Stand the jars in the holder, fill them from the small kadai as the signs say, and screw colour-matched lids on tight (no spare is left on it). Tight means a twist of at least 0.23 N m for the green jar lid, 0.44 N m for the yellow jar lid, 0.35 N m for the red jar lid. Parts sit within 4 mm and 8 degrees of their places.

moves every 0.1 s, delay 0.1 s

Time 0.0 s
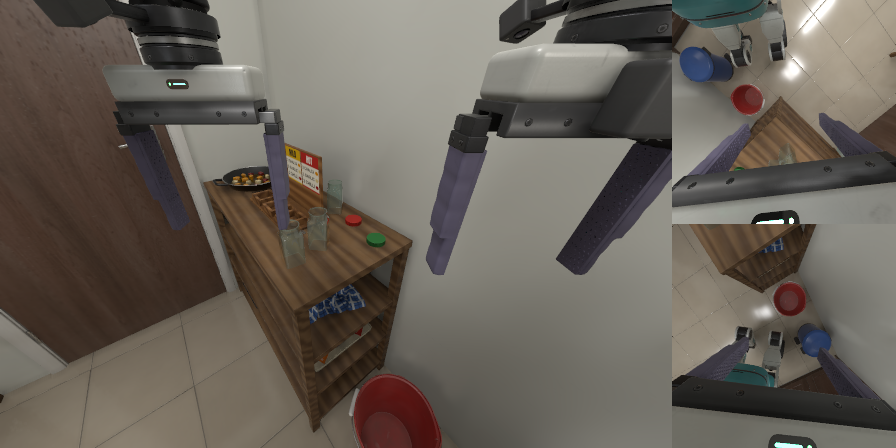C532 R542541290500600500600500500128e606489252 L465542311500600500400500499128e408487263 E500532

hold
R500498500 L500498500
R500492500e500492500 L500492500e500492500
R500485500e500484500 L500485500e500484500
R500479500e500479500 L500479500e500479500
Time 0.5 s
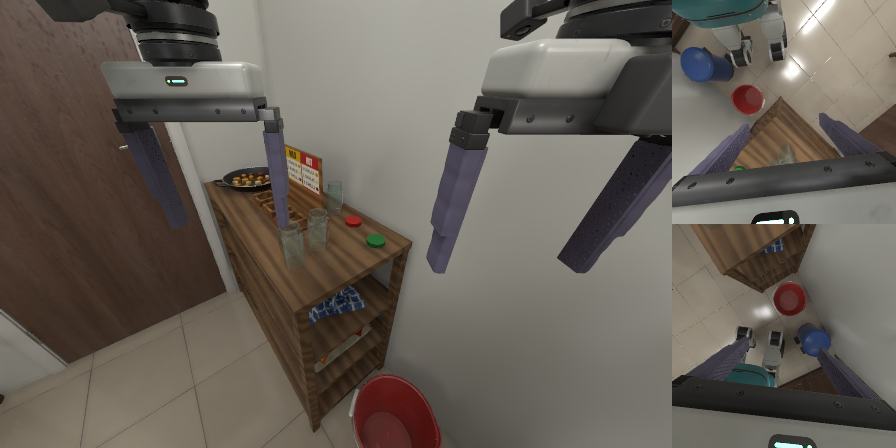C532 R542540290500600500600500500128e606490252 L465541311500600500400500499128e408488263 E500532

R500475500e499478500 L500475500e501478500
R500475500e499478500 L500475500e501478500
R500477500e499479500 L500477500e501479500
R500479500e500480500 L500479500e500480500
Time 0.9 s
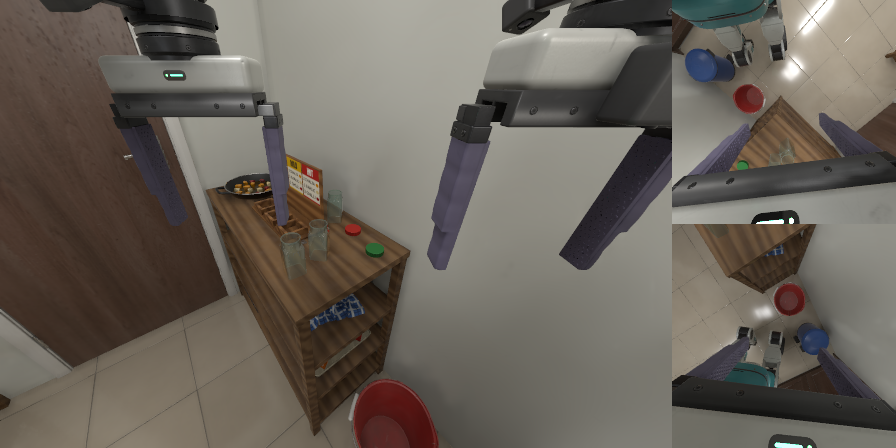C532 R542539290500600500600500500128e605488252 L465540311500600500400500499128e409487263 E500532

R500481500e500480500 L500481500e500480500
R500481500e500480500 L500481500e500480500
R500481500e500480500 L500481500e500480500
R500480500e500480500 L500480500e500480500
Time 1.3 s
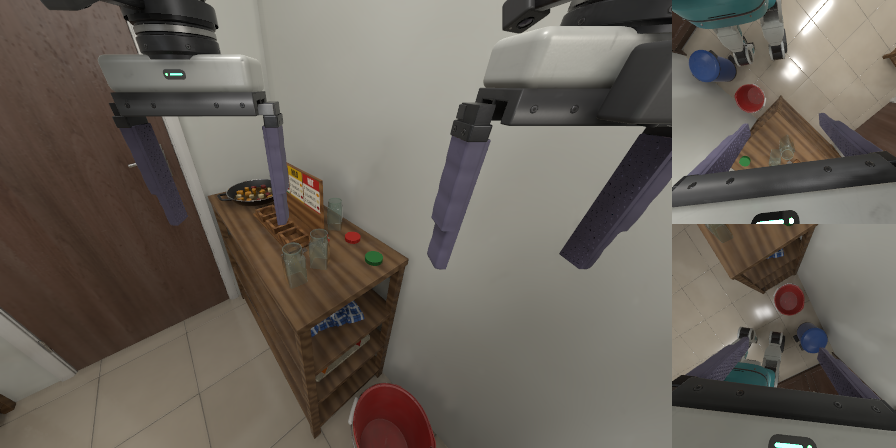C532 R542539290500600500600500500128e605488252 L465540311500600500400500499128e409487263 E500532

R500482500e501481500 L500482500e499480500
R500486500e502481501 L500486500e498481501
Re502489500 L500493500e498489501
R500499500 L500499500
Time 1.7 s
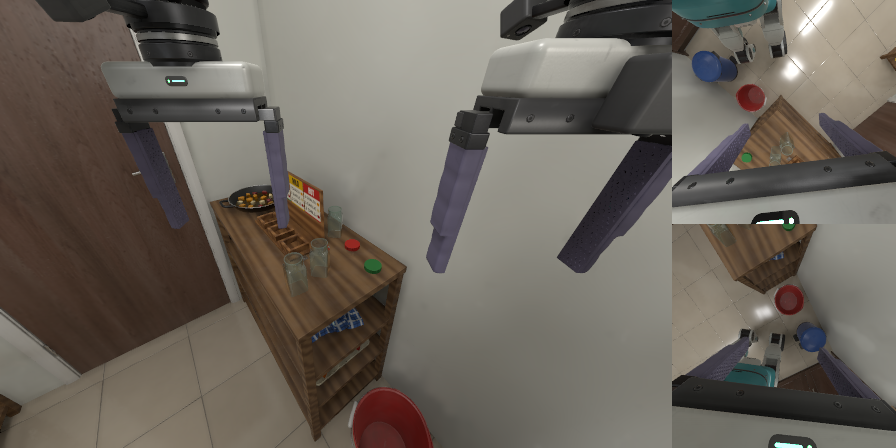C532 R542541290500600500600500500128e606489252 L465542311500600500400500499128e408487264 E500532

hold
hold
hold
hold
B500500503
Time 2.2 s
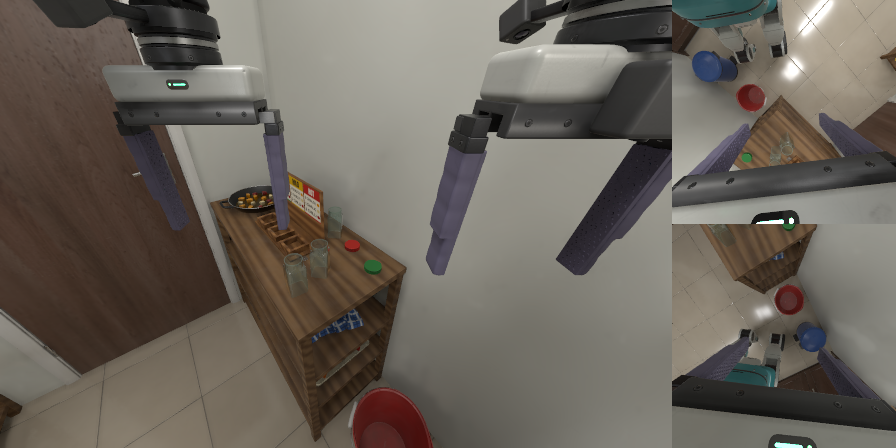C532 R542541290500600500600500500128e606489252 L465542311500600500400500499128e408487264 E500532

B500500510
B500500518
B500500527
L499500500 B500500535
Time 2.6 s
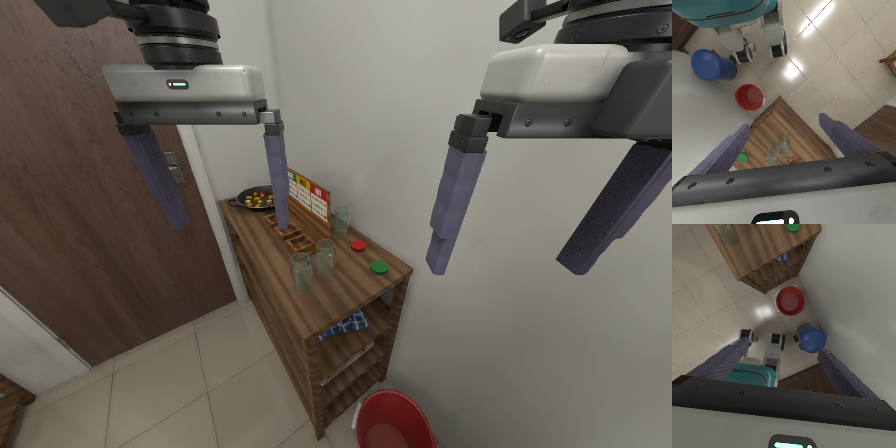C532 R542541290500600500600500500128e606489250 L465542311500600500400500499128e409487265 E500532

R499500500 B500500542
B500500549
B500500555
B500500561
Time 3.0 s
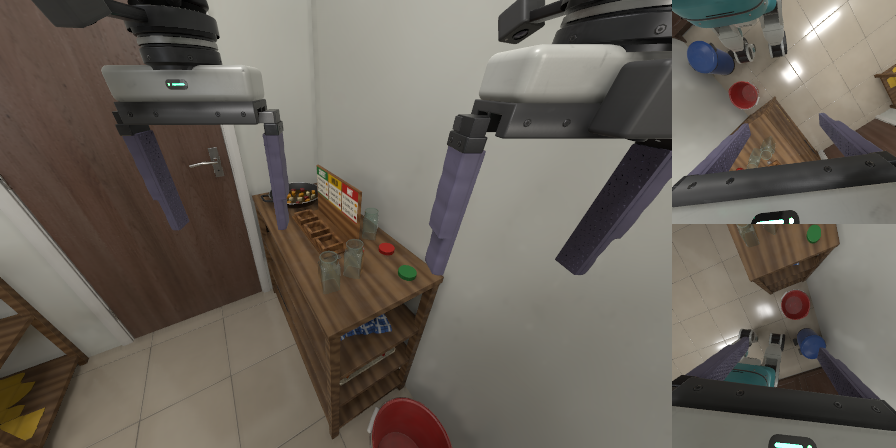C532 R542541290500600500600500500128e605489252 L464542311500600500400500499128e408487263 E500532

B500500566
L499500499 B500500571
R499500501 B500500575
B500500578
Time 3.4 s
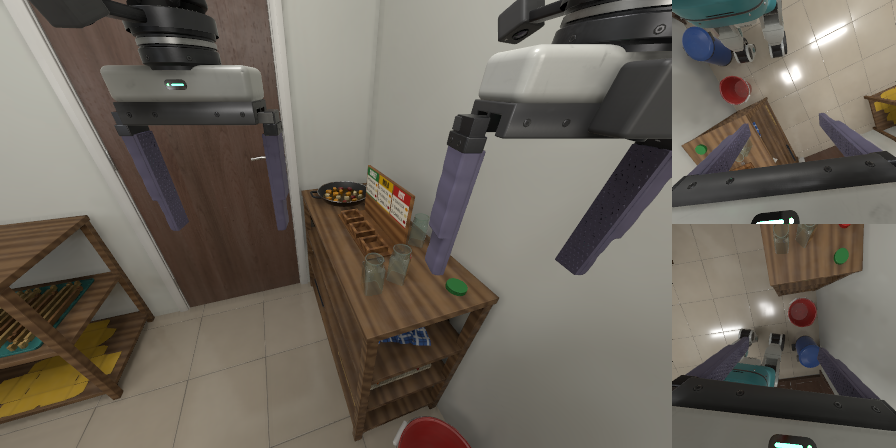C532 R542541290500600500600500500128e605489252 L464542311500600500400500499128e407487263 E500532

B500500580
B500500581
B500500582
B500500582
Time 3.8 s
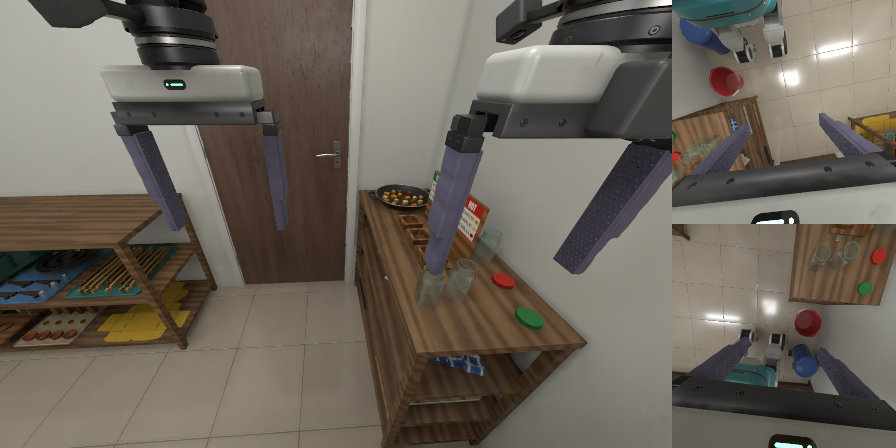C532 R542541290500600500600500500128e605489252 L464542311500600500400500499128e407488263 E500532

B500500580
B500500578
B500500575
B500500571
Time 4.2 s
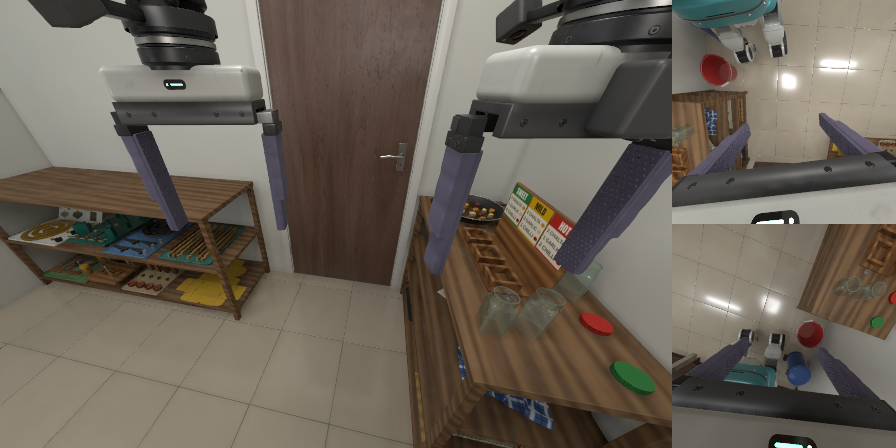C532 R542541290500600500600500500128e605489252 L464542311500600500400500499128e407488263 E500532

B500500567
B500500562
B500500556
R501499499 B500500549
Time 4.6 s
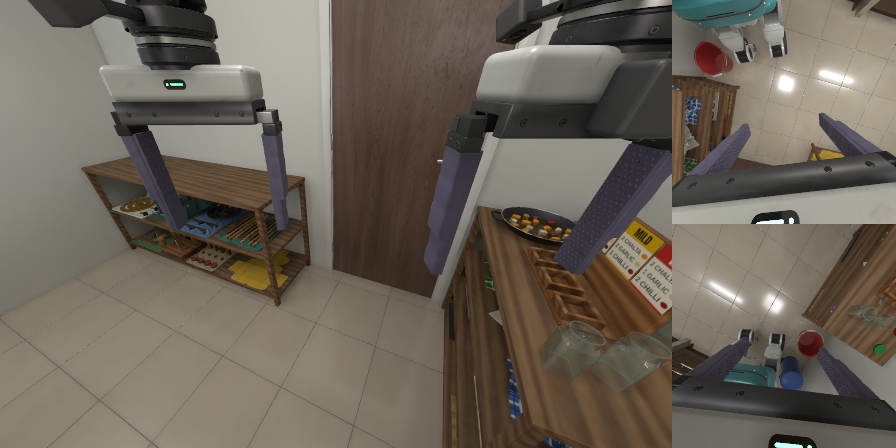C532 R542541290500600500600500500128e606489250 L464542311500600500400500499128e409488265 E500532

B500500542
L501500500 B500500535
B500500527
L501500501 B500500519
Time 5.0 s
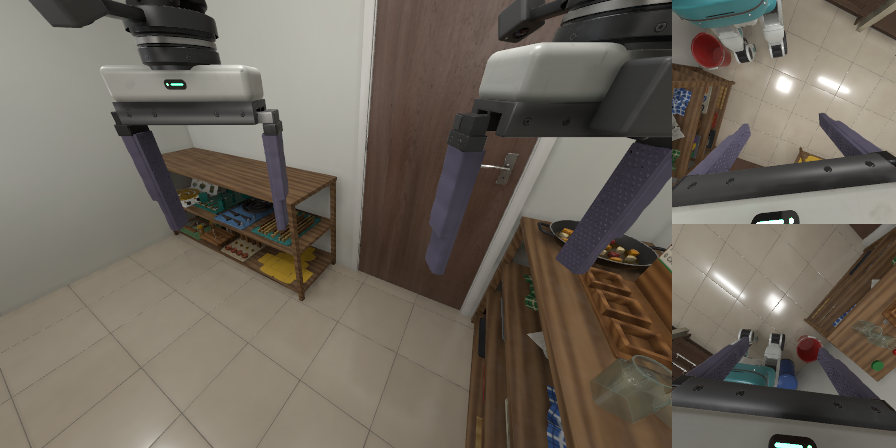C532 R542540290500600500600500500128e606489251 L465542311500600500400500499128e408487264 E500532

B500500511
R501501500
B504500497
B510500493
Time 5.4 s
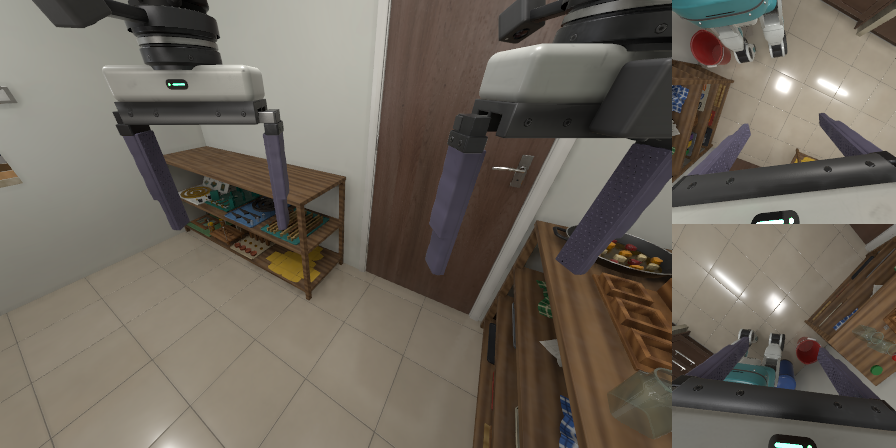C532 R542541290500600500600500500128e605489252 L465542311500600500400500499128e408488263 E500532

B515500490
B520500487
B526500483
B531499479
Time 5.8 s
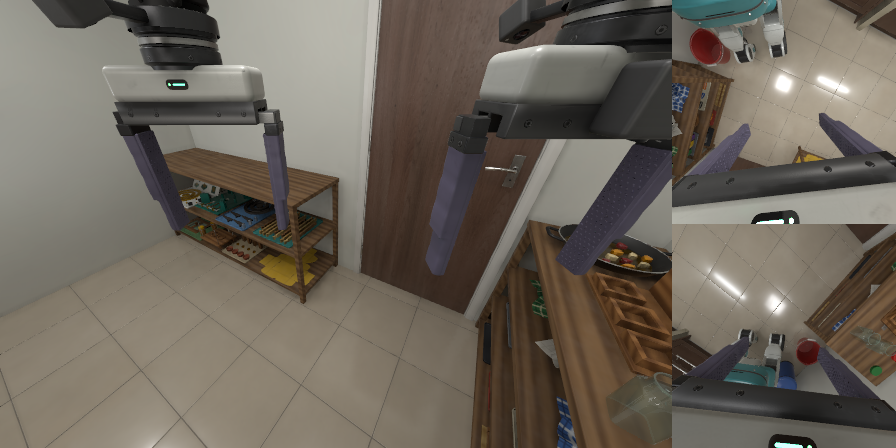C532 R542541290500600500600500500128e605489252 L465542311500600500400500499128e408488261 E500532

R501500501 L501500502 B536499476
B541499473
L501500500 B545499471
B549498468
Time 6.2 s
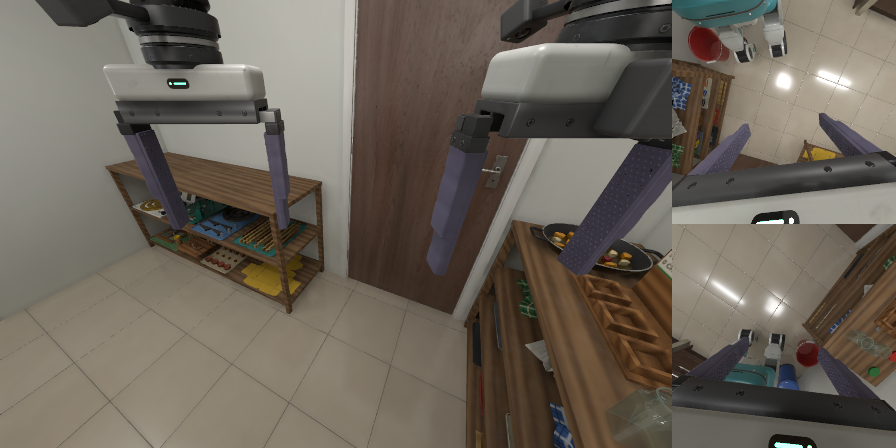C532 R543541290500600500600500500128e606489252 L465542311500600500400500499128e408487264 E500532

B553498465
B557498462
B560498460
B563498458
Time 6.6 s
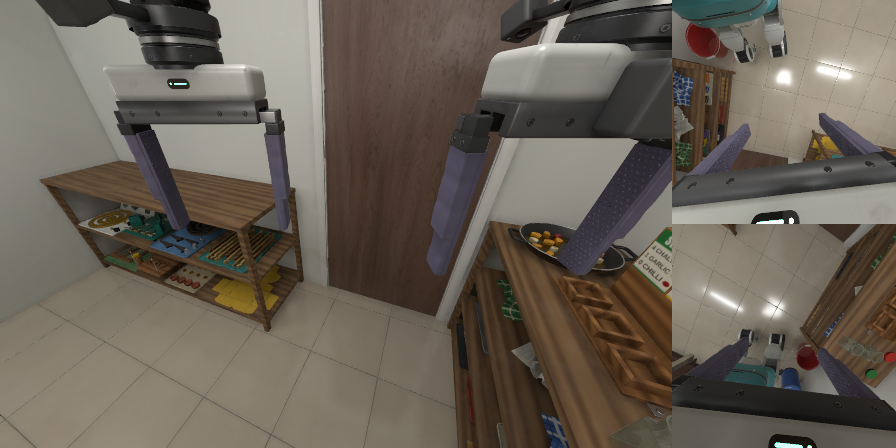C532 R543541290500600500600500500128e606489252 L465542311500600500400500499128e408487264 E500532

B566497456
B568497455
B570497454
B571497453
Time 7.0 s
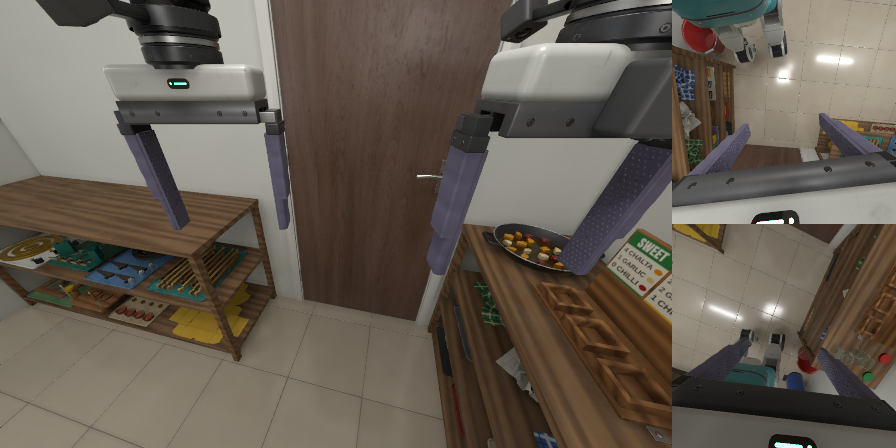C532 R543541290500600500600500500128e605489250 L465542311500600500400500499128e407487258 E500532

B572497452
B573497451
B574496451
B573496451
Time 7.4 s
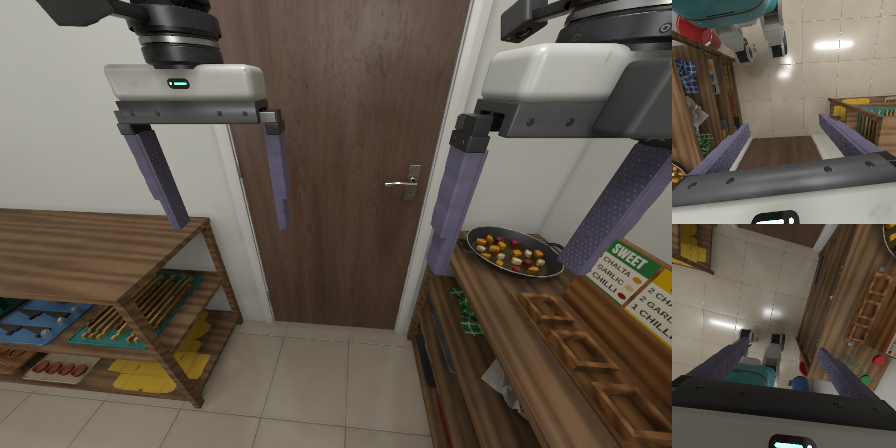C532 R543541290500600500600500500128e605489250 L465542311500600500400500499128e407487258 E500532

B572497452
B572497452
B571497453
B569497455
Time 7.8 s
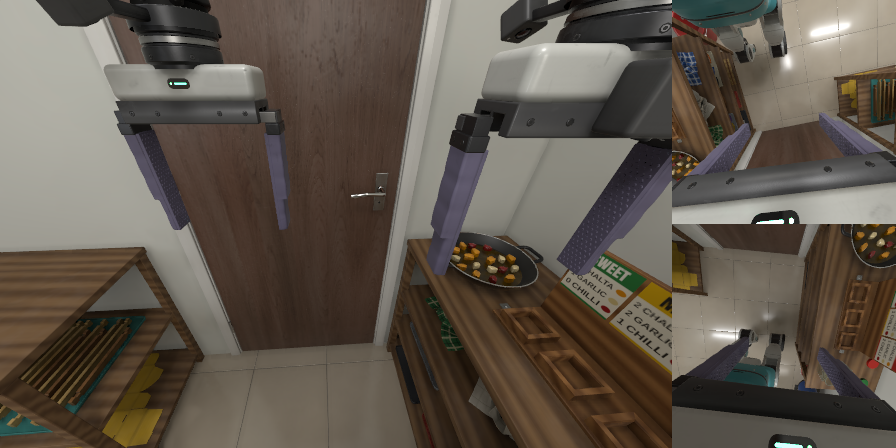C532 R543541290500600500600500500128e605489250 L465542311500600500400500499128e407487258 E500532

B566497456
B563498457
B561498459
B558498462
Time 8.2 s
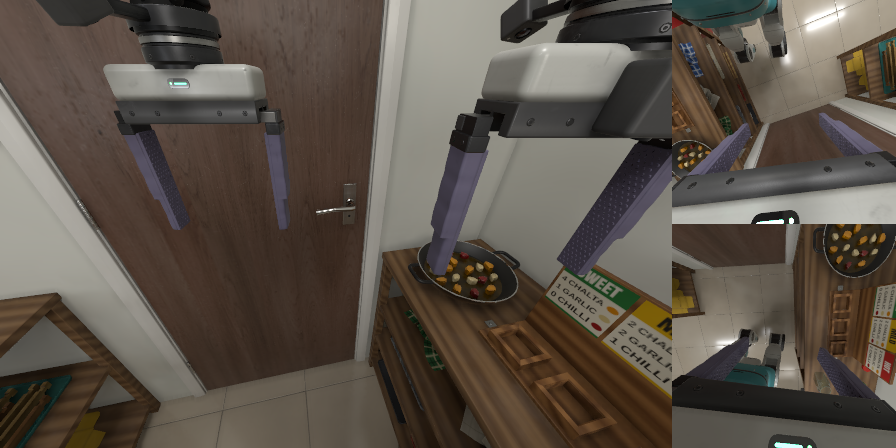C532 R543541290500600500600500500128e606489252 L465542311500600500400500499128e408487264 E500532

B554498465
B550498467
B546499469
B541499472
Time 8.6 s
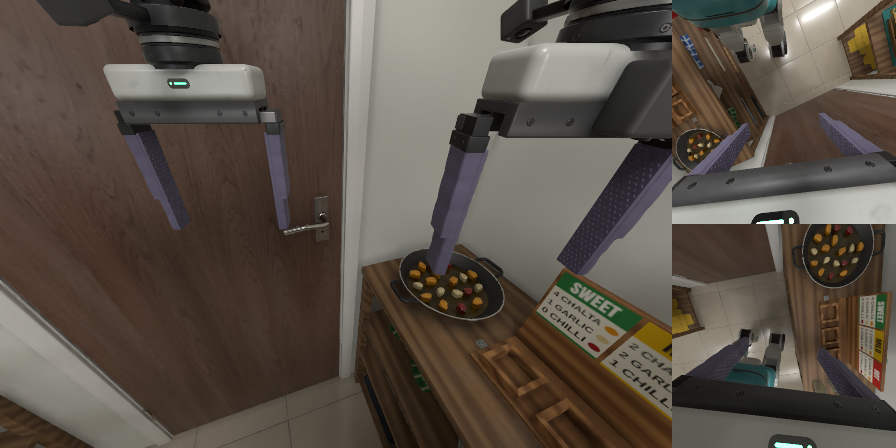C532 R543541290500600500600500500128e606489252 L465542311500600500400500499128e408487264 E500532

B537499476
B532499479
B527500482
R499500500 L499500499 B521500485
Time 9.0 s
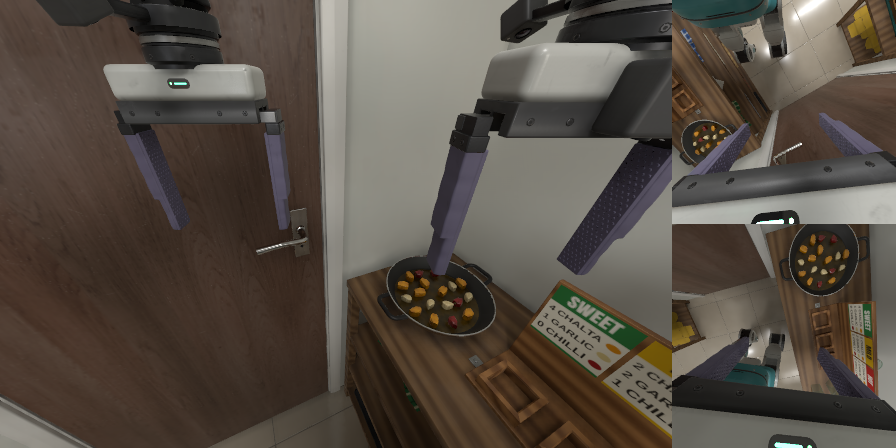C532 R543541290500600500600500500128e606489252 L465542311500600500400500499128e408487263 E500532

B516500489
B511500493
B506500497
B501500496
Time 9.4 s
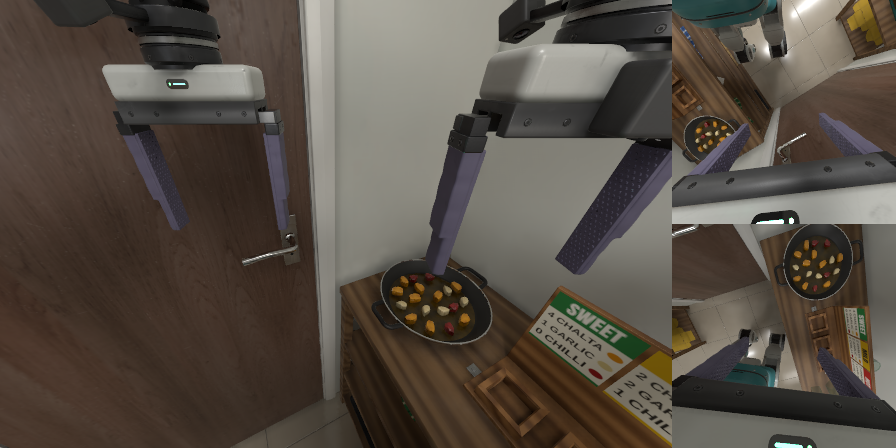C532 R542541290500600500600500500128e605489252 L465542311500600500400500499128e408487263 E500532

B500500489
B500500478
R501500500 L501500501 B500500466
B500500456
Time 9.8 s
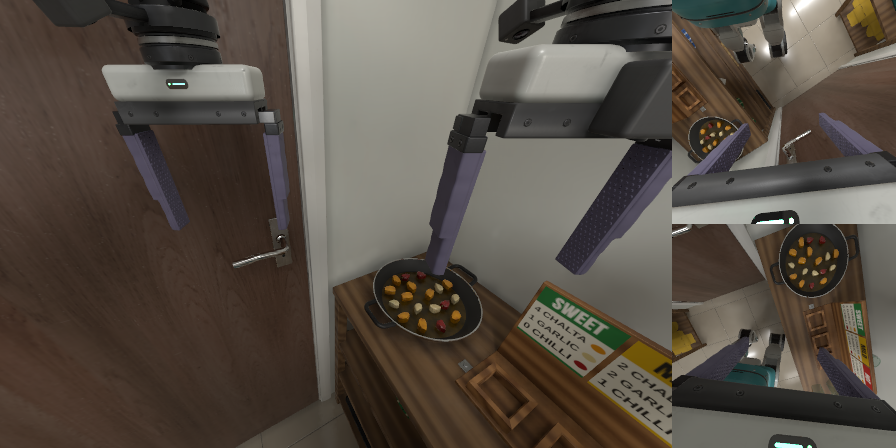C532 R542541290500600500600500500128e606489252 L465542311500600500400500499128e408487263 E500532

R501500499 L501500500 B500500447
L501500500 B500500439
R501500500 L501500500 B500500433
B500500428
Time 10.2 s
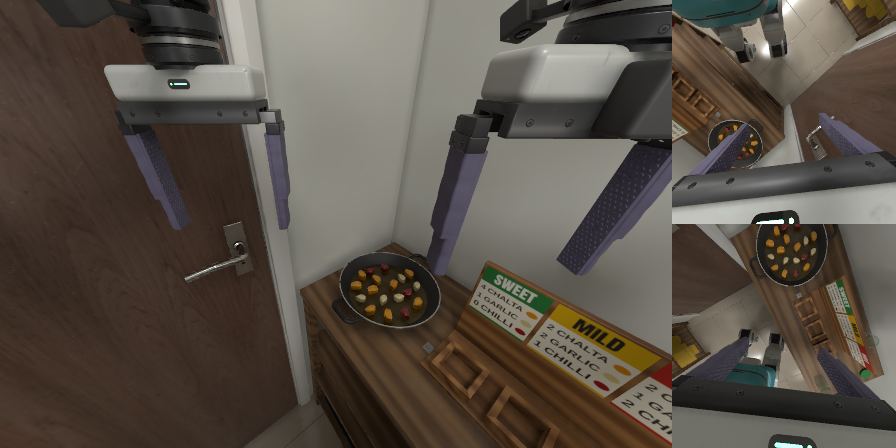C532 R543541290500600500600500500128e606489252 L465542311500600500400500499128e408487264 E500532

B500500424
B500500422
L501500500 B500500423
B500500425
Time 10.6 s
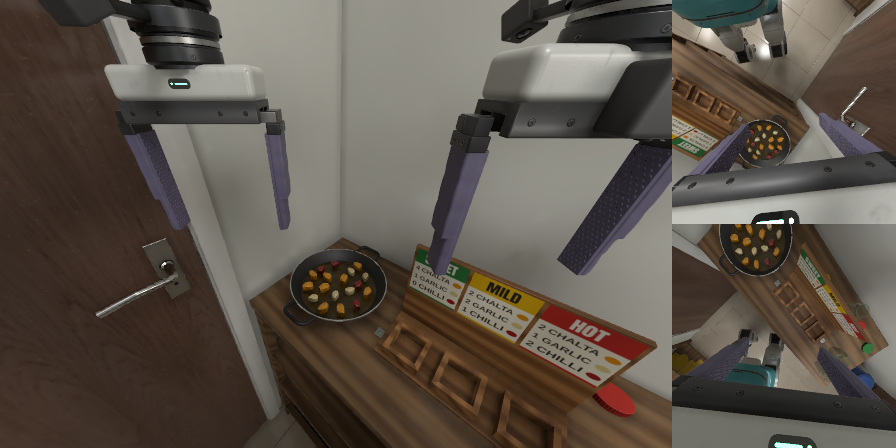C532 R543541290500600500600500500128e606489252 L465542311500600500400500499128e408487264 E500532

L500500500 B500500428
B500500432
B500500439
B500500447
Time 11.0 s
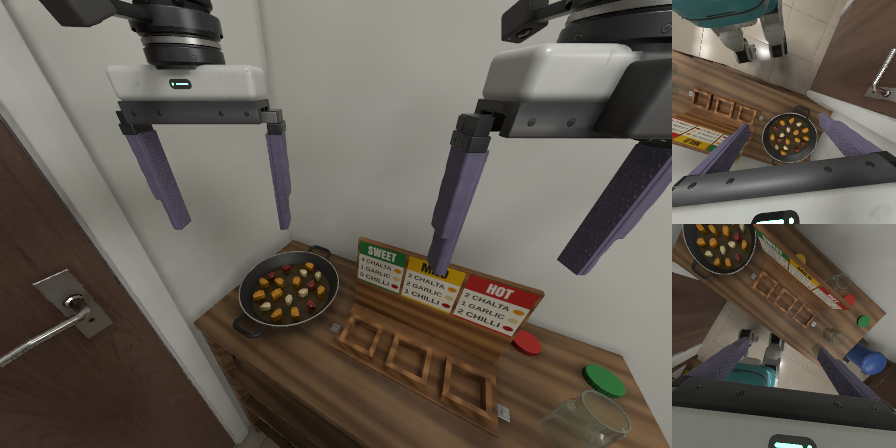C532 R543541290500600500600500500128e606489252 L465542311500600500400500499128e408487264 E500532

L499500500 B500500456
B500500465
R499500500 B500500476
L499500500 B500500488
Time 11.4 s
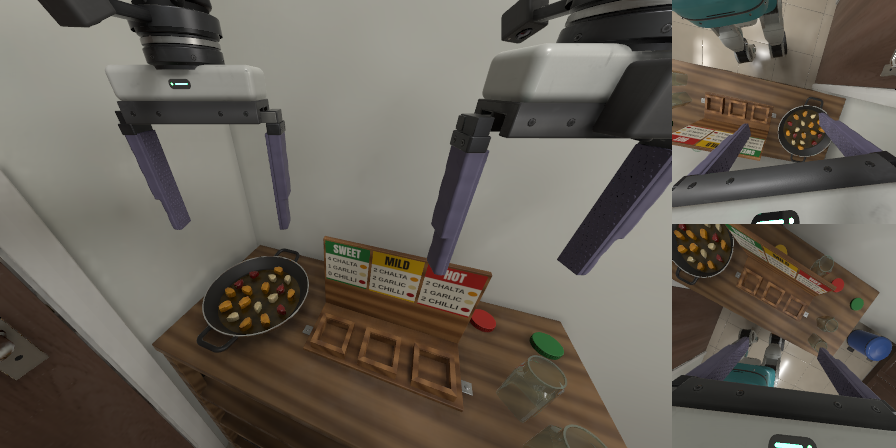C532 R542541290500600500600500500128e606489252 L465542311500600500400500499128e408487263 E500532

L498500499
hold
L500500500
hold
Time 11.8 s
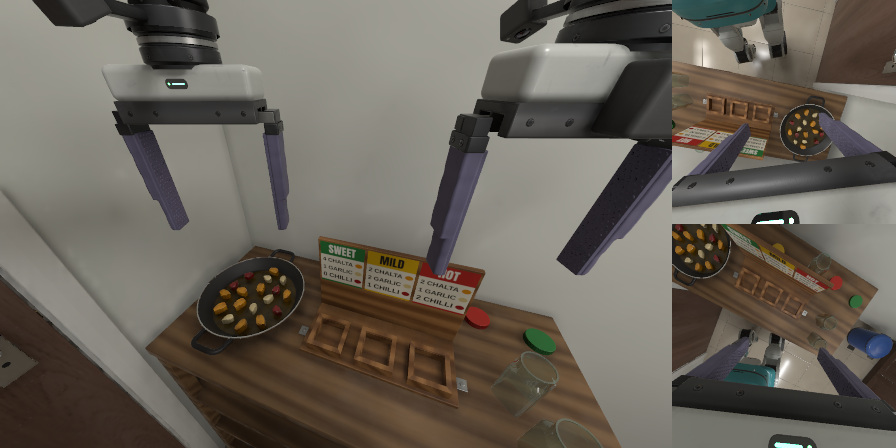C532 R542541290500600500600500500128e606489252 L465542311500600500400500499128e408488264 E500532

hold
hold
E500502
E500516
E501536
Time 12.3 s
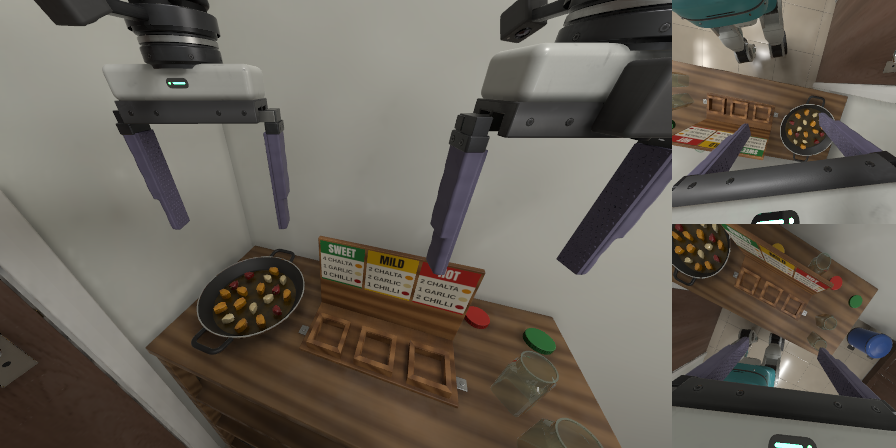C533 R542540290500600500600500500128e606488252 L465541311500600500400500499128e408487264 E500533

E501549
E501541
hold
hold
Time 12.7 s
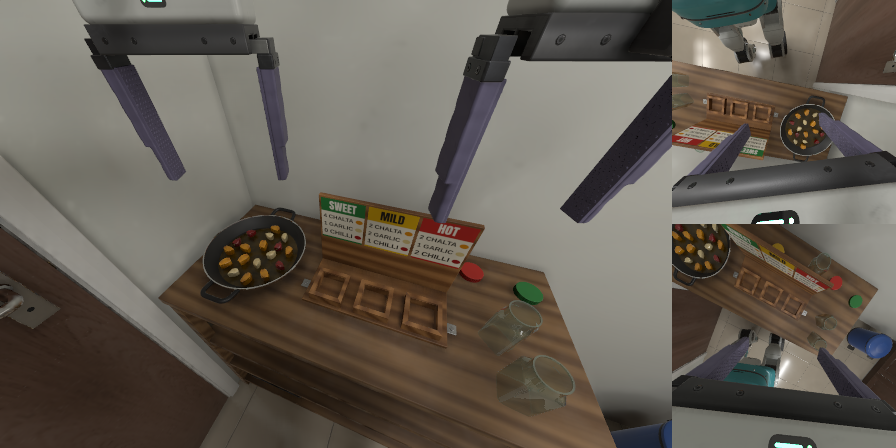C543 R543536291500600500600500500128e606484253 L465537313500600500400500500128e408483265 E500543

hold
hold
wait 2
R505505511500506500460 L489507495
R510510524500512500460 L477515490
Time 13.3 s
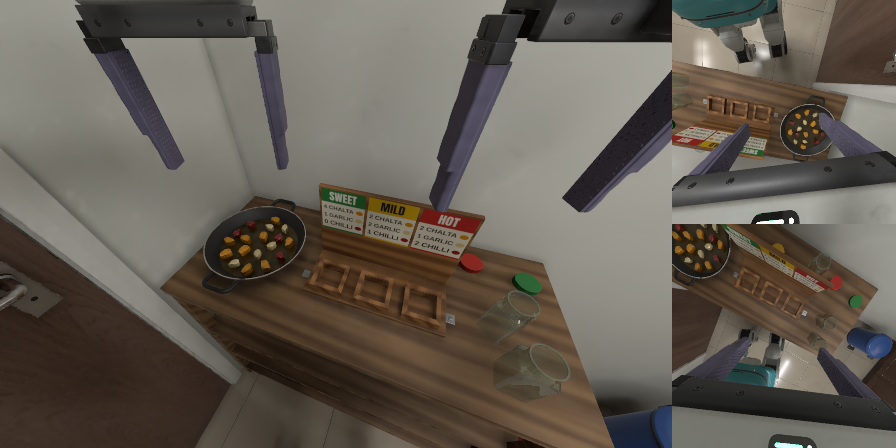C543 R543536292500600500600500499128e606484254 L465537313500600500400500500128e406483265 E500543

R515515537500518500460 L465522487
R519519546500522500500e497506513 L457527483e459517479
R521522551500525500460e494505515 L453530480e457522475
R522522552501526499471e491507518 L452530479e457527474
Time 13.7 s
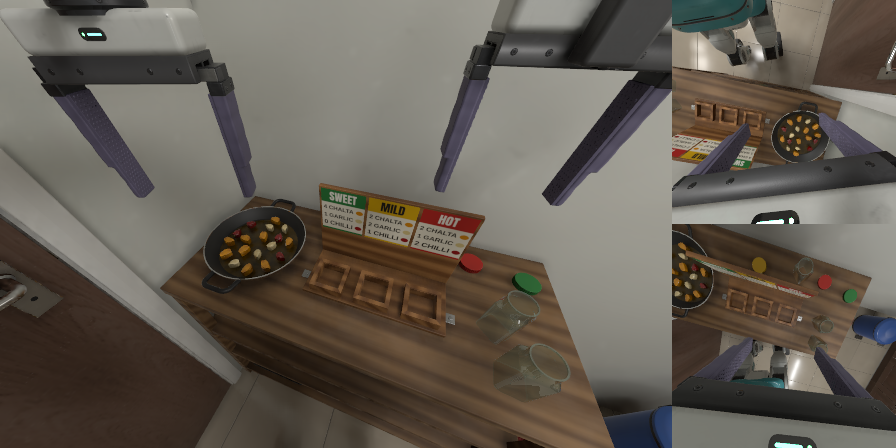C543 R551544312499600499594500466088e605487260 L446549305500600501400500500128e389491256 E500543

R522522553501526499500e490509521 L453530480499499500500e461531474
R522523553501526499500e487510523 L457527482e467531475
R522524553501528500500e487514525 L467521486
R521527551501528500500e489522527 L477514490
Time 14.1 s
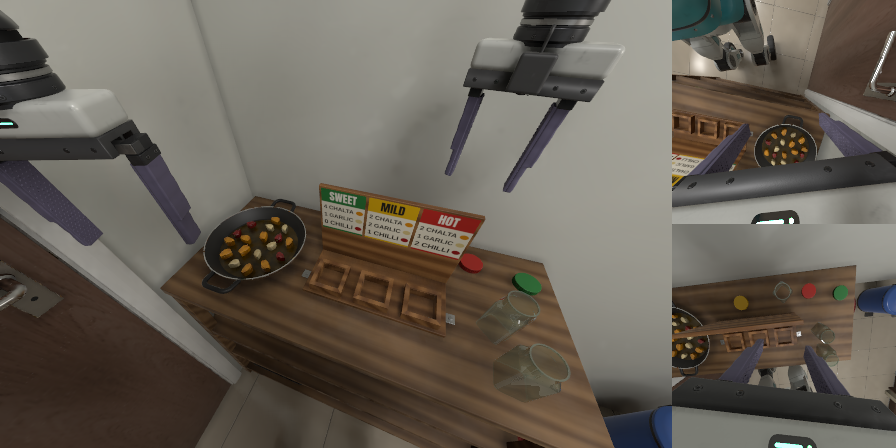C543 R560553332500600499576499435076e599492271 L429560298501600500400501499128e374504245 E500543

R519535545501526500500 L488507495
R516542538501521499500e492527524
R512549528502512499500e499529519 L500500500500500501500
R507556519
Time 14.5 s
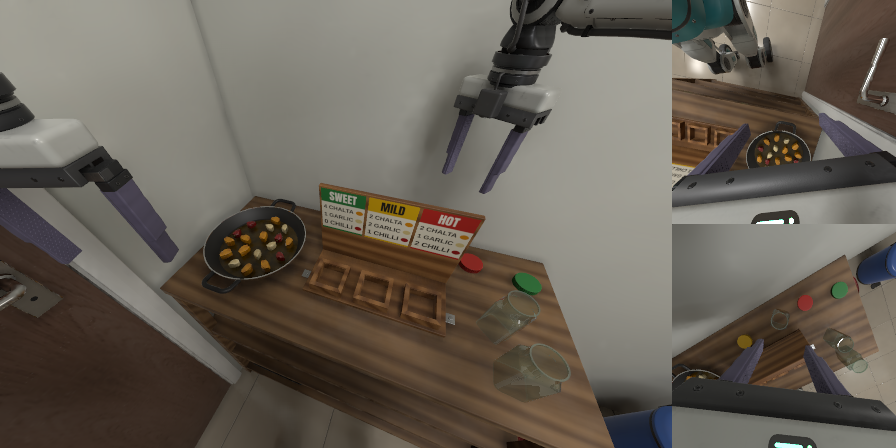C543 R568569350500600499550499413076e596504281 L425563296501600500400501499128e372507243 E500543

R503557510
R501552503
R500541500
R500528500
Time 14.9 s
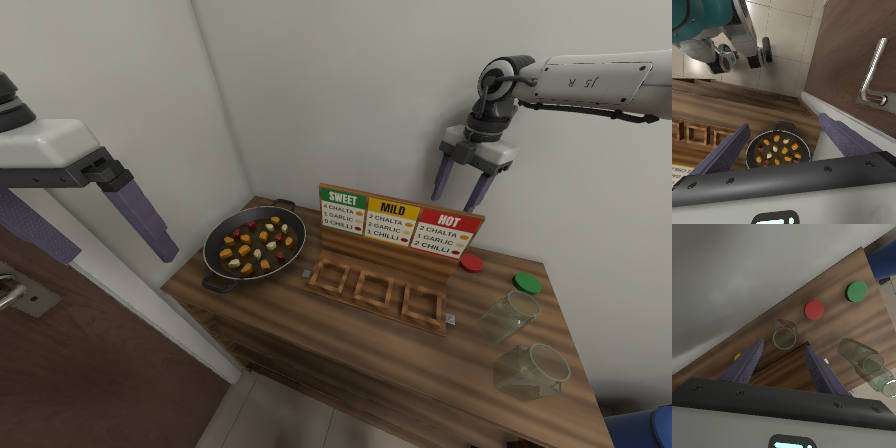C543 R569594353500600500549500413076e598514285 L425563296500600500400500499128e372507243 E500543

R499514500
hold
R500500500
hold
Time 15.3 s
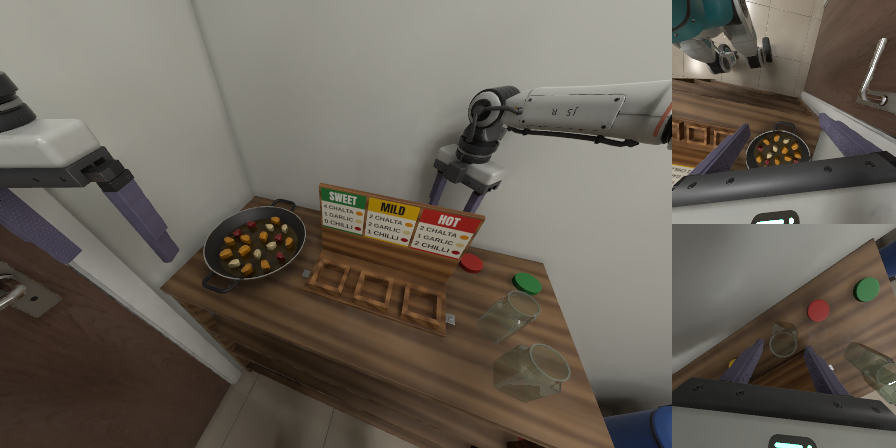C543 R569598353500600500549500413076e598516285 L425563296500600500400500499128e372507243 E500543

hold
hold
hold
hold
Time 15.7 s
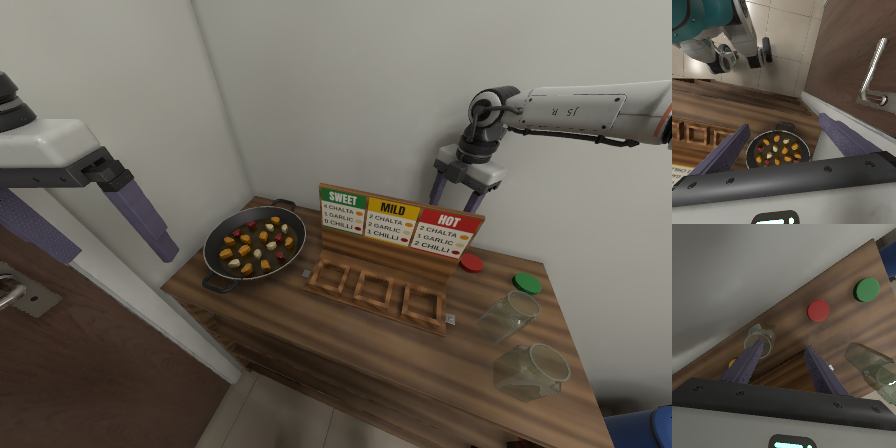C543 R569598353500600500549500413076e598516285 L425563296500600500400500499128e372507243 E500543

R497494504502490499500
R493489510504479497500
R486495518505473495500
R482504524505470495500e478503513
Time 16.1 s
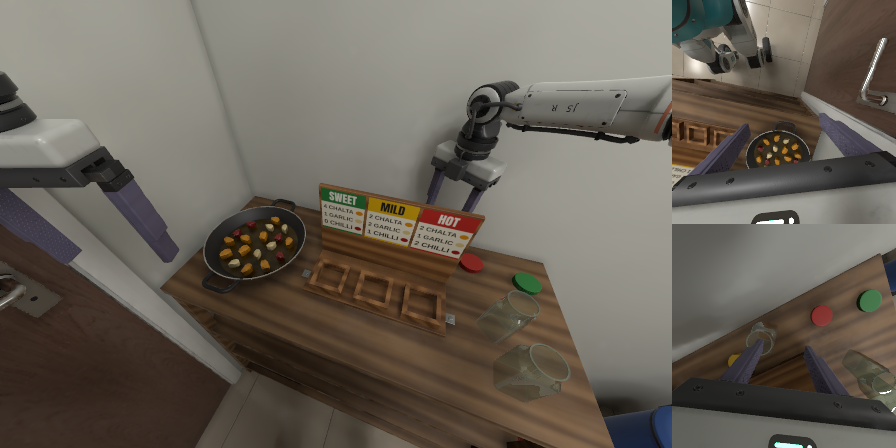C543 R567595356503600505565502424076e595515287 L425562296500600500400500499128e372507243 E500543

R483507522504474495500
R487504516503482496500
R493502508502491498500
R498501503
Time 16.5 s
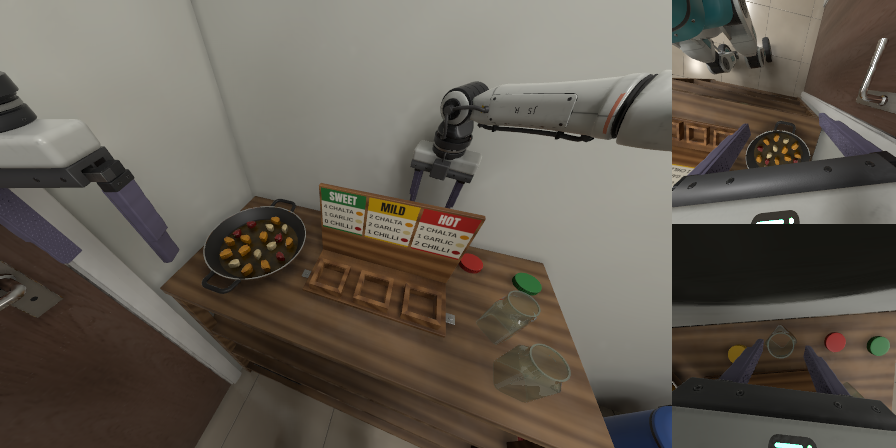C543 R560598364506599511587500451076e588517291 L425563296500600500400500499128e372507243 E500543

R500500500500500500500
hold
R500500500
R500502500
R500509500
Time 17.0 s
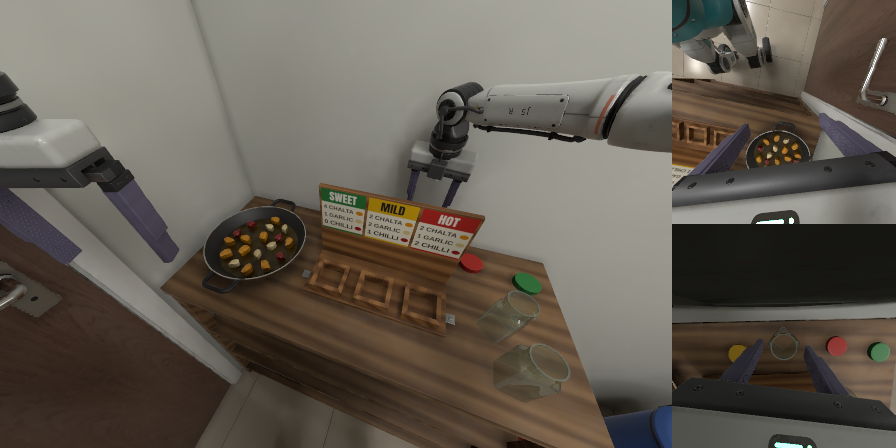C543 R560598365507599511587500451076e588517291 L425563296500600500400500499128e372507243 E500543

R500516500500501500500
R500519500
R500516500
R500509500
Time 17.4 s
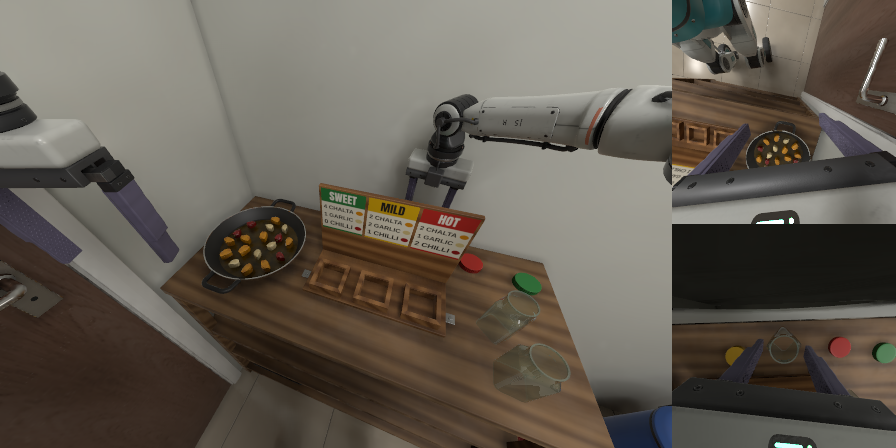C543 R560604365507599511587500450076e588520292 L425563296500600500400500499128e372507243 E500543

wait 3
R500500500500500500460
R500500500500500500460
R500500500500500500460
hold
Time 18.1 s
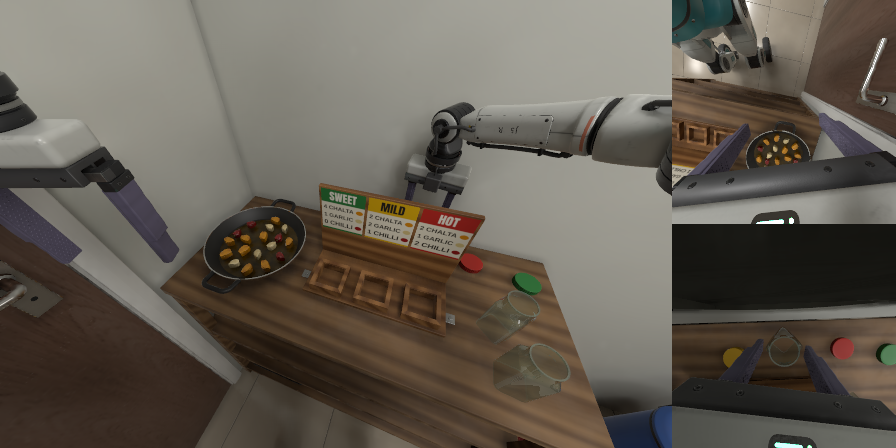C543 R560606365507599511587500450076e588521292 L425563296500600500400500499128e372507243 E500543

R500500500500500500460
R500500500500500500460
R500500500500500500490
R500500500500500500490
R500492500500500500490
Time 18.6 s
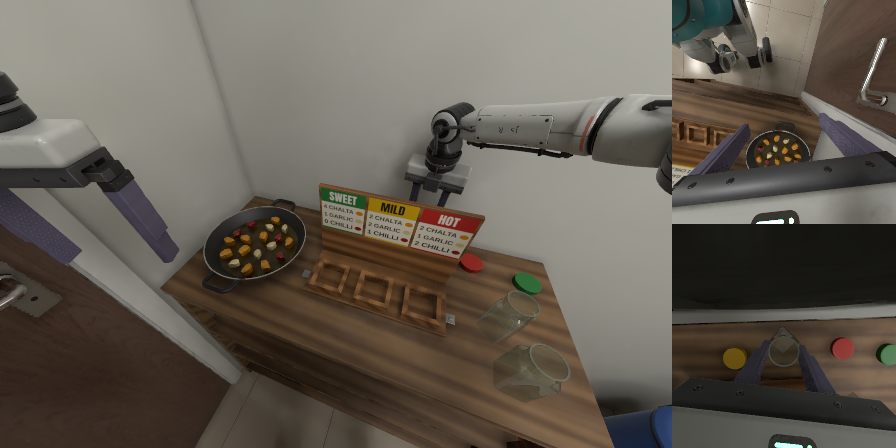C543 R560606365507599511587500450052e588521292 L425563296500600500400500499128e372507243 E500543

R500479500
R500462500
R500449500
R500442500
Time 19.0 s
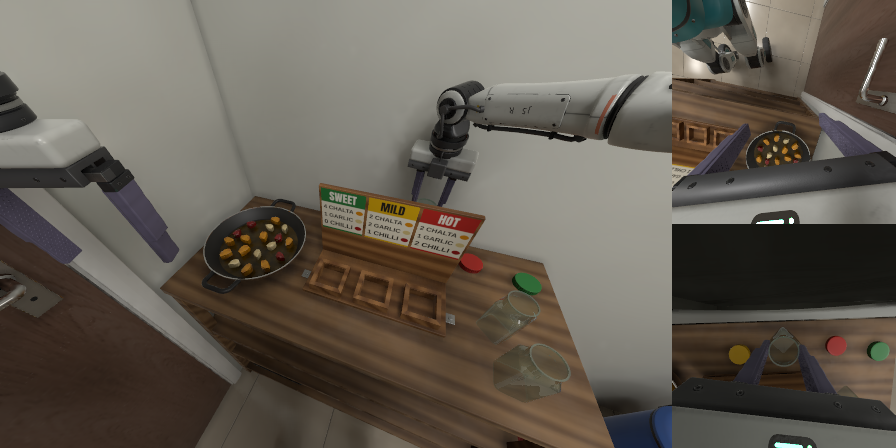C543 R560591365507599511587500450052e588515290 L425563296500600500400500499128e372507243 E500543

R500440500e492475493
R499440500e488476495
R499440500e485479496
R497442499e481481497
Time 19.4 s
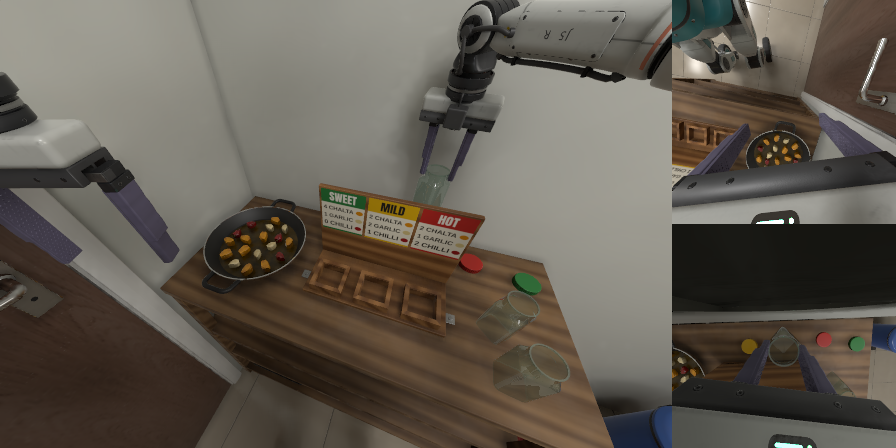C543 R560562365506599511587500450052e583505288 L425563296500600500400500499128e372507243 E500543

R493443496e477482497
R483447491500496500500e477482496
R470455484500490500500
R459468479500485500500
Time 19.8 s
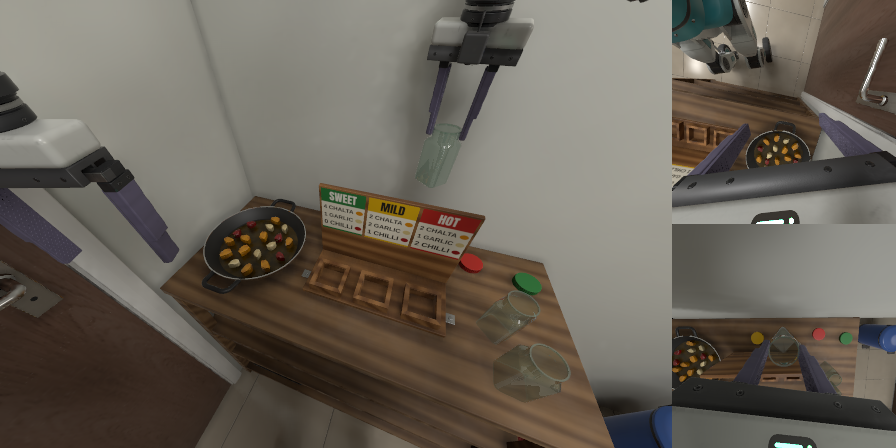C543 R552542361505599511590500457052e574497286 L425563296500600500400500499128e372507243 E500543

R452482475500482500500
R449492472499481500500
R448497471499481500500
R447498472500481501500e489491495
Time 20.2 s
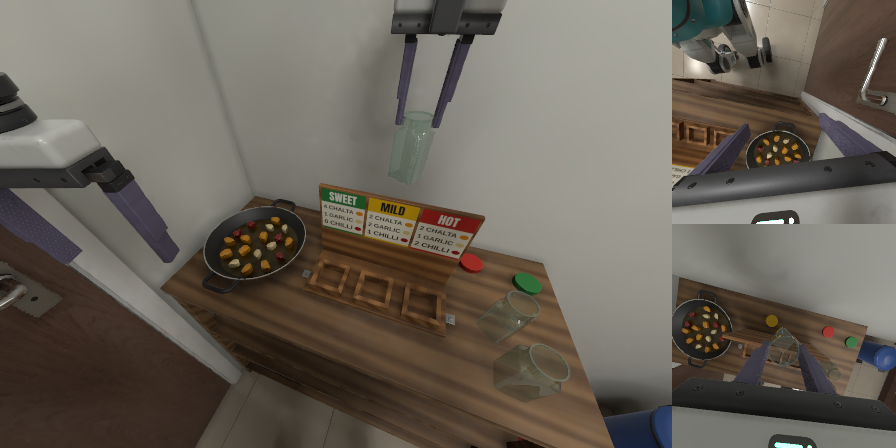C543 R528537347502599512599499487052e571491282 L425563296500600500400500499128e372507243 E500543

R447499472500482501500e486492495
R448502472500481500500e485495498
R449509472500479500500e485498501
R454522476500481501500e489502503
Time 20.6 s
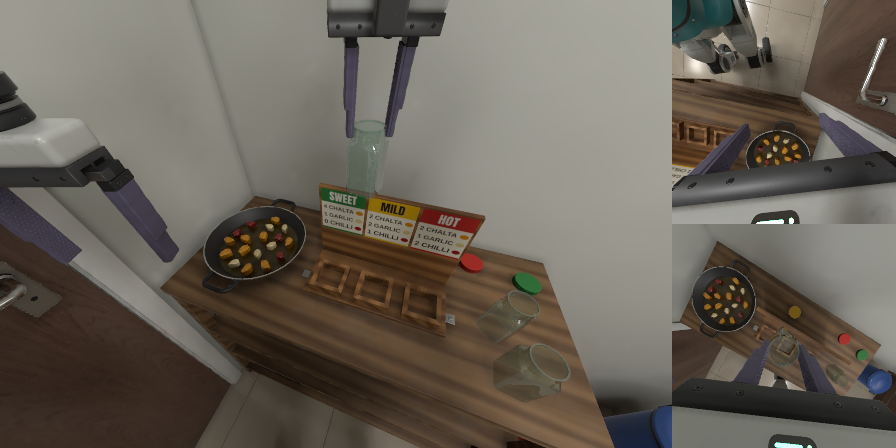C543 R508538336499599513599499513052e565489281 L425563296500600500400500499128e372507243 E500543

R463537481500488501500
R476548487500495501500
R489554493
R497558498499500500500e504517512
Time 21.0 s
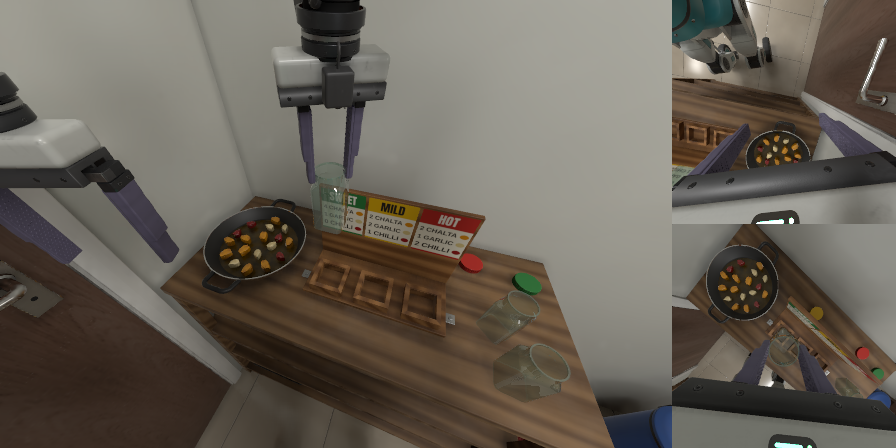C543 R496558330497599513597500525052e564494285 L425563296500600500400500499128e372507243 E500543

R500559500e503518511
R500558500
R500556499
R500548499
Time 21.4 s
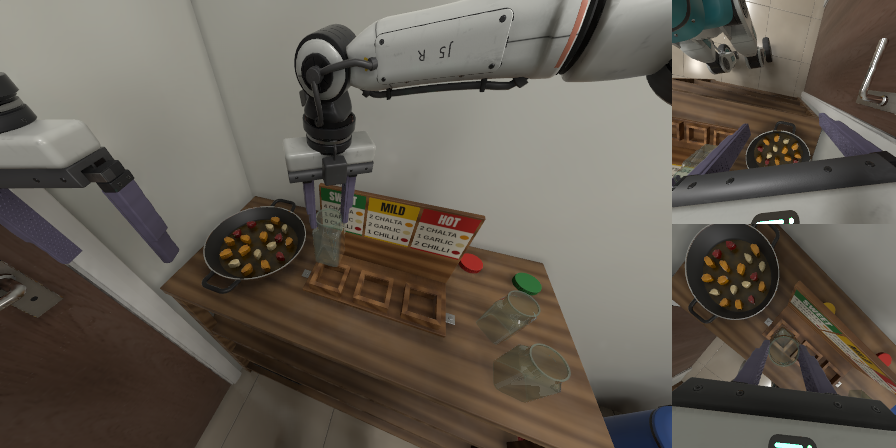C543 R496587330497599512597500525052e565503290 L425563296500600500400500499128e372507243 E500543

R500536500
R500521500
R500508499
hold
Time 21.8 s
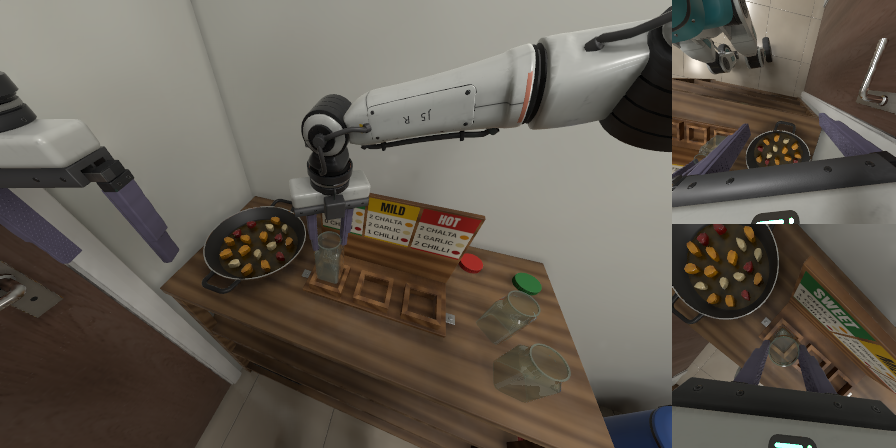C543 R496595330497599512597500524052e564508293 L425563296500600500400500499128e372507243 E500543

hold
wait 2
R501498501
hold
hold
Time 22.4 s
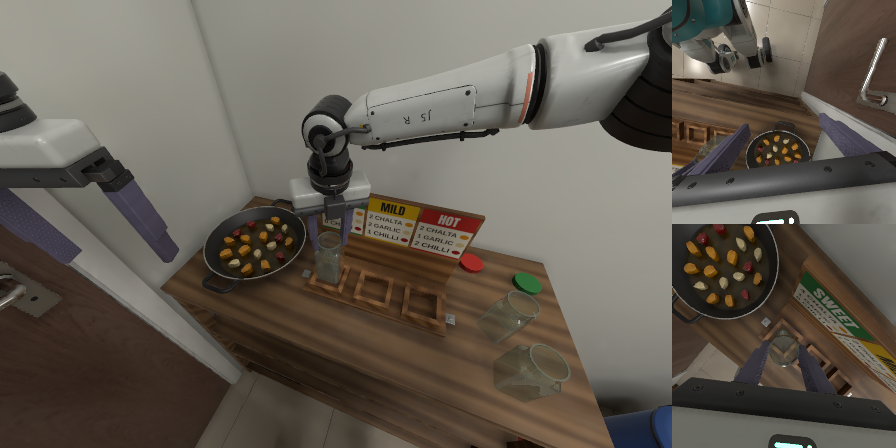C543 R496594330497599512597500525052e564507292 L425563296500600500400500499128e372507243 E500543

hold
R500504500
R500507499
R500509499e498500500
R500508499
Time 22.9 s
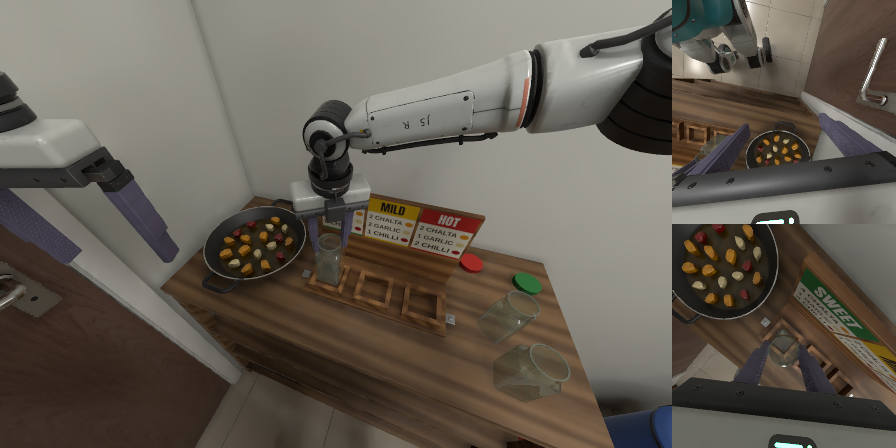C543 R496597330497599512597500524052e564508293 L425563296500600500400500499128e372507243 E500543

R499508500
R500509500
R500511500
R500511499
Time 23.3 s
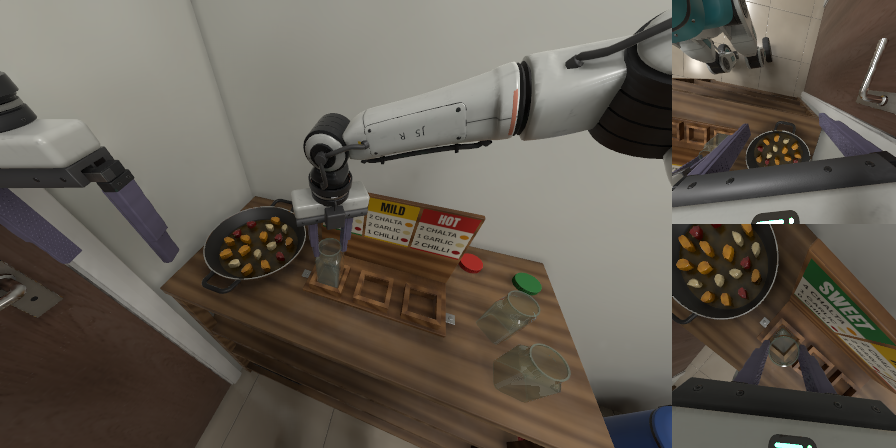C543 R496601330497599512597500525052e563510293 L425563296500600500400500499128e372507243 E500543

R500506500
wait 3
R500500500500500500523
hold
hold
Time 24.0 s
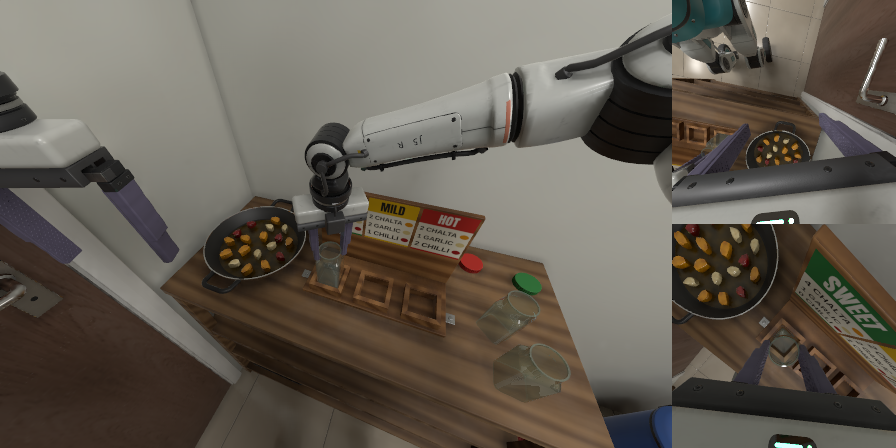C543 R496603330497599512597500525052e563511294 L425563296500600500400500499128e372507243 E500543

hold
hold
hold
R501494499
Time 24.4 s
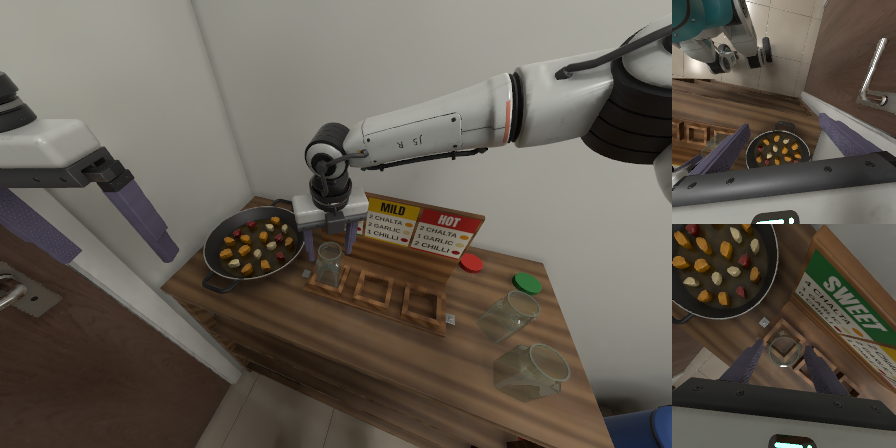C543 R496603330497599512597500525075e563511294 L425563296500600500400500499128e372507243 E500543

R503483499
R513476495500501500500
R528476487499504500500
R541478482497506500500
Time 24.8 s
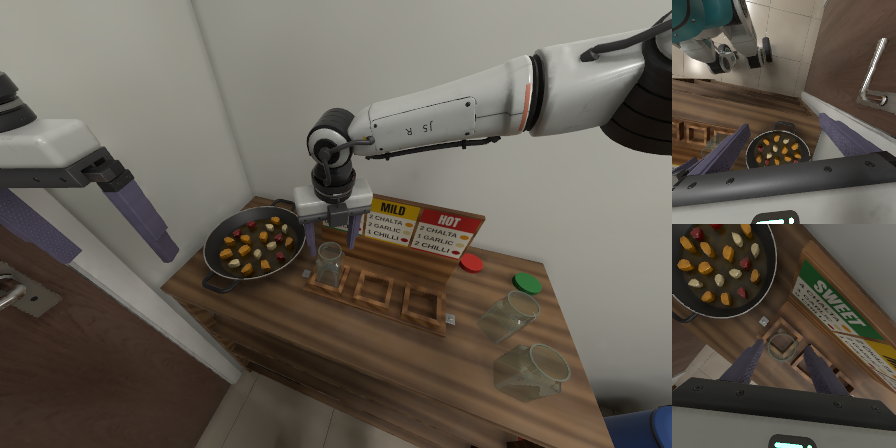C543 R500596328497599513597500523075e570505291 L425563296500600500400500499128e372507243 E500543

R548478480497506500500e545483481
R550478478497507500500e547484476
R550478477497507500500e546488473
R550479478497507500500e545493471
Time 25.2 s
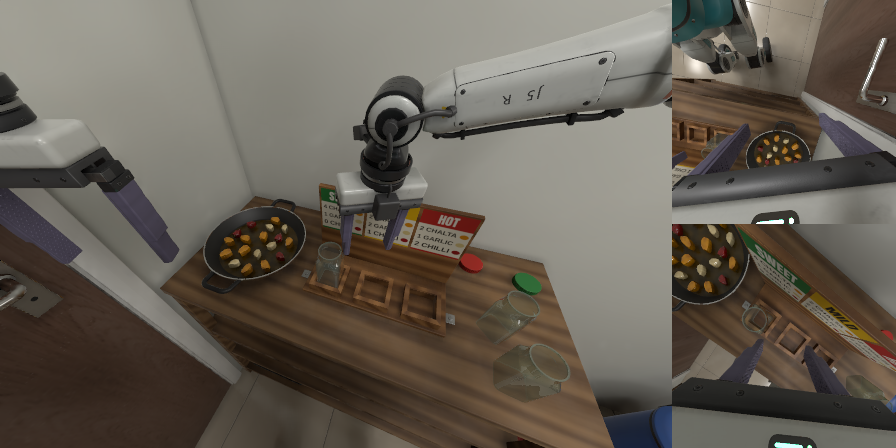C543 R523584318497600509599501512075e591499281 L425563296500600500400500499128e372507243 E500543

R551479478496507499500e543495469
R551479478496506499500
R551478478497506499500
R551478478497507499500
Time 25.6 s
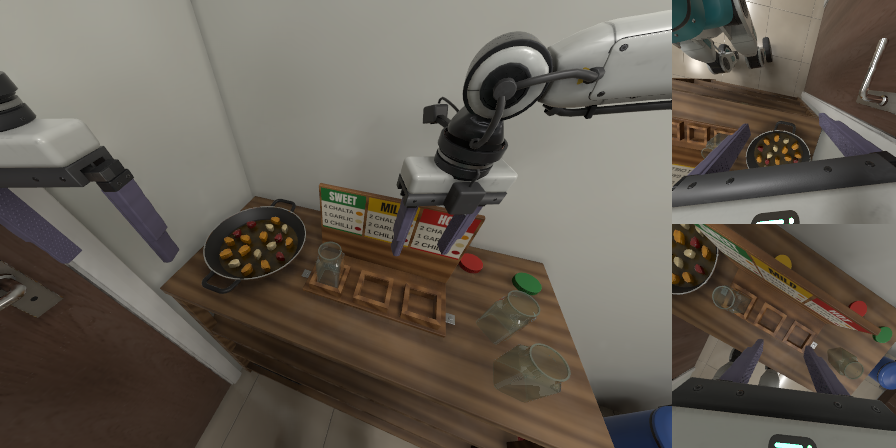C543 R542576310498600506600502504075e610499266 L425563296500600500400500499128e372507243 E500543

R551478478497507499500e532508463
R549479479497506499500
R546480480497506498500
R539484483497505498500
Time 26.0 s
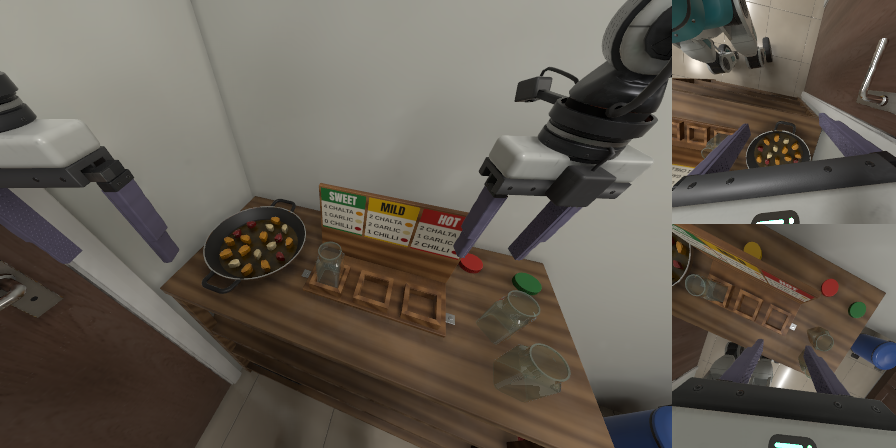C543 R566566300499600502600501493075e624505250 L425563296500600500400500499128e372507243 E500543

R529488488497504499500
R517492493
R507497497499501499500
hold
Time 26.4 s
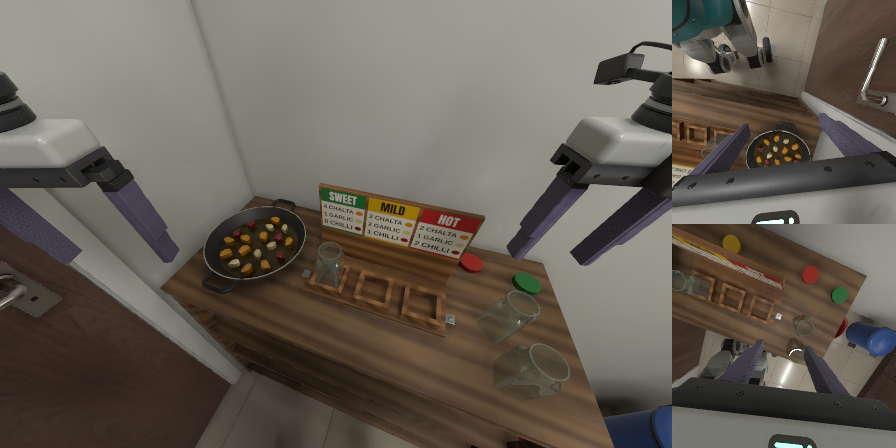C543 R574562296499600500599501489075e628509245 L425563296500600500400500499128e372507243 E500543

hold
hold
hold
hold
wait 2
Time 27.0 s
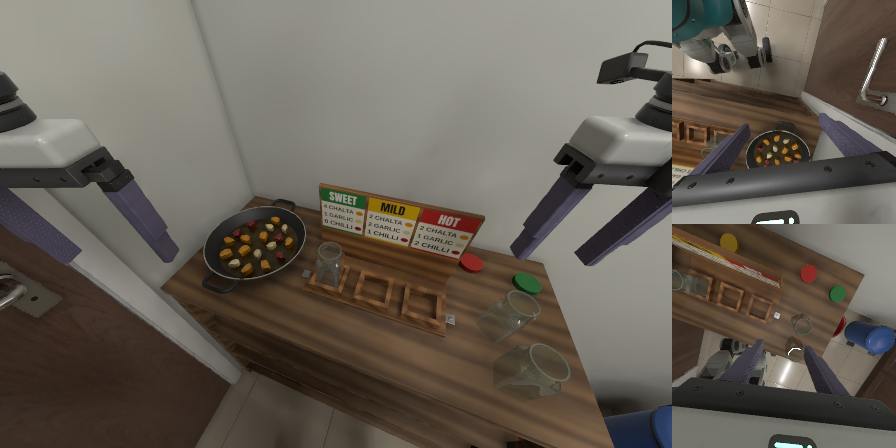C543 R575562296500600500599500489075e628508245 L425563296500600500400500499128e372507243 E500543

B500500496
B500500483
B500500465
R502501500 L501500501 B500500449
L502500501 B500500440
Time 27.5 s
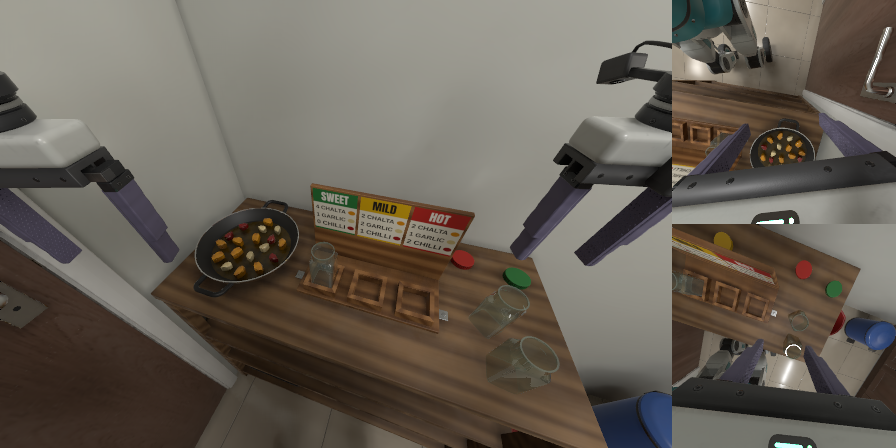C543 R575562296500600500599500489075e629508242 L425563296500600500400500499128e373507246 E500543

R501500499 B500500438
B500500442
B500500451
B500500466
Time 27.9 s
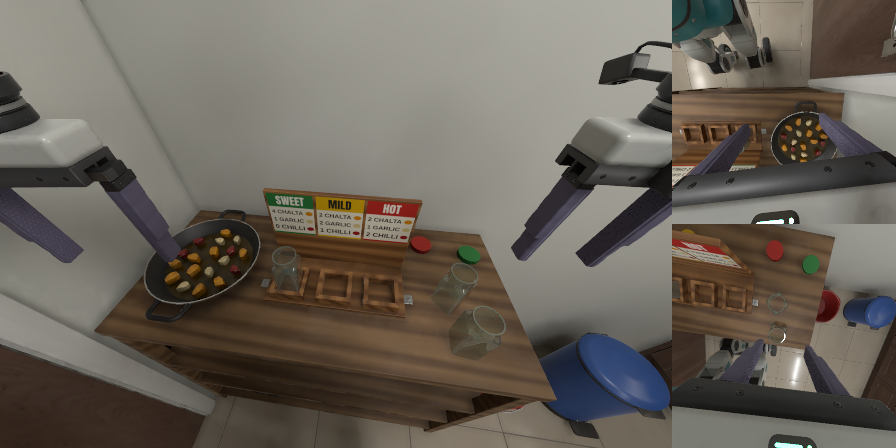C543 R575563296500600500599500489075e628509245 L425563296500600500400500499128e372506244 E500543

R499500501 L499500500 B500500484
L498500499
hold
hold
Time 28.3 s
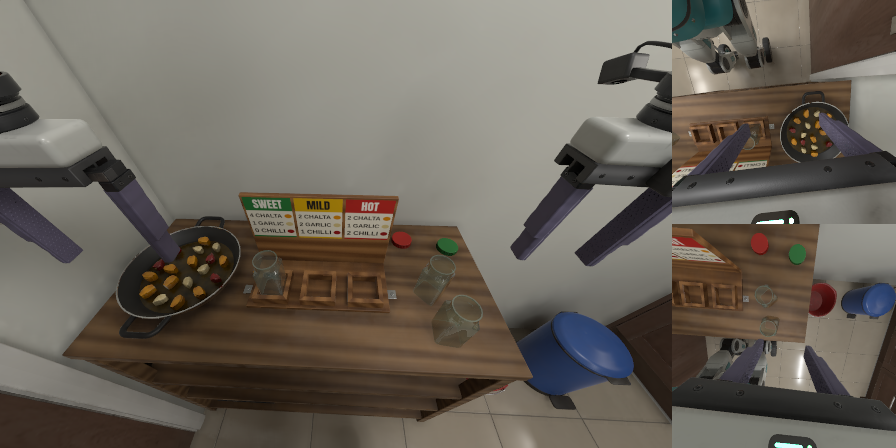C543 R575562296500600500599500489075e628509245 L425563296500600500400500499128e372507243 E500543

hold
R495513500500501500500
R488528500500502500500
R483543501500503500500
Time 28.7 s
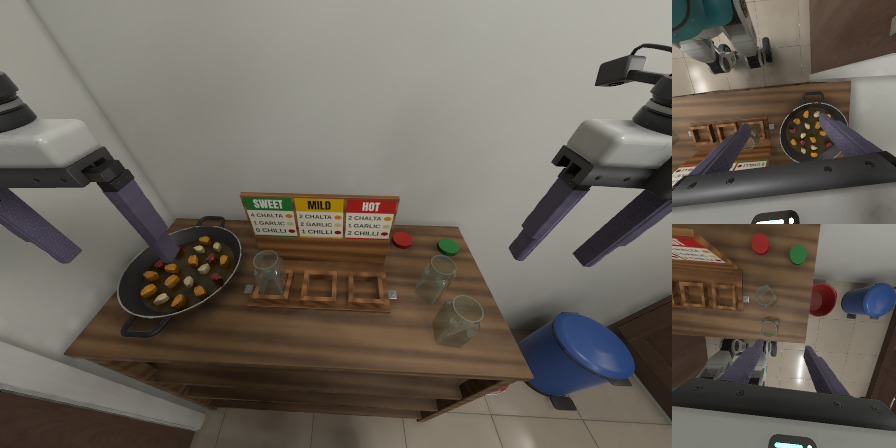C543 R573566296500600500599500488075e628510247 L425563296500600500400500499128e372507243 E500543

R479552501500503500500e495503516
R478554500500503500500
R481549500501503500500e494512522
R487539501501503501500e498515516
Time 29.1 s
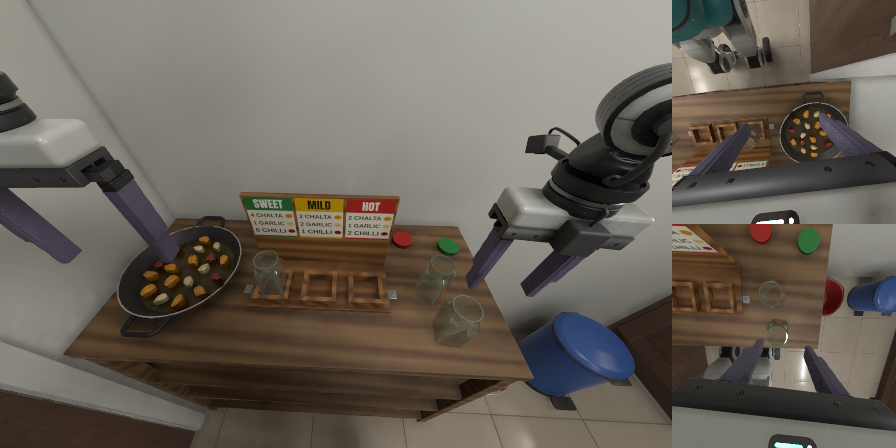C543 R564588296501600499599499483075e625512256 L425562296500600500400500499128e372507243 E500543

R494527501
R498514500
hold
hold
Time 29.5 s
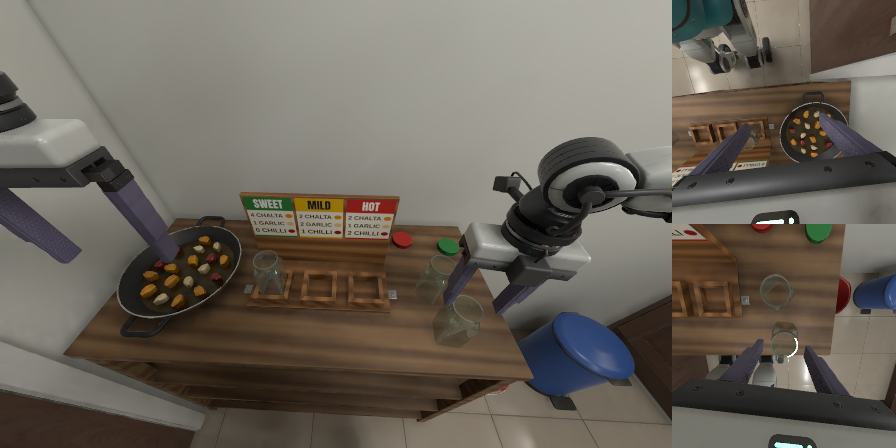C543 R562598296500600500598500481075e625515258 L425563296500600500400500499128e372507243 E500543

hold
R501511501500498500500
R501523502500497500500e499511507
R500531502e500518509
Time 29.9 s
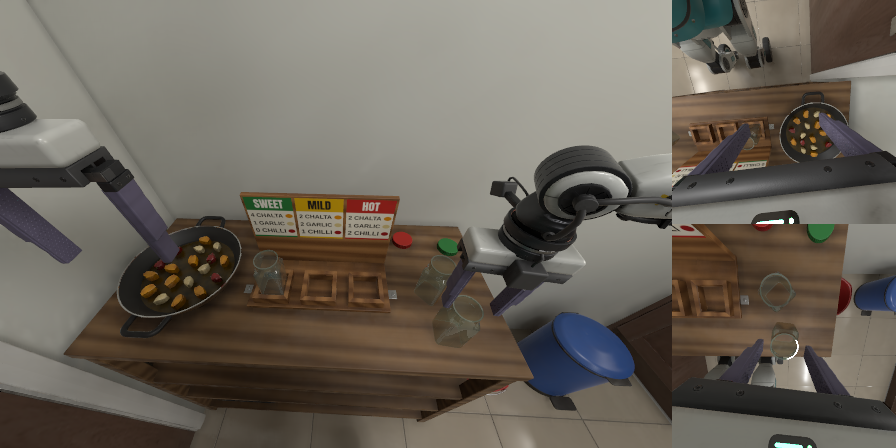C543 R562603297500600500599500483075e625517259 L425563296500600500400500499128e372507243 E500543

R500533501
R500529500
R500521500
R500511500
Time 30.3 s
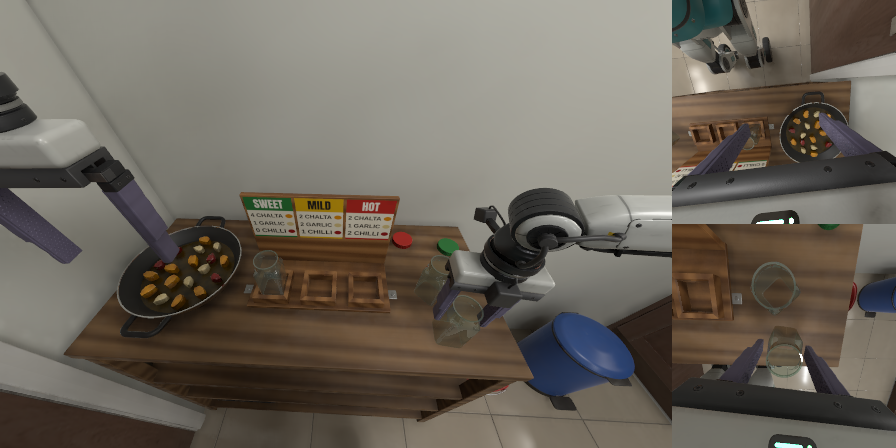C543 R562616297500600500599500484075e624523263 L425563296500600500400500499128e372507243 E500543

R500504500
hold
hold
R500499500500500500460
R500499500500500500460
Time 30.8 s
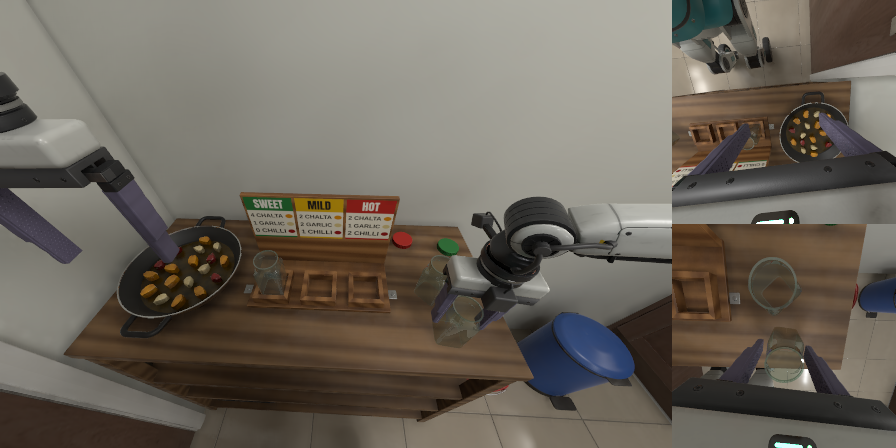C543 R562617297500600500599500484075e624524263 L425563296500600500400500499128e372507243 E500543

R500500500500500500460
R500500500500500500460
R500500500500500500490
R500500500500500500490
R500498500500500500490
R497489501
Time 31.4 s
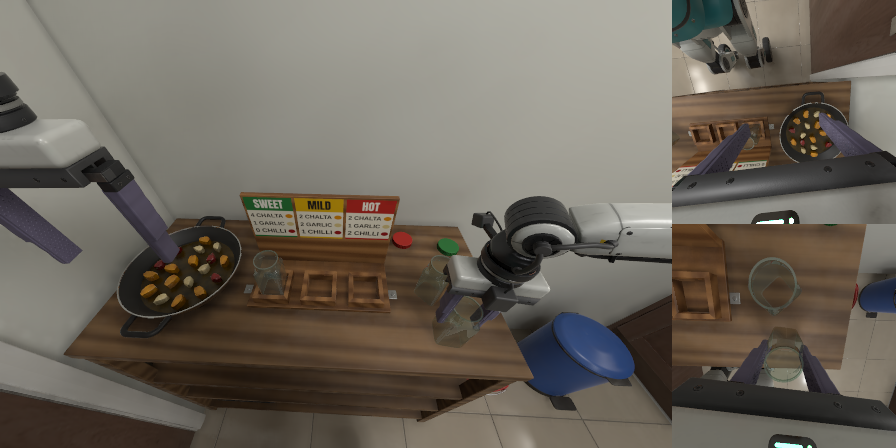C543 R562616297500600500599500484058e624524262 L425563296500600500400500499128e372507243 E500543

R491479503
R477479509500499500500
R462483514500498500500
R452484517500497500500e460482538
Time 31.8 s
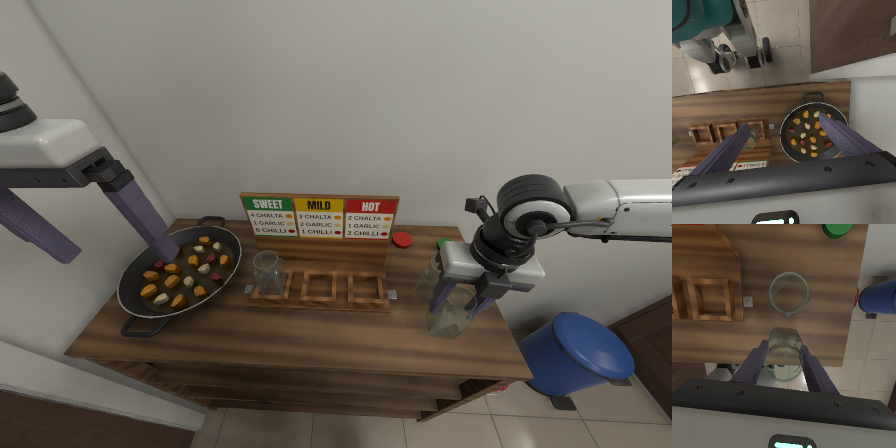C543 R552608301500600500599500485058e617519270 L425563296500600500400500499128e372507243 E500543

R447484518500497500500e455483537
R446484519e454487533
R446484518501498501500e454491528
R447484519501497501500e453493524
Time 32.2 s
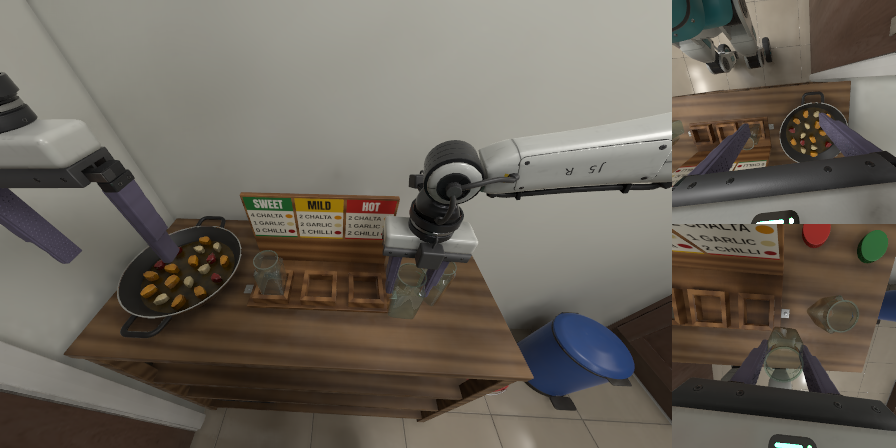C543 R529601308501600500599499489058e597513285 L425563296500600500400500499128e372507243 E500543

R447484519500497501500e452495520
R447483519500497501500
R447484518501497500500
R453488516501497500500
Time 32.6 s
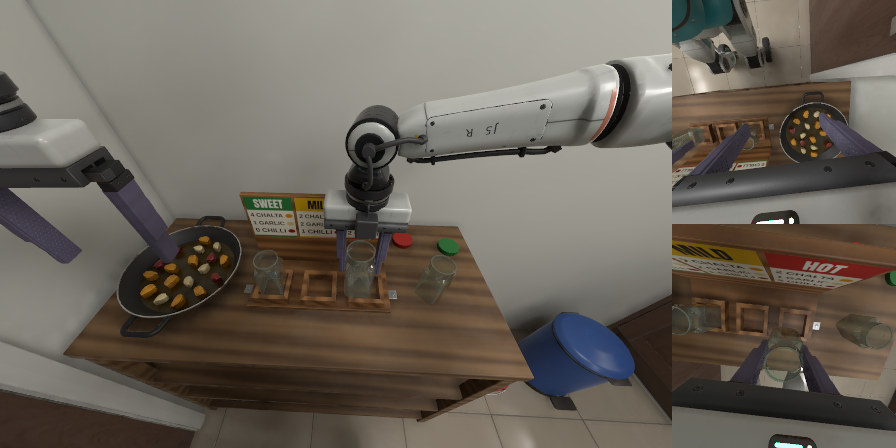C543 R506594316501600499600499493058e575511293 L425562296500600500400500499128e372507243 E500543

R460494514
R470503512501499501500
R479511508
R487517505
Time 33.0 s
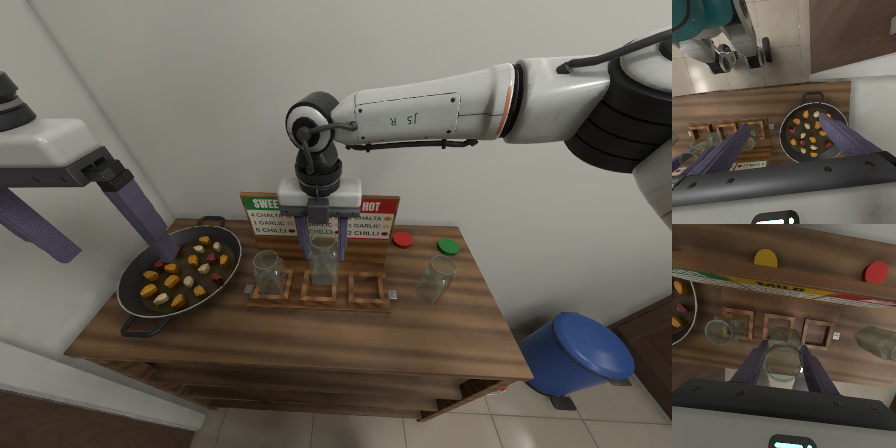C543 R491595321500600500600500496058e561515295 L425562296500600500400500499128e372507243 E500543

R492521504
R496522502e495508502
R498520501
R499512500
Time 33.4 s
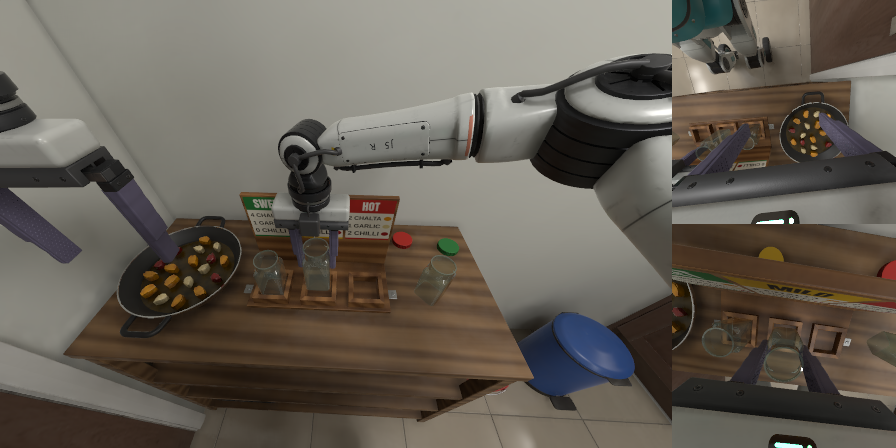C543 R489605322500600500600500495058e557519296 L425563296500600500400500499128e372507243 E500543

hold
hold
R502503500
R502506500
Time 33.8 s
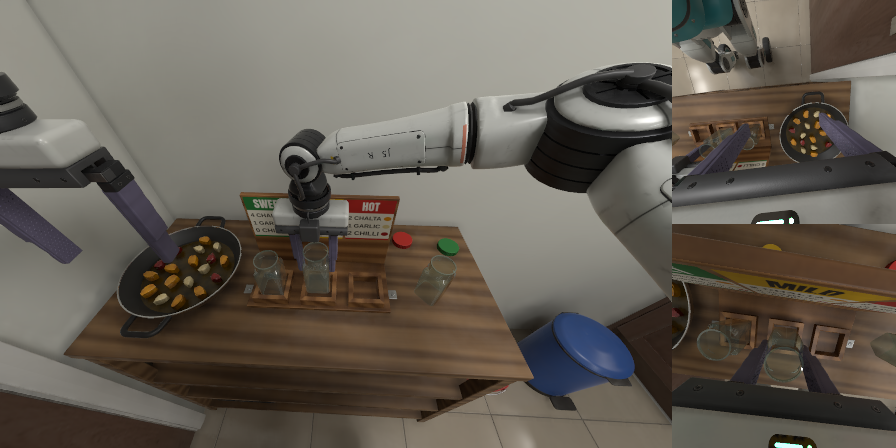C543 R489606322500600500600500495058e557520297 L425563296500600500400500499128e372507243 E500543

R501508500
R501508500
R500509500
R500509500
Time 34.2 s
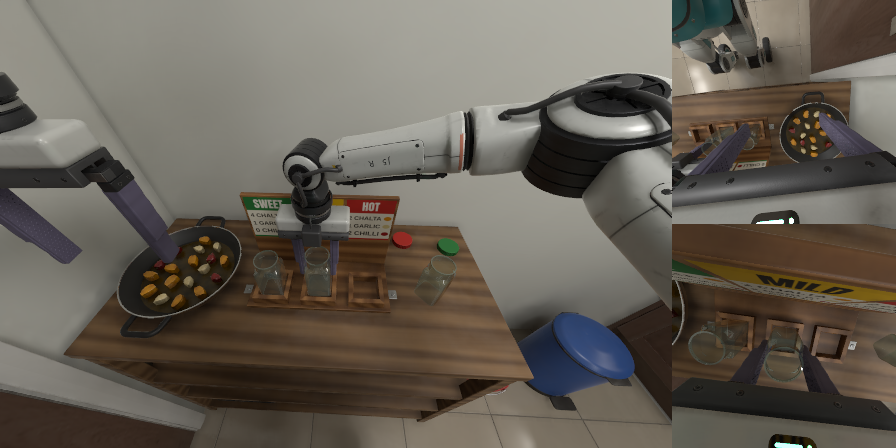C543 R489611322500600500600500495058e557522297 L425563296500600500400500499128e372507243 E500543

R500510500
R500510500
R500507499
hold
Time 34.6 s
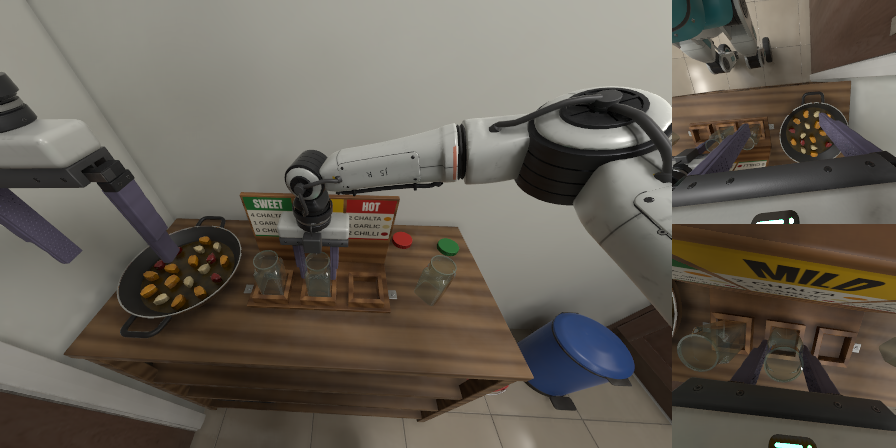C543 R489614322500600500600500495058e557524297 L425563296500600500400500499128e372507243 E500543

hold
R500501500500500500518
hold
hold
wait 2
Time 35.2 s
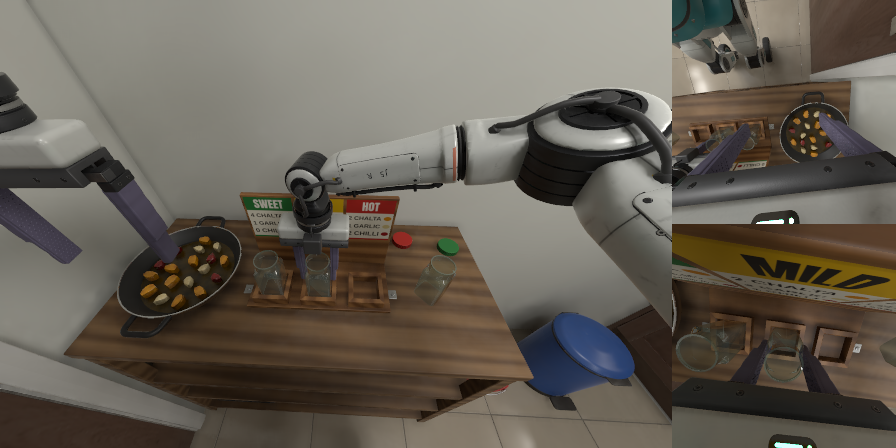C543 R489614322500600500600500495068e557524298 L425563296500600500400500499128e372507243 E500543

hold
R501493500
R501481500
R501470500
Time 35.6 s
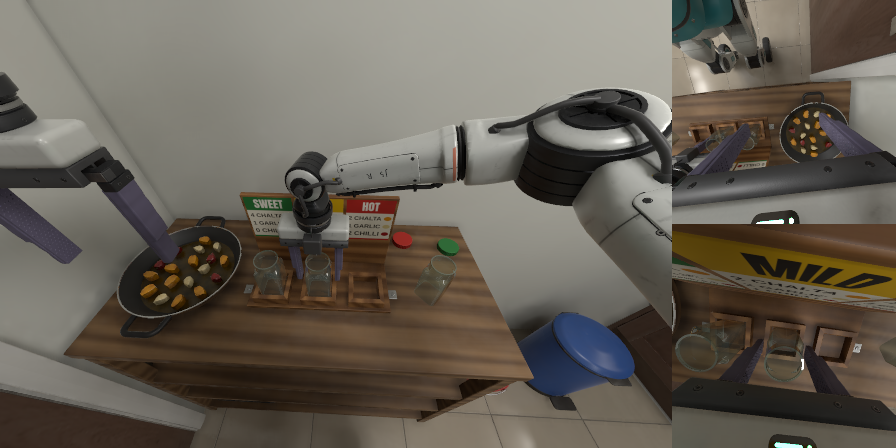C543 R490611322500600500600500495076e558522297 L425563296500600500400500499128e372507243 E500543

R501463500
R509464500500502500500
R521471500499507500500
R536482500499513500500e532484493
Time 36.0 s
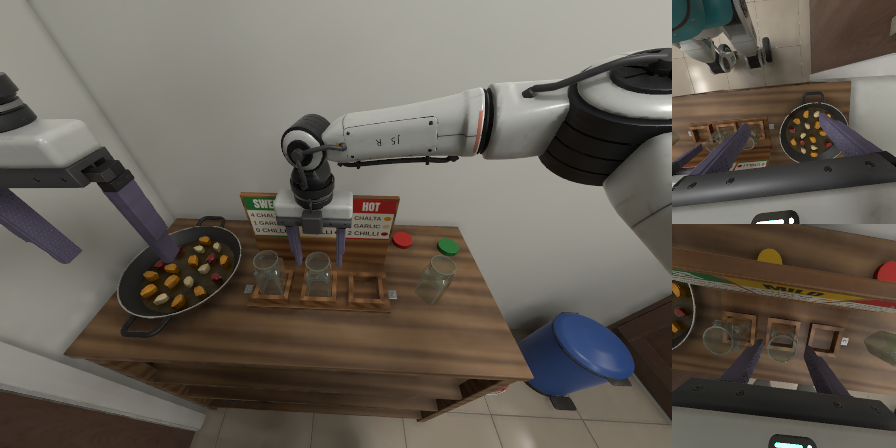C543 R494596322500600500600500491076e563515295 L425563296500600500400500499128e372507243 E500543

R548493500500517500500e542486490
R555499499500519500500
R558501499499520500500
R558501499499520499500
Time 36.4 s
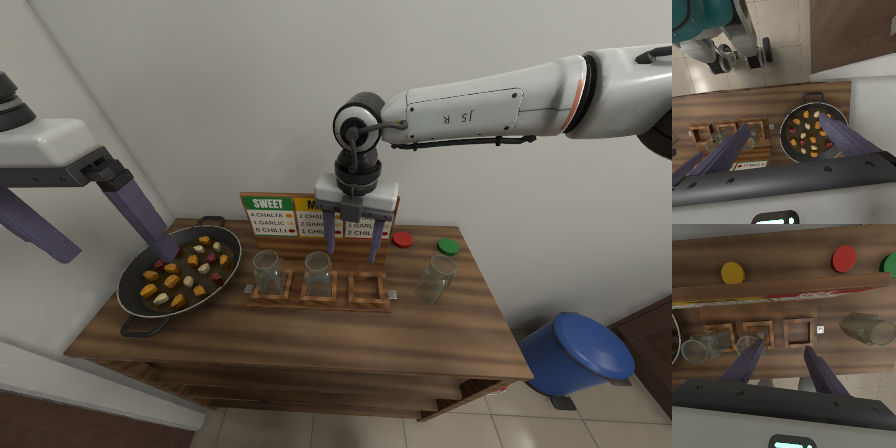C543 R517594322499600500593501464076e584510290 L425562296500600500400500499128e372507243 E500543

R557500499500520499500
R557500499500520499500e542498477
R558501499499520500500e539499475
R555501499499520500500
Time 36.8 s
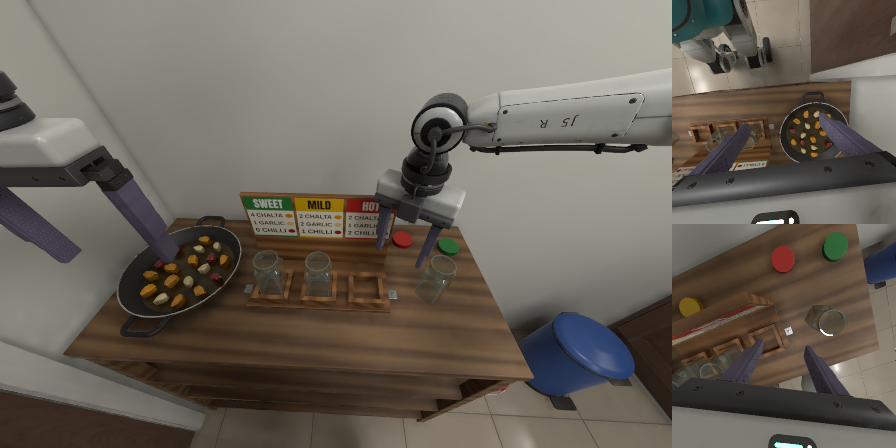C543 R539594322500600501580501440076e603510280 L425562296500600500400500499128e372507243 E500543

R549501499500518499500
R537504500500513499500
R521511500500507499500
R509512500
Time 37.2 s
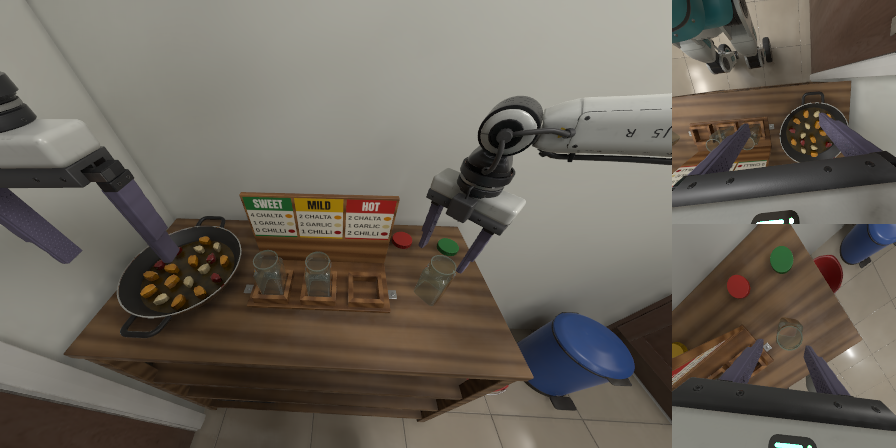C543 R558596322499600500564501423076e613513272 L425563296500600500400500499128e372507243 E500543

hold
hold
hold
R500512501
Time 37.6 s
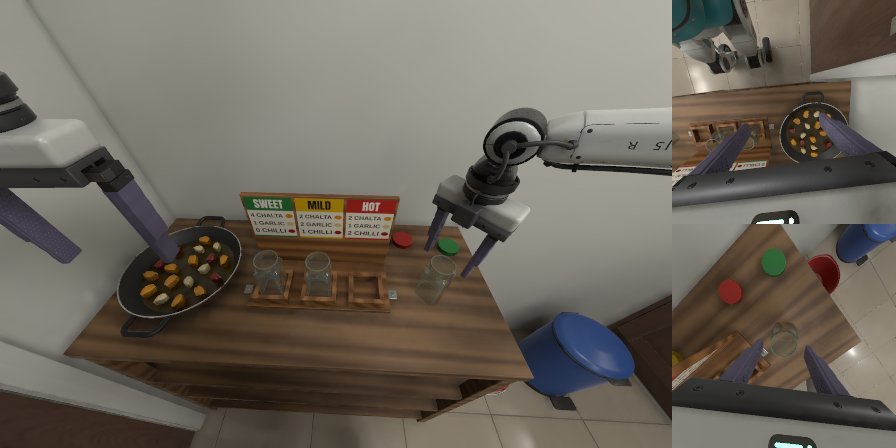C543 R559598321500600500563500422076e614514272 L425563296500600500400500499128e372507243 E500543

R500524502
R501532502499501500500e497510507
R500533501e497510507
R500529500e498510506
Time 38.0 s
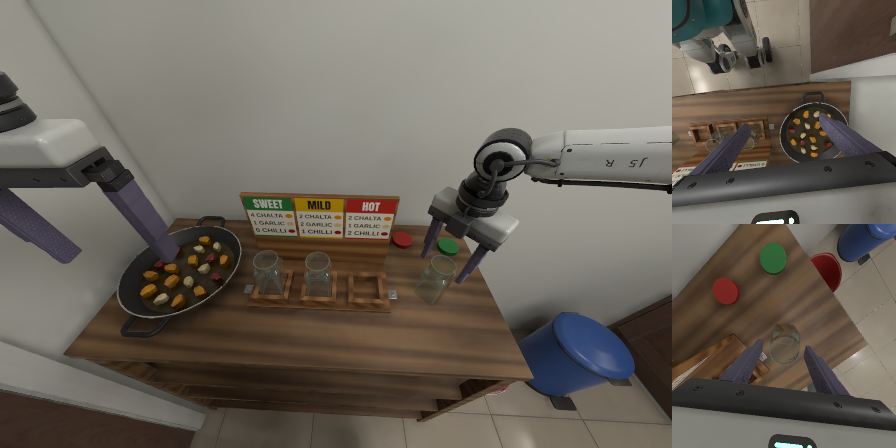C543 R559610322500600499563499422076e612518275 L425562296500600500400500499128e372507243 E500543

R500521500
R500511500
hold
hold
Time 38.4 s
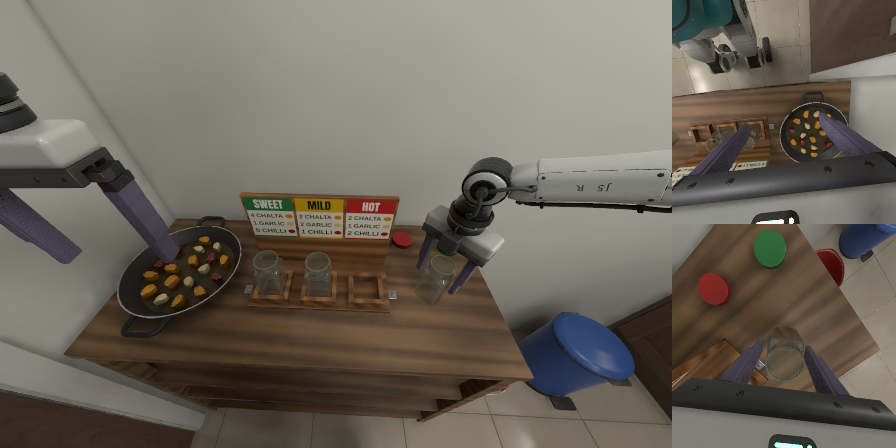C543 R559617322500600500563500422076e612521277 L425563296500600500400500499128e372507243 E500543

R500500500
R500500500500500500460
R500500500500500500460
R500500500500500500460
hold
R500500500500500500460
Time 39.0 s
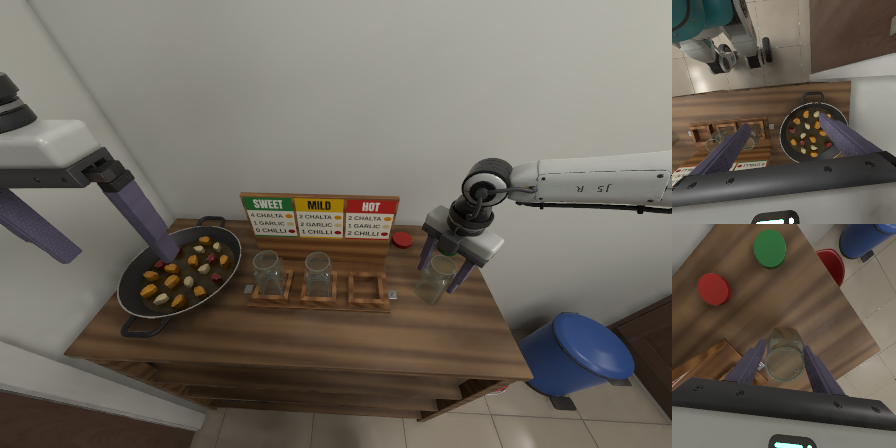C543 R559617322500600500563500422058e612521277 L425563296500600500400500499128e372507243 E500543

R500500500500500500490
R500498500500500500490
R499489500500500500490
R497479500
R493474500
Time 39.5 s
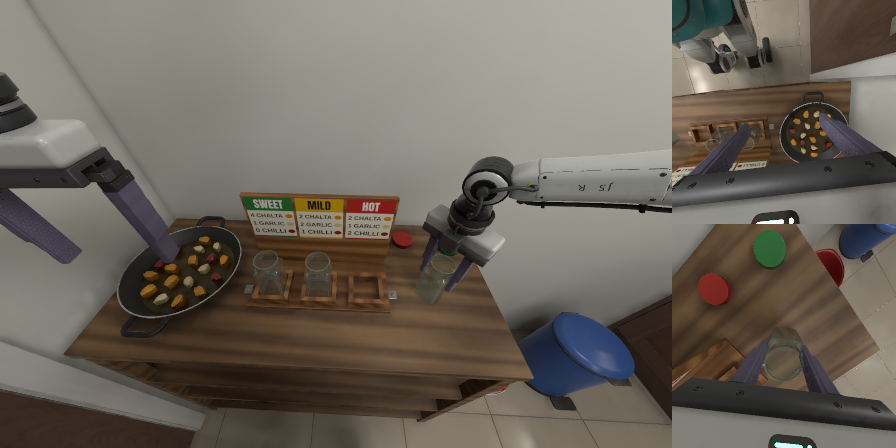C543 R559613322500600500562500422058e612519276 L425563296500600500400500499128e372507243 E500543

R487474500500498500500
R480480500500489500500
R473487499500479500500
R462494499500473500500e476494517
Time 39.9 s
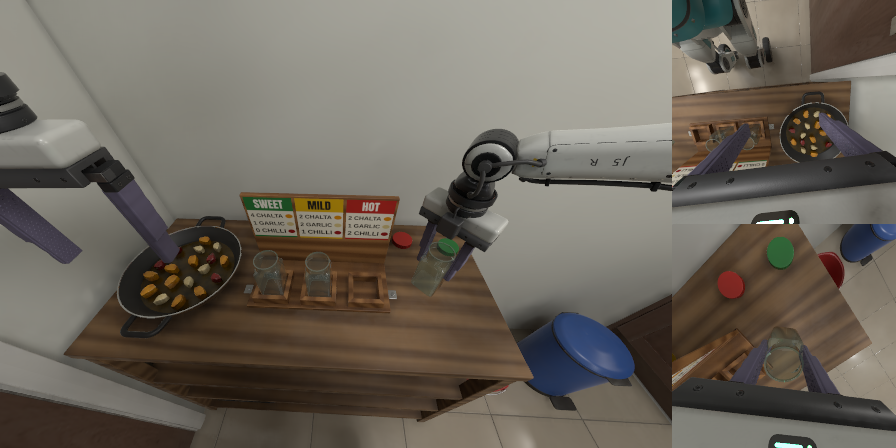C543 R552604322500600500571500430058e608516278 L425563296500600500400500499128e372507243 E500543

R452497499500470500500e468495522
R447497499500469500500e464498523
R448497499500469501500e463500521
R455499499500472501500
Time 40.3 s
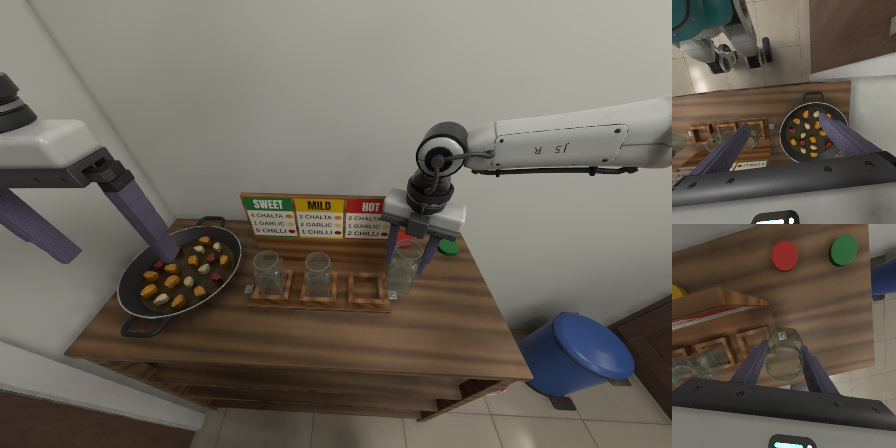C543 R531602321501600500595499468058e592514288 L425563296500600500400500499128e372507243 E500543

R464500499500477501500
R478505499500487501500
R489510500
R497508500501499500500
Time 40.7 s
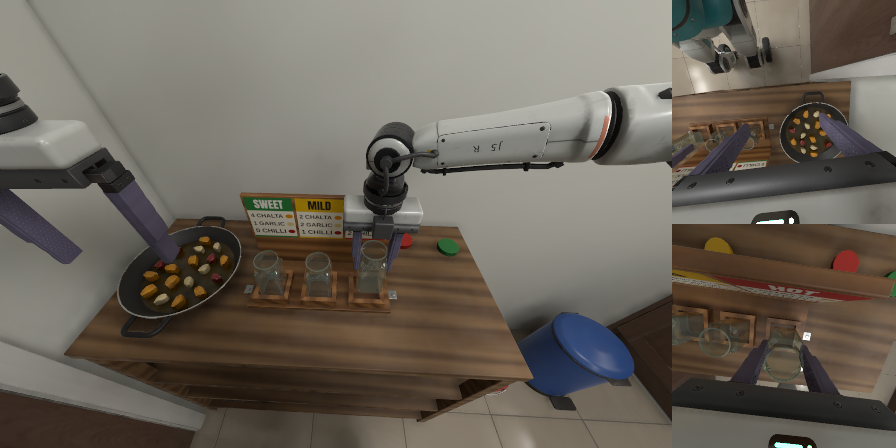C543 R518604321500600500600500496058e584517292 L425563296500600500400500499128e372507243 E500543

R500503500
hold
hold
R500503501
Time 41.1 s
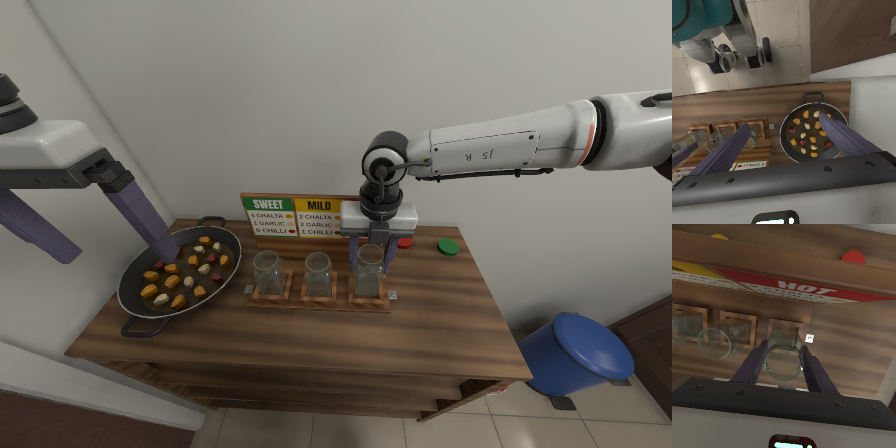C543 R518606321500600500600500496058e584517292 L425563296500600500400500499128e372507243 E500543

R501507501
R501508500
R500508500
R500509500
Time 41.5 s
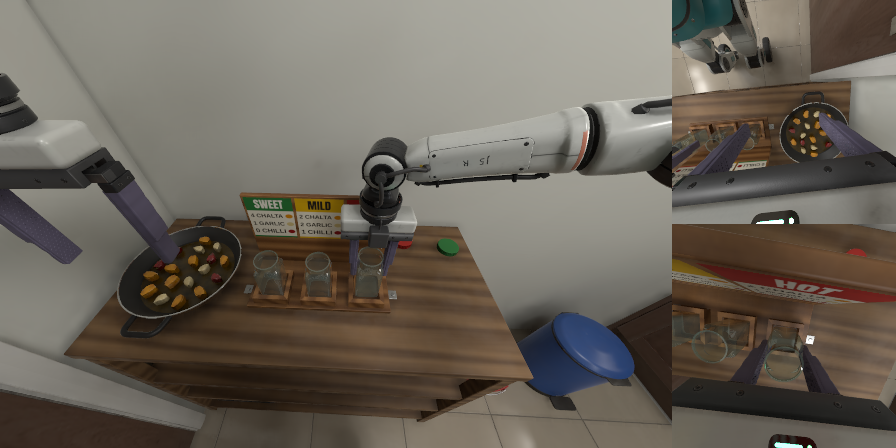C543 R518609321500600500600500496058e584519293 L425563296500600500400500499128e372507243 E500543

R500510500
R500510500
R500510500
R500506500
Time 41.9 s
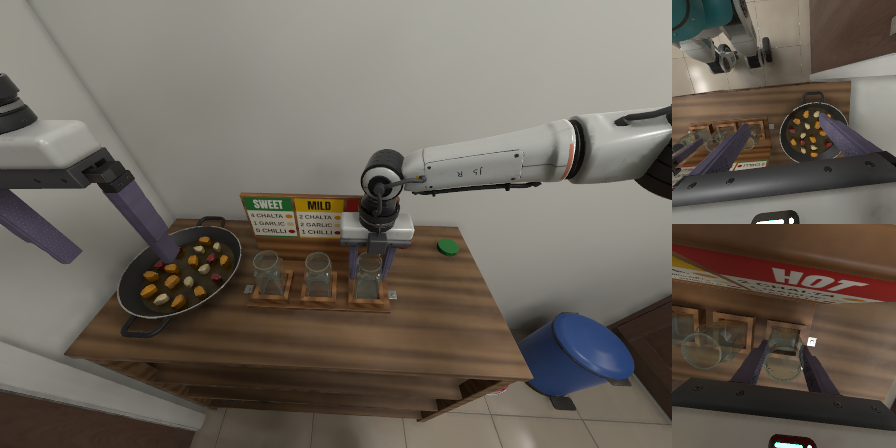C543 R518614321500600500600500496058e583521293 L425563296500600500400500499128e372507243 E500543

hold
hold
R500501500500500500518 L497511505500496500460
R500498500 L495525511500491500460
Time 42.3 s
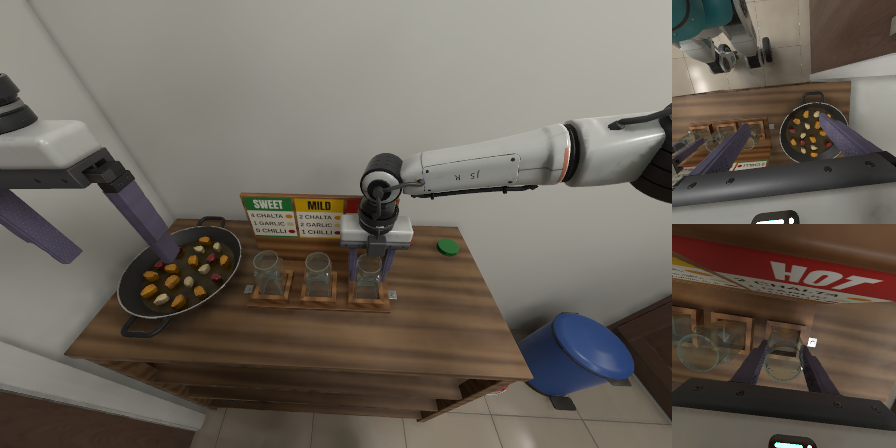C543 R518614321500600500600500496058e583522294 L424565297500600500400500497128e372508244 E500543

R500487500 L492538517500486500460e497516509
R500472501e503484494 L490546521500483500500e497520512
R501456500e505476491 L489550523501481500500e497523513
R504445498e508473489 L488552524501480500500e499521514
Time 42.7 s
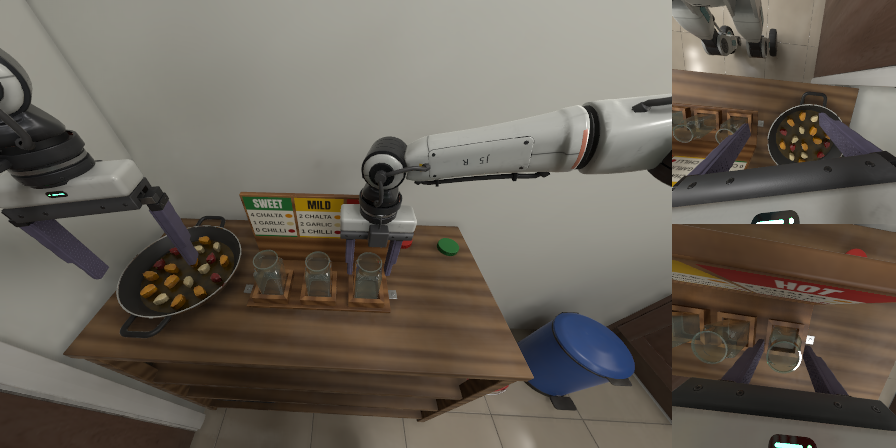C543 R518602321500600501600500496076e584515291 L420583305500600499404500472127e371515249 E500543

R512443494e515474485 L488553524501480500460e500521515
R522446490499501500500e523477480 L489553524501480500460
R534454484499505500500e532482475 L490550524501481500460
R545463480499510500500e540487470 L490545522501482500460e505518516
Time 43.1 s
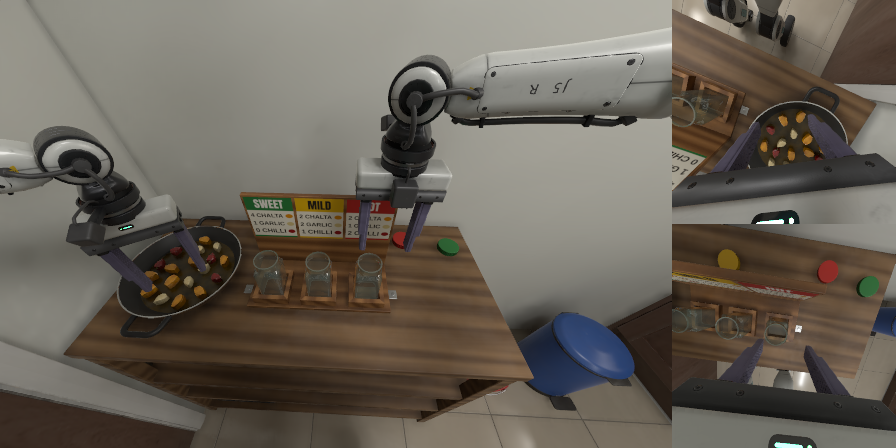C543 R528579317500600500600500493076e595505283 L415606315500600499416499445067e372522256 E500543

R551474477500511500500e544494466 L492535517501486500467e503517512
R554481475499510499500e545501463 L494524512501491500500
R556484475499509499500e543506460 L497512507502495500500
R556485476499509499500e541511458
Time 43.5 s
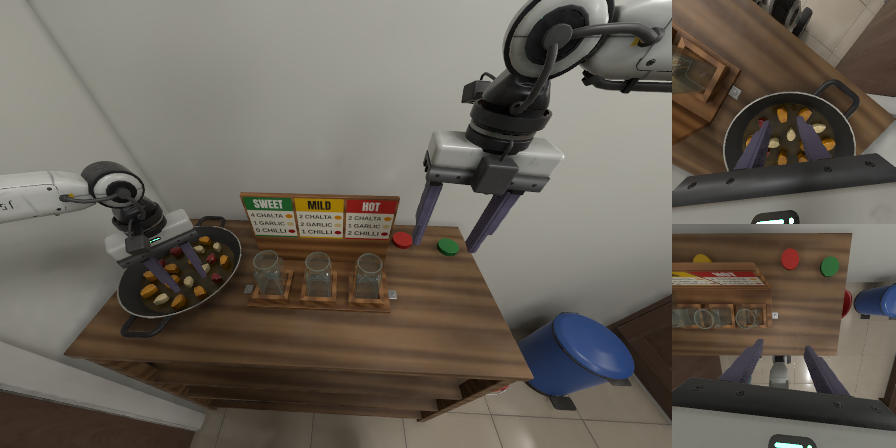C543 R553568306499600501597501476076e614505266 L412618321500600500426500433034e374528260 E500543

R554487476499509499500e536515459
R550488477499508499500e530517462
R539490483499506499500e521514470
R527493489499505499500
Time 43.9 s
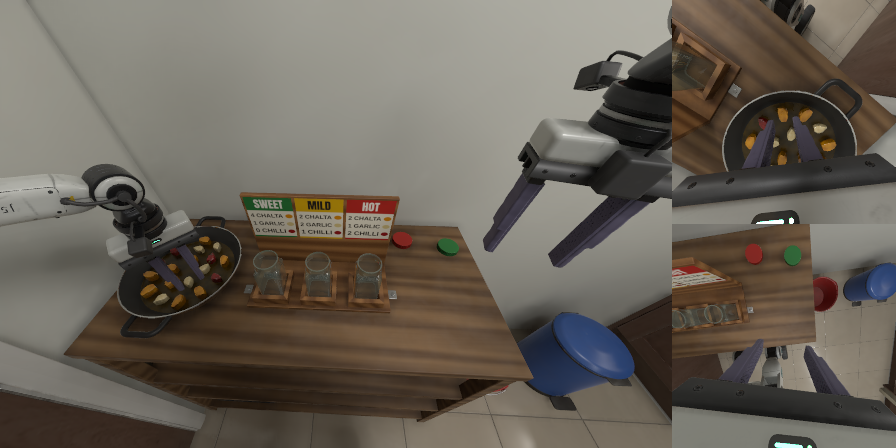C543 R571564298499600501594501467076e627512250 L412618321500600500426500433034e373528260 E500543

R514497494 L500500500
hold
hold
hold
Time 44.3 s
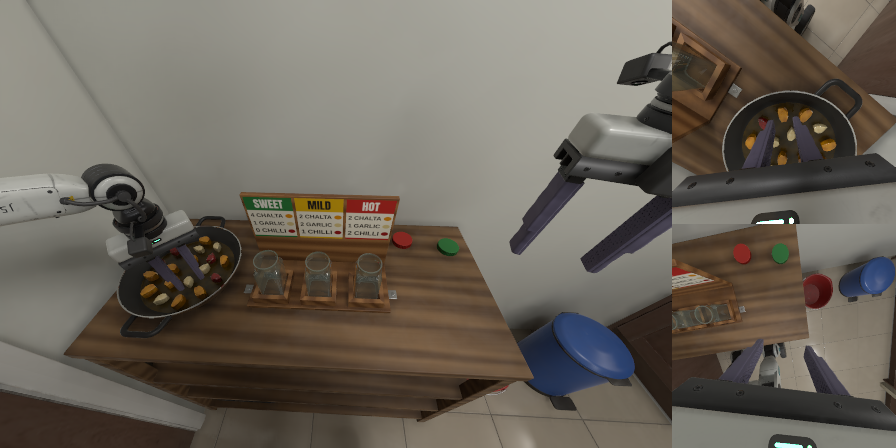C543 R575563296500600500594500465076e629513247 L413618321500600500426500433034e373528260 E500543

L502509499
L503519498
L502523498
L501521499500500500497
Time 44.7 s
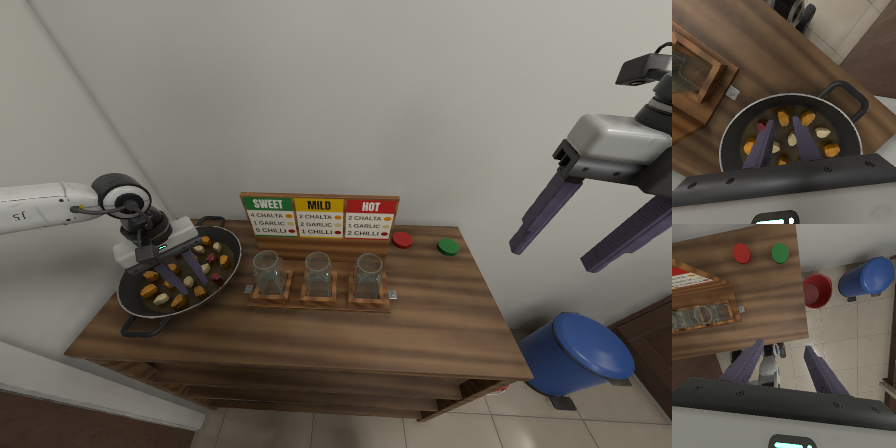C543 R575563296500600500594500465076e629513247 L413624320500600500426500433034e374530262 E500543

L501519499
L500515500
L500509500500500500496
hold
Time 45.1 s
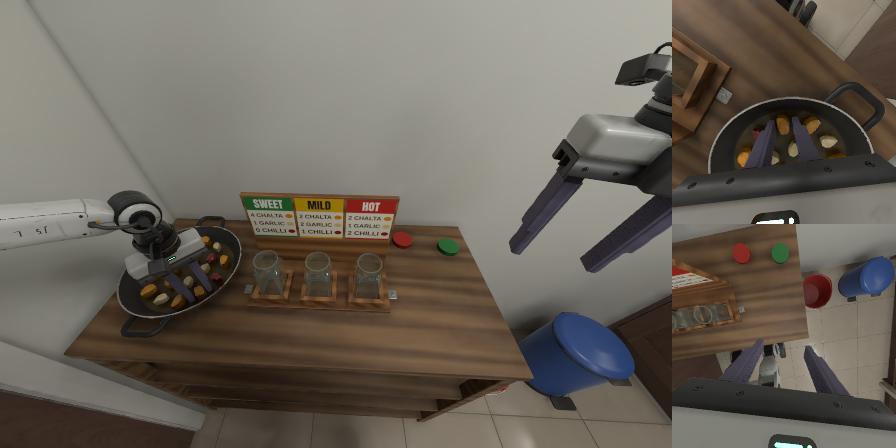C543 R575563296500600500594500465076e629513247 L414631320500600500426500433030e375532263 E500543

L500500500500500500497
hold
L500500500500500500497
L500500500
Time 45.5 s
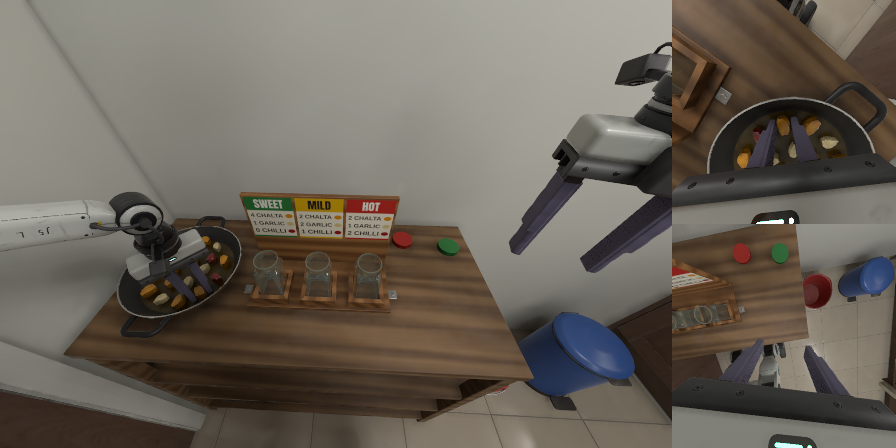C543 R575563296500600500594500465076e629513247 L414631320500600500426500433024e375532263 E500543

L500500500500500500497
hold
hold
L500498500
L500487500
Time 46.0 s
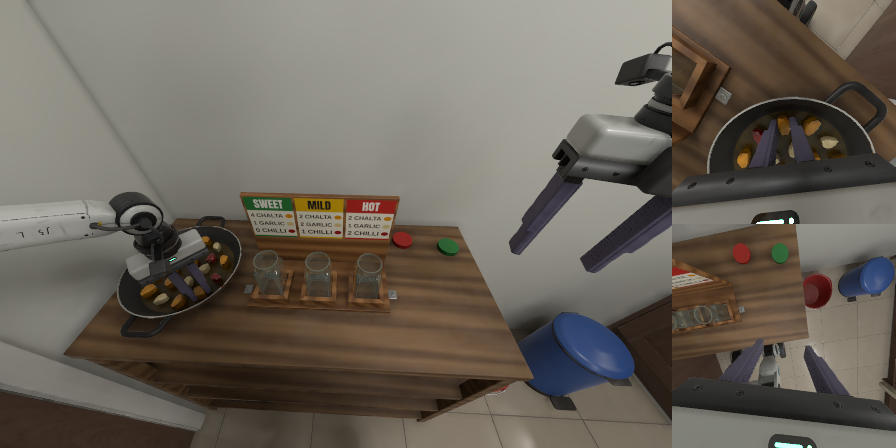C543 R575563296500600500594500465076e629513247 L413631320500600500426500433021e375532263 E500543

L500474500
L500460500
L501450500e497482491
L508445500e501480496
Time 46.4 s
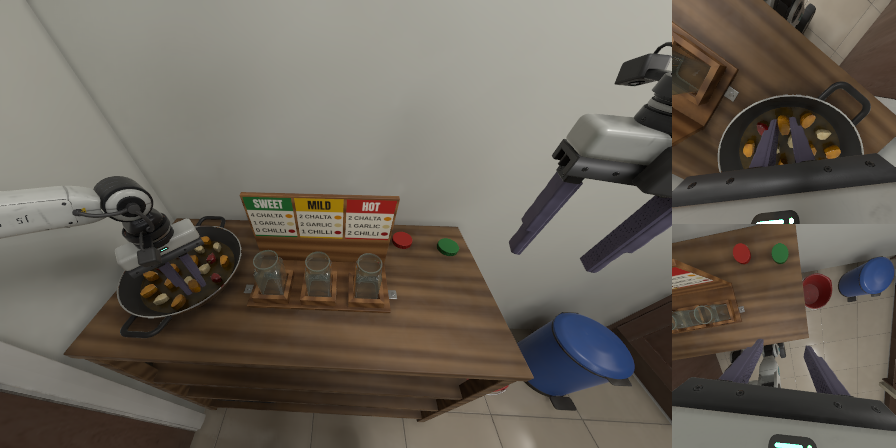C543 R575563296500600500594500465076e629513247 L414614320500600500426501433021e373527259 E500543

L517446499e505480501
L532456499499495500500
L545468500499489500500
L553483499500486500500
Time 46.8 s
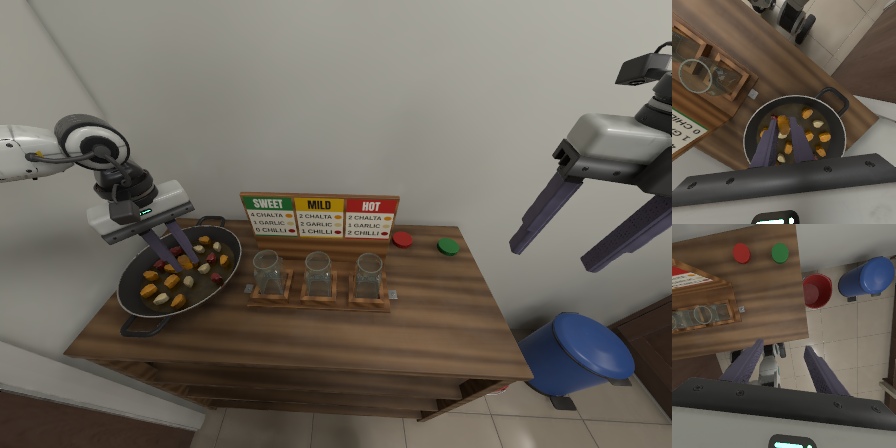C543 R575562296500600500594500465076e629513247 L427595320500600500432500427021e378518263 E500543

L557493499500486500500
L559500499500486500500e534486532
L560502500500486500500e538486531
L559502499500487499500e540491529
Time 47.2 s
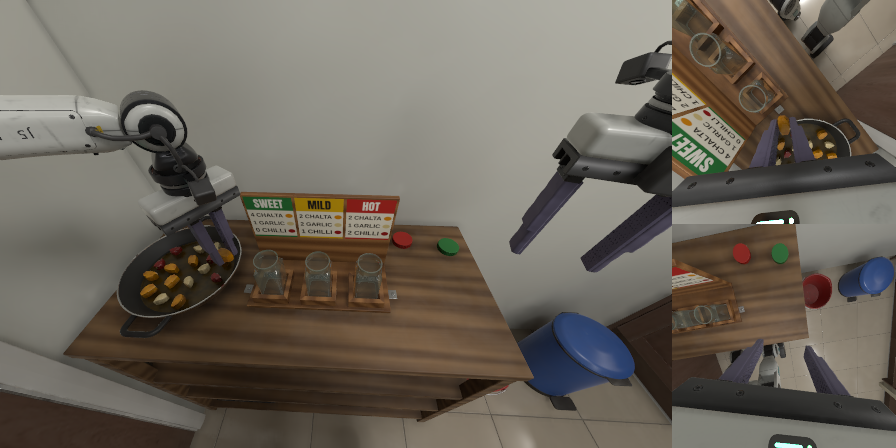C543 R575563296500600500594500465076e629513247 L452594319499600500448500414021e392513277 E500543

L559502499500487499500e542493526
L559502500500487499500e545493524
L559501499500487499500
L559501499501487499500
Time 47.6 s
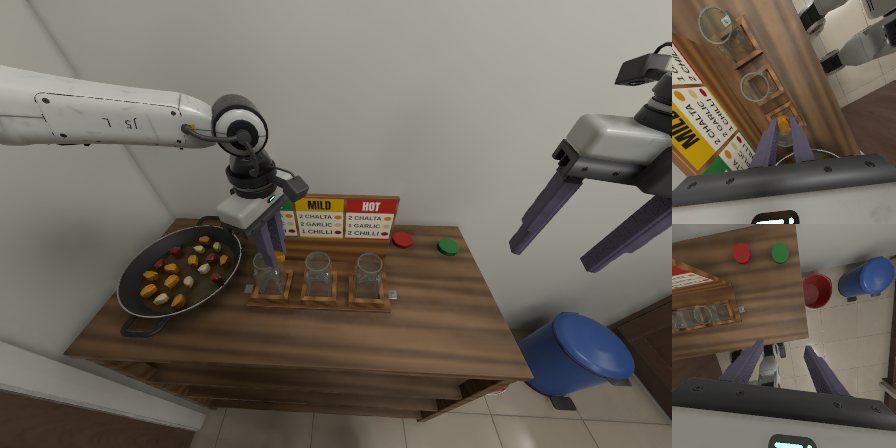C543 R575563296500600500594500465076e629513247 L475594319499600499464499407021e412510288 E500543

L559502499501487499500
L559502500500487499500
L558501500500487499500e554501507
L552502499500488500500
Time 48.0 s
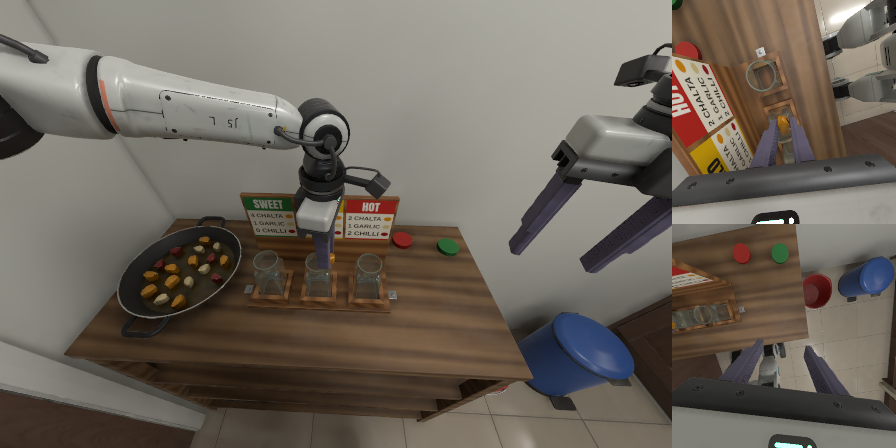C543 R575563296500600500594500465076e629513247 L501595319500600499483499401021e436510293 E500543

L544502499501490500500
L528507500501494499500
L513512501
L504509501
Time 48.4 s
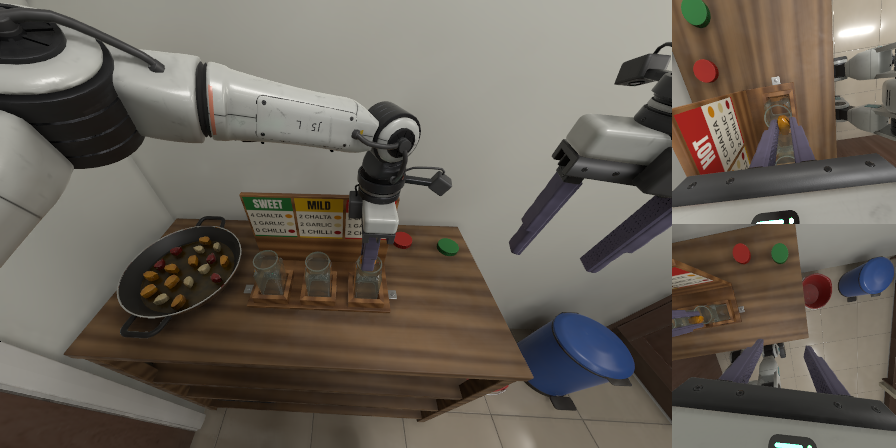C543 R575563296500600500594500465076e629513247 L517598319500600500496500400021e449513294 E500543

L501503500
hold
hold
hold
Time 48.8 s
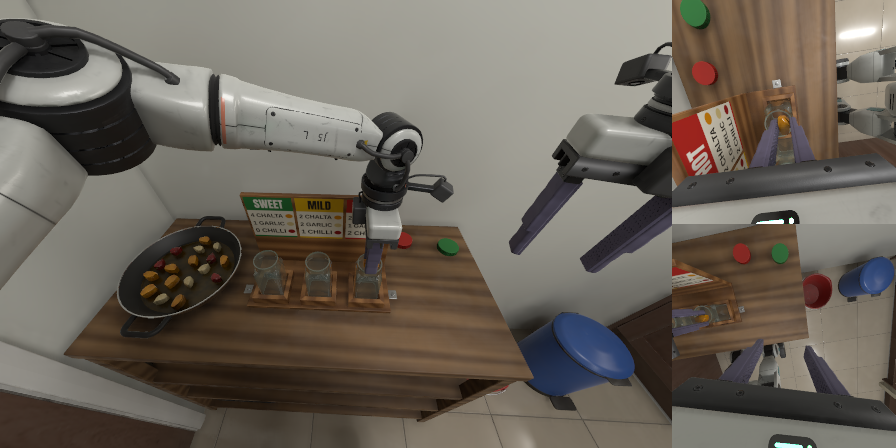C543 R575563296500600500594500465076e629513247 L518599319500600500496500400021e449513294 E500543

hold
L500500500500500500511
hold
hold
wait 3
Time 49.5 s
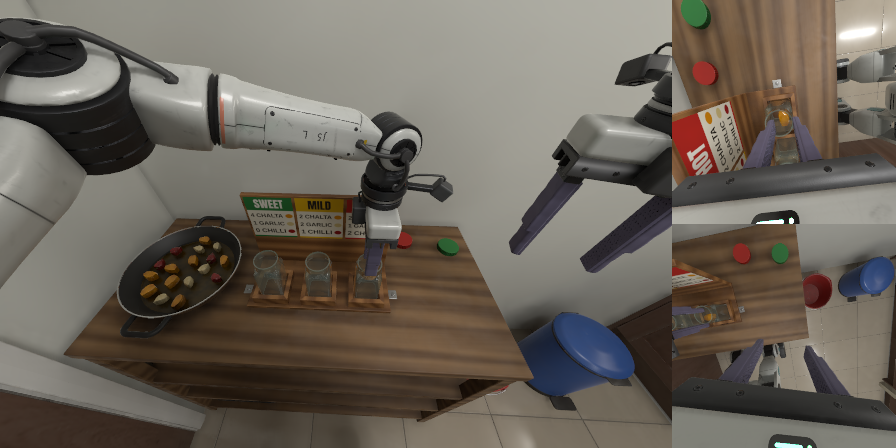C543 R575563296500600500594500465076e629513247 L518599319500600500496500400032e449513294 E500543

L498494500
L493482501
L479481503500500500503
L459491506500501500500
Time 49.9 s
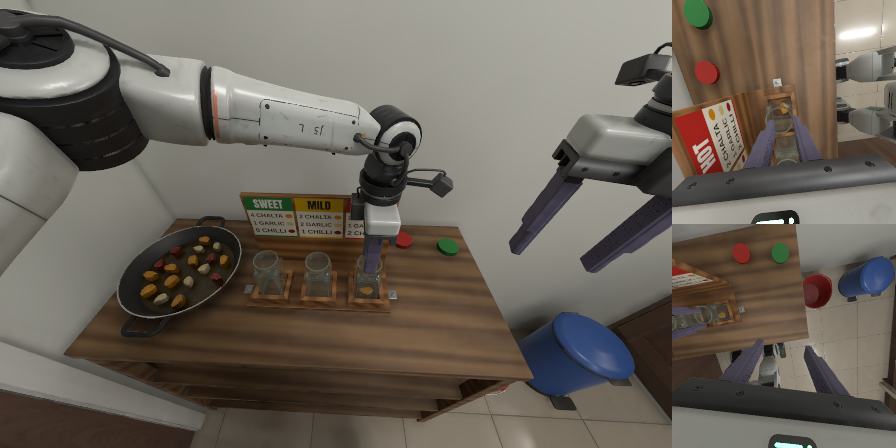C543 R575563296500600500594500465076e629513247 L515594319500600500496500400032e444510293 E500543

L445499509500503500500
L439502510499503500500e448497494
L437503509499503500500
L437503509
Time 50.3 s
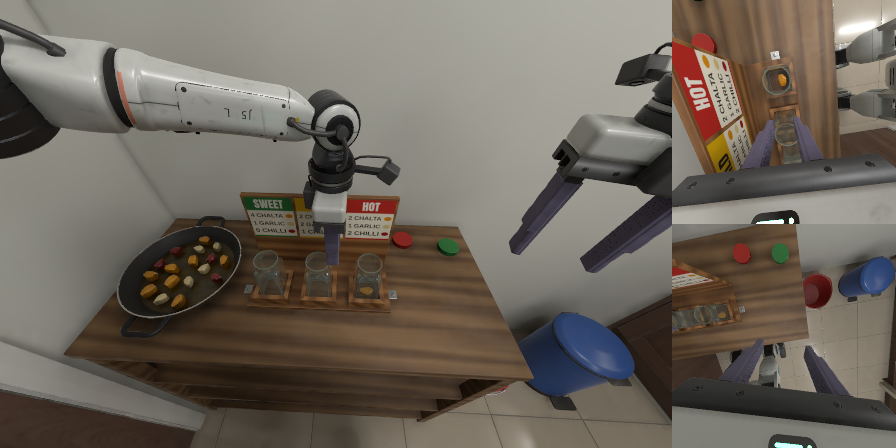C543 R575563296500600500594500465076e629513247 L491593323501600500492500400035e422509291 E500543

L437504510500502501500
L437504510500503501500
L436504509500503501500e459505480
L437504509499503501500e463505479
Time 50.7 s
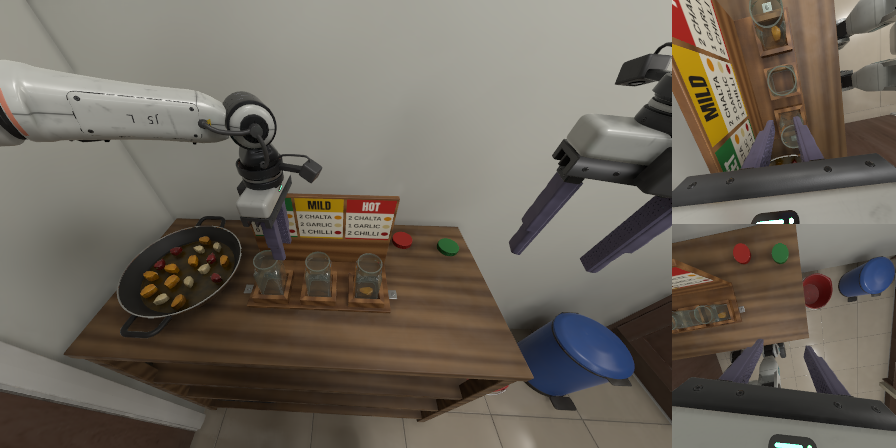C543 R575563296500600500594500465076e629513247 L460595327501600500487500401035e401512283 E500543

L437503510500502501500e466508479
L437503510500502501500e468509478
L436503510500503501500e472510478
L437503510500503501500e476511480
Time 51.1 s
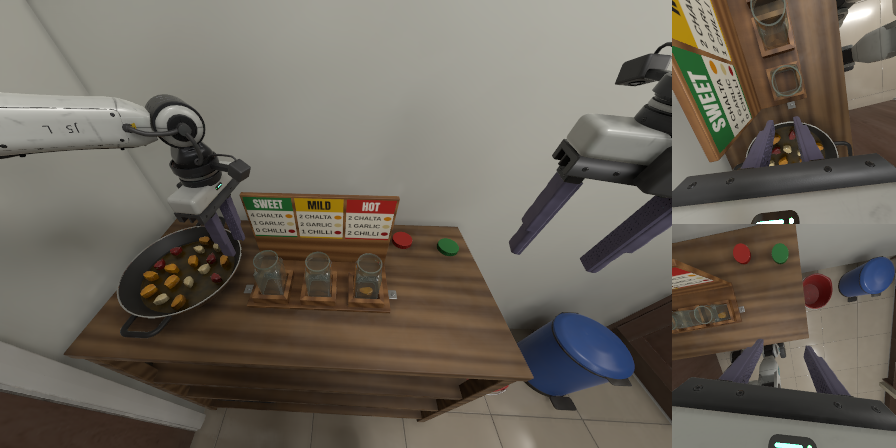C543 R575563296500600500594500465076e629513247 L436597331501600500484500401035e386516273 E500543

L437504510500502501500e480510482
L437504510500502500500e484508484
L437506510500503500500
L439510509500504501500
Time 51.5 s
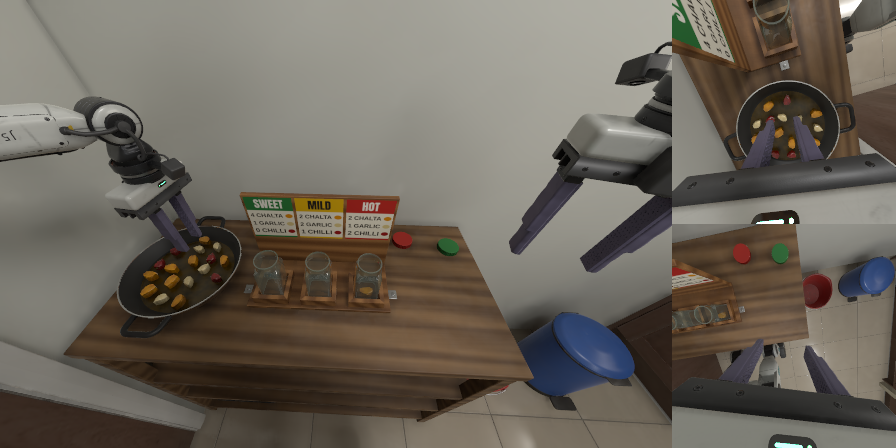C543 R575563296500600500594500465076e629513247 L404598336501600500480500402035e379520266 E500543

L447522508500504501500
L460537506500503501500
L476541504
L490535502501501501500
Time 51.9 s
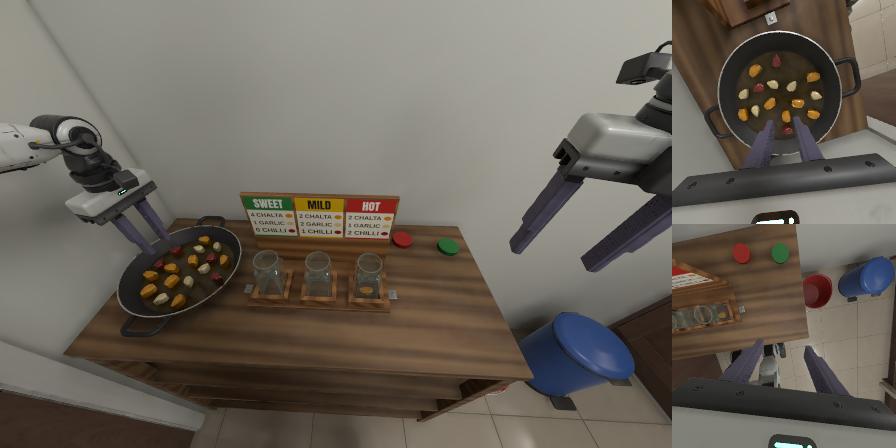C543 R575562296500600500594500465076e629513247 L386612338501600499475499403035e377528266 E500543

L498522501501501501500
L501509500
L501502500
hold
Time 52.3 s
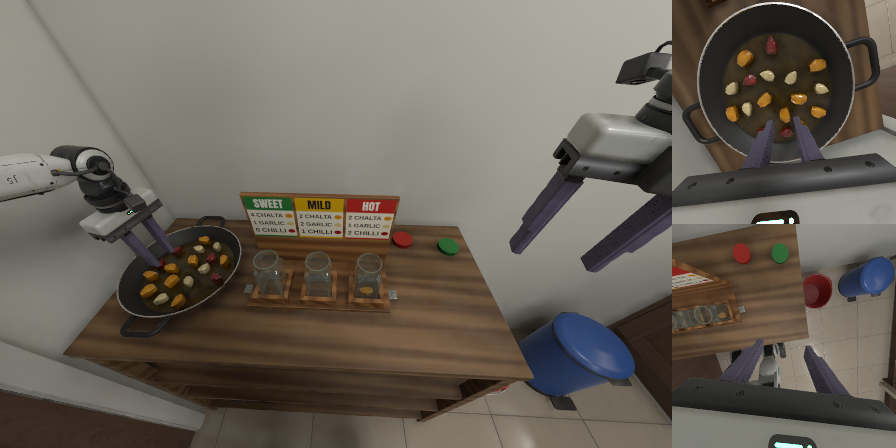C543 R575562296500600500594500465076e629513247 L386618338500600500475500403035e377530267 E500543

hold
L501509499
L502518498e502503504
L502522498
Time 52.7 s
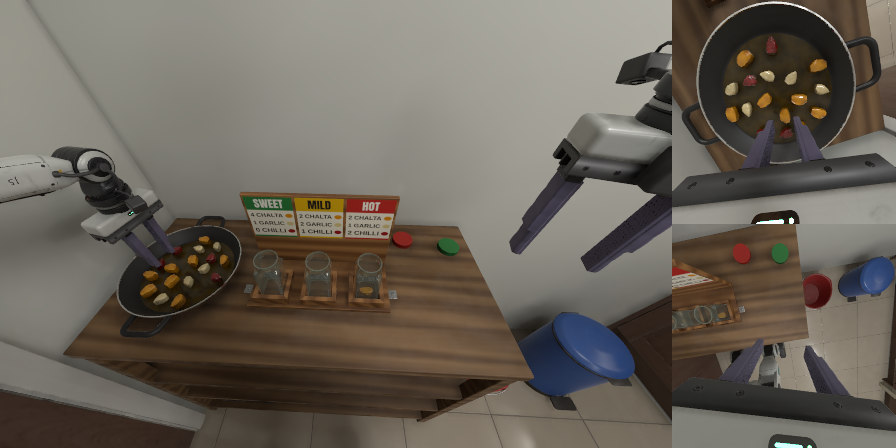C543 R575563296500600500594500465076e629513247 L386622338500600500475500403035e378531267 E500543

L501521500500500500497
L500519500500500500496
L501515500
L500509500501500500497
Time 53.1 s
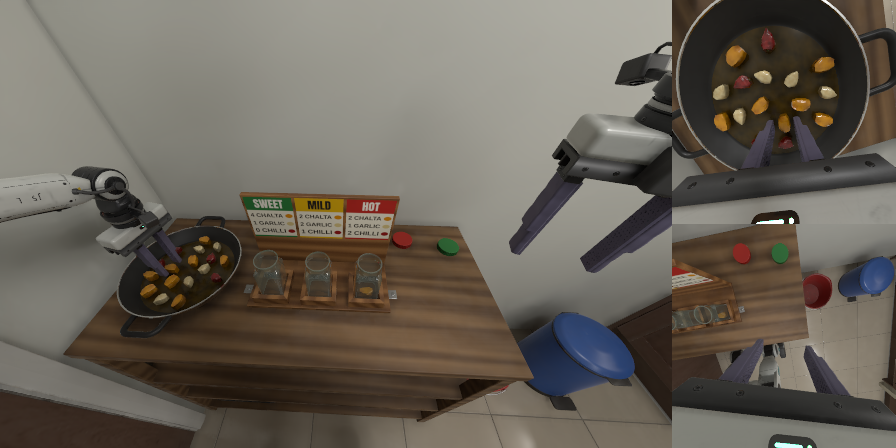C543 R575563296500600500594500465076e629513247 L386629337500600499475499403031e379534269 E500543

hold
L500500500500500500497
hold
L500500500500500500497
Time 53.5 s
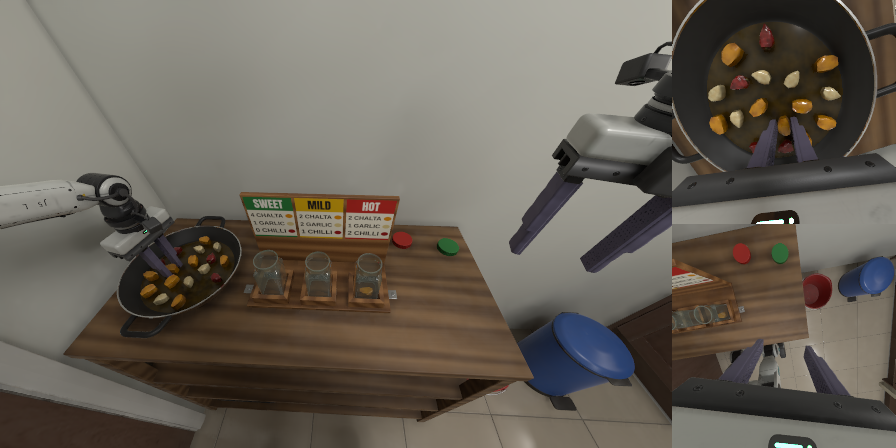C543 R575563296500600500594500465076e629513247 L386631338500600500475500403025e379534269 E500543

hold
L500500500500500500497
hold
hold
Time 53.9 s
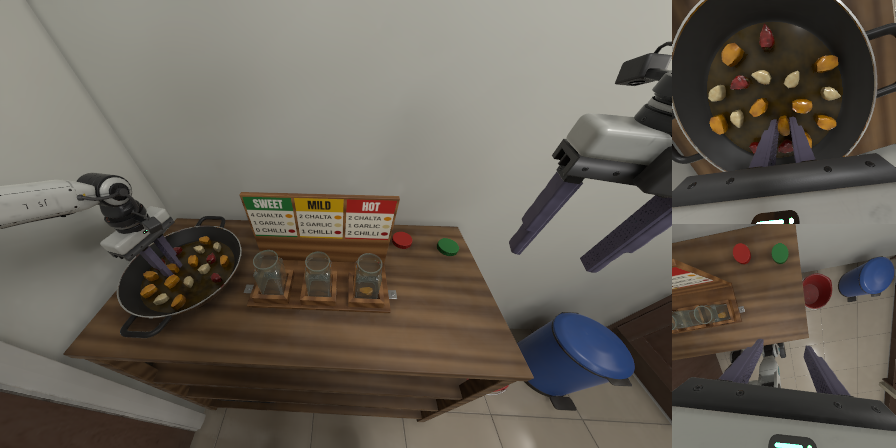C543 R575563296500600500594500465076e629513247 L386631338500600500475500403021e379534269 E500543

L500498500
L500487500
L500473500
L500459500
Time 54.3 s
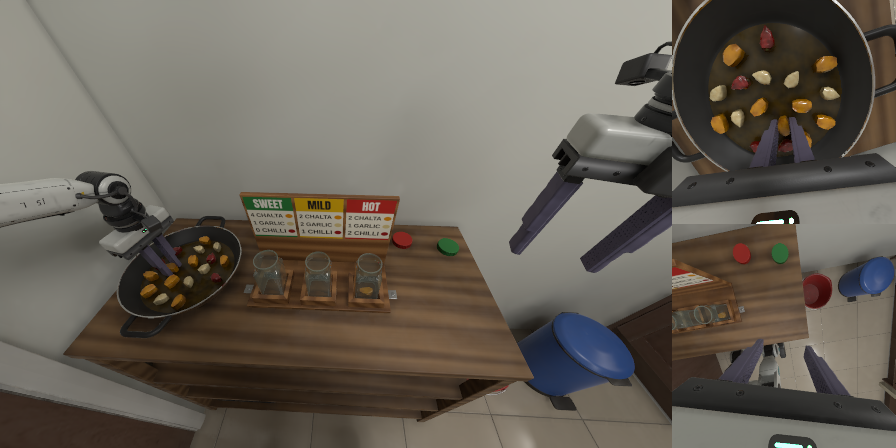C543 R575563296500600500594500465076e629513247 L386627338500600500475500403021e378532267 E500543

L501449499
L508444499
L518446498e502477497
L533456496499499500500
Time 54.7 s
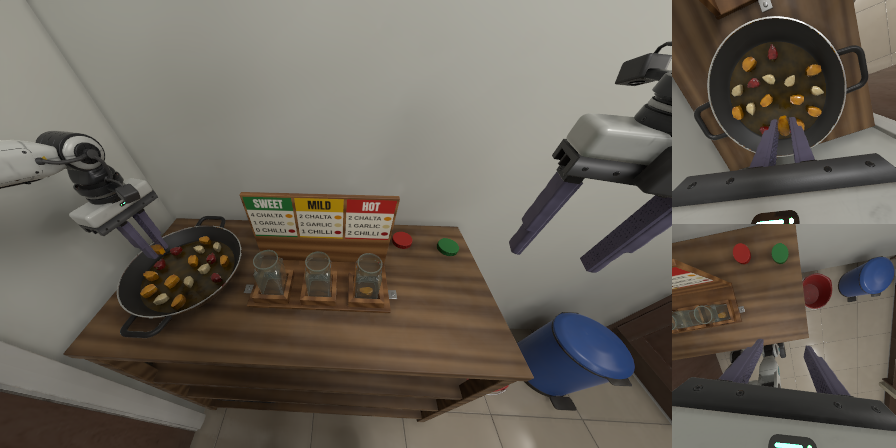C543 R575563296500600500594500465076e629513247 L389605337500600501475501403021e377523264 E500543

L546468495499498500500
L554483494499497500500
L558494494500497500500
L560500494500497499500e516490516
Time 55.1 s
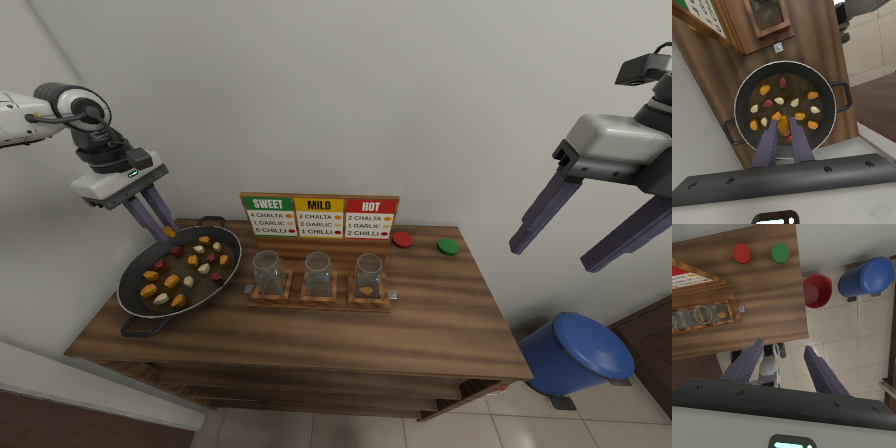C543 R575563296500600500594500465076e629513247 L413593335499600500478500402021e381518267 E500543

L560502493500497499500e520490519
L559502493500497499500e523490520
L560502493500497499500e525493521
L560501494500497499500e529495523
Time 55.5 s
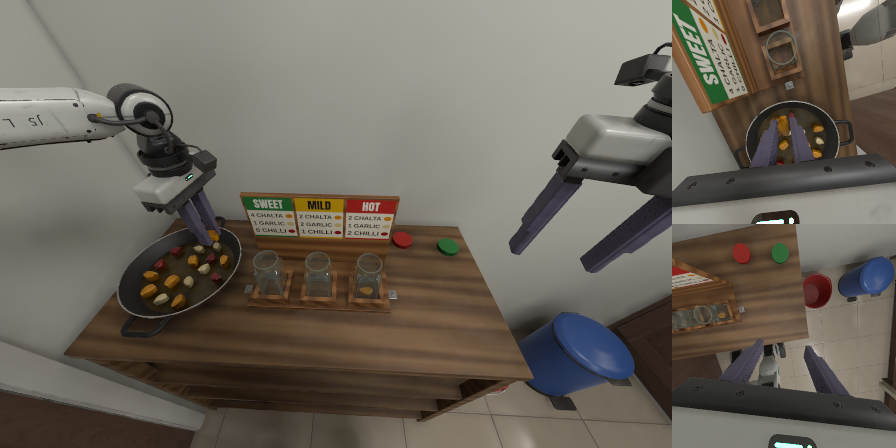C543 R575563296500600500594500465076e629513247 L439594332499600500483500401021e391514276 E500543

L559501493500497499500e532494522
L559501493500497499500e535493521
L559501494500497499500
L560501494
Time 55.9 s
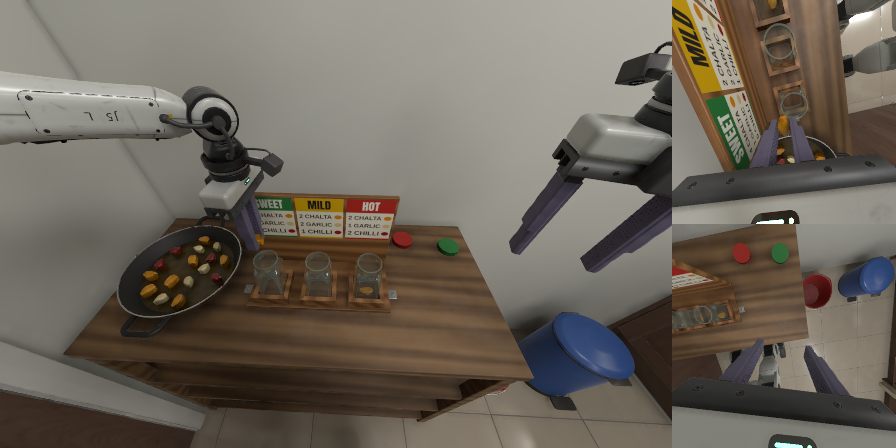C543 R575563296500600500594500465076e629513247 L465594329500600500488500401021e406511286 E500543

L560502494500498500500
L559501494500497500500
L559501494500497499500e548498511
L559501493500497499500
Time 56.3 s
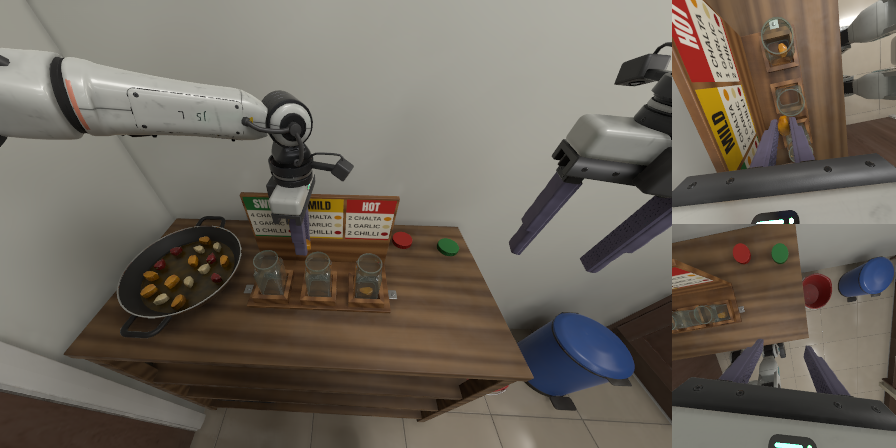C543 R575563296500600500594500465076e629513247 L488595327499600499491499400021e427511292 E500543

L558501494501497499500
L553501494501498499500
L545502495500498499500
L529508497
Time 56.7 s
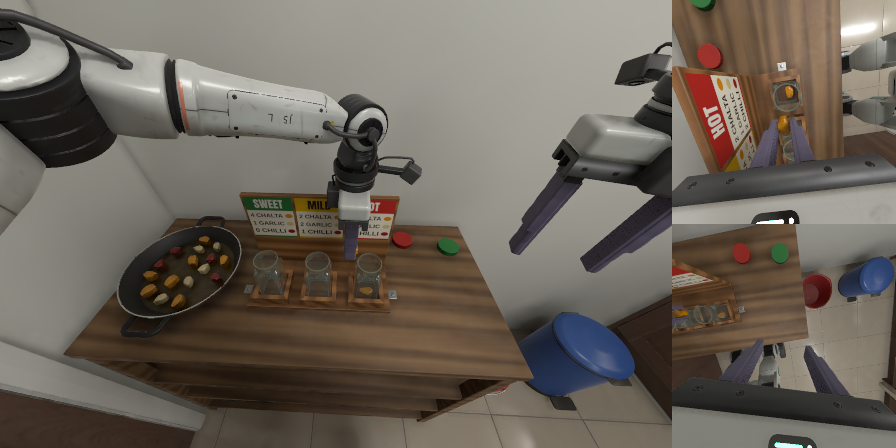C543 R575563296500600500594500465076e629513247 L514595324500600499495499400021e447513294 E500543

L514513499
L504509500501500500500
hold
hold
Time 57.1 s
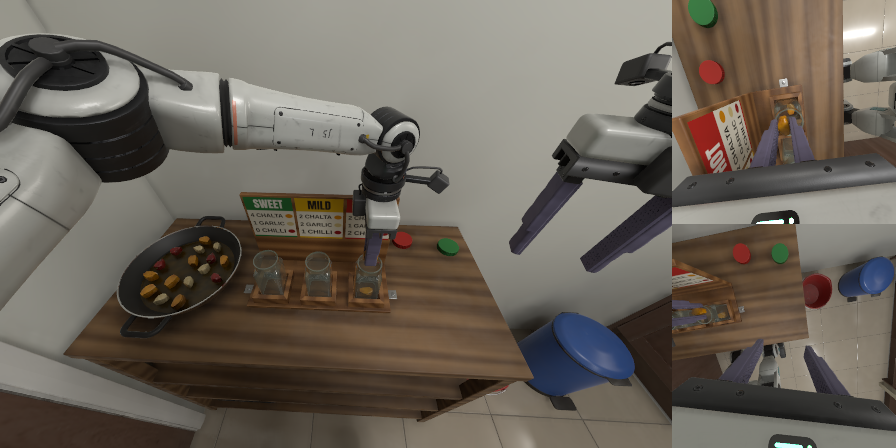C543 R575563296500600500594500465076e629513247 L518599323500600500496500400021e451515294 E500543

hold
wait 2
L500500500500500500511
hold
hold
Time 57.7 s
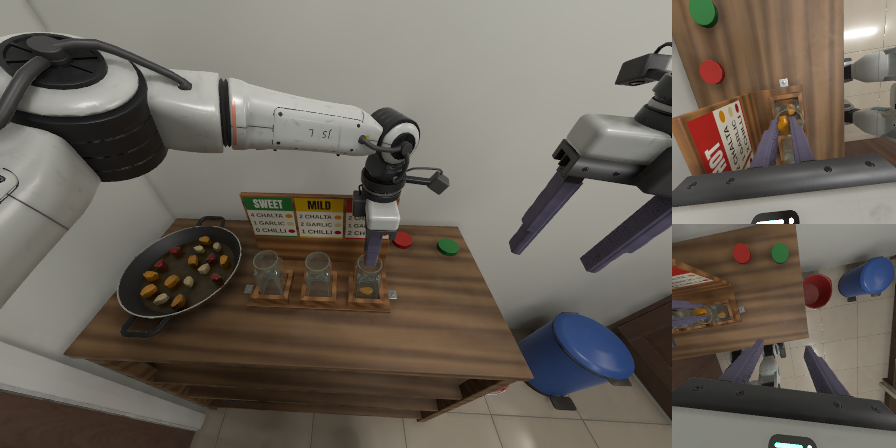C543 R575563296500600500594500465076e629513247 L518599323500600500496500400030e451515294 E500543

hold
hold
hold
L496497501500499500500
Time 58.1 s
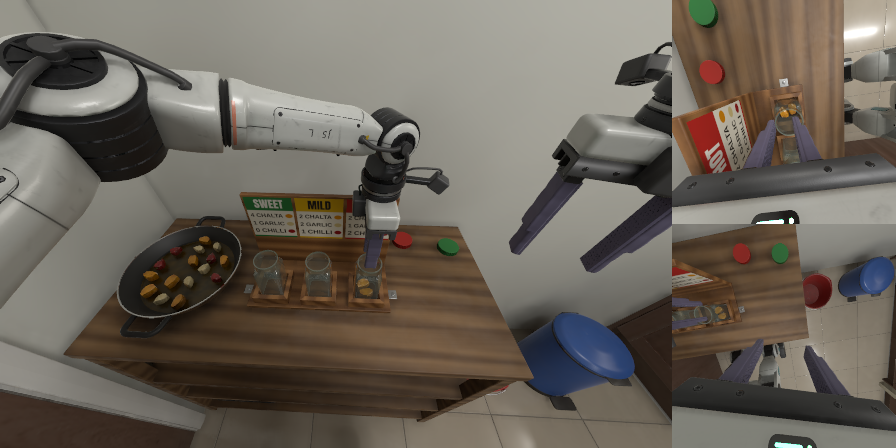C543 R575563296500600500594500465076e629513247 L518599323500600500496500400032e451515294 E500543

L488491502500497500500
L473489504500494500500
L456493505500490500500
L445498507500487500500
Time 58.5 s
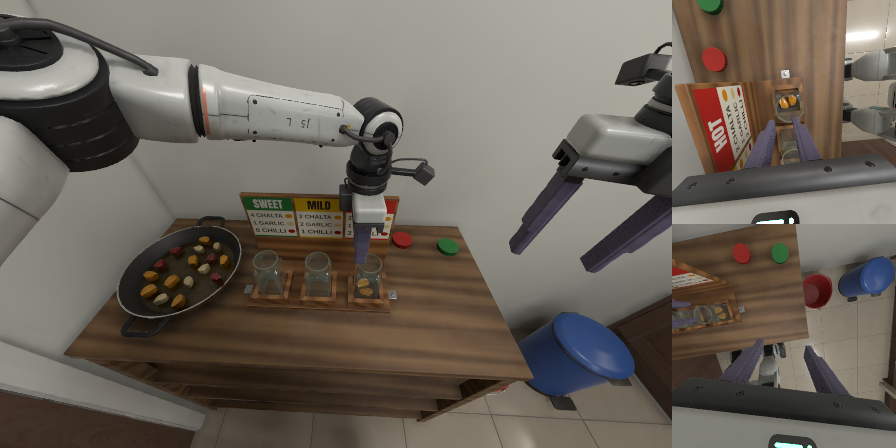C543 R575563296500600500594500465076e629513247 L504595325500600500508500400032e440512294 E500543

L441499508500487500500e451491493
L440498508499487500500e453492490
L441498507499486500500e454495487
L440499507500486501500e456498485
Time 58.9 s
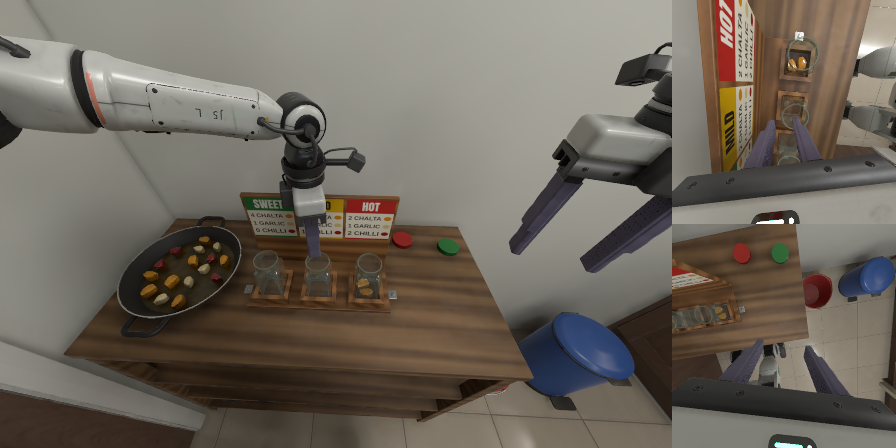C543 R575563296500600500594500465076e629513247 L477595329501600500528500404032e418509290 E500543

L440499508500487501500e459500484
L440498508499487501500e461501482
L440498508499486500500e464502481
L440498508500486500500
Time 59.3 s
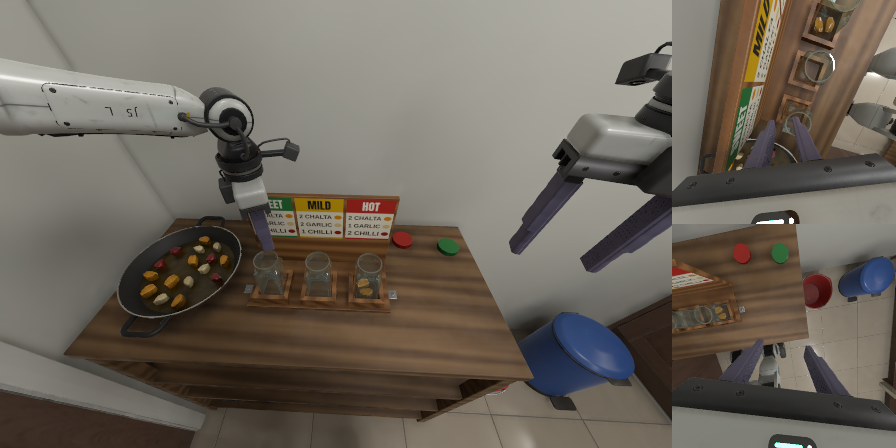C543 R575563296500600500594500465076e629513247 L451594332501600500547499412032e401509282 E500543

L440499508500487501500
L441500508500486501500
L441501508500483501500
L443509508500482501500
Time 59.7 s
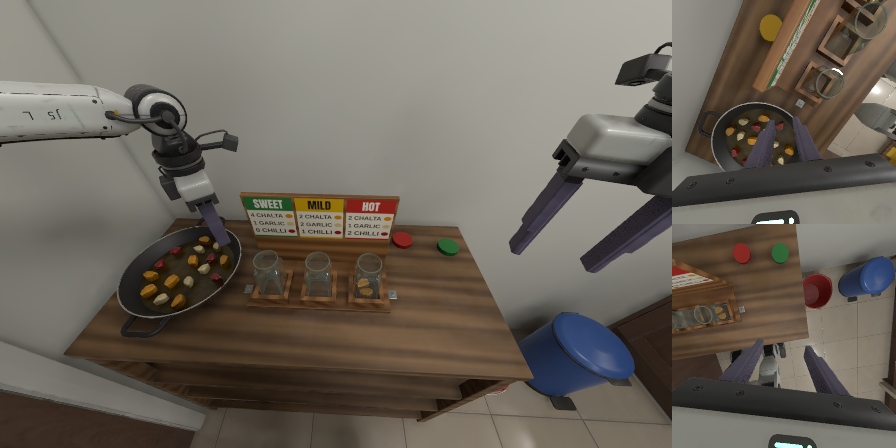C543 R575563296500600500594500465076e629513247 L425594335501600500567500425032e388513273 E500543

L448522507500482501500e482520490
L459535505500484501500e487522495
L473545503500486501500e492524499
L486543502500489500500e496524503
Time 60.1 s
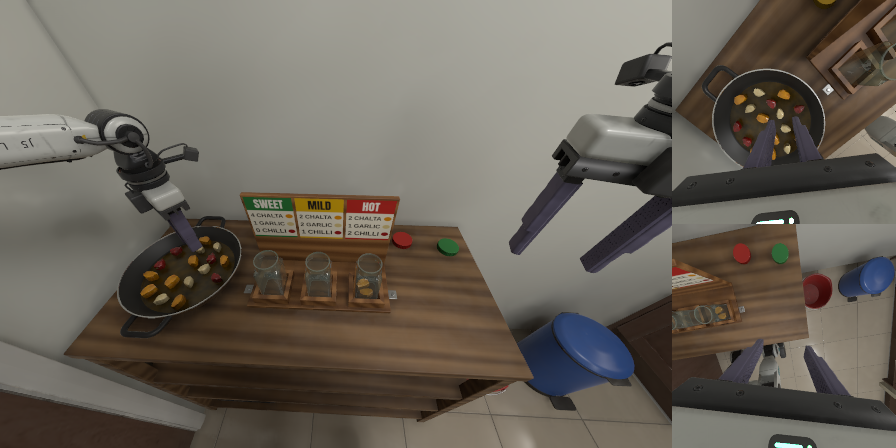C543 R575563296500600500594500465076e629513247 L409611337500600499582499443032e382522270 E500543

L495534501500492500500
L499520500501495500500
L500508500
hold
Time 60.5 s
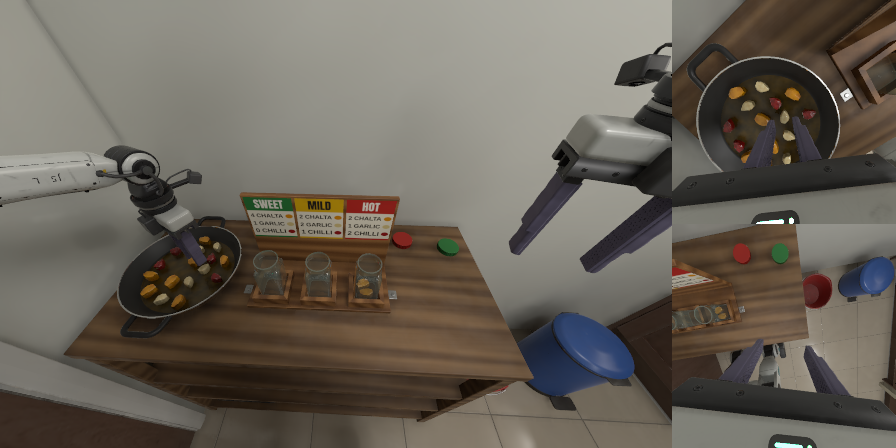C543 R575563296500600500594500465076e629513247 L408618337500600500585500448032e381527271 E500543

L501500500
hold
L500505500500503500500
L499514499500508500500
L499520498500509500500
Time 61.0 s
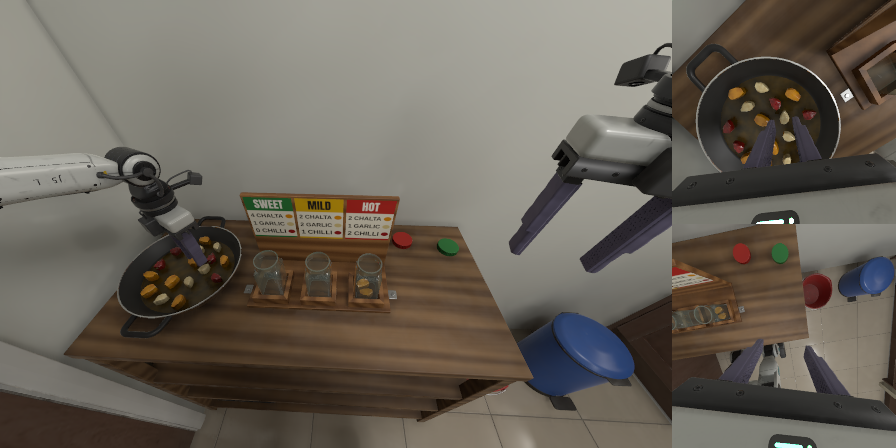C543 R575563296500600500594500465076e629513247 L408621337500600500582500443032e382528272 E500543

L499521499500506500500
L500520499500503501497
L500518500500501500496
L500512500500500500500
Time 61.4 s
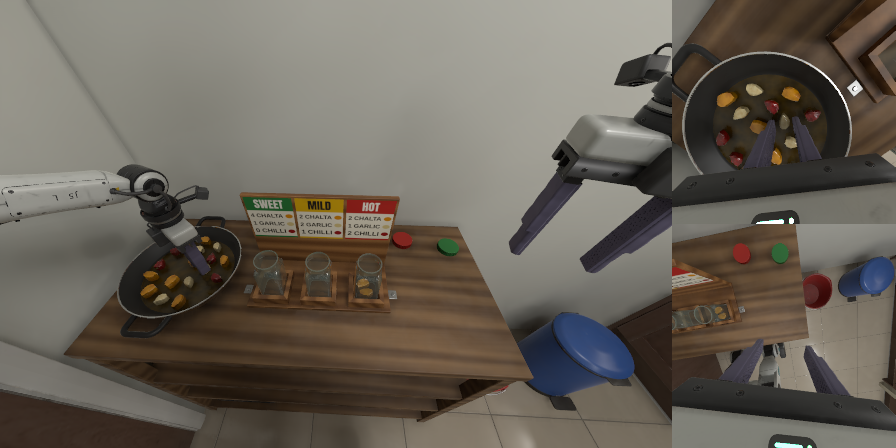C543 R575563296500600500594500465076e629513247 L408630337500600500579500439032e382532273 E500543

L500506500
L500501500500500500497
hold
L500499500500500500497
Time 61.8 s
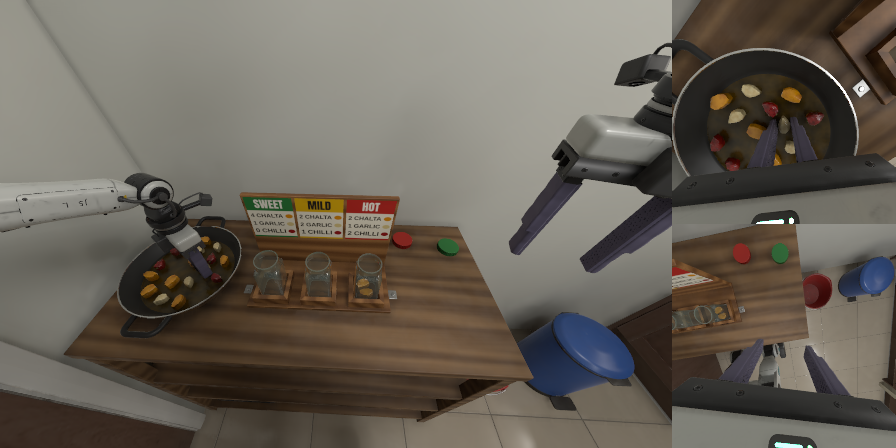C543 R575563296500600500594500465076e629513247 L408631337500600500579500439025e383533273 E500543

hold
L500500500500500500497
hold
hold
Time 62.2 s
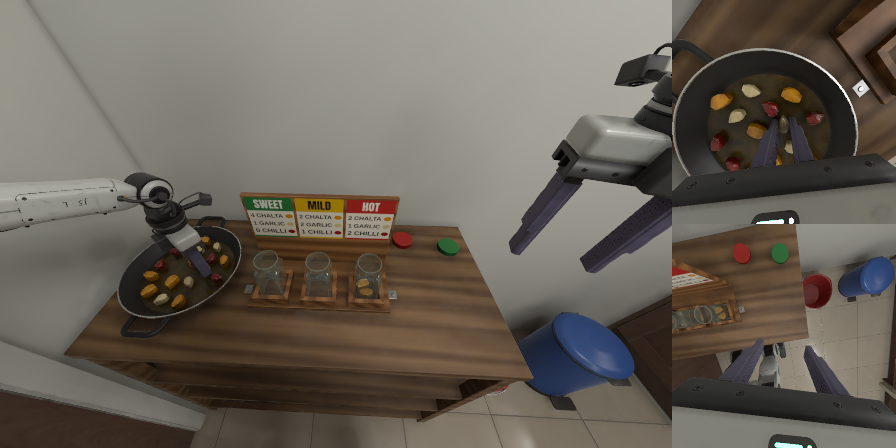C543 R575563296500600500594500465076e629513247 L408631337500600500579500439020e383533273 E500543

hold
L500493500
L500481500
L501465500
L501452500
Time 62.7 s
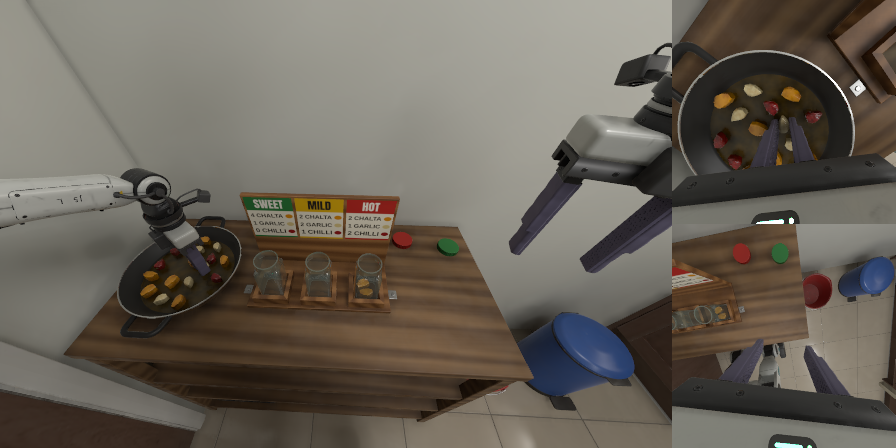C543 R575563296500600500594500465076e629513247 L408623337500600500579500439020e381529272 E500543

L505445499e498476492
L513444498
L526451496500497500500
L541463494500493500500
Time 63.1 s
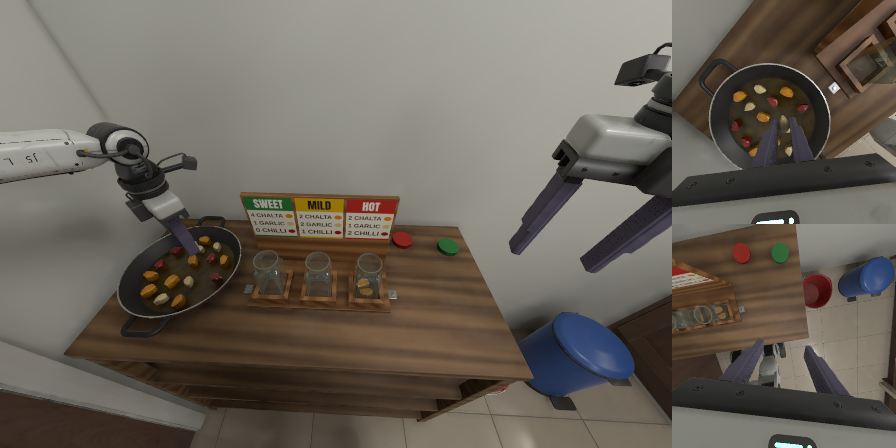C543 R575563296500600500594500465076e629513247 L414599336500600501580500440020e381520269 E500543

L552477492499490500500
L558490492499489500500
L560498491500489500500e526488520
L560502491500490500500e529488520
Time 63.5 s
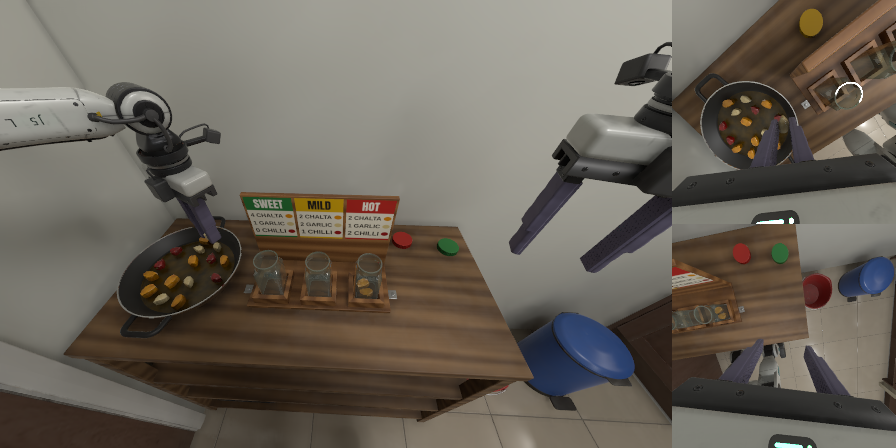C543 R575563296500600500594500465076e629513247 L435593333500600500588500452020e390514276 E500543

L560502491500490499500e532491521
L560502491500490499500e535493521
L560502491500490499500e538494520
L560502491500490499500e541496519
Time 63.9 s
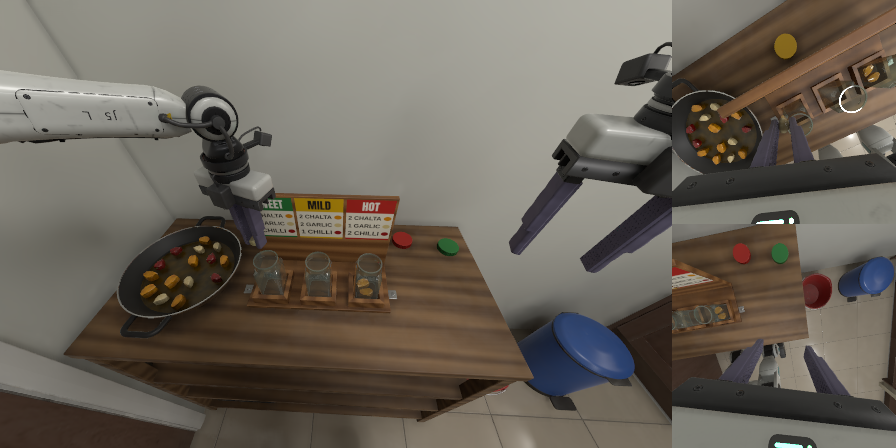C543 R575563296500600500594500465076e629513247 L462594329499600500594501465020e406510285 E500543

L560502492500490499500e544496517
L560502491500490500500
L560501491500490500500
L560501491500490499500
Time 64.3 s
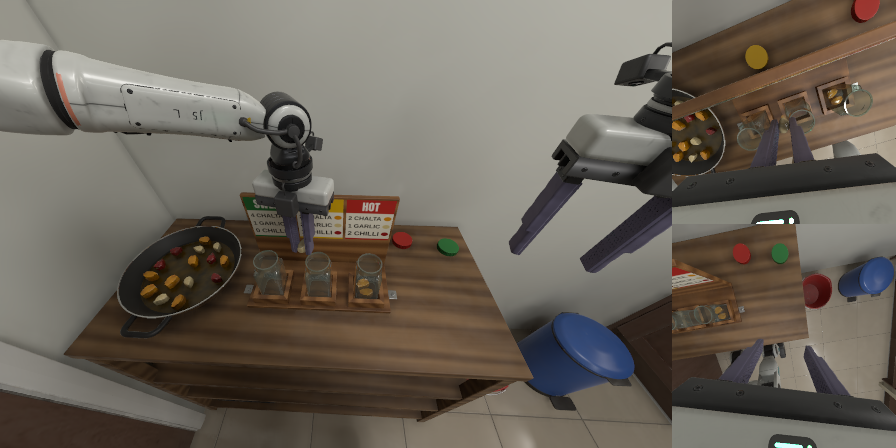C543 R575563296500600500594500465076e629513247 L488595325499600500598501480020e427509292 E500543

L556502492500491499500
L550502493501492499500
L538504495501493499500
L522510497
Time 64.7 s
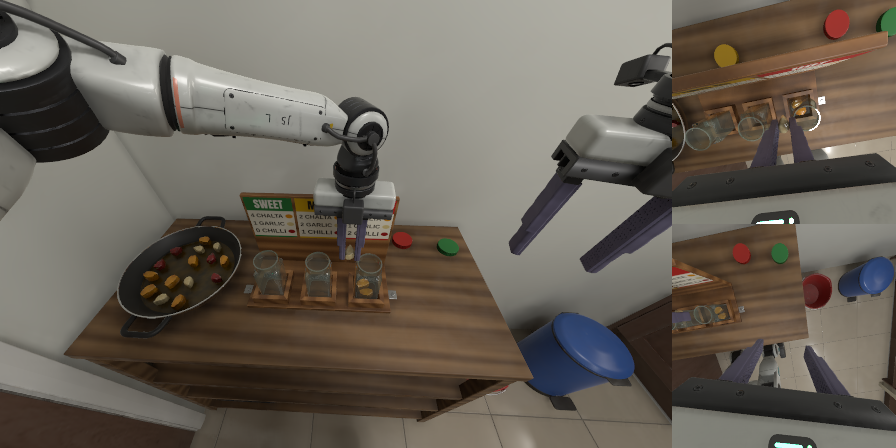C543 R575563296500600500594500465076e629513247 L513596321500600500600500495020e446511294 E500543

L509511499
L502506500
hold
hold
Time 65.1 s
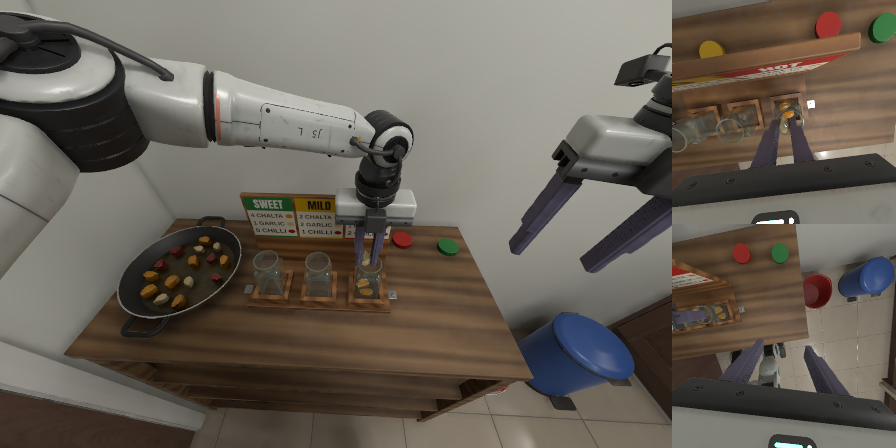C543 R575563296500600500594500465076e629513247 L516599321500600500600500495020e448513294 E500543

L500500501500499500500
hold
hold
L500500499500500500512
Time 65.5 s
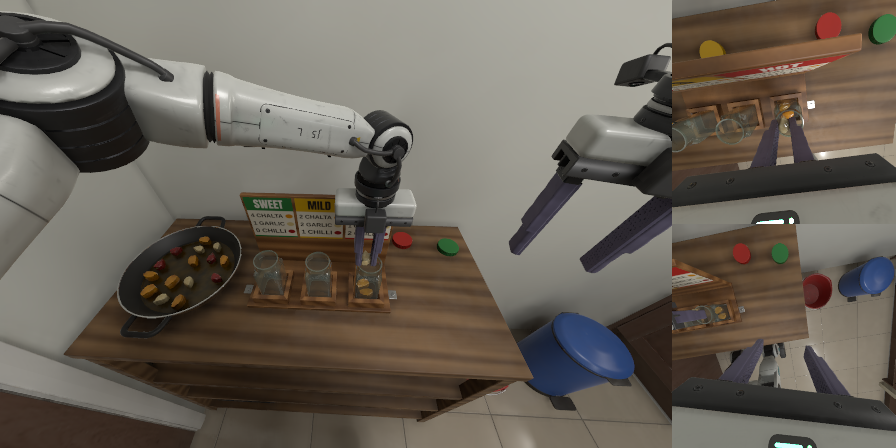C543 R575563296500600500594500465076e629513247 L516599321500600500600500496020e448513294 E500543

hold
hold
hold
hold
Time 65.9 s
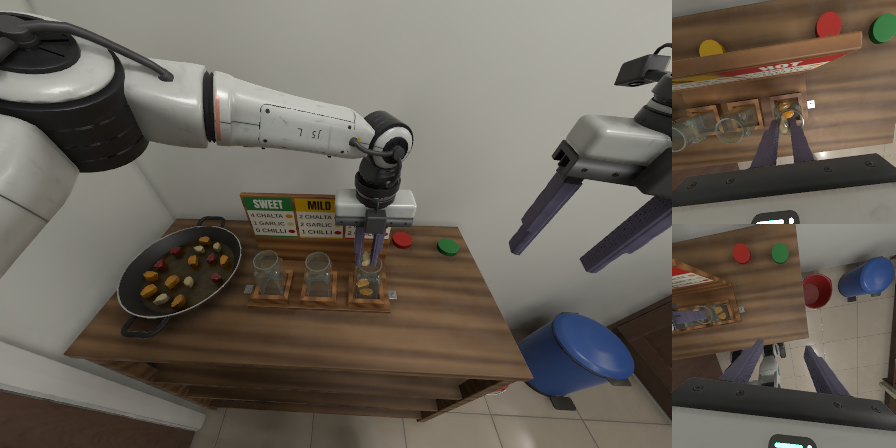C543 R575563296500600500594500465076e629513247 L516599321500600500600500496032e448513294 E500543

hold
L495497501500499500500
L487491502500497500500
L473489503500494500500
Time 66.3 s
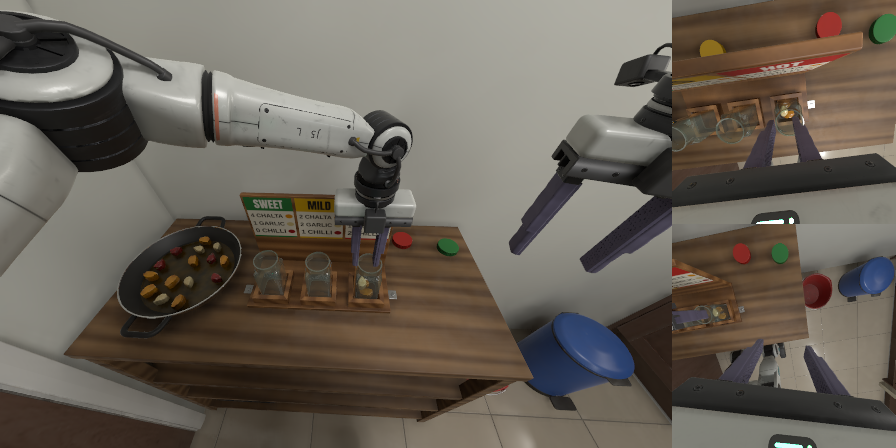C543 R575563296500600500594500465076e629513247 L514598321500600500600500497032e445511294 E500543

L457493504500490500500
L445498505500487500500e455488493
L441499505499486500500
L441498505499485500500
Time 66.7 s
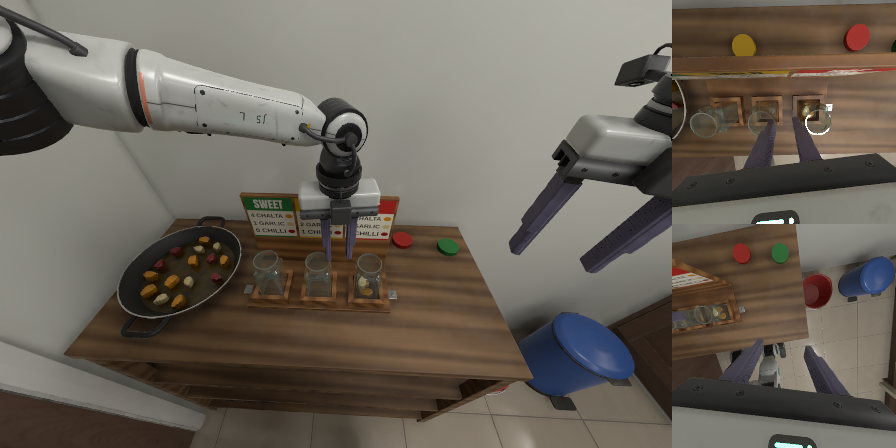C543 R575563296500600500594500465076e629513247 L494595323501600501599499513032e426506291 E500543

L440498506500485501500
L440498506500486501500
L441498505499486501500
L440498506499486501500
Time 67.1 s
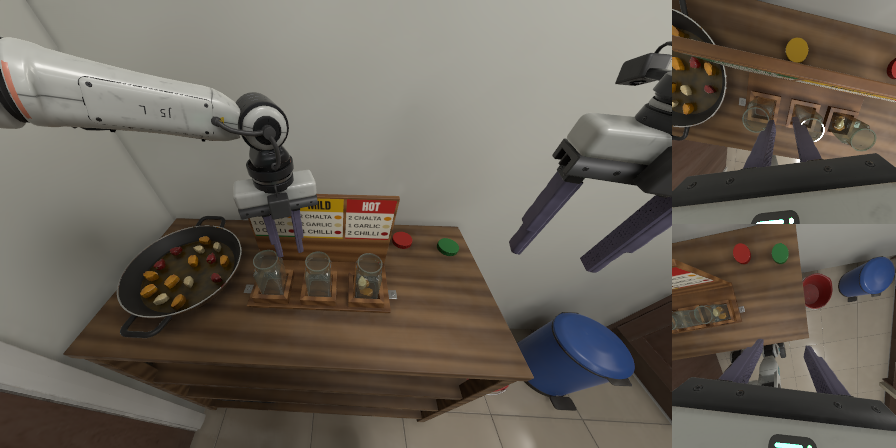C543 R575563296500600500594500465076e629513247 L465594326501600500593499538032e406506283 E500543

L440499506500485501500e464501478
L441500505500484500500e466505478
L441501506500483500500e465515479
L443509506500482501500e469521482
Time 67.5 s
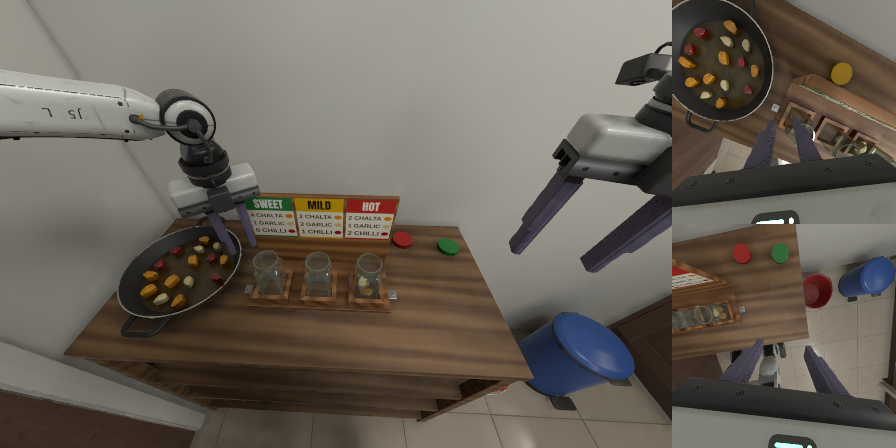C543 R575563296500600500594500465076e629513247 L439594328501600500581499559032e390510273 E500543

L448523505500481501500e474525485
L459535504500482501500e483524492
L473544503500485501500e490526499
L486543501500488501500e495525503
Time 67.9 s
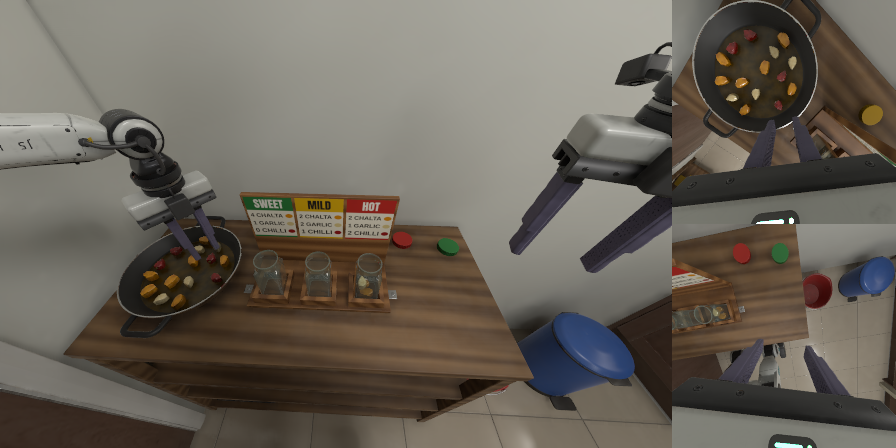C543 R575563296500600500594500465076e629513247 L422606330500600500564500576032e381521269 E500543

L495533500500491500500
L500519501500495500500
L501508500
hold
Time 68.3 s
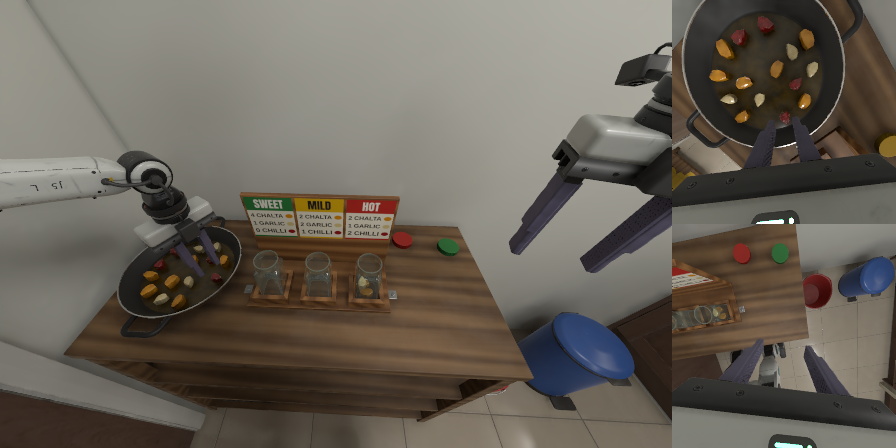C543 R575563296500600500594500465076e629513247 L419618330500600499555500583032e381526271 E500543

L500500500
hold
L501505500501497500500
L502514499500493500500
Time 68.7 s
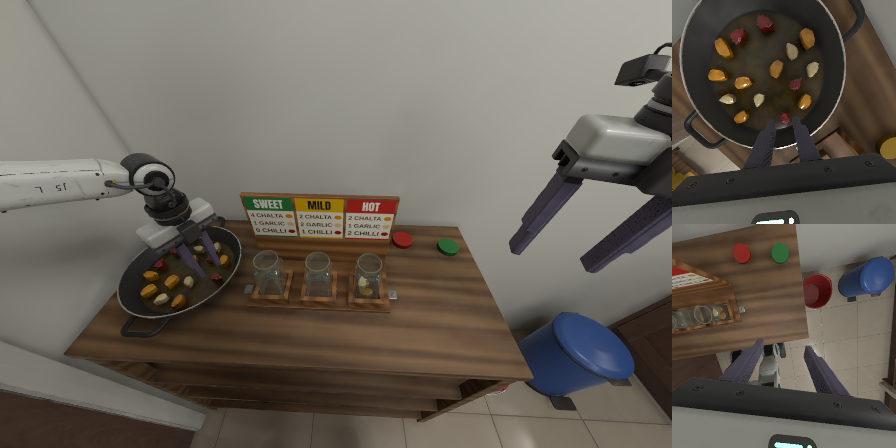C543 R575563296500600500594500465076e629513247 L420620330500600500553500585032e381526271 E500543

L501520499500492500500
L501521500500494500500
L501520500500497500497
L500518500500499500496
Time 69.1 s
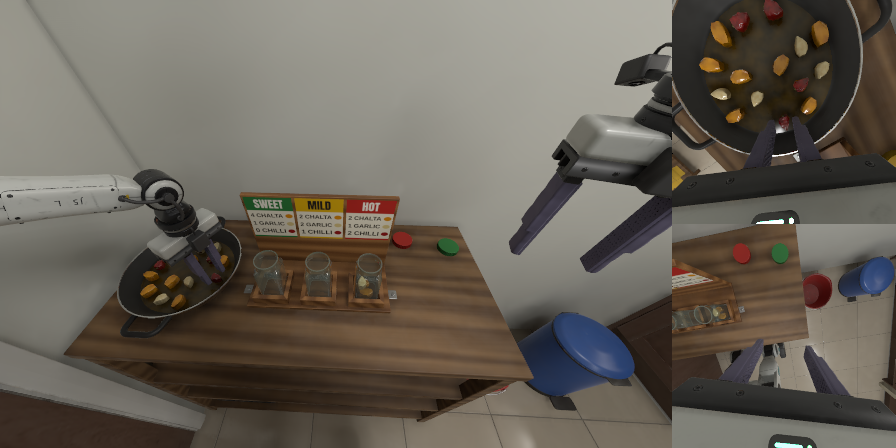C543 R575563296500600500594500465076e629513247 L420628330500600500546500589032e382529273 E500543

L500513500
hold
hold
L500500500500500500497
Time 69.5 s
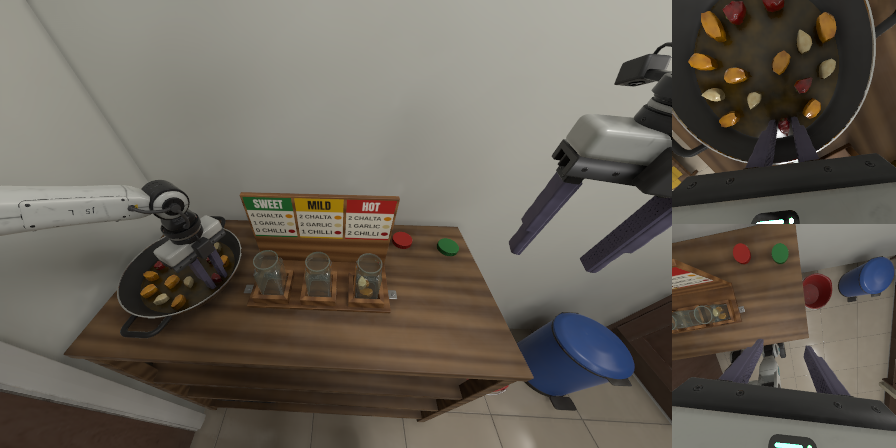C543 R575563296500600500594500465076e629513247 L420631330500600500546500589025e383531273 E500543

L500500500
L500500500500500500497
hold
L500500500500500500497
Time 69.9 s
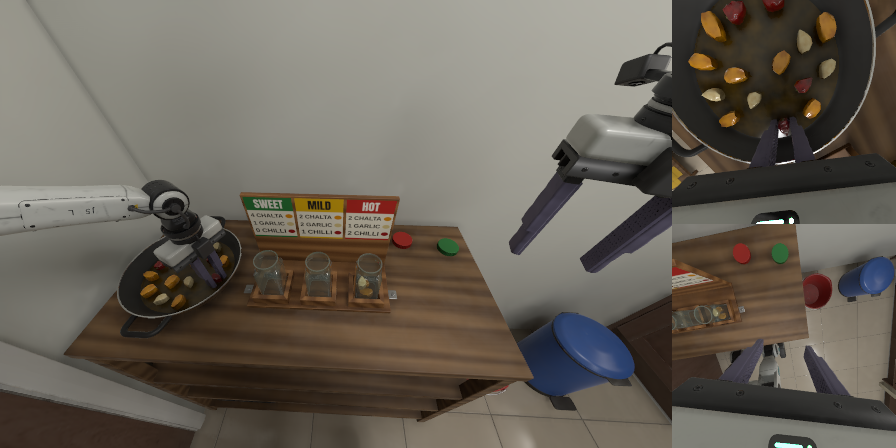C543 R575563296500600500594500465076e629513247 L420631330500600500546500589022e383531273 E500543

hold
hold
L500492500
L500479500
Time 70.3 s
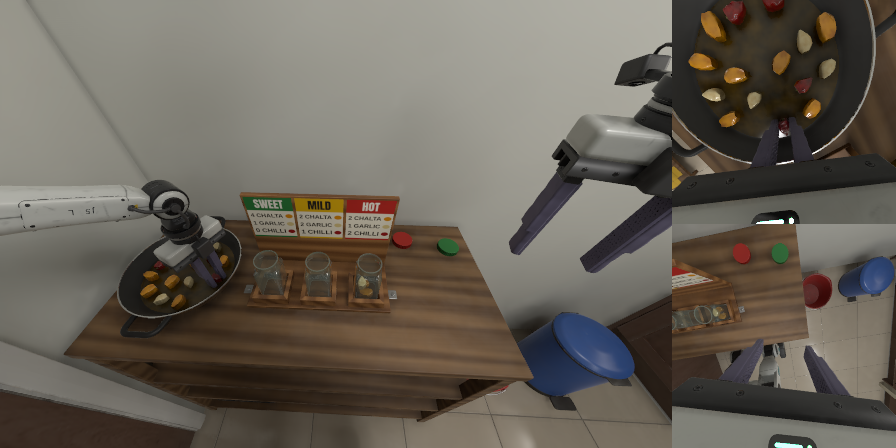C543 R575563296500600500594500465076e629513247 L420630330500600500546500589020e383530273 E500543

L500463500
L501449500
L507442500e499475492
L517442498500500500500
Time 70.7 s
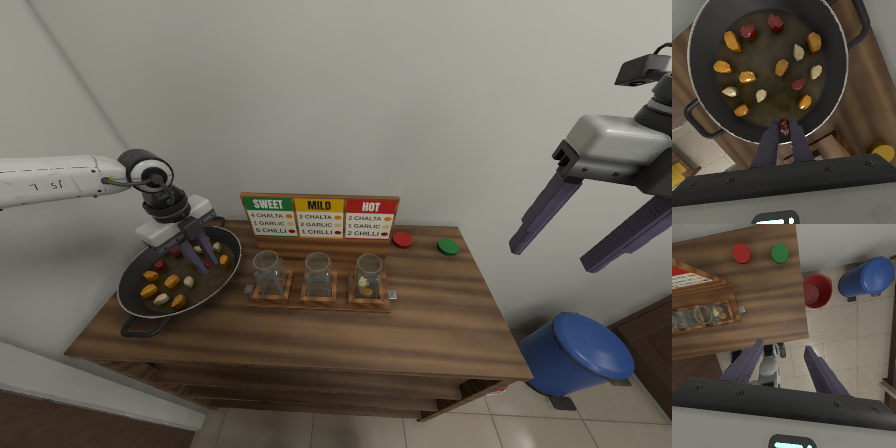C543 R575563296500600500594500465076e629513247 L421610330500600500546500589020e381522269 E500543

L531451497500506500500
L545466496499517500500
L556482495499523500500
L561494495500523500500
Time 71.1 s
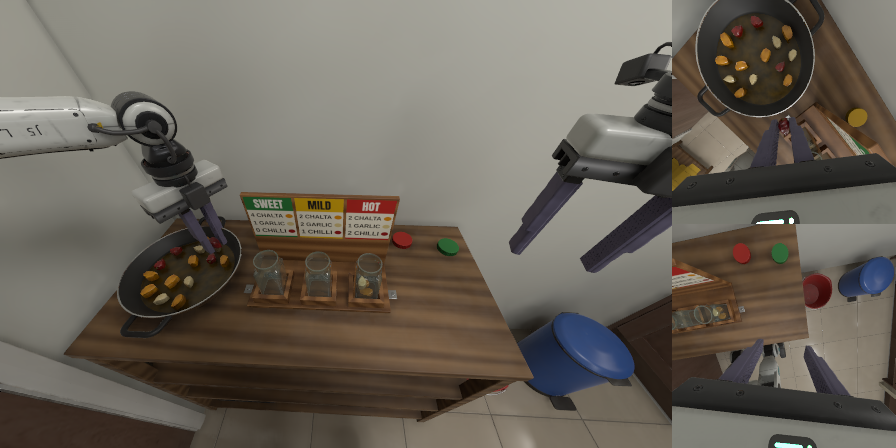C543 R575563296500600500594500465076e629513247 L443593328500600500567500575020e388515274 E500543

L563500494500521500500e536492526
L564502494500521500500e540493526
L563502494500521499500e542497525
L563503494500520499500
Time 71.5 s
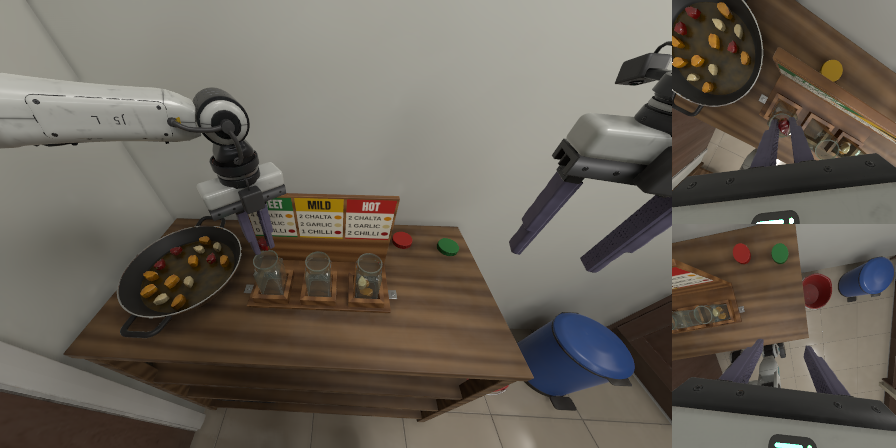C543 R575563296500600500594500465076e629513247 L467594325499600500585501553020e405512286 E500543

L563502495500520499500
L563502495500520499500
L563502495500520499500
L563502494500520499500
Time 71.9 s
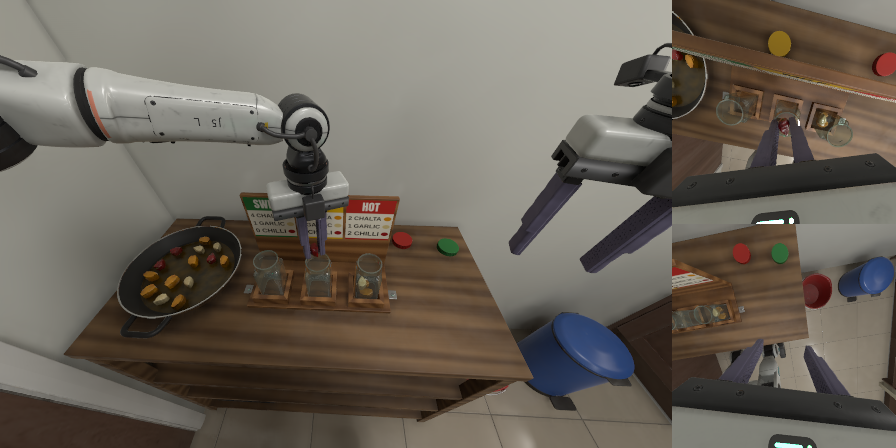C543 R575563296500600500594500465076e629513247 L498595323500600499598501521020e427514294 E500543

L560502494501519499500
L554502495501518500500
L541504497501514499500
L523511498500508499500
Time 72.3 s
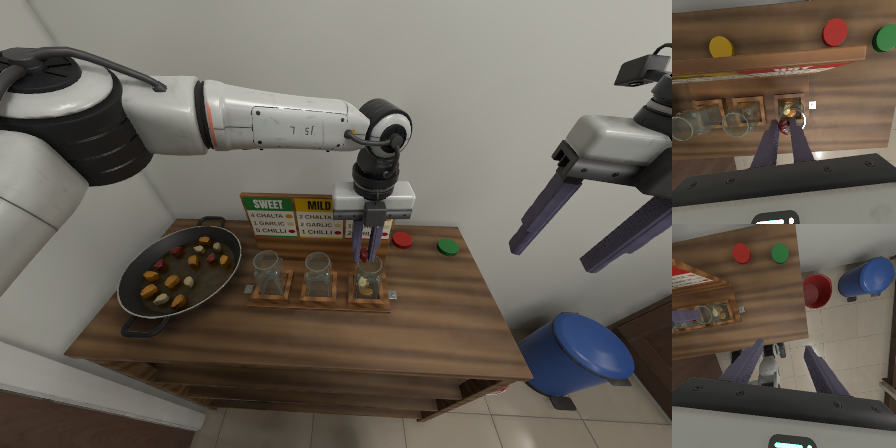C543 R575563296500600500594500465076e629513247 L519597321500600500600500497020e448518296 E500543

L509511500
L502506501
hold
L500500500
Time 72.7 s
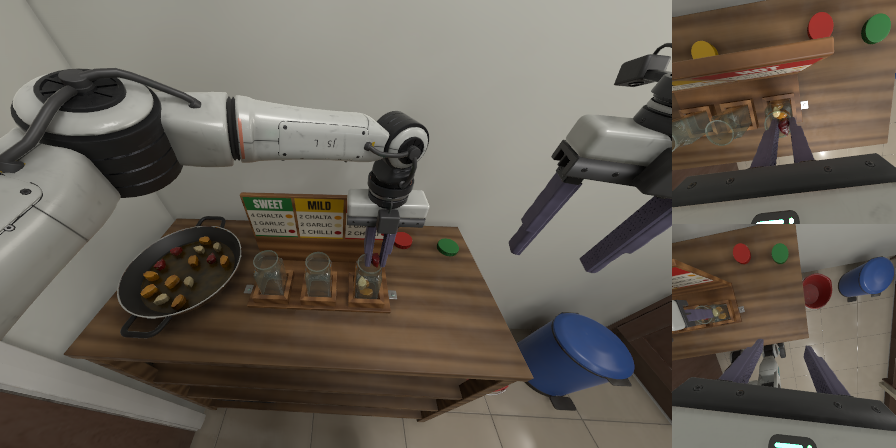C543 R575563296500600500594500465076e629513247 L521599321500600500600500496020e451520296 E500543

hold
L500500500500500500512
hold
hold
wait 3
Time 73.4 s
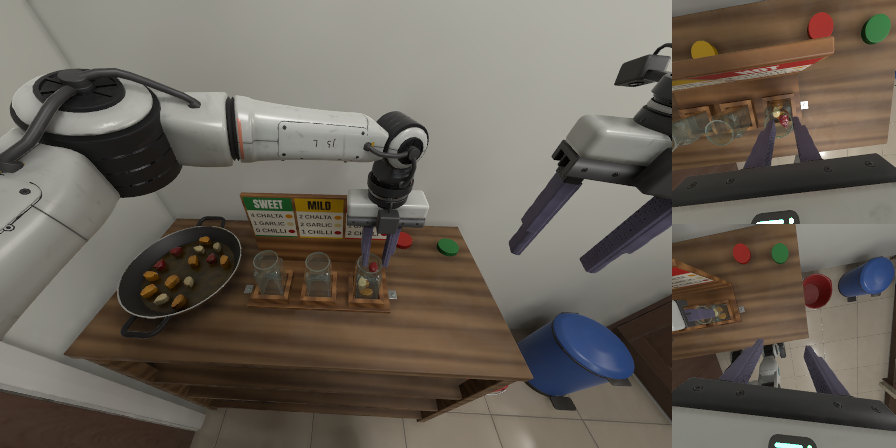C543 R575563296500600500594500465076e629513247 L521599321500600500600500496032e451520296 E500543

L497493501
L493482501
L479480503
L460490505
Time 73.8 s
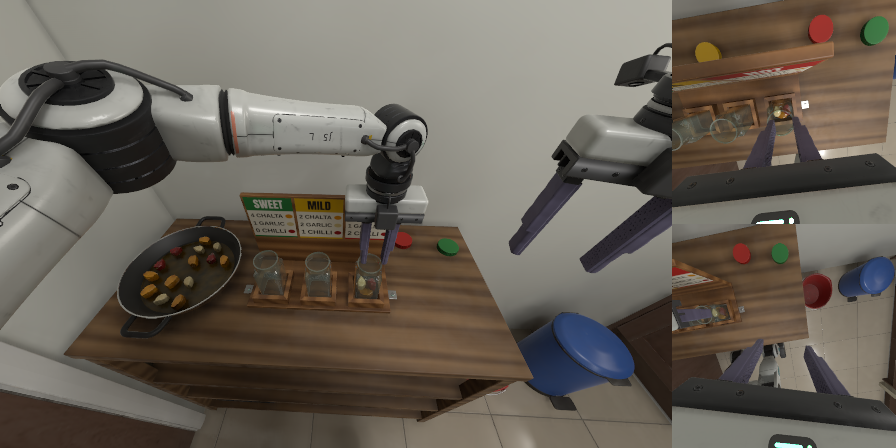C543 R575563296500600500594500465076e629513247 L516594321500600500600500496032e446517295 E500543

L446499508500500500500e451492498
L440503509
L438503508
L437503508
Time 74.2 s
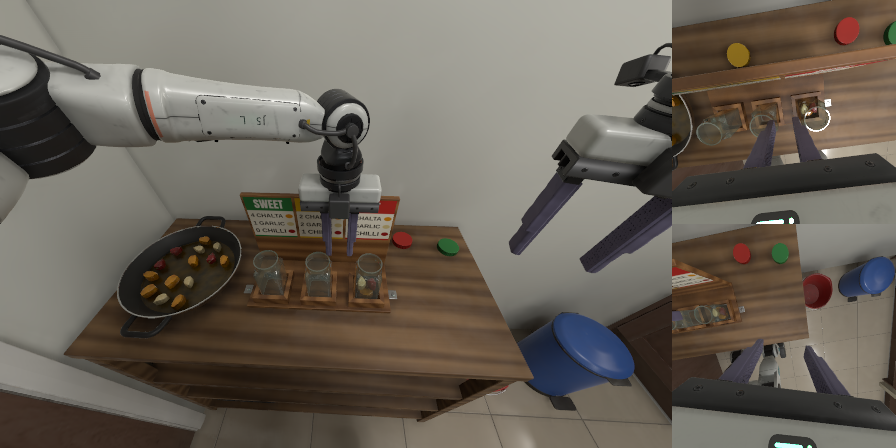C543 R575563296500600500594500465076e629513247 L491594325500600500600500496032e423515293 E500543

L437503509
L437504509
L437503508
L437503508
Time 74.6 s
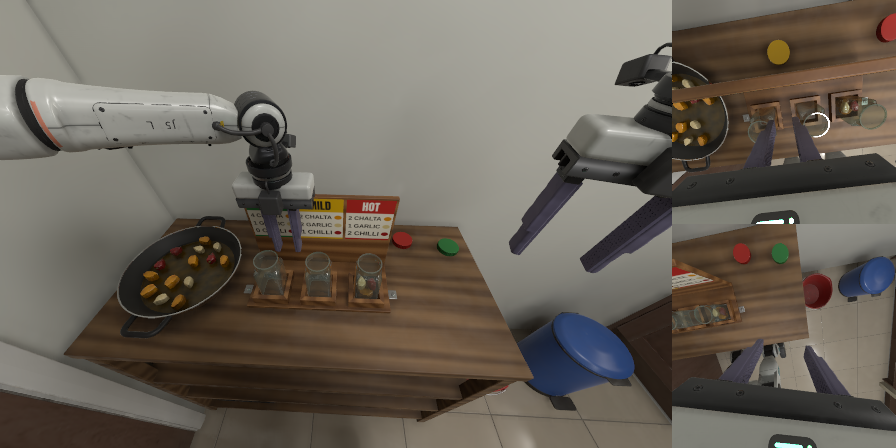C543 R575563296500600500594500465076e629513247 L463595329501600500600499496032e402518286 E500543

L437503509500499501500e465505478
L438504509e469503477
L438503509
L437502509
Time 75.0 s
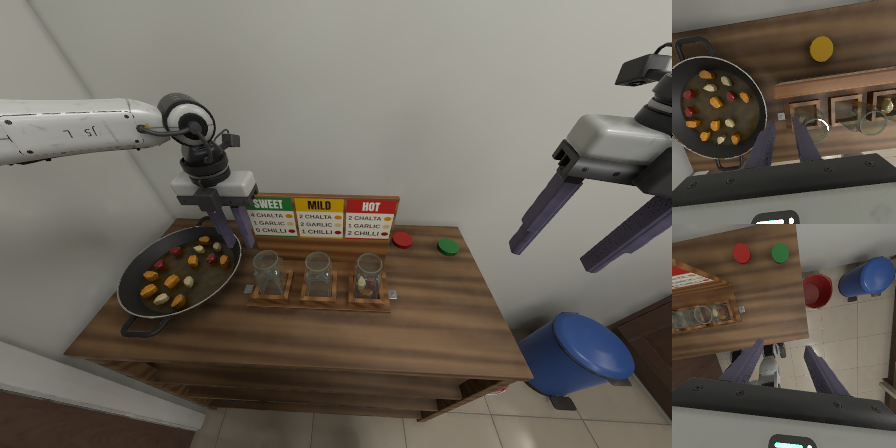C543 R575563296500600500594500465076e629513247 L439596332500600500600500497032e387520275 E500543

L437503509
L437504509
L437503509
L438503509
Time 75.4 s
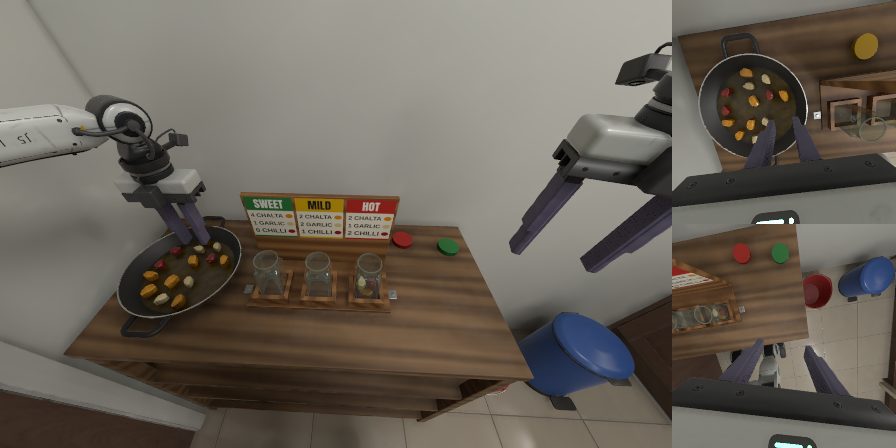C543 R575563296500600500594500465076e629513247 L411598336500600500600499497032e379524267 E500543

L439506508e493504492
L439511508
L447521508
L461537506
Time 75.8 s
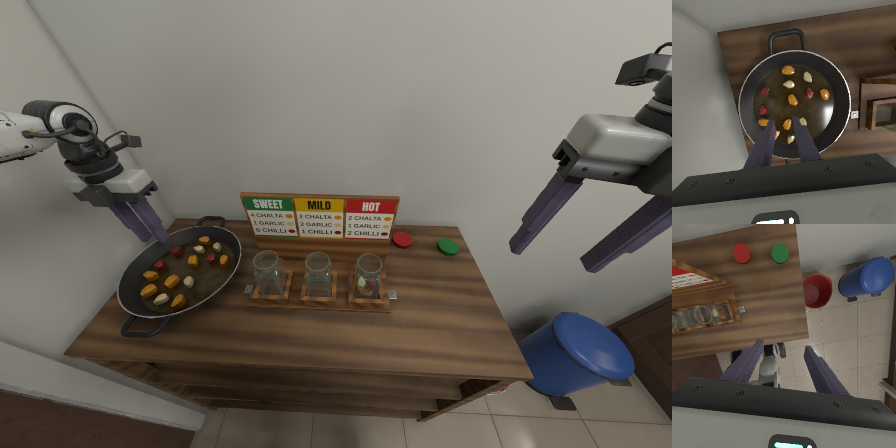C543 R575563296500600500594500465076e629513247 L385602339501600500600499497032e377528265 E500543

L477541504
L491534502
L498522501
hold
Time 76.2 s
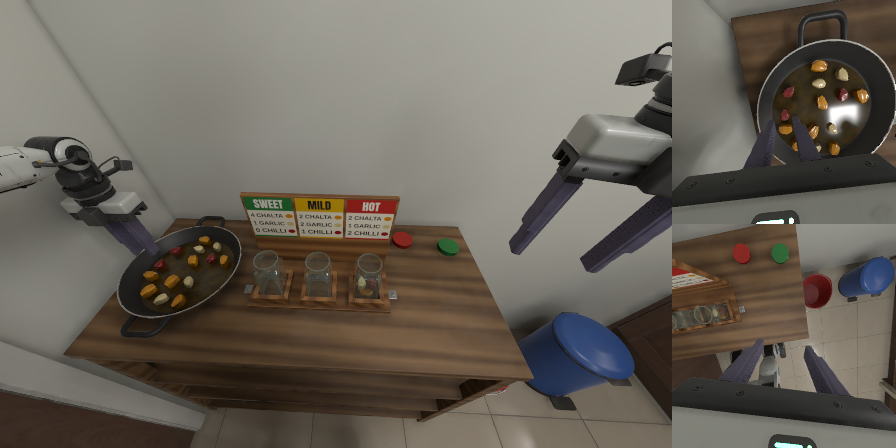C543 R575563296500600500594500465076e629513247 L376618340500600500600500497032e377534267 E500543

L501502500500499500500
hold
hold
L500509500500505500500
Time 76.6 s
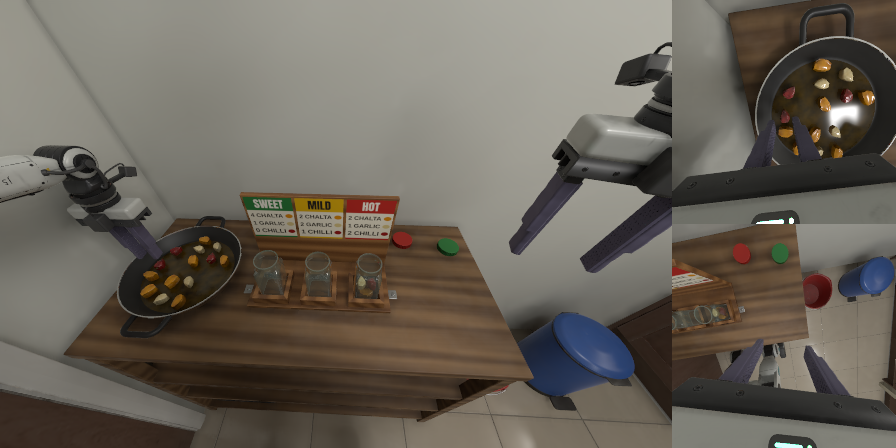C543 R575563296500600500594500465076e629513247 L376618340500600500600500498032e377534267 E500543

L501519500500510500500
L501523500500508500500
L500521500501504500497
L500518499500502500496
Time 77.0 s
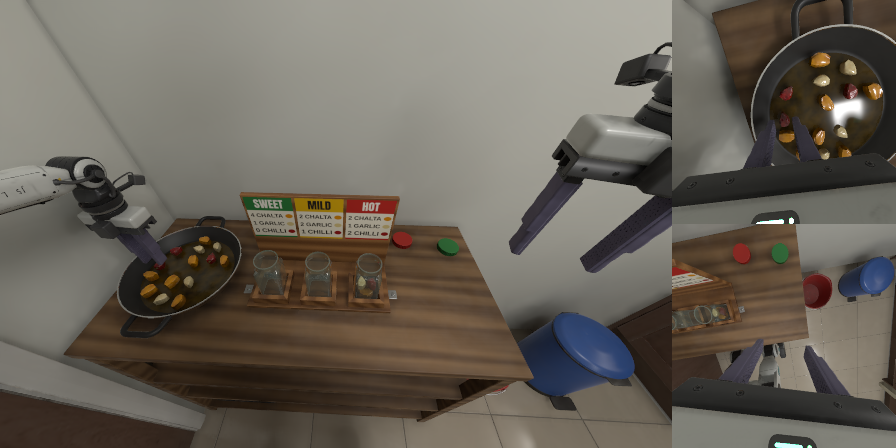C543 R575563296500600500594500465076e629513247 L376626340500600500599500488032e378538268 E500543

L500515500
L500509500
L500503500
L500500500501500500497
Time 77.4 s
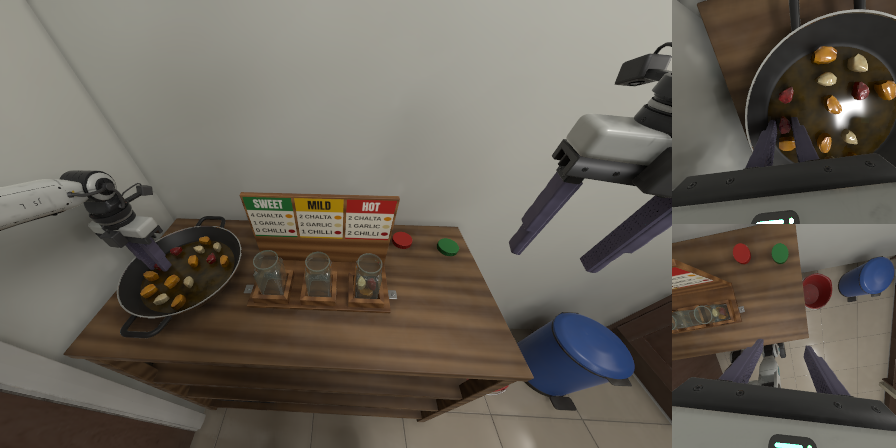C543 R575563296500600500594500465076e629513247 L376631340500600499599500486028e379540269 E500543

hold
L500500500500500500497
hold
L500500500500500500497
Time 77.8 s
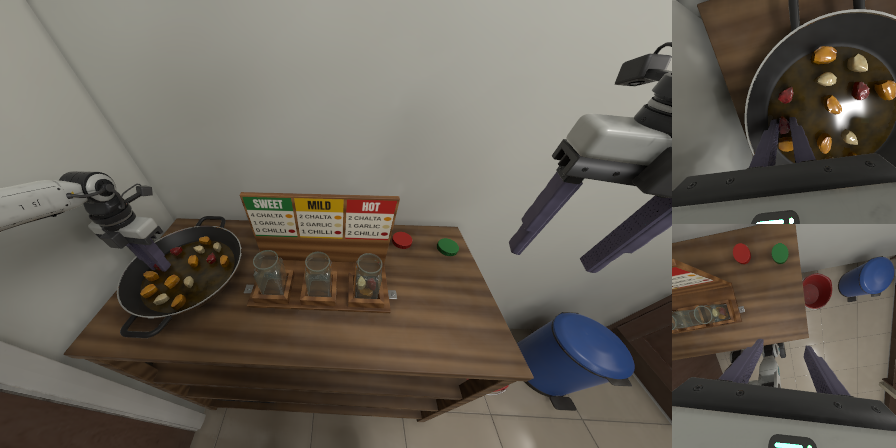C543 R575563296500600500594500465076e629513247 L376631340500600500599500486022e379540269 E500543

hold
hold
L500497500
L500486500
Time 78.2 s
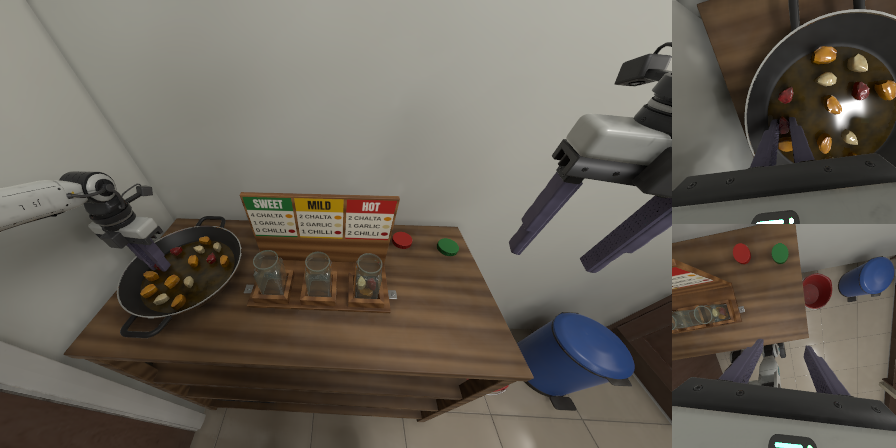C543 R575563296500600500594500465076e629513247 L376630340500600500599500486020e379539269 E500543

L500472500
L501456500e496479494
L503444500
L511441498
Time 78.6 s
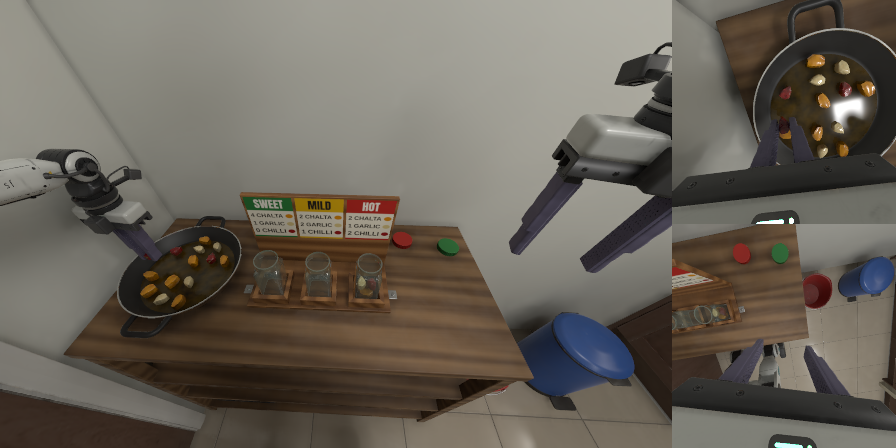C543 R575563296500600500594500465076e629513247 L377613340500600501599500486020e377532266 E500543

L522445496
L538458495
L552473493
L560487492
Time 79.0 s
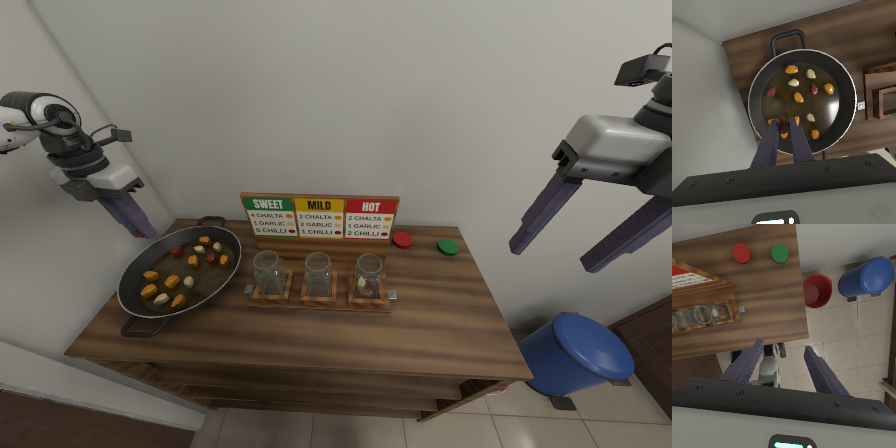C543 R575563296500600500594500465076e629513247 L392594338500600501599500486020e377525264 E500543

L563497491e510491511
L563501491e513491514
L563502491e515492516
L563501492
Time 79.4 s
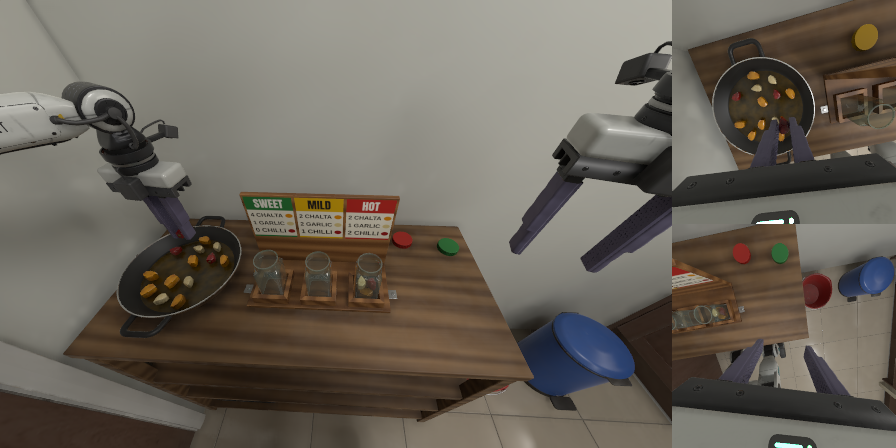C543 R575563296500600500594500465076e629513247 L423594334499600500599501486020e382521270 E500543

L563501491
L563502491
L563502492
L563502491e534493524
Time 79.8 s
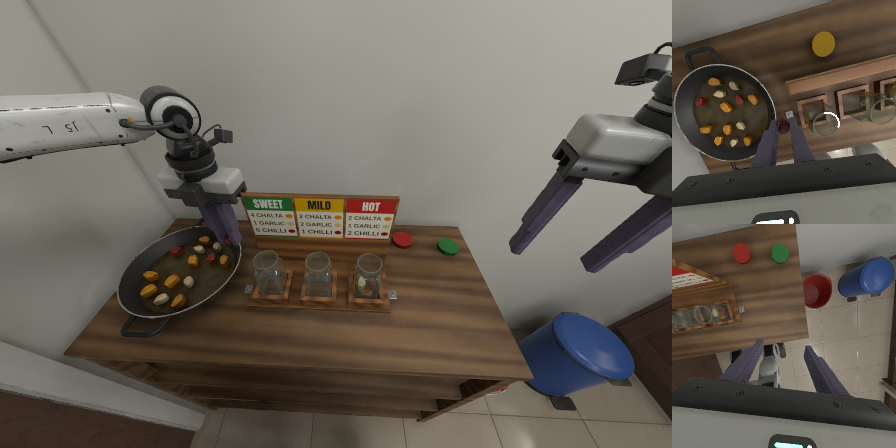C543 R575563296500600500594500465076e629513247 L448594331499600500599501486020e393518280 E500543

L562501491e538492523
L562501492
L562501492
L563501491
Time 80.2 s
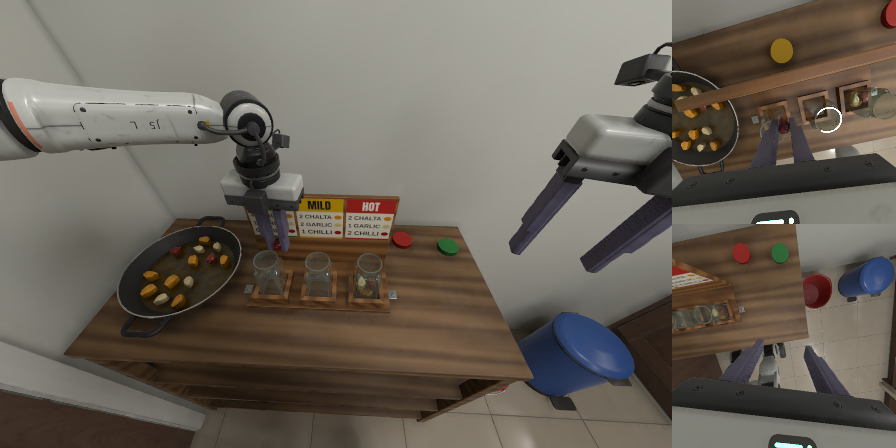C543 R575563296500600500594500465076e629513247 L475595327499600500599501486020e411516290 E500543

L563501491
L563502491
L561502492
L557501492
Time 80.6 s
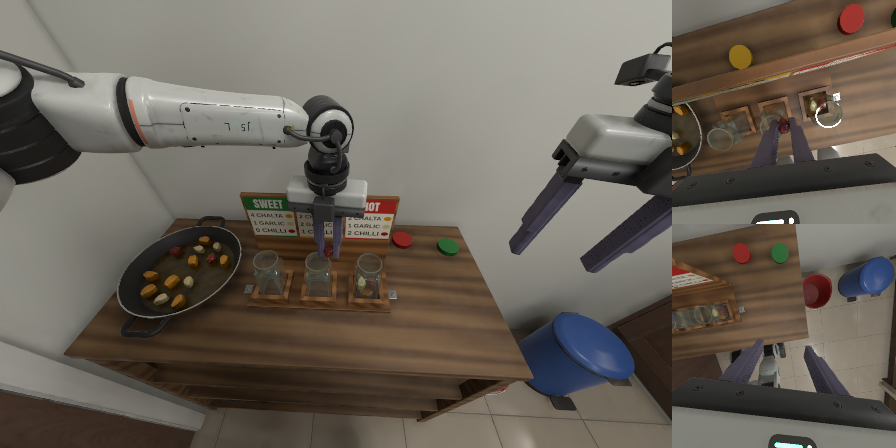C543 R575563296500600500594500465076e629513247 L503595323499600500599500486020e434517295 E500543

L549502493
L532507496
L516512498
L506509500
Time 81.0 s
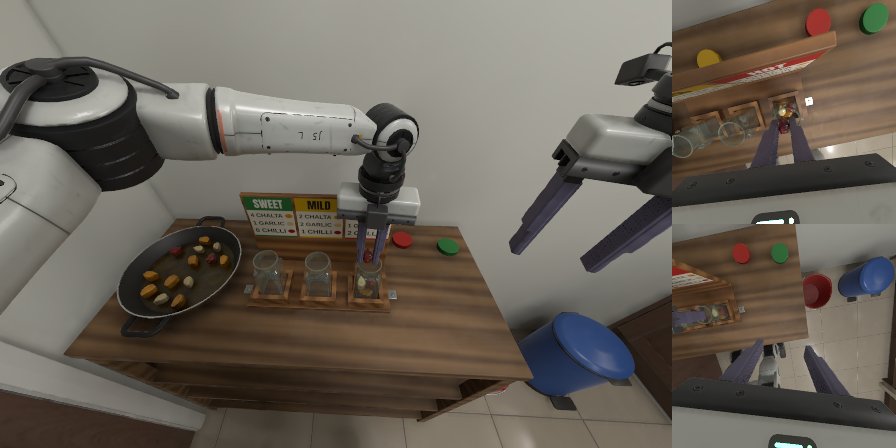C543 R575563296500600500594500465076e629513247 L518599321500600500599500486020e448520296 E500543

L501503500
hold
hold
L500500501
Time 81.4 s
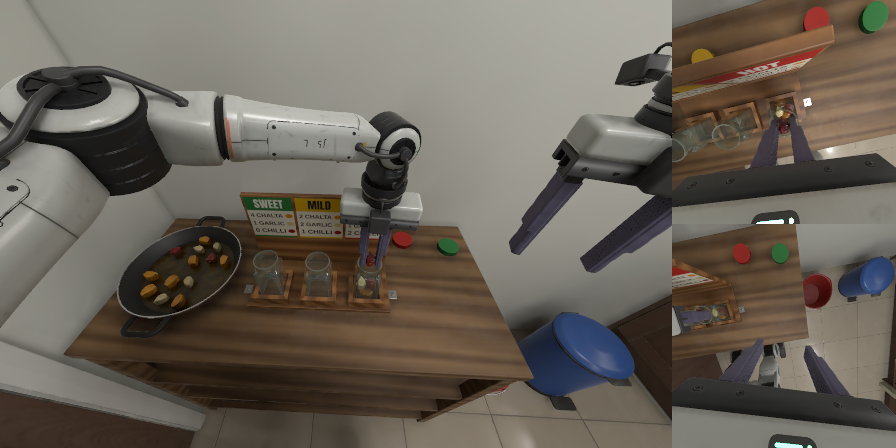C543 R575563296500600500594500465076e629513247 L518599321500600500599500486020e448520296 E500543

hold
L500500500500500500512
hold
hold
hold
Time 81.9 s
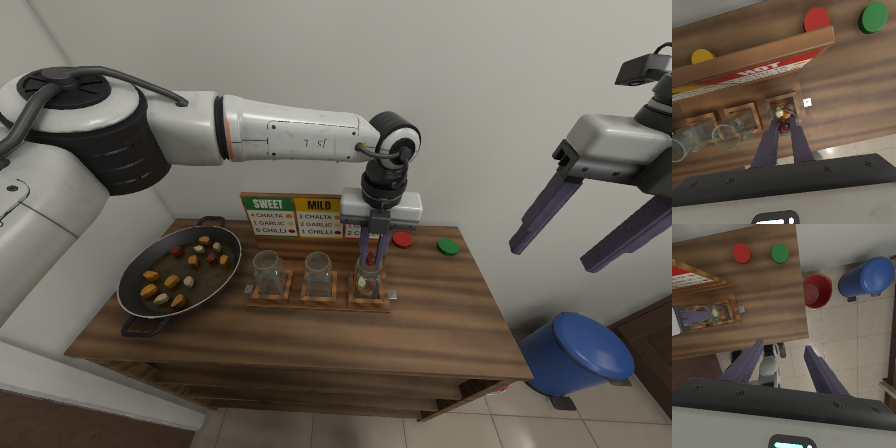C543 R575563296500600500594500465076e629513247 L518599321500600500599500486032e448520296 E500543

hold
hold
L495497501e497494499
L488491503500499500500
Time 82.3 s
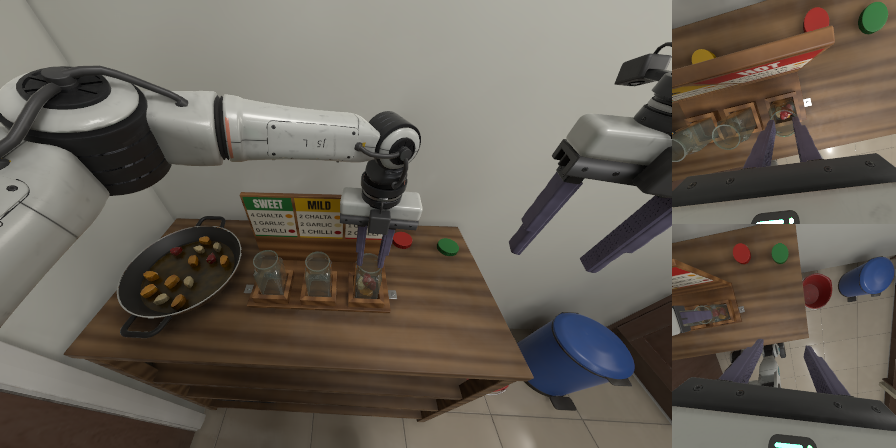C543 R575563296500600500594500465076e629513247 L517598321500600500599500486032e447519296 E500543

L474490505
L458494508500499500500
L446498511
L442499511499499500500
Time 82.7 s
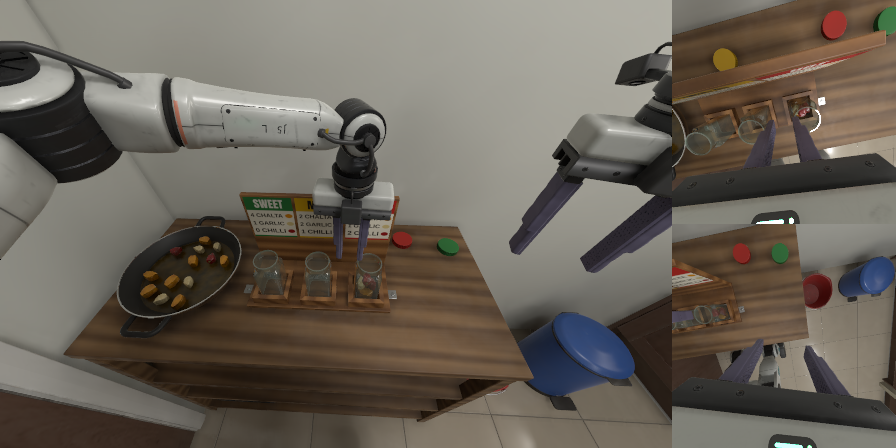C543 R575563296500600500594500465076e629513247 L497596325501600501599499488032e432516295 E500543

L441498511499498500500
L441498511
L441499512500499501500
L442499512500498501500
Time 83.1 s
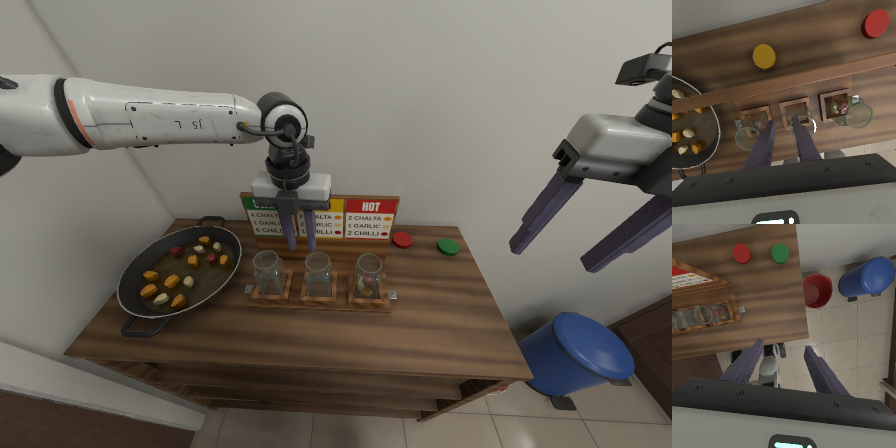C543 R575563296500600500594500465076e629513247 L475595329501600500599499490032e411517290 E500543

L442498511
L442498511500499501500e467501482
L441499511500498501500e470501481
L442499512e473505482
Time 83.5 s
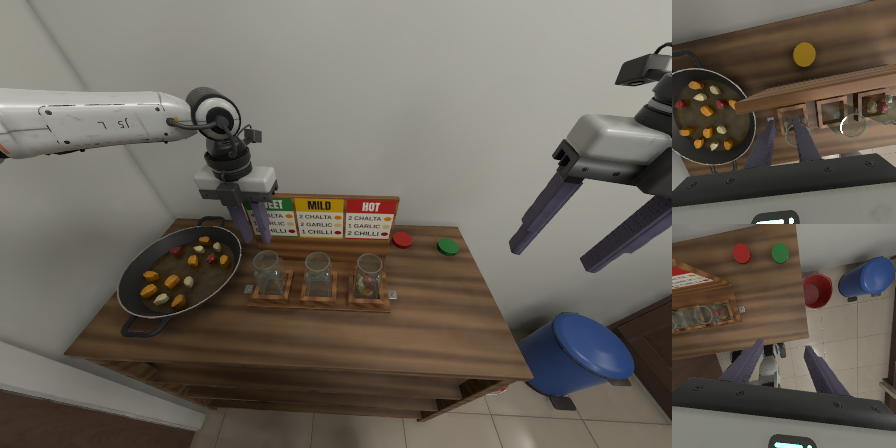C543 R575563296500600500594500465076e629513247 L449595334500600500600500493032e395518282 E500543

L441499512500498500500e476506483
L442499512e479504483
L442499511500499501500
L442501511500498501500
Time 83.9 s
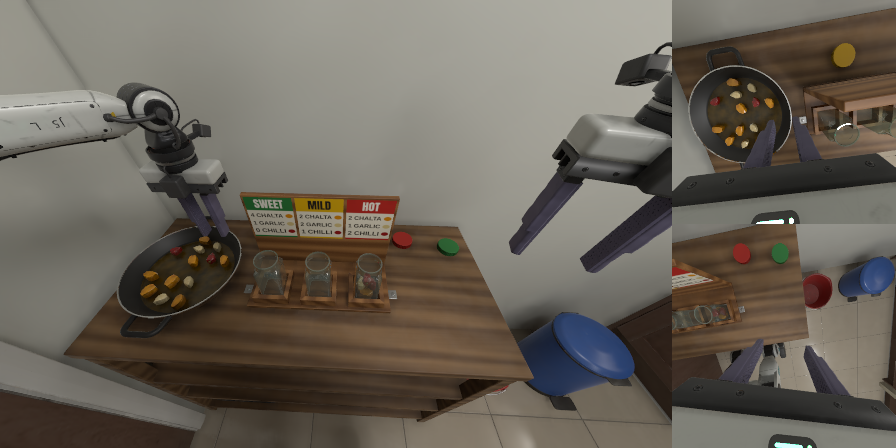C543 R575563296500600500594500465076e629513247 L423594339501600500600499495032e386521274 E500543

L444511511
L449523510500498501500
L460536508500498501500
L475544506500498501500
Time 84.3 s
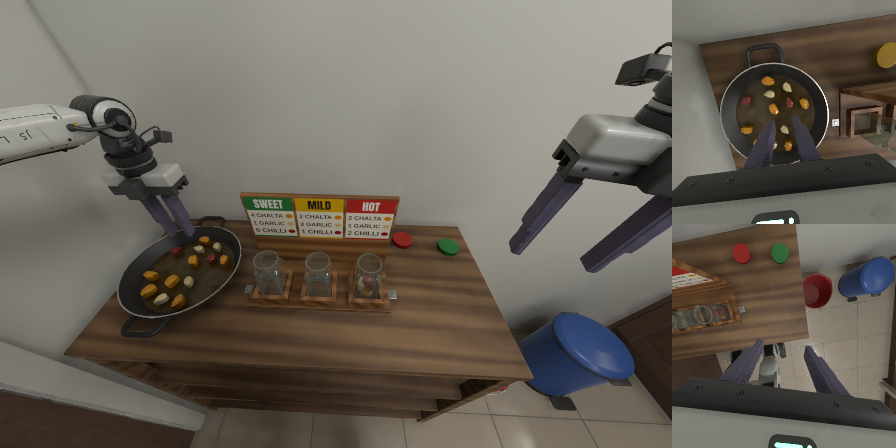C543 R575563296500600500594500465076e629513247 L400606344500600499600500498032e382527272 E500543

L487543503
L496533501501499500500
L500520500
hold
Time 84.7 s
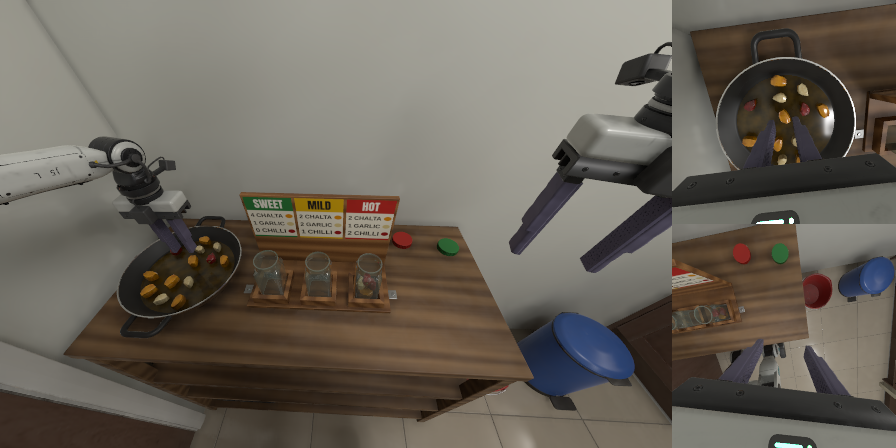C543 R575563296500600500594500465076e629513247 L398618344500600500600500499032e382533273 E500543

L500501500
hold
hold
L500509500500490500500
L500519499500482500500e503503504
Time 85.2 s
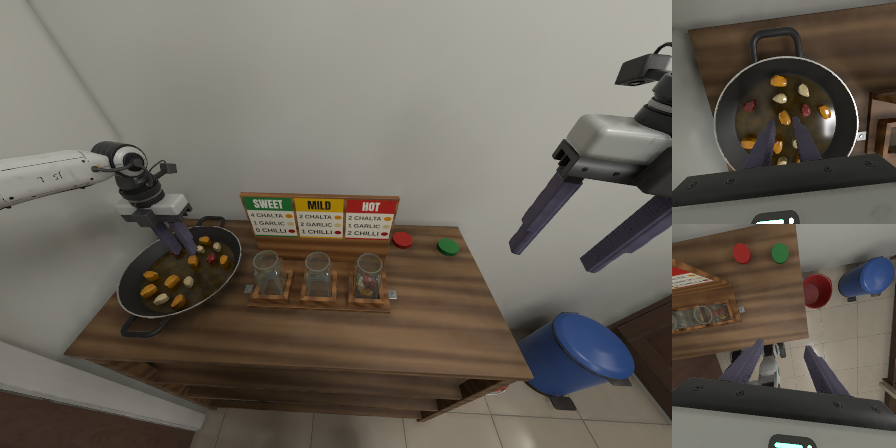C543 R575563296500600500594500465076e629513247 L398620344500600500600500505032e382534273 E500543

L500523499500485500500
L501520500500491500497
L501519500500496500496
L500516500
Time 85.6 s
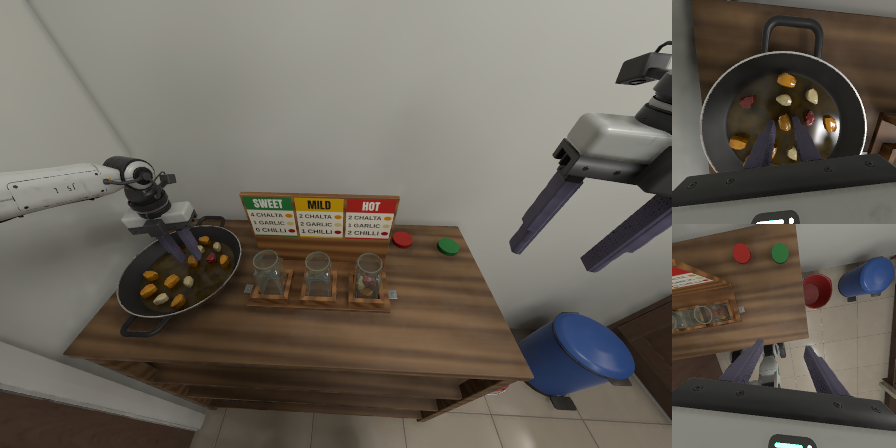C543 R575562296500600500594500465076e629513247 L398629344500600500598500521031e384536275 E500543

L499509500
L500502500500500500497
hold
L500500500500500500497
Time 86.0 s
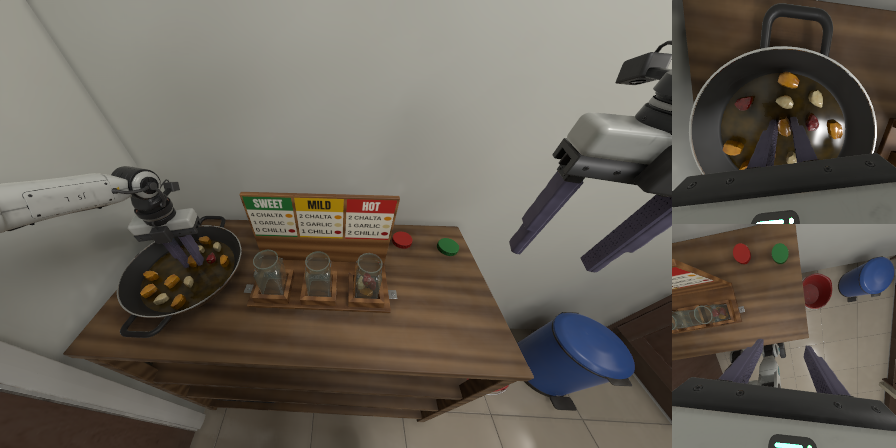C543 R575562296500600500594500465076e629513247 L398631344500600500598500521025e384537275 E500543

L500500500
L500500500500500500497
hold
L500498500
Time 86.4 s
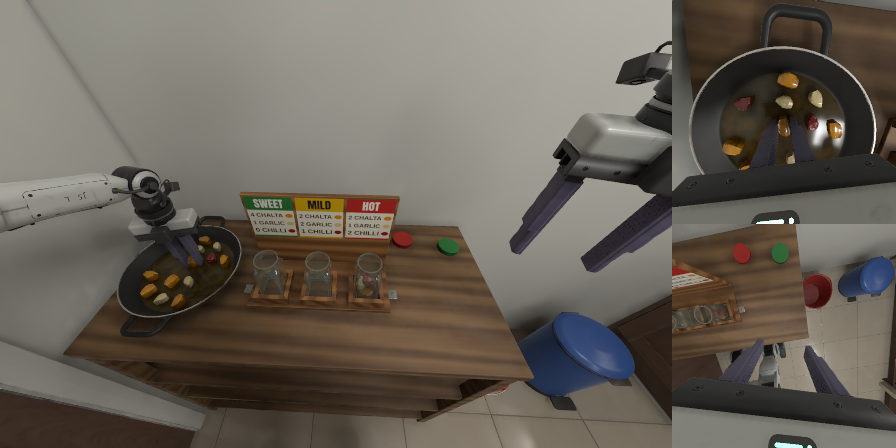C543 R575562296500600500594500465076e629513247 L398631344500600500598500521021e384537275 E500543

L500486500500500500496
L501471500500500500509
L504455499
L510445497500501500500
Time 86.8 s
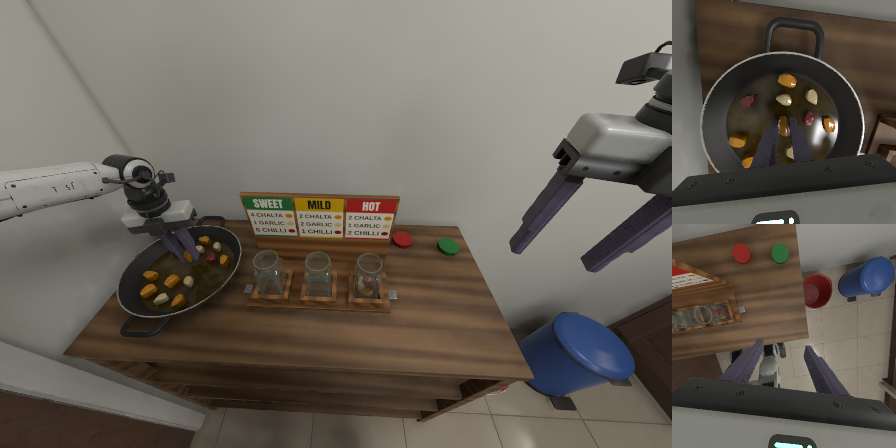C543 R575562296500600500594500465076e629513247 L399619344500600500598500521020e382532273 E500543

L521448494500505500500
L532457491499510500500
L539471490499522500500
L542482489499534500500e507488505
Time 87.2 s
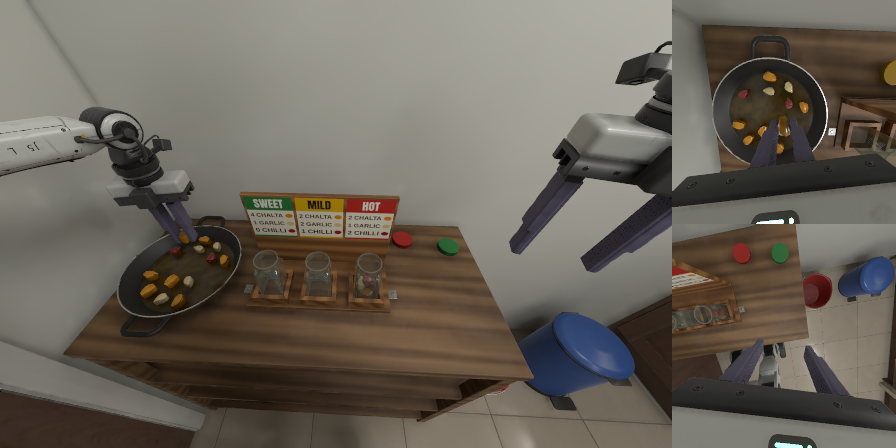C543 R575563296500600500594500465076e629513247 L412600340500600500600500503021e382525271 E500543

L550490487499538500500
L558493485500537500500
L562495483500536500500
L562495483500536499500
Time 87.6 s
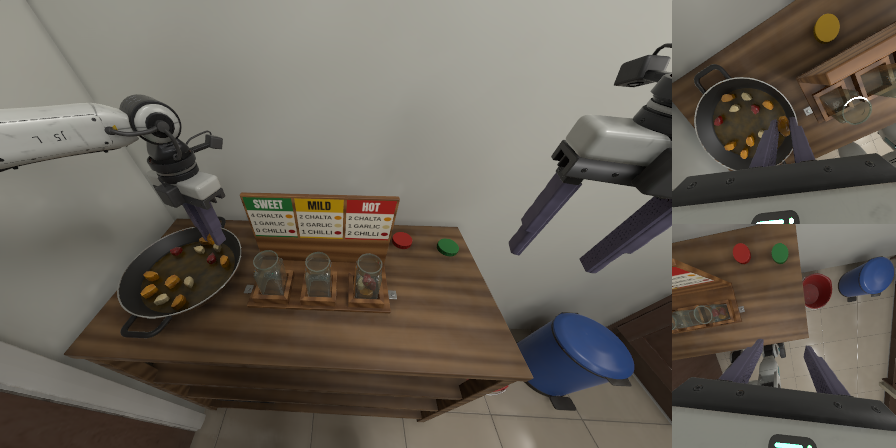C543 R575563296500600500594500465076e629513247 L436597334499600501586501449021e388522277 E500543

L562495484499535499500e526493519
L562494484499535499500e530492520
L562494484500536499500e533494520
L562495483500536499500
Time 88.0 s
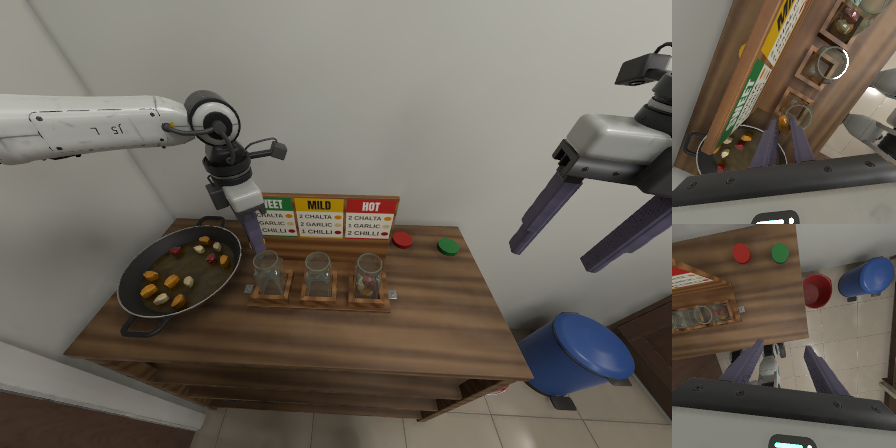C543 R575563296500600500594500465076e629513247 L463594327500600500546500411021e401518285 E500543

L559495484500534500500
L555496486500531500500
L541501489499524499500
L525507493499515499500
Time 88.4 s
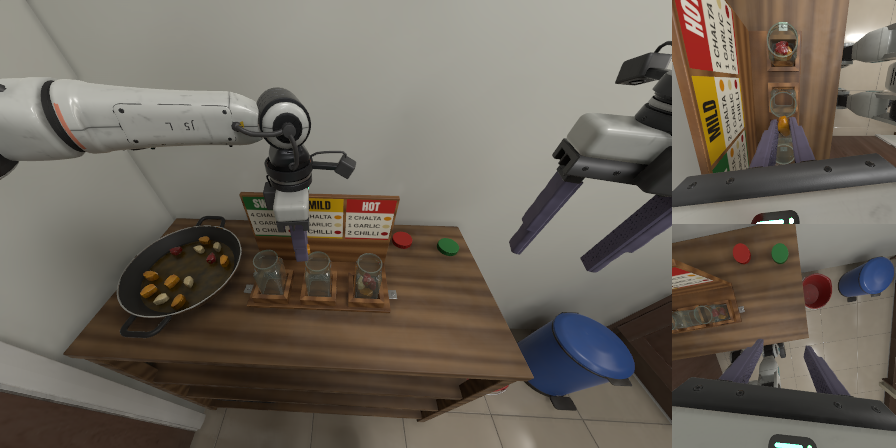C543 R575563296500600500594500465076e629513247 L486593321499600500502500400021e417518293 E500543

L512514497500507499500
L505518499
L501513500
hold
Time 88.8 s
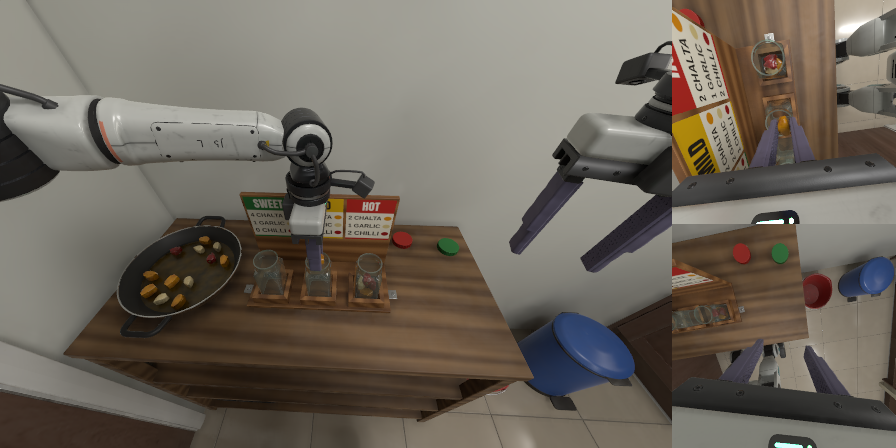C543 R575563296500600500594500465076e629513247 L489599320500600500496500400021e420521294 E500543

hold
hold
L500500500500500500511
hold
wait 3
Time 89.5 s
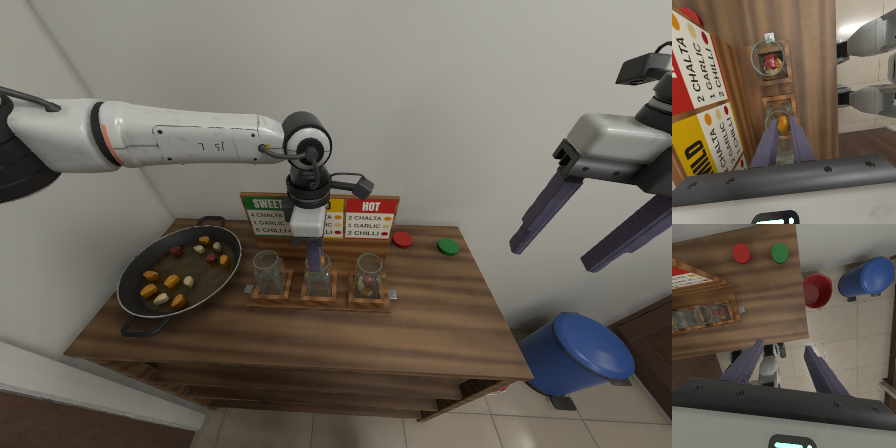C543 R575563296500600500594500465076e629513247 L489599320500600500496500400032e420521294 E500543

hold
L499493500
L497481500
L487477501500497500500
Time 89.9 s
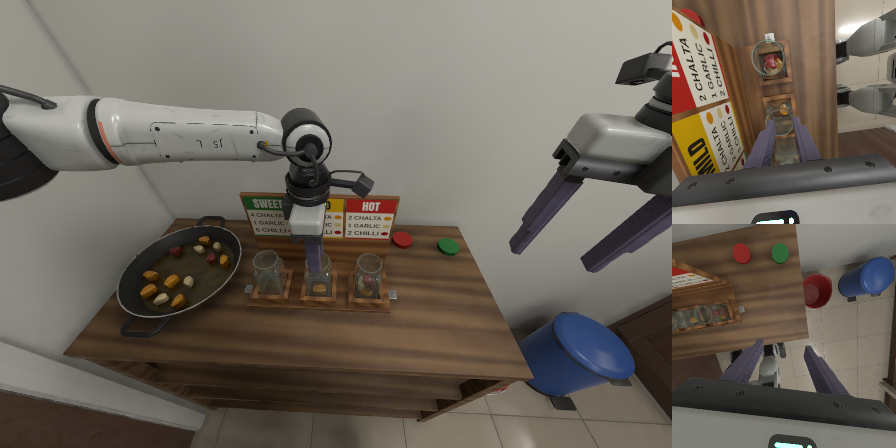C543 R575563296500600500594500465076e629513247 L488594320500600500496500400032e419520293 E500543

L472483502500493500500e476489489
L457493503500489500504e465494485
L447503504500486500500e458501482
L442509505500485500500
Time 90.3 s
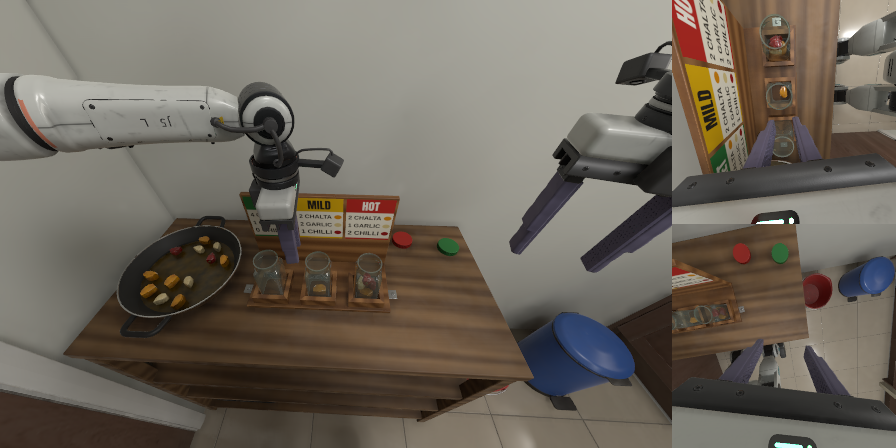C543 R575563296500600500594500465076e629513247 L468592321500600500514500401032e405518287 E500543

L440511504499486500500
L440511504500486501500
L441511505500485501500
L441510505500485501500
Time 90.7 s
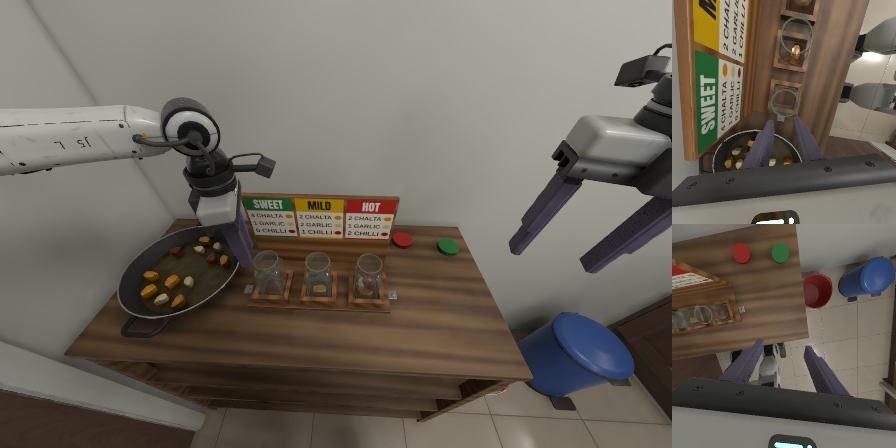C543 R575563296500600500594500465076e629513247 L442597323500600500536500407036e387522276 E500543

L441510504500486500500e473506472
L440511504500486500500
L441510505500485501500
L441510504499485501500
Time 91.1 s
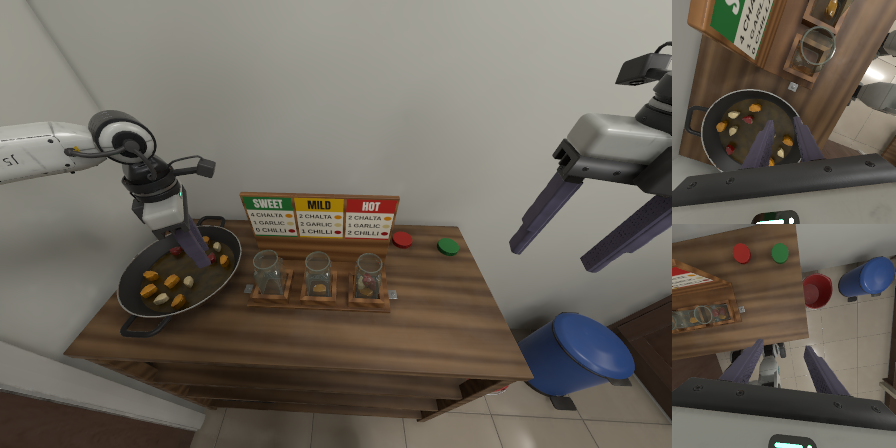C543 R575563296500600500594500465076e629513247 L419601325501600500553500415036e376526264 E500543

L443510505500486501500
L450511504500486501500
L461514503500487501500
L472518502500489501500
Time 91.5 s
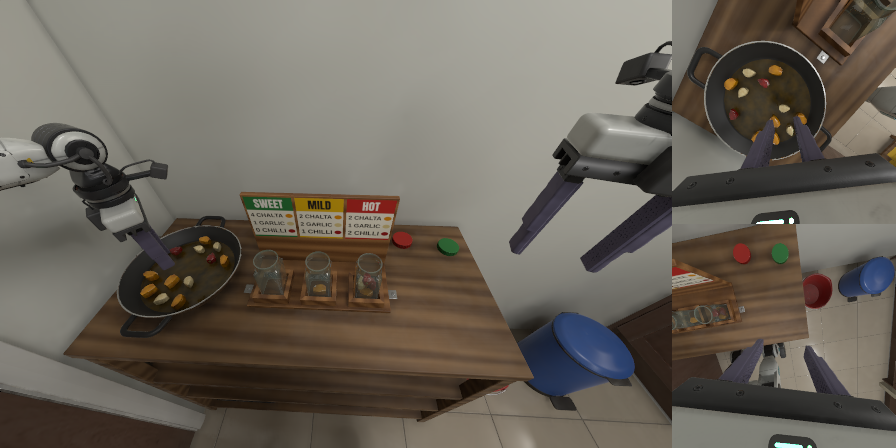C543 R575563296500600500594500465076e629513247 L398606326500600500570499428036e371530257 E500543

L481522502500491500500
L488524501501493500500
L494524500501495501500e500502500
L498517500500496501500e501502502
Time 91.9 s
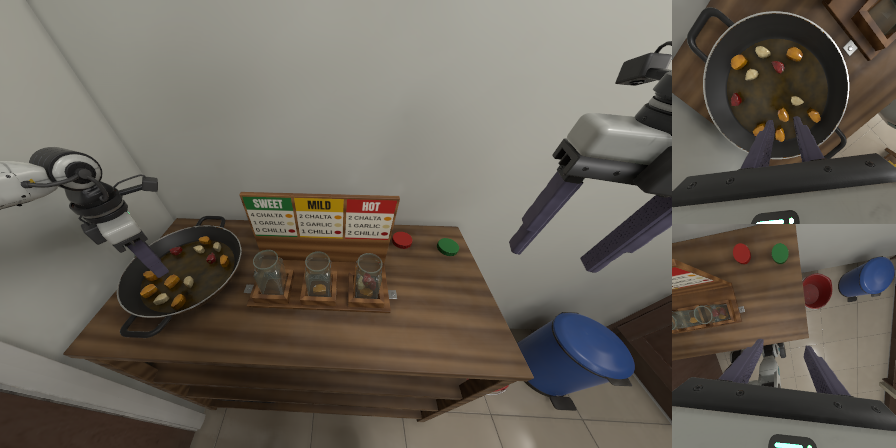C543 R575563296500600500594500465076e629513247 L392616327500600500577500436036e371532256 E500543

L500507501500498500500e501501502
hold
hold
hold
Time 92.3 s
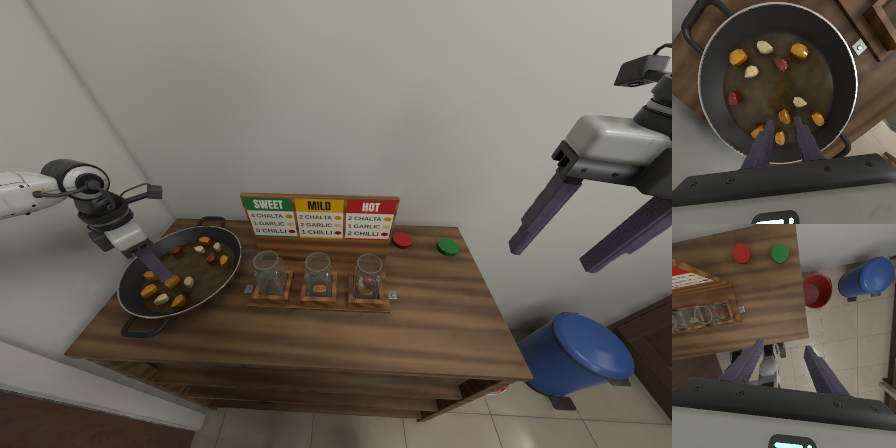C543 R575563296500600500594500465076e629513247 L392619327500600500578500438036e371533257 E500543

L501509500
L501519501
L500523501
L500521500500500500497
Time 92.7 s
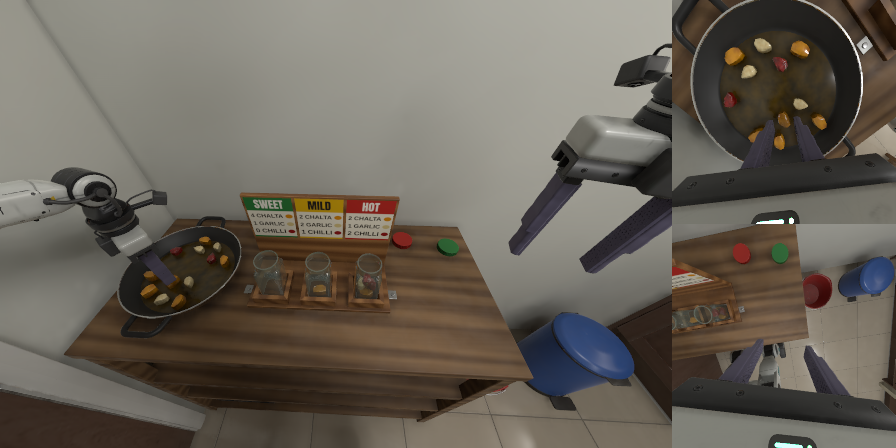C543 R575563296500600500594500465076e629513247 L392626327500600500578500438036e372535258 E500543

L500518500500500500496
L500515500
L500509500
L500503500501500500497
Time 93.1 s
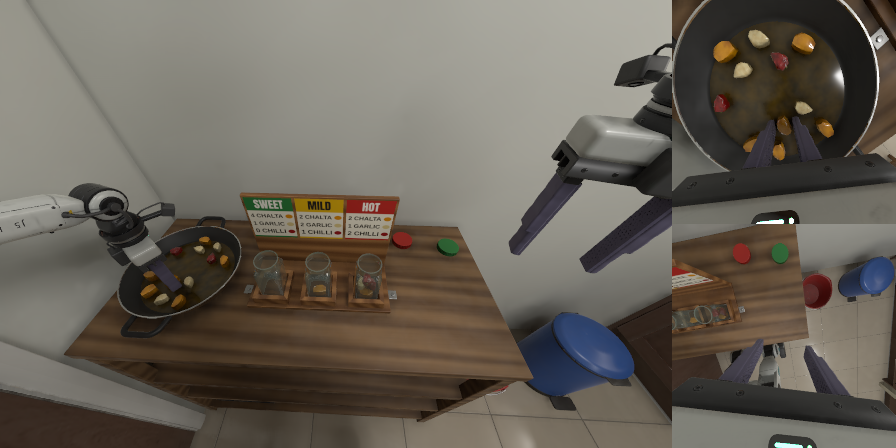C543 R575563296500600500594500465076e629513247 L392632327500600500578500438029e372537260 E500543

hold
L500500500500500500497
hold
L500500500500500500497
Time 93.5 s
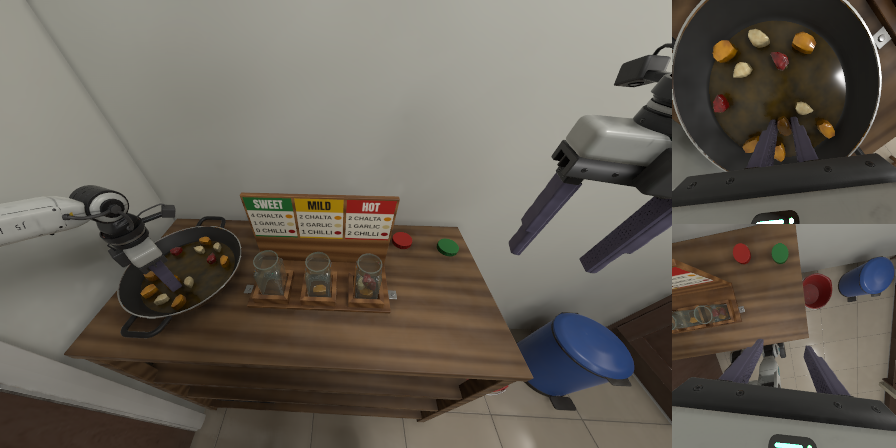C543 R575563296500600500594500465076e629513247 L392632327500600500578500438026e372537260 E500543

hold
L500500500500500500497
hold
L500498500
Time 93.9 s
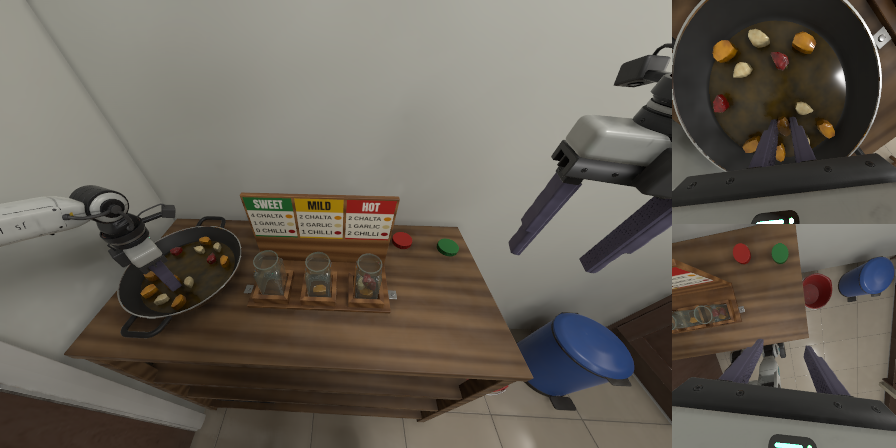C543 R575563296500600500594500465076e629513247 L392632327500600500578500438022e372537260 E500543

L500486499
L501472500
L504457500500500500496
L509447500499500500509
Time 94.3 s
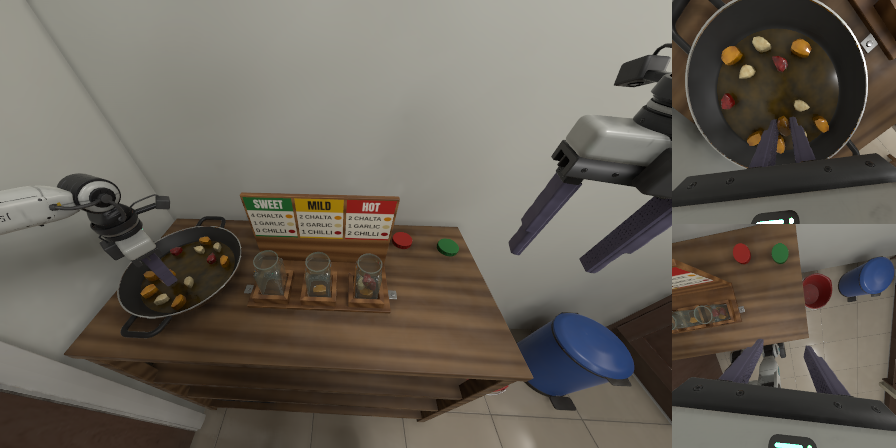C543 R575563296500600500594500465076e629513247 L393617327500600501578500438020e371534257 E500543

L523447499499502500497e502481500
L537454498500506500500
L549468498499514500500
L557481498499521500509
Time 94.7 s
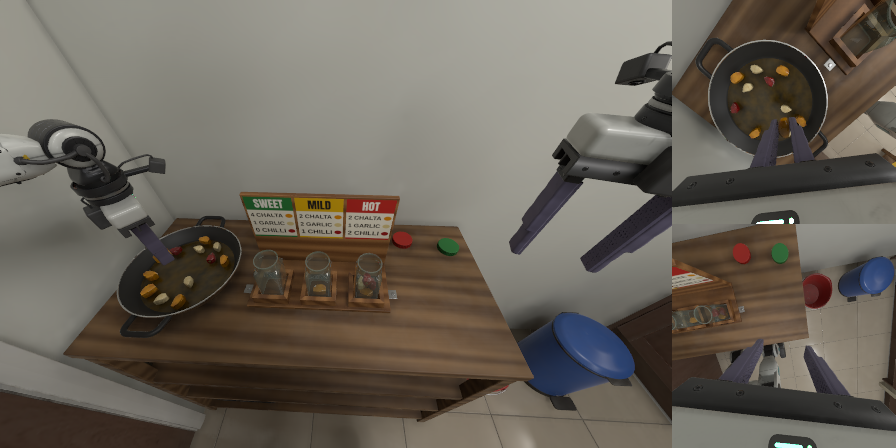C543 R575563296500600500594500465076e629513248 L407600327500600500571500430020e373527260 E500543

L561490498500521500500
L562494498500519500500e522489527
L563495498500518499500
L563495498500517499500
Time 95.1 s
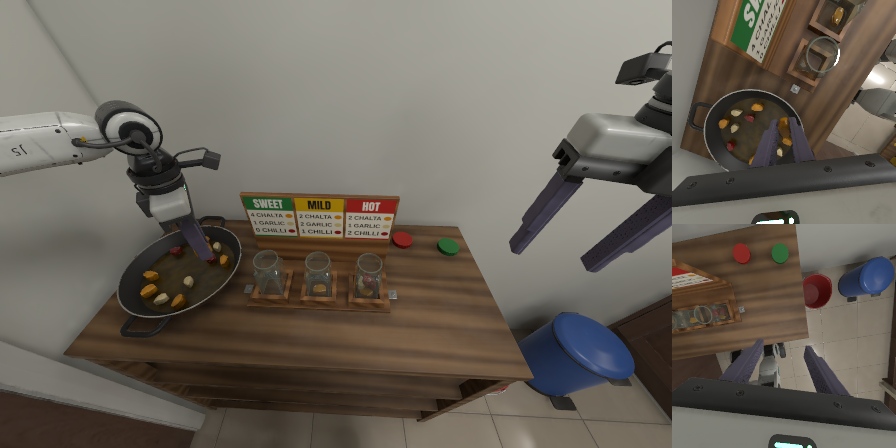C543 R575563296500600500594500465076e629513247 L434596326499600500547501412021e383522272 E500543

L562495498500517499500
L562495498500517499500
L562495498500517499500e540492527
L562495499500517500500
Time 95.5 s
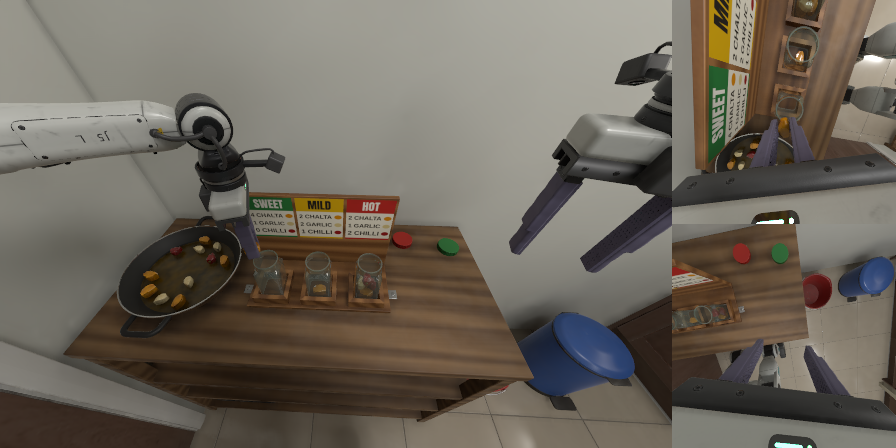C543 R575563296500600500594500465076e629513247 L465594325499600500519500402021e399520284 E500543

L560495499500516500500
L555496498500515499500
L543501498500512499500
L529507499500509499500
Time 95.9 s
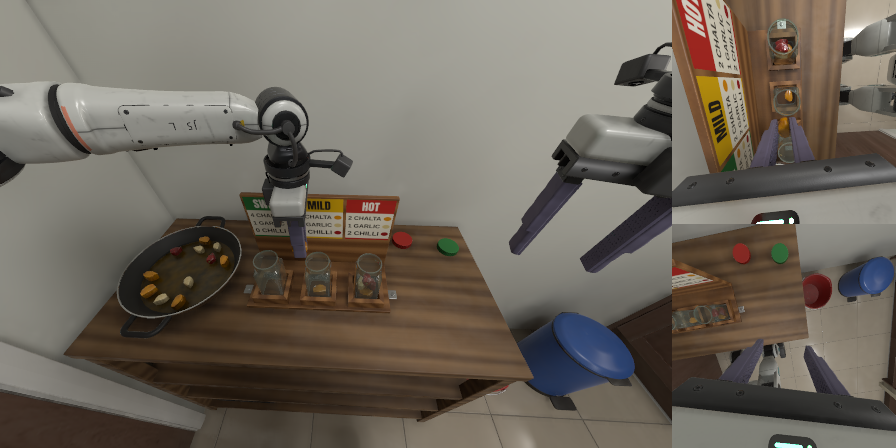C543 R575563296500600500594500465076e629513247 L487594324499600499499499400021e418519293 E500543

L516514500
L506518500
L501512501
L500504500
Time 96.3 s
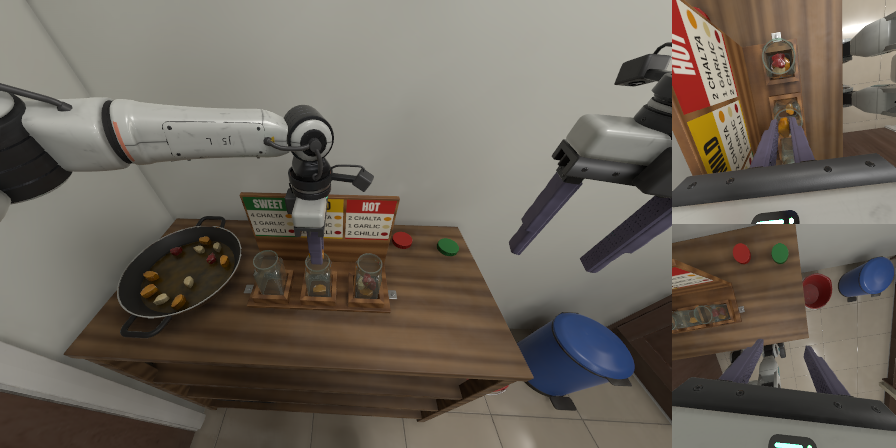C543 R575563296500600500594500465076e629513247 L490599324500600499496499400021e421522295 E500543

hold
hold
L500500500500501500511
hold
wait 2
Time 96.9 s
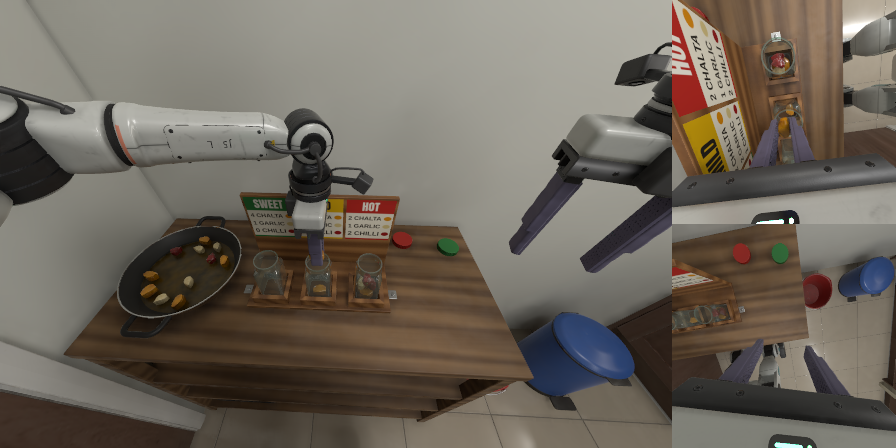C543 R575563296500600500594500465076e629513247 L490599324500600500495500400032e421523295 E500543

hold
hold
L497494500
L494483500
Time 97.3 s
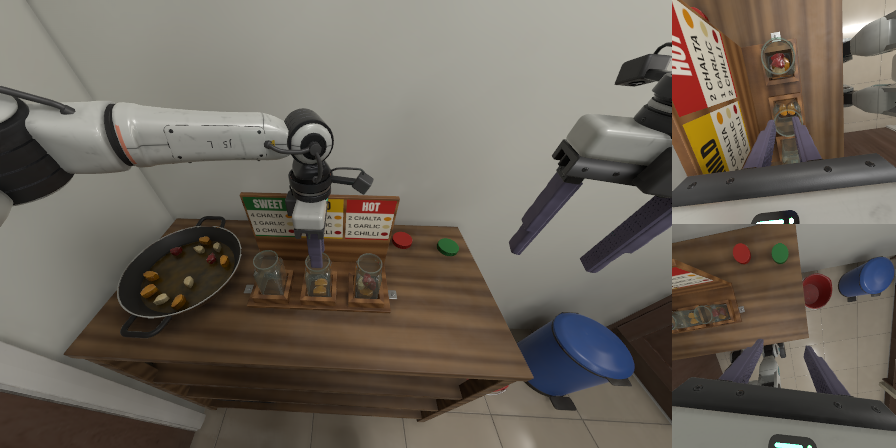C543 R575563296500600500594500465076e629513247 L489599324500600499495499400032e421522294 E500543

L484481501500493500503
L471490501500482500500e476490490
L457499502500473500500
L447503502500469500500
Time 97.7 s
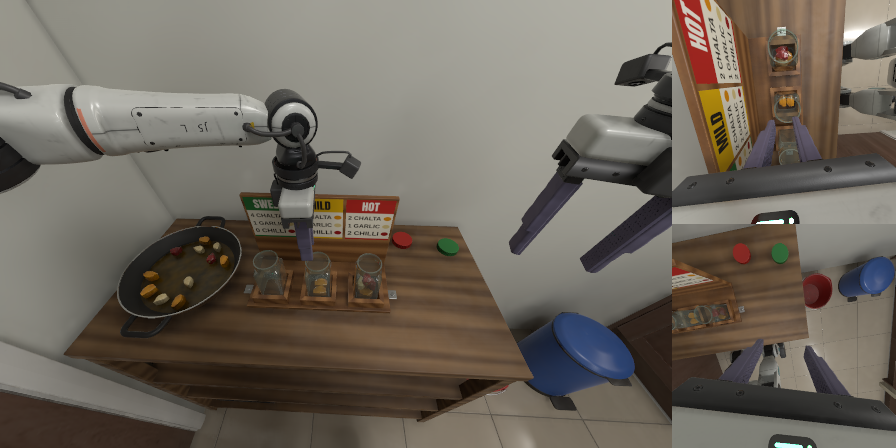C543 R575563296500600500594500465076e629513247 L480593324500600500514500401034e410518290 E500543

L442505501500468500500
L441505501500467500500
L441505502499467501500
L441505502499467501500e467503474
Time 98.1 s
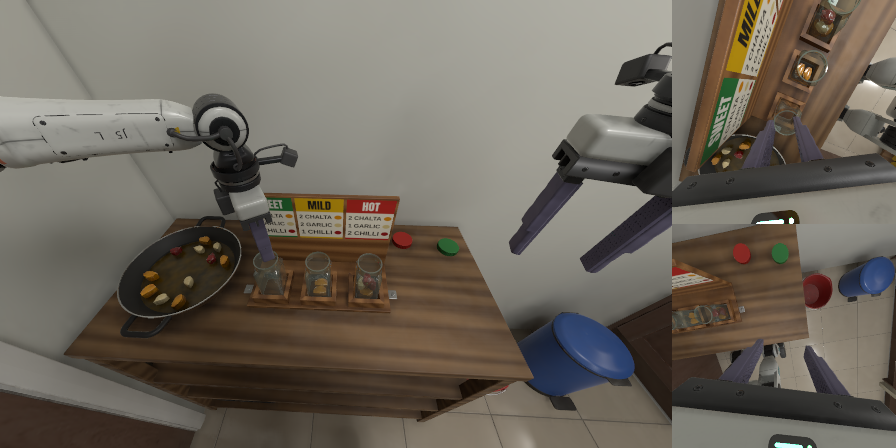C543 R575563296500600500594500465076e629513247 L452596325501600500564500423035e392520280 E500543

L441505502500467501500e469502472
L441505502500468501500e472505472
L442505502500467501500e476507474
L445505502500466500500e480508477
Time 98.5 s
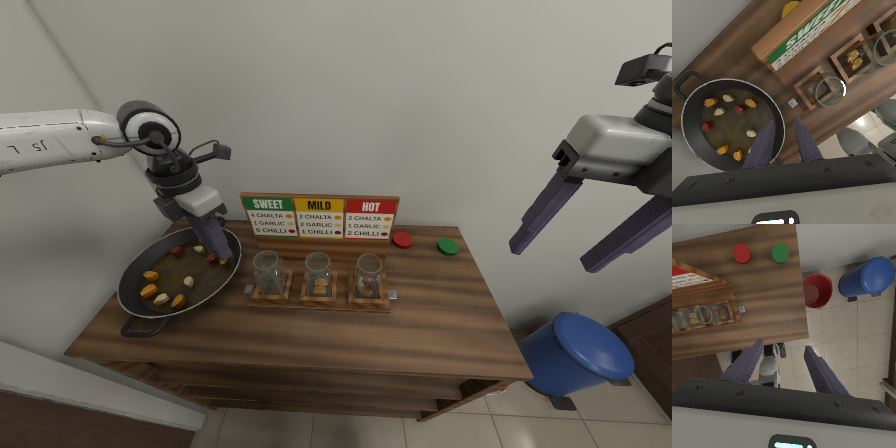C543 R575563296500600500594500465076e629513247 L426598326500600500593500464035e379522267 E500543

L452509502500467500500e484507480
L460515502500467501500e489506485
L468524501500468501500
L475535501500471501500
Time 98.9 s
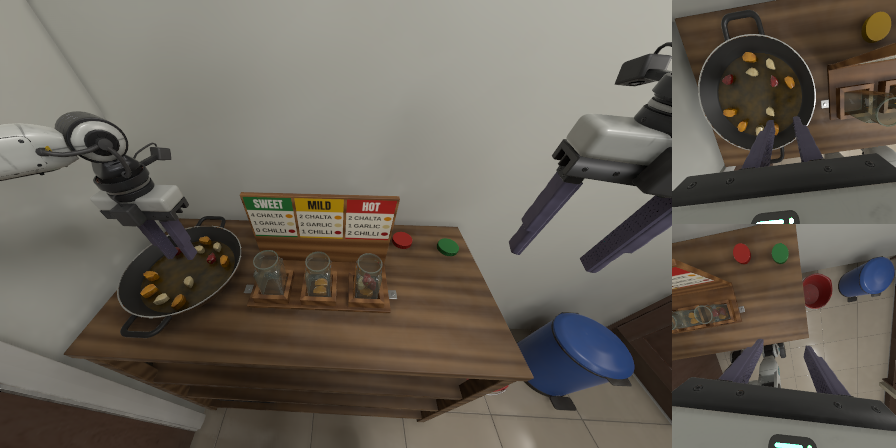C543 R575563296500600500594500465076e629513247 L408604327501600500599499514035e374526260 E500543

L483539500500476501500
L493532500500482500500
L498519500500489500500
L500508500
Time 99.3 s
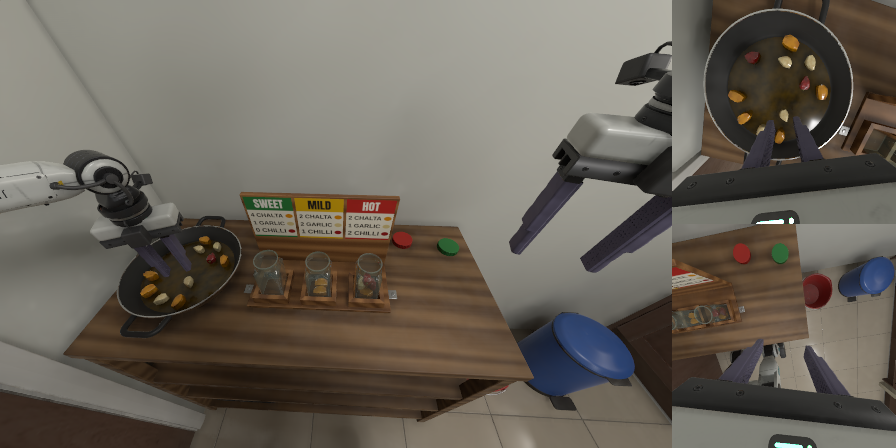C543 R575563296500600500594500465076e629513247 L403617326500600499592500540035e373530261 E500543

hold
hold
hold
L500509500
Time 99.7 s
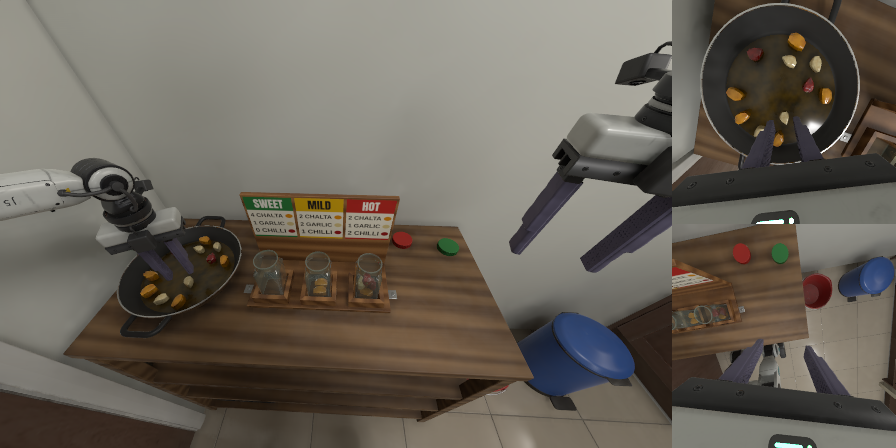C543 R575563296500600500594500465076e629513247 L403618327500600500591500542035e373531261 E500543

L500518500
L500522500
L501521500500500500497
L500519500501500500496
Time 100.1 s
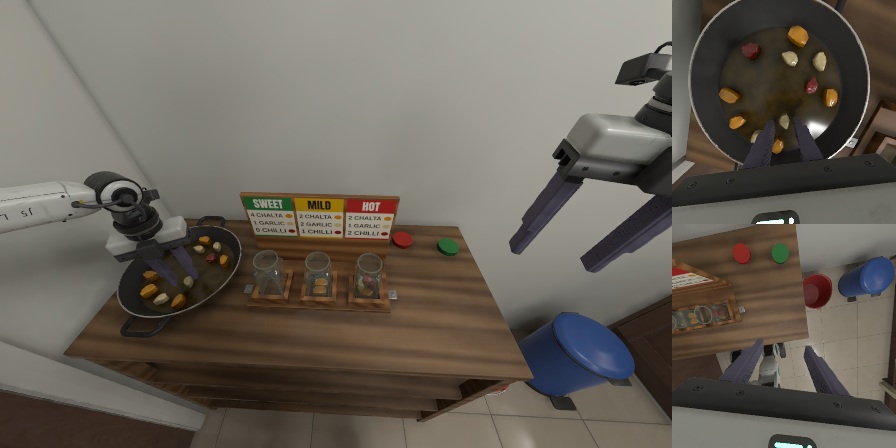C543 R575563296500600500594500465076e629513247 L403628326500600499591500542035e374534263 E500543

L500516500
L500509500
hold
L500500500500500500497
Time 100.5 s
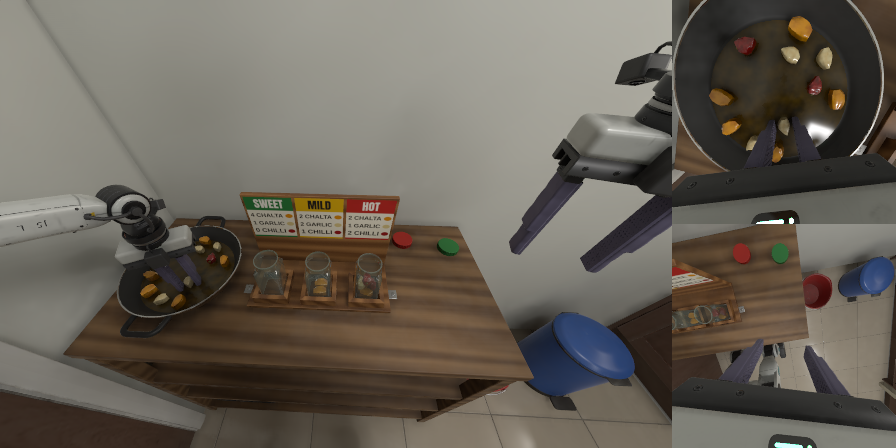C543 R575563296500600500594500465076e629513247 L403631327500600500591500542028e374535263 E500543

hold
L500500500500500500497
hold
L500500500500500500497
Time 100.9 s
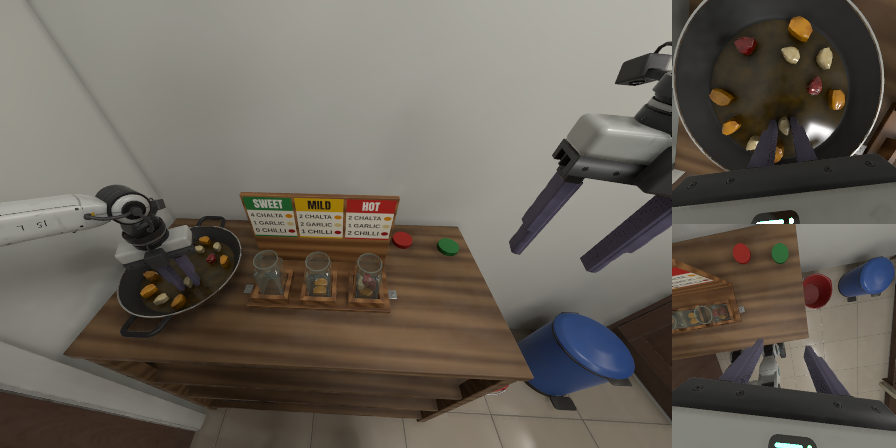C543 R575563296500600500594500465076e629513247 L403631326500600500591500542025e374535263 E500543

hold
L500500500500500500497
hold
hold
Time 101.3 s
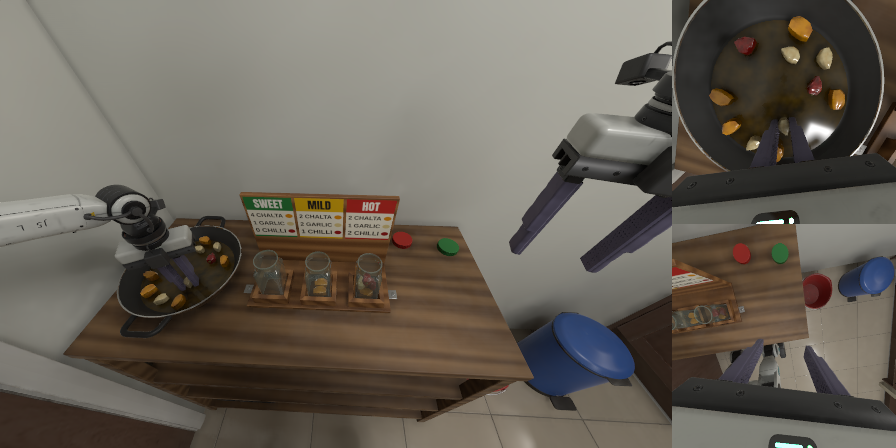C543 R575563296500600500594500465076e629513247 L403631326500600500591500542020e375535263 E500543

L500498500
L500486500
L501472500e497488494
L504457500e498484495
L509447500e499482495
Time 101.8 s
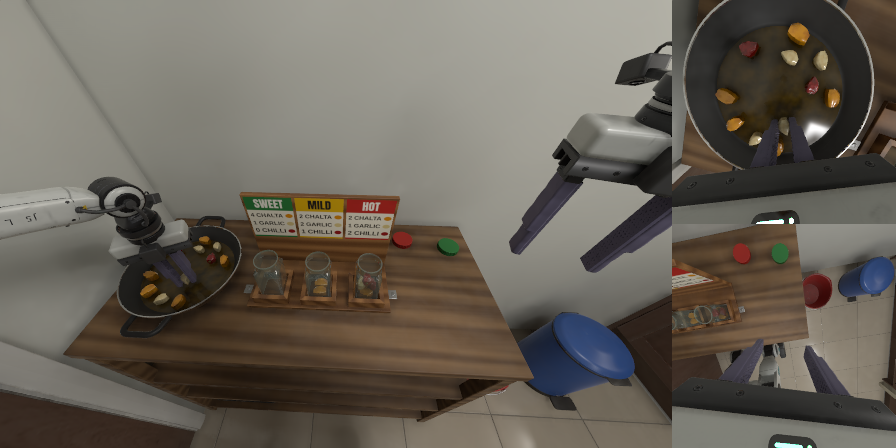C543 R575563296500600500594500465076e629513247 L404620327500600501591500542020e373531261 E500543

L522447499499501500500e503482501
L535454498499503500500e508482508
L548467497499508500500e514483516
L557480496499512500500
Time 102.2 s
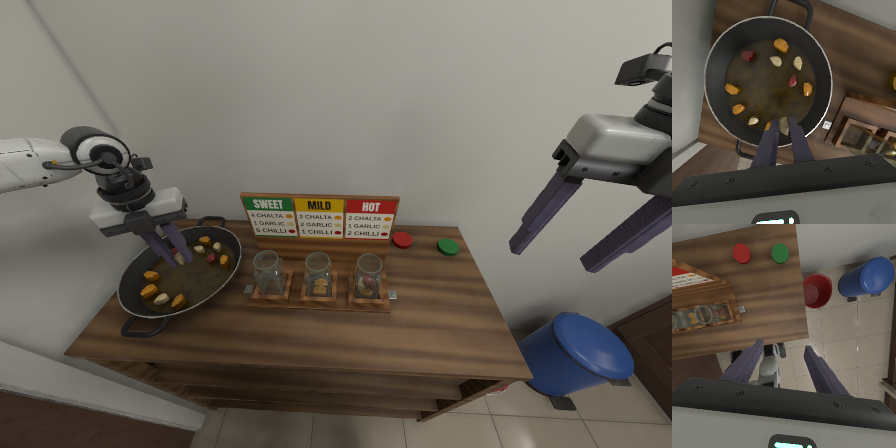C543 R575563296500600500594500465076e629513247 L415601326500600500592500538020e377523264 E500543

L561489497500512500500
L562493497500511500500
L562494497500510499500
L562494496500510499500e535490528
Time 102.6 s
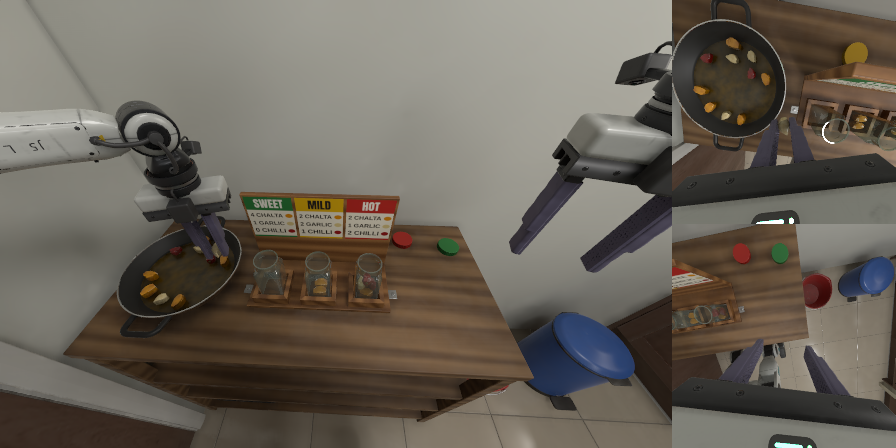C543 R575563296500600500594500465076e629513247 L445596324500600500598500519020e389519276 E500543

L562494496500510499500e539489527
L562494497500510500500
L560495496500510499500
L555496497500509499500
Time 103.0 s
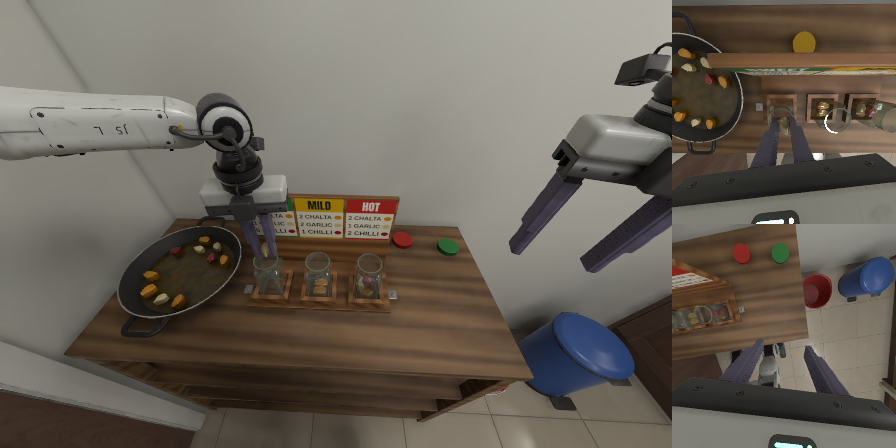C543 R575563296500600500594500465076e629513247 L472594323499600500600501504020e407516288 E500543

L543500498500507499500
L530507498500505499500
L517514499500503499500
L507517500
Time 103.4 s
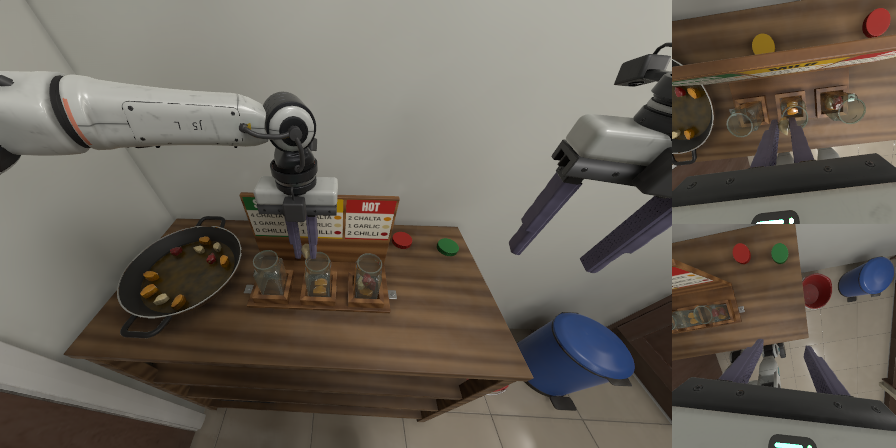C543 R575563296500600500594500465076e629513247 L486595322500600500600500496020e418517293 E500543

L501512501
hold
hold
hold
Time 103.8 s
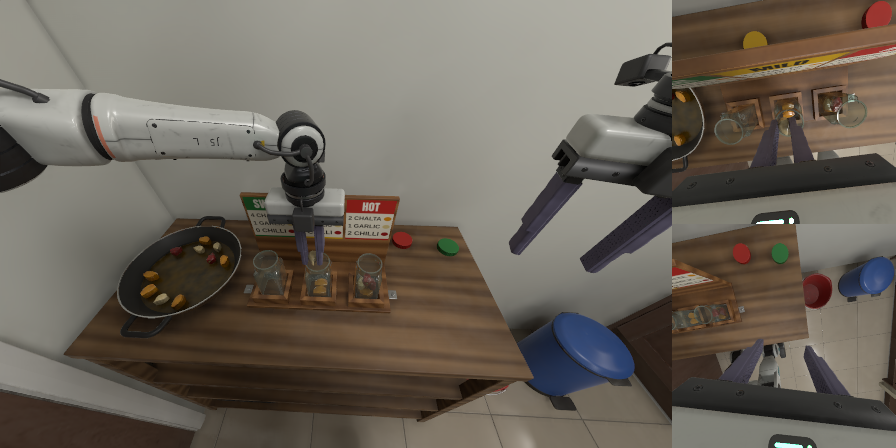C543 R575563296500600500594500465076e629513247 L487599322500600500600500496020e419519293 E500543

L500500500500500500512
hold
hold
hold
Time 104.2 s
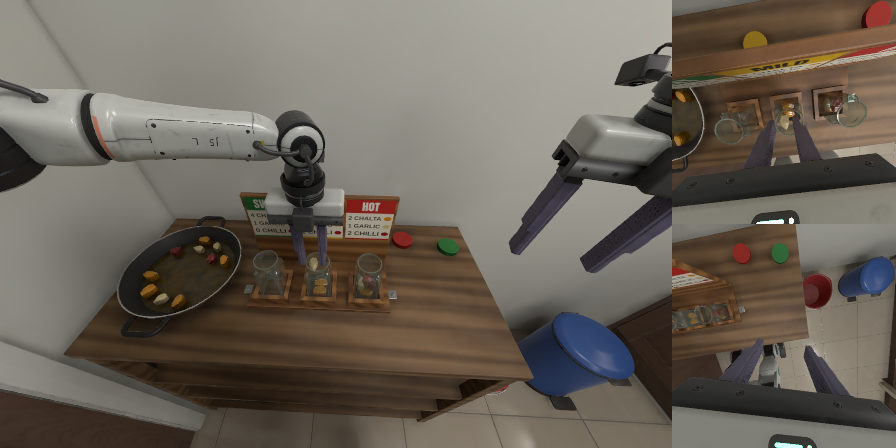C543 R575563296500600500594500465076e629513247 L487599322500600500600500496032e419519293 E500543

L500498500
L498488500
L494478500
L480479499501503500500
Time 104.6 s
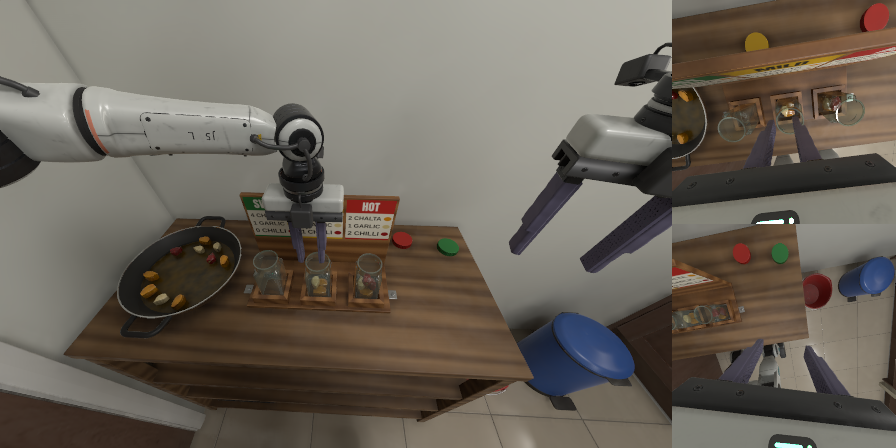C543 R575563296500600500594500465076e629513247 L486594322500600500600500496032e417516292 E500543

L465487497500506500500
L453498496500507500500e461498482
L446506496500508500500
L442510496499508500500
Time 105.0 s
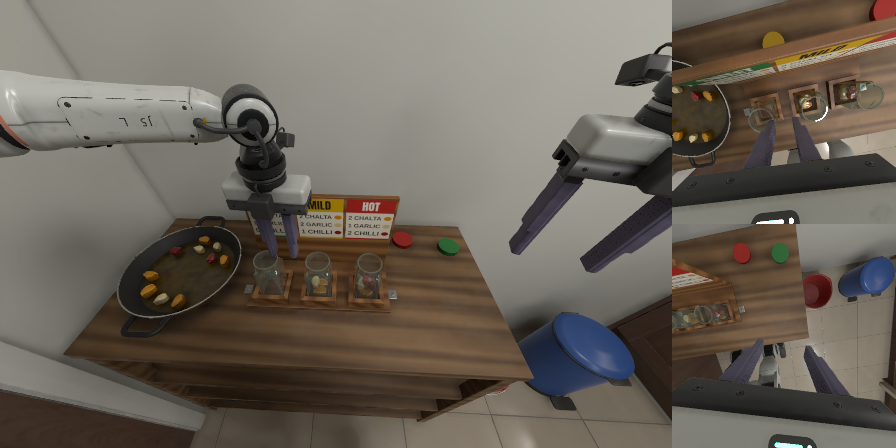C543 R575563296500600500594500465076e629513247 L463593320501600501599499484032e401516284 E500543

L441511495499508501500
L442511495500508501500
L442510496500509501500
L442511496500509501500e468510467
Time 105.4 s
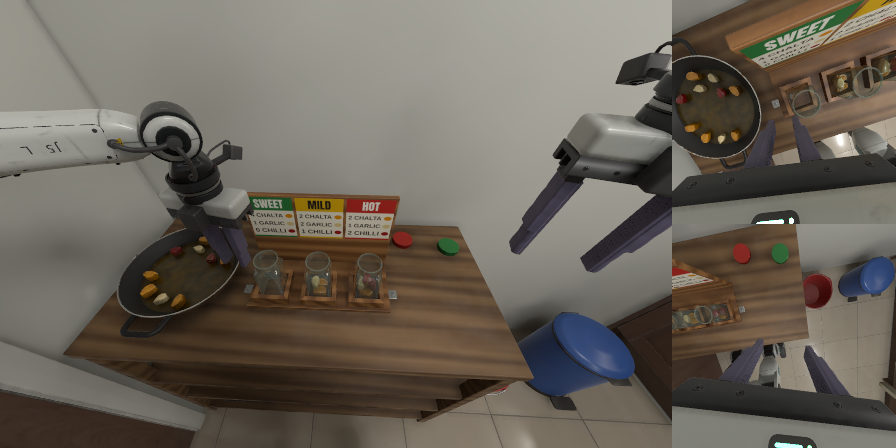C543 R575563296500600500594500465076e629513247 L441597319500600500596500473032e383522271 E500543

L442511496500508500500e472511467
L442510496500508500500e475511466
L442511495499508501500
L444510496500508501500
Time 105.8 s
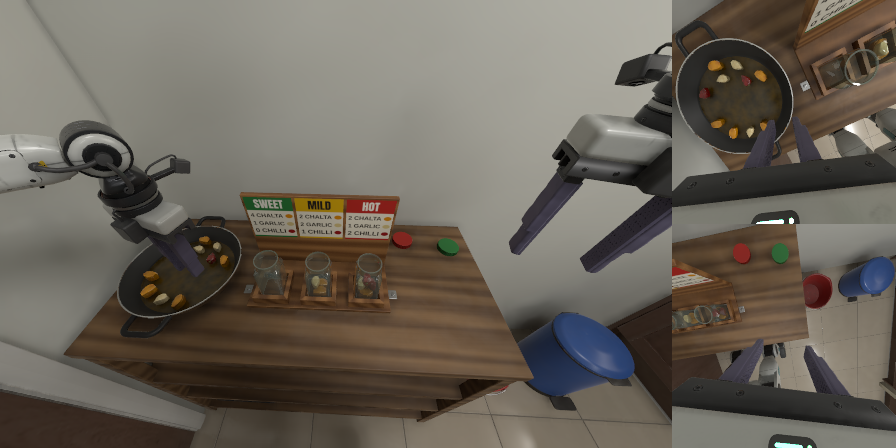C543 R575563296500600500594500465076e629513247 L415602317501600500592499461032e371527256 E500543

L448510496500508501500
L457512497500508501500
L468515498500508501500
L478520499500506501500
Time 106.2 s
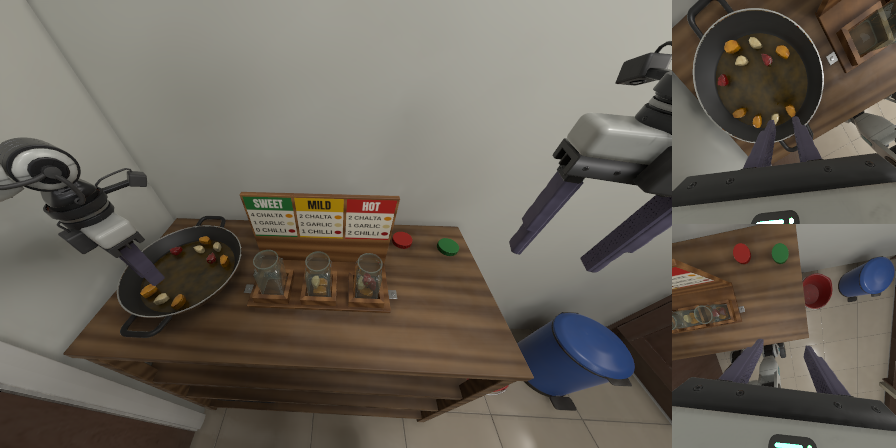C543 R575563296500600500594500465076e629513247 L396607315500600500587500450032e367531247 E500543

L486524499500504500500
L492524500500503500500
L496521500500503501500
L500513500
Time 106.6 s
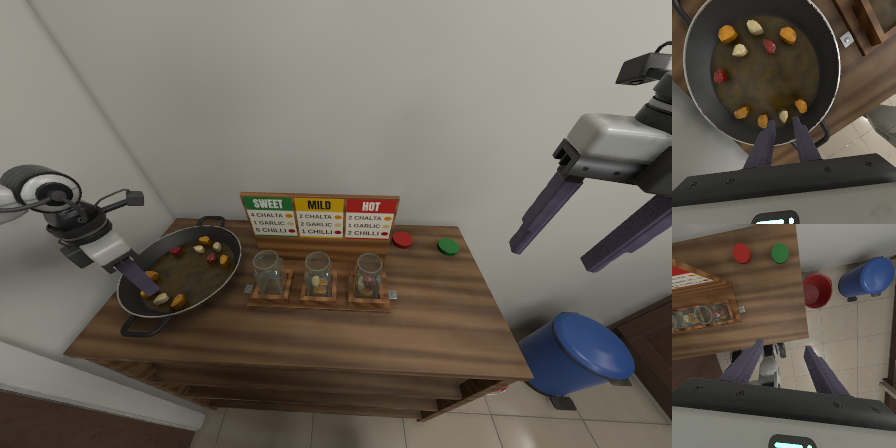C543 R575563296500600500594500465076e629513247 L392617315500600500584500446032e366534246 E500543

hold
hold
hold
L499509500
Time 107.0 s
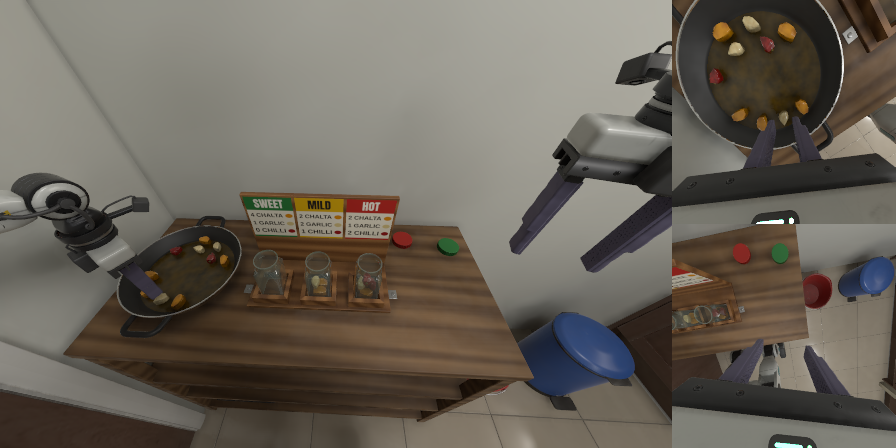C543 R575563296500600500594500465076e629513247 L392619315500600500584500445032e366534247 E500543

L499518499
L500522499e502501505
L500521500500500499497
L500518501501500499496
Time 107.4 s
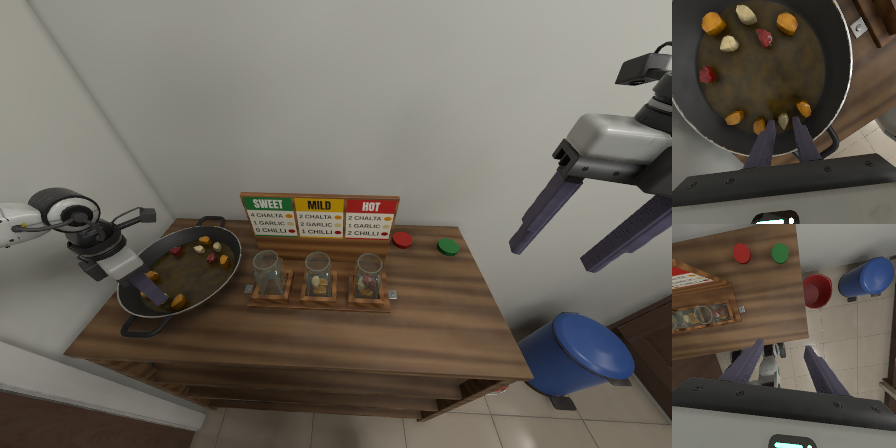C543 R575563296500600500594500465076e629513247 L392628315500600500584499445032e367535248 E500543

L500516500
L500509500500500500497
L500503500
L500500499500500500497
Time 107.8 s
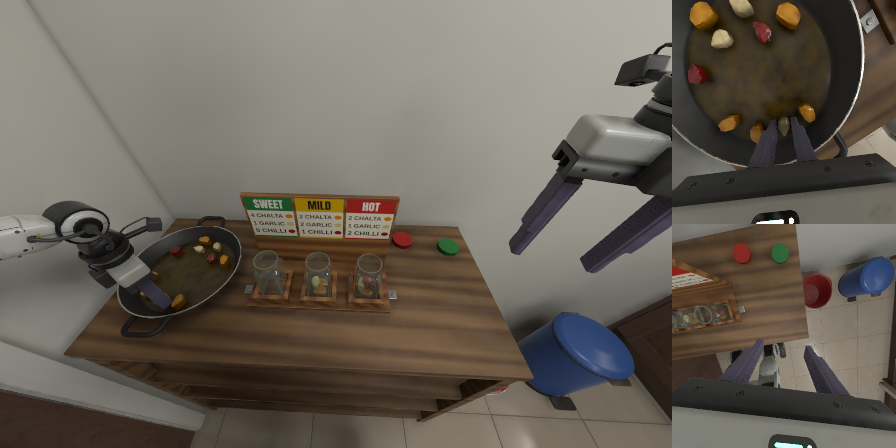C543 R575563296500600500594500465076e629513247 L392631315500600500584500445025e367536249 E500543

hold
L500500500500500500497
hold
hold
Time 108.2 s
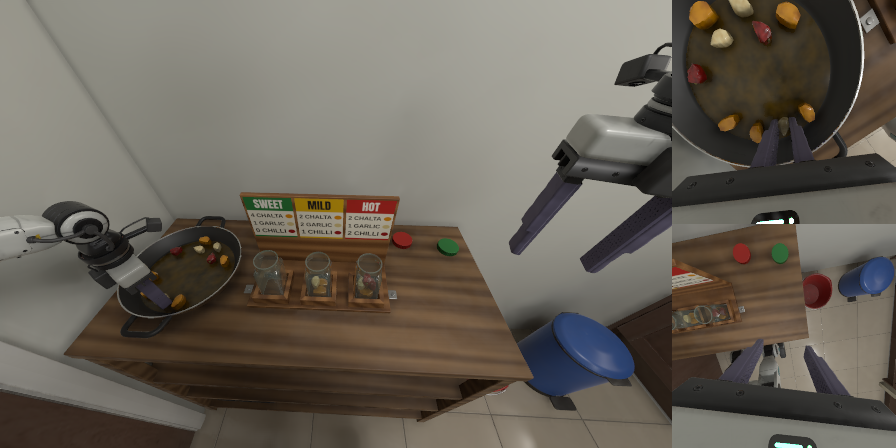C543 R575563296500600500594500465076e629513247 L392631315500600500584500445020e367536249 E500543

L500498500
L500486500
L500471500
L504456501
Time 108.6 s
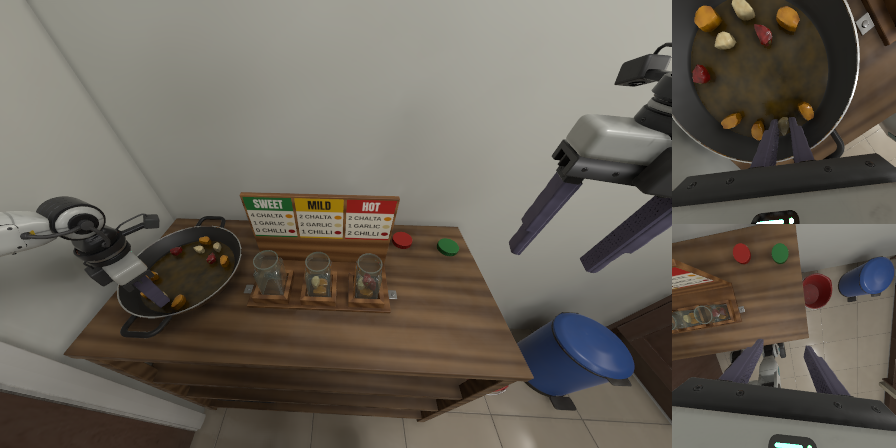C543 R575563296500600500594500465076e629513247 L392623315500600500584500445020e367535247 E500543

L510447501
L524447502500498501500
L538454502499496500500e507482514
L550468503499492500500
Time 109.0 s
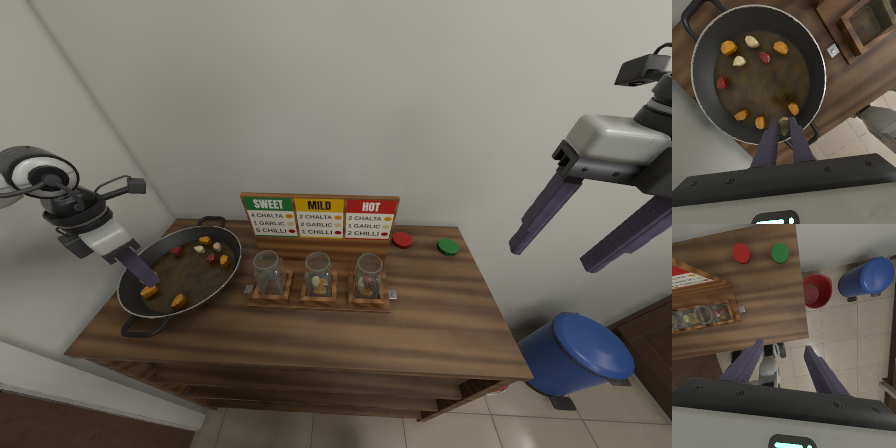C543 R575563296500600500594500465076e629513247 L402603315500600501585500448020e368529249 E500543

L558482504499488500500
L562491505500488500500
L563494504500490500500
L564495504500490499500e530486538
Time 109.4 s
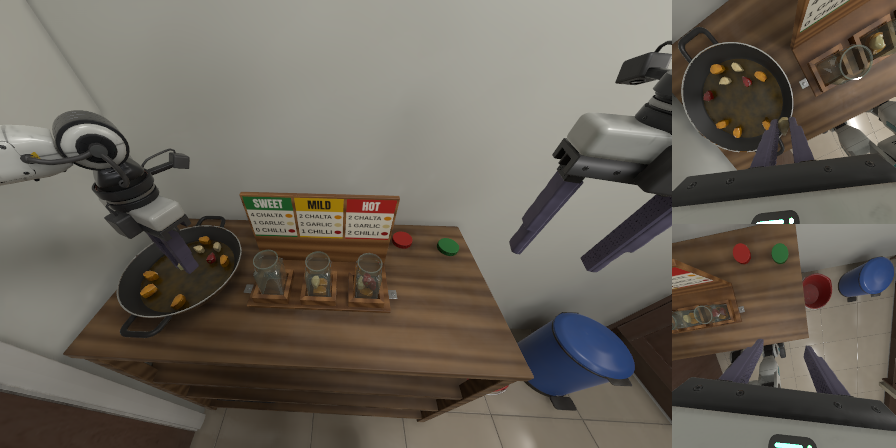C543 R575562296500600500594500465076e629513247 L432597317499600500593501464020e376523264 E500543

L564495504500490499500e534485537
L563495505500490499500e538487536
L563495505500490499500
L563495505500490499500
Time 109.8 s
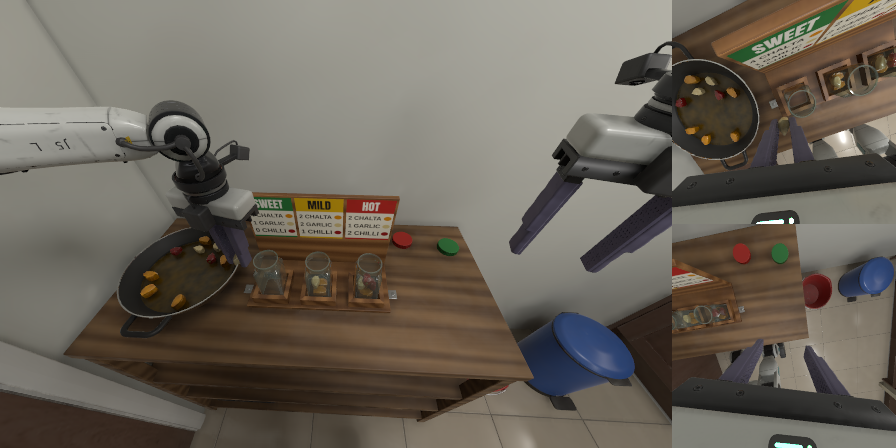C543 R575563296500600500594500465076e629513247 L456595319500600500597500477020e393518280 E500543

L562495504500490499500
L561495504501491499500
L556496504501491500500
L545501503500493500500
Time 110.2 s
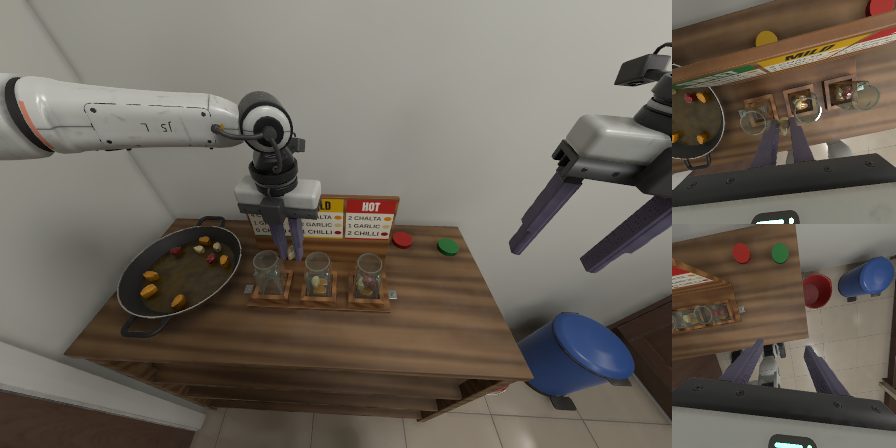C543 R575563296500600500594500465076e629513247 L485593321499600500600501492020e415516291 E500543

L532507502500495499500
L517514502e515504505
L506518501
L501512500
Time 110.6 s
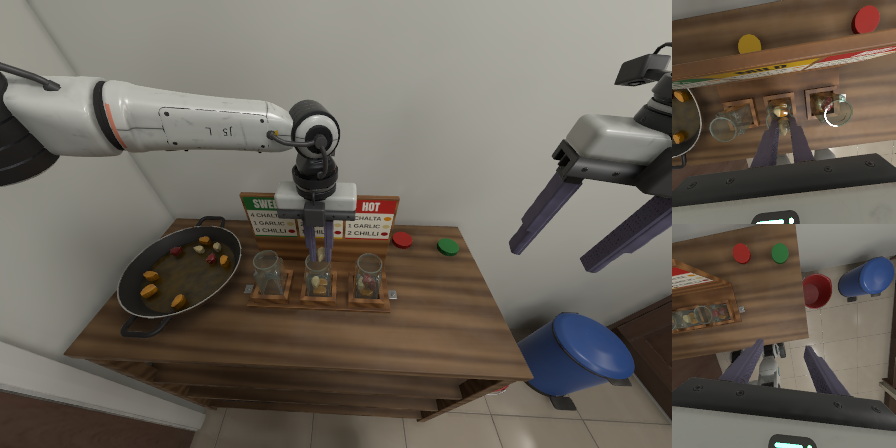C543 R575563296500600500594500465076e629513247 L492599322500600500600500496020e424517294 E500543

L500504500
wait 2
L499500500500500500512
hold
L500500500
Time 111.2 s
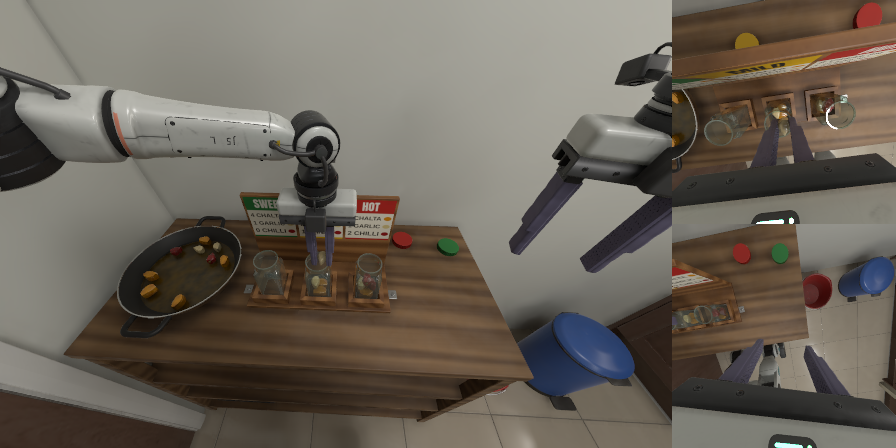C543 R575563296500600500594500465076e629513247 L492599322500600500600500495020e423518294 E500543

hold
hold
hold
L498494501
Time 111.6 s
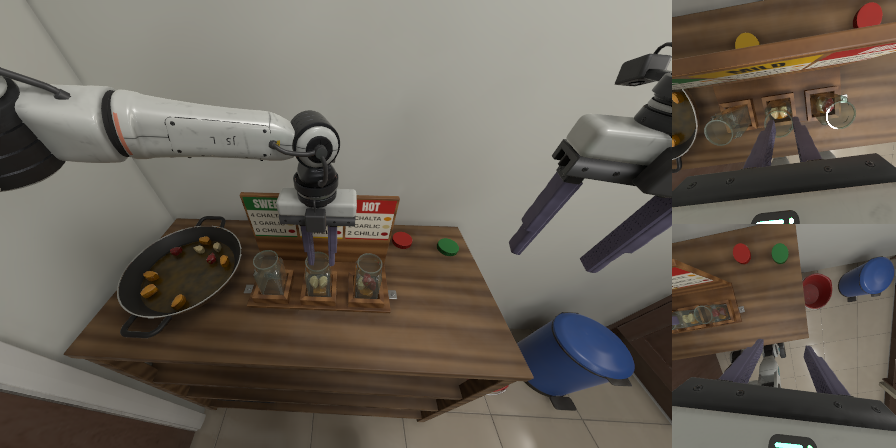C543 R575563296500600500594500465076e629513247 L492599322500600500600500496032e423518294 E500543

L494483502
L481481506500500500497
L463491511500501500500
L449500515500502500500
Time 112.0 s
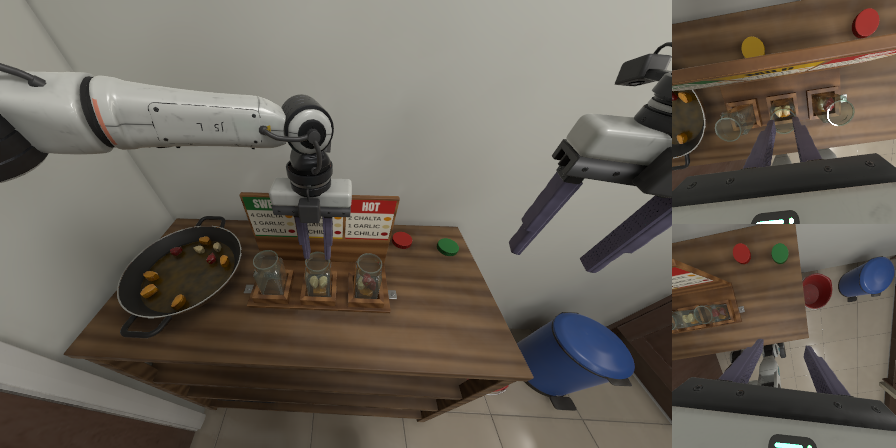C543 R575563296500600500594500465076e629513247 L483593325500600500600500495032e416516292 E500543

L443504517500502500500
L442505518500502501500
L441505518500502501500
L441505518500502500500e470506483
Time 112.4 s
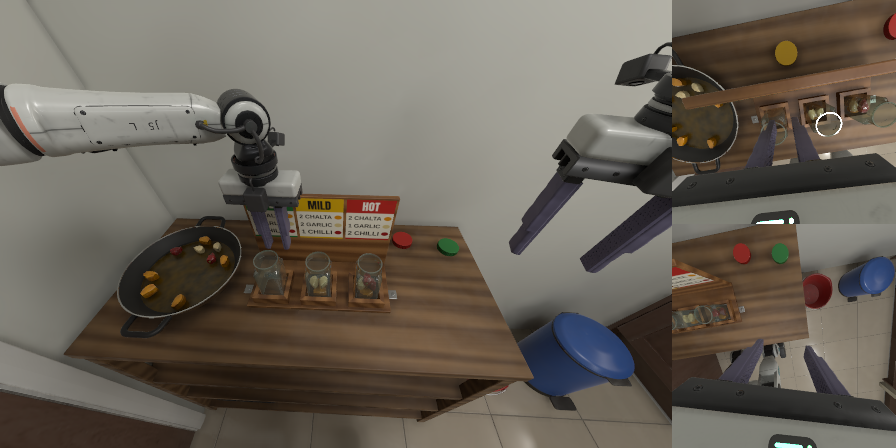C543 R575563296500600500594500465076e629513247 L461595331500600500600500492029e400519285 E500543

L441506518500503500500e475504484
L442505518e479506486
L442505518500502501500
L442508517500503501500
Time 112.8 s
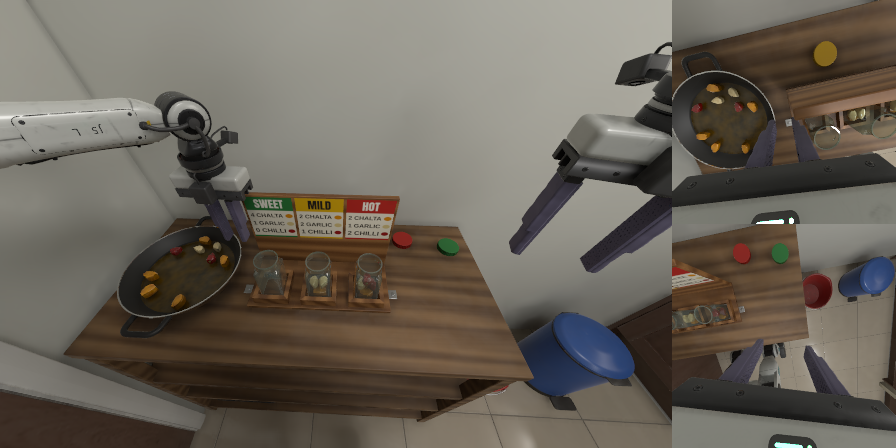C543 R575563296500600500594500465076e629513247 L435597339501600500599499489029e390522278 E500543

L444514517500503501500
L453525515500503501500
L466538510
L480541506501502501500
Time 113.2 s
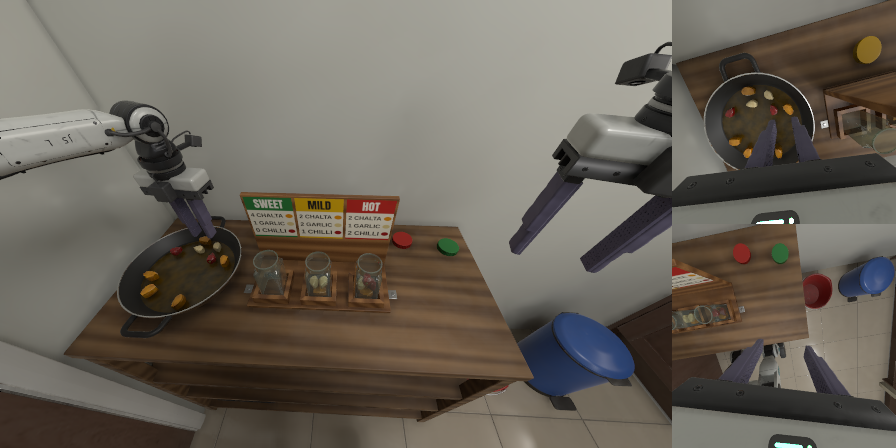C543 R575563296500600500594500465076e629513247 L413606345500600499599500484029e386529277 E500543

L492533503
L499520501
L501508500
hold
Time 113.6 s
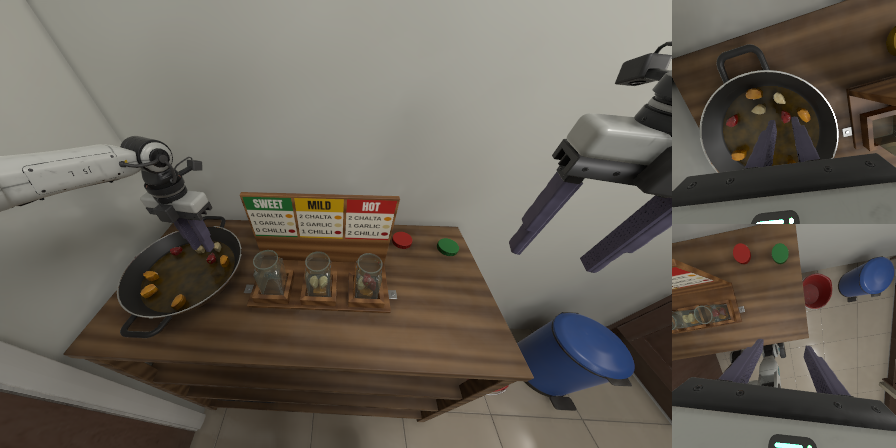C543 R575563296500600500594500465076e629513247 L410618346500600500599500483029e386533277 E500543

L500500500
hold
L500505500500498499500
L501514498500493499500
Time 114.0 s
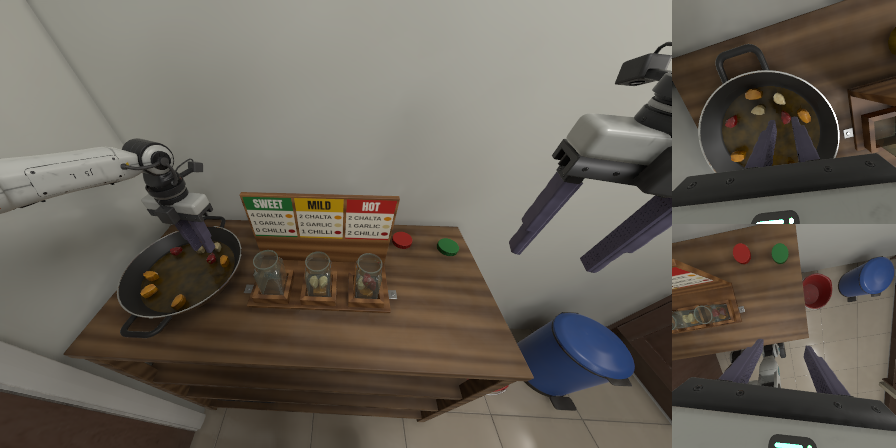C543 R575563296500600500594500465076e629513247 L410619347500600500599500484029e386534277 E500543

L501520498500491500500
L501522499500494500500
L501520499500497500500e504505503
L500518500
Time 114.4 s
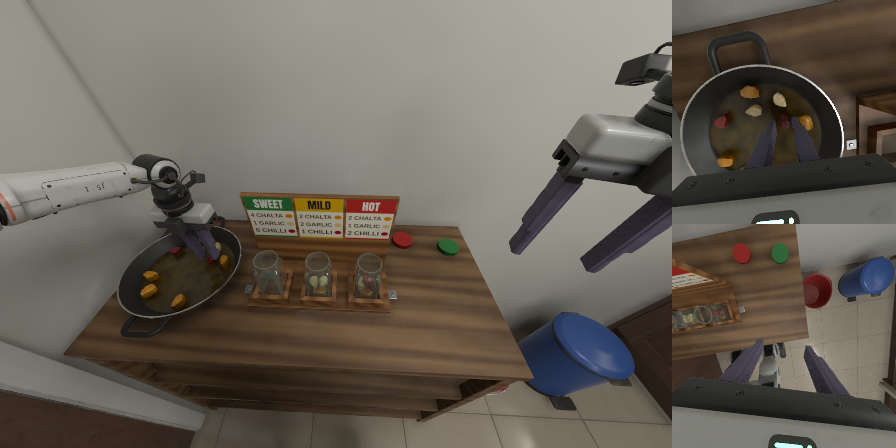C543 R575563296500600500594500465076e629513247 L410628346500600500600500494029e387537278 E500543

L500512500500500500497
L500506499500500500496
hold
L500500500500500500497
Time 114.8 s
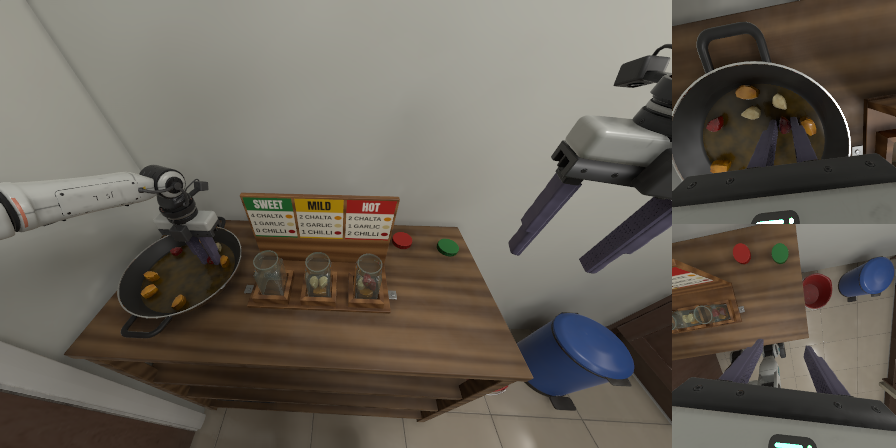C543 R575563296500600500594500465076e629513247 L410632346500600500600500494025e388539279 E500543

hold
L500500500500500500497
hold
hold
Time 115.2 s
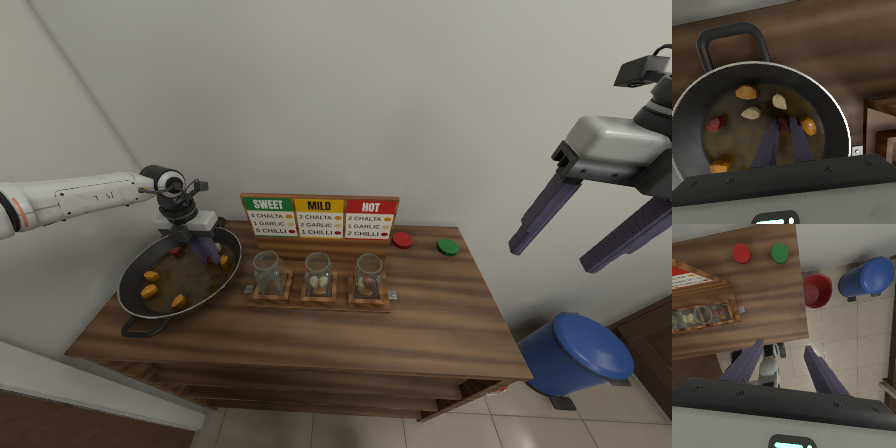C543 R575563296500600500594500465076e629513247 L410632346500600500600500494020e388539279 E500543

L500493500
L500480500
L501464500
L501451500
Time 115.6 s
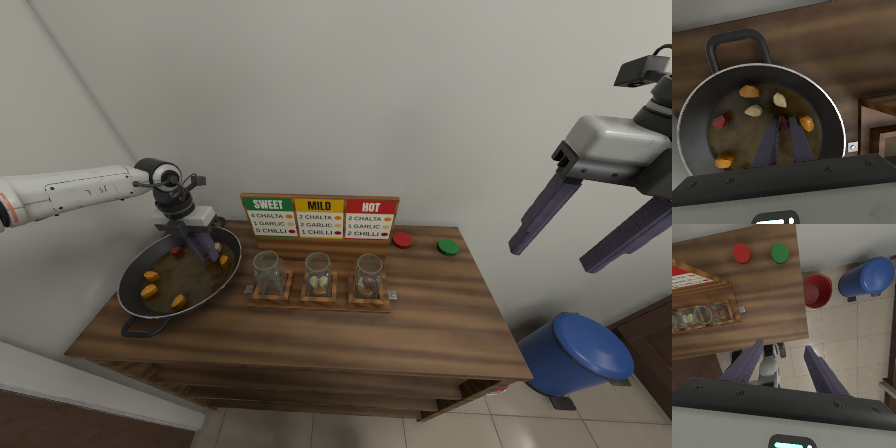C543 R575563296500600500594500465076e629513247 L410620346500600500600500494020e386535277 E500543

L505444499
L513444496
L526451492
L541464487e508480503
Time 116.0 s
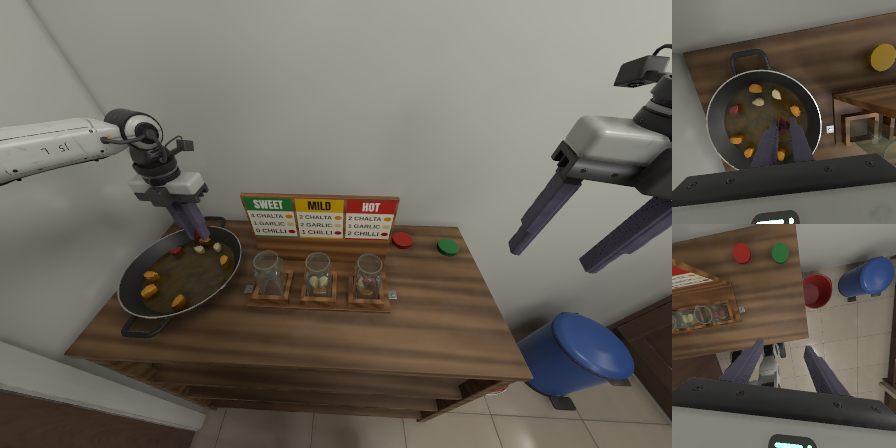C543 R575563296500600500594500465076e629513247 L416600344500600501600500494020e386526275 E500543

L552479484e512484507
L556491483e516488511
L558499483
L559502482
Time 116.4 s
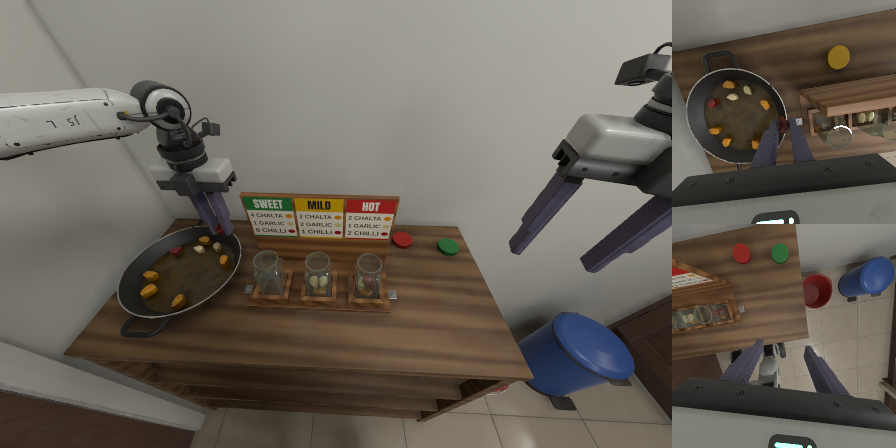C543 R575563296500600500594500465076e629513247 L440594337500600500600500494020e392519279 E500543

L559503482
L559503482
L559503482
L559502482
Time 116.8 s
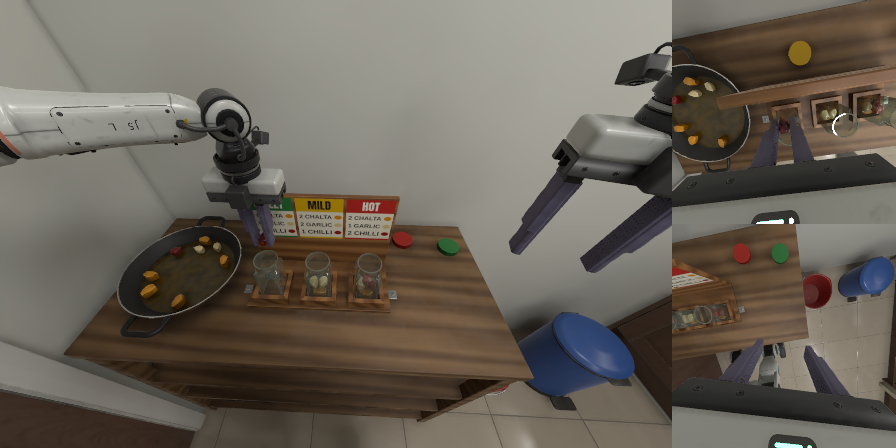C543 R575563296500600500594500465076e629513247 L466595329499600500600501494020e404518287 E500543

L555501483
L549502485e535495512
L537505489
L521511494
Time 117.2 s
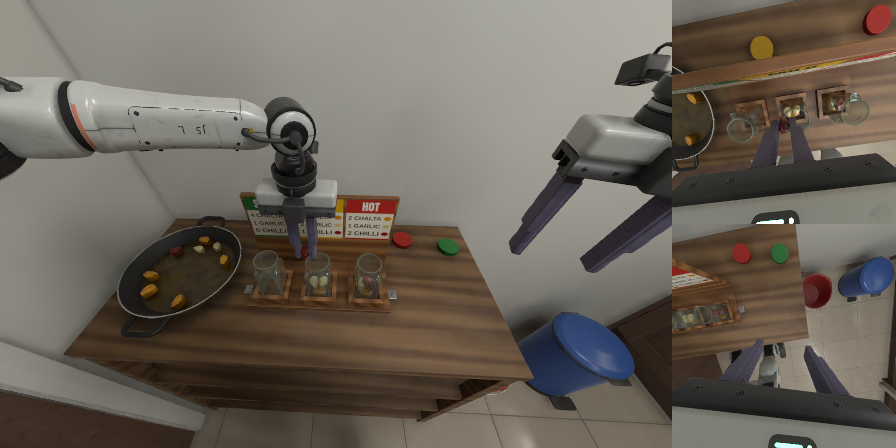C543 R575563296500600500594500465076e629513247 L487596322499600500600501494020e419517293 E500543

L509512498
hold
L500501500
hold
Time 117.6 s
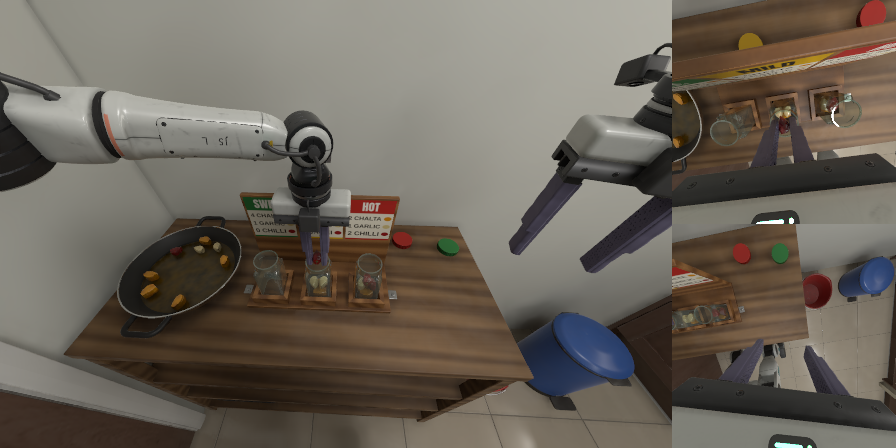C543 R575563296500600500594500465076e629513247 L489599322500600500600500494020e421518294 E500543

hold
L500500500500500500512
hold
hold
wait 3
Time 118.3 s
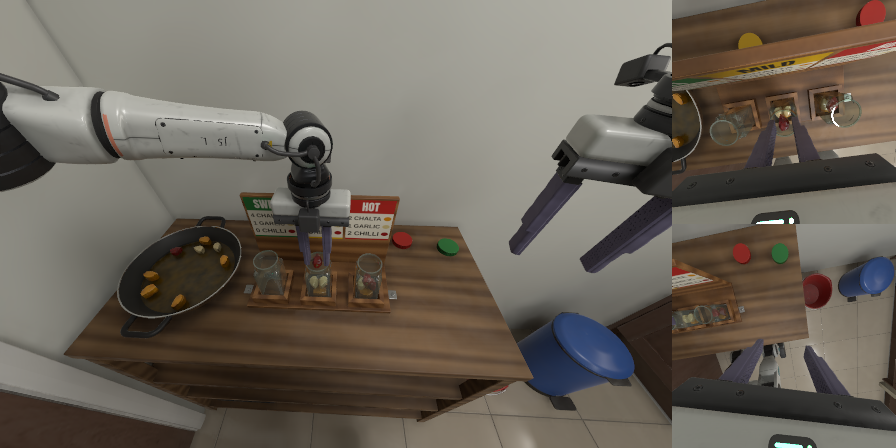C543 R575563296500600500594500465076e629513247 L489599322500600500600500494032e421518294 E500543

L499493500
L497481500
L488477500500502500500
L473482499500505500500
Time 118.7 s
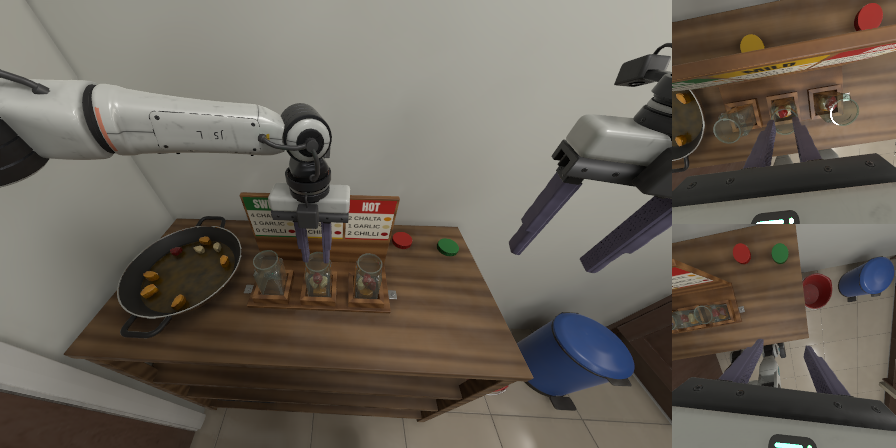C543 R575563296500600500594500465076e629513247 L487593322500600500600500493032e419515292 E500543

L458492500500507500503
L448502500500508500500
L443508499499508500500
L441509499499509501500
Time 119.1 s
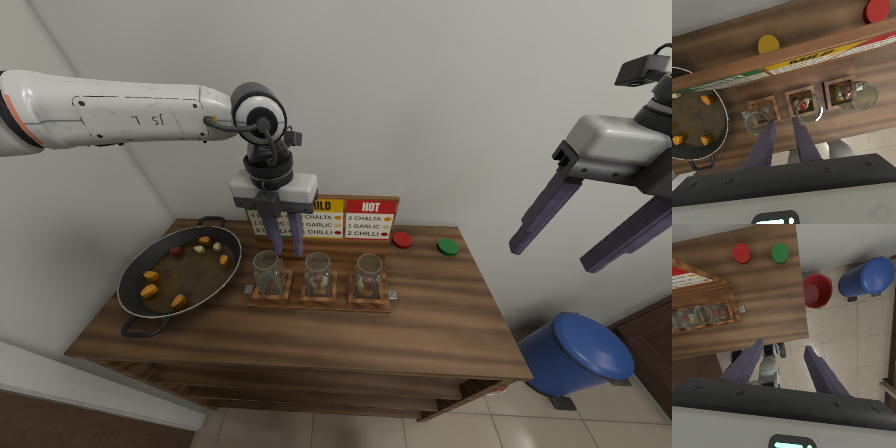C543 R575563296500600500594500465076e629513247 L466593322501600500598499481035e400517285 E500543

L441509499500509501500e460507473
L441510499500509500500
L442509499500509500500
L441510499500509501500
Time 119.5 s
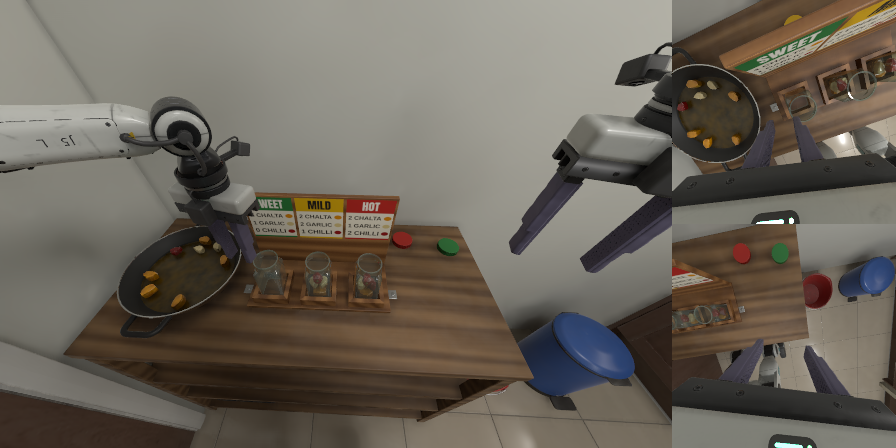C543 R575563296500600500594500465076e629513247 L443596321501600500595499470035e383521272 E500543

L441509499500509501500
L442509499500509501500
L442509499499509501500e481508472
L441509500499509501500e484506473
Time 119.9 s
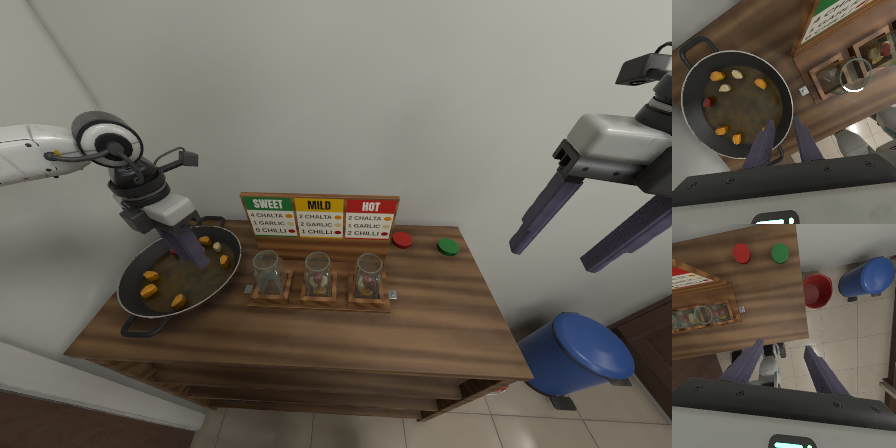C543 R575563296500600500594500465076e629513247 L414601321500600500589500455035e372527258 E500543

L443509500500509500500
L444509499500509501500
L451510499500508501500
L462513500500508501500
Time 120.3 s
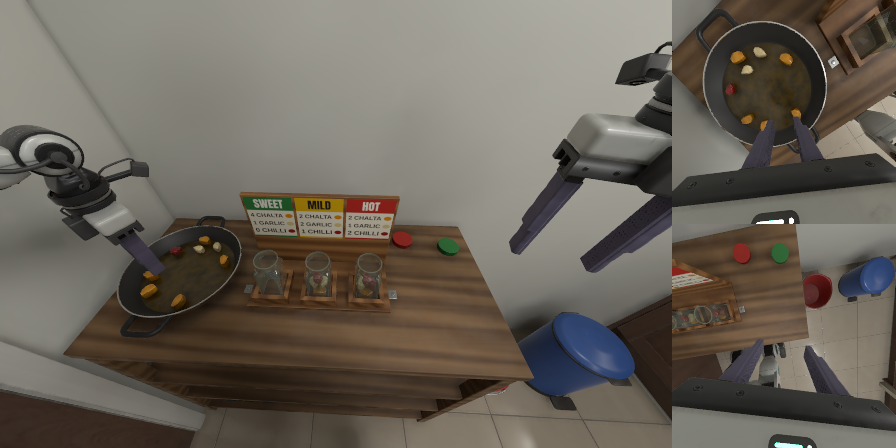C543 R575563296500600500594500465076e629513247 L390605320501600500583499444035e368530249 E500543

L473518500500507501500
L482522500500505500500
L489524500501504500500
L494523500501504501500
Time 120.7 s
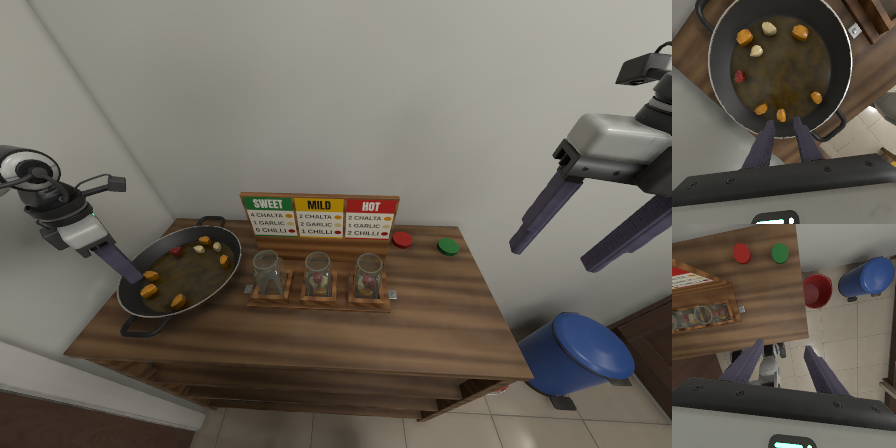C543 R575563296500600500594500465076e629513247 L382612320501600499578499438035e367533248 E500543

L498517500
L500508500500501500500
hold
hold
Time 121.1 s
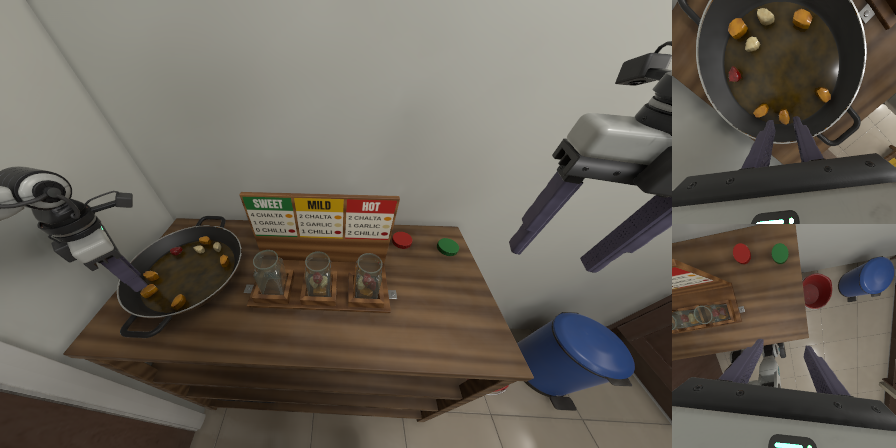C543 R575563296500600500594500465076e629513247 L381618320500600500576500435035e367534248 E500543

L501509501
L501518501
L501522501
L500521501500500500497e503501506
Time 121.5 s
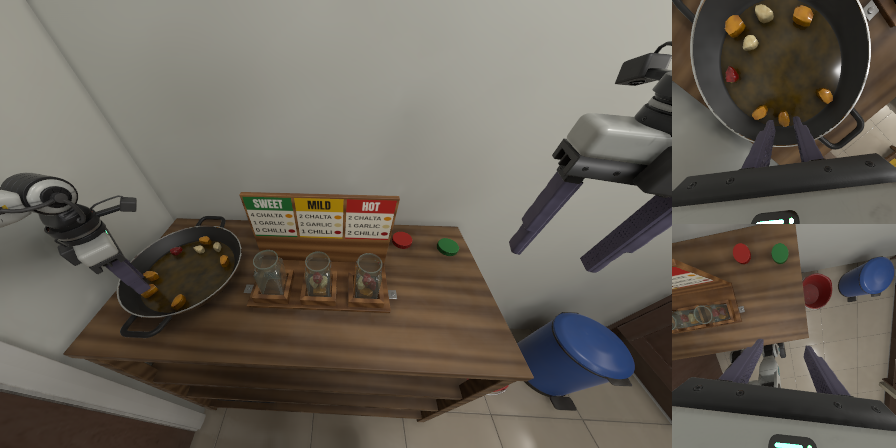C543 R575563296500600500594500465076e629513247 L381623320500600500576500435035e367536250 E500543

L500519500
L500515500
L500509500500500500496
hold
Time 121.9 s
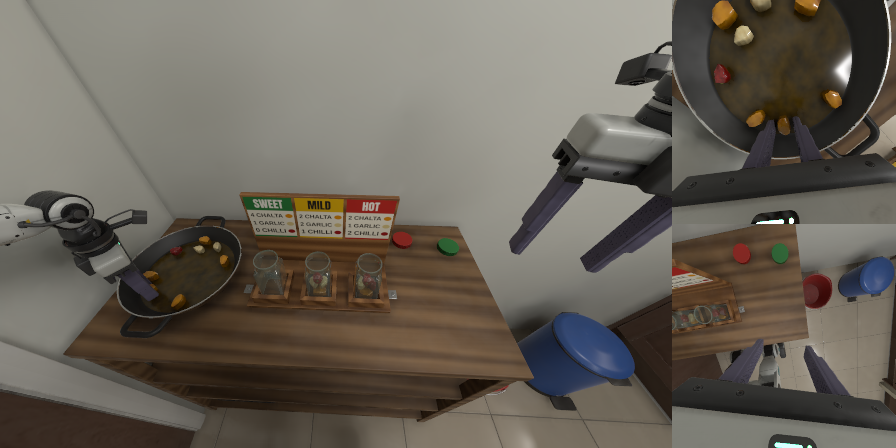C543 R575563296500600500594500465076e629513247 L381631320500600499576500435031e368537252 E500543

L500500500501500500497
hold
L500500500500500500497
hold
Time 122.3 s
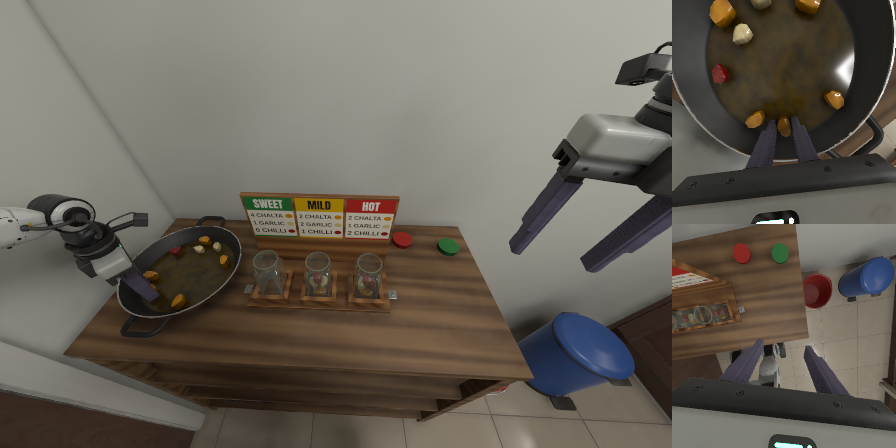C543 R575563296500600500594500465076e629513247 L381631320500600500576500435025e368537251 E500543

L500500500500500500497
hold
L500500500500500500497
hold
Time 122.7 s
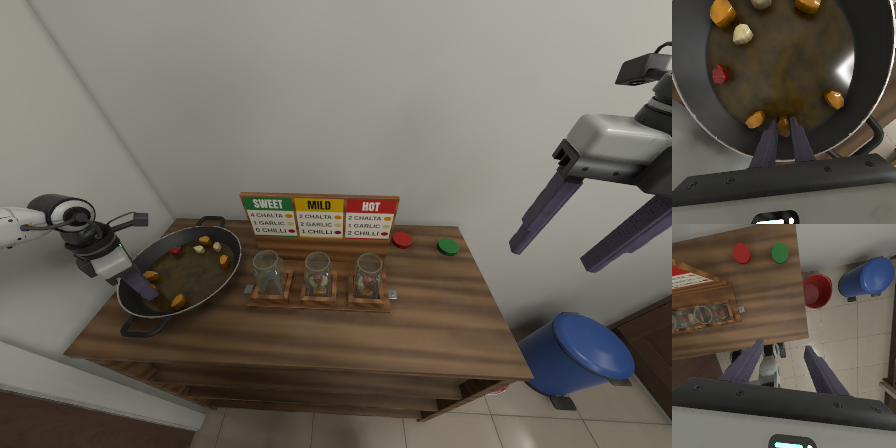C543 R575563296500600500594500465076e629513247 L381631320500600500576500435021e368537251 E500543

hold
L500498500500500500496
L502488500500500500509
L507477500500501500500
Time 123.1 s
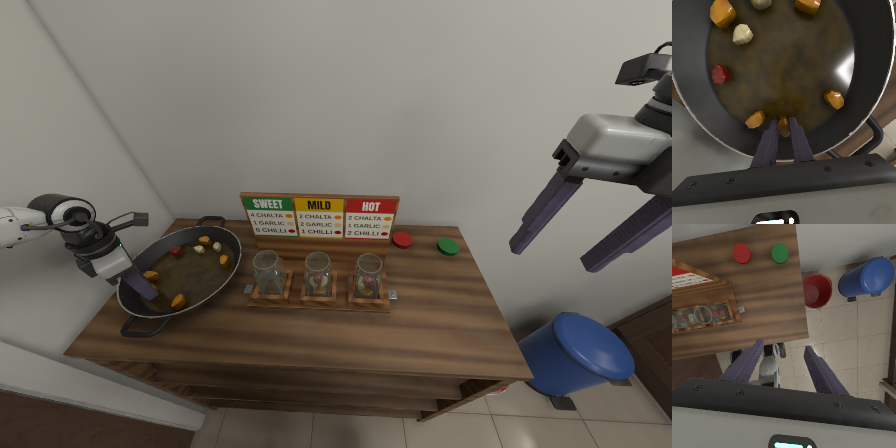C543 R575563296500600500594500465076e629513247 L381630320500600500576500435020e368536251 E500543

L523474500500507500500
L538476500499513500500
L548476500499516500500
L552476500500517500500e508490516
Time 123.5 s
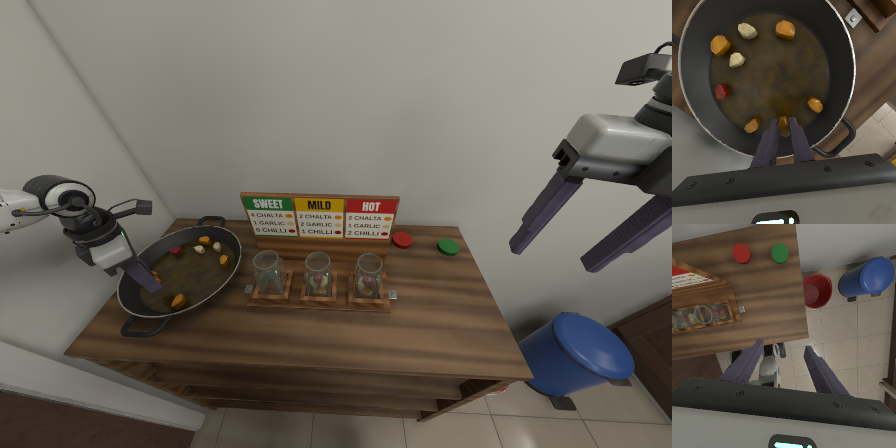C543 R575563296500600500594500465076e629513247 L393620320500600500567500426021e369533253 E500543

L553476500500518500500e510486518
L553476500500518499500
L553476500499517499500
L554475500499517500500
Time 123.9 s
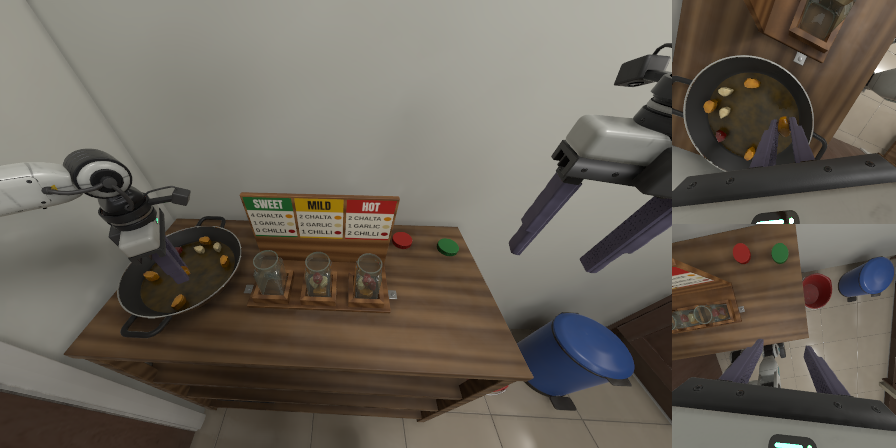C543 R575563296500600500594500465076e629513247 L419608320500600500542500409021e374528262 E500543

L554475500500517500500
L553475500500518499500
L552476500500517499500e527484526
L550477501500517499500e530483525
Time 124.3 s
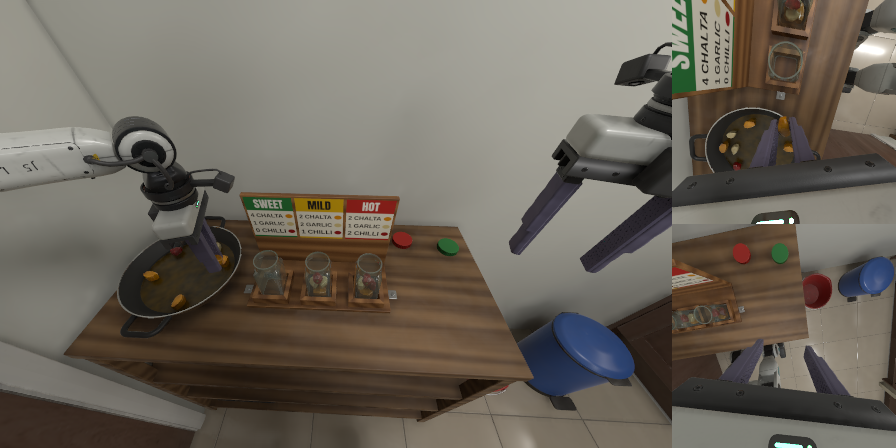C543 R575563296500600500594500465076e629513247 L443597320500600500516500401021e385522274 E500543

L543482501500516499500
L534490500500515500500
L524502500500509500500
L516513500
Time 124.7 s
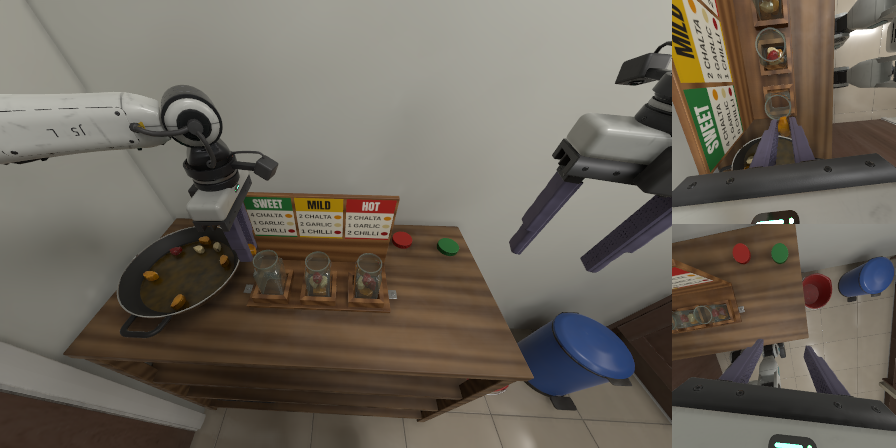C543 R575563296500600500594500465076e629513247 L458592321499600500496500400021e395518281 E500543

L509519500
L504519500
L500512500
hold
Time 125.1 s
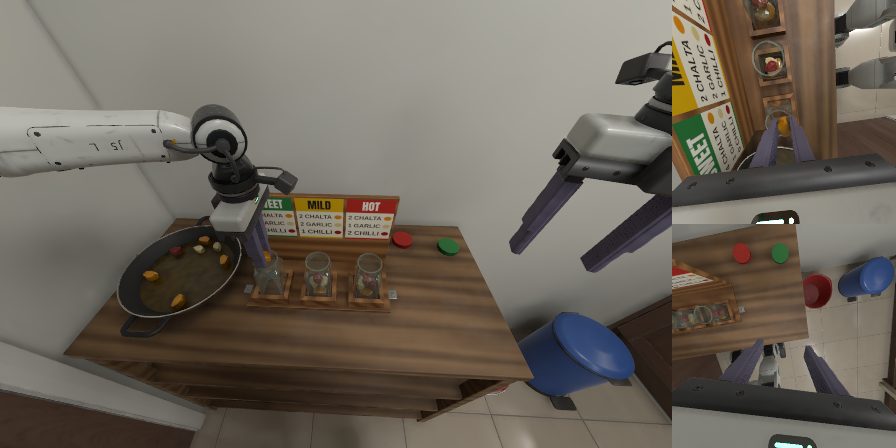C543 R575563296500600500594500465076e629513247 L461599321499600500496500400021e397521283 E500543

hold
hold
hold
L500500500500500500511
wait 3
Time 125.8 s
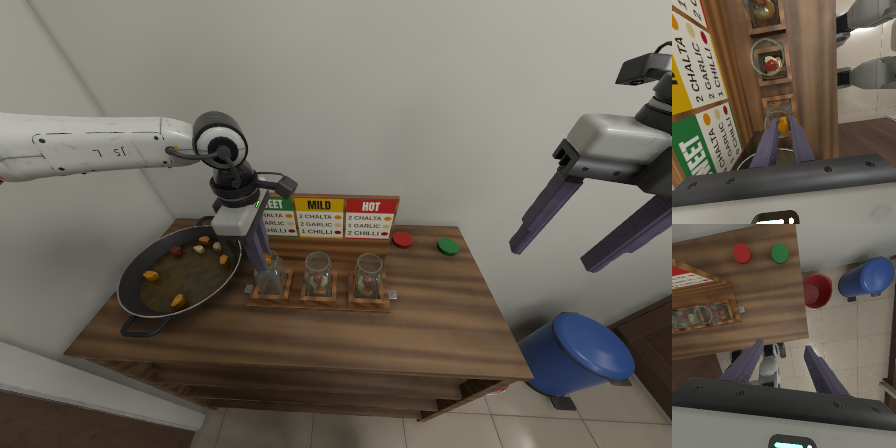C543 R575563296500600500594500465076e629513247 L461599321500600500496500400032e396521283 E500543

hold
hold
L497494501
L492483501
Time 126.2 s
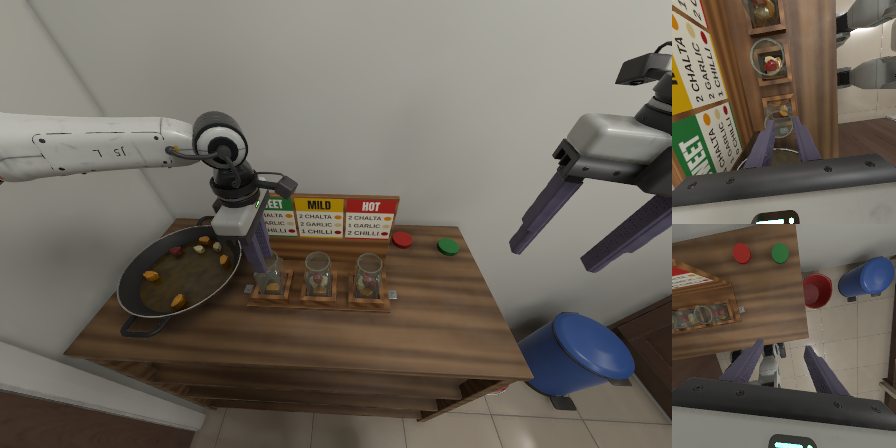C543 R575563296500600500594500465076e629513247 L460598321500600500496500400032e396521283 E500543

L479485503500500500504
L460501505e475502481
L446514507500499500500e470508476
L441517508
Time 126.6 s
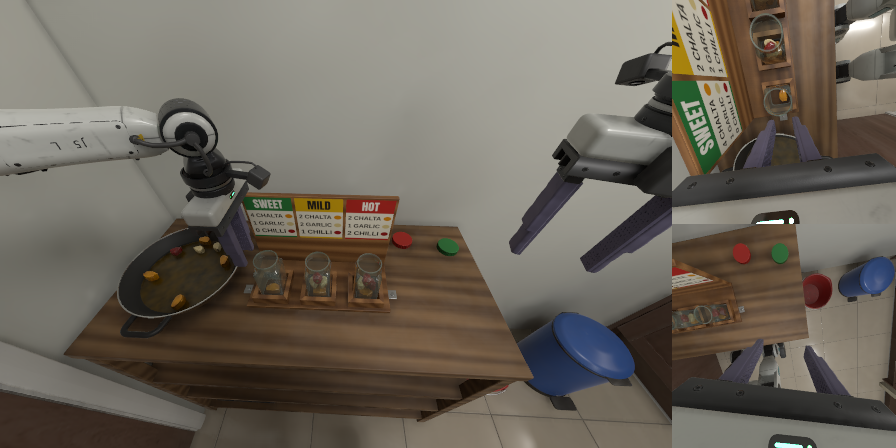C543 R575563296500600500594500465076e629513247 L441598323500600500497500400036e387522275 E500543

L440518508500499500500
L440518508
L439519507
L439518508500499501500
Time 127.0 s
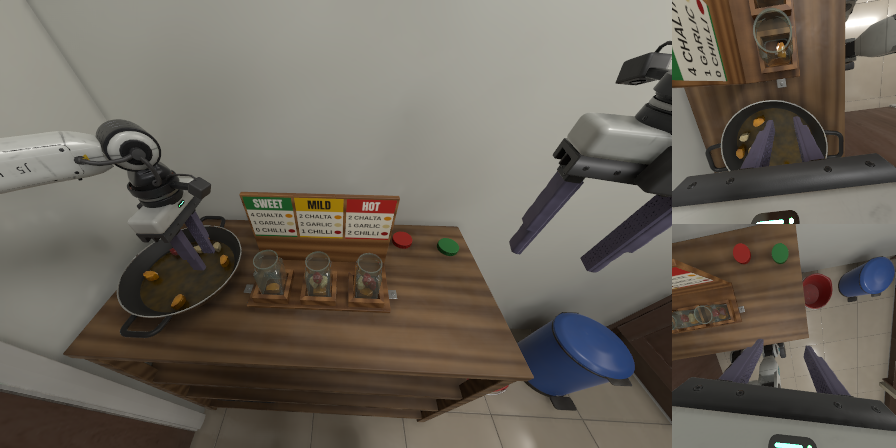C543 R575562296500600500594500465076e629513247 L415606326501600500497500400036e376528264 E500543

L440518508e489506484
L440518508
L441518508500499500500
L444518508
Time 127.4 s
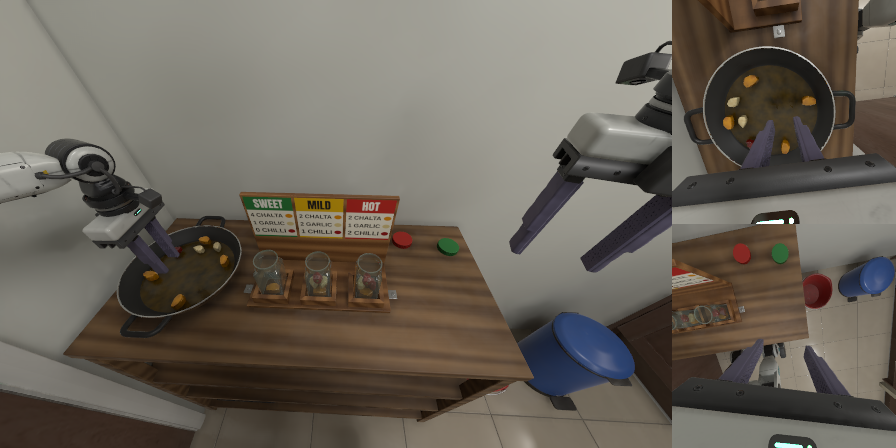C543 R575563296500600500594500465076e629513247 L389614330501600499499499400036e372532259 E500543

L452514507
L465510505
L479506503501499501500
hold
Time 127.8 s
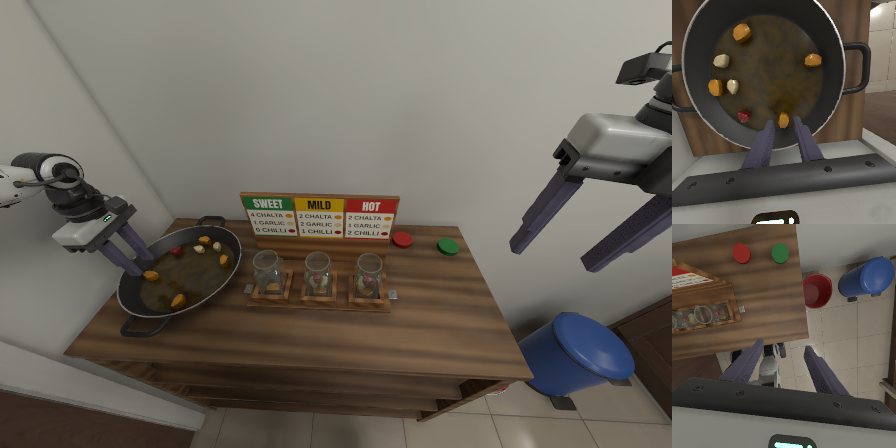C543 R575563296500600500594500465076e629513247 L376618332501600500500500400036e372535258 E500543

hold
hold
hold
L500509500500505500500
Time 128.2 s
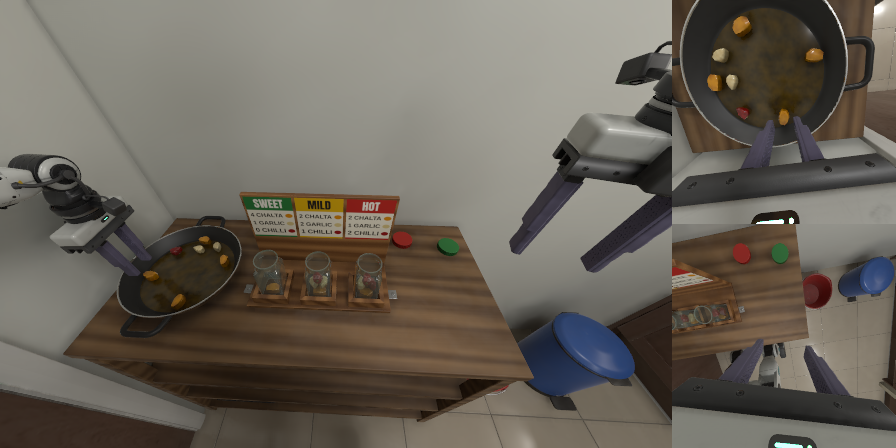C543 R575563296500600500594500465076e629513247 L375618332500600500500500400036e372535258 E500543

L501519500500510500500
L501523500500508500500
L501521500500504500497
L500518500500502500496
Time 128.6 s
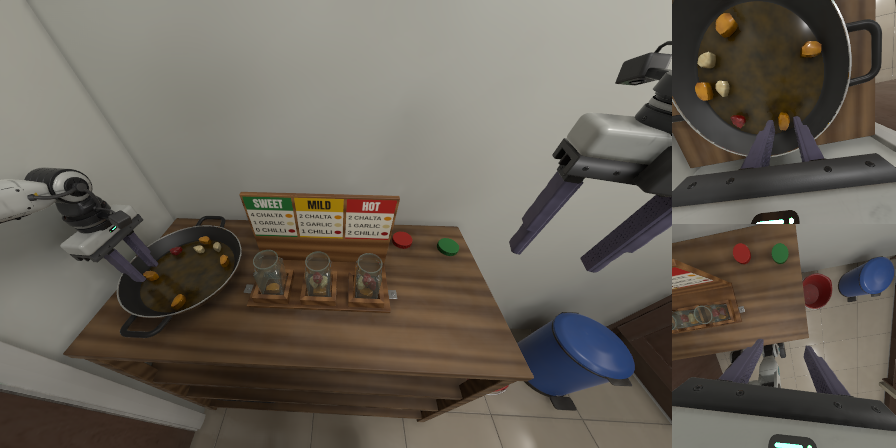C543 R575563296500600500594500465076e629513247 L375627332500600500489500401036e372538260 E500543

L500515500
L500509500
L500503500500500500497
hold
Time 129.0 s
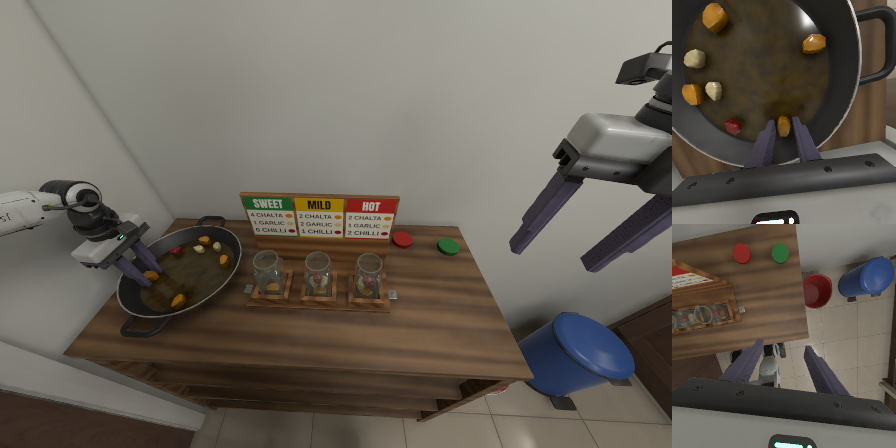C543 R575563296500600500594500465076e629513247 L375631332500600500488500401029e373539261 E500543

L500500500500500500497
hold
L500500500500500500497
hold
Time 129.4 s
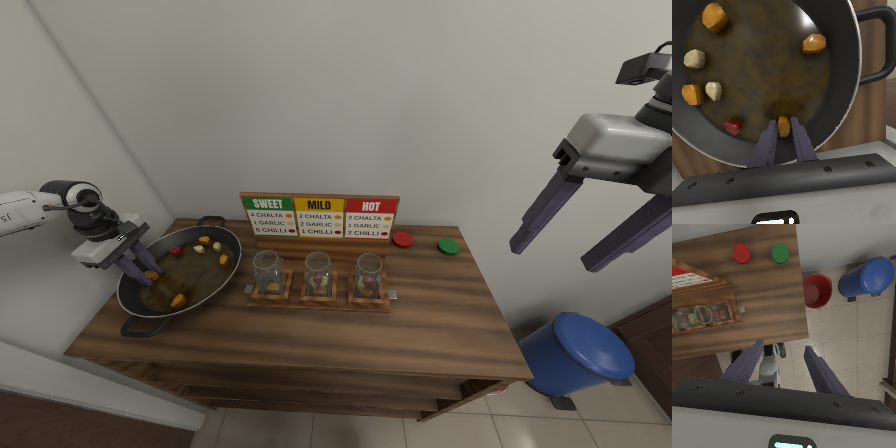C543 R575563296500600500594500465076e629513247 L375631332500600500488500401023e373539261 E500543

L500500500500500500497
hold
L500498500
L503488500
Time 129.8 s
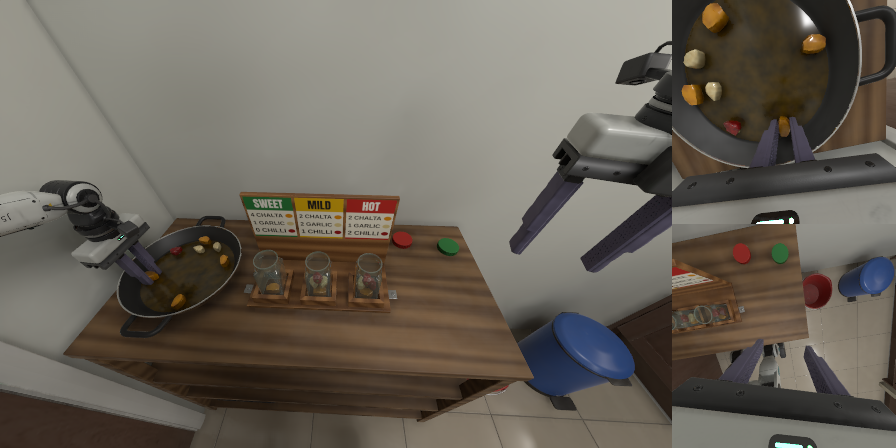C543 R575563296500600500594500465076e629513247 L376630331500600500488500401021e373539261 E500543

Re500499500 L508477499e498488496
L525473498500499500500
L542475497
L552477496500499500500
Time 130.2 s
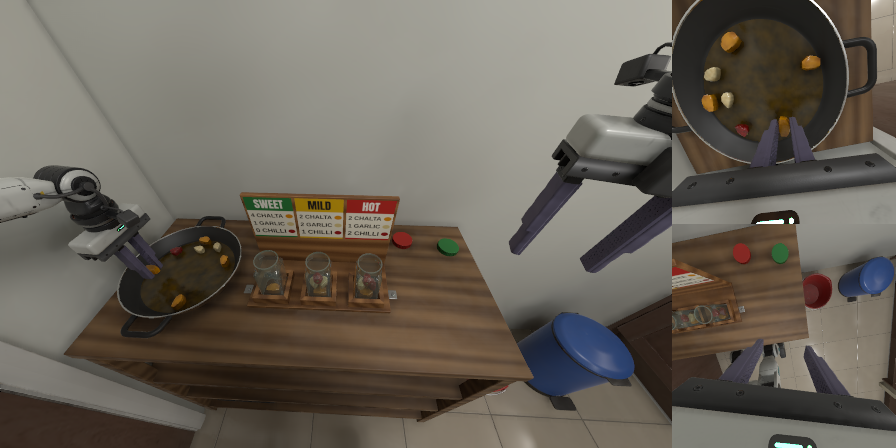C543 R575563296500600500594500465076e629513247 L386621331500600500489500401021e372535259 E500543

L555476496500498500500
L556476496
L555476496499499500500e511487515
L555476496500499500500e514486518
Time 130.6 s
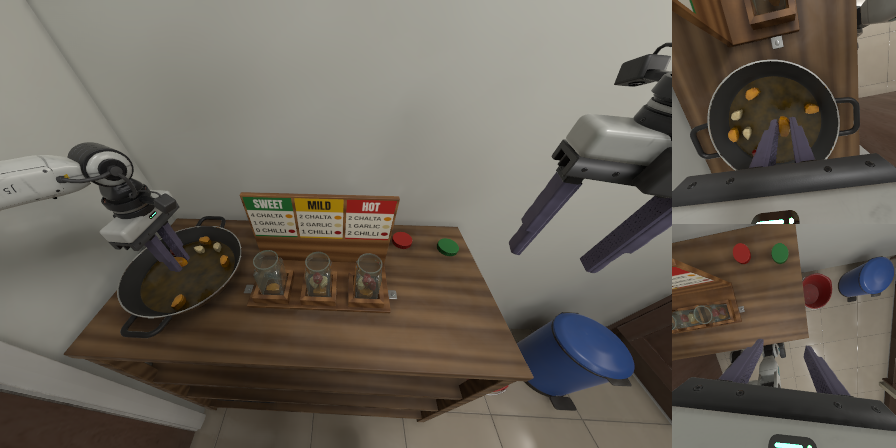C543 R575563296500600500594500465076e629513247 L413609329499600500491500400021e375530264 E500543

L556476496500498499500e516486519
L556476495
L555476495499499499500
L555476496499499500500
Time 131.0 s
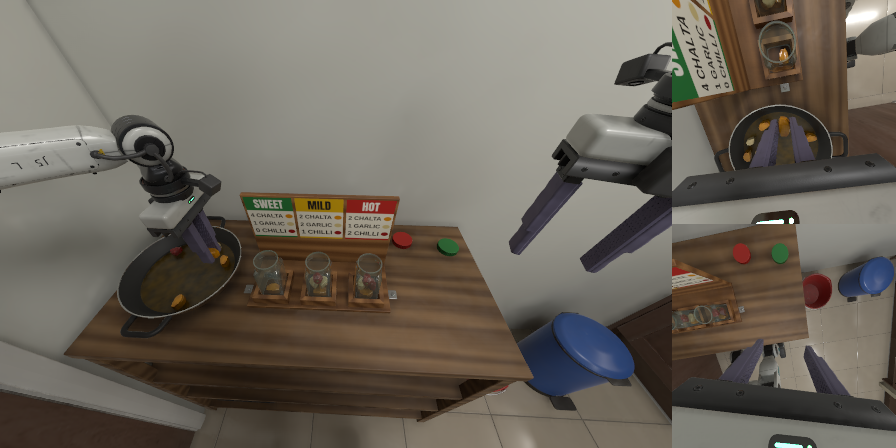C543 R575563296500600500594500465076e629513247 L434600327500600500493500400021e383524273 E500543

L554477496500498500500
L548482496e527486519
L539488497500499499500
L528500498
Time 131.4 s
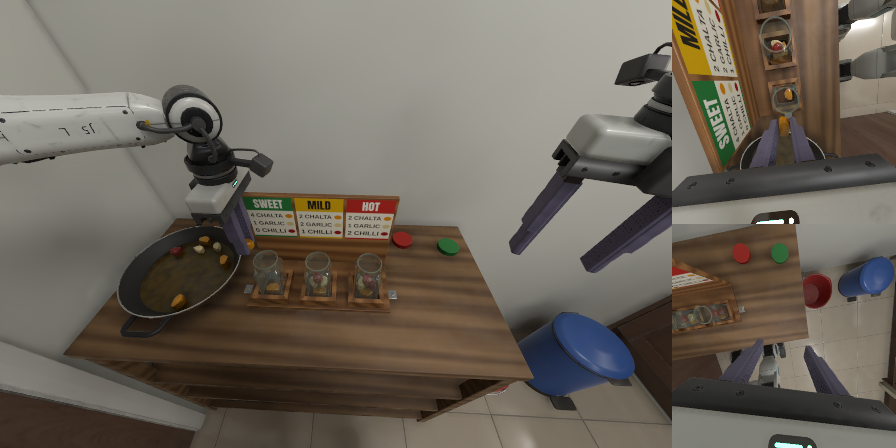C543 R575563296500600500594500465076e629513247 L457591326499600500496500400021e395518281 E500543

L519512499
L510519500
L504520500
L501512500
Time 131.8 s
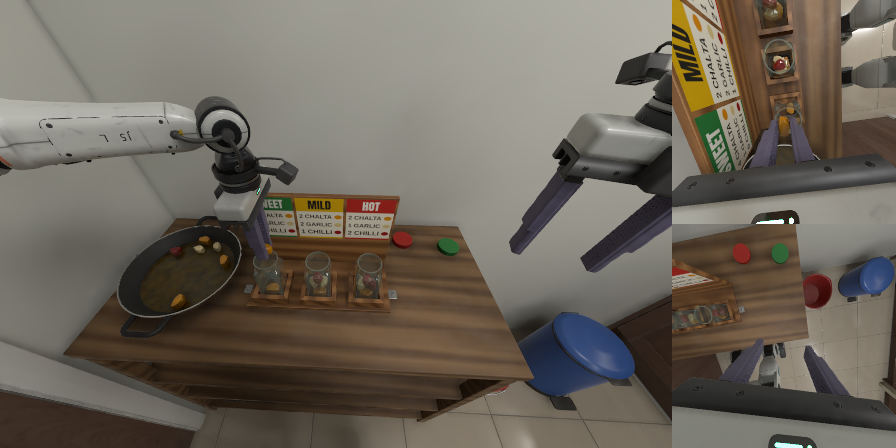C543 R575563296500600500594500465076e629513247 L461599325500600500496500400021e399521285 E500543

L500504500
hold
hold
L500500500500500500511
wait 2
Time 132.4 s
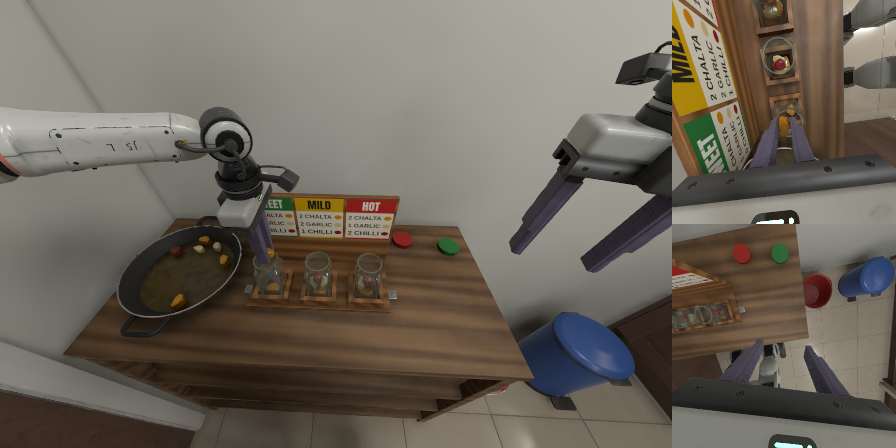C543 R575563296500600500594500465076e629513247 L461599325500600500496500400021e398522285 E500543

hold
L499498500
L497486500
L493476499500498500504
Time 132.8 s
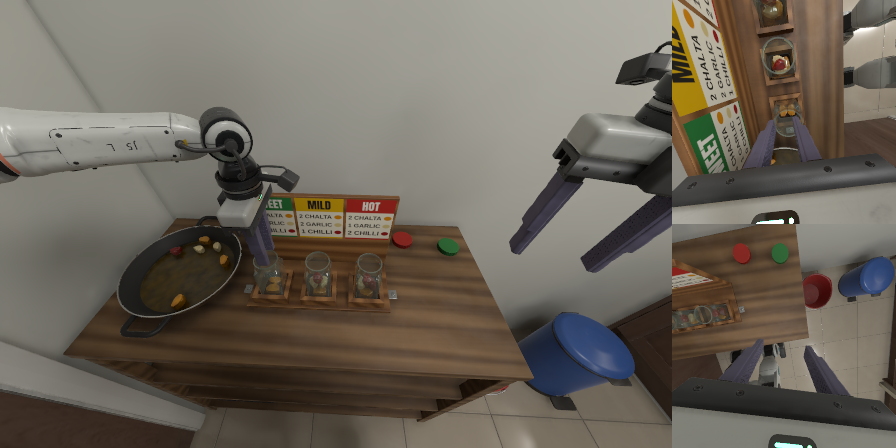C543 R575563296500600500594500465076e629513247 L461598325500600500496500400032e398521284 E500543

L486482497500488500500
L478496495500478500500
L468509494500469500500e478500483
L461518492500463500500
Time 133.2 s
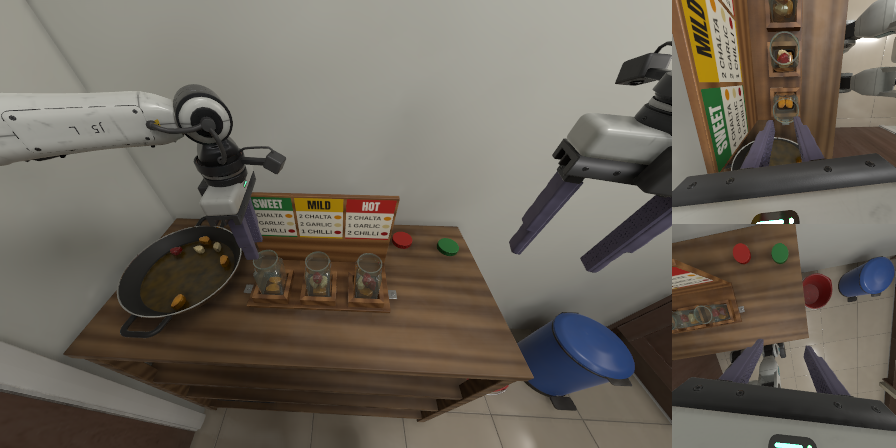C543 R575563296500600500594500465076e629513247 L453593324500600500519500402036e391519278 E500543

L458522491500460500500
L456523491499460500500
L456522491499460500500
L456522491500460500500
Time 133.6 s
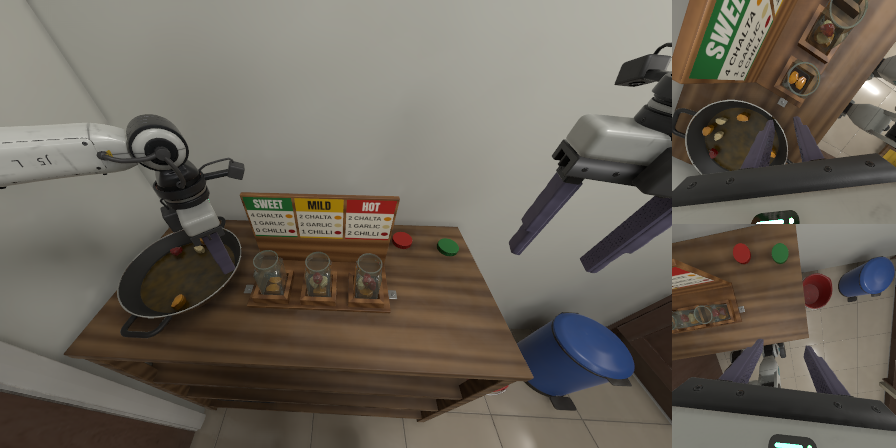C543 R575563296500600500594500465076e629513247 L434603320500600500571500430036e379524267 E500543

L457522491500460501500e481510475
L458522491500461501500e483509475
L459521492500462500500e484510474
L461520492500465500500
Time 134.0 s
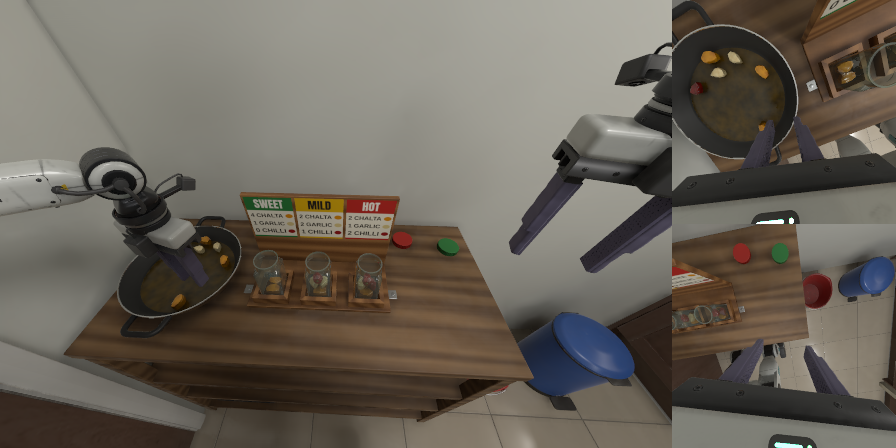C543 R575563296500600500594500465076e629513247 L416612316500600500598500483036e371529256 E500543

L469516494500472501500
L479510496500481501500
L490505498500490500500
hold
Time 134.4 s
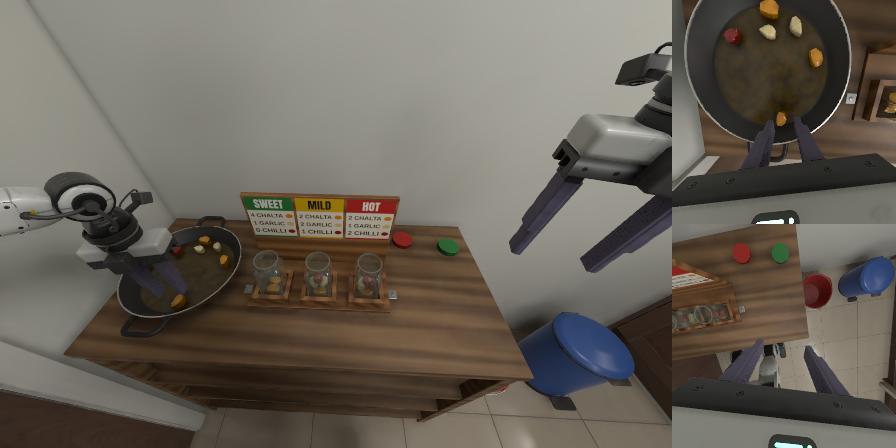C543 R575563296500600500594500465076e629513247 L404618313500600500598500520036e368532250 E500543

L500500500
hold
L500501500
L500509501
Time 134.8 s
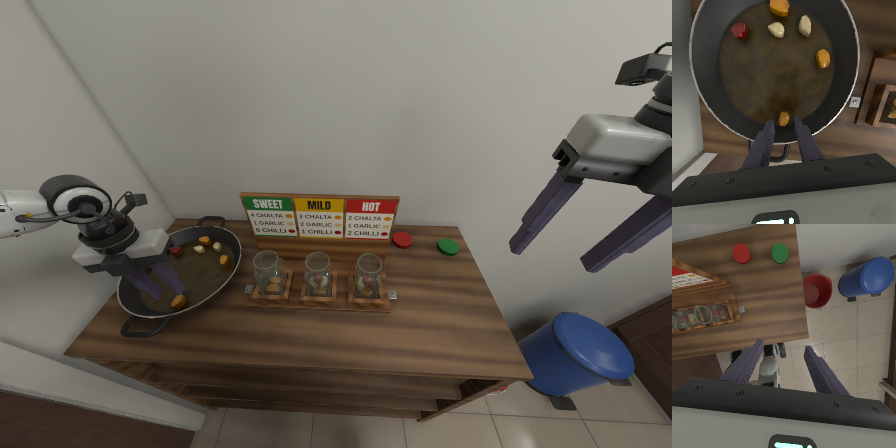C543 R575563296500600500594500465076e629513247 L404619314500600500598500521036e368532250 E500543

L500518501
L500522500
L500521500500500500497
L500519500500500500496
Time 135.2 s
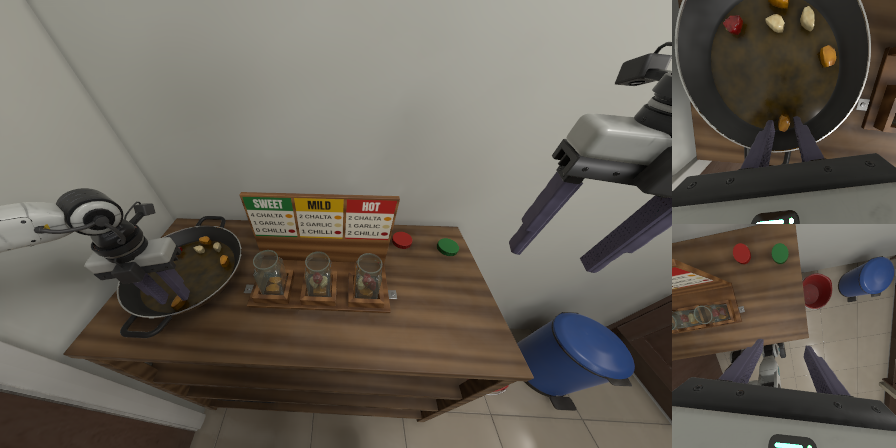C543 R575563296500600500594500465076e629513247 L404628314500600500598500521036e369534252 E500543

L500515500
L500509500
L500503500500500500497
hold
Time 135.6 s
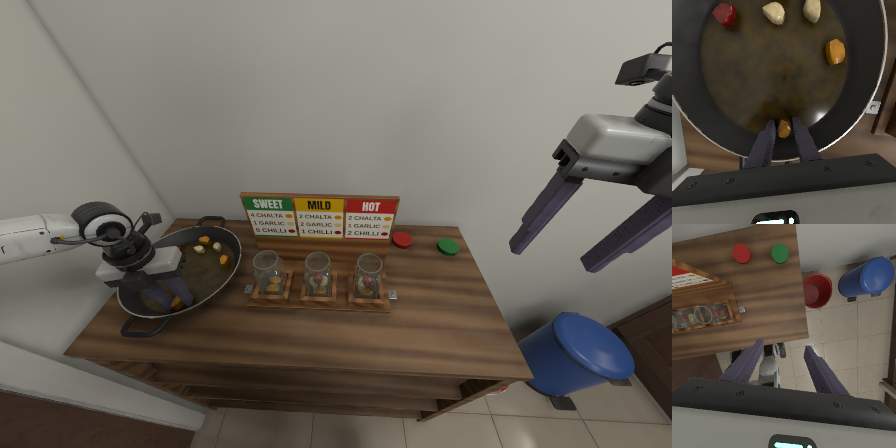C543 R575563296500600500594500465076e629513247 L403631314500600500598500521029e369535253 E500543

L500500501500500500497
hold
L500500500500500500497
hold
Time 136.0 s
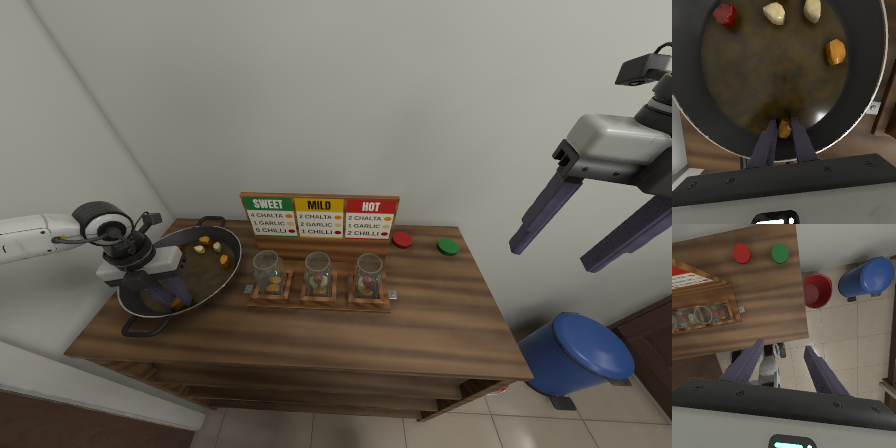C543 R575563296500600500594500465076e629513247 L403631314500600500598500521023e369535253 E500543

L500500500500500500497
hold
L500498500
L502488500500500500496
L507476501500501500509e499491497
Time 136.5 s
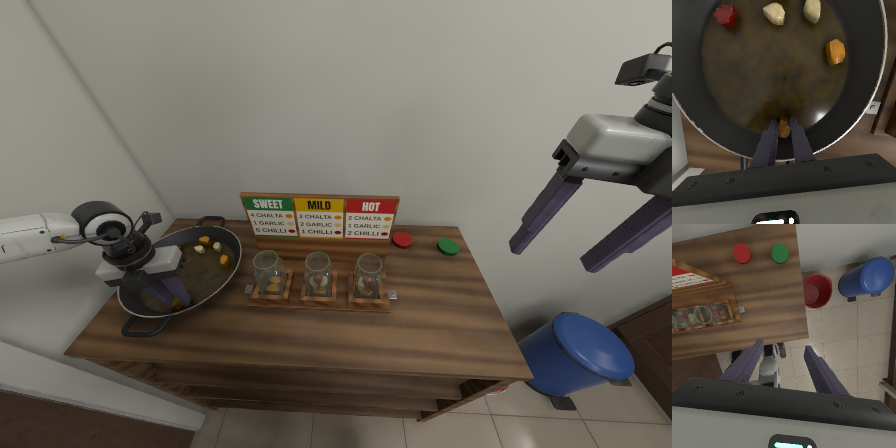C543 R575563296500600500594500465076e629513247 L404629314500600500598500521020e369535253 E500543

L521470503500503500497e504488507
L536470506500505500500e511486519
L546469508500506500500
L548468508500506500509
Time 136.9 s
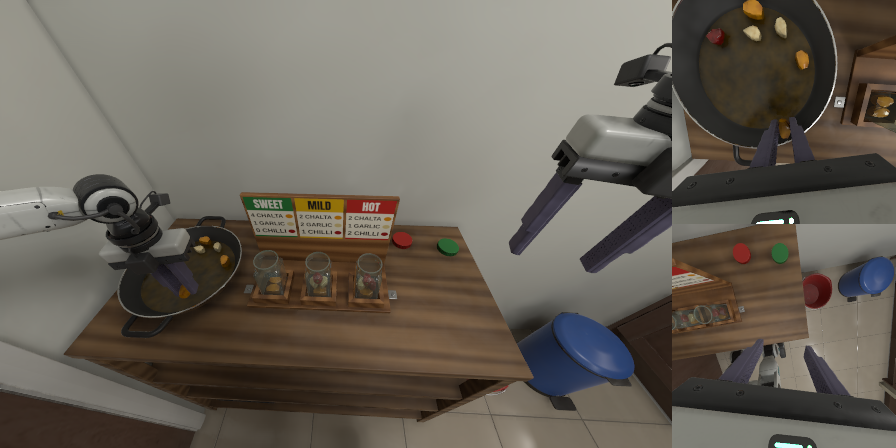C543 R575563296500600500594500465076e629513247 L420614317500600500599500513020e372529259 E500543

L549467508500506500500
L549467509500506500500
L549467509499507500497
L548468508499507499509
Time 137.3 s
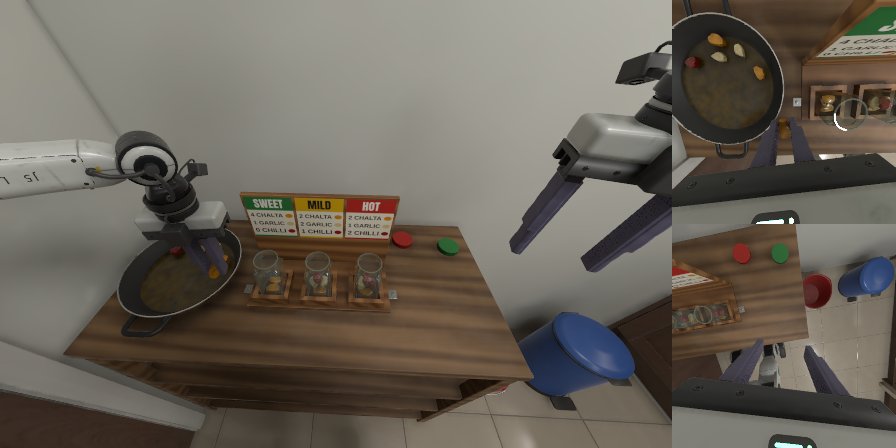C543 R575562296500600500594500465076e629513247 L439601320499600500600501505021e383522272 E500543

L544472507500506499500e528483522
L538479506500506500500e527485519
L529494505500504500500e521493515
L520508504
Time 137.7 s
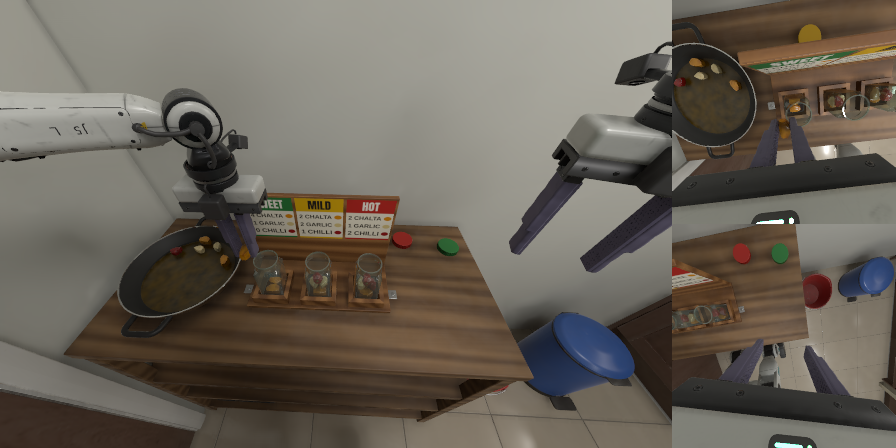C543 R575563296500600500594500465076e629513247 L456593323499600499600501496021e395516281 E500543

L510517502
L504518501
L501512500
hold
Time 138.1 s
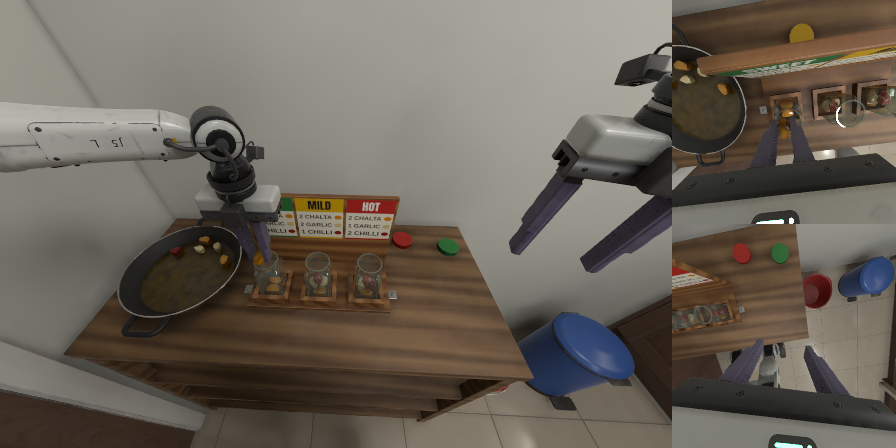C543 R575563296500600500594500465076e629513247 L459599323500600500600500496021e397519283 E500543

hold
hold
L499500500500501500511
hold
L500500500
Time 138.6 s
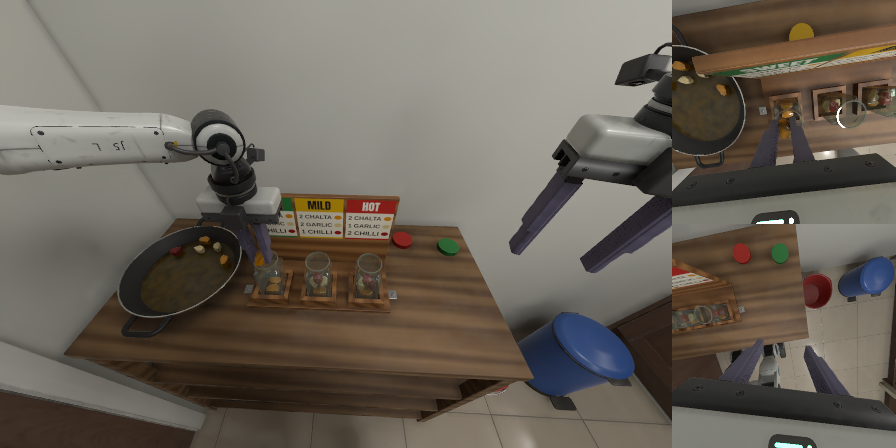C543 R575563296500600500594500465076e629513247 L458599323500600500600500495021e397519283 E500543

hold
hold
hold
L498494501
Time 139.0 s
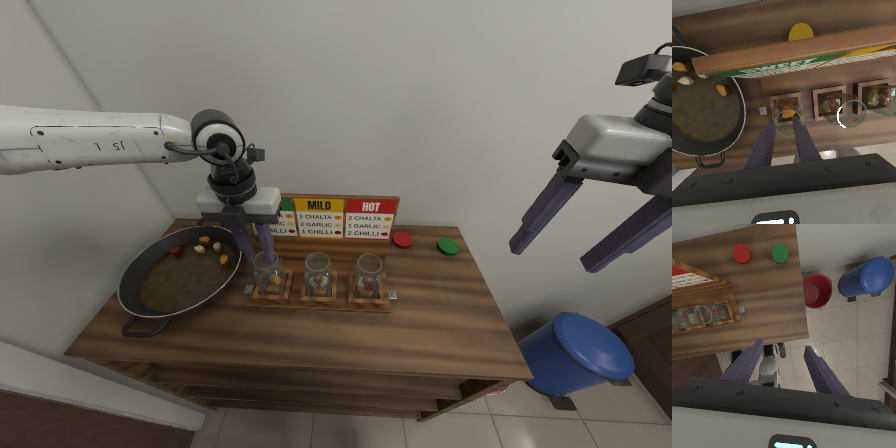C543 R575563296500600500594500465076e629513247 L459599323500600500600500495032e397519283 E500543

L494484503
L489483506500492500514
L483493510500478500500
L478504513500468500500
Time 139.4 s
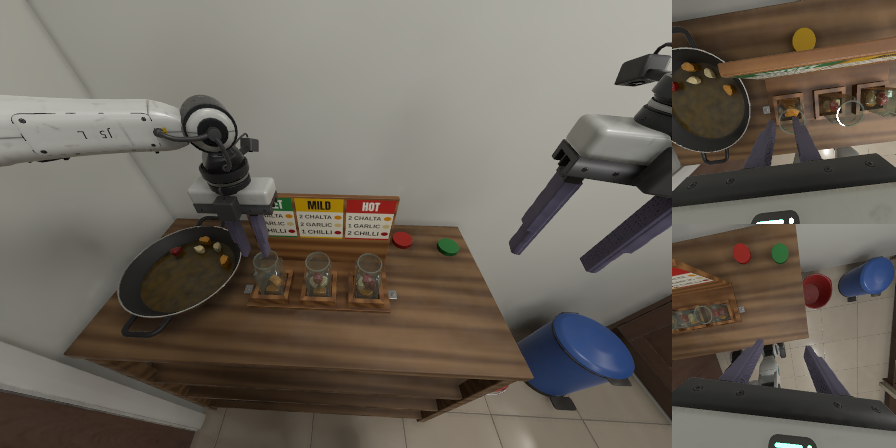C543 R575563296500600500594500465076e629513247 L455594325500600500600500505032e395517281 E500543

L472510516500464500500
L468512517500464500500e491504494
L467512518501464500500e492502494
L467511518501463500500
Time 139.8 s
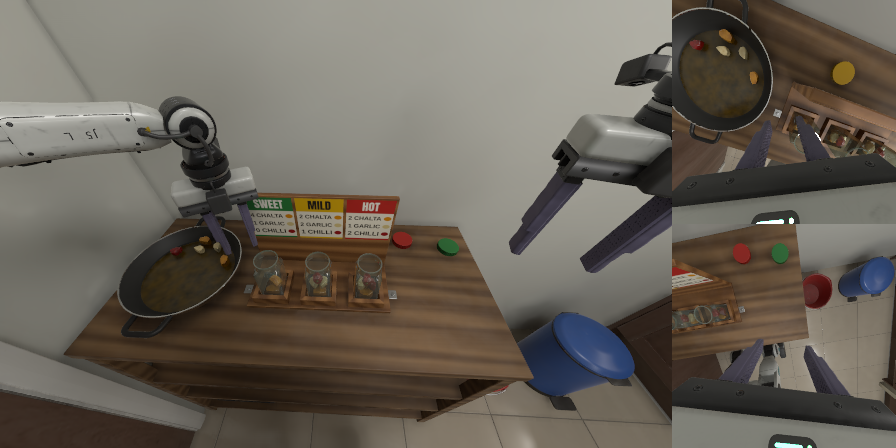C543 R575563296500600500594500465076e629513247 L441599333500600500579500561046e391519278 E500543

L467511518500463501500
L470511517500463501500
L475511515500464500500
L480511511500467500500
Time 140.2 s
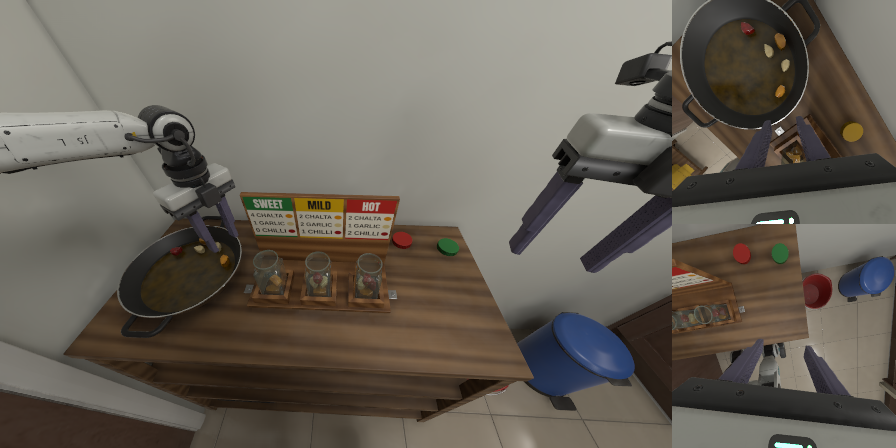C543 R575563296500600500594500465076e629513247 L429603340500600500541500591046e389522278 E500543

L484512509500472501500
L487516507501475501500
L489522506501476500500
L492524505500476500500
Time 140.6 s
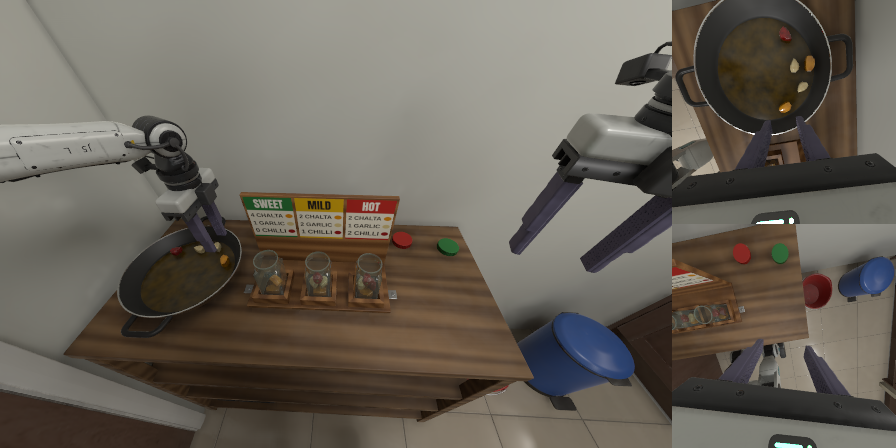C543 R575563296500600500594500465076e629513247 L422610343500600500499500600046e389525278 E500543

L496524503500477500500
L499517501500484500500
L499508500500493500500
hold
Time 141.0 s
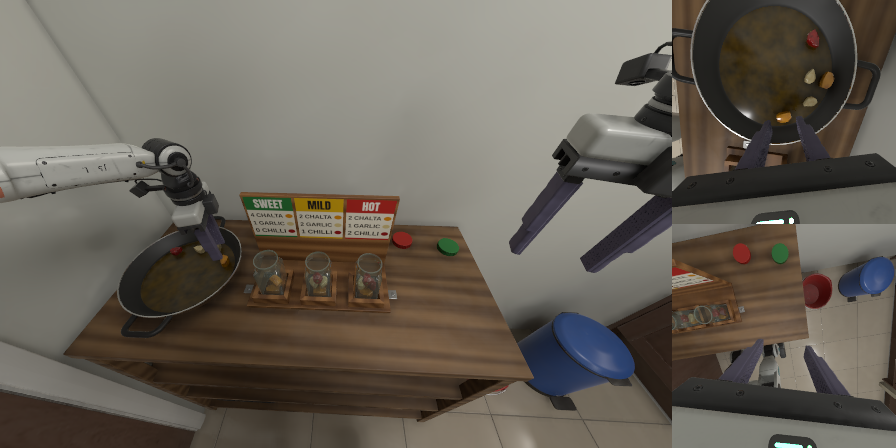C543 R575563296500600500594500465076e629513247 L420618344500600500471501596046e390528280 E500543

hold
hold
L500509500e502499501
L500519499e503504503
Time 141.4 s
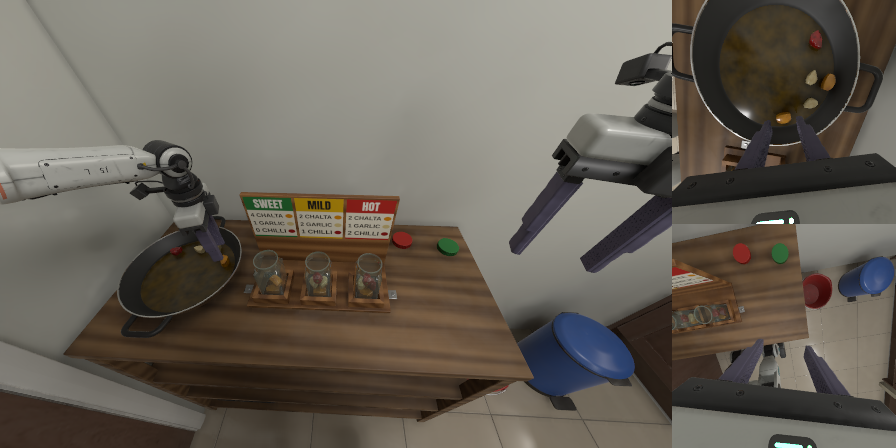C543 R575563296500600500594500465076e629513247 L420620344500600500470500596046e390528280 E500543

L501522500
L500521500500500500497
L500518500501500500496
L500515500
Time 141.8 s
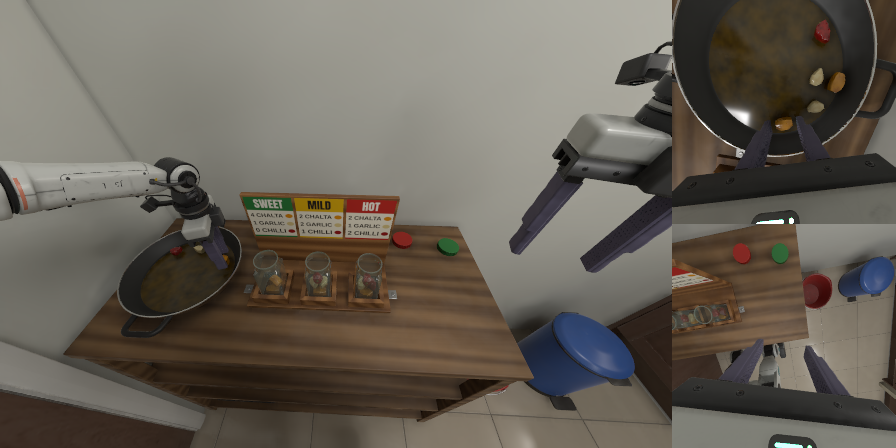C543 R575563296500600500594500465076e629513247 L420630344500600500470500596043e391532281 E500543

L500509500
L500503500500500500497
hold
L500500500500500500497
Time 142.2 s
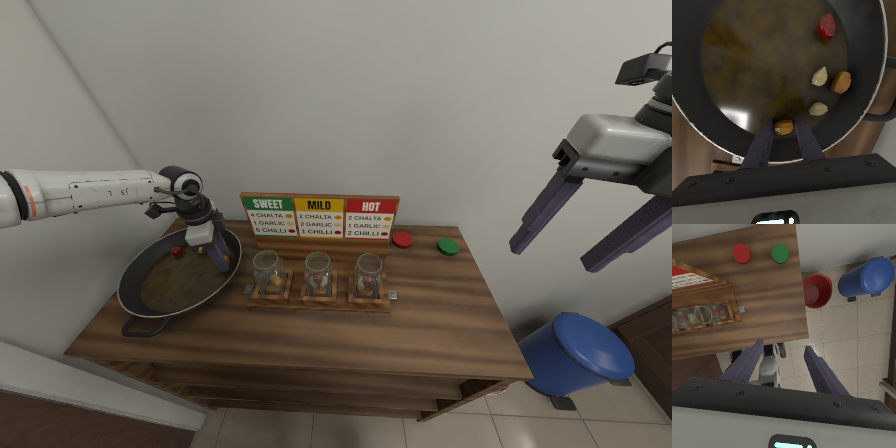C543 R575563296500600500594500465076e629513247 L420631344500600500470500596039e391533282 E500543

hold
L500500500500500500497
hold
L500500500500500500497
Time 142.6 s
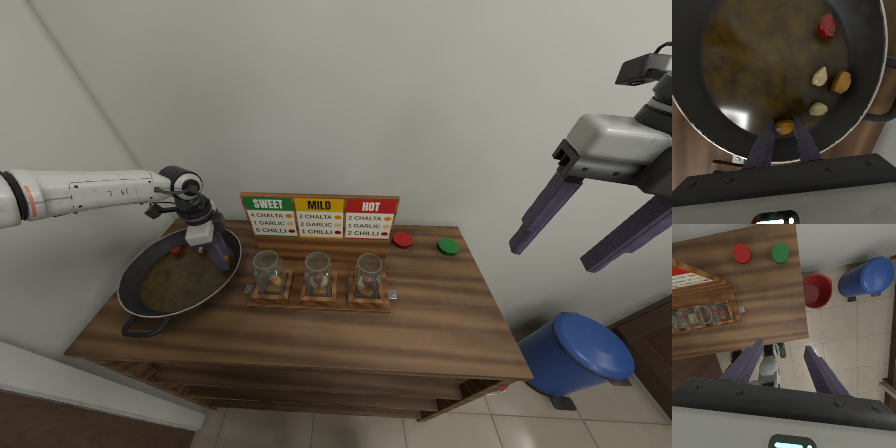C543 R575563296500600500594500465076e629513247 L420631344500600500470500596031e391533282 E500543

hold
L500498500
L500486500
L501472500
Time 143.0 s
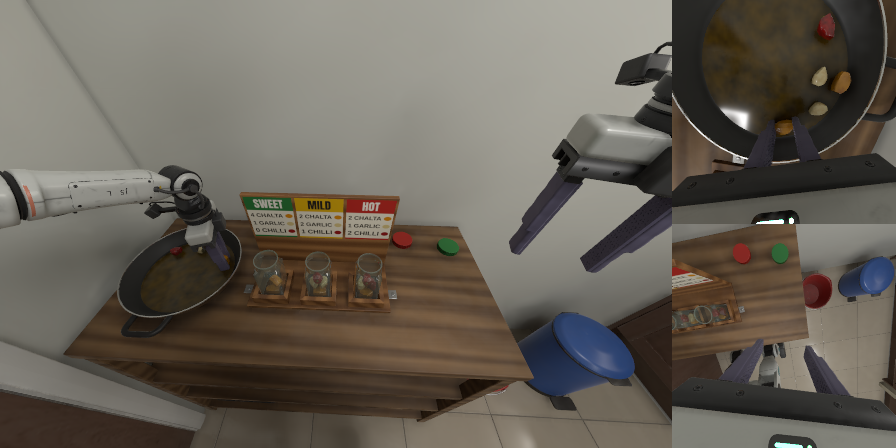C543 R575563296500600500594500465076e629513247 L420627344500600500470500596031e391532281 E500543

L503457499
L507449497
L514450493499505500500
L521458489499512500500
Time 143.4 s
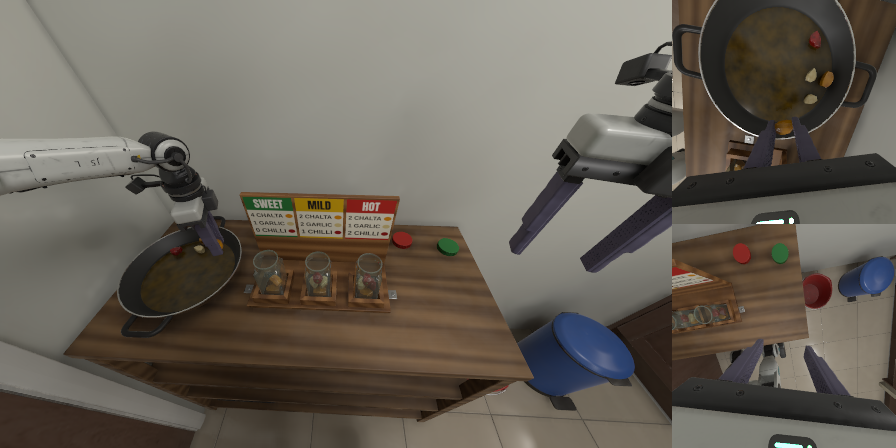C543 R575563296500600500594500465076e629513247 L424609343500600500473500596031e389523278 E500543

L521471489500523501500
L518482491500533500500
L518488491499537500500e503493500
L520491490499538500500
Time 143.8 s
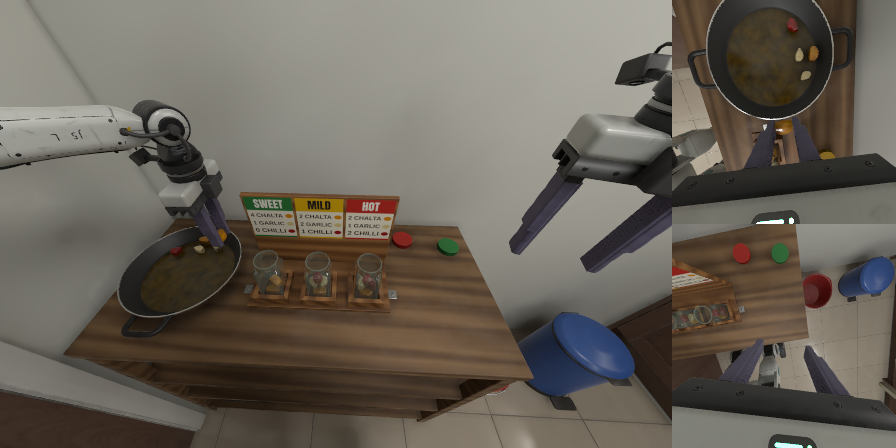C543 R575563296500600500594500465076e629513247 L432599338500600500517500599031e390519277 E500543

L523492488500538500500
L525493487500538500500
L527494486500538500500
L528494486499538499500
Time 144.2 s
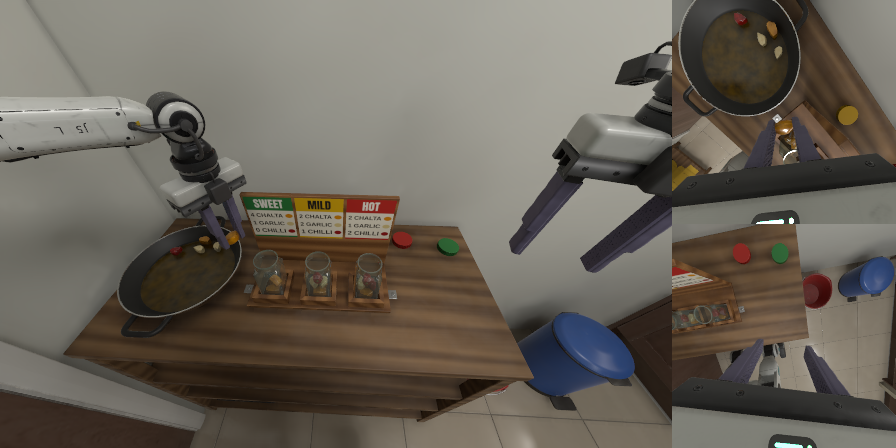C543 R575563296500600500594500465076e629513247 L445595332500600500574500568031e392518279 E500543

L529494485499538499500
L528495485500537500500e510495506
L526496487500536500500e510495506
L523497489500534500500e509498506
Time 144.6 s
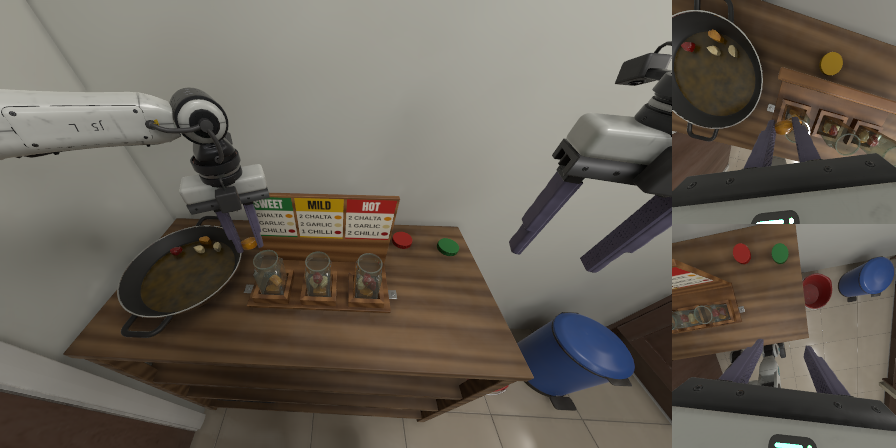C543 R575563296500600500594500465076e629513247 L456593326500600500598500518031e396516281 E500543

L518502491500526499500
L513507493500517499500
L508514496499508500500
L504517498
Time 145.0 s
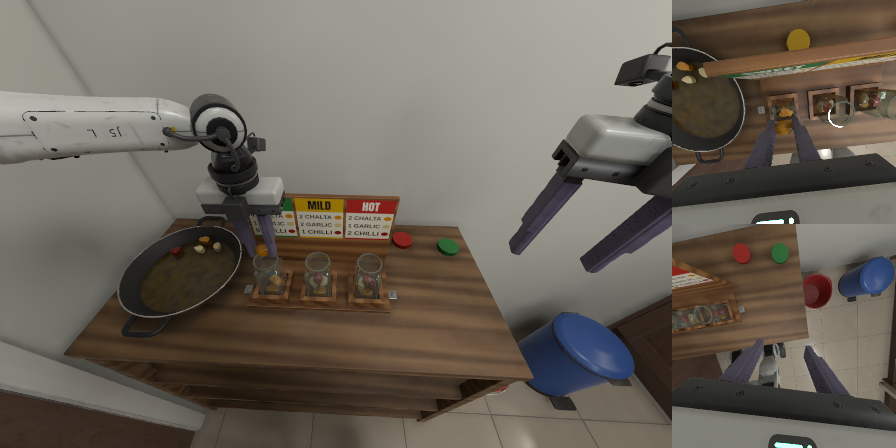C543 R575563296500600500594500465076e629513247 L462597323500600499600500496031e399518284 E500543

L501512500500500500500
L500504500
hold
hold
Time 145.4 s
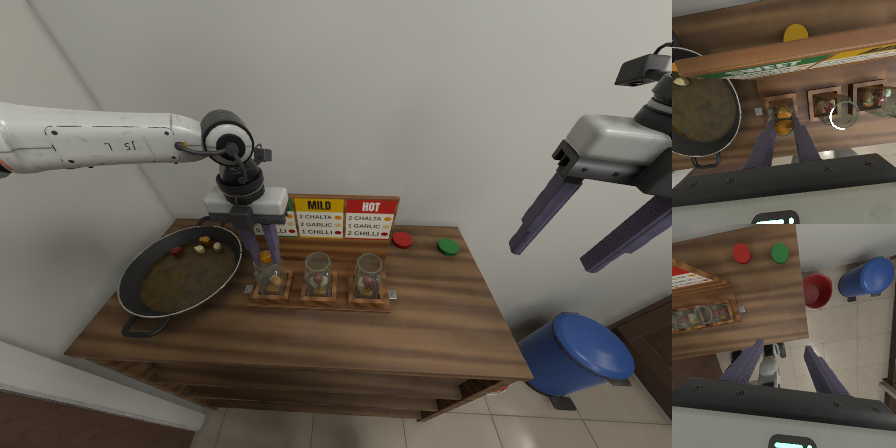C543 R575563296500600500594500465076e629513247 L462599323500600500600500496031e399519284 E500543

L500500500500500500509
hold
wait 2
L499499501
L493494504
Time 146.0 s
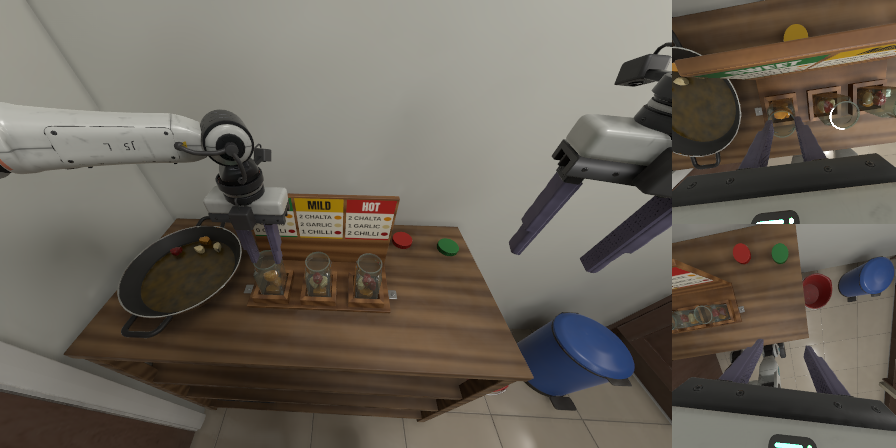C543 R575563296500600500594500465076e629513247 L461599323500600500600500495040e399519284 E500543

L485490509500500500497
L471492518
L459497526500499500500
L452501530
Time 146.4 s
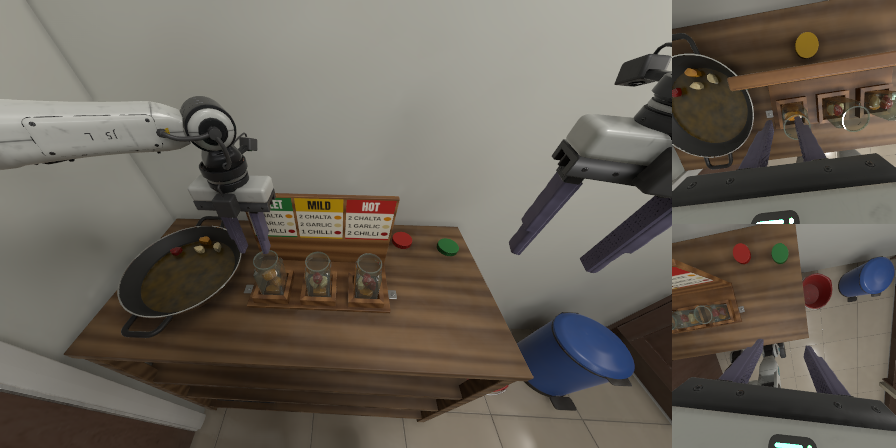C543 R575563296500600500594500465076e629513247 L450596331500600500600500496037e394520281 E500543

L451502531500500500497
L451504531e494504496
L452509530501500501497
L455518530
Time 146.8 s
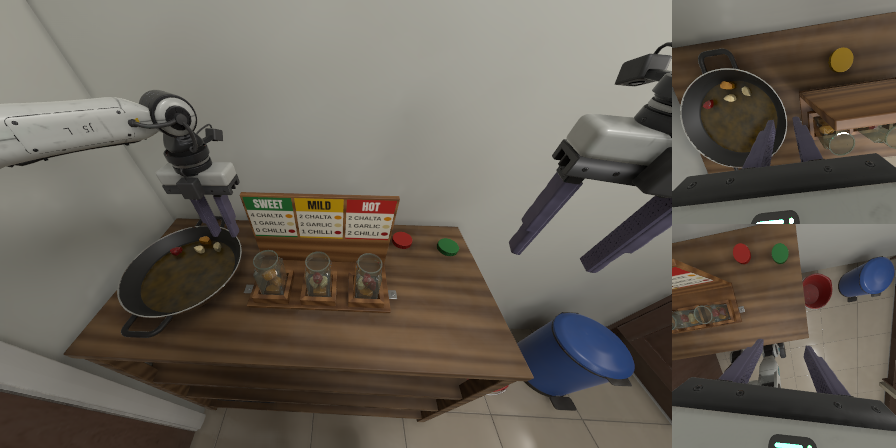C543 R575563296500600500594500465076e629513247 L426599345500600499600500496031e391523279 E500543

L459528528
L466535524
L474537520
L483531514501499500500
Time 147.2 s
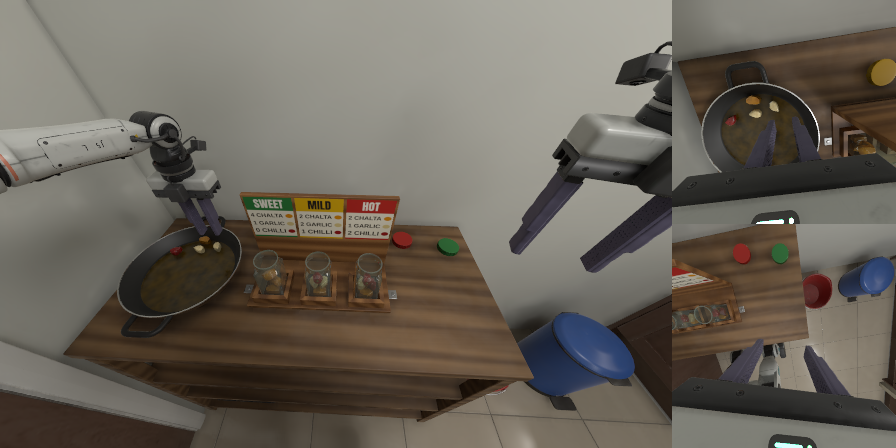C543 R575563296500600500594500465076e629513247 L412614355500600499600500497031e394531283 E500543

L491522509
L496512504
hold
hold
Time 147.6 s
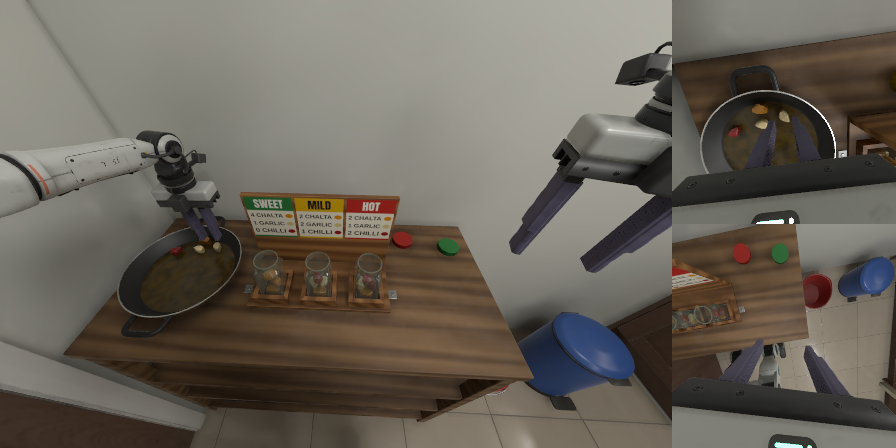C543 R575563296500600500594500465076e629513247 L410618356501600500600499497031e395535284 E500543

hold
L501509499500495501500
L501519498500491500500
L501523498500492500500
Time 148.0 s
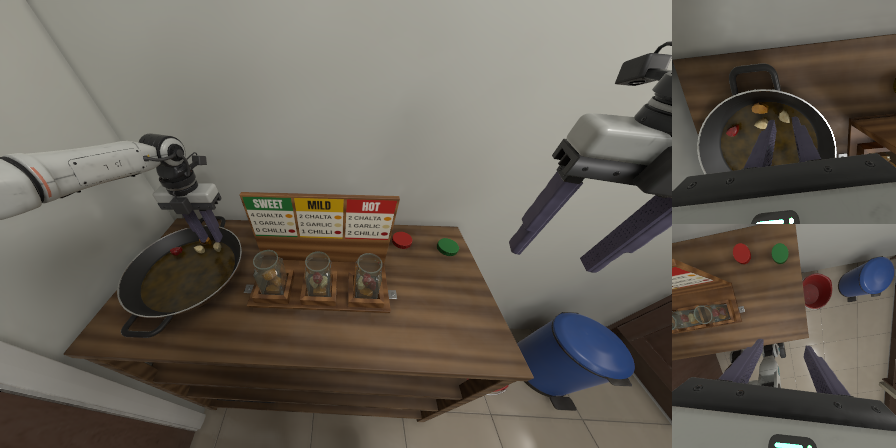C543 R575563296500600500594500465076e629513247 L410622356500600500600500504031e395537285 E500543

L500521499500495500497
L500519500500498500496
L500515500500500500500
L500509500
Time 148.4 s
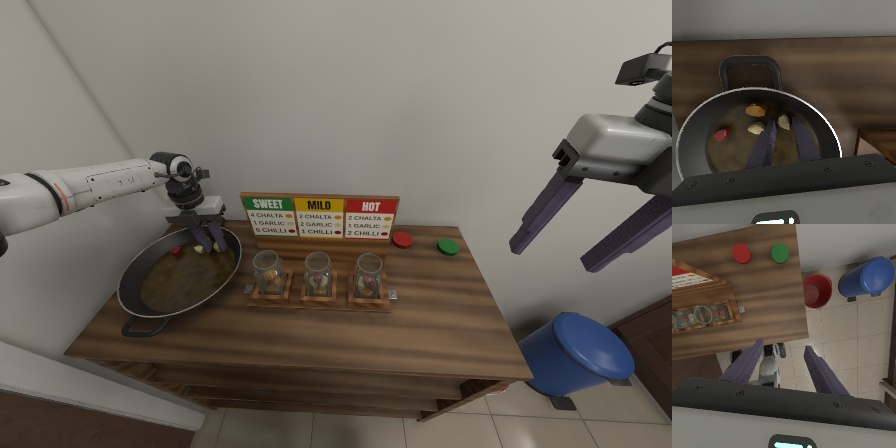C543 R575563296500600500594500465076e629513247 L410631356500600500600500508031e397541285 E500543

hold
hold
hold
hold
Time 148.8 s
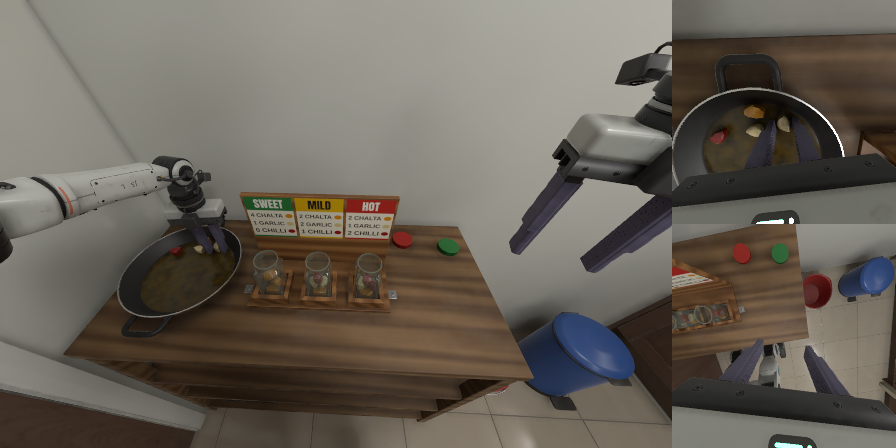C543 R575563296500600500594500465076e629513247 L410631356500600500600500508027e397541285 E500543

L500500500500500500497
hold
L500500500500500500497
hold
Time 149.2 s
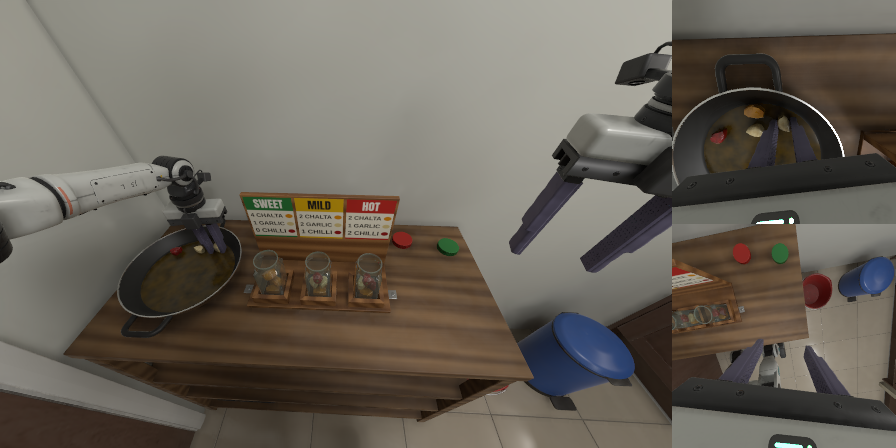C543 R575563296500600500594500465076e629513247 L410631356500600500600500508021e397541285 E500543

L500500500500500500497
hold
L500498500
L501487500500500500496
L502474499500500500509
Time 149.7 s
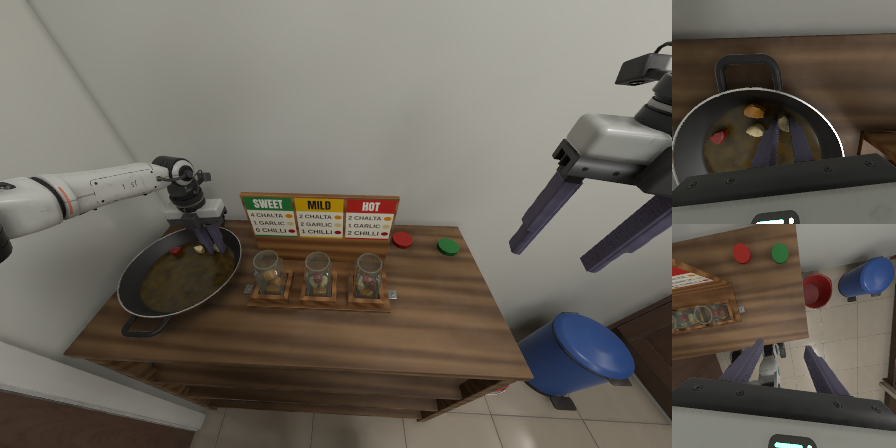C543 R575563296500600500594500465076e629513247 L410630356500600500600500508020e396540285 E500543

L507461495
L512453491
L517449487e492472492
L523450484e494471491
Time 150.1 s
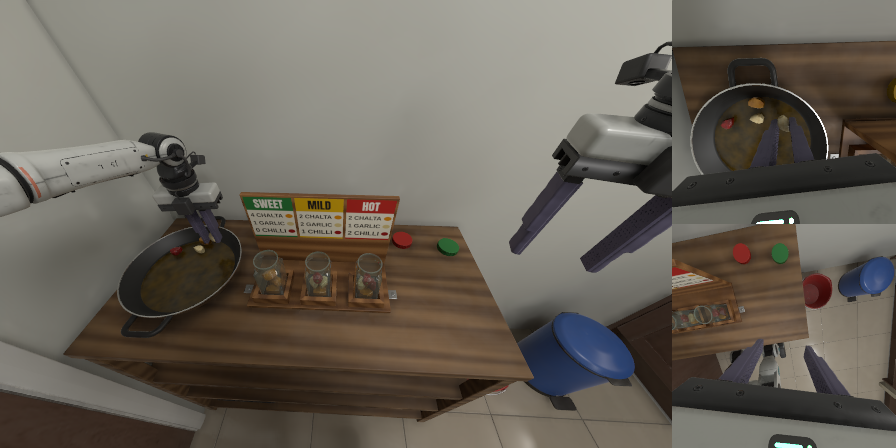C543 R575563296500600500594500465076e629513247 L414613353500600501600500508020e392530282 E500543

L532458478
L541470473
L546484470
L550494468
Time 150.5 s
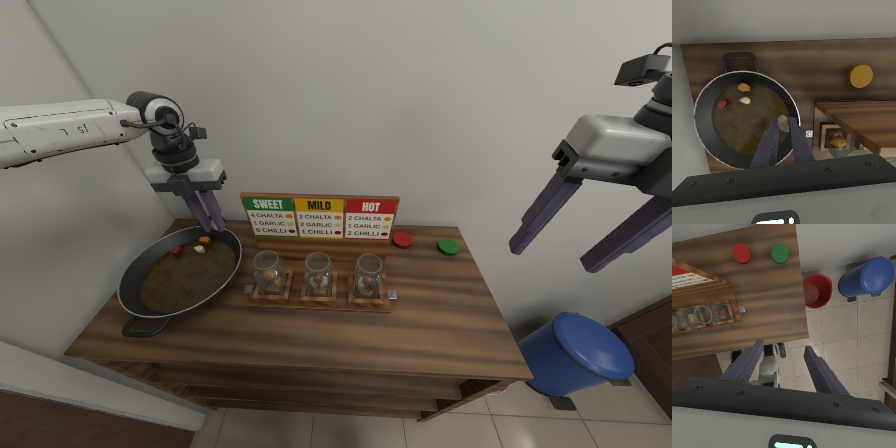C543 R575563296500600500594500465076e629513247 L432596341500600501600500508020e390521279 E500543

L551500468
L550500469
L546500471e514491508
L539501475
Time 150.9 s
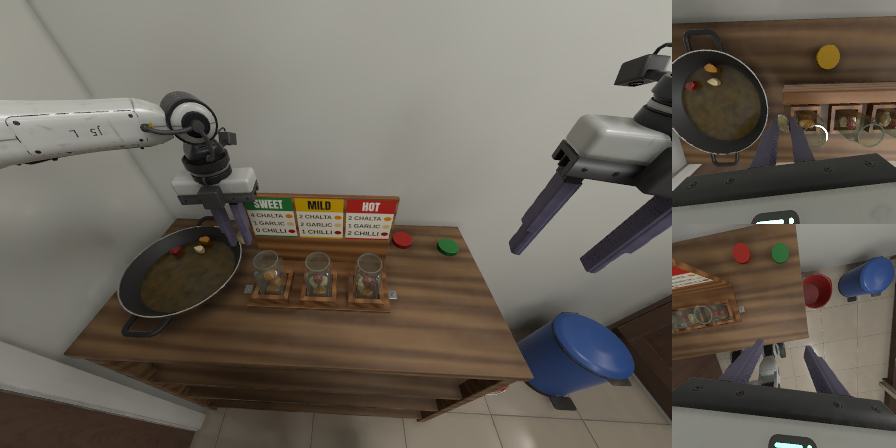C543 R575563296500600500594500465076e629513247 L451596329500600500600500508020e395518281 E500543

L525507484
L512512492
L504510497
hold
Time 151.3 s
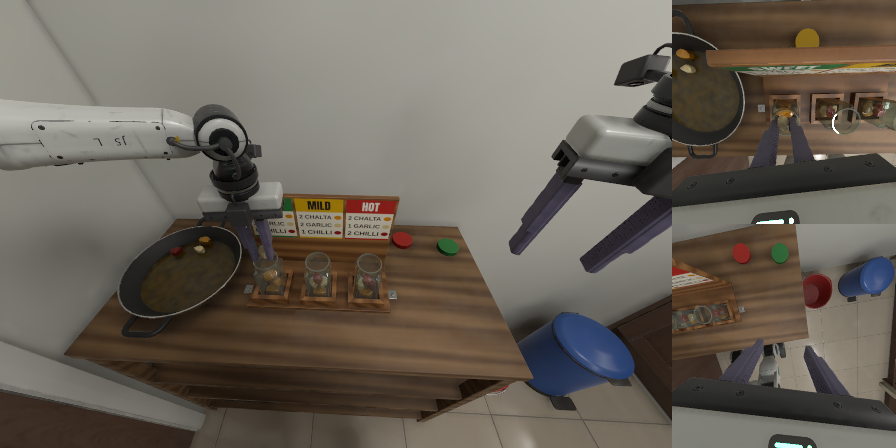C543 R575563296500600500594500465076e629513247 L460599323500600500600500508020e398519284 E500543

hold
hold
L500500500500500500512
hold
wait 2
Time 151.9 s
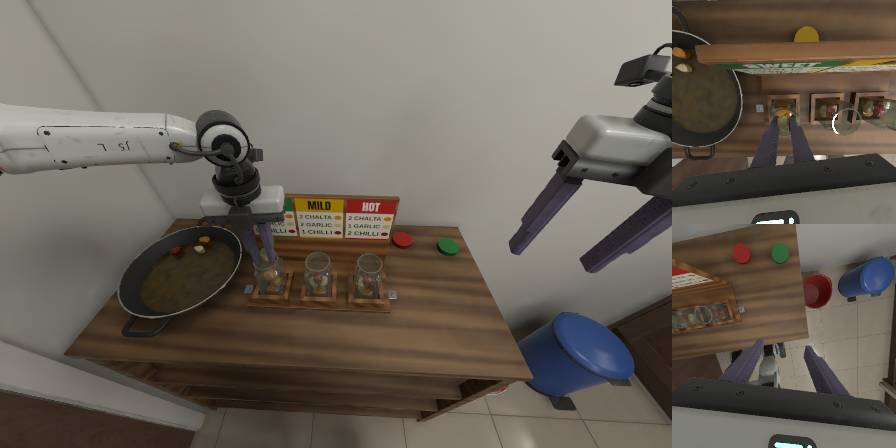C543 R575563296500600500594500465076e629513247 L461600323500600500600500508032e398519284 E500543

hold
hold
L498493497
L495482491500501500500
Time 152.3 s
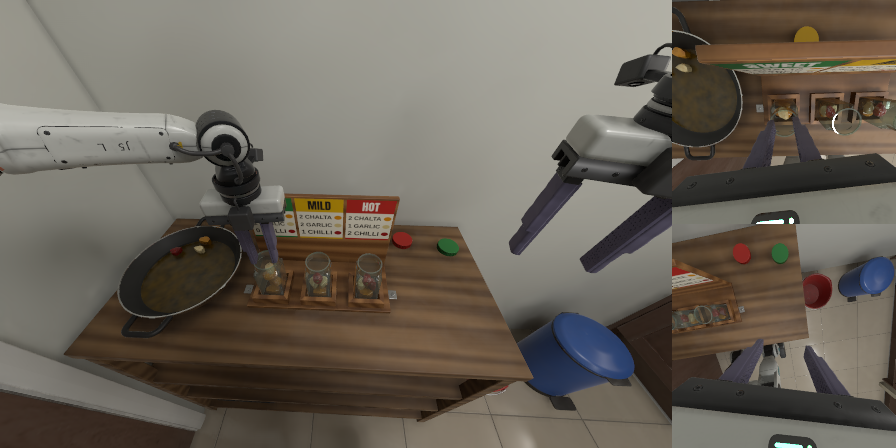C543 R575563296500600500594500465076e629513247 L460597322500600500600500508032e397518283 E500543

L488472480500502500500
L480464468500503500500
L476461460500503500500
L475459457500503500500
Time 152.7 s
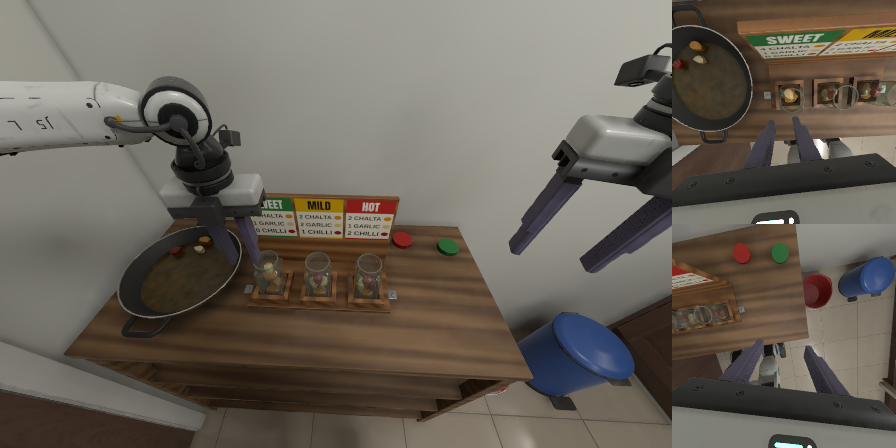C543 R575563296500600500594500465076e629513247 L453584310500600501600500504032e387513273 E500543

L474459457499504500500
L475461458498504501500e476493464
L479467464498503501500e483494470
L484475473499502501500
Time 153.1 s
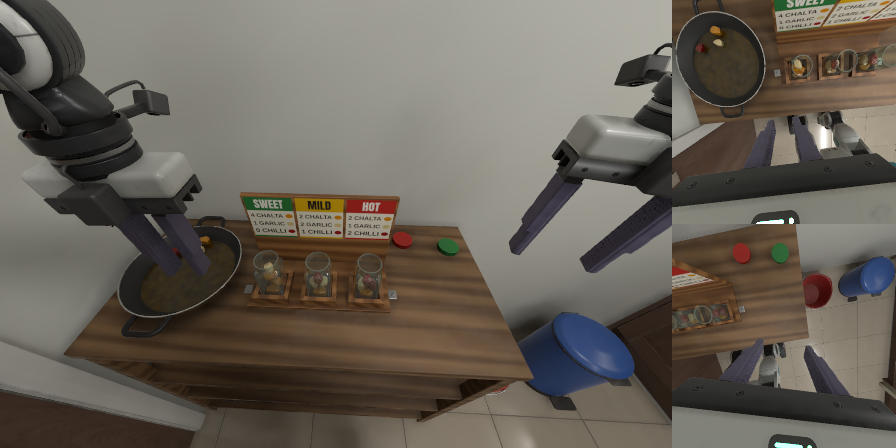C543 R575563296500600500594500465076e629513247 L443567293500600501600500499032e377511257 E500543

L490485484499502500500
L496494493
hold
L500500500
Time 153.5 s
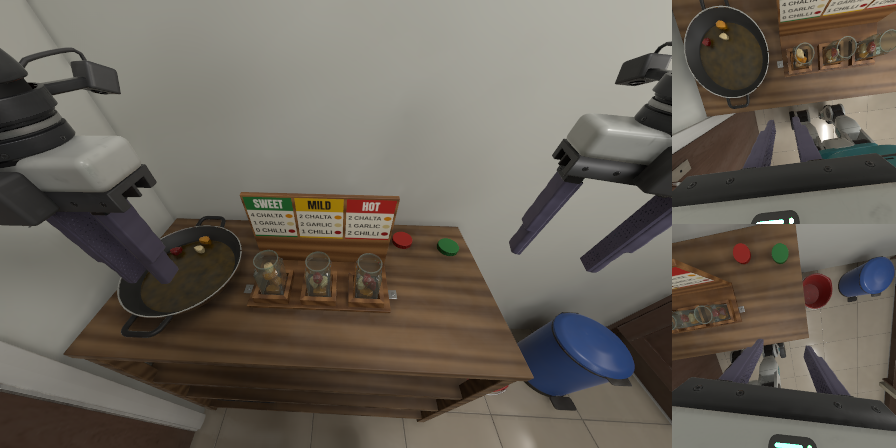C543 R575563296500600500594500465076e629513247 L440563288501600500600500497032e375511254 E500543

hold
B500500504
B500500516
B500500532
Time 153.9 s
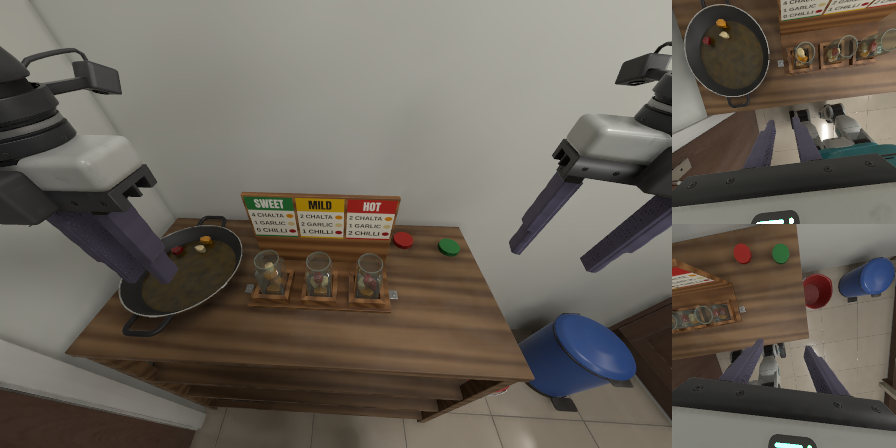C543 R575563296500600500594500465076e629513246 L440563288500600500600500497032e375511255 E500543

R499500501 L499500500 B500500546
B500500558
R499500500 L499500499 B500500565
R499500500 B500500568
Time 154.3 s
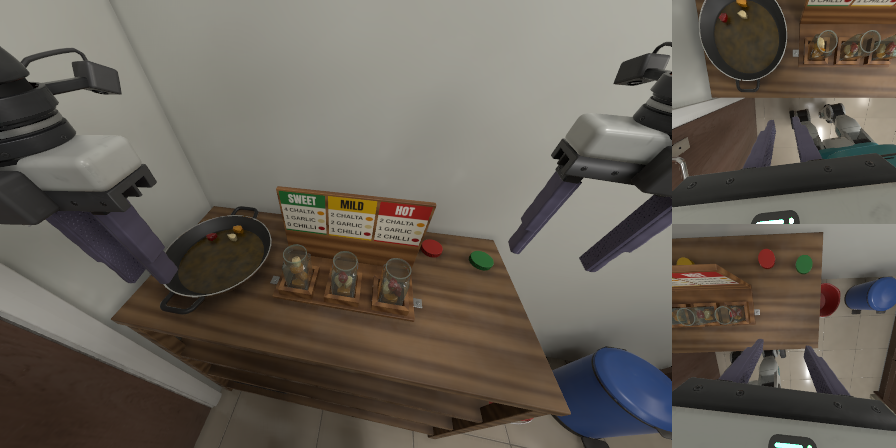C543 R575563296500600500594500465076e629513247 L440563288500600500600500497032e374511253 E500543

B500500566
B500500559
B500500549
B500500535
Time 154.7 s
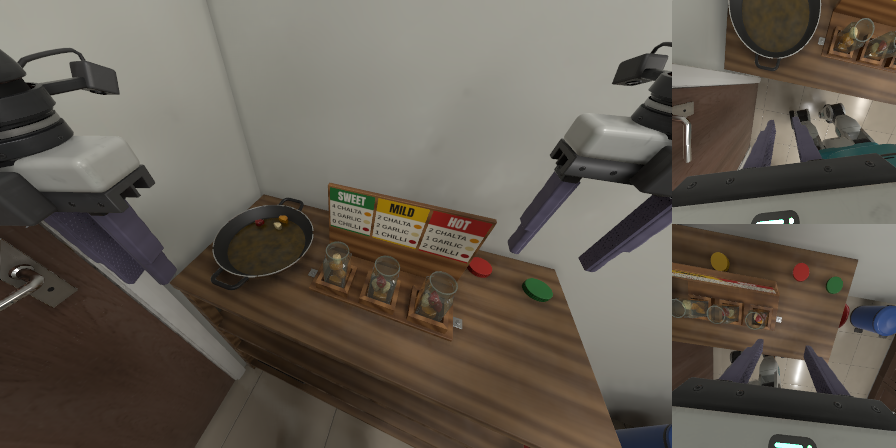C543 R574563296500600500594500465076e629513248 L440563288501600500600499497032e374511253 E500543

R501500499 L501500501 B500500519
hold
hold
R501500500
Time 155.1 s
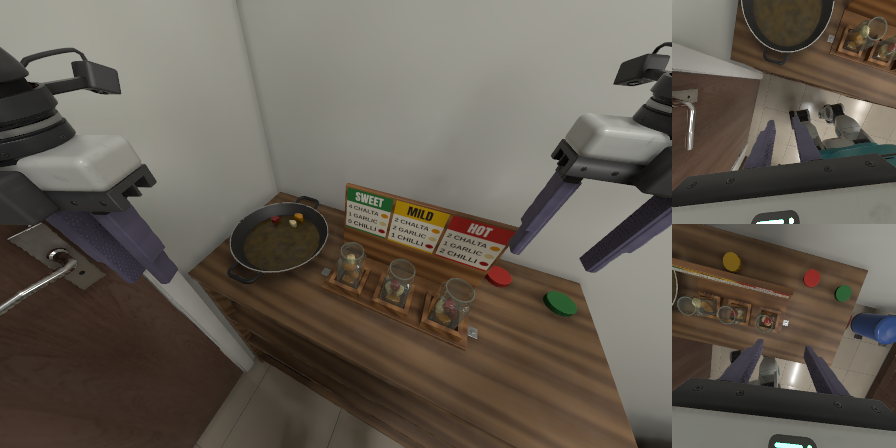C543 R575563296500600500594500465076e629513247 L440563288500600500600500497032e374511254 E500543

L500500500
hold
hold
R510508503500500500497
R520518506500501500500
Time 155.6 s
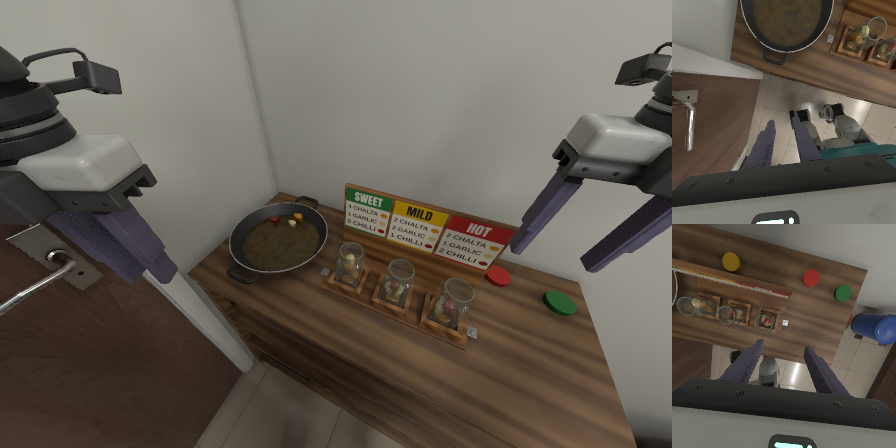C543 R576564297500600500594500465076e630514247 L440563288500600500600500497032e375511254 E500543

R531527508
R539533510500502500500
R543536512
R544538513500502499500
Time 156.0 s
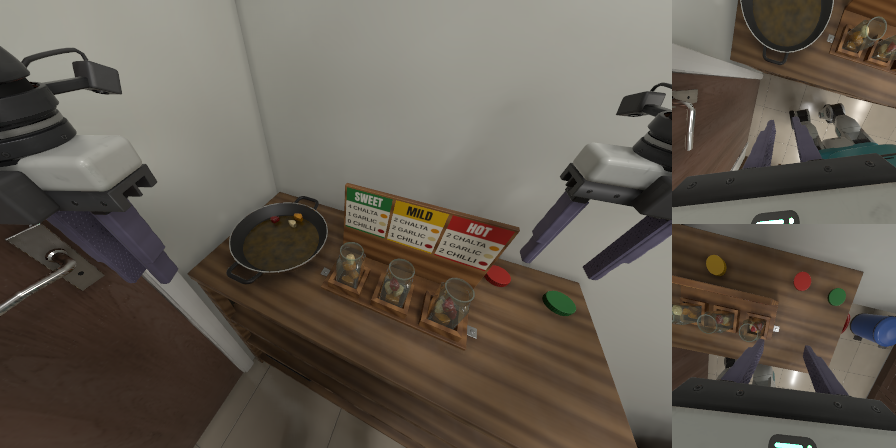C543 R592578301499600499593501463073e634525241 L440563288500600500600500497032e375511254 E500543

R545538513
R545538513501502499500
R545538513
R545538513501502500500
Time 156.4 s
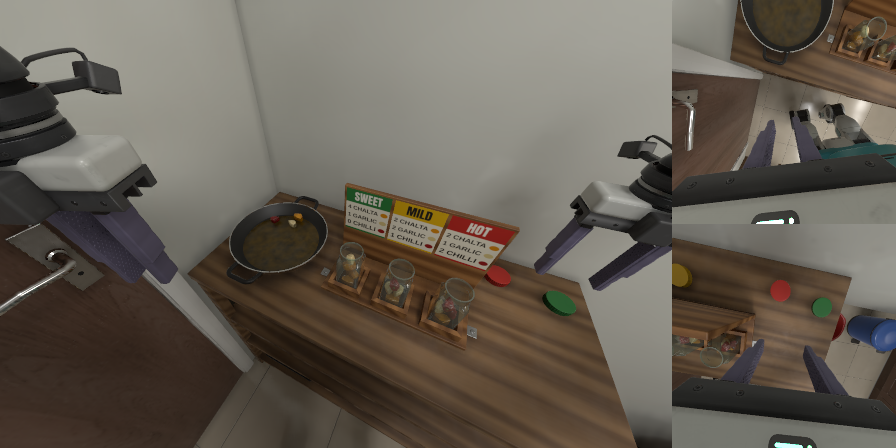C543 R609592306500600499592500460073e636532236 L440563288500600500600500497032e375511254 E500543

R545538513
R544537513501502499500
R540534512
R534530511501501499500
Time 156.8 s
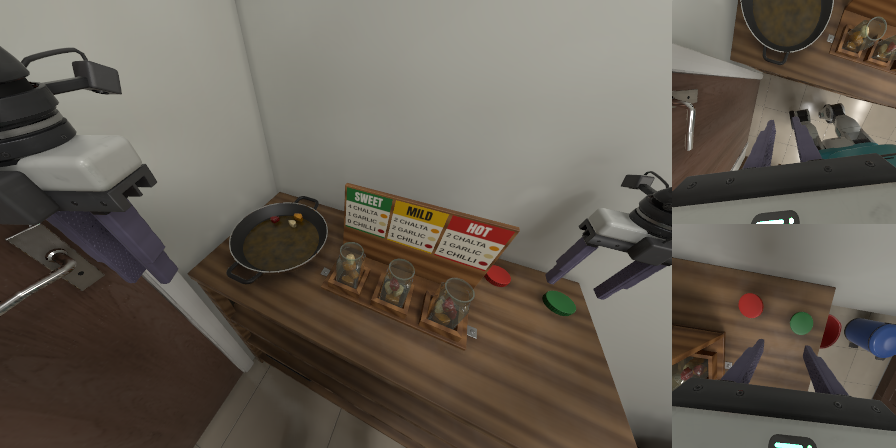C543 R629609311499600499591500458073e636534237 L440563288500600500600500497032e375511254 E500543

R522526508
R510521504
R503511502
R500503501
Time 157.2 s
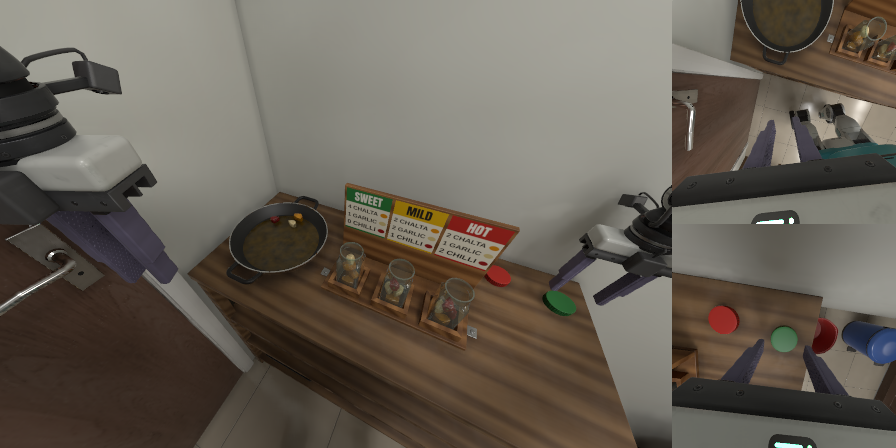C543 R637619313500600500591500458073e635535240 L440563288500600500600500497032e375511254 E500543

hold
hold
R500509502
R500518503
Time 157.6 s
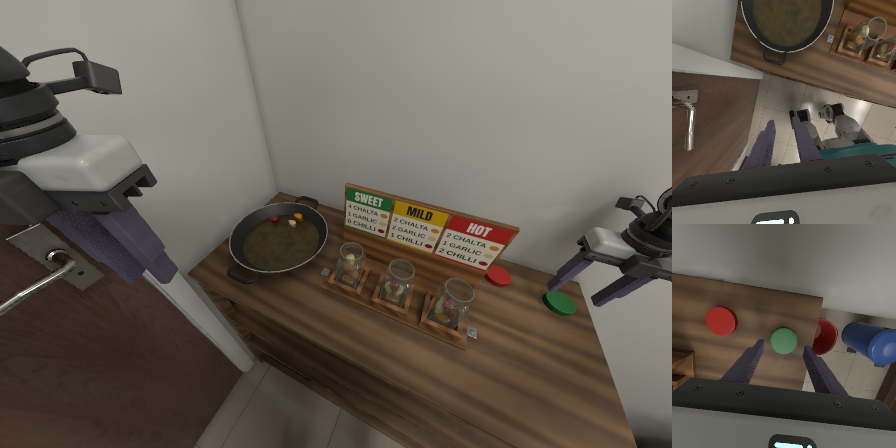C543 R637621314500600500591500458073e635535241 L440563288500600500600500497032e375511254 E500543

R500521502
R500520500
R500518500
R500515500500500500460
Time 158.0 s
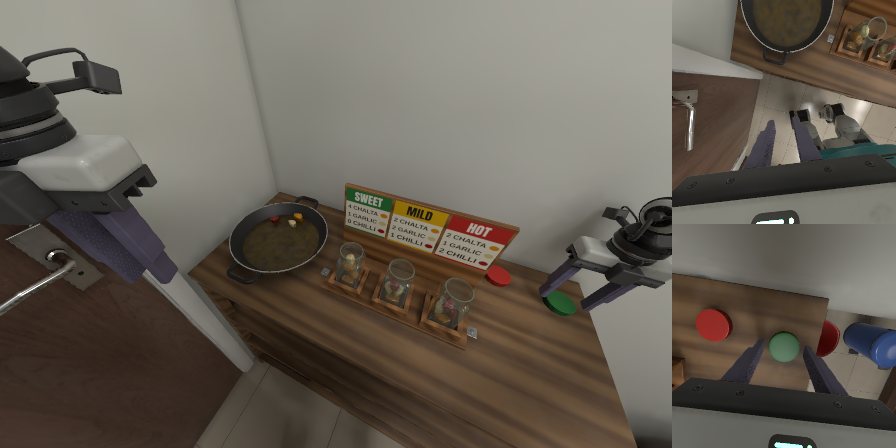C543 R637630314500600500591500458073e634536244 L440563288500600500600500497032e375511254 E500543

R500508500500501500460
R500503500500500500460
R500500500500500500500
R500499500500500500460
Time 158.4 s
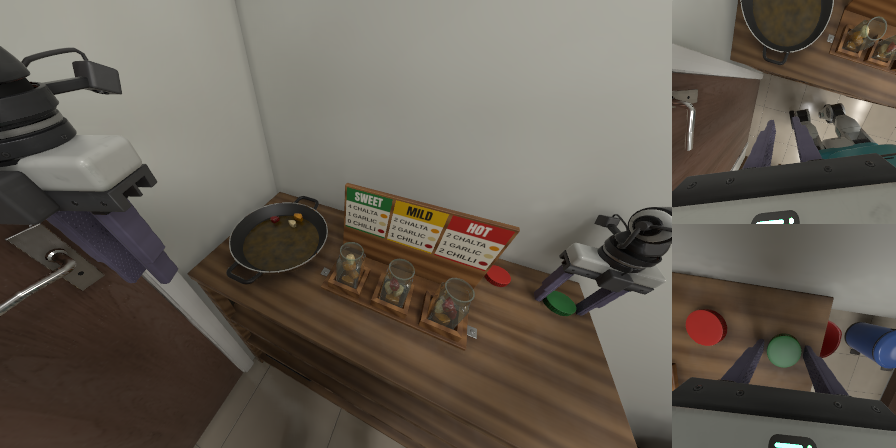C543 R637632314500600500590500457058e634537245 L440563288500600500600500497032e375511254 E500543

R500499501500500500490
R499498500500500500490
R497487500500499500490
R494473500500498500500
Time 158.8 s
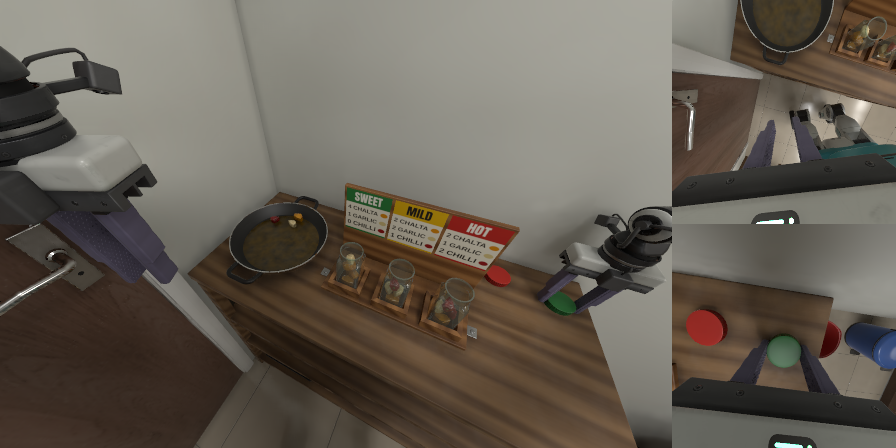C543 R637631314500600500590500457058e634536244 L440563288500600500600500497032e375511254 E500543

R485460499500494500500
R475452499500490500500
R471448499499489500500
R469447499499488500500
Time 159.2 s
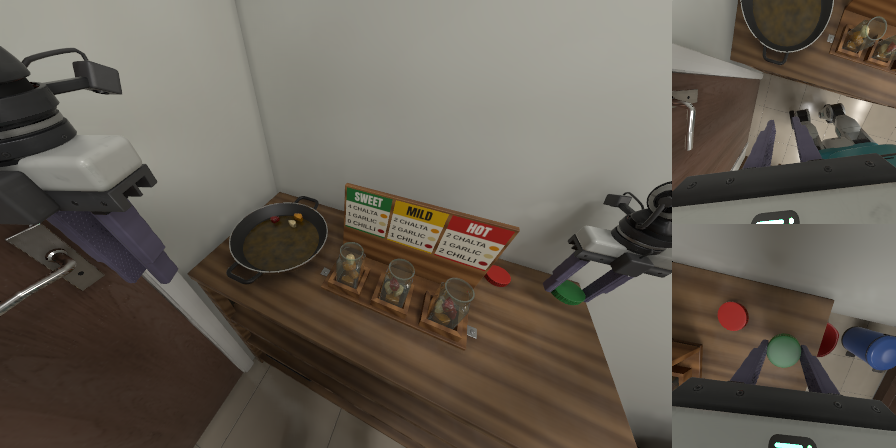C543 R627610314500600501595500469058e636534239 L440563288500600500600500497032e375511254 E500543

R468446498499488501500
R468446498499488501500
R467447499499488500500e495483512
R465449500499488500500e493479515
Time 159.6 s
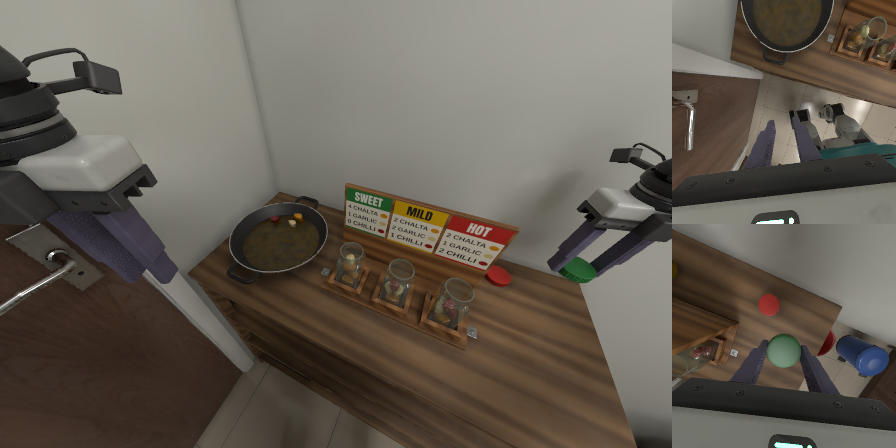C543 R615589313500600500599500485058e634529242 L440563288500600500600500497032e375511254 E500543

R460453502499488501500
R454460505500487501500
R447470508500486500500
R442480510500486500500
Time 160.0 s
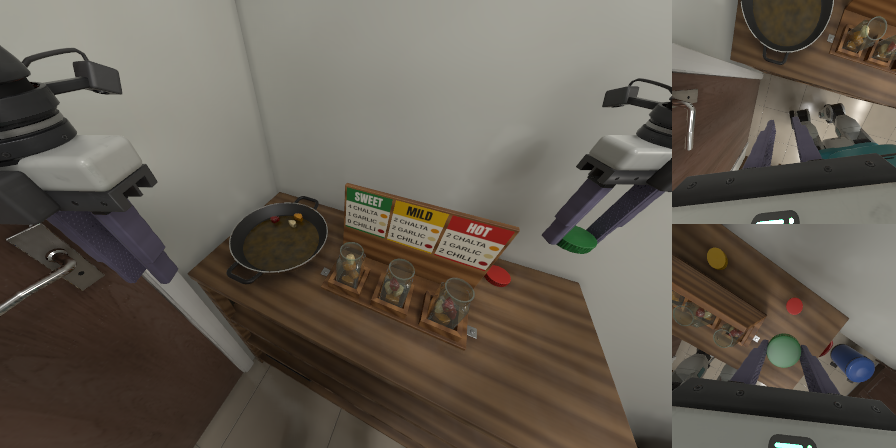C543 R596570315500600500600500504058e629520252 L440563288500600500600500497032e375511254 E500543

R440490512500486501500e476479533
R439496513500487501500e473481533
R439499514500488501500e469484534
R439501514500488501500e466487534
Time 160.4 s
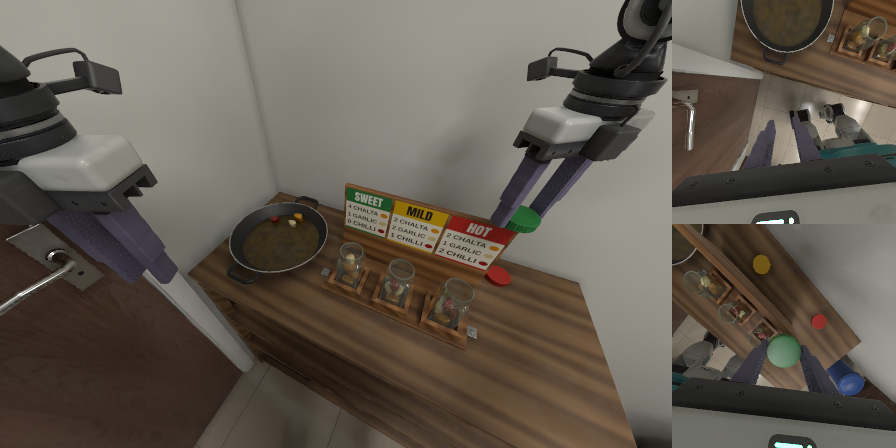C543 R570565320501600500597499525058e617511267 L440563288500600500600500497032e375511254 E500543

R439500515500488501500
R439500514500488501500
R439500514501488501500
R439501514501488501500e453494526
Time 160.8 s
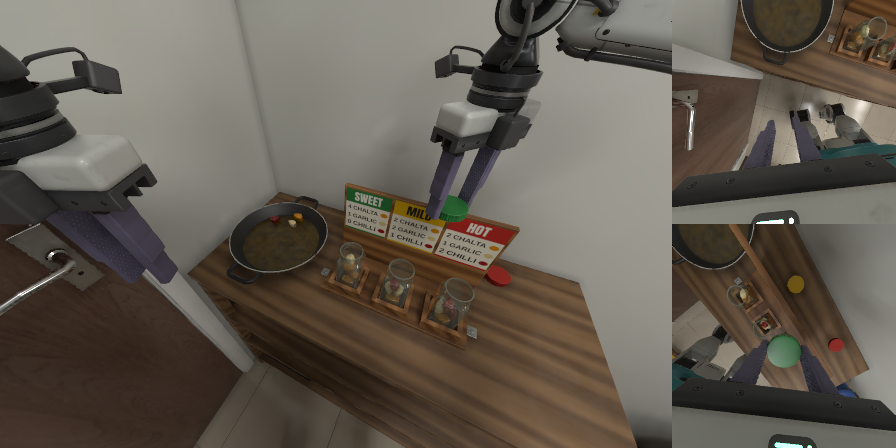C543 R543566326500600499591500542058e598508282 L440563288500600500600500497032e375511254 E500543

R439502514501486501500e449496524
R440507514501485500500e448501521
R446519513501488500500e453509519
R454533511501492501500e461516516
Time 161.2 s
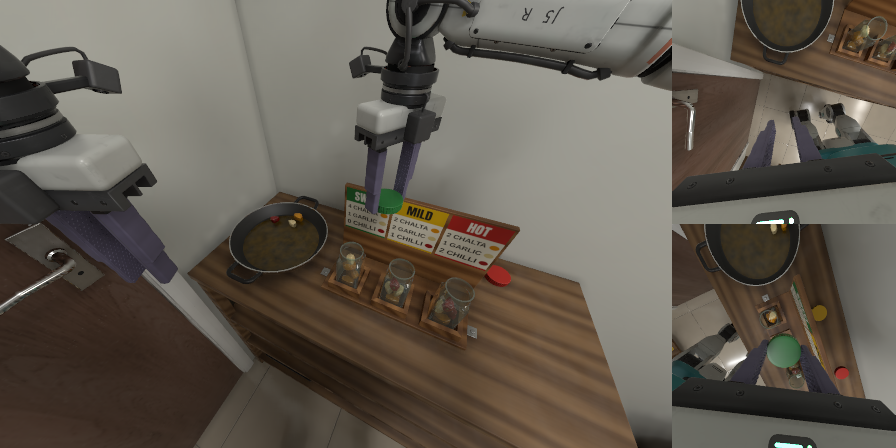C543 R516568332501600499580500560058e576508291 L440563288500600500600500497032e375511254 E500543

R468544509501495501500e475521512
R483550505e487523510
R494542503
R500530501
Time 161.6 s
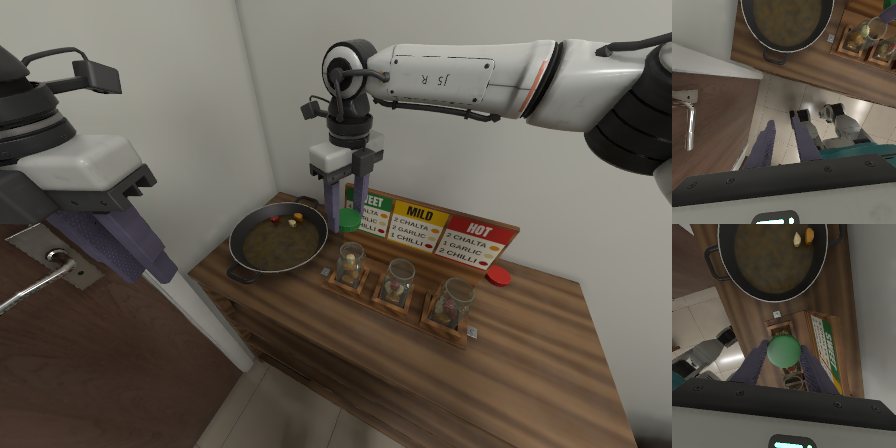C543 R504587334501600499576500565058e568517296 L440563288500600500600500497032e375511254 E500543

R501515500
hold
hold
R501500500
hold
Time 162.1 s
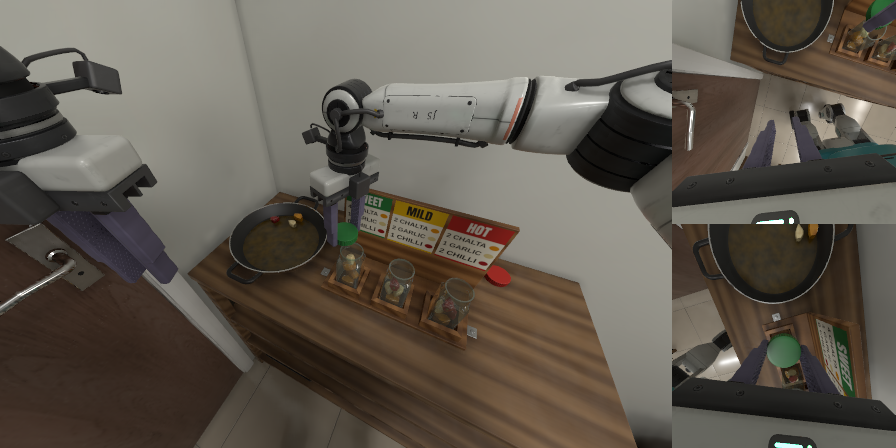C543 R504593335500600500576500565058e568519296 L440563288500600500600500497032e375511254 E500543

hold
R501500500
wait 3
R504503495
R508506489
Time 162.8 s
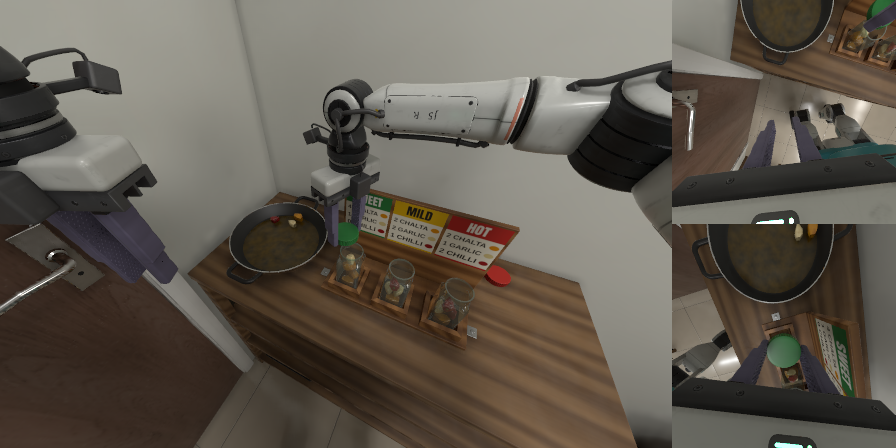C543 R505593334500600500576500565058e570519296 L440563288500600500600500497032e375511254 E500543

R509508488
R507509491
R504509494
R502508497
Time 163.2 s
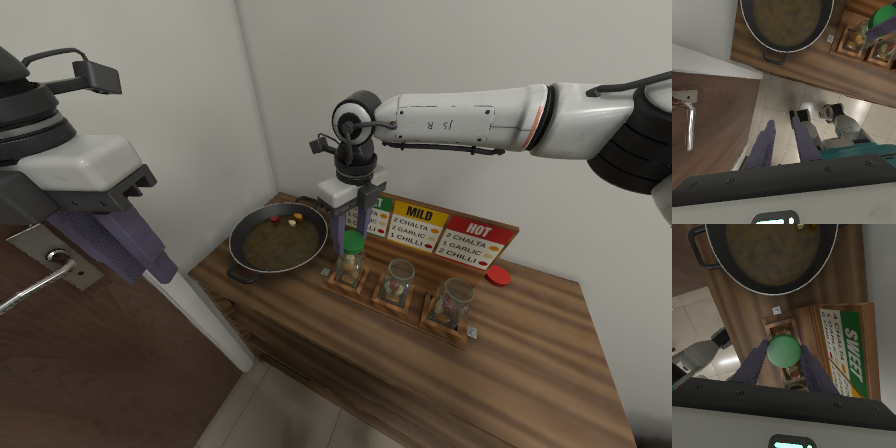C543 R508596330500600500576500565058e574520295 L440563288500600500600500497032e375511254 E500543

R500505499
R500502500
hold
hold
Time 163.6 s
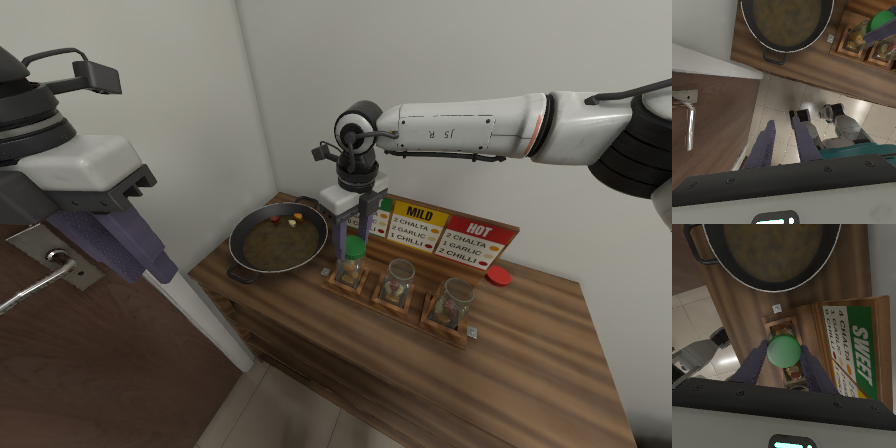C543 R508598329500600500576500565058e575521295 L440563288500600500600500497032e375511254 E500543

hold
hold
R499499500
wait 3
R500501500
hold
R501502500
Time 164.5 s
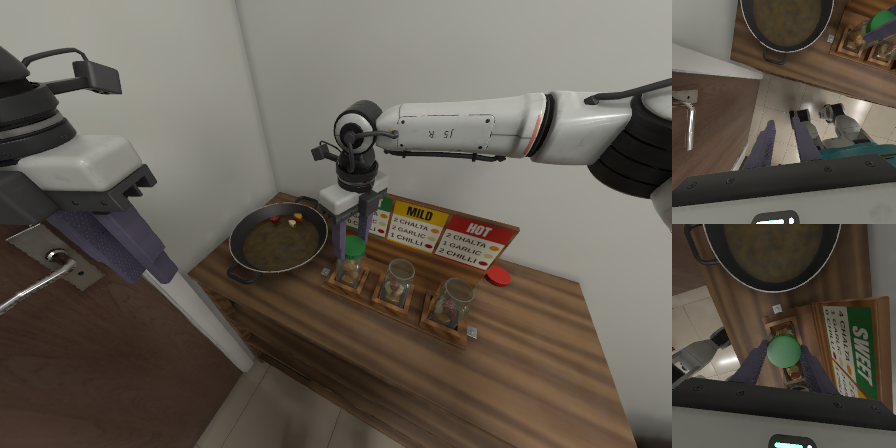C543 R508598330500600500576500565058e574521296 L440563288500600500600500497032e375511254 E500543

R500502500
R500503500
R500505500
R500507500
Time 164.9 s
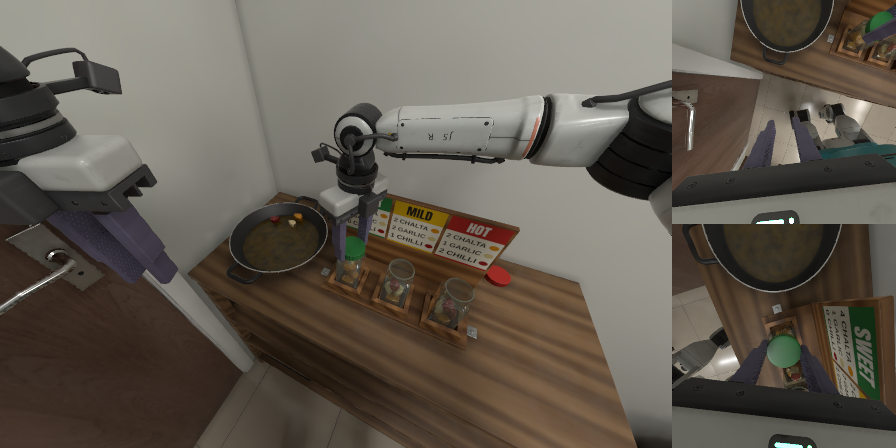C543 R508600330500600500576500565058e575521296 L440563288500600500600500497032e375511254 E500543

R500508499500502500500
R500506500500510500500
R501502500500520500500
R501502500500531500500
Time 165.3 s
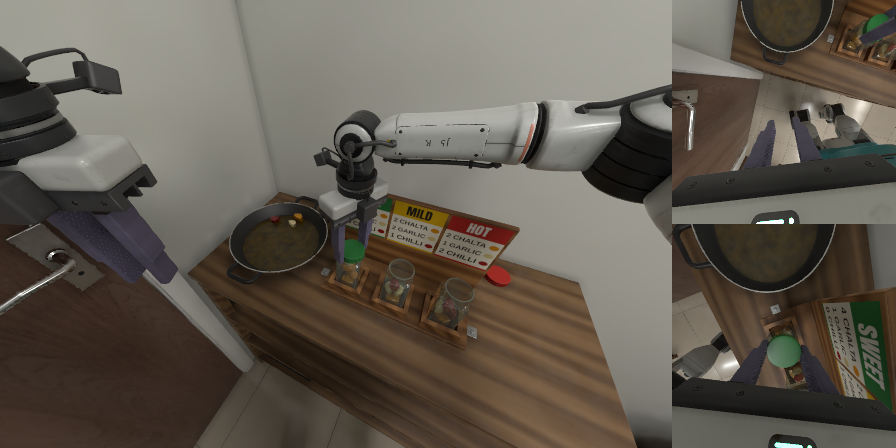C543 R508602330500600500585500552058e574522296 L440563288500600500600500497032e375511254 E500543

R501502500500538500500e499494499
R500502500500540500500
R500502500500539500500
R500502500500533500500
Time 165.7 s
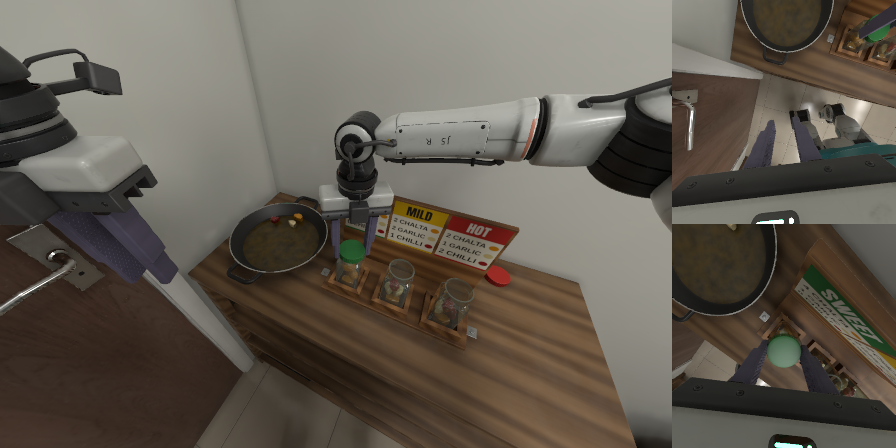C543 R509602330500600500600500492058e574520296 L440563288500600500600500497032e375511254 E500543

R500502500500524500500
R500502500500513500500
hold
hold
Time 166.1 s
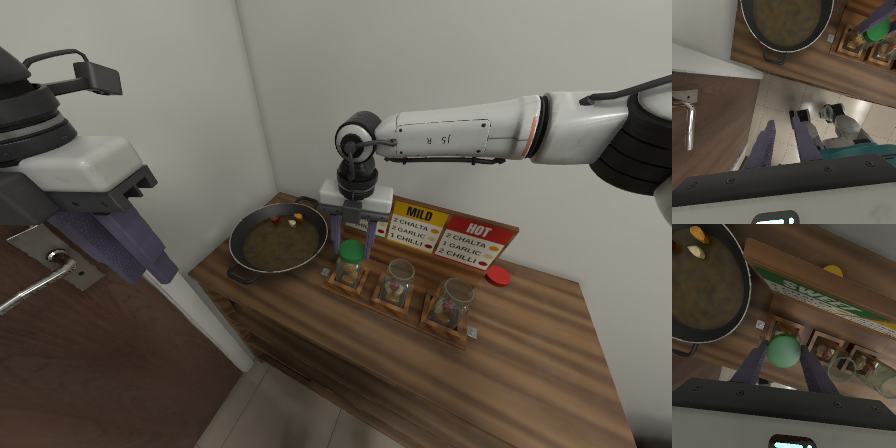C543 R509602330500600500597500476058e574520295 L440563288500600500600500497032e375511254 E500543

R500502500500500500510
R500502500500500500509
hold
hold
hold
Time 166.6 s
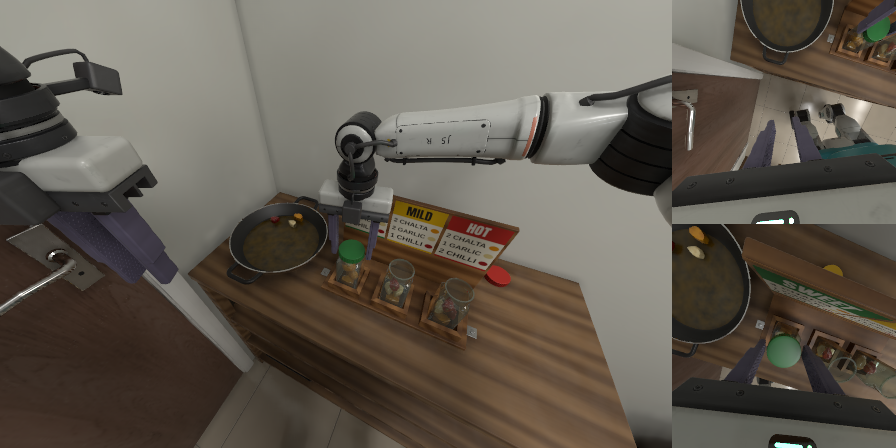C543 R509602330500600500597500476067e574520295 L440563288500600500600500497032e375511254 E500543

hold
R500500499500498500500
R500500500500489500500
R500499500500477500500e500500500
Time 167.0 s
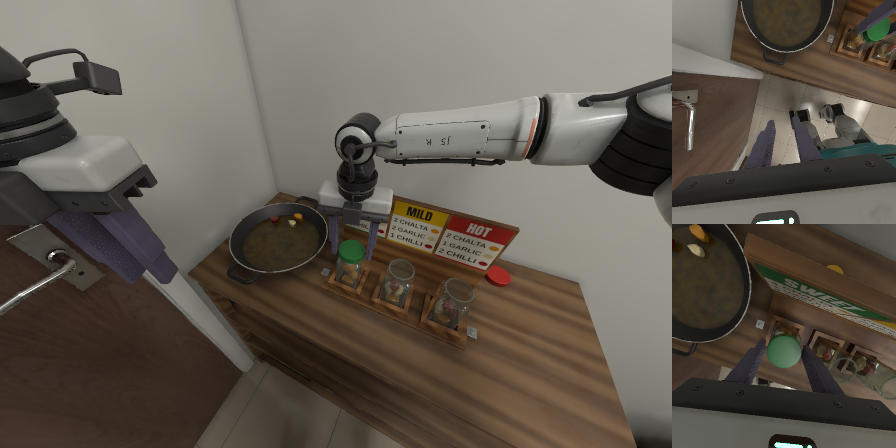C543 R509602329500600500599500488067e574520295 L440563288500600500600500497032e375511254 E500543

R500499500500465500500
R500499500500457500500
R500499500500454500500
R500498501500455500500
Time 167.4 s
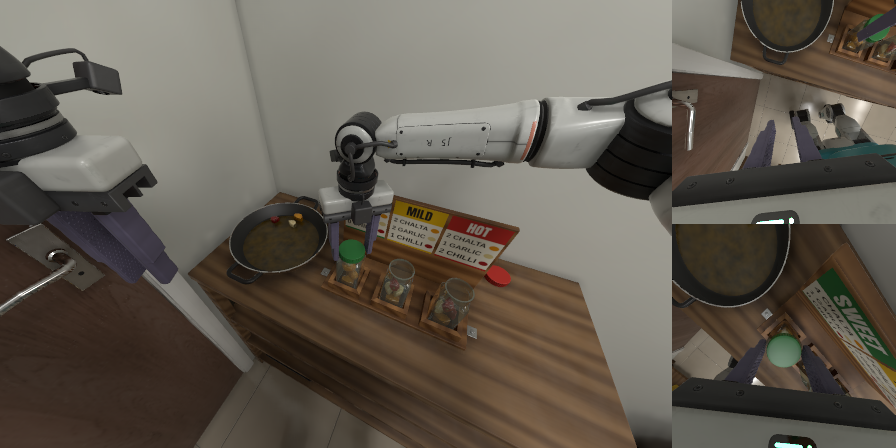C543 R509602329500600500591500542067e575522296 L440563288500600500600500497032e375511254 E500543

R500499500500463500500
R500500500500473500492e500500500
R500500500500486500500
R500499500500496500500
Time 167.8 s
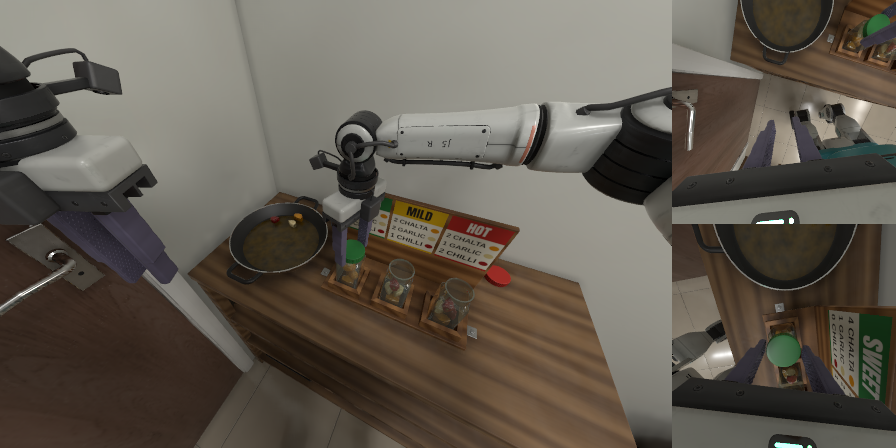C543 R509601329500600500566500575060e575523296 L440563288500600500600500497032e375511254 E500543

R500500500500500500492
R500500500500500500500
R500500500500500500492
R500500500500502500500
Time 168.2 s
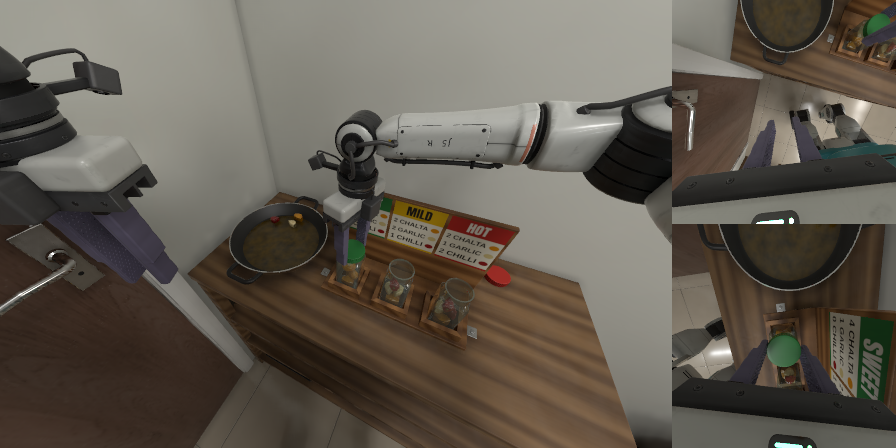C543 R509601329500600500566500575059e575523296 L440563288500600500600500497032e375511254 E500543

R500500500500514500500
R500500500500527500500
R500500500500540500500
R500500500500549500500
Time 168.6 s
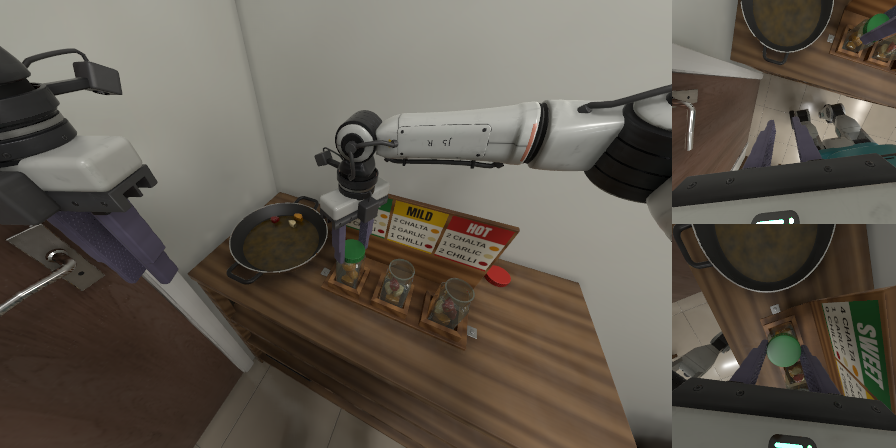C543 R509602330500600500589500546059e575522296 L440563288500600500600500497032e375511254 E500543

R500500500500553500500e497493499
R500500500500554500500
R500500500500554500500
R500500500500554500500e497491498
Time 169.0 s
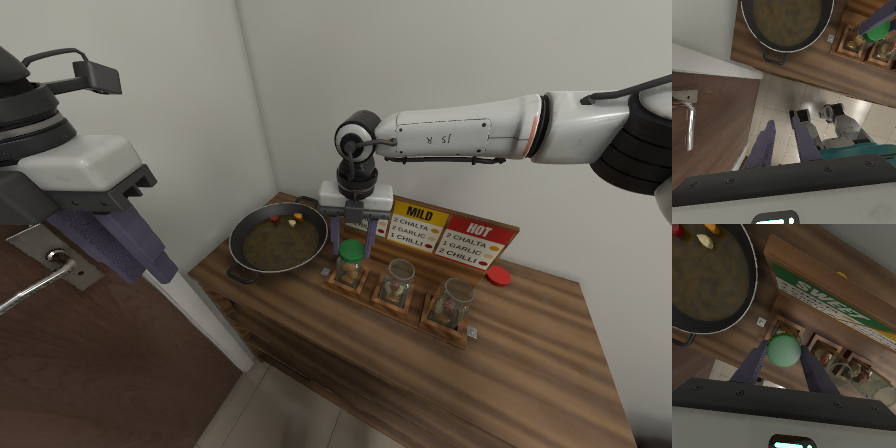C543 R509602330500600500591500458059e574519295 L440563288500600500600500497032e375511254 E500543

R500500500500554500500
R500500500500554500500
R500500500500554500500
R500500500500554500500e496490498
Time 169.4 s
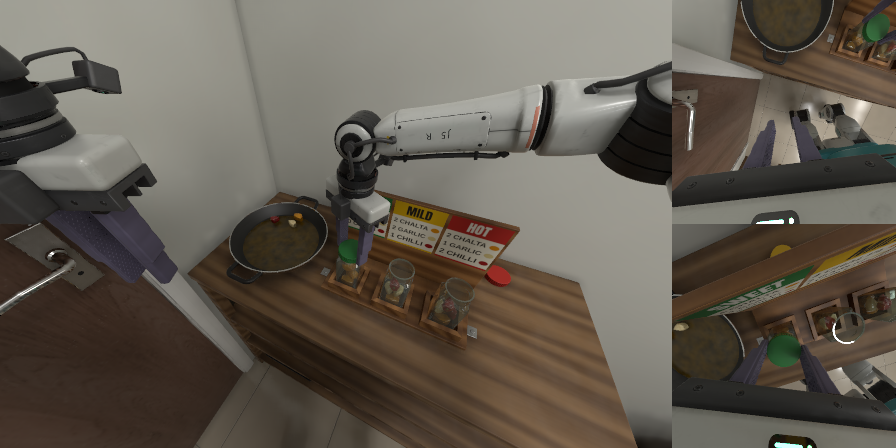C543 R509602329500600500532500405059e572516295 L440563288500600500600500497032e375511254 E500543

R500500500500554500500
R500500500500554500500
R500501500500553500500
R500501500500553500500e493488496
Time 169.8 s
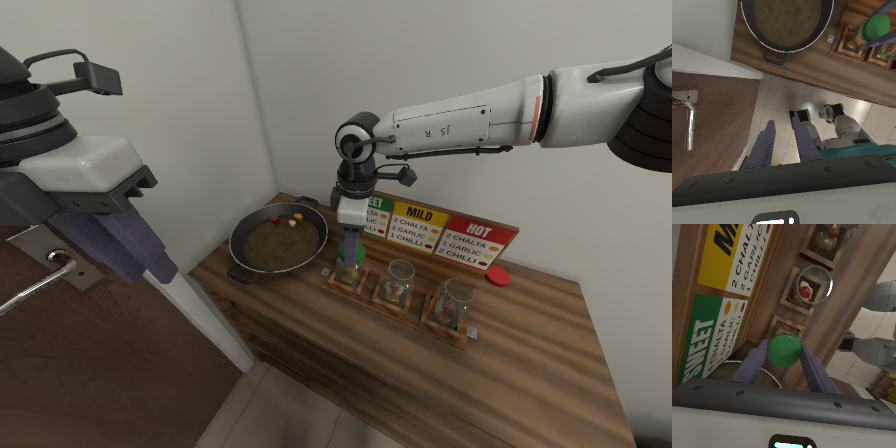C543 R509602329500600500453500412059e571512294 L440563288500600500600500497032e375511254 E500543

R500501500500554500500
R500501500500554500500
R500501500500554500500
R500501500500554500500
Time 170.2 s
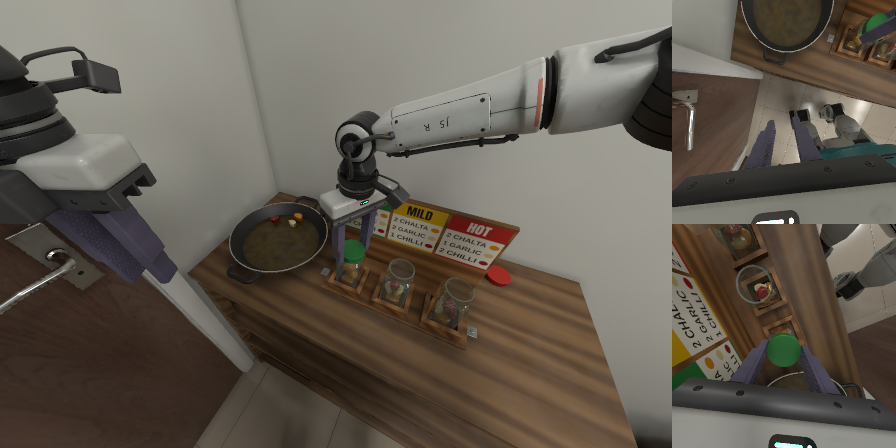C543 R509602329500600500407500464059e568507292 L440563288500600500600500497032e375511254 E500543

R500501500500554499500
R500501501500554500500
R500501501500554500500e496495498
R500501500500553500500e499499500
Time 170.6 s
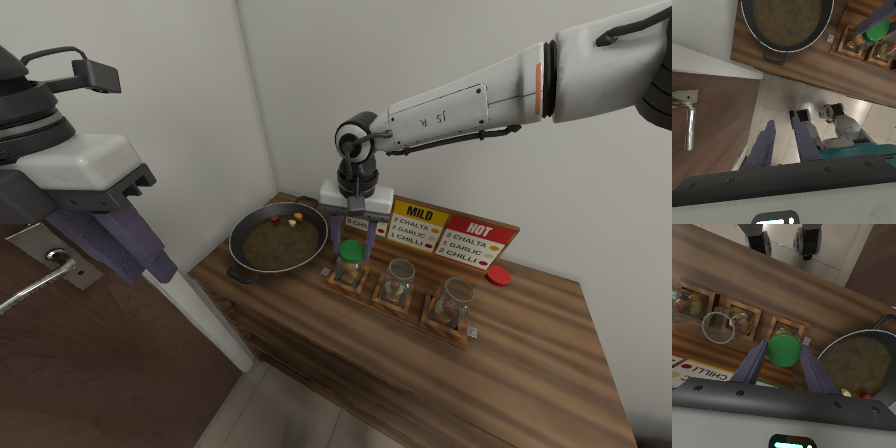C543 R508602329500600500410500543059e565503291 L440563288500600500600500497032e375511254 E500543

R500501500500553500500e499499500
R501501500500554500500e501502501
R501501500500554500500
R501501500500552500500
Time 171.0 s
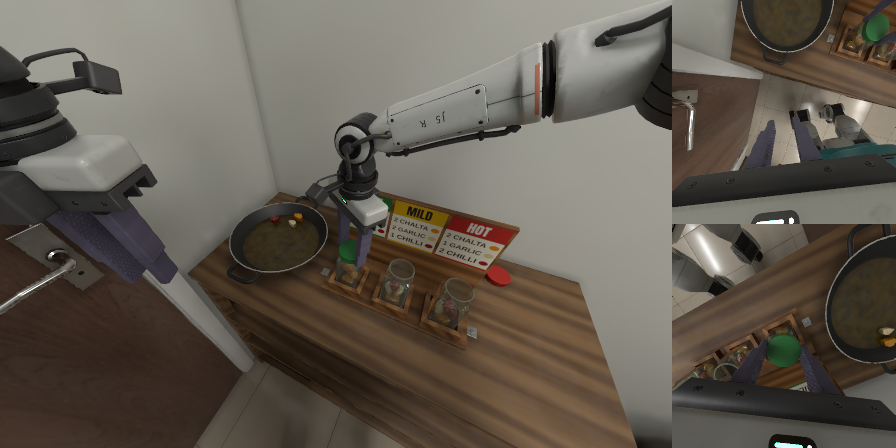C543 R508602329500600500477500597059e565503290 L440563288500600500600500497032e375511254 E500543

R500501500500543500500
R500501500499532500500
R501501500500520500500
R501501500500512500500
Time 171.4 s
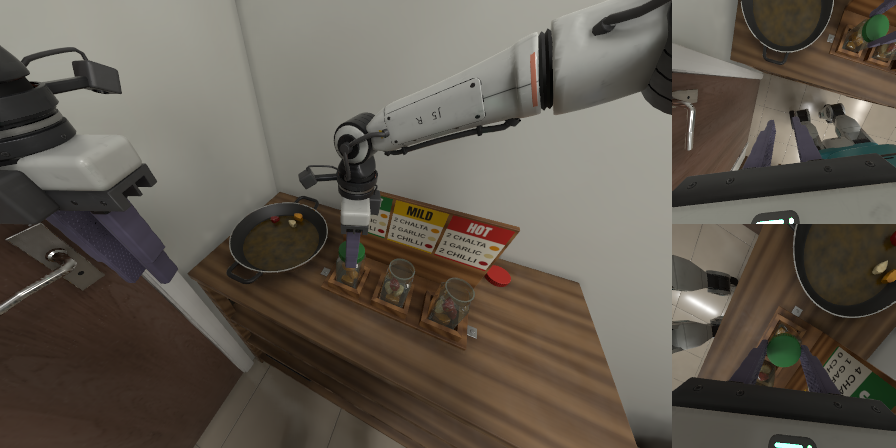C543 R509602329500600500510500599059e562500289 L440563288500600500600500497032e375511254 E500543

hold
hold
R500500500500505500513
hold
hold
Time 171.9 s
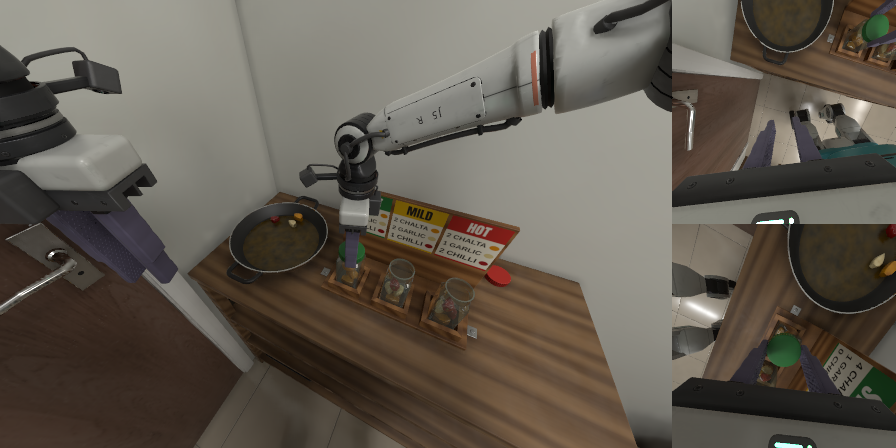C543 R508602329500600500512500599062e562500289 L440563288500600500600500497032e375511254 E500543

R500500501
R500493501
R500480500
R500464500
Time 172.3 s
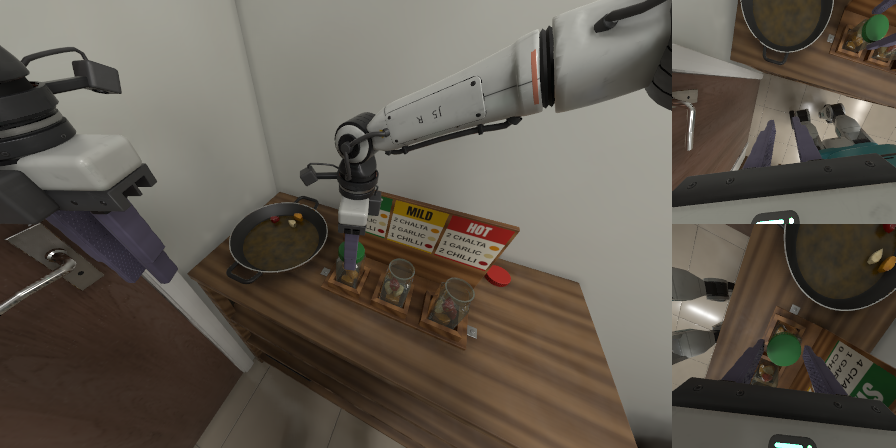C543 R509598329500600500516500599072e562498288 L440563288500600500600500497032e375511254 E500543

R500451500
R504444504
R509443510
R514452514499493500503
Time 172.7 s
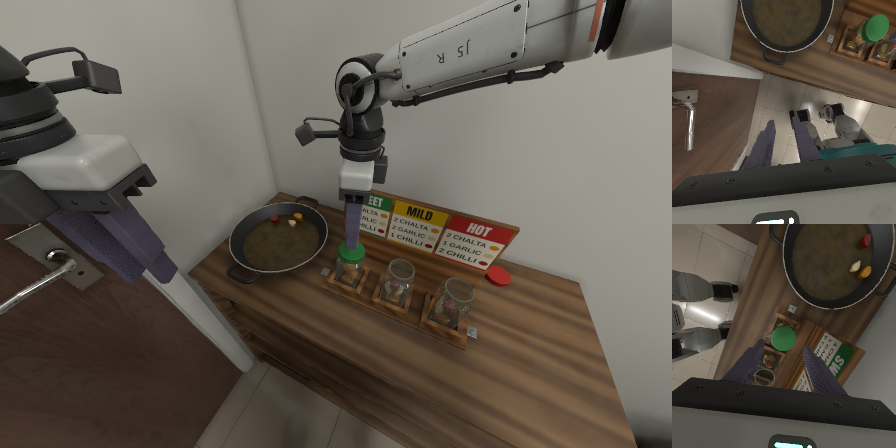C543 R511575332500600500516500599072e565490283 L440563288500600500600500497032e375511254 E500543

R515468515499479500500
R516481516500468499500
R516488517500464499500
R517491518500462500500
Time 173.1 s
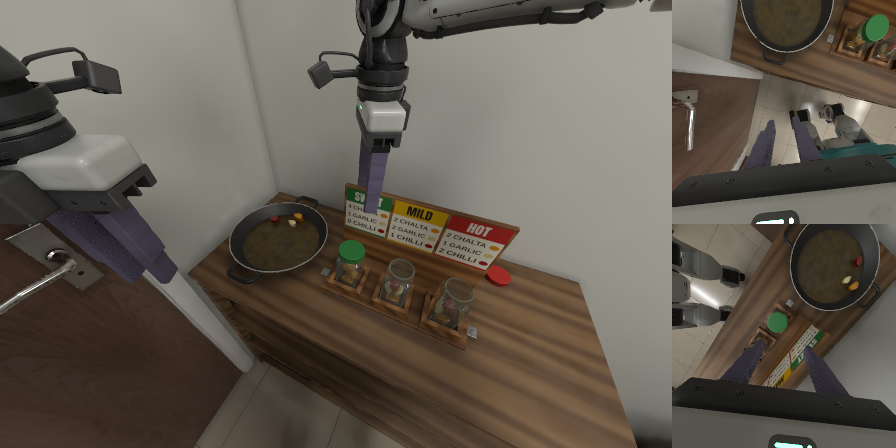C543 R517564338500600500475500597075e568493284 L440563288500600500600500497032e375511254 E500543

R519494519500462500500
R521496521501462500500
R522498522501461500500
R521500522500461500500
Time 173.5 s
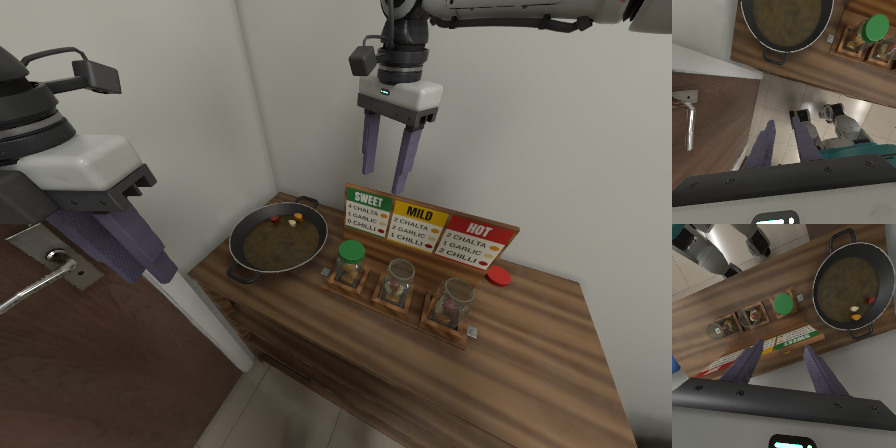C543 R526562347500600500426500567075e571499287 L440563288500600500600500497032e375511254 E500543

R520503521500462500500
R519507519500462500500
R517510518501461500500
R516518517501467500500
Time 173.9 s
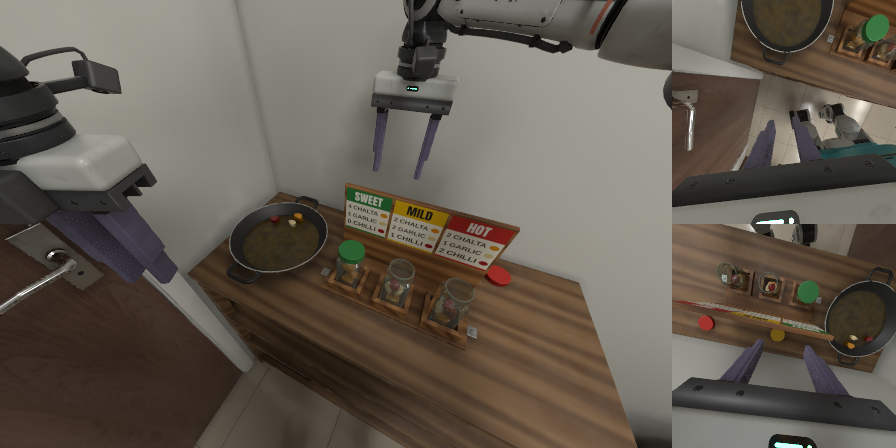C543 R535565356500600499401500515075e571506291 L440563288500600500600500497032e375511254 E500543

R517530517501477500500
R514543515500487500500
R509554509500494499500
R503560504e506521505
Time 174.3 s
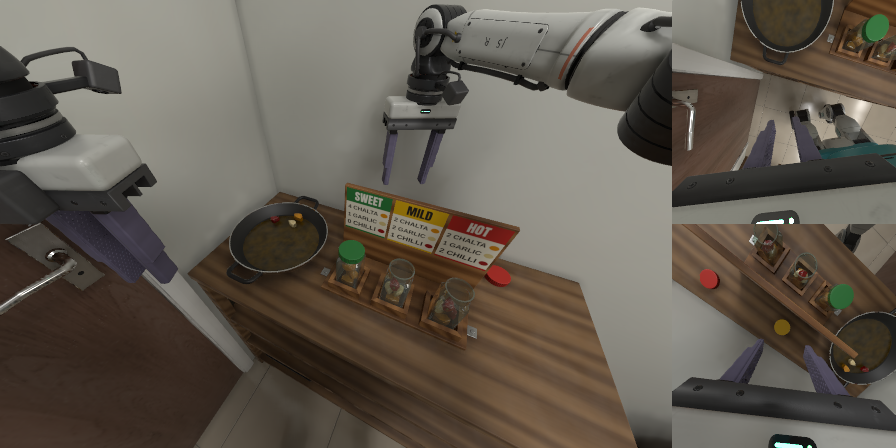C543 R540583362500600499400500492075e573516294 L440563288500600500600500497032e375511254 E500543

R501561501
R500559500
R500557500
R500548500
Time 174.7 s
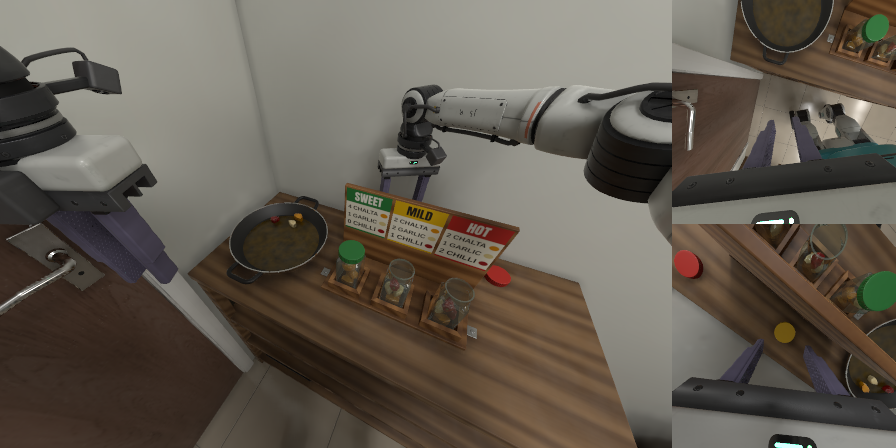C543 R541609362500600499400500492075e574527297 L440563288500600500600500497032e375511254 E500543

R500535500
R500521500
R500509500
hold
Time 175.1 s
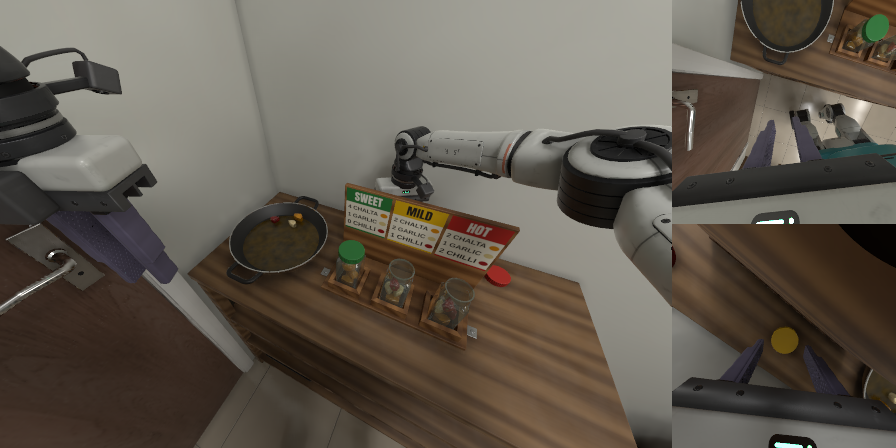C543 R541620362500600499400500492075e573532297 L440563288500600500600500497032e375511254 E500543

hold
hold
R499509499
R499518498
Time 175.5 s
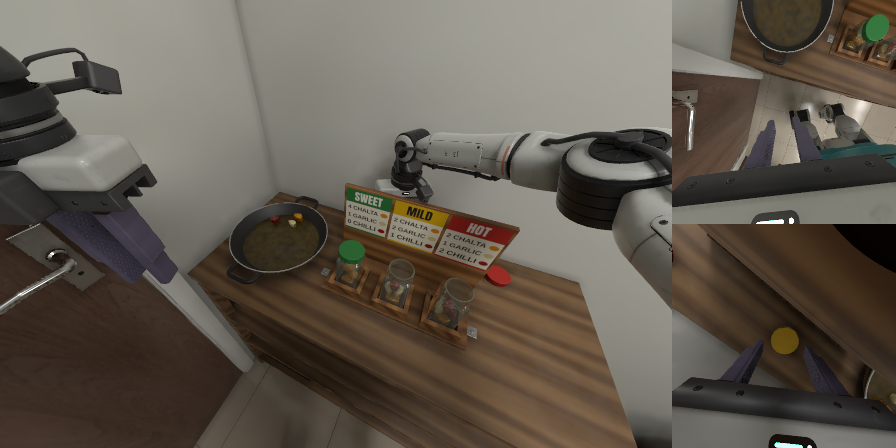C543 R541621362500600500400500492075e573533298 L440563288500600500600500497032e375511254 E500543

R499522499
R500519500
R500518499
R500515500
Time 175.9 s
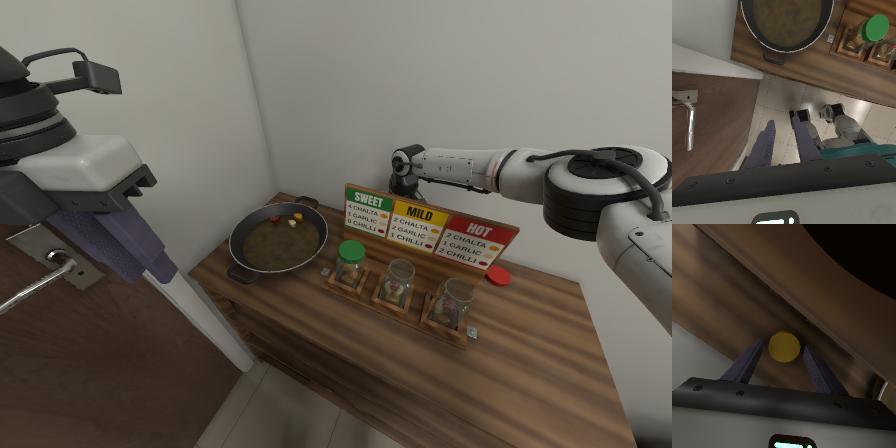C543 R540631361500600500400500492075e572538298 L440563288500600500600500497032e375511254 E500543

R500509500
hold
hold
R500500500500500500460
R500500501500500500460
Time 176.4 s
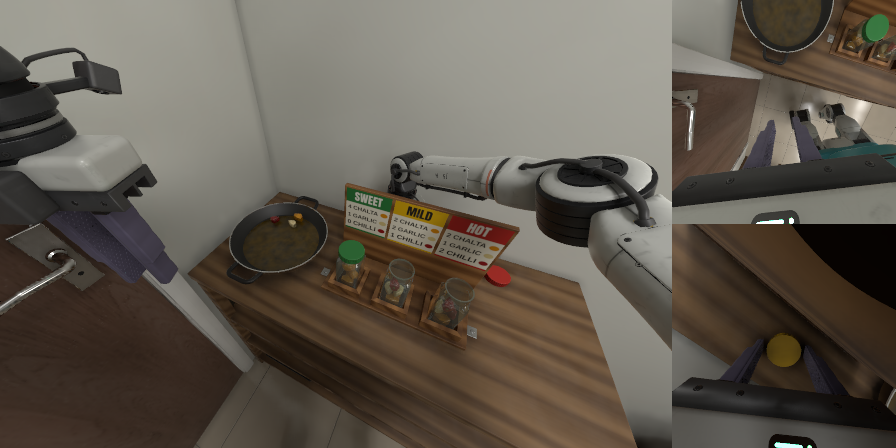C543 R540632361500600500400500492075e571540298 L440563288500600500600500497032e375511254 E500543

R500500500500500500460
hold
hold
R500500500500500500490
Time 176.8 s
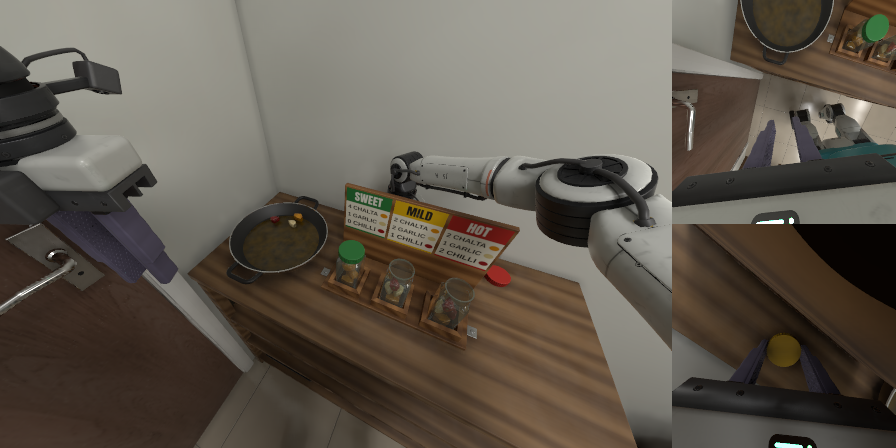C543 R540632361500600500400500492059e571540298 L440563288500600500600500497032e375511254 E500543

R500500500500500500490
R500500500500500500490
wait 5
R500487500
R500471500
R500455501
R500447500
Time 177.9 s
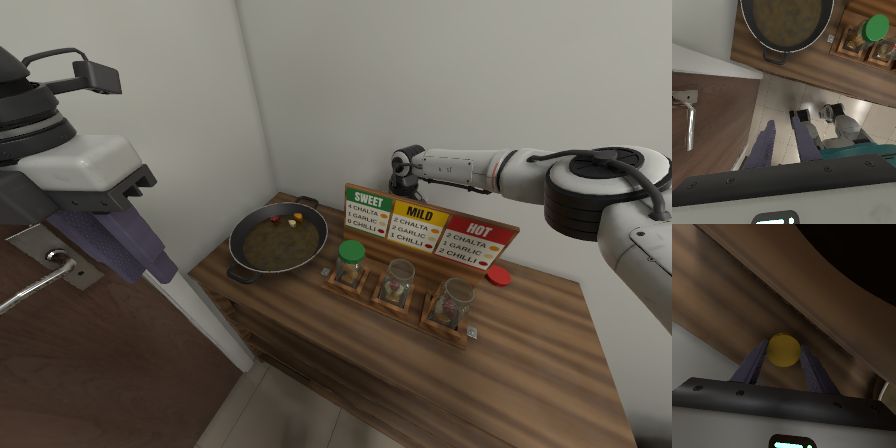C543 R540621362500600500400500491059e574533297 L440563288500600500600500497032e375511254 E500543

R500441500
R500439499
R500439499e497469494
R500440499
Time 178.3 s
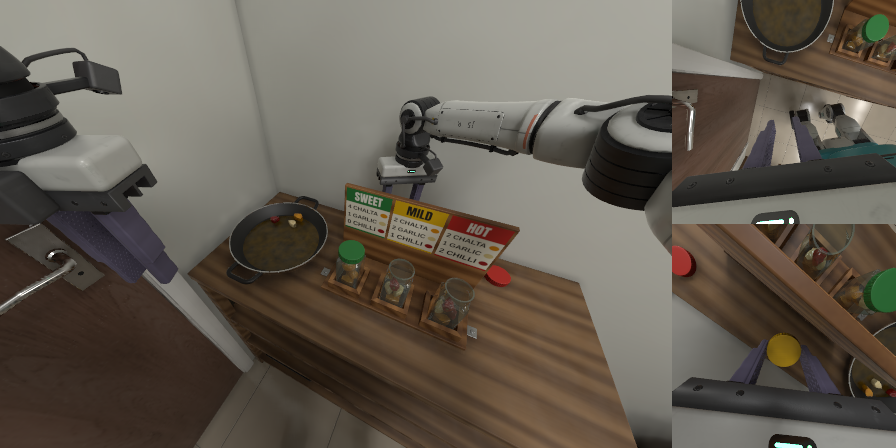C543 R540598361500600500400500491059e575519295 L440563288500600500600500497032e375511254 E500543

R498440495
R497443491500498500500
R497458488500487500500
R497475487499474500500
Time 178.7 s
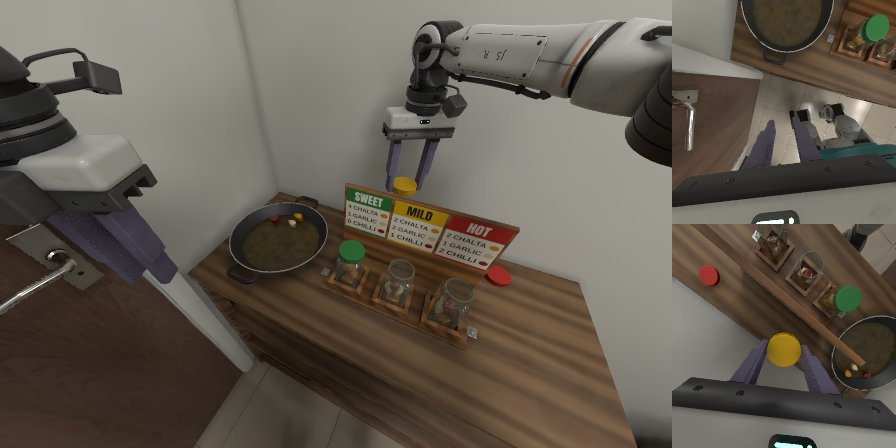C543 R540571358500600501401500483059e575508292 L440563288500600500600500497032e375511254 E500543

R497486489499466500500
R498490491500463500500
R498492490500462500500
R497493490499462500500
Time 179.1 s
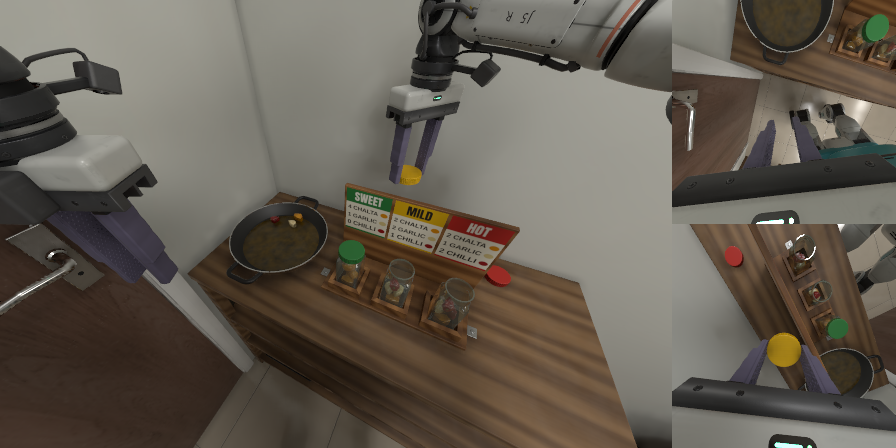C543 R538566353500600500424500434059e578506290 L440563288500600500600500497032e375511254 E500543

R497494489499463500500e506496496
R497495489500463500500e508495495
R497495488500462500500
R497495488499462500500
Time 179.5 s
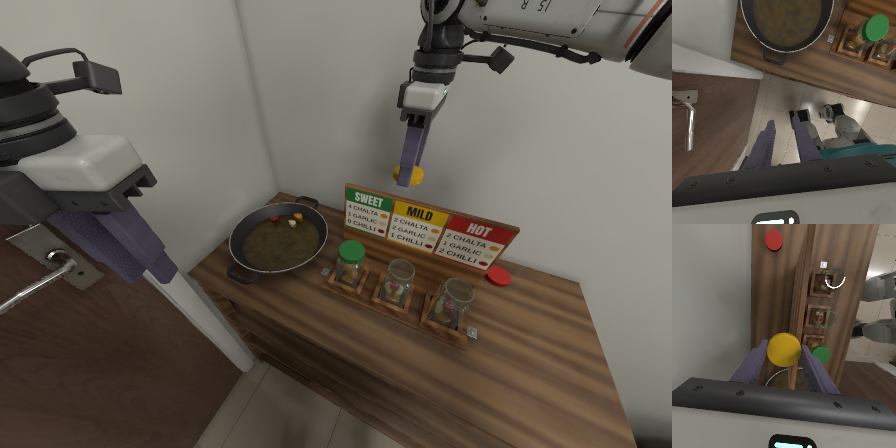C543 R537563349500600500465501406059e581505288 L440563288500600500600500497032e375511254 E500543

R497496488499462500500
R497497487499462501500
R497497486500463501500
R497498487500463500500
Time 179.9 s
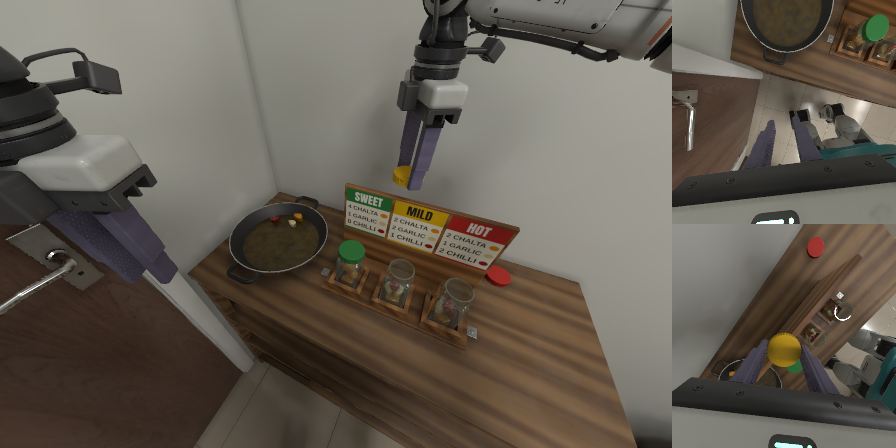C543 R536561343500600500529500404059e585506287 L440563288500600500600500497032e375511254 E500543

R497498487500462500500
R496499487499462500500e506500497
R497499488499462500500
R497499489500462500500
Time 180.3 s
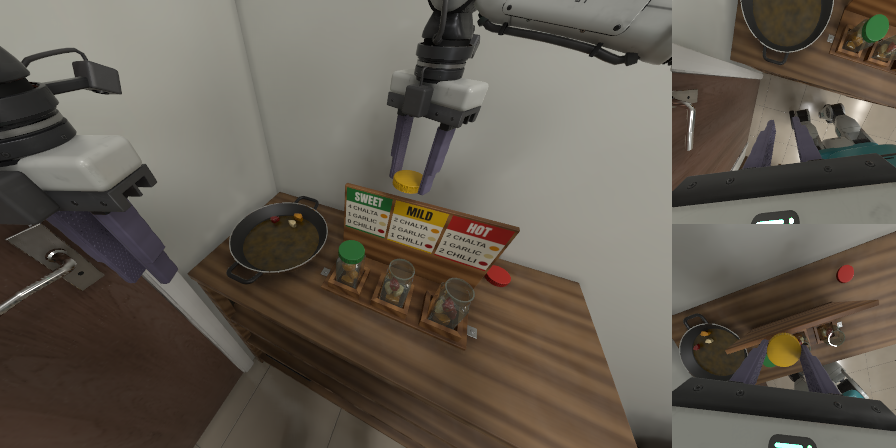C543 R534561338500600500572500430059e588506286 L440563288500600500600500497032e375511254 E500543

R497501489500462500500
R497502489500462500500
R497502490500462500500
R498502491500463500500e504502499
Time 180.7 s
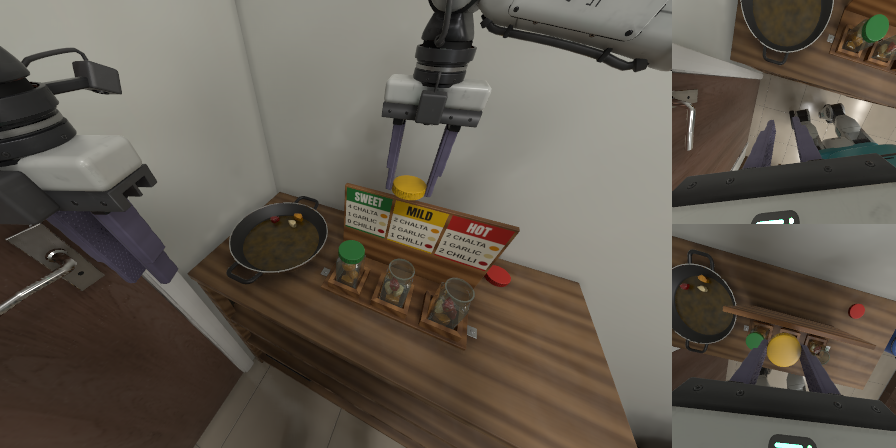C543 R533561333500600500598500481059e591509286 L440563288500600500600500497032e375511254 E500543

R498503492500463500500
R498503492500462500500
R498504492499462500500
R498508491499465500500
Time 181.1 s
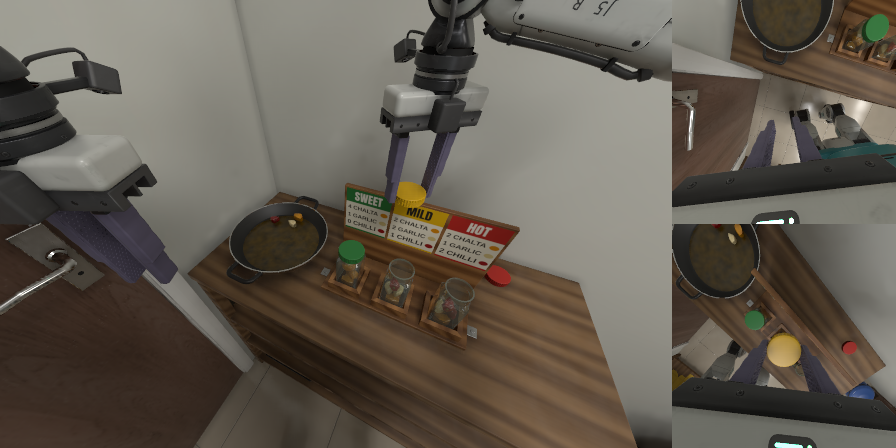C543 R532563329500600500590500544059e592511286 L440563288500600500600500497032e375511254 E500543

R497526486500477500500
R495544481500490500500e512516500
R496553486
R498551495500500500500
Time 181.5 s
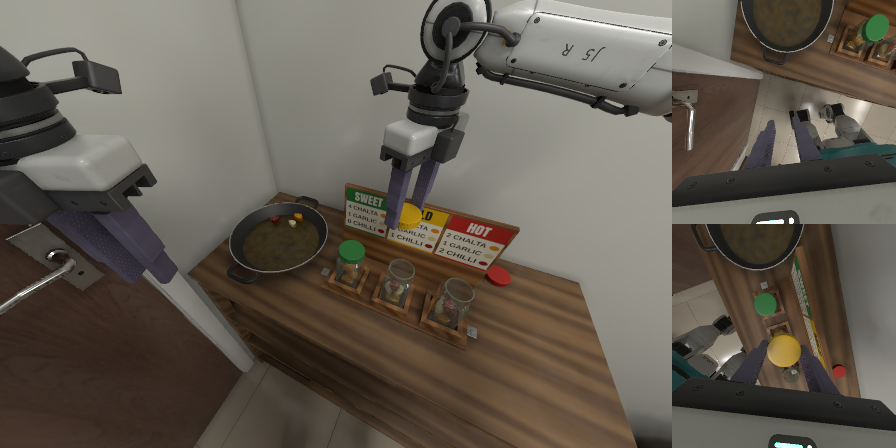C543 R531576323500600500578500562059e596518287 L440563288500600500600500497032e375511254 E500543

R500542499
R500528500
R500514500
hold
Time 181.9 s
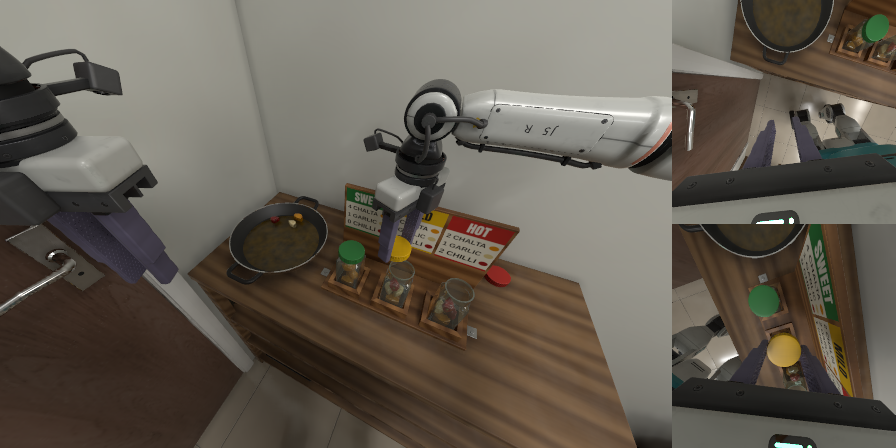C543 R530593322500600500578500562059e597524288 L440563288500600500600500497032e375511254 E500543

hold
hold
R504502495
R508506490
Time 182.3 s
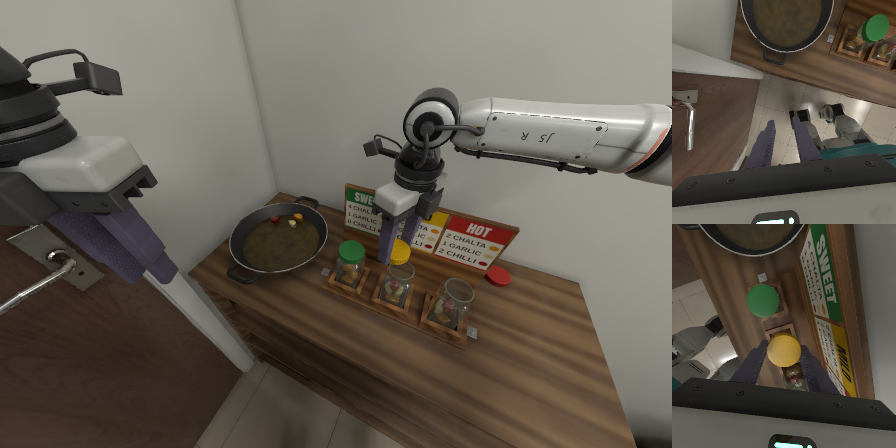C543 R531593321500600500578500562059e598524288 L440563288500600500600500497032e375511254 E500543

R510508488
R508508490
R505508493
R502508497
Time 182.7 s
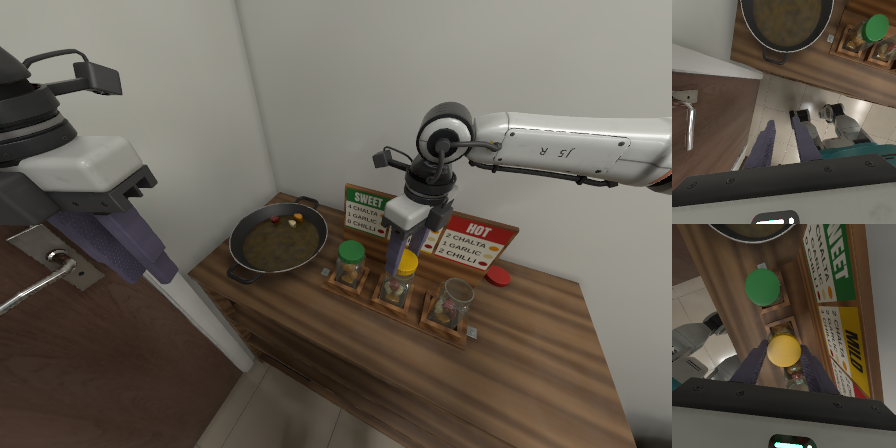C543 R534597317500600500578500562059e602526285 L440563288500600500600500497032e375511254 E500543

R501505499
hold
R500500500
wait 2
R500502500
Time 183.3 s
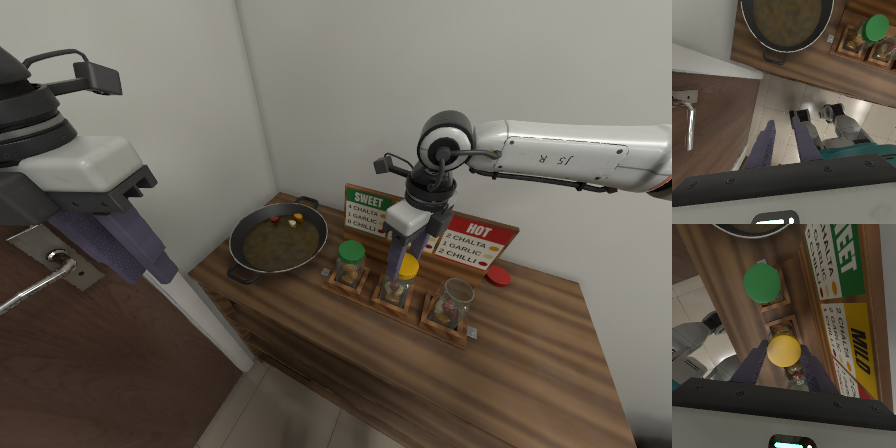C543 R535598317500600500578500562059e602527285 L440563288500600500600500497032e375511254 E500543

R500504500
R500504500
R500504500
R500507500
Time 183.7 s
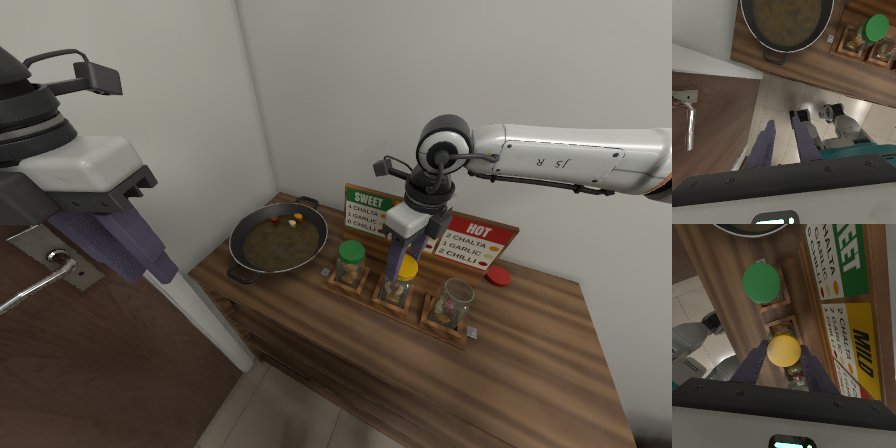C543 R535600317500600500578500562059e602528285 L440563288500600500600500497032e375511254 E500543

R500508500500501500500
R500506500500510500500e499497500
R500503500500521500500e501497499
R501503500500531500500
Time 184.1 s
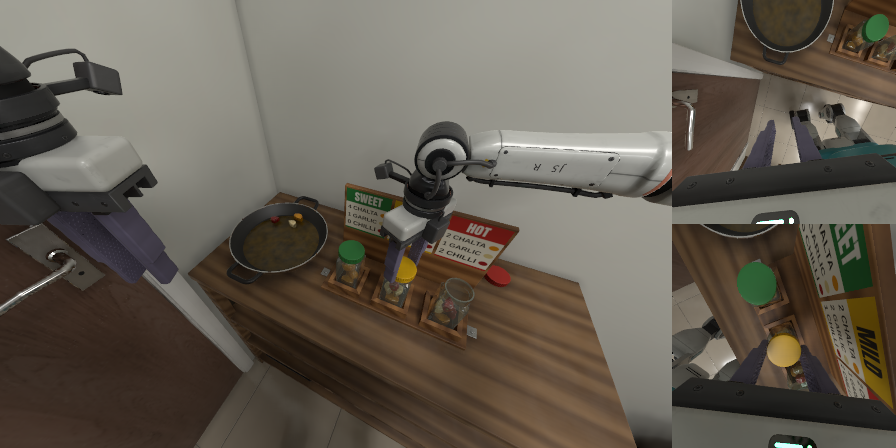C543 R534601317500600500590500544059e602527286 L440563288500600500600500497032e375511254 E500543

R501503500500537500500
R501503500500540500500
R501503500500540500500
R500502500500533500500e499496500
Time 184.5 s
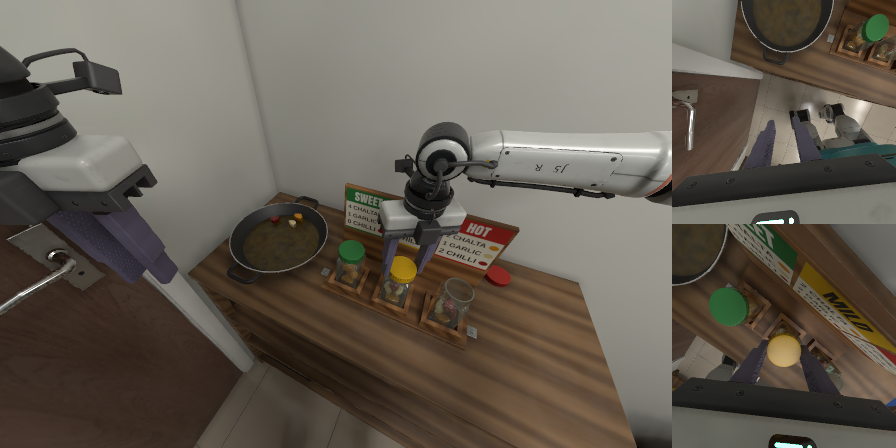C543 R535601317500600500599500489059e603527285 L440563288500600500600500497032e375511254 E500543

R500502500499524500500
R500502500499513500500
hold
hold
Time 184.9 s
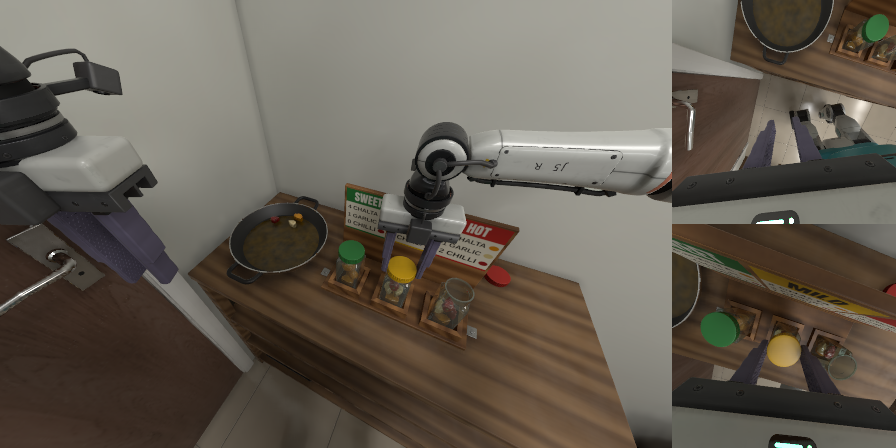C543 R535601317500600500596500473059e602526285 L440563288500600500600500497032e375511254 E500543

R500502500500500500510
R500502500500500500508
hold
hold
R500501500500498500500
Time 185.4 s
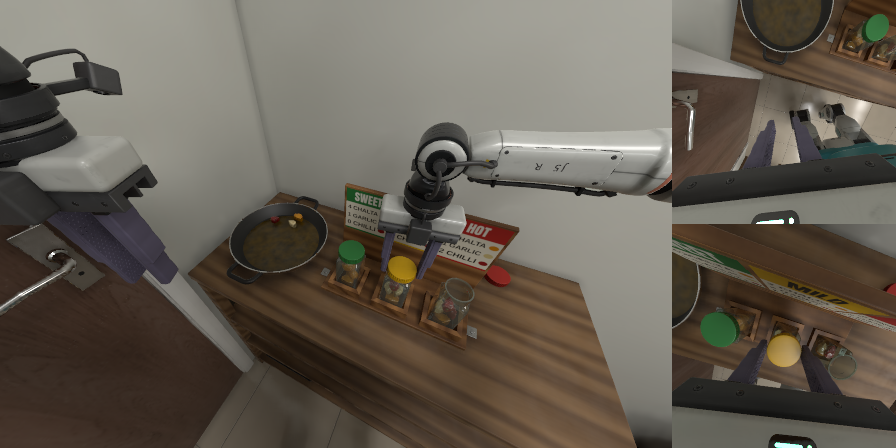C543 R535602317500600500596500473069e602526285 L440563288500600500600500497032e375511254 E500543

R500500500500488500500
R500500500500475500500
R500499500500463500500
R500499500500454500500
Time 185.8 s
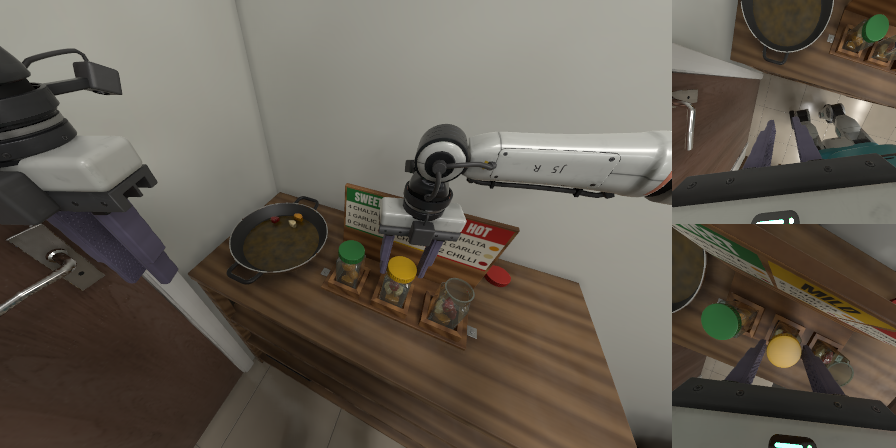C543 R535602317500600500600500499067e602527285 L440563288500600500600500497032e375511254 E500543

R500499500500451500500e500500500
R501499500500452500500
R500499500500460500500
R500500500500471500492
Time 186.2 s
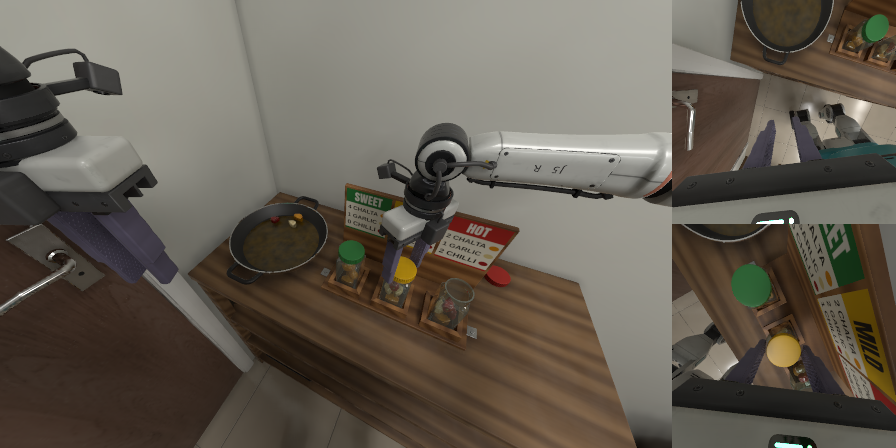C543 R535602317500600500576500564067e603528285 L440563288500600500600500497032e375511254 E500543

R500500500500485500500
hold
hold
R500500501500500500492
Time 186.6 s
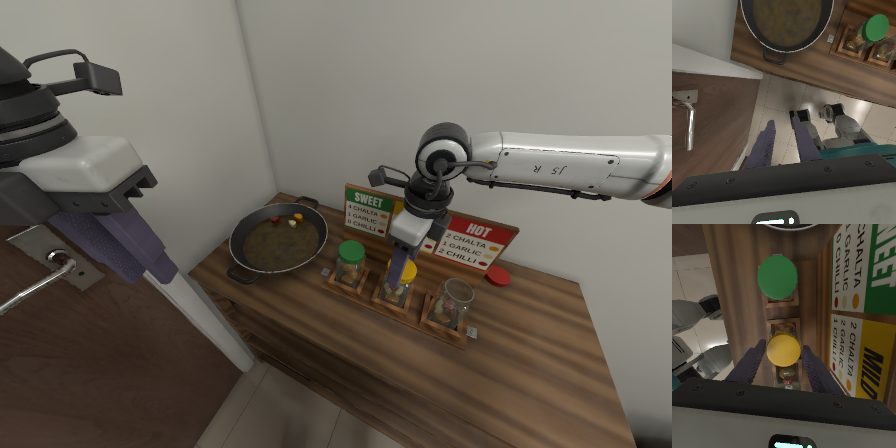C543 R535602317500600500563500578059e603528285 L440563288500600500600500497032e375511254 E500543

hold
R500500500500502500492
R500500500500514500500
R500500500500527500500
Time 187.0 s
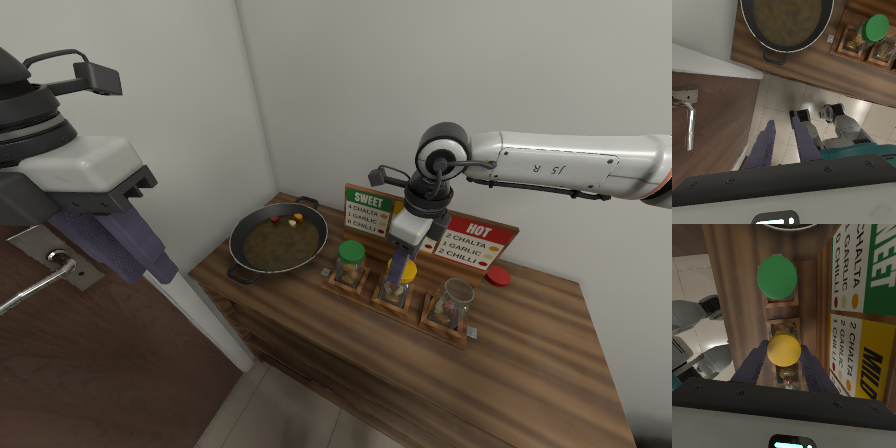C543 R535602317500600500565500576058e603528285 L440563288500600500600500497032e375511254 E500543

R500500500500540500500e498494500
R500500500500549500500
R500500500500553500500
R500500500500554500500
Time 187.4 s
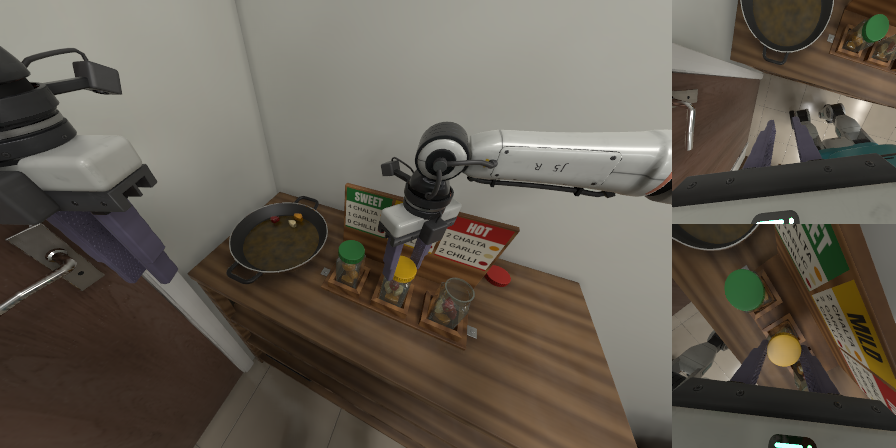C543 R535601317500600500597500522058e602526285 L440563288500600500600500497032e375511254 E500543

R500500500500554500500
R500500500500553500500
R500500500500553500500e498494500
R500500500500554500500
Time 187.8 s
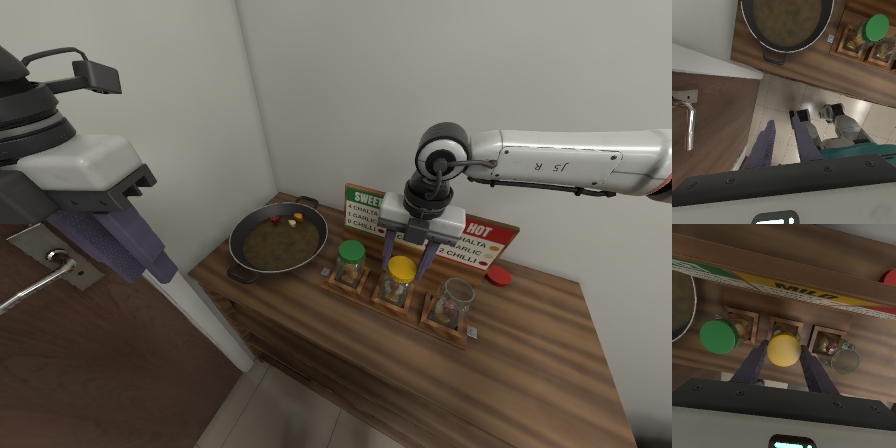C543 R534602317500600500578500437058e602525285 L440563288500600500600500497032e375511254 E500543

R501500500500554500500
R501500500500553500500
R501500500500553500500e498495500
R500500500500554499500
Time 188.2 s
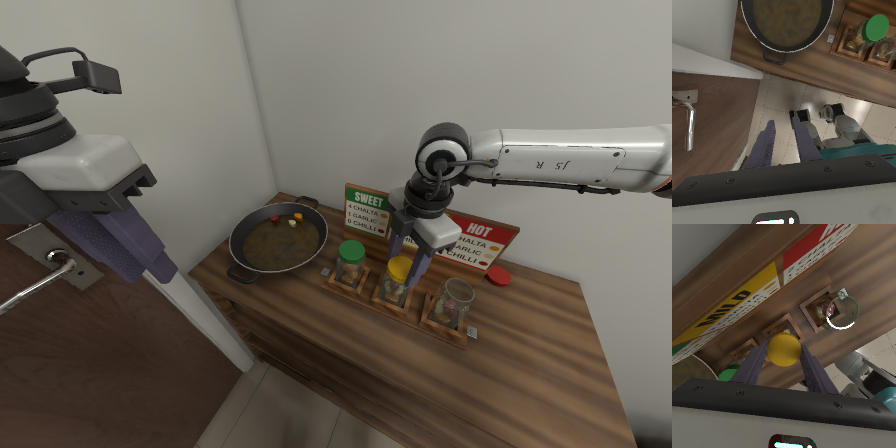C543 R535602317500600500508500400058e602524285 L440563288500600500600500497032e375511254 E500543

R500500500500554499500
R501500500500554500500
R501500500500554500500e499494499
R501500500500553500500
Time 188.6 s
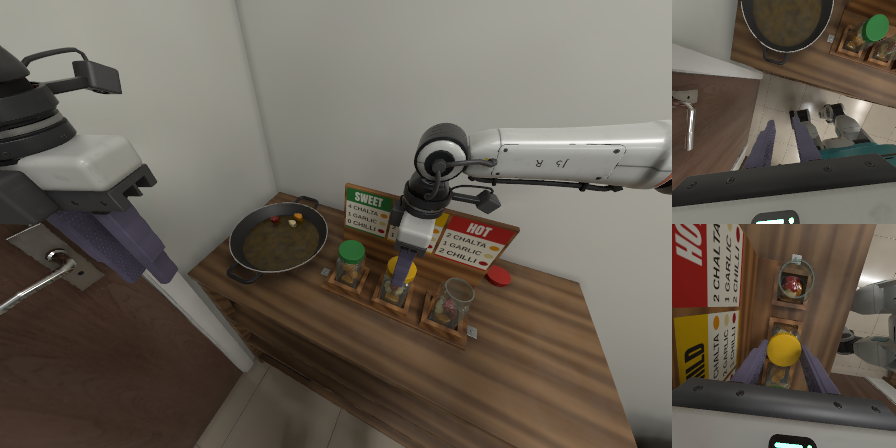C543 R535602317499600500441500419058e602522285 L440563288500600500600500497032e375511254 E500543

R500501500500553499500
R500501500500554499500
R500501500500554500500e497493500
R501500500500554500500
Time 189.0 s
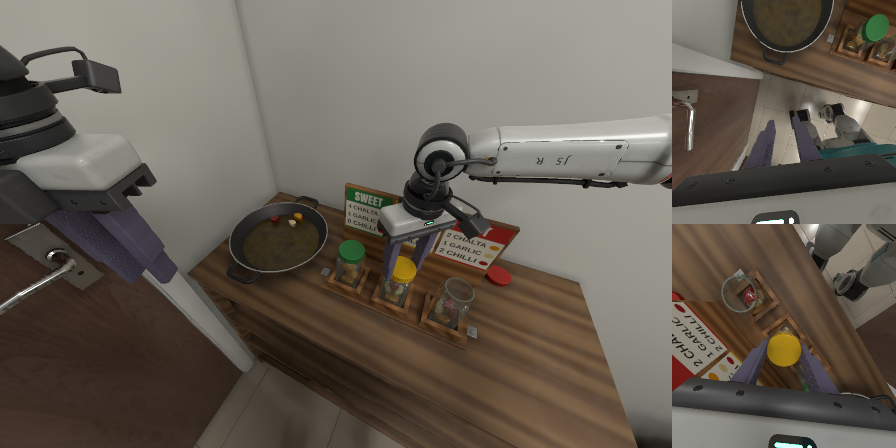C543 R535602317500600500401500487058e601520285 L440563288500600500600500497032e375511254 E500543

R501501500500553500500
R500501500500553500500
R500501500500554500500
R500501500500554500500e496492500
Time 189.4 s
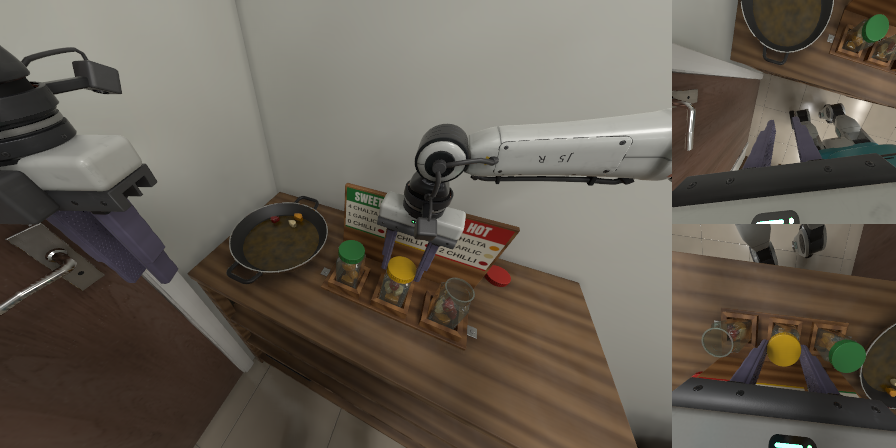C543 R535602317500600500429500570058e600518285 L440563288500600500600500497032e375511254 E500543

R500501500500554500500
R500501500500552500500
R500501500500543500500
R500501500500533500500
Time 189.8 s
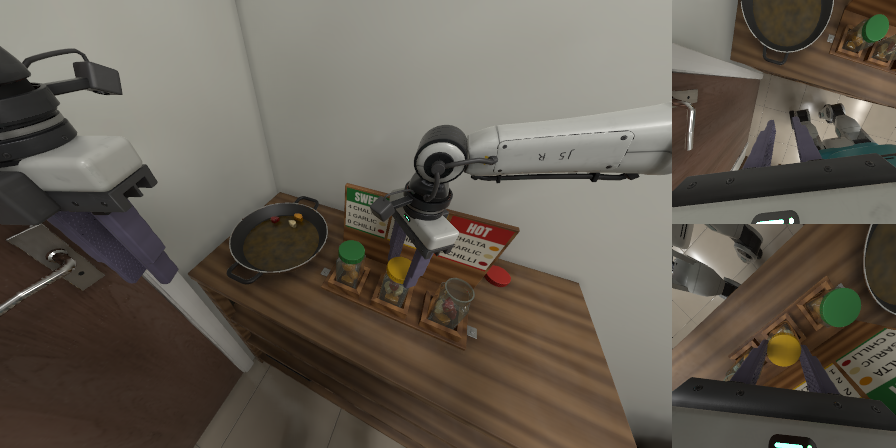C543 R534602317500600500489500599059e599516284 L440563288500600500600500497032e375511254 E500543

R501500500500523500500
hold
R501500500500507500500
hold
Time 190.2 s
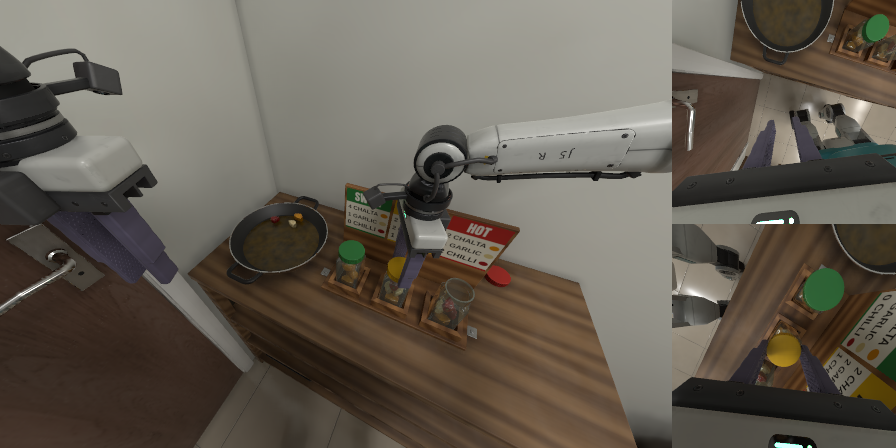C543 R535602317500600500505500600059e599515284 L440563288500600500600500497032e375511254 E500543

R500500500500506500513
hold
hold
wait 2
R500500500
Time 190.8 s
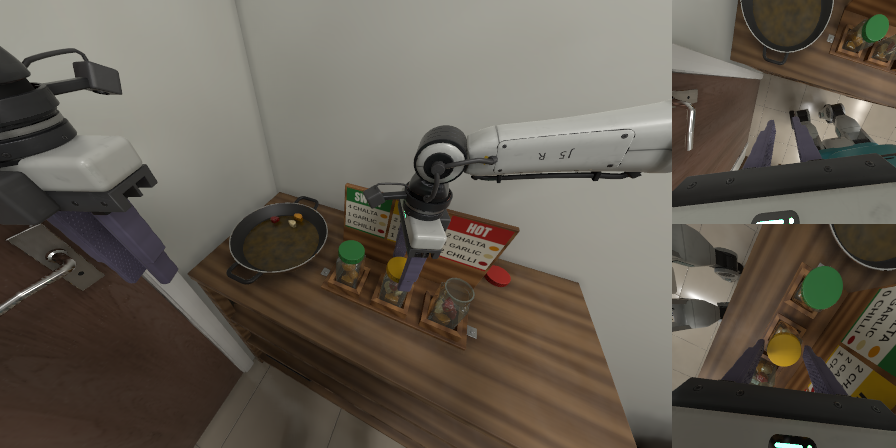C543 R535602317500600500509500600072e599515284 L440563288500600500600500497032e375511254 E500543

R500498500
R500487500
R500472500
R503457500
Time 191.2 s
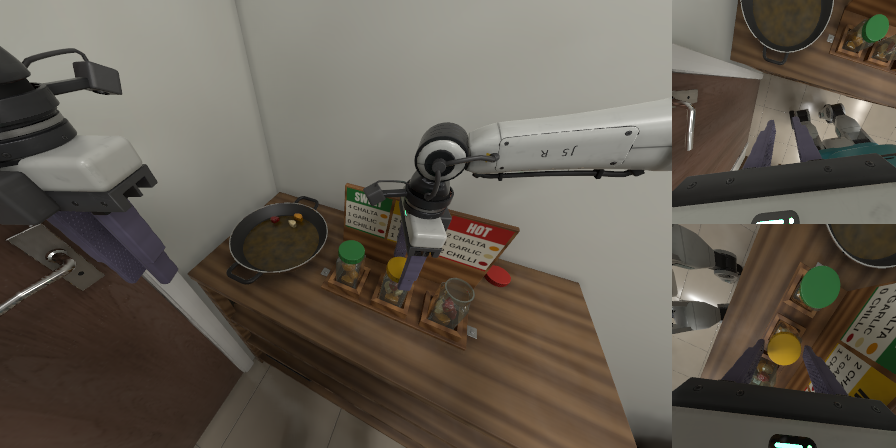C543 R535598317500600500509500600072e600513283 L440563288500600500600500497032e375511254 E500543

R509448499499499500500
R519451498499495500500e513482481
R527461497500490500500
R526475497500478500500
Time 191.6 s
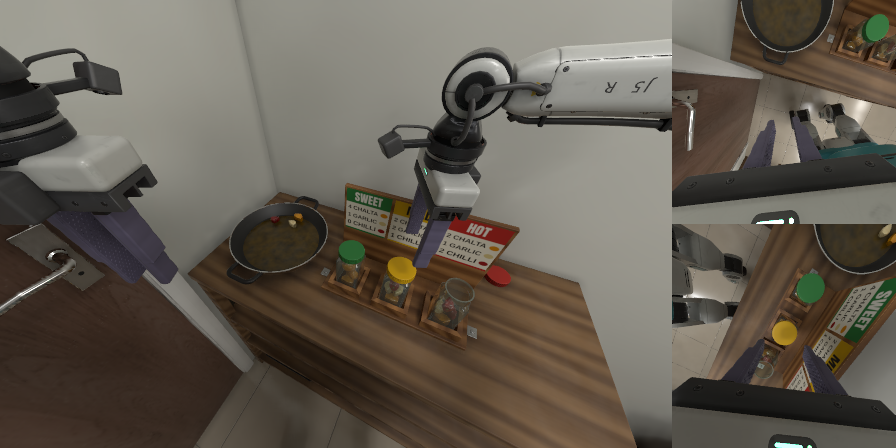C543 R541578317500600500504500600072e606505275 L440563288500600500600500497032e375511254 E500543

R521487498500467500500
R521495498500463499500
R523496498500462499500
R527497497500461500500
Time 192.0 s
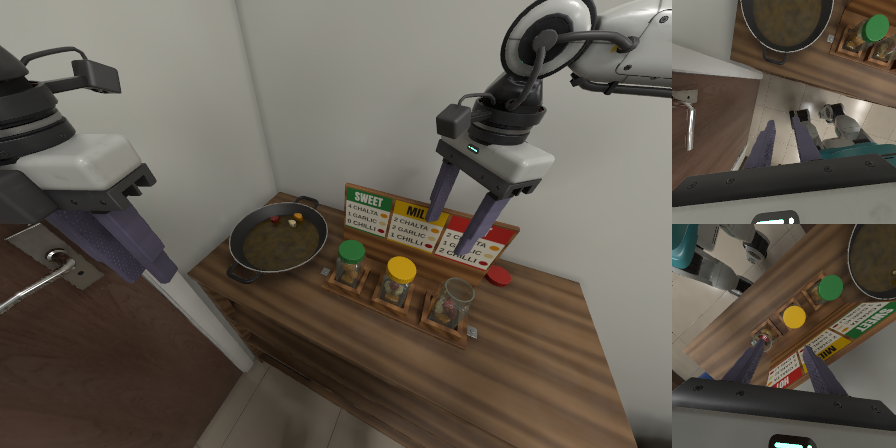C543 R551572315500600500457500590072e613509271 L440563288500600500600500497032e375511254 E500543

R531498497500461500500
R534500496500461499500e519510482
R535500496500461499500e518509481
R535500496500461500500e517511481
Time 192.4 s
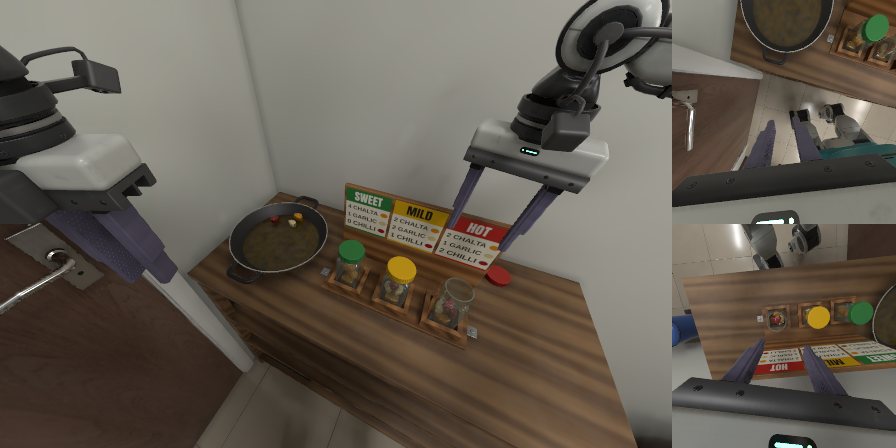C543 R564571314500600500414500551072e621514263 L440563288500600500600500497032e375511254 E500543

R535500496500462500500
R536501496500462499500
R535500496500461499500
R534500497500461500500
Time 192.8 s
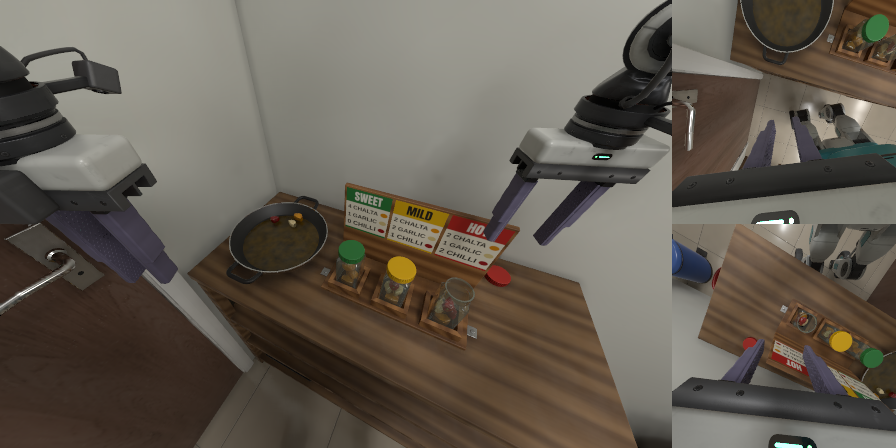C543 R582571312500600500401500488072e628520255 L440563288500600500600500497032e375511254 E500543

R534501497500461500500
R531503498500461499500
R528504500500461499500e506505488
R524506501500461500500
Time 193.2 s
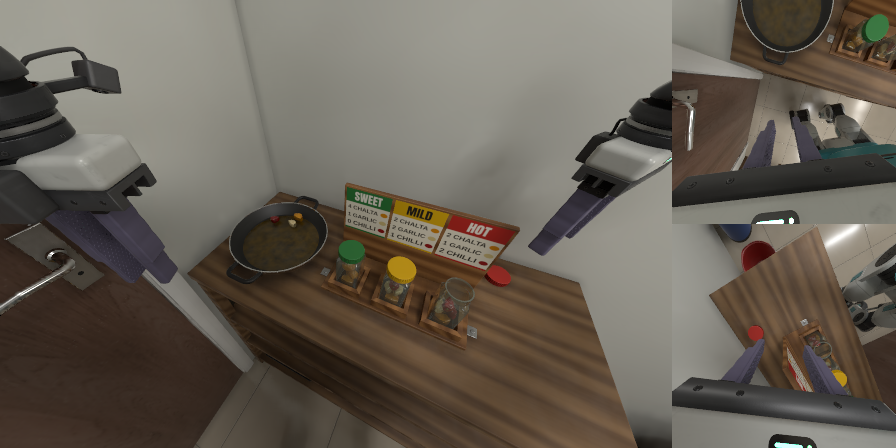C543 R596572311500600500424500435072e632524248 L440563288500600500600500497032e375511254 E500543

R522508502500462500500
R520512504500462499500
R519516507500461499500
R516519509500461500500
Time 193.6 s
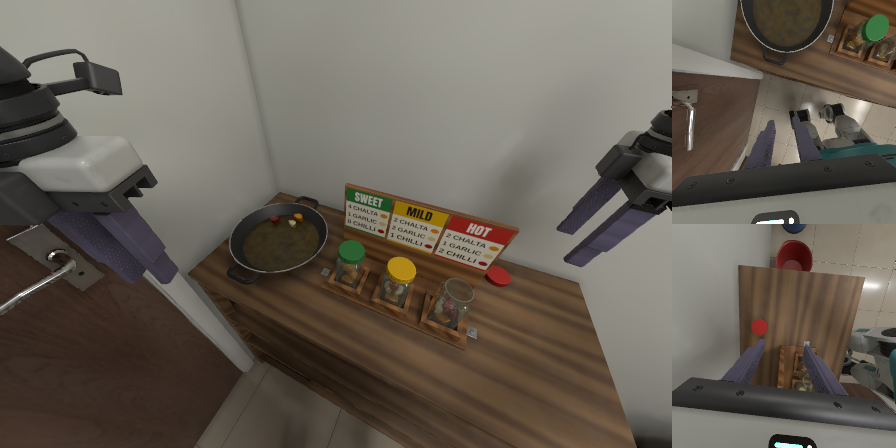C543 R604577312500600500465500406072e633527246 L440563288500600500600500497032e375511254 E500543

R513522511500461500500
R509526513500461500500
R505528514500461500500e497500508
R502529516501462500500
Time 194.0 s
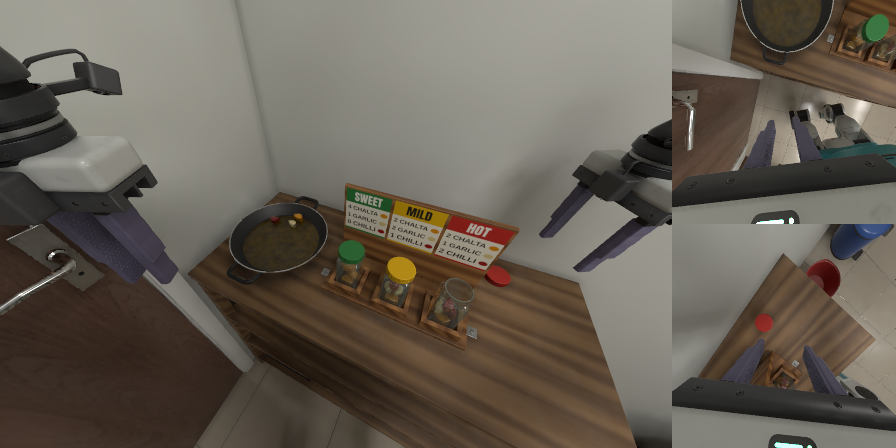C543 R609587318499600499523499403072e632529248 L440563288500600500600500497032e375511254 E500543

R501529517501462500500
R500531517500461500500
R500531517501461500500
R500531517501461500500
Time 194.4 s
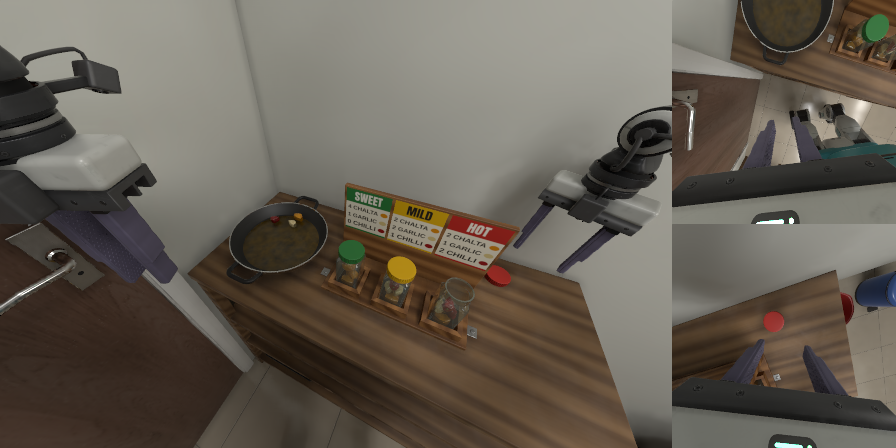C543 R609602326499600499578500437072e630531254 L440563288500600500600500497032e375511254 E500543

R500530516501462500500
R500526514501465500500
R500522512501469499500
R500521508500481499500
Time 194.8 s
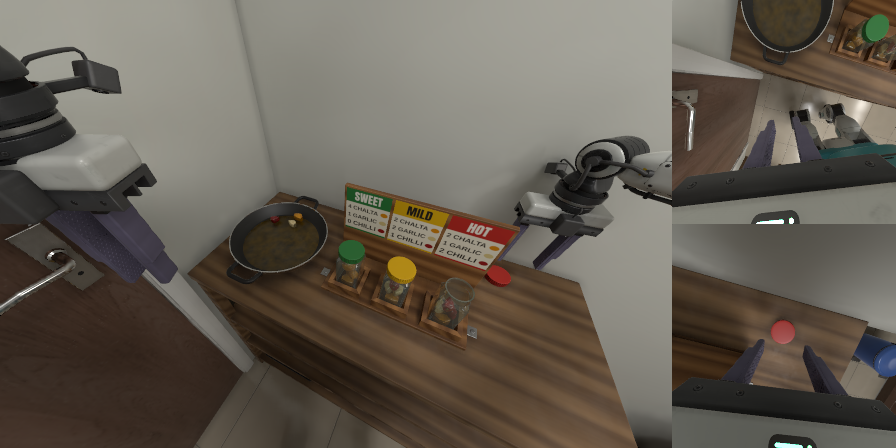C543 R609614332500600500599500485072e627535260 L440563288500600500600500497032e375511254 E500543

R500520504
R500512502
R500504500501500500500
R500500500
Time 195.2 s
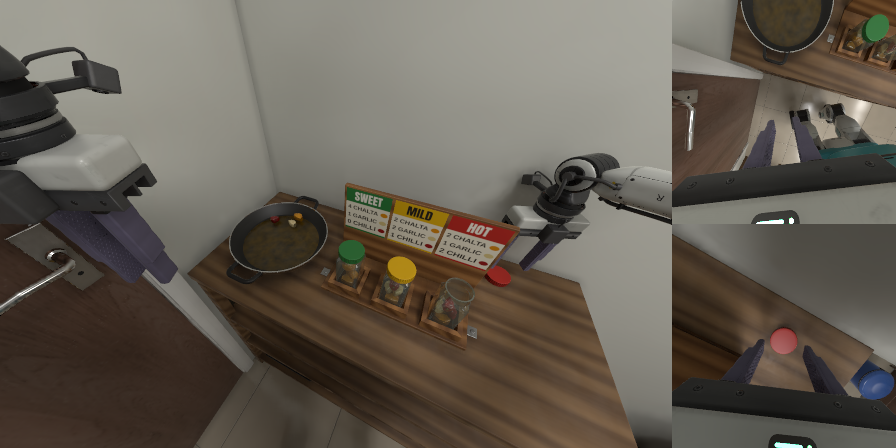C543 R609619333500600500600500491072e626537262 L440563288500600500600500497032e375511254 E500543

hold
R500501500
R499509501e498499502
R500518501
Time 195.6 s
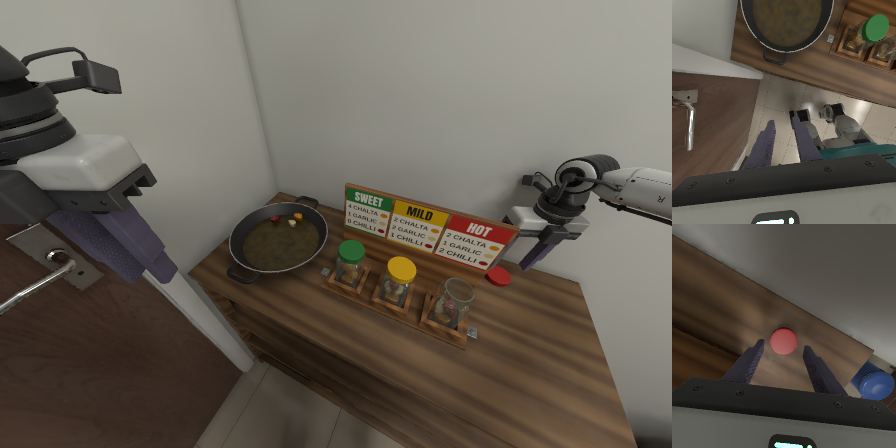C543 R609620333500600500600500491072e626537262 L440563288500600500600500497032e375511254 E500543

R500521501
R500520501
R500517501
R500515500500500500460
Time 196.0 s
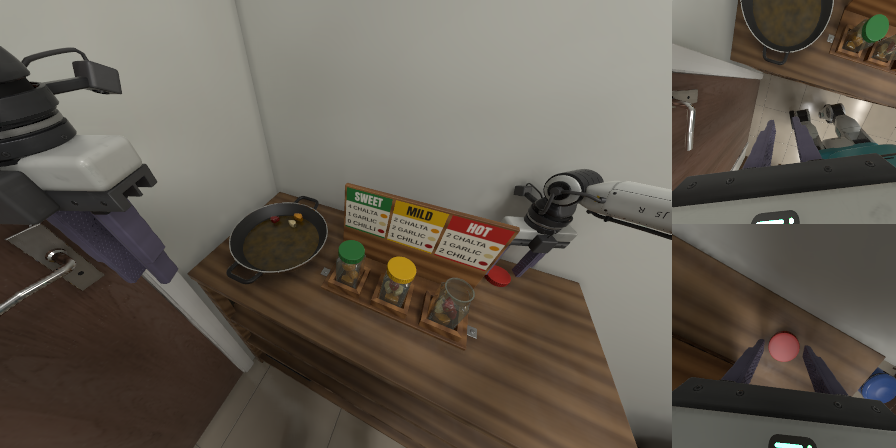C543 R609630334500600500600500491072e625539264 L440563288500600500600500497032e375511254 E500543

R500509499500500500460
R500502500500500500460
hold
R500500500500500500460
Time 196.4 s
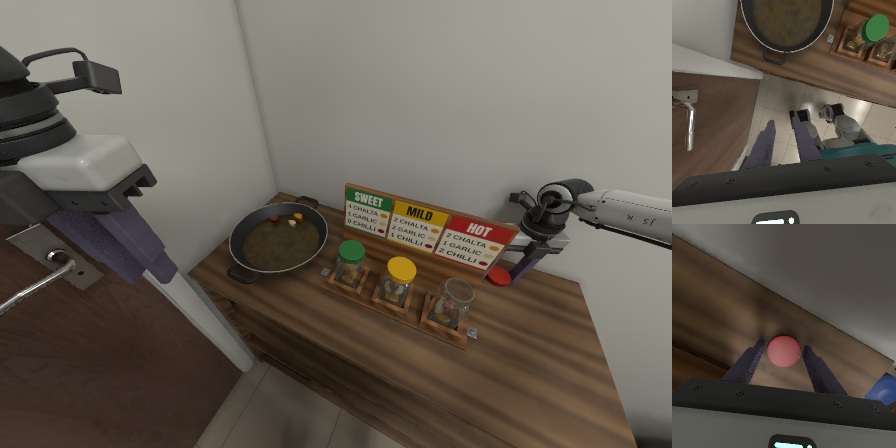C543 R609632334500600500600500491059e625540265 L440563288500600500600500497032e375511254 E500543

R500500500500500500490
R500498500500500500490
R499487499500500500490
R499474497500499500500
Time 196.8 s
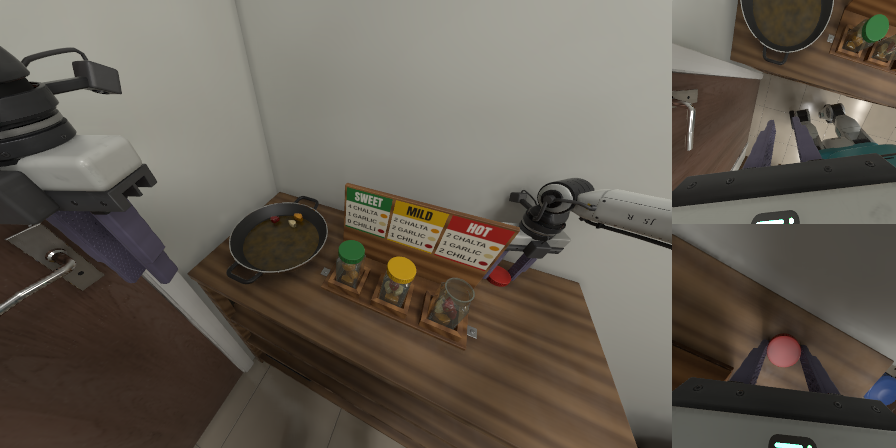C543 R609628333500600500600500491059e625539264 L440563288500600500600500497032e375511254 E500543

R497461491500495500500
R495453485500491500500
R493447482499490500500
R493445481499489500500
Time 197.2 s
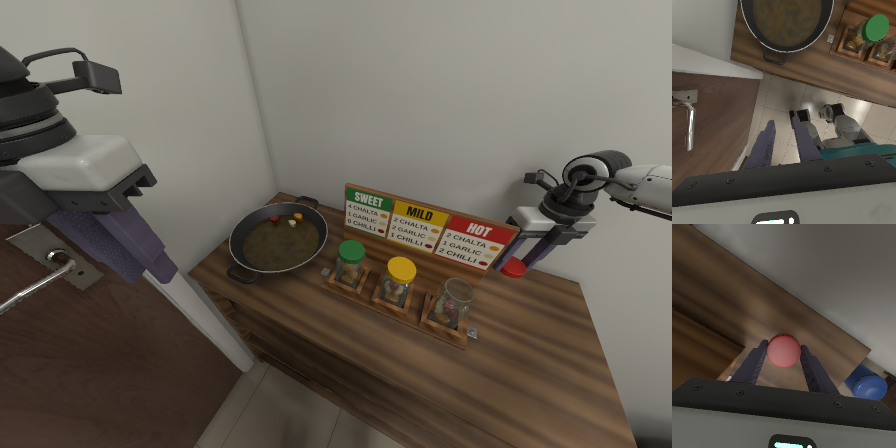C543 R606607327500600501600500504058e629534257 L440563288500600500600500497032e375511254 E500543

R493444481499489500500e506483484
R493444480499489501500
R491445481499489501500
R487447481499488500500
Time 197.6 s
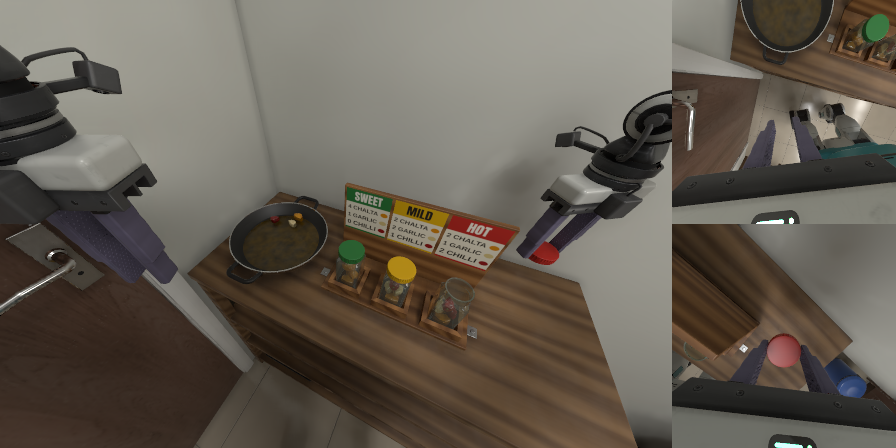C543 R604585320500600501598500518058e632528250 L440563288500600500600500497032e375511254 E500543

R476451482499487500500
R464457484499486500500
R453470488499486500500
R446483492499487500500e486484522
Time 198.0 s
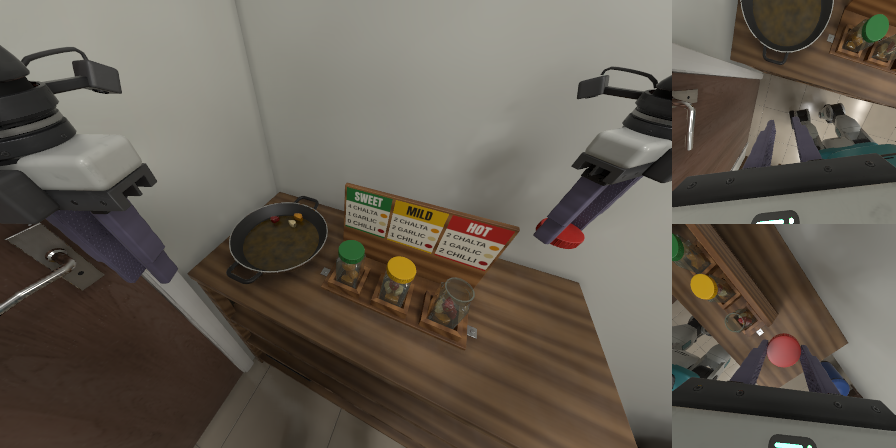C543 R589567313500600501592499538058e629522253 L440563288500600500600500497032e375511254 E500543

R443496494499488500500e484485524
R443507496499488501500e482488525
R448522498500490501500
R457536499500492501500
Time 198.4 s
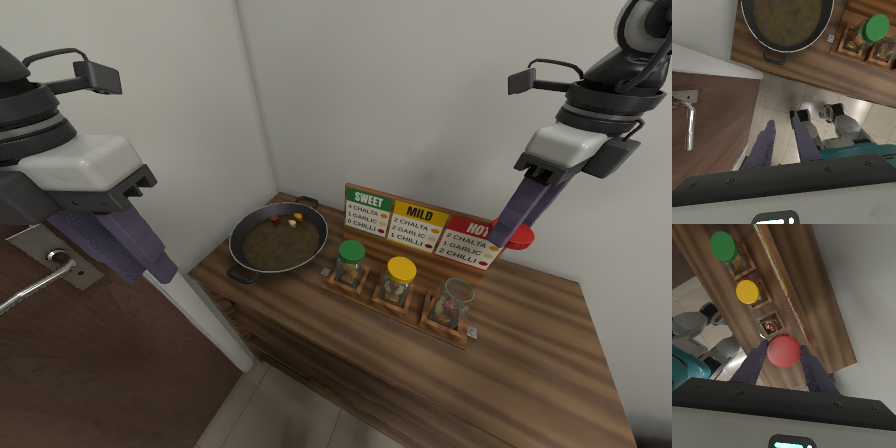C543 R565570311501600500584499554058e621517264 L440563288500600500600500497032e375511254 E500543

R472545499
R485547499
R494540500
R499528500e502507500
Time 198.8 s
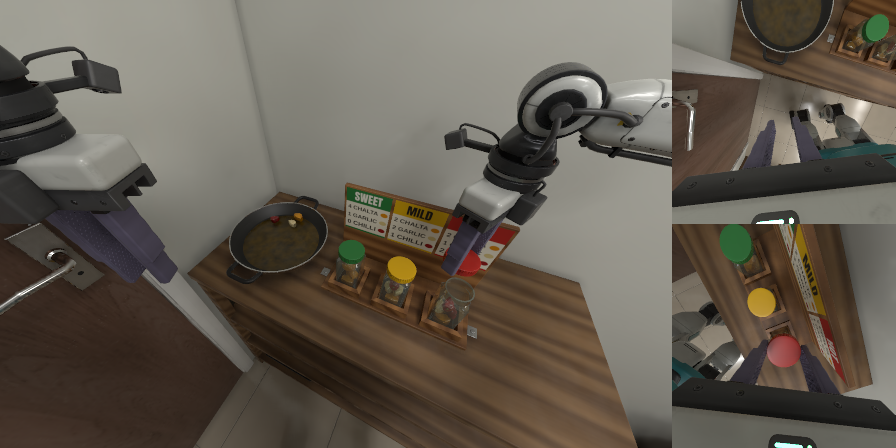C543 R557590310500600499582500557058e619523269 L440563288500600500600500497032e375511254 E500543

R500514500e502503499
Re501500499
hold
hold
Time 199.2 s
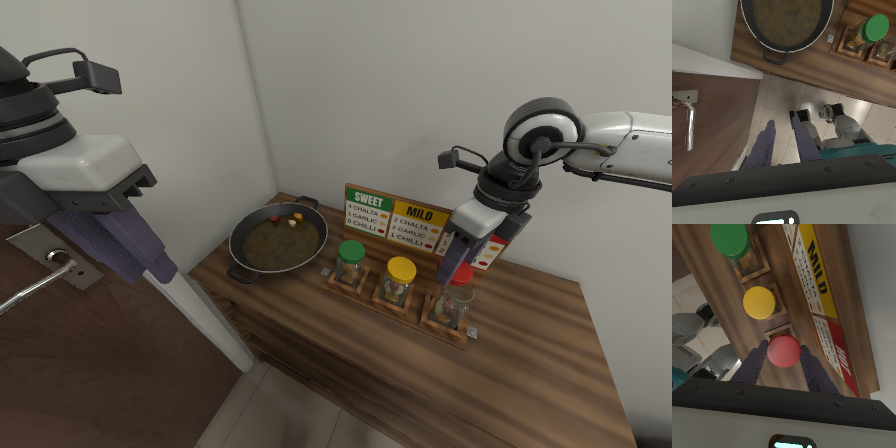C543 R557592310500600500583500557058e619524269 L440563288500600500600500497032e375511254 E500543

R504503494
R508506489
R509508488
R507508490
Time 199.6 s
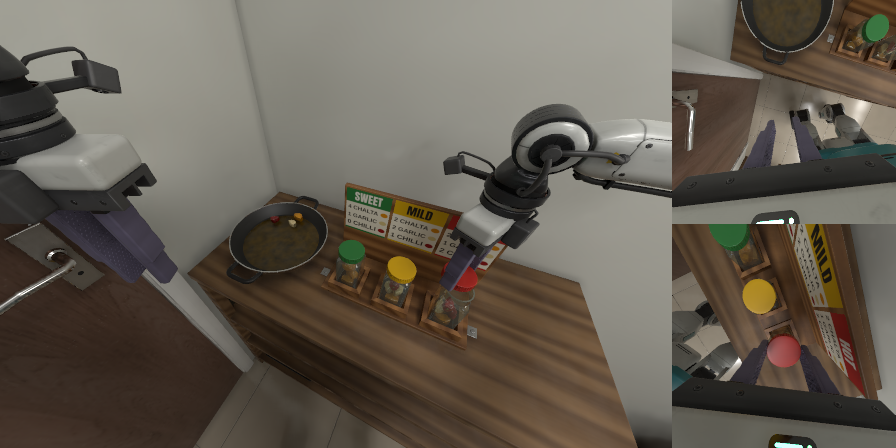C543 R559594307500600500582500557058e622525266 L440563288500600500600500497032e375511254 E500543

R504508494
R502508497
R501505499
hold
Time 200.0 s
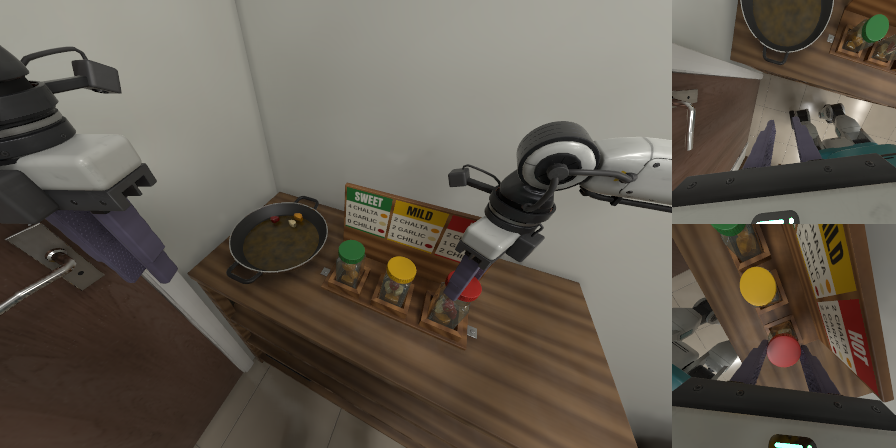C543 R560597305500600500582500557058e623527265 L440563288500600500600500497032e375511254 E500543

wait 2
R499501501
hold
R500502500
R500503500
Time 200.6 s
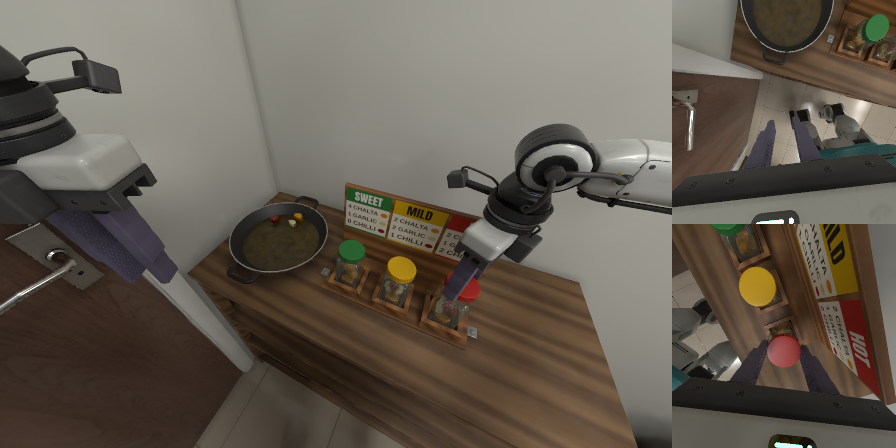C543 R560598305500600500583500557058e623527265 L440563288500600500600500497032e375511254 E500543

R500505500
R500507500
R500508499500501500500
R500506500500510500500
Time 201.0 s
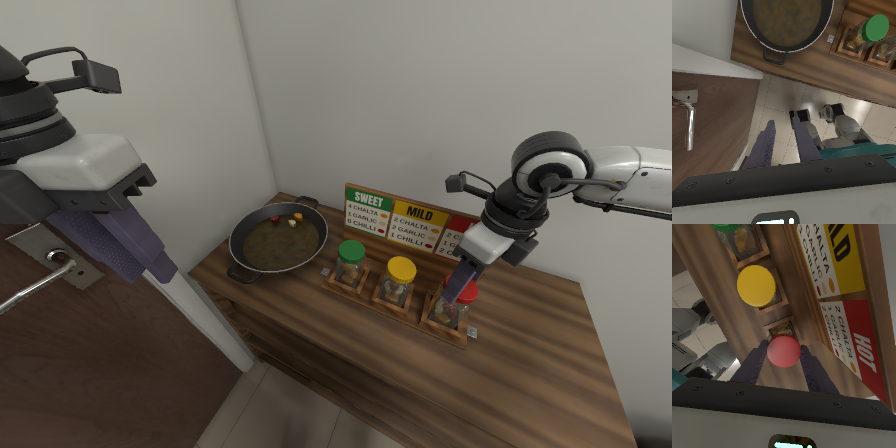C543 R560601305500600500584500554058e623528265 L440563288500600500600500497032e375511254 E500543

R500502500500521500500
R501502500500531500500
R501502500500537500500
R501502500500540500500e500496499
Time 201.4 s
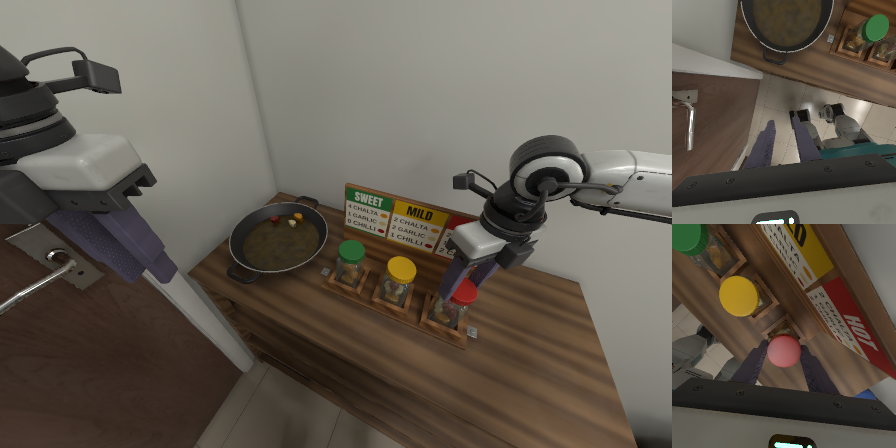C543 R560601305500600500598500517058e623528265 L440563288500600500600500497032e375511254 E500543

R501502500500540500500
R500502500500533500500
R500502500500524500500
R500501500500513500500
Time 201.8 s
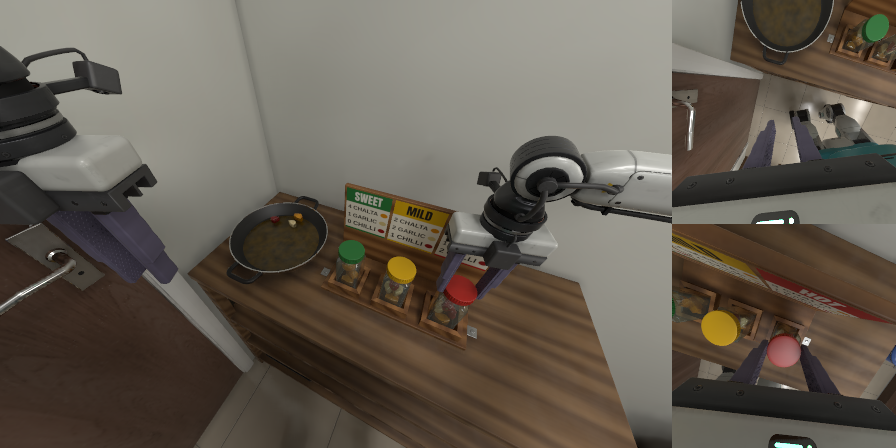C543 R561601305500600500595500468058e623527265 L440563288500600500600500497032e375511254 E500543

hold
hold
R500501500500500500510
R500501500500500500508
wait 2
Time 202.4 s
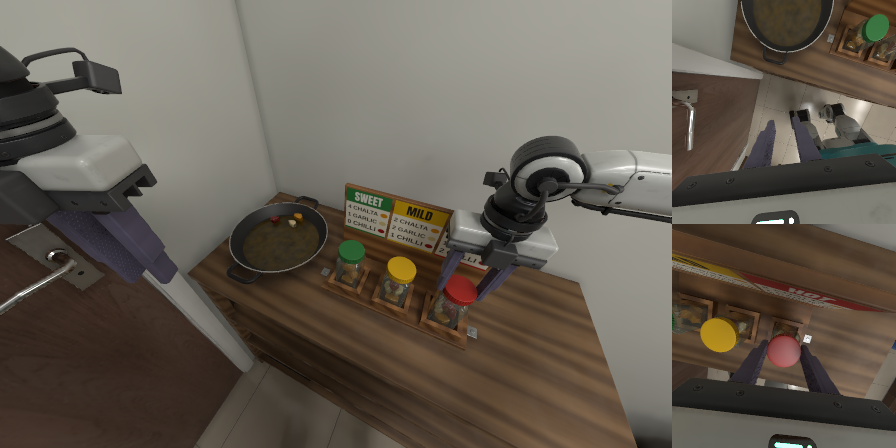C543 R561601305500600500594500466066e623527265 L440563288500600500600500497032e375511254 E500543

hold
hold
R500500500500498500500
R500500500500488500500
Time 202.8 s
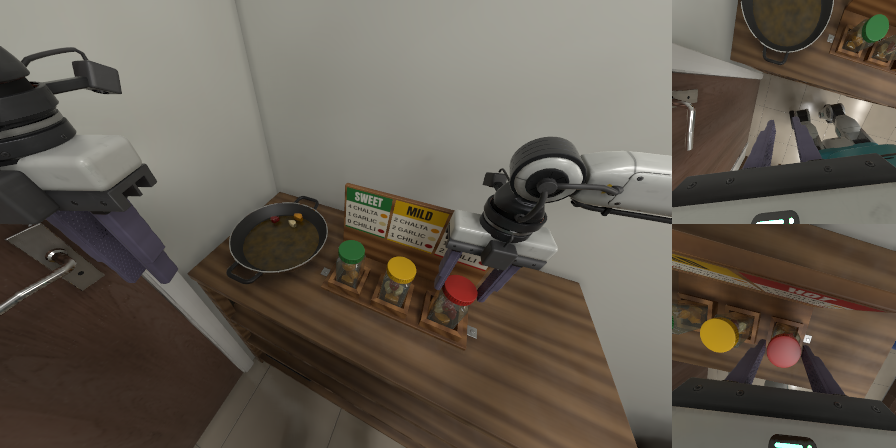C543 R561601305500600500595500470066e623527265 L440563288500600500600500497032e375511254 E500543

R500500500500476500500
R500500500500465500500
R500499500500457500500
R500499500500453500500e501499499
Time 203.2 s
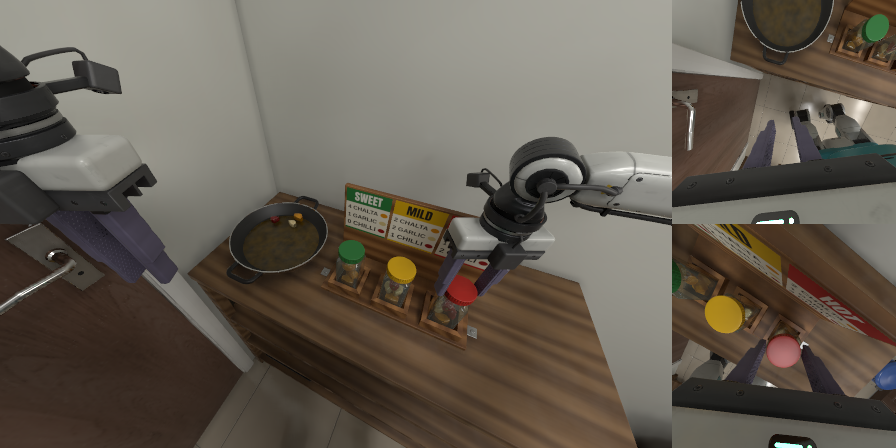C543 R561601305500600500599500516066e624529265 L440563288500600500600500497032e375511254 E500543

R500500500500454500500
R500500500500463500500
R500499500500473500492
R500499500500486500500
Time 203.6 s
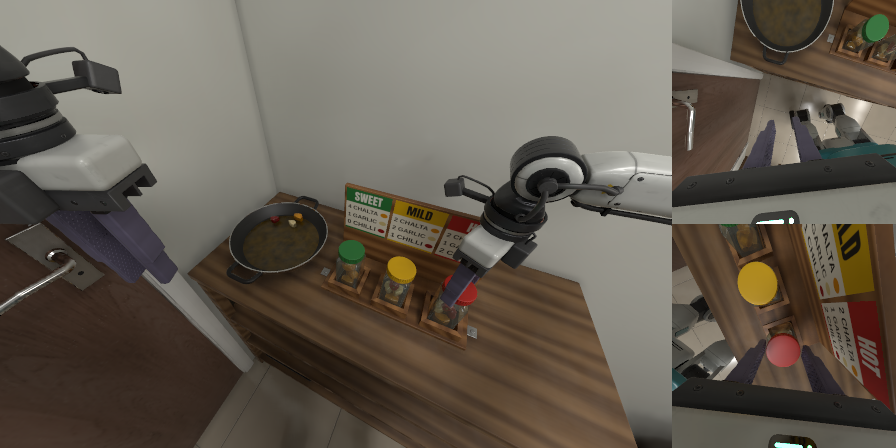C543 R561601305500600500575500567066e624529265 L440563288500600500600500497032e375511254 E500543

R500500500500496500500
R500501500500500500492
R500501500500500500500
hold
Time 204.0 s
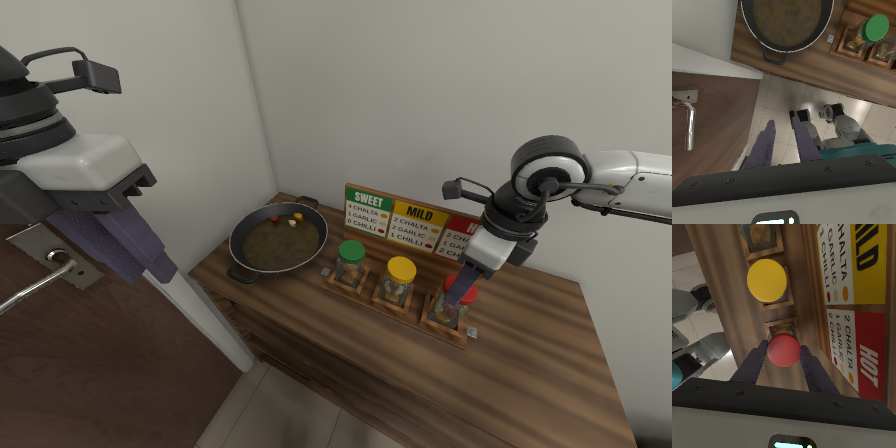C543 R560601305500600500572500569059e624529265 L440563288500600500600500497032e375511254 E500543

R500501500500502500500
R500501500500514500500
R501501500500527500500e499497500
R501501500500540500500
R500501500500549500500
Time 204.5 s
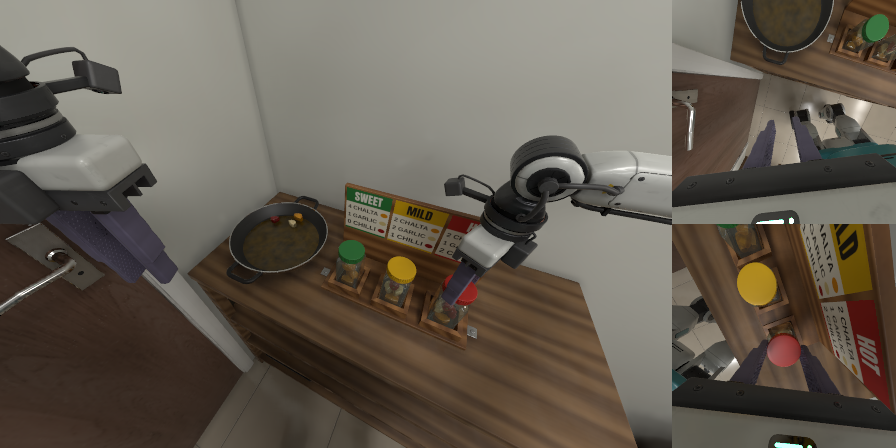C543 R561601305500600500588500547059e624528265 L440563288500600500600500497032e375511254 E500543

R500501500500553500500
R500501500500554501500e500497499
R500501500500554501500
R500501501500553501500
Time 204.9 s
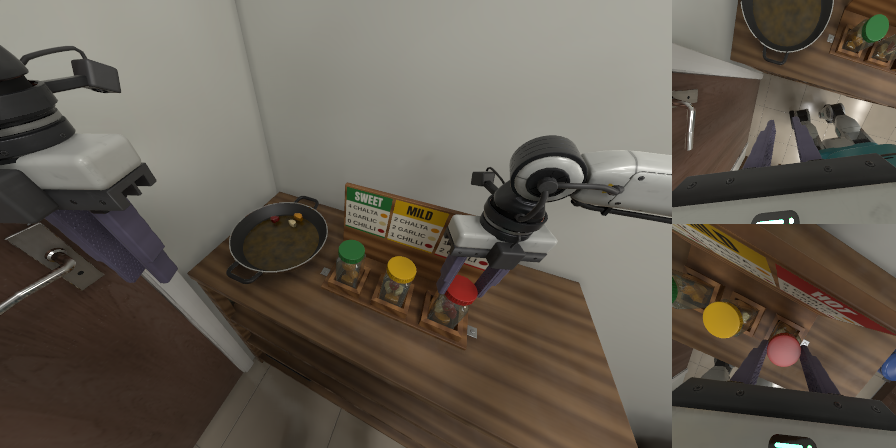C543 R561601305501600500595499469059e623527265 L440563288500600500600500497032e375511254 E500543

R500501501500553501500
R499501501500554500500e500497500
R499501501501554500500
R500501501501554500500
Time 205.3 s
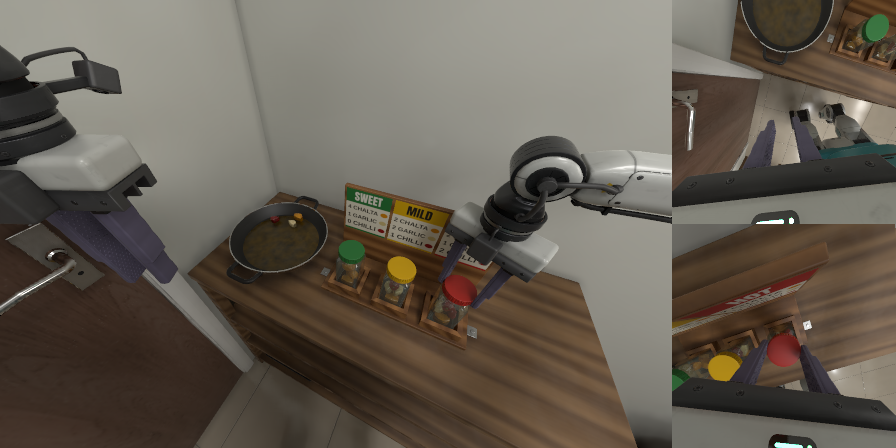C543 R561601305501600499544499410059e623527265 L440563288500600500600500497032e375511254 E500543

R500501501501554501500
R500501501501553500500e500497499
R500501501501553500500
R500501502501554500500
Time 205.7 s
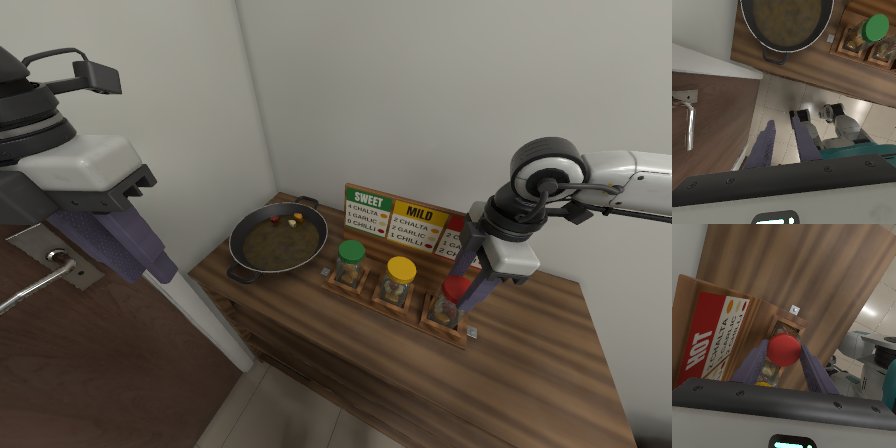C543 R561601305500600499466499406059e623526265 L440563288500600500600500497032e375511254 E500543

R500501502501554500500
R500501502501554499500e500496500
R500501502501554499500
R500501502501553499500
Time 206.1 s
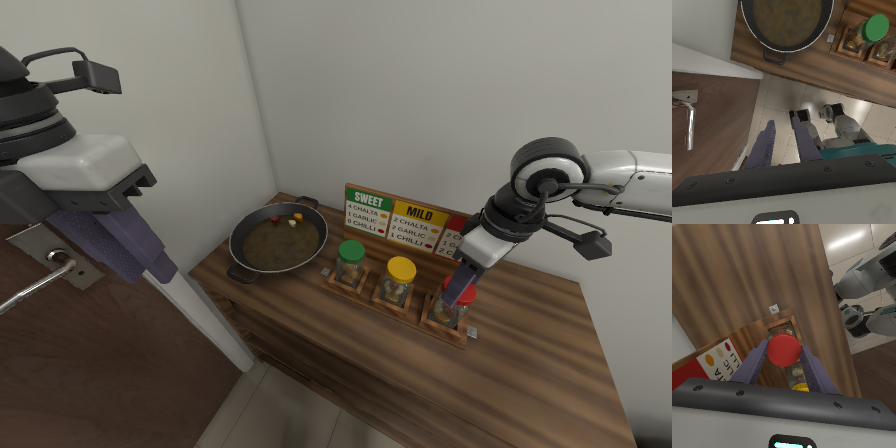C543 R560602305500600499408499461059e623526265 L440563288500600500600500497032e375511254 E500543

R501501502501553499500
R501501502501554499500e499496500
R501501501501554499500
R501501501500554499500
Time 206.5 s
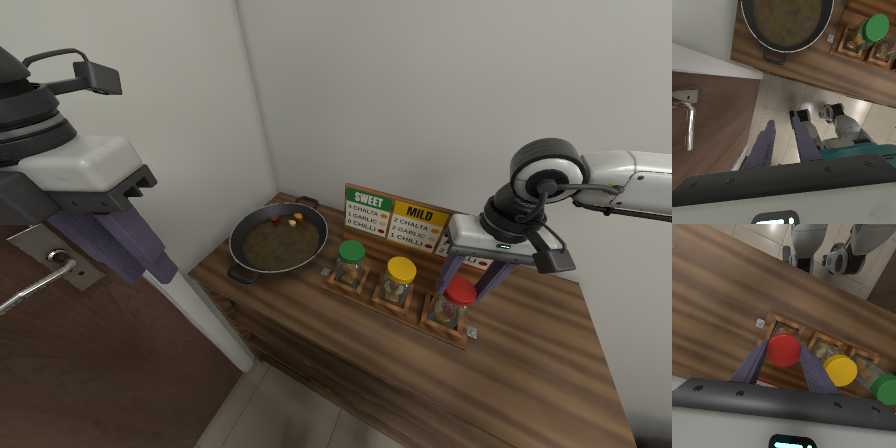C543 R560601305499600499408500539059e623525265 L440563288500600500600500497032e375511254 E500543

R501501501500554499500
R501502501500553499500e499496501
R501502501500553499500
R501502501500552499500
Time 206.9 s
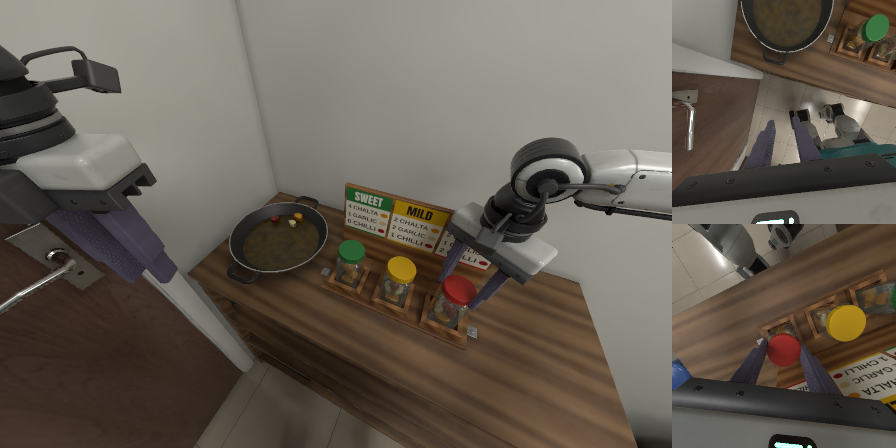C543 R560602305499600500464500593059e623524265 L440563288500600500600500497032e375511254 E500543

R501502501500544499500
R501501500500533499500
R499501501500521501500
hold
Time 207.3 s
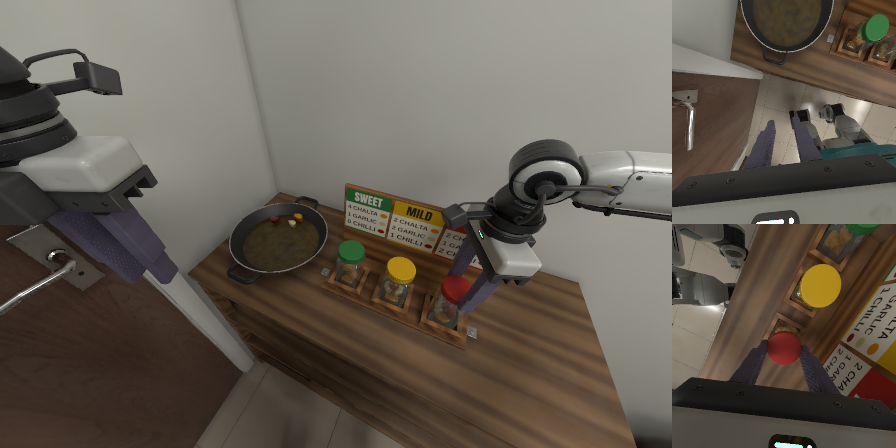C543 R561602305500600500518500598059e623524265 L440563288500600500600500497032e375511254 E500543

hold
hold
R499501501500504500513
hold
hold
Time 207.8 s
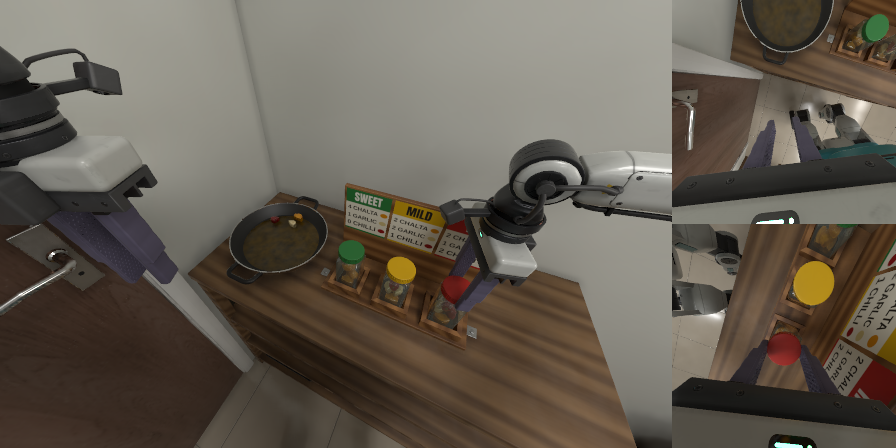C543 R561602305501600499519500598058e623524265 L440563288500600500600500497032e375511254 E500543

hold
hold
hold
R500494500
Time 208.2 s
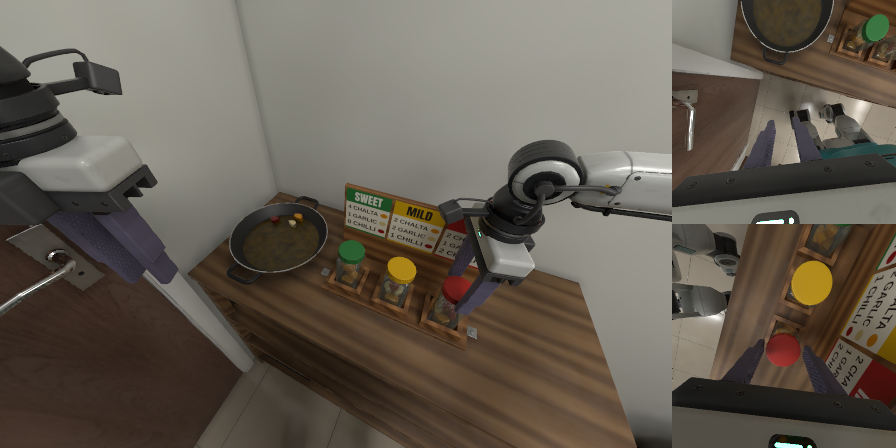C543 R561602305500600499522500598071e623524265 L440563288500600500600500497032e375511254 E500543

R501483500e501491496
R505471497501496500500
R511462492500490500500
R516456489500486500500
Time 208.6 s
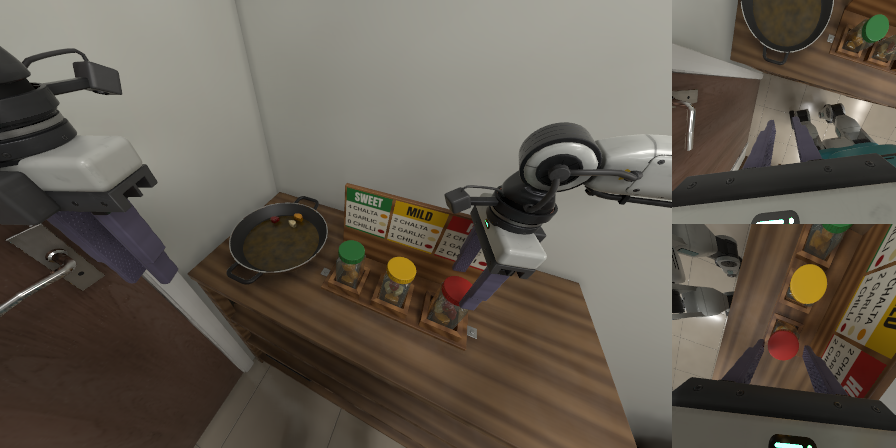C543 R562593304500600500518500598071e625521261 L440563288500600500600500497032e375511254 E500543

R519453487500484500500
R520453487499483500500
R519455488499484500500
R516463490500487499500
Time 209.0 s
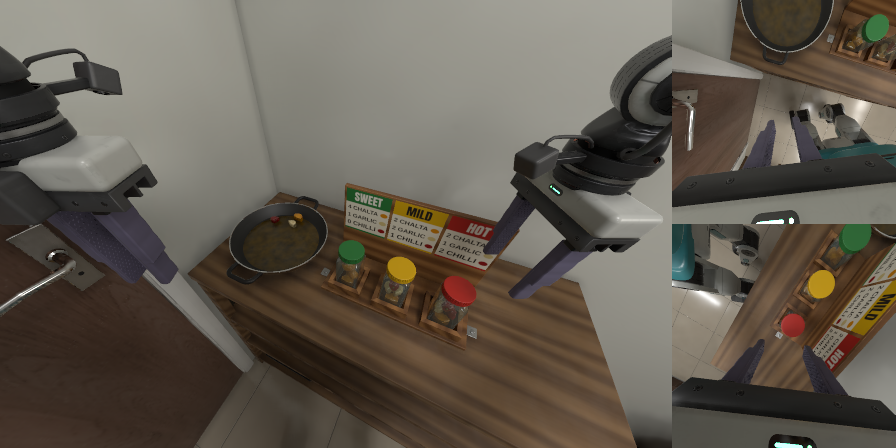C543 R570573299499600500494500600071e629519252 L440563288500600500600500497032e375511254 E500543

R512473492500490499500e502494491
R507484495499494499500e500493495
Re499497500
hold
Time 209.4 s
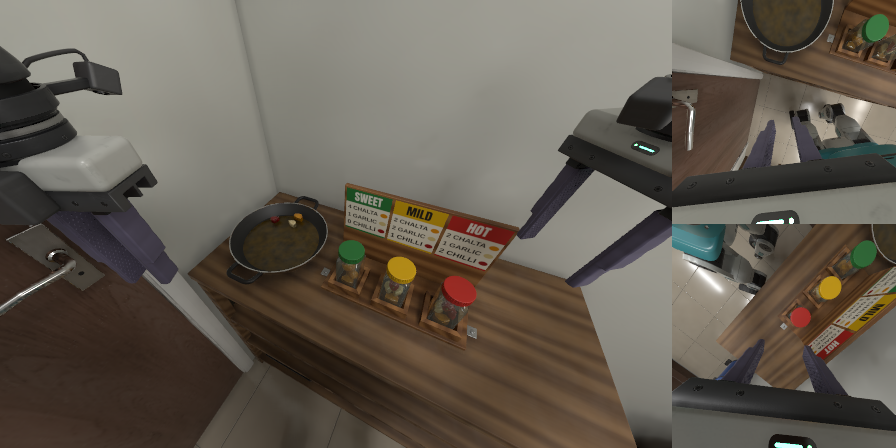C543 R575562296500600500481500598071e629517249 L440563288500600500600500497032e375511254 E500543

hold
R500500500
hold
hold
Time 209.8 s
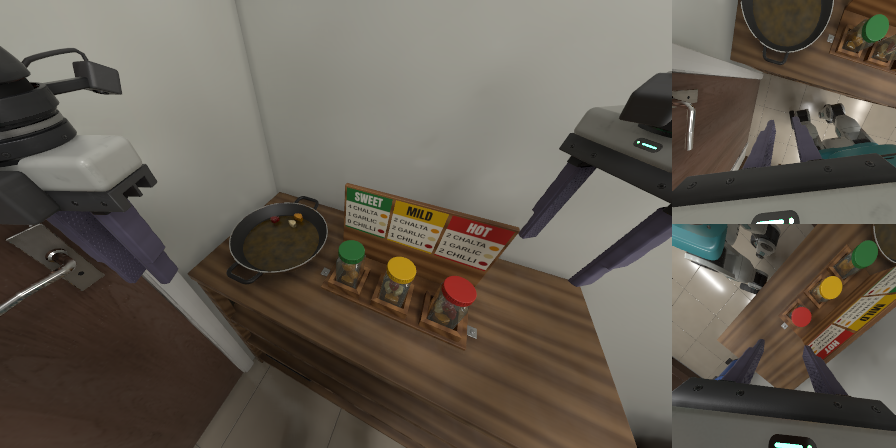C543 R575562296500600500481500598071e629517249 L440563288500600500600500497032e375511254 E500543

hold
hold
hold
hold
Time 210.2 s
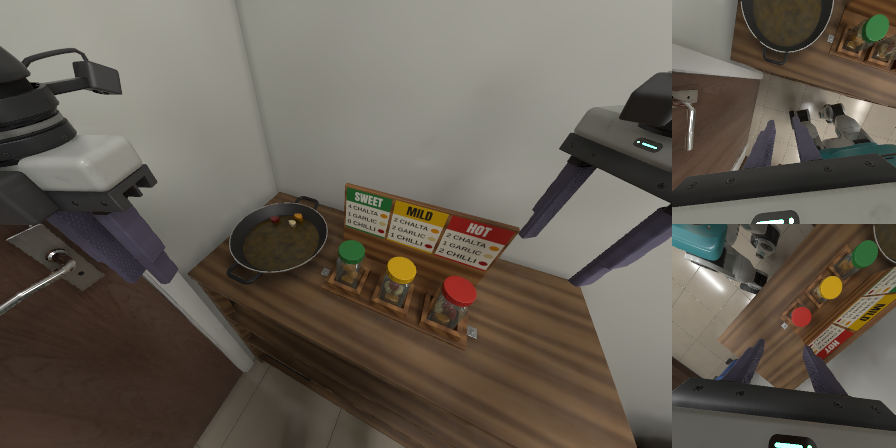C543 R575562296500600500481500598071e629517249 L440563288500600500600500497032e375511254 E500543

hold
hold
hold
hold
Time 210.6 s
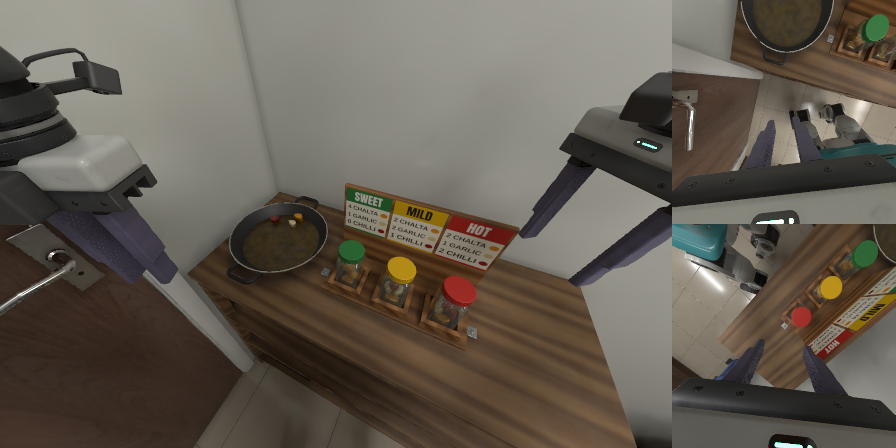C543 R575562296500600500481500598071e629517249 L440563288500600500600500497032e375511254 E500543

done
